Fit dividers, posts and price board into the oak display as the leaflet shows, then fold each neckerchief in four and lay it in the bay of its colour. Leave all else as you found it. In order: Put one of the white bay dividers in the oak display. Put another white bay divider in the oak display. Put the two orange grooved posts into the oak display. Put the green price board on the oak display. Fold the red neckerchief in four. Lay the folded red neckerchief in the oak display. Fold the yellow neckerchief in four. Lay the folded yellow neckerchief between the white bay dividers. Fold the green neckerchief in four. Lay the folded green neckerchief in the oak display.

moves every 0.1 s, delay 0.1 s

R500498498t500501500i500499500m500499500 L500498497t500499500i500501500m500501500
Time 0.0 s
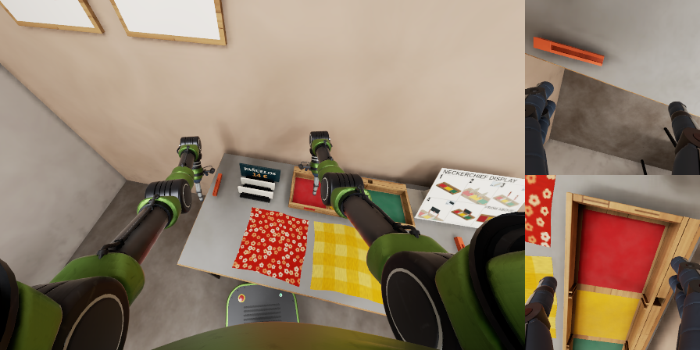C555 R565710386500600500492500600126t500425646i512574647m488574647e560625321 L426710376500600500508500400126t500575645i512426647m488426647e436623313

R501500498501501500500t500509500i500491500m500491500 L497500497501497501500t500491500i500509500m500509500
R503503498503502501500t500512500i500488500m500488500 L492503496502493504500t500488500i500512500m500512500
R505507499506504502500t500511499i500489499m500489499 L484507494504485507500t500489500i500511500m500511500
R508511500509506502500t500510499i500490499m500490499 L476511493506478511500t500489500i500511500m500511500
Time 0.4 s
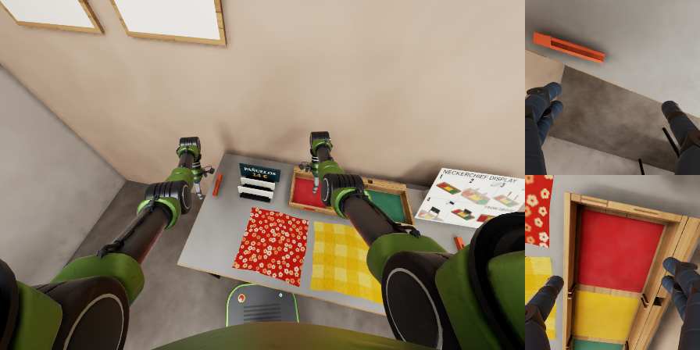C555 R565711386500600501493499600111t500435646i512563647m488563647e560625321 L424711376498600501512501401112t500565646i512436647m488436647e436624312

R511515501512509503500t500511500i500489500m500489500 L467514491508470514500t500489500i500511500m500511500
R513519500514511504500t500512500i500488500m500488500 L460517488509463517500t500489500i500511500m500511500
R515519498515512504500t500512500i500488500m500488500 L455517484510458518500t500489500i500511500m500511500
R516517496515513505500t500512500i500488500m500488500 L453516479510455518500t500489500i500511500m500511500
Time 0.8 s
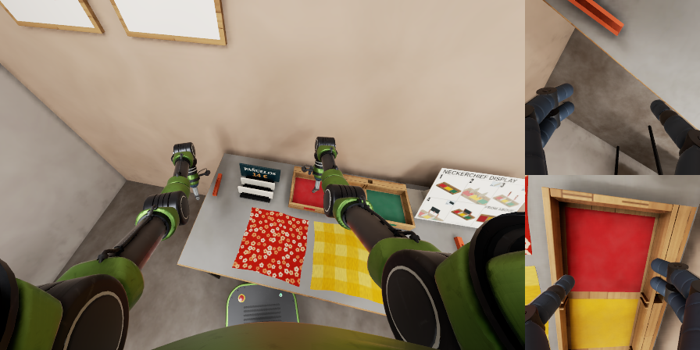C555 R569716387497599514503486599084t500449645i512550647m488550647e563632315 L414716374482598505542513410086t500552646i512449647m488449647e434630306

R517513492513514505500t500512500i500488500m500488500 L453513474510453517500t500489500i500511500m500511500
R517510488512515506500t500512500i500488500m500488500 L454510470510452516500t500489500i500511500m500511500
R517508484510515506500t500501500i500499500m500499500 L455507467510451514500t500489500i500512500m500512500
R516506480508515506500t500509498i500493499m500493499 L456504464511451513500t500488500i500512500m500512500
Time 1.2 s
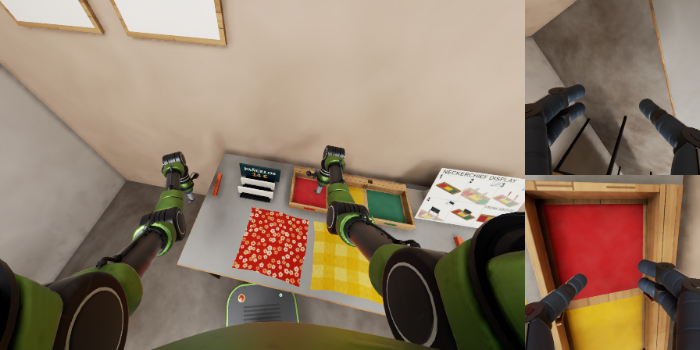C555 R574721385495596528519473594056t500463646i512536647m488536647e566640304 L398720366462592501576532443059t500538646i512463647m488463647e430638297

R516504478507515506500t500504500i500496500m500496500 L457502462511451511500t500488500i500512500m500512500
R515502477506515507500t500508499i500493499m500493499 L459501461512451510500t500491500
R515501476506515507500t500518496i500486497m500486497 L460500462513451509500t500491497i500507498m500507498
R515500476506515507500t500505500i500496500m500496500 L462500462514451508500t500496500i500504500m500504500
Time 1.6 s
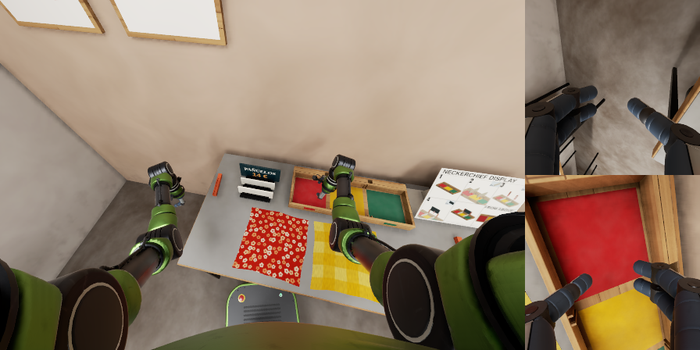C555 R579722379493593536536468588044t500470645i512530646m488530646e568647293 L385721355454588489589546493033t500525646i512475647m488475647e428645285

R515500476506515507500t500495501i500503501m500503501 L463500463515451507500t500493498i500505499m500505499
R515499477506515507500 L465500463516452506500t500485495i500512497m500512497
R515499477506515506500t500494501i500504501m500504501 L465499464517452505500t500497499i500503499m500503499
R516499478506516506500 L466499465518452504500t500492498i500507498m500507498
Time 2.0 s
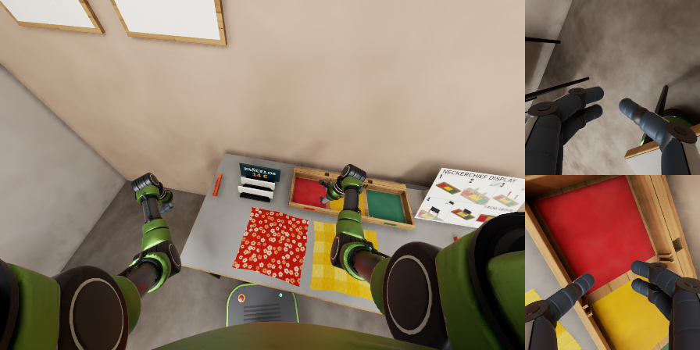C555 R584722373493590543552466578043t500470645i512530646m488530646e568652283 L373721343456587478575549545013t500513642i512484645m488484645e428650275

R516499478506516506500 L467499465518452502500t500508503i500495502m500495502
R515499478506516506500 L468499465519452501500
R515499478506516506500 L468498466519452500500t500508503i500495502m500495502
R515498477506516506500 L468498466520453500500
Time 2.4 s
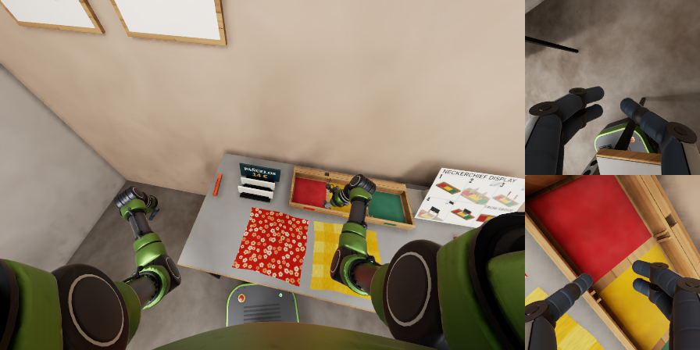C555 R589722366495586550567466566046t500468645i512531647m488531647e568655273 L363721333466591475539537584021t500519645i512481646m488481646e428654265

R514498478505515506500 L470497468519456499500
R513498480505514506500 L473497471518461499500
R510498483504511505500 L479497477515468499500
R508499487503509504500 L484498482511476499500
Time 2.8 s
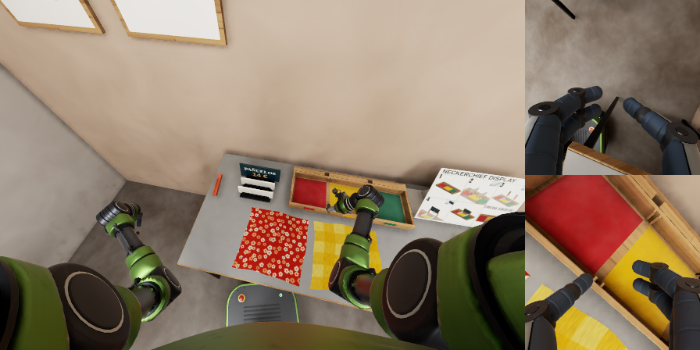C555 R593721360498583555579467552046t500468645i512531647m488531647e566657265 L354721323478596481495518598024t500521646i512480647m488480647e429656258

R505499492 L490499488507484499500
hold
hold
hold
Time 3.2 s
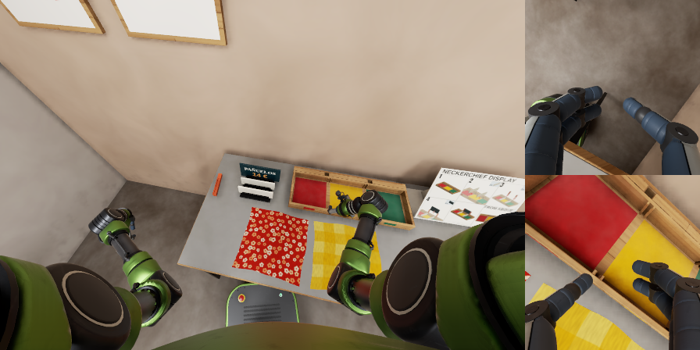C555 R595721358499582557583469547046t500468645i512531647m488531647e564658262 L351720320482597485478510597024t500521646i512480647m488480647e430656255

hold
hold
hold
hold
R501499498 L501499498
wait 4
L500499499 B502494496
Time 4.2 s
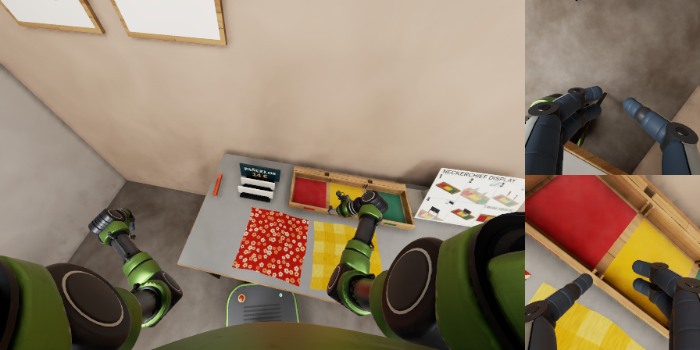C555 R595721357499582557583469547046t500468645i512531647m488531647e564658262 L351720319482597485478510597024t500521646i512480647m488480647e430656255

B504485490
B507474483
B509464477
B512455471
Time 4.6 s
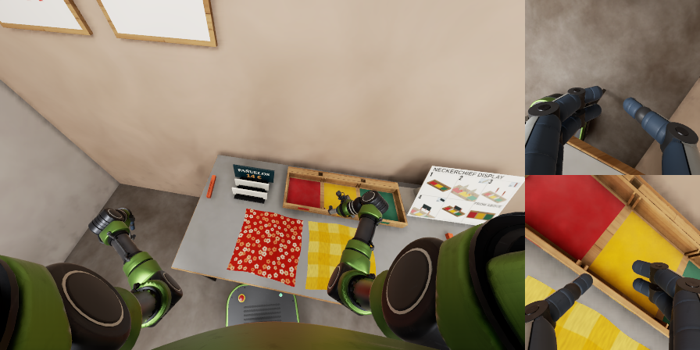C555 R597720358500582557582468547046t500468645i512531647m488531647e565658262 L353721320483597486478510597024t500521646i512480647m488480647e431656254

B514448467
B515442463
B515437459
B515434457
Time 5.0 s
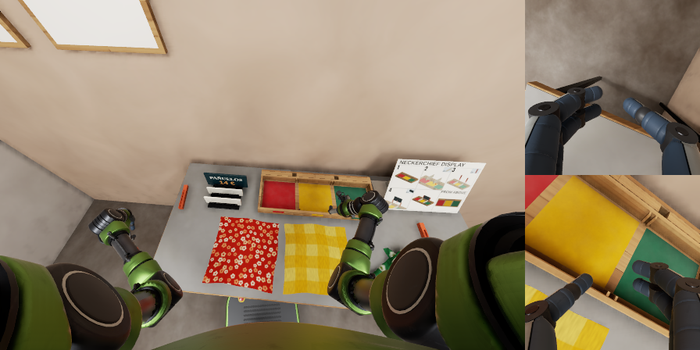C555 R595721357499582557583469547046t500468645i512531647m488531647e561658261 L351720319482597485478511597024t500521646i512480647m488480647e427656252

B516433457
B516434457
B516436458
B515439460
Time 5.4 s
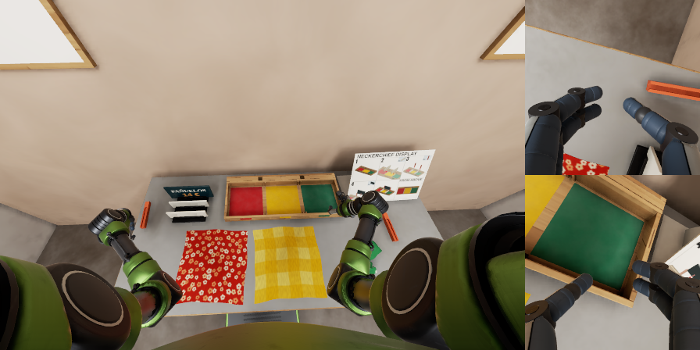C555 R595721357499582557583469547046t500468645i512531647m488531647e560658261 L351720319482597485478511597024t500521646i512480647m488480647e426656252

B514445464
B512452469
B510460474
B508469479
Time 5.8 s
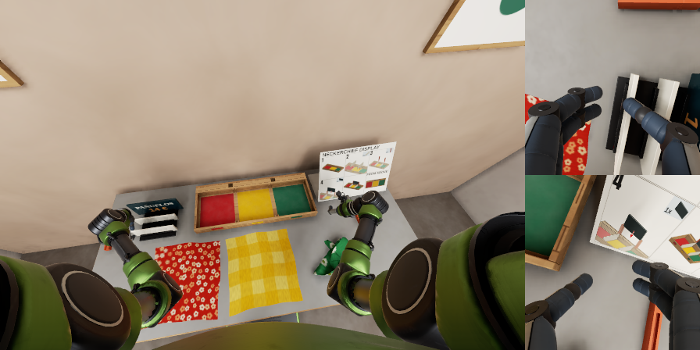C555 R594721357499582557583469547046t500468645i512531647m488531647e560658260 L350720319482597485478511597024t500521646i512480647m488480647e427656252

B506479486
B503489493
hold
hold
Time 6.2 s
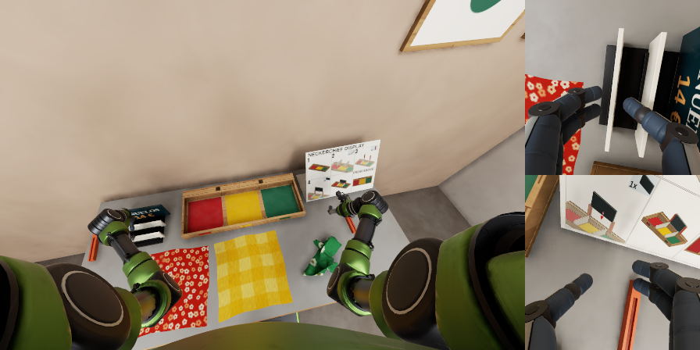C555 R594721357499582557583469547046t500468645i512531647m488531647e562658261 L350720319482597485478511597024t500521646i512480647m488480647e428656254

hold
hold
hold
L503500500
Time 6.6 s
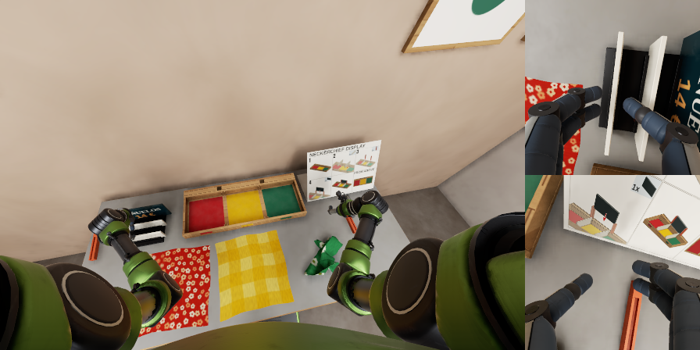C555 R595721358499582557583468547046t500468645i512531647m488531647e565658262 L351721320482597485478510597024t500521646i512480647m488480647e431656255

L503506499
L504515498
L504524498
L505529498
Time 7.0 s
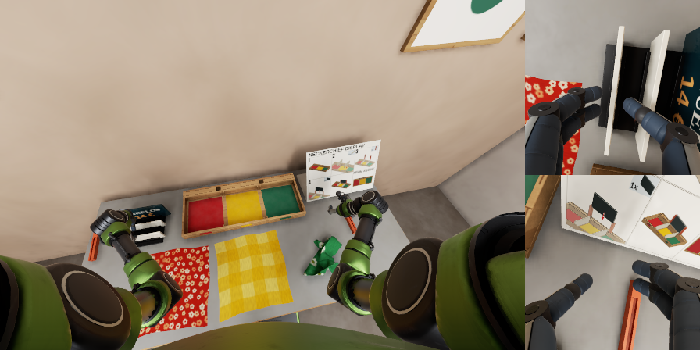C555 R595721357499582557583469547046t500468645i512531647m488531647e564658261 L351723319482597485478511597024t500521646i512480647m488480647e430656255

L504529499
L504527499500500501500
L502523499
L501520498
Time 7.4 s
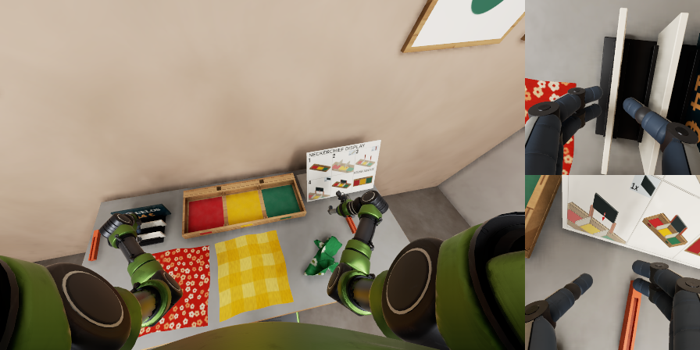C555 R595721357499582557583469547046t500468645i512531647m488531647e564658262 L353732319482597485478511597024t500521646i512480647m488480647e430656255

L500513498
L500507499
hold
hold
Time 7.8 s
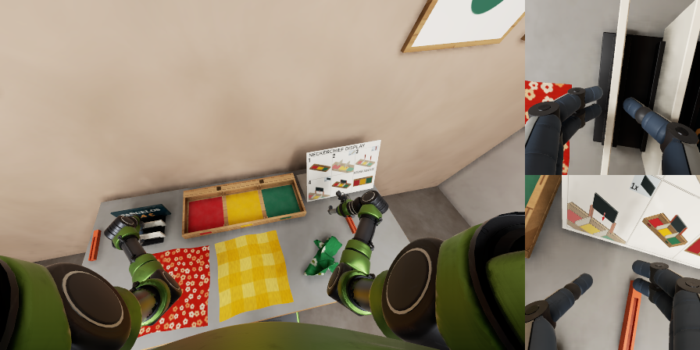C555 R595721357499582557583469547046t500468645i512531647m488531647e564658261 L353736319482597485478511597024t500521646i512480647m488480647e430656256

hold
Lt500495500i500504500m500504500
Lt500494500i500505500m500505500
Lt500494500i500505500m500505500
Lt500494500i500505500m500505500
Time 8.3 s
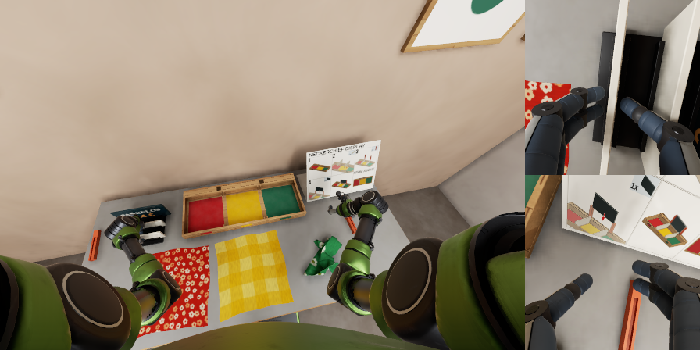C555 R595721357499582557583469547046t500468645i512531647m488531647e564658261 L353737319482597485478511597015t500516646i512484647m488484647e430656256

Lt500494500i500505500m500505500
Lt500494500i500505500m500505500
Lt500494500i500505500m500505500
Lt500498499i500501499m500501499
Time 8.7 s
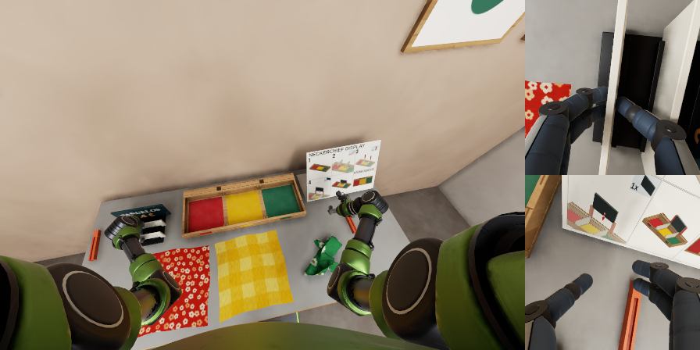C555 R595721357499582557583469547046t500468645i512531647m488531647e564658261 L353736319482597485478510597006t500511646i512488647m488488647e430656256

Lt500491495i500507497m500507497
Lt500483491i500513494m500513494
Lt500479488i500517492m500517492
hold
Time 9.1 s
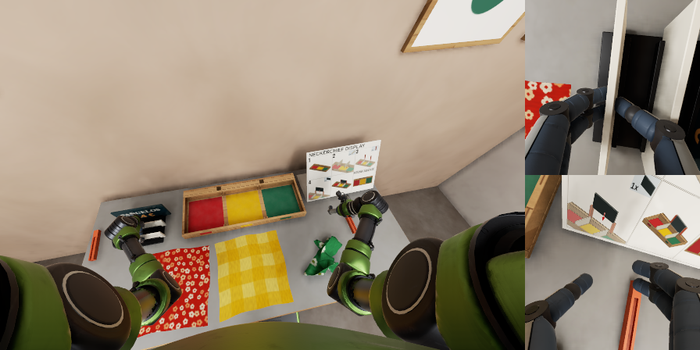C555 R595721357499582557583469547046t500468645i512531647m488531647e564658261 L353737319482597485478511597003t500509645i512489646m488489646e430656256

L500498499t500481490
L500490499
L500481499
L500475499
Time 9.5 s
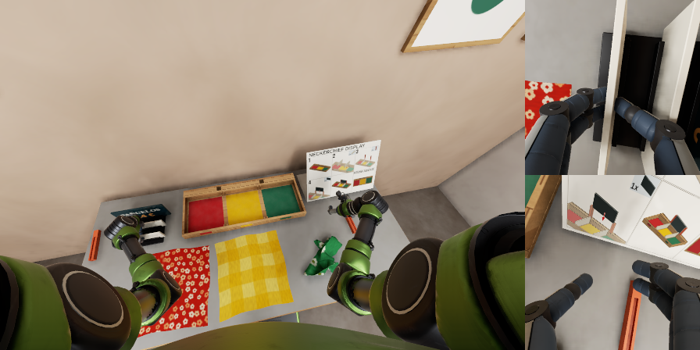C555 R595721357499582557583469547046t500468645i512531647m488531647e564658261 L353735319482597485478510597002t500508645i512489646m488489646e430656256

L501475499
L501481499
hold
hold
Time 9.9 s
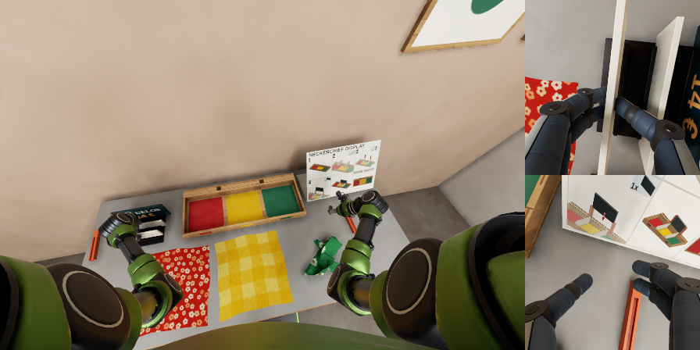C555 R595721357499582557583469547046t500468645i512531647m488531647e564658262 L353728319482597485478510597002t500508645i512489646m488489646e431657255

hold
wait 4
L499499499
hold
hold
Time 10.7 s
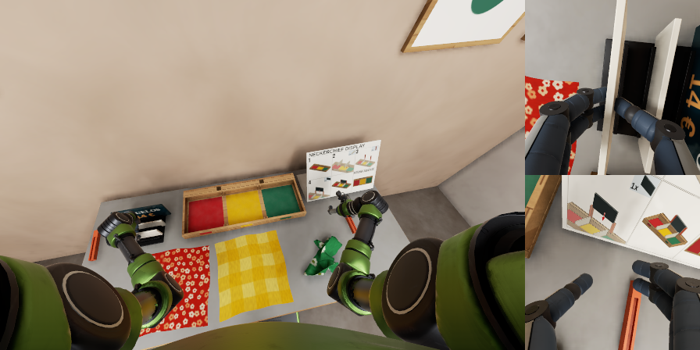C555 R595721357499582557583469547046t500468645i512531647m488531647e564658261 L353728319482597485478510597002t500508645i512489646m488489646e431657254

hold
hold
L510495501501500499500
L521490504501501497500
L538483508500501495500
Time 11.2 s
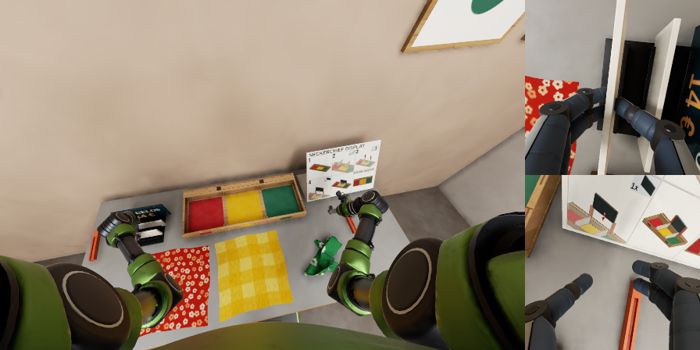C555 R595721357499582557583469547046t500468645i512531647m488531647e565658261 L354727320482597486478510597002t500508645i512489646m488489646e431657254

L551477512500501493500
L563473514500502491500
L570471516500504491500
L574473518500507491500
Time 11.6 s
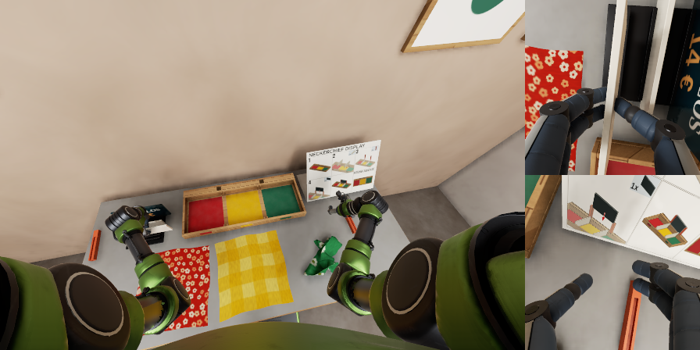C555 R595721357499582557583469547046t500468645i512531647m488531647e564658261 L369721324489598486480512597002t500508645i512489646m488489646e437658251

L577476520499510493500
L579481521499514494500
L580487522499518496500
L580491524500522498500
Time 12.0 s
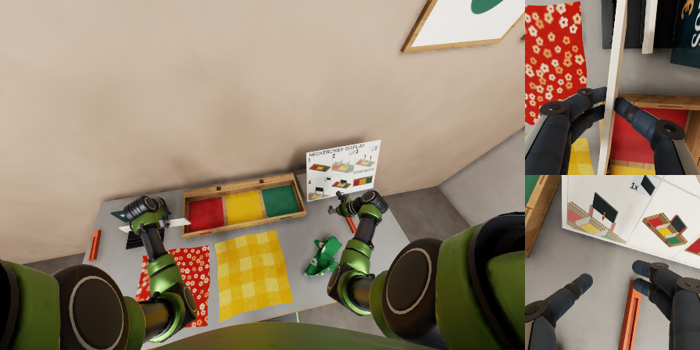C555 R595721357499582557583469547046t500468645i512531647m488531647e564658262 L396713331494599486495514599002t500508645i512489646m488489646e443659247

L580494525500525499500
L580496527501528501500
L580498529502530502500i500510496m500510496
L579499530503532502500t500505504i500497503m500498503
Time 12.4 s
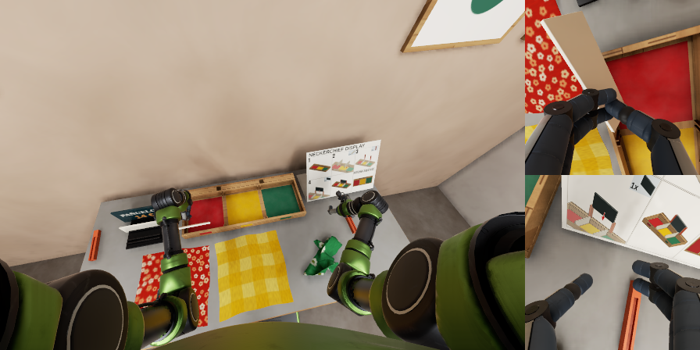C555 R595721358499582557583469547046t500468645i512531647m488531647e564658262 L418712339490599488518514597000t500501641i512496644m488496644e445659246

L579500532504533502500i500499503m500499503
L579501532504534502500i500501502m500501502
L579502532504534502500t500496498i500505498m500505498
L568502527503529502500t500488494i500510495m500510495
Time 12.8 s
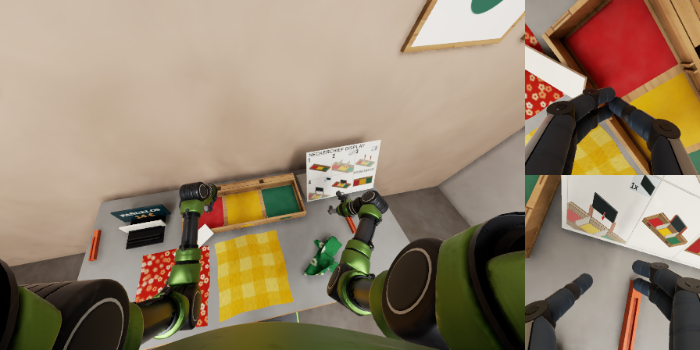C555 R595721357499582557583469547046t500468645i512531647m488531647e564658261 L442712349484599496550512586000t500505645i512495647m488495647e446659249

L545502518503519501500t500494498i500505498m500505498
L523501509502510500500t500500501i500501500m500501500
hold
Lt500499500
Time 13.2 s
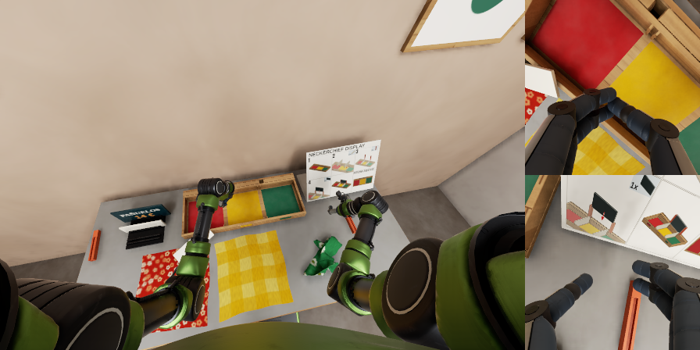C555 R594721357499582557583469547046t500468645i512531647m488531647e564658261 L456712355482598501567511574000t500504645i512496646m488496646e447658255

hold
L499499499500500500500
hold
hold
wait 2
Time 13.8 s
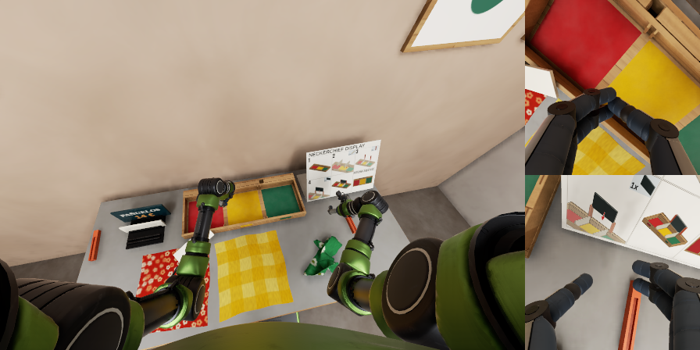C555 R595721357499582557583469547046t500468645i512531647m488531647e564658261 L456712355482598502567511573000t500504645i512495646m488495647e447658255

hold
hold
L500500499
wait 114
L495500495499505502500t500501500i500499500m500499500
L491501490498511505500t500517503i500484502m500484502
L484503483496519509500t500536503i500470502m500470502
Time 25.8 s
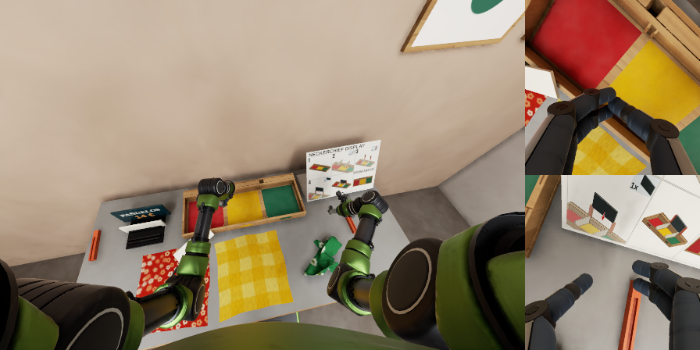C555 R595721357499582557583469547046t500468645i512531647m488531647e564658261 L456712355481598502569512572000t500505645i512494647m488494647e447658255

L478504477495527512500t500538501i500458500m500459500
L472506471494535515500t500529498
L468507466493542516500t500517498m500481498
L466508463493546515500t500509498
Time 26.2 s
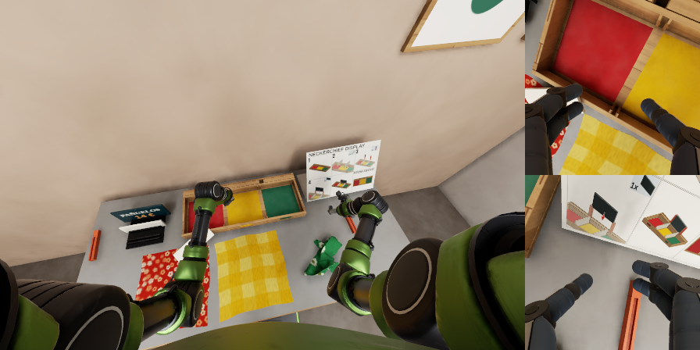C555 R595721357499582557583469547046t500468645i512531647m488531647e564658261 L449714348469595504584525548073t500545647i512454648m488455648e447658251

L466509461493549512500t500504499
L467511459493550507500
L468514458493551503500
L470517455494551497500
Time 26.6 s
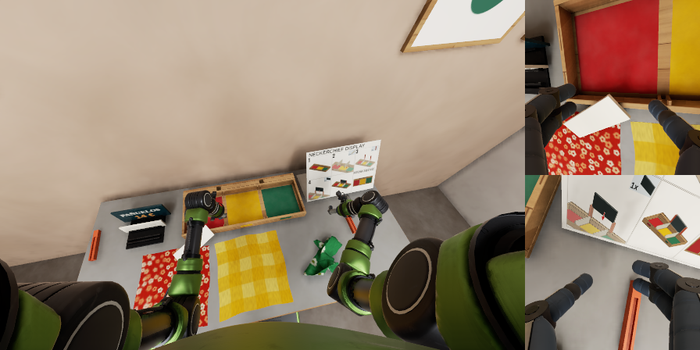C555 R595721357499582557583469547046t500468645i512531647m488531647e564658261 L438717336463591515592538498084t500551645i512450647m488450647e446659243

L472519454497549493500
L477519454500544491500
L483517458504537491500
L490514465505528493500
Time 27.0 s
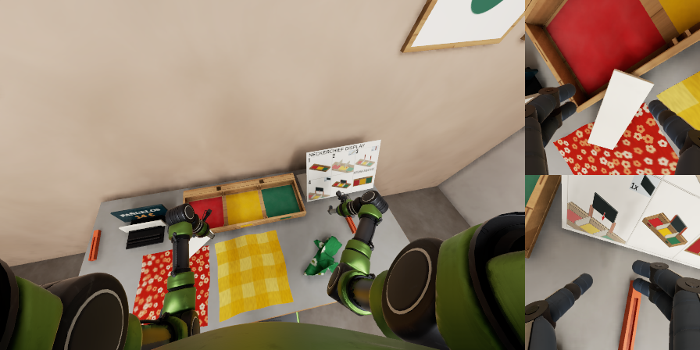C555 R595721358499582557583469547046t500468645i512531647m488531647e564658262 L429724321482594530579531448084t500551645i512450647m488450647e450658231

L494510474505520495500
L497506484503512497500
hold
hold
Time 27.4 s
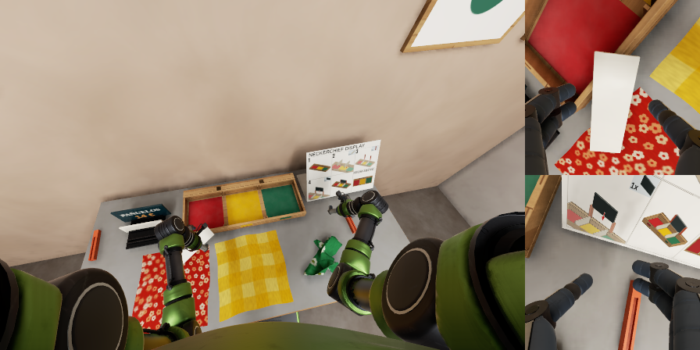C555 R595721358499582557583469547046t500468645i512531647m488531647e564658262 L428726315493593536570530436084t500551645i512450647m488450647e452658227

L499500498500501500500
hold
hold
hold
L500509503
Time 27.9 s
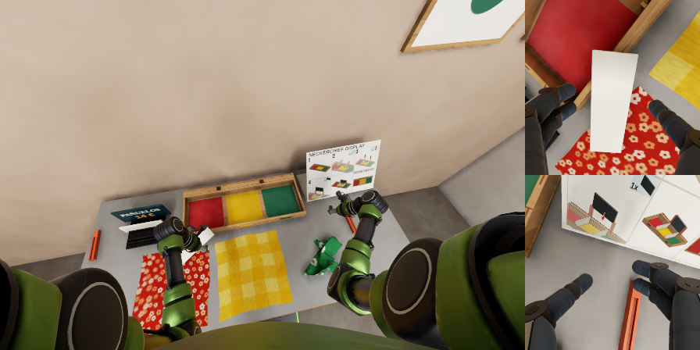C555 R595721358499582557583469547046t500468645i512531647m488531647e564658262 L428726314493593536570530435084t500551645i512450647m488450647e453658227

L499518507501500500500
L499525511
L498527511
L498526510
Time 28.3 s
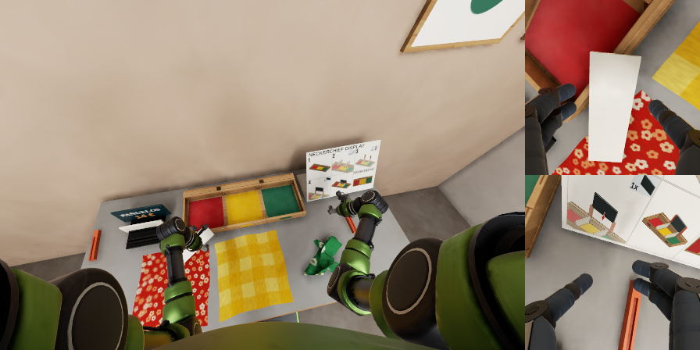C555 R595721358499582557583469547046t500468645i512531647m488531647e564658262 L428732317493593536570531435084t500551645i512450647m488450647e452658229

L498523508
L499515505
L499508503
hold
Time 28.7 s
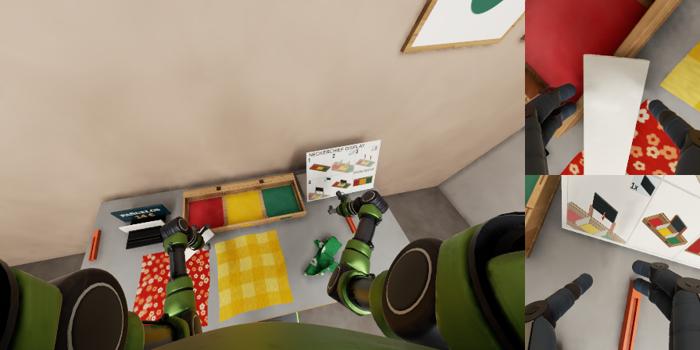C555 R595721358499582557583469547046t500468645i512531647m488531647e564658262 L427738319493593536570531435084t500551645i512450647m488450647e450658233

hold
L500500499
Lt500496500i500503500m500503500
Lt500488500i500511500m500511500
Lt500488500
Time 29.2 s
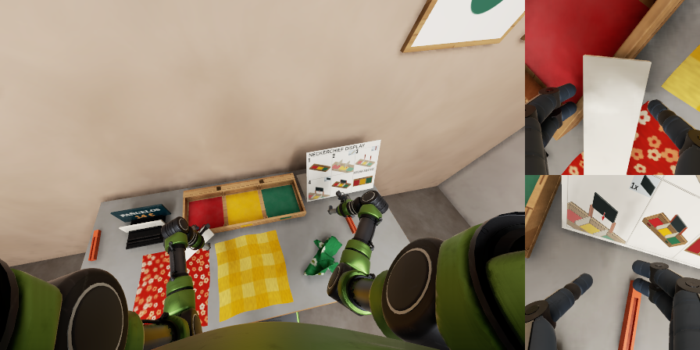C555 R595721358499582557583469547046t500468645i512531647m488531647e564658262 L427739320493593537570531435080t500549645i512452647m488452647e450659233

Lt500488500i500511500m500499500
Lt500501500i500512500
Lt500497499i500503499m500503499
Lt500487498i500508499m500512499
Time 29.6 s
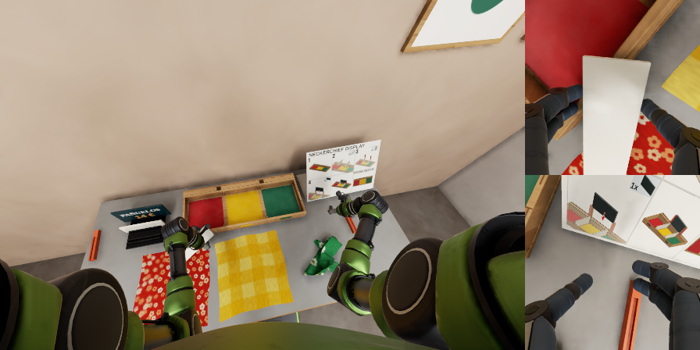C555 R595721358499582557583469547046t500468645i512531647m488531647e564658262 L427739320493593537570531435068t500542646i512462647m488452647e450658233

Lt500477495i500512497m500519498
Lt500478495i500517497m500520498
Lt500480496i500523496m500521498
L501498497t500483497i500526496
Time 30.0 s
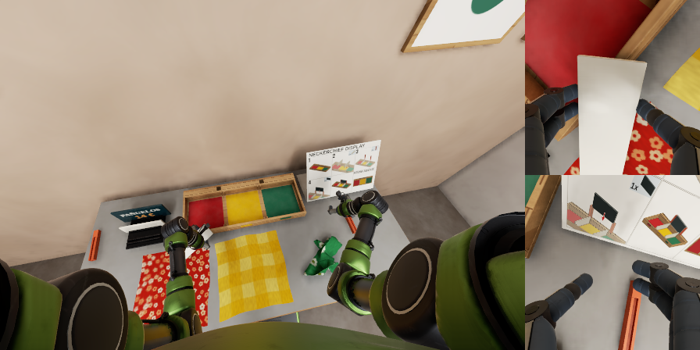C555 R595721357499582557583469547046t500468645i512531647m488531647e564658261 L427739320493593537570531435061t500534644i512457646m488455647e450658233

L501491496m500519498
L501482496
L501475496
L500474499t500480495i500523496m500514498
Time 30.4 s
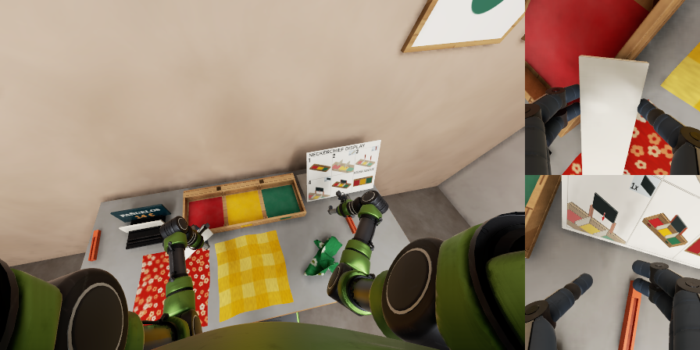C555 R595721357499582557583469547046t500468645i512531647m488531647e564658261 L427736319493593537570531435060t500536645i512459647m488458647e450658233

L500481500
hold
hold
hold
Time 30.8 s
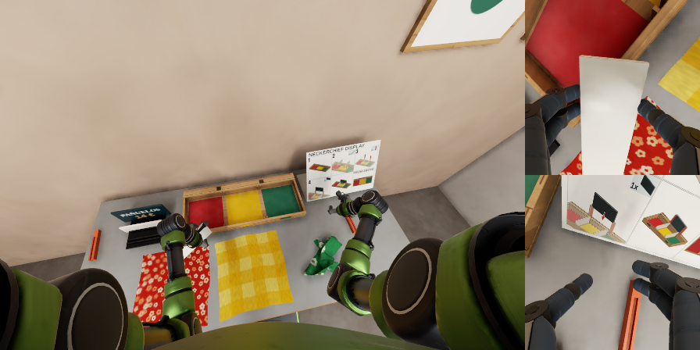C555 R595721358499582557583469547046t500468645i512531647m488531647e564658262 L427730320493593537570531435060t500536645i512459647m488458647e450658232

hold
hold
R494500496501496497500t500504500i500495500m500495500 L506497500500500499500
R488501494501490494500 L513494502500500498500
R478502491502483489500t500504500i500495500m500495500 L525489505499501497500
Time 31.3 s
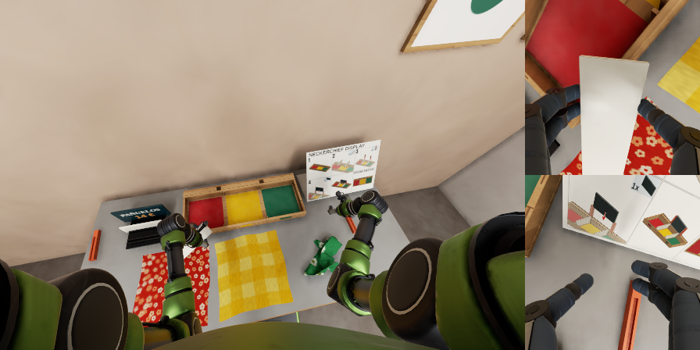C555 R593721357499582557580467549040t500471645i512528647m488528647e563658261 L429730320494593537570530435060t500536645i512459647m488458647e450658231

R470503488503476486500t500504500i500495500m500495500 L535486507499501495500
R461505484503468482500t500504500i500496500m500496500 L546484510498501492500
R455506482503462480500t500502500i500498500m500498500 L555485512497501488500
R452507480500457480500t500509497i500492498m500492498 L560487513496501485500
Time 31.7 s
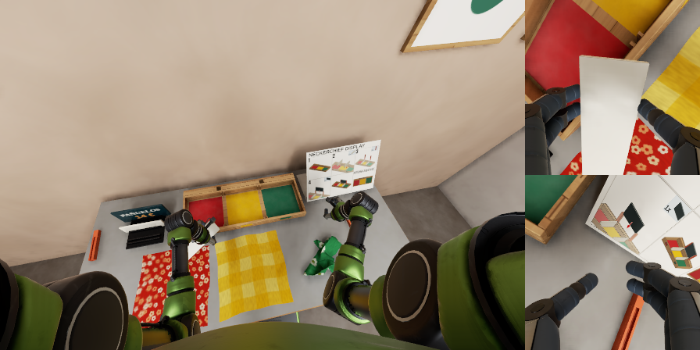C555 R585722354496581559560455566031t500475645i512523647m488523647e560659256 L439726322499594535571525434060t500536645i512459647m488458647e449658231

R451508479498454481500t500502500i500498500m500498500 L564490514494501482500
R451508479497453481500t500508498i500494498m500494498 L565493513493501480500
R451506478498453482500t500497502i500503501m500503501 L566495513491501479500
R451505475500452483500 L566495513490501478500
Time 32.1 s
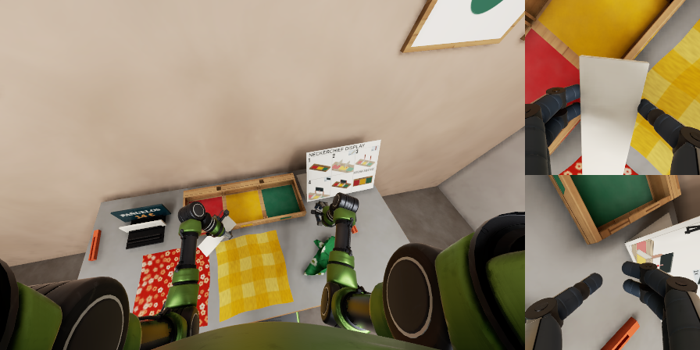C555 R569725348486583554511448584020t500481644i512518645m488518645e557659250 L459723327516594529574508433060t500536645i512459647m488458647e447659236

R451502473503452484500 L567495513489501478500
R452499468508452487500 L567494512487500478500
R453496464513453489500 L568493512486499479500
R455492457520455493500 L569491512485497479500
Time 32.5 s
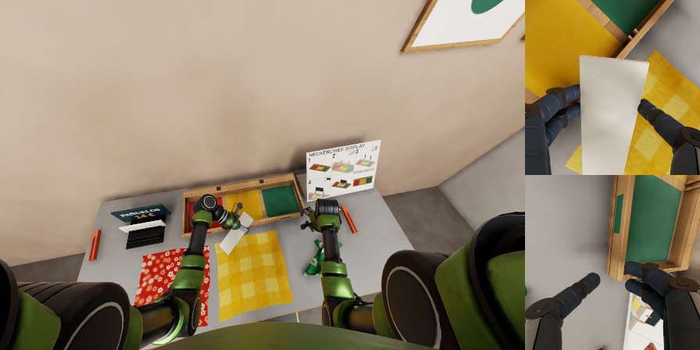C555 R554726339474585547460447574028t500477646i512522647m488522647e556659242 L481722331538591518572483433060t500536645i512459647m488458647e447659246

R457489452525457497500 L569490512485495480500
R461484447529462501500 L569490512483492481500
R465480444532468505500 L567491513482490482500
R472478447531475507500 L561492513482488484500
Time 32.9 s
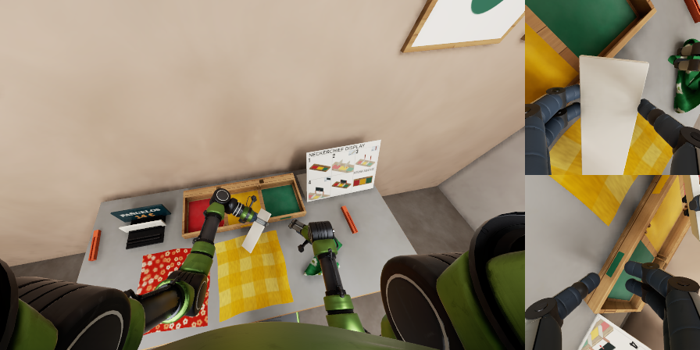C555 R540722324455573551432434533028t500477646i512522647m488522647e558654221 L503719335555583506570458442060t500536645i512459647m488458647e448657258

R478478453527481508500 L552494512483488486500
R484481464522487507500 L539495509486490490500
R489486474516492505500 L528497507490492493500
R493491484510495503500 L516497505494495495500
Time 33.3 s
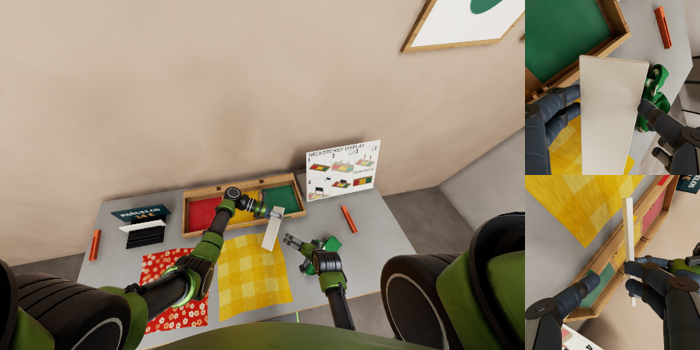C555 R532716311438553558434425499028t500477646i512522647m488522647e559644199 L519717339566575499568439459060t500536645i512459647m488458647e452655268

L508499502
hold
hold
hold
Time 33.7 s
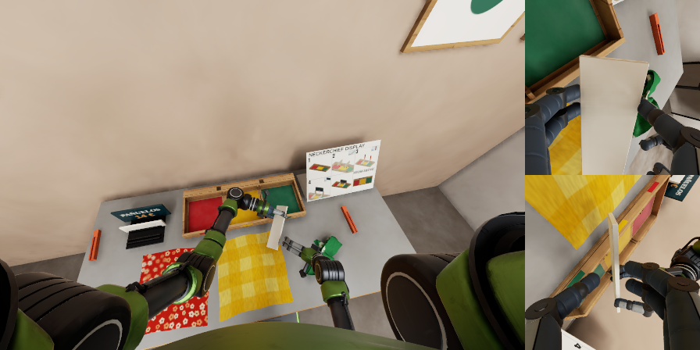C555 R531714308435549559436424492028t500477646i512522647m488522647e558641194 L522717340569573498567436464060t500536645i512459647m488458647e453654269

R500500499
hold
R499500500
R493503503
R487506507500501500500
R482509511
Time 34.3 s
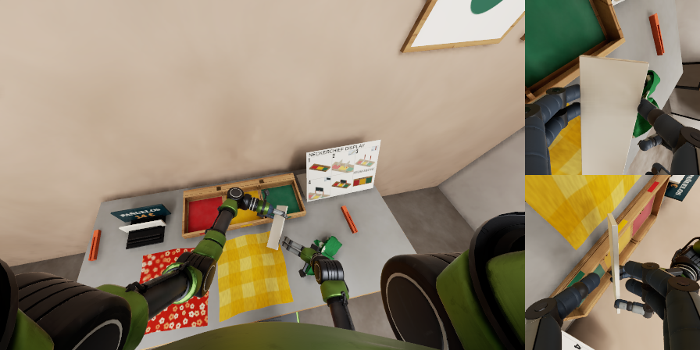C555 R530715309435548559436424492028t500477646i512522647m488522647e559641194 L522717340569573498567436464060t500536645i512459647m488458647e453654270

R481511513
R481512514
R483511514
R484511513
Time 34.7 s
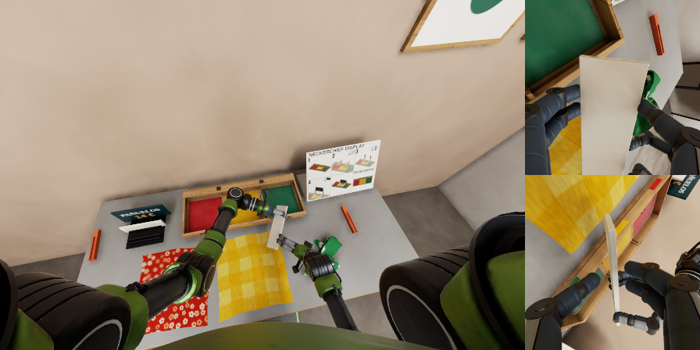C555 R524719313436548559436423493028t500477646i512522647m488522647e570645202 L522717340569573498567436464060t500536645i512459647m488458647e453654269

R486509511
R490506507
R494503503
hold
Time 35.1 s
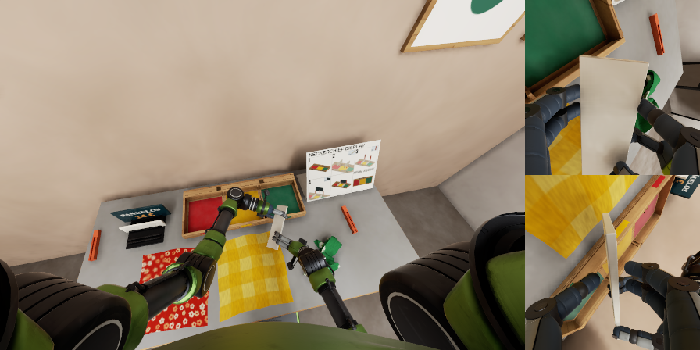C555 R521721316436548559436423493028t500477646i512522647m488522647e572647206 L522717340569573498567436464060t500536645i512459647m488458647e453654269

hold
hold
Rt500505500i500496500m500496500
Rt500506500i500495500m500495500
Rt500506500i500495500m500495500
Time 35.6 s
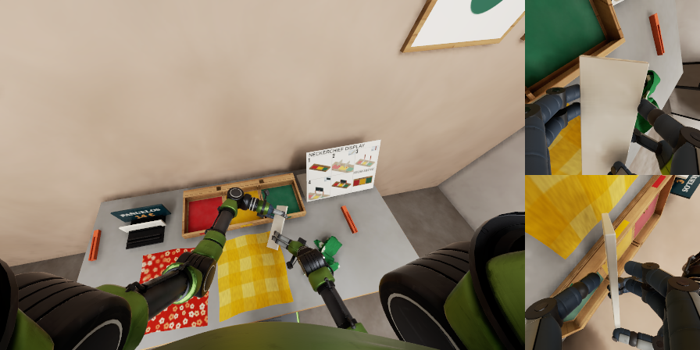C555 R520721316436548559436424493027t500478646i512521647m488521647e572647207 L522717340569573498567436464060t500536645i512459647m488458647e453654269

Rt500506500i500495500m500495500
Rt500506500i500495500m500495500
Rt500506500i500495500m500495500
Rt500506500i500495500m500495500
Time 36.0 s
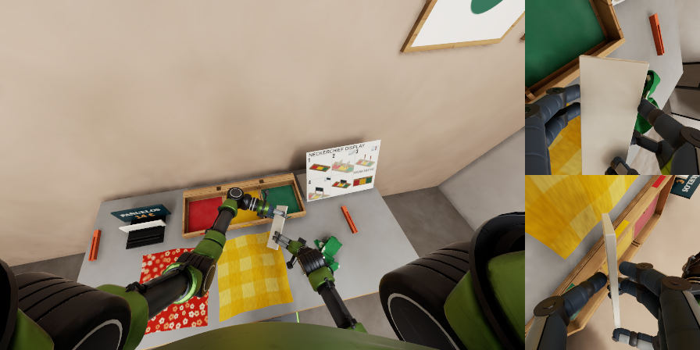C555 R520721316436548559436424493013t500486646i512515647m488515647e572647207 L522717340569573498567436464060t500536645i512459647m488458647e453654269

Rt500506500i500495500m500495500
Rt500501500i500497500m500494500
Rt500508496i500494497m500494497
Rt500516491i500488494m500489494
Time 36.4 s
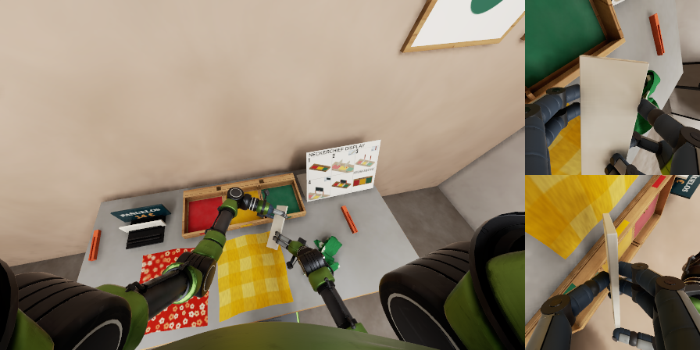C555 R520721316436548559436424493005t500489646i512511647m488511647e572647207 L522717340569573498567436464060t500536645i512459647m488458647e453654269

Rt500522487i500484492m500485492
Rt500521489
Rt500519490m500484493
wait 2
Lt500490498i500512499m500507499
Lt500499500i500501500m500500501
Lt500501500i500498500m500498500
Lt500502500i500497500m500497500
Lt500503500i500497500m500497500
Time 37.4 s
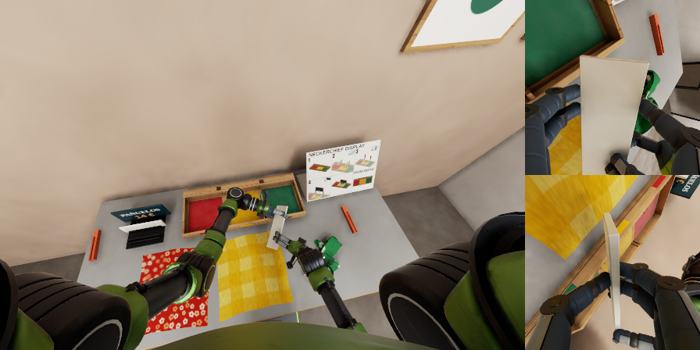C555 R520721316436548559436423493002t500492645i512511646m488511646e572647207 L522717340569573498567436464064t500538645i512457647m488457647e453654269

Lt500511500i500493500m500493500
Li500495500m500496500
Lt500507501i500499500m500499500
Li500501500
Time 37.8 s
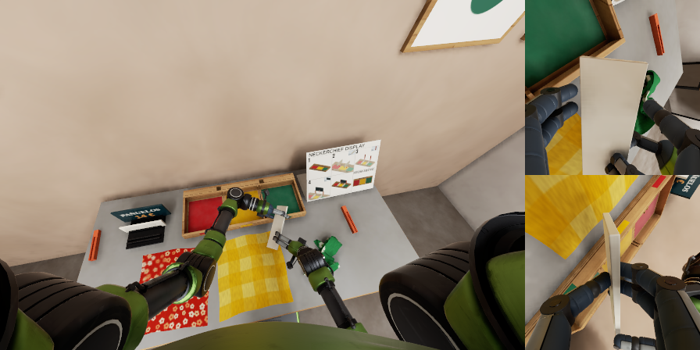C555 R520721316436549559436424493002t500492645i512511646m488511646e572647207 L522717340569573498567436464079t500548645i512451647m488451647e453654269

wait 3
L496496499
L490489499
L483482499
L478476499
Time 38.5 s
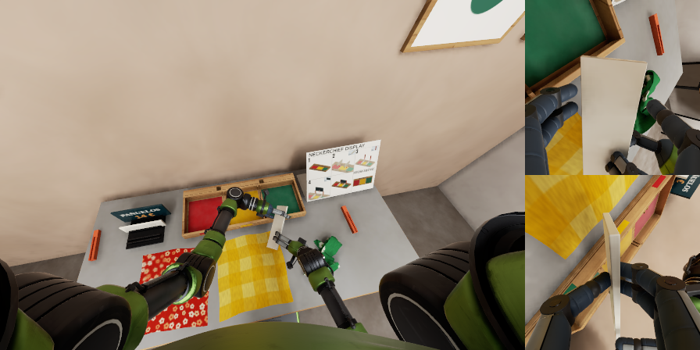C555 R520721316436548559436424493002t500492645i512511646m488511646e572647207 L521716340569573498567436464080t500549646i512452647m488452647e453655269

L476474499
L478476499
L483481500
L490489499
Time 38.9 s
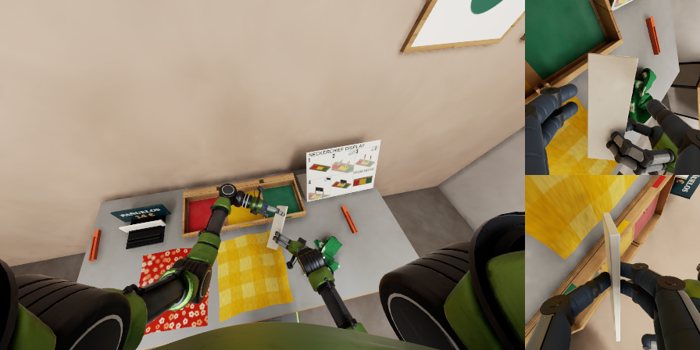C555 R520721316436548559436424493002t500492645i512511646m488511646e572647207 L514708340569573499567436464080t500549646i512452647m488452647e450656265

hold
hold
hold
hold
R498499503500499498500 L491500498498498502500t500493500i500508500m500507500
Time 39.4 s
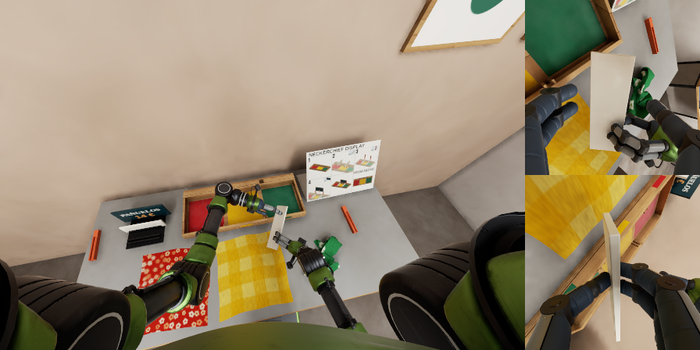C555 R520721316436548559436424493002t500492645i512511646m488511646e572647207 L512706340569573498567436464080t500549646i512452647m488452647e450656264

R497498507500497495500 L480502498495496504500t500489500i500512500m500511500
R493496514499494492500 L464505497491493506500t500489500i500512500m500511500
R490494520498492489500 L451507496488491508500t500489500i500512500m500512500
R487493526497491486500 L437509494484487510500t500488500i500512500m500512500
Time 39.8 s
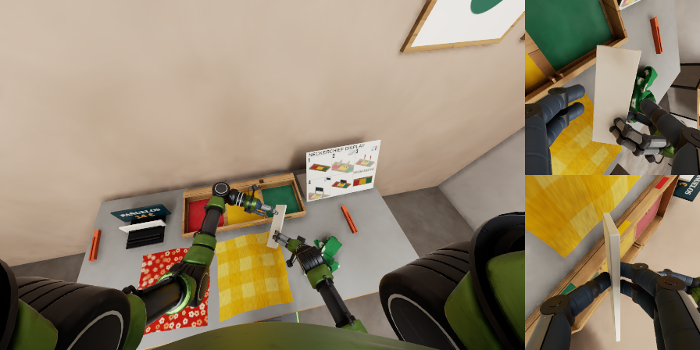C555 R519721318436551557433426492002t500492645i512511646m488511646e572648210 L507706340566575497571436469061t500540646i512462647m488461647e449656263

R486493529497490484500 L428510493481485512500t500487500i500512500m500513500
R485492531497490484500 L422511493479482513500t500494500i500504500m500505500
R485492532497490484500 L420511492479480514500t500493498i500506499m500506499
R485492532496491484500 L419510491478478514500t500495500i500504500m500504500
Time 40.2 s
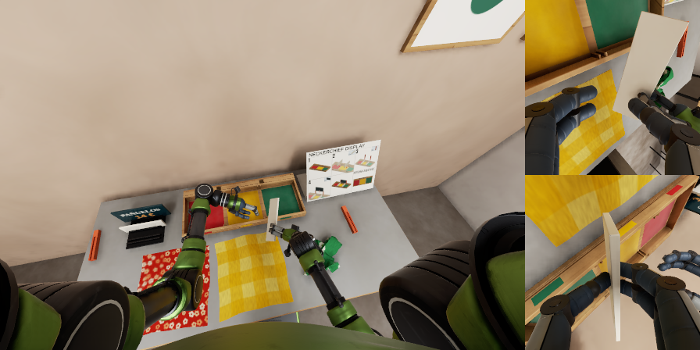C555 R515719327439563549424437486002t500492645i512511646m488511646e570653220 L486710338558581492580441492035t500526646i512475647m488474647e445657259

R486491532495492484500 L419509491478477514500t500494498i500504499m500505499
R487491532494493483500 L418509490478475513500t500487496i500510497m500511497
R488490531493494482500 L418508490478474513500t500498499i500502499m500503499
R488490532491494481500 L417507490478472513500t500494499i500505499m500505499
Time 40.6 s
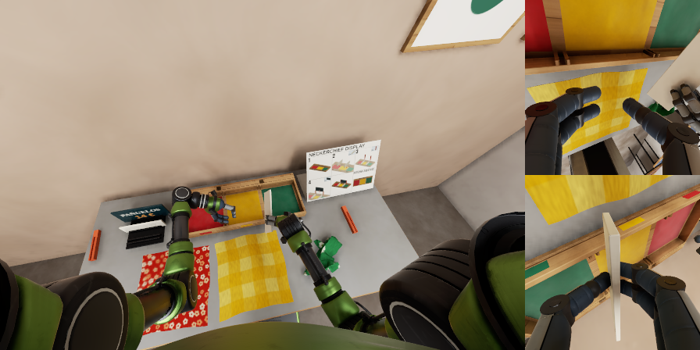C555 R511717337447575540415450481002t500492645i512511646m488511646e565657234 L461713335550586485586455525021t500518644i512480646m488481646e442657257

R488491531490495481500 L417507490478471513500t500506503i500497502m500497502
R489493531490496481500 L417506490479470512500t500505502
R490496530490497481500 L418506489480469512500m500497501
R490502529492497482500t500518491i500483492m500483492 L419505489481469511500
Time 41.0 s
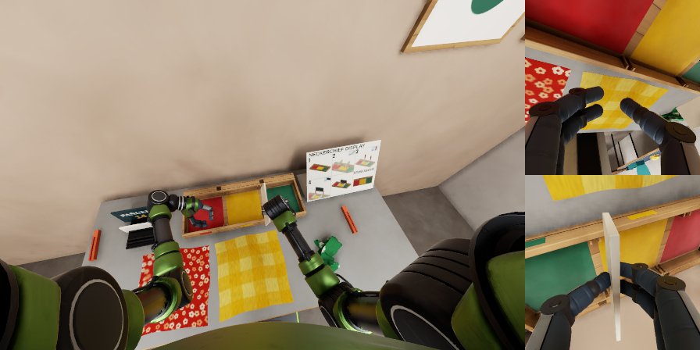C555 R508715346462588530408467480002t500492645i512511646m488511646e556659251 L435716332544587479577475559021t500519645i512481646m488482647e437657258

R491508528493497484500 L421504489482469511500
R492513525495497486500 L429503490484471510500
R493514522496498489500 L439502490487475509500
R495512516498499492500 L453501492490480507500
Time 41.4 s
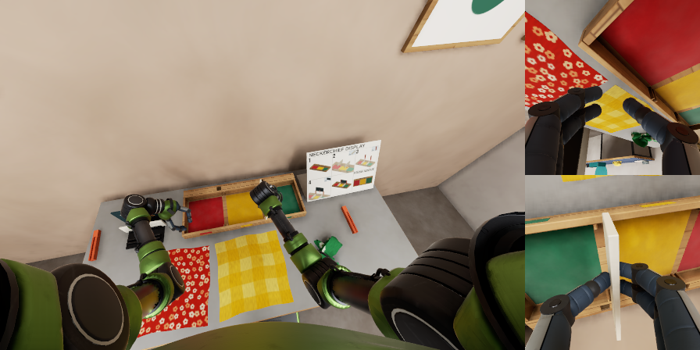C555 R505718355478595521404482479002t500491645i512511646m488511646e547657266 L410717328542587476554497584024t500521645i512480647m488480647e431655260

R497509512499499494500 L467500494493486505500
L481499496496491504500
hold
L497499499
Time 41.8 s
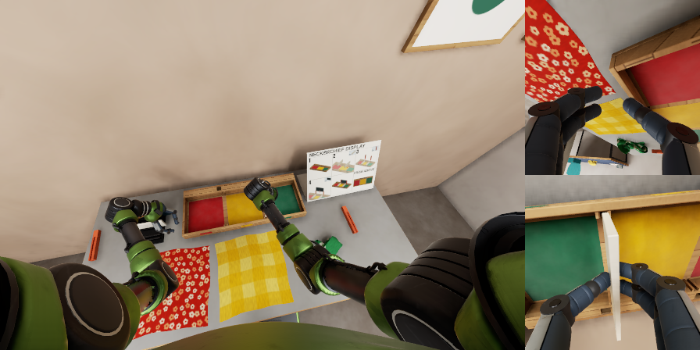C555 R504721360485597518403490478002t500491645i512511646m488511646e542654273 L398718326542587476538508592024t500521645i512480647m488480647e427654262

R501500499
hold
hold
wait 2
L502499499
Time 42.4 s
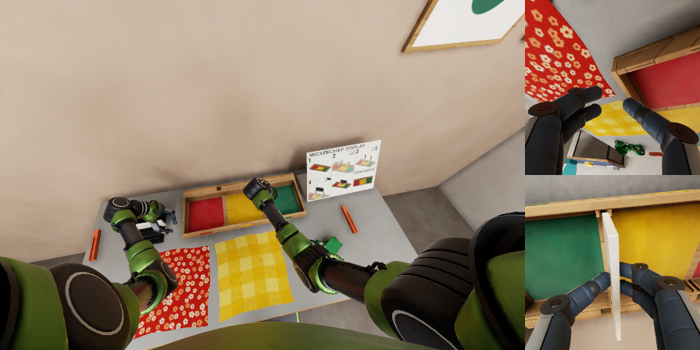C555 R504722360486597519403490478002t500491645i512511646m488511646e541654274 L397718326541588476536509593024t500521645i512480647m488480647e427654262

L503499499
hold
hold
hold
hold
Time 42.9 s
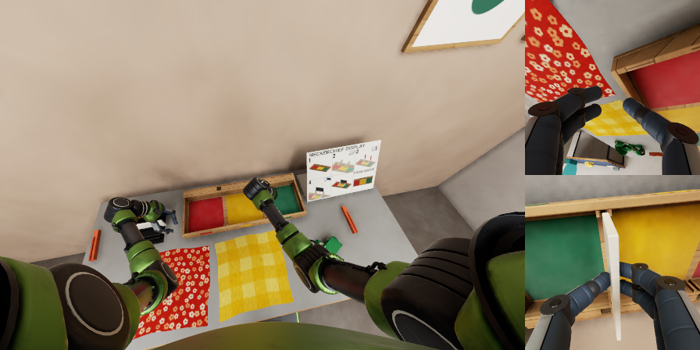C555 R504722360486597519403490478002t500491645i512511646m488511646e541654274 L397718326541588476536509593024t500521645i512480647m488480647e427654262

R502500499
R502500499501499501500
R502502499
R502504499
R502506499501500501500
R501508499
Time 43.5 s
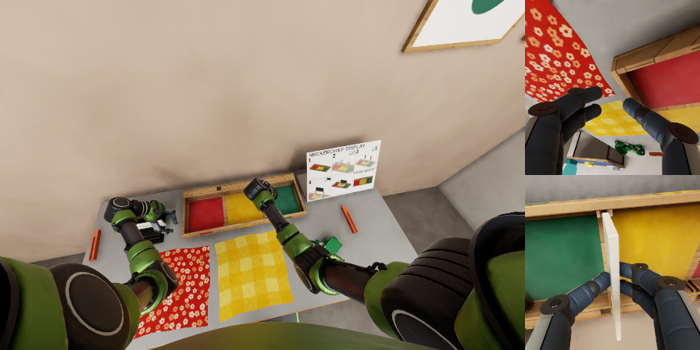C555 R504722360485597519403490477002t500491645i512511646m488511646e542654273 L397718326541588476536509593024t500521645i512480647m488480647e427654262

R501508499
R501507499
R501505500
hold
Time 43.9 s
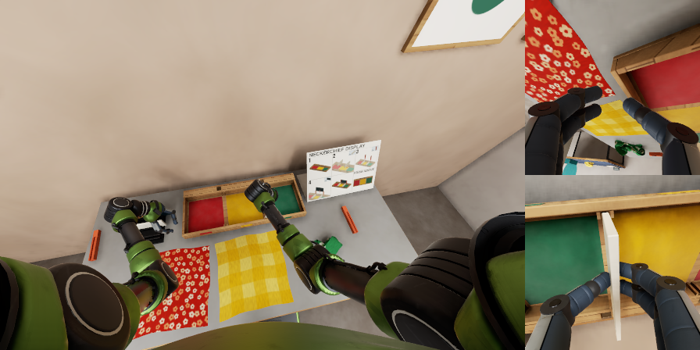C555 R504725360485597519403489477002t500491645i512511646m488511646e542654273 L397718326541588476536509593024t500521645i512480647m488480647e427654262

R500500501
R500499502
hold
hold
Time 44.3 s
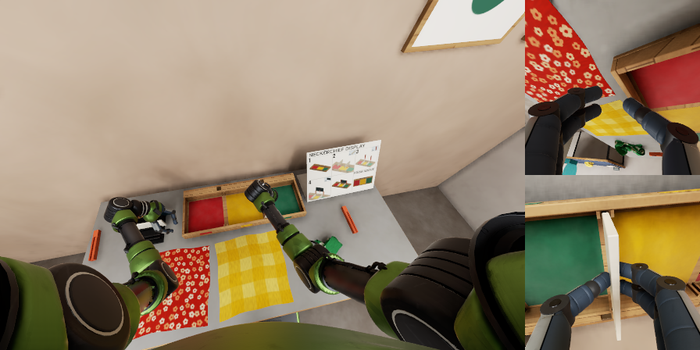C555 R504726361484597520403489477002t500491645i512511646m488511646e542654274 L397718326541588476536509593024t500521645i512480647m488480647e427654262

R501502499502500501500
R501504498503500501500
R502507498504500501500
R501507498504500501500
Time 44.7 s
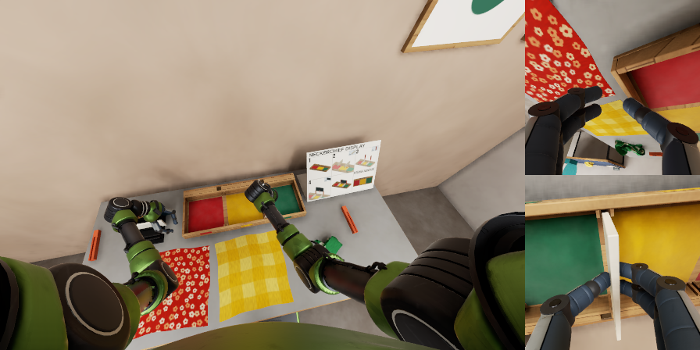C555 R504727361484596521403489477002t500491645i512511646m488511646e542655273 L397718326541588476536509593024t500521645i512480647m488480647e427654262

R501508498
R501509498
R501512499
R501514499501500500500
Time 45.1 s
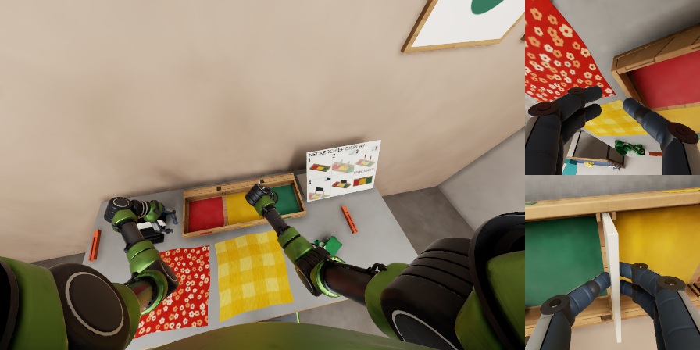C555 R504729360483596524403489477002t500491645i512511646m488511646e543655272 L397718326541588476536509593024t500521645i512480647m488480647e427654262

R501515499
R501514498
R501513499
R501511499
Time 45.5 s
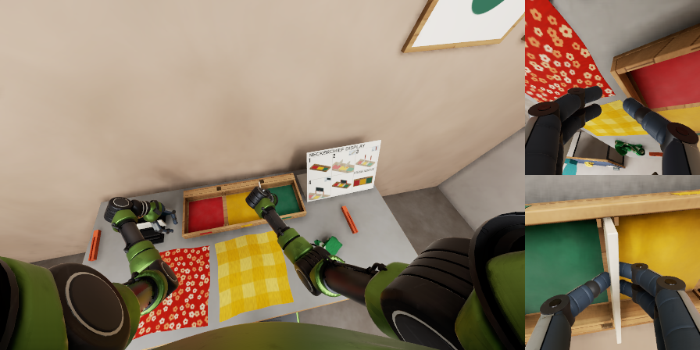C555 R504733360483596524403489477002t500491645i512511646m488510646e542655272 L397718326541588476536509593024t500521645i512480647m488480647e427654262

R501507499
hold
hold
hold
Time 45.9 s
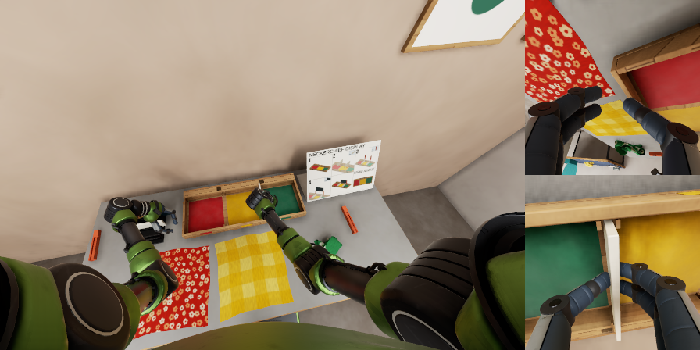C555 R504736360483595525403489477002t500491645i512511646m488510646e542655273 L397718326541588476536509593024t500521645i512480647m488480647e427654262

hold
Rt500509496i500492497m500491496
R501501499t500499500i500499500m500499500
Rt500499500i500501500m500501500
Rt500498500i500503500m500503500
Rt500497500i500504500m500504500
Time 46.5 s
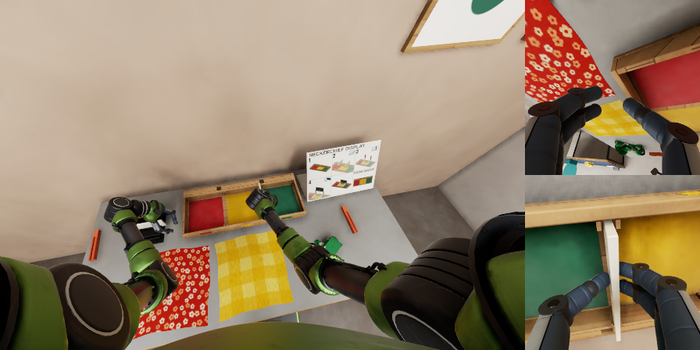C555 R504736360483596524403489477007t500489645i512513646m488513647e542654273 L397718326541588476536509593024t500521645i512480647m488480647e427654262

R502497499t500491500i500508500m500508500
R502488499t500491500
R502478499501502501500t500495500i500502500m500502500 L500499498
R504467503503508504500t500491500i500508500m500508500 L495500498501498502500
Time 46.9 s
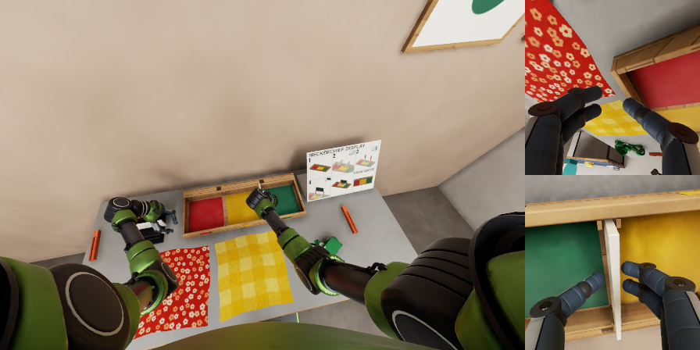C555 R504734360483596524403489477021t500481645i512519646m488519647e542655273 L397718326541588476536509593024t500521645i512480647m488480647e427654261

R506461507505516507500t500487500i500512500m500512500 L489503497501496505500
R510461512509526512500t500489500 L482506496502494509500
R513465516511535516500 L476508495503492512500
R519474517513541517500 L467510493504489515500
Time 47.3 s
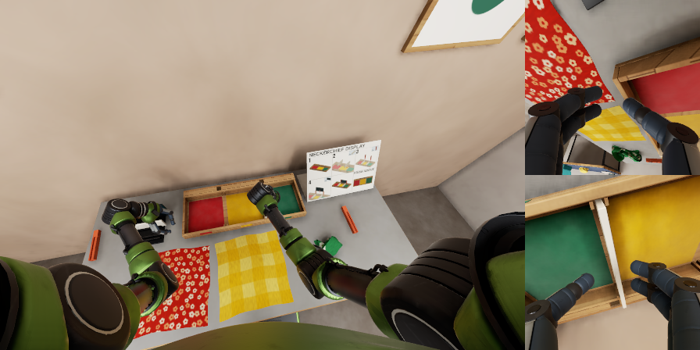C555 R506723363481592534402482494044t500469645i512530647m488530647e544656270 L393719326537590478532509594024t500521645i512480647m488480647e427655261

R524485517514544516500 L459512490506485518500
R531498515514545512500 L448514486507482522500
R537506513514545507500 L439514482508480526500
R543507511514545501500 L435513479508479527500
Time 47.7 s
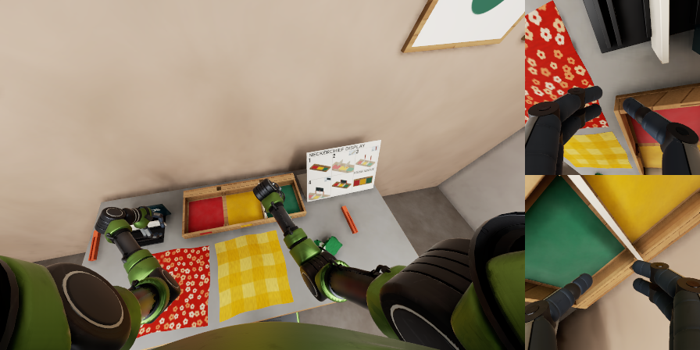C555 R513719369487583554413464534046t500468645i512531646m488531647e546656269 L379724323522597489515508599024t500521645i512480647m488480647e429656257

R545502509515544496500 L436510479508480528500
R543498506515539493500 L442508480508481526500
R538497503514534492500 L450505482507483524500
R530498502512526493500 L463503486506487519500
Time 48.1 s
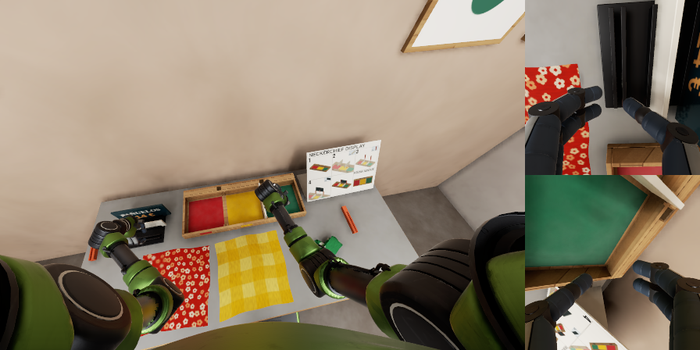C555 R529719373521572566437458565046t500468645i512531646m488531647e546655272 L357728317492600500489499599024t500521645i512480647m488480647e433657250

R522498501509519494500 L473501489505490515500
R513499500506511496500 L485500493
hold
hold
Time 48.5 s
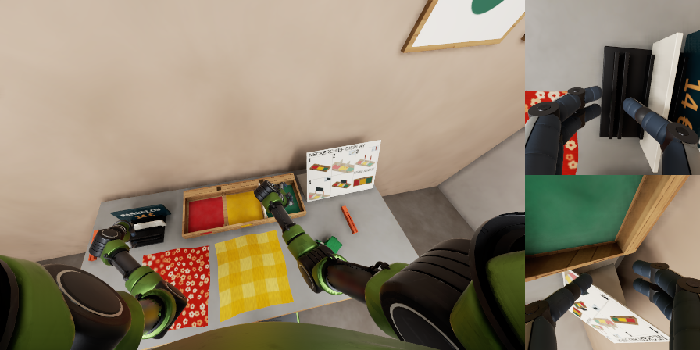C555 R534719373535565567446456571046t500468645i512531646m488531647e544655274 L350728314480598502482494598024t500521645i512480647m488480647e435658249

R502499499
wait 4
R502500499
hold
hold
R501497499 L501497499
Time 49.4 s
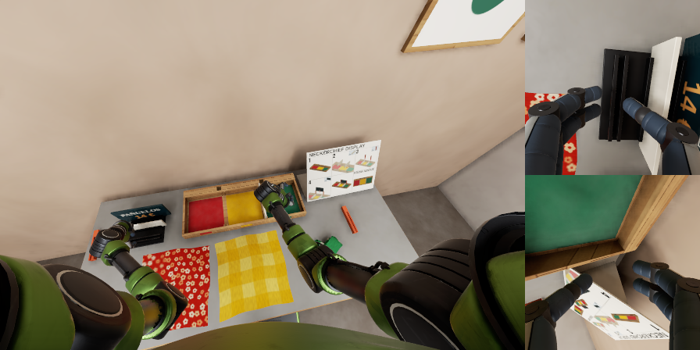C555 R535719373536564567446455572046t500468645i512531646m488531647e544655274 L350728314479598503481493598024t500521645i512480647m488480647e436658249

R501492499e499491502 L500491499e500492500
R501485499e499485502 L500484499e500485500
R501482499e499481502 L500482499e500481500
R501487499e499485502 L501486499e500486500
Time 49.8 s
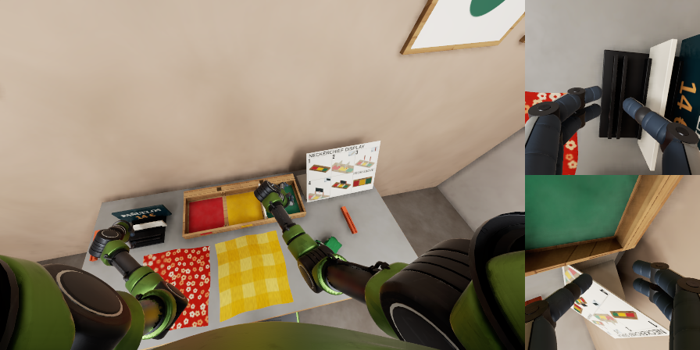C555 R535719373536564567446455572046t500468645i512531646m488531647e544656273 L349728314479598503481493598024t500521645i512480647m488480647e436659248

hold
hold
hold
hold
L501497508501499500500
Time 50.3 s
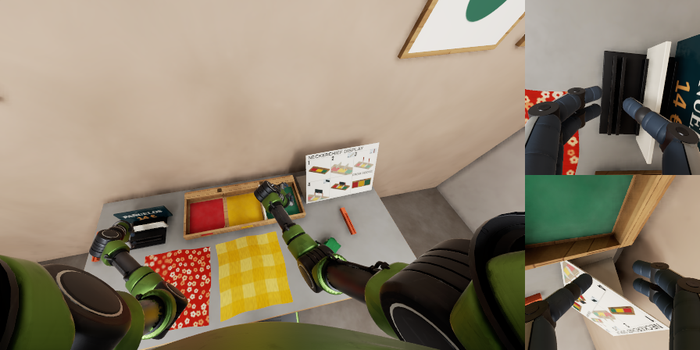C555 R535719373536564567446455572046t500468645i512531646m488531647e544655274 L349728314479598503481493598024t500521645i512480647m488480647e435658249

L500495516
L499487525500499501500
R501499499 L498482531499499502500
L500488536500500502500
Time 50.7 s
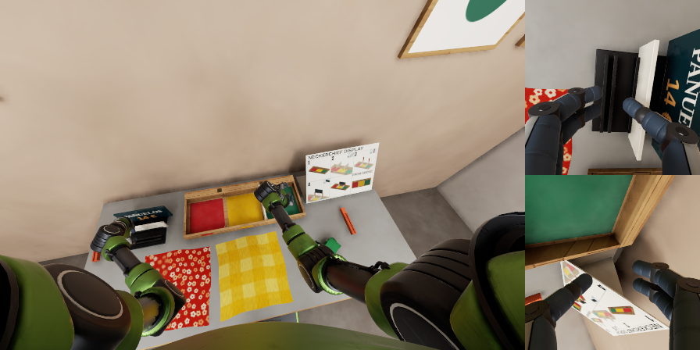C555 R535719373536564567446455572046t500468645i512531646m488531647e544655274 L349726319479598503480493598024t500521645i512480647m488480647e434658250

L502499539
L504509534501501500500
L505511527
L504508516
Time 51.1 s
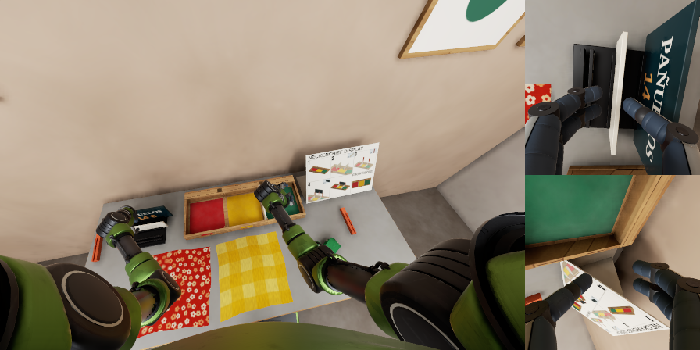C555 R535719373536564567446455572046t500468645i512531646m488531647e544655273 L349726330478597503481493598024t500521645i512480647m488480647e430656255

hold
hold
hold
hold
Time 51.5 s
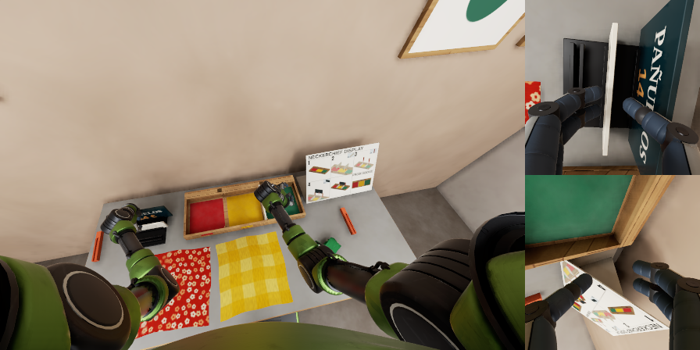C555 R535719373536564567446455572046t500468645i512531646m488531647e545655273 L350728334478597503481493598024t500521645i512480647m488480647e428655258

L501509499t500498500i500502500m500502500
L501519499t500494498i500505498m500505498
L501527499500501499500t500498499i500502499m500502499
L501528499t500500501i500500501m500500501
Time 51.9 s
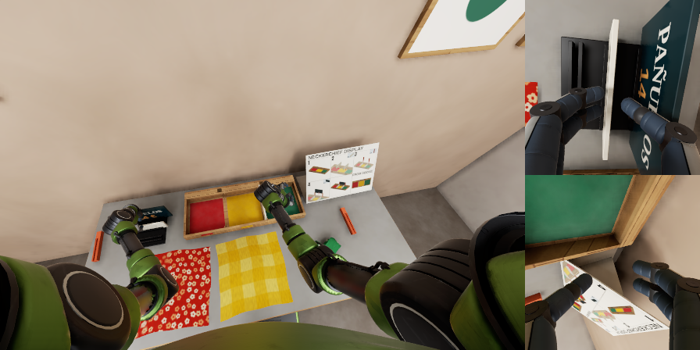C555 R535719373536564567446455572046t500468645i512531646m488531647e544655274 L350731334478598503481493598018t500517644i512483646m488483646e428655258

L501527498t500502501i500499501m500499501
L501524498m500499501
L501516499
hold
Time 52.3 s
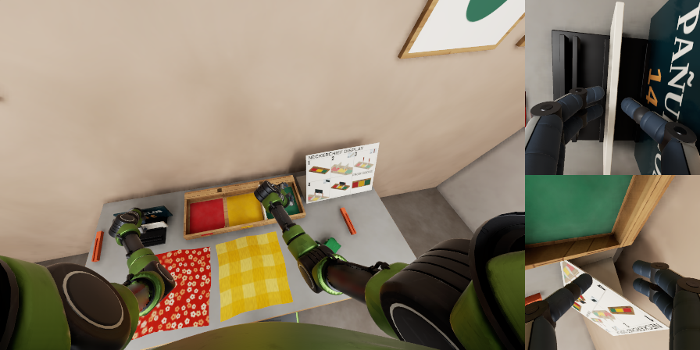C555 R535719373536564567446455572046t500468645i512531646m488531647e545655273 L350740334479598503482493598020t500519645i512482647m488482647e425654261

L501503499
L501500499
hold
Lt500496500i500504500m500505500
Li500505500m500506500
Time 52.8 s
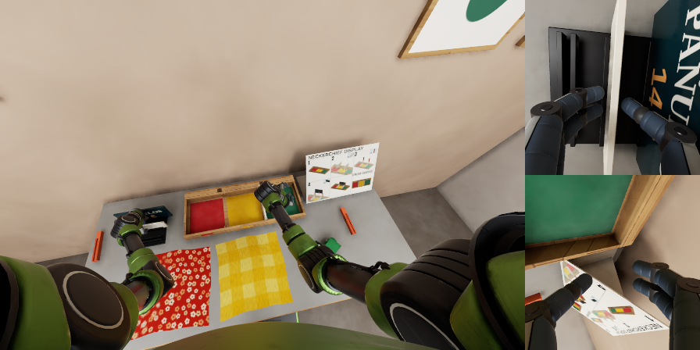C555 R535719373536564567446455572046t500468645i512531646m488531647e544655273 L350742334479598503482493598020t500519645i512482647m488482647e424654261

Lt500496500i500505500m500506500
Lt500496500i500505500m500506500
Lt500496500i500505500m500506500
Lt500496500i500505500m500506500
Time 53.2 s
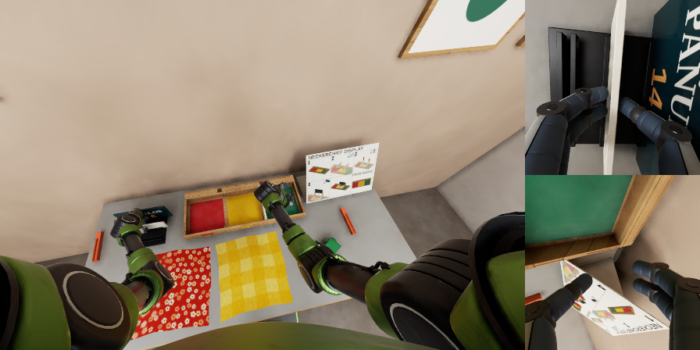C555 R535719373536564567446455572046t500468645i512531646m488531647e545655273 L350742334479598503482493598010t500514645i512487647m488488647e424654261

Lt500501500i500505500m500501499
Lt500497499i500502499m500504498
Lt500491496i500506497m500508496
Lt500484493i500510495m500512495
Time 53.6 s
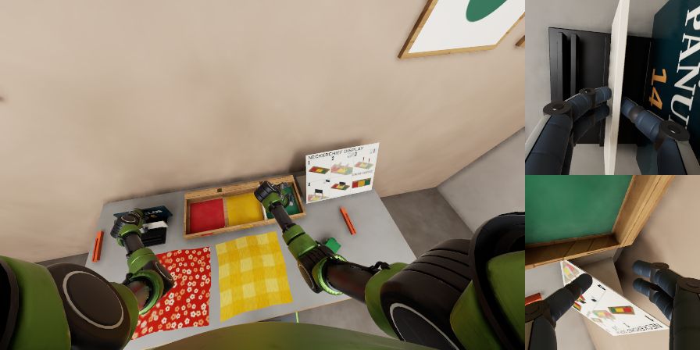C555 R535719373536564567446455572046t500468645i512531646m488531647e544655274 L350741334479598503482493598006t500514646i512491647m488491647e424654261

Lt500484492i500511494m500513494
Lt500485493
L501497499i500511495
L501489499
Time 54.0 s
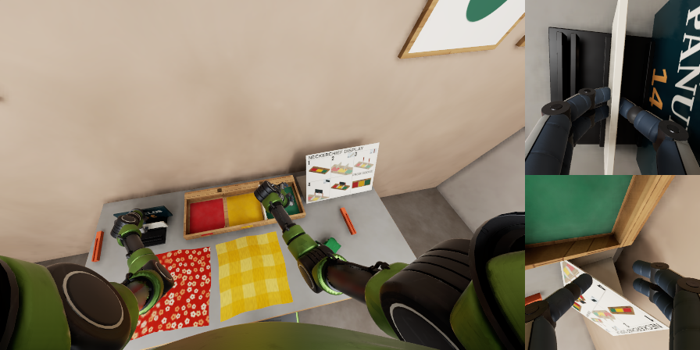C555 R535719373536564567446455572046t500468645i512531646m488531647e545655273 L350742333479598503482493598003t500511645i512491646m488491647e424654261

L501480499
L501474499
L501474499
L501480499
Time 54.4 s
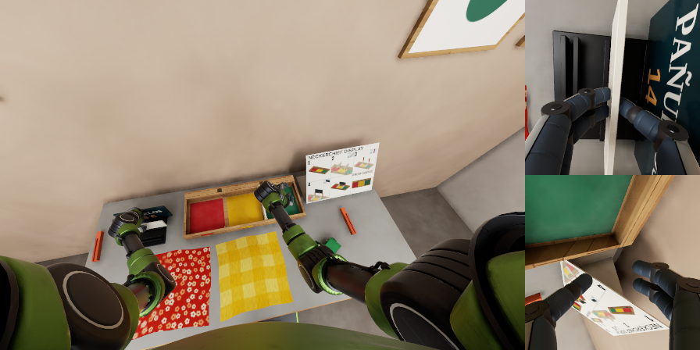C555 R535719373536564567446455572046t500468645i512531646m488531647e545655273 L350737333479598503482493598003t500511645i512491646m488491647e426654260

hold
L501495499
hold
hold
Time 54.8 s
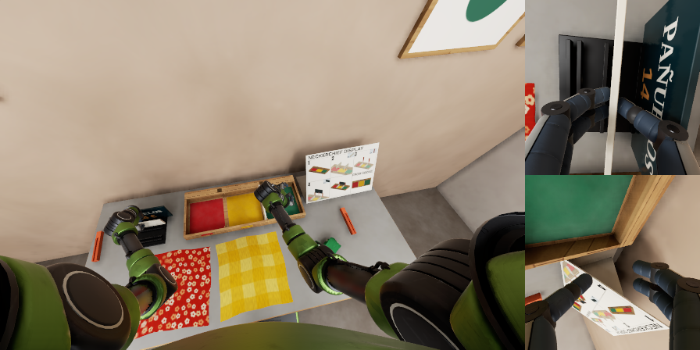C555 R535719373536564567446455572046t500468645i512531646m488531647e544655273 L350733333479598503482493598003t500511644i512491646m488491647e427655259

L505491499497503501500
L510483500493506502500
L517471500488512502500
L523460501483516503500
L531448503480522504500
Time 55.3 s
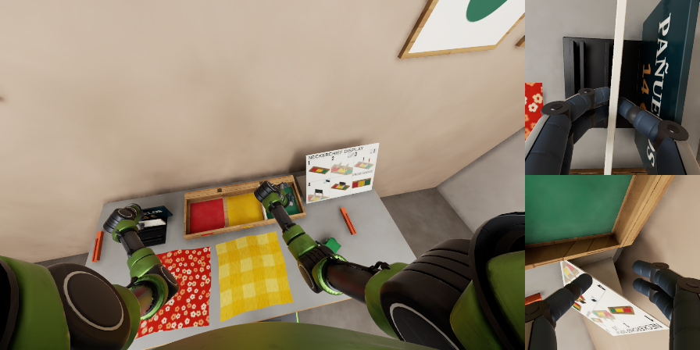C555 R535719373536564567446455572046t500468645i512531646m488531647e545655273 L352729334478597499487498599003t500511644i512491646m488491647e428655259

L539442509479526505500
L546445521485529505500
L552453534493530504500
L556465545501529502500
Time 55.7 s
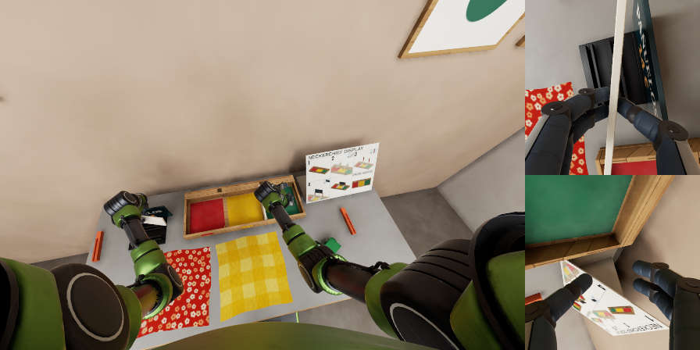C555 R535719373536564567446455572046t500468645i512531646m488531647e545655273 L362713336471595486512518597003t500511644i512491646m488491647e431656260

L559477551507528500500
L562488552511526497500
L565497550513525494500
L568506544512524493500
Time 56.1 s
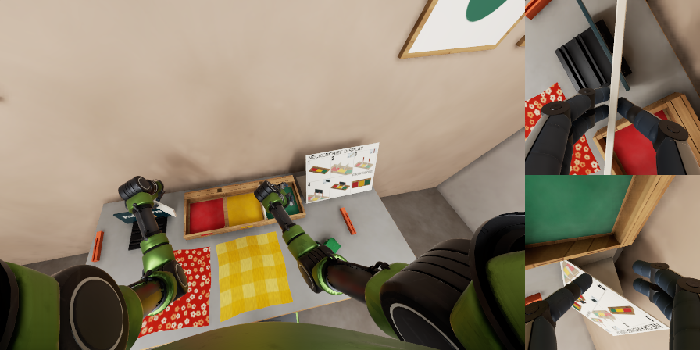C555 R535719373536564567446455572046t500468645i512531646m488531647e544655273 L382704354467594502544514589003t500511644i512491646m488491647e435656262

L572513538510524492500
L575519527505525493500
L577524515501526494500
L578528503496527496500
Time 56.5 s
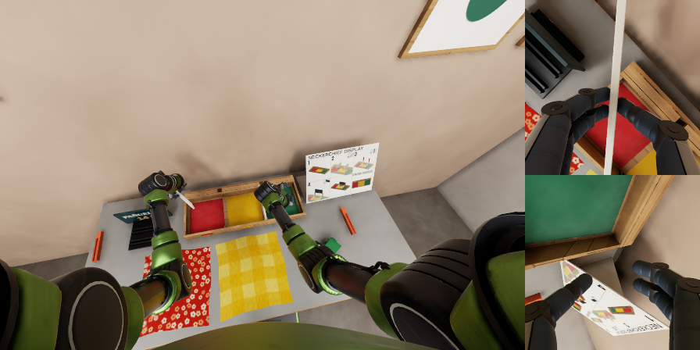C555 R535719373536564567446455572046t500468645i512531646m488531647e544655273 L401707365476596517564503577003t500511644i512491646m488491647e438656263

L578530494493528498500
L577531487491529499500
L575531484491529501500
L569529483492527501500t500487494i500513494
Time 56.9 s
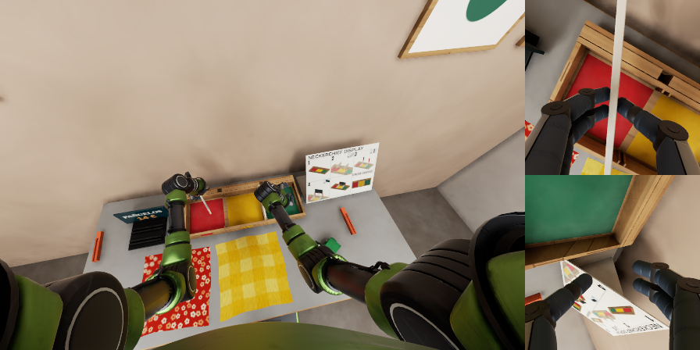C555 R535719373536564567446455572046t500468645i512531646m488531647e544655273 L425717365483597517584505554003t500511644i512491646m488491647e441656263

L560525484494524502500
L547519486496519501500
L534514490497514501500
L521508493
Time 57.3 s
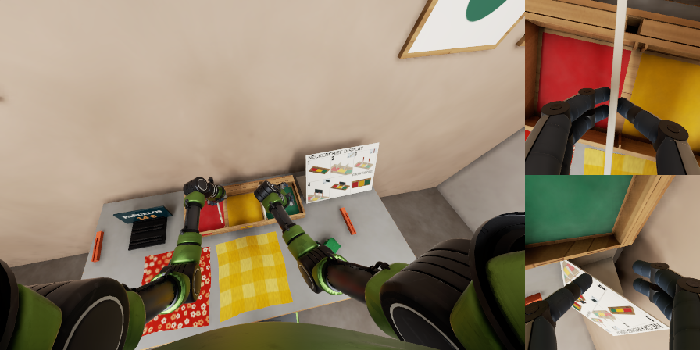C555 R534719373536564567446455572046t500468645i512531646m488531647e544655273 L445725361485598514595510529003t500511644i512491646m488491647e445656263

L511504496499504500500
hold
hold
hold
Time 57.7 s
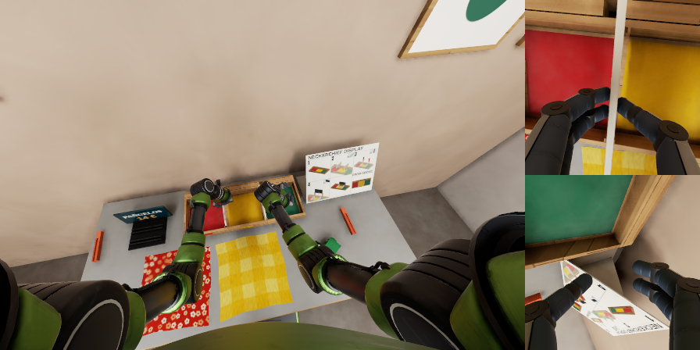C555 R535719373536564567446455572046t500468645i512531646m488531647e544655273 L450728360486598513597511522003t500511644i512491646m488491647e446656263

hold
hold
hold
L499499499
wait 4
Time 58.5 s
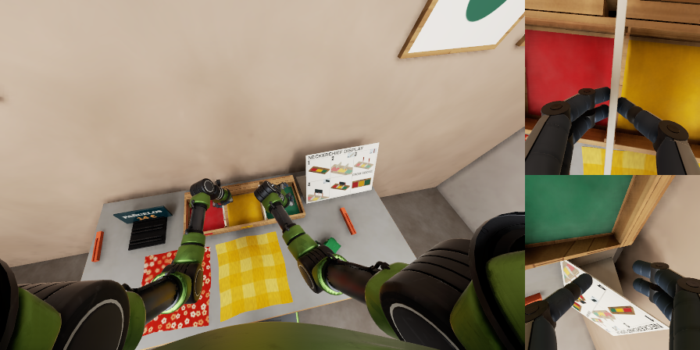C555 R535719373536564567446455572046t500468645i512531646m488531647e544655273 L450728359486598513597511522003t500511644i512491646m488491647e446656263

L500498499500501498500
L500498499501502495500
L499498499501503494500
L499498499501503494500
L499498498501502496500
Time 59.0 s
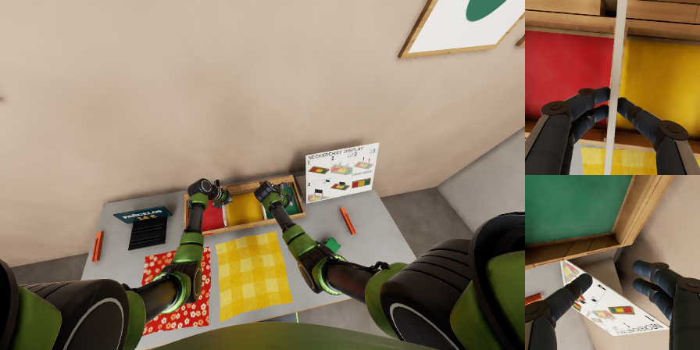C555 R534719373536565567446455572046t500468645i512531646m488531647e544655273 L450727359491599514598506520003t500511644i512491646m488491647e445656263

hold
L500501499
L500504499
L500507499
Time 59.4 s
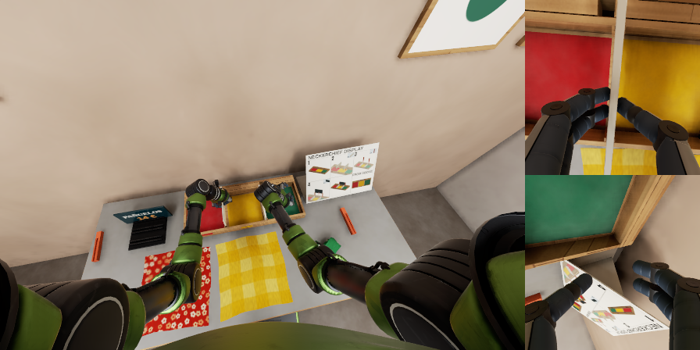C555 R535719373536564567446455572046t500468645i512531646m488531647e544655273 L450727359494599515598503519003t500511644i512491646m488491647e445656263

L500508499
L500508499
L501507499
L501504500
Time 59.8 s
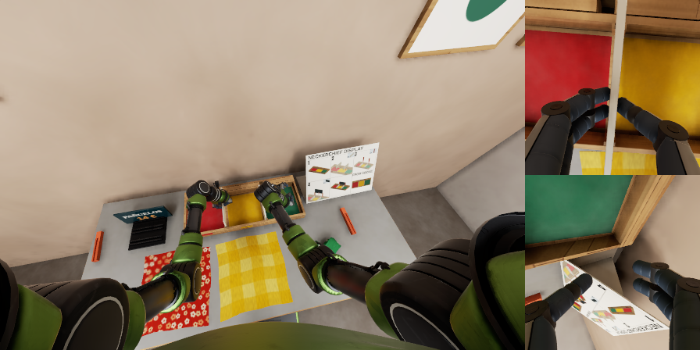C555 R535719373536565567446455572046t500468645i512531646m488531647e544655273 L450731359494599515598503519003t500511644i512491646m488491647e445656264

hold
L500500501
L500500502
hold
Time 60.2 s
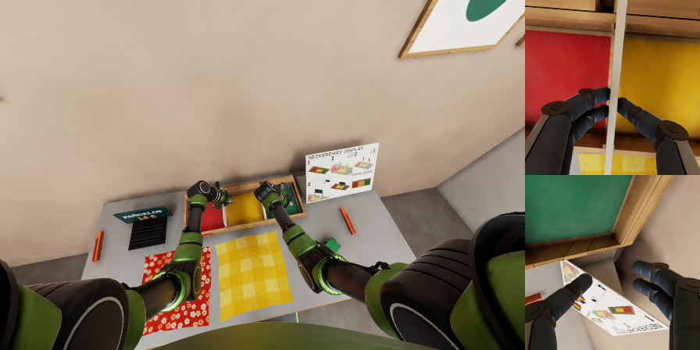C555 R535719373536564567446455572046t500468645i512531646m488531647e544655273 L450731360494599515598503519003t500511644i512491646m488491647e444656264

hold
L500500499501500500500
L500502498503500500500
L500504497504500501500
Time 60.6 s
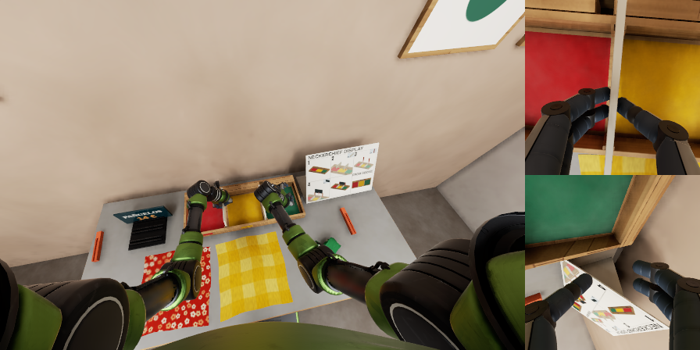C555 R535719373536564567446455572046t500468645i512531646m488531647e544655273 L450731360494599515598503519003t500511644i512491646m488491647e444656265

L500506496505500501500
L501507497
L501508498
L501511498
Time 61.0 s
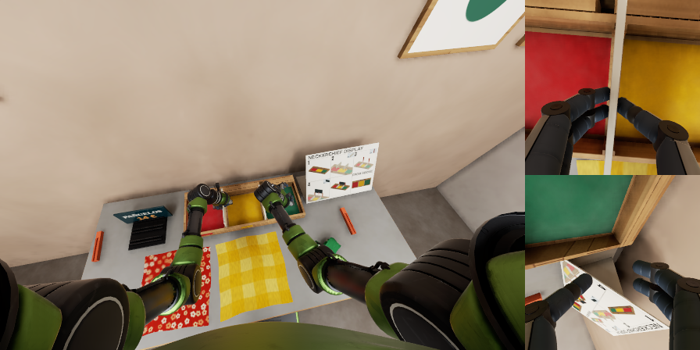C555 R535719373536564567446455572046t500468645i512531646m488531647e544655274 L450733360493598519598503519003t500511644i512491646m488491647e445656262

L501513498
L501514498
L500514498
L500513498
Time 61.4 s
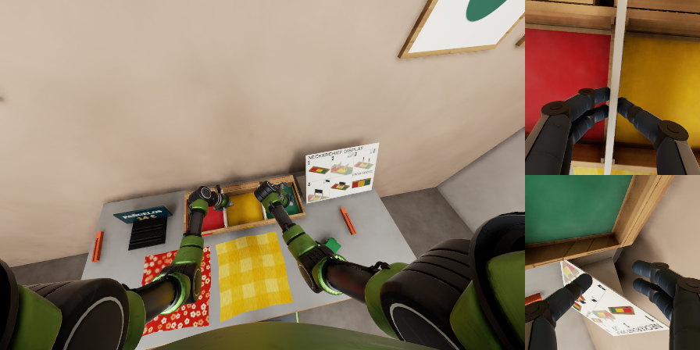C555 R535719373536565567446455572046t500468645i512531646m488531647e544655273 L450738359493598519598503519003t500511644i512491646m488491647e445656262

L500510499
L500507499
hold
hold
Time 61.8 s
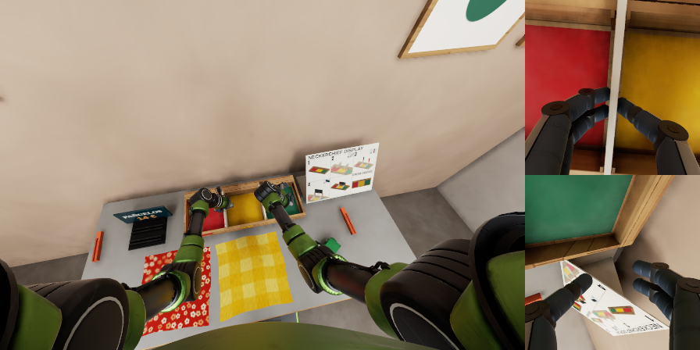C555 R535719373536564567446455572046t500468645i512531646m488531647e544655273 L450741359493598519598503519003t500511644i512491646m488491647e445656264

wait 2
L500500499t500494497i500507497m500507497
L500499499t500501500i500501500m500501500
Lt500501500i500498500m500498500
Lt500502500i500497500m500497500
Lt500503500i500496500m500496500
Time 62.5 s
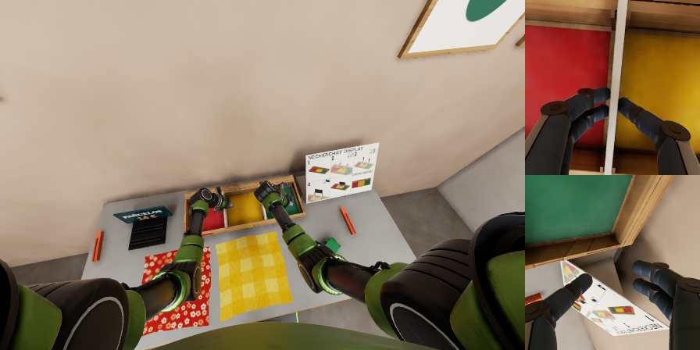C555 R535719373536564567446455572046t500468645i512531646m488531647e544655273 L450741359493598519598503519006t500513644i512489646m488490647e444656264

L501497499t500508500i500492500m500490500
L500487498t500507501m500492500
R503500497499502502500 L499476497501500499500t500503501m500495500
R511503491497506506500 L492463494502499496500t500509501i500490500m500490500
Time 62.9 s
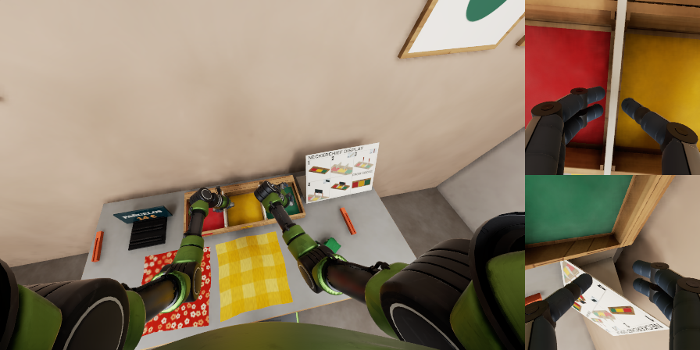C555 R535719373536565567446455572046t500468645i512531646m488531647e544655273 L450739359493598519598503519021t500520645i512482646m488482647e445656263

R522507484494512512500 L483455488504498492500t500512500i500487500m500488500
R536513475491519520500 L471452481506497487500
R548516468489526527500 L460454474507496484500i500494500
R557517463489531531500 L448466468508496484500t500502500
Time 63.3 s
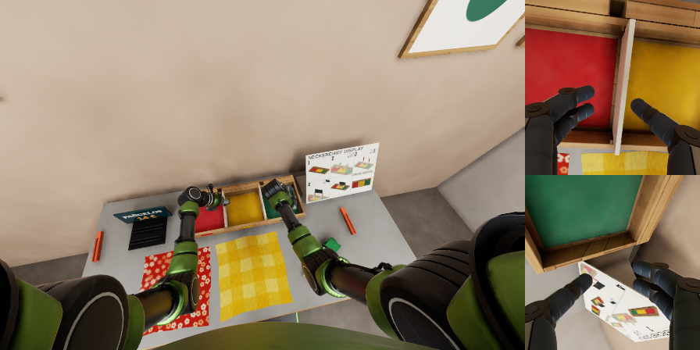C555 R542722368535574558463454581046t500468645i512531646m488531647e547656272 L444726356501597524598493521044t500531645i512470646m488471647e444658256

R562517462491533532500 L438480463507496487500
R564515464494533530500 L431497460505497492500
R564514468497533527500 L428510459503497496500
R564513473500532523500 L427519458502498500500
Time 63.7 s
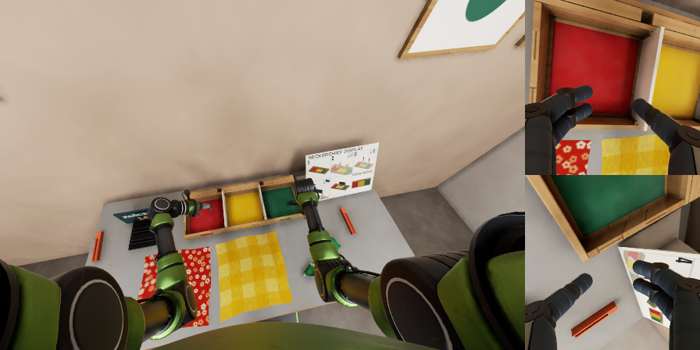C555 R561728356524589539509458590046t500468645i512531646m488531647e555657266 L425720345513594531595479524046t500532645i512469646m488469647e443658249

R564513478503532521500 L428524458502497502500
R566513481505532519500 L428524458502497505500
R568513483506533519500 L428523457502497508500
R570513484506534520500 L427519457503497511500
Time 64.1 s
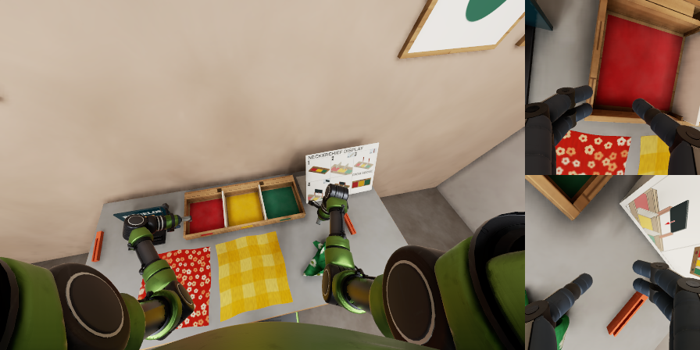C555 R581732350515593534548463579046t500468645i512531646m488531647e560658262 L403727332511593534594479526046t500532645i512469646m488469647e440658249

R571512485507535521500 L427516457504496512500
R570511483507536522500 L427514456504496513500
R567509481507535523500 L428514456504497514500
R560506480506532522500 L433515457503498513500
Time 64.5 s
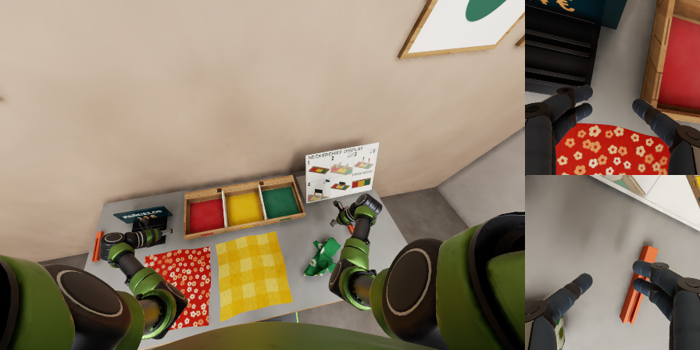C555 R602736345506593537581474552046t500468645i512531646m488531647e566657264 L380732319499592539595489529046t500532645i512469646m488469647e435658249

R552504480506528520500 L440515460502498512500
R540502483504523516500 L453513467501499509500
R529501487503517512500 L465510475500499507500
R517501492 L479506485
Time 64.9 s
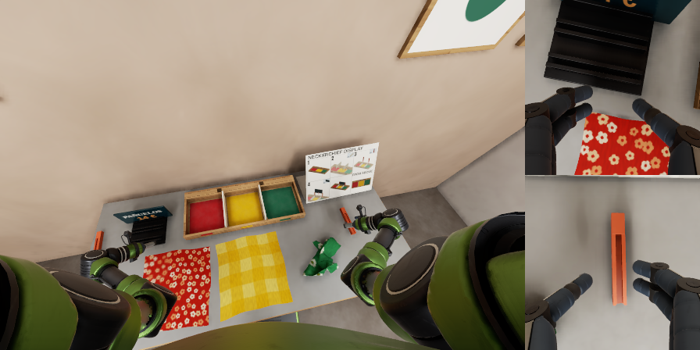C555 R618738340498591541597491524046t500468645i512531646m488531647e575655267 L362736308487590541595500530046t500532645i512469646m488469647e428657249

R509500496501505504500
hold
hold
hold
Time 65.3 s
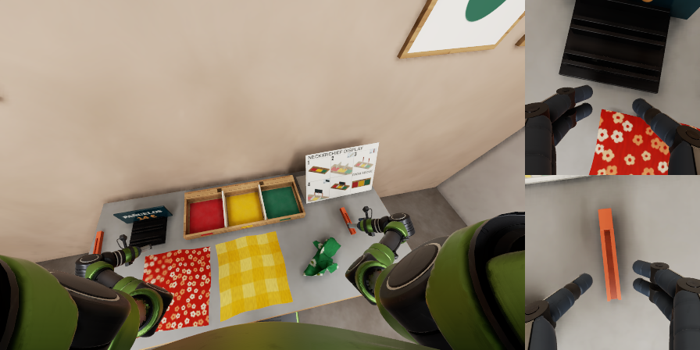C555 R621738339496591542598496518046t500468645i512531646m488531647e579654268 L358737305485590541595502531046t500532645i512469646m488469647e425656249

hold
L500499498
hold
R499500499
hold
hold
R499499499
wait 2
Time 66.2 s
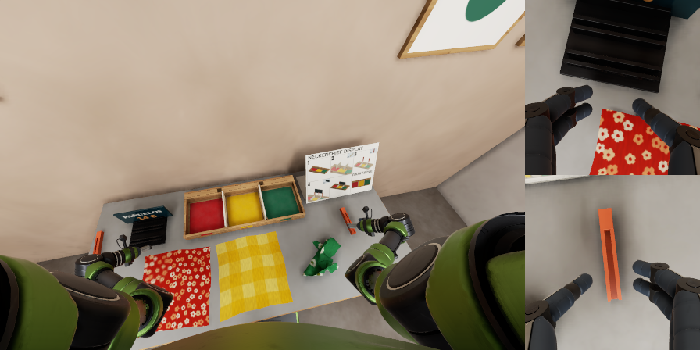C555 R621738339496591542598496518046t500468645i512531646m488531647e579654268 L358737305485590541595502531046t500532645i512469646m488469647e426656249

hold
R500510500
R500520500500500499500
R501528500
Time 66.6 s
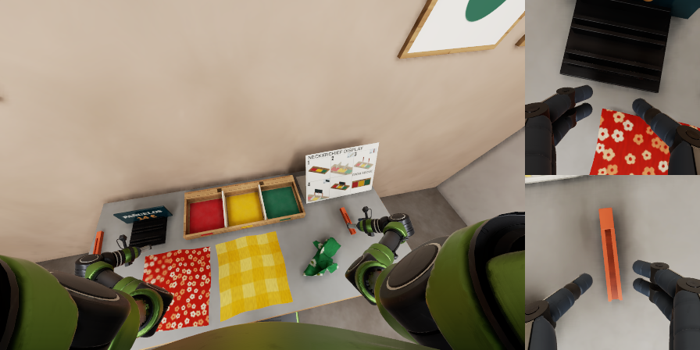C555 R621739339496591542598496518046t500468645i512531646m488531647e579654268 L358737305485590541595502531046t500532645i512469646m488469647e426656249

R501530499
R501528499
R500525499
R500517499
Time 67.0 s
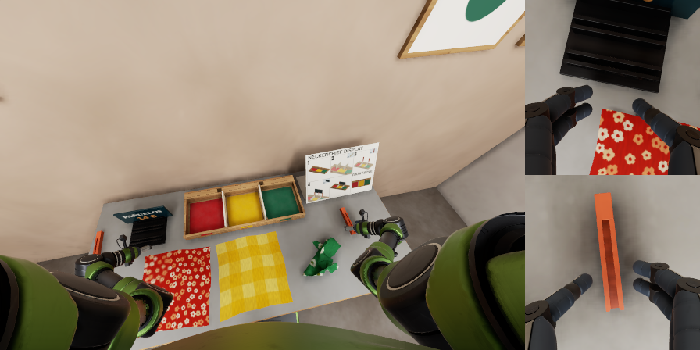C555 R621749339497591542598495518046t500468645i512531646m488531647e583653271 L358737305485590541595502531046t500532645i512469646m488469647e425656249

hold
hold
hold
hold
Rt500504500i500496500m500496500
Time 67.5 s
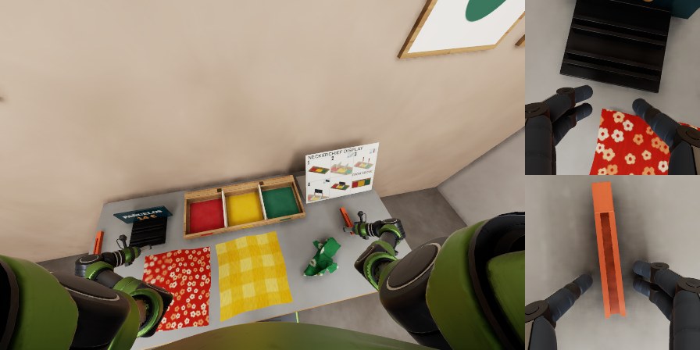C555 R621752339497591542598495518046t500468645i512531646m488531647e586651274 L358737305485590541595502531046t500532645i512469646m488469647e426656249

Rt500505500i500495500m500495500
Rt500505500i500495500m500495500
Rt500505500i500495500m500495500
Rt500505500i500495500m500495500
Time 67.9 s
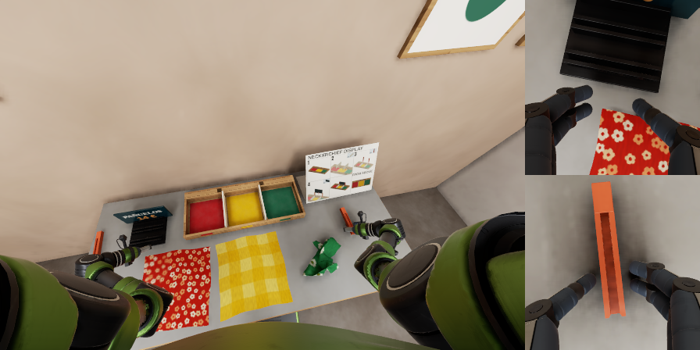C555 R621752339497591542598495518037t500473645i512526646m488527647e586651274 L358737305485590541595502531046t500532645i512469646m488469647e426656249

Rt500505500i500495500m500495500
Rt500505500i500495500m500495500
Rt500505500i500495500m500495500
Rt500505500i500495500m500495500
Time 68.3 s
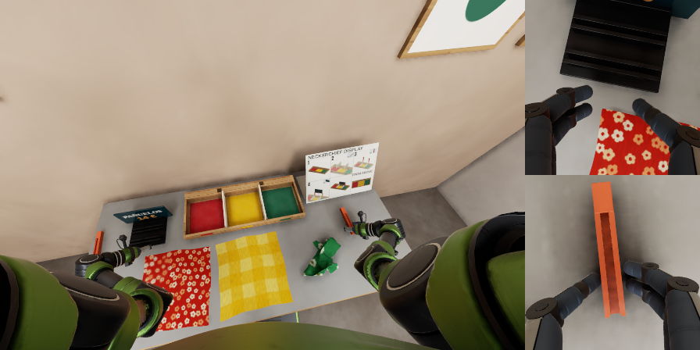C555 R621752339497591542598495518025t500479645i512521646m488522647e586651274 L358737305485590541595502531046t500532645i512469646m488469647e426656249

Rt500505500i500495500m500495500
Rt500500501i500499500m500495500
Rt500501500m500499500
Rt500511495i500492497m500492497
Rt500521490i500484494m500485494
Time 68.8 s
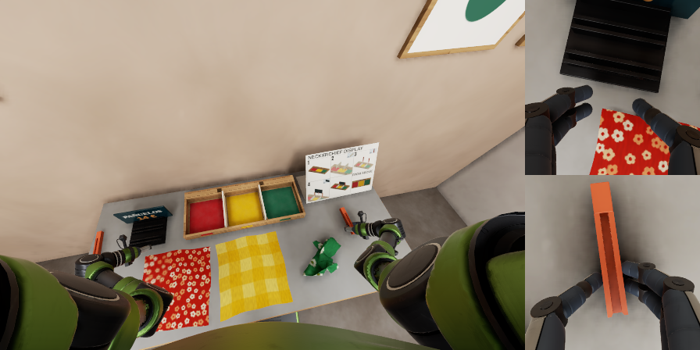C555 R621752339497591542598495518020t500482646i512518647m488519647e586651274 L358737305485590541595502531046t500532645i512469646m488469647e426656249

Rt500527486i500478491m500479491
Rt500525487
R500499499t500522489i500480491m500481492
R500492499t500516493i500484494m500485494
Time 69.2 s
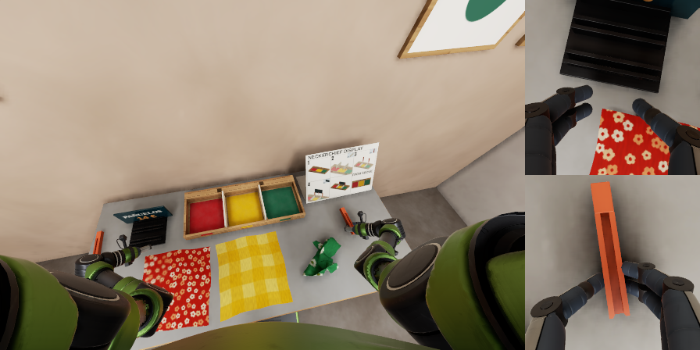C555 R621752339497591542598495518016t500485644i512518646m488518646e586651273 L358737305485590541595502531046t500532645i512469646m488469647e425656249

R500484499
R500475499
R500470499
R499471499
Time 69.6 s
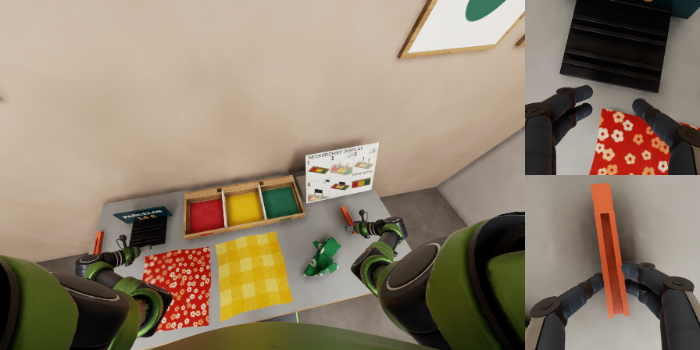C555 R621747339497591542598495518016t500484644i512517646m488518646e583652271 L358737305485590541595502531046t500532645i512469646m488469647e425656249

R500475499t500518492i500483493m500484494
R500483500t500521490i500481492m500482493
Rt500523489i500479491m500480492
Rt500524488i500478490m500479491
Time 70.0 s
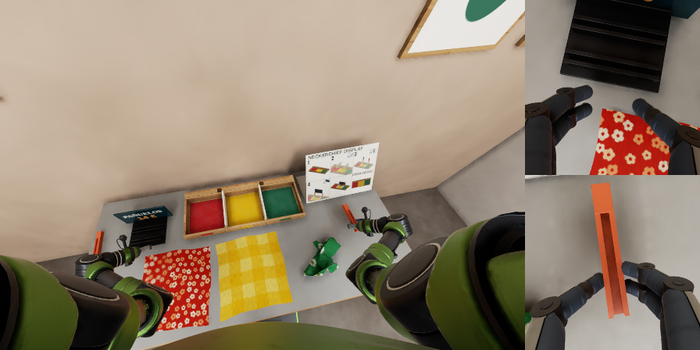C555 R621740339497591542598495518016t500485644i512517646m488518646e579654268 L358737305485590541595502531046t500532645i512469646m488469647e426656249

hold
R500499499
hold
R500499499501499500500
R499497501504495499500 L499499499
R497495504507489497500 L498499498500499500500
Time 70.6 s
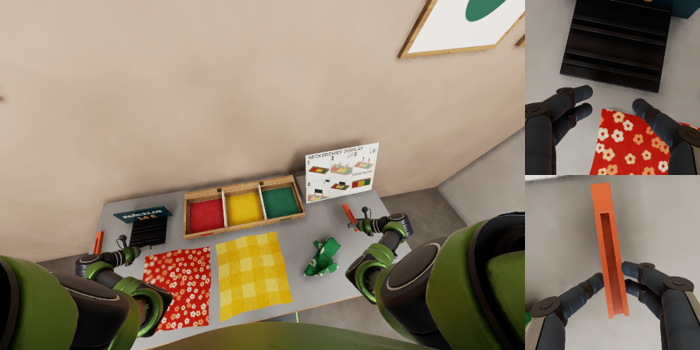C555 R621740339497591542598495518016t500485644i512517646m488518646e579654268 L358737305485590541595502531046t500532645i512469646m488469647e426656249

R494492507513481495500 L496498497
R491489510517474493500 L494497496500498500500
R488486512522467492500 L493496495500498500500
R485483513526463491500 L492496494500497500500
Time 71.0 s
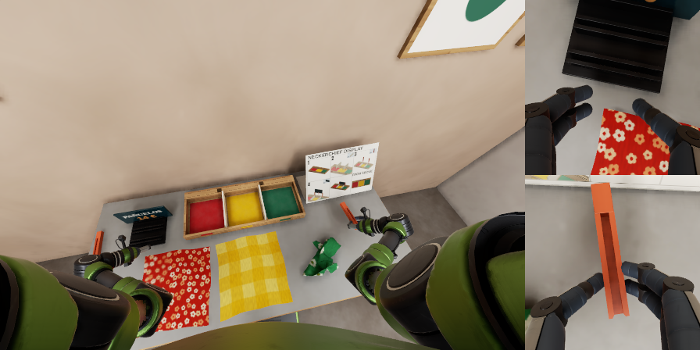C555 R619738341493586551594488533016t500485644i512517646m488518646e578655268 L357737304484590540595502532046t500532645i512469646m488469647e425656249

R483481513528461490500t500519492i500482493m500483494 L492496494
R483480512529460489500 L492496494499497501500
R482480511529460488500t500521490i500480492m500481492 L492496494
R483480510530459487500t500524488i500478490m500479491 L492496494499497501500
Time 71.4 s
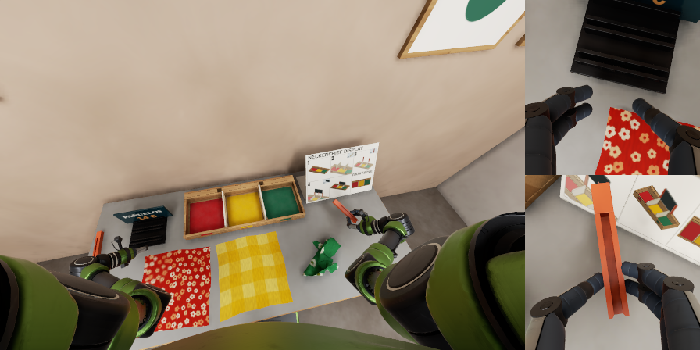C555 R614732346477570567572465561016t500484644i512517646m488518646e578655268 L355736303483590540594503534046t500532645i512469646m488469647e424656249

R483479509530460487500 L492496494500497500500
R483480508530460487500 L491496494500497500500
R483480507530460487500i500478491 L491495494500497500500
R484481505531460486500 L492496494
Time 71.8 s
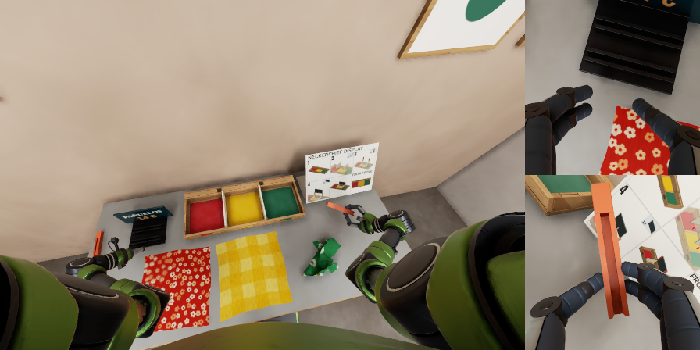C555 R608724350451550572531433568016t500484644i512517646m488517646e580654269 L351735301481590538593503537046t500532645i512469646m488469647e423656248

R484481504531461486500 L492496494500498500500
R485482503531461486500t500521490i500480492m500481492 L493496495500498500500
R485482502531461486500t500519492i500482493m500483494 L492496494500497500500
R485483501531461486500t500520491i500481492m500482493 L492496494500497501500
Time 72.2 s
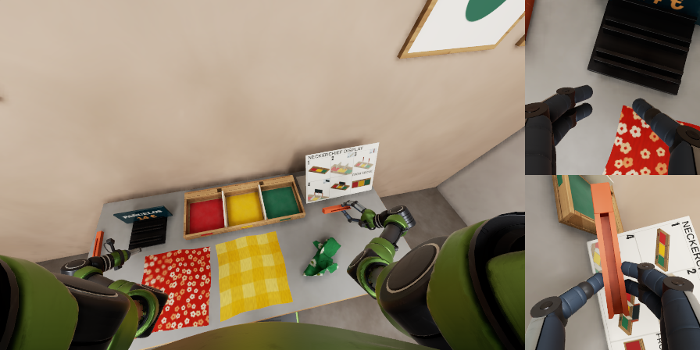C555 R602718352429536560494412547016t500484644i512517646m488518646e581653272 L349733299480590538592503540046t500532645i512469646m488469647e422655248

R485483500531461486500t500523489i500479491m500480492 L492496494499497501500
R486484500531461486500t500517493i500483494m500484494 L492496494
R487484500531461486500 L492495495499498500500
R488486500531462487500i500484494m500485495 L492495495500498500500
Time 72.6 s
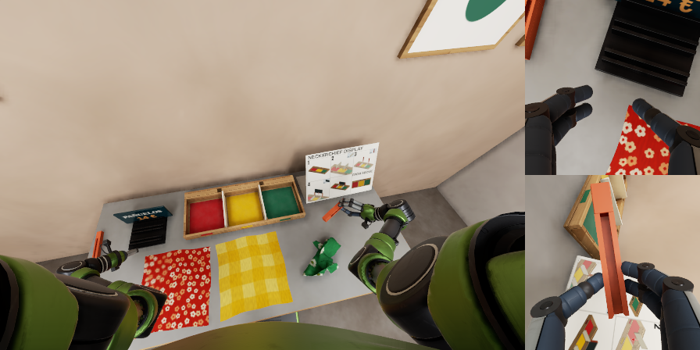C555 R597714351414532541471405513016t500484644i512517646m488518646e581652274 L347733298479591537591504542046t500532645i512469646m488469647e422655248

R490487500530464488500 L493496495500497500500
R492489500527468489500t500517493 L494497495
R494491500522474491500 L495497496
R496494500516481494500
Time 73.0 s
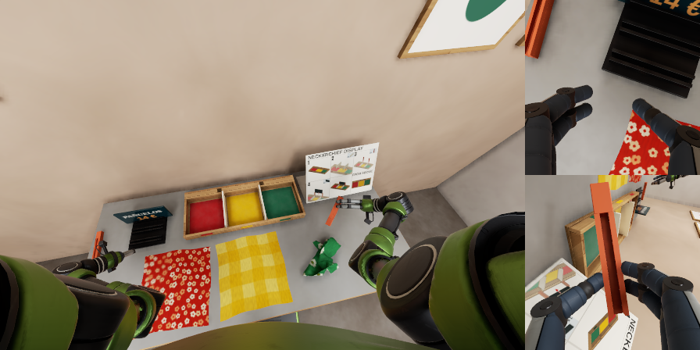C555 R594710351407535515462413469016t500484644i512517646m488518646e582651276 L345731296478591536590504544046t500532645i512469646m488469647e421655248

R497496500510489496500 L498499497500499500500
hold
hold
hold
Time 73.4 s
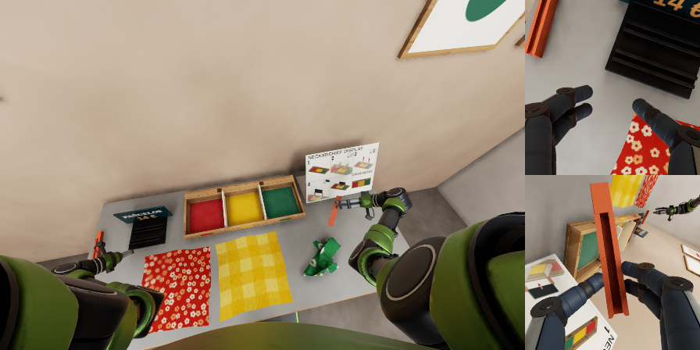C555 R593708351408539505464421451016t500484644i512517646m488518646e582651277 L344731296477591536589505545046t500532645i512469646m488469647e421655248

hold
hold
B499506498
B496517495
R499499498500499500500 L499500499 B494530491
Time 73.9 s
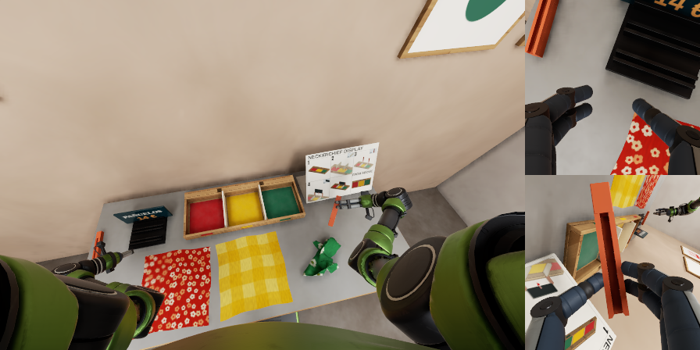C555 R592709351408539505464421450016t500484644i512517646m488518646e581651277 L343731296477591535589505545046t500532645i512469646m488469647e420655247

B492541487
B490550485
B489557483
B488560482
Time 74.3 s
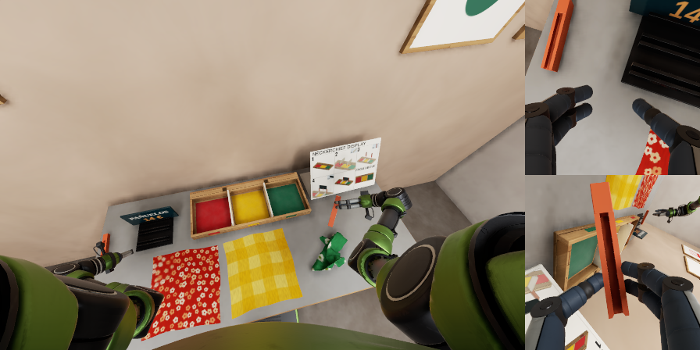C555 R591709351408538504465421450016t500484644i512517646m488518646e580651277 L342731295477591535589505546046t500532645i512469646m488469647e418655247

B488561481
B489559481
B490555483
B491549485
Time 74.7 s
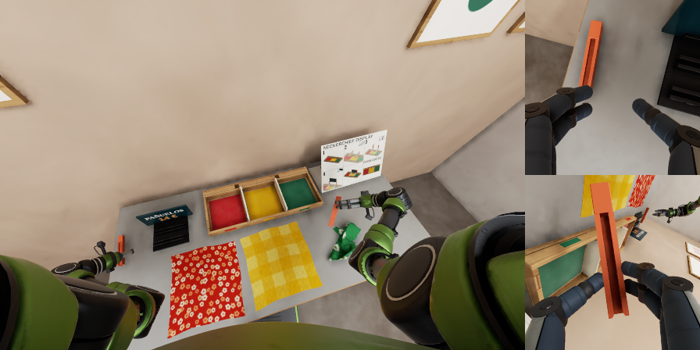C555 R593708351408539504464421450016t500484644i512517646m488518646e583651278 L344731296477591536589504545046t500532645i512469646m488469647e421655248

B492540488
B494529491
B496516495
Rt500516494m500485494 L504497499500500501500
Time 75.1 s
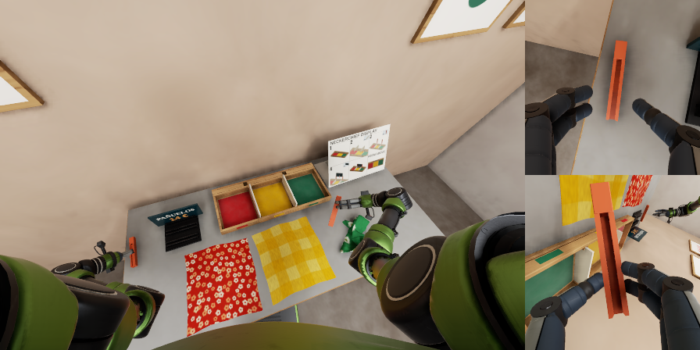C555 R594708351408539504464421450016t500484644i512517646m488518646e585651278 L345732296478591536589504545046t500532645i512469646m488469647e423655248

hold
hold
hold
hold
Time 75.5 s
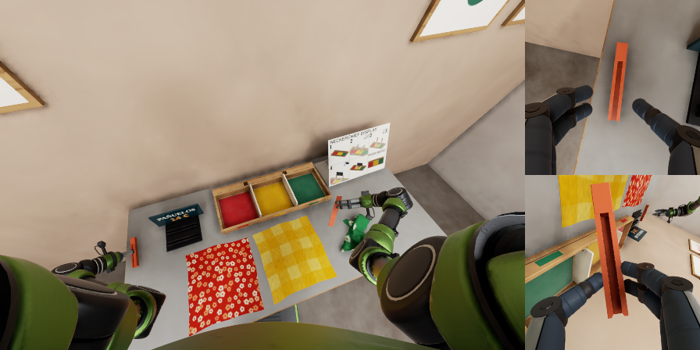C555 R593709351408538504465421450017t500484645i512517646m488517646e582651278 L344731296477591535589505545046t500532645i512469646m488469647e420655247

hold
hold
hold
hold
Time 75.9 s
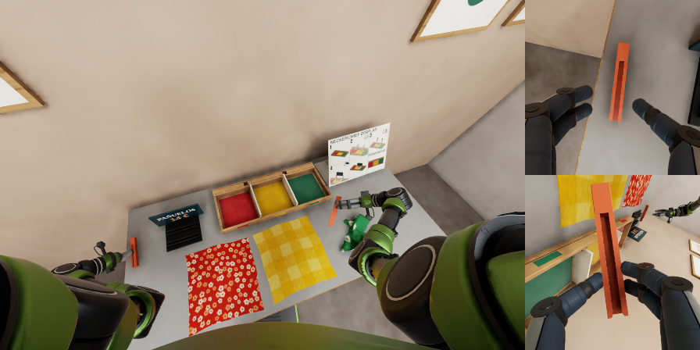C555 R593708351408539504464421450017t500483645i512517646m488517646e583651278 L344731296477591535589505545046t500532645i512469646m488469647e421655248

L502498500
hold
hold
hold
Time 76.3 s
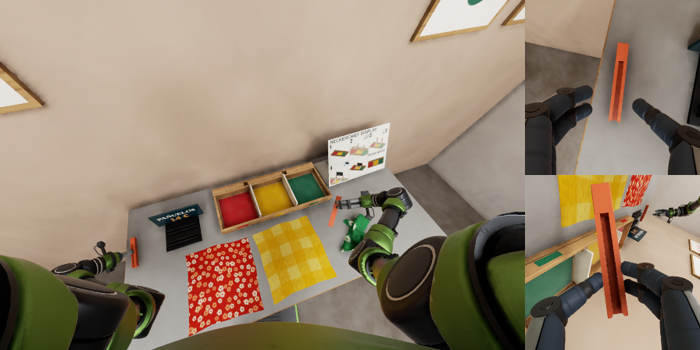C555 R592709351408539504465421450017t500483645i512517646m488517646e582651277 L343731296477591535589505545046t500532645i512469646m488469647e420655247

L501510499
L502521500
L503533501500501500500
L503540501
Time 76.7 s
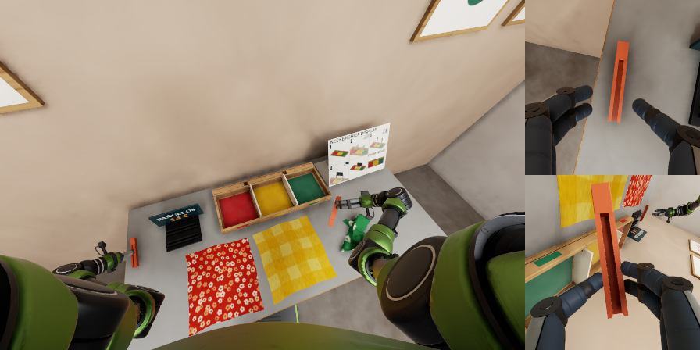C555 R593708351408539504464421450017t500483645i512517646m488517646e582651278 L344733296477591535589505545046t500532645i512469646m488469647e420655248

L503540501
L502535500
L501530499
L501524499
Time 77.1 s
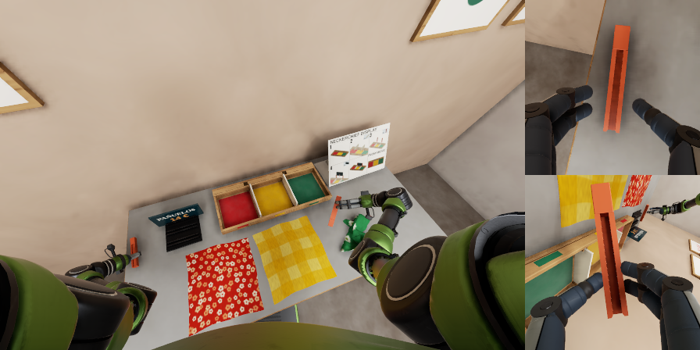C555 R593708351408539504464421450017t500483645i512517646m488517646e582651278 L345745296477591536589505545046t500532645i512469646m488469647e415653249

L501516499
L501509499
hold
hold
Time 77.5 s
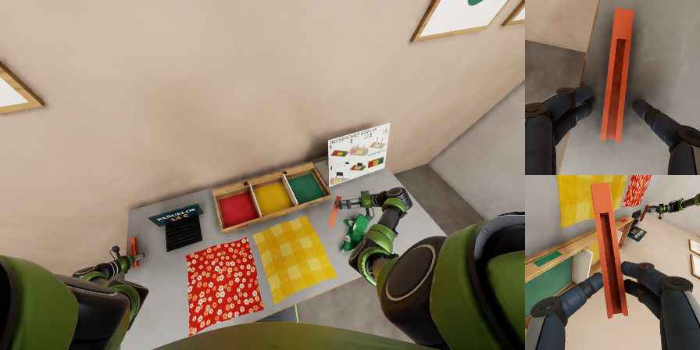C555 R593708351408539504464421450017t500483645i512517646m488517646e582651278 L345752296477591536589505545046t500532645i512469646m488469647e410651250

hold
Lt500496500i500504500m500504500
Lt500495500i500505500m500505500
Lt500495500i500505500m500505500
Lt500495500i500505500m500505500
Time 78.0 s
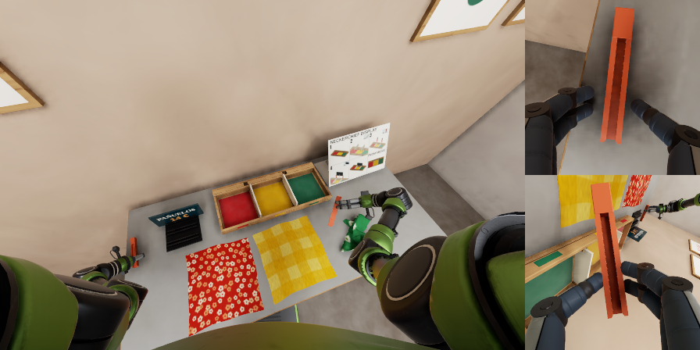C555 R593708351408539504464421450017t500483645i512517646m488517646e582651278 L345752296477591536589505545040t500529645i512472646m488471647e410651251

Lt500495500i500505500m500505500
Lt500495500i500505500m500505500
Lt500495500i500505500m500505500
Lt500495500i500505500m500506500
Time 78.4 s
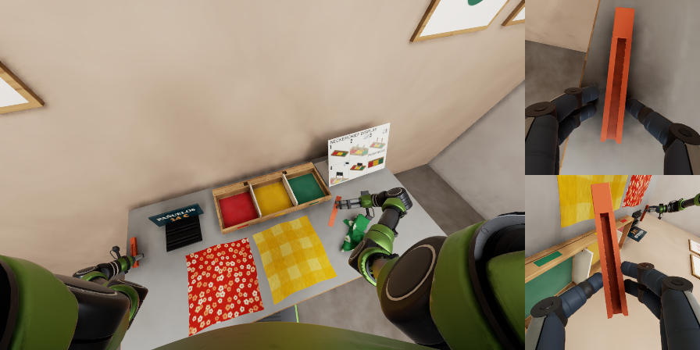C555 R593708351408539504464421450017t500483645i512517646m488517646e582651278 L345752296477591535589505545030t500523645i512478646m488475647e410651251

Lt500495500i500505500
Lt500495500i500505500m500506500
Lt500501500i500499500m500506500
Lt500501500i500500499m500506500
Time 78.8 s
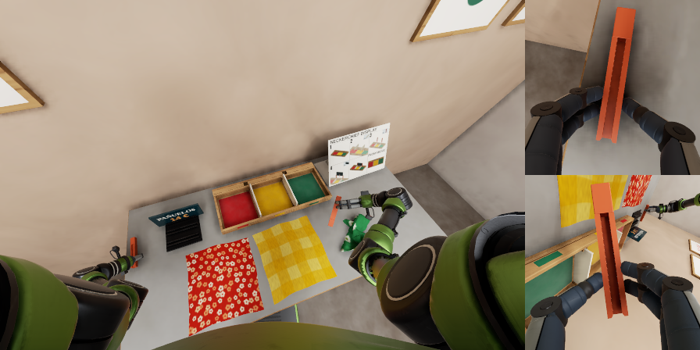C555 R593708351408539504465421450017t500483645i512517646m488517646e582651278 L345752296477591535589505545021t500518646i512482647m488479647e410651251

Lm500506500
Lm500507499
Lm500507499
Lt500494498i500503499m500506498
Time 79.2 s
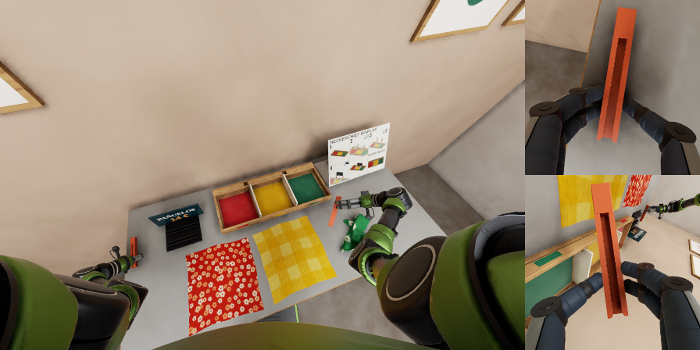C555 R593708351408539504465421450017t500483645i512517646m488517646e582651278 L344752296477591535589505545021t500519646i512482646m488482648e410651251

Lt500483493i500511497m500513495
Lt500475487i500518493m500520491
Lt500474487i500520492m500522490
Lt500476488
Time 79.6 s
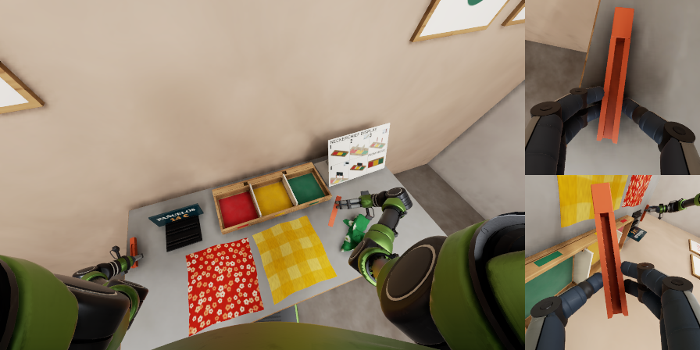C555 R593708351408539504464421450017t500483645i512517646m488517646e582651278 L345752296477591535589505545017t500516644i512483646m488483647e410651251

L501499499
L501493499
L501484499
L499475499t500482492i500516494m500518493
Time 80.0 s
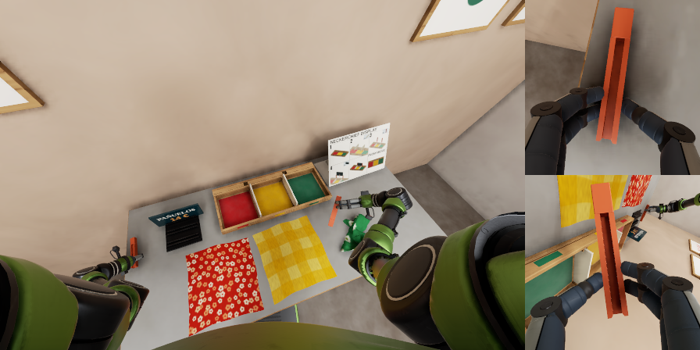C555 R593708351408539504464421450017t500483645i512517646m488517646e582651278 L345750296477591535589505545016t500516644i512483646m488483647e412652250

L500470499t500484494i500514495m500516494
L500471499
L500475499t500483492i500515494m500517493
L500483500t500480490i500517493m500519492
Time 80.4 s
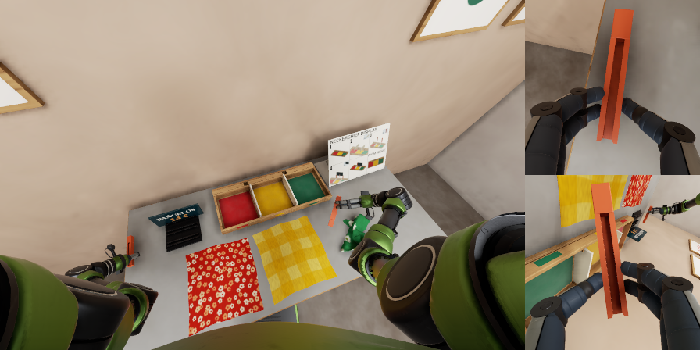C555 R593708351408539504465421450017t500483645i512517646m488517646e582651278 L345742296477591535589505545017t500517644i512483646m488483647e417654249

Lt500477489i500519492m500521491
Lt500476489i500520492m500522491
Lt500477489
hold
hold
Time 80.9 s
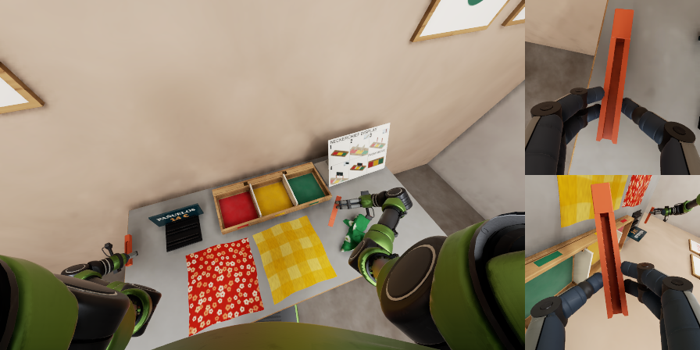C555 R593708351408539504464421450017t500483645i512517646m488517646e582651278 L345740296477591535589505545016t500516644i512483646m488483647e418654248

R500497500501500500500 L502495504502503504500
R498495502502499500500 L504489511504507509500
R497491504503498499500 L507482521507512516500
R495488506504498499500 L509475531510517523500
R495484508505497498500 L513468540512521530500
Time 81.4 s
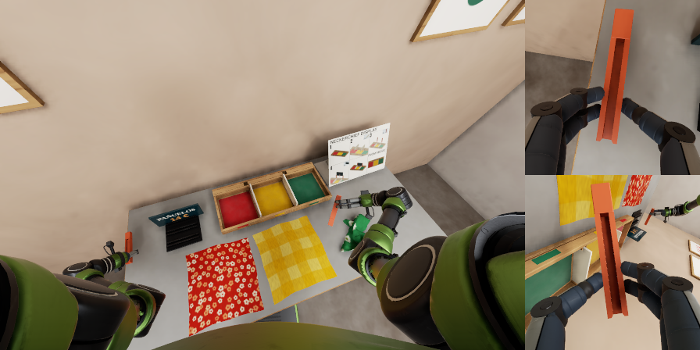C555 R592707352408539504465422448017t500483645i512517646m488517646e582651278 L346737300473588540591510540016t500516644i512483646m488483647e422655248

R493481509506497498500 L515462548514525536500
R492478511507496498500 L518457552516528539500
R491477511507496498500 L521455555516531541500i500521491
R491476511508496498500 L529454554515532540500
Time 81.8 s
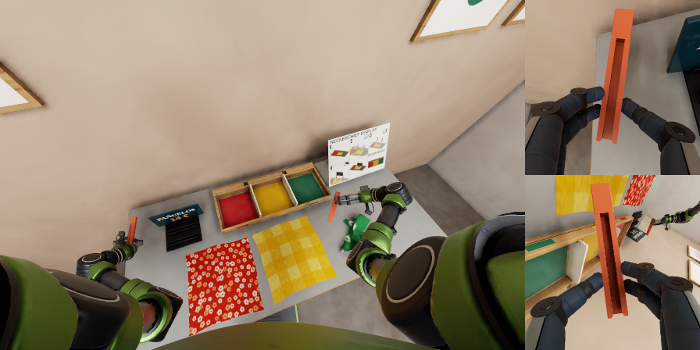C555 R590702355409541504465426443017t500483645i512517646m488517646e580652277 L349726314457569559590539520016t500516644i512483646m488483647e434658246

R491475511508496498500i500484493 L539453552514533538500
R490475511508496498500 L548453549512533536500
R490475511508496498500 L553453547511533535500
R490476511508496497500 L557454545510533533500
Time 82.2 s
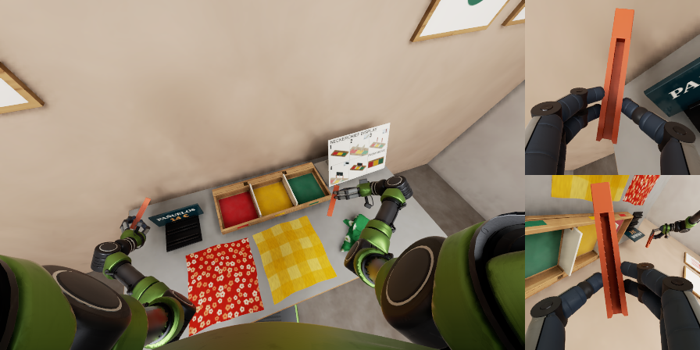C555 R587695358410543503466432435017t500483645i512516646m488517646e579652277 L359711332460540582570572499016t500516644i512483646m488483647e443659243

R490476511508497497500 L559456544509533532500
R490475512508497497500 L562460542508533530500
R490474512508497497500 L566463540508533528500
R490474512509496497500 L569467539507533526500
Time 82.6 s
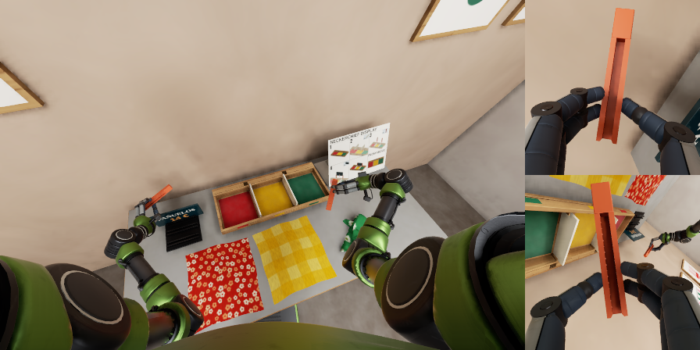C555 R584688362411545503466439428017t500483645i512516646m488517646e577652278 L378697347481521596538592488016t500516644i512483646m488483647e447659240

R490474512509496497500 L571469538506533524500
R490474512509497497500 L572470537506532524500
R490474512509497497500 L572470535506532523500
R490473512509497497500 L573469534508532523500
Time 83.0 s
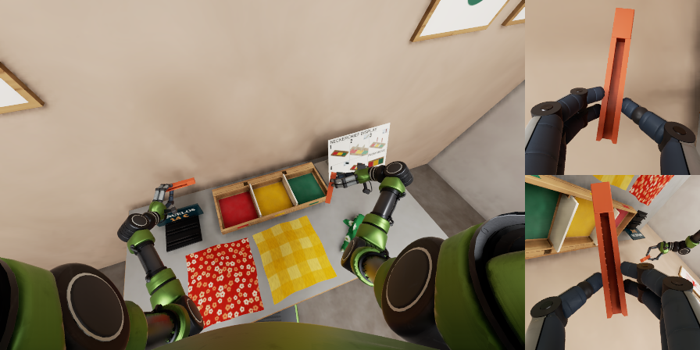C555 R581680366413548504467447422017t500483645i512516646m488517646e576652279 L400687359511513598506599486016t500516644i512483646m488483647e447659240

R490473512509497496500 L573468533509531523500
R490473512509497496500 L574467532510531522500
R489473512509497496500 L575467531510530522500
R489472512509497496500 L575465530512530522500
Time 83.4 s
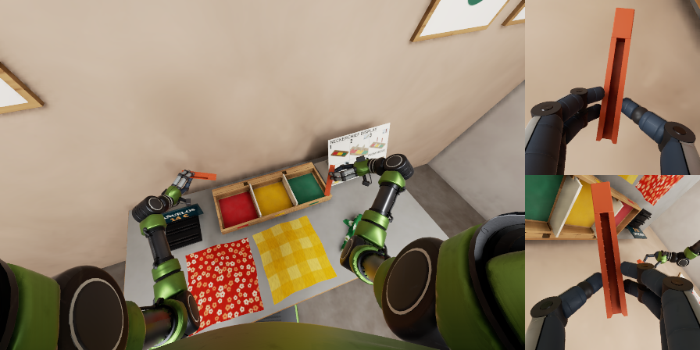C555 R578672371414551506468456416017t500483645i512516646m488517646e576652280 L424677370540512591478597497016t500516644i512483646m488483647e445659244

R489472512509497496500 L574464528513529522500
R490472512509497496500 L574461527516529522500
R489472512509497496500 L573459526517528522500
R489472512509498496500 L573458525519527521500
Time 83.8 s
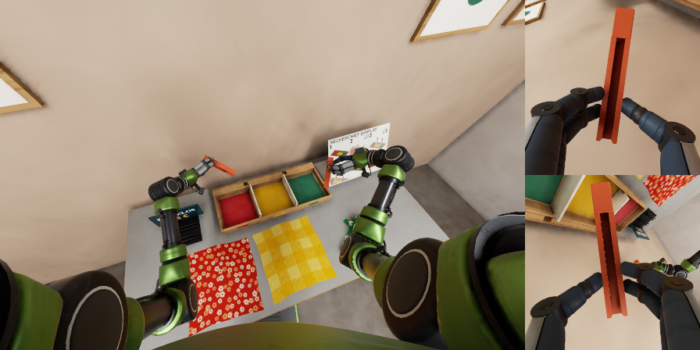C555 R575663375417554508469466411017t500483645i512516646m488517646e575651282 L448666380564514576457588520016t500516644i512483646m488483647e443658252

R489471511509498496500 L573458525519527521500
R489471511509498496500 L573458525520526521500t500478490i500521490
R488470512510497496500 L573457526521524521500
R488470513510498496500 L574457526522523520500
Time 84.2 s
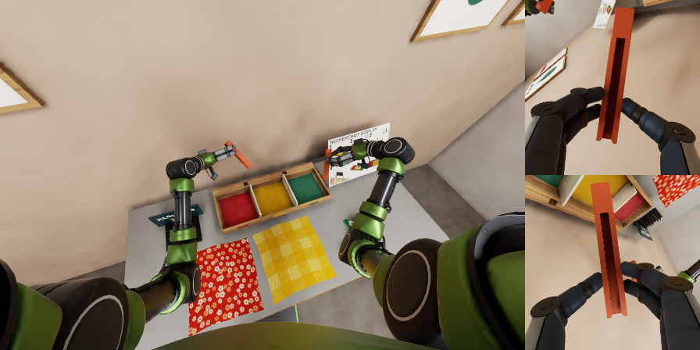C555 R572655379419557512470476408017t500483645i512516646m488517646e575650284 L471654388580518557449570550016t500516644i512483646m488483647e444656264

R488469513510498496500 L574457526522522519500
R488469512510498496500 L574457526522521519500
R488468512510498495500 L574457525522520519500
R488468512511498495500 L574457525521519519500
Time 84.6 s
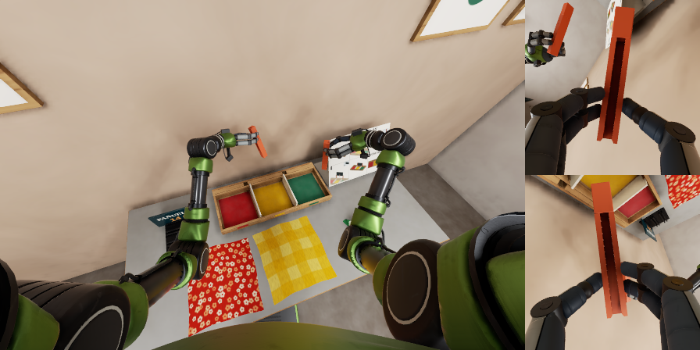C555 R568646383421559516471487405017t500483645i512516646m488517646e574649287 L495641396588525541452544576016t500516644i512484645m488484647e449650279

R487468513510498495500 L574458524519517518500
R488471511510499496500 L569461522518515516500
R489473510509499497500 L562465519516513514500
R491478507507499498500 L549472514512511511500
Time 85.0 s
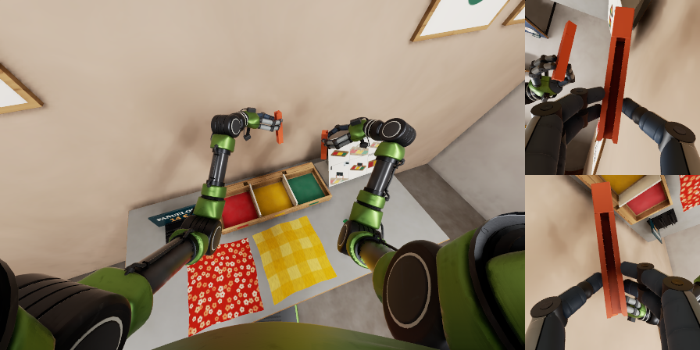C555 R564636387424562521473499404017t500483645i512516646m488517646e574647290 L518628404589535530463517591016t500516644i512484645m488484647e458641294

R493483505505499498500 L536479509509508508500
L520487505
L509493502503502502500
R497497499
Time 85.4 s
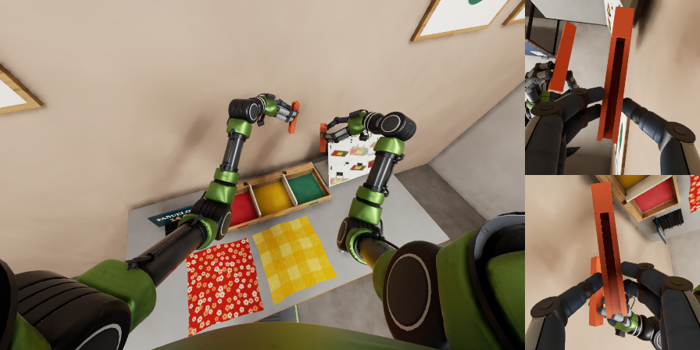C555 R562631390425562524474506404017t500483645i512516646m488517646e573646292 L531621409587542525471503596016t500516644i512484645m488484647e464633302

R498498499
L499498498
hold
L499499498
R499501498 L499501498
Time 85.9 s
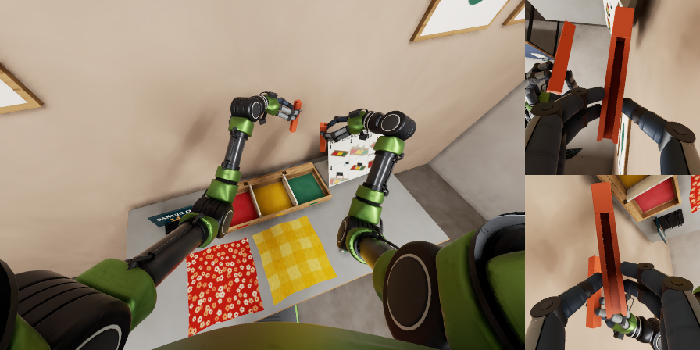C555 R562630390425562524474507404017t500483645i512516646m488517646e573646293 L532621409587542525472502596016t500516644i512484645m488484647e465633302

R499505498e500505501 L498505498e500505501
R499510498e500511501 L498510498e500510502
R499516499e500518502 L498516498e500517502
R499521499e500523502 L499522499e500522502
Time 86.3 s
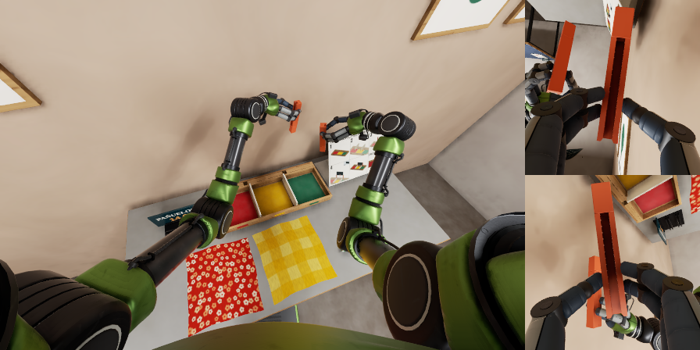C555 R562631390425562524474507404017t500483645i512516646m488517646e573646293 L532621409587542525472502596016t500516644i512484645m488484647e465632302

R499527499e500527501 L499527499e500526502
R499532499e499530499 L499532499e500529501
R498534498e499531499 L499533498e500530500
R498533498e499530499 L499533498e500530500
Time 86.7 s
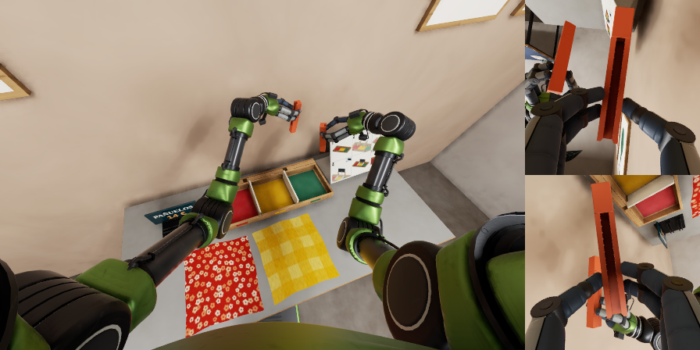C555 R562631390425562524474507404017t500483645i512516646m488517646e573645293 L532622409587542525472502596016t500516644i512484645m488484647e465632302

R498530498e499529500 L499530498e500528501
R499529498e500528501 L499529498e500527501
R499527499e500527502 L498527498e500527502
R499527499e500528501 L498528499e500527502
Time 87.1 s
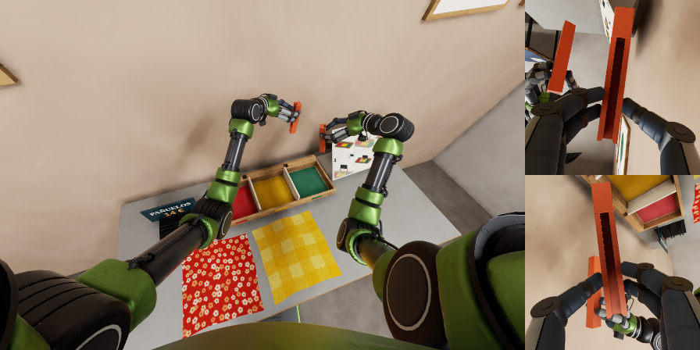C555 R562632390425562524474507404017t500483645i512516646m488517646e573646292 L532623409587542525472502596016t500516644i512484645m488484647e465632302

R499526499e500528502 L498526499e500527502
R499527499e500528501 L499527499i500522490e500527502
R499527498e500528501 L499527498e501527502
R499526498e500528502 L499526498e501527502
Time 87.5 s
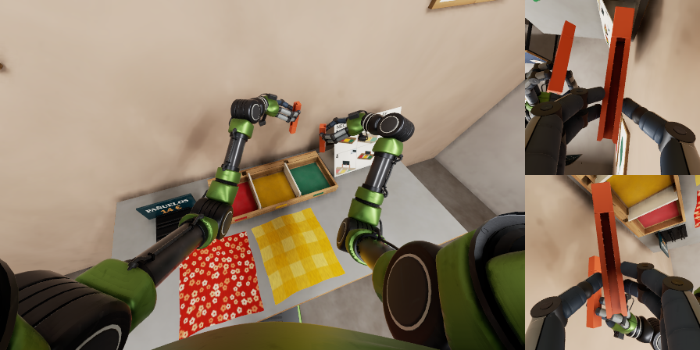C555 R562632390425562524474507404017t500483645i512516646m488517646e573646292 L532623409587542525472502596016t500516644i512484645m488484647e465632302

R499527498e500528501 L499528498e500528502
R499527499e500528502 L499527499e500527502
R499528499e500528501 L499528499e500527501
R499527499e500528501 L499527499e500527502
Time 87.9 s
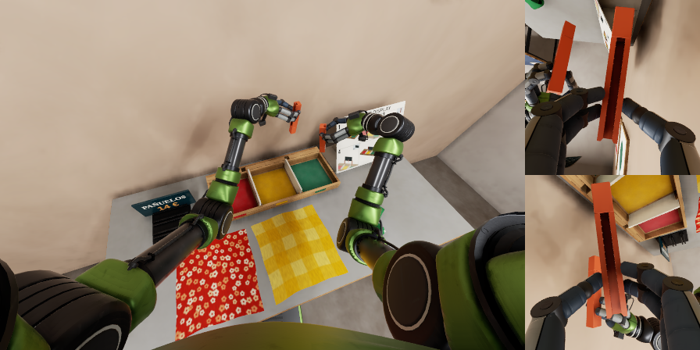C555 R562632390425562524474507404017t500483645i512516646m488517646e573646292 L532623409587542525472502596016t500516644i512484645m488484647e465632302

R499528499e500528501 L499527498e500527501
R499528498e500528501 L499528498e500527501
R499526498e500527501 L499526498e500527502
R499526498e500527502 L499526499e500527502
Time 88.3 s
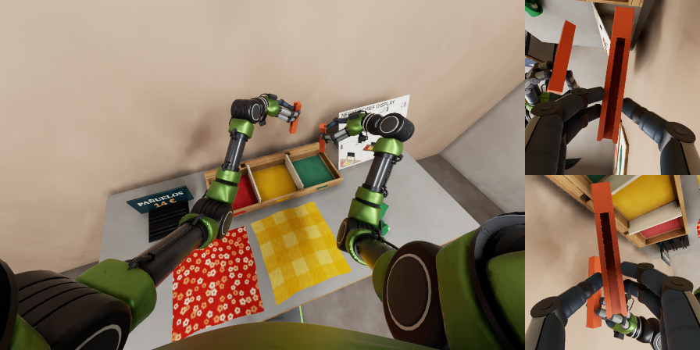C555 R562632390425562524474507404017t500483645i512516646m488517646e573646292 L532623409587542525472502596016t500516644i512484645m488484647e465632302

R499526499e500528502 L499527499e500527502
R499527499e500528502 L499527499e500528502
R499528499e500529501 L499529499e500528501
R499528499e500528501 L499528498e500528501
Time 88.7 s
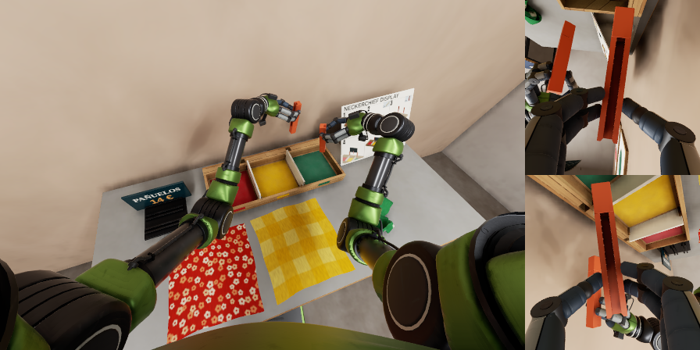C555 R562632390425562524474507404017t500483645i512516646m488517646e573645292 L532622409587542525472502596016t500516644i512484645m488484647e465632302

R499527499e500528501 L498527498e500527501
R499526499e500527502 L498526498e500527502
R499523499e501527503 L499523499e501526503
R499519499e501524504 L499518499e501523503
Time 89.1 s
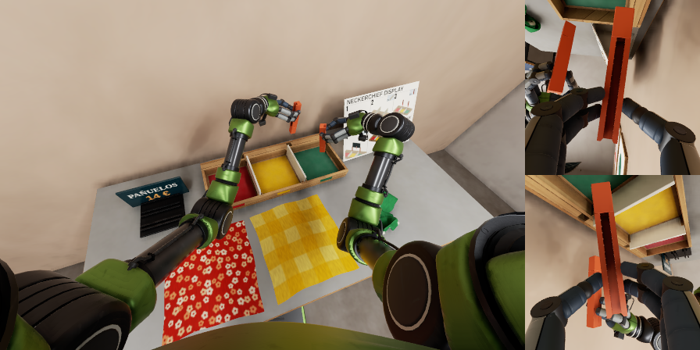C555 R562632390425562524474507404017t500483645i512516646m488517646e573645292 L532622409587542525472502596016t500516644i512484645m488484647e465632302

R499513499e501517503 L499512499e501516503
L499507498
hold
L499501498
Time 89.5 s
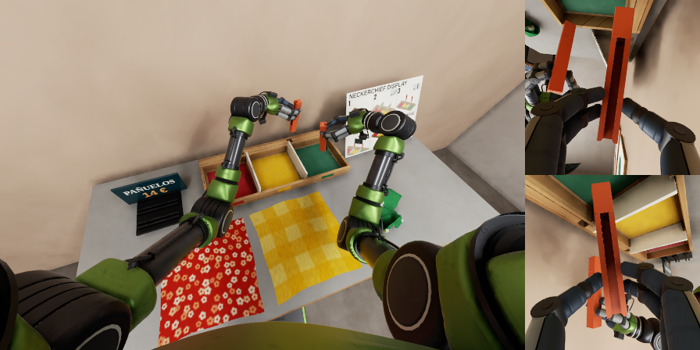C555 R562630390425562524474507404017t500483645i512516646m488517646e573646293 L532621409587542525472502596016t500516644i512484645m488484647e465633303

Rt500518493m500487495
hold
Lt500478491i500522489
hold
L499500499
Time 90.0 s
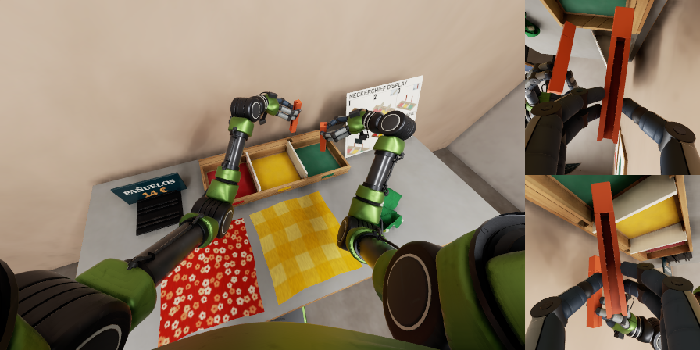C555 R562630390425562524474507404016t500483645i512516646m488517646e573646293 L532621409587542525472502596016t500517645i512484645m488484646e465633303

L502506503502500498500
L506515509505499496500
L511528515506499491500
L514539520507498488500t500476489i500520491m500519492
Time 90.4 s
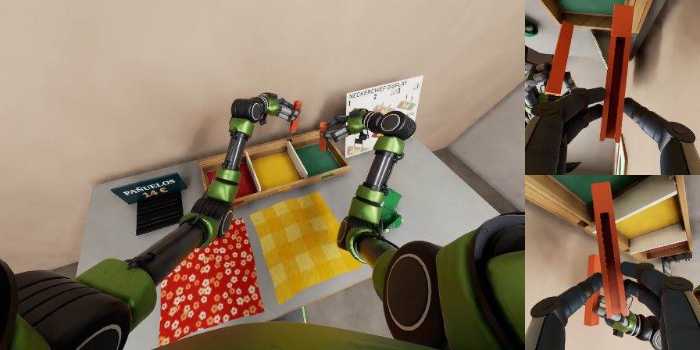C555 R562630390425562524474507404016t500483645i512516646m488517646e574646293 L533622410588540526472501596016t500518645i512485644m488485646e465633302

L506546521502499493500
L495547521497499502500
L488539518495500508500
L486530513494501510500
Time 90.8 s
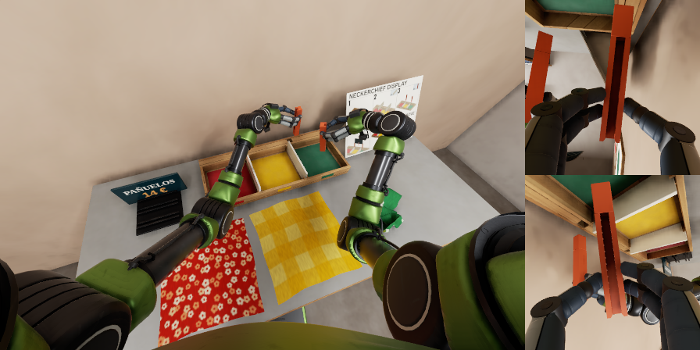C555 R562631390425562524474507404016t500483645i512516646m488517646e573646293 L536635417590533528471500596016t500518645i512485644m488485646e465633303

L490518507496501508500
R499499498
hold
hold
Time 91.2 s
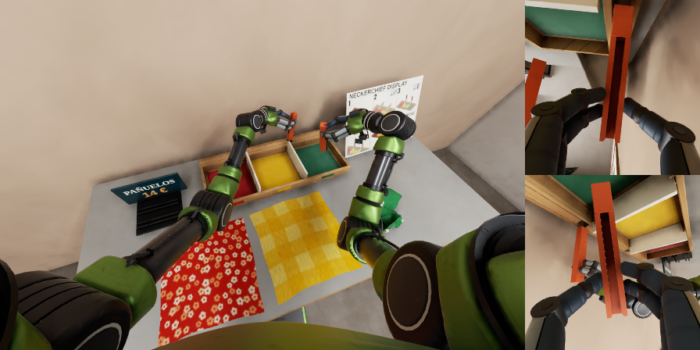C555 R562631390425562524474507404016t500483645i512516646m488517646e574646293 L533644420587542525472502596016t500518645i512485644m488485646e465629306

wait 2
L499499499
L499499499500499499500
L499500497501497497500
L500500496501495496500
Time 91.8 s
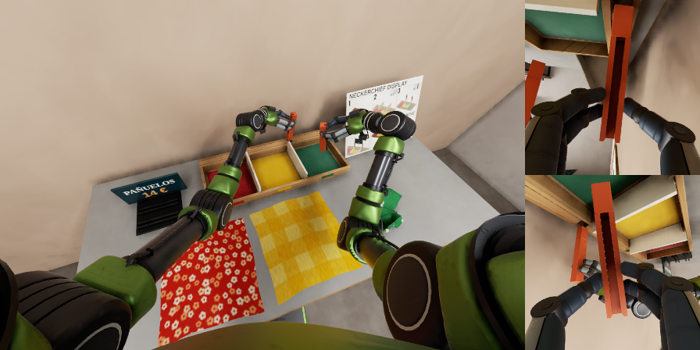C555 R562631390425562524474507404016t500483645i512516646m488517646e573646293 L532644421587542525471502596016t500518645i512485644m488485646e465629307

hold
L500500497
L499502498
L499503498
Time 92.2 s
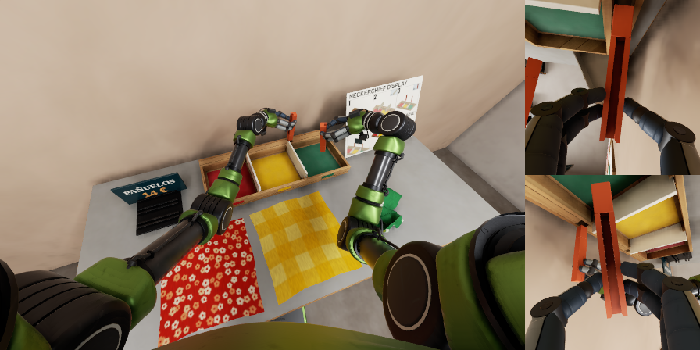C555 R562631390425562524474507404016t500483645i512516646m488517646e573646293 L533644420587539529467502595016t500518645i512485644m488485646e465631304

L499504499
L499504499
L499504499
L499504499
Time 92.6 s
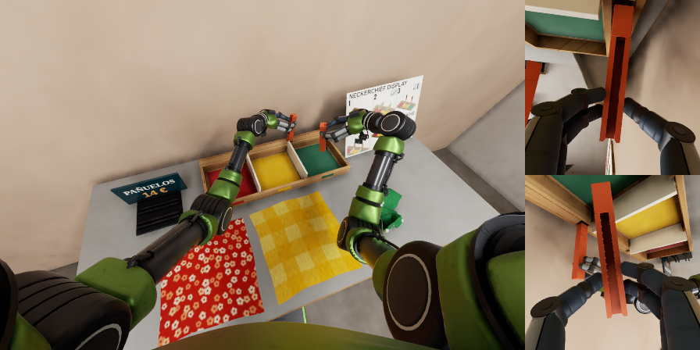C555 R562631390425562524474507404016t500483645i512516646m488517646e573646293 L533646420587539529467503594016t500518645i512485644m488485646e465631304

L499504499
L499505498
L499507498
L499510498
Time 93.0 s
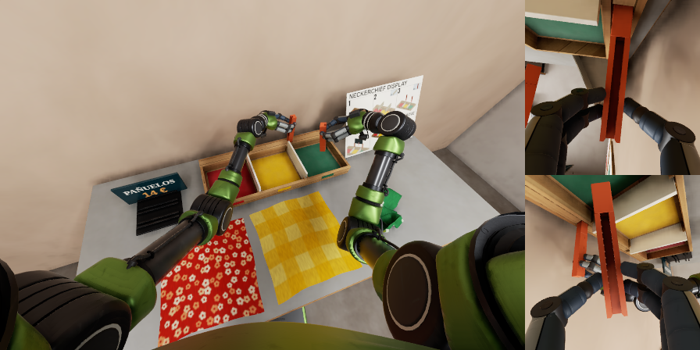C555 R562631390425562524474507404016t500483645i512516646m488517646e573646293 L532647420587539529467502594016t500518645i512485644m488485646e465632304

L499512499
L499514499
L499516499
L499517499
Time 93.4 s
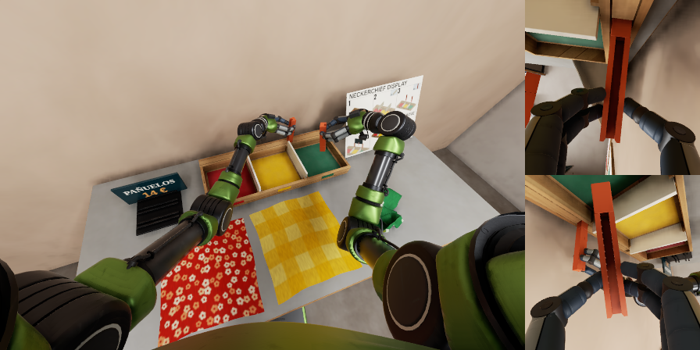C555 R562631390425562524474507404016t500483645i512516646m488517646e573646293 L533652420587539529467503595016t500518645i512485644m488485646e465632304

L499515499
L499512499
hold
hold
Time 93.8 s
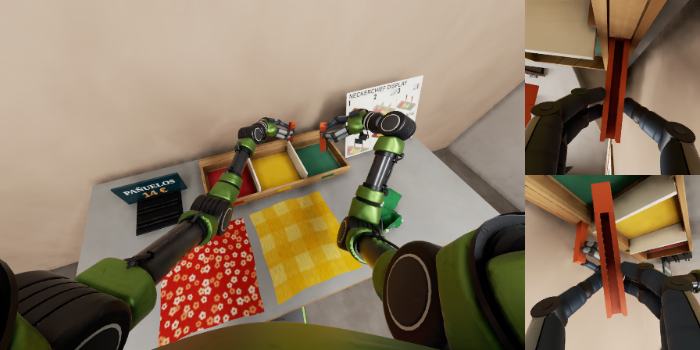C555 R562631390425562524474507404016t500483645i512516646m488517646e573646293 L533656420587539529467502595016t500518645i512485644m488485646e465632304

hold
Lt500475488i500519492
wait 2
L499502498t500486495i500511496m500511496
L499501498t500499500i500501500m500501500
Lt500501500i500499500m500499500
Lt500503500i500498500m500498500
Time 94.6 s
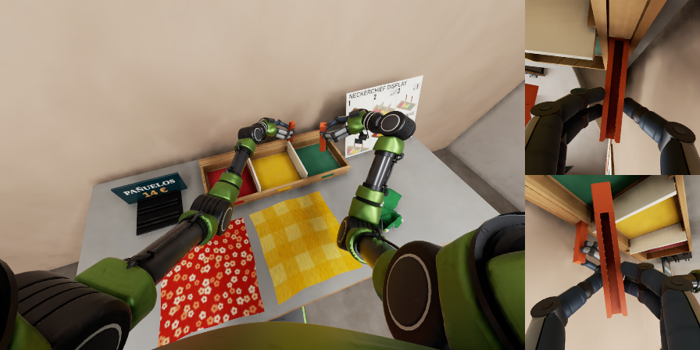C555 R562631390425562524474507404016t500483645i512516646m488517646e573646293 L533656421587539529467502594018t500518645i512484645m488484647e465632304

Lt500503500i500497500m500497500
L498498498t500507500i500493501m500491500
L491492495t500509500i500489501m500489500
L481486492t500503500i500496501m500496500
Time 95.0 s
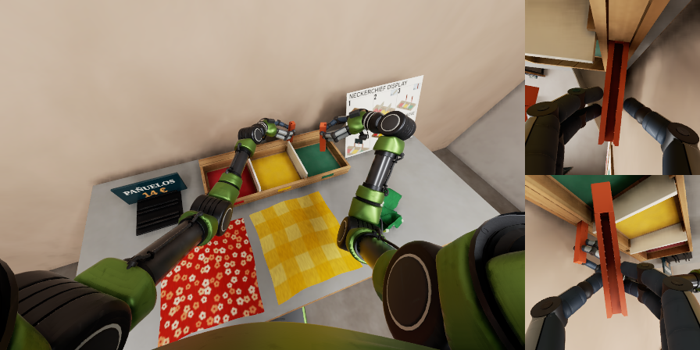C555 R562631390425562524474507404016t500483645i512516646m488517646e573646293 L532657420587539529467502594026t500523646i512480645m488479647e465632304

R498498498 L469481487t500506500i500493501m500494500
R496498498 L459478480501499501500
R492496498500500502500 L450478469503498503500
R488495497500500504500 L444480459505496505500
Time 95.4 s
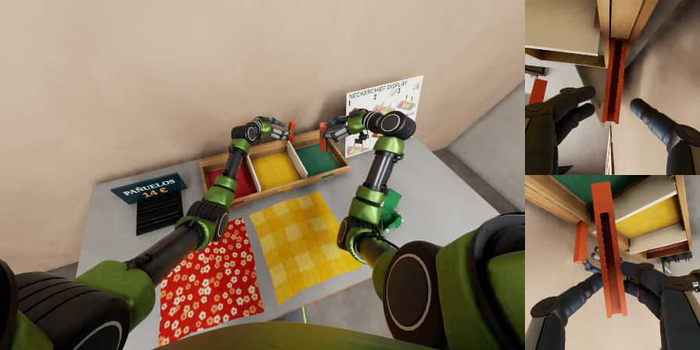C555 R562630390425562524474507404016t500483645i512516646m488517646e573646293 L525652417587539530467502594042t500530646i512472647m488471647e461636300

R486493497500500505500 L438484454506493505500
R484492496500500505500 L434486453506490503500i500499500
R484492496500500505500 L430489456506487501500
R484492496500500506500 L427490459505485498500
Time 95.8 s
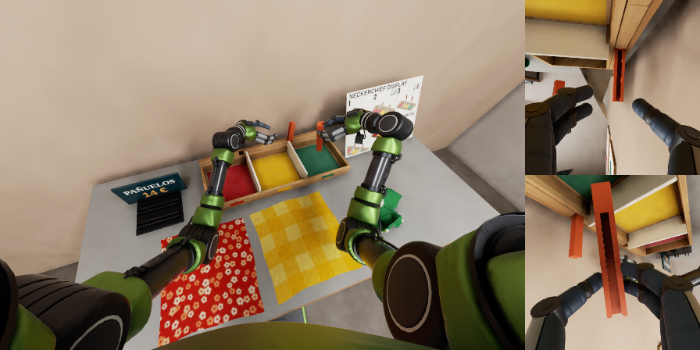C555 R558629390423559524474505404016t500483645i512516646m488517646e572647293 L507647405583542537461495592045t500532646i512470647m488470647e454647285

R484493496500500506500 L425491461504483497500
R484493497500500506500 L424491462503482495500
R484493497500500506500 L424492462503481495500
R484492496499500506500 L425492462503481495500
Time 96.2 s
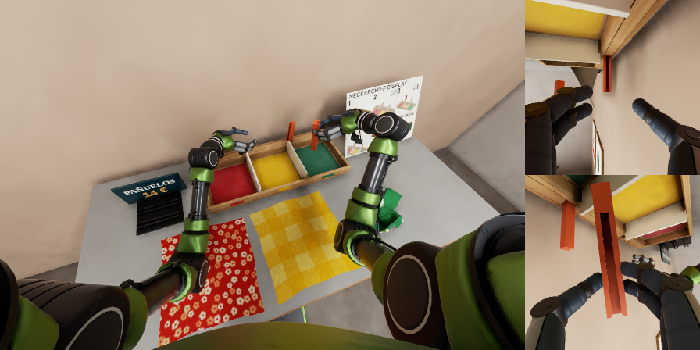C555 R553627389419554524474503404016t500483645i512516646m488517646e571647292 L484644393576538553445492583046t500532646i512469647m488470647e448655268

R484492496499500505500 L426492461502480496500
R485492496499500505500 L427491460502480497500
R485493496500500505500 L427491459501479497500
R486493496500500506500 L428491460502479496500
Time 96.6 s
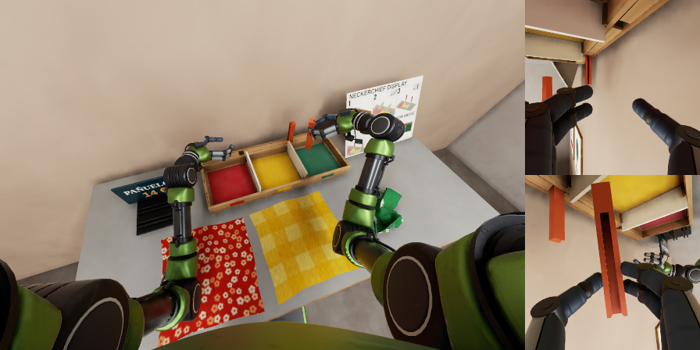C555 R549624388416549524473501404016t500483645i512516646m488517646e570648291 L461641381564533569429493570046t500532646i512469647m488470647e445658252

R487494496499500505500 L433492463502480496500
R488494497499500505500 L440493468502482496500
R491495497 L452495474502485497500
R493496498500500503500 L464496481501488498500
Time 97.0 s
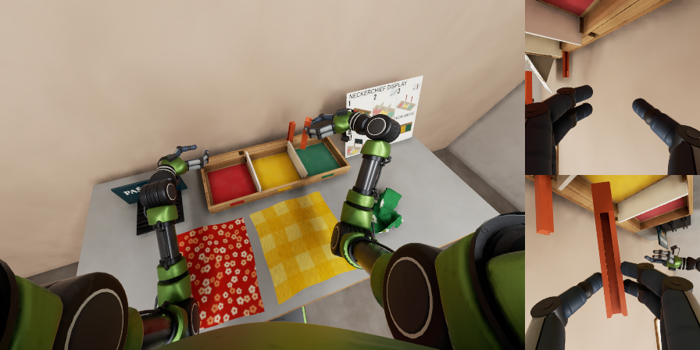C555 R544622387413544523473499404016t500483645i512516646m488517646e569649291 L439639370550530582415495553046t500532646i512469647m488470647e447659239

L478498488
hold
R499499499
hold
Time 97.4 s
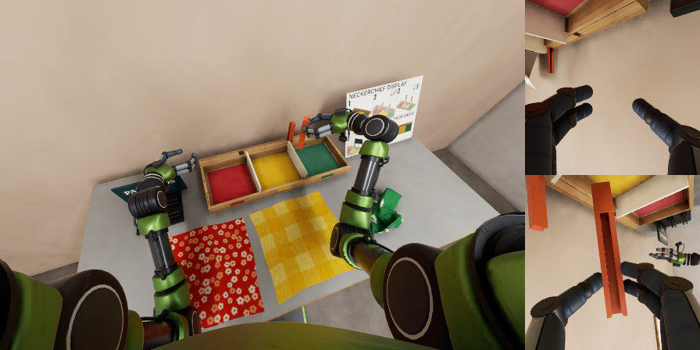C555 R543622387412542523473498404016t500483645i512516646m488517646e568649290 L430638365542528586410496544046t500532646i512469647m488470647e449659235

hold
L500499499
B500496507
B499490518
B499482532
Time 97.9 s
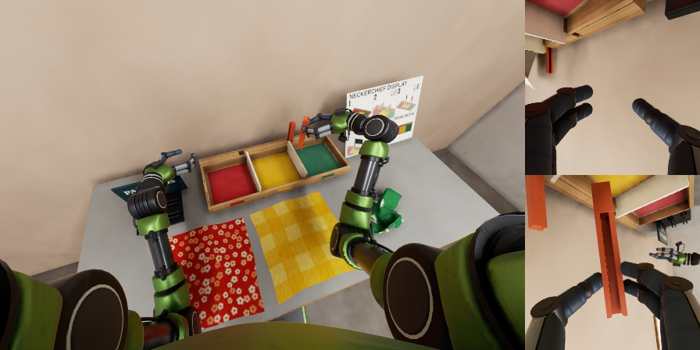C555 R543622387412542523473498404016t500483645i512516646m488517646e568649290 L430638365541528587410496544046t500532646i512469647m488470647e449659235

B499475544
B499468555
B499463564
B500460571
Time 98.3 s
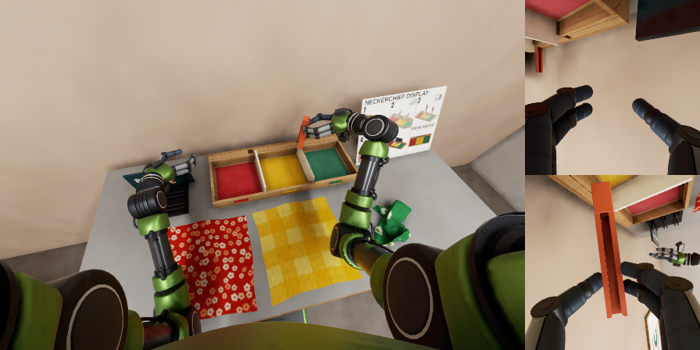C555 R543622387412542523473498404016t500483645i512516646m488517646e569649290 L430638365541528587410496544046t500532646i512469647m488470647e449659235

B500458575
B500457577
B500457577
B500459574
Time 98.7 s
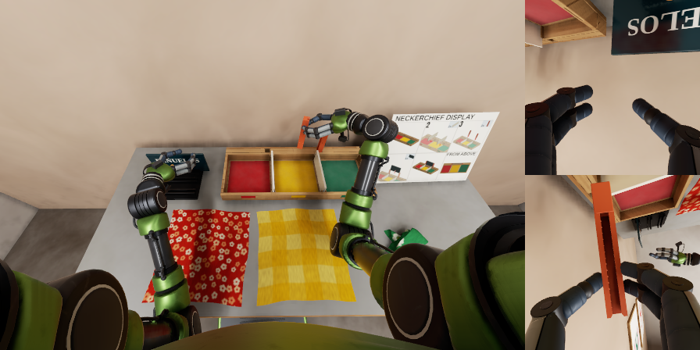C555 R543622387412542523473498404016t500483645i512516646m488517646e568649290 L430638365541528587410496544046t500532646i512469647m488470647e449659235

B500462569
B500466561
B500471552
B499477540
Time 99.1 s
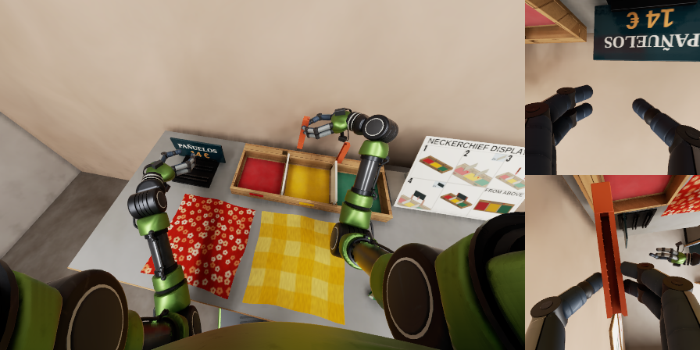C555 R542622387412542523474498404016t500483645i512516646m488517646e568649290 L430638365541528587410496544046t500532646i512469647m488470647e448659235

B499484528
B499492514
hold
Rt500518492i500485494m500487496
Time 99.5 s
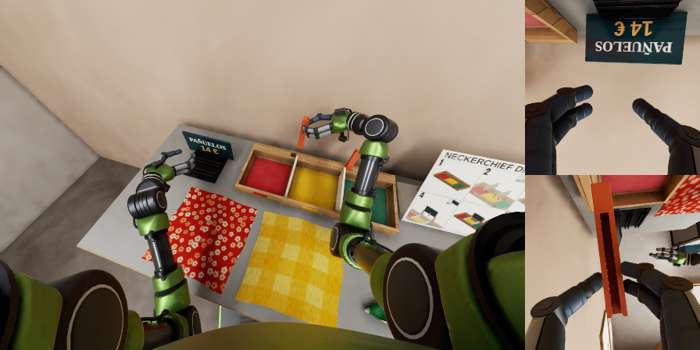C555 R542622387412542523473498404016t500483645i512516646m488517646e567649290 L429638365541528587410496544046t500532646i512469647m488470647e448659235

hold
hold
hold
R498504502501500504500
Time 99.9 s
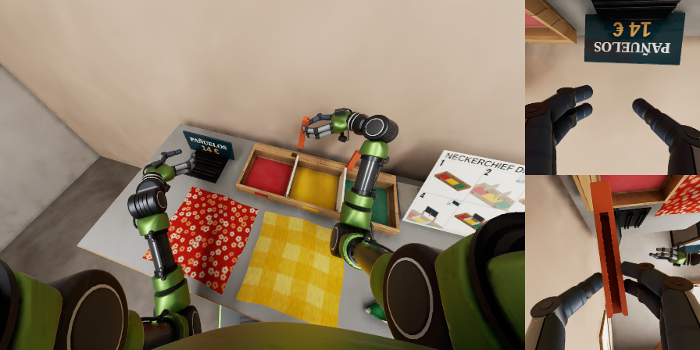C555 R543622387412542523473498404016t500484645i512516646m488517646e568649290 L430638365541528587410496544046t500532646i512469647m488470647e449659235

R494509505501501507500
R490519512503502511500
R488528516504503513500
R490537516503502511500
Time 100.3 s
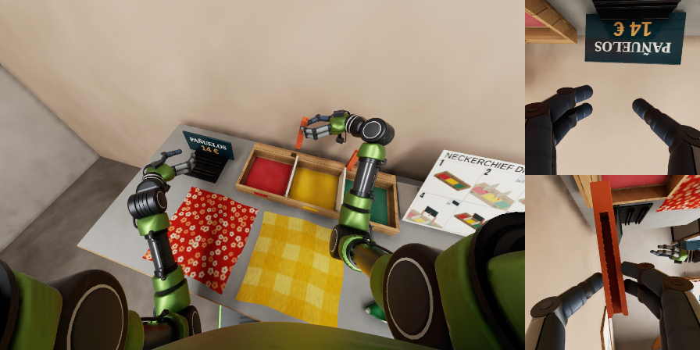C555 R541624389410537524473497404016t500484645i512517646m488517646e567650288 L430638365541528587410496544046t500532646i512469647m488470647e449659235

R493541514501501507500
R500539512499499498500
R505534512498498490500
R507525511498497487500t500519492i500484494m500485495
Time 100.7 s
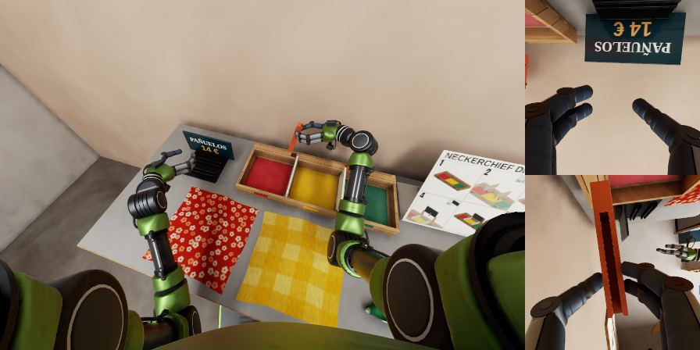C555 R538636394408528526472497404016t500484645i512517646m488517646e566652285 L430638365541528587410496544046t500532646i512469647m488470647e449659235

R507518508498498487500
R505510505t500518492i500485494m500486494
R503505502
hold
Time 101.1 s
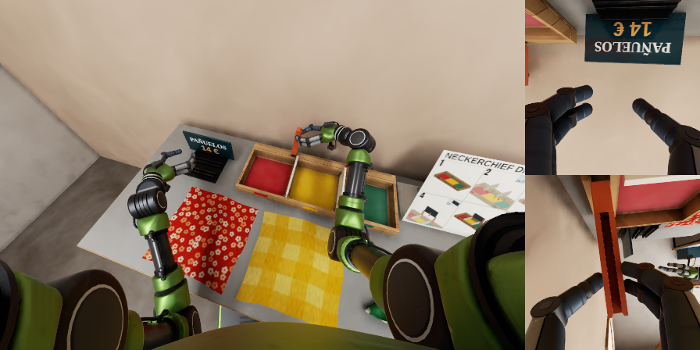C555 R541643397411540523474498403016t500484645i512517646m488517646e566650288 L430638365541528587410496544046t500532646i512469647m488470647e449659235

R500500499
hold
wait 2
R498499499498500500500
R498499499497500500500
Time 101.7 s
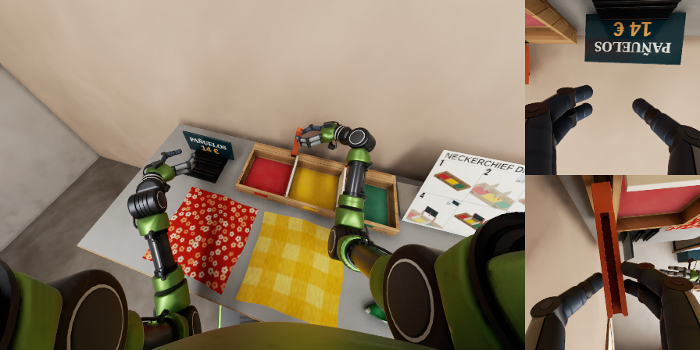C555 R541644397412542523474498403016t500484645i512517646m488517646e566650289 L430638365541528587410496544046t500532646i512469647m488470647e449659235

R498501500497500500500
R498503500
R499504499
R500504499
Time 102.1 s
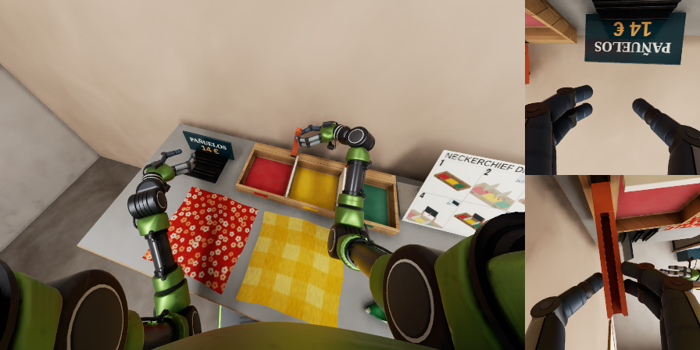C555 R540644397412542521474495403016t500484645i512517646m488517646e566649289 L430638365541528587410496544046t500532646i512469647m488470647e449659235

R500504499
R500504499
R500504499
R500505499
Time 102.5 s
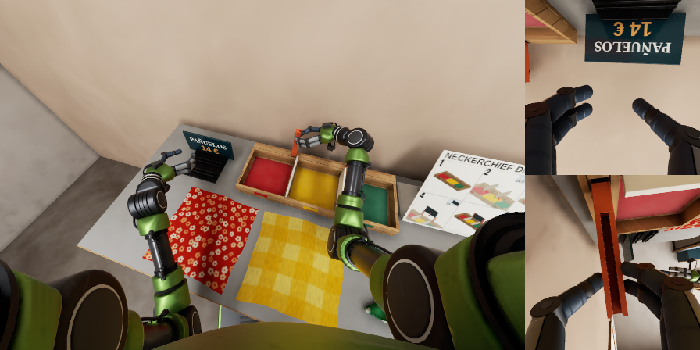C555 R540646397412542521474495404016t500484645i512517646m488517646e566650289 L430638365541528587410496544046t500532646i512469647m488470647e449659235

R500507499
R500509499
R500511498
R500514498
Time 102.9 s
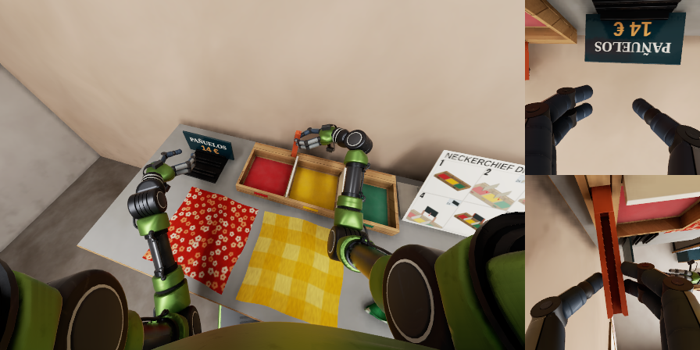C555 R540648397412543521474495403016t500484645i512517646m488517646e566650288 L430638365541528587410496544046t500532646i512469647m488470647e449659235

R500516499
R500517499
R500516499t500520491i500483493m500484494
R500514499t500517493i500485494m500486495
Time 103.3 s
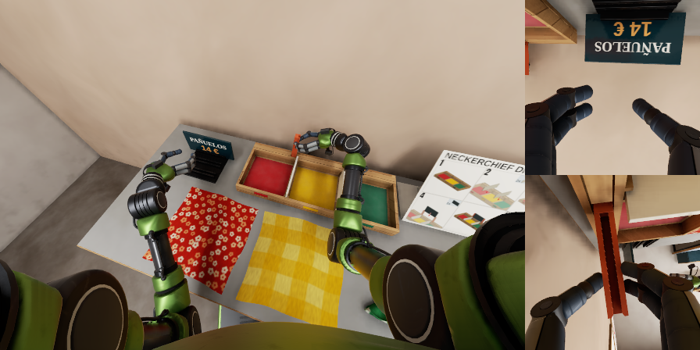C555 R540654397412542521474495403016t500484645i512517646m488517646e566651287 L430638365541528587410496544046t500532646i512469647m488470647e449659235

R500509499
hold
Rt500519492i500484494m500485495
Rt500521490i500482492m500483493
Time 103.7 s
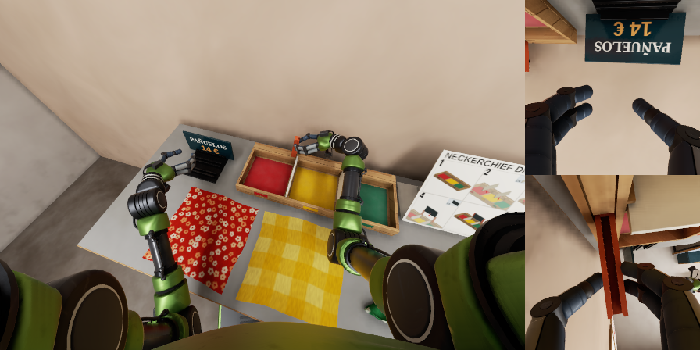C555 R541656397412542522474495403016t500484645i512517646m488517646e566651287 L430638365541528587410496544046t500532646i512469647m488470647e449659235

Rt500524488i500480491m500481492
Rt500525488i500479491m500480492
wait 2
R499501498t500513495i500489496m500490497
R499500499t500500499i500499500m500499500
Rt500499500i500501500m500501500
Rt500498500i500503500m500503500
Rt500497500i500504500m500504500
R501498498t500492500i500508500m500508500
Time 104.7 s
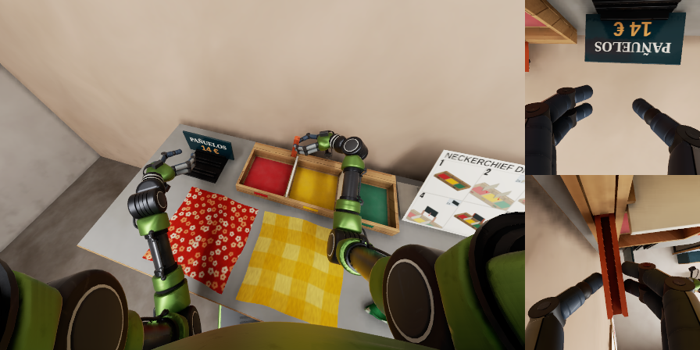C555 R540656397412542521474495404021t500481645i512519646m488519646e565651287 L430638365541528587410496544046t500532646i512469647m488470647e449659235

R509493496t500490500i500509500m500508500
R518486494t500499500i500500501m500499500
R525474491502499500500i500497500
R527462488505498501500t500503501m500496500
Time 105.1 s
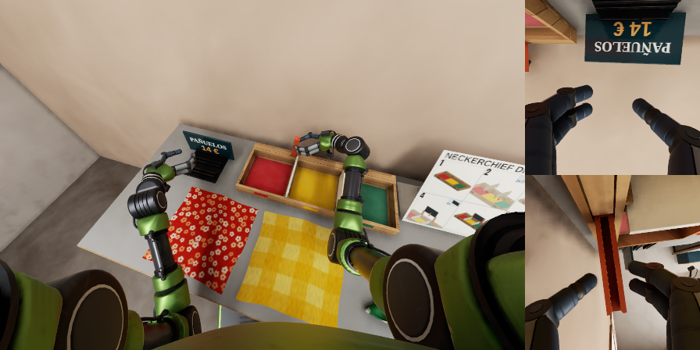C555 R542655397412543521474495404036t500474645i512526647m488526646e566651286 L430638365541528587410496544046t500532646i512469647m488470647e449659235

R516448486510495501500
R500438485515493500500
R478435490519490497500
R461440497520490493500
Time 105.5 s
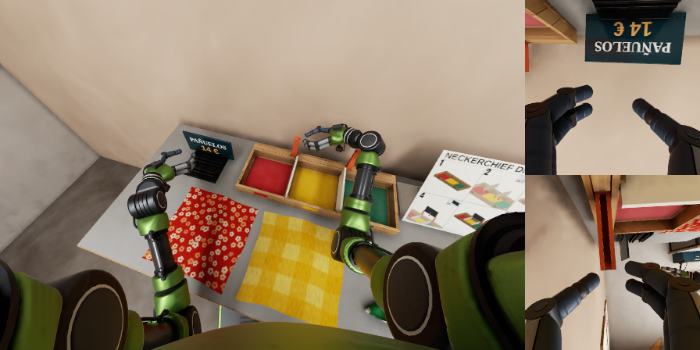C555 R548641393411540522478503403029t500476646i512522647m488522646e569650287 L430638365541528587410496544046t500532646i512469647m488470647e449659235

R444460509517492488500
R434483520512495483500
R427501527507497480500
R424511529504499478500
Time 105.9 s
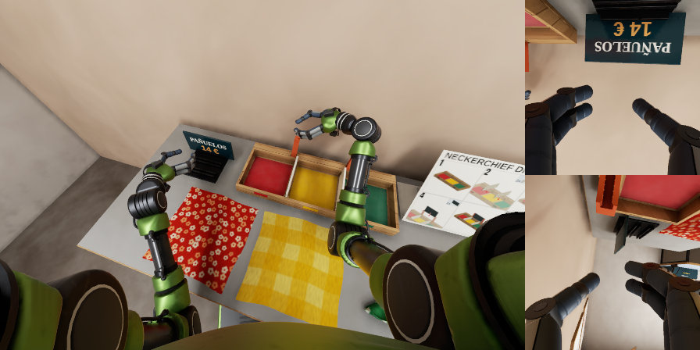C555 R534627395414546521488523403029t500476646i512522647m488522646e565648292 L430638365541528587410496544046t500532646i512469647m488470647e449659235

R422514527502500479500
R421515524500500480500
R420514521499500481500
R418513518497500482500
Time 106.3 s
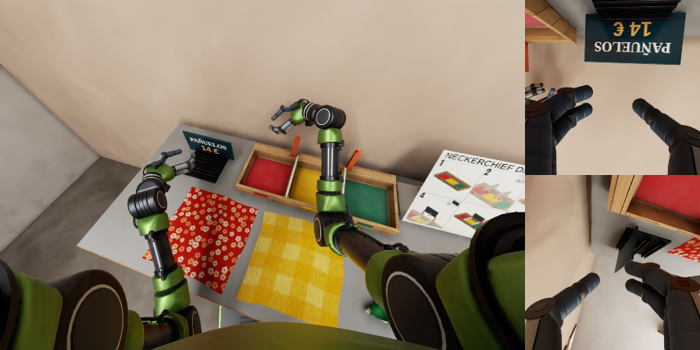C555 R510632404426564522496528404029t500476646i512522647m488522646e554644300 L430638365541528587410496544046t500532646i512469647m488470647e449659235

R417510515493501486500
R417507512489503489500
R417504507485505493500
R417503503482508496500
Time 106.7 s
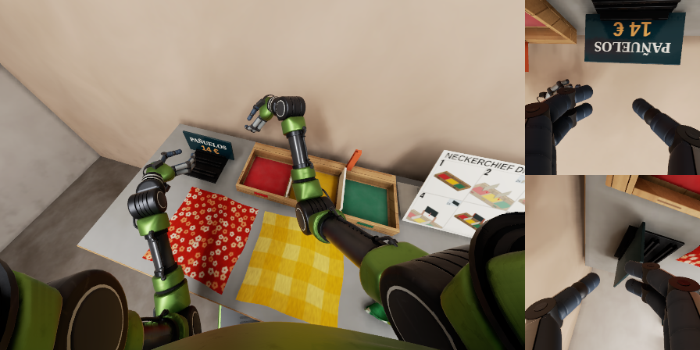C555 R485636409438576517500522402029t500476646i512522647m488522646e540637308 L430638365541528587410496544046t500532646i512469647m488470647e449659235

R417507498482511497500
R419512495483513496500
R426517493486514494500
R436519492488514494500
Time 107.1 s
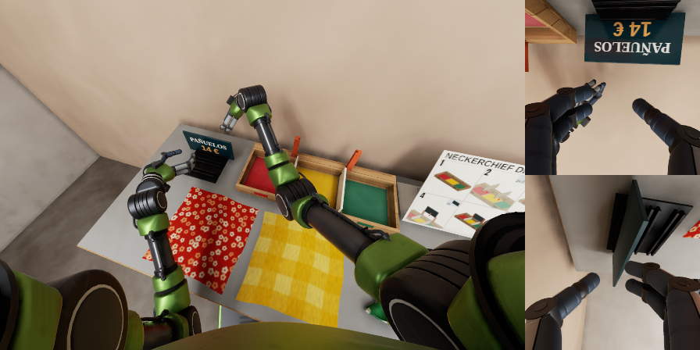C555 R459639409443582508491503400029t500476646i512522647m488522646e525624315 L430638365541528587410496544046t500532646i512469647m488470647e449659235

R451517492491512494500
R465513494494509496500
R480507496
R490503497
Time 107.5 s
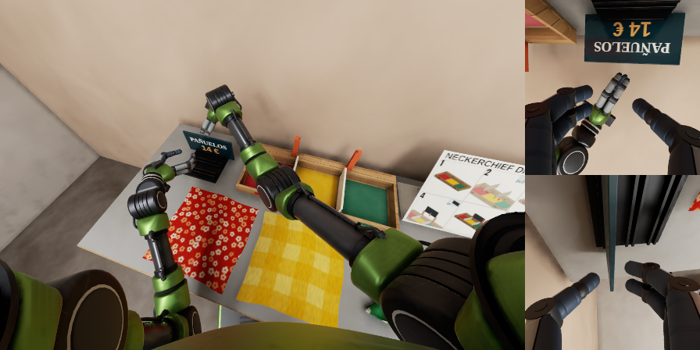C555 R441644407449586505477492403029t500476646i512522647m488522646e513613317 L430638365541528587410496544046t500532646i512469647m488470647e449659235

hold
hold
hold
R501509499
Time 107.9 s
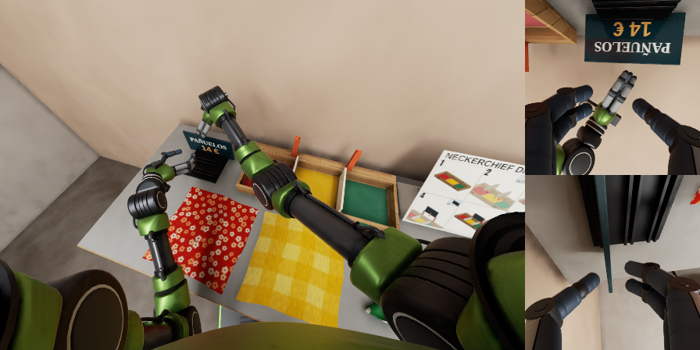C555 R438645407450586505475491404029t500476646i512522647m488522646e511611317 L430638365541528587410496544046t500532646i512469647m488470647e449659235

R502519500
R503527500
R503528500
R502527499
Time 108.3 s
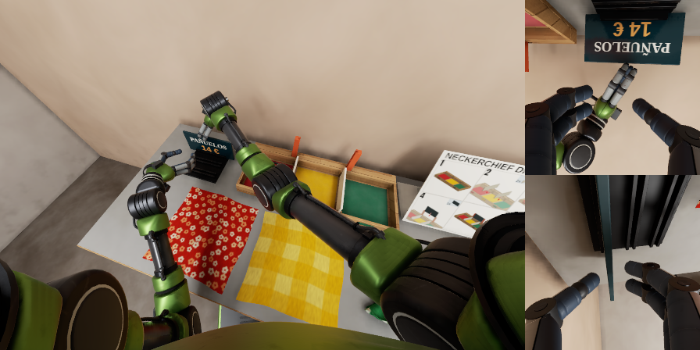C555 R439651407450586505475491404029t500476646i512522647m488522646e511612316 L430638365541528587410496544046t500532646i512469647m488470647e449659235

R502524499
R501517499501501500500
hold
hold
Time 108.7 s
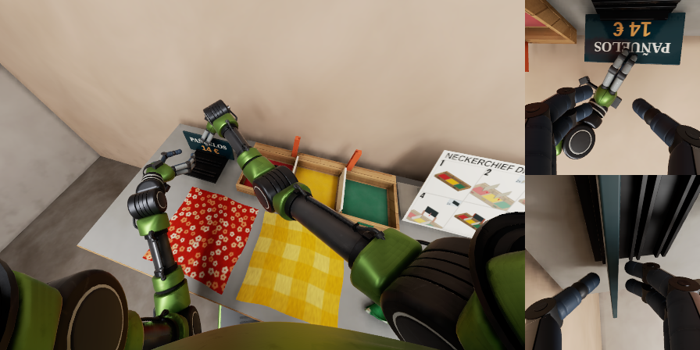C555 R439659407450586506475492404029t500476646i512522647m488522646e512614316 L430638365541528587410496544046t500532646i512469647m488470647e449659235

R501500499500500500500
hold
Rt500505500i500496500m500496500
Rt500506500i500495500
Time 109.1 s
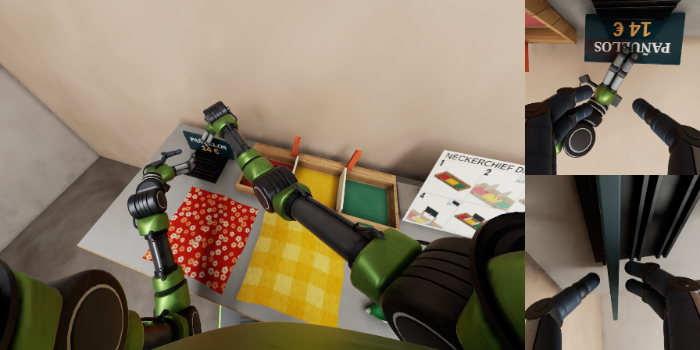C555 R439659407450586506475492404028t500477646i512522646m488522646e512614316 L430638365541528587410496544046t500532646i512469647m488470647e449659235

Rt500506500i500495500m500495500
Rt500506500i500495500m500495500
Rt500506500i500495500m500495500
Rt500506500i500495500m500495500
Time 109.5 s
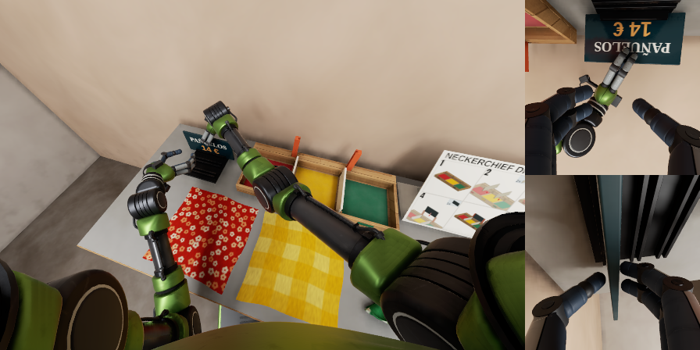C555 R439659407450586506475492404015t500484646i512516647m488516646e512614316 L430638365541528587410496544046t500532646i512469647m488470647e449659235

Rt500506500i500495500m500495500
Rt500506500i500495500m500495500
Rt500501500i500495500m500495500
Rt500505497i500497498m500497498
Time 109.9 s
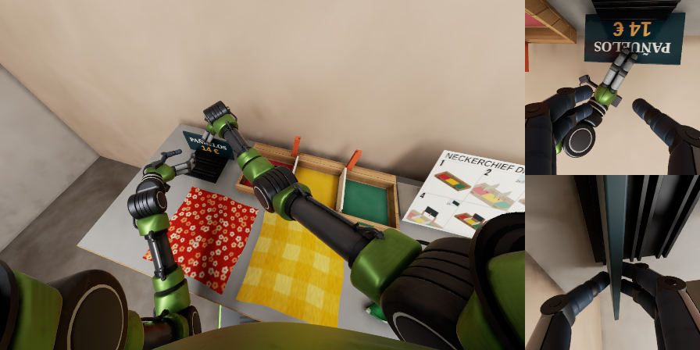C555 R439659407450586506475492404005t500490647i512512647m488512647e512614316 L430638365541528587410496544046t500532646i512469647m488470647e449659235

Rt500514493i500491496m500491496
Rt500521488i500486493m500486493
Rt500521489i500485493m500485493
Ri500484493m500484493
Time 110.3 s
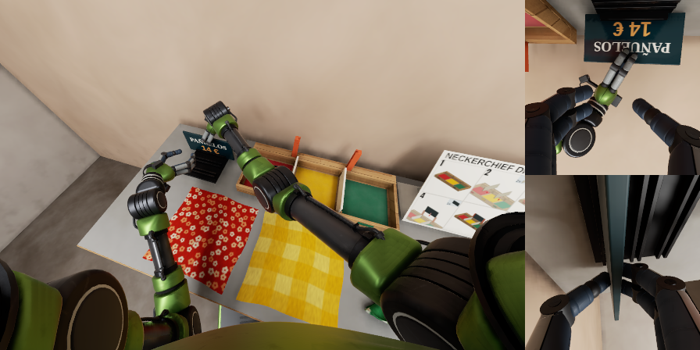C555 R439659407450586506475491404003t500492645i512511646m488511646e512614316 L430638365541528587410496544046t500532646i512469647m488470647e449659235

R501496499
R501489499
R501480499
R501474499
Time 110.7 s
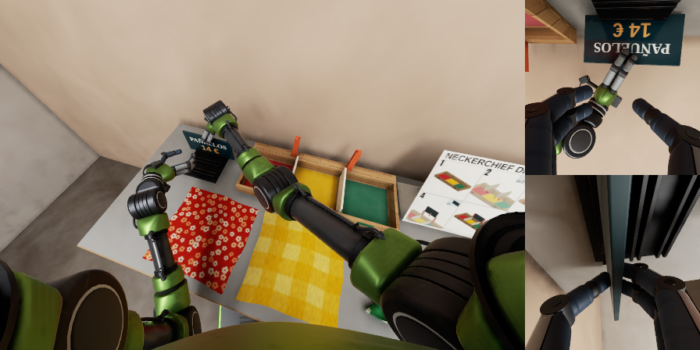C555 R439658407450586506475491404002t500492645i512511646m488511646e512614316 L430638365541528587410496544046t500532646i512469647m488470647e449659235

R501473499
R502480499
hold
R502494498
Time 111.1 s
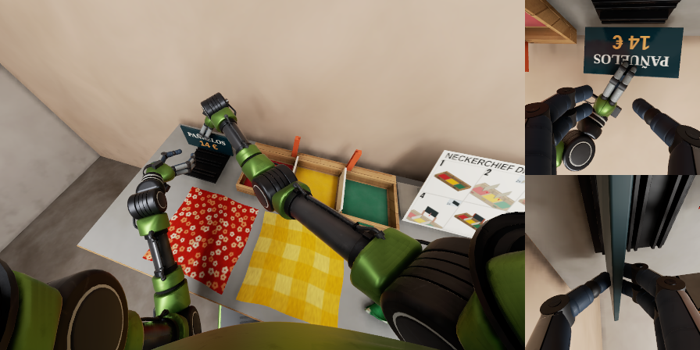C555 R439651407450586506475492404002t500492645i512511646m488511646e511613316 L430638365541528587410496544046t500532646i512469647m488470647e449659235

hold
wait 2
R501499499
hold
R506495499
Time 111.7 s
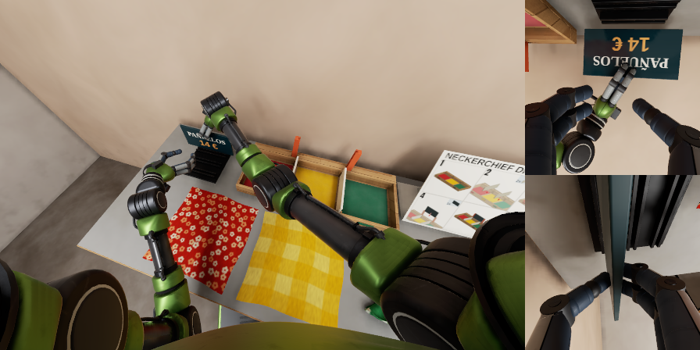C555 R439650407450586506475492404002t500492645i512511646m488511646e511613316 L430638365541528587410496544046t500532646i512469647m488470647e449659235

R515489498501500501500
R529479495502501503500
R544469493502501505500
R557463491503502507500
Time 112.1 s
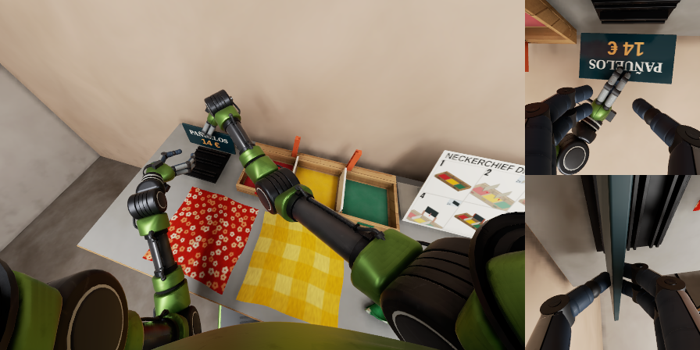C555 R444647407449585507474492404002t500492645i512511646m488511646e513615315 L430638365541528587410496544046t500532646i512469647m488470647e449659235

R567460488503502507500
R574462486503503506500
R579466483502504505500
R581469482501504504500
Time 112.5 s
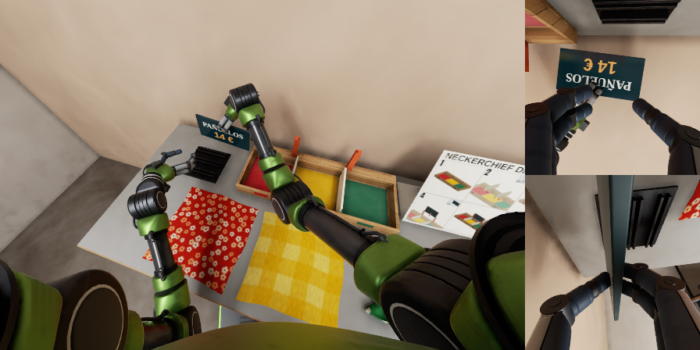C555 R464635404443581511472494404002t500492645i512511646m488511646e524626312 L430638365541528587410496544046t500532646i512469647m488470647e449659235

R582472481501504504500t500519490i500484492m500484492
R582471482501504504500
R582470483502504504500
R581468483502504504500
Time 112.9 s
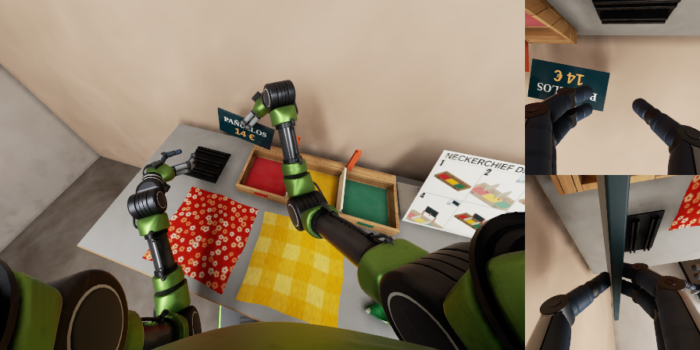C555 R492625398439578516467494406002t500491645i512511646m488511646e539635309 L430638365541528587410496544046t500532646i512469647m488470647e449659235

R581467483
R581467484501501502500
R581468484501499500500
R582472484501498498500
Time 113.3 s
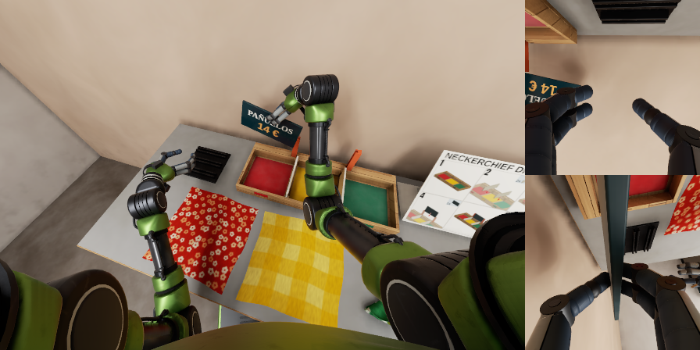C555 R514616394438576519465495406002t500491645i512511646m488511646e548637310 L430638365541528587410496544046t500532646i512469647m488470647e449659235

R583476484500497496500
R583485486499495493500
R584496489496494491500
R580506491494494489500
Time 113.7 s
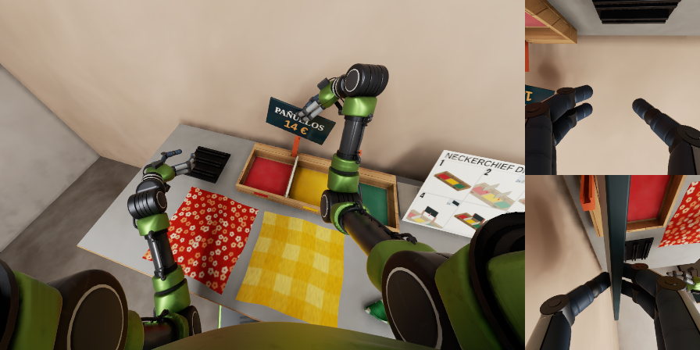C555 R539610390441579517468496405002t500491645i512511646m488511646e561634313 L430638365541528587410496544046t500532646i512469647m488470647e449659235

R574513494492495488500
R562516496493495489500
R548514497494496491500
R532510497496497493500
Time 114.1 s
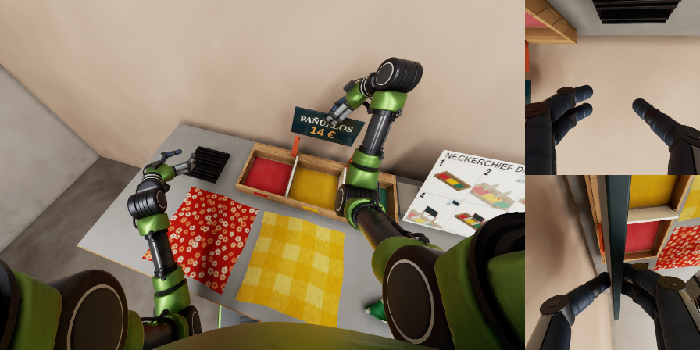C555 R562614389450586507473492404002t500491645i512511646m488511646e571631314 L430638365541528587410496544046t500532646i512469647m488470647e449659235

hold
hold
R502499499
hold
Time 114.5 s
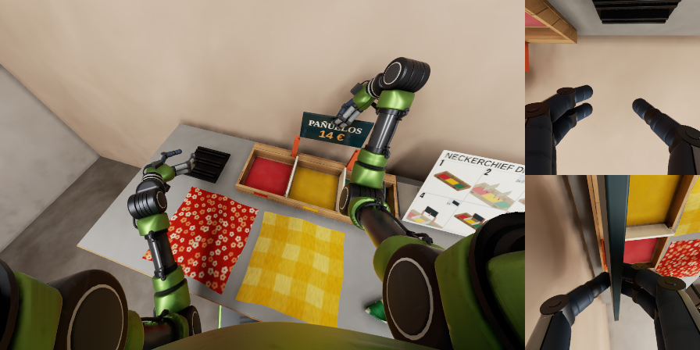C555 R568616388454589504475491404002t500491645i512511646m488511646e575630315 L430638365541528587410496544046t500532646i512469647m488470647e449659235

hold
R499500501499500500500t500518491
R498502502498500501500
R498504502
R498505500
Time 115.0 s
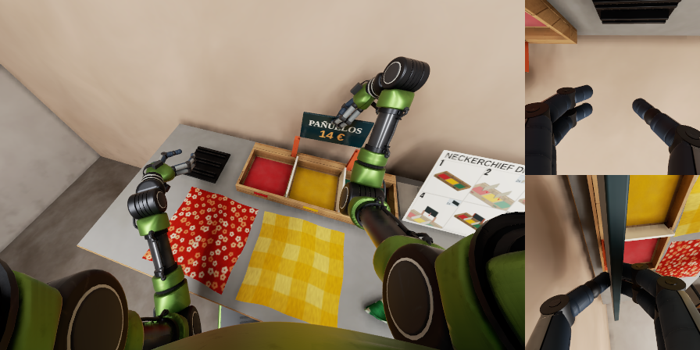C555 R568617389454589503475490404002t500491645i512511646m488511646e575630315 L430638365541528587410496544046t500532646i512469647m488470647e449659235

R499506499
R499507499
R500508499
R500507499
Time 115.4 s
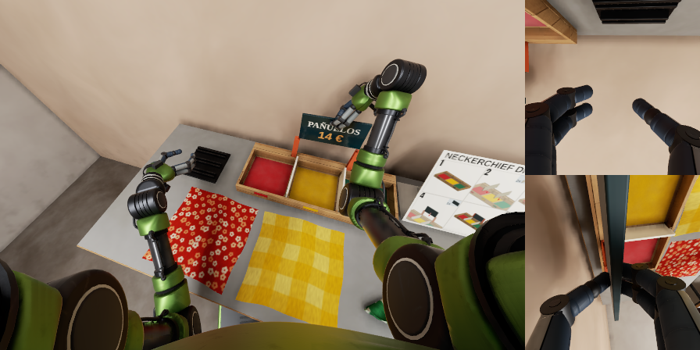C555 R568619389453588502475489404002t500491645i512511646m488511646e574631314 L430638365541528587410496544046t500532646i512469647m488470647e449659235

R499505499
hold
R497500499
R497499499
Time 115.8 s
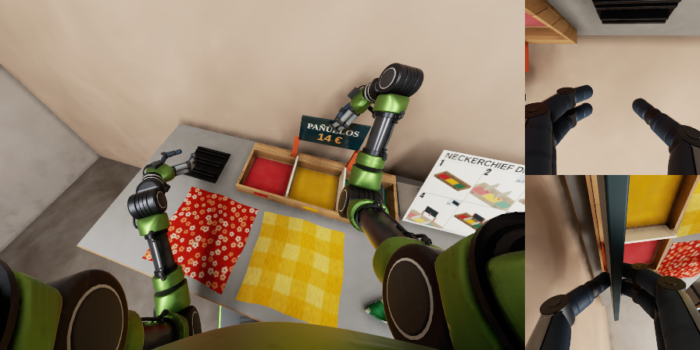C555 R568621389453588502475489404002t500491645i512511646m488511646e574632313 L430638365541528587410496544046t500532646i512469647m488470647e449659235

hold
hold
R501501499500500501500
R502503498501500503500
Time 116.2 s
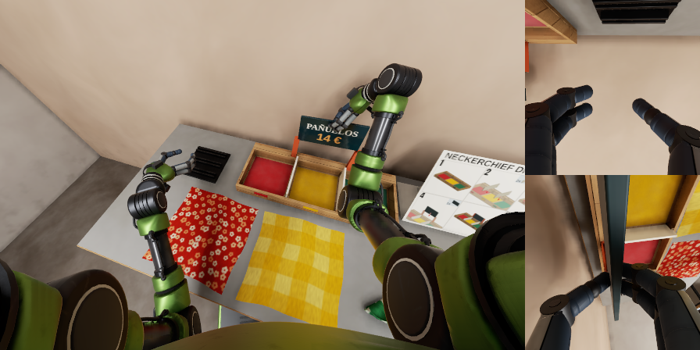C555 R567621389453588502475489404002t500491645i512511646m488511646e574632313 L430638365541528587410496544046t500532646i512469647m488470647e449659235

R504505498501500504500
R504506497501500504500
R503507497501500503500
R502508498
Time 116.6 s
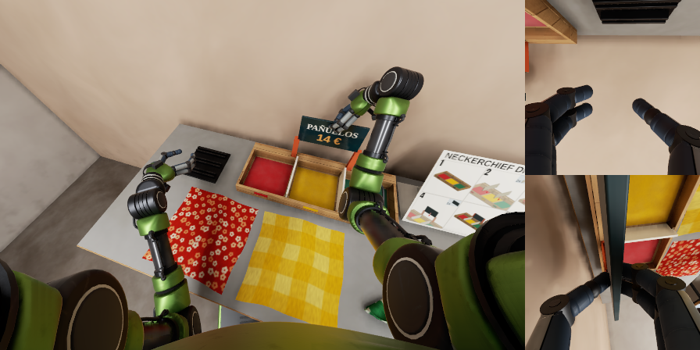C555 R568622389450587503475489404002t500491645i512511646m488511646e575633312 L430638365541528587410496544046t500532646i512469647m488470647e449659235

R501511498
R501514499
R501520498
R500524499
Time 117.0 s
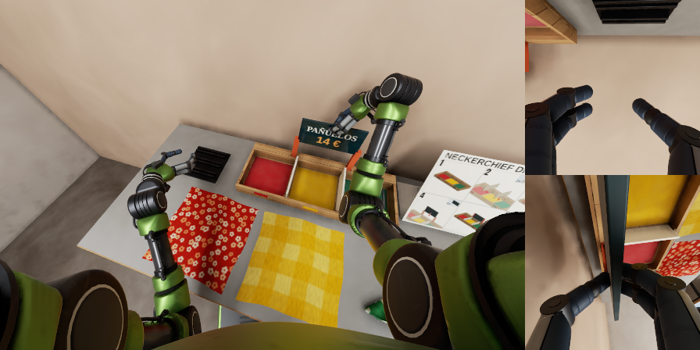C555 R568626389449586503475489404002t500491645i512511646m488511646e575635310 L430638365541528587410496544046t500532646i512469647m488470647e449659235

R500527499
R500529499
R500530498
R500530498
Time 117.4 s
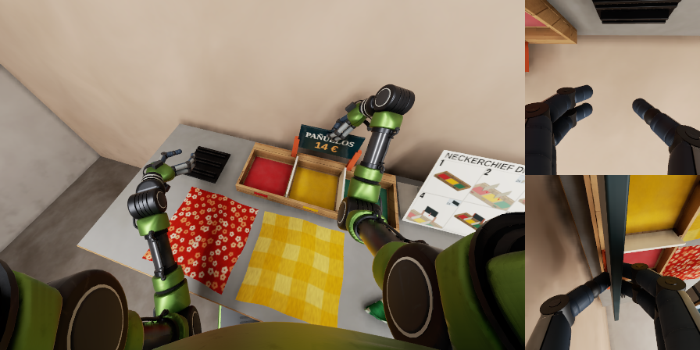C555 R569634389449586503475489404002t500491645i512511646m488511646e574638306 L430638365541528587410496544046t500532646i512469647m488470647e449659235

R500529498
R500527499
R499523499
R499518499
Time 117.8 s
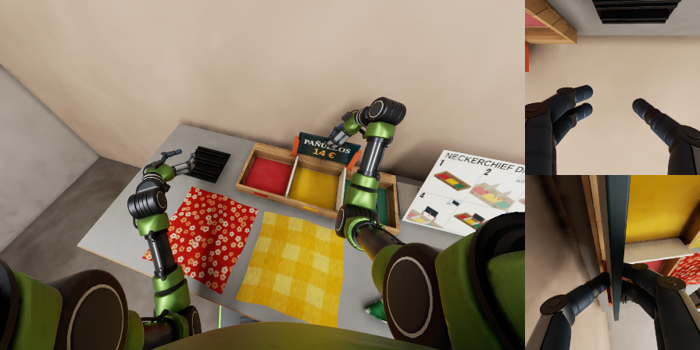C555 R569645389449586503475489404002t500491645i512511646m488511646e572642300 L430638365541528587410496544046t500532646i512469647m488470647e449659235

R499513499
R500509499
hold
hold
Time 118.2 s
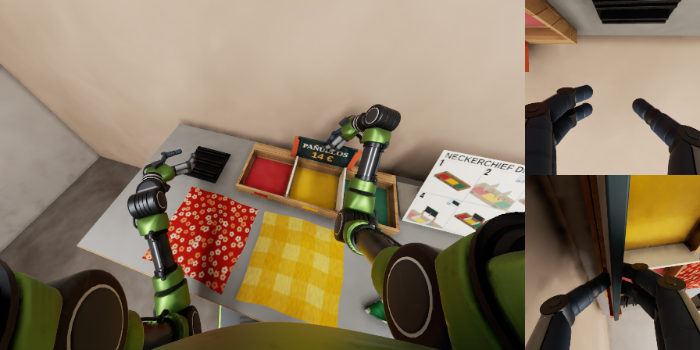C555 R569649389449586503475489404002t500491645i512511646m488511646e572643299 L430638365541528587410496544046t500532646i512469647m488470647e449659235

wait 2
R500501499t500513494i500487494m500487494
R500500499t500505498i500495498m500496498
Rt500499500i500501500m500501500
Rt500498500i500502500m500502500
Rt500497500i500503500m500503500
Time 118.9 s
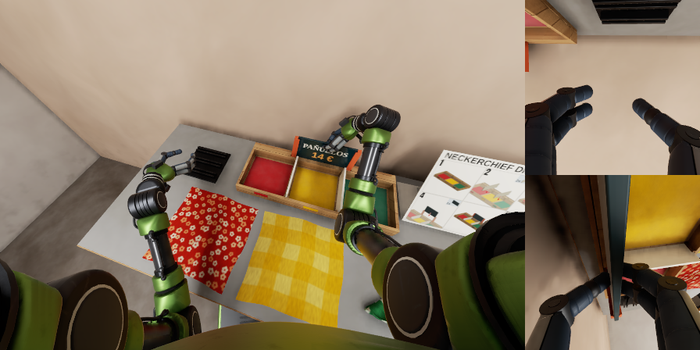C555 R569649389449586503475489404005t500490645i512512646m488512646e572643299 L430638365541528587410496544046t500532646i512469647m488470647e449659235

R500498499t500496500i500504500m500504500
R500489499t500488500i500510500m500510500
R499479498i500507500m500507500
R499472499
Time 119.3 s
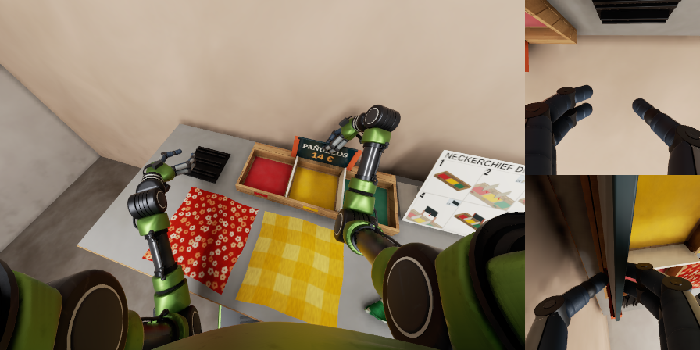C555 R569649389449586503475489404016t500484645i512517646m488517646e572643299 L430638365541528587410496544046t500532646i512469647m488470647e449659235

R499472499
R500479499
hold
hold
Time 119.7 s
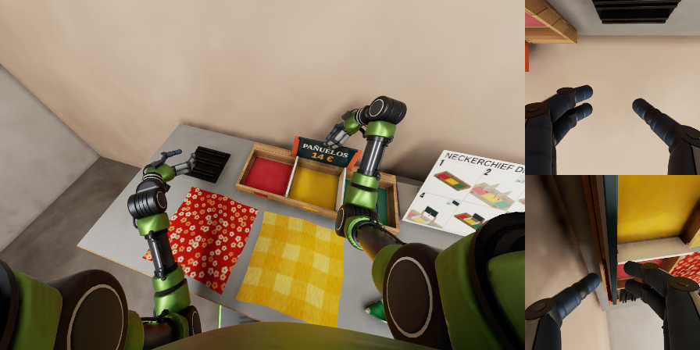C555 R569641389449586504475489404028t500477645i512521646m488521646e573641303 L430638365541528587410496544046t500532646i512469647m488470647e449659235

hold
hold
hold
R499497499 L500497499
R499492499e500493501 L500493499e500493501
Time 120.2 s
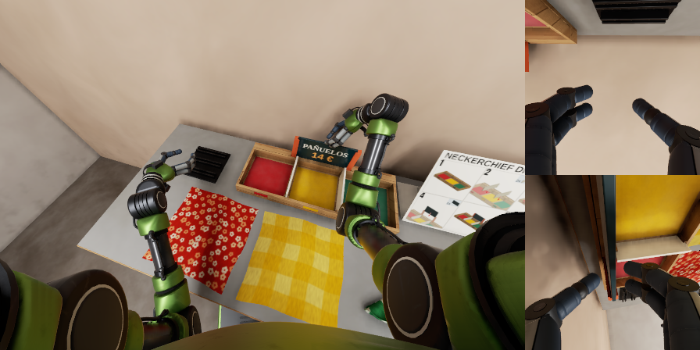C555 R569640389449586503475489404028t500477645i512521646m488521646e573640303 L430638365541528587410496544046t500532646i512469647m488470647e449659235

R499486499e500486501 L500486499e500487501
R500480499e500479500 L499480499e500479500
R500474499e500474501 L499474499e500475501
R500468499e500471502 L499469499e499472503
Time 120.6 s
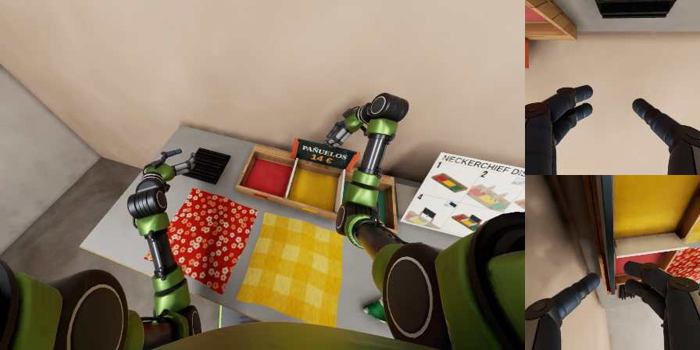C555 R569639389449586503475489404028t500477645i512521646m488521646e573641303 L430638365541528587410496544046t500532646i512469647m488470647e449660235

R500466499e501469503 L500466499e499472503
R500466499e501469503 L500466499e499472503
R500468499e500470502 L500468499e499472502
R500470499e500471501 L500470499e500472501
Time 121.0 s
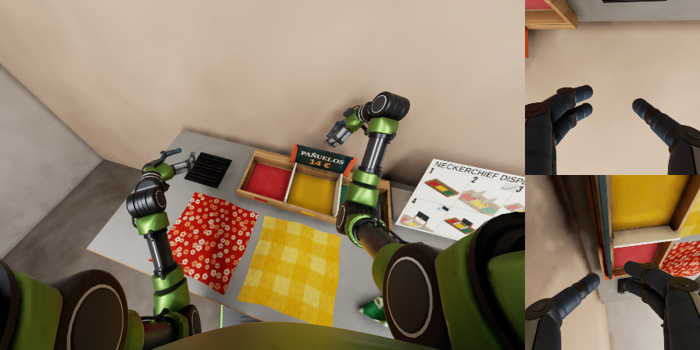C555 R569638389449586503475489404028t500477645i512521646m488521646e573641304 L430636365541528587410496544046t500532646i512469647m488470647e448660236

R499471499e500471501 L500471499e500472501
R499472499e500472500 L500472498e500472500
R499471499e500471501 L499471498e500472501
R500471499e500471500 L499472499e500472501
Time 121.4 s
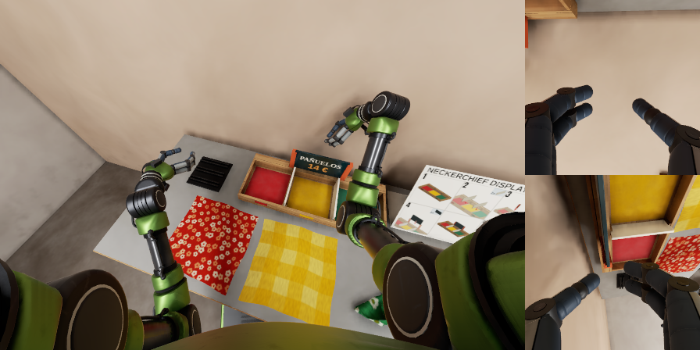C555 R569638389449586503475489404028t500477645i512521646m488521646e573640304 L430636365541528587410496544046t500532646i512469647m488470647e448659236

R500470498e500471501 L499471499e500471501
R500471498e500471500 L500472499e500471501
R500470498e500471501 L500470499e500471501
R500472499e500471500 L500471499e500471500
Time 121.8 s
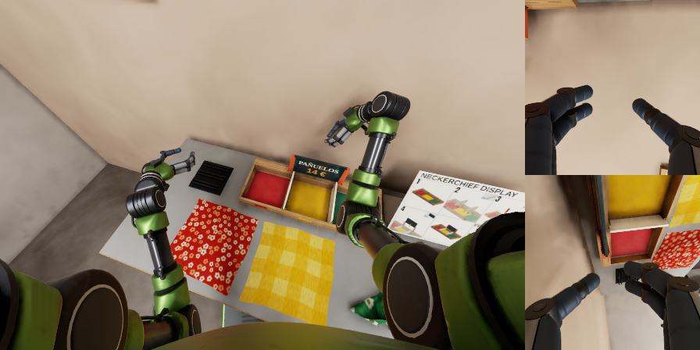C555 R569638389449586503475489404028t500477645i512521646m488521646e573641304 L430636365541528587410496544046t500532646i512469647m488470647e448660236

R500471499e500470501 L500471499e500471501
R499471499e500471501 L500471499e500471501
R499471499e500471501 L500472499e500471501
R499470499e500471501 L499471498e500471501
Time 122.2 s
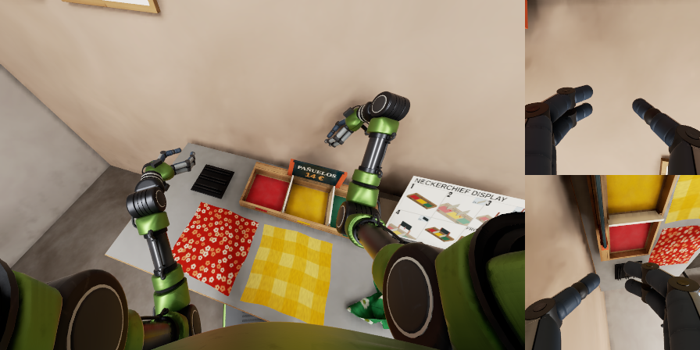C555 R569638389449586503475489404028t500477645i512521646m488521646e573641304 L430636365541528587410496544046t500532646i512469647m488470647e448660236

R500470499e500470501 L499470498e500471501
R500470499e500470501 L499470498e500471501
R500470499e500471501 L500471499e500471501
R500471498e500471501 L500471499e500471501
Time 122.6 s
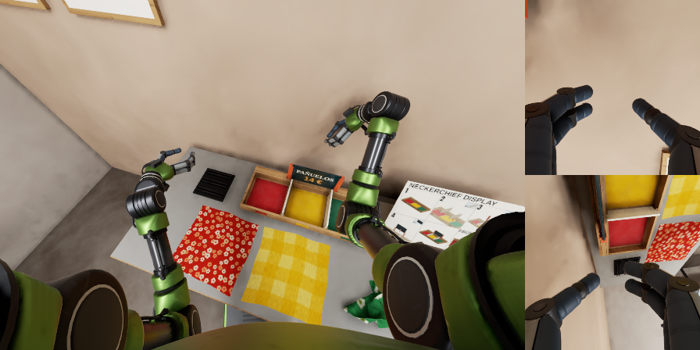C555 R569638389449586503475489404028t500477645i512521646m488521646e573641304 L430636365541528587410496544046t500532646i512469647m488470647e448660235

R499473498e499472499 L500473499e500471500
R499477498e499474498 L499477499e501472498
R499483499e499480498 L499484499e500478499
hold
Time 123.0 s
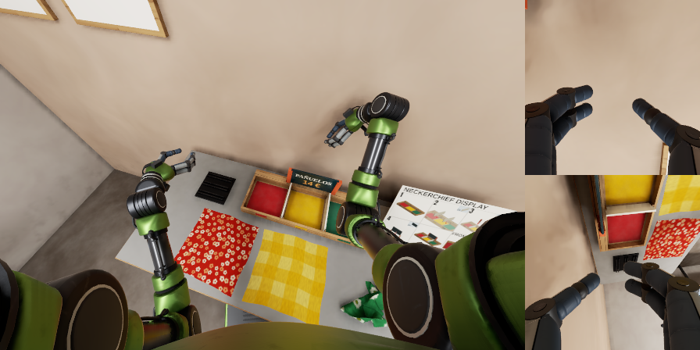C555 R569639389449586503475489404028t500477645i512521646m488521646e573641303 L430637365541528587410496544046t500532646i512469647m488470647e448660235

hold
L500497499
hold
hold
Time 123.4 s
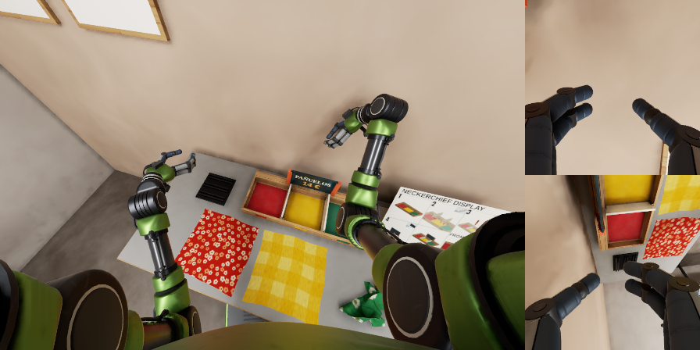C555 R569640389449586503475489404028t500477645i512521646m488521646e573640303 L430638365541528587410496544046t500532646i512469647m488470647e449659235

hold
hold
hold
B498505496
B495515489
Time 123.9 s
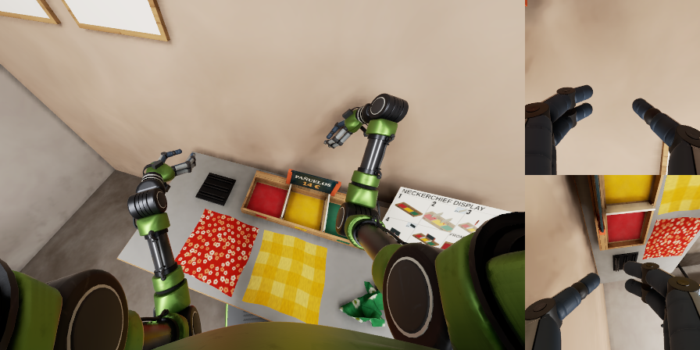C555 R569640389449586503475489404028t500477645i512521646m488521646e573640303 L430638365541528587410496544046t500532646i512469647m488470647e449659235

B491528480
B487539473
B484548466
L494500496 B481555461
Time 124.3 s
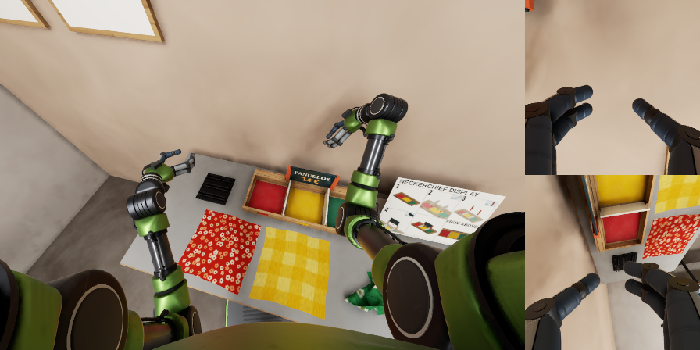C555 R567640388449586503475489404028t500477645i512521646m488521646e572641304 L429638364541529587410496544046t500532646i512469647m488470647e449659234

B480560457
B480562455
B480563454
B481561456
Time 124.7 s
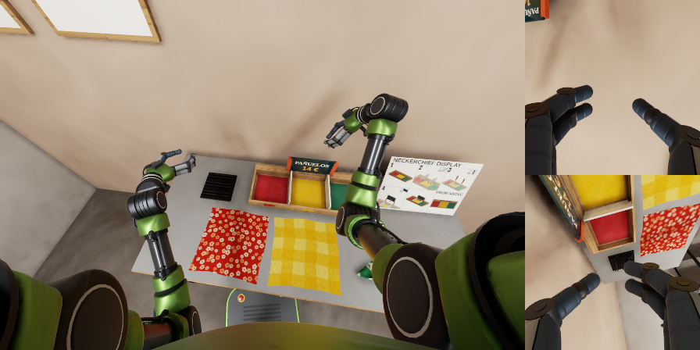C555 R569639389449586503475489404028t500477645i512521646m488521646e575641306 L430638365541528587410496544046t500532646i512469647m488470647e452659236

B482556459
B484549464
B486541470
B490531478
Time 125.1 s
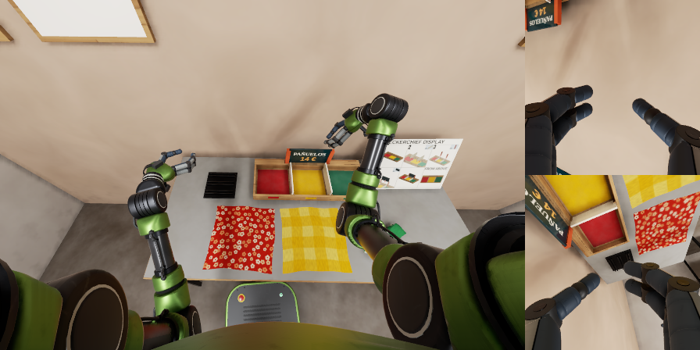C555 R569639389449586504475489404028t500477645i512521646m488521646e575640305 L430638366541528587410496544046t500532646i512469647m488470647e452659236

B493520486
hold
hold
hold
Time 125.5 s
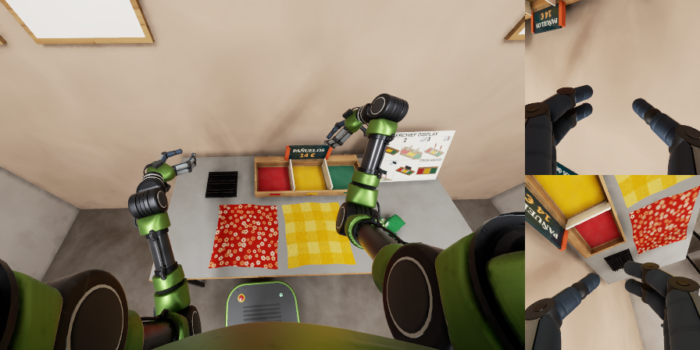C555 R569640389449586503475489404028t500477645i512521646m488521646e574640304 L431638366541528587410496544046t500532646i512469647m488470647e450659236

hold
hold
hold
hold
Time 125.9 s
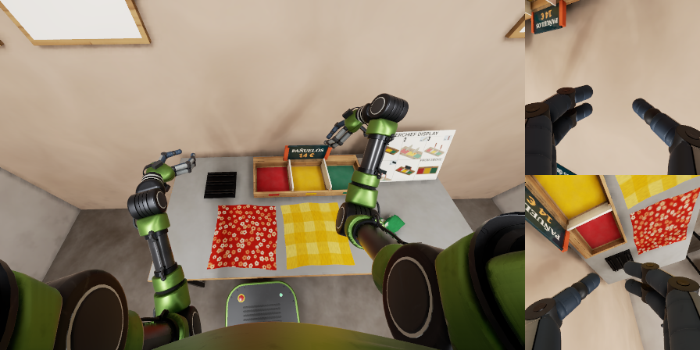C555 R568640389449586503475489404028t500477645i512521646m488521646e572640303 L430638365541528587410496544046t500532646i512469647m488470647e448659234

hold
hold
hold
hold
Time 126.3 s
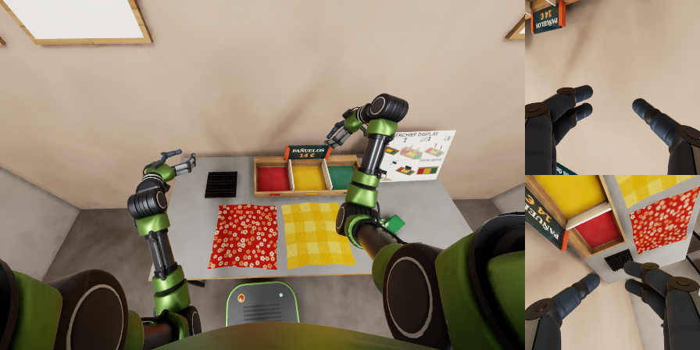C555 R569640389449586503475489404028t500477645i512521646m488521646e573640303 L430638365541528587410496544046t500532646i512469647m488470647e449659235

hold
hold
hold
R494503496498503503500t500498500i500503500m500503500 L500503499499500496500t500495500i500505500m500506500
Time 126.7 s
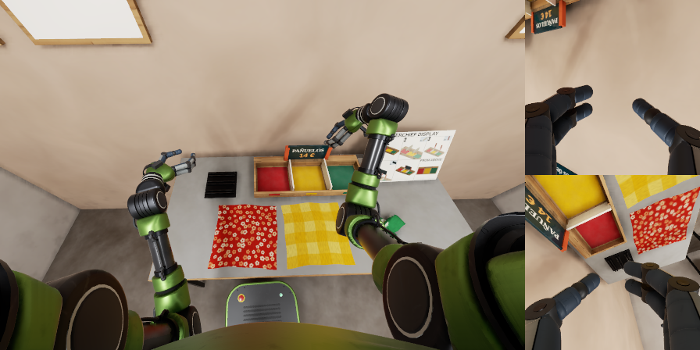C555 R569640389449586503475489404028t500477645i512521646m488521646e573640303 L430638365541528587410496544046t500532646i512469647m488470647e449659235

R487507493496508506500 L502507501497499491500
R477514488492514511500 L503513502495498484500t500495500i500505500
R469519484488520516500 L505518503493497478500t500494499i500505499m500505499
R459525479484526521500 L505523503490496471500t500499500i500501500m500501500
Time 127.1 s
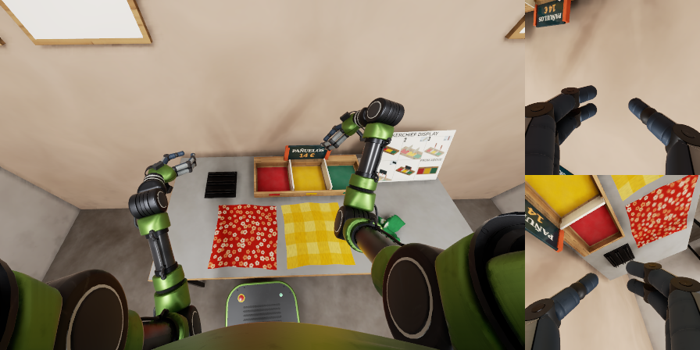C555 R564642387443582504468482407032t500475645i512524646m488524646e571642301 L430640366543527586410507543035t500527646i512474647m488475647e448659235

R452529476481531524500 L506528504488494465500
R448532474479535526500 L506531504486492461500t500501500m500499500
R446533473477537526500 L506533504485491460500
R446534473476539525500 L505534504484489460500
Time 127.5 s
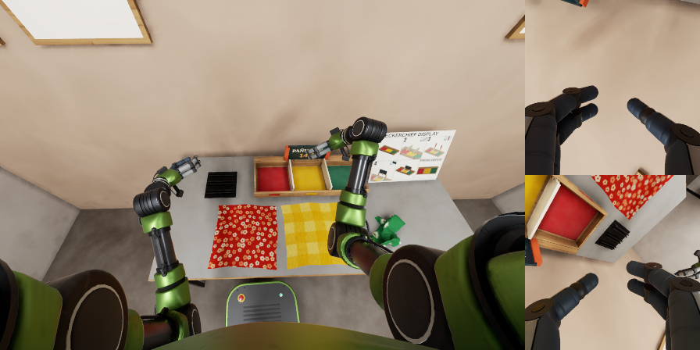C555 R549651380426567510448454428032t500475645i512524646m488524646e566649290 L433649367546520586417545534033t500526645i512475647m488476647e448659236

R446534473475540524500 L505534505483488461500
R447535473474540523500 L504535505482486461500
R448535472474540522500 L504536505481485462500
R449537471473541521500 L504537504480483462500
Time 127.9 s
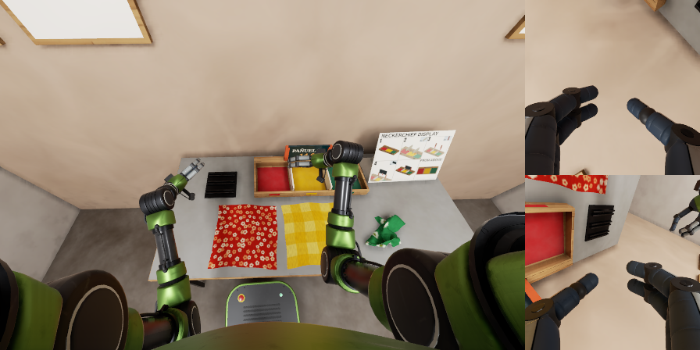C555 R530663371419550531442422475032t500475645i512524646m488524646e559656271 L434661370542516589446583510033t500526645i512475647m488476647e447659239

R449539469472541520500 L504538504479482463500
R448541467471541518500 L505540504478481464500
R448543465471541517500 L505541504477480464500
R449545464471541516500 L506542504475479465500
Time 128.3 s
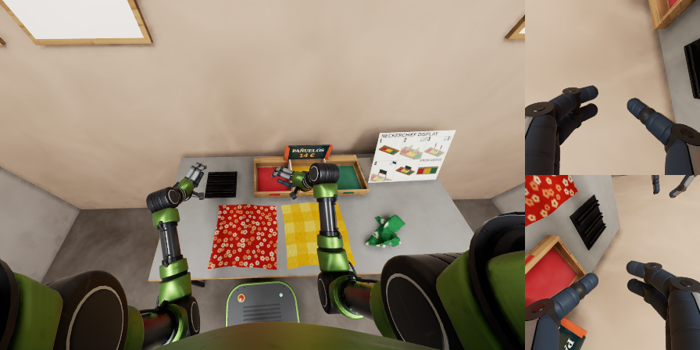C555 R516674363426547548456412518032t500475645i512524646m488524646e556658259 L435672371532521592478597486033t500526645i512475647m488476647e447659241

R450546462471542516500 L506544503473478466500
R451546460471542516500 L506545501470477467500
R451546458471542515500 L506545500469476469500
R452546457471542515500 L506544499467475471500
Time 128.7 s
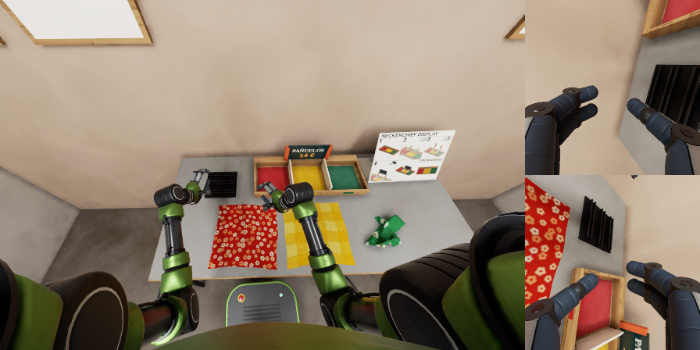C555 R500688352443553563488419557032t500475645i512524646m488524646e557659248 L437687373521538590521588458033t500526645i512475647m488476647e445659246

R453546457470542514500 L506543498466475474500
R455546456470542514500 L506542497466475476500
R456546456470542513500 L505541495466475479500
R456545455469542512500 L505539494466475481500
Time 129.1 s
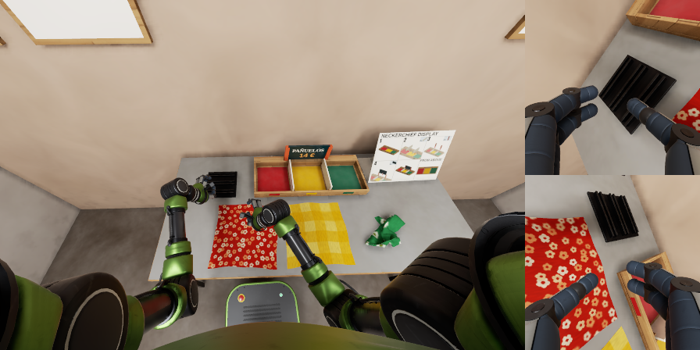C555 R486703339464566566530442576032t500475645i512524646m488524646e560659245 L439701372513563577557559442033t500526645i512475647m488476647e443658255

R456543454469542511500 L504538493466474484500
R455541453469542509500 L504536492466474487500
R454538452469542508500 L505535491466473489500
R453536450469543506500 L505534490466471491500
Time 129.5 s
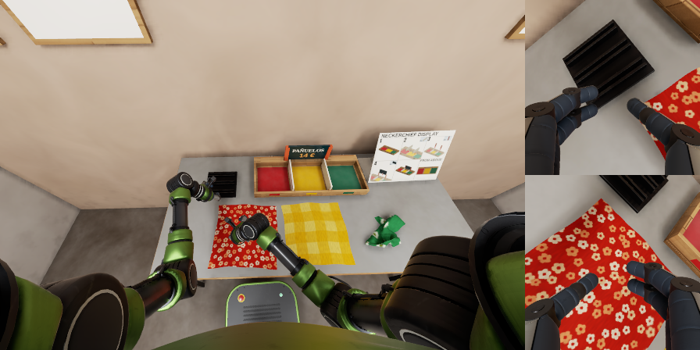C555 R473717325484583553569471567032t500475645i512524646m488524646e558659248 L440714370507585552581526447033t500526645i512475647m488476647e441656265

R451533449469543505500 L506534489467470494500
R449528447470542504500 L507532487468470496500
R449523448471540503500 L508530486469470498500
R453517452475535502500 L508525486473473500500
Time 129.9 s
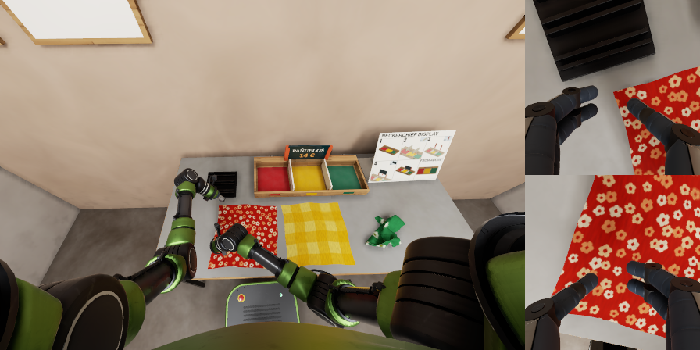C555 R458728309499596527593492535033t500475645i512524646m488524646e549658254 L441725366503598520595504470033t500526645i512475647m488476647e440652275

R459512458479530502500 L508520487477477501500
R468508467484523502500 L507514489483482501500
R477504476488516501500 L506510492488487501500
R486502485493510501500 L504505495493492500500
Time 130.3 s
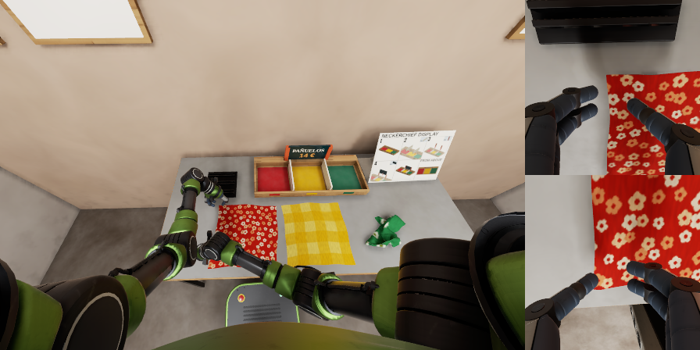C555 R446733295502600505600497505033t500475645i512524646m488524646e539657258 L444732361500600496600499494033t500526645i512475647m488476647e440648283

hold
hold
hold
R501499499
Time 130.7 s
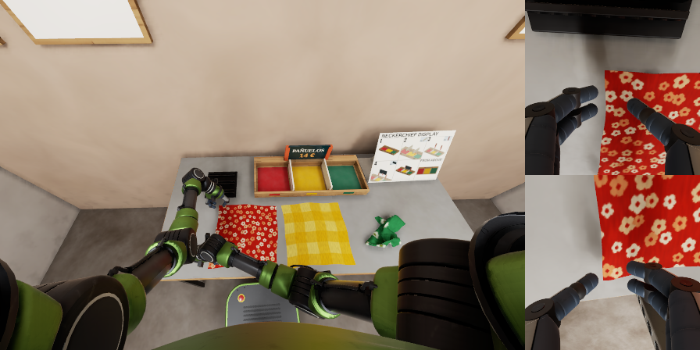C555 R443733293502600500600498499033t500475645i512524646m488524646e536656259 L444733361501600491600499499033t500526645i512475647m488476647e440647285

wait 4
R502499500
hold
hold
hold
R501506497500499500500 L501505499503500501500
R501513496 L501512499505499501500
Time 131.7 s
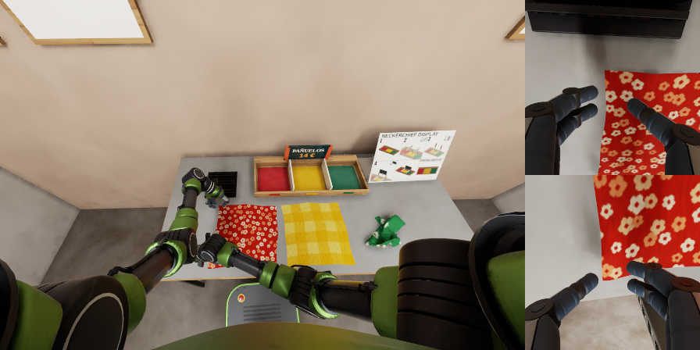C555 R443733293502600500600498499033t500475645i512524646m488524646e537656258 L444733361501600492600499499033t500526645i512475647m488476647e440647285

R501519495500498500500 L502519498507499501500
R501522496 L502523499507499501500
R501522497 L502523499
R501521498 L501520499
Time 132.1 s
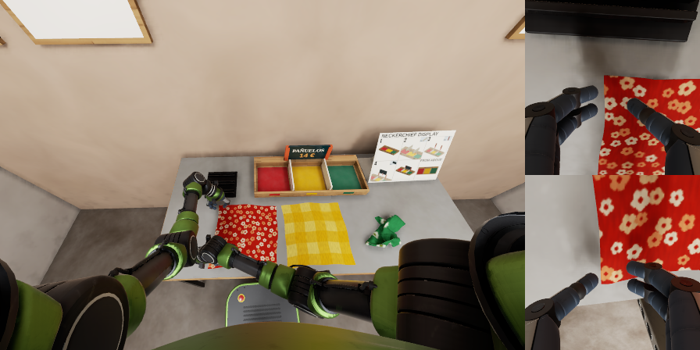C555 R443738292502600500600498500033t500475645i512524646m488524646e535656259 L444738361500600497600500500033t500526645i512475647m488476647e440648283

R501514499 L501513499
L501507499
hold
R502502499t500498501
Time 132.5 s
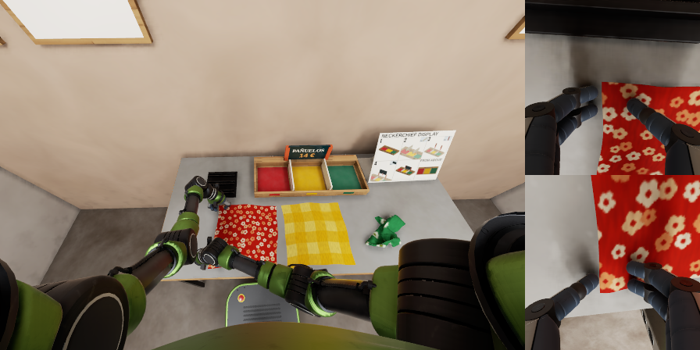C555 R443743292502600500600498500032t500476645i512524646m488524646e534655260 L444743361500600500600500500033t500525645i512475647m488476647e440648285

R502502499500500500500 Li500501500
Lt500501501
Rm500500501
hold
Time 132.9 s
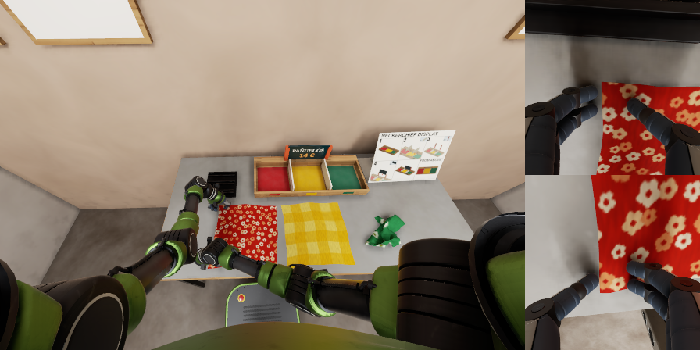C555 R443743292501600500600499501032t500476645i512524646m488524646e533655260 L444743361500600500600500500033t500525645i512475647m488476647e439647286

Rt500497502
hold
Rt500502501i500497500m500496500 Lt500497501i500504500m500504500
Rt500505500i500496500m500495500 Lt500496500i500505500m500505500
Rt500506500m500495500 Lt500495500i500505500m500505500
Rt500506500i500496501m500495500 Lt500495500i500505500m500505500
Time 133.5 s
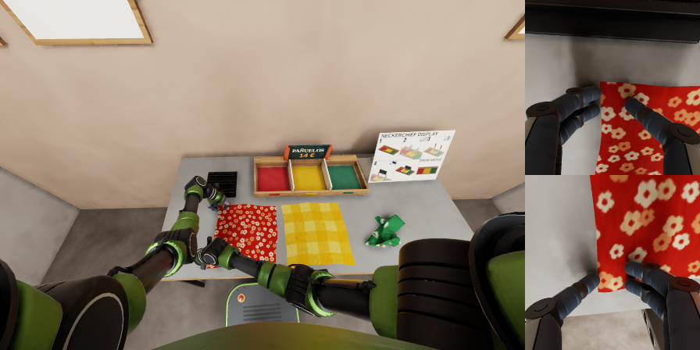C555 R443743292501600500600499501027t500477646i512521646m488521647e534655260 L444743361500600500600500500026t500522645i512479647m488479647e439647286

Rt500506500i500496501m500495500 Lt500496500i500505500m500505500
Rt500506500i500495500m500495500 Lt500496500i500505500m500505500
Rt500506500i500494500m500495500 Lt500496500i500505500m500505500
Rt500506500i500494500m500494500 L500501498t500496500i500505500m500505500
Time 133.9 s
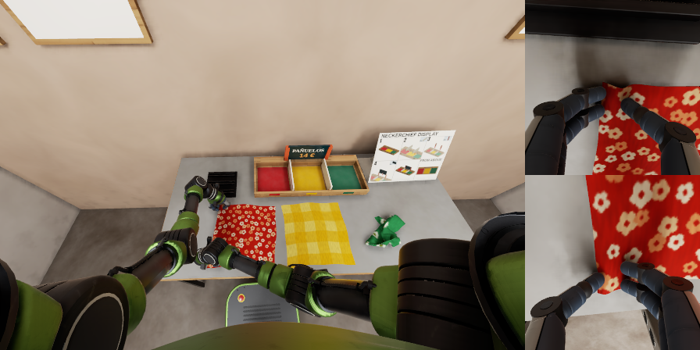C555 R443743292501600500600499501017t500483646i512517647m488515647e534655260 L444743361500600500600500500016t500518645i512485647m488485647e439647286

Rt500506500i500494500m500494500 Lt500496501i500505500m500505500
Rt500506500i500494500m500494500 Lt500496501i500505500m500505500
Rt500506500i500494500m500494500 Lt500496501i500505500m500505500
Rt500506499i500494499m500494499 Lt500500499i500506500m500505500
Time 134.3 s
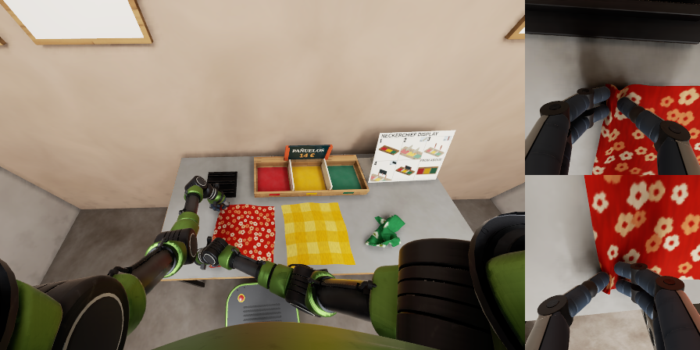C555 R443743292501600500600499501004t500488646i512510647m488510647e534655260 L444743361500600500600500500007t500514646i512489647m488490647e440648286

Rt500506499i500494499m500494499 Lt500501500i500507499m500505500
Rt500506500i500494500m500494500 Li500508499m500506500
Rt500501500 Lt500499500i500508499m500506500
Rt500504498i500496498m500496498 Li500508499
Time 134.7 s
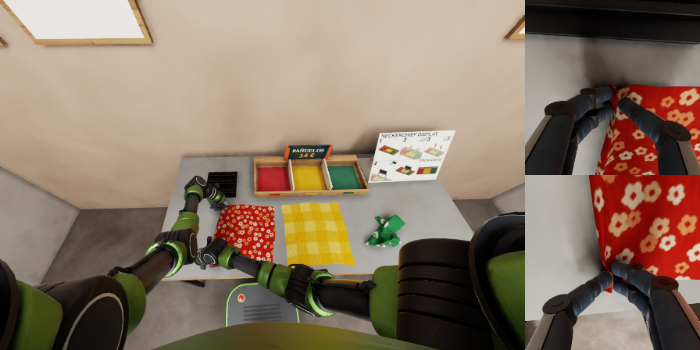C555 R443742292501600500600499501000t500491647i512507648m488507648e534655260 L444743362499600500600501500005t500516646i512492648m488496647e440648286

Rt500510496i500492497m500492497 Lt500496499i500505498m500503499
Rt500514494i500490495m500490495 Lt500491497i500509496m500505497
Rt500515493i500488495m500489495 Lt500487495i500512495m500508496
Lt500486495i500513495m500508496
Ri500489495 Lt500487495
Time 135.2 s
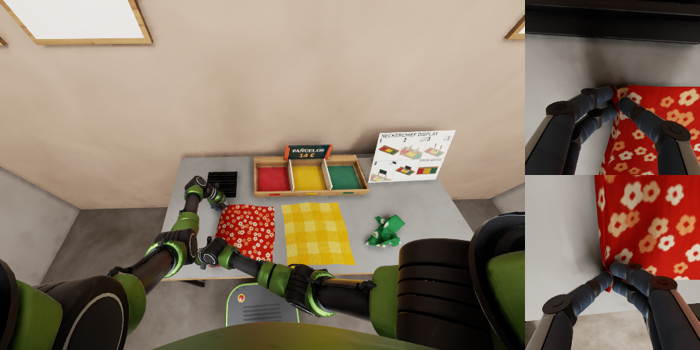C555 R443743292501600500600499501000t500492646i512505647m488506647e534655260 L444743361499600500600501500002t500514646i512492648m488499646e440648285

R503501499 L502500497
R503498500 L502497497
R506491500t500514494 L505491496498500500500
R509484500 L508484497497500500500i500513494
R513476500 L512475498495500500500
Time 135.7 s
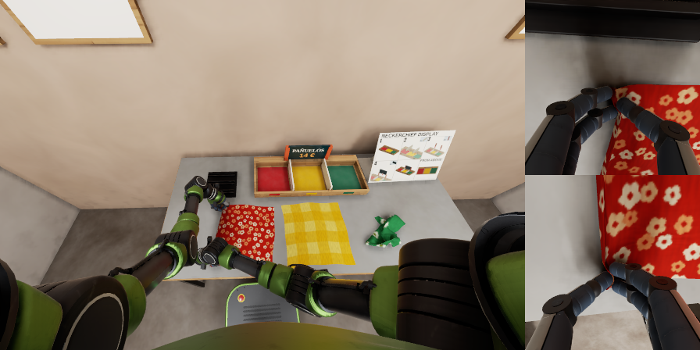C555 R444742292502600500600498501000t500492646i512505647m488506647e534656259 L445742360499600499600501500000t500511645i512495647m488500646e440648284

R516472499 L515471498494500500500
R516472500 L516471499494500500500
R514476500 L514475499495500500500
R509483500 L509483500
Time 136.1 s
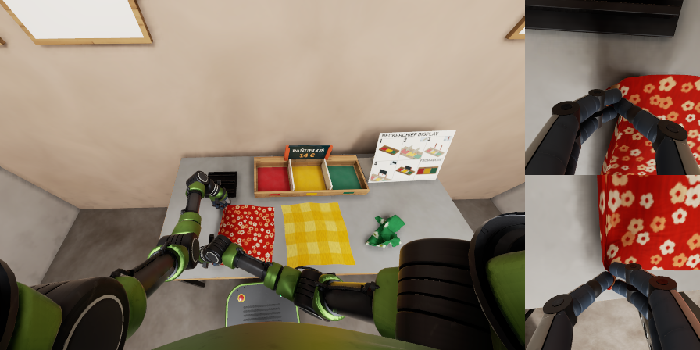C555 R447734292502600500600498500000t500492646i512505647m488506647e540657257 L448734360499600494600501500000t500510644i512501644m488499646e442649283

hold
L502496499
hold
hold
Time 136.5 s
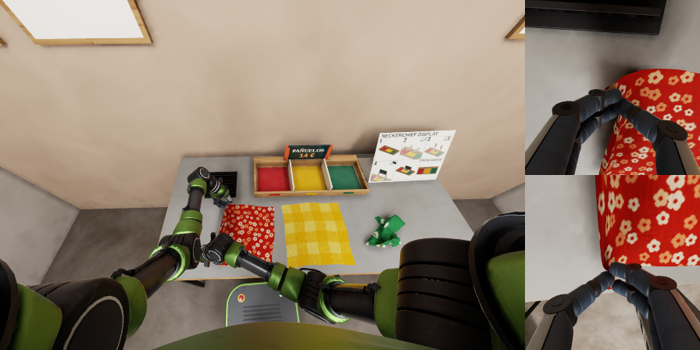C555 R449730293502600500600498501000t500492646i512505647m488506647e543658256 L450730360499600491600501500000t500510644i512501644m488499646e442649283

hold
hold
R507494499 L508494499503499500500
R515488498 L515487498507499500500
R526478497 L526478497512500500500
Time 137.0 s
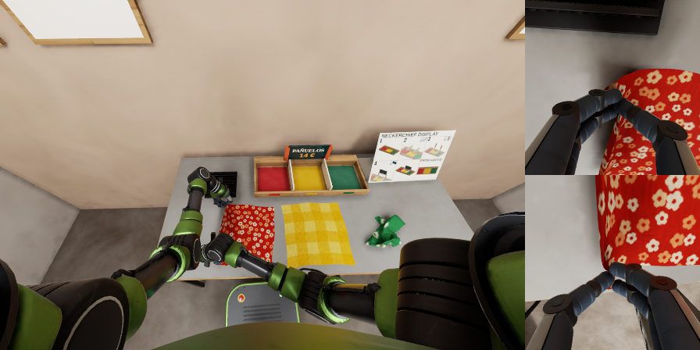C555 R450729292502600500600498501000t500492646i512505647m488506647e543658256 L451730360500600493600500500000t500510644i512501644m488499646e443649282

R536471497 L535470495516500500500
R546466496 L546466494519500500500
R553467496 L553467494518500500500
R560478496 L560477495511500500500
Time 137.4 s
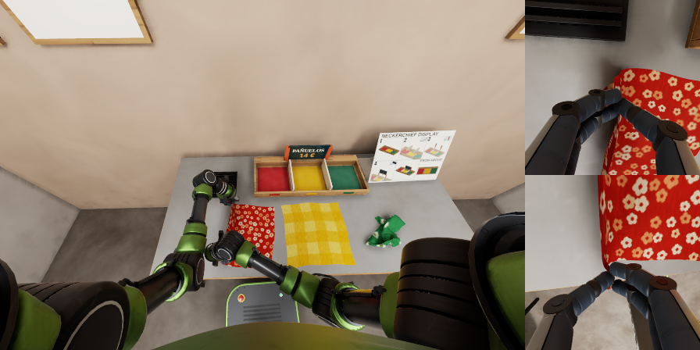C555 R461721292501600500600499500000t500492646i512505647m488506647e552659252 L462721360499600509600501500000t500510644i512501644m488499646e446654270

R564492496 L564490496503500499500
R565508495 L565507498494500499500
R562519496 L562519499488500499500
R554527496 L554527499487500499500
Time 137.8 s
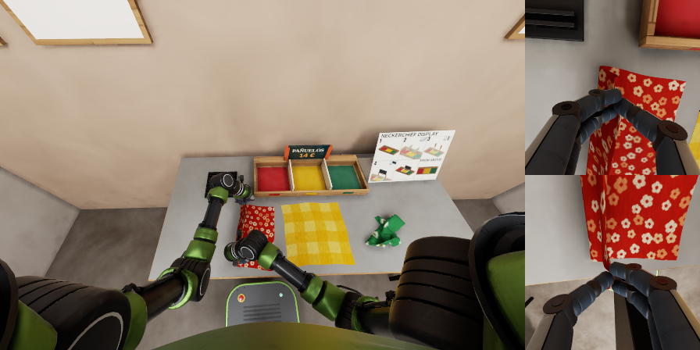C555 R480718292501600500600499501000t500492646i512505647m488506647e566658243 L481718359499599512600501500000t500510644i512501644m488499646e450655266

R544532496 L544531498489500499500
R535535496 L535534497
R528537496 L528535497496500499500
R521534496 L521533498
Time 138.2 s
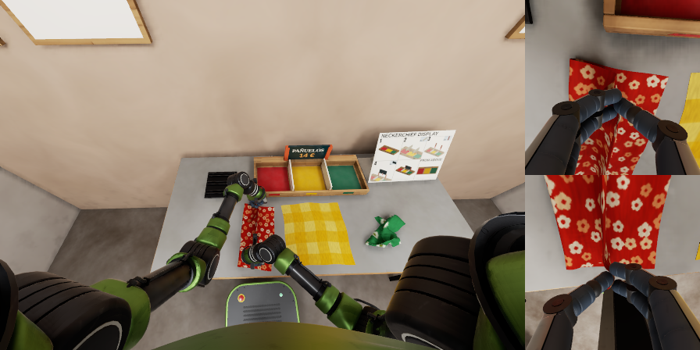C555 R494728291501600500600499501000t500492646i512505647m488506647e574656234 L495728359500600501600500500000t500510644i512501644m488499646e455652276

R516529497 L516527498
R510519498500500500500 L509518499
hold
L502503499
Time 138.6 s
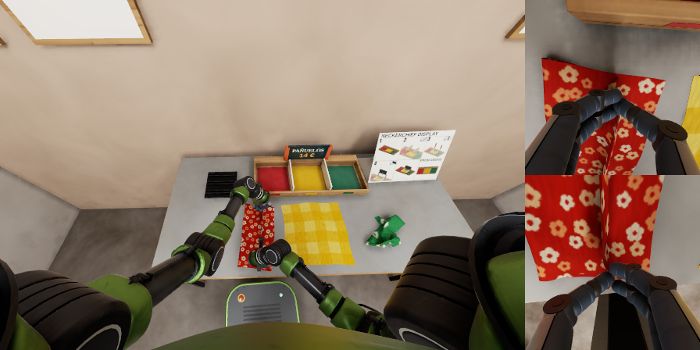C555 R499737290502600500600498500000t500492646i512505647m488506647e574655232 L500737358500600499600500500000t500510644i512501644m488499646e459649282

hold
R500500499
hold
R501500499 L500500500
R507503499 L504502500
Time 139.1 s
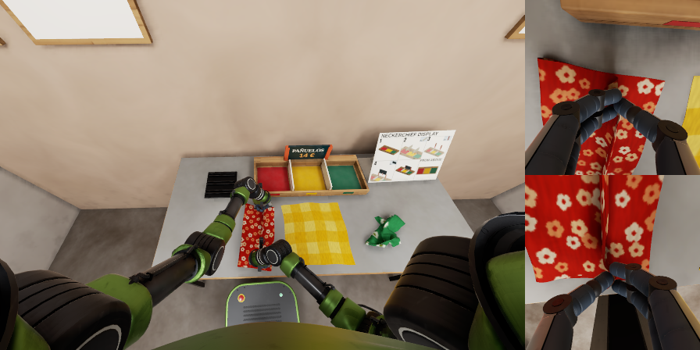C555 R500737290502600500600498501000t500492646i512505647m488506647e574655232 L501737358500600500600500500000t500510644i512501644m488499646e459648282

R515505499 L508504500
R521507499 L511507499
R524508499 L512508499501500501500
R524508499 L513508499
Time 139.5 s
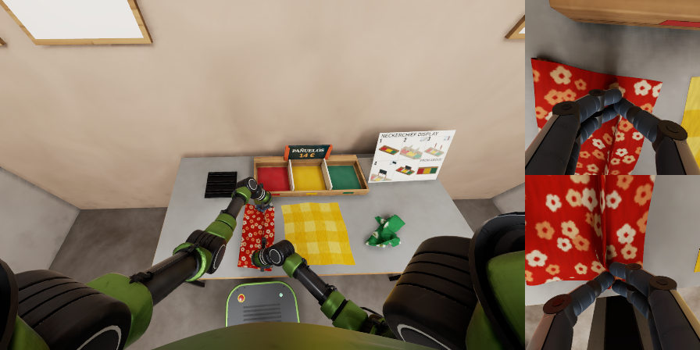C555 R503739290501600500600499500000t500492646i512505647m488506647e575655230 L503739358500600499600500500000t500510644i512501644m488499646e460648283

R522508499 L512507499i500503499
R516506498t500507496i500496497m500496497 L508505499t500497498i500497500m500501498
R509503499t500494499i500508499m500507499 Lt500506500i500485502m500488500
Rt500486500i500516500m500515500 Lt500512501i500485501m500486500
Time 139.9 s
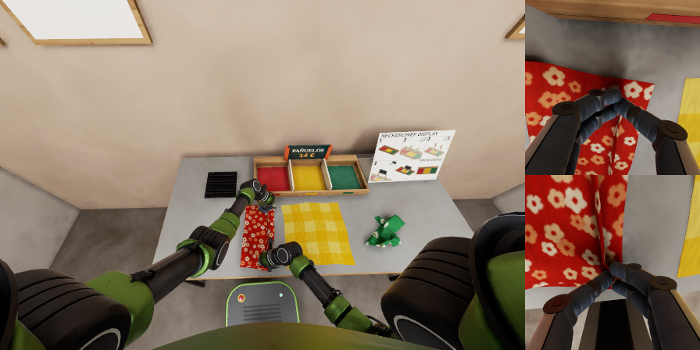C555 R510741290501600500600499500000t500492646i512505647m488506647e574654225 L506741358499600500600501500000t500510644i512501645m488499646e462646286

Rt500484500i500517500m500517500 Lt500513502i500481502m500480501
Ri500511500m500511500 Lm500487501
Rt500496500
Ri500501500 Lt500501500
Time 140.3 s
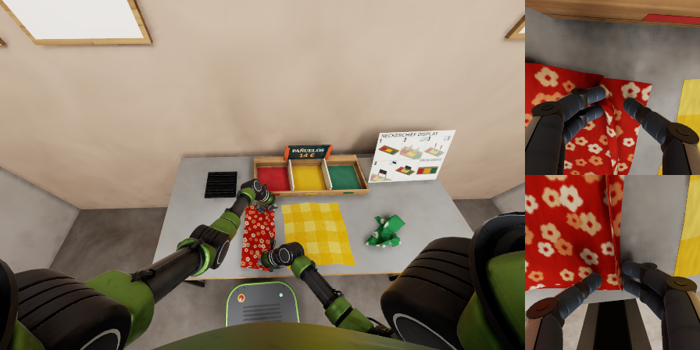C555 R511742290502600500600498501027t500477645i512522646m488521646e574654225 L507741359500600500600500500026t500523646i512480647m488480647e463646286

hold
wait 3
R501499499 L501499499
R507499499 L508499499
R516499499 L516499499
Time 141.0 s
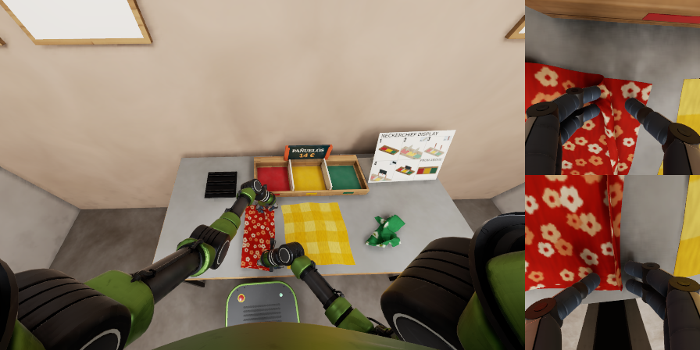C555 R511742290502600500600498501028t500477645i512522646m488522646e574654225 L507742358500600500600500500028t500523646i512478647m488478647e463646286

R523500498 L524499499
R528499498t500497500i500502500m500502500 L528498499t500503500i500497500m500497500
R530496498 L530495499
R530490499t500498500i500502500 L530490499t500502500
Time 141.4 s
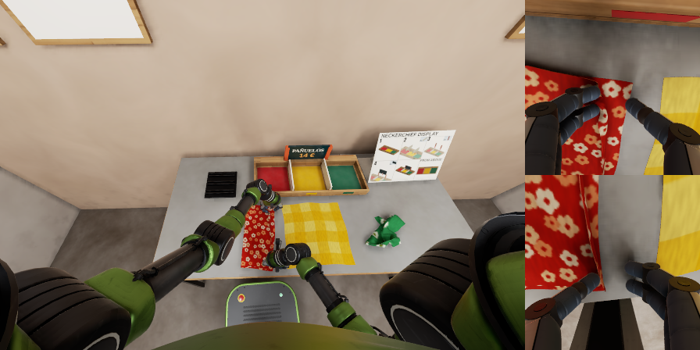C555 R518741290501600500600499501030t500476645i512523646m488523646e573653220 L514741359499600500600501500031t500525646i512477647m488477647e466644288

R525479499 L525479499
R518470499500500499500 L518469499
R511468499 L511467498
R507472499 L506471498
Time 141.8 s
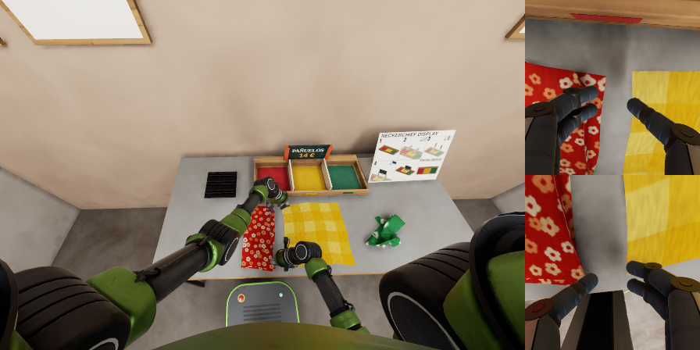C555 R526735290501600500600499501033t500475646i512524646m488524646e569651214 L521735359499600500600501500033t500526646i512475647m488476647e469643288

R503481499 L503481499
hold
hold
R500498500
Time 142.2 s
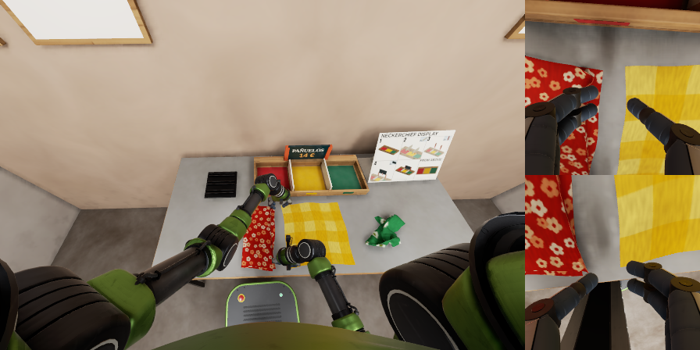C555 R527729290502600500600498501033t500475646i512524646m488524646e568650211 L523729359499600500600501500033t500526646i512475647m488475647e469645286

hold
L499498499
hold
hold
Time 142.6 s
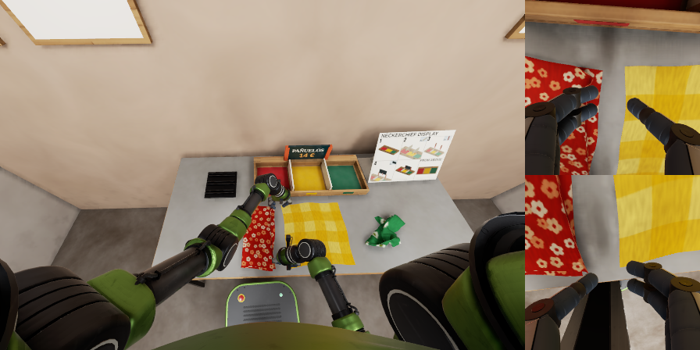C555 R527729290502600500600498501033t500475646i512524646m488524646e568650211 L523729359500600500600500500033t500526646i512475647m488475647e469645285

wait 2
R498500499
L499500499
R498500499
hold
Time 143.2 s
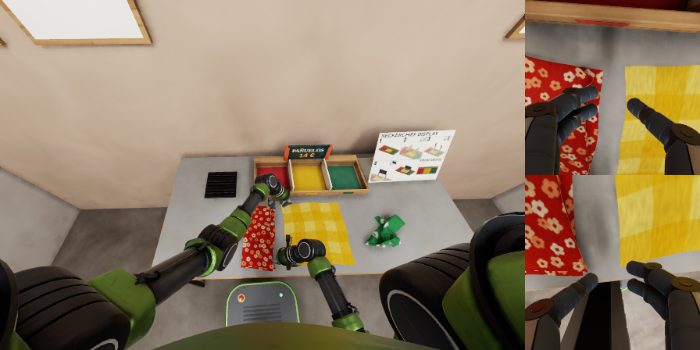C555 R527729290502600500600498501033t500475646i512524646m488524646e569650211 L523729359500600500600500500033t500526646i512475647m488475647e469645285

hold
R498500504503495499500t500499500i500501500m500501500 L499499501504505501500
R497500508507489499500 L498498503508510503500
R496500516513480498500 L498498507514519505500
R496499521518473497500 L497498509520526508500
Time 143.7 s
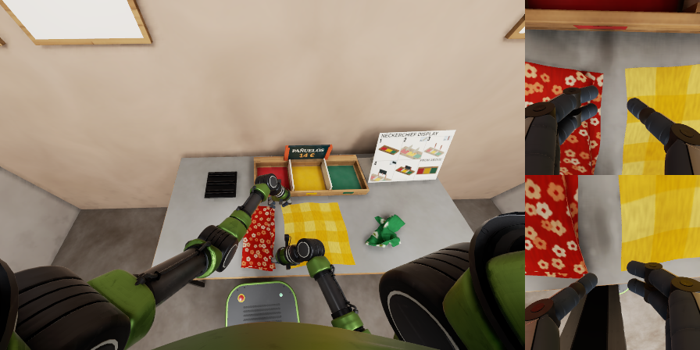C555 R527729292503600504600497507034t500474646i512525646m488525646e569650212 L522729360498600505600502495033t500526646i512475647m488475647e469645285

R494499528523466496500 L498497511524533509500
R491499531526462495500 L499496512527538510500
R487499534528459494500 L502493512528540510500
R484499534529458493500 L504493511528541509500
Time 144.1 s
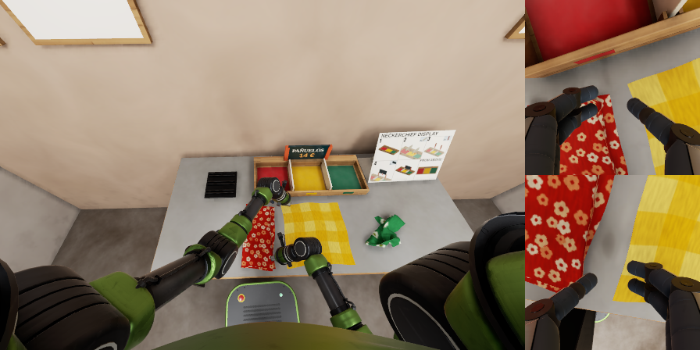C555 R525729302501596529591487540034t500474646i512525646m488525646e570651214 L522728364495595532591517463033t500526646i512475647m488475647e468647281

R482499534530457492500 L506492509527541507500
R480499534531458491500 L507493508525541505500
R478500533531458489500 L507493507524540503500
R477500531532459488500 L506494506523539501500
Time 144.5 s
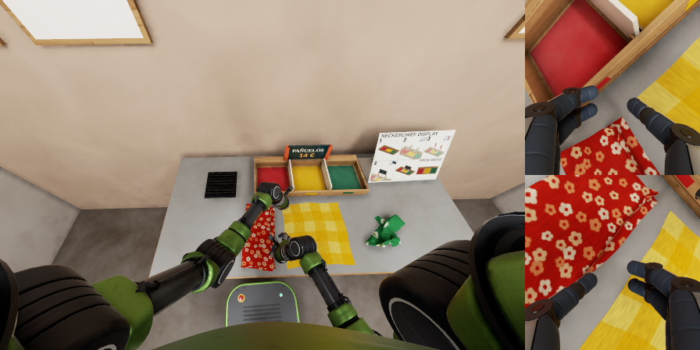C555 R518729315487580559559459569034t500474646i512525646m488525646e571653219 L524726368511580559562541433033t500526646i512475647m488475647e466650275

R477501529532459487500 L504494505523537500500
R476500527531459486500 L501495505523536499500
R475499524530459484500 L498494505524534499500
R474499521528459483500 L494493506526534500500
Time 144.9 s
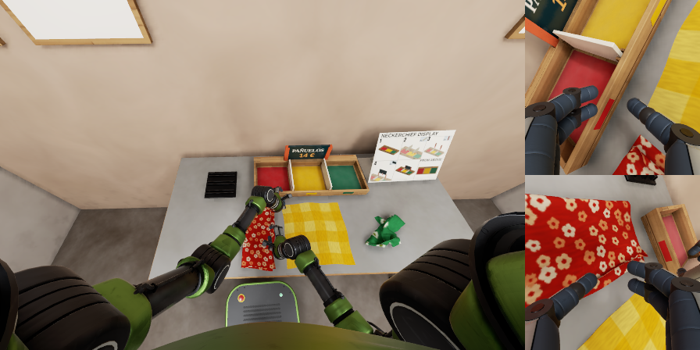C555 R512729323470563572525432569035t500474646i512525646m488525646e571654222 L526724370533566567537556426033t500526646i512475647m488475647e463652273

R474498518526458482500 L489493506529534503500
R476498514523457481500 L486492506531534507500
R478498511519457480500 L483493503533535511500
R481498508516458479500 L483494499534535515500
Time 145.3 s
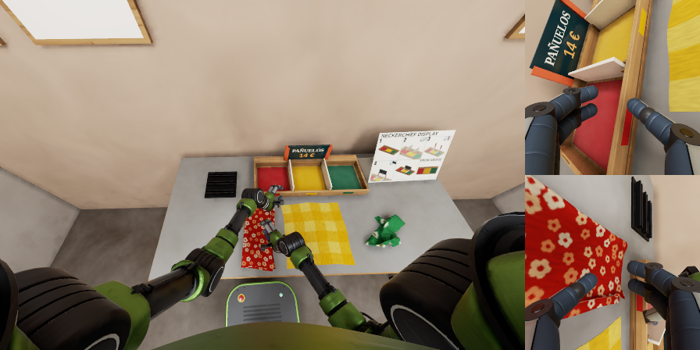C555 R503728329448550569482415549035t500474646i512525646m488525646e569655227 L523721373556547568509578438033t500526646i512475647m488475647e459653270

R485498505512460480500 L483496496534535519500
R489498502509462480500 L483498493533535522500
R492498501506464481500 L483500492532535525500
R495497500504465482500 L483502490530535527500
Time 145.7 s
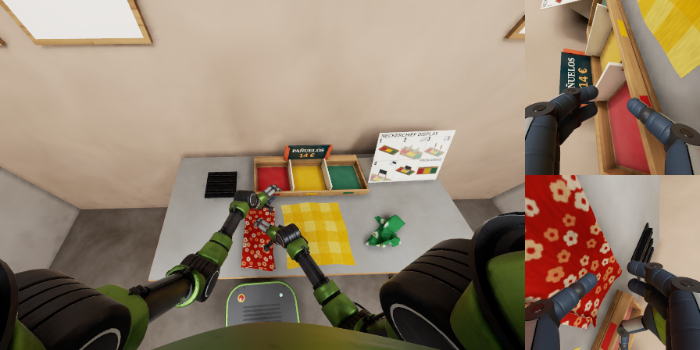C555 R498728330432557547445419518035t500474646i512525646m488525646e565657234 L518720371574537556470593478033t500526646i512475647m488475647e455655266

R499497500503466483500 L482504489528534529500
R502497500502466483500 L482505488526534530500
R504497500502466483500 L480507488525534532500
R505496501501466483500 L479509488523535533500
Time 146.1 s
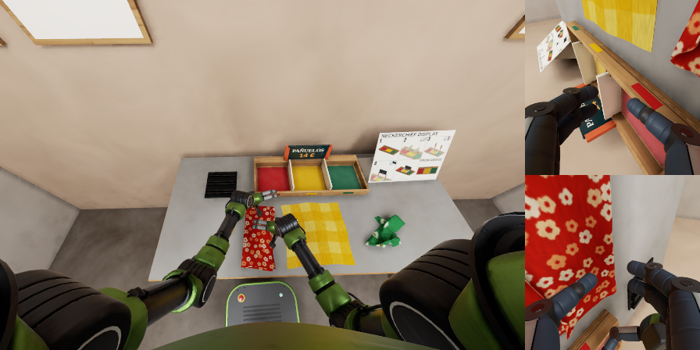C555 R498727330430567526430429495035t500474646i512525646m488525646e562658238 L513721368579546542444581516033t500526646i512475647m488475647e454656264

R507497502501466484500 L476509489522535534500
R508497504501466484500 L474509490520535534500
R510498508502465484500 L471509491518535535500
R510499511503464484500 L469510491516535536500
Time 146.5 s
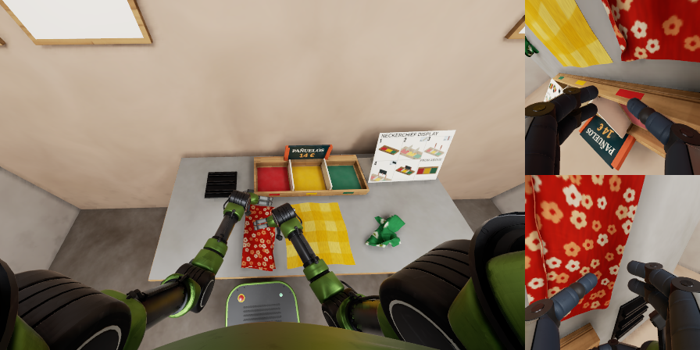C555 R500727331438578502425442467035t500474646i512525646m488525646e559659245 L506725364571566525434550556033t500526646i512475647m488475647e453656261

R511501517505463483500 L467509493513535537500
R510503522507461483500 L465509494511535537500
R509506530510458481500 L464508495508536536500
R506508537513456481500 L464508496506536535500
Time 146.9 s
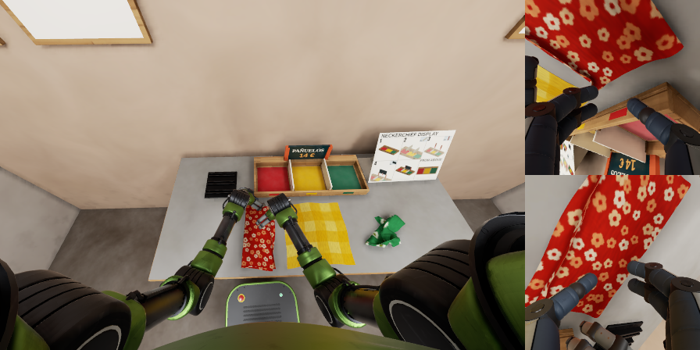C555 R504728336456588485436457436035t500474646i512525646m488525646e554659254 L495729362548587513448516584033t500526646i512475647m488475647e452657260

R503509544516456480500 L465507497503535533500
R499509547517457480500 L467507497500533530500
R496508545517460482500 L472505498499529525500
R494507540516465484500 L478504498498524520500
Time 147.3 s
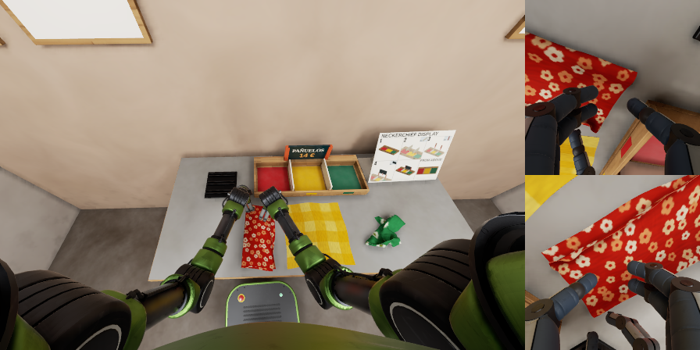C555 R505731349483597485468480407035t500474646i512525646m488525646e549657264 L484731361518598503480500598033t500526646i512475647m488475647e453657261

R494505532513473488500 L484503499498518514500
R495503523510481492500 L489502498498513510500
R497501514506489495500 L493501499499508506500
hold
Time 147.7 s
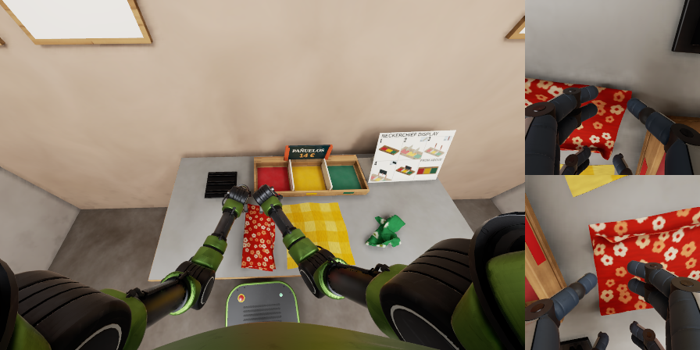C555 R504733360499600496495496400035t500474646i512525646m488525646e545656271 L478733360502600499500501600033t500526646i512475647m488475647e453656262

hold
R500499500501499500500 L500499499
hold
hold
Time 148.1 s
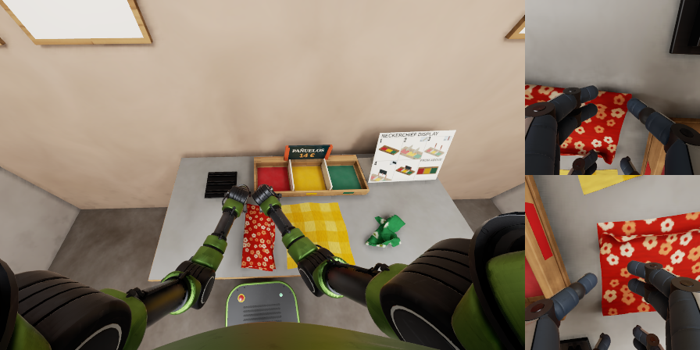C555 R504733361500600498498498400035t500474646i512525646m488525646e544655271 L477733360500600499502501600033t500526646i512475647m488475647e453656263

hold
hold
hold
R501499499 L501499499
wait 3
R501507498 L501507505
R502515497500499500500 L502515510499499501500
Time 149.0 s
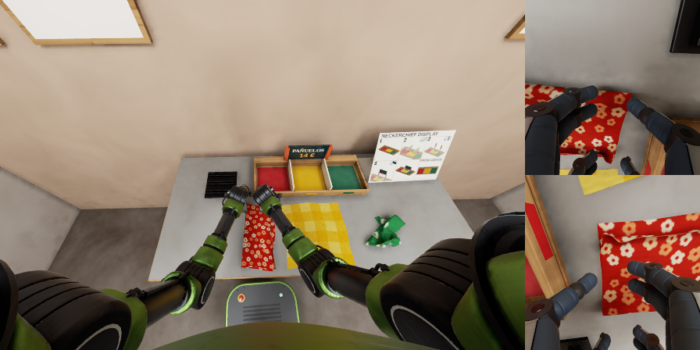C555 R504733361500600498498498400035t500474646i512525646m488525646e544655271 L478733360501600499502501600033t500526646i512475647m488475647e453656263

R507521497 L507521511
R512522498 L512522508
R515521498 L516521504
R515518498 L515518501
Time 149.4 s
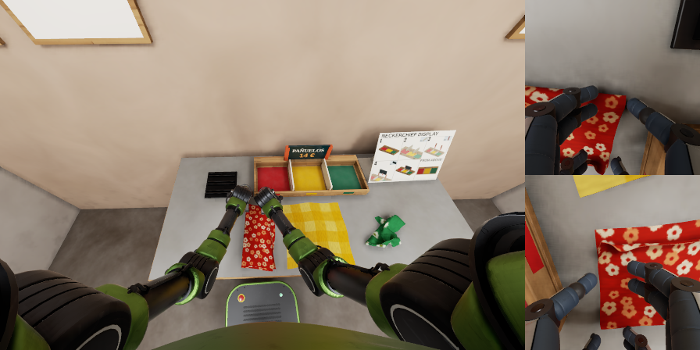C555 R506739360500600498499498400035t500474646i512525646m488525646e545655271 L480739363500600498501502600033t500526646i512475647m488475647e455654268

R511513498 L510513498
hold
hold
R501502498500500500500 Lt500501500
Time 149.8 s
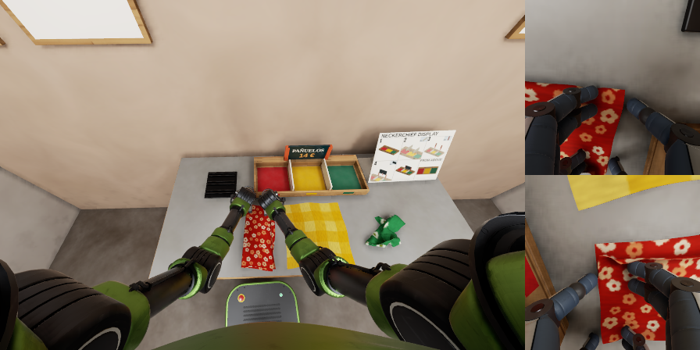C555 R509743361500600498499498400034t500474645i512525646m488525646e545655272 L483743364500600498501502600033t500525645i512475647m488476647e457653272

Lm500499500
Rt500504500i500496500m500496500 Lt500496500i500505500m500504500
Lm500505500
Rt500505500i500496500m500496500 Lt500495500i500505500
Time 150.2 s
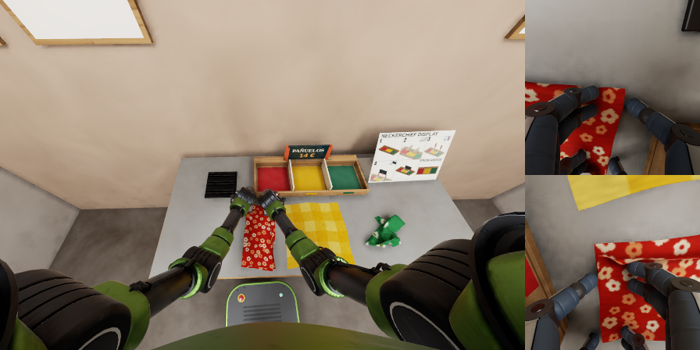C555 R509743361500600499499499400030t500476645i512523646m488523646e545655272 L483743364500600498501502600029t500524645i512478647m488478647e457653272

R501502498t500505500i500496500m500496500 L500502498t500495500i500506500m500505500
Ri500496500m500496500 Lt500495500i500506500m500505500
Rt500505500i500496500m500496500 Lt500495500i500506500m500505500
Rt500505500i500496500m500496500 Lt500495500i500506500m500505500
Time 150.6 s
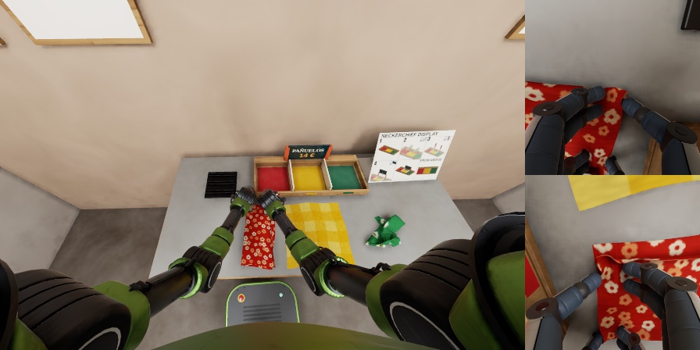C555 R509743361500600499499499400023t500479645i512519646m488519646e545656272 L483743364500600498501502600019t500519645i512484647m488483647e457653272

Rt500505500i500496500m500496500 Lt500495500i500506500m500505500
Rt500505500i500496500m500496500 Lt500495500i500506500m500505500
Rt500505500i500496500m500496500 Lt500495500i500506500m500505500
Rt500505500i500496500m500495500 Lt500495500i500506500m500505500
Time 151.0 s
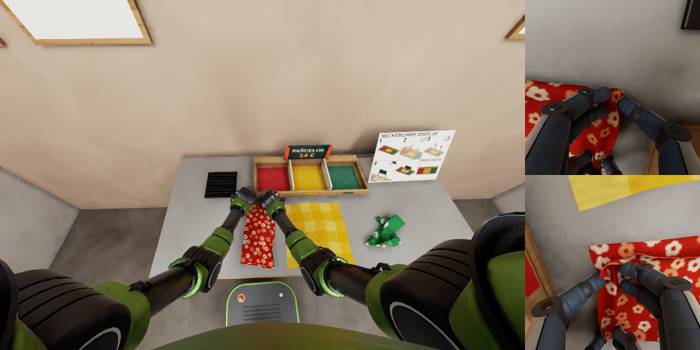C555 R509743361500600499499499400014t500484646i512515646m488515646e545655272 L483743364500600498501502600009t500515646i512490647m488488647e457653272

Rt500505500i500496500m500495500 Lt500494500i500506500m500505500
Rt500505500i500496500m500495500 Lt500494500i500507499m500505500
Rt500506500i500496500m500495500 Lt500494499i500507499m500505500
Rt500506500i500496500m500495500 Lt500494499m500505500
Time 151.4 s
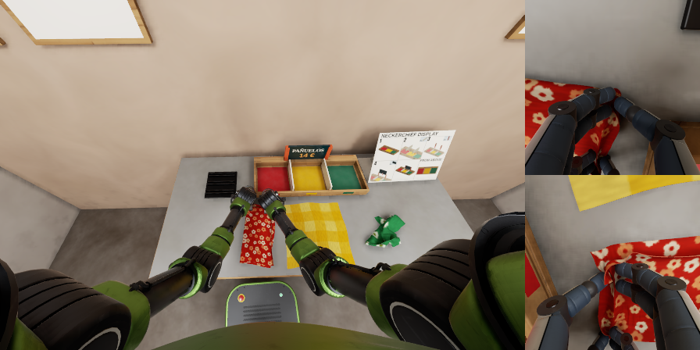C555 R509743361500600499499499400005t500488646i512511646m488509647e545655272 L483743364500600498501502600000t500510646i512495647m488493647e457653273

Rt500506500i500496500m500495500 Lt500493499i500502499m500506500
Rt500506499i500495500m500495500 Lt500495498i500505498m500503499
Rt500507499i500495500m500494499 Lt500490496i500509496m500505497
Rt500503499i500494500m500498499 L499503497t500486494i500513495m500509496
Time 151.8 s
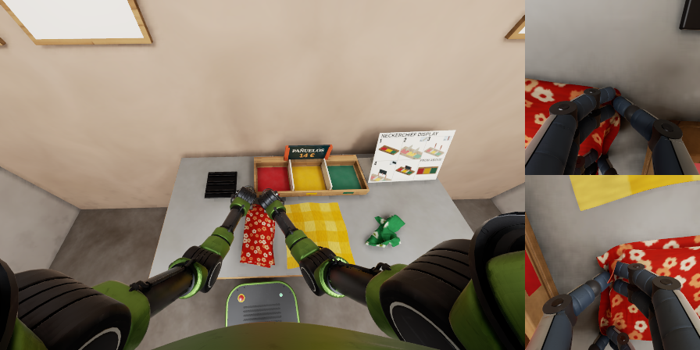C555 R509742361500600499499499400000t500491647i512508647m488507648e545655272 L483743365500600498501502600000t500510647i512495648m488497647e457653273

Ri500493499m500498499 Lt500486494m500509496
Rt500506497i500496498m500495498 Li500512495m500508496
Rt500511496i500494497m500492497
Rt500515494i500492496m500489496
Rt500515493i500490495m500489495
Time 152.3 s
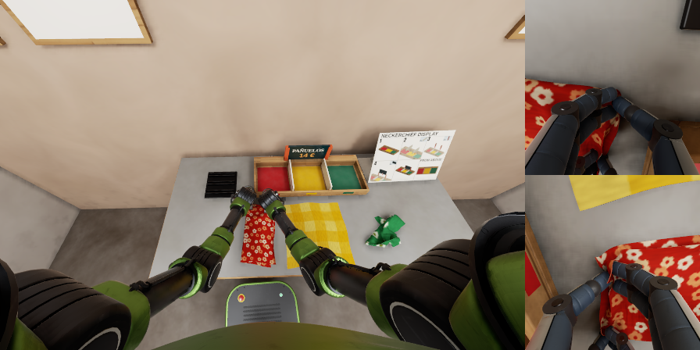C555 R509742361500600499499499400000t500491647i512506647m488507648e545655272 L484743365500600498501502600000t500509646i512497647m488498646e457653273

hold
R501501497 L499500497
R501498497 L499497496
R500491494 L500491494
R500484491 L500484491
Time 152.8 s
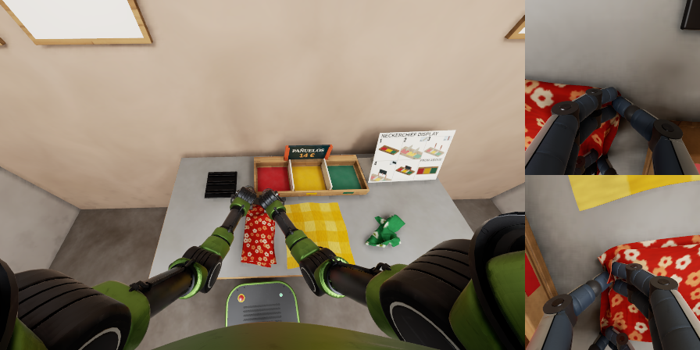C555 R509742361500600498499498400000t500492646i512506647m488507647e545656272 L483742364500600498501502600000t500509647i512497647m488498646e457653272

R499476487 L500476487
R500472484 L500471484
R499472484 L500472484
R499475486 L500475487
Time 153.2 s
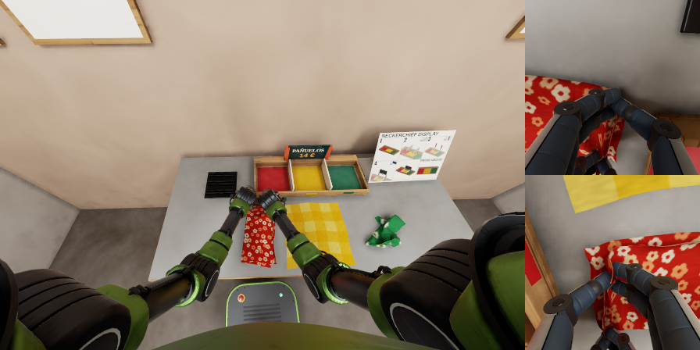C555 R509735357500600498499498400000t500493646i512506647m488505647e548657265 L484735360500600498501502600000t500507646i512500646m488498646e455655264

R499483491 L500483491
hold
hold
hold
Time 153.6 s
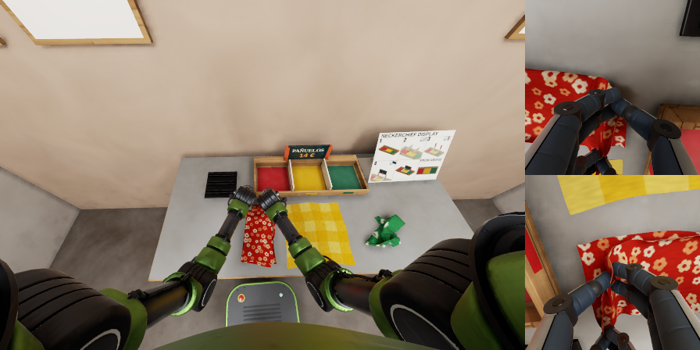C555 R509730354500600498499498400000t500493646i512506647m488505647e549658263 L483730358500600498501502600000t500507646i512500646m488498646e454656262

hold
R501507503 L500507503
R501514507 L500514507
R501521511 L499521512
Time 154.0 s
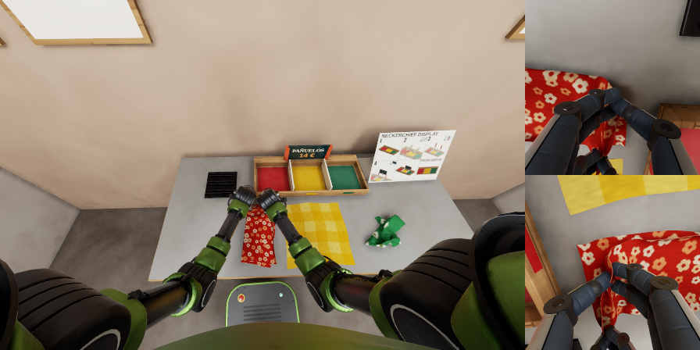C555 R509730354500600498499498400000t500493646i512506647m488505647e549658263 L484731358500600498501502600000t500507646i512500646m488498646e454656262

R501524513 L499524514
R501524513 L499524513501499499500
R501521511i500491496 L499520512
R501514507t500506497i500497498m500498498 L499514507t500496496i500500498m500500498
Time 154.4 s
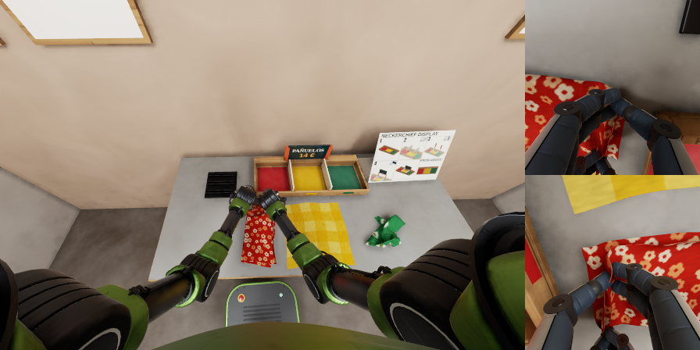C555 R509738358500600498499498400000t500493646i512506647m488505647e547656268 L483738362500600498501502600000t500507646i512500646m488498646e456654268

R501507503501499500500t500492499i500510499m500510499 Lt500509499i500486500m500487500
Rt500482500i500518500m500519500 Lt500518500i500477501m500479501
Rt500481500i500518500m500519500 Lt500520501i500481501m500479501
R500500499500500500500 Lt500513501i500486501m500487501
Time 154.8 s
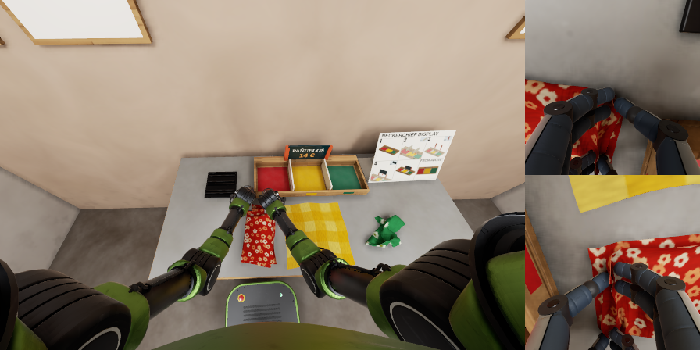C555 R509741360500600498499498400010t500486645i512514646m488513646e546656270 L483741364501600498500502600009t500515645i512489646m488488646e457653270

Rt500495500i500505500m500505500 Lt500505500i500493500
hold
hold
Lt500499500
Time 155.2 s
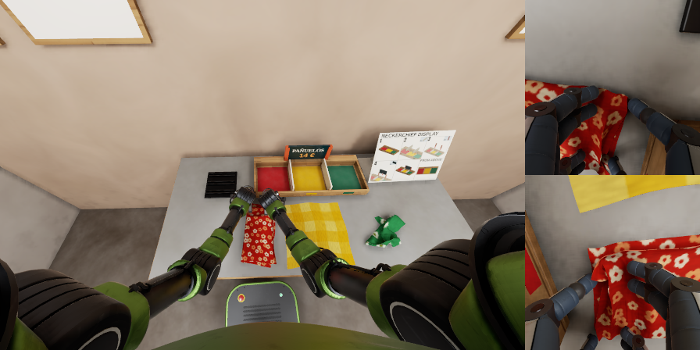C555 R509741360500600498499498400034t500474645i512525646m488525646e546656271 L483741364501600498500502600035t500527645i512476647m488475647e457653271

R500498499 L500498499
R500492499 L500492499
R499485499 L499485499
R493479499 L493478499
R488476499 L488476499
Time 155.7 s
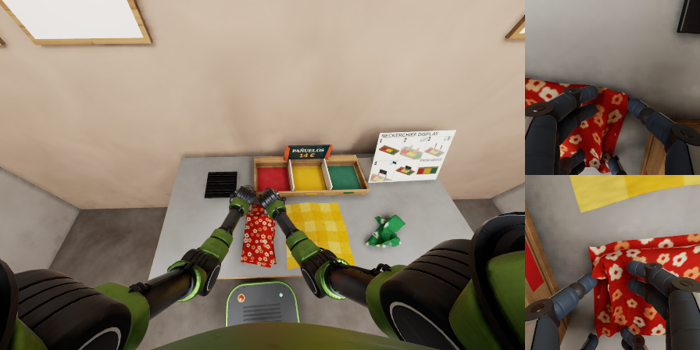C555 R509740360500600498499498400034t500473646i512525646m488525646e546656270 L483740364501600499500501600034t500526645i512475647m488475647e457654270

R484478499 L485478499
R485482499 L485483499
R489488500 L489489499
L494494499
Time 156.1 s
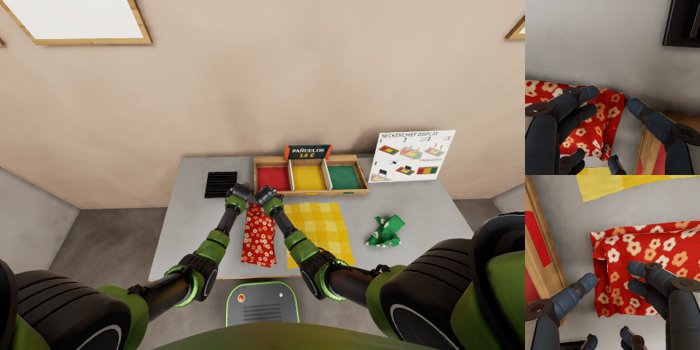C555 R505733360500600498499498400034t500473646i512525646m488525646e546656270 L479733364501600499500501600034t500526645i512475647m488475647e455655267

hold
hold
hold
R500509499t500496500i500505500m500505500 L500509497500501501500t500504500i500496500m500496500
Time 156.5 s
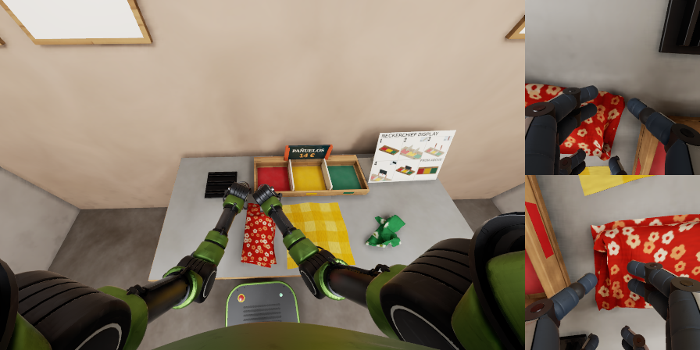C555 R504732360500600498499498400034t500473646i512525646m488525646e545656270 L478732364501600498500502600034t500526645i512475647m488475647e454655266

R501519499t500492500i500508500m500508500 L501519496t500508500i500492500m500492500
R506525499t500493500 L506525495
R512525499500501500500 L512525496
R515522499 L515522497t500502500
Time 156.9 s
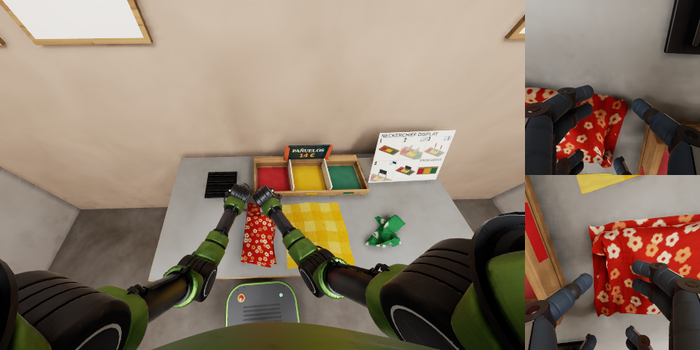C555 R504736360500600498499498400047t500467646i512531647m488531646e545655271 L478736363500600498501502600046t500532645i512469647m488469647e455655267

R515519499 L515519498
R511513499 L511513498
hold
hold
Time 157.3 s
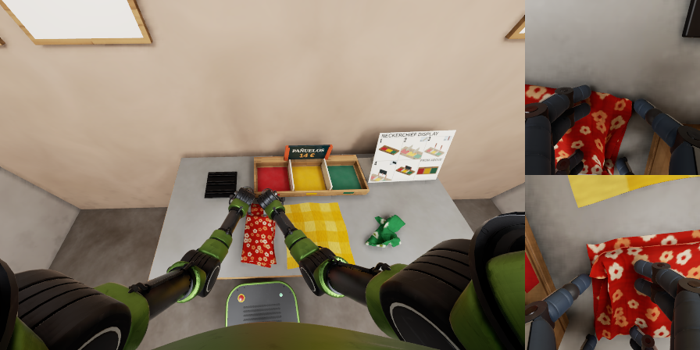C555 R508743360500600498499498400050t500466646i512533646m488533646e545655272 L482742363500600498501502600050t500534645i512467647m488467647e456654270

R502502498
hold
Rt500504500i500496500m500496500 Lt500496500i500504500m500504500
Rt500505500i500495500 Lt500495500i500505500m500505500
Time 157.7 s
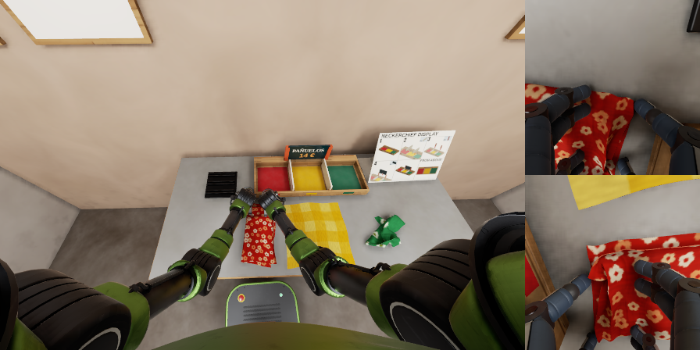C555 R509743361500600499499499400050t500466645i512533646m488532646e546655272 L483743363500600499501501600050t500534645i512467647m488468647e457654271

Rm500495500 Li500505500
Rt500505500i500495500m500496500 Lt500495500i500505500m500505500
Rt500505500i500495500m500496500 Lt500495500i500505500m500505500
Rt500505500i500495500m500496500 Lt500495500i500505500m500505500
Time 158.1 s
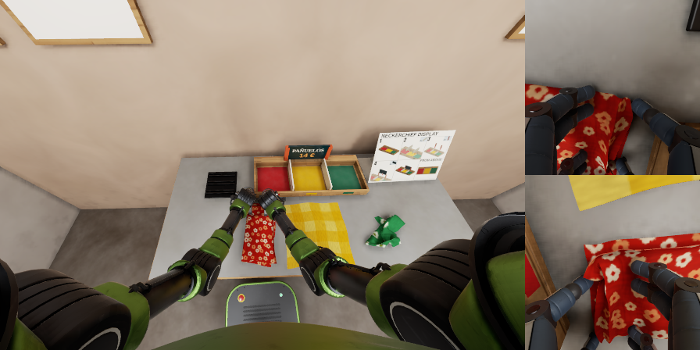C555 R509743361500600499499499400042t500470645i512529646m488528646e545655272 L483743363500600499501501600041t500530645i512473647m488472647e457654271

Rt500505500i500495500m500496500 Lt500495500i500505500m500505500
Rt500505500i500495500m500496500 Lt500495500i500505500m500505500
Rt500505500i500495500m500496500 Lt500495500i500505500m500505500
Rt500505500i500496500m500496500 Lt500495500i500505500m500505500
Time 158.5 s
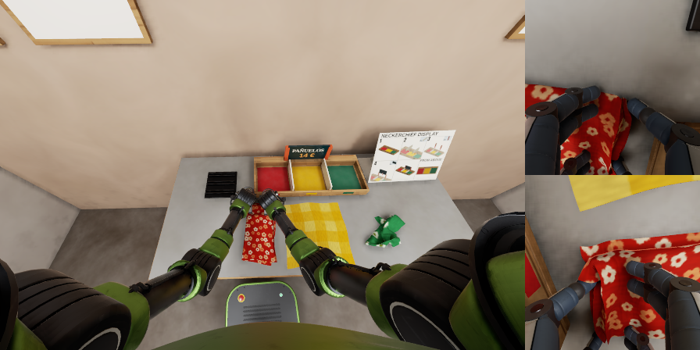C555 R509743361500600499499499400032t500474645i512522646m488523646e545655272 L483743363500600499501501600029t500525646i512479647m488478646e457654271

Rt500505500i500495500m500496500 Lt500495500i500505500m500505500
Rt500505500m500496500 Lt500495500i500505500m500505500
Rt500505500i500495500m500496500 Lt500495500i500506500m500505500
Rt500505500i500495500m500496500 Lt500495500i500506500m500505500
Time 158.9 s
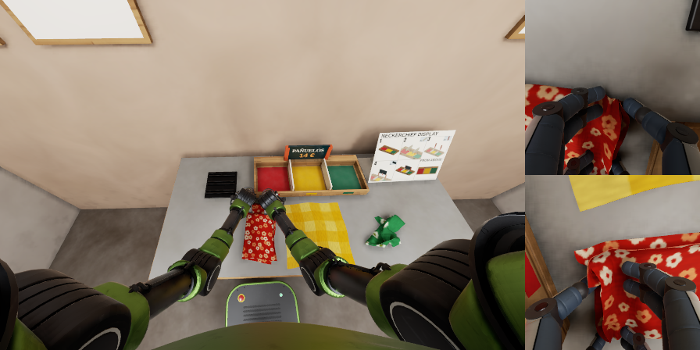C555 R509743361500600499499499400024t500478646i512518646m488519646e545655272 L483743363500600499501501600020t500520646i512484647m488483646e457654271

Rt500505500m500496500 Lt500495500i500506500m500505500
Rt500505500i500495500m500496500 Lt500495500i500506500m500505500
Rt500505500i500495500m500496500 Lt500494500i500506500m500505500
Rt500505500i500495500m500496500 Lt500494500i500506500m500505500
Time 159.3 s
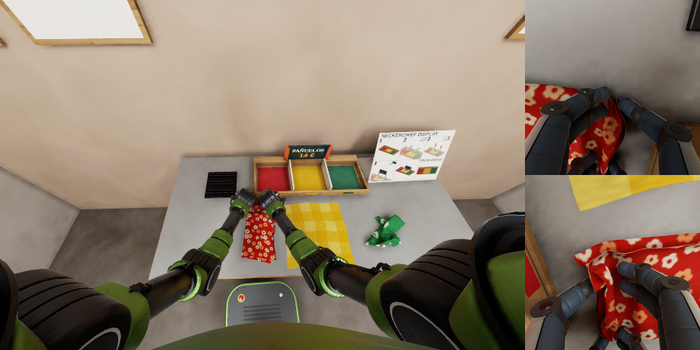C555 R509743361500600499499499400015t500482646i512514646m488514646e545655272 L483743363500600499501501600009t500516646i512490647m488488646e457654271

Rt500506500i500495500m500496500 Lt500494500i500506500m500505500
Rt500506500i500495500m500496500 Lt500494499i500506499m500505500
Rt500506500i500495500m500496500 Lt500493499m500505500
Rt500506499i500495500m500495500 Lt500498499i500505499m500506500
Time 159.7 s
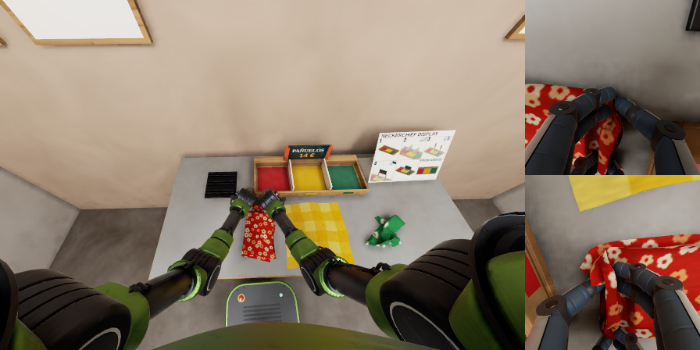C555 R509743361500600499499499400005t500487646i512509647m488510646e545655272 L483743363500600499501501600000t500511646i512495648m488493647e457654271

Rt500507499i500494500m500495500 Lt500497499i500503499m500502499
Rt500502499i500493499m500494500 Lt500493497i500506497m500505498
Ri500498499m500493499 Lt500488495i500509496m500507496
Rt500505498i500496498m500497498 Lt500485494i500511495m500510496
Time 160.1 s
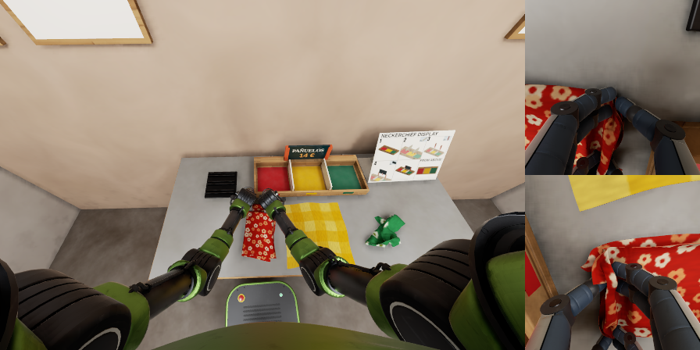C555 R509742361500600499499499400002t500488647i512505648m488507648e545655272 L483743363500600499501501600000t500511646i512496648m488494647e457654271

Rt500510496i500494497m500495497
Rt500514495i500491496m500492496 Lt500486494
Rt500515494i500489495m500490496
R500500498 L499500499
R500497497 L500497498
R500491494 L500491495
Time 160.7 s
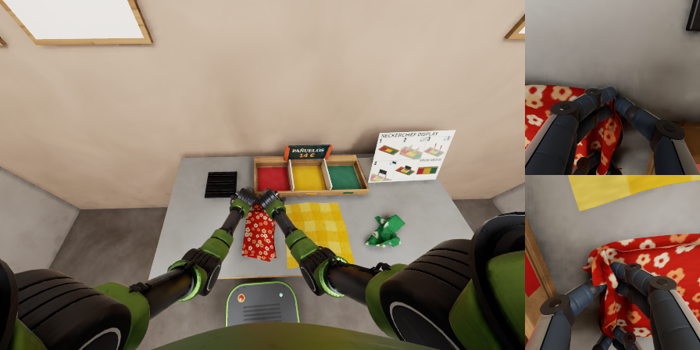C555 R509742361500600498499498400000t500491646i512505647m488507647e545655272 L483743363500600499501501600000t500510646i512496648m488494647e457654271

R500484491 L500483492
R500476487 L499476487
R499472484 L499471484
R499472484 L500472484
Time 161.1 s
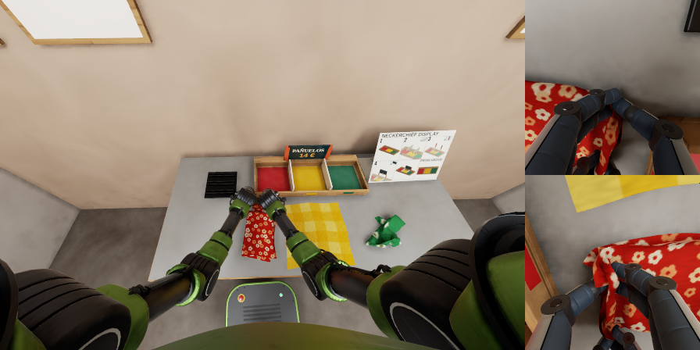C555 R509739358500600498499498400000t500491646i512505647m488506647e547656268 L483739361500600498501502600000t500508646i512501646m488494647e456655266

R499476486 L500475486
R500484491 L500484491
hold
hold
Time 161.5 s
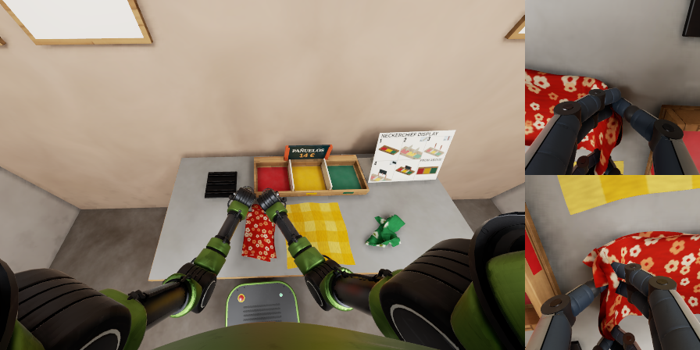C555 R509731355500600499499499400000t500491646i512505647m488506647e549658264 L483731357500600499501501600000t500508646i512501646m488494647e454656261

L500498499
hold
hold
R500493491 L500493491
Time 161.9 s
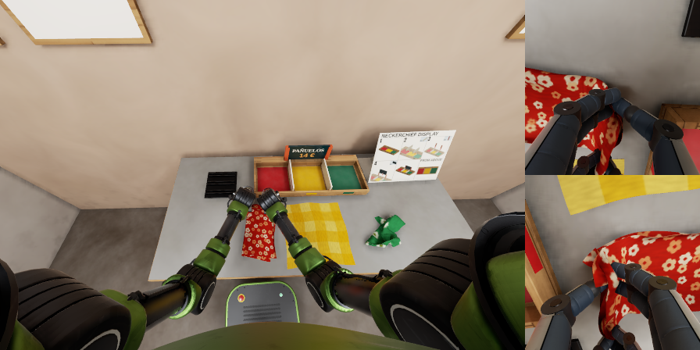C555 R509730354500600498499498400000t500491646i512505647m488506647e549658263 L483730356500600498501502600000t500508646i512501646m488494647e454657260

R500485483 L499486483
R499475471 L499476470
R499468461 L498469459
R498471450 L498470448
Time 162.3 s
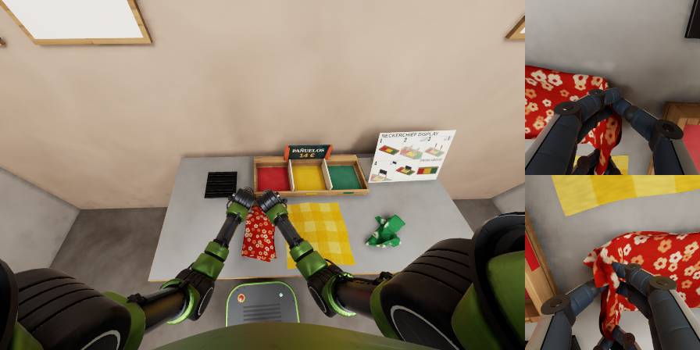C555 R509727350500600498499498400000t500491646i512505647m488506647e551658259 L483727352500600498501502600000t500508646i512501646m488494647e452657255

R498478443 L497478441
R498494439 L497494437
R499509440 L497509438
R499523445 L497522444
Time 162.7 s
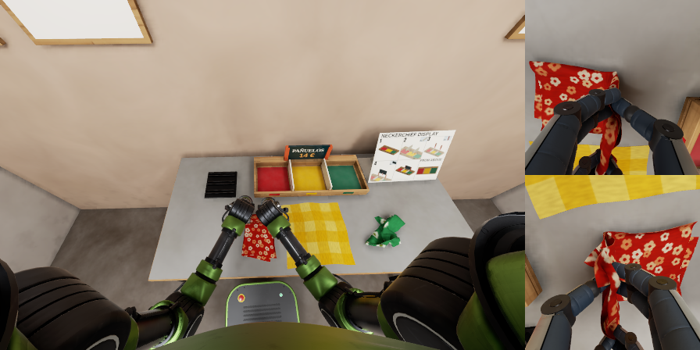C555 R508720332500600499499499400000t500491646i512505647m488506647e561659245 L483720334500600499501501600000t500508646i512501646m488494647e445659237

R499530453 L498529451
R499534462 L498534460
R500535469 L498535467
R500532476 L498532475
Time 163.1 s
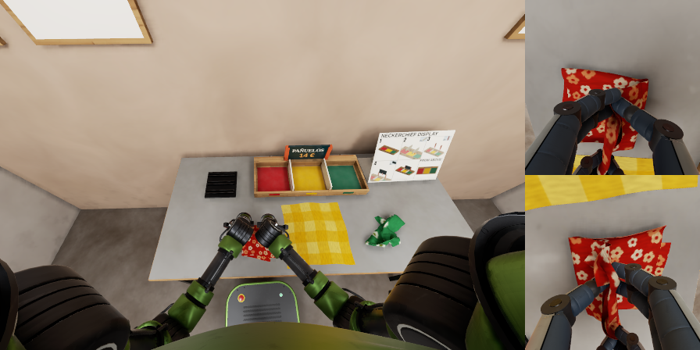C555 R508727319500600498498498400000t500491646i512505647m488506647e566658240 L482727320500600499501501600000t500508646i512501646m488494647e440658230

R500527482 L499527481
R500518488 L499518488
hold
hold
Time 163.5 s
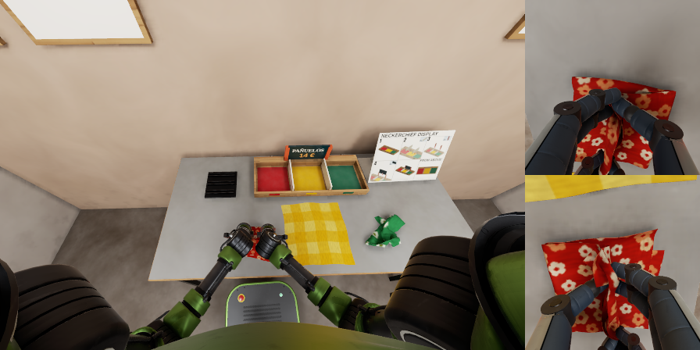C555 R508736313500600498499498400000t500491646i512505647m488506647e568658239 L482736313500600498501502600000t500508646i512501646m488494647e437657227

L500501499
hold
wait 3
R500503494 L500503494
R500506488 L500506489
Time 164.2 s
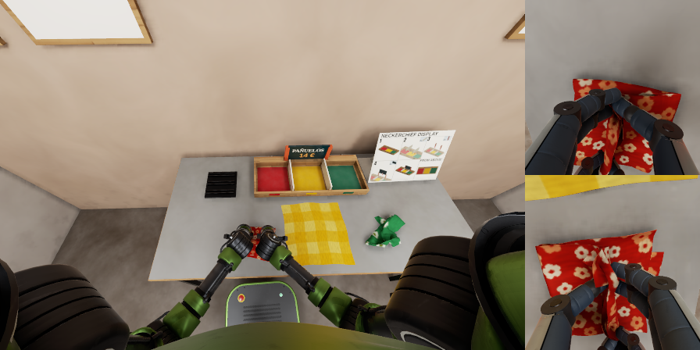C555 R508737312500600498499498400000t500491646i512505647m488506647e568658239 L482737313500600498501502600000t500508646i512501646m488494647e437657226

R500509484 L499509485
R500509484 L499509485
R500507488 L499507489t500495497i500499499m500504497
Lt500506499i500487501m500492499
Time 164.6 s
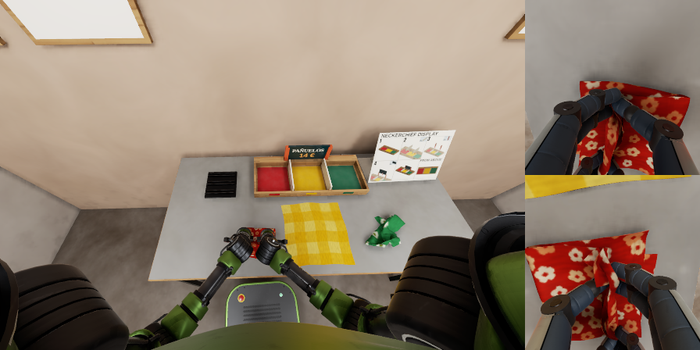C555 R507740308500600498499498400000t500491646i512505647m488506647e570657239 L482740309500600498501502600000t500508645i512501646m488494647e435657225

R500502496500499500500 Lt500514500i500483500m500485499
Lt500516501i500481501m500485500
Lt500510501
Lm500496500
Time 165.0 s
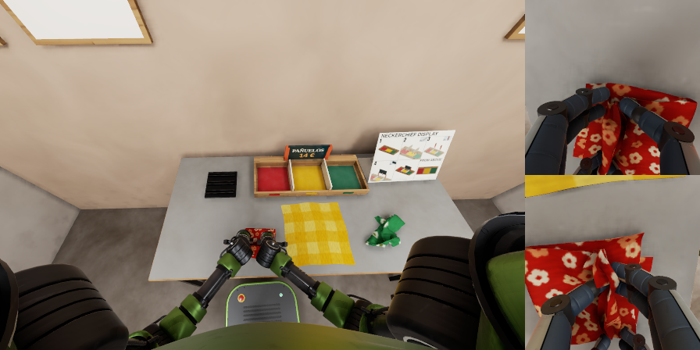C555 R508741307500600498499498400000t500491646i512505647m488505647e571657239 L482741308500600498501502600023t500521645i512483646m488480647e435657225

hold
hold
Li500499500
L500498500
L501489503
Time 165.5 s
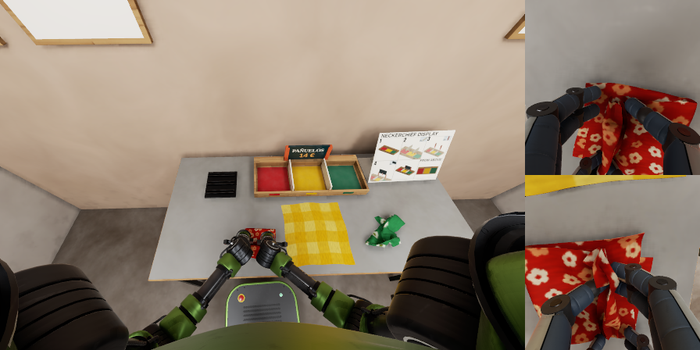C555 R507741307500600498500498400000t500491646i512505647m488505647e571657239 L482741308500600498501502600028t500523646i512479647m488478646e435657225

Rt500512495i500490496 L501481509
Rt500506496i500496497m500498498 L501480523
Rt500495499i500508499m500508500 L501486535
R500500500t500487500i500516500m500515500 L500499538
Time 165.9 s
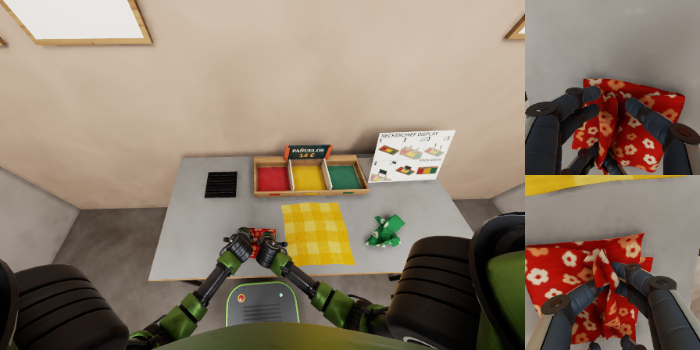C555 R508741307500600498500498400000t500491646i512505647m488506646e571657239 L482737311500600498501502600028t500523646i512478647m488478646e436657225

R500501500t500485501i500517501m500516501 L500511534
R500502500t500490500i500511500m500511500 L500520524
R500502498t500496500m500505500 L500522514500500500500
R500501490m500501500 L500517506
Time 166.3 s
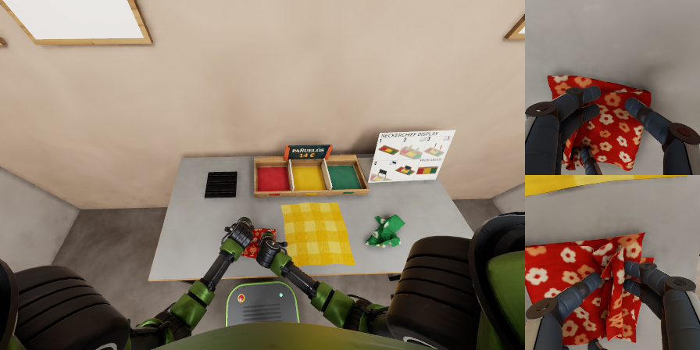C555 R507741307500600498499498400027t500477645i512521647m488521647e571657238 L482738322500600498501502600028t500523646i512478647m488478646e442658232

R500500481
R500500473
R500500468
R500501465
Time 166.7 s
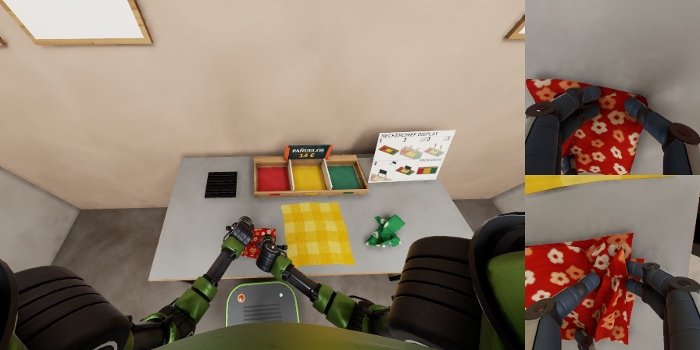C555 R507741303500600498499498400029t500476645i512522646m488522647e573657238 L482742324500600498501502600028t500523645i512478647m488478646e443659235

R499500465t500498500i500503500m500503500 Lt500504500i500497500m500497500
R499498465 L500499499t500505500
R500494468t500498500 L500495499t500505500m500497500
R500481475 L500483499t500504500
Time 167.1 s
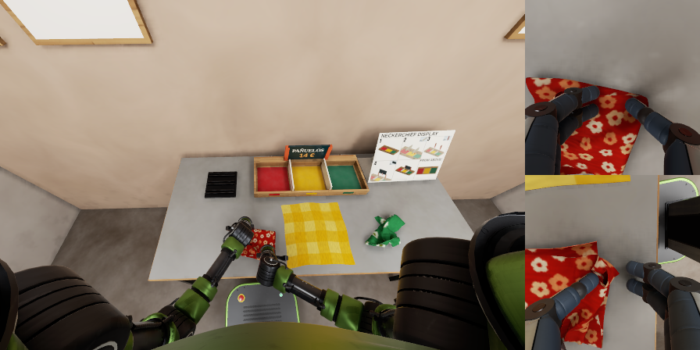C555 R507741291500600499499499400033t500474646i512524646m488524647e581655239 L482742324500600498501502600032t500525645i512476647m488476646e443659235

R500469484 L500472499
R499465491 L500468499t500500501
R500469495 L500471499t500499500
R500479497 L500480499t500498500
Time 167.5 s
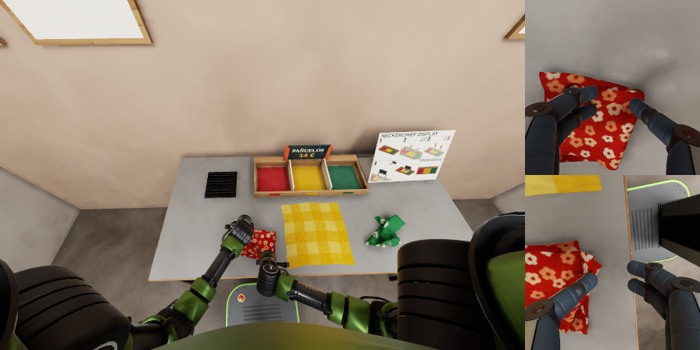C555 R507734286500600499499499400034t500474646i512525646m488525647e584654239 L482736323500600498501502600036t500528645i512475647m488475647e442658233

hold
hold
hold
hold
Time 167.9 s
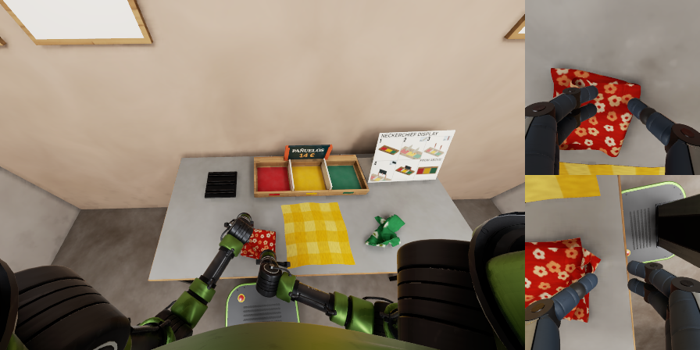C555 R507729285500600498500498400034t500474646i512525646m488525647e586654239 L482731323500600498501502600034t500526645i512475647m488475647e442658232

R502501509500501500500t500503500i500497500m500497500 L502500496498501500500t500503500i500497500m500497500
R505502520501503500500t500503499i500498500 L505501492497503500500
R509504535501504500500t500502500i500498500 L508502487494504500500
R513505545500505499500t500503499i500498499m500497499 L510502483492505500500
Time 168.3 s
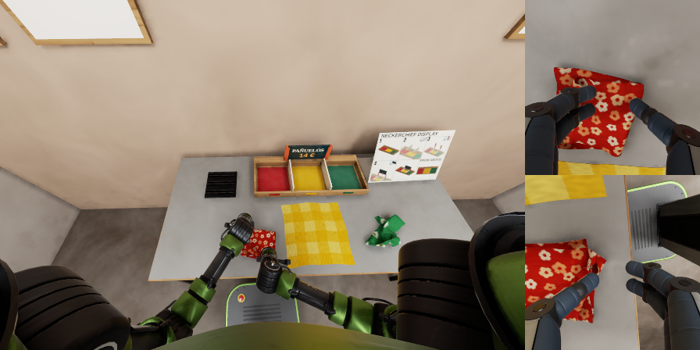C555 R508729289500600498498498400030t500476645i512523646m488523647e585654238 L483731322500600496503504600039t500529645i512473647m488473647e442658232

R515505551500505499500t500501500i500499500m500499500 L511502480491506501500
R515505554500506500500 L512502479491506501500
R515507553501506500500t500499501 L512504479491506501500
R514510550501505500500m500501500 L511506481491505500500
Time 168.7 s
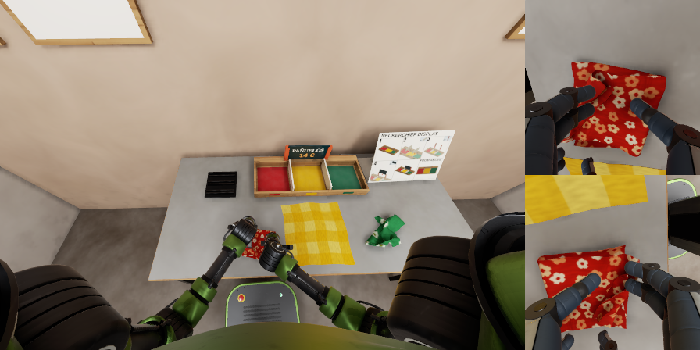C555 R512731304500600498492498400027t500477645i512522646m488521646e577655234 L486732316498599487509513599040t500529645i512472647m488472647e442658233

R511516538 L509512484493504500500
R508522525501502500500 L505518488495503500500
R505526513 L503521491
R502525505 L501521492
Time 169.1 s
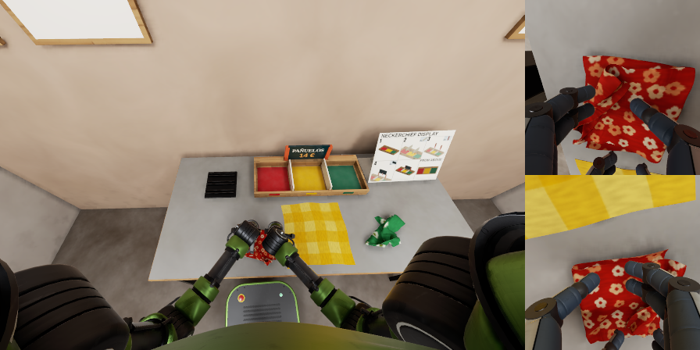C555 R516737316500600498488498401029t500477646i512522646m488522646e568657236 L489736311497598480513520597040t500529645i512472647m488472647e442659235

R501518501 L499514488
R500510499 L497508481
L496503474
L495501470
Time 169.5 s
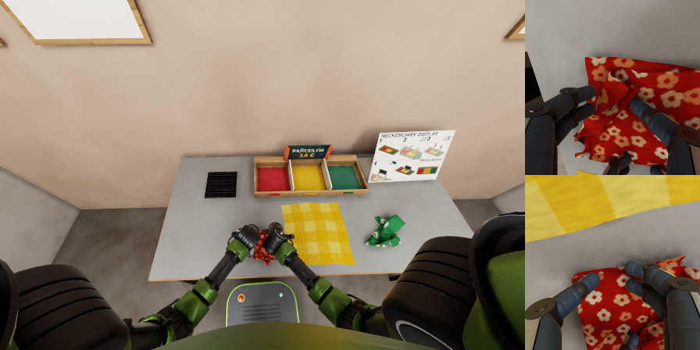C555 R516742317500600498488498401028t500477646i512522646m488522646e566658238 L488741307497598479513521597040t500529645i512472647m488472647e442658234

L496500468
R500501499 L495500468
L495499468
L495499468
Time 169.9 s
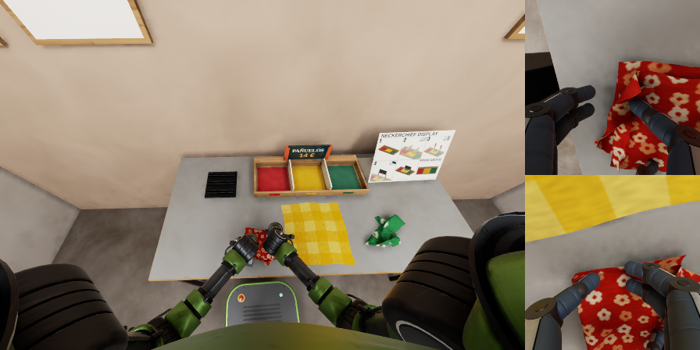C555 R516742317500600499488499401028t500477646i512522646m488522646e567658239 L487741298497598479513521597040t500529645i512472647m488472647e436657228

L496499468
Rt500497499i500503500m500503500 L495500468t500497500i500503500m500503500
R500500499t500496499 L495500468t500497499i500503499
R500497499t500496500m500504500 L496496470t500497500i500502500
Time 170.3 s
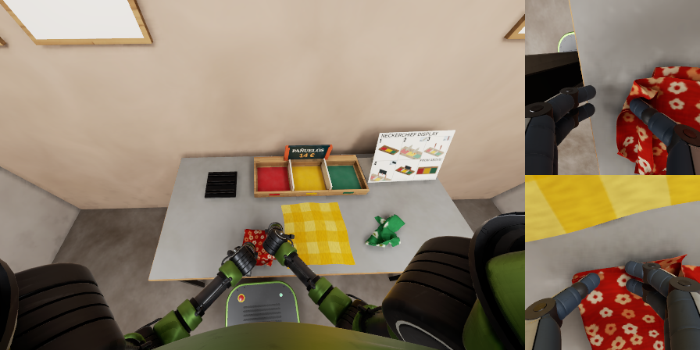C555 R516742317500600499488499401030t500476645i512523646m488523646e566658239 L486741288497598479513521597038t500528645i512474647m488473647e430656223

R500486499t500496501 L497485476t500497499i500503499m500502499
R500474499 L498472483t500501500i500499500m500501500
R500468499t500500501m500500501 L499467490t500500501i500500501
R500470499t500501500m500499500 L499469493i500499501
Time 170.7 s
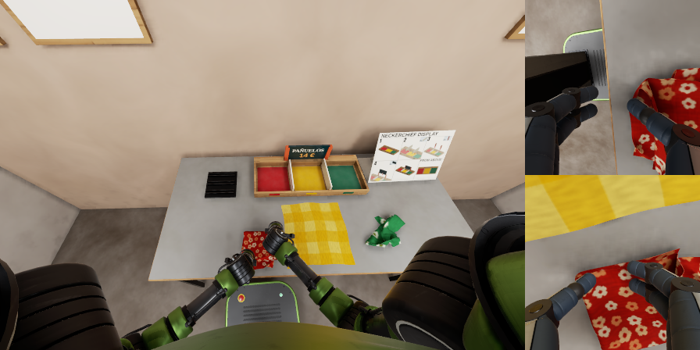C555 R516738317500600499488499401037t500472646i512525646m488526646e567657238 L485736281498598479513521597034t500526645i512475646m488475646e423653220

R500480499t500502500 L500478496
L500488498
hold
R500498500
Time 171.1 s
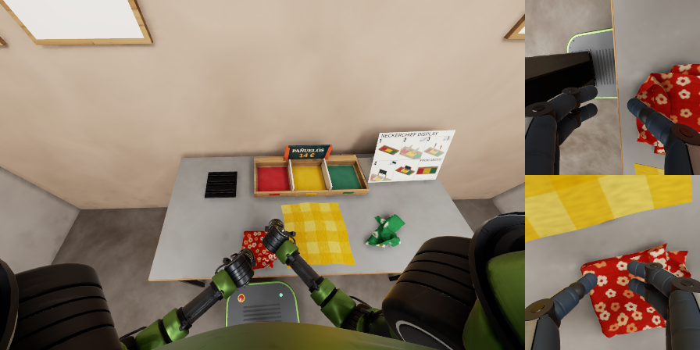C555 R516732317500600499488499401034t500474646i512525646m488525646e568657236 L485729280498598479513521597034t500526646i512475647m488475646e421652219

hold
hold
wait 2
R498500494500499500500t500502499 L499501508502499500500t500497499i500502499m500501500
R496500488500498500500t500505498i500497499m500497499 L499502517504497500500t500493498i500505499m500504499
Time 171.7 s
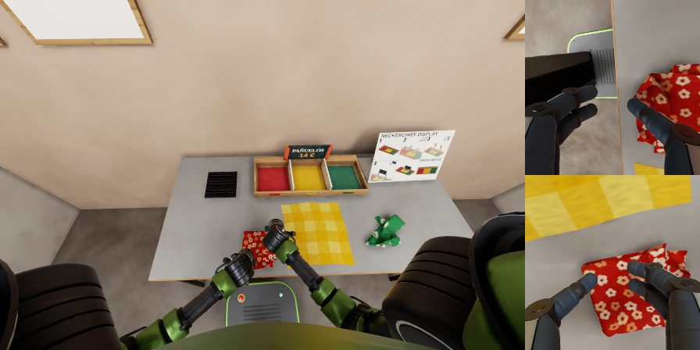C555 R516731317500600499488499401034t500474646i512525646m488525646e568657236 L485729280497598479513521597034t500526646i512475647m488475646e421652219

R493500480500496500500t500501500i500499500m500499500 L498504530506495500500t500498500i500502500m500501500
R490500475500494500500t500504500i500497500m500497500 L498505539508493500500t500495499i500504499m500504499
R488500470500493500500t500507498i500495499m500494499 L497506546510492500500t500502501i500500501m500501501
R488501468500493500500t500500501i500499501m500498501 L497507549511492500500
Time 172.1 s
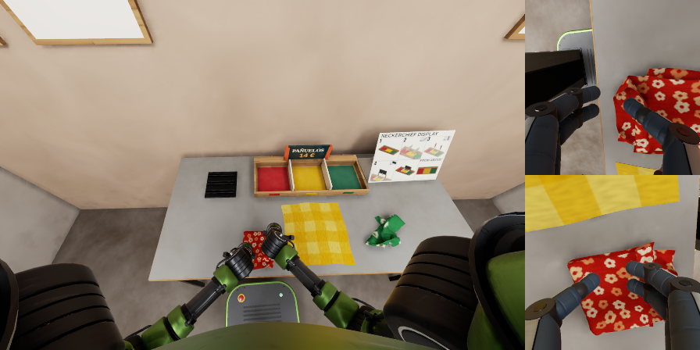C555 R513731311500600499493499400028t500478645i512523646m488523646e571657235 L484730289499599485508515599025t500521645i512478646m488478646e425653219

R488504470500493500500t500497501i500500501m500500501 L497510546511492500500
R490508473500494500500 L497513540509493500500t500501500
R493516481 L498519529507495500500
R495522488499497500500 L499524517
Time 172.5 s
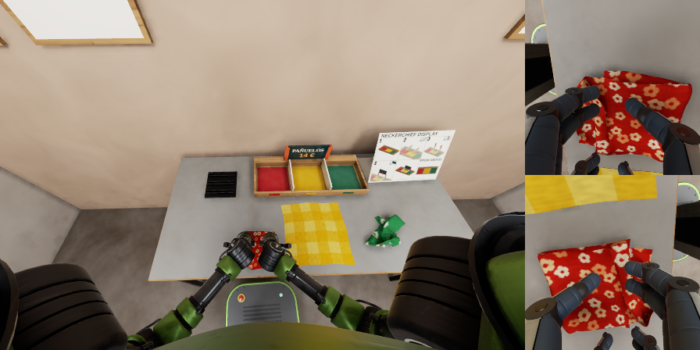C555 R510733302501600499500499400028t500477645i512522647m488522647e576656235 L483734304500600495500505600028t500523646i512477647m488478647e431656222

R498525494 L499525508
R499524496 L499523503
R500517490 L500516501i500501499
R500510481
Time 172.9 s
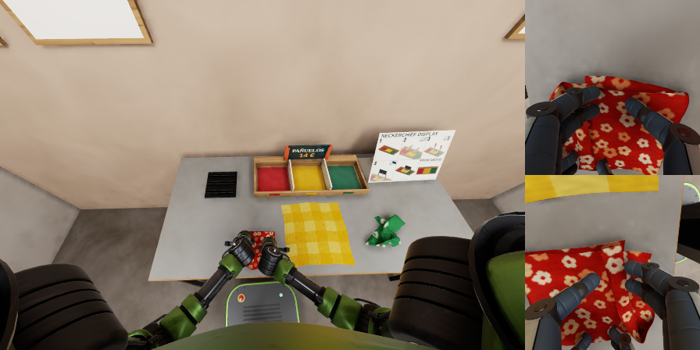C555 R509740300501600498502498400028t500477645i512522647m488522647e576656237 L483741307499600498498502600028t500523645i512477647m488478647e434657225

R501504473
R501501468
R501500466
R501499466t500497500i500503500m500503500 Lt500504500i500496500m500496499
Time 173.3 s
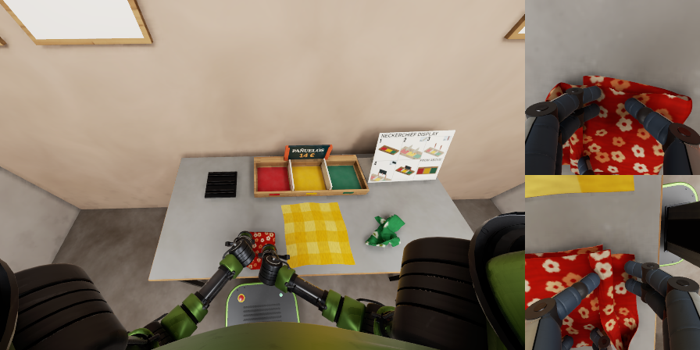C555 R509742292501600498502498400028t500477645i512522647m488522647e579655237 L483742307499600498498502600028t500523645i512479646m488478647e435657226

R500499466 L499500499
R500496468500500500500 L499497499t500504500m500495499
R500484475 L500486499m500497500
R500470483 L500474500m500500501
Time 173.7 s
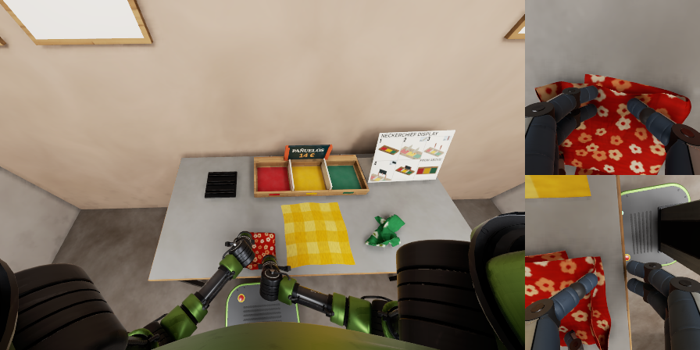C555 R509741282501600499502499400034t500474645i512525647m488524647e585654240 L483742307499600498498502600035t500526645i512475646m488474646e435657226

R500464490 L500469499m500499500
R500466493 L500470499t500495499i500503499m500502499
R500476496 L500479499t500501500i500499500m500500501
Lt500497500i500502500m500503500
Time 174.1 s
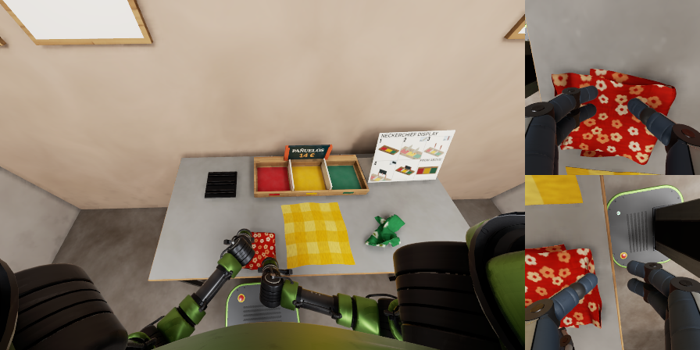C555 R509731279500600499502499400034t500474645i512525647m488524647e590652242 L483733307500600498498502600033t500525645i512476646m488475646e433656224

Lt500501501i500499501m500500501
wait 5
R499500500 L500500500
hold
hold
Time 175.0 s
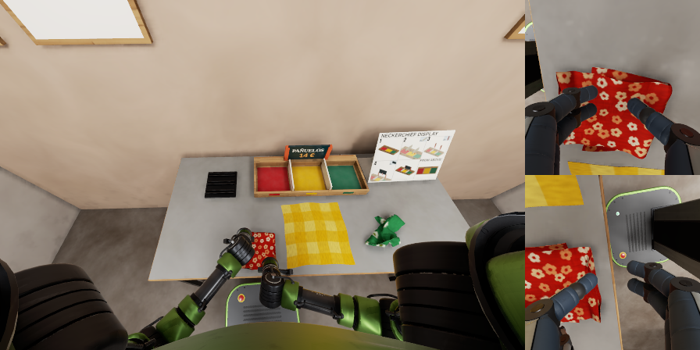C555 R509729278500600498502498400034t500474645i512525647m488524647e591652242 L483731307499600498498502600034t500526646i512475647m488475647e433656223

hold
R501500502501500501500t500503500i500497500m500498500 L498500495499497498500t500499500i500501500m500501500
R503501504502501502500t500503499i500497499m500497499 L497500489498494496500t500496499i500503499m500504499
R506503511502502502500t500502500i500498500m500498500 L496500476499493496500t500497500i500503500m500503500
R507505517501503502500t500503499i500497499m500497499 L496500465t500496499i500503499m500503499
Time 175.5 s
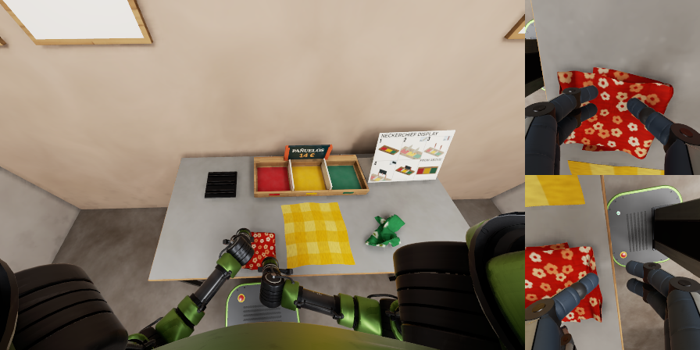C555 R510729279500600499502499400030t500476645i512523647m488523647e591652241 L483732306501600497496503600032t500525646i512476647m488476647e432656222

R504507521500502501500t500501500i500499500m500499500 L499501458501500500500t500499500i500501500m500501500
R501507521499500499500t500503499i500497499m500497499 L502501458502505502500t500501500
R497507518t500499501i500501501m500501501 L505503465502507503500
R496506514499500498500 L506504474501507502500t500501500
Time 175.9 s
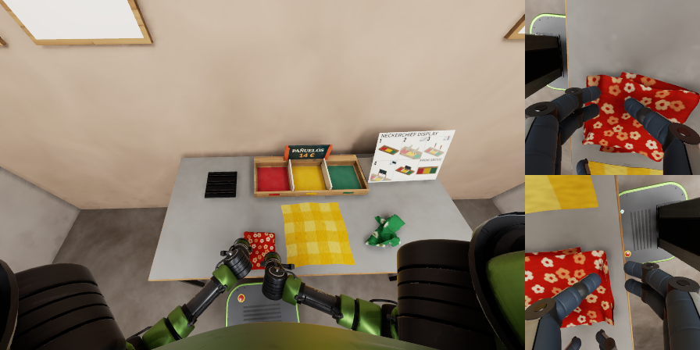C555 R511731285498600499500499400026t500478645i512521646m488521646e589652238 L482732295502600498494502600027t500522645i512478646m488478646e424653219

L505503485500505501500
L503502492
hold
R500500500
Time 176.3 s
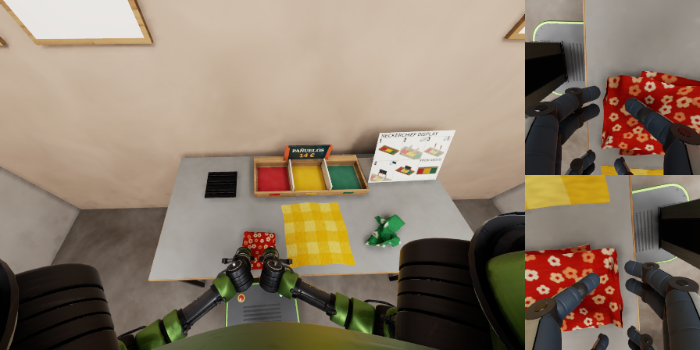C555 R510733288500600498500498400029t500477646i512522647m488522647e585653237 L484733288500600499500501600028t500523645i512478646m488478646e419652220

L500500499
hold
R500501500 L500501500
R500508500 L500507500
R500515499 L501514499
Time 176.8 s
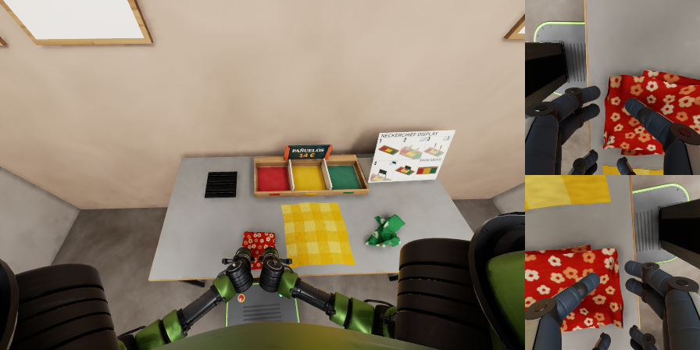C555 R510733289500600498500498400029t500477646i512522647m488522647e585654237 L484733288500600499500501600028t500523645i512478646m488478646e419652220

R500521499 L501520499
R500523499 L500523499
R500522500 L500522500
R500519500 L500520500500500501500
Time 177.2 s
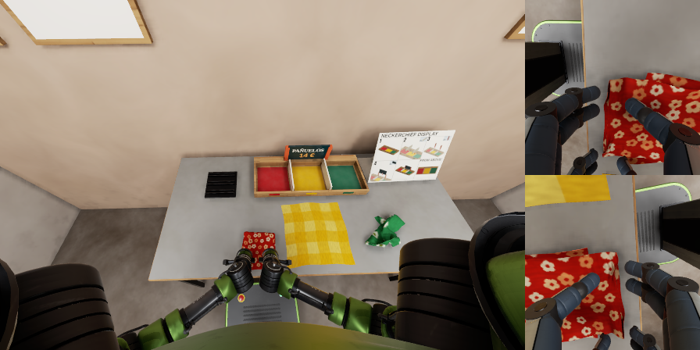C555 R510738288500600498500498400029t500477646i512522647m488522647e584654238 L484738288500600499500501600028t500523645i512478646m488478646e420653221

R500513500 L500513499
L500507499
Rm500500499
hold
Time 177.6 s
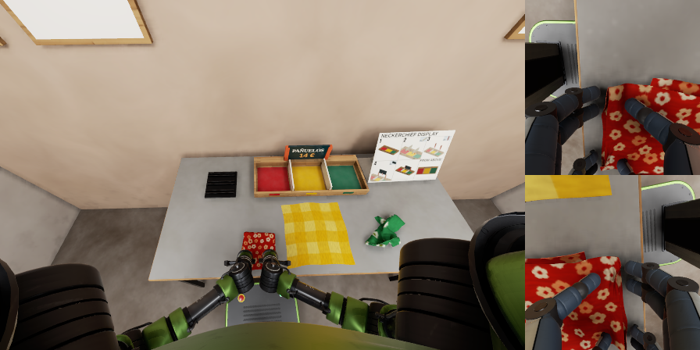C555 R510743289500600499499499400028t500478645i512522647m488522647e582655239 L484743288500600499500501600028t500523645i512478646m488478646e422653222

L499502499499500500500t500500501
Rt500503500i500495499m500496500 Lt500497501i500504500m500504500
Rt500504500i500494499 Lm500505500
Ri500494500m500496501 Lt500496500i500504500m500505500
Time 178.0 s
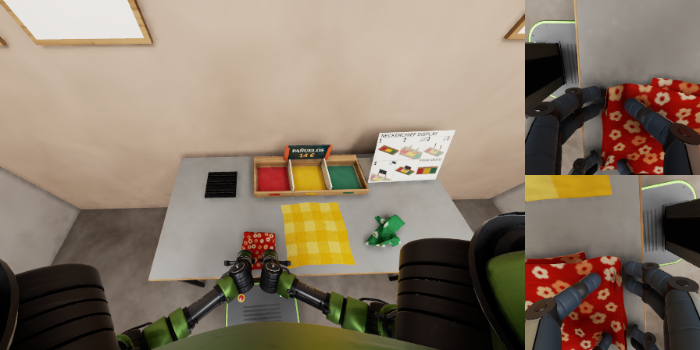C555 R510743289500600499499499400025t500479645i512520647m488520646e582655239 L484743288500600499500501600025t500522645i512480646m488480646e422654222

Rt500503501i500495500m500495500 Lt500495500i500504500m500505500
R501503498t500503501i500495500m500495500 Lt500495500i500504500m500505500
Rt500503501i500495500m500494500 Lt500496500i500504500m500505500
Rt500499500i500495500m500495500 Lt500496500i500504500m500505500
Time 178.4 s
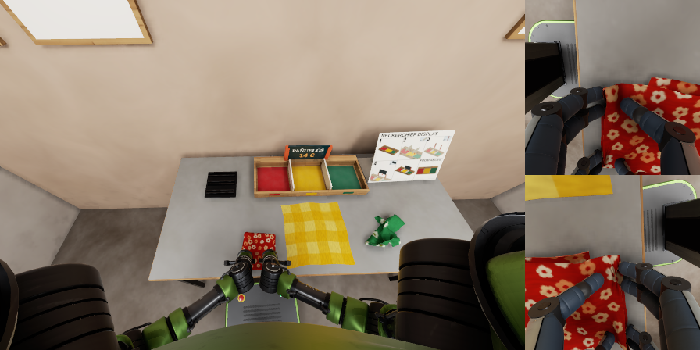C555 R510743289500600499500499400017t500482645i512515647m488516647e582655239 L484743288500600499500501600016t500517645i512484646m488485647e422653222

Ri500495500m500494500 Lt500496500i500504500m500505500
Ri500495500m500494500 Li500504500m500505500
Rt500498501i500495500m500494500 Lt500497501i500505500m500505500
Rt500498501i500495500m500494500 Lt500497501i500505500m500505500
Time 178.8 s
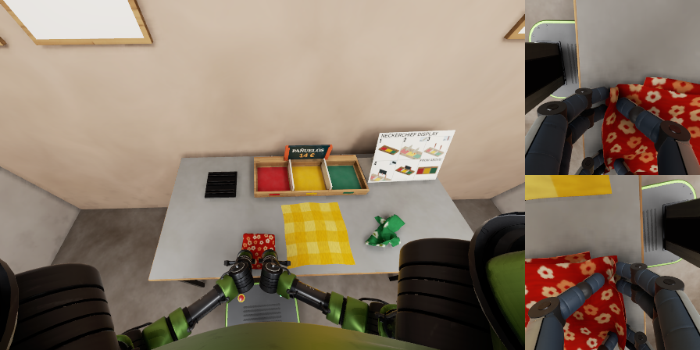C555 R510743289500600499500499400011t500482644i512510647m488510647e582655239 L484743288500600499500501600006t500513645i512488646m488491647e422653222

Ri500494500m500494500 Lt500496501i500505500m500506500
Ri500494500m500493499 Lt500501500i500505500m500506500
Ri500499500m500498499 L499503499i500506500m500506500
Rt500504499i500497498m500496498 Li500507499m500505499
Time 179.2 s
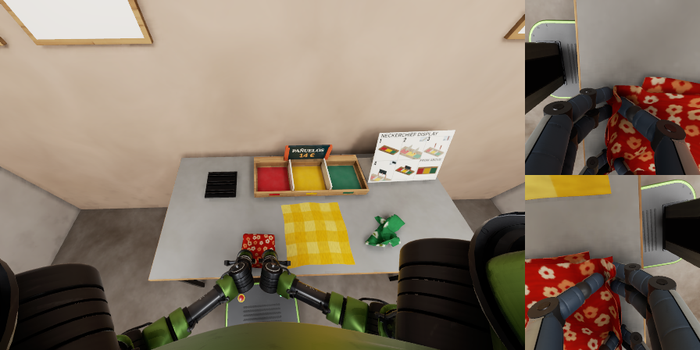C555 R510743289500600499500499400005t500481645i512504647m488503647e582655239 L484743288500600499500501600000t500511646i512492647m488495648e422653222

Rt500508498i500494497m500494497 Li500507499
Rt500511497i500493496m500492496 Lt500496499i500503498m500504498
Rt500509497 Lt500492497i500505497m500507496
Ri500495498 L499502499t500489496i500506496m500509496
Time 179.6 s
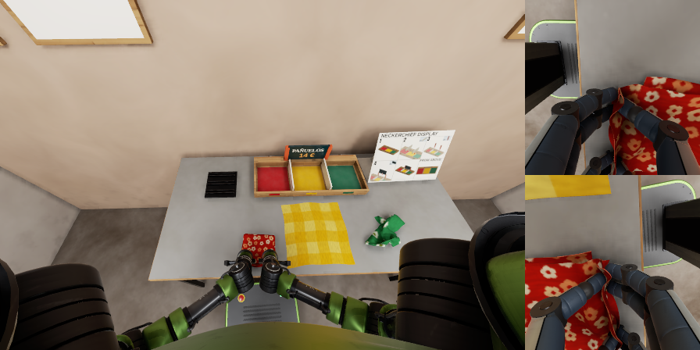C555 R510743289500600499500499400000t500485644i512500645m488499645e582655239 L484743288500600498500502600000t500512645i512498647m488498647e422654222

R501499499 L499499499m500509496
R501495501 L499496500
R501488506 L499488506
R501480512 L499480512
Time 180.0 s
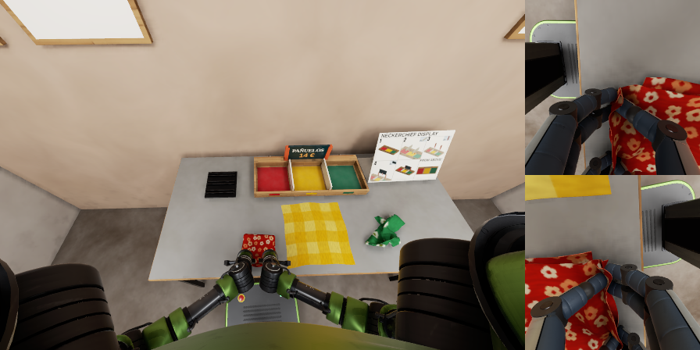C555 R510742289500600498500498400000t500486643i512500645m488499645e582655238 L484742288500600498500502600000t500510645i512497646m488499647e422653222

R501472518 L500471518
R501466522 L500466523
R501464527 L500464526
R501464530 L500465530
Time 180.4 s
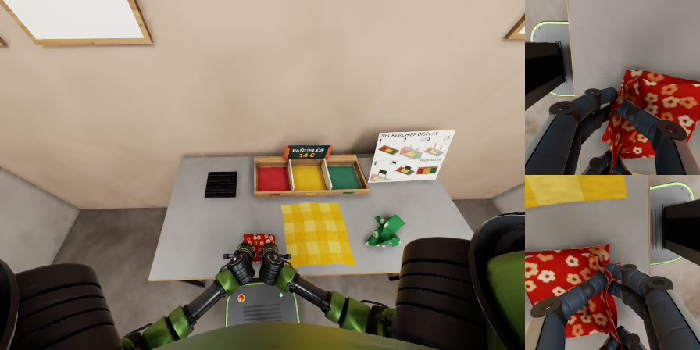C555 R510734294500600498500498400000t500486643i512500645m488499645e582654236 L484734294500600498500502600000t500510645i512497646m488499647e424654221

R501466537 L500467537
R501469544 L500469545
R501472554 L500472554
R501476561 L500476561
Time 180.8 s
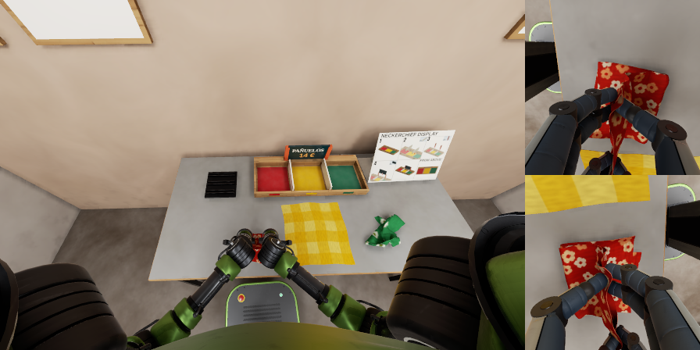C555 R510723306500600498500498400000t500486643i512500645m488499645e576655235 L484723306500600498500502600000t500510645i512497646m488499647e430655222

R501483565 L500483565
R502490566 L500490566
R502498564 L500498564
R502505561 L500505561
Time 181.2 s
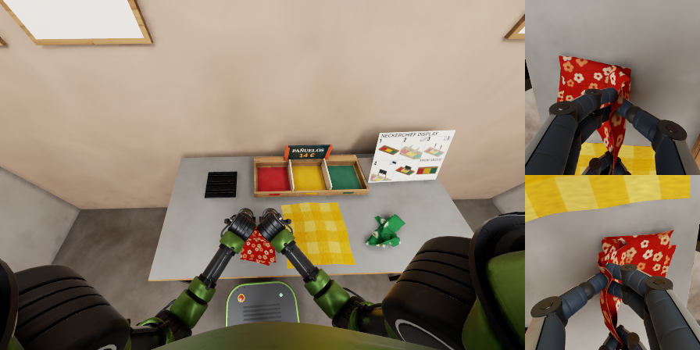C555 R510718326500600498500498400000t500486643i512500645m488499645e565658240 L484718325500600497500503600000t500510645i512497646m488499647e441658232

R501511557 L499512557
R501515555 L499516555
R501518553 L500518553
R501518552 L500519551
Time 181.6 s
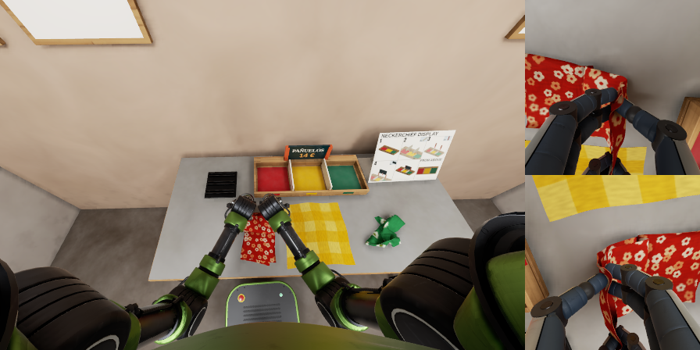C555 R510722344500600498500498400000t500486643i512500645m488499645e555659252 L484722344500600497500503600000t500510645i512497646m488499647e449659247

R501516545 L500517544
R501513535 L500513535
R501508521 L500508521
hold
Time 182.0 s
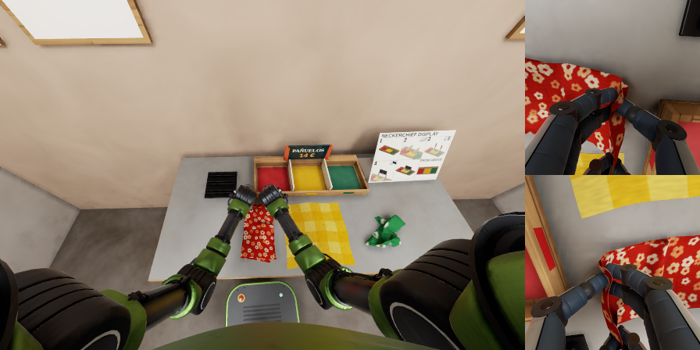C555 R510727358500600498500498400000t500486643i512500645m488499645e549657264 L484727357500600497500503600000t500510645i512497646m488499647e454657260

hold
L500500499
hold
hold
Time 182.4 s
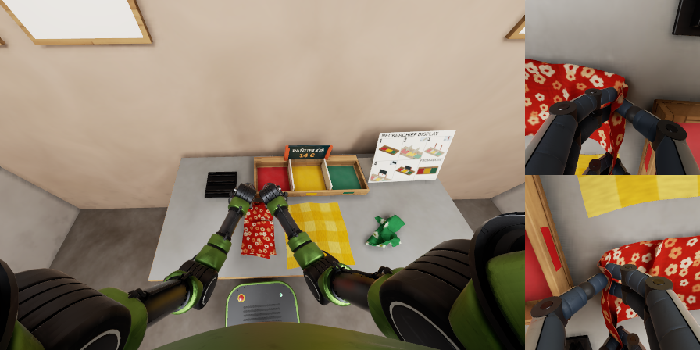C555 R510728360500600498500498400000t500486643i512500645m488499645e548657267 L484728359500600498500502600000t500510645i512497646m488499647e455656263

R500495490 L500495490
R500488480 L499488481
R500479464 L500479466
R500474451 L500474455501500500500
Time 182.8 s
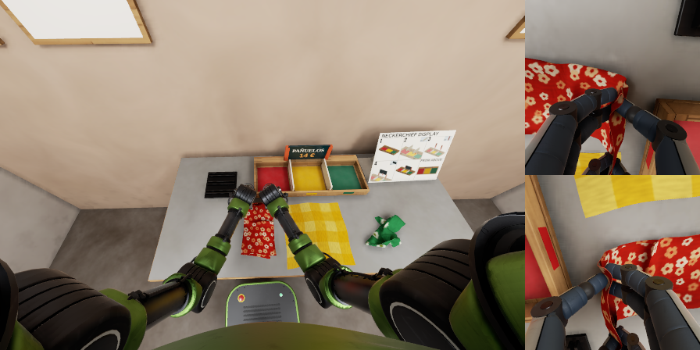C555 R510726356500600498500498400000t500486643i512500645m488499645e549657264 L484726356500600498500502600000t500510645i512497646m488499647e454656260

R500476439500500501500 L500477444
R500484433 L499485438
R500499430 L499499436
R499512432 L499512438
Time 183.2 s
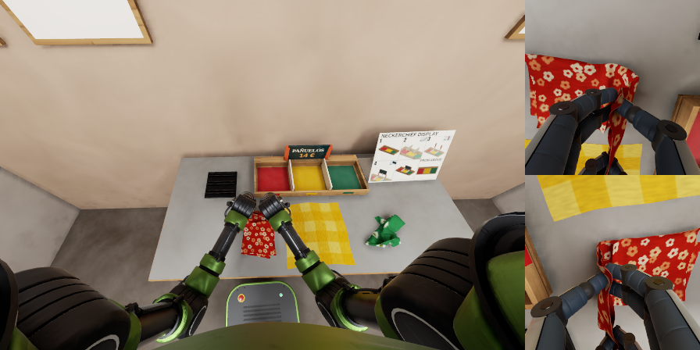C555 R510719338499600499500499400000t500486643i512500645m488499645e558659248 L484720339500600499500501600000t500510645i512497646m488499647e448659243

R499523438 L499523444
R500529446 L499529452
R500534455 L500533460
R501535463 L500535467
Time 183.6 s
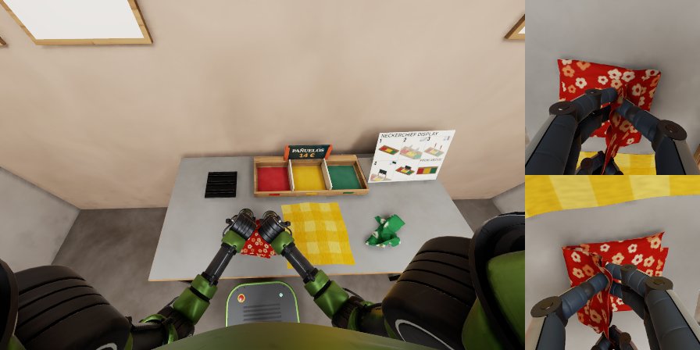C555 R510726322499600499500499400000t500486643i512500645m488499645e564658241 L484726324500600499500501600000t500510645i512497646m488499647e443659234

R500532472500500500500 L500532475
R500527479 L500528481
R500518487 L500518488
L499510493
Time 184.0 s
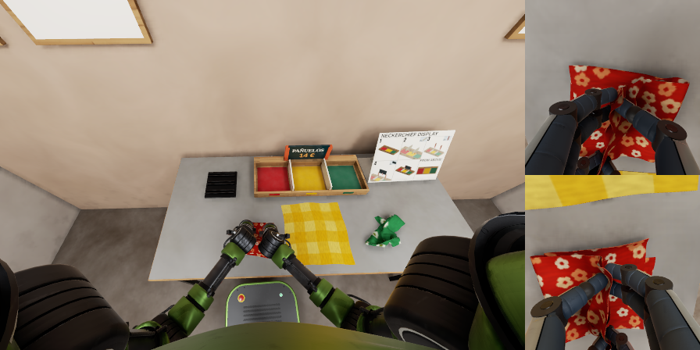C555 R510736313500600499500499400000t500486643i512500645m488499645e569657238 L484736317500600499500501600000t500510645i512497646m488498647e439658230

hold
R501501498
hold
hold
hold
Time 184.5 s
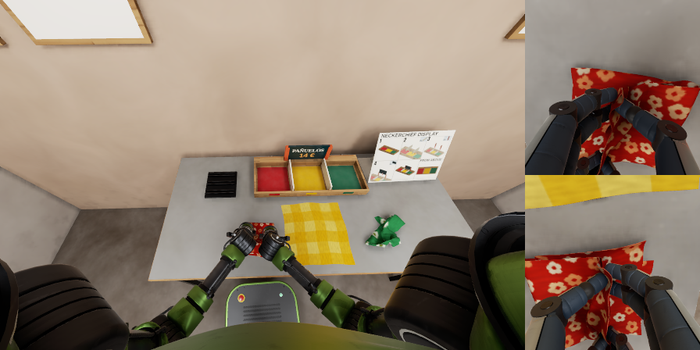C555 R510738312499600499500499400000t500486643i512500645m488499645e569657238 L484738316500600499500501600000t500510645i512497646m488498647e439658229

R500501492 L500501493
R500503485 L500503487
R500504478 L500504481
R500504475 L500504479
R501504474 L500504477
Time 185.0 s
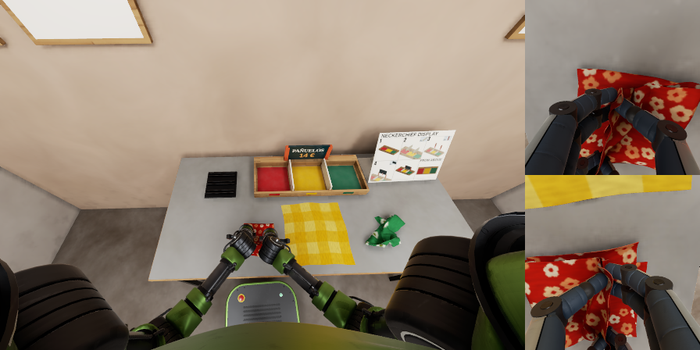C555 R510739309500600499500499400000t500486643i512500645m488499645e571657237 L484739313500600499500501600000t500510645i512497646m488498647e437657228

R501504474 L499504477
R500504476 L500504478499500499500
R500504478499500499500t500506498m500495498 L499504480
R500503484t500503499i500502499m500502499 L499503486
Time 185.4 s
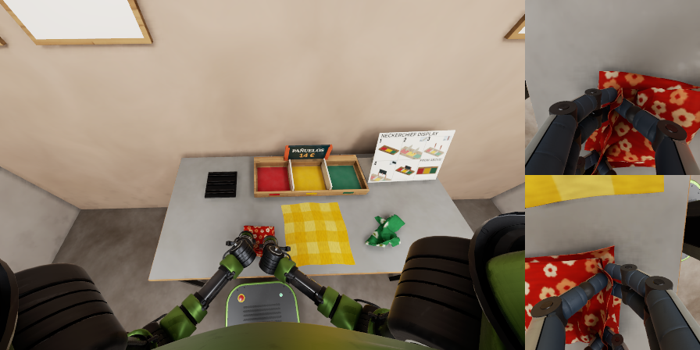C555 R510740301500600499500499400000t500486643i512500645m488499645e576656236 L484740306500600499500501600000t500510645i512497646m488498647e433657225

Rt500496501i500513501m500514501
Rt500492502i500521502m500521502
Rt500491502i500519502m500520502
Rm500512501
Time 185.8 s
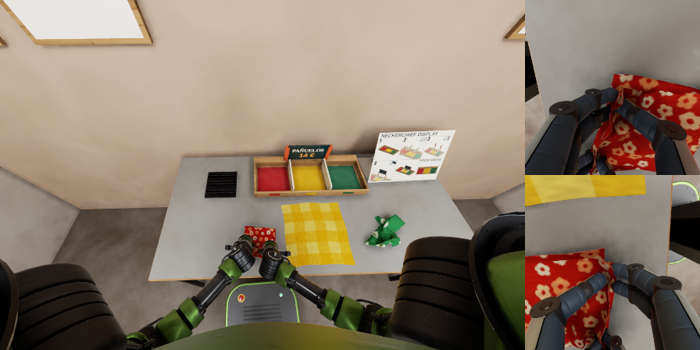C555 R510741297501600498500498400010t500483644i512510646m488510646e578655236 L484741303501600498500502600000t500510645i512497646m488499647e432656224

hold
hold
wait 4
R500500498
R500501490
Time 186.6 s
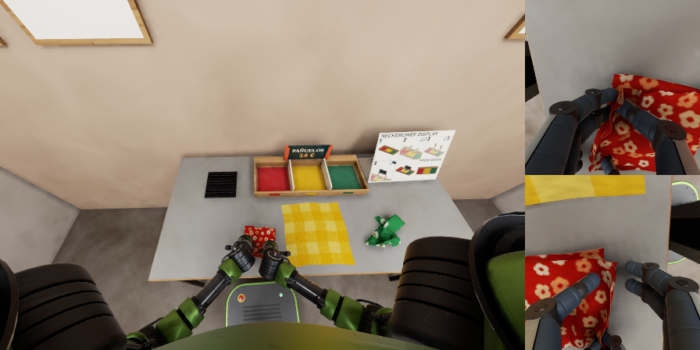C555 R510741297500600498500498400028t500477645i512522647m488522647e578655236 L484741303501600498500502600000t500510645i512497646m488499647e432656224

R500502480
R500502471
R500501465
R500498464 Lt500496497i500501498m500502497
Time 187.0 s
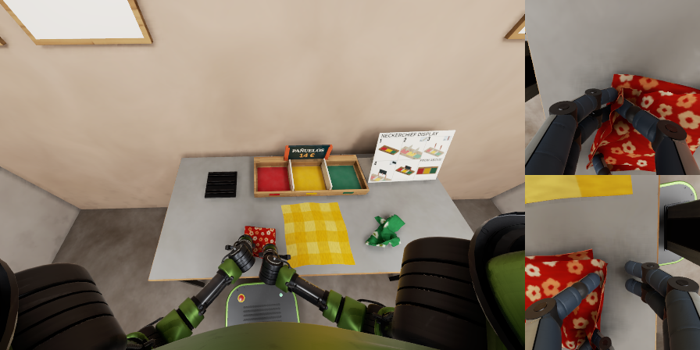C555 R510741292500600498500498400028t500477645i512522647m488522647e580655237 L484741303501600498500502600000t500510645i512497646m488499647e432656224

R500494465 Lt500506500i500489500m500489499
R501487472 L500500499t500513501i500482501m500481500
R500480479t500497500i500503500m500503500 L500500498t500514502i500482501m500481501
R500476487 L500500495t500509501i500489501
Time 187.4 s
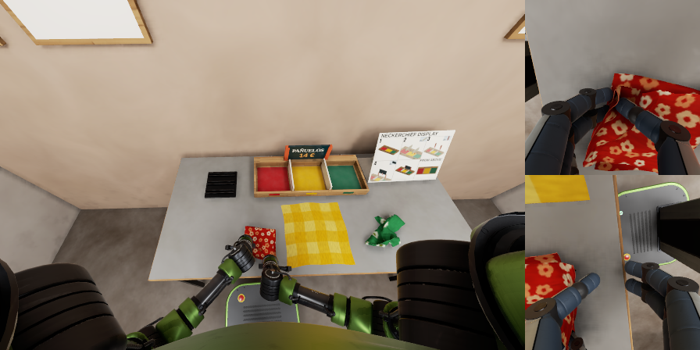C555 R510740282500600498500498400028t500477645i512522647m488522647e586654241 L484741303501600498500502600009t500515644i512489646m488490646e432656224

R500475492 L500500490t500503500
R500479496 L500500482i500499500m500498500
R500485498 L500500474
R500489500 L500499467
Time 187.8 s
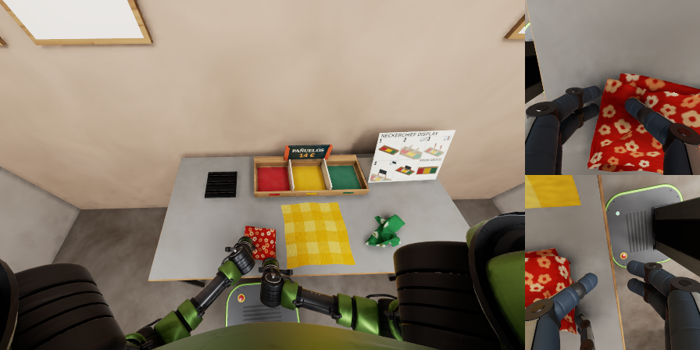C555 R510732279500600498500498400034t500474645i512525647m488525647e590652242 L484741300500600498500502600028t500523645i512478647m488478647e430656223

R500492501 L499496465t500503500i500497500m500497500
R500494502 L499484468
R500496502 L500473475
L500467483
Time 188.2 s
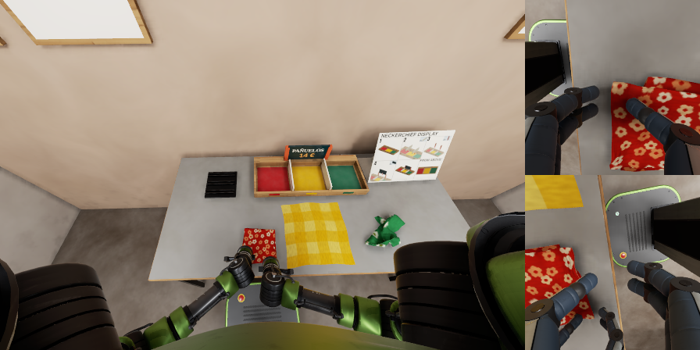C555 R510730279500600498500498400034t500474645i512525647m488525647e591652241 L484739290500600498500502600032t500525645i512476647m488476647e423653221

R500499502 L500469490
L500478494
hold
hold
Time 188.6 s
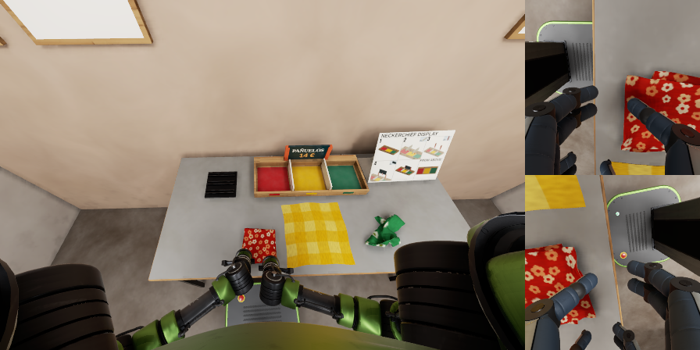C555 R510729280500600498500498400034t500474645i512525647m488525647e590652241 L484730286501600498500502600034t500526645i512475647m488475647e417651220

hold
hold
L500500500
R499500499501499500500 L499500500500499500500
R497500500503497499500 L492501501497496499500
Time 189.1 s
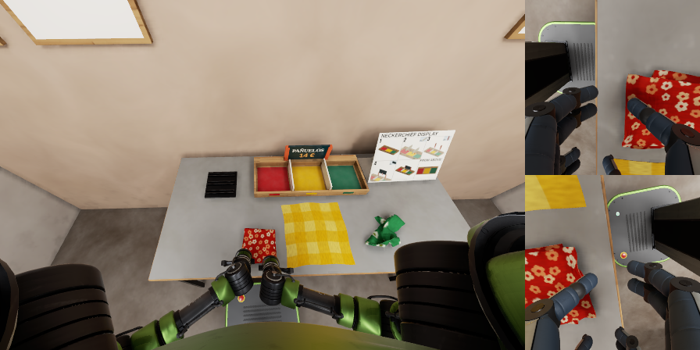C555 R510729280500600498500498400034t500474645i512525647m488525647e590652241 L484729285501600498500502600034t500526645i512475647m488475647e417651220

R492502501506495499500 L482503502494494498500
R480505503506497500500 L464505504493495499500
R467509506504501501500 L450507505495499501500
R452507510500506502500 L444506506501506501500
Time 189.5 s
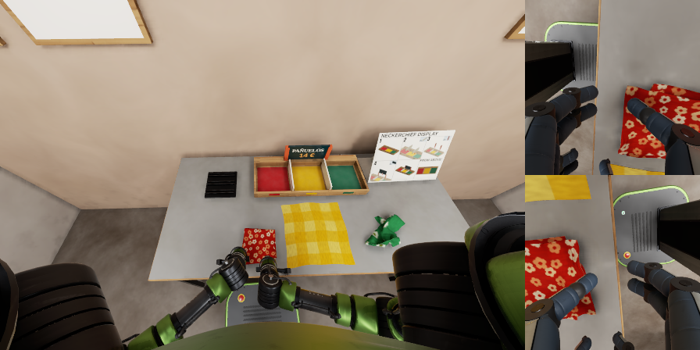C555 R507730280501600503503503400034t500474645i512525647m488525647e589653243 L478730286502600492495508600034t500526645i512475647m488475647e418651215

R445504513496510501500 L448505505507511501500
R448503512495510501500 L461505503509511501500
R458503510 L474505502507508501500
R474503506498504500500
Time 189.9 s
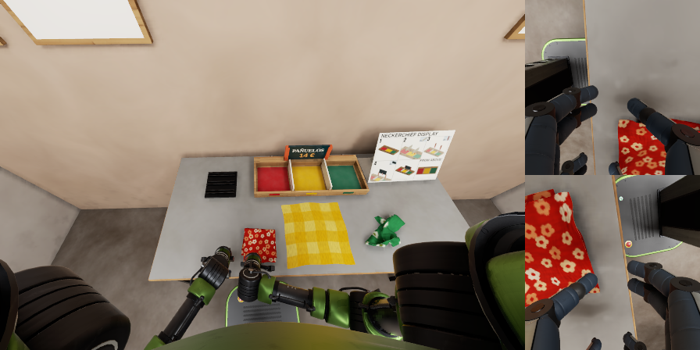C555 R491732284500600500494500400034t500474645i512525647m488525647e574657246 L463732288501600497505503600034t500526645i512475647m488475647e426647200

hold
hold
L500500500
L500500499
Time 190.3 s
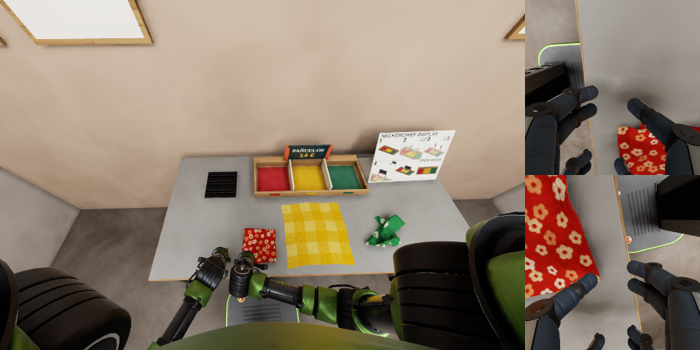C555 R486733285500600499492499400034t500474645i512525647m488525647e567658248 L460733288500600499507501600034t500526645i512475647m488475647e428646197

hold
hold
R500500500
B503498499
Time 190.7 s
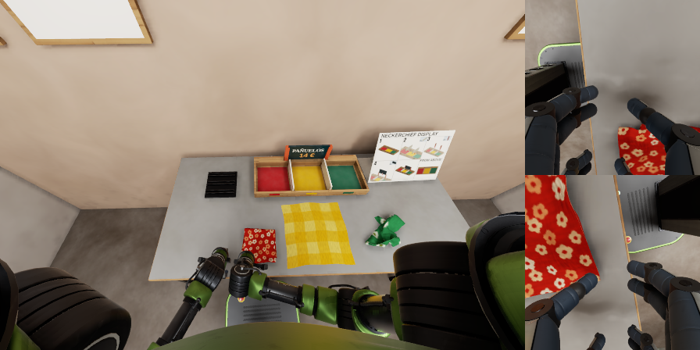C555 R486733285500600499492499400034t500474645i512525647m488525647e567658248 L460733288500600499507501600034t500526645i512475647m488475647e428645197

B512494498
B525487496
B538481494
B548475492
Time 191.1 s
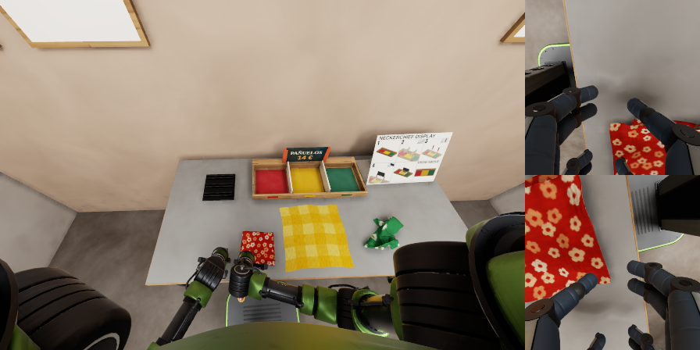C555 R487732287500600500492500400034t500474645i512525647m488525647e567659249 L461733290500600500507500600034t500526645i512475647m488475647e428646198

B553472491
B554472490
B551474491
B545477492
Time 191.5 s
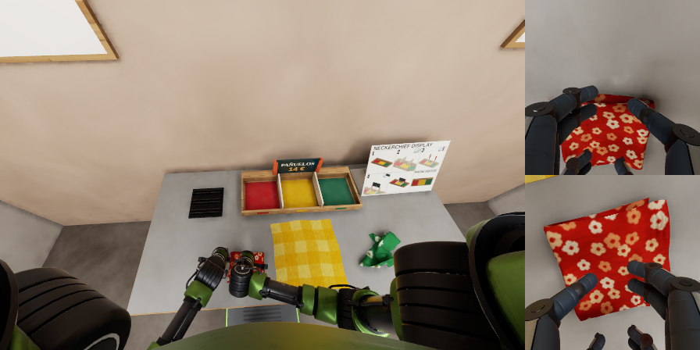C555 R486733284500600498492498400034t500474645i512525647m488525647e565658243 L460733287500600499507502600034t500526645i512475647m488475647e426646192

B535481494
B523488496
B510495498
hold
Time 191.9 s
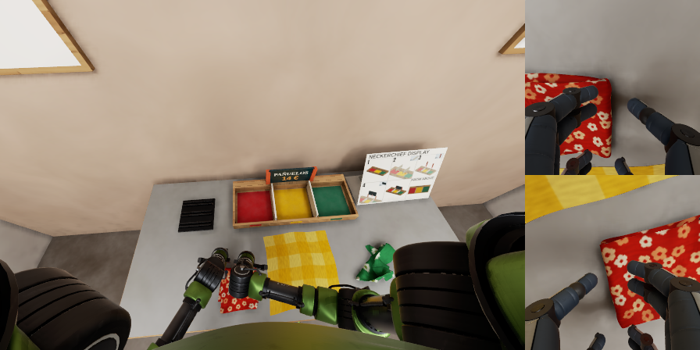C555 R486733283500600498492498400034t500474645i512525647m488525647e565658245 L460733286500600498507502600034t500526645i512475647m488475647e426645194

hold
hold
hold
hold
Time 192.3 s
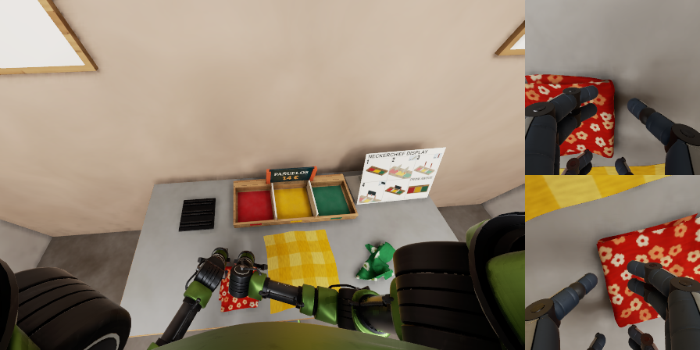C555 R486733286500600499492499400034t500474645i512525647m488525647e567658249 L461733289500600499507501600034t500526645i512475647m488475647e428645198

hold
hold
hold
hold
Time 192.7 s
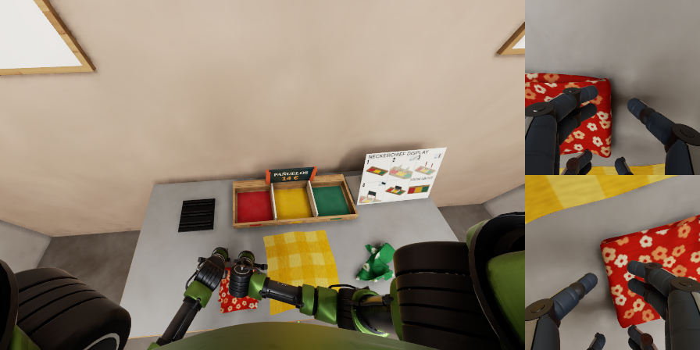C555 R486733285500600499492499400034t500474645i512525647m488525647e566658247 L460733288500600499507501600034t500526645i512475647m488475647e428645196

R502505497500496500500 L502505493500496500500
R505511496500492500500 L505510489500493500500
R507518496500490500500 L506518486499491500500
R507522496500491500500 L506522487500492500500
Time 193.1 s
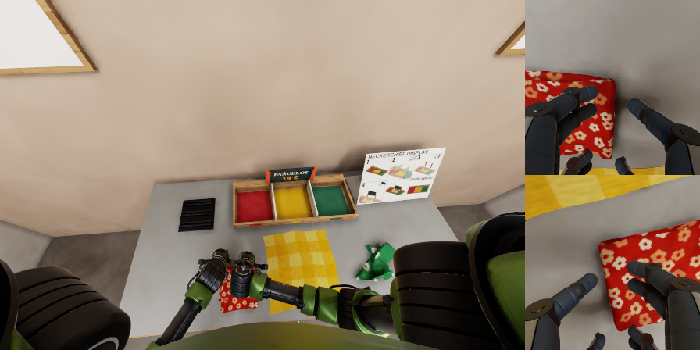C555 R487734285500600499497499400034t500474645i512525647m488525647e567658248 L461735286500600499503501600034t500526645i512475647m488475647e426645198

R505524497 L504524491500494500500
R503523498500496500500 L503523494
R502517499 L501516497
hold
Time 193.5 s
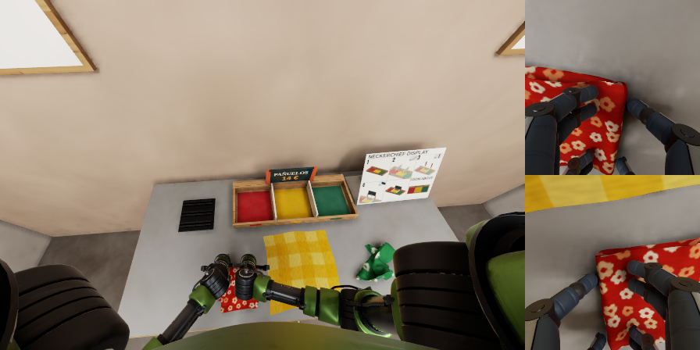C555 R488742284500600499503499400034t500474645i512525647m488525647e568658247 L462742283500600499497502600034t500526645i512475647m488475647e421646202

hold
hold
Rt500504500i500496500m500496500 L500502500t500496500i500503500m500504500
R501503500t500505500m500495500 Lt500495500i500504500m500505500
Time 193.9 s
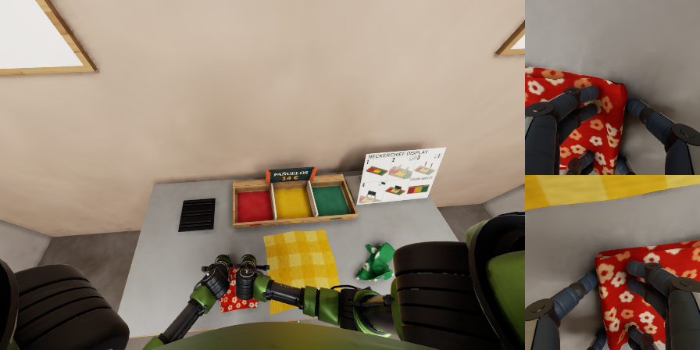C555 R488743284500600498504498400033t500474645i512524646m488524646e568658248 L462743283500600498497502600033t500526645i512476646m488476646e421647203

Rt500505500i500496500 Li500504500
Rt500505500i500496500m500495500 Lt500495500i500504500m500504500
Rt500505500 Lt500495500i500504500m500504500
Rt500505500i500496501m500496500 Lt500495500
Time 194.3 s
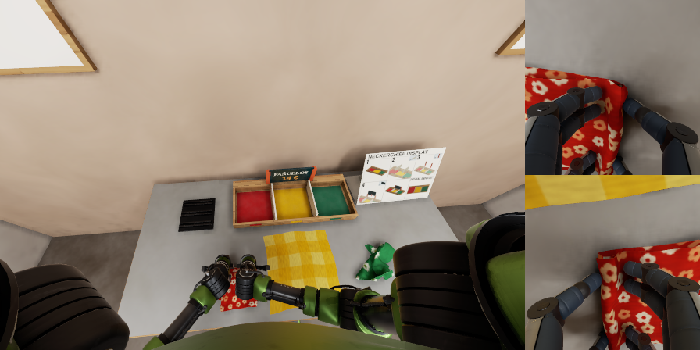C555 R488743284500600498504498400023t500480646i512521646m488520646e568658248 L462743283500600498496502600022t500520645i512481646m488480646e421647203

Rt500505500m500496501 Lt500495500i500503501m500504501
Rt500506499i500496500m500496500 L500502500t500495500i500503501
Rt500506499i500501500m500495500 L500502500t500495500i500504500m500504500
Rt500501500i500501500m500494500 Lt500495500i500504500m500505500
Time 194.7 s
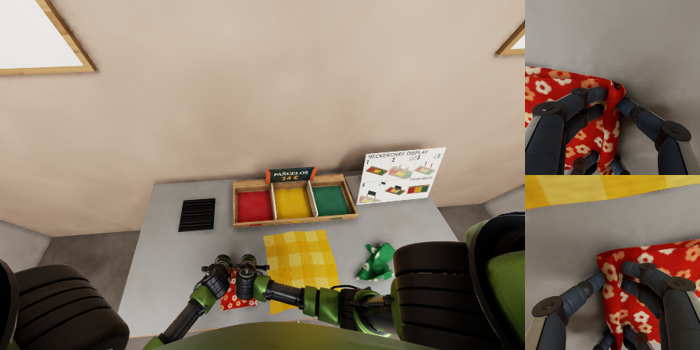C555 R488743284500600498504498400018t500483646i512519646m488517647e568658248 L462743283500600498496502600013t500514645i512484646m488484646e421647203

Lt500495500i500504500
Rt500504499i500499500m500498499 Lt500495500i500504500m500504500
Rt500509497i500495499m500495498 Lt500495500i500504501m500504501
Rt500513495i500492498m500492497 Lt500494499i500504500m500505500
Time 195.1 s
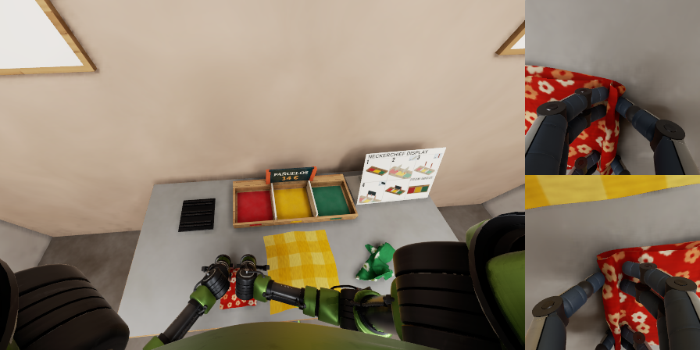C555 R488743284500600499504499400017t500483646i512519646m488515647e568658248 L462743283500600498496502600006t500510646i512487646m488487647e421647203

Rt500512495 Lt500498499i500505500m500501500
Rt500509496i500495499 Li500506499
Rm500494498 Li500503499
Lt500493497i500503498m500505498
Lt500489495i500506497m500508497
Lt500486494i500509496m500510496
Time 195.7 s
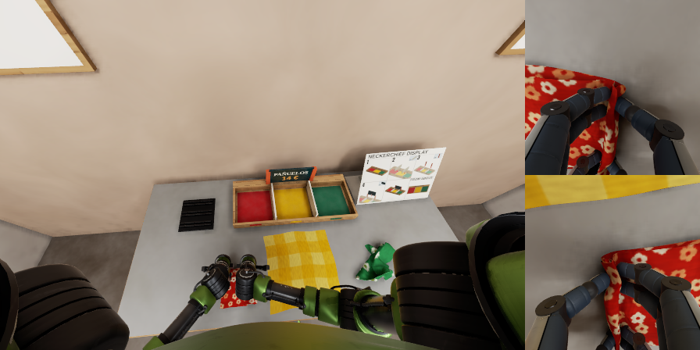C555 R488743284500600499504499400006t500490643i512513645m488512645e568658248 L462743283500600499496502600002t500508645i512489646m488488646e421647203

R502502500 Lt500488495i500509497
R502500500 L499500499
R501497500 L500497500m500509497
R501491502 L500491502
R500485505 L500485505
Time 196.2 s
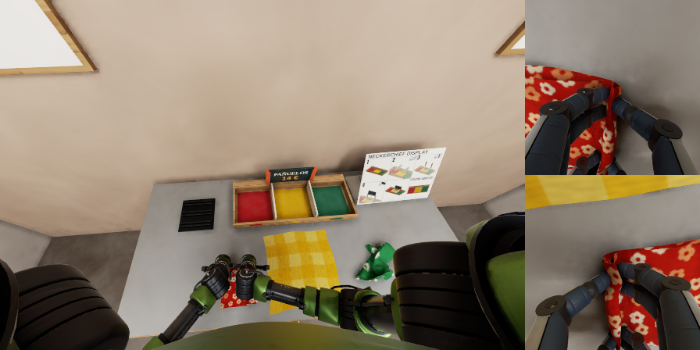C555 R488742284500600499504499400005t500490643i512512645m488512645e568658248 L462742283500600498496502600001t500506645i512489647m488489646e421646203

R500477509t500506498 L500477508
R500472511i500498499m500496499 L500472511
R500472511t500504499i500497499 L501472511
R500476510m500496499 L500475510
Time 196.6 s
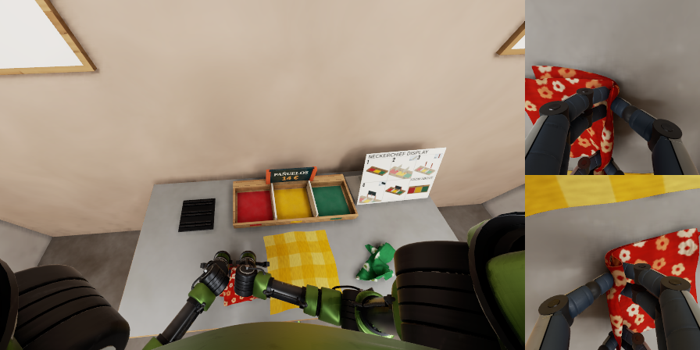C555 R488734287500600499504499400000t500494642i512512645m488509645e569658247 L462734286500600498496502600000t500506645i512488647m488489646e423646201

R500484507m500495499 L500483507
R500491504t500504498
Rt500505498i500497499
hold
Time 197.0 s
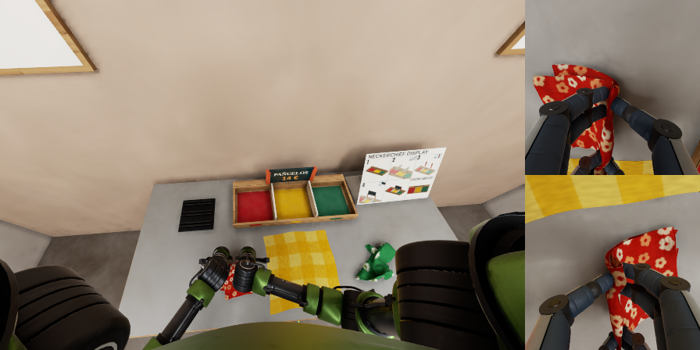C555 R488730288500600499504499400000t500494643i512512645m488509645e569658246 L462730288500600498497502600000t500506645i512488647m488488646e424646200

hold
Ri500496499
Rm500495498
hold
R501500500
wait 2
R507494507 L506493507501499500500
R514486516502500500500 L513486515502499500500
R523476528503499500500 L522476526504499500500
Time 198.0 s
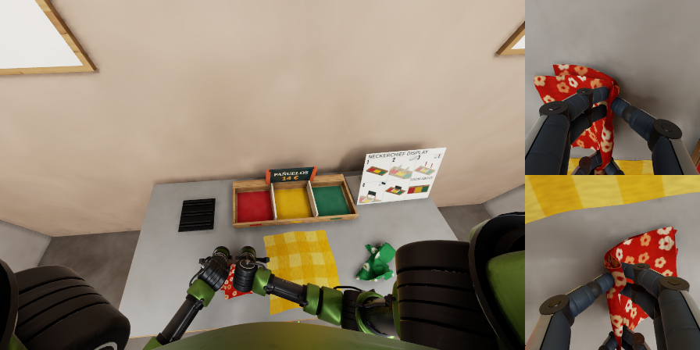C555 R488730289500600499504499400000t500494643i512512645m488509645e569658246 L463730288500600499496501600000t500506645i512488647m488488646e424646200

R530469537505498500500 L529468535505498500500
R535463544506498500500 L533462542506498501500
R537461549507498501500 L535460546506498501500
R534463555507498500500 L532463551507498501500
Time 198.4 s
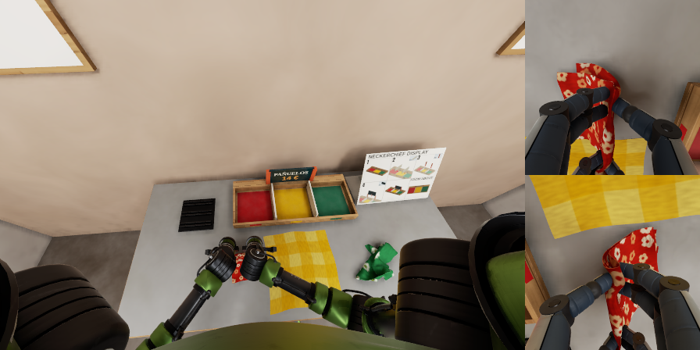C555 R496721299500600503506503400000t500494643i512512645m488509645e574657242 L470721298500600503495497600000t500506645i512488647m488488646e425650208

R529469560508498500500 L528468557507498500500
R520479566508499500500 L518478563508498500500
R511489570509499500500 L509488568508498500500
R503498573509499500500 L501498571508499501500
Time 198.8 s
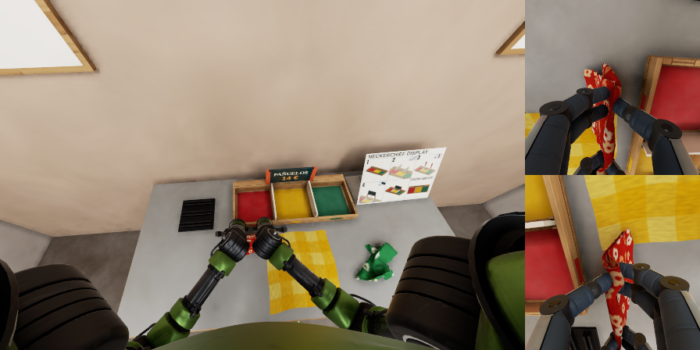C555 R504711317499600510508510401000t500494643i512512645m488509645e571657238 L479711316499599511492489599000t500506645i512489647m488488647e432655221

R498506573508499500500 L496505573508499501500
R495513571508500500500 L493513571508499501500
R494519567508500500500 L492518567508499501500
R494524561508500501500 L493524560507500500500
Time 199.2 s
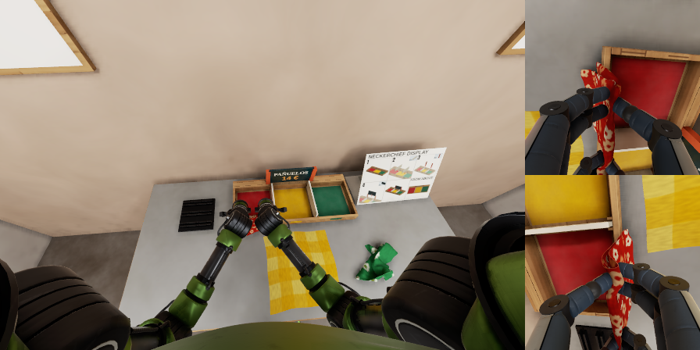C555 R505712340498598518508518402000t500494643i512511645m488509645e560659245 L479712338498598518491482598000t500506645i512489647m488489647e443658233

R495529556507500501500 L493529555507500500500
R496533551507500501500 L494534550507500500500
R496536547506500500500 L494536547506500501500
R496536542505500500500 L495536542505500501500
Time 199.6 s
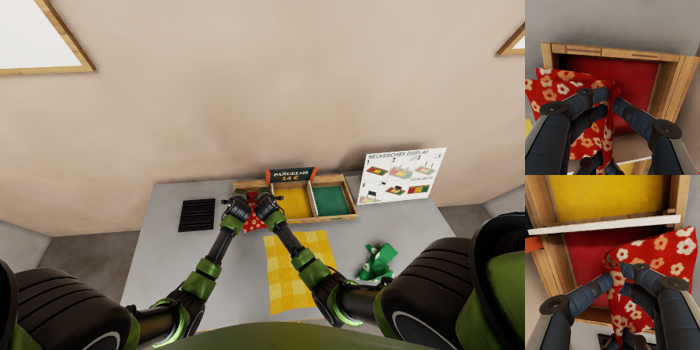C555 R503720359498597525508525404000t500494643i512511645m488509645e552659256 L477720357498597525491475596000t500506645i512489647m488488647e448659246

R496533536504500500500 L496533537
R497530531 L496530531503500500500
R497527527 L497527527
R498524524 L497525523
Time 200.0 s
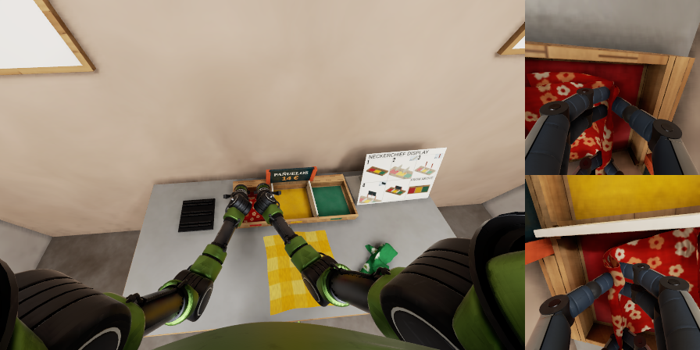C555 R502731372498596529508530405000t500494643i512511645m488509645e546656267 L475730370497596529491471595000t500506645i512489647m488488647e452657258

R498521520t500505498 L498522520
R499515512t500500499i500499500m500499499 L498515512t500496498i500505498m500504498
R499509504t500491502i500505501m500506501 L498509504t500507500i500497499m500497499
R500504498t500486503i500509502m500511502 L499504498t500515501i500491500m500491500
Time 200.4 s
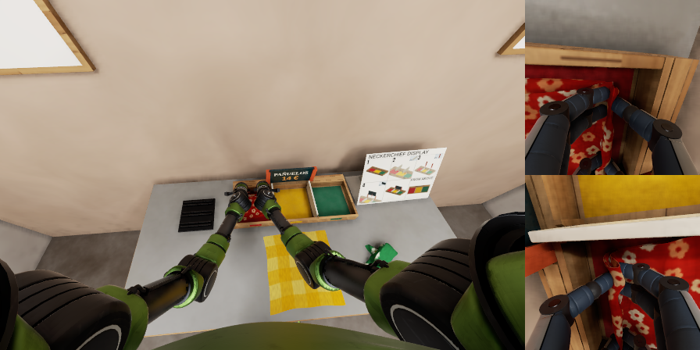C555 R501738379498595530508530405000t500493643i512511645m488509645e542654276 L475737377497595530491470595001t500506645i512489647m488488647e455655267

Rt500486503i500510502m500511502 Lt500516501i500490500m500490501
Rt500492501 Lt500510501m500493501
Ri500506501m500506500 Lt500504500
Ri500506501m500506500
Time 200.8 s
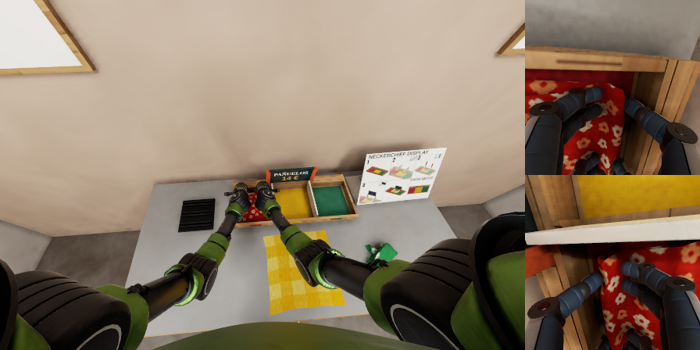C555 R501738379498595530508530405022t500479646i512518646m488518646e542653277 L475738377497595530491469595024t500522646i512480646m488480647e455655268

hold
Lm500498500
Ri500505502m500504501
R499499497i500505502 L500498498
R499490496 L500488497
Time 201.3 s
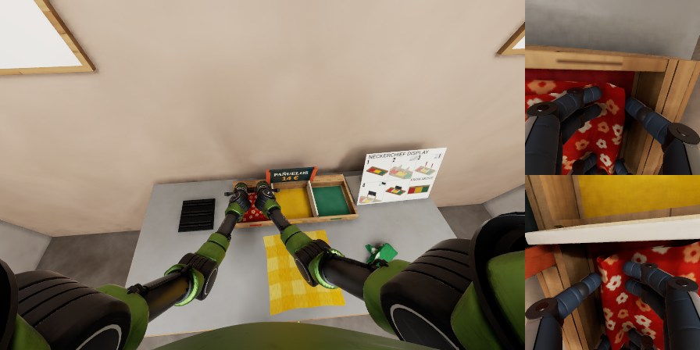C555 R501738380498595530508530405026t500478646i512520646m488521646e541653277 L475738377497595530491470595026t500522646i512479646m488480646e455655268

R499478494i500505502 L501476496m500498501
R499464492501500501500i500504501m500501501 L501462493m500499500
R498454490501500502500t500496500i500502499m500501500 L502454490t500503500i500496500m500497500
R499452487499504505500i500500499 L503451483499496497500
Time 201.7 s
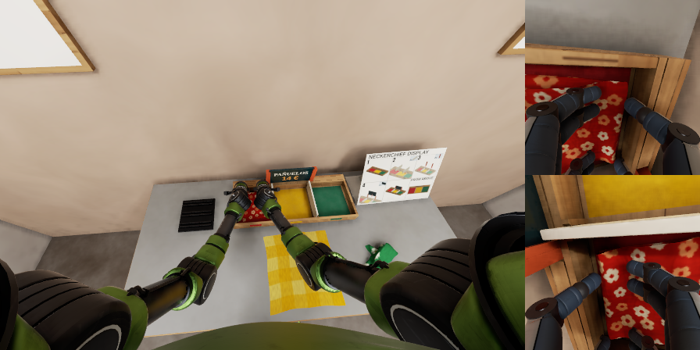C555 R501733378498595530508530405029t500478646i512525648m488524647e543655273 L475733376497595530491470595027t500522646i512479646m488478647e454656264

R500455485497509509500 L506455475498491492500
R502468484493518517500t500499500 L509469464495482485500i500499500
R504482483491526524500 L514483454493474479500
R505492483489532530500 L518493449493467474500
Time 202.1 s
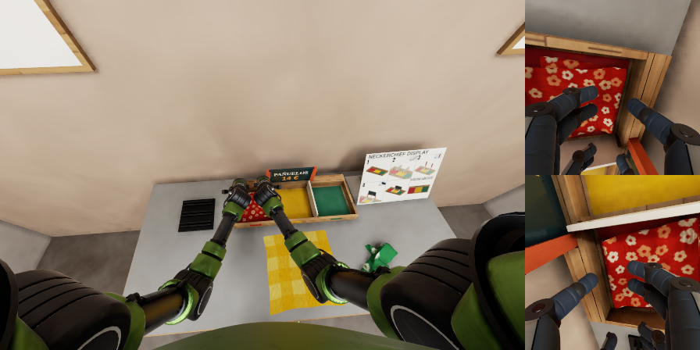C555 R501719375492595529498528404034t500474646i512525647m488525647e547657267 L476719370501596529481472594033t500525646i512475646m488476647e452658256

R505496485489536532500 L521496448494464470500
R505495488489538533500 L525497451495463468500
R504494492490539534500 L528496455497464467500
R505492496491540534500 L532496460498465465500
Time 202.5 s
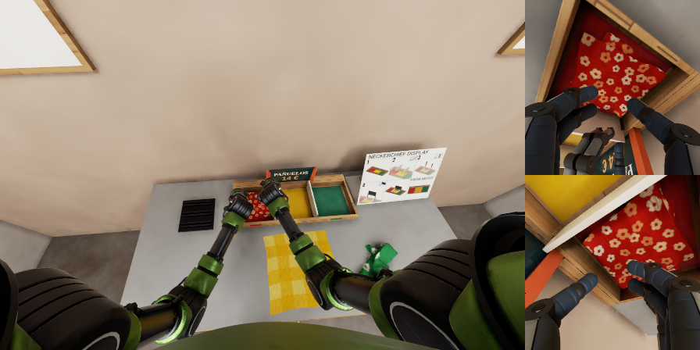C555 R502717370469592524457509410034t500474646i512525647m488525647e550658264 L483717354521594526443490581033t500525646i512475646m488476647e448659245

R506492499492540534500 L536496465498467464500
R509491503492541533500 L539496469498469462500
R510490506492541533500 L542496472498470461500
R513490508492541532500 L544495474497471459500
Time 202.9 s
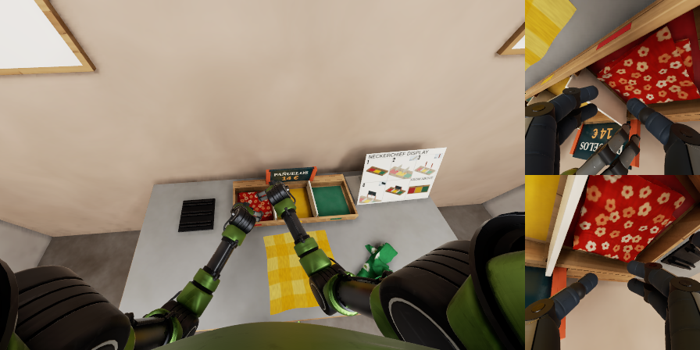C555 R503715370450580533425479437034t500474646i512525647m488525647e552658261 L494716343544582537419518555033t500525646i512475646m488476647e444659237

R515490510492541532500 L545494476496472458500
R518491511492542531500 L544493477495473457500
R520493512491542531500 L543493478493474457500
R522495511489542530500 L540493478491474457500
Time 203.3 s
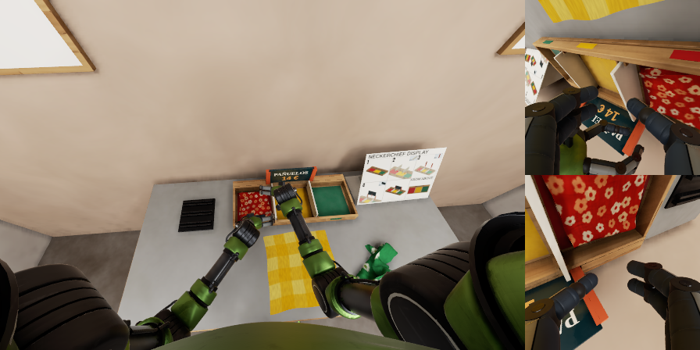C555 R507711373443564551419447476034t500474646i512525647m488525647e553658259 L509714336562560551422556529033t500525646i512475646m488476647e440658231

R524497511488542530500 L538493479489474458500
R526499510486542529500 L535494479486474458500
R527502508485542528500 L532495480484474459500
R527504506482542527500 L529497481482473461500
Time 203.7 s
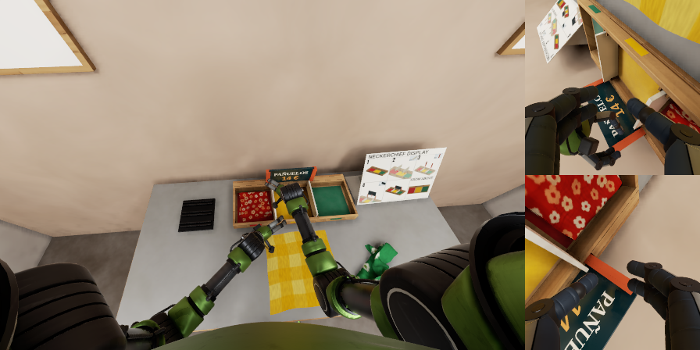C555 R514710377451554568439423518034t500474646i512525647m488525647e554658260 L522711330567535565451587503033t500525646i512475646m488476647e437658230

R526506504480542526500 L527498482480473463500
R525508502478541525500 L526499482478473466500
R524510499476540524500 L525501482476473468500
R523511496473539523500 L524502482474473470500
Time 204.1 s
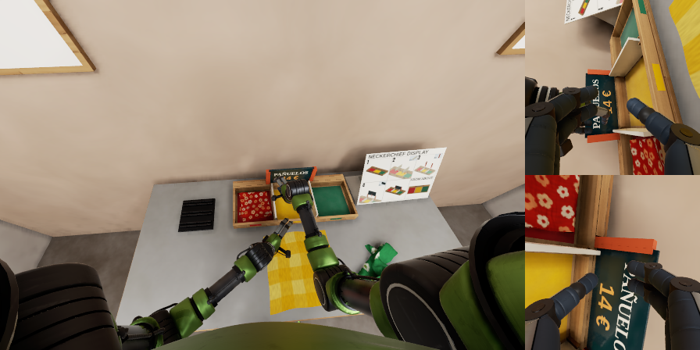C555 R523712380469558576480418554034t500474646i512525647m488525647e554658263 L531710325557524578493597476033t500525646i512475646m488476647e435658232

R521510494472539522500 L523504482473472472500
R520510492470538520500 L522505482471471474500
R519509491468538518500 L521506481470470476500
R519508490467538516500 L519507481468468478500
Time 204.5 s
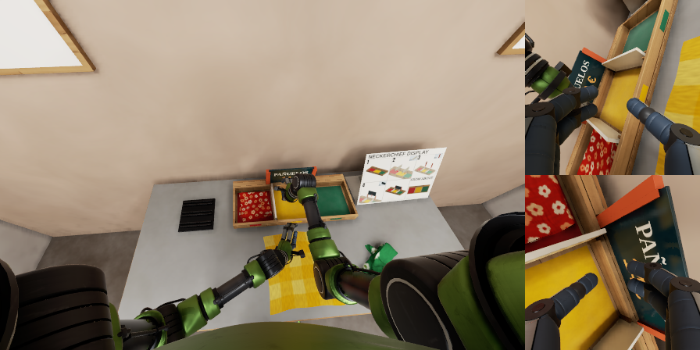C555 R530716378484573566526438574034t500474646i512525647m488525647e554657269 L538711320541531586533583454033t500525646i512475646m488476647e438658236

R519506490466537513500 L518507480467466479500
R520505490466537510500 L516508480466464481500
R521503490467536507500 L515508479466463482500
R521502490468536504500 L514507478466463483500
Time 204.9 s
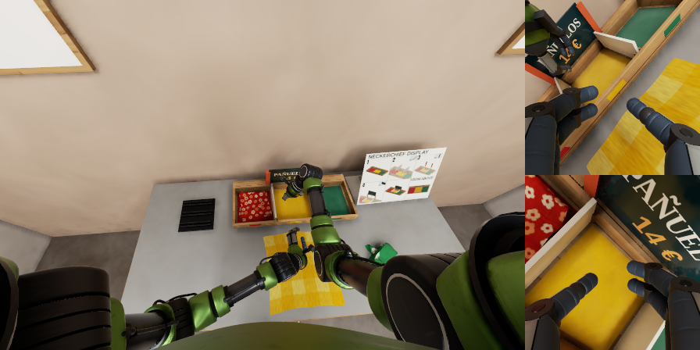C555 R537719375493591541564473572034t500474646i512525647m488525647e555654279 L543714314520553582567553449033t500525646i512475646m488476647e444659240

R521501490469535502500 L514507477466462484500
R519499490470535499500 L515505476466462485500
R519497490471534498500 L516504476467462486500
R516496490473532497500 L516502476469464487500
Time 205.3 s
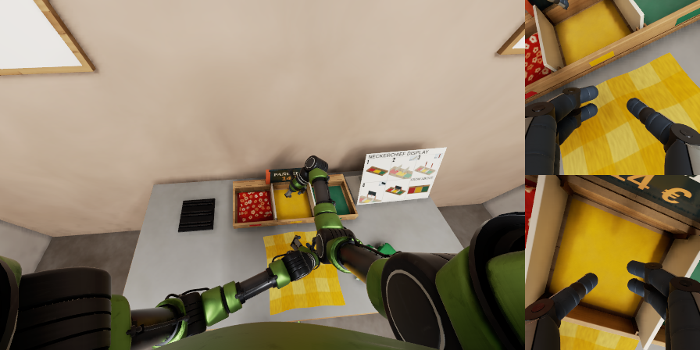C555 R543720371499600509588496547034t500474646i512525647m488525647e557650289 L547717307502578562592523468033t500525646i512475646m488476647e451659243

R514495490476528497500 L515501477472468488500
R510496492481522497500 L513500481478474490500
R507496494486516497500 L510499486484481493500
R504497496492510498500 L506499491490489496500
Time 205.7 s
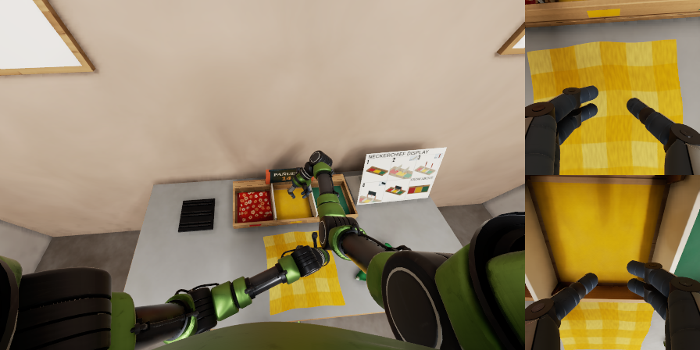C555 R548719368501598480599502515034t500474646i512525647m488525647e560645298 L552718299496595532600504501033t500525646i512475646m488476647e458658246

L502499495495494498500
hold
hold
hold
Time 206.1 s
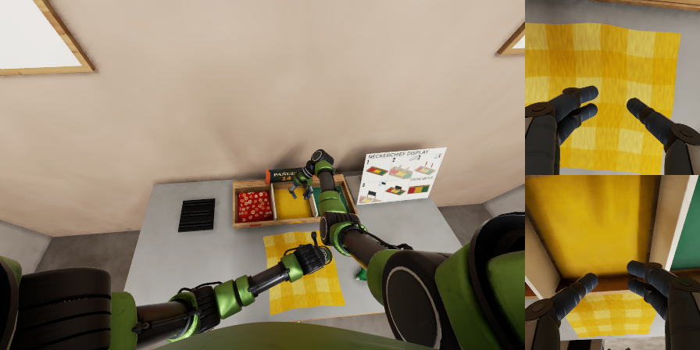C555 R549719367501597474600501509034t500474646i512525647m488525647e560645299 L553718297496597526600502509033t500525646i512475646m488476647e459658246

hold
hold
hold
R498498498
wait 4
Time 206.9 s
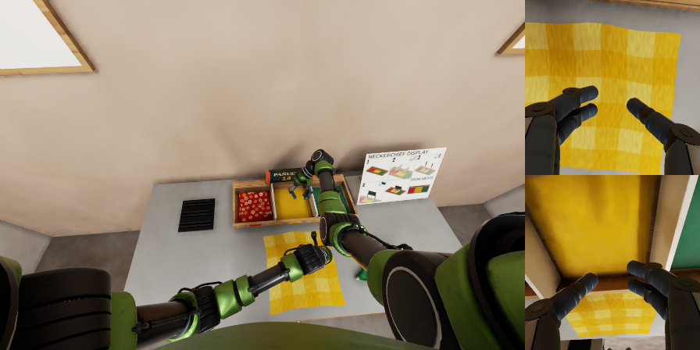C555 R549719367501597475600501509034t500474646i512525647m488525647e560645298 L553718297496597526600502509033t500525646i512475646m488476647e459658246

R499499499 B498498500
B490493501
B478485503
R501498496500500500500 B467477505
B458470506
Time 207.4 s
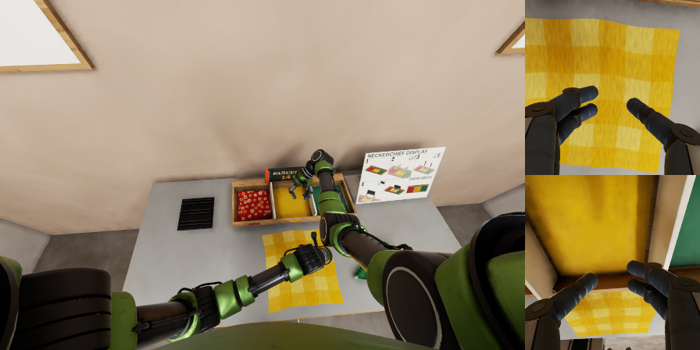C556 R550719365501597474600501509034t500474646i512525647m488525647e562645295 L554718296497597525600501509033t500525646i512475646m488476647e461658244

B452466506
B449464506
B450464506
B453466506
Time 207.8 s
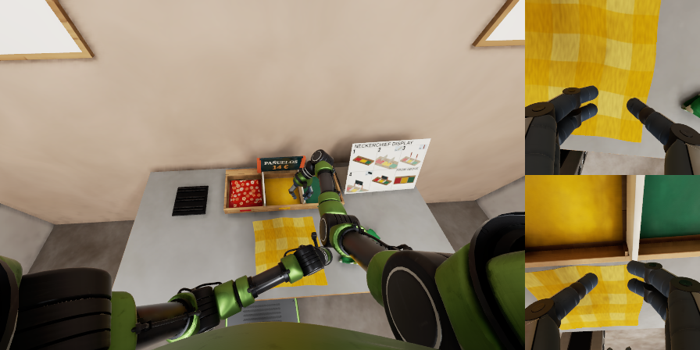C555 R549718367501597474600501509034t500474646i512525647m488525647e560645299 L553718297496597526600502509033t500525646i512475646m488476647e459658247

B459470506
B467476505
B476484503
B487492501
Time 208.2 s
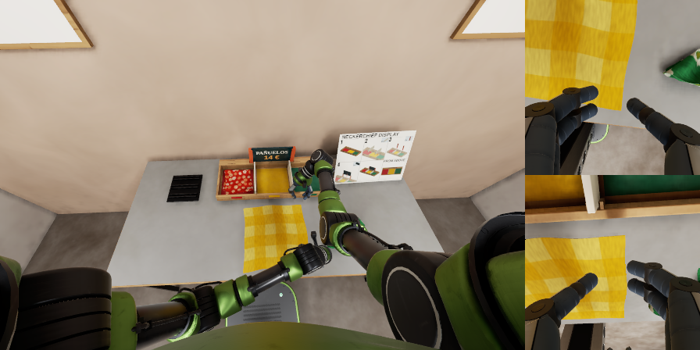C555 R548718368501597474600501509034t500474646i512525647m488525647e559645299 L552718298496597526600502509033t500525646i512475646m488476647e458658247

hold
hold
hold
hold
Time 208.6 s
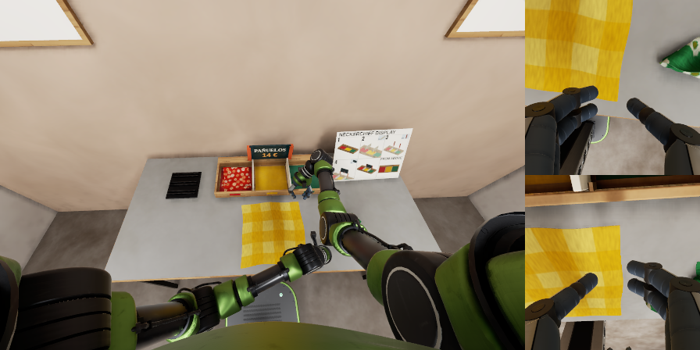C555 R549719367501597474600501509034t500474646i512525647m488525647e560645299 L553718298496597526600501509033t500525646i512475646m488476647e459658247

hold
hold
hold
hold
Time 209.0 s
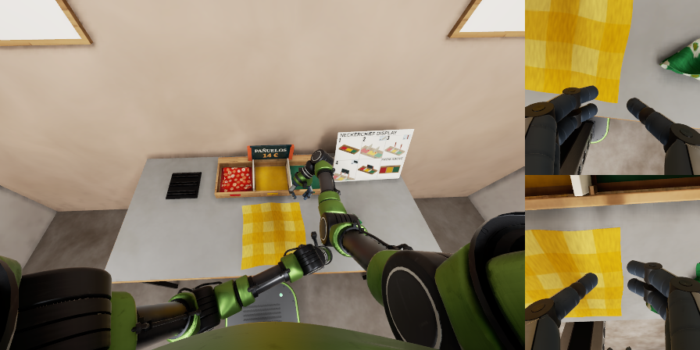C555 R549718367501597474600501509034t500474646i512525647m488525647e560645298 L553718297496597526600502509033t500525646i512475646m488476647e459658246

hold
hold
hold
hold
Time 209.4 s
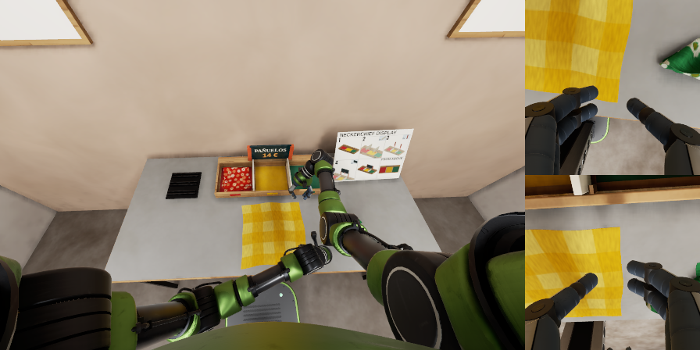C555 R549719367501597474600501509034t500474646i512525647m488525647e560645298 L553718297496597526600501509033t500525646i512475646m488476647e459658246

R500500498501500500500 L500501498
R500508498504500500500 L499509499496500500500
R501519498508500500500 L499520499492500499500
R502534497513501500500 L500535500486500499500
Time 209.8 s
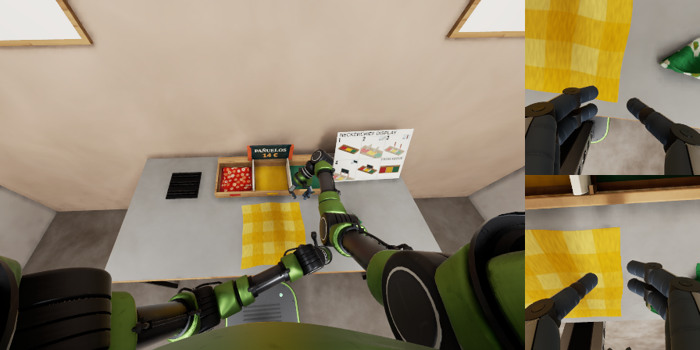C555 R549719367501597475600501509034t500474646i512525647m488525647e560645298 L553719297496597525600502509033t500525646i512475646m488476647e459658247

R503545496518501500500 L501546500483500499500
R503548496518501500500 L500549500483500499500
R502545496516500500500 L500545499485500498500
R501538497511500500500 L499538499490500498500
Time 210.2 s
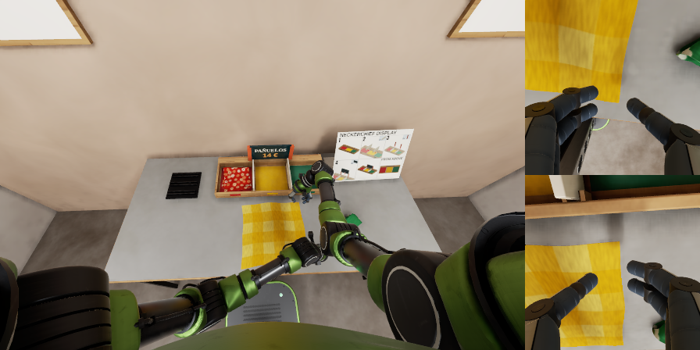C555 R550731366500600490600500508034t500474646i512525647m488525647e560649291 L554731297497600509600502508033t500525646i512475646m488476647e464657250

R500531498 L499531499494500499500
R500520499 L499520499
hold
hold
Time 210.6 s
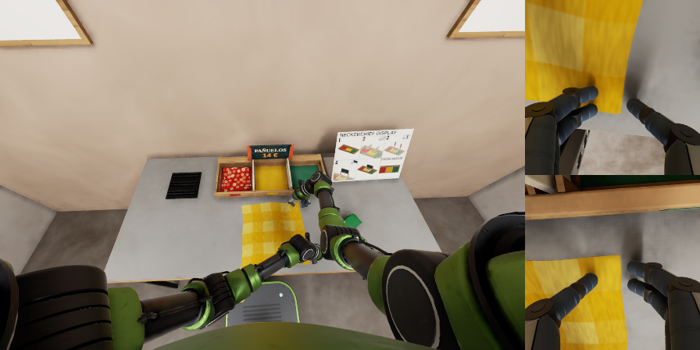C555 R550742366500600499600500508034t500474646i512525647m488525647e560650290 L554742297498600500600502508033t500525646i512475646m488476647e468655254

hold
Lt500501500
Rt500504500i500495500m500496500 Lt500496500i500504500m500504500
Rt500505500m500495500 Lm500505500
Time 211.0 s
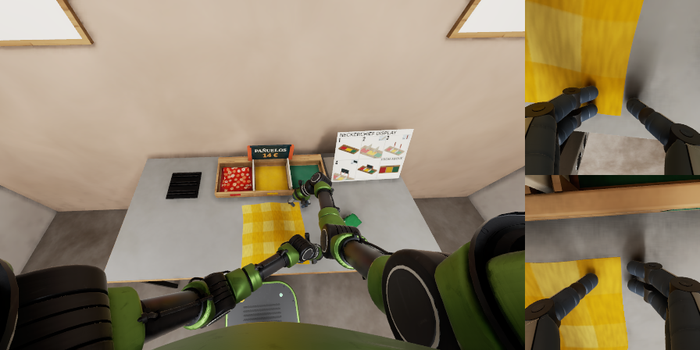C555 R551743367500600500600500508033t500475645i512525647m488525647e561649291 L554743297499600500600501508033t500525645i512475646m488475647e468655254

Ri500494500m500495500 Lt500496500i500505500m500505500
Rt500504500i500494500m500495500 Lt500495500i500505500m500505500
R499501498500500500500t500504500i500494500m500495500 Li500504500m500505500
Rt500504500i500494500m500495500 Lt500495500i500505500m500505500
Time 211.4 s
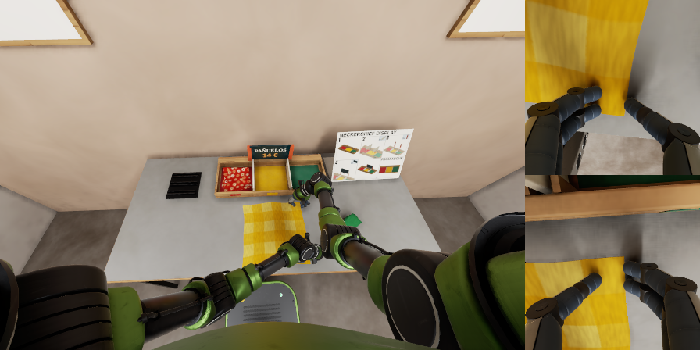C555 R551743367500600500600500508022t500480645i512519647m488519647e560649291 L554743297499600500600501508023t500521645i512481646m488481647e468655254

Rt500504501i500494500m500495500 Lt500495500i500505500m500505500
Rt500504501i500494500m500495500 Lt500495500i500505500m500505500
Rt500504500i500494500m500495500 Lt500495500i500505500m500505500
Rt500505500i500494500m500495500 Lt500495500i500505500m500505500
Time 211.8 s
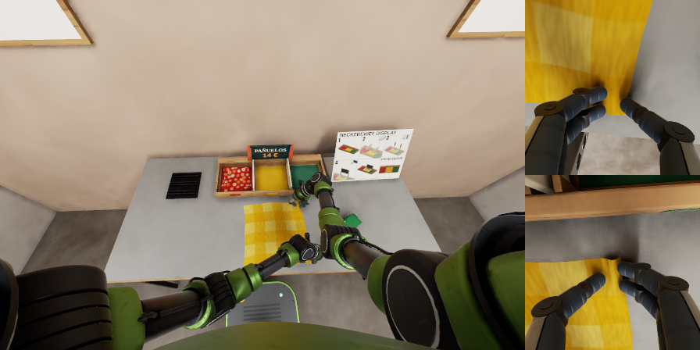C555 R550743367500600500600500508013t500484646i512513647m488514647e560649291 L554743297499600500600501508014t500517645i512486646m488486647e468655254

R500502498t500505500i500494500m500494500 Lt500495500i500505500m500505500
Rt500505500i500494500m500494500 Lt500495500i500505500m500505500
Rt500505500i500494500m500494500 Lt500495500i500505500m500506500
Rt500505500i500494499m500494499 Lt500495500i500505500m500502499
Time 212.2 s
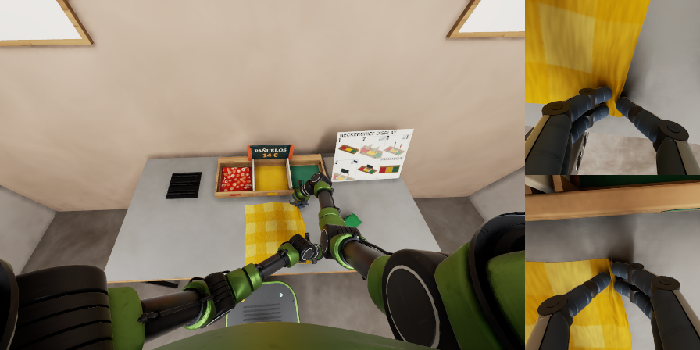C555 R551743367500600500600500508000t500490645i512506647m488507647e561649291 L554743297499600500600501508005t500512646i512492647m488489647e468655254

Rt500501500i500494499m500494499 Lt500499500i500505500
Rt500505498i500494498m500495498 Li500506500m500501499
Rt500509496i500491496m500492496 Lt500496498i500502498m500503499
Rt500513494i500489495m500490495 Lt500492497i500504497m500506498
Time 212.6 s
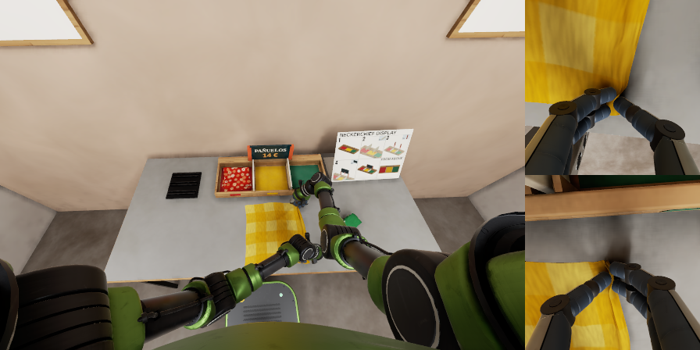C555 R551743367500600501600500508000t500490646i512505648m488505647e561650291 L554743297498600500600502508000t500510646i512497647m488491646e468655255

Lt500488495i500507496m500509497
hold
Lm500508497
R499500497 L499500499
R498497497 L498497500
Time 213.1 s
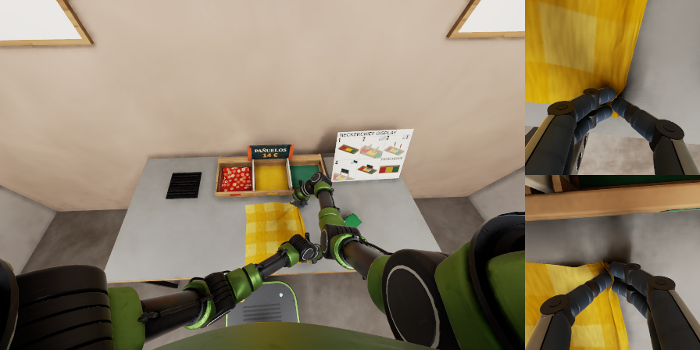C555 R551743367500600500600500508000t500491646i512504647m488505647e561649291 L554743297498600500600502508000t500508645i512495647m488493646e468655255

R496490496498500500500 L495491500
R492483497497500500500 L491483500
R488475497495500499500 L487475499
R485471497494500499500 L484471498
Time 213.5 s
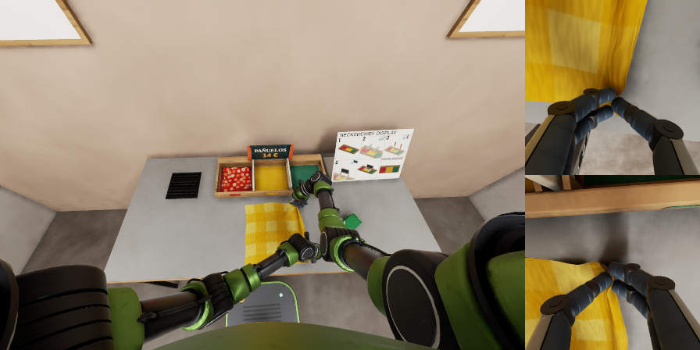C555 R549740366500600498600500508000t500491645i512504647m488505647e560650288 L552740297498600500600502508000t500507645i512495647m488494646e467656253

R484471498494500499500 L485472498
R486475498495500500500 L487476499
R491483499 L491484499
L495491499
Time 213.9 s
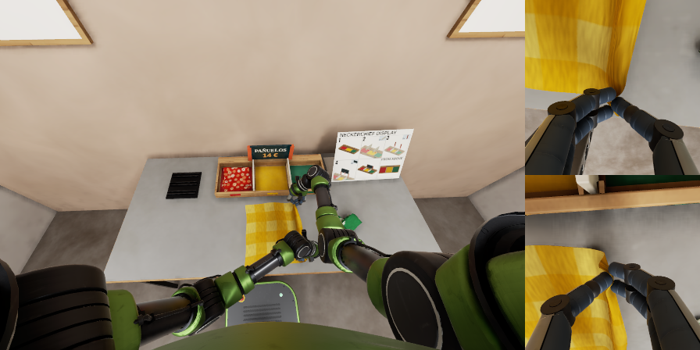C555 R545732365501600493600500508000t500491645i512504647m488504647e559651288 L548732297498600500600502508000t500507645i512495647m488494646e461657250

R498496499 L498496499
hold
hold
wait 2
R491492498501500500500 L491492499
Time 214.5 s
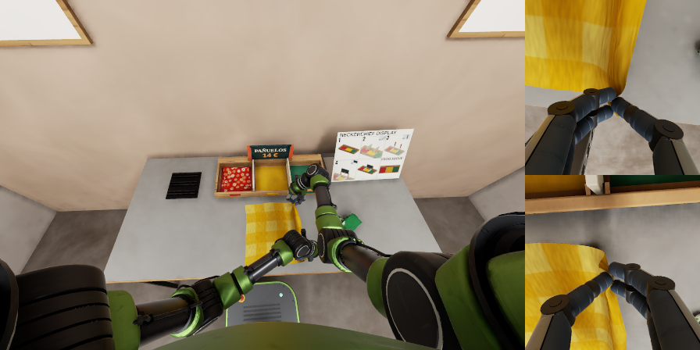C555 R544730365500600492600500508000t500491645i512504647m488504647e558651288 L548730297498600500600502508000t500507645i512495647m488494646e460657250

R481483498502500500500 L481483498
R466471497504500500500 L466471497
R454463496505500500500 L454463495
R442464495506500500500 L442465494
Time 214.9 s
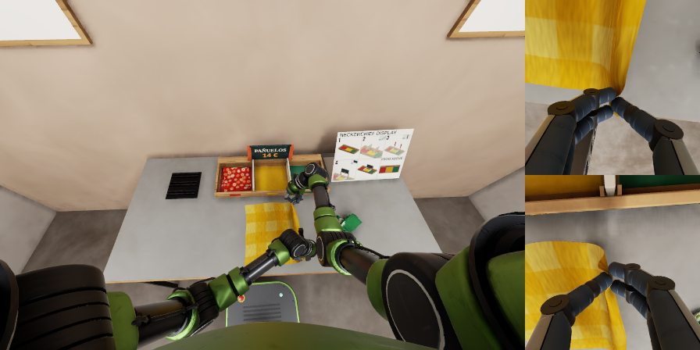C555 R540726365500600493600500508000t500491645i512504647m488504647e556652285 L543726297498600500600502508000t500507645i512495647m488495646e455658247

R434473494505500500500 L434474493
R429491494 L430492493
R429509495 L431509493
R436523496501500501500 L438524494
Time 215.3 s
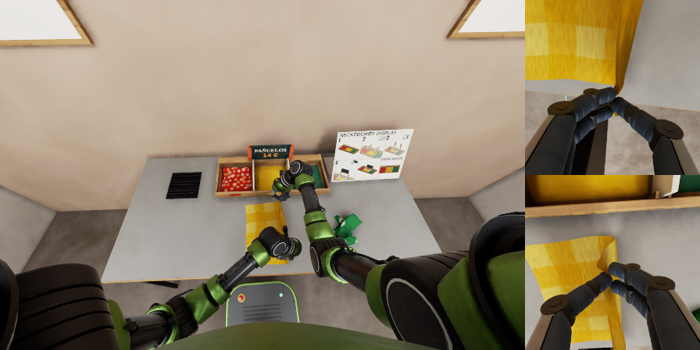C555 R521717364501600499600499508000t500491645i512504647m488504647e552653281 L525717296499600500600501508000t500507645i512495647m488494646e443659238

R446532496 L447532495
R458537497 L458538496
R467539497 L467540496
R476536497 L475537496
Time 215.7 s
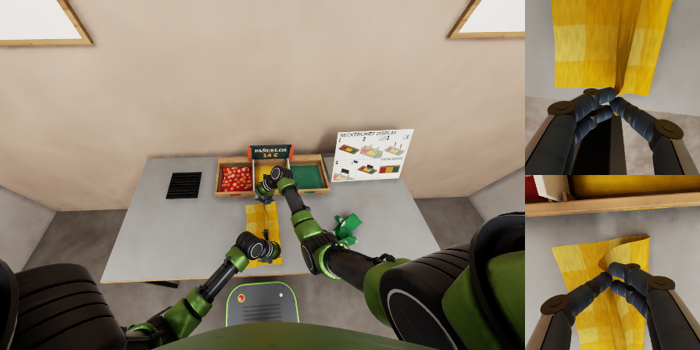C555 R503726363501600499600499508000t500491645i512504647m488504647e546652284 L507726294499600500600501508000t500507645i512495647m488494646e435657227

R482531498501500500500 L482532497
R489521498 L489522498
L494512498
hold
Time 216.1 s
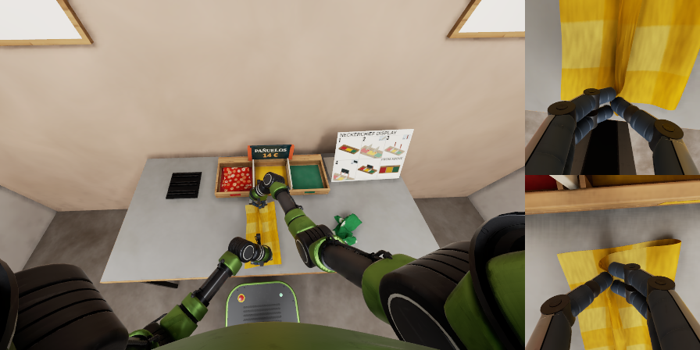C555 R496737362501600499600499508000t500491645i512504647m488504647e542649288 L500737293498600500600502508000t500507645i512495647m488494646e435657225

hold
hold
hold
R495502500 L493502499
R489504499 L486505498
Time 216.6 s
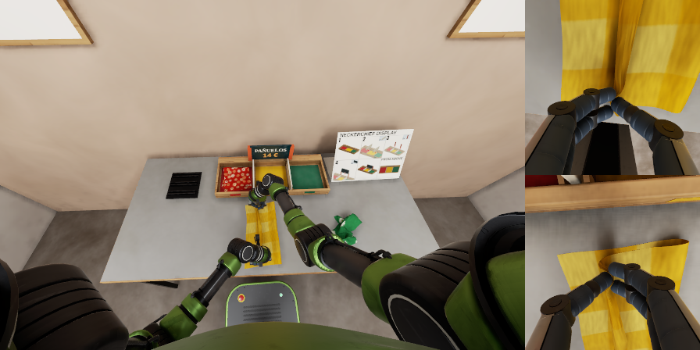C555 R496738362501600500600500508000t500491645i512504647m488504647e542649289 L499738293498600500600502508000t500507645i512495647m488494646e435657225

R484506499 L480507497
R482507498 L478508497
R482508498 L477508497
R483507499501500501500t500511495 L479507497
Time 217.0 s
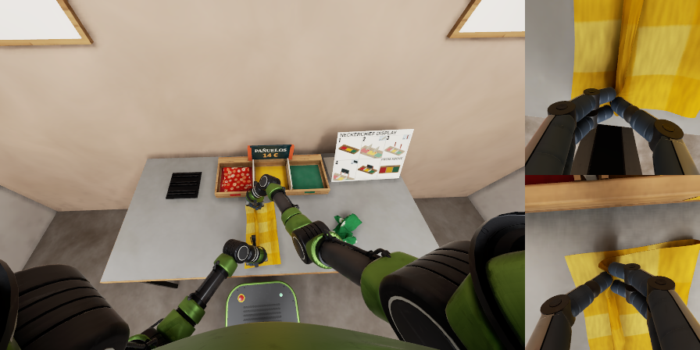C555 R492740362501600500600499508000t500491645i512504647m488504647e539648291 L494740293498600500600502508000t500507645i512495647m488494646e435656222

R489505499t500505497i500497497m500497498 L485505497t500497498i500502498m500501499
Rt500494500i500509499m500509500 Lt500508500i500491500m500491501
R498500499t500487500i500517499m500517500 Lt500515501i500484500m500485501
Rt500485501i500517500m500518500 Lt500515501i500484501m500485501
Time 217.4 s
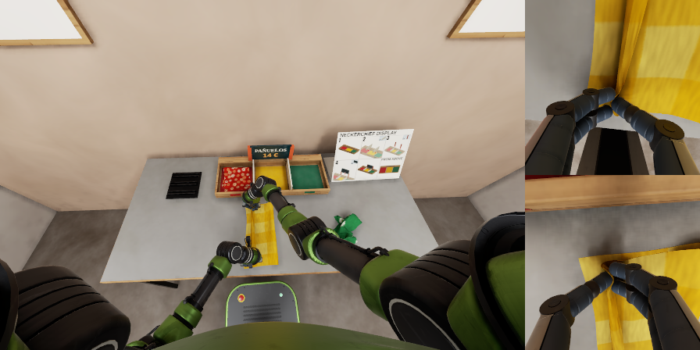C555 R488742362500600500600500508000t500491645i512506646m488506646e537646293 L489741292499600500600502508000t500509644i512494646m488493646e436656219

Rt500490500m500511500
Rt500496500i500505500
Lt500501500
hold
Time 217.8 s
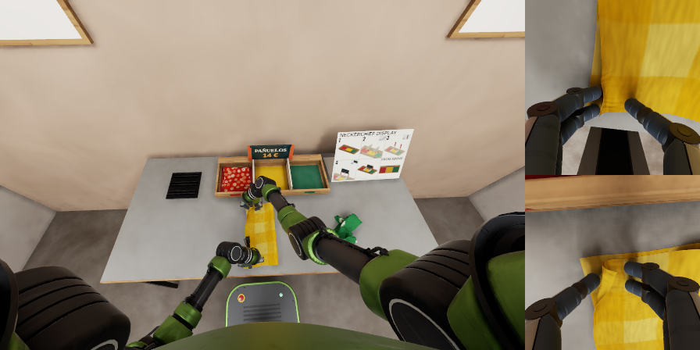C555 R487742361500600500600500508028t500477645i512522646m488522646e537646293 L489742292498600500600502508028t500523645i512478647m488478647e435655219

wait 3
R499499499 L499500499
R492499499 L492500499
R484499498 L484500498
R477499498 L477499498
R472498497t500498500i500502500m500503500 L473498497t500502500i500498500m500498500
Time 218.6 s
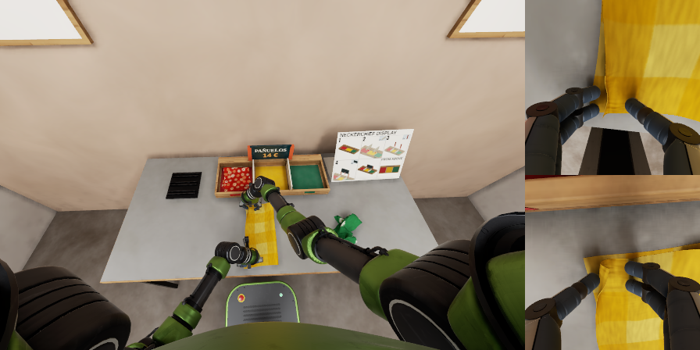C555 R485742361500600500600500508029t500477645i512522646m488522646e536645294 L487742292498600500600502508029t500523645i512478647m488478647e436655218

R469494497 L470495497
R470490496m500502500 L470491496t500502500
R475479497 L475480497
R482470497 L482470498
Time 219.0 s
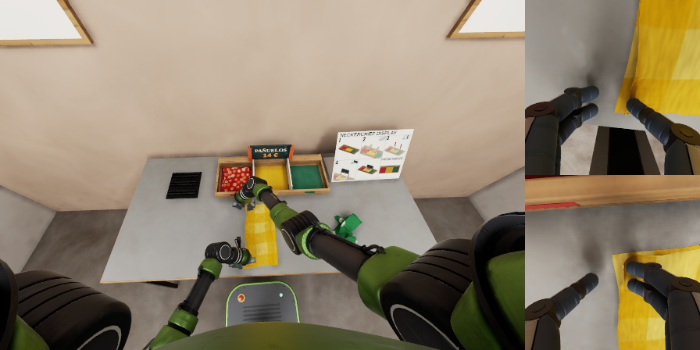C555 R476740361500600500600500508032t500475645i512524646m488524647e531642296 L478741291499600500600501508032t500525645i512476647m488476647e439654212

R489467498 L489467498
R494471498 L493471498
R498480499 L497481499500500500500
hold
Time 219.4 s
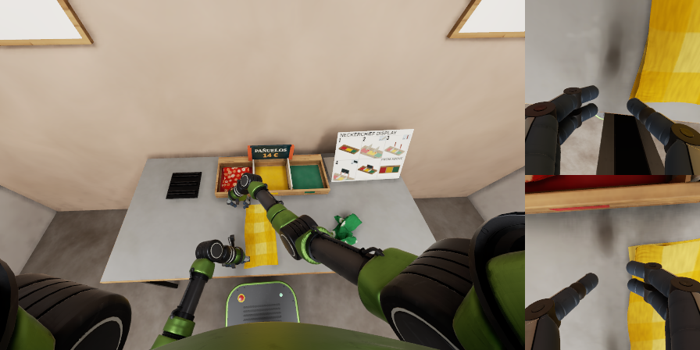C555 R471732360500600501600500508033t500475645i512524646m488524647e531644293 L473732291499600500600501508033t500525645i512476647m488476647e440653208

hold
hold
R500499499 L500499499
hold
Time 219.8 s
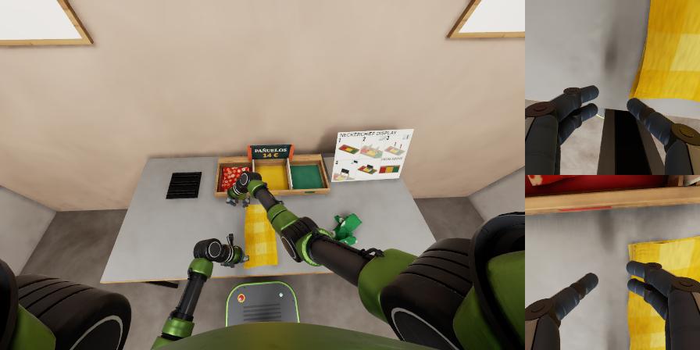C555 R471729360500600500600500508033t500475645i512524646m488524647e531645292 L473729291499600500600501508033t500525645i512476647m488476647e441652207

hold
hold
R501499499
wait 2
R503499500503495499500t500499500i500501500 L502500503504505501500t500501500i500499500m500499500
R504499501507489499500 L503501508508511503500
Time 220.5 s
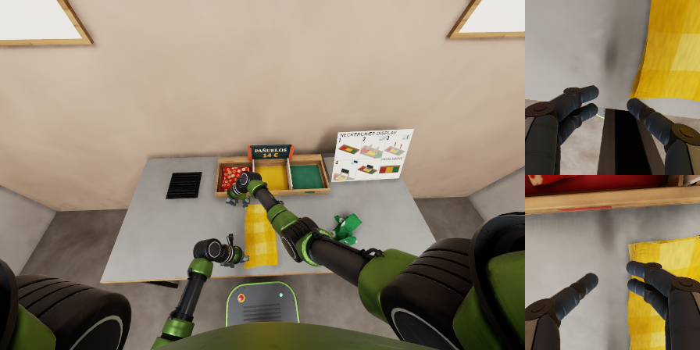C555 R471729360500600500600500508033t500475645i512524646m488524647e531645292 L473729291499600500600501508033t500525645i512476647m488476647e441652207

R507498502512480498500 L505502515514520505500
R508498504517472497500 L507502522519528506500
R509497505521465497500 L509502528524535507500
R509495507524461497500 L511502532527540509500
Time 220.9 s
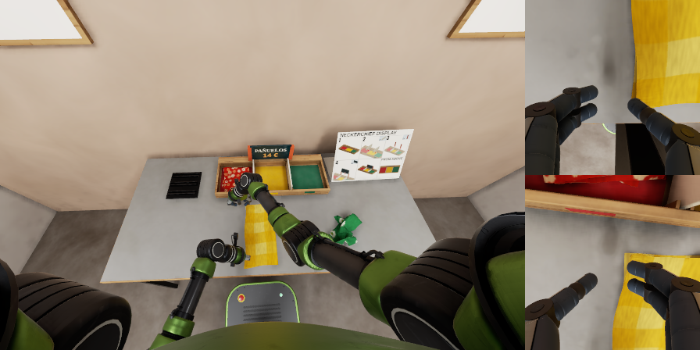C555 R473729362501599514596495529034t500474645i512525646m488524647e533647289 L474730297495599516599507487034t500526645i512475647m488475647e439653208

R508495507526459497500 L513501534529543510500
R507494508527458497500 L515500534530544511500
R506494508529458498500 L516499534530544512500
R505493508529459498500 L517499533531543512500
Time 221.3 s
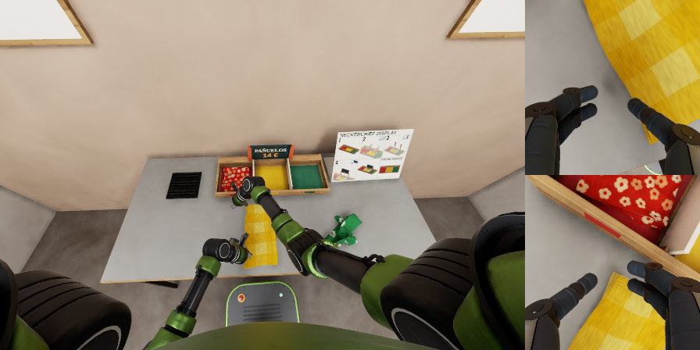C555 R475727365490590542570477567034t500474645i512525646m488524647e537651282 L478730310501587550579530446035t500526645i512475647m488475647e437654212

R504493509531459498500 L516498531531543514500
R504493510532460497500 L516497530530543515500
R506493509533460496500 L515497528529543517500
R507492509533460495500 L514497526528543518500
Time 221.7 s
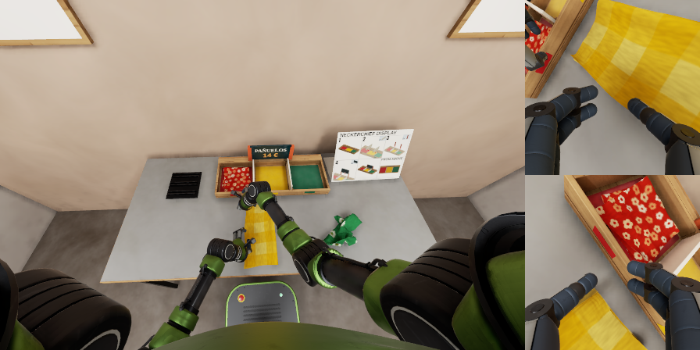C555 R476725369471575559541454579034t500474645i512525646m488524647e541653278 L482729319515570570547557433035t500526645i512475647m488475647e437654214

R509491508534460493500 L513498523526544520500
R511491506534460491500 L513497521524544521500
R513491504534460488500 L512498518522545522500
R514492501533459486500 L512498516519545523500
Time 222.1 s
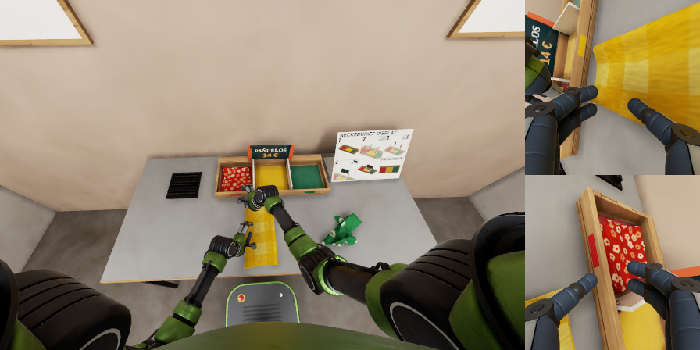C555 R478722372448555566504425566034t500474645i512525646m488524647e545655273 L487728327537555575502580440035t500526645i512475647m488475647e438656218

R516494499531459483500 L511499514516545524500
R518496496529458480500 L510499512513545525500
R520498494527458478500 L508500511510545525500
R522499493525458476500 L506499510508544525500
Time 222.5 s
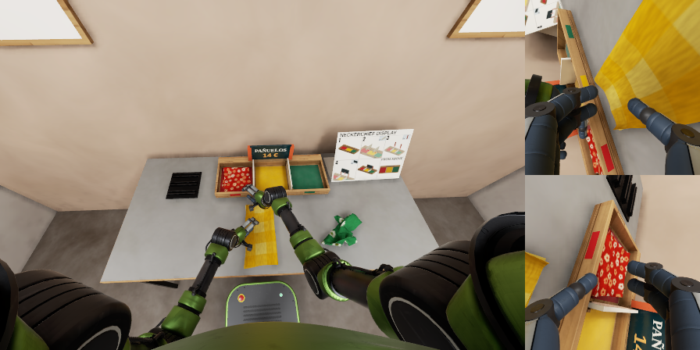C555 R483720372430545555467411531034t500474645i512525646m488524647e548656270 L491728331557555561456583466035t500526645i512475647m488475647e441657224

R524502491523458474500 L505499510506544525500
R526503490521458472500 L503499510504544524500
R528506489519458471500 L502498511503544524500
R530507490517458470500 L500498512503544524500
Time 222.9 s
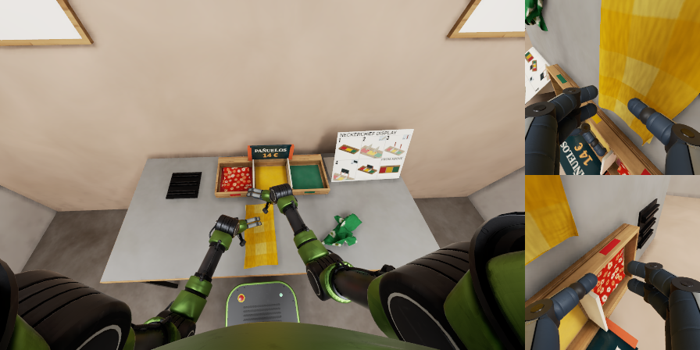C555 R490721369423555533439422487034t500474645i512525646m488524647e550657269 L492728334564568535427569500035t500526645i512475647m488475647e444658233

R532509490515458469500 L500498515503544524500
R532509491514458469500 L499499517503544524500
R532510492513457469500 L500500521504545523500
R531511494512456469500 L500501524505545523500
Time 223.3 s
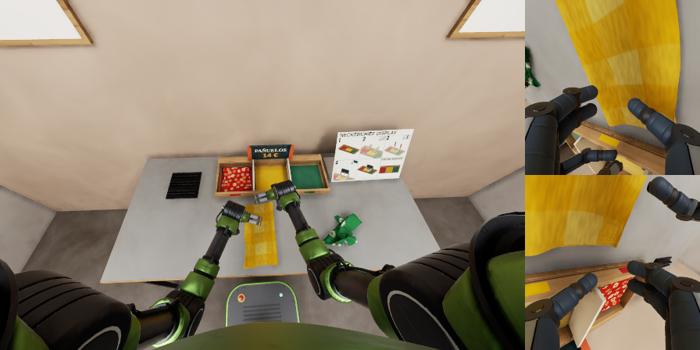C555 R500724365435575511433449446034t500474645i512525646m488524647e550657269 L492728338555583509421548539035t500526645i512475647m488475647e448659244

R530511497511456469500 L501503528507546522500
R529512499510456469500 L501504532508547523500
R527512502510456470500 L502506537510547523500
R525511505510456471500 L504506539511547522500
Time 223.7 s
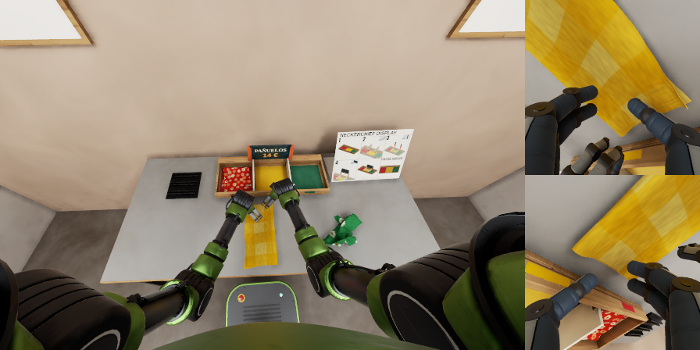C555 R510728364461592496455477414034t500474645i512525646m488524647e550656270 L492730347533594492442527576035t500526645i512475647m488475647e453657257

R521510507509459474500 L505506539512543520500
R517508508508464477500 L506504536512538518500
R513506507507472482500 L505503529510530514500
R509504505505480487500 L504502521507522511500
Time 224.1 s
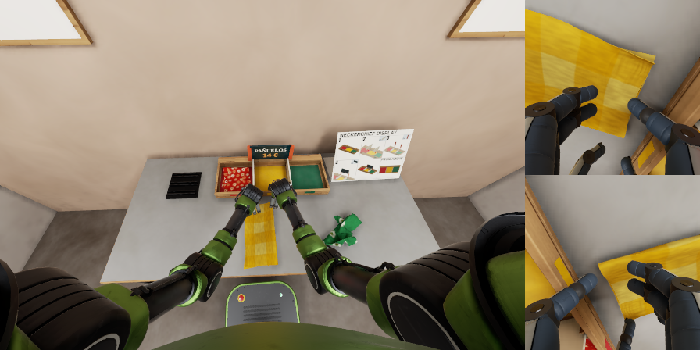C555 R517732366491599495492494400034t500474645i512525646m488524647e549656272 L492732359508599494479508597035t500526645i512475647m488475647e458654267

R506502503504488492500 L502501512505514506500
R503501501502494496500 L501500506503507503500
L500500501
hold
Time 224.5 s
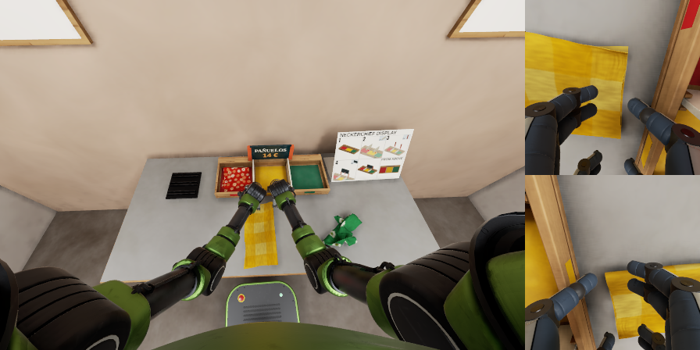C555 R519733368500600498506498400034t500474645i512525646m488524647e548656272 L493733364500600498494502600035t500526645i512475647m488475647e460653271

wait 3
L499499499
hold
hold
R499507495t500496500i500504500m500505500 L499508496t500504500i500496500m500496500
R498516492 L499516493500501500500
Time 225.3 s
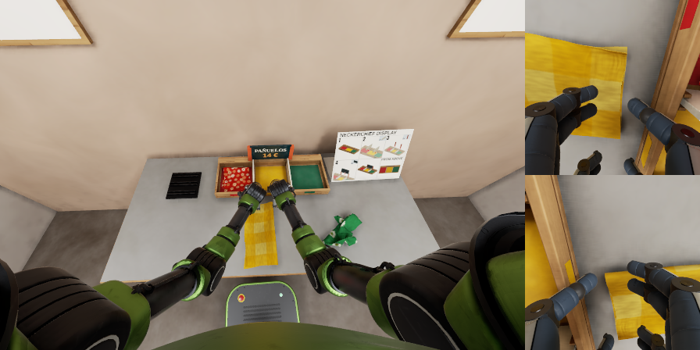C555 R519733368500600498506498400034t500474645i512525646m488525647e548656272 L493733364500600499494501600035t500527645i512475647m488475647e460653271

R493521490500501500500 L494522492
R488522492m500501500 L489522493
R485520495 L485520496
R486518497 L486518497
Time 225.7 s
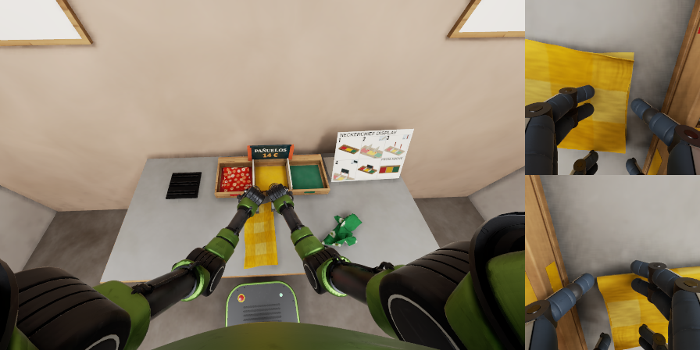C555 R517739366500600498505498400042t500470645i512529646m488529647e548656272 L491739362500600498495502600042t500530645i512471647m488471647e460653271

R490512499 L490512498
L494507499
Li500500499
hold
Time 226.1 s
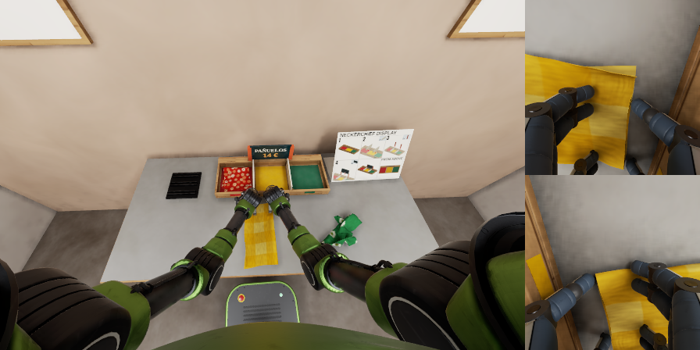C555 R514743366500600498505498400042t500470645i512529646m488529647e546655275 L488743362500600498495502600042t500530645i512471647m488471647e459653271

hold
Rt500503500i500496500m500496500 Lt500496500i500504500m500505500
Rt500504500i500495500m500495500 Lt500495500
Li500504500m500505500
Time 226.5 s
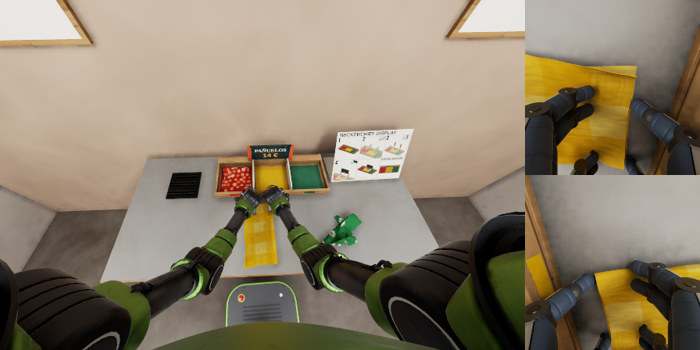C555 R514743366500600498505498400040t500471645i512527646m488527646e546655275 L488743362500600499495501600039t500529645i512473646m488473647e459653272

R500502498500500500500t500504500i500495500m500495500 Lt500495500i500504500m500505500
Rt500504500i500496500m500496500 Lt500495500i500504500m500505500
Rt500504500i500495500m500496500 Lt500495500i500504500m500505500
Rt500504500i500496500m500496500 Lt500495500i500504500m500505500
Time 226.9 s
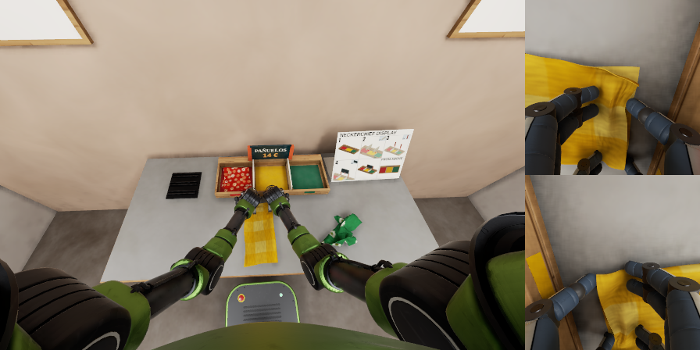C555 R514743366500600499505499400031t500474645i512522646m488522646e546655275 L488743362500600499495501600029t500524645i512477646m488478647e459653271

Rt500504500i500496500m500496500 Lt500495500i500504500m500505500
Rt500504500i500496500m500496500 Lt500495500i500504500m500505500
Rt500504500i500496500m500496500 Lt500495500i500504500m500505500
Rt500504500i500496500m500496500 Lt500495500i500504500m500505500
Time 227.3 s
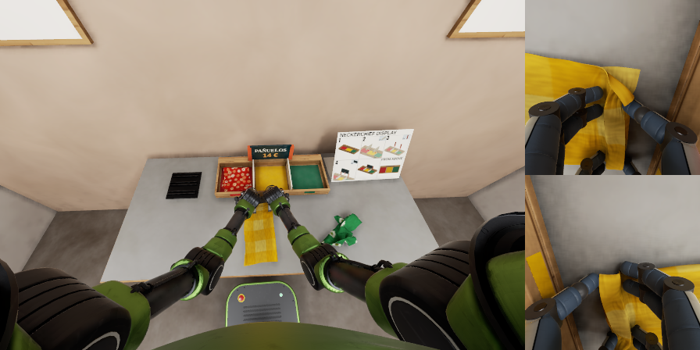C555 R513743366500600499505499400023t500478645i512517646m488518646e546655275 L488743362500600499495501600020t500519646i512482646m488483647e459653271

Rt500504500i500495500m500496500 Lt500495500i500504500m500505500
Rt500504500 L500502497t500494500i500504500m500505500
Rt500504500i500495500m500496500 Lt500494500i500504500m500505500
Rt500504500i500495500 Lt500494500i500504501m500505500
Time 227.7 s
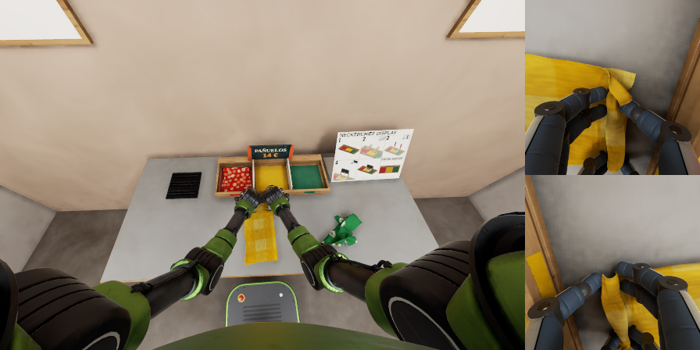C555 R513743366500600499505499400015t500481645i512512646m488514646e546655275 L488743362500600499495501600011t500515646i512486646m488488647e459653271

Rt500504500i500495500m500496500 Lt500494500i500504501m500505500
Rt500504500i500495500 Lt500494500i500505500m500505500
Rt500504500i500495500m500496500 Lt500494500i500506500m500506500
Rt500504501i500495500m500496501 Lt500493500i500506500m500506500
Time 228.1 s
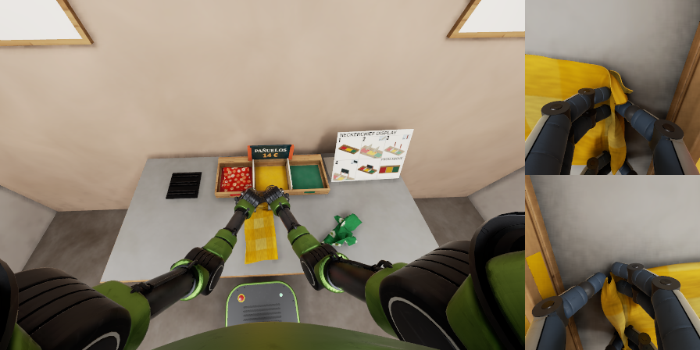C555 R513743366500600499505499400007t500485645i512506647m488511646e546655275 L488743362500600499495501600001t500509646i512490647m488492647e459653271

Rt500504501i500495500 Lt500493499i500507499m500507499
Rt500505500i500496500m500496500 L500503498499500500500t500498499i500508499m500503499
Rt500506500m500495500 Lt500493497i500505498m500506498
Rt500506500m500495500 Lt500489495i500507497m500509496
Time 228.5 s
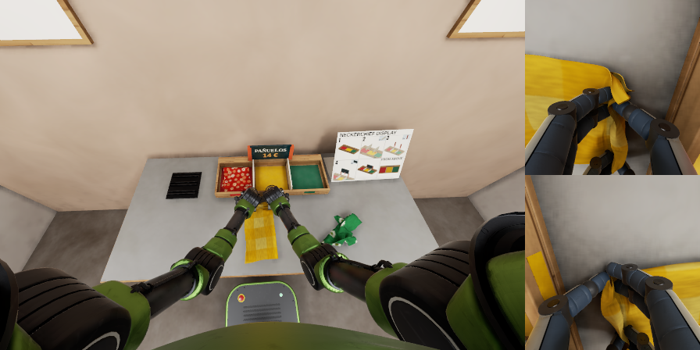C555 R513743366500600499505499400000t500489646i512502647m488506647e546655275 L488742362500600499495501600000t500508647i512494648m488493648e459653272

Rt500506500m500495500 Lt500485493i500509495m500512495
Rt500508499m500495499 Lt500484492i500510495m500513494
Rt500508499
Rt500507497i500495498m500494498 Lt500485493m500512495
Rt500511494i500492496m500490496
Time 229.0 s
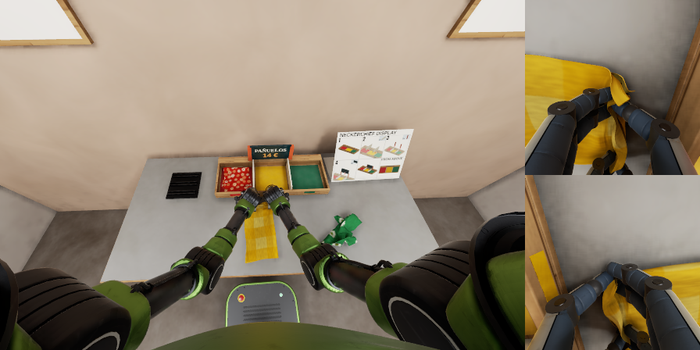C555 R513742366500600499505499400000t500492647i512502647m488505648e546655275 L488743362500600498495502600000t500507647i512494647m488494648e459653272

Rt500514492i500490495m500487494
R501501497 L500500497
R501497496m500488495 L500497496
R501491494 L501491494
R501484491 L501484491
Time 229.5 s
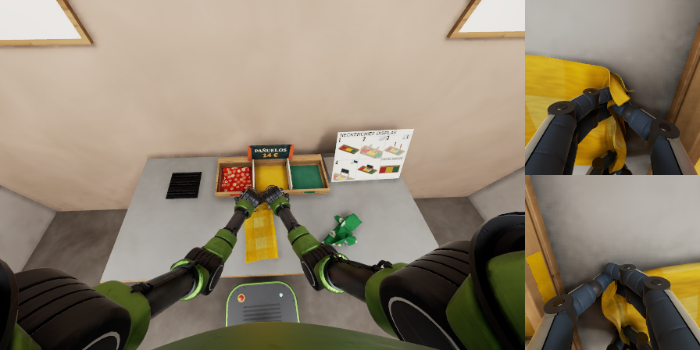C555 R514742365500600498505498400000t500493646i512499646m488504647e546655274 L488742362500600498495502600000t500507646i512495647m488494648e459653271

R500476487t500514494 L501476487
R500471484 L501471484
R500472484 L501472484
R500475487 L501475487
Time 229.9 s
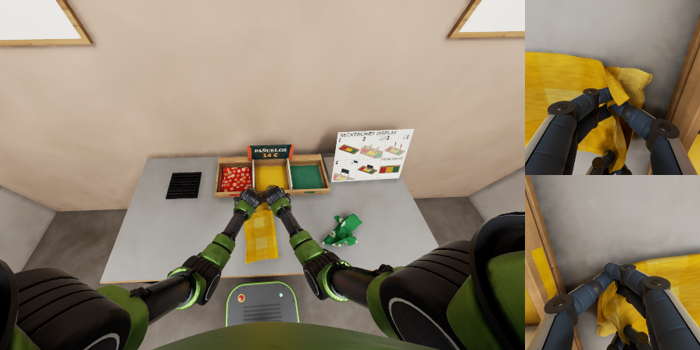C555 R514735362500600499505499400000t500493646i512499646m488504647e548656269 L488735358500600498495502600000t500507646i512495647m488494648e457655265

R500484491 L500483492
R500491495
hold
hold
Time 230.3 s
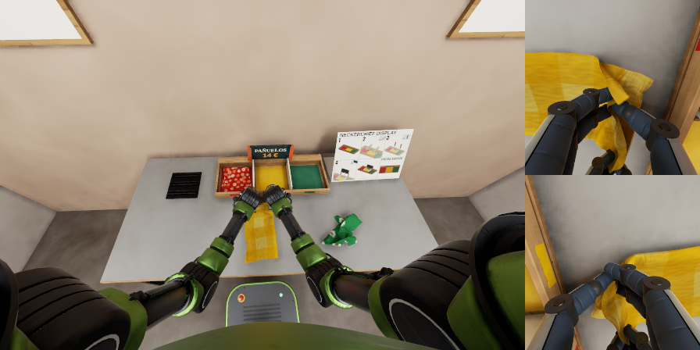C555 R514730359500600498505498400000t500493646i512499646m488504648e550657265 L488730356500600498495502600000t500506646i512495647m488494648e455656261

hold
hold
R500506503 L500507502
R501514507 L500514506
R501521512 L500521511
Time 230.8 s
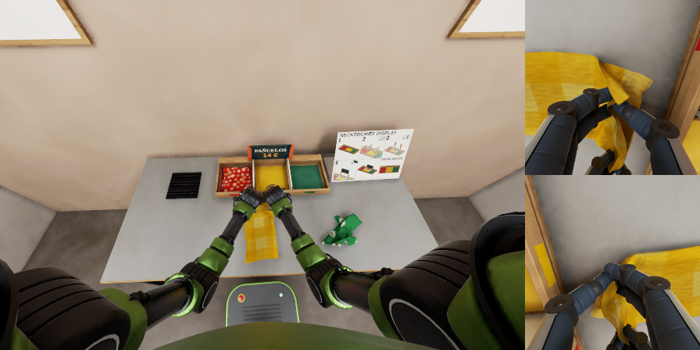C555 R514730359500600498505498400000t500493646i512499646m488504648e550657265 L488730356500600498495502600000t500506646i512495647m488494648e456656261

R501524514 L499524513
R500524513 L499524513
R501521511t500513494m500488495 L499521511501501500500i500509496m500511495
R500514507t500505496i500501499m500497497 L500514507t500494496i500501498m500503497
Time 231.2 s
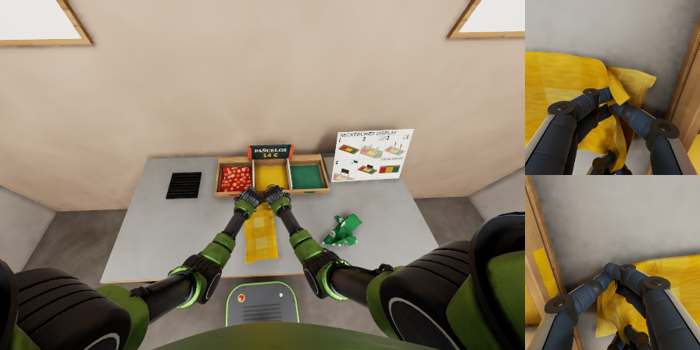C555 R514738363500600498505498400000t500493646i512499646m488504648e547656270 L488738359500600498495502600000t500507646i512495647m488494648e458654267

Rt500489499i500518501m500513499 Lt500511499i500487500m500488499
Rt500484499i500524501m500523499 L500503500t500522499i500480500m500481499
Rt500477500i500520500m500523500 Lt500523500i500478500m500478500
Rt500485500i500517500 Li500486500m500485500
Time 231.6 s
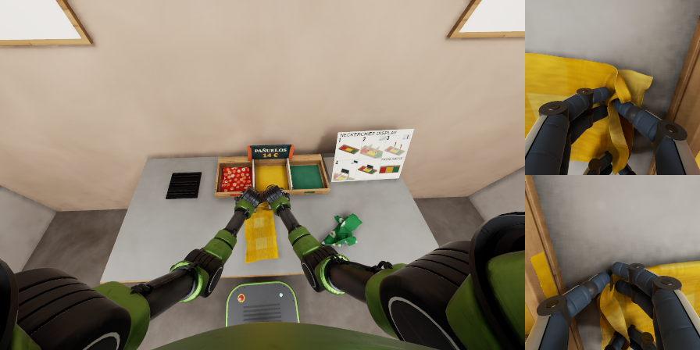C555 R514741365500600498505498400012t500485645i512512647m488514646e546655273 L488741361500600498496502600014t500516645i512485647m488486646e459653270

Ri500510500 Lt500506500
hold
hold
hold
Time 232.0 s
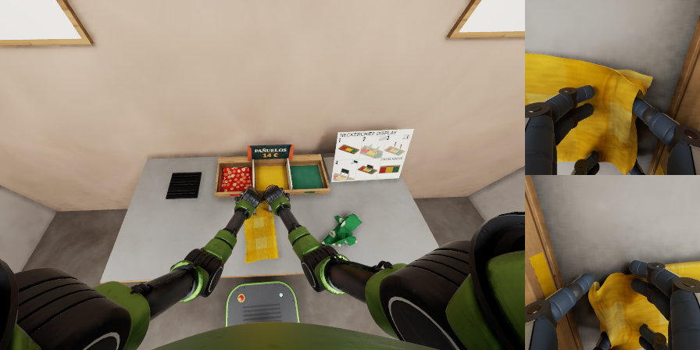C555 R514741365500600498505498400042t500470645i512528647m488529646e546655274 L488741361500600498496502600042t500530645i512471647m488471647e459653270

R500498499 L500498499
R501492499 L500492499
R502485499 L501485499
R507479499 L507478499
R512476500 L512476499
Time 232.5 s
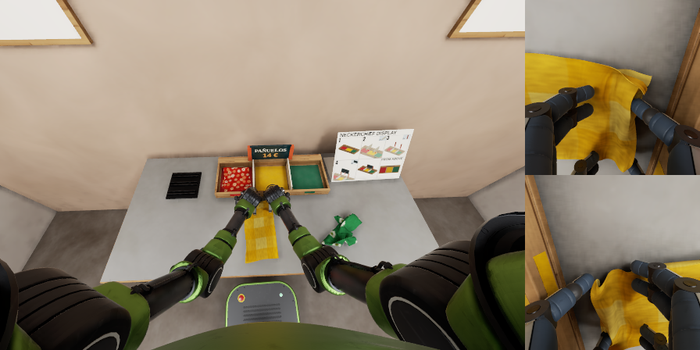C555 R514740365500600498505498400042t500470645i512529647m488529646e547655273 L488740361500600499496501600042t500530645i512471647m488471647e458654269

R515478500 L515478499
R515482499 L515483500
L511489500
R506494500
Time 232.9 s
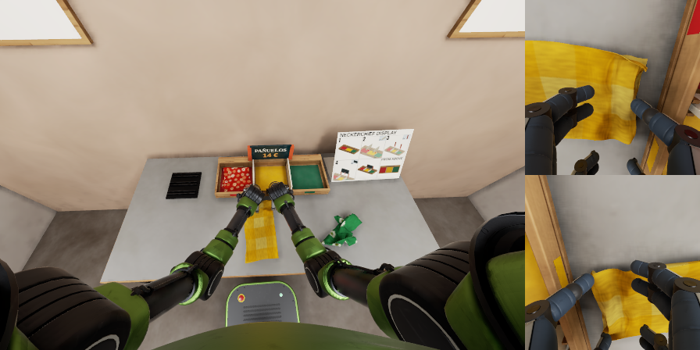C555 R518733365500600498505498400042t500470645i512529647m488529646e549656270 L492733362500600499496501600042t500530645i512471647m488471647e459654268

L502497499
hold
hold
hold
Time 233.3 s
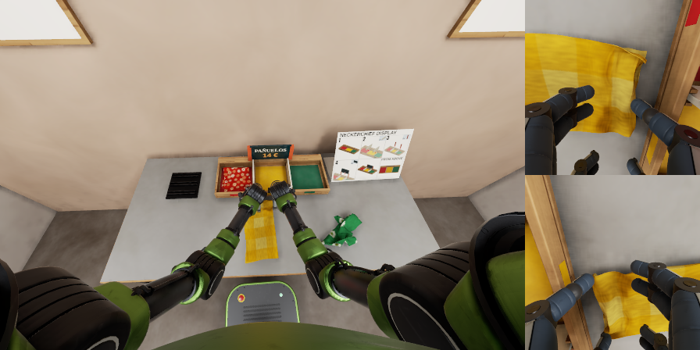C555 R520732365500600498505498400042t500470645i512529647m488529646e549656269 L494732362500600498496502600042t500530645i512471647m488471647e459654269

R500508499498500500500t500497500i500503500m500503500 L499508504498500500500t500503500i500497500m500497500
R498517500496501500500 L498518509496500500500
R493524501495501500500 L493524510495500500500m500498500
R488525501 L487525508496500500500
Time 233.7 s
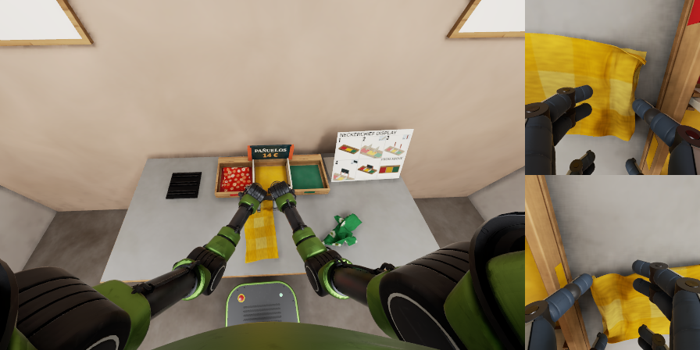C555 R519735366500600496505496400047t500468645i512531647m488531646e549656271 L493735363500600496496504600047t500532645i512469647m488468647e460653271

R485523500497500500500 L484523504
R485520498 L484520500
R489513498 L489514498
R493508499t500503500i500495500m500496500 Lt500497500i500504500m500504500
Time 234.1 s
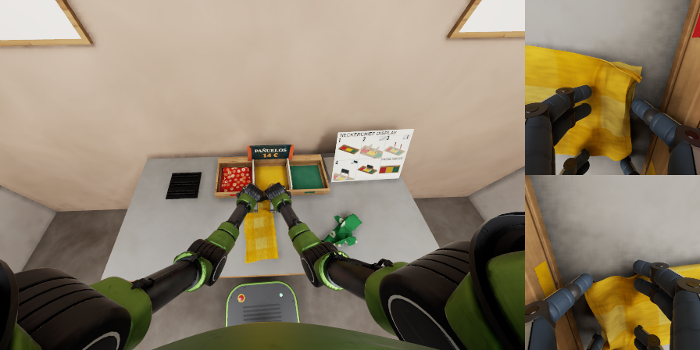C555 R515742366500600493504493400047t500468645i512532647m488532646e546654276 L489742365500600494496506600046t500531645i512468647m488468647e461651276

Rt500504500 Lt500495500i500505500m500505500
Rt500504501i500495500m500495501 Li500505500m500505500
R499504500499500500500t500504501i500495500m500496501 Lt500495500i500505500m500505500
Rt500504500i500495500m500495500 L498503499t500496500i500505500m500505500
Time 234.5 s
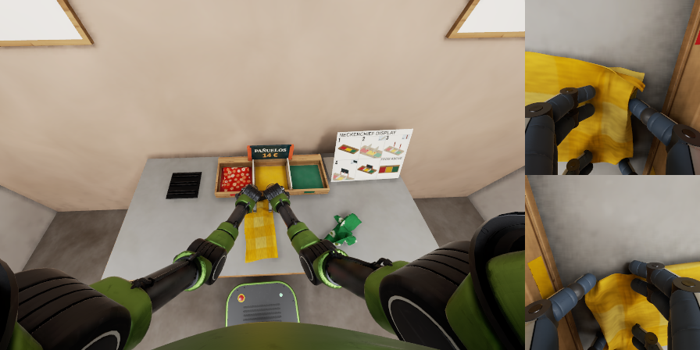C555 R514742367500600494504494400037t500473645i512527647m488528647e545654279 L488743366500600495496505600037t500527645i512473647m488473646e460651278

Rt500505500i500495500m500494500 Lt500496500i500505500m500505500
Rt500505500i500495500m500494499 Lt500496500i500505500m500505500
Ri500495500m500494500 Lt500496500i500505500m500505500
Rt500504501i500495500m500494500 Lt500496500i500505500m500505500
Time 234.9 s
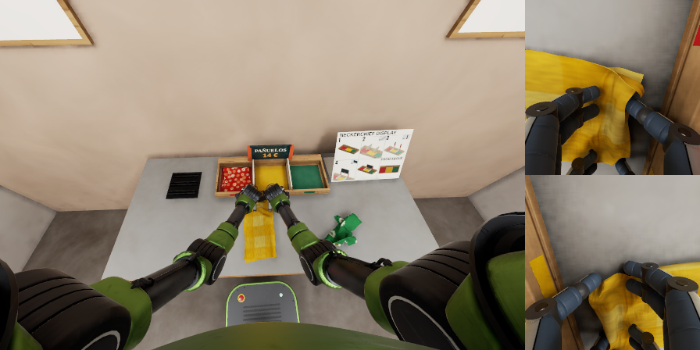C555 R514743367500600495504495400025t500479645i512521647m488521647e545654278 L488743366500600495496505600027t500522645i512479647m488479646e460651277

Rt500504501i500495500m500495500 Lt500496500i500505500m500505500
Rt500504501i500495500m500494500 Lt500496500i500505500m500505500
Rt500505500i500495500m500494500 Lt500496500i500505500m500505500
R501503496t500505500i500494500m500495500 Lt500496500i500505500m500505500
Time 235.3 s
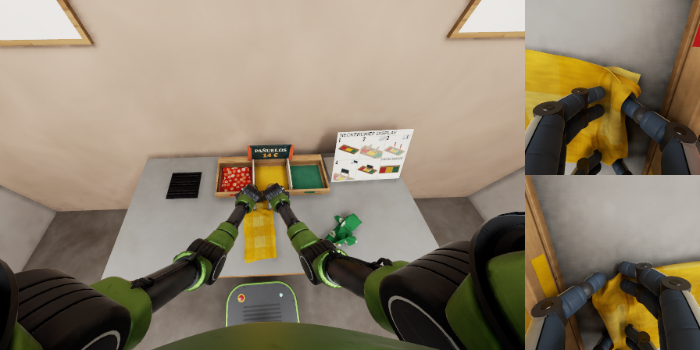C555 R514743367500600494504494400012t500485645i512514647m488514647e545654278 L488743365500600495496505600016t500518645i512485647m488485647e460651277

Rt500504500i500494500m500494500 Lt500496500i500505500m500505500
Rt500504501i500494500m500494500 Lt500496501i500505500m500505500
Rt500503501i500494500m500494500 Lt500496501i500506500m500505500
Rt500504501i500494500m500494500 Lt500496500i500506500m500505500
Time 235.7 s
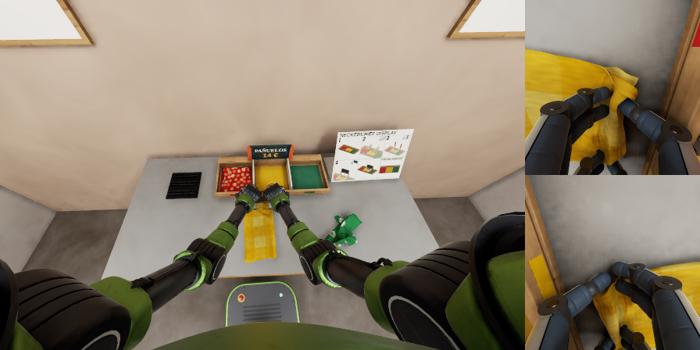C555 R514743366500600494504494400000t500491645i512507647m488508647e545654278 L488743365500600494496506600006t500514646i512491647m488491647e461650277

Rt500504500i500494499m500494499 Lt500494500i500506500m500505500
Rt500505500i500494499m500494499 Li500506500m500505500
Rt500506500 Lt500495500i500506500m500506500
Ri500497500m500498499 L499503498499500500500t500494499i500502499
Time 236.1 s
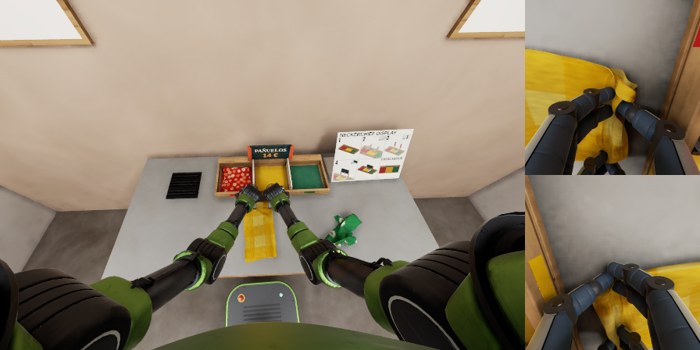C555 R514742367500600494504494400000t500493646i512503647m488506648e545654278 L488743365500600494496506600000t500510646i512495648m488495647e461650278

Rt500504498i500497499m500495498 Lt500497499i500504499m500503499
Rt500509496i500493497m500490497 Lt500493497i500507497m500506497
Rt500512494i500489495m500487495 Lt500489495i500511495m500510495
Rt500513494 Lt500487494i500512495m500511495
R501501497 L500501497
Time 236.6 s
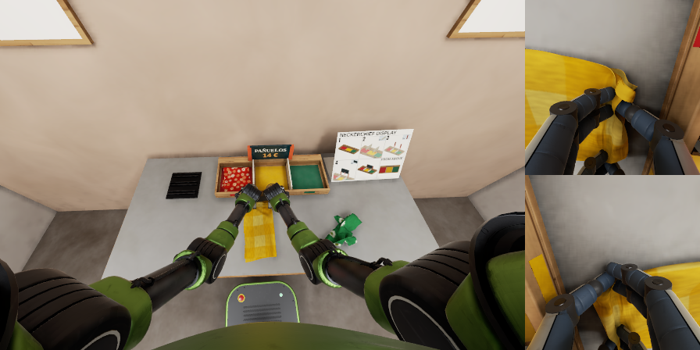C555 R514742367500600493504493400000t500494646i512500647m488505648e545654279 L488743365500600493496507600000t500509646i512495647m488496648e461650278

R500498497 L500498497
R500492494 L501492494
R500484491 L501484491
R500476487 L501476487
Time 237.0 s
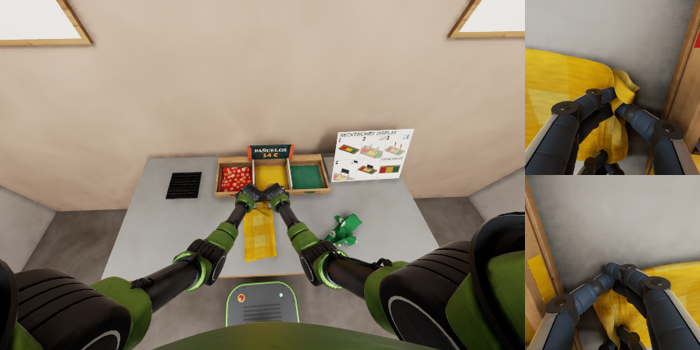C555 R514741365500600493504493400000t500494646i512500647m488505648e545654277 L488742364500600493496507600000t500509646i512497647m488496648e460651276

R501471484 L501470484
R500471484 L501471483
R500475486 L501475486
R500483491 L501484491
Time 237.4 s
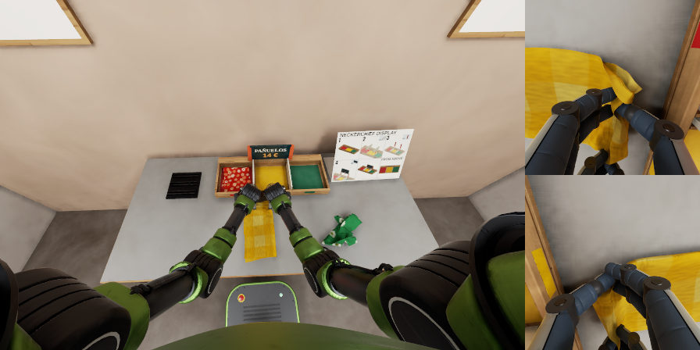C555 R514733361500600493504493400000t500494646i512500647m488505648e548656271 L489733360500600493496507600000t500509646i512497647m488496648e458654269

L500491495
hold
hold
hold
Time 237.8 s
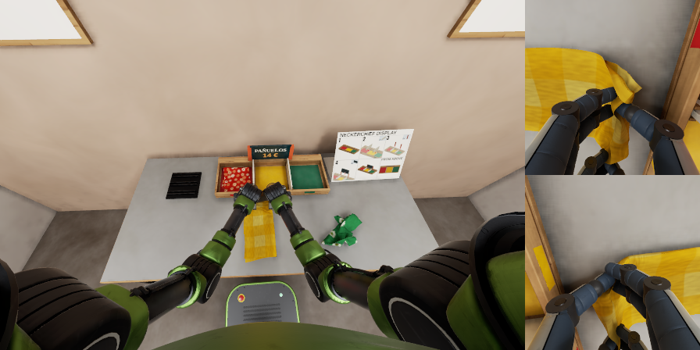C555 R514730360500600493504493400000t500494646i512500647m488505648e549657268 L489730358500600493496507600000t500509646i512497647m488496648e457655266

hold
R500493490 L500493490
R500486481 L500486480
R500476468 L500476466
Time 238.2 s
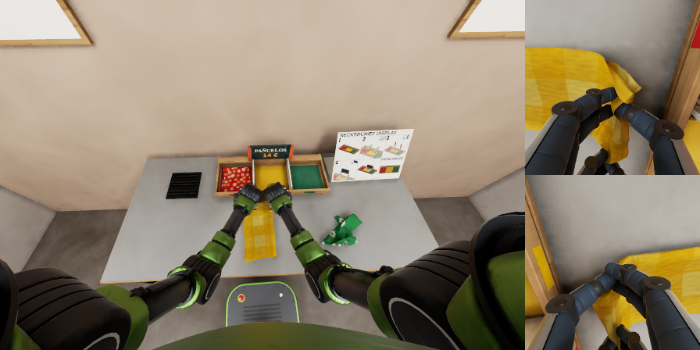C555 R514729358500600493504493400000t500494646i512500647m488505648e549657267 L489729357500600493496507600000t500509646i512497647m488496648e457655266

R501469456 L500469454
R501470445 L501471442
R502478438 L501478435
R501494435 L501494431
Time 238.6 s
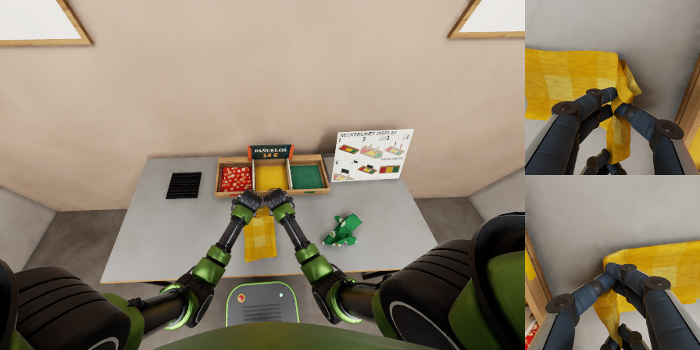C555 R514721345500600493504493400000t500494646i512500647m488505648e553659256 L489721343500600494496506600000t500509646i512497647m488496648e453658254

R502509436 L500508432
R501521441 L500521437
R501529448 L500529445
R501533457 L500534454
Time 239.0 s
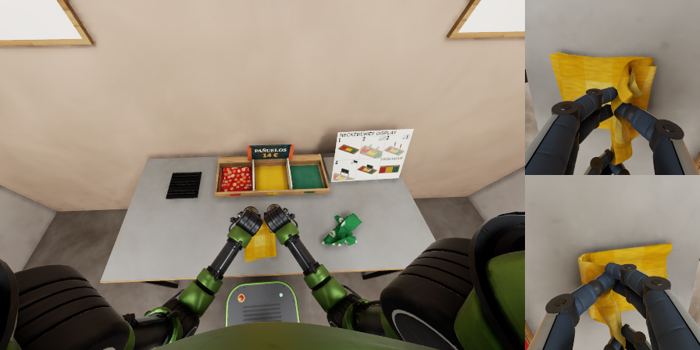C555 R515723326500600493504493400000t500494646i512500647m488505648e562658242 L489723323500600493496507600000t500509646i512497647m488496648e445659239

R502536464 L500536462
R501533472 L500533471
R501528479 L500528478
R500519487 L500519486
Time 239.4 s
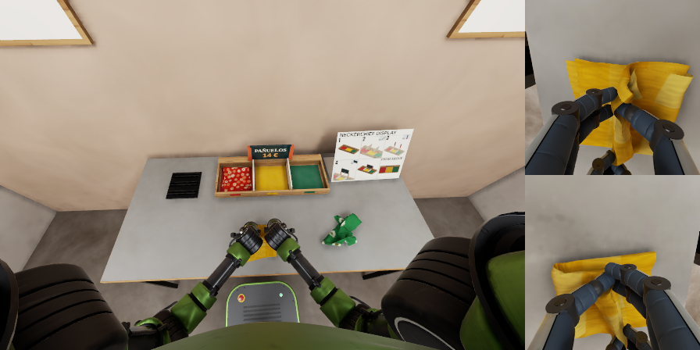C555 R515735315500600493504493400000t500494646i512500647m488505648e568657236 L490735311500600493496507600000t500509646i512497647m488496648e439658231

hold
hold
hold
hold
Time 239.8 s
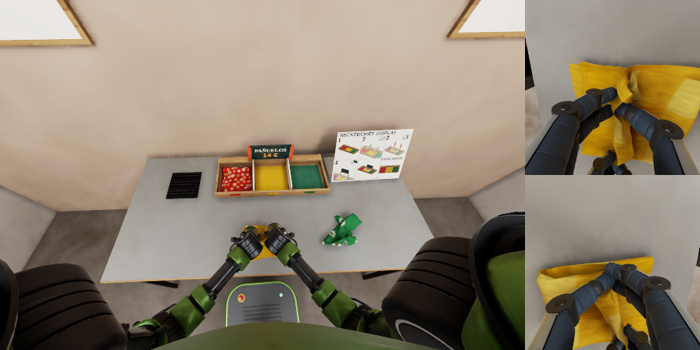C555 R515738313500600493504493400000t500494646i512500647m488505648e569657236 L490738309500600493496507600000t500509646i512497647m488496648e438658231

hold
R501503495 L500503493
R501506490 L500506486
R501509486 L500509481
R500509486 L501509480
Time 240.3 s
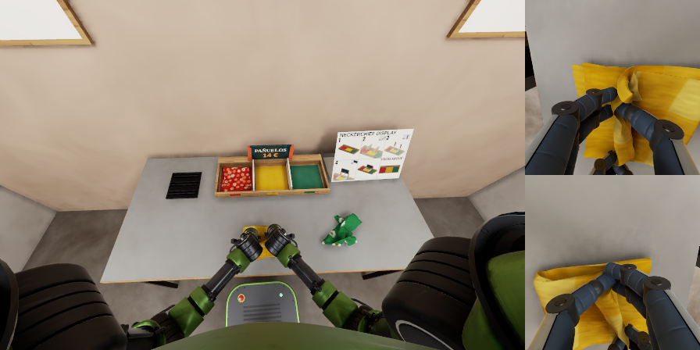C555 R515739312500600493504493400000t500494646i512500647m488505648e569657235 L490739307500600493496507600000t500509646i512497647m488496648e437658230

R500507489 L501506485t500494497i500503497m500504497
L500504491t500506499i500490499m500492499
Lt500513500i500482499m500483499
Lt500515501i500481500m500482500
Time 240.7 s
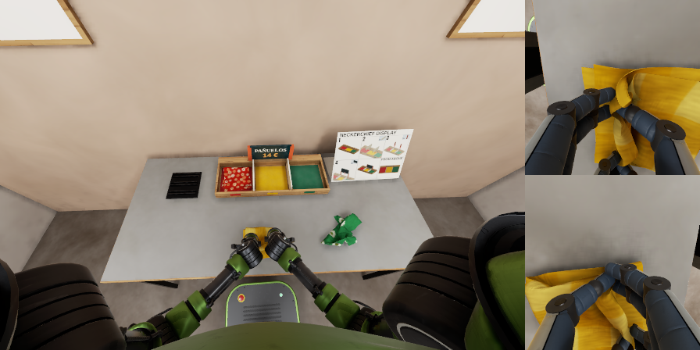C555 R515741309500600493504493400000t500494646i512500647m488505648e571657235 L490741303500600493496507600001t500511645i512493646m488493646e435657229

Li500488500m500488500
Lt500504500m500495500
L500499499i500499500
hold
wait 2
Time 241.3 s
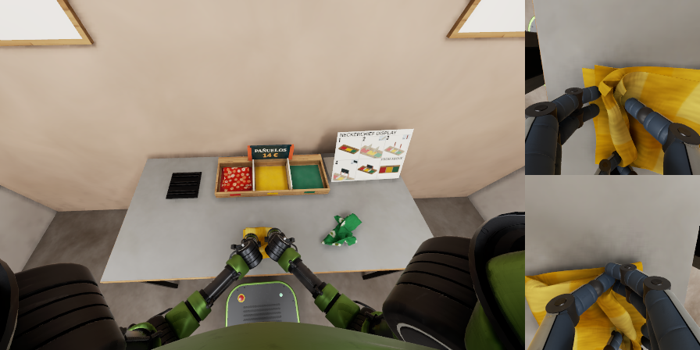C555 R515741309500600493504493400000t500494646i512500647m488505648e571657234 L490741303500600493496507600028t500523645i512478646m488478647e435657229

hold
L500500498
L500501490
L501501480
L501501471
Rt500512494i500492496 L501500466
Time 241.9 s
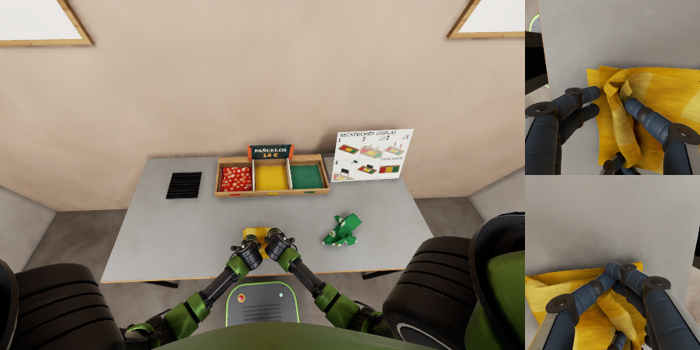C555 R515741309500600493504493400000t500494646i512500647m488505648e571657234 L490741300500600493496507600028t500523645i512478646m488478647e433657228

Rt500505496i500499498m500495496 L501498464
Rt500492499i500512500m500507499 L501494465
R500500499t500484500i500517500m500516499 L501488471
R500500498t500482501m500517500 L501481479t500503500i500497500m500497500
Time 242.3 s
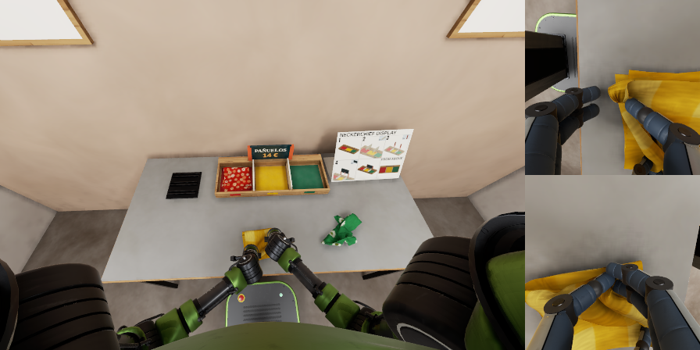C555 R515741309500600493504493400000t500493645i512503646m488506647e571657234 L490741290500600493496507600028t500523645i512478646m488478647e427656226

R500500494t500489500i500513500m500512500 L500476487
R501500490t500496500i500508500m500505500 L500475492
R501500482 L500479496
R501500474 L501485498
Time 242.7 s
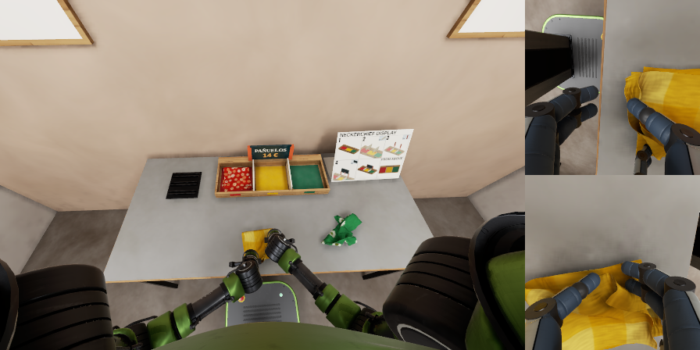C555 R516741307500600493504493400027t500477645i512520646m488522647e572656234 L491734285500600493496507600034t500526645i512476646m488475647e422654225

R502499467 L500489500
R502495465t500497500i500503500m500503500 L500492501
R502484468i500503500 L500494501
R501473475 L500496502
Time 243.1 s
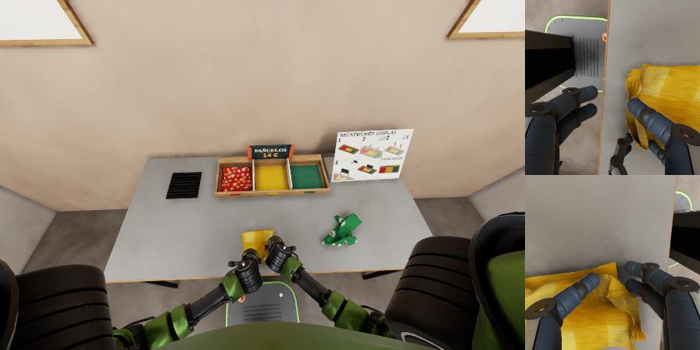C555 R516740297500600493504493400031t500475646i512523647m488523647e580654231 L491730285500600493496507600034t500526645i512475646m488475647e421654225

R501468483500500500500
R500469490
R500478495
R500488497
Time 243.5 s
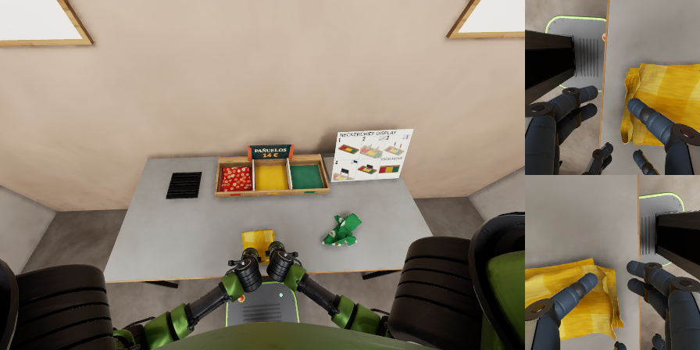C555 R516732292500600494504494400034t500474646i512525647m488525647e584652230 L491729285500600493496507600034t500526645i512475646m488475647e421654225

hold
L500500500
hold
hold
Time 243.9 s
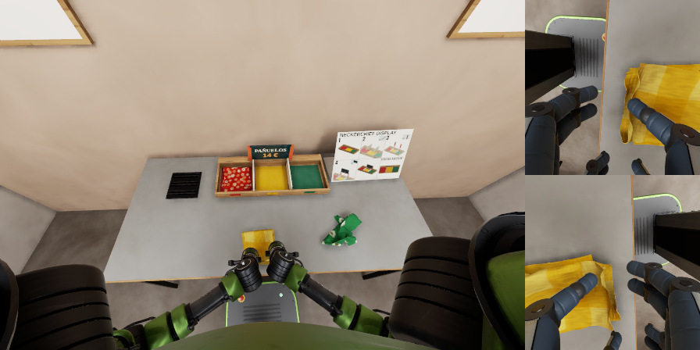C555 R516729292500600493504493400034t500474646i512525647m488525647e586652230 L491729285500600493496507600034t500526645i512475646m488475647e421654225

hold
hold
R499500501 L500500500
hold
hold
R500500500
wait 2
R497499498500499501500 L492501500501499500500
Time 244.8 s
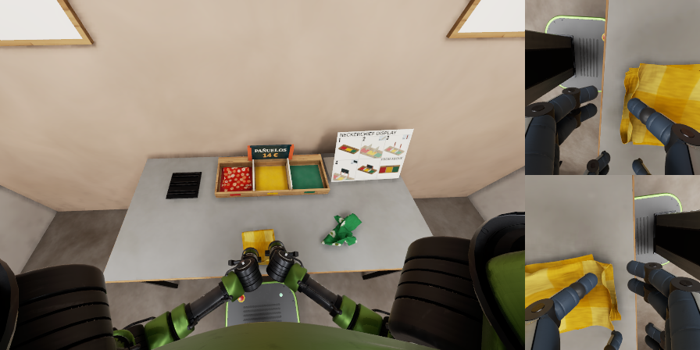C555 R516729292500600493504493400034t500474646i512525647m488525647e585652230 L491729285500600493496507600034t500526645i512475646m488475647e421654225

R492499496501499502500 L482503498501497499500
R482501494501498504500 L468506495501494499500
R472504494501497505500 L456507490501491498500
R456506495501495502500 L448505484503490497500
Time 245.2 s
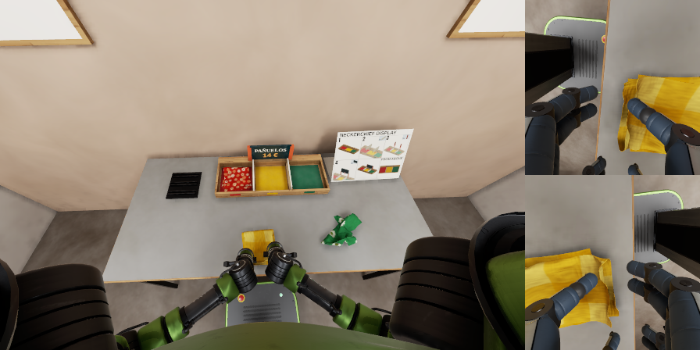C555 R513729291498600494506494400034t500474646i512525647m488525647e585652231 L485730285501600494492506599034t500526645i512475646m488475647e419653222

R445507496502493498500 L445502480504490496500
R442507491503491496500 L451502483504492498500
R448506485504490496500 L461503488503493501500
R461505482503490498500 L474505494501495503500
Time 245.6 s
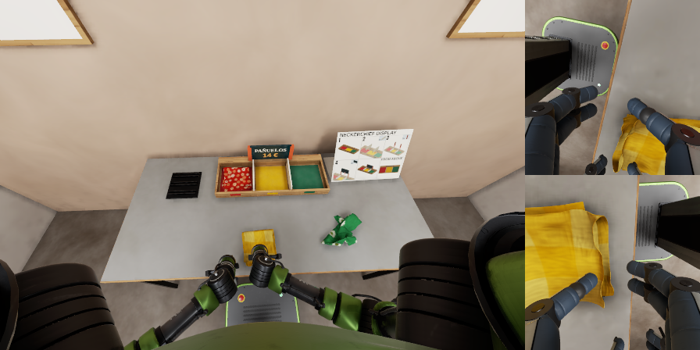C555 R497732289499600496513496401034t500474646i512525647m488525647e579656240 L469731280505600498482503598034t500526645i512475646m488475647e412646209

R473504484502492500500 L484504497500497504500
R485502489 L492503499
R493501494500497501500
R498500497
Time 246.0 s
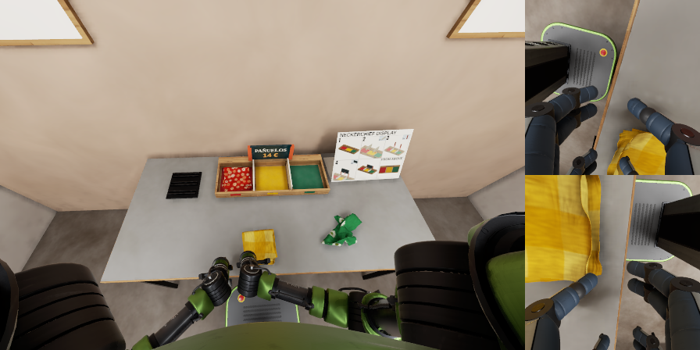C555 R489733285501600499521499402034t500474646i512525647m488525647e573657246 L463733279502600498479502598034t500526645i512475646m488475647e412644205

L500500500500500501500
L500500500
hold
hold
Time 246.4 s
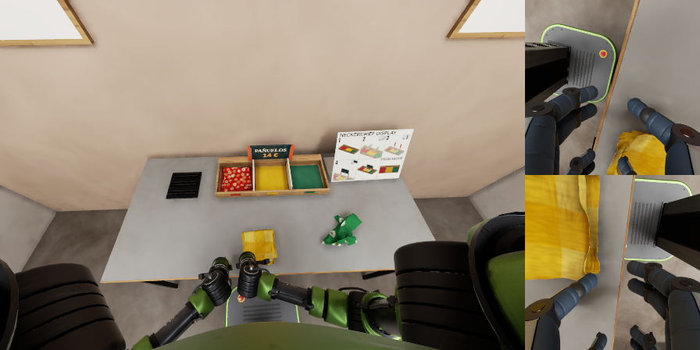C555 R488733284500600498522498403034t500474646i512525647m488525647e573657246 L463733279501600498478502598034t500526645i512475646m488475647e412644205

hold
R501500500
hold
R501500500
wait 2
B503498500
B512494498
B525488496
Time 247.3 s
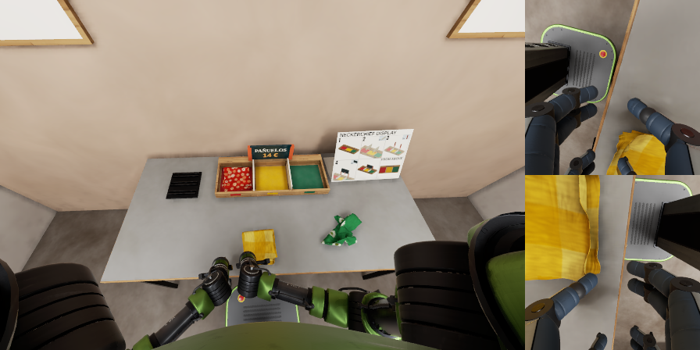C555 R489733285500600499522499403034t500474646i512525647m488525647e574657248 L463733279501600498478502598034t500526645i512475646m488475647e413644207

B538482495
R503501506499500500500 B547477494
R503501505 B553474493
B555473492
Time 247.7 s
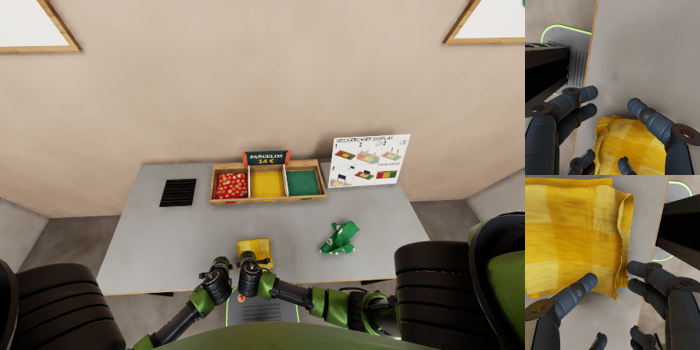C555 R489733285501600498522498403034t500474646i512525647m488525647e575657250 L464733280501600498478502598034t500526645i512475646m488475647e414644210

B553474492
B547476493
B539481495
B527487496
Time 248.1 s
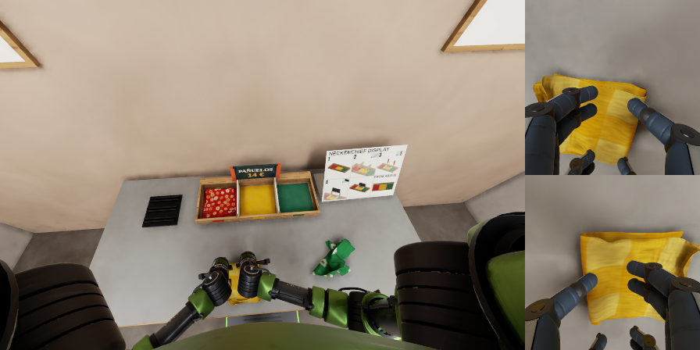C555 R488733283500600498522498403034t500474646i512525647m488525647e573657244 L463733278501600497478503598034t500526645i512475646m488475647e411644203

B514493498
hold
hold
hold
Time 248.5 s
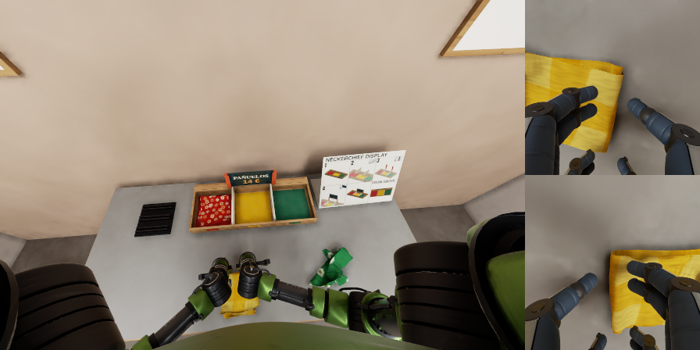C555 R488733283500600498522498403034t500474646i512525647m488525647e573657244 L463733277500600498478503598034t500526645i512475646m488475647e410644203

hold
hold
hold
hold
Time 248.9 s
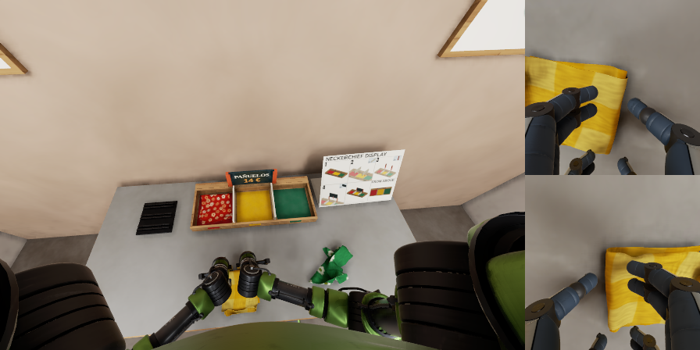C555 R489733285501600498522498403034t500474646i512525647m488525647e573657247 L463733279501600498478502598034t500526645i512475646m488475647e412644206

hold
hold
R500500498 L500501499
R501506496500503500500 L500506499500503500500
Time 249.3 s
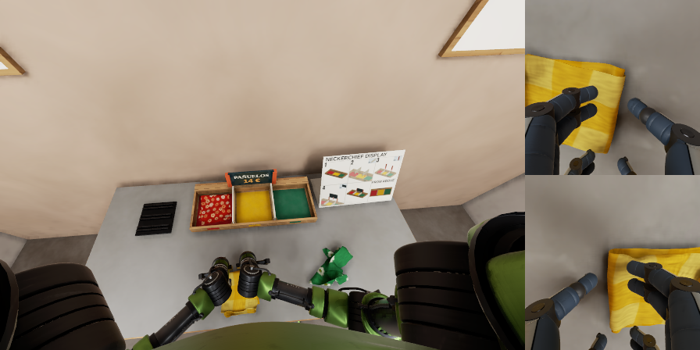C555 R489733284501600498522498403034t500474646i512525647m488525647e573657246 L463733279501600498478502598034t500526645i512475646m488475647e412644205

R502512493500505500500 L501512498500505500500
R502519492500506500500 L501518498500506500500
R502523492500506500500 L501522498501505500500
R501523495 L501523498501504500500
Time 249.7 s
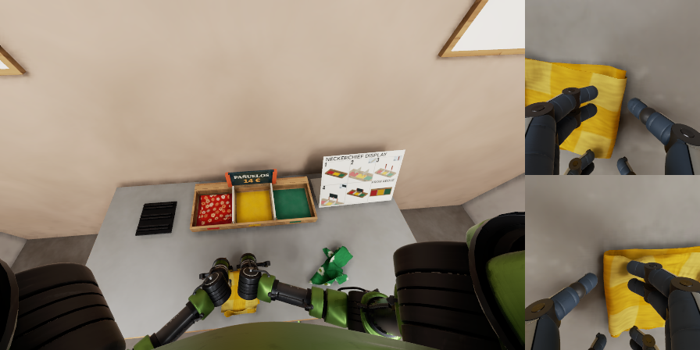C555 R489736283501600498518498402034t500474646i512525647m488525647e573657246 L463736278501600498482502598034t500526645i512475646m488475647e412644205

R500521497 L500521498
R500514499 L500515499
hold
R501503499
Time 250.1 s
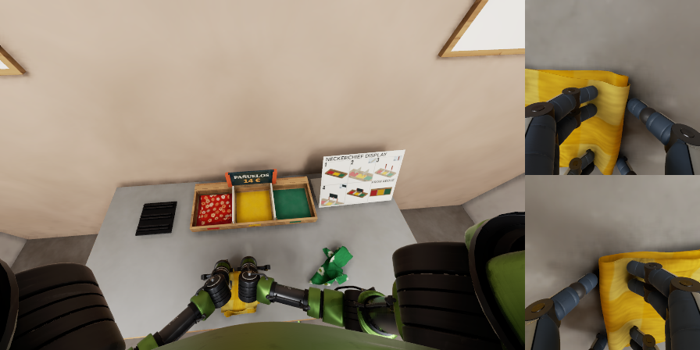C555 R489743282501600498515498401034t500474646i512524646m488525647e571658247 L463743278500600499486501599034t500526645i512475646m488475647e413645207

Li500500501
Rt500505500i500497500m500497500 Lt500496500i500502501m500503500
Ri500496500m500496500 Lt500495500i500503501m500504501
Rt500505500 Lt500495500i500503501
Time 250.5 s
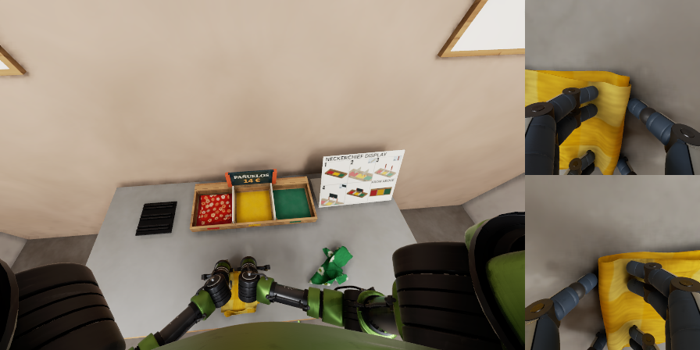C555 R489743282500600498515498401033t500474646i512524646m488524646e570658247 L463743278500600498486502599033t500526645i512476646m488476646e413646207

Rt500505500i500496501m500496501 Lt500495500i500504501m500504500
Rt500505500i500496501m500496501 Lt500495500m500505500
Rt500505500i500496500m500496500 Lt500495500i500504500m500505500
Rt500506500i500495500m500495500 Lt500495500i500504500m500505500
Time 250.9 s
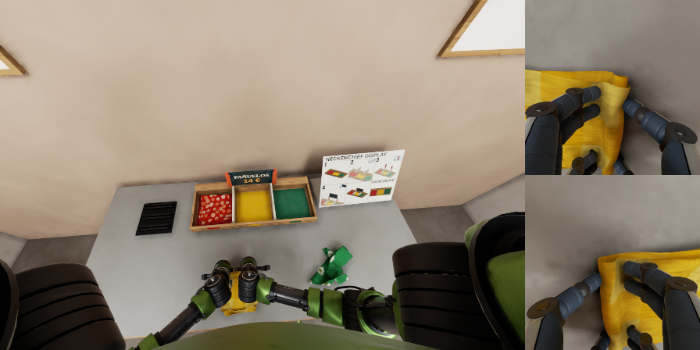C555 R489743282500600498515498401022t500481646i512519647m488520647e570658248 L463743278501600498486502599022t500518646i512480646m488480647e413646207

Rt500506500i500495500m500495500 Lt500495500i500504501m500505500
Rt500506500i500495500m500495500 Lt500495500m500505500
Rt500506499i500495500m500495500 Lt500494500i500504501m500505500
Rt500507499i500495500m500495500 Lt500494499i500505500m500505500
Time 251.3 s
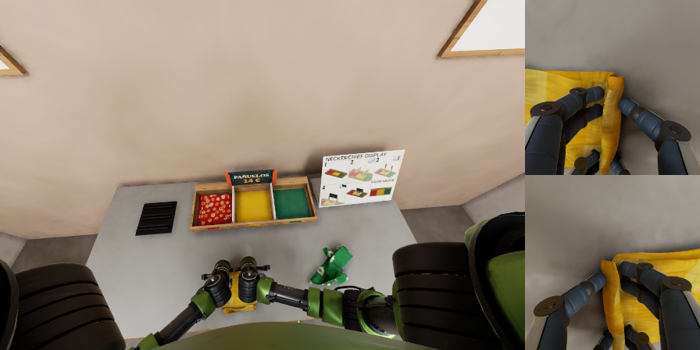C555 R489743282500600498515498401013t500485646i512515647m488516647e570658248 L463743278501600498486502599014t500514646i512483646m488484647e413646207

Rt500507499i500495500m500495500 Lt500493499i500499500m500506500
Ri500495500m500495500 Lt500498499i500499500m500506500
Rt500506500i500494500m500499500 Lt500497499i500501500m500502499
Rt500501500i500494500 Lt500493497i500504499m500504498
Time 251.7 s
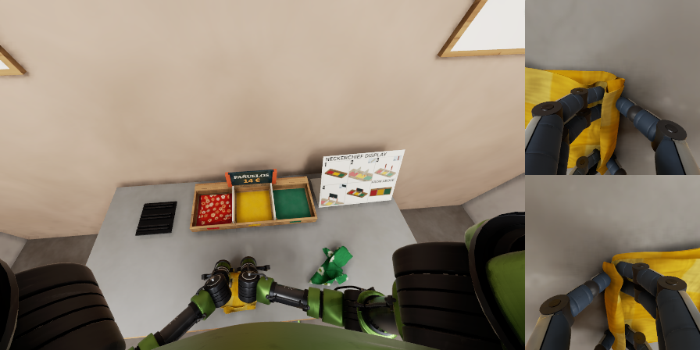C555 R488742282500600498515498401005t500490646i512512647m488513647e570658248 L463743278501600499486502599011t500513646i512483646m488487647e413646207

Rt500503499i500497499m500497499 Lt500489495i500507498m500507497
Rt500508496i500494497m500493498 Lt500487494i500509498m500509497
Rt500512494i500491496m500490497
Rt500512494i500490496m500490496
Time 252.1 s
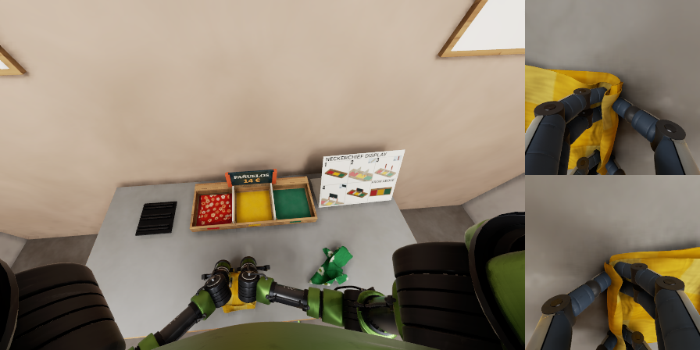C555 R488742281500600498515498401002t500492645i512510647m488512646e570658247 L463743278501600499486501599002t500508644i512487645m488489646e413646207

R502501501 L500500499t500492497
R501498501m500492497 L500497500
R501492503 L500492502
R501485506 L499485505
R500477509 L499477509i500505498
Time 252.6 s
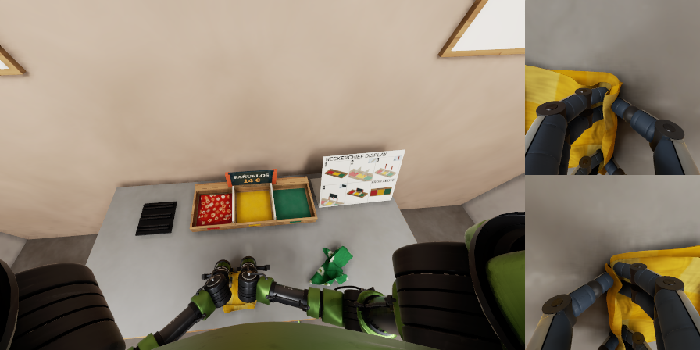C555 R489742282500600498515498401000t500494644i512509646m488509646e571658247 L464742278501600499486501599001t500506644i512488646m488489646e413645207

R500473511 L499472511
R499472511 L499472511
R499476509 L499476509
R499484506 L499484506
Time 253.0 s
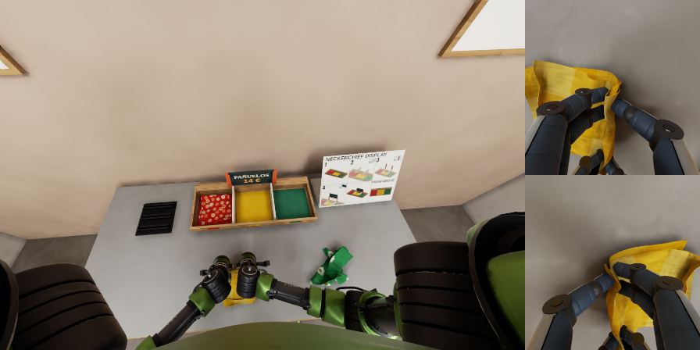C555 R488734285500600498515498401000t500494644i512509646m488509646e571658246 L463734281501600499486501599000t500506644i512488645m488490646e415645203

R500491503
hold
hold
L500499500
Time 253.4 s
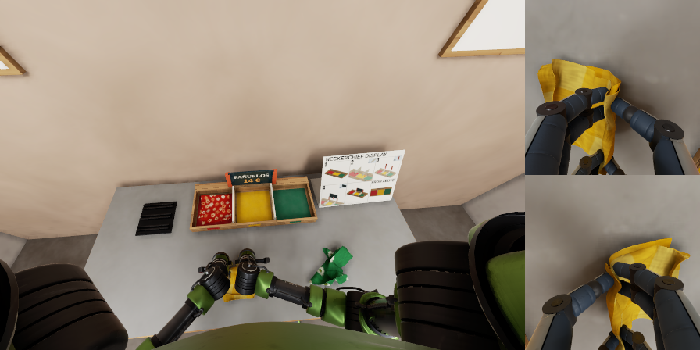C555 R488730286500600498515498401000t500494644i512509646m488509646e571658246 L463730283501600499486502599000t500506644i512488645m488490646e417644202

hold
R502499501 L501499501
R507494508501501500500 L506494508
R514487517502501501500 L513487517502501501500
R523478529504502501500 L522477530503501501500
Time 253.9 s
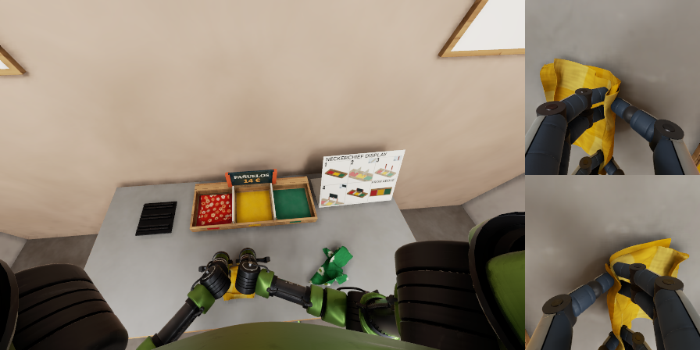C555 R489729287500600499515499401000t500494644i512509646m488509646e572658246 L464729284500600499486501599000t500506644i512488645m488490646e417645202

R531470539505502501500 L529469540505502501500
R537464546506502501500 L535464548506502501500
R539462550507502501500 L537461552506502501500
R537464554507502500500i500492497 L535463556506502501500
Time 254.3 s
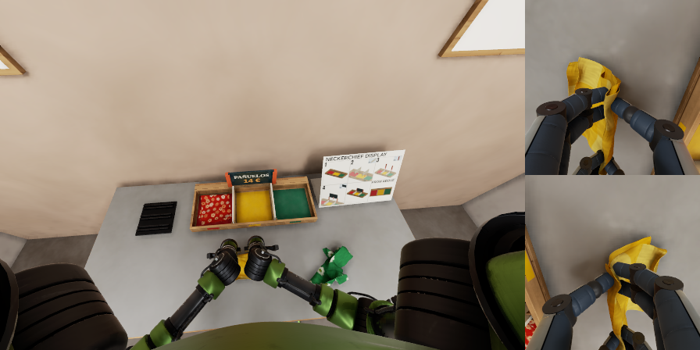C555 R499719301499600504512504401000t500494644i512509646m488509646e576656239 L474719299499600505488495599000t500506644i512488645m488490646e423651212

R533468559508503500500 L530467561507502501500
R524476565508503500500 L521476567507502501500
R515485570509502500500 L512486572508501501500
R505496574509501500500 L503496575508501501500
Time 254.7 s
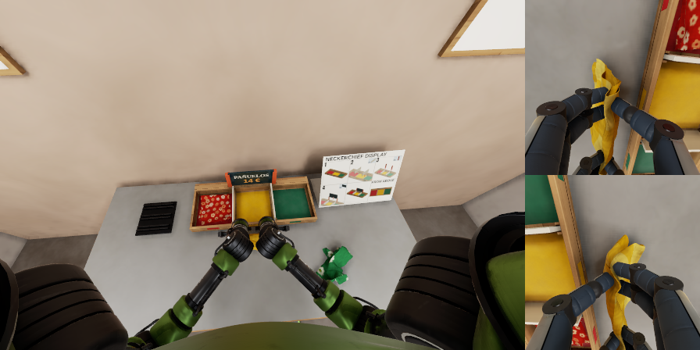C555 R507711318498599511510511401000t500494644i512509646m488509646e573656236 L481711316499599511490489599000t500506644i512488645m488490646e431655221

R499504575509501500500 L496504576508501501500
R495511574509501501500 L492512574508501501500
R494517570508501501500 L491518570508500501500
R494523564508500500500 L491524564508500501500
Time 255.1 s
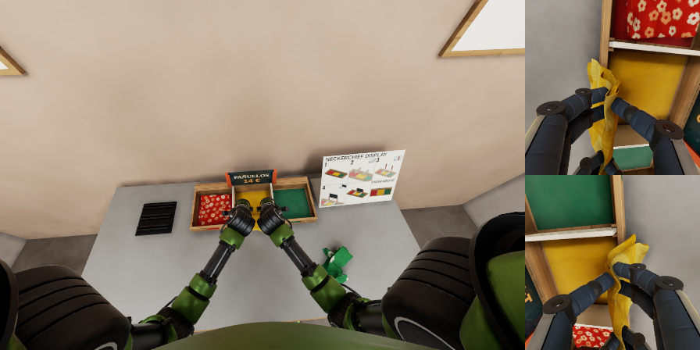C555 R506712341498598519509520402000t500494644i512509646m488509646e562658243 L481712339498598518491482598000t500506644i512488645m488490646e442658234

R494528558507500500500 L492529558508500501500
R495533553507500500500 L493534553507500500500
R496536549506500501500 L493537549507500500500
R496536544505500501500 L494536544
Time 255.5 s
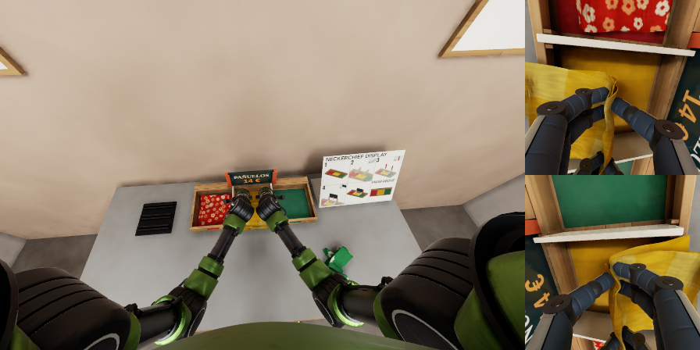C555 R505721360498596526508526404000t500494644i512509646m488509646e554659255 L479721358497597526491474596000t500506644i512488645m488490646e449659246

R496534539504500501500 L494534539504500501500t500493497
R496531534503500500500 L495531533503500501500
R497528529 L495529529
R498525525 L496526525
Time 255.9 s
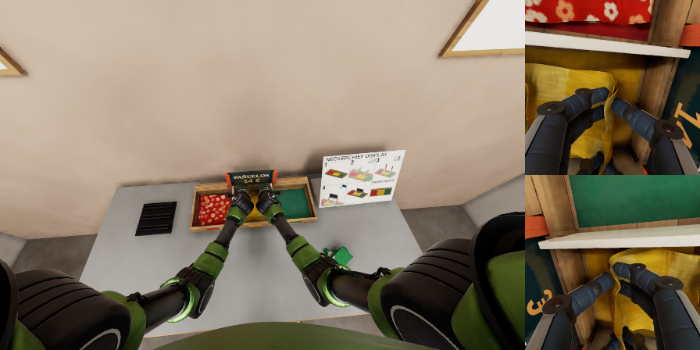C555 R503732374497595530508531405000t500494644i512509646m488509646e546656269 L477732372497595530491470595000t500506644i512488645m488489646e454656261

R498521521t500509496 L496522521
R499515512t500503498i500497498m500498499 L497515512t500498498i500501499m500503498
R499508504t500492500i500506500m500506500 L497509504t500508501i500495501m500495500
Rt500485501i500511501m500511501 Lt500515502i500491501m500490501
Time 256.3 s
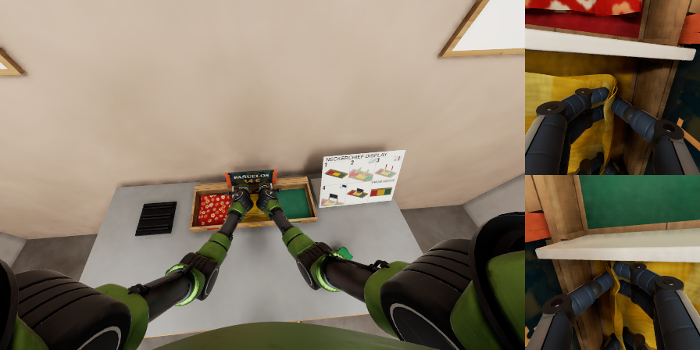C555 R503737379497595531508531405000t500493644i512509646m488510646e543654275 L477737377497595530491470595001t500507643i512488645m488489646e456654268

Rt500485501i500512501m500512501 Lt500515502i500491501m500489501
Rt500489501i500508501m500507501 L500500497i500495501m500493501
Rt500496500i500503500 Lt500504500m500497500
Lt500501500i500498500
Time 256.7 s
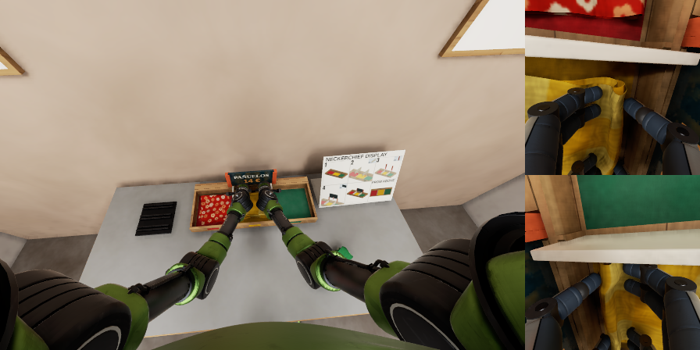C555 R503738379497595531508531405026t500477645i512520647m488520647e543654276 L476738377496595530491469595026t500522645i512480646m488480646e456654268

Rt500501500
Ri500501500
Li500497501
Rm500501500
R499499498i500501500
Lm500498501
hold
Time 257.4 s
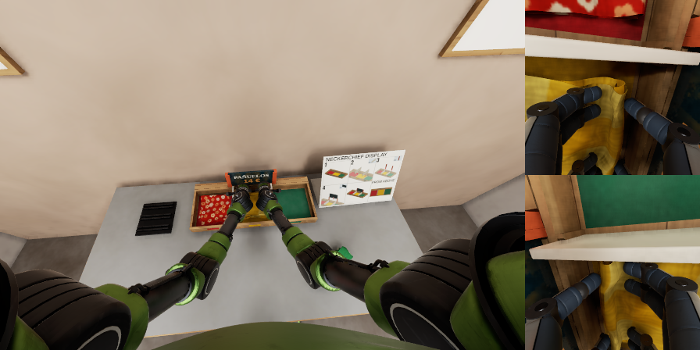C555 R503738379497595531508531405026t500478645i512521647m488521647e543654276 L476738377496595530491470595026t500522645i512480646m488480646e456654268

Li500497502
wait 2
Li500496501
R500494499 L500495498
R500484497 L500485497
R500472495 L500472495501500499500
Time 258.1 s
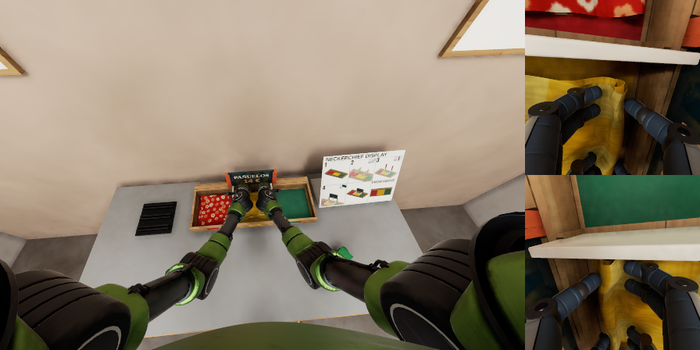C555 R503738379497595531508531405026t500478645i512521647m488521647e543654276 L476738377496595530491470595027t500522645i512479647m488479647e456654268

R500460493501499500500 L501460493i500500499m500501500
R502453490501500501500t500495500i500505500m500505500 L502454488501500498500t500505500i500497499m500496499
R505451486501501501500 L504453483501498497500
R512454479501504503500 L508461473501495492500m500496500
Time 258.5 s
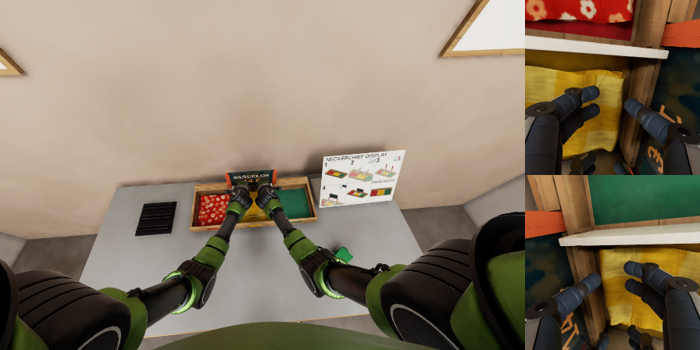C555 R503727377497595531508531405028t500477645i512522647m488522647e546656270 L477728375497595531491469595029t500523645i512477647m488478647e454656262

R520461470502507505500 L513474460501491486500i500499500
R530469459502512509500 L519486446502489481500
R538476447500516513500 L525494436502490479500
R543481439498520517500 L530497431502491477500
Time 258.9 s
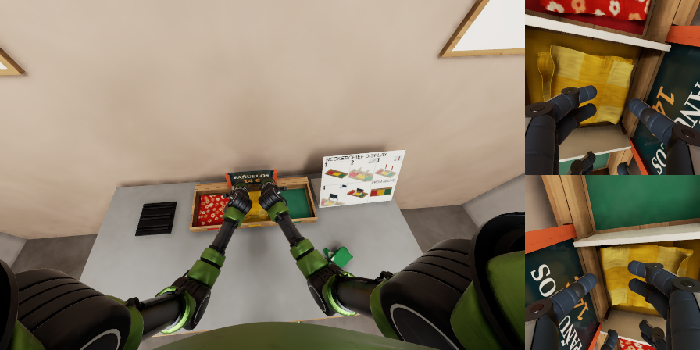C555 R508715369494594533501533406036t500473645i512526647m488526647e552658258 L480718365506594532480469593036t500527645i512474647m488474647e450658250

R543484433496522520500 L533497430502492476500
R543485432494523520500 L531495431501491475500
R542485431493524519500 L528493433500490473500
R542484432492525517500 L524490435499489472500
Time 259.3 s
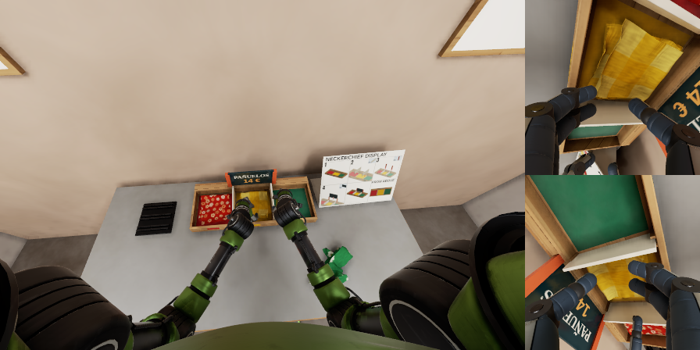C555 R521709351483593532474527407036t500473645i512526647m488526647e562658238 L490717344526589537464474590036t500527645i512474647m488474647e442658233

R542483433492526516500 L520487437498490472500
R540483438492525515500 L516485442497491474500
R536485445493524513500 L512486449497494478500
R529488456494520511500 L509488459497496482500
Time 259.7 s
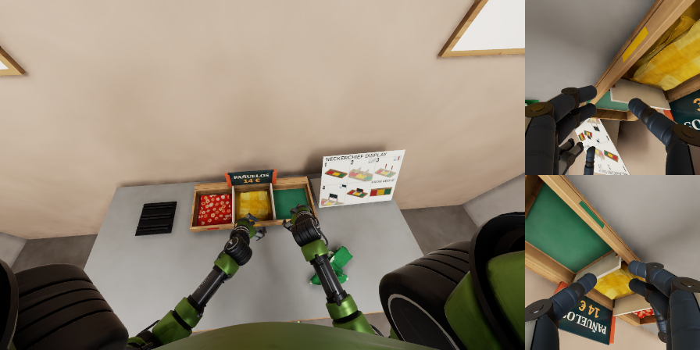C555 R536703328473591530443510419036t500473645i512526647m488526647e569651213 L499713323549578540447490584037t500527645i512474647m488474647e427654218

R521491467495515508500 L507491469498498487500
R514494479497510505500 L505494480499499491500
R508497488498506503500 L502497489
R504499495
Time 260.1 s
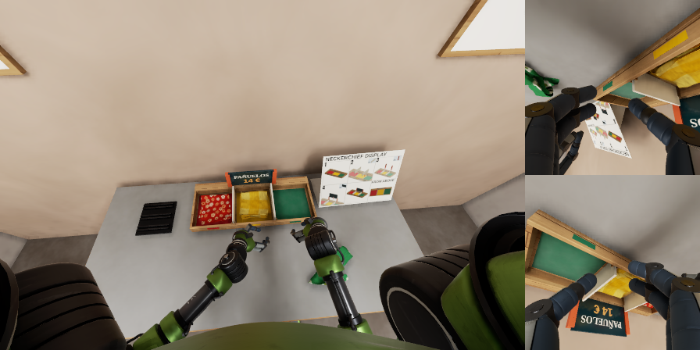C555 R542701319470590531430501428036t500473645i512526647m488526647e569647206 L501710314557571540444499583037t500527645i512474647m488474647e422652215

hold
hold
hold
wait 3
R500500501
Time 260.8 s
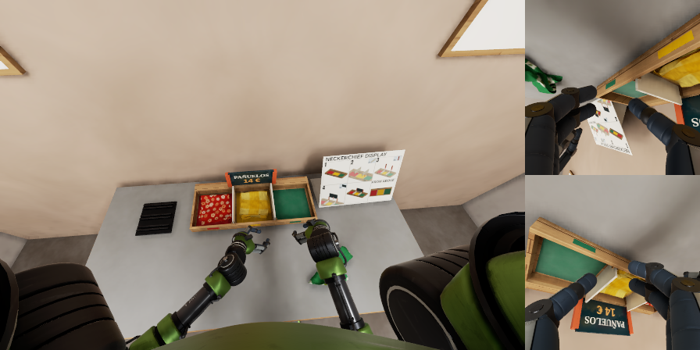C555 R543700317470590530429500430036t500473645i512526647m488526647e568646204 L501710312559570540444500583037t500527645i512474647m488474647e421651214

hold
hold
hold
hold
B496495500
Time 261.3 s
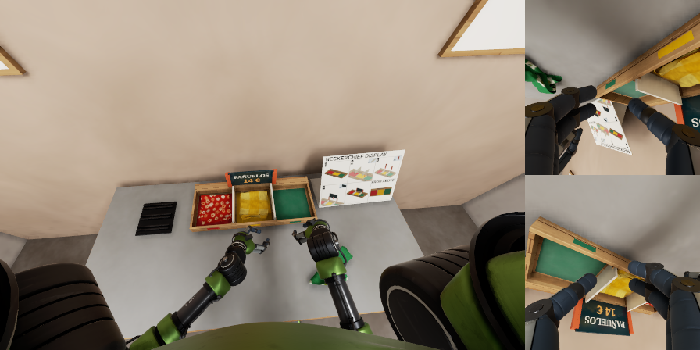C555 R543700317470590530429500430036t500473645i512526647m488526647e568646204 L501710312559570540444500583037t500527645i512474647m488474647e421651214

B488487501
B478477501
B470469501
B463461502
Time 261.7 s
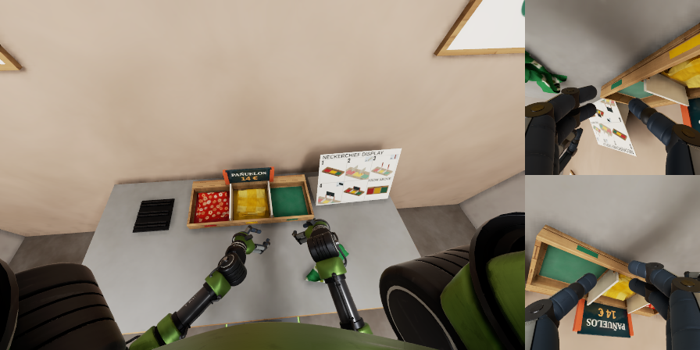C555 R544700316470591530429500430036t500473645i512526647m488526647e570646202 L503710311559570540444500583037t500527645i512474647m488474647e423651212

B459456503
B456454502
B455454502
B457455502
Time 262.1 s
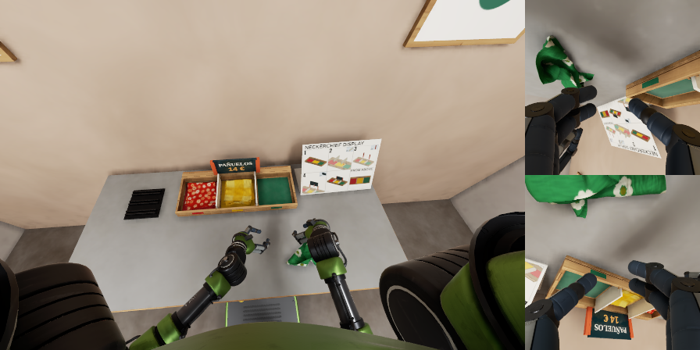C555 R543700317470590531429500430036t500473645i512526647m488526647e565646207 L501710312559570540444500583037t500527645i512474647m488474647e417651217

B460458502
B465463502
L499500501 B471469502
B479477501
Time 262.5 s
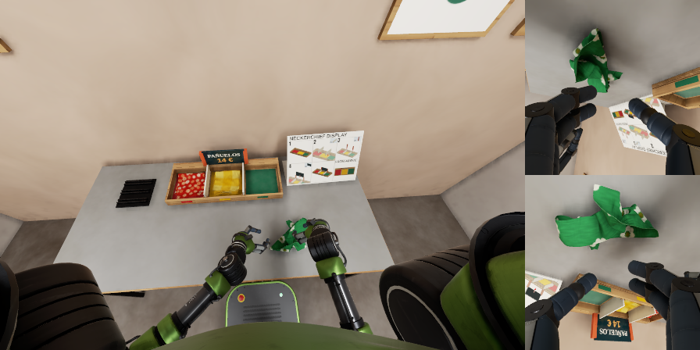C555 R543700318470590531429500430036t500473645i512526647m488526647e565646207 L501709313559570540444499583037t500527645i512474647m488474647e418651217

B488487501
hold
hold
hold
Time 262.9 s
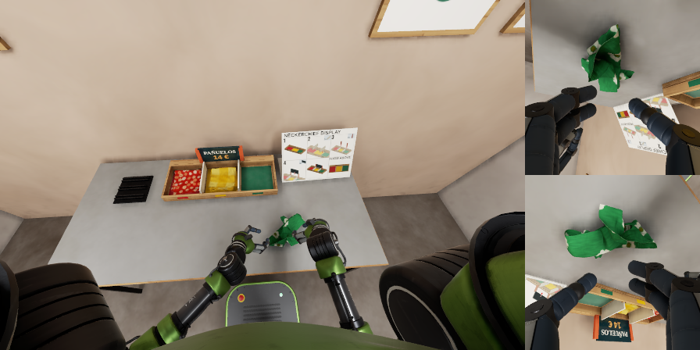C555 R542700318470590531429500430036t500473645i512526647m488526647e567646206 L500709313559570540444499583037t500527645i512474647m488474647e419651215

hold
hold
hold
R501500500499505504500m500499500
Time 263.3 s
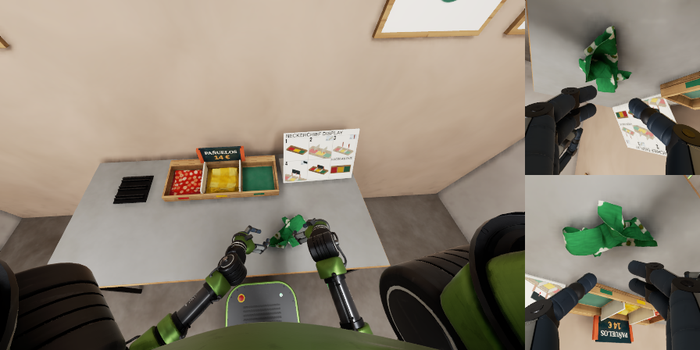C555 R543700317470590530429500430036t500473645i512526647m488526647e569646204 L501710312559570540444500583037t500527645i512474647m488474647e421651214

R498501503498511509500t500504499i500497499m500497499
R495503507497520515500t500503500i500497500m500496500
R494504509496527521500t500502500i500498500m500498500
R494506511494533525500t500506499i500495499m500495499
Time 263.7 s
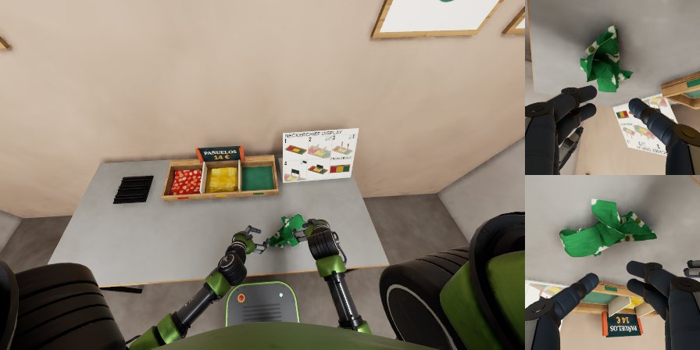C555 R542701319465588533421491440031t500476645i512524646m488523646e567647205 L501710312559570540444500583037t500527645i512474647m488474647e421651214

R496507511493538527500t500501500i500499500m500499500
R497507511492541528500t500504499i500497499m500496499
R499508511491543527500t500498501i500500501m500501501
R500509511490544526500
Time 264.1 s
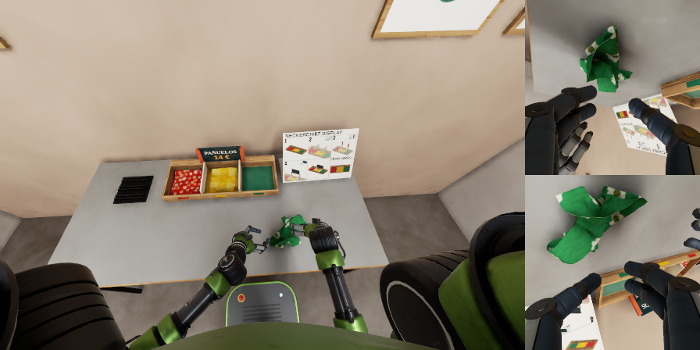C555 R541703322456579543410462477025t500479644i512521646m488520646e564649209 L501710312559570540444500583037t500527645i512474647m488474647e421651214

R501510510489545525500
R501511509488546523500
R502512509488546522500
R502512508487547520500
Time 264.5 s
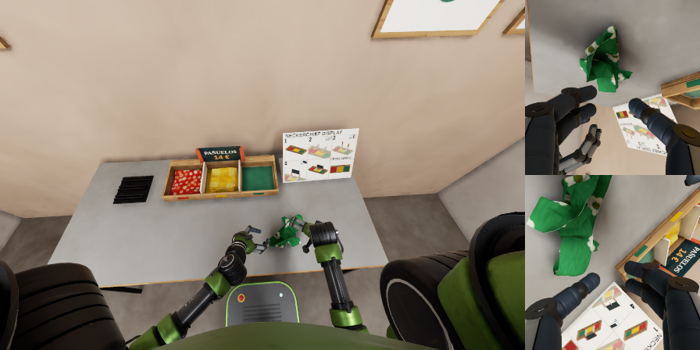C555 R541706326461573556428438530028t500477645i512522647m488522647e562652215 L501710312559570540444500583037t500527645i512474647m488474647e421651214

R503512509487547519500
R502511509486547518500
R501510510486547518500
R501509510486547518500
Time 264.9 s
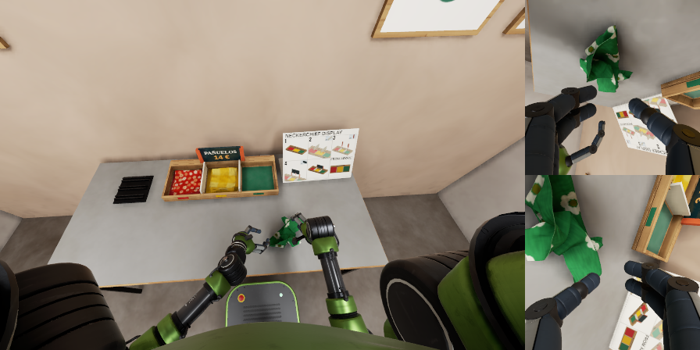C555 R542710329474574562461433563028t500477645i512522647m488522647e561654219 L501710312559570540444500583037t500527645i512474647m488474647e421651214

R501507510486548517500
R501506509485548517500
R500506509484548517500
R500506507483547517500
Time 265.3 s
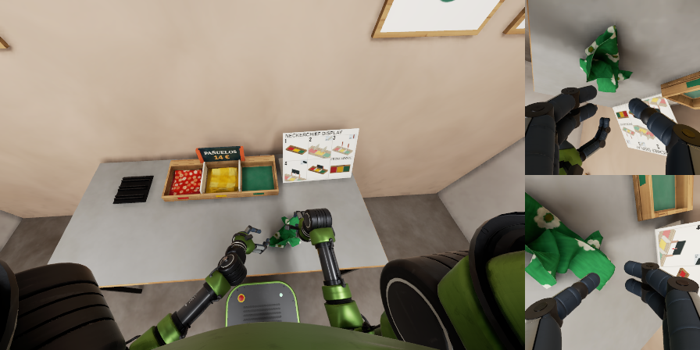C555 R542712332491580559511442581028t500477645i512522647m488522647e560656227 L501710312559570540444500583037t500527645i512474647m488474647e421651214

R501507504482546516500
R503509498480545515500
R506513491477544515500
R509517480474543514500
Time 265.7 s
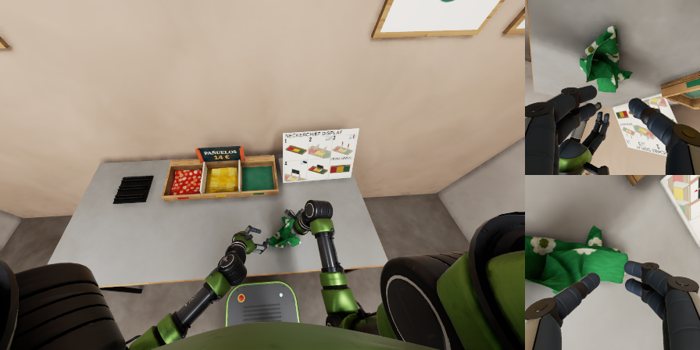C555 R543715333503590543559464572028t500477645i512522647m488522647e558658235 L501710312559570540444500583037t500527645i512474647m488474647e421651214

R512523470471540513500
R513527464472533510500
R512532464475526508500
R508538472482517505500
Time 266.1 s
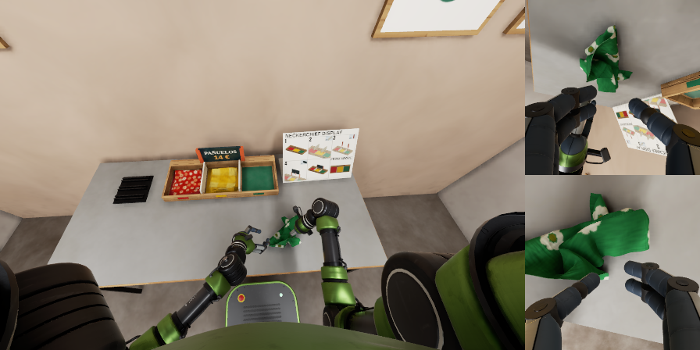C555 R546723323502599513588492548028t500477645i512522647m488522647e556658239 L501710312559570540444500583037t500527645i512474647m488474647e421651214

R505543483
R502541492
R501536496
R500530498
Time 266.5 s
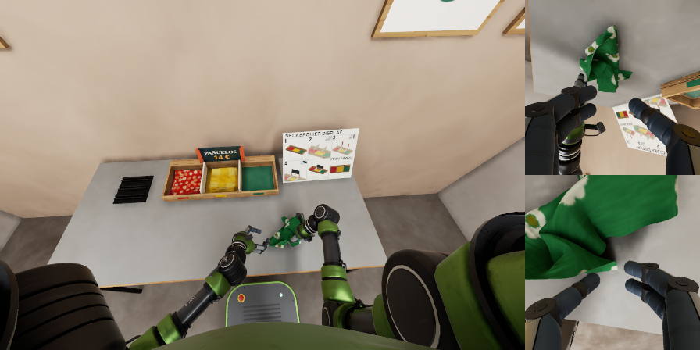C555 R548735318500600501593500538028t500477645i512522647m488522647e556658241 L501710312559570540444500583037t500527645i512474647m488474647e421651214

R500525499500500500500
R500517499
Rt500504500i500495500m500495500
Rt500505500m500494500
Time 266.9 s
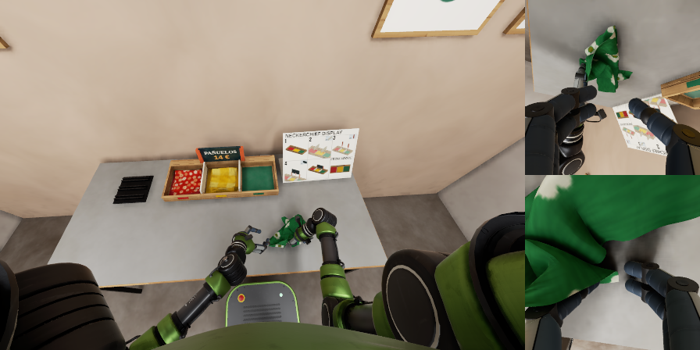C555 R548743318500600500593500538028t500477645i512522647m488522647e556659243 L501710312559570540444500583037t500527645i512474647m488474647e421651214

Ri500494500
Rt500505500i500494500m500494500
Rt500504500i500494500m500494500
Rt500504500i500494500m500494500
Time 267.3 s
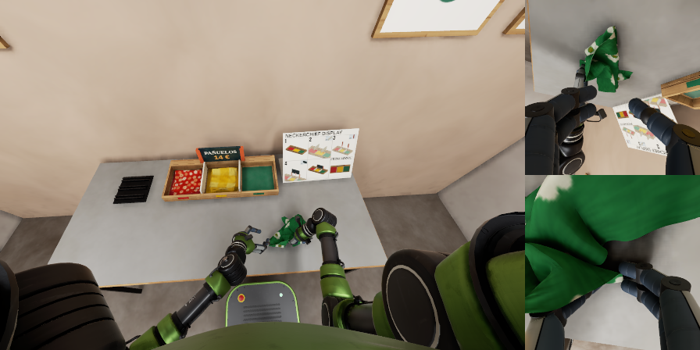C555 R548743318500600500593500538016t500483645i512515647m488516647e556659244 L501710312559570540444500583037t500527645i512474647m488474647e421651214

Rt500504501i500494500m500494500
Rt500504501i500494500m500494500
Rt500504501i500494500m500494500
Rt500505500i500494500m500494500
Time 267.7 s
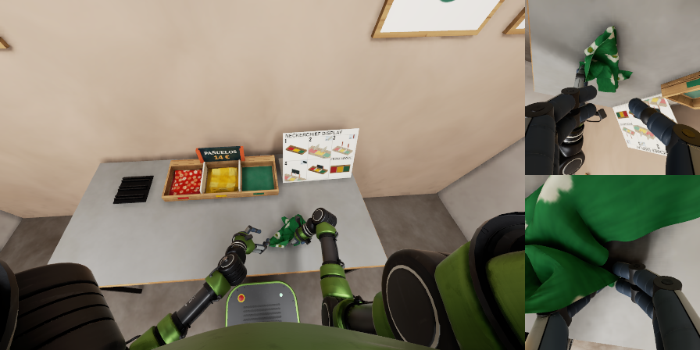C555 R548743318499600500593500538003t500488646i512507647m488508647e556659243 L501710312559570540444500583037t500527645i512474647m488474647e421651214

Rt500505500i500494500m500494500
Rt500505500i500494500m500494500
Rt500501500i500498499m500498499
Rt500506497i500494497m500494497
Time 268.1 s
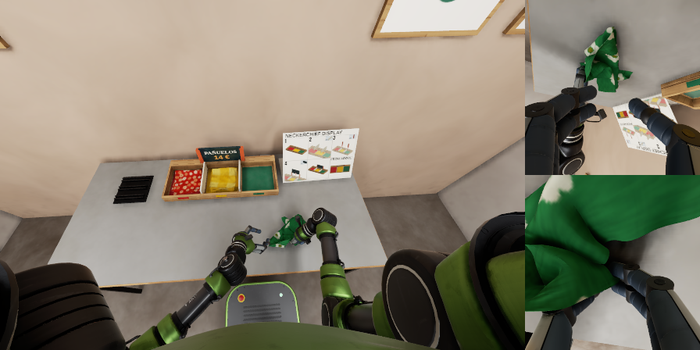C555 R548743318499600501593500538000t500491646i512504648m488505648e556659243 L501710312559570540444500583037t500527645i512474647m488474647e421651214

Rt500511496i500491496m500491496
Rt500513494i500489495m500489495
Rt500512495
R501500499
R500497499
R500490499
R500481500
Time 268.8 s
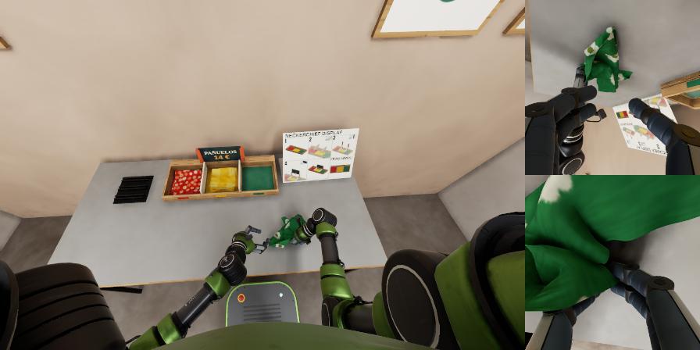C555 R548743318500600500593500538000t500493645i512503647m488504647e556659243 L501710312559570540444500583037t500527645i512474647m488474647e421651214

R500473499
R500468499
R500468499
R500472499
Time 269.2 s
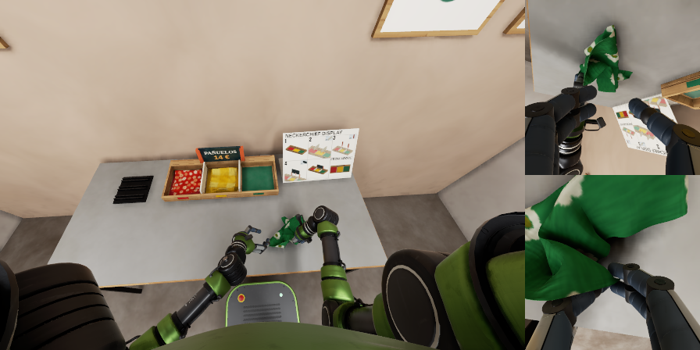C555 R548736318500600501593500538000t500493645i512503647m488504647e556658241 L501710312559570540444500583037t500527645i512474647m488474647e421651214

R500481499
hold
hold
R500498500
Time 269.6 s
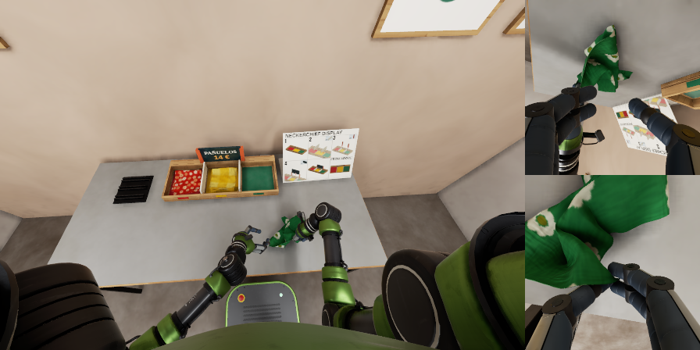C555 R548729317500600501593500538000t500493645i512503647m488504647e556658239 L501710312559570540444500583037t500527645i512474647m488474647e421651214

hold
hold
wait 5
R494491503
R488481507 Lt500499500m500501500
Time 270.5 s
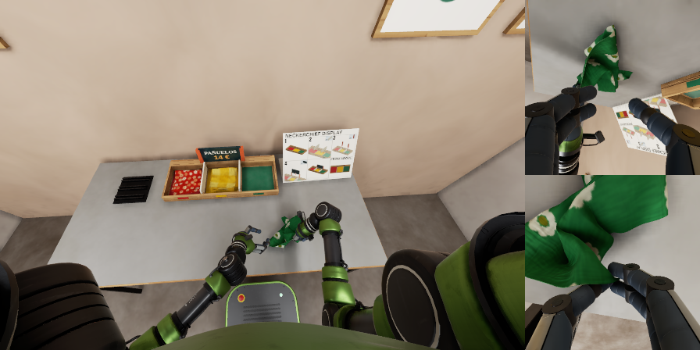C555 R548728318500600500593500538000t500493645i512503647m488504647e556658239 L501710312559570540444500583037t500527645i512474647m488474647e421651214

R479467513503498500500 L498498499500499500500t500496499i500503499m500503499
R472457518508494500500 L497496498500497500500t500499500i500501500m500501500
R468452523516489500500 L493491496500494500500
R467451525523483501500 L491488495501491499500
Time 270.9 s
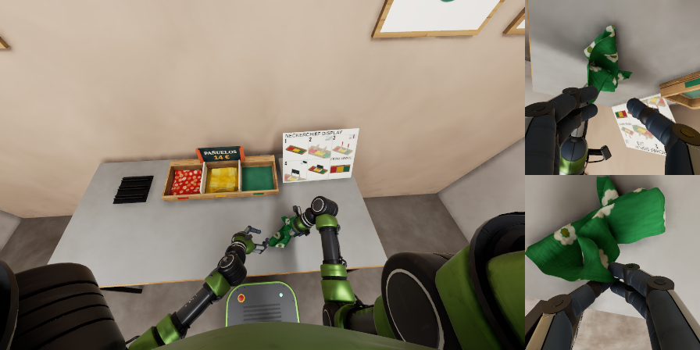C555 R541718322500600505591498541000t500493645i512503647m488504647e556658240 L501709312558570541443500582033t500525645i512475646m488476646e420651214

R468453525528478501500 L488484494501489499500
R469454524531474500500 L487483493502488499500
R470454522531472498500 L487482493502488499500
R471454520530470497500 L487482493502488499500
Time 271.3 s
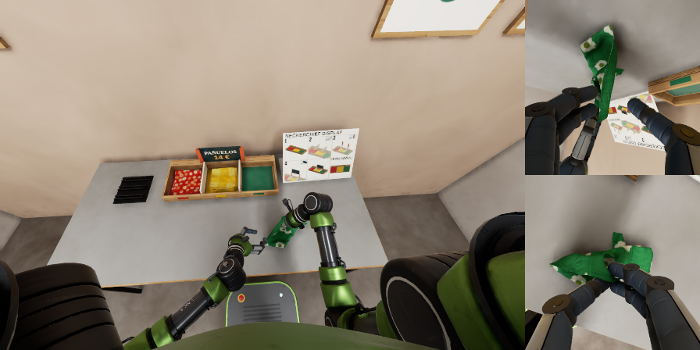C555 R531704331495594533580484558000t500493645i512503647m488504647e558658238 L497704310554569548434500575034t500526645i512475647m488475647e417650214

R472453519529469495500 L486481494503488498500
R472453518528468494500 L486481494503488498500
R471452517527468493500 L486481494504488498500
R470451516527468492500 L486481493504488498500
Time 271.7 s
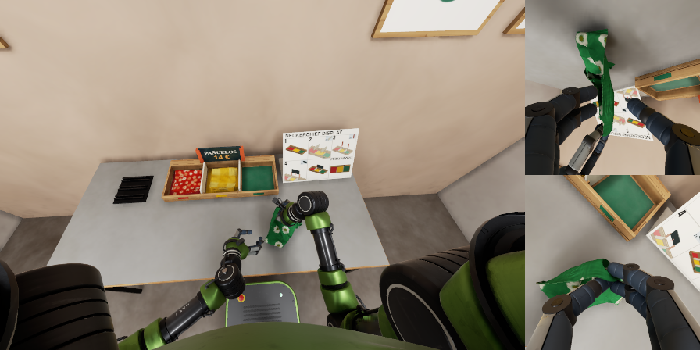C555 R522689338484580558556459572000t500493645i512503647m488504647e560658237 L493698309548567557425499566034t500526645i512475647m488475647e411648215

R469450515527469491500 L486480493505488497500
R469449515528470490500 L486479493505487497500
R469448515529471490500 L485479493506487496500
R469446514530472489500 L485479493506487496500
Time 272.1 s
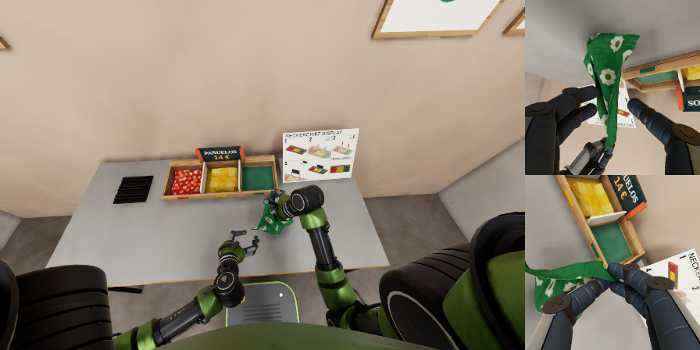C555 R512673343469563571526434570000t500493645i512503647m488503647e560658240 L488692307542562566416498555034t500526645i512475647m488475647e406646217

R470445513530473488500 L485478493507488496500
R471444510530474488500 L486478493507489496500
R474447508528477488500 L486480493507490496500
R477453506525480489500 L488482494506491496500
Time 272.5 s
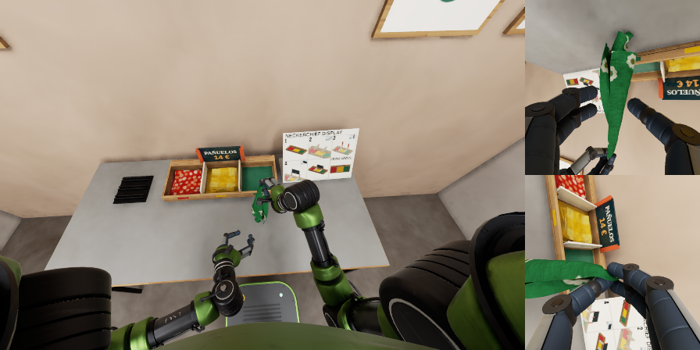C555 R502655347454544577498413549000t500493645i512503647m488503647e559659245 L483685305536556575410499544034t500526645i512475647m488475647e401645221

R483463504519485491500 L491486495505492497500
R488472503514489493500 L494489496504494498500
R493483501509494496500
hold
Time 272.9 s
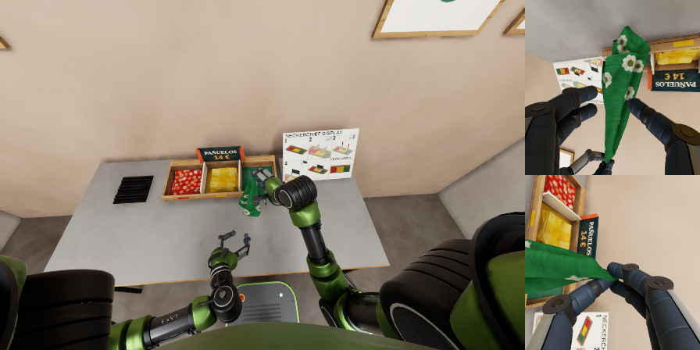C555 R496644349445533577483406528000t500493645i512503647m488503647e558659249 L480681304531550581407500536034t500526645i512475647m488475647e398644225

hold
L500499499
hold
hold
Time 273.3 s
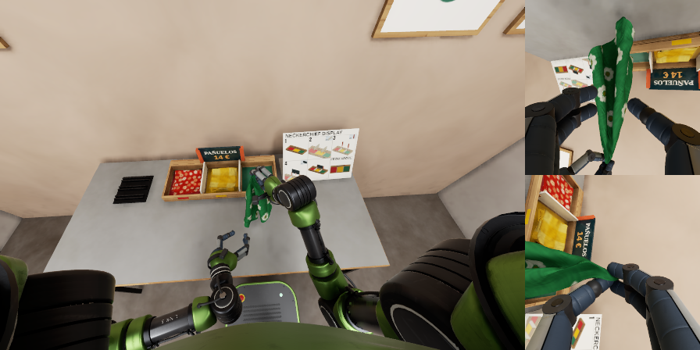C555 R496642349444531577482405525000t500493645i512503647m488503647e557659249 L479680304530550581406499535034t500526645i512475647m488475647e398644226

hold
hold
hold
hold
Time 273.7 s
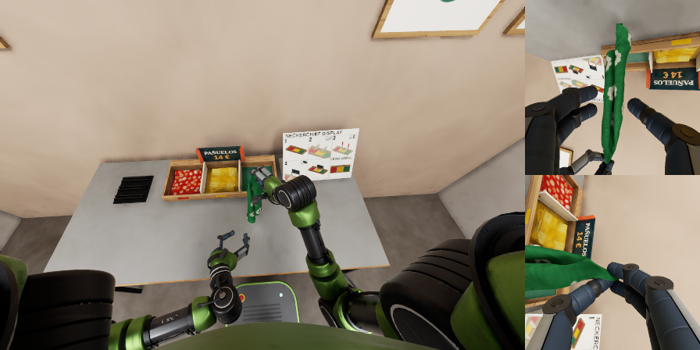C555 R496642349444531577482405525000t500493645i512503647m488503647e557659249 L479680304530550581406499535034t500526645i512475647m488475647e398644225

hold
hold
hold
hold
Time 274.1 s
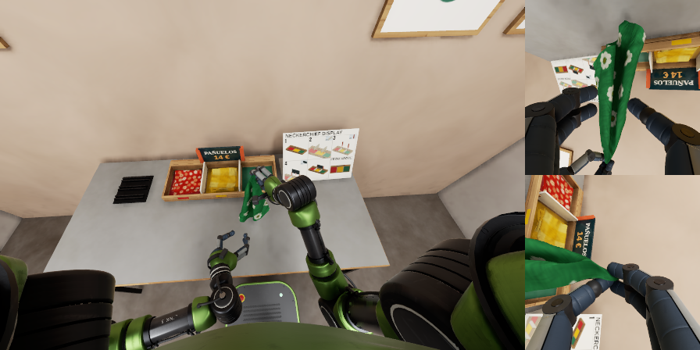C555 R496642349444531577482405525000t500493645i512503647m488503647e557659249 L479680304530550581406499535034t500526645i512475647m488475647e398644225

hold
hold
hold
hold
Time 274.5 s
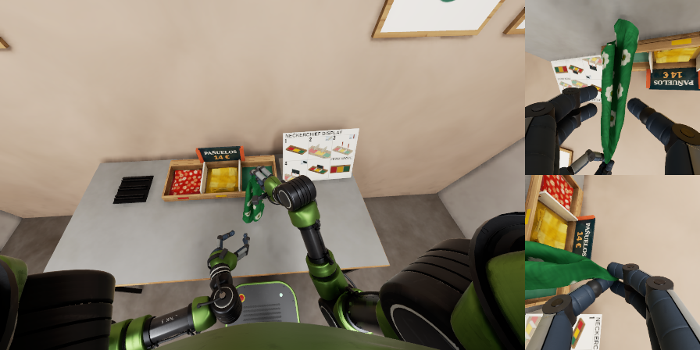C555 R496642349444531577482405525000t500493645i512503647m488503647e557659249 L479680304530550581406499535034t500526645i512475647m488475647e398644225

hold
hold
hold
hold
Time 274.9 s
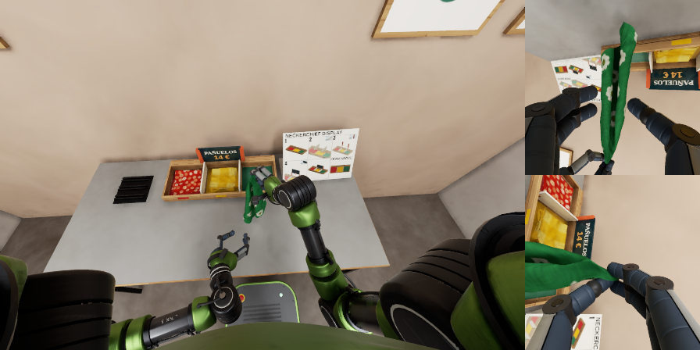C555 R496642349444531577482405525000t500493645i512503647m488503647e557659249 L479680304530550581406499535034t500526645i512475647m488475647e398644225

hold
hold
hold
hold
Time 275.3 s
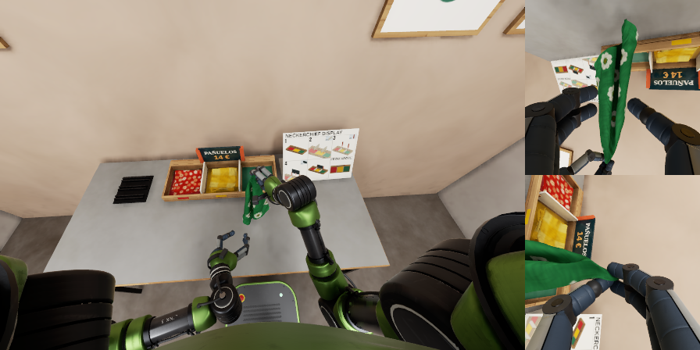C555 R496642349444531577482405525000t500493645i512503647m488503647e557659249 L479680304530550581406499535034t500526645i512475647m488475647e398644225

hold
hold
hold
hold
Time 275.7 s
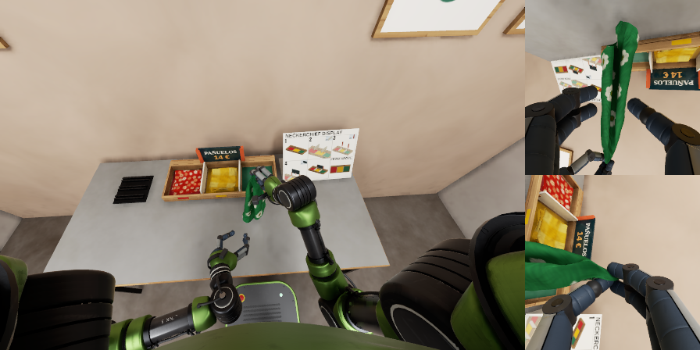C555 R496642349444531577482405525000t500493645i512503647m488503647e557659249 L479680304530550581406499535034t500526645i512475647m488475647e398644225

hold
hold
hold
hold
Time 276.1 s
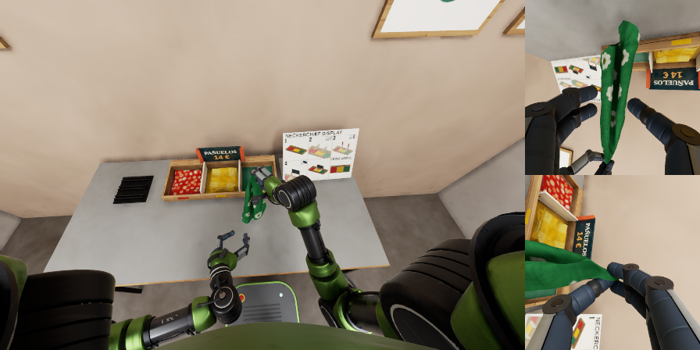C555 R496642349444531577482405525000t500493645i512503647m488503647e557659249 L479680304530550581406499535034t500526645i512475647m488475647e398644225

hold
hold
hold
hold
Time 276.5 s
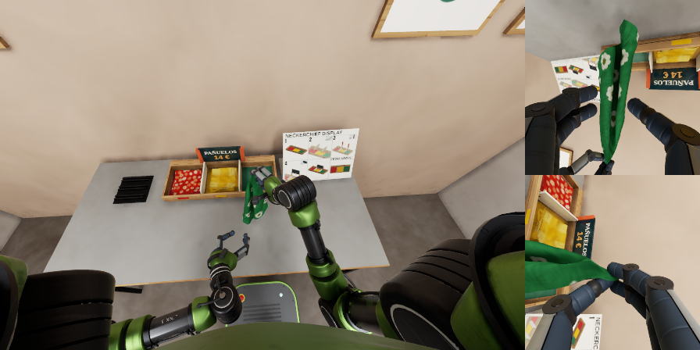C555 R496642349444531577482405525000t500493645i512503647m488503647e557659249 L479680304530550581406499535034t500526645i512475647m488475647e398644225

hold
hold
hold
hold
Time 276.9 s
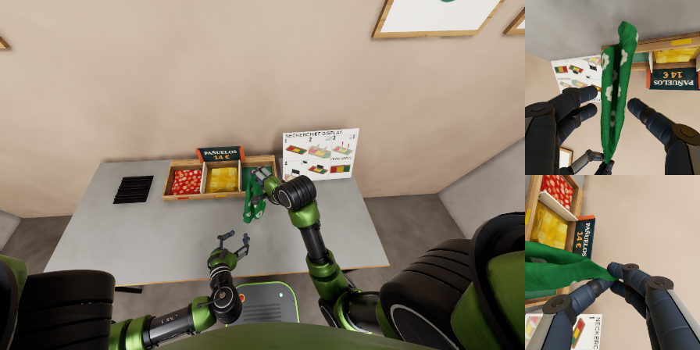C555 R496642349444531577482405525000t500493645i512503647m488503647e557659249 L479680304530550581406499535034t500526645i512475647m488475647e398644225

hold
hold
hold
hold
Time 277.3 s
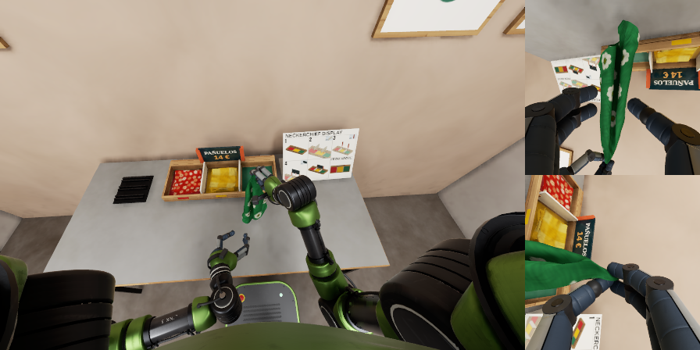C555 R496642349444531577482405525000t500493645i512503647m488503647e557659249 L479680304530550581406499535034t500526645i512475647m488475647e398644225

hold
hold
hold
hold
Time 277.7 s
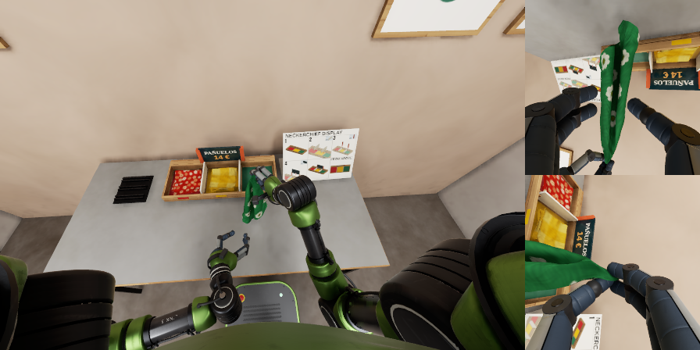C555 R496642349444531577482405525000t500493645i512503647m488503647e557659249 L479680304530550581406499535034t500526645i512475647m488475647e398644225

hold
hold
hold
hold
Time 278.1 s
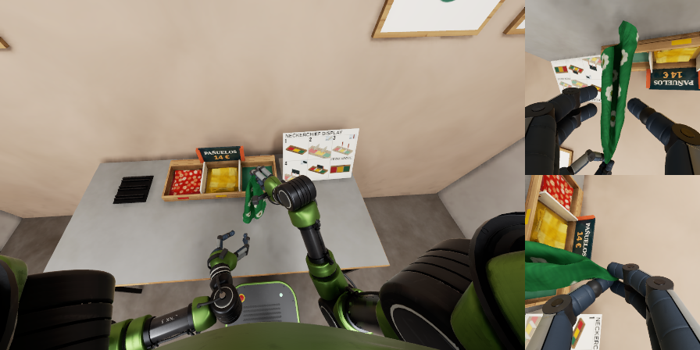C555 R496642349444531577482405525000t500493645i512503647m488503647e557659249 L479680304530550581406499535034t500526645i512475647m488475647e398644225

R512499498501498501500 L496502504499498498500
R525499498502496502500 L490505509497496495500
R541498497503493503500 L483509516495493493500
R551498496504491504500 L478511520494491491500
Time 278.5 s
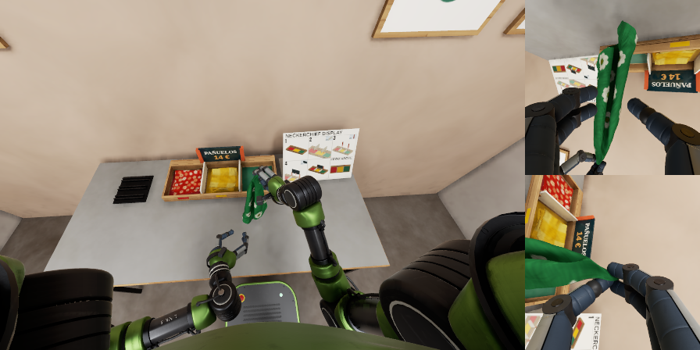C555 R500642349442530576482404524000t500493645i512503647m488503647e558659248 L478681305530550581406503533034t500526645i512475647m488475647e399643223

R558498495504490504500 L475512523493489490500
R560498495505490504500 L474513524493489489500
R561498495505491504500 L473513525493489488500
R560498496505491505500 L472513525493489488500
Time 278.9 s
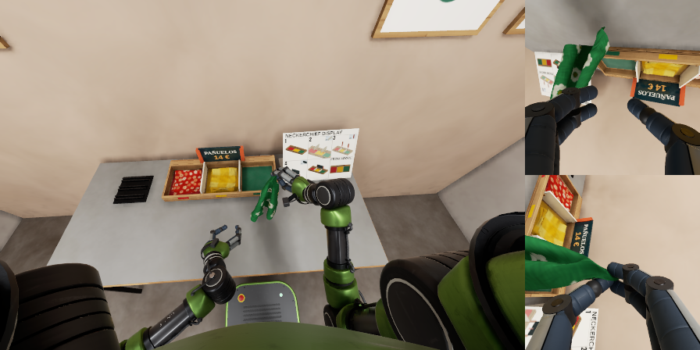C555 R517642348433524570484403518000t500493645i512503647m488503647e558658241 L470686313527553580404515522034t500526645i512475647m488475647e407643209

R560499496505490505500 L472513526492488488500
R558502496505490504500 L471514527492488488500
R543512496504492503500 L471514528492488488500
R525523496502494502500 L471515528492488489500
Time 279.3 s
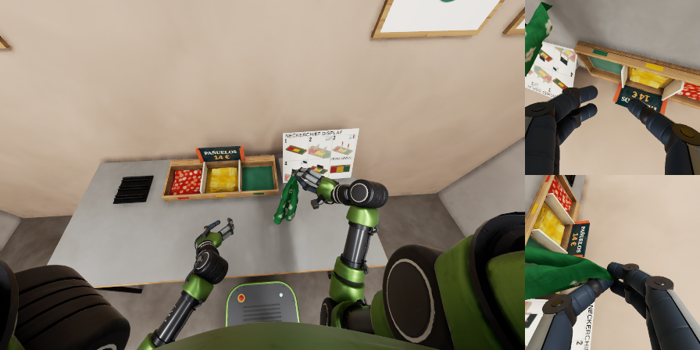C555 R536642347424516563488401511000t500493645i512503647m488503647e554659243 L460691322524557578405531506034t500526645i512475647m488475647e427647199

R504533496501496500500 L473514525493489490500
R490537496500498499500 L475513522494490491500
R481540496499499498500 L477512518494491491500
R476540496498500497500 L478512516494491491500
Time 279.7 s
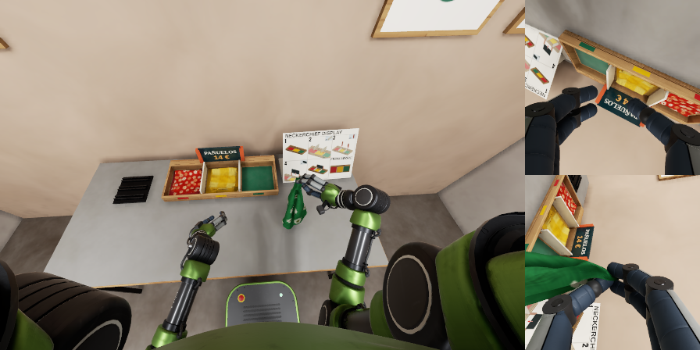C555 R536653346421516560487401510000t500493645i512503647m488503647e553658238 L451695330522560577409541493034t500526645i512475647m488475647e439651203

R473540496498500496500 L478511514494491491500
R470541495497500496500 L477511513494491490500
R466542495496499494500 L475510510493489489500
R462543494495499493500 L472511507492488488500
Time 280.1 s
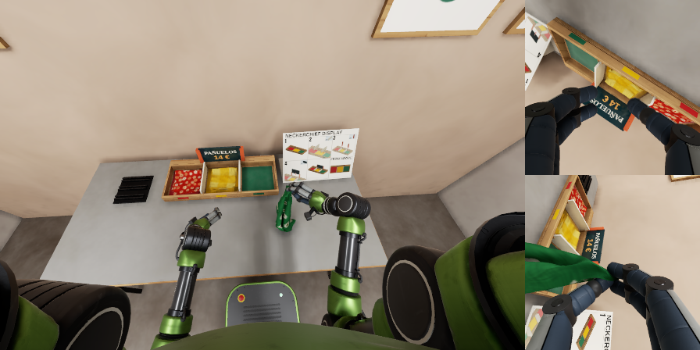C555 R528664345422520559484402512000t500493645i512503647m488503647e553657233 L445699334521563575414549483034t500526645i512475647m488475647e444653208

R458543495495499492500 L470510505491487488500
R456543494494498491500 L470510503491487487500
R455543494494498491500 L470509502491488487500
R455543494494498491500 L471509501491488488500
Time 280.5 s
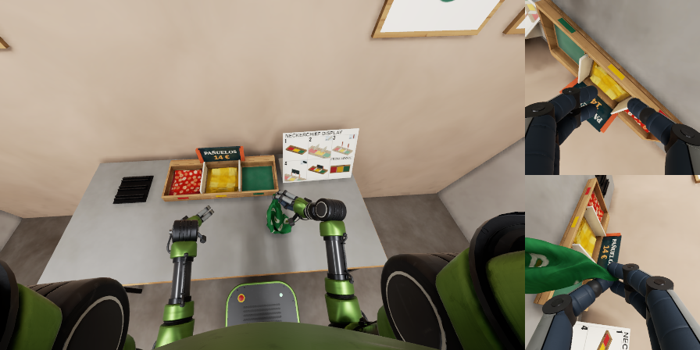C555 R515678343423530557475405517000t500493645i512503647m488503647e557657229 L436702335520567572425557467034t500526645i512475647m488475647e450655215

R453543494493498490500 L473508500492489489500
R451542494493498489500 L475506498492489490500
R449542494492498488500 L477505496493490490500
R448542494492498488500 L479504495493490491500
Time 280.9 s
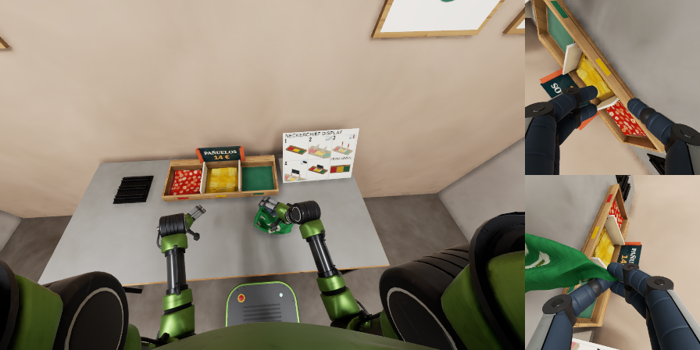C555 R499694341427544552463410524000t500493645i512503647m488503647e562658236 L427705335520571568439563452034t500526645i512475647m488475647e452657223

R447542494491498487500 L480504494494491491500
R447542494491498487500 L480503494494491491500
R447542493491497487500 L480503494494491491500
R447542493491497487500 L480503494494491491500
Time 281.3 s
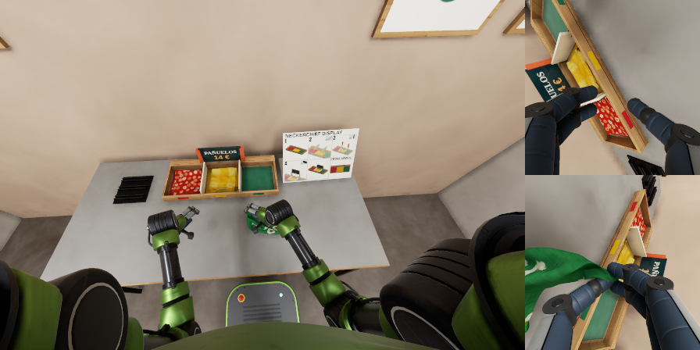C555 R484706340432557547453418531000t500493645i512503647m488503647e560659244 L421706333520573565449565443034t500526645i512475647m488475647e453658227

R447542493491497487500 L480503494494492491500
R447541494491498488500 L481504494494492492500
R451538494492498489500 L483503495495493493500
R456534494493498490500 L486503495496494494500
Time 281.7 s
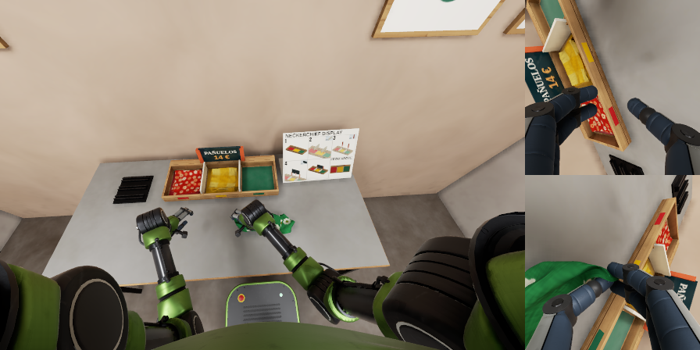C555 R468720338439569539441428537000t500493645i512503647m488503647e550658257 L415708332521575563461565435034t500526645i512475647m488475647e452658232

R461531495494498491500 L489502495497495495500
R465529495495498493500 L491502496497496496500
R466528495496499494500 L493502496497496496500
R468527495496499494500 L494502497
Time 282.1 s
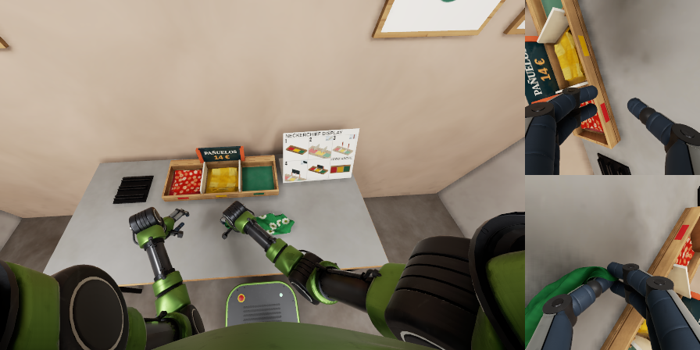C555 R455731336446577533434436540000t500493645i512503647m488503647e538655268 L412709330522576561468565431034t500526645i512475647m488475647e451659235

R471524496496499494500 L495502497498497497500
R476520497497499495500m500491496 L495501497
R484513498t500504497i500497497m500497497
R492507498t500493499i500509499m500509499
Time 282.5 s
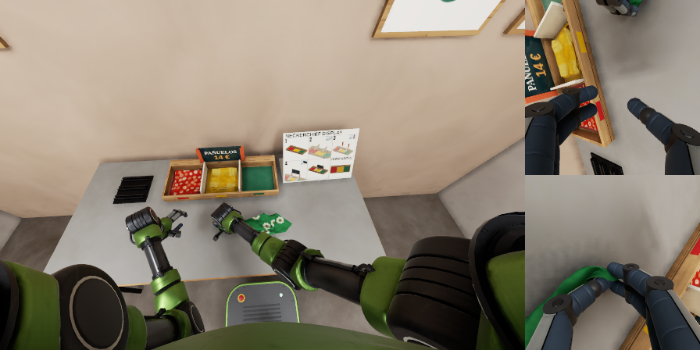C555 R446739335450581530430442541000t500493645i512503647m488504647e525649275 L410709330523577560472564429034t500526645i512475647m488475647e450659237

Rt500485501i500517500m500514500
Rt500484502i500518501m500517501 L502499499500499500500
Rt500490501i500512500m500511501
Ri500505500
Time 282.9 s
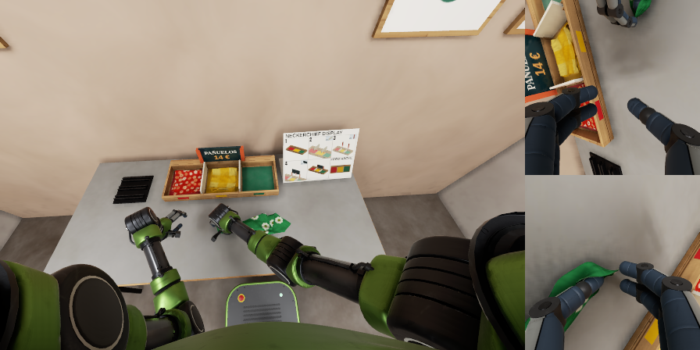C555 R445740335451582529429443542022t500479646i512519647m488518647e522647277 L410709329523577560473564428034t500526645i512475647m488475647e450659237

hold
hold
hold
hold
L501499499
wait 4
R501499499
hold
R502499499
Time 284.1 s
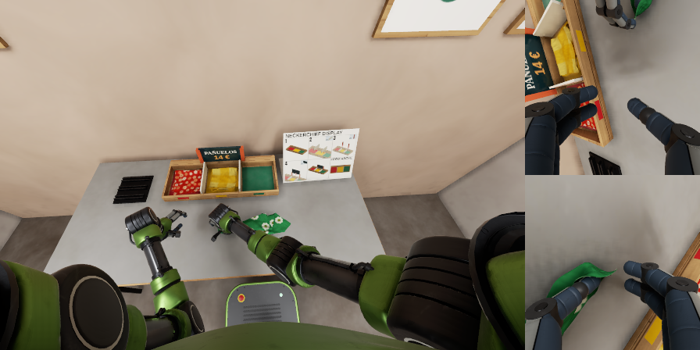C555 R445740335451582529429443542027t500478645i512521647m488521647e522647277 L410710330523577560473564428034t500526645i512475647m488475647e450659237

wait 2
R501499499
hold
R501497499i500501500m500501500
R501489498
R502479498499501500500t500496500i500504500m500504500
R504472498497504500500
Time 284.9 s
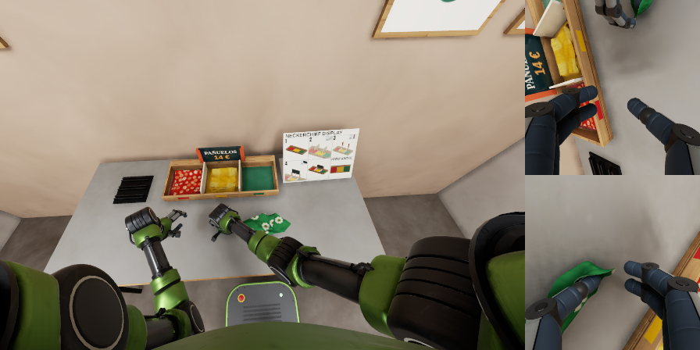C555 R445739335451582529429443541027t500477645i512522647m488521647e522648277 L410710330523577560473564428034t500526645i512475647m488475647e450659237

R508471500495508500500
R513475501492514500500t500499500i500501500
R517480503490519500500
R520484503488522500500
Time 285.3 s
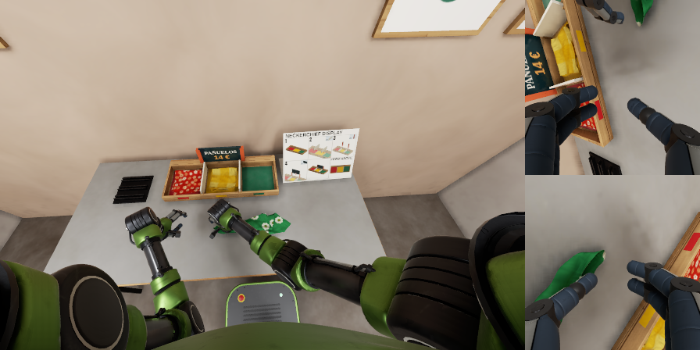C555 R447731335453583529433445549034t500474645i512525647m488525647e526650275 L410710330523577560473564428034t500526645i512475647m488475647e450659237

R521486504488523500500
R521487505488523501500
R521487505488523501500
R521487505488523501500
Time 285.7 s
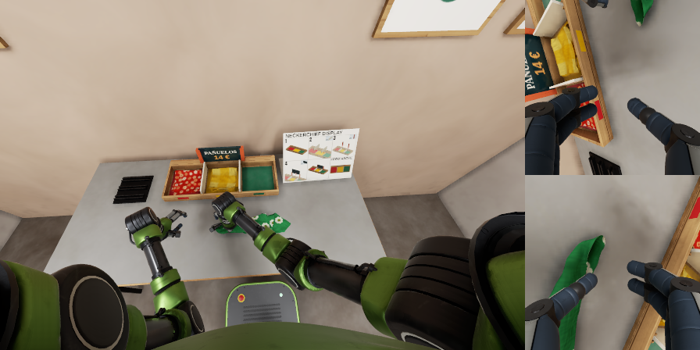C555 R453726336460587529447452570034t500474645i512525647m488525647e529651276 L410710330523577560473564428034t500526645i512475647m488475647e450659237

R521488504487523500500
R522490504487523500500
R523492504487524500500
R524494505487524500500
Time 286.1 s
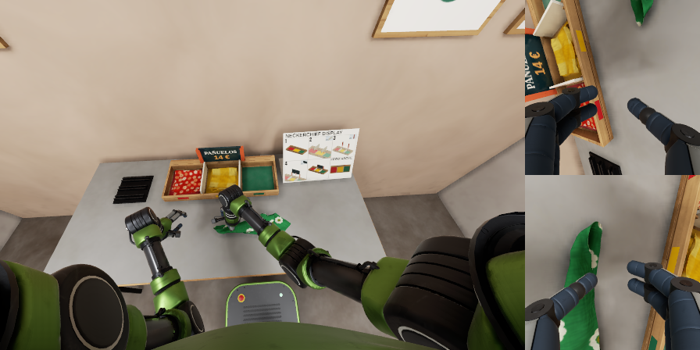C555 R459723338467591526467463587034t500474645i512525647m488525647e531651277 L410710330523577560473564428034t500526645i512475647m488475647e450659237

R526496505487524500500
R527498505487523500500
R527500505488523500500
R528500505488523500500
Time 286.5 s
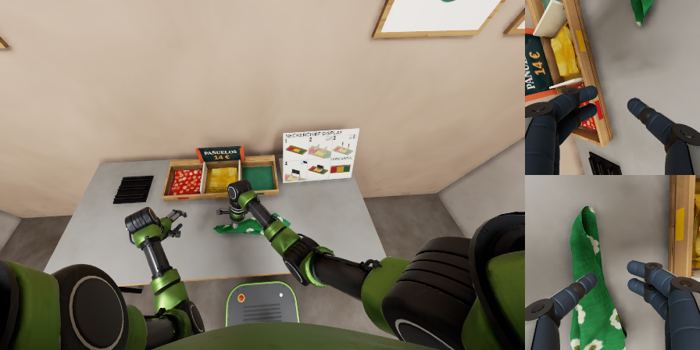C555 R467722340473594521491476597034t500474645i512525647m488525647e534651278 L410710329523577560473564428034t500526645i512475647m488475647e450659237

R528501505488524500500
R528501505487524501500
R528502505487523501500
R528502505487523500500
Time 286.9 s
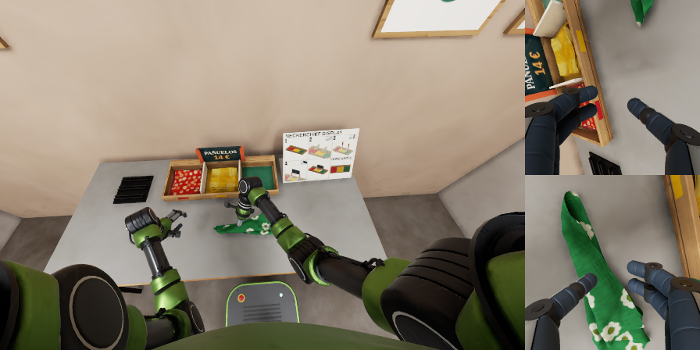C555 R476722341477596514517489598034t500474645i512525647m488525647e538652279 L409710329523577560473564428034t500526645i512475647m488475647e450659237

R528502505488523500500
R528502505488524500500
R529502505488524500500
R529502506487524500500
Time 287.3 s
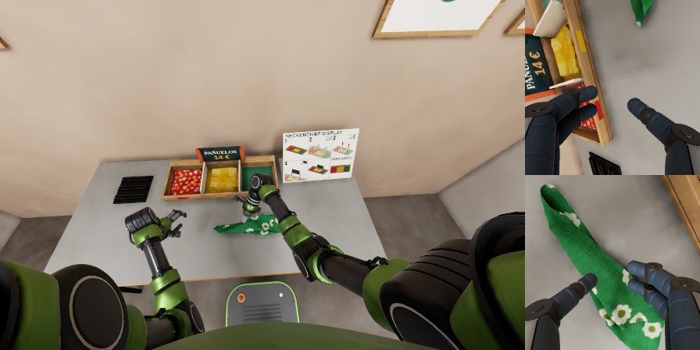C555 R484723343480598506541503591034t500474645i512525647m488525647e541652280 L409710329523577560473564428034t500526645i512475647m488475647e450659237

R528502506487523500500
R528502506488523500500
R528501506488523500500
R529501505488523500500
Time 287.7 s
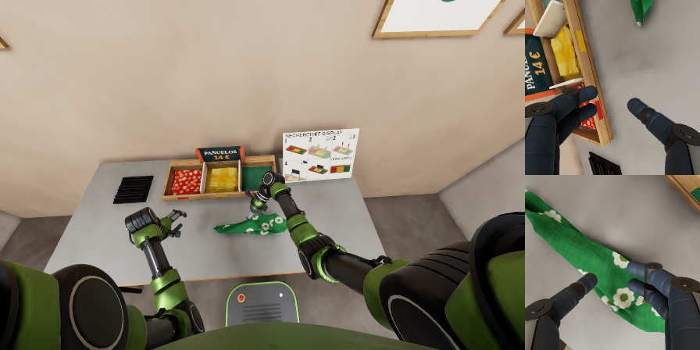C555 R493724345480598498562514577034t500474645i512525647m488525647e545653281 L409710329523577560473564428034t500526645i512475647m488475647e450659237

R528501505488523501500
R525502504489521500500
R520502503491517500500
R513501501494511500500
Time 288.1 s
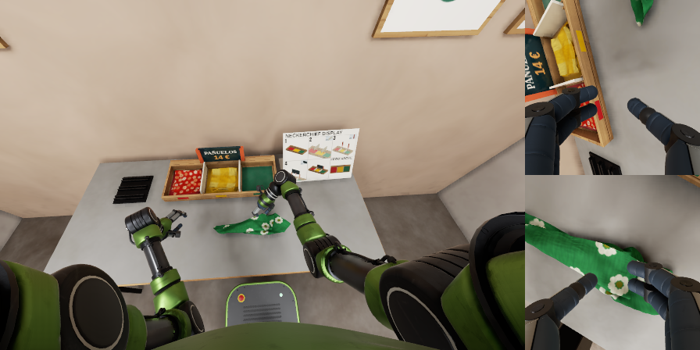C555 R501724347478597490579523557034t500474645i512525647m488525647e549653281 L409709329523577560473564428034t500526645i512475647m488475647e450659237

hold
hold
R502499499500501500500
hold
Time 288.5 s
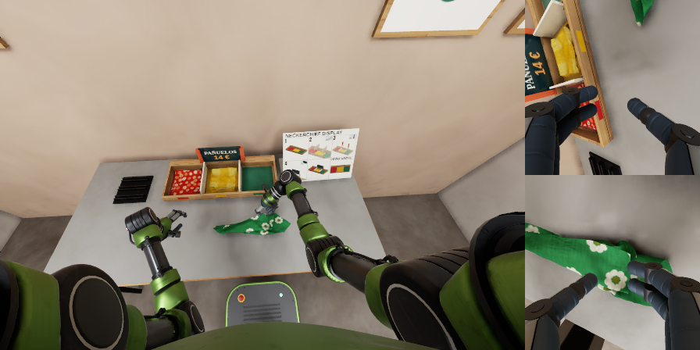C555 R504725347477597487584526548034t500474645i512525647m488525647e550653281 L409709329523577560473564428034t500526645i512475647m488475647e450659237

hold
R501501499501499499500t500499500i500501500m500501500 L505502500498505503500t500496500i500504500m500504500
R500502500 L510506500496510505500t500497499i500502499m500503499
R500503499501497498500 L516509501494516508500t500497500i500503500m500503500
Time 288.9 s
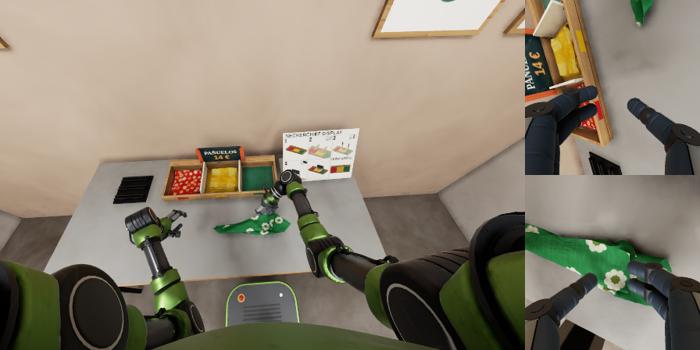C555 R505725347478597487584526547035t500474645i512525647m488525647e550653281 L410710329523577560472564428033t500525645i512476647m488476647e450659237

R500503500502497497500 L519511501493519510500t500497500i500502500m500502500
R500503499502496497500 L521512502492521511500t500494498i500505499m500505499
R501503499503496497500 L522513502492522512500t500499500i500501500m500501500
R500503499502496497500 L523513502492522512500t500502501
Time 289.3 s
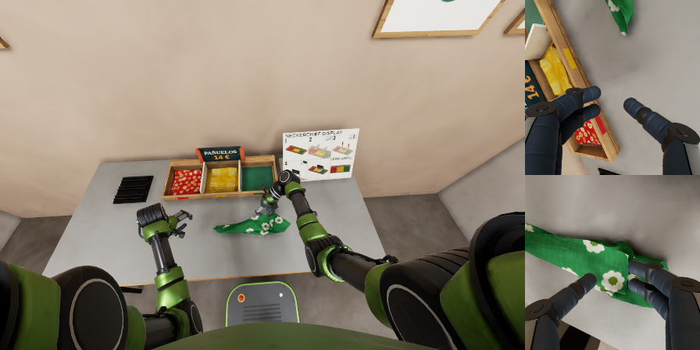C555 R505726348481597488583523550036t500473645i512526647m488526647e549653282 L415713330525583549454555431024t500521645i512479646m488480646e449659237

R501504499502496497500 L523513501492522512500
R501504499502496497500 L523513501492522512500
R501504499503496497500 L523513502492523512500m500499500
R500504499503496497500 L523513502492523512500
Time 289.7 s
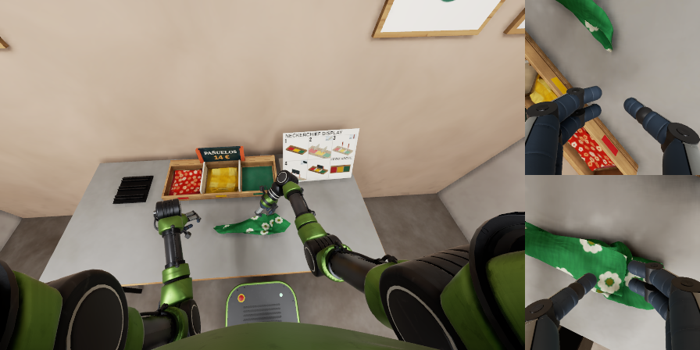C555 R505727347485598490582519555036t500473645i512526647m488526647e549653282 L423718330524591534429540442026t500522646i512479646m488480646e447659239

R500504499503497497500 L524513502492522512500
R500504499502497497500 L524513501492522512500
R501504499502497497500 L524513501492522512500
R501504499502496497500 L523513501491522512500
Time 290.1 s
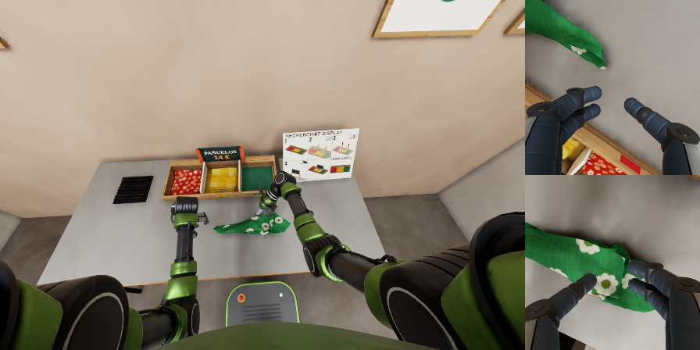C555 R505729348488599492580515558036t500473645i512526647m488526647e548653282 L429722331519596522414527456026t500522646i512479646m488479646e447659241

R500503499502496497500 L524514502491522511500
R500503499502496496500 L524514502492522511500
R500503499502496497500 L523513502492522511500
R501503499502497497500 L521512501493520510500
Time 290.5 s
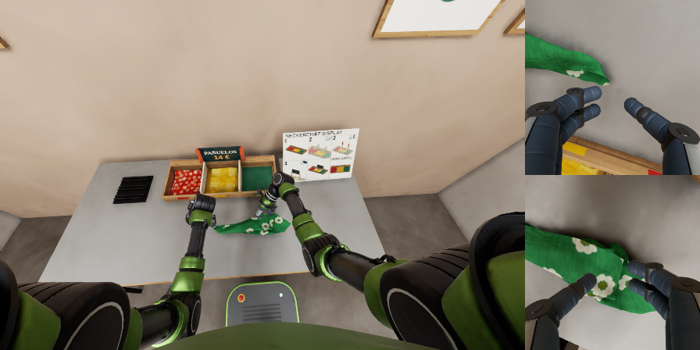C555 R505730347491599493578511561036t500473645i512526647m488526647e547652282 L436727331510599509404512476026t500522646i512479646m488479646e447659245

R501503499502497498500 L517510500494516509500
L512506500496511506500
R500501499501499499500
hold
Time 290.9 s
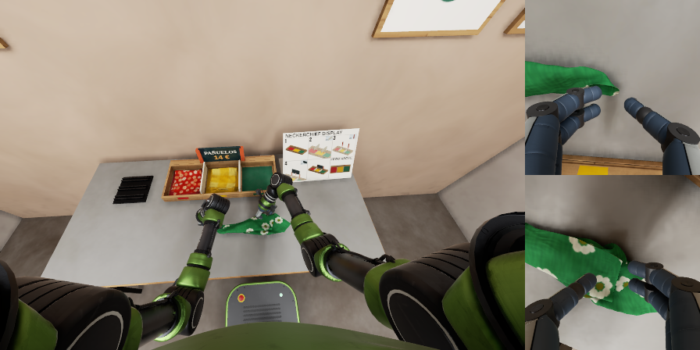C555 R505731347494600495576508564036t500473645i512526647m488526647e547652282 L441730332501600500400501494026t500522646i512479646m488479646e448659248

hold
hold
R500505499 L499509499501499499500t500503500i500497500m500497500
R500511499 L499519499
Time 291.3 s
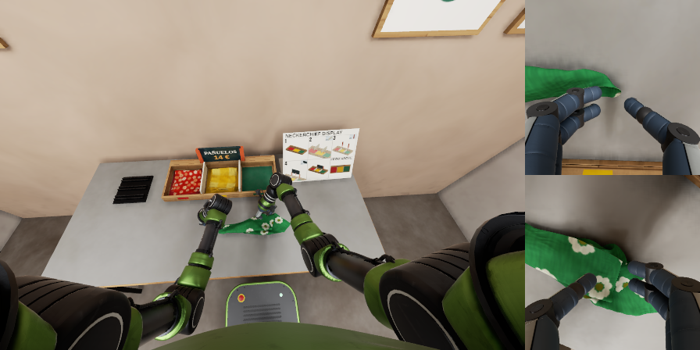C555 R505731348495600496576507564036t500473645i512526647m488526647e546652282 L442731332500600499400500497026t500522646i512479646m488479646e448659248

R500516499 L499527499
R500517499 L500529499
R499516497 L501526500
R498513497 L502521499
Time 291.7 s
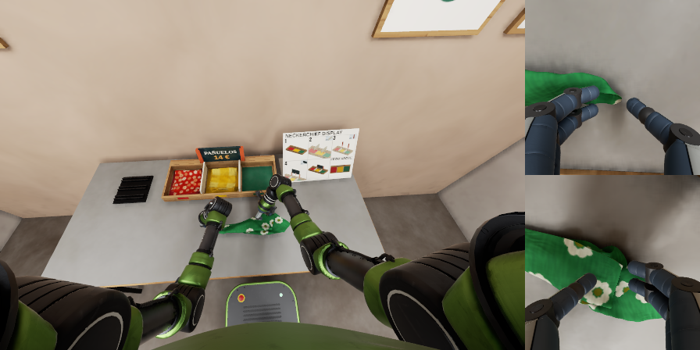C555 R505735348495600495576507564036t500473645i512526647m488526647e546652284 L442738332501600500400501496032t500525646i512477646m488476646e448658250

R498508497 L502513499
R498504498
L501502499
hold
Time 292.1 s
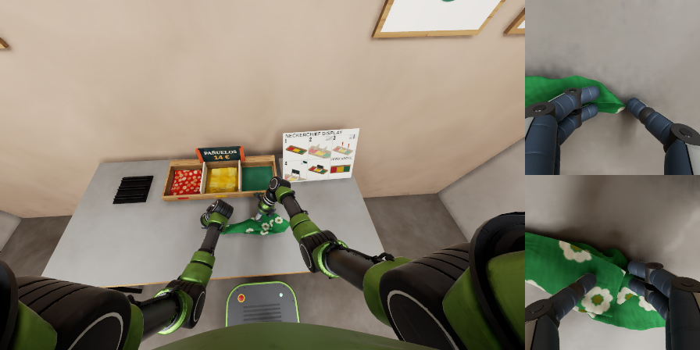C555 R504739347495600496576507564036t500473645i512526647m488526647e545651285 L442743332500600500400500496032t500525646i512477646m488476646e448658251

Li500499501
Rt500504500i500495500m500495500 Lt500495500i500503501m500504500
Rt500505500m500494500 Li500504501
Rt500505500i500495500m500494500 Lt500495500m500504500
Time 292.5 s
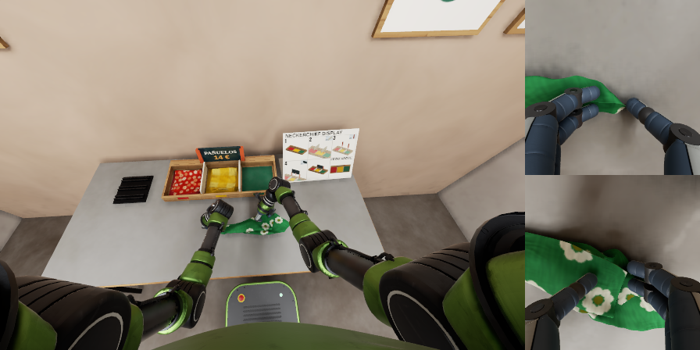C555 R504739347495600496576507564032t500475645i512524647m488524647e545651285 L442743332501600500400501496029t500523646i512478646m488478646e448658252

Rt500505500i500495500m500494500 Lt500495500i500505500m500504500
Rt500505500i500495500m500494500 Lt500495500i500505500m500504500
Rt500505500i500495500m500494500 Lt500495500m500504500
Rt500505500i500495500m500494500 Lt500494500i500504500m500504500
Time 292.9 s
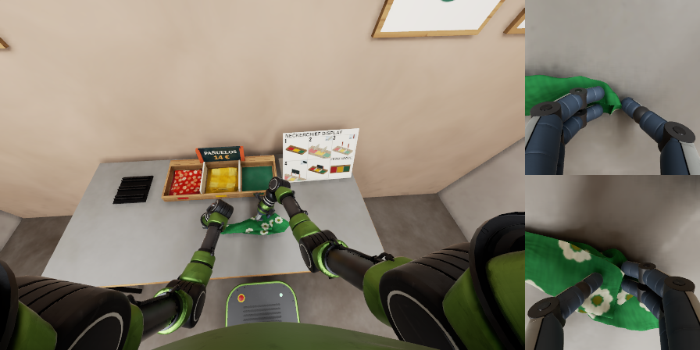C555 R504739347495600496576507564018t500482645i512517647m488516647e545651285 L442743332501600500400501496017t500517646i512483646m488483646e448658252

Rt500505500i500495500m500494500 Lt500494500i500504500m500504500
Rt500505500i500494500m500494500 Lt500494499i500504500m500504500
Rt500505500i500494500m500494500 Lt500494499i500504500m500504500
Rt500505500i500494500m500494500 Lt500495500i500504500m500505500
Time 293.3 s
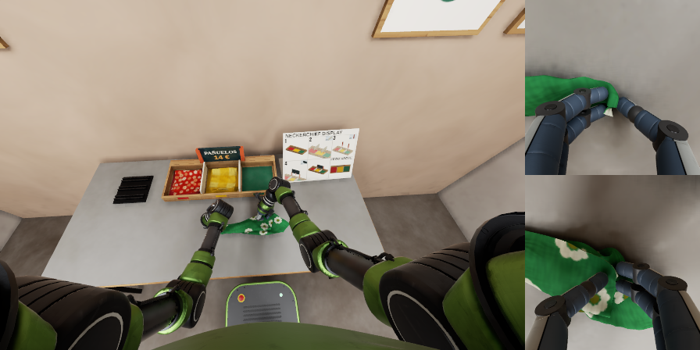C555 R504739347495600496576507564007t500487645i512512647m488510647e545651285 L442743332500600500400500496008t500512645i512487646m488487646e448658252

Rt500505500i500494500m500493499 Lt500495500
Rt500505500i500494500m500493499 Lt500495500i500499500m500505500
Rt500505500i500494500 Lt500493499m500505500
Rt500506500i500494500 Lt500493499m500505500
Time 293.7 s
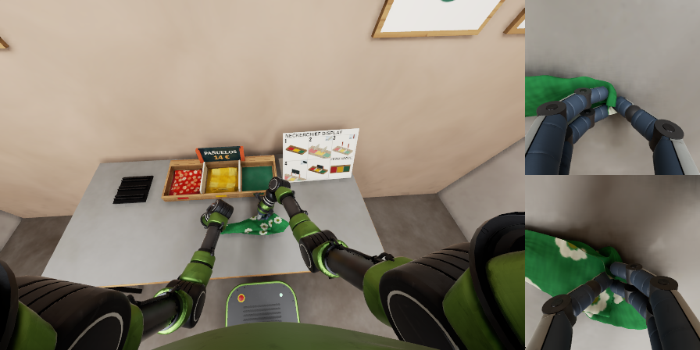C555 R504739347495600496576507564000t500492646i512505647m488503647e545651285 L442743332500600500400500496004t500509646i512486647m488491647e448658252

Rt500506499i500495499 Lt500493499m500506500
Rt500506497i500494497m500495498 Li500501500m500506500
Rt500510494i500490495m500491496 Lt500496498i500502499m500503498
Rt500513493i500488494m500489495 Lt500491496i500506498m500506497
Lt500487493i500509497m500509495
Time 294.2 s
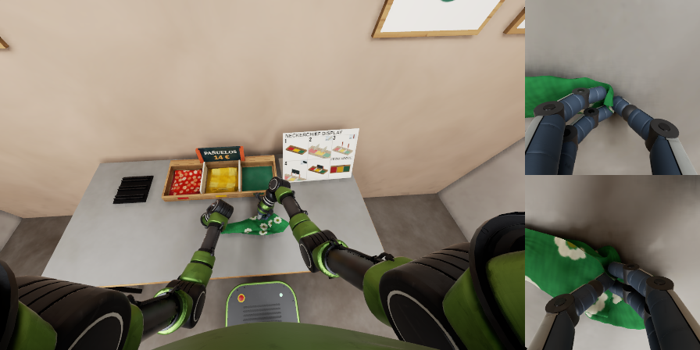C555 R504739347495600496576507564000t500495646i512503648m488501647e545651285 L442743332500600500400500496000t500506646i512485646m488494647e448658252

R500499499 Lt500486493i500510497m500511495
R500496499 L500499499
R500492499 L500494499i500506498
R500484499 L500484501
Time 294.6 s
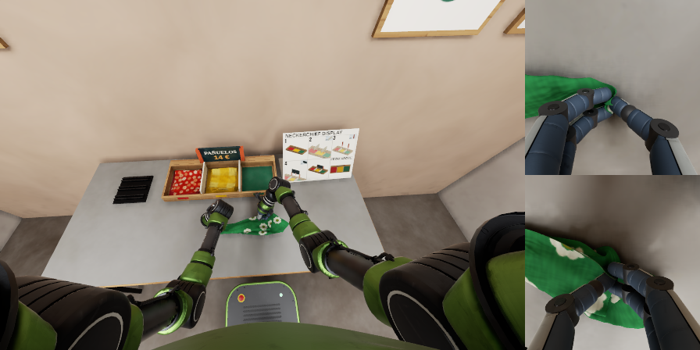C555 R504739347495600496576507564000t500495646i512503648m488501647e545651285 L442743332501600500400501496000t500504645i512490645m488494647e448658252

R500477499 L501474502m500511496
R500470499 L502465503
R499467498 L502461504
R499467498 L502461504
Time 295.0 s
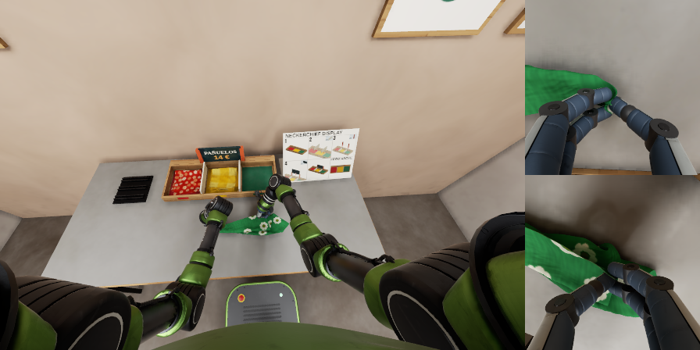C555 R504732347495600496576507564000t500495646i512503648m488501647e546652282 L443735333501600500400501496000t500504645i512491645m488494647e448658250

R499471499 L502466504
R500480499 L501477502
R500489499 L501487501
hold
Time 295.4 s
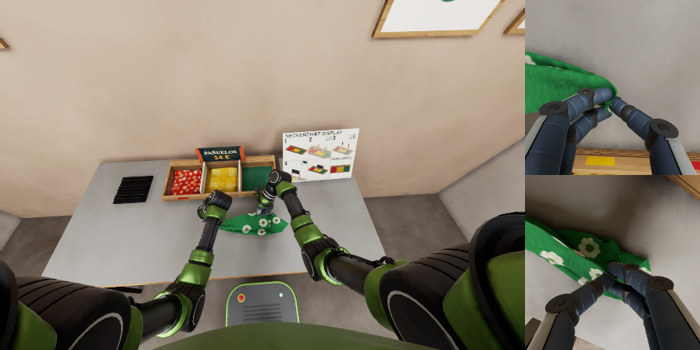C555 R504723347495600496576507564000t500495646i512503648m488501647e547653280 L443725334501600500400501496000t500504645i512491645m488494647e448658250

hold
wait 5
R499500499
hold
hold
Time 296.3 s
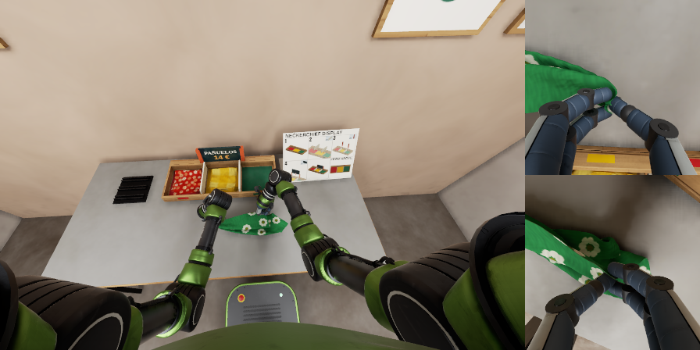C555 R504723347495600496576507564000t500495646i512503648m488501647e547653280 L443724334501600500400501496000t500504645i512491645m488494647e448658250

hold
hold
R501494502504498500500 L501494502504496499500
R502488505508495499500 L502487506508492497500
R503479508514491498500 L504478511514487494500
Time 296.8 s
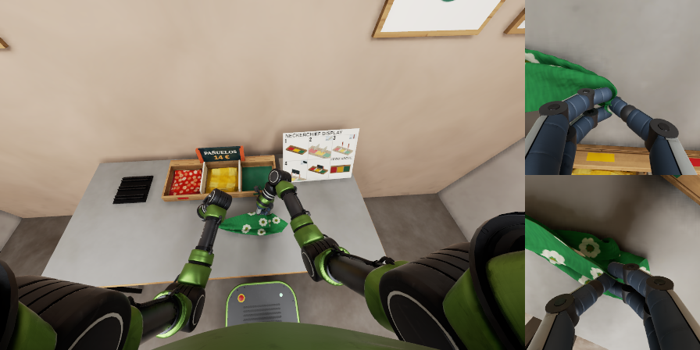C555 R504722347495600498575505566000t500495646i512503648m488501647e547654279 L443723335501600503400502493000t500504645i512491645m488494647e448658249

R505471511519488497500 L506470516519482491500
R506464514523486496500 L507463519523477488500
R507460516526484495500 L508458521526474486500
R507457518528483494500 L508454523527472484500
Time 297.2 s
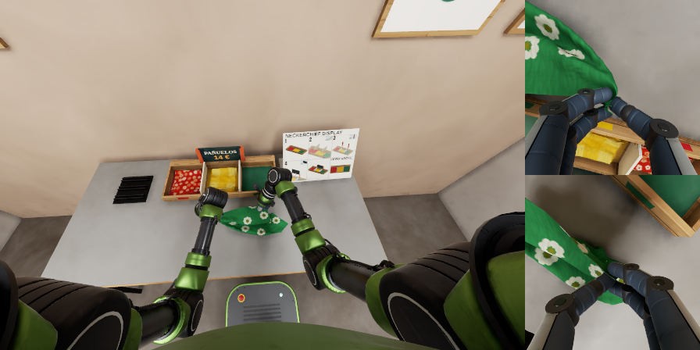C555 R505713352497599517567490574000t500495646i512503647m488501647e548655275 L445715340508597523404514476000t500504645i512491645m488494647e447659246

R508455518528482493500 L508453523527471483500
R509454518528482492500 L508452523526471482500
R510453517528482490500 L508451523525471482500
R511452516528483489500 L507450522524471481500
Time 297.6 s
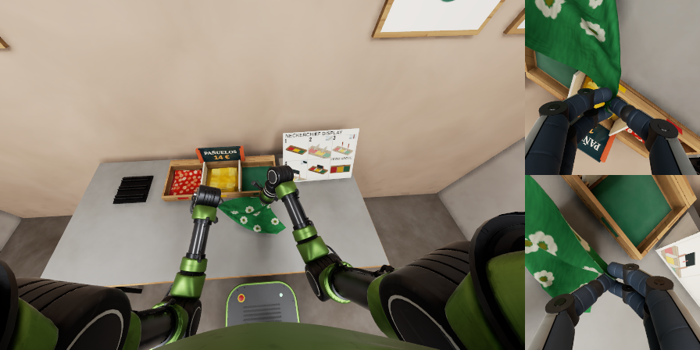C555 R507699358498589545550462578000t500495646i512503647m488501647e549657268 L448700349512584553419540456000t500504645i512491645m488494647e447659242

R511450516528483489500 L506449521523471479500
R512449515527484488500 L506448520522471478500
R513448515527484487500 L505447520521471476500
R514447514526485485500 L504446520520471475500
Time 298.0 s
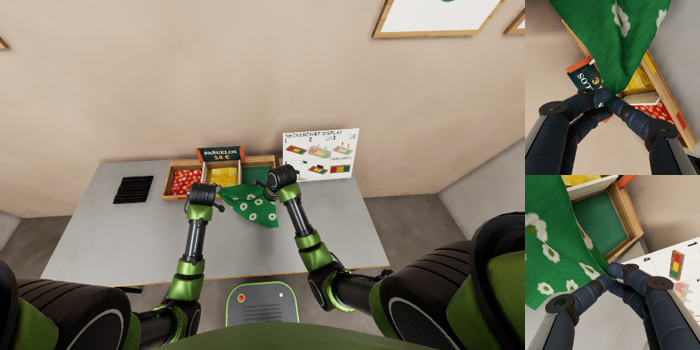C555 R511684364497572569530435570000t500495646i512503647m488501647e551658263 L450684356508566575447567448000t500504645i512491645m488495647e447659241

R515447513525485485500 L504446519519472475500
R515449512523487485500 L503449517517475476500
R514455510521489486500 L503454515514478477500
R511463507517492488500 L502463512511483481500
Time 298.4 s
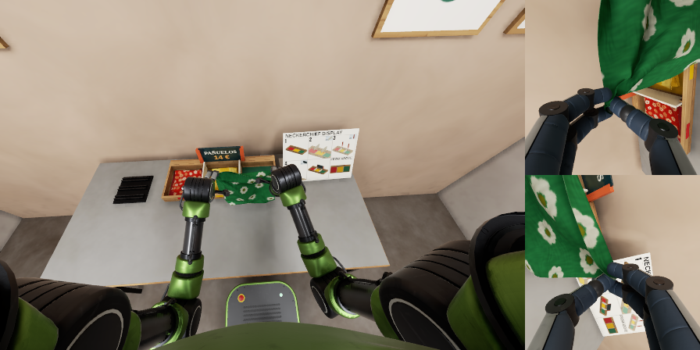C555 R516665370493550586506414551000t500495646i512502647m488501647e553658259 L450665364498546589486588454000t500504645i512491645m488495647e447659244

R508473505512495491500 L501472508508487486500
R505483502507497494500 L501483504505492491500
hold
R501496500502500499500
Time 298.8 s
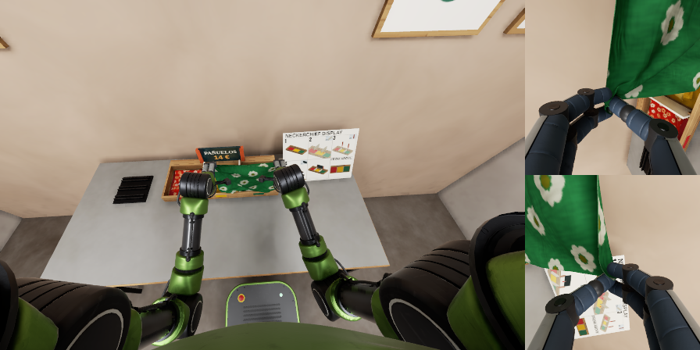C555 R518659371493542591497409542000t500495646i512502647m488501647e553658258 L451659366493541591502591459000t500504645i512491645m488495647e447659246

hold
hold
hold
hold
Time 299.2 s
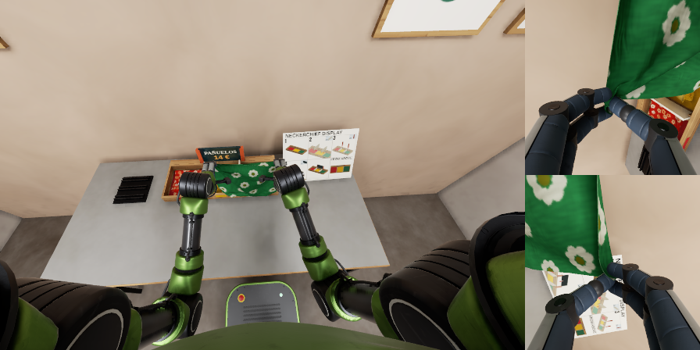C555 R518658372493541591497409541000t500495646i512502647m488501647e553658258 L451658366493540591503591460000t500504645i512491645m488495647e447659246

hold
hold
hold
hold
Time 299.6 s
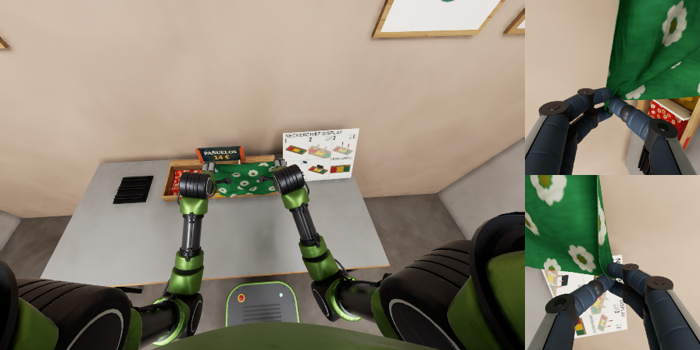C555 R518658372493541591497409541000t500495646i512502647m488501647e553658258 L451658366493540591503591460000t500504645i512491645m488495647e447659246

hold
hold
hold
hold
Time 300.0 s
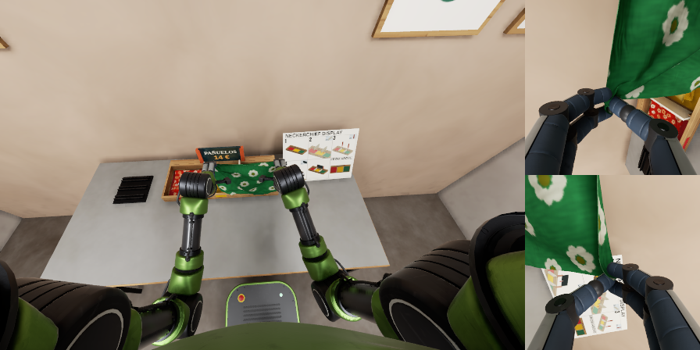C555 R518658372493541591497409541000t500495646i512502647m488501647e553658258 L451658366493540591503591460000t500504645i512491645m488495647e447659246

hold
hold
hold
hold
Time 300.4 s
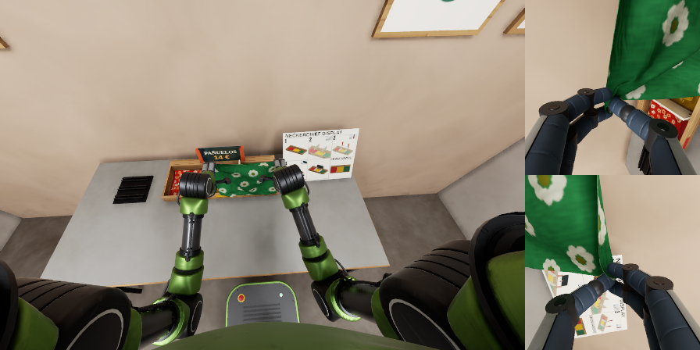C555 R518658372493541591497409541000t500495646i512502647m488501647e553658258 L451658366493540591503591460000t500504645i512491645m488495647e447659246

hold
hold
hold
hold
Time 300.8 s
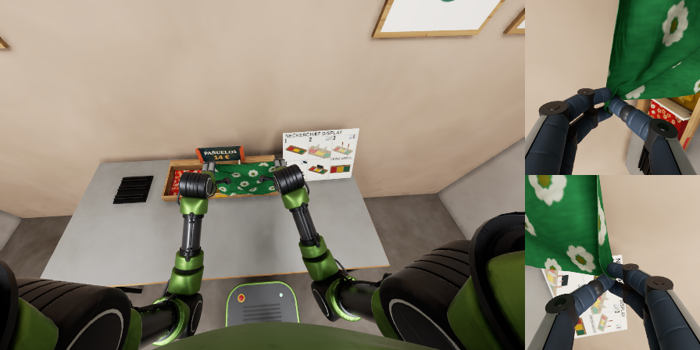C555 R518658372493541591497409541000t500495646i512502647m488501647e553658258 L451658366493540591503591460000t500504645i512491645m488495647e447659246

hold
hold
hold
hold
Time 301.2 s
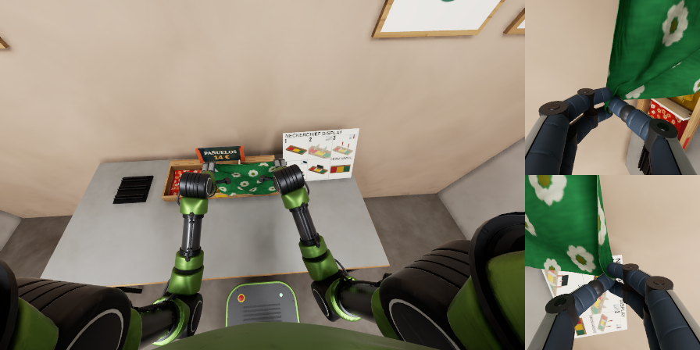C555 R518658372493541591497409541000t500495646i512502647m488501647e553658258 L451658366493540591503591460000t500504645i512491645m488495647e447659246

hold
hold
hold
R501507505 L498507506
R502514508499500500500 L496514510499500500500
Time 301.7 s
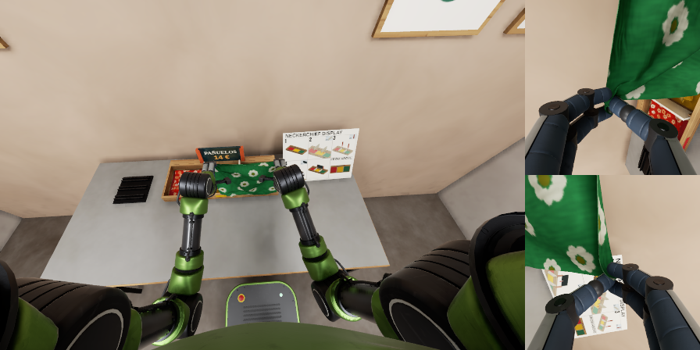C555 R518658372493541591497409541000t500495646i512502647m488501647e553658258 L451658366493540591503591460000t500504645i512491645m488495647e447659246

R503524502498500500500 L496524504498501500500
R503531491497500500500 L497531492497501500500
R503536479496500500500 L499536479496500500500
R503536471495500500500 L501536471496500500500
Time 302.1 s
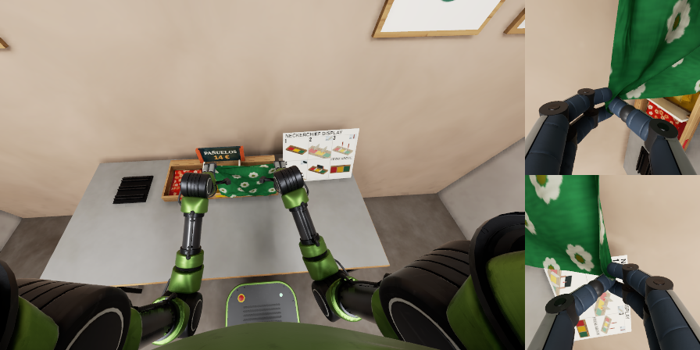C555 R518664372493542590497409542000t500495646i512503647m488501647e554659256 L450664367493542590503591458000t500503645i512491645m488495647e447659245

R503536466495500499500 L502536467495500500500
R503537465495500499500 L502537465495500500500
R503539463495500499500 L502539463494500500500
R504540460494500500500 L502541460494500500500
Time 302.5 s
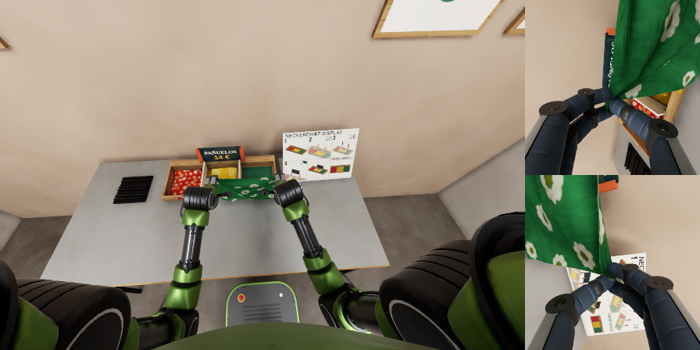C555 R519676364493547588497412547000t500495646i512503647m488501647e558659248 L450676359494546588503589454000t500503645i512491645m488495647e446659235

R504541458494500500500 L502541458494500500500t500489495
R504541456494500500500 L502541456494500499500
R503541455494500499500 L503541455494500499500
R503540455494500499500 L503541456494500499500
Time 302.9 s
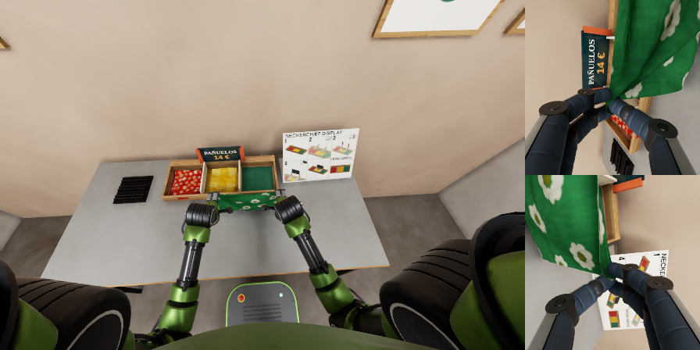C555 R520689351494552585496415552000t500495646i512503647m488501647e563658238 L451689346494552585503585448000t500503645i512491645m488494647e445657223

R503540456493500500500 L502541456494500500500
R504541456493500500500 L502541456493500500500
R504541456493500500500 L502541456493500500500
R504541456494500499500 L503541456493499500500
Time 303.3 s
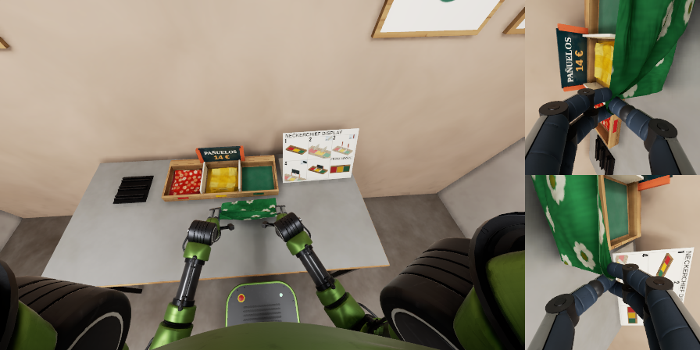C555 R521702338494558581496418558000t500495646i512503647m488501647e569656230 L452702333494557582504582443000t500503645i512491645m488494647e443654212

R503541456494499499500 L502541456494499499500
R503541456494499499500 L502541457494500499500
R504541456493500500500 L502541457494500499500
R504541456493500500500 L502541457494500500500
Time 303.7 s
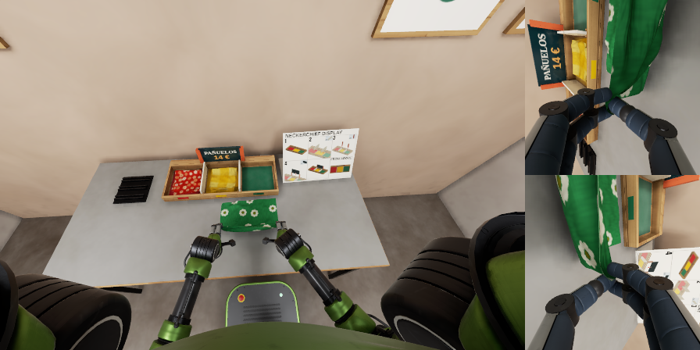C555 R522716323494564577495423563000t500495646i512503647m488501647e578653224 L453717318494564577504577437000t500503645i512491645m488494647e439650203

R504541456493500500500 L503541457494500500500
R504541457494500500500 L502540458494500500500
R503535462494500500500 L502535461494500499500
R503530466495500499500 L502529466494500499500
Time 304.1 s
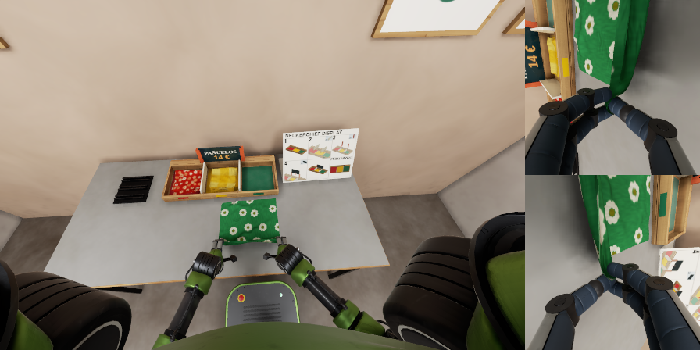C555 R523728311494568573495427568000t500495646i512503647m488501647e582651224 L454728307494568573505574432000t500503645i512491645m488494647e435648199

R503524470495500499500 L501524470495500500500
R502520473495500500500 L501520474495500500500
R502517475495500500500 L501517476496500500500
R502514478 L501514479496500500500
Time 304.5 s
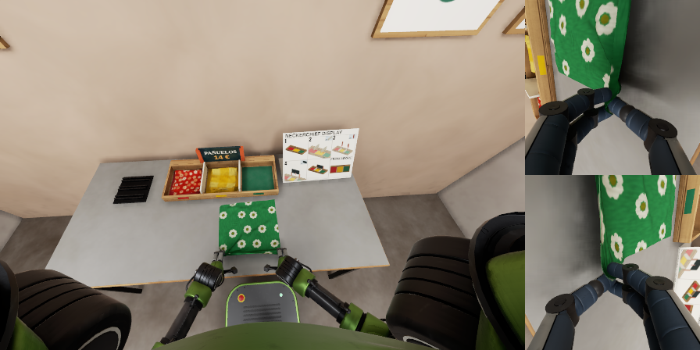C555 R523736301495572569495430572000t500495646i512503647m488501647e587650226 L454736297494572570505570428000t500503645i512491645m488494647e431646197

R502510485t500506496i500496497m500498497 L501509485t500496497i500501500m500505497
R501505491t500494499i500508499m500509499 L500505492t500508499i500495501m500495499
R501502496t500486500i500513499m500517500 Lt500516500i500491501m500488499
R500500499499500500500t500485501i500516500m500516501 Lt500517501i500491502m500487500
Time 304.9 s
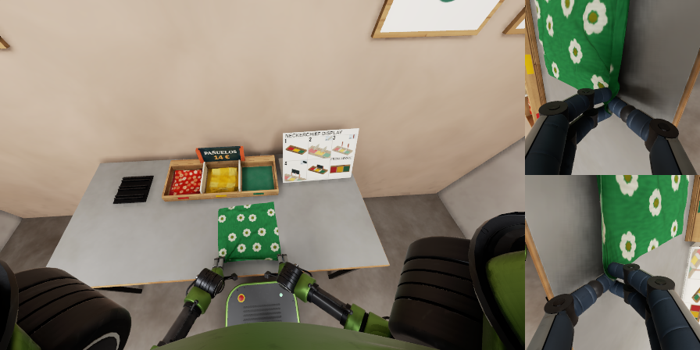C555 R524740296495574567495432574000t500494645i512504646m488503646e590650227 L455740291494574567505567426000t500505645i512490645m488493647e428645197

L501500500t500511501i500494501
Rt500496500i500506500 Lt500504500m500496500
R500500500i500502500
hold
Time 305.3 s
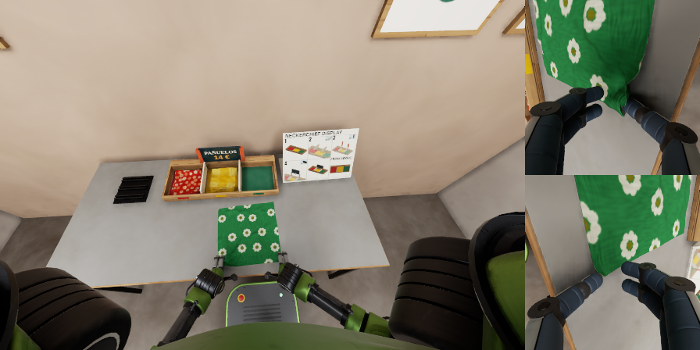C555 R524740296495574567495433574022t500480645i512519646m488518647e590650227 L455740291494574567505567426022t500520645i512481647m488481647e428645197

hold
R500500498 L500499499
R500499492 L500498492
R501496484t500496500i500504500m500505500 L501496484t500504500i500496500m500495500
R501491479 L501492478
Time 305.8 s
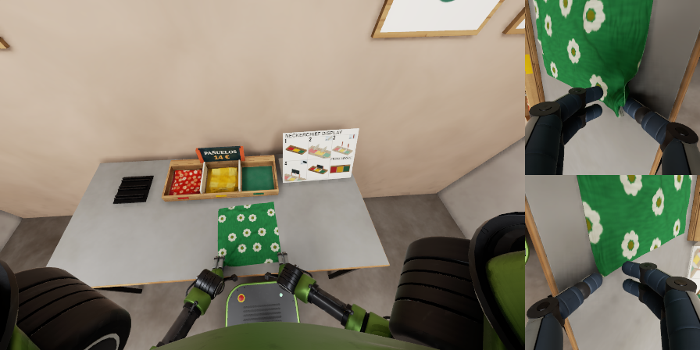C555 R524740294495574567495433574023t500480645i512519646m488519647e591650228 L455740290494574567505567426023t500521645i512481647m488481646e427645197

R502485476 L502485476i500496500
R502475478 L502475478
R501467482t500499500 L501467482
R501466487 L501466487
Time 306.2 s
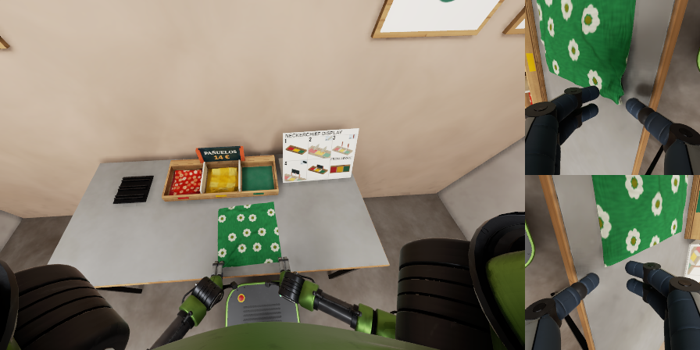C555 R525735287495574567495433574030t500476645i512523646m488523647e598647232 L455735283494574567505567426031t500524645i512477647m488477646e417641196

R500471491 L501471491
R501481495 L500481495
L500490497
R500496499
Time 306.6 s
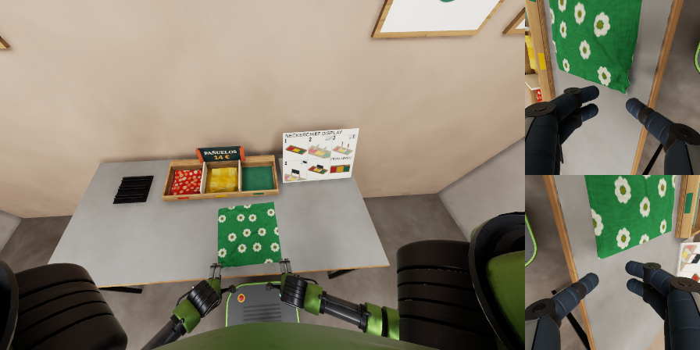C555 R525726285495574567495433574031t500475645i512523646m488524647e604645234 L456726280494574567505567426031t500524645i512476647m488476646e409637195

hold
hold
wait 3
R500500501 L500500501
hold
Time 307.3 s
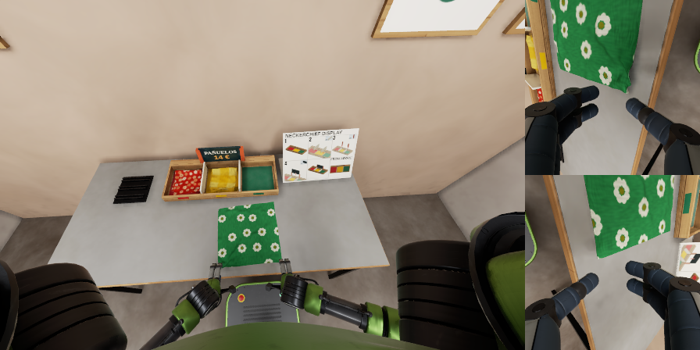C555 R525726284495574567495433574031t500475645i512523646m488524647e604645235 L456726280494574567505567426031t500524645i512476647m488476646e408637195

hold
hold
R495500501499503502500t500499500i500501500m500501500 L499500506499495498500t500501500i500499500m500499500
R489501502498507504500 L498501513499489496500
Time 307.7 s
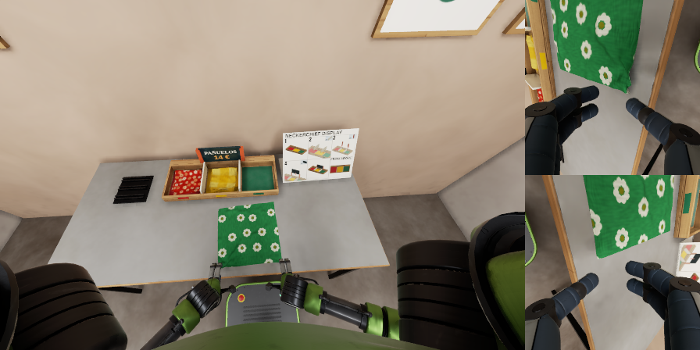C555 R525726285495574567495433574031t500475645i512523646m488524647e604645234 L456726280494574567505567426031t500524645i512476647m488476646e408637195

R480502504497512507500 L496502523498479494500t500501500
R471503506495517510500 L495503531498471492500
R462504508493523514500 L493504542497463490500
R454504509492528516500 L491505551496458487500
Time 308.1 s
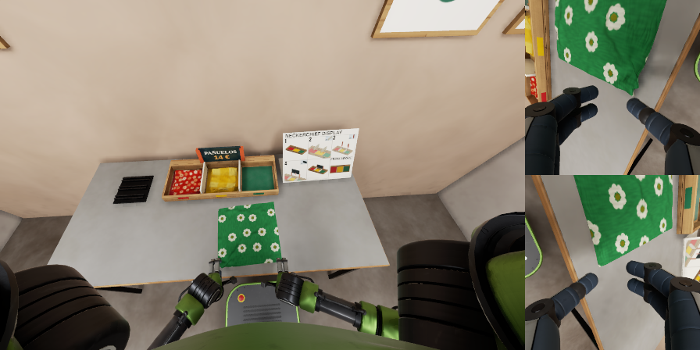C555 R520726286497576565507435576033t500474645i512524646m488524647e600647235 L455726285487576564522565427033t500525645i512475647m488476647e419640193

R446505511490532518500 L489506561495454485500
R440506511488535519500 L488506568494453482500
R435506512485537520500 L488506574492454479500
R432505511482539520500 L489506577490456477500
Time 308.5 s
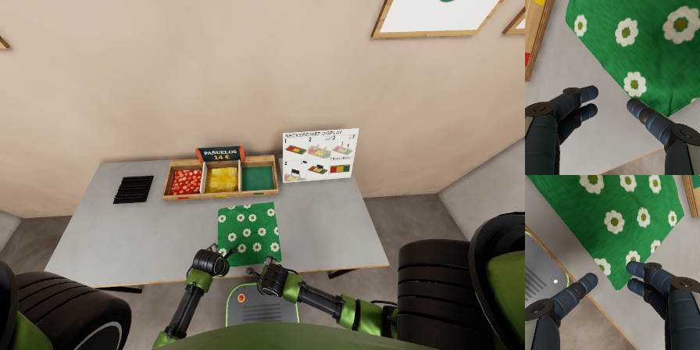C555 R502728289504583555547450572033t500474645i512524646m488525647e584654239 L451729305470583548567554448033t500525645i512475647m488476647e441653209

R429504511479540519500 L490504579488459475500
R428503510477541519500 L490502579486463474500
R427503510475540516500 L490501578485466475500
R428504509475538514500 L489501576484470477500
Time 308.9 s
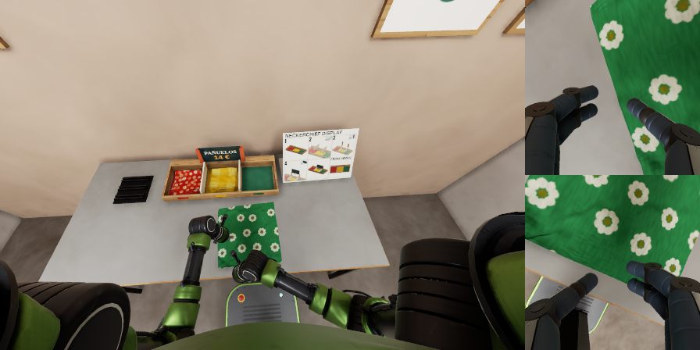C555 R483730291506593537579474555033t500474645i512524646m488525647e570658244 L448731325476593527592531476033t500525645i512475647m488475647e447658230

R434505508478533510500 L490502568486474480500
R442505506481527507500 L491503559488479484500
R455505504485520504500 L494503545491484489500
R468504502489514502500 L496502532493489492500
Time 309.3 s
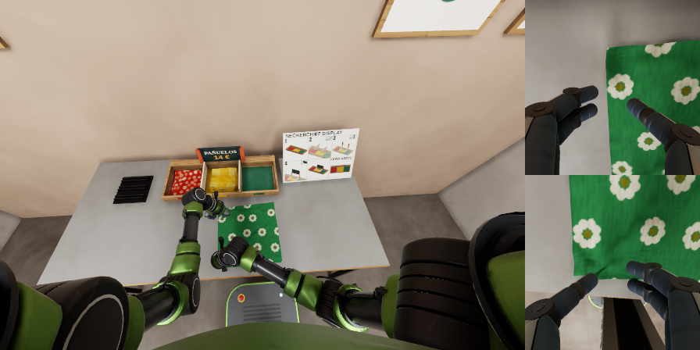C555 R462732292503599510597494525033t500474645i512524646m488525647e553659252 L445732347494600506600506503033t500525645i512475647m488475647e444657259

R481502500 L499501519496493496500
R491500499497504501500
L501499503
R500499499
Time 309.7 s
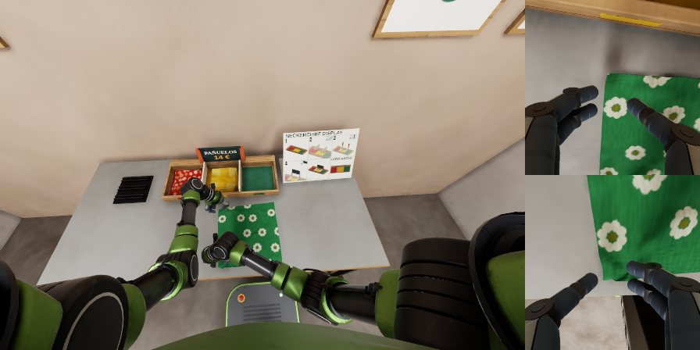C555 R454733293502600500599498513033t500474645i512524646m488525647e545658256 L445733355500600499599500513033t500525645i512475647m488475647e442654271

hold
hold
hold
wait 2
R502499498 L501498498
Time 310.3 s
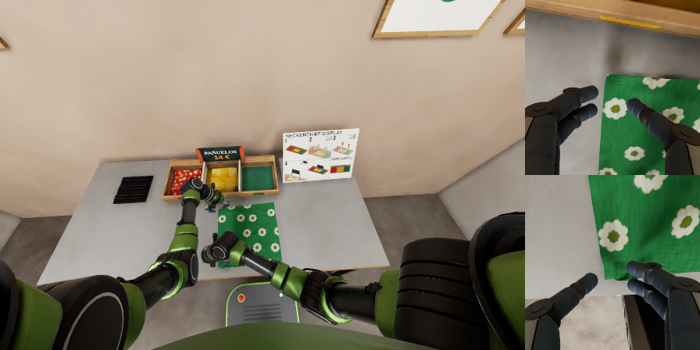C555 R453733293502600500599498513033t500474645i512524646m488525647e545658256 L444733356500600500599500513033t500525645i512475647m488475647e442654271

hold
hold
hold
hold
R502507498 L502507499
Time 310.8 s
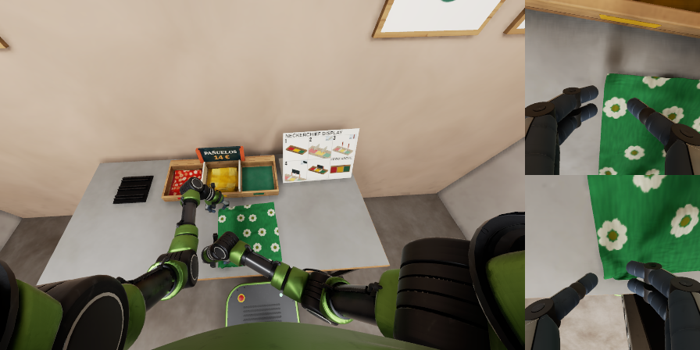C555 R454733292502600500599498513033t500474645i512524646m488525647e545658256 L444733355500600500599500513033t500525645i512475647m488475647e442654271

R503514497500499500500 L502515498500499500500
R503520496 L502521498
R503522496 L502523499
R502522497 L501521499501499500500
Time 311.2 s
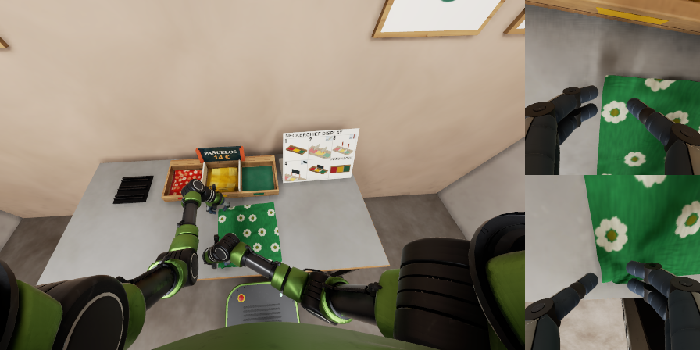C555 R454737292502600500599498514033t500474645i512524646m488525647e545658256 L445737355500600500599500514033t500525645i512475647m488475647e442653272

R502519498 L501519499
R501513498 L501513498
hold
R501503499
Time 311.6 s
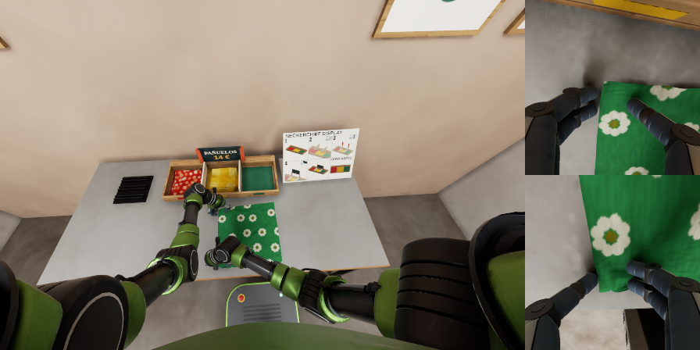C555 R454743291502600500599498514033t500475645i512524646m488525647e543658257 L445743355500600500599500514033t500525645i512475647m488475647e441653274

hold
hold
Rt500503500i500496500m500496500 Lt500497500i500504500m500504500
Rt500504500m500495500 Lt500496500i500505500m500505500
Ri500496500 Li500505500
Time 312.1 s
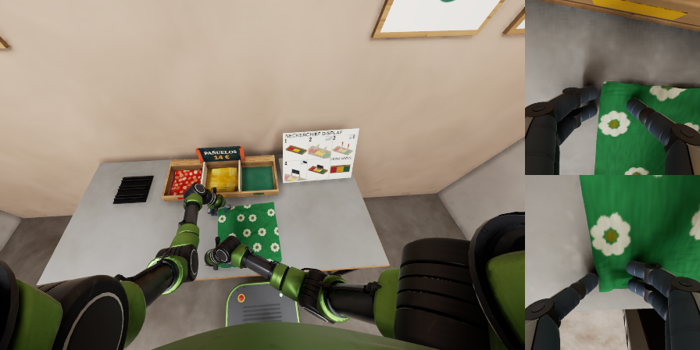C555 R454743292502600500599498514032t500475645i512523646m488524647e543658257 L445743356500600501599500514032t500525645i512475647m488476646e441653275

Rt500504500i500496500m500495500 Lt500496500i500505500m500505500
Rt500504500i500496500m500495500 Lt500496500i500505500m500505500
Rt500504500i500496500 Li500505500
Rt500504500i500496500m500496500 Lt500496501i500505500m500505500
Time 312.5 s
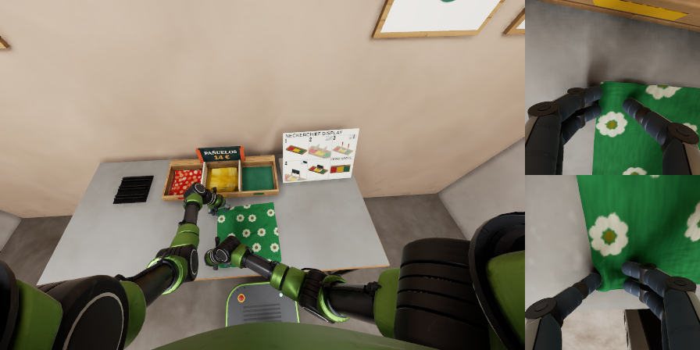C555 R454743292501600500599499514023t500479645i512518646m488518646e543658257 L445743356500600501599500514022t500520645i512481647m488481646e441653275

Rt500504500i500496500m500496500 Li500505500m500505500
Rt500504500i500496500m500496500 Lt500496500i500505500m500505500
Rt500504500i500496500m500496500 Lt500495500i500505500m500505500
Rt500504500i500496500m500496500 Li500505500m500505500
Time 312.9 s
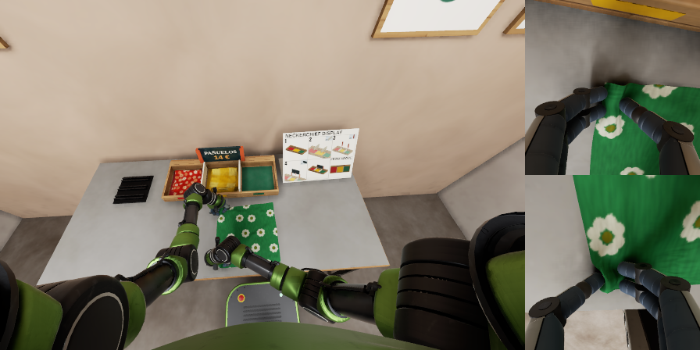C555 R454743292501600500599499514015t500482645i512514646m488514646e543658257 L445743356500600501599499514013t500516645i512486647m488486646e441653275

Rt500504500i500496500m500496500 Lt500496500i500505500m500505500
Rt500504500i500496500m500496500 Lt500496500i500505500m500505500
Rt500504500i500496500m500496500 Lt500496500i500506500m500505500
Rt500504500i500496500m500496500 Lt500496501i500506500m500505500
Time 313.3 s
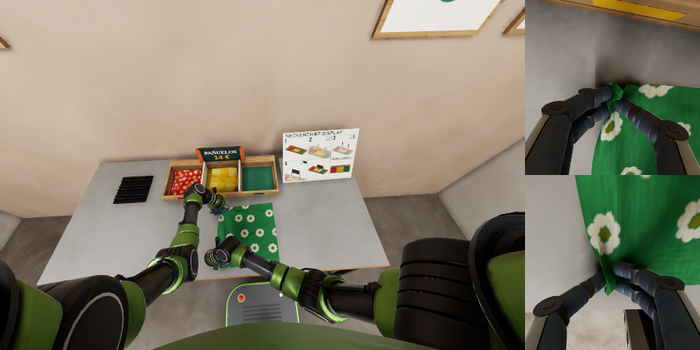C555 R454743292501600500599499514007t500486645i512509646m488509646e543658257 L445743356500600501599500514003t500511645i512491647m488491647e441653275

Rt500504500i500496500m500496500 Lt500496501i500506500m500506500
Rt500504500i500496500m500496500 Lt500495500i500506499m500506499
Rt500504500i500496500m500496500 Lt500497498i500504498m500503498
Rt500504500i500495500m500496500 Lt500492497i500508497m500507497
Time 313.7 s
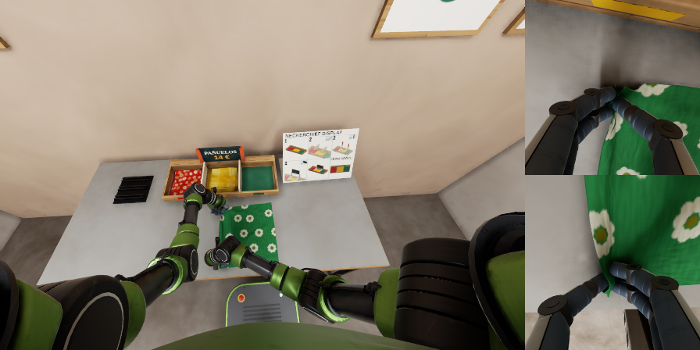C555 R454743292501600500599499514000t500490645i512505646m488505646e543658257 L445743356500600501599500514000t500508646i512495648m488495648e441653275

Rt500505500m500496500 Lt500488494i500511495m500510495
Rt500505500
Rt500504498i500496498
Rt500509496i500492497m500493497 Lt500488495m500510496
Rt500513494i500489495m500489495
R502503499t500513494
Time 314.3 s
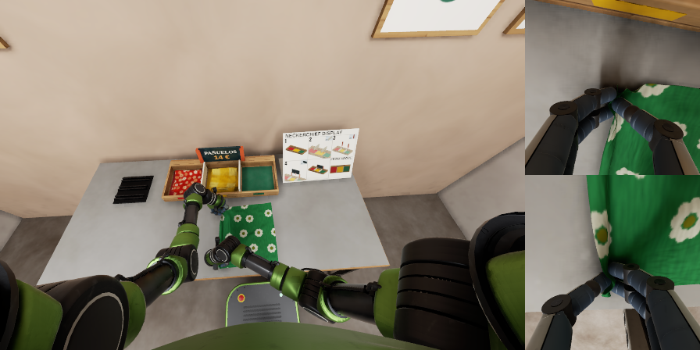C555 R454743292501600500599499514000t500491646i512503647m488503647e543658257 L445743356500600501599500514000t500508645i512496647m488496647e441653275

R502501500 L500500498
R502498500 L501497497
R505492501 L504491497
R508484502 L508484498
R512476502 L513476499
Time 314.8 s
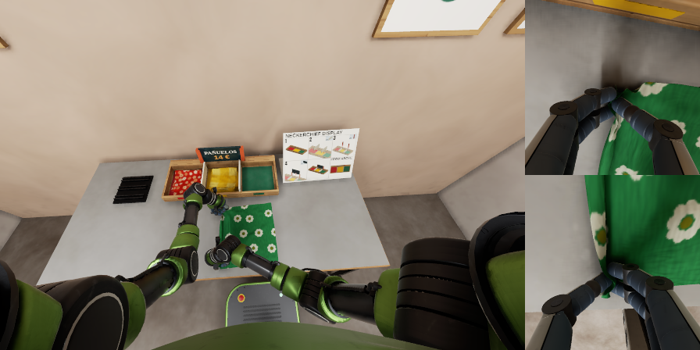C555 R455742292502600500599498514000t500492646i512503647m488503647e544658256 L446742355500600500599500514000t500508645i512496647m488496647e442653273

R515471501 L515471499
R515472501 L515471500
R513476501 L513475500
R509484501 L509483500
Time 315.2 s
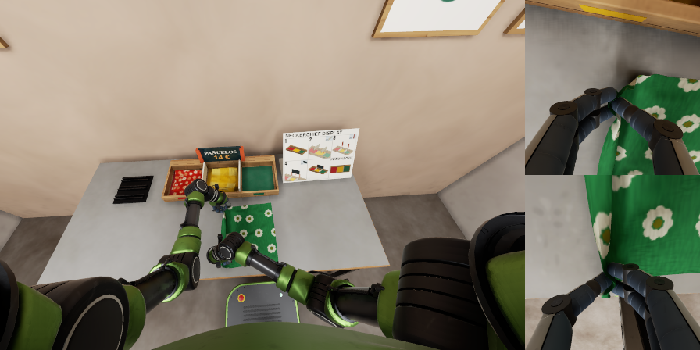C555 R459732293502600500599498514000t500492646i512503647m488503647e549658254 L450733355500600500599500514000t500508645i512496647m488496647e443654270

hold
hold
hold
hold
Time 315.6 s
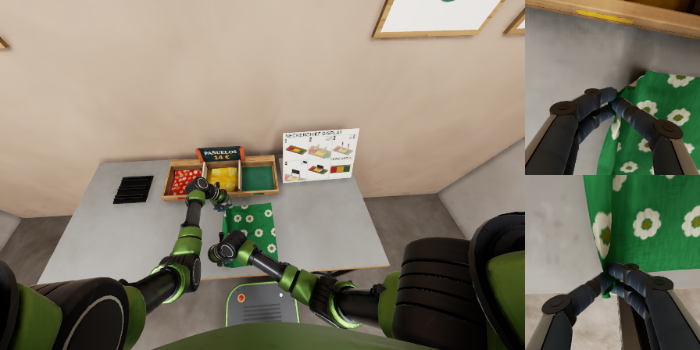C555 R461730293502600500599498514000t500492646i512503647m488503647e551659253 L451730355500600500599500514000t500508645i512496647m488496647e444655269

R508492500 L509492500
R517483500 L519483501
R529470502 L532471503
R539463502501499500500 L544463504499500500500
R550464504 L555464505
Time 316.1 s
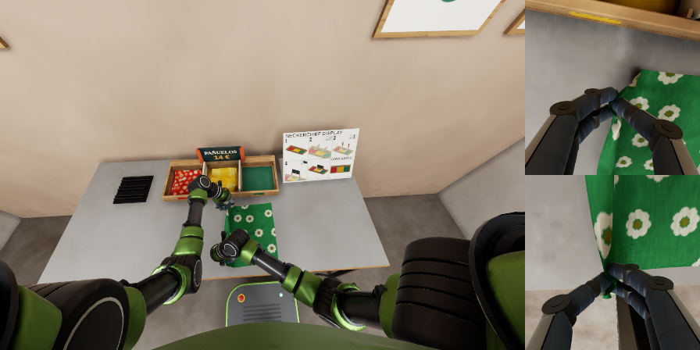C555 R465726293502600500599498514000t500492646i512503647m488503647e554659251 L456726356500600500599500514000t500508646i512496647m488496647e445655268

R557474504 L564473506
R561492504 L568491507
R561509504 L568509507
R554524504 L560523506
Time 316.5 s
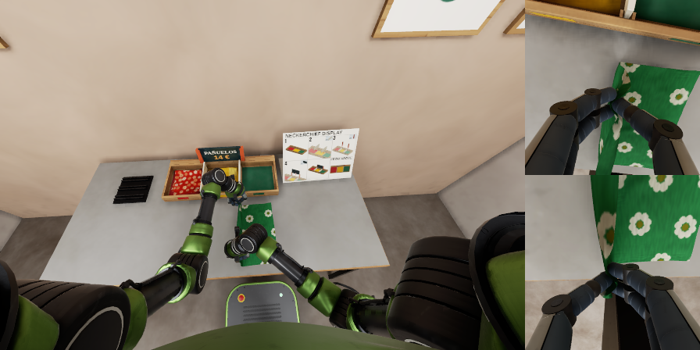C555 R480717295501600501599499515000t500492646i512503647m488503647e564658244 L473718358500600499599500514000t500508646i512496647m488496647e449654270

R546532503 L551532504
R536537502 L540536503
R528539501 L531539502
R521537501 L523536501
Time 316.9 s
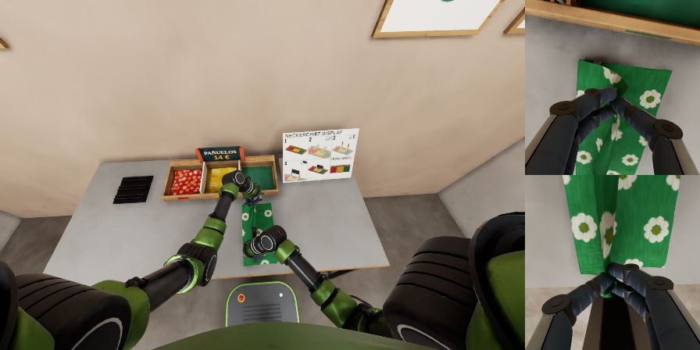C555 R497727297502600501599498515000t500492646i512503647m488503647e569657235 L492728360500600499599500514000t500508646i512496647m488496647e455651277

R516532501 L517531501
R510521500 L511520500
hold
R502504499
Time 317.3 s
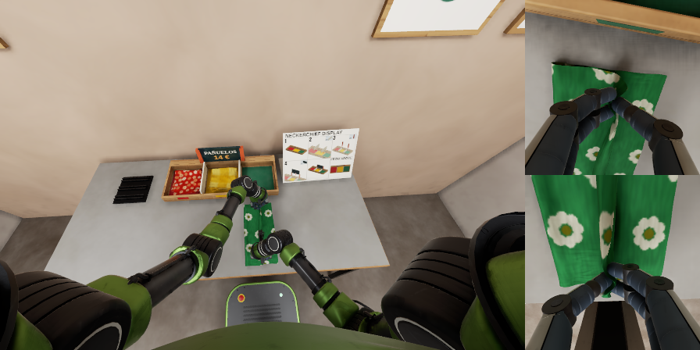C555 R502736297502600501599498515000t500492646i512503647m488503647e569657234 L497737361500600499599500514000t500508646i512496647m488496647e458649281

hold
L499500499
hold
hold
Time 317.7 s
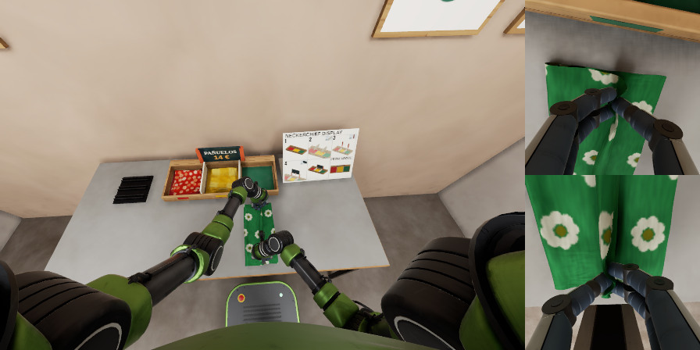C555 R502737297502600501599498515000t500492646i512503647m488503647e569657234 L498738361500600499599500514000t500508646i512496647m488496647e458649282

hold
R499499499
hold
hold
R499500499
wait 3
R503504500 L505503501
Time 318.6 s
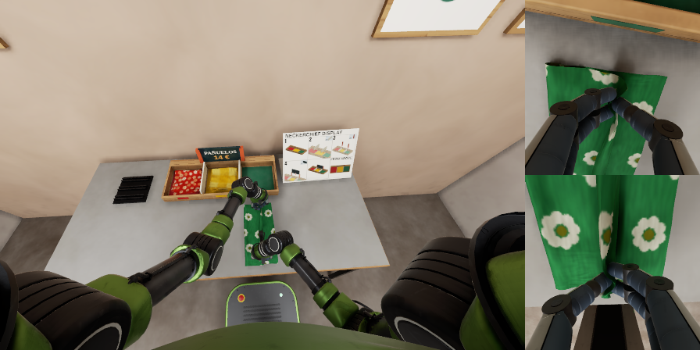C555 R502737297502600501599498515000t500492646i512503647m488503647e569657234 L497738361500600499599500514000t500508646i512496647m488496647e458649282

R506508500 L510507502
R509511500500501500500 L515510502501500500500
R509511500 L516511502
R507508499t500506496i500497497m500497497 L512507501t500495497i500504497m500503497
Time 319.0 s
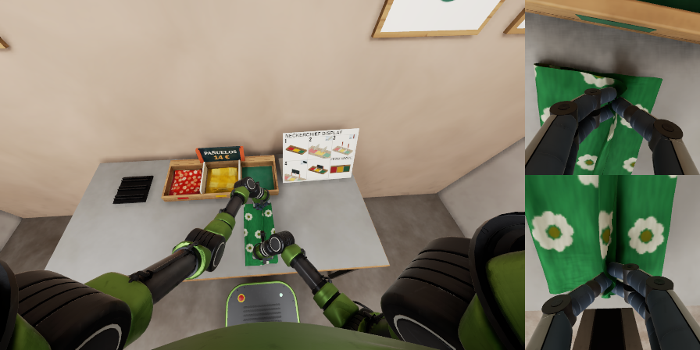C555 R504740298502600501599498514000t500492646i512503647m488503647e569657234 L500740362500600500599500514000t500508646i512496647m488496647e460647284

Rt500494499i500510499m500510499 Lt500506499i500492499m500491499
Rt500486500i500518500m500518500 L502501500t500514500i500483500m500483500
R500501499500500500500t500485501i500519501m500519501 Lt500516501i500482500m500482500
Ri500512501m500512501 Lt500510500i500488500m500488500
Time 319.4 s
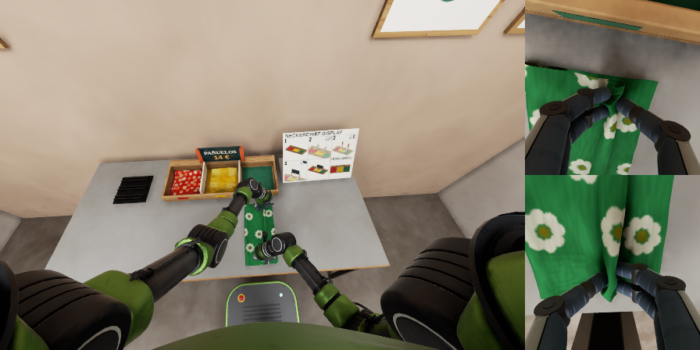C555 R505742298502600501599498514020t500480645i512517647m488517647e568657233 L503742362500600500599500514020t500519645i512483647m488483646e461646287

Rt500496500i500505500m500505500 Lt500504500i500495500m500495500
hold
hold
hold
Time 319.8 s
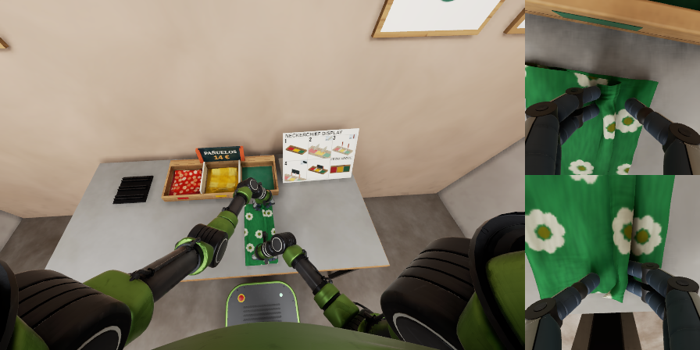C555 R505742298502600500599498514028t500477645i512522647m488522647e568657233 L503742362500600500599500514028t500523645i512478647m488478646e461646287

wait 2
R501499499 L501499499
R507499500 L508499500
R515499501 L516499501
R523499502 L523499502
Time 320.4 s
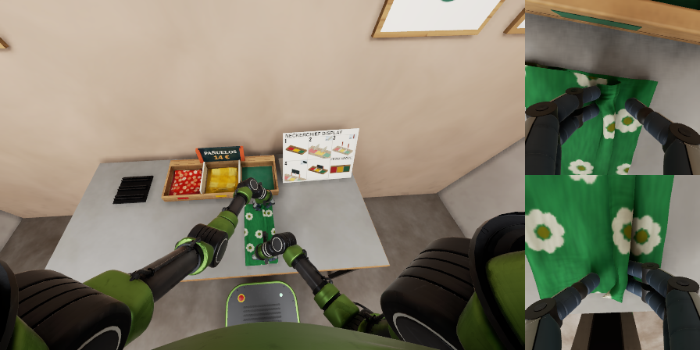C555 R506742298502600501599498514028t500477645i512522647m488522647e568657233 L503742362500600500599500514028t500523645i512478647m488478646e462645287

R528498503t500498500i500503500m500503500 L528498502t500503500i500498500m500498500
R530495503 L530494503
R530491503i500502500m500502500 L530490503t500502500i500498500
R525480502 L525479502
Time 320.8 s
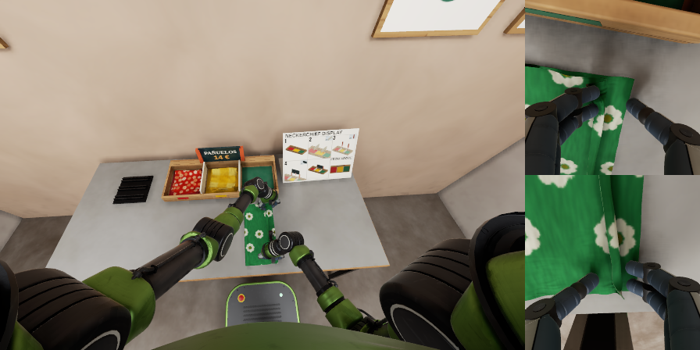C555 R513741299501600500599499514032t500475645i512524647m488524647e567656229 L511741363500600500599500514032t500525645i512477647m488477646e466642291

R518470502500500500500 L518469502
R511468501 L511467500
R507471500 L506471499
R503481500 L503481499
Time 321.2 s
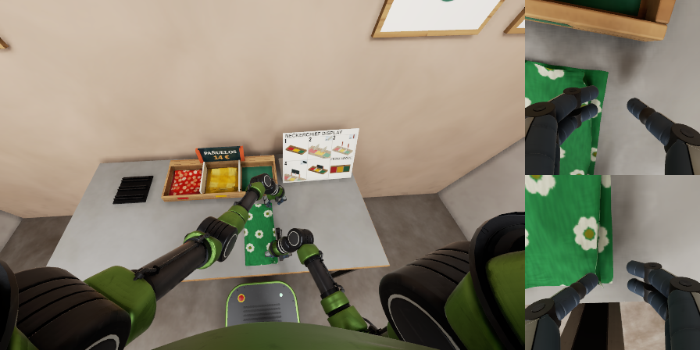C555 R520734300501600500599499514033t500475645i512524647m488524647e566655224 L518734364500600500599500514033t500526645i512476647m488476646e468642290

L501489499
hold
hold
hold
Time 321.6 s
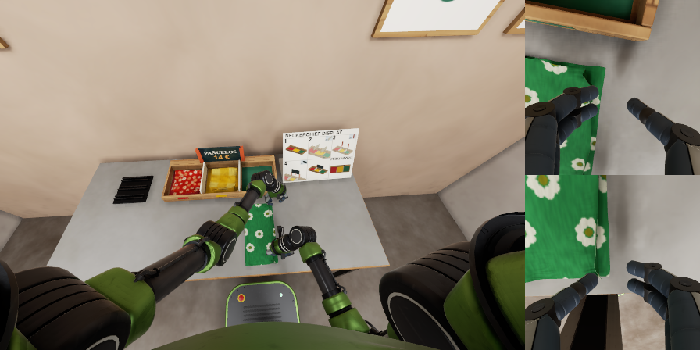C555 R521729300501600500599499514033t500475645i512524647m488524647e566654223 L519729365500600500599500514033t500526645i512476647m488476646e468644288

L499499499
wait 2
R498499503503495499500t500499500i500501500m500501500 L499498502503505501500i500499500m500499500
R497500507507489499500 L499496505507510503500
R495500513513480499500 L498493509512519505500
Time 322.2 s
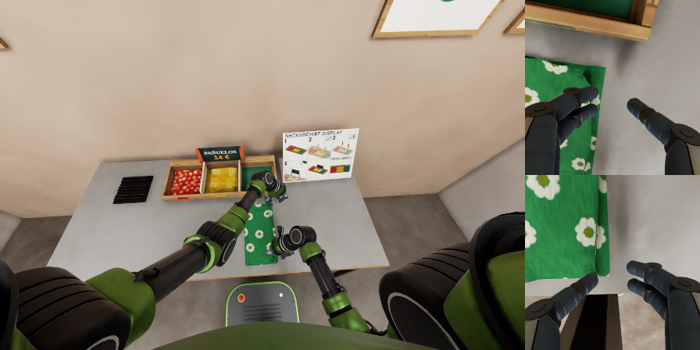C555 R521729300501600501599498515033t500474646i512525647m488524647e566655223 L519729365500600501599500513033t500526645i512476647m488476646e468644288

R493500519518473498500 L497490512517525507500
R490500524522466498500 L497487515521532508500
R487500527526461497500 L498485518524536509500
R483499529528458497500 L500484520526539510500
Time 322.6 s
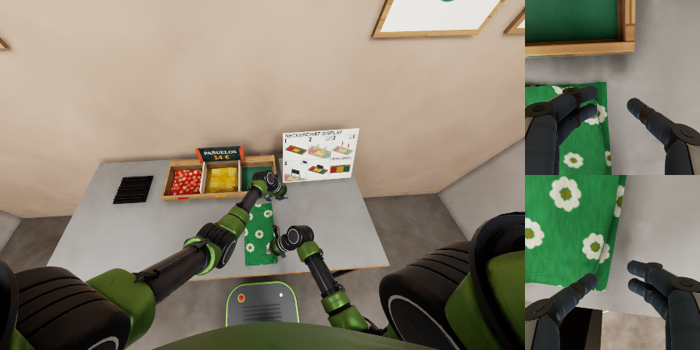C555 R519729306501598518592492538035t500474646i512525647m488525647e567655224 L518727369495598517599506490034t500526645i512475647m488475646e468645286

R481499530529457496500 L501484521527541510500
R479499530530457495500 L503485521527541509500
R478499530530457495500 L504485521528541509500
R478499530531458493500 L503487521529541508500
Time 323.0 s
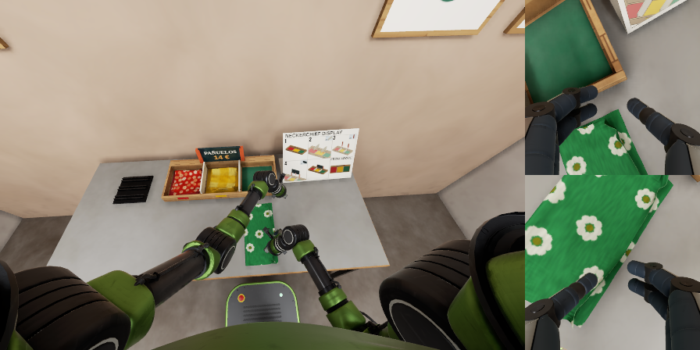C555 R514729316490589545566472570035t500474646i512525647m488525647e567656227 L518722376499589545585524454034t500526645i512475647m488475646e467646283

R479499530532459492500 L502489521530541509500
R480500530533460490500 L499492520530541509500
R482500529533460489500 L496493519531540510500
R483499528532460487500 L492495516532540511500
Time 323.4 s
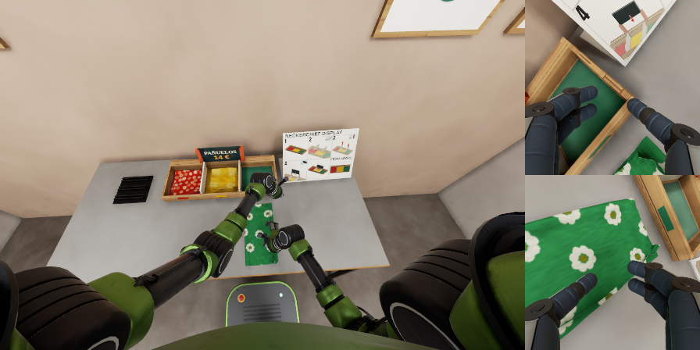C555 R507729327471571564529443577035t500474646i512525647m488525647e567656230 L519718384517572568556549434034t500526645i512475647m488475646e465648281

R485498526530460486500 L488496512533539512500
R487498522526461484500 L485497507533539515500
R489498518523460482500 L482497502532538517500
R492498514519460481500 L481497495531538520500
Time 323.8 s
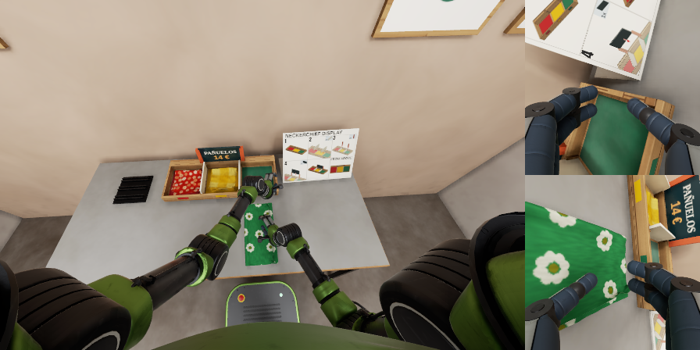C555 R502728335451554568489419557035t500474646i512525647m488525647e564657234 L517716389540550577520577439034t500526645i512475647m488475646e461649279

R494499510516460480500 L480497490529538522500
R496499507512460480500 L480498485527538524500
R498500504509459480500 L480499481526538526500
R500500502506459480500 L480501477524538528500
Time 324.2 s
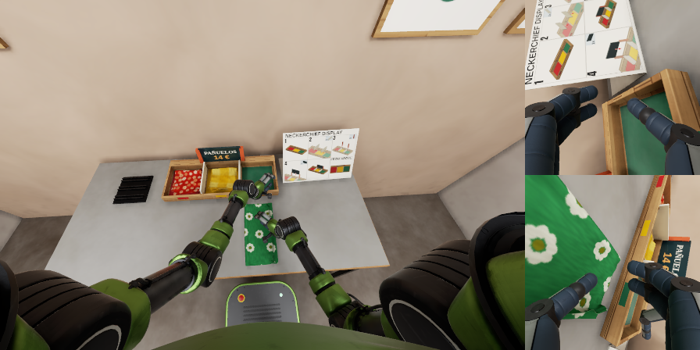C555 R499728339435554553453416528035t500474646i512525647m488525647e561658239 L512715387561538569480592467034t500526645i512475647m488475646e457652275

R503499501504459480500 L479503475522538529500
R505499500503459480500 L478505474520537531500
R507498500502458481500 L477506473518537532500
R508498500502458481500 L476507473516538533500
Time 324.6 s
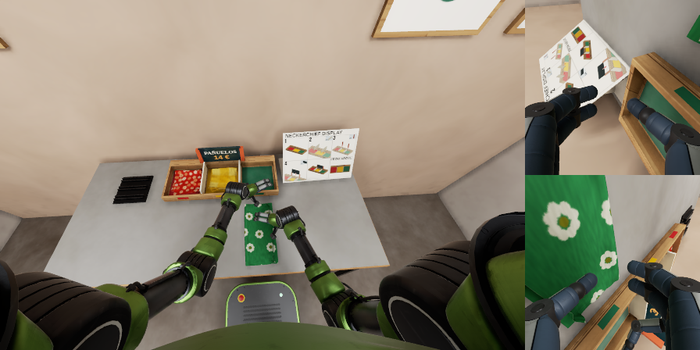C555 R499728339430566527430428497035t500474646i512525647m488525647e558659246 L506716379574544551447584505034t500526645i512475647m488475646e453654269

R509498502502458482500 L475509473514538533500
R509499506503457482500 L474511475512539533500
R509500509504457482500 L473513477510539534500
R508501514505457483500 L471514480509539534500
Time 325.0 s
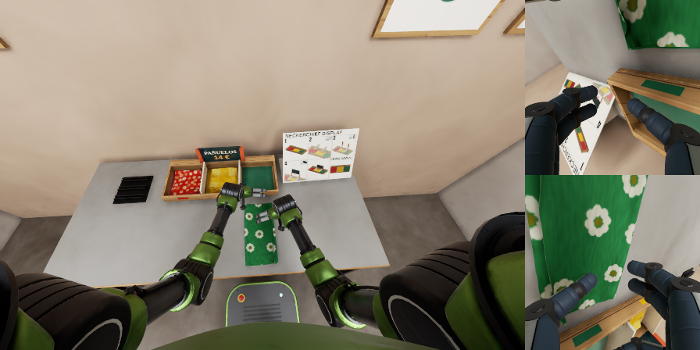C555 R502728340441581495428445457035t500474646i512525647m488525647e554659257 L497720370570567526431554547034t500526645i512475647m488475646e452656264

R507502519507457483500 L471514483508539534500
R504504525509457483500 L471515486506540533500
R501505530512456483500 L472516489505540533500
R497506535514456483500 L473516494503541533500
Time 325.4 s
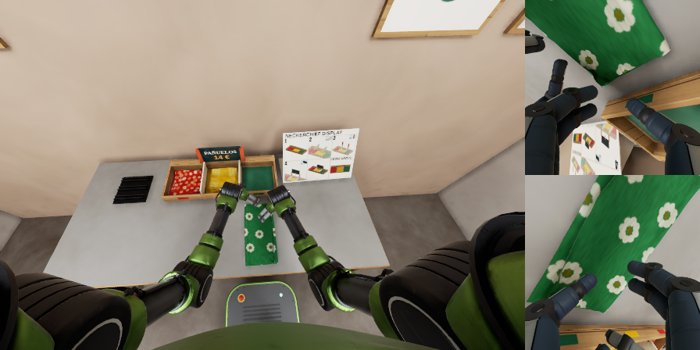C555 R505729344460590480444459428035t500474646i512525647m488525647e550657264 L489725364552585509440529575034t500526645i512475647m488475646e452656263

R493506539516456483500 L474516497503541532500
R490505539516460485500 L477514501502538529500
R489504536515465487500 L480512502501533525500
R490502528513473490500 L485508503501525519500
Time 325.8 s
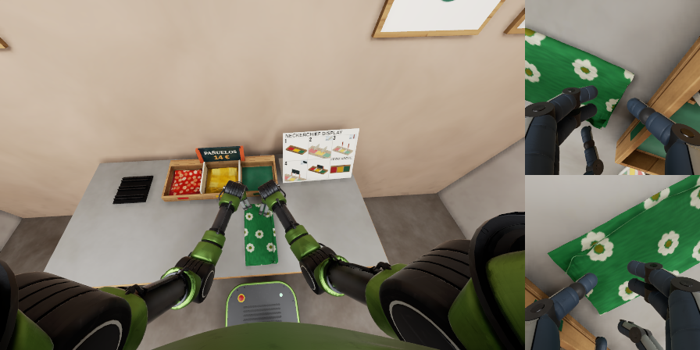C555 R504732356487597482479479404035t500474646i512525647m488525647e545655273 L480730362520598495472510595034t500526645i512475647m488475646e453655266

R493501521510480493500 L489505501500518514500
R495501512506488496500 L494503500500511508500
hold
R499500501502498499500
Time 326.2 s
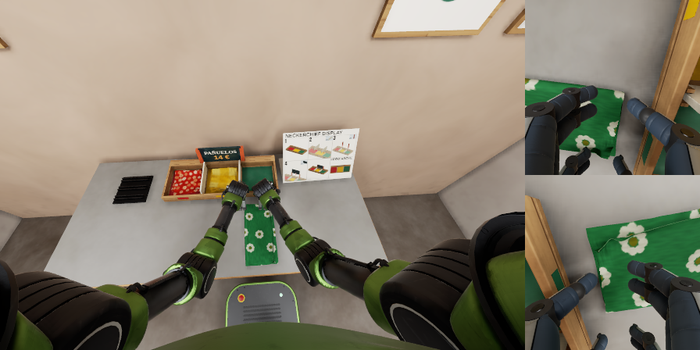C555 R501733364499600492503492400035t500474646i512525647m488525647e542653277 L475733363501600493493507600034t500526645i512475647m488475646e454654268

hold
hold
hold
hold
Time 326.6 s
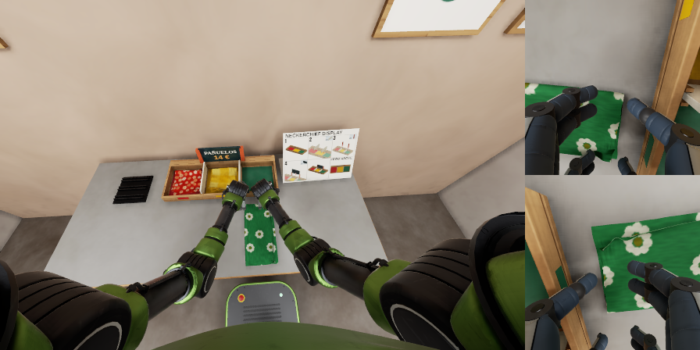C555 R501733365501600493505493400035t500474646i512525647m488525647e541653278 L475733363500600493495507600034t500526645i512475647m488475646e454654269

hold
R501499499
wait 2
R501508498500499500500t500497500i500503500m500503500 L501508497t500503500i500497500m500497500
R502516497 L502516495501499500500
R507521497500498500500 L507522495t500503500
R512522497 L512521496
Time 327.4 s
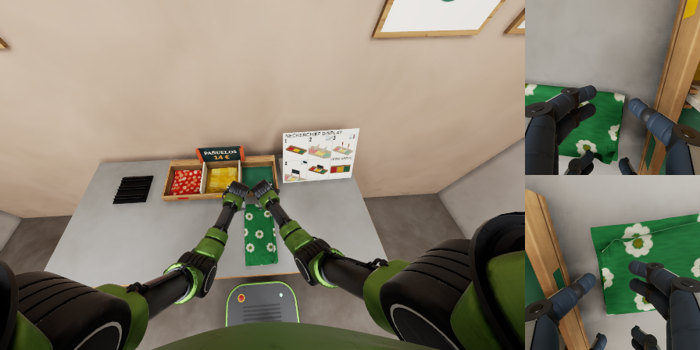C555 R501735365501600493506493400039t500472646i512527647m488527647e541653278 L475735363500600493495507600038t500528645i512473647m488473647e454654269

R515520498 L515520498500499500500
R514518499 L514518499
R510513499 L510513499
hold
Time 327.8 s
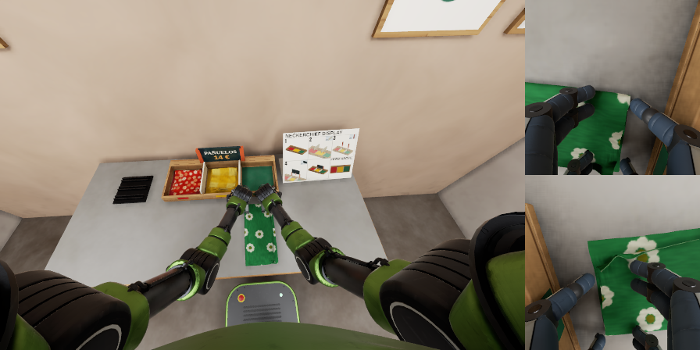C555 R505741364501600493507493400040t500471646i512528647m488528647e542653278 L479742362500600493494507600040t500529645i512472647m488472647e456653271

hold
L501503498
hold
Rt500503501i500495500m500495500 Lt500497501i500505500m500504500
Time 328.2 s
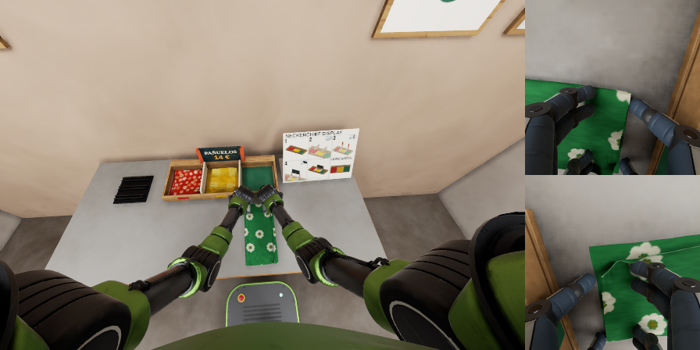C555 R506743365500600494507494400039t500472645i512528647m488528647e543653279 L480743363500600494493506600040t500529645i512472647m488472647e457653273

Rt500504501i500494500 Lt500496501m500505500
Rm500495500 Li500506500m500505500
Rt500505500i500494500m500495500 Lt500495500i500506500m500505500
Rt500505500i500494500m500495500 Lt500495500i500506500m500505500
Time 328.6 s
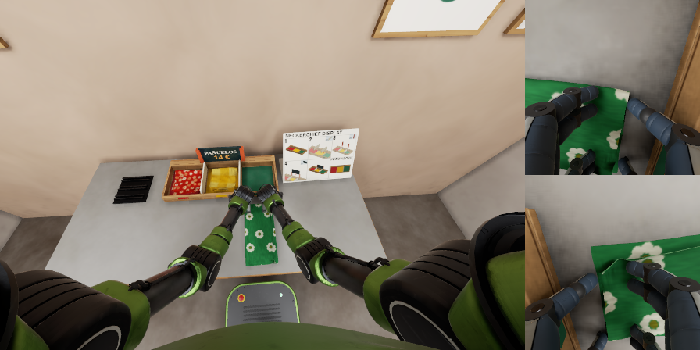C555 R506742365500600495507495400032t500474646i512523647m488523647e543653279 L481743364500600495493506600032t500526645i512477647m488477647e457653273

Rt500505500i500494500m500495500 Lt500495500i500506500m500505500
Rt500505500i500494500m500495500 Lt500495500i500506500m500505500
Rt500505500i500494500m500495500 Lt500495500i500506500m500505500
Rt500505500i500494500m500495500 Lt500495500i500506500m500505500
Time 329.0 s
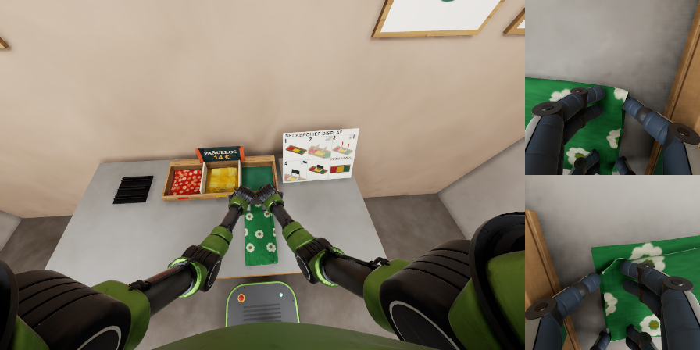C555 R506742365500600495507495400023t500478646i512517647m488518647e542653279 L481743363500600494494506600022t500522645i512484647m488482647e457653273

Rt500505500i500494500m500494500 Lt500495500i500506500m500505500
Rt500505500i500494500m500494500 Lt500495500i500506500m500505500
Rt500505500i500494500m500494500 Lt500495500i500506500m500505500
Rt500505500i500494500m500494500 Lt500495500i500506499m500505500
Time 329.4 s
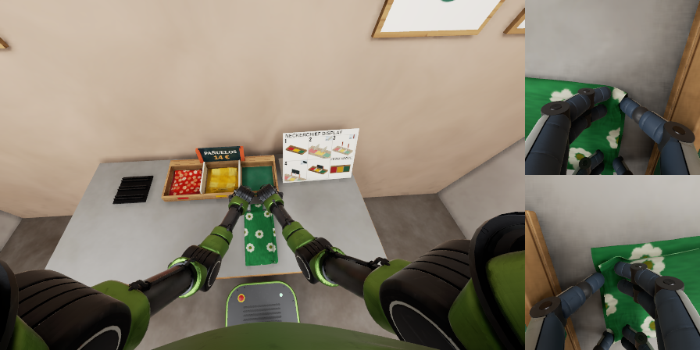C555 R506742365500600494507494400011t500482645i512510647m488512647e542653279 L481743363500600494494506600011t500517645i512490647m488488647e457653273

Rt500505500i500494499m500494499 Lt500495500i500506499m500505500
R501503497t500505500i500494499m500494499 Lt500496500i500506500m500505500
Rt500505500m500494500 Lt500495500i500505500m500506500
Rt500506500 Lm500506500
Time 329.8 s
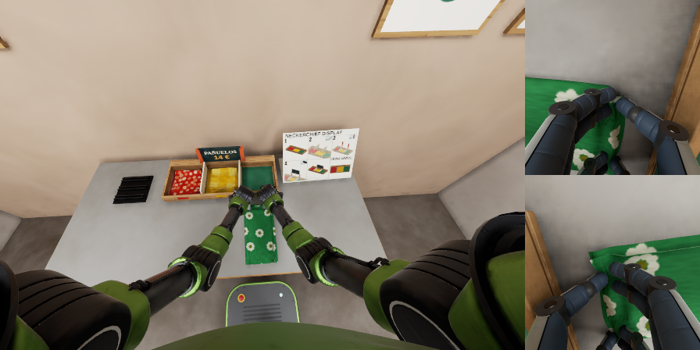C555 R506742365500600494507494400002t500486646i512504647m488505647e542653279 L481743363500600494494506600000t500512645i512496647m488493647e457653273

Rt500502499i500498499m500499499 Lt500495500m500506499
Rt500507497i500494497m500495497 Lt500496499i500505498m500504498
Rt500511495i500490496m500492496 Lt500492496i500508496m500508496
Rt500513495i500489496m500490496 Lt500488494i500511495m500510495
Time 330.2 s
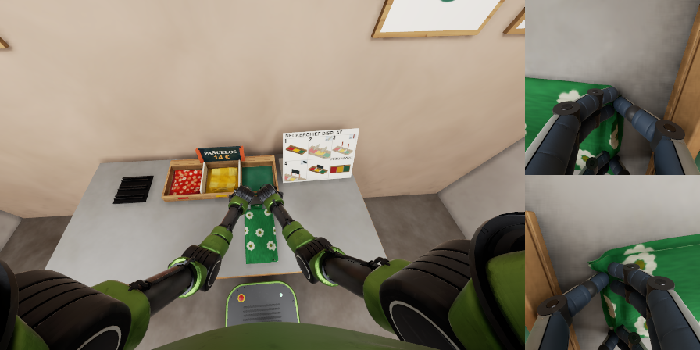C555 R506742365500600494507494400000t500488646i512503647m488503646e542653279 L481743363501600494494506600000t500510646i512498647m488496647e457653273

R500501497 L499500497t500489495
R500498496499500500500 L499497497
R500492494 L500491494
R501484491 L500483491
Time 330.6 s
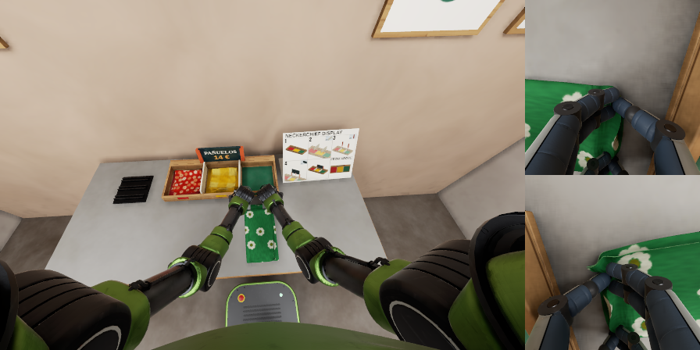C555 R506742365500600493507493400000t500489645i512501647m488502646e543653278 L481742363500600493494507600000t500509645i512499647m488497647e457653272

R501476487 L501476487
R500471485i500492496 L501471484
R500471484 L501471484
R500475486 L501475486
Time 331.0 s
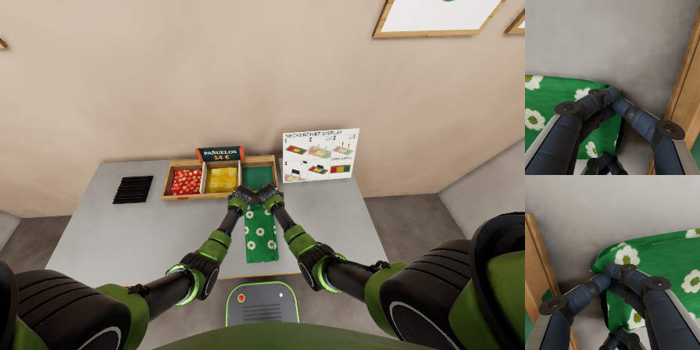C555 R506737361500600493507493400000t500490645i512500647m488502646e545655273 L481737359500600493493507600000t500509645i512499647m488497647e455655266

R500483491 L501483491
hold
hold
hold
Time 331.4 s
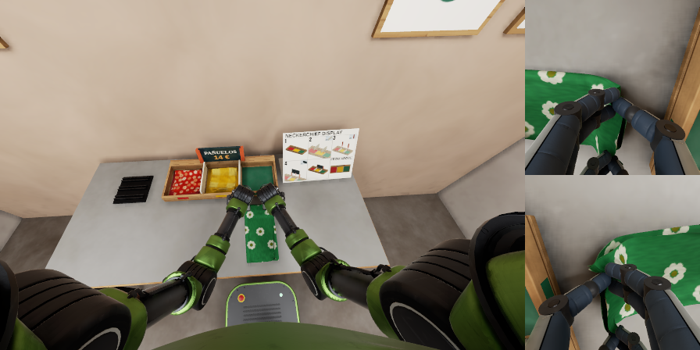C555 R506730358500600493507493400000t500490645i512500647m488502646e546656270 L481730356500600493494507600000t500509645i512500647m488497646e454656263

hold
hold
hold
hold
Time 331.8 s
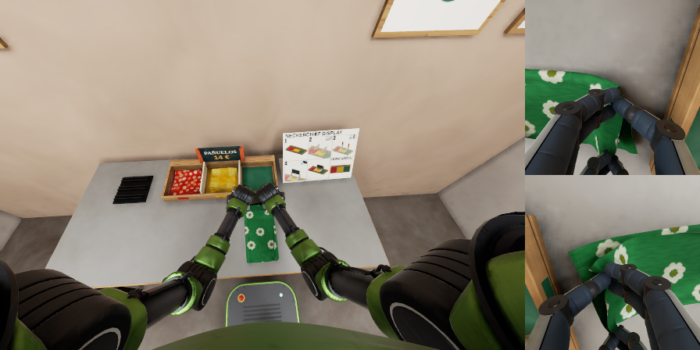C555 R506730358500600493507493400000t500490645i512500647m488502646e546656269 L481730356500600493494507600000t500509645i512500647m488497646e454656262

hold
hold
hold
hold
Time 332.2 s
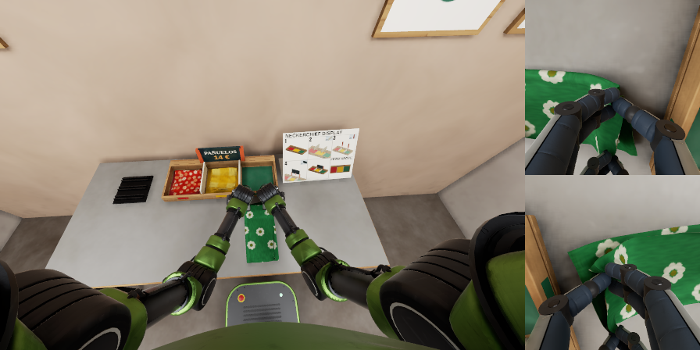C555 R506730358500600493507493400000t500490645i512500647m488502646e546656269 L481730356500600493494507600000t500509645i512500647m488497646e454656262

hold
hold
R500506503 L499507503
R500514507 L499514507
R500521511 L498521512
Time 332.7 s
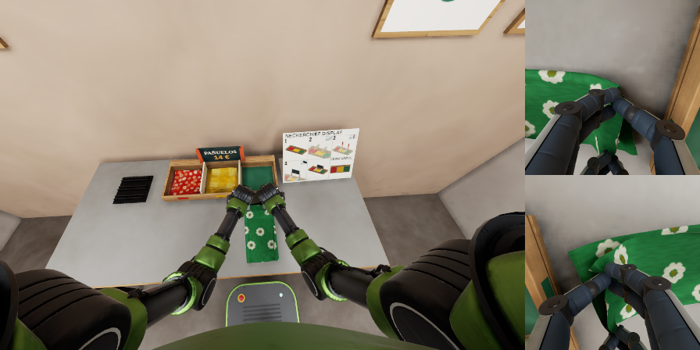C555 R506730358500600493507493400000t500490645i512500647m488502646e546656270 L481731356500600493494507600000t500509645i512500647m488497646e454656263

R500524513 L498524513
R500524513 L498524513
R500521511m500493496 L499521511i500508496
R500514507t500504497i500501498m500501498 L499514507t500497498i500500498m500500498
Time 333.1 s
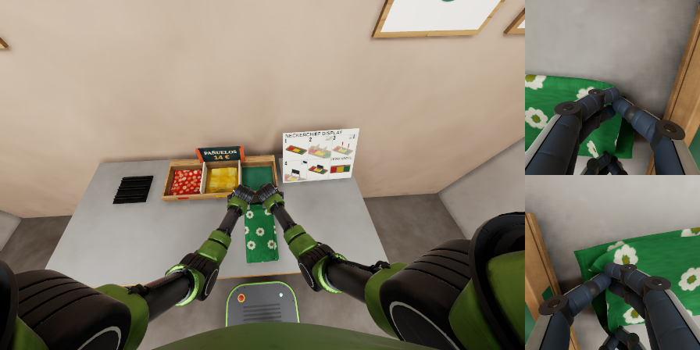C555 R506738362501600492507492401000t500490645i512500647m488502646e544654275 L480738360500600493494507600000t500509645i512500647m488497646e456654268

Rt500491500i500514500m500515501 Lt500510500i500487499m500486500
Rt500482501i500527501m500520501 L500502501t500519501i500474500m500476500
Rt500481501i500525501m500522501 Lt500520501i500475500m500478501
Ri500516500m500515500
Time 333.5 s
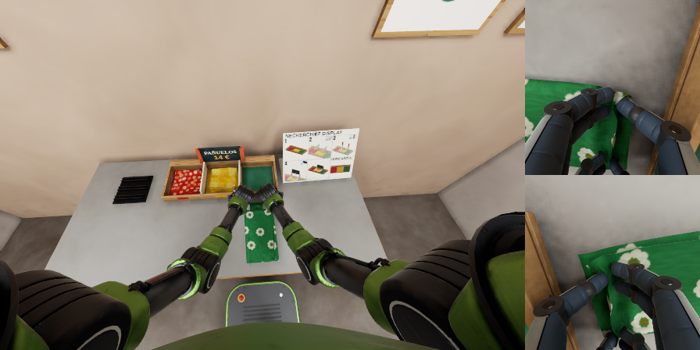C555 R506741364500600493507493401013t500482645i512512647m488513647e543653278 L480741362500600493494507600013t500517645i512489646m488486646e457653271

Lt500505500i500493500
Rt500499500
hold
hold
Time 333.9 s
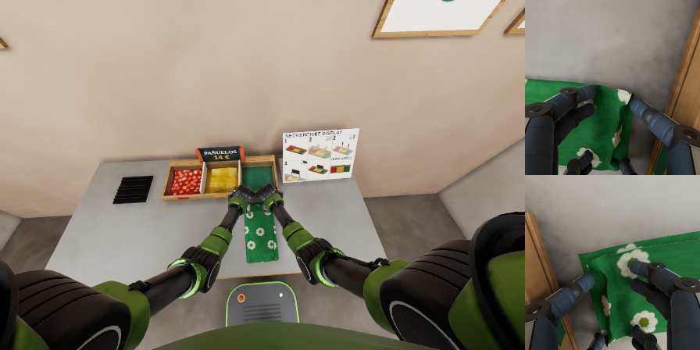C555 R506741364500600493507493400040t500471645i512528647m488528647e543653278 L480741363500600493494507600040t500529645i512472646m488472647e457653272

R500498499 L500498499
R500492499 L499492499
R498485499 L498485499
R493479499 L493479498
R488476498 L488476498
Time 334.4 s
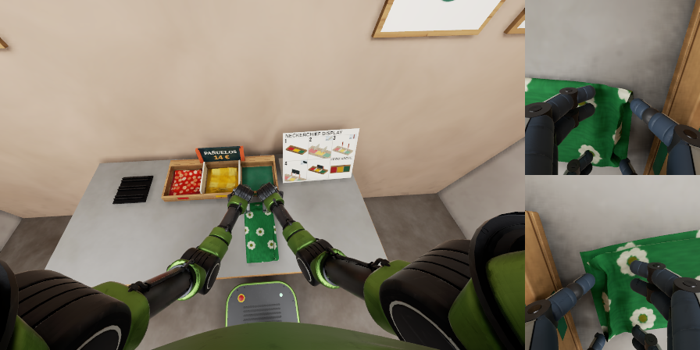C555 R506739364500600493507493400040t500471645i512528647m488528647e543653277 L480739362500600493494507600040t500529645i512472646m488472647e456653271

R485478498 L485478498
R485482498 L485482498
L490488498
R494494499
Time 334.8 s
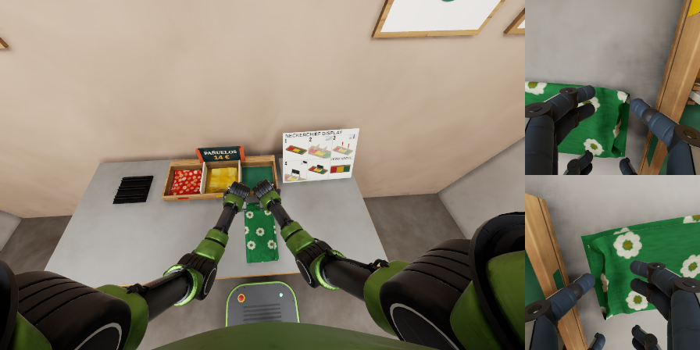C555 R501732364500600493507493400040t500471645i512528647m488528647e542654277 L475732362501600493493507600040t500529645i512472646m488472647e454655267

L498497499
hold
hold
R500509501501499500500t500496500i500504500m500505500 L501509499500499500500t500504500i500496500m500495500
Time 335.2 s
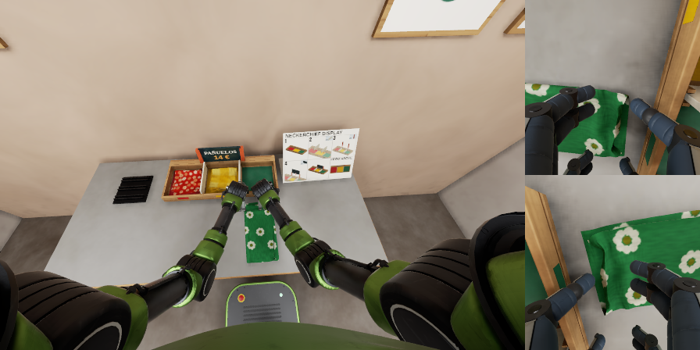C555 R501732364500600493507493400040t500471645i512528647m488528647e542654276 L475732362500600493494507600040t500529645i512472646m488472647e454655267

R501519503501498500500t500495500i500505500 L502519498500497500500t500505500i500495500
R506525504 L507525498
R512525504500498500500 L512525500m500498500
R516523502 L515523501500499500500
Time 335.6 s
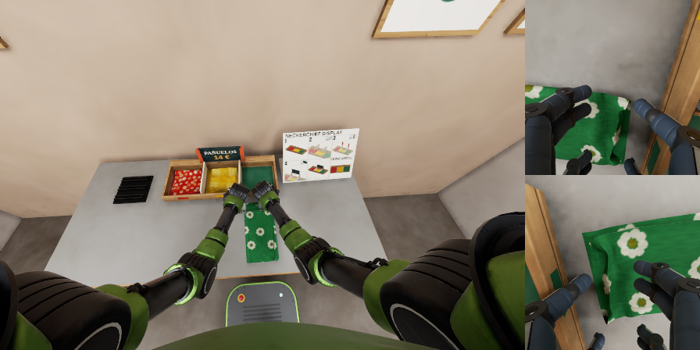C555 R502737365501600493508493401049t500467645i512532647m488532647e541653278 L476737362501600493491507599049t500534645i512468646m488468647e455654268

R515519501 L515520500
R511513500 L511514499
hold
Rt500498500
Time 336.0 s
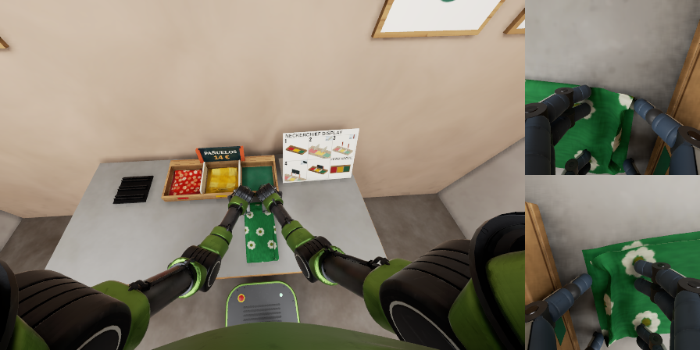C555 R505742366501600494510494401048t500468645i512533647m488532647e542653280 L480742363500600493491507599049t500534645i512468646m488468647e457653273

hold
Rt500497501
Rt500504501i500495500m500495500 Lt500496501i500505500m500505500
hold
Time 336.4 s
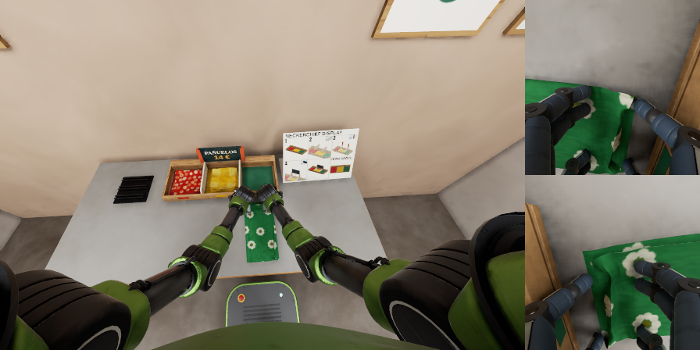C555 R506743367500600495510495401047t500468645i512533647m488532647e542653281 L480743364500600494491506599049t500533645i512468646m488468647e457653274

Rt500505500i500495500m500495500 Lt500496501i500505500m500505500
Rt500506500i500495500m500495500 Lt500495500i500505500m500505500
Rt500506500i500495500m500495500 Lt500495500i500505500m500506500
Rt500505500i500495500m500495500 Lt500495500i500505500m500505500
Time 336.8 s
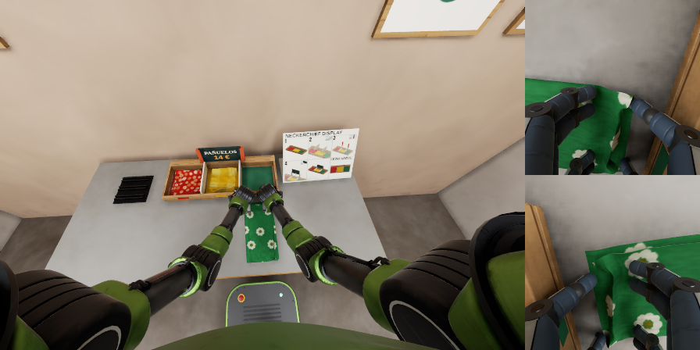C555 R506742367500600496510495401035t500474646i512526647m488526647e542653280 L480742364500600494490506599039t500530646i512474646m488474647e457653273

Rt500506500i500495500m500495500 Lt500495500i500505500m500506500
Ri500495500m500495500 Lt500495500i500505500m500505500
Rt500505500i500495500m500495500 Lt500495500i500505500m500506500
Rt500505500i500495500m500495500 Lt500495500i500505500m500506500
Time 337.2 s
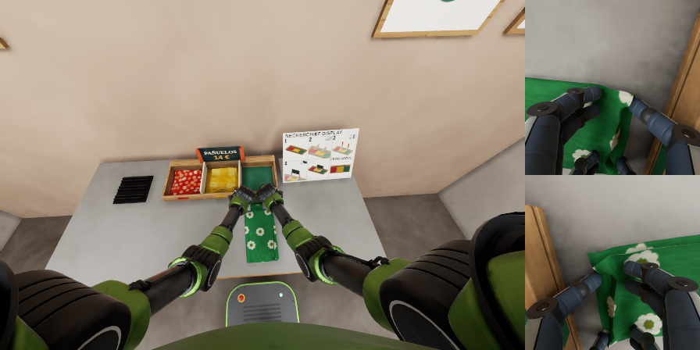C555 R506742367500600495510495401024t500479646i512521647m488520647e542653280 L480743364500600494491506599030t500527645i512480646m488481647e457653273

Rt500505500i500495500m500495500 Lt500495500i500505500m500506500
Rt500505500i500495500m500495500 Lt500495500i500505500m500506500
Rt500505500i500495500m500495500 Lt500495500i500505500m500506500
Rt500505500i500495500m500495500 Lt500495500i500505500m500506500
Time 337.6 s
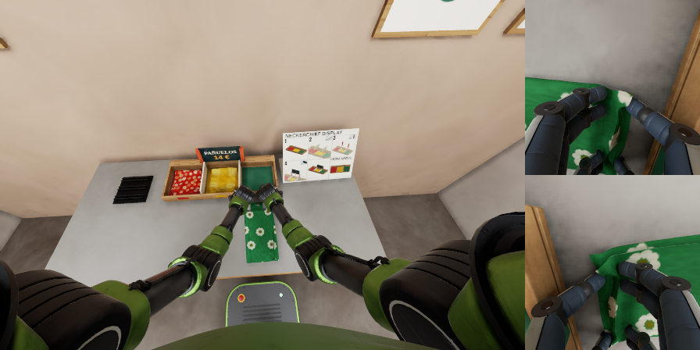C555 R506742367500600494509494401014t500484646i512515647m488514647e542652280 L480743363501600494491506599020t500523645i512486647m488488647e457653273

Rt500505500i500495500m500495500 Lt500495500i500505500m500506500
Rt500505500i500495500m500495500 Lt500495500i500505500m500506500
Rt500505500i500495500m500495500 Lt500495500i500505500m500506499
Rt500505500i500494500m500494500 Lt500495500i500505500m500506499
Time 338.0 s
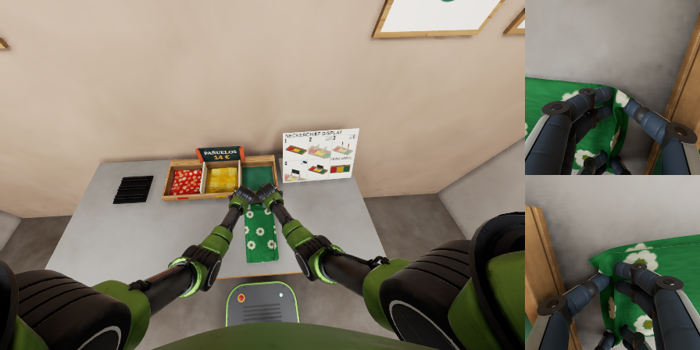C555 R506743367500600494509494401004t500489645i512510647m488509647e542652280 L480743363501600494491506599010t500519645i512491647m488494647e457653273

Rt500505500i500494500m500494500 Lt500495500i500505500
Rt500505500i500493499m500493499 Lt500495500i500505500m500503500
Rt500503498i500496498m500496498 Lt500495500i500505500
Rt500508497i500492497m500492497 Lt500495500
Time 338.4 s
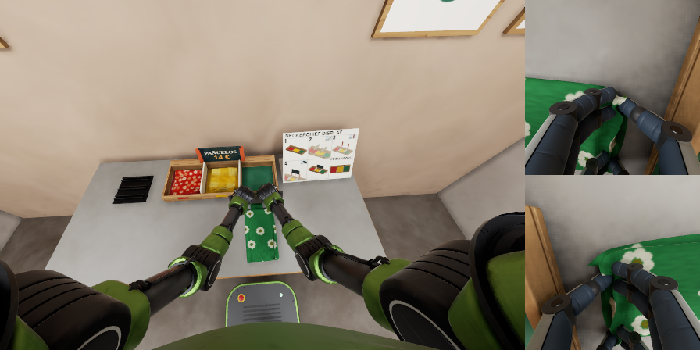C555 R506742367501600494509494401000t500491647i512507648m488507648e542652281 L480743363501600494491506599001t500515646i512496647m488498647e457653273

Rt500512494i500489495m500489495 Lt500495500
Rt500514494i500488495m500488495 Lt500494499
Lt500494499
Lt500497499i500503499
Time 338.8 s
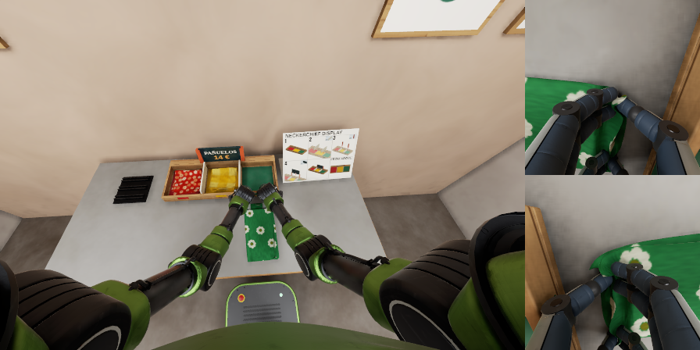C555 R506742367501600493509493401000t500491646i512507647m488506647e542652281 L480743363501600494491506599000t500513646i512498647m488498647e457653274

Lt500494497i500506497m500506497
Lt500490496i500509496m500509496
Lt500487495i500511495m500510495
hold
R500502498 L499502497
R500500498 L499499497
R500495496 L500495495
R500488492 L500488493
R500480488 L501480489
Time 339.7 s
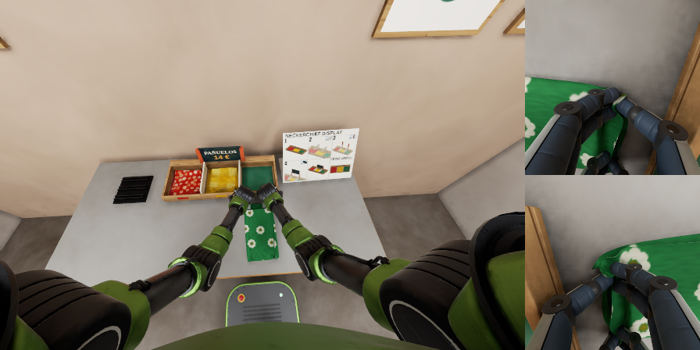C555 R506742366501600493509493401000t500492646i512506647m488506647e542652280 L481742363501600493491507599000t500512646i512499647m488499646e457653273

R501473485 L501473485
R501471483 L502470484
R501473485 L501472485
R501479489 L501479489
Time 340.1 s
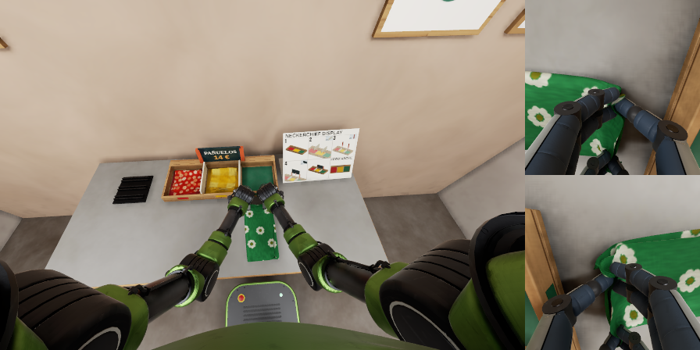C555 R506735362501600493509493401000t500492645i512505647m488505647e545655274 L481735359501600493491507599000t500512645i512499647m488499646e455655266

R501487493
L500495496
R500498498
hold
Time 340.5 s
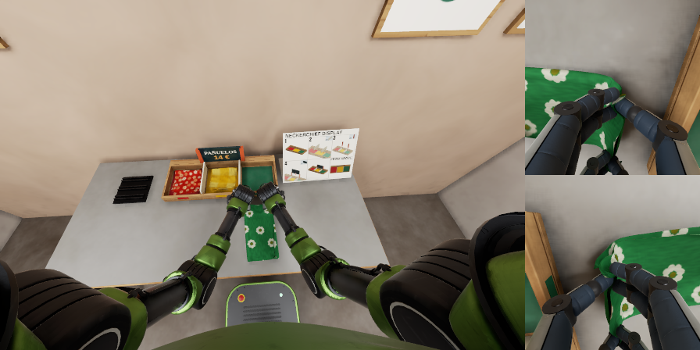C555 R506730360501600493509493401000t500492645i512505647m488505647e546656270 L481730356501600493491507599000t500512645i512499647m488499646e454656263

L500499499
hold
R501496494 L501496495
R501490487 L501489487
R503481474 L503480475
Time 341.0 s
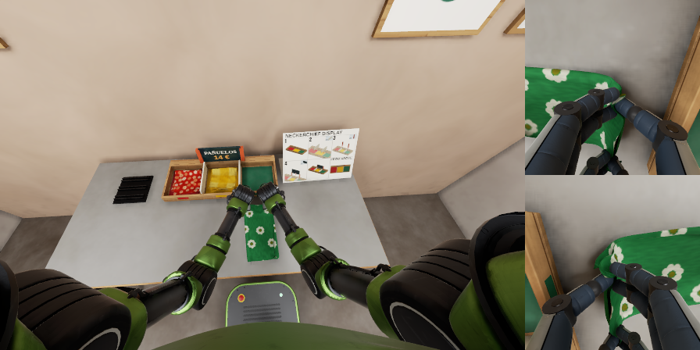C555 R506730359501600493509493401000t500492645i512505647m488505647e546656270 L481730356501600493491507599000t500512645i512499647m488499646e454656262

R504471462 L504471462
R505469449 L505469449
R506473439 L506473440
R507486434 L506486434
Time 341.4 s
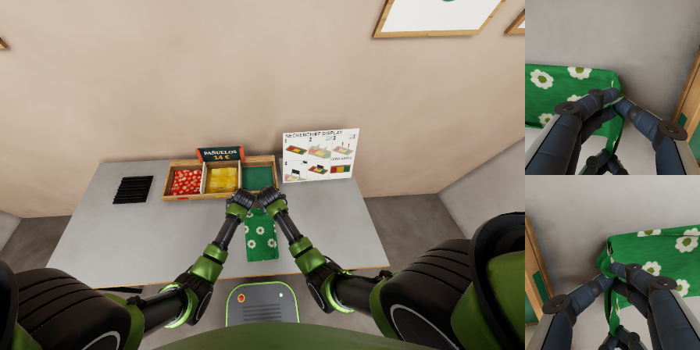C555 R507723349501600493509493401000t500492645i512505647m488505647e551658260 L482723346501600493491507599000t500512645i512499647m488499646e451658252

R508502432 L506501433
R507516436 L506516437
R506526443 L505526444
R505532452 L504532452
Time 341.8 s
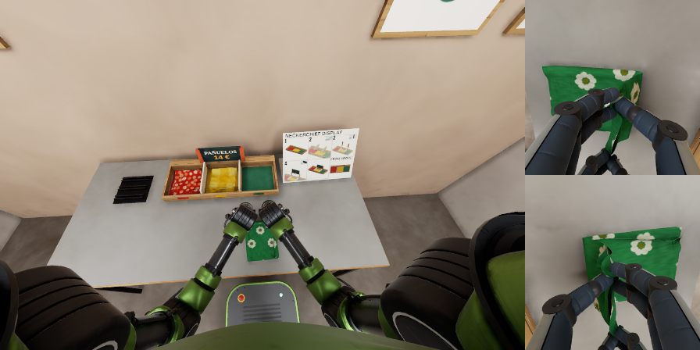C555 R510721330501600494509494401000t500492645i512505647m488505647e560659245 L484721327500600493491507599000t500512645i512499647m488499646e445659238

R505535460 L504535460
R504535468 L503534468
R503531475 L502531475
R502523483 L501523483
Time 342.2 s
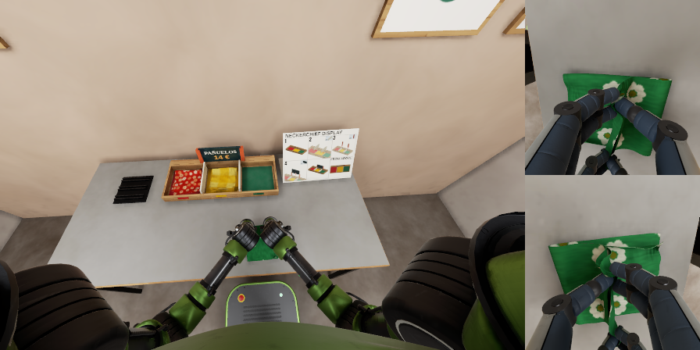C555 R511732316501600493509493401000t500492645i512505647m488505647e567658238 L486731313500600493491507599000t500512645i512499647m488499646e439658231

R501514490 L500514490500499500500
hold
hold
hold
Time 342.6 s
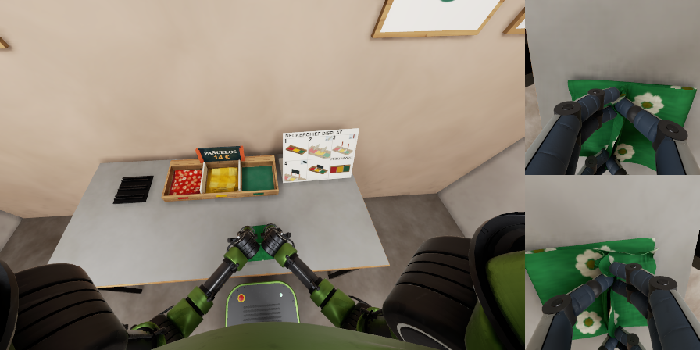C555 R512737312501600493509493401000t500492645i512505647m488505647e569657237 L486737309500600493490507599000t500512645i512499647m488499646e437658229

L500500499
hold
R501501496 L500502497
R502505489 L501505492
R502507483 L501508487500501500500
R502509480 L501510484
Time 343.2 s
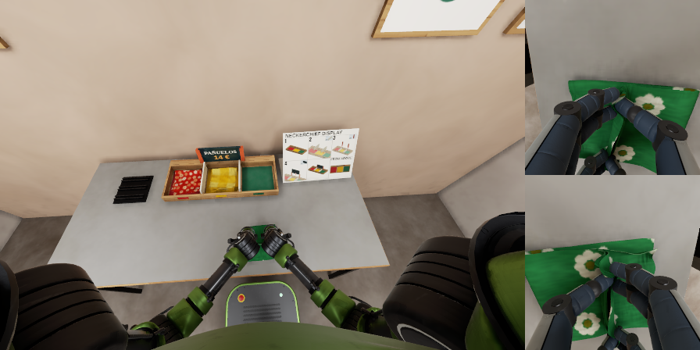C555 R512738310501600493509493401000t500492645i512505647m488505647e570657236 L486738308501600493490507599000t500512645i512499647m488499646e437658229

R502508483t500510495i500492496m500492496 L500508486
R502505488500499500500t500500498i500502498m500501498 L500506490
Rt500489500i500513499m500512499
R500501498t500485501i500516500m500516500
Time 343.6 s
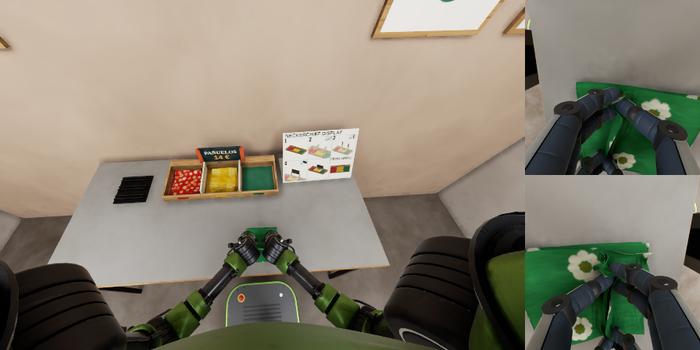C555 R512741306501600493509493401000t500492645i512506647m488506647e572656235 L487741305500600493491507599000t500512645i512499647m488499646e435657228

Rt500486501i500514501m500515500
Rt500493500m500508500
Ri500503500
hold
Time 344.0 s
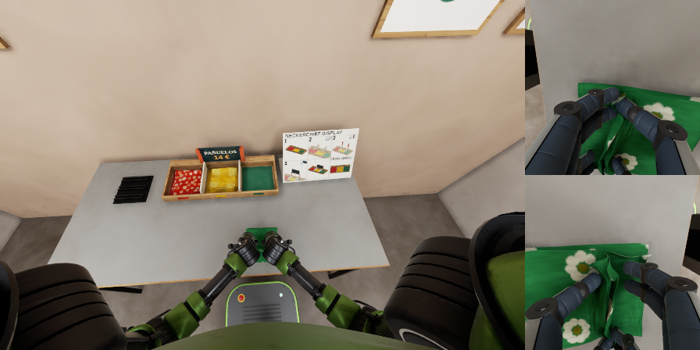C555 R512741306501600493510493401027t500477646i512521647m488521646e572656235 L487741304500600493491507599000t500512645i512499647m488499646e435657228

hold
L500499500
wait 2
R501500494
R501500485
R502501475
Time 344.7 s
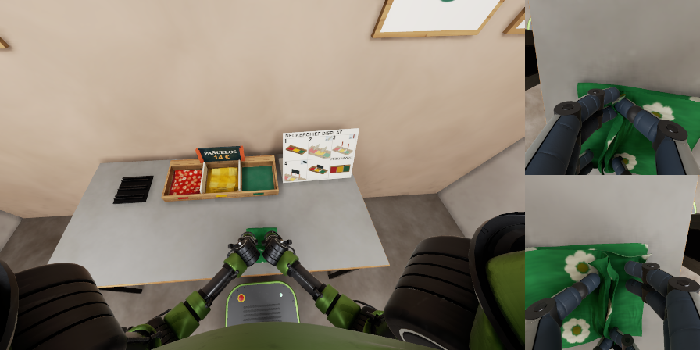C555 R513741305501600493510493401028t500477645i512522647m488522646e572656235 L487741304500600493491507599000t500512645i512499647m488499646e435657228

R503501468
R504499464 Lt500491496i500507496m500506497
R504497463 L500500499t500499498i500495498m500495499
R503491468 Lt500508500i500483500m500483501
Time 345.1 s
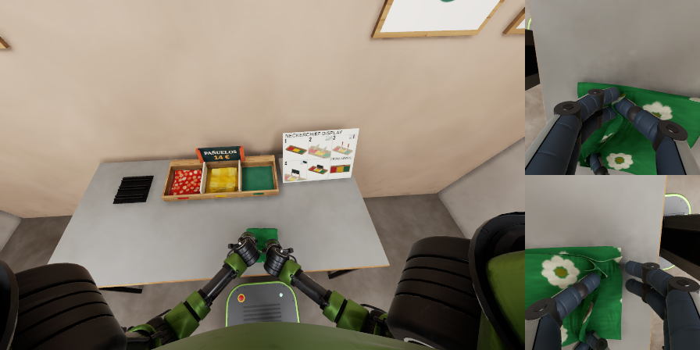C555 R513741296501600493510493401028t500477645i512522647m488522646e578655233 L487741304500600493491507599000t500511645i512499647m488499646e435657228

R502484475 L500500498t500512500i500480500m500480500
R501478484t500497500i500503500m500503500 L500500496t500511501i500483501m500483501
R501475490 L500500493i500491500m500491500
R501477494 L501500486
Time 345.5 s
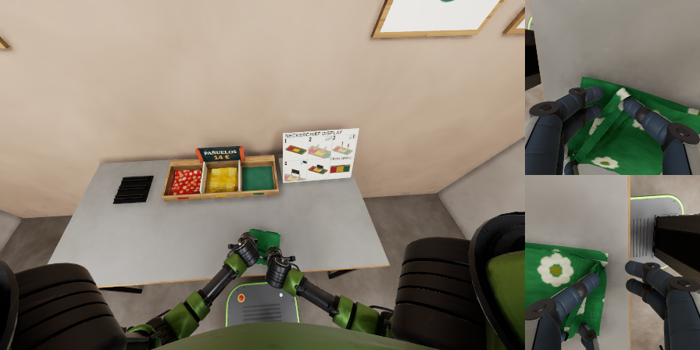C555 R514736288501600493510493401031t500475645i512524647m488523646e585653233 L487741304500600493491507599025t500522645i512480647m488480647e435657228

R500482497 L502500478i500499500
R500487499 L502499470
R499491500 L502498465
R500493501 L503490466t500503500i500497500m500497500
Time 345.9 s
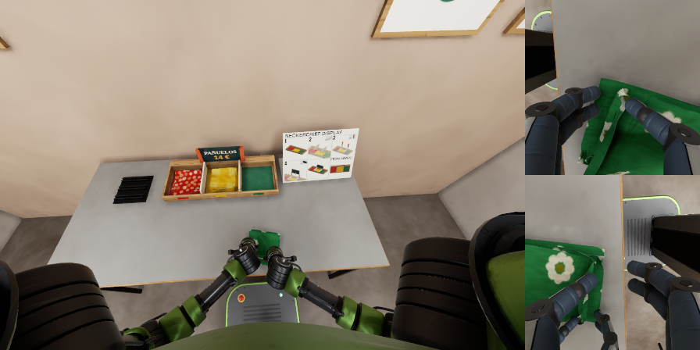C555 R514731287501600493510493401034t500474645i512525647m488525646e588652232 L487741297500600493491507599029t500523645i512478647m488478647e432656226

R499495502 L502478472
L502469480
L501468487
R500499501 L501474492
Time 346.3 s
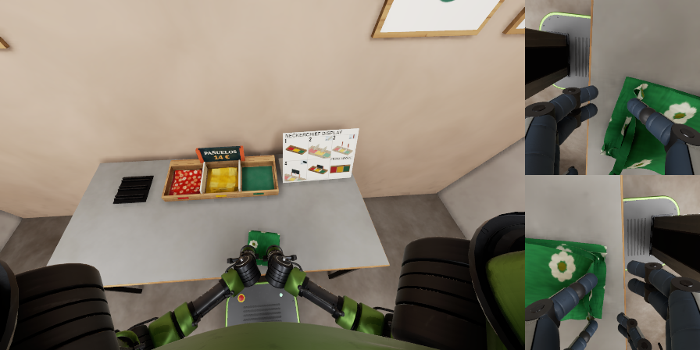C555 R514729288501600493510493401034t500474645i512525647m488525646e588652232 L488734289500600493491507599034t500526645i512475647m488475647e425655224

L500484496
L500492498
hold
R500500500
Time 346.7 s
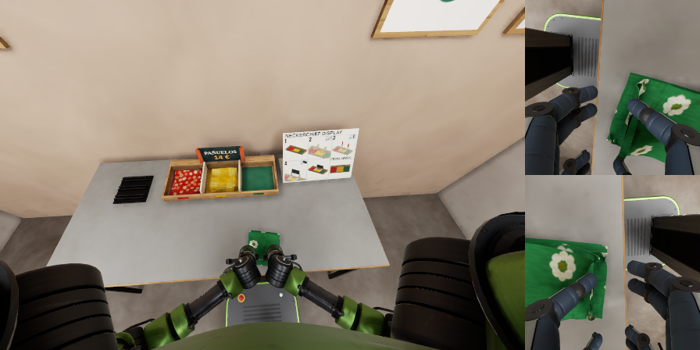C555 R514729288501600493510493401034t500474645i512525647m488525646e588652232 L488729287501600493491507599034t500526645i512475647m488475647e422654223

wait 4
R500500500 L500500501
hold
hold
hold
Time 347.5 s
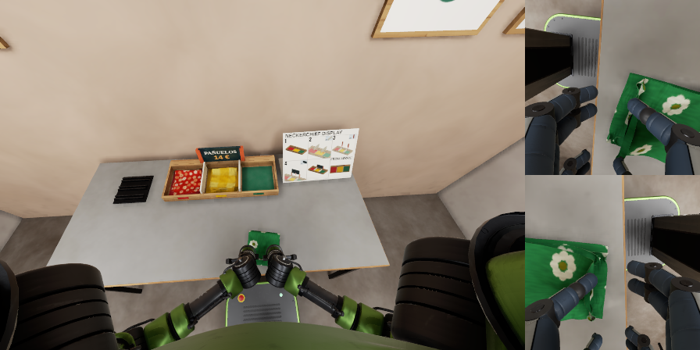C555 R514729288501600493510493401034t500474645i512525647m488525646e587652232 L488729288500600493491507599034t500526645i512475647m488475647e422654223

hold
R500505495
R500511491
R500516487
R500517486
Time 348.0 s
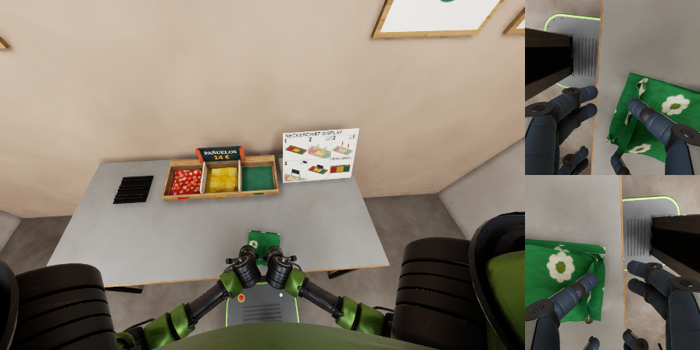C555 R514731287501600493510493401034t500474645i512525647m488525646e588652232 L488729288500600493491507599034t500526645i512475647m488475647e422654223

R501518486
R501518488
R501519489
R501517491
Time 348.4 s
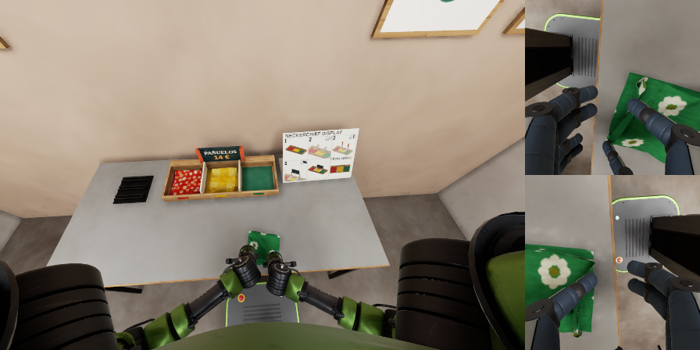C555 R514737283501600493510493401034t500474645i512525647m488525646e589652235 L488729288500600493491507599034t500526645i512475647m488475647e422654223

R501512493
hold
hold
hold
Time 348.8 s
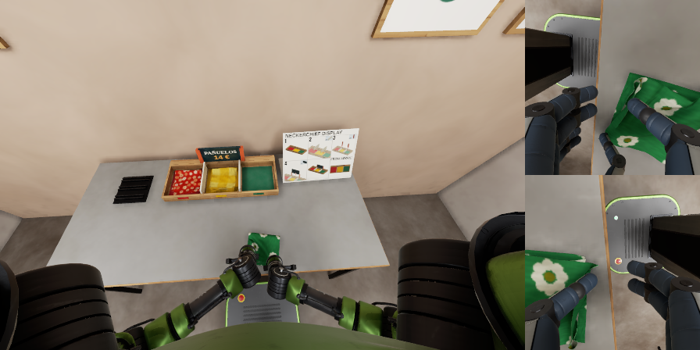C555 R515741281501600493510493401034t500474645i512525647m488525646e590652236 L488729288500600493491507599034t500526645i512475647m488475647e422654223

hold
L501502508501501500500
L501503517502503500500
L502506530504505500500
L503508537505506500500
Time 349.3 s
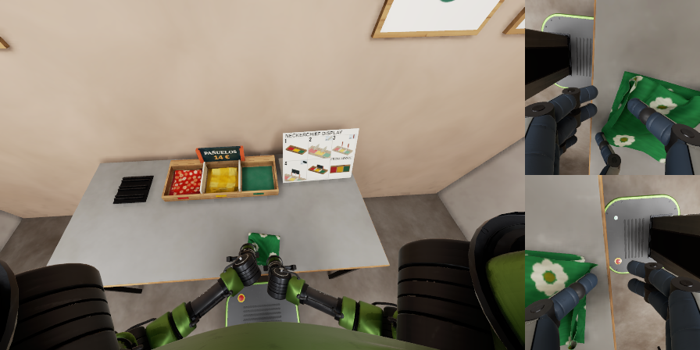C555 R515741281501600493510493401034t500474645i512525647m488525646e590652236 L489730291500600494492506600034t500526645i512475647m488475647e424654224

L503512536505506500500
L503516531505505500500
L501520521
L501523514
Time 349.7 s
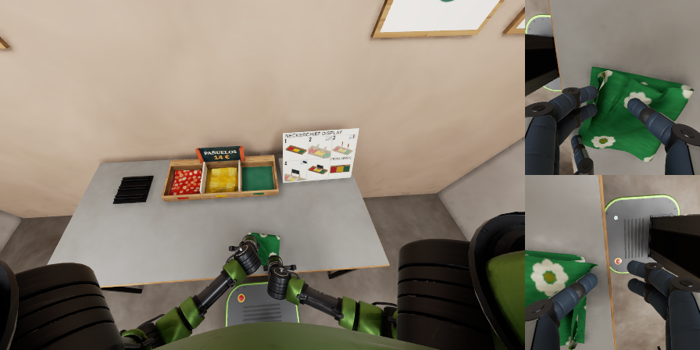C555 R515741281501600493510493401034t500474645i512525647m488525646e590652236 L489734301500600499498501600034t500526645i512475647m488475647e430656225

L501524508501501500500
L501522504
L501515502
R501500501
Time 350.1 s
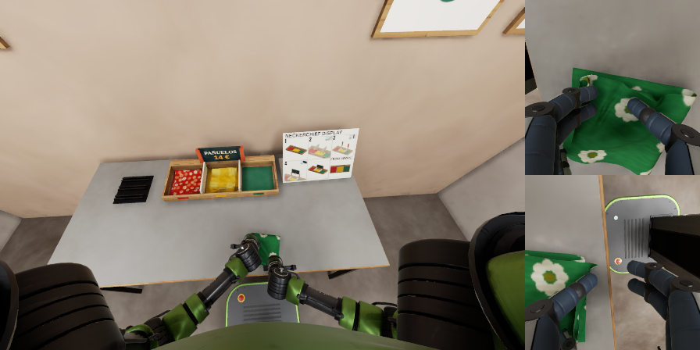C555 R515741281501600493510493401034t500474645i512525647m488525646e590652236 L490742304500600500500500600034t500526645i512475646m488475647e434657228

R509498506 L500503500
R518495511
R526495512
R528496509
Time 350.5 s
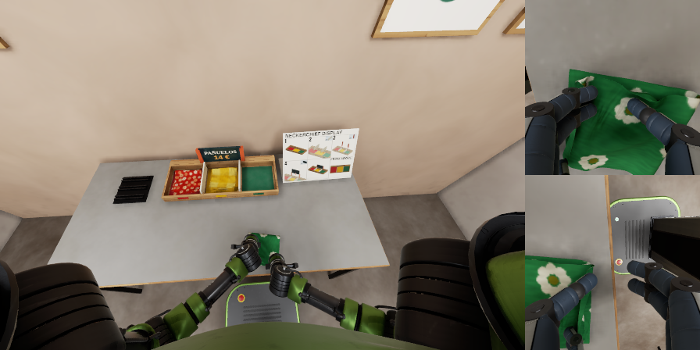C555 R518740283500600493510493401035t500473645i512525647m488525646e590651234 L490742305500600500500500600034t500526645i512475646m488475647e434657228

R522498505
hold
hold
hold
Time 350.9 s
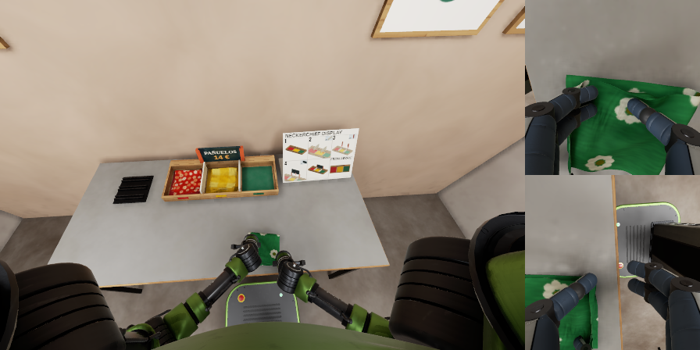C555 R524739285500600493510493401035t500473645i512525647m488525646e591649227 L490742305500600500500500600034t500526645i512475646m488475646e434657228

hold
hold
R501496500 L499499494
R502492500 L498497489
R502487502 L498492486
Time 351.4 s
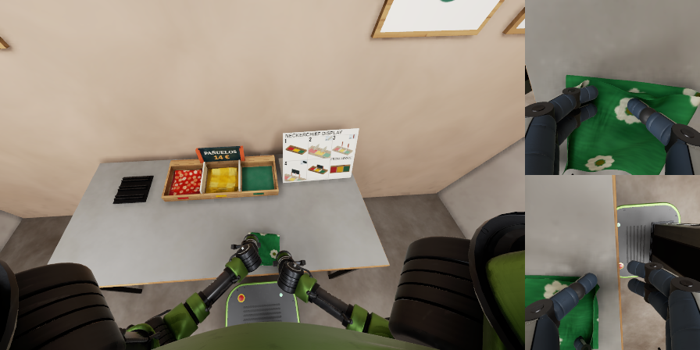C555 R524739285501600493510493401035t500473645i512525647m488525646e591649226 L490742304500600500500500600034t500526645i512475646m488475646e434657228

R501482504 L498486487
R499476511 L498477492
R495474515500501500500 L499470495
R490483505499507500500 L498474483502501499500
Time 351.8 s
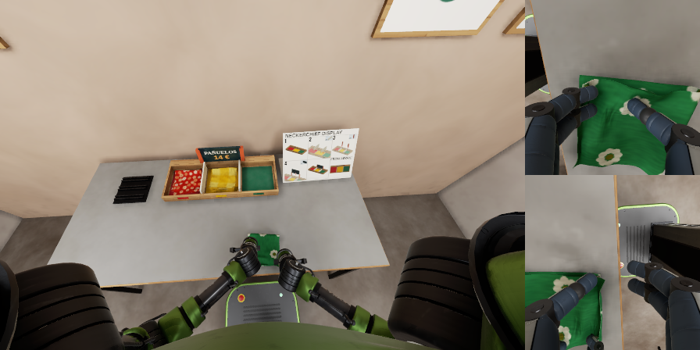C555 R525733287501600493510493401035t500473645i512525647m488525646e591649224 L489738301500600500500500600034t500526645i512475646m488475646e430656225

R485495489499512500500 L497483465503502498500
R481503475502513499500 L496492448503504499500
R479506469505511499500 L496497441501505500500
R480506473506507500500 L498500449498504501500
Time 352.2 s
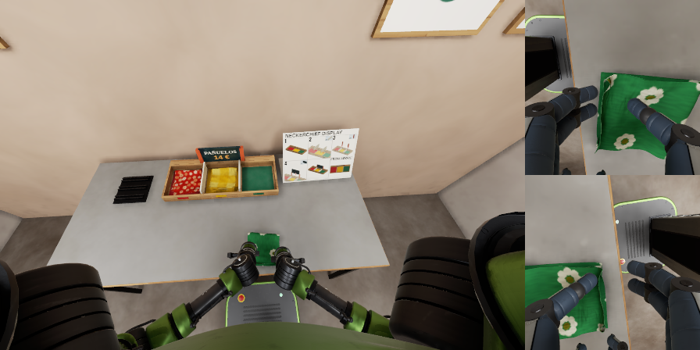C555 R521731285500600492501492400035t500473645i512525647m488525646e592649229 L488732292501600503501497600034t500526645i512475646m488475646e422654223

R483506480505503500500 L501503461495502501500
R489505488 L502503477
R494503494
hold
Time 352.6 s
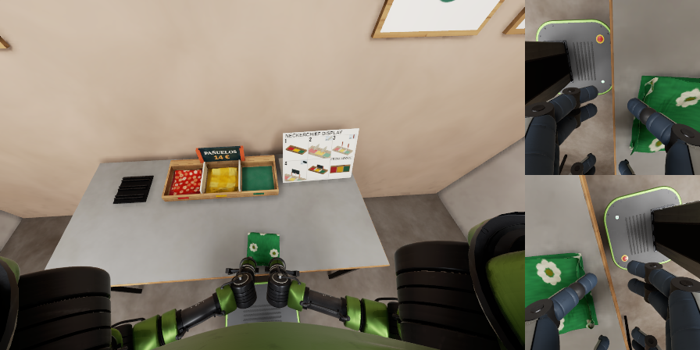C555 R516733278500600498495498400035t500473645i512525647m488525646e594651240 L489733279500600500505500600034t500526645i512475646m488475646e413651226

hold
hold
hold
B501501500
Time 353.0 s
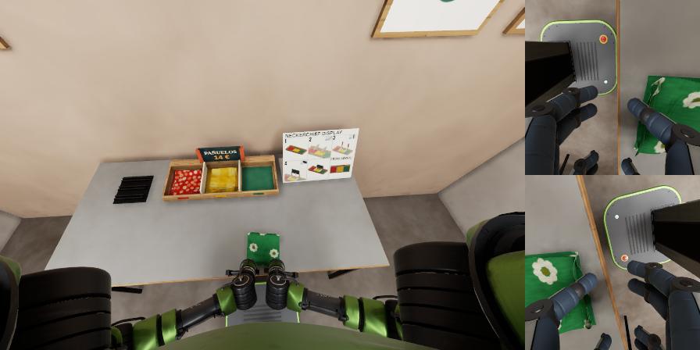C555 R515733278500600498495498400035t500473645i512525647m488525646e594651241 L489733277500600499505501600034t500526645i512475646m488475646e413651226

B508500500
B520498500
B533496500
B544495500
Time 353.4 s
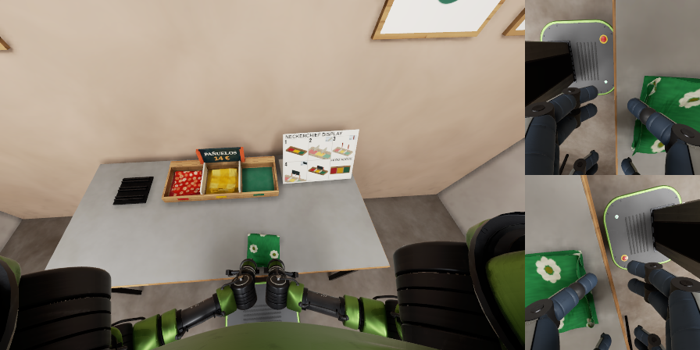C555 R515733279500600499495499400035t500473645i512525647m488525646e594651244 L489733279500600499505501600034t500526645i512475646m488475646e413652229

B552495500
B556494500
B556494500
B552495500
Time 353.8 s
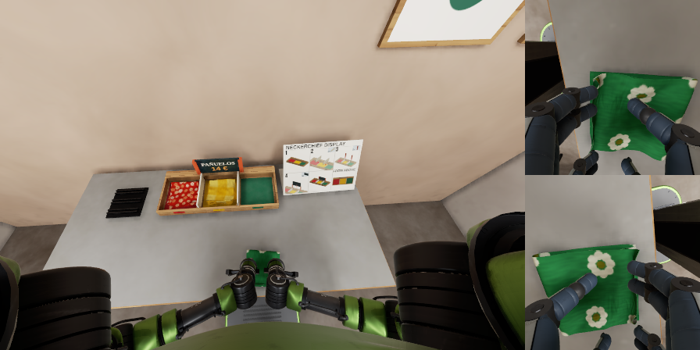C555 R515733278500600498495498400035t500473645i512525647m488525646e593651241 L489733278500600499504501600034t500526645i512475646m488475646e413651226

B544496500
B533497501
B520498501
hold
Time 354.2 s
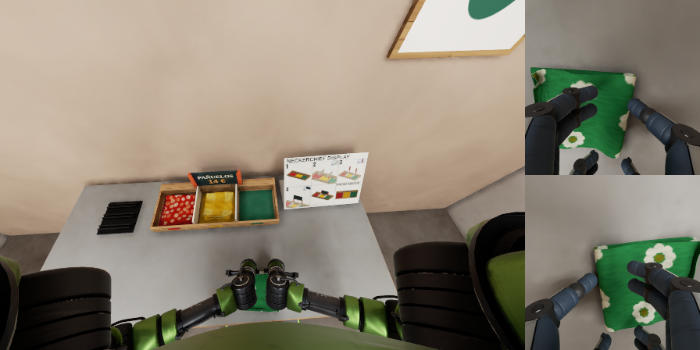C555 R515733276500600498495498400035t500473645i512525647m488525646e594651239 L489733276500600498505502600034t500526645i512475646m488475646e413651224

hold
hold
hold
hold
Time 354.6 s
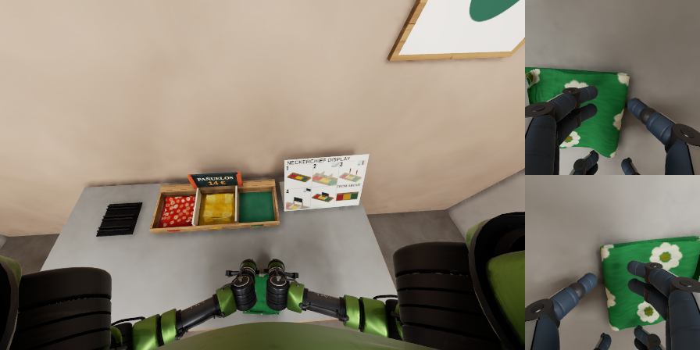C555 R515733277500600499495499400035t500473645i512525647m488525646e594651242 L489733277500600499505501600034t500526645i512475646m488475646e413651227

hold
hold
hold
hold
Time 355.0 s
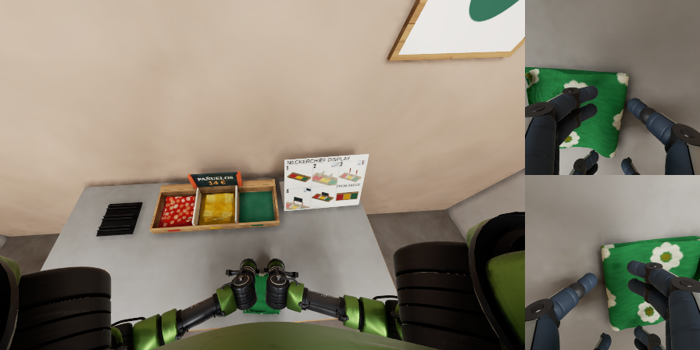C555 R515733277500600498495498400035t500473645i512525647m488525646e594651240 L489733277500600499505501600034t500526645i512475646m488475646e413651226

hold
R498507498500501500500 L498507500500501500500
R495514497500502500500 L496514501500502500500
R494520497 L495520502
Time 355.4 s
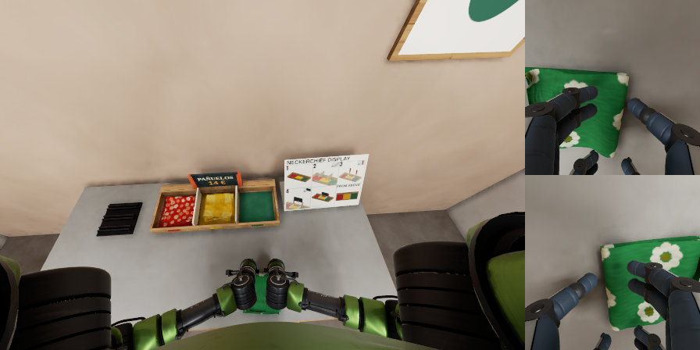C555 R515733278500600498495498400035t500473645i512525647m488525646e593651241 L489733278500600499505501600034t500526645i512475646m488475646e413651227

R495523497500502500500 L495522502500502500500
R497522498 L496522501
R498520499 L498520500
R500514499 L500514499
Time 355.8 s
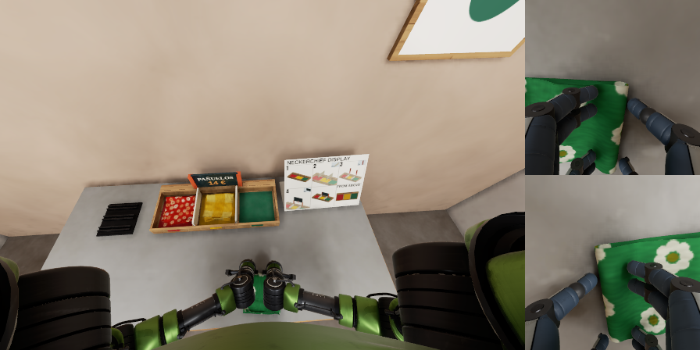C555 R513740277500600498493498400035t500473645i512525647m488525646e590652243 L487740278500600498507502600034t500526645i512475646m488475646e414652225

hold
hold
L500502500
Rt500504500i500497501m500497501 Lt500496500i500503500m500503500
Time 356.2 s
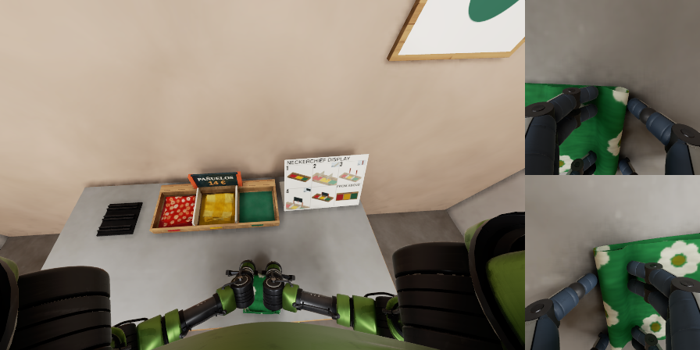C555 R513743277500600498493498400034t500473645i512524646m488524646e589653243 L487743278500600498507502600034t500526645i512476646m488476646e415652226

Rt500505500i500496501m500496501 Li500504500
Lt500495500m500504500
Rt500505500i500496500m500495500 Lt500495500i500504500
Rt500505500i500495500m500495500 Li500504501m500503501
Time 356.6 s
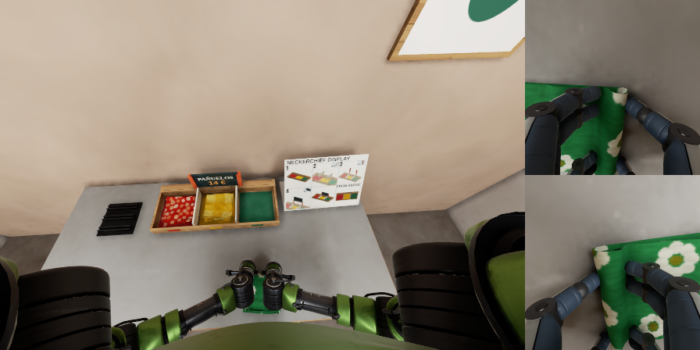C555 R513743277500600498493498400027t500478645i512522646m488522647e589653243 L487743278500600499507501600027t500522645i512479646m488478646e415652226

Rt500505500m500495500 Lt500495500m500503501
Rt500505500i500496500m500495500 Lt500495500i500504500m500504500
Rt500505500i500496500m500496500 Lt500495500i500505500m500504500
Rt500505500m500496500 Lt500495500i500505500m500504500
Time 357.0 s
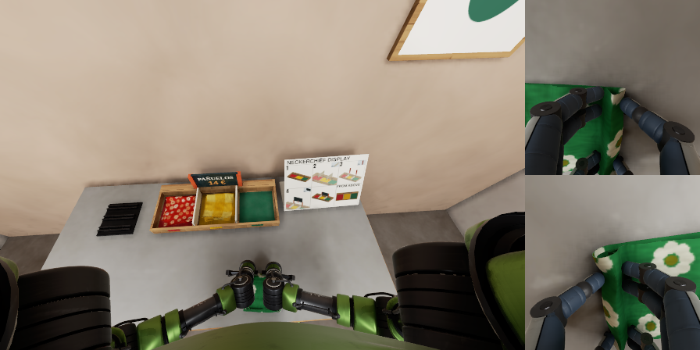C555 R513743277500600498493498400018t500482646i512518646m488517646e589653243 L487743278500600498507502600018t500517645i512482646m488482646e415652226

Rt500506499i500496500m500496500 Lt500495500i500504500
R501503500t500506499i500496500m500496500 Lt500495500i500504500m500504500
Rm500495500 Lt500495500i500504500
Rt500505500i500496500 Lt500494500i500504501m500504501
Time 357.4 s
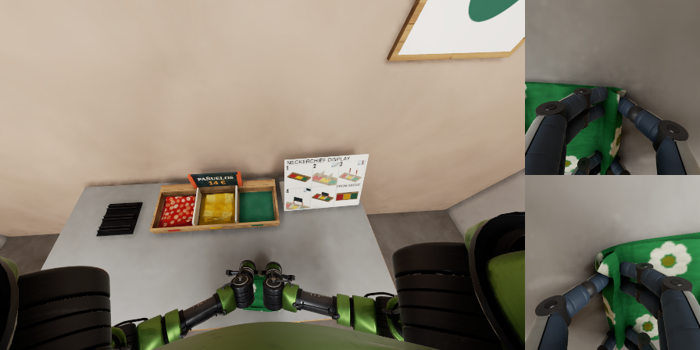C555 R513743277500600498493498400011t500487645i512515646m488514646e589653243 L487743278500600499507501600009t500512646i512487646m488485646e415652226

Rt500505500m500501500 Lt500494500i500504501m500504501
Rt500505500i500496501 Lt500493499i500505500m500504500
Rt500506499 Lt500498499i500507500m500506500
Rt500507499i500501500 Li500502499m500506500
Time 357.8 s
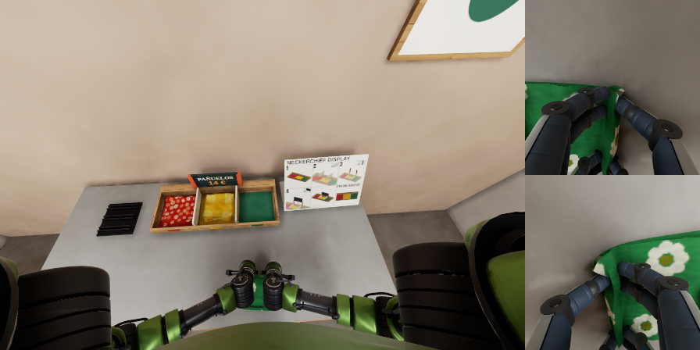C555 R513743277500600498493498400007t500490646i512513647m488515646e589653243 L487743278500600499507501600004t500509647i512489647m488488647e415652226

Rt500503499i500499500 Lm500506500
Rt500506497i500496499m500496499 Lt500497499i500503499m500502499
Rt500510495i500492498m500493498 Lt500493497i500506498m500504498
Rt500512494i500490497m500491497 Lt500489495i500509497m500507497
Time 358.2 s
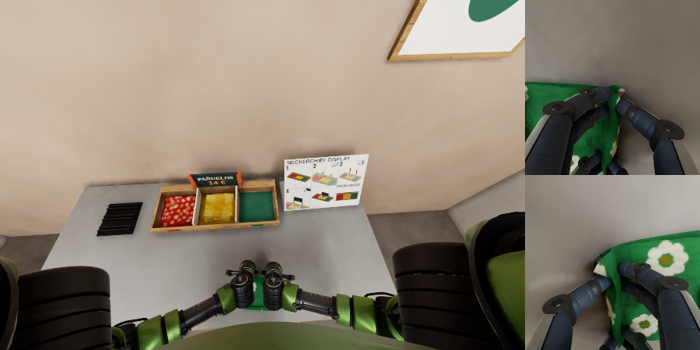C555 R513743277500600498493498400005t500492646i512513646m488515646e589653243 L487743278500600499507501600003t500510646i512491647m488490647e415652226

Lt500487494i500510496m500510496
hold
R501500500 L499500500
R500497500 L500497501m500509497
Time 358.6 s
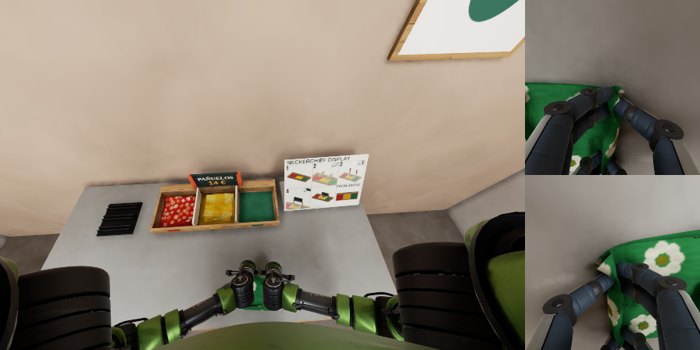C555 R513743277500600498493498400001t500494645i512511646m488512645e589653243 L487743278500600499507501600000t500508645i512492646m488491646e415652226

R501491502 L500491503
R501485505 L501485505
R501477509 L501477508
R501472511 L501472510
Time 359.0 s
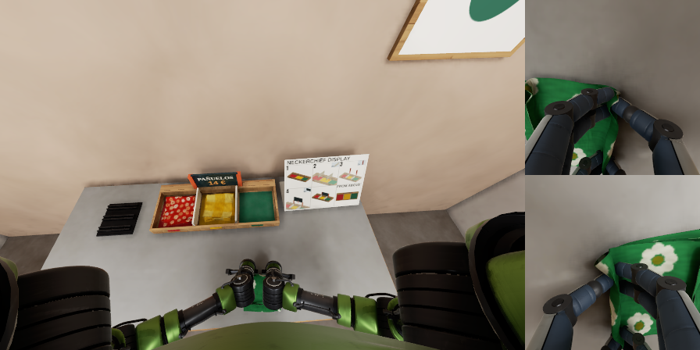C555 R513740277500600498493498400000t500494645i512510646m488512645e590653242 L487740279500600499507501600000t500507645i512493646m488492647e415652225

R501472511 L501472511
R501476509 L501476510
R500484506 L501484507
hold
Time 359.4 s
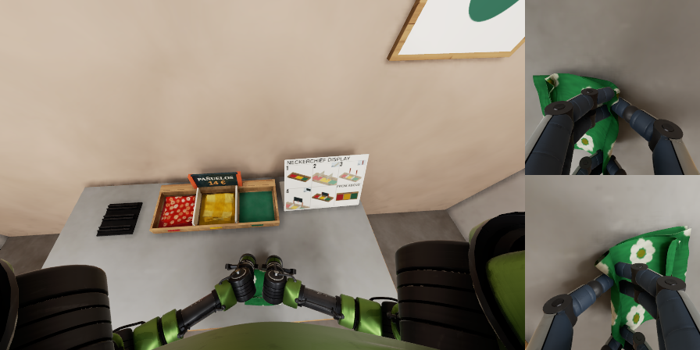C555 R513732281500600498493498400000t500494645i512510646m488512645e591652240 L488732282500600498507501600000t500507645i512493646m488492647e415652223

hold
L500499500
hold
hold
R500500500
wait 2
L500500499
hold
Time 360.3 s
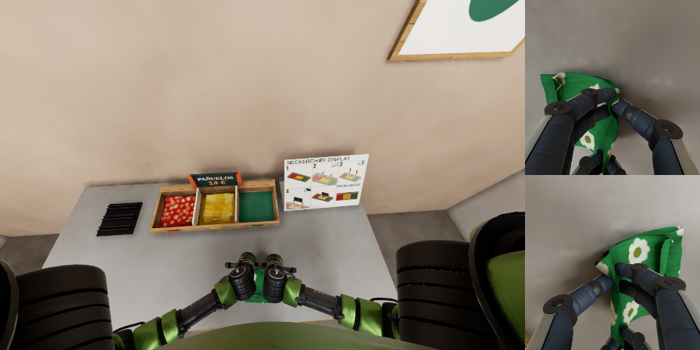C555 R513730282500600498493498400000t500494645i512510646m488512645e591652239 L488730283500600499507501600000t500507645i512493646m488492647e416652223

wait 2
R498493509501499500500 L498494508501499500500
R496485520502498500500 L496486518502498500500
R493475535504497500500 L493476532503496500500
R491467546506495500500 L491468543505495500500
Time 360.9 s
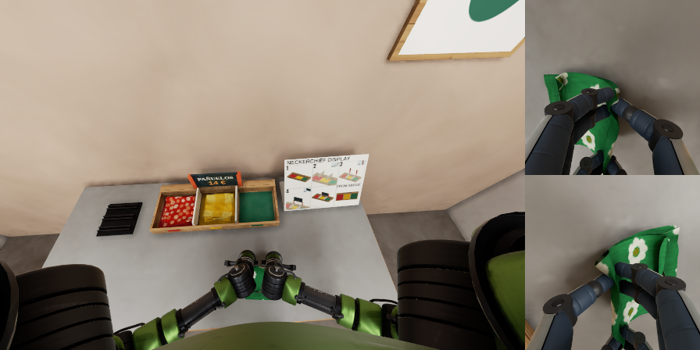C555 R512728285500600499494499400000t500494645i512510646m488512645e590652238 L487728286500600500506500600000t500507645i512493646m488492647e416652222

R491462554507494500500 L489462551506494500500
R490460560507494500500 L488460556507494500500
R490463564507494500500 L488463560507494501500
R491468568508495500500 L488469564508495501500
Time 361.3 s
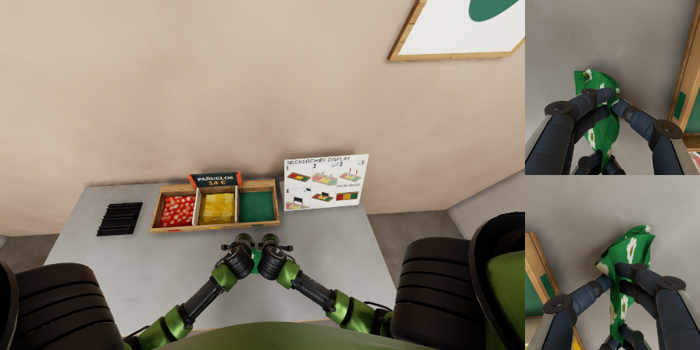C555 R509715304500600506501506400000t500494645i512510646m488512645e580655235 L483715304500600506499494600000t500507645i512493646m488492647e426654219

R492478571508496500500 L489479568508496501500
R494487574509496500500 L491488571508496501500
R495497575509497500500 L493498572508497501500
R496504575509498500500 L494505573508497501500
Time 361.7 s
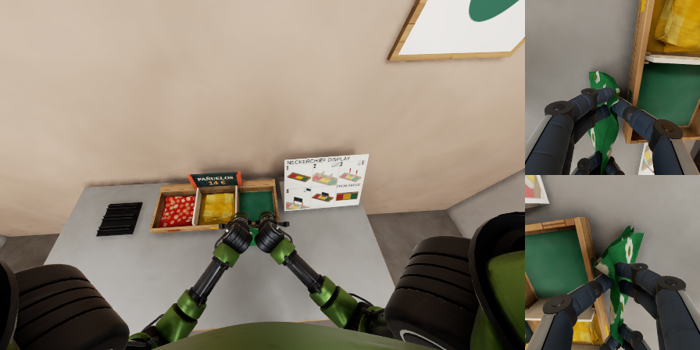C555 R506710324499599513505513401000t500494645i512510646m488512645e570657237 L481710323499599513495487599000t500507645i512493646m488492647e435656224

R496512572508498500500 L495512571508498501500
R496518568508499501500 L495517567508499500500
R496524562508499501500 L495523561508499500500
R497529557507500501500 L496528556508499500500
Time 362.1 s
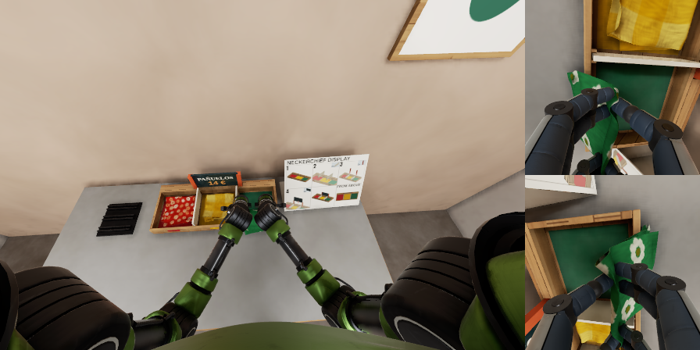C555 R504714349498597522507522403000t500494645i512510646m488512645e557659249 L479715347498598521493478597000t500507645i512493646m488492647e446659239

R497533552507500500500 L496533551507500500500
R497536548506500500500 L497536548506500501500
R497535542505500500500 L497535543505500501500
R497533537504499501500 L498532538504500500500
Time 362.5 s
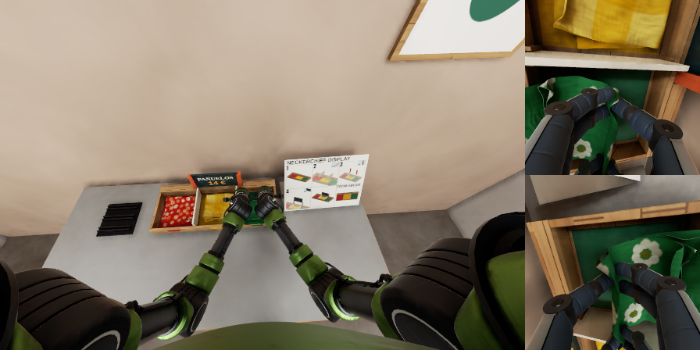C555 R504724364498596528507528404000t500494645i512510646m488512645e551658258 L478725362498596527493473596000t500507645i512493646m488492647e450659249

R497530532 L498529532503500500500
R498528527 L498526528
R498524523501500500500 L498524524
R498521520t500509496i500494498 L498520521
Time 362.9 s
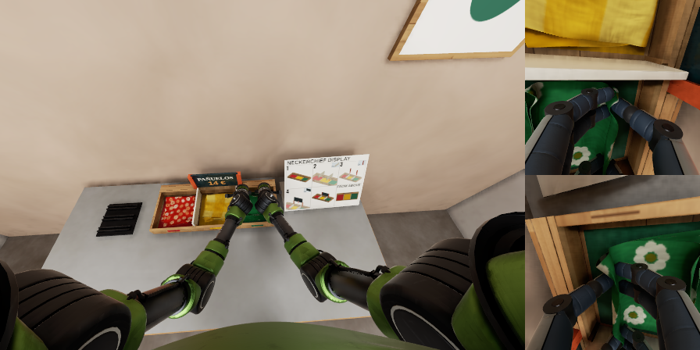C555 R503733374497595530507531405000t500494645i512510646m488512645e546656268 L477734372497595530493470595000t500507645i512493646m488492647e453657260

R499514512t500503498i500498499m500498499 L499514513t500496498i500503498m500503498
Rt500492500i500505500m500504500 L499507505t500507500i500493500m500494499
R500502499t500485501i500510501m500508501 Lt500514501i500487500m500488500
Rt500485501i500511501m500509501 Lt500515501i500486500m500488500
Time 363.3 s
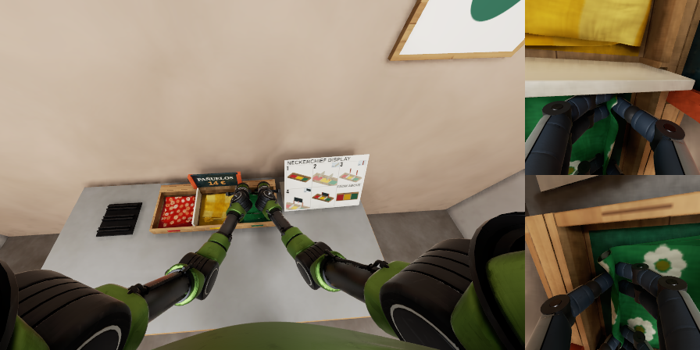C555 R502738378498595531507531405011t500487645i512514646m488515646e543654275 L476739376497595530493470595008t500513645i512488646m488487646e455654268

Ri500507501m500506501 Li500491501
Lt500504500
R500500500t500499500 Lm500496501
R500500500 L500500499
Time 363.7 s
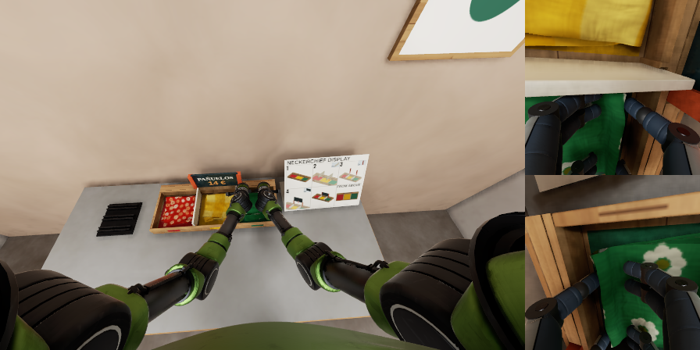C555 R502738378498595531507531405026t500478645i512521647m488521646e543654275 L476738377497595530493470595025t500522645i512480646m488480646e455654268

Li500498500
Lm500497501
Li500497500
R500498499 L500498498m500496501
R501490497 L500490496i500498501
R501481492498500500500 L501480492499500500500m500496502
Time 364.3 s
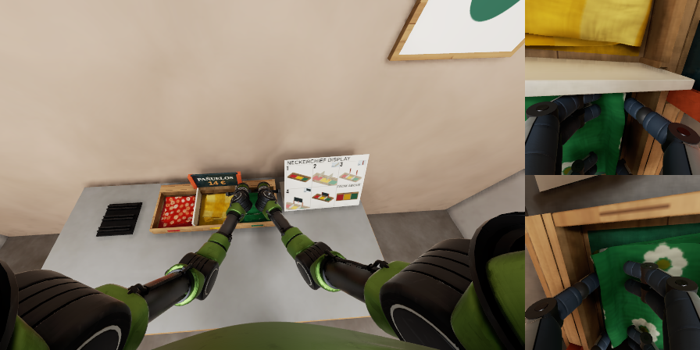C555 R502738379498595531507531405026t500478645i512521647m488521646e542654275 L476738377497595530493470595026t500522645i512479646m488480646e455655268

R502478481495500500500 L502476480496500499500i500500501m500499501
R502481469492500500500 L503479468493500499500i500501500m500502500
R503495463490500500500 L504493462491501499500m500503499
R503508462490500499500 L504507462490501499500
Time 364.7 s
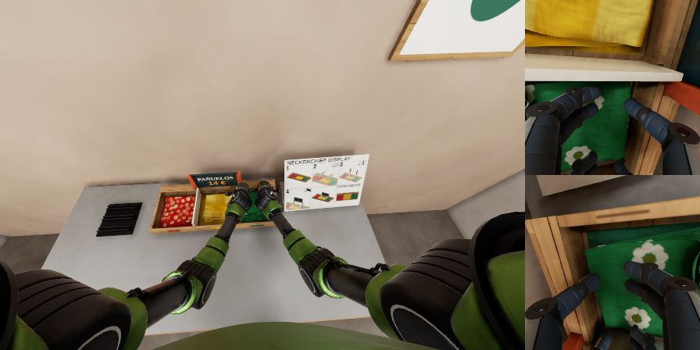C555 R503732374498596527507527404026t500478645i512521647m488521646e545656270 L477733372498596527492473596028t500522645i512478647m488477648e454656261

R503516466491500499500 L504516466491501499500
R503518469492500499500 L503519470492500500500
R503513472493500500500 L503514472493500500500
R503508471494500500500 L503508472494500500500
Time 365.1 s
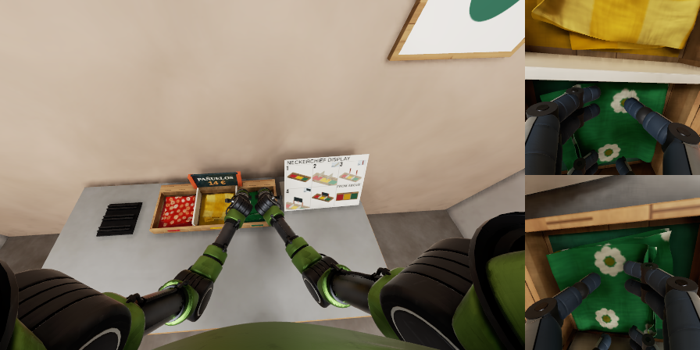C555 R504736362499599516507516402026t500478645i512521647m488521646e548657264 L478736360499599517493483598027t500522645i512478647m488479647e452658255

R503501472495500500500 L503500472
R502494475 L503494475497500500500
R502486482 L502486482
R501479490499499500500 L501480489
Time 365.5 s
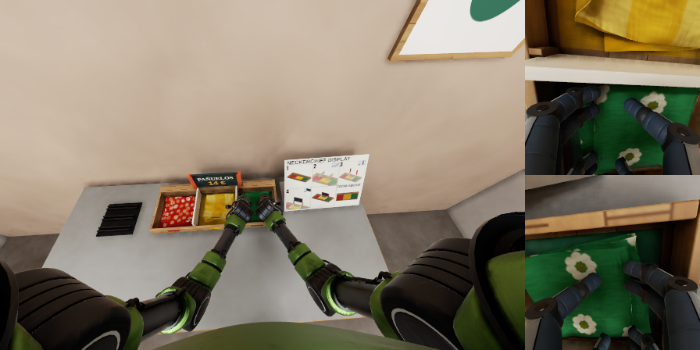C555 R505737354499599512507512401026t500478645i512521647m488521646e550658260 L479737352499599512493488599027t500522645i512478647m488479647e451658251

R501482495 L501482495499500500500
R500488498499500500500
hold
hold
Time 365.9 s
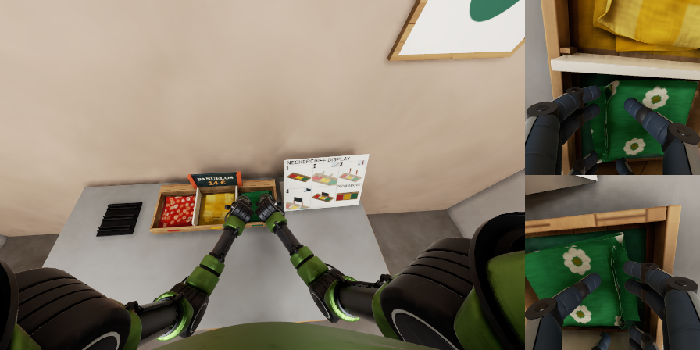C555 R505732352499599511507511401026t500478645i512521647m488521646e552658258 L479732350499599511493489599027t500522645i512478647m488479647e450659248

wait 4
R501499499
hold
hold
L500499499
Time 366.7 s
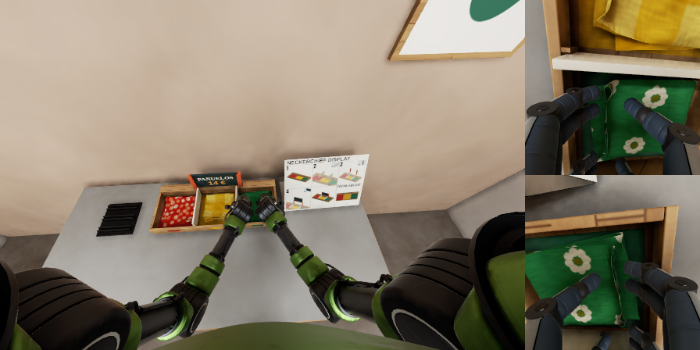C555 R505732352499599510507510401026t500478645i512521647m488521646e552658257 L479732350499599511493489599027t500522645i512478647m488479647e450659248

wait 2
R500489497 L500489497
R500478494t500496500i500504500m500504500 L500477495t500504500i500497500m500496500
R502464489t500491500i500510500m500509500 L498463490500499499500t500509500i500491500m500491500
R506456483501501499500t500491500 L495454483500498499500
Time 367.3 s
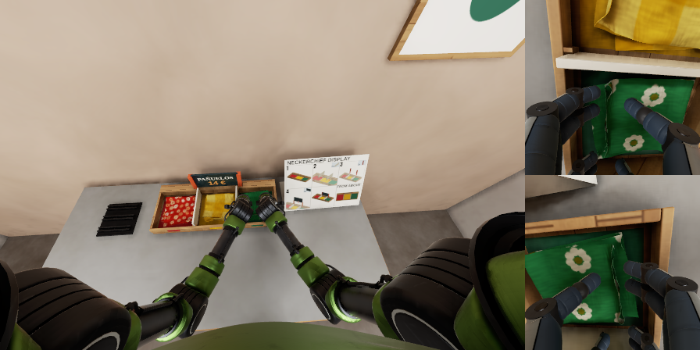C555 R505728351499599510507510401030t500476645i512523647m488523647e553659255 L479728349499599511493489599031t500524645i512477647m488477647e449659246

R518455471503504499500m500506500 L487453470502494499500
R530459459505508499500 L478457456505491499500
R540464449507511500500 L469463444506489500500t500501500
R546466443507512500500 L463466437507488501500
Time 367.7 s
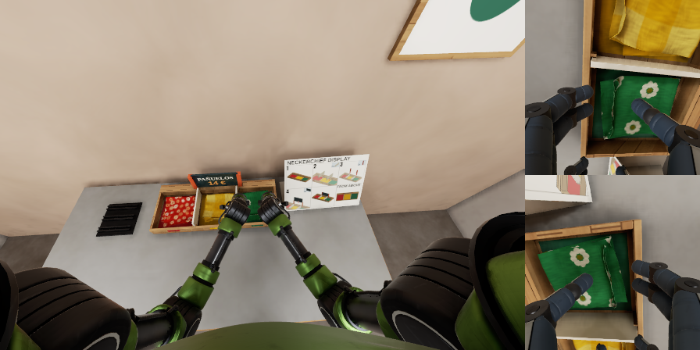C555 R510716344500599513504513401045t500468645i512530647m488530647e558659247 L476716342500599513488487598044t500531646i512470647m488470647e445659238

R548467440507512500500 L460467434507488502500
R549467440507511499500 L459468434507489502500
R546469444506510499500 L461470438506490502500
R542472449505509499500 L464473444504491502500
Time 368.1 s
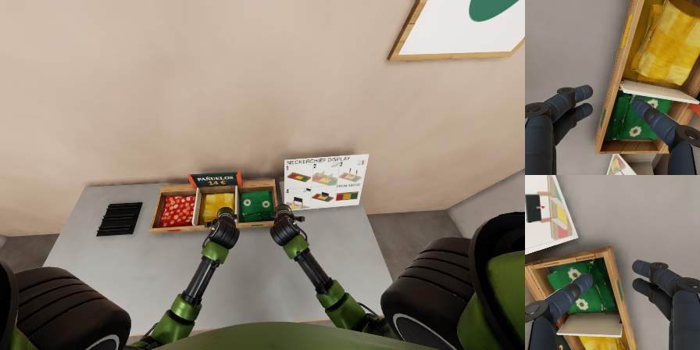C555 R524706328502598521491521403046t500468645i512531647m488530647e572655229 L465705323497598520476479595045t500531646i512469647m488470647e435655217

R534477459504507499500 L471478455503493502500
R525483470503505499500 L478483467502495502500
R515490482 L487490480
hold
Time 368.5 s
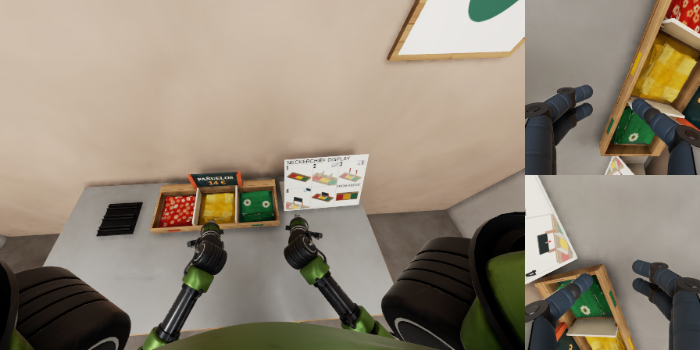C555 R537697313504597526483526405046t500468645i512531647m488530647e586647215 L454697307493597524469475591045t500531646i512469647m488470647e426646199

hold
R501500500
hold
hold
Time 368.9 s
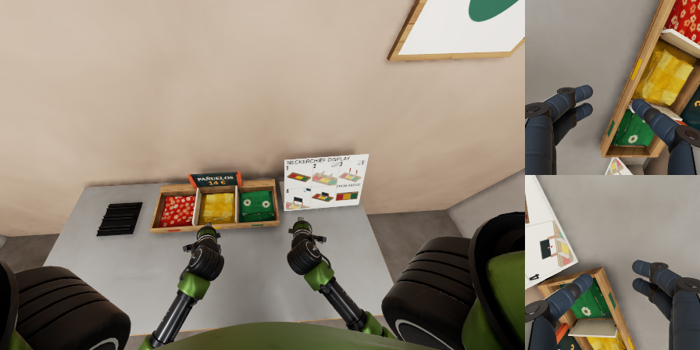C555 R538697311505596526482526405046t500468645i512531647m488530647e587646214 L453697305492597524468474591045t500531646i512469647m488470647e425645198

hold
hold
hold
hold
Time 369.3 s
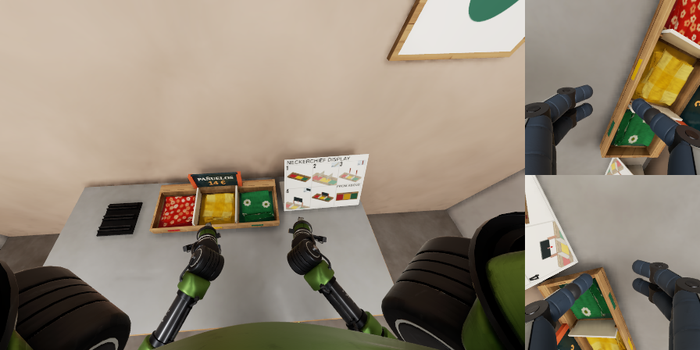C555 R538697312505596526483526405046t500468645i512531647m488530647e587646214 L453697305492597524468474591045t500531646i512469647m488470647e425646198

hold
hold
hold
hold
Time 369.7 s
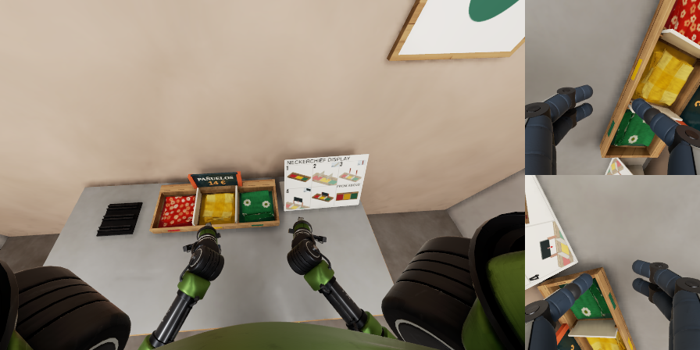C555 R538697312505596526483526405046t500468645i512531647m488530647e587646214 L453697305492597524468474591045t500531646i512469647m488470647e425646198

hold
hold
hold
hold
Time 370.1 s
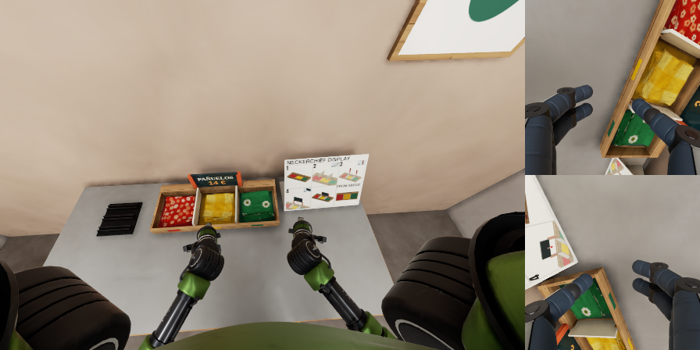C555 R538697312505596526483526405046t500468645i512531647m488530647e587646214 L453697305492597524468474591045t500531646i512469647m488470647e425646198

done
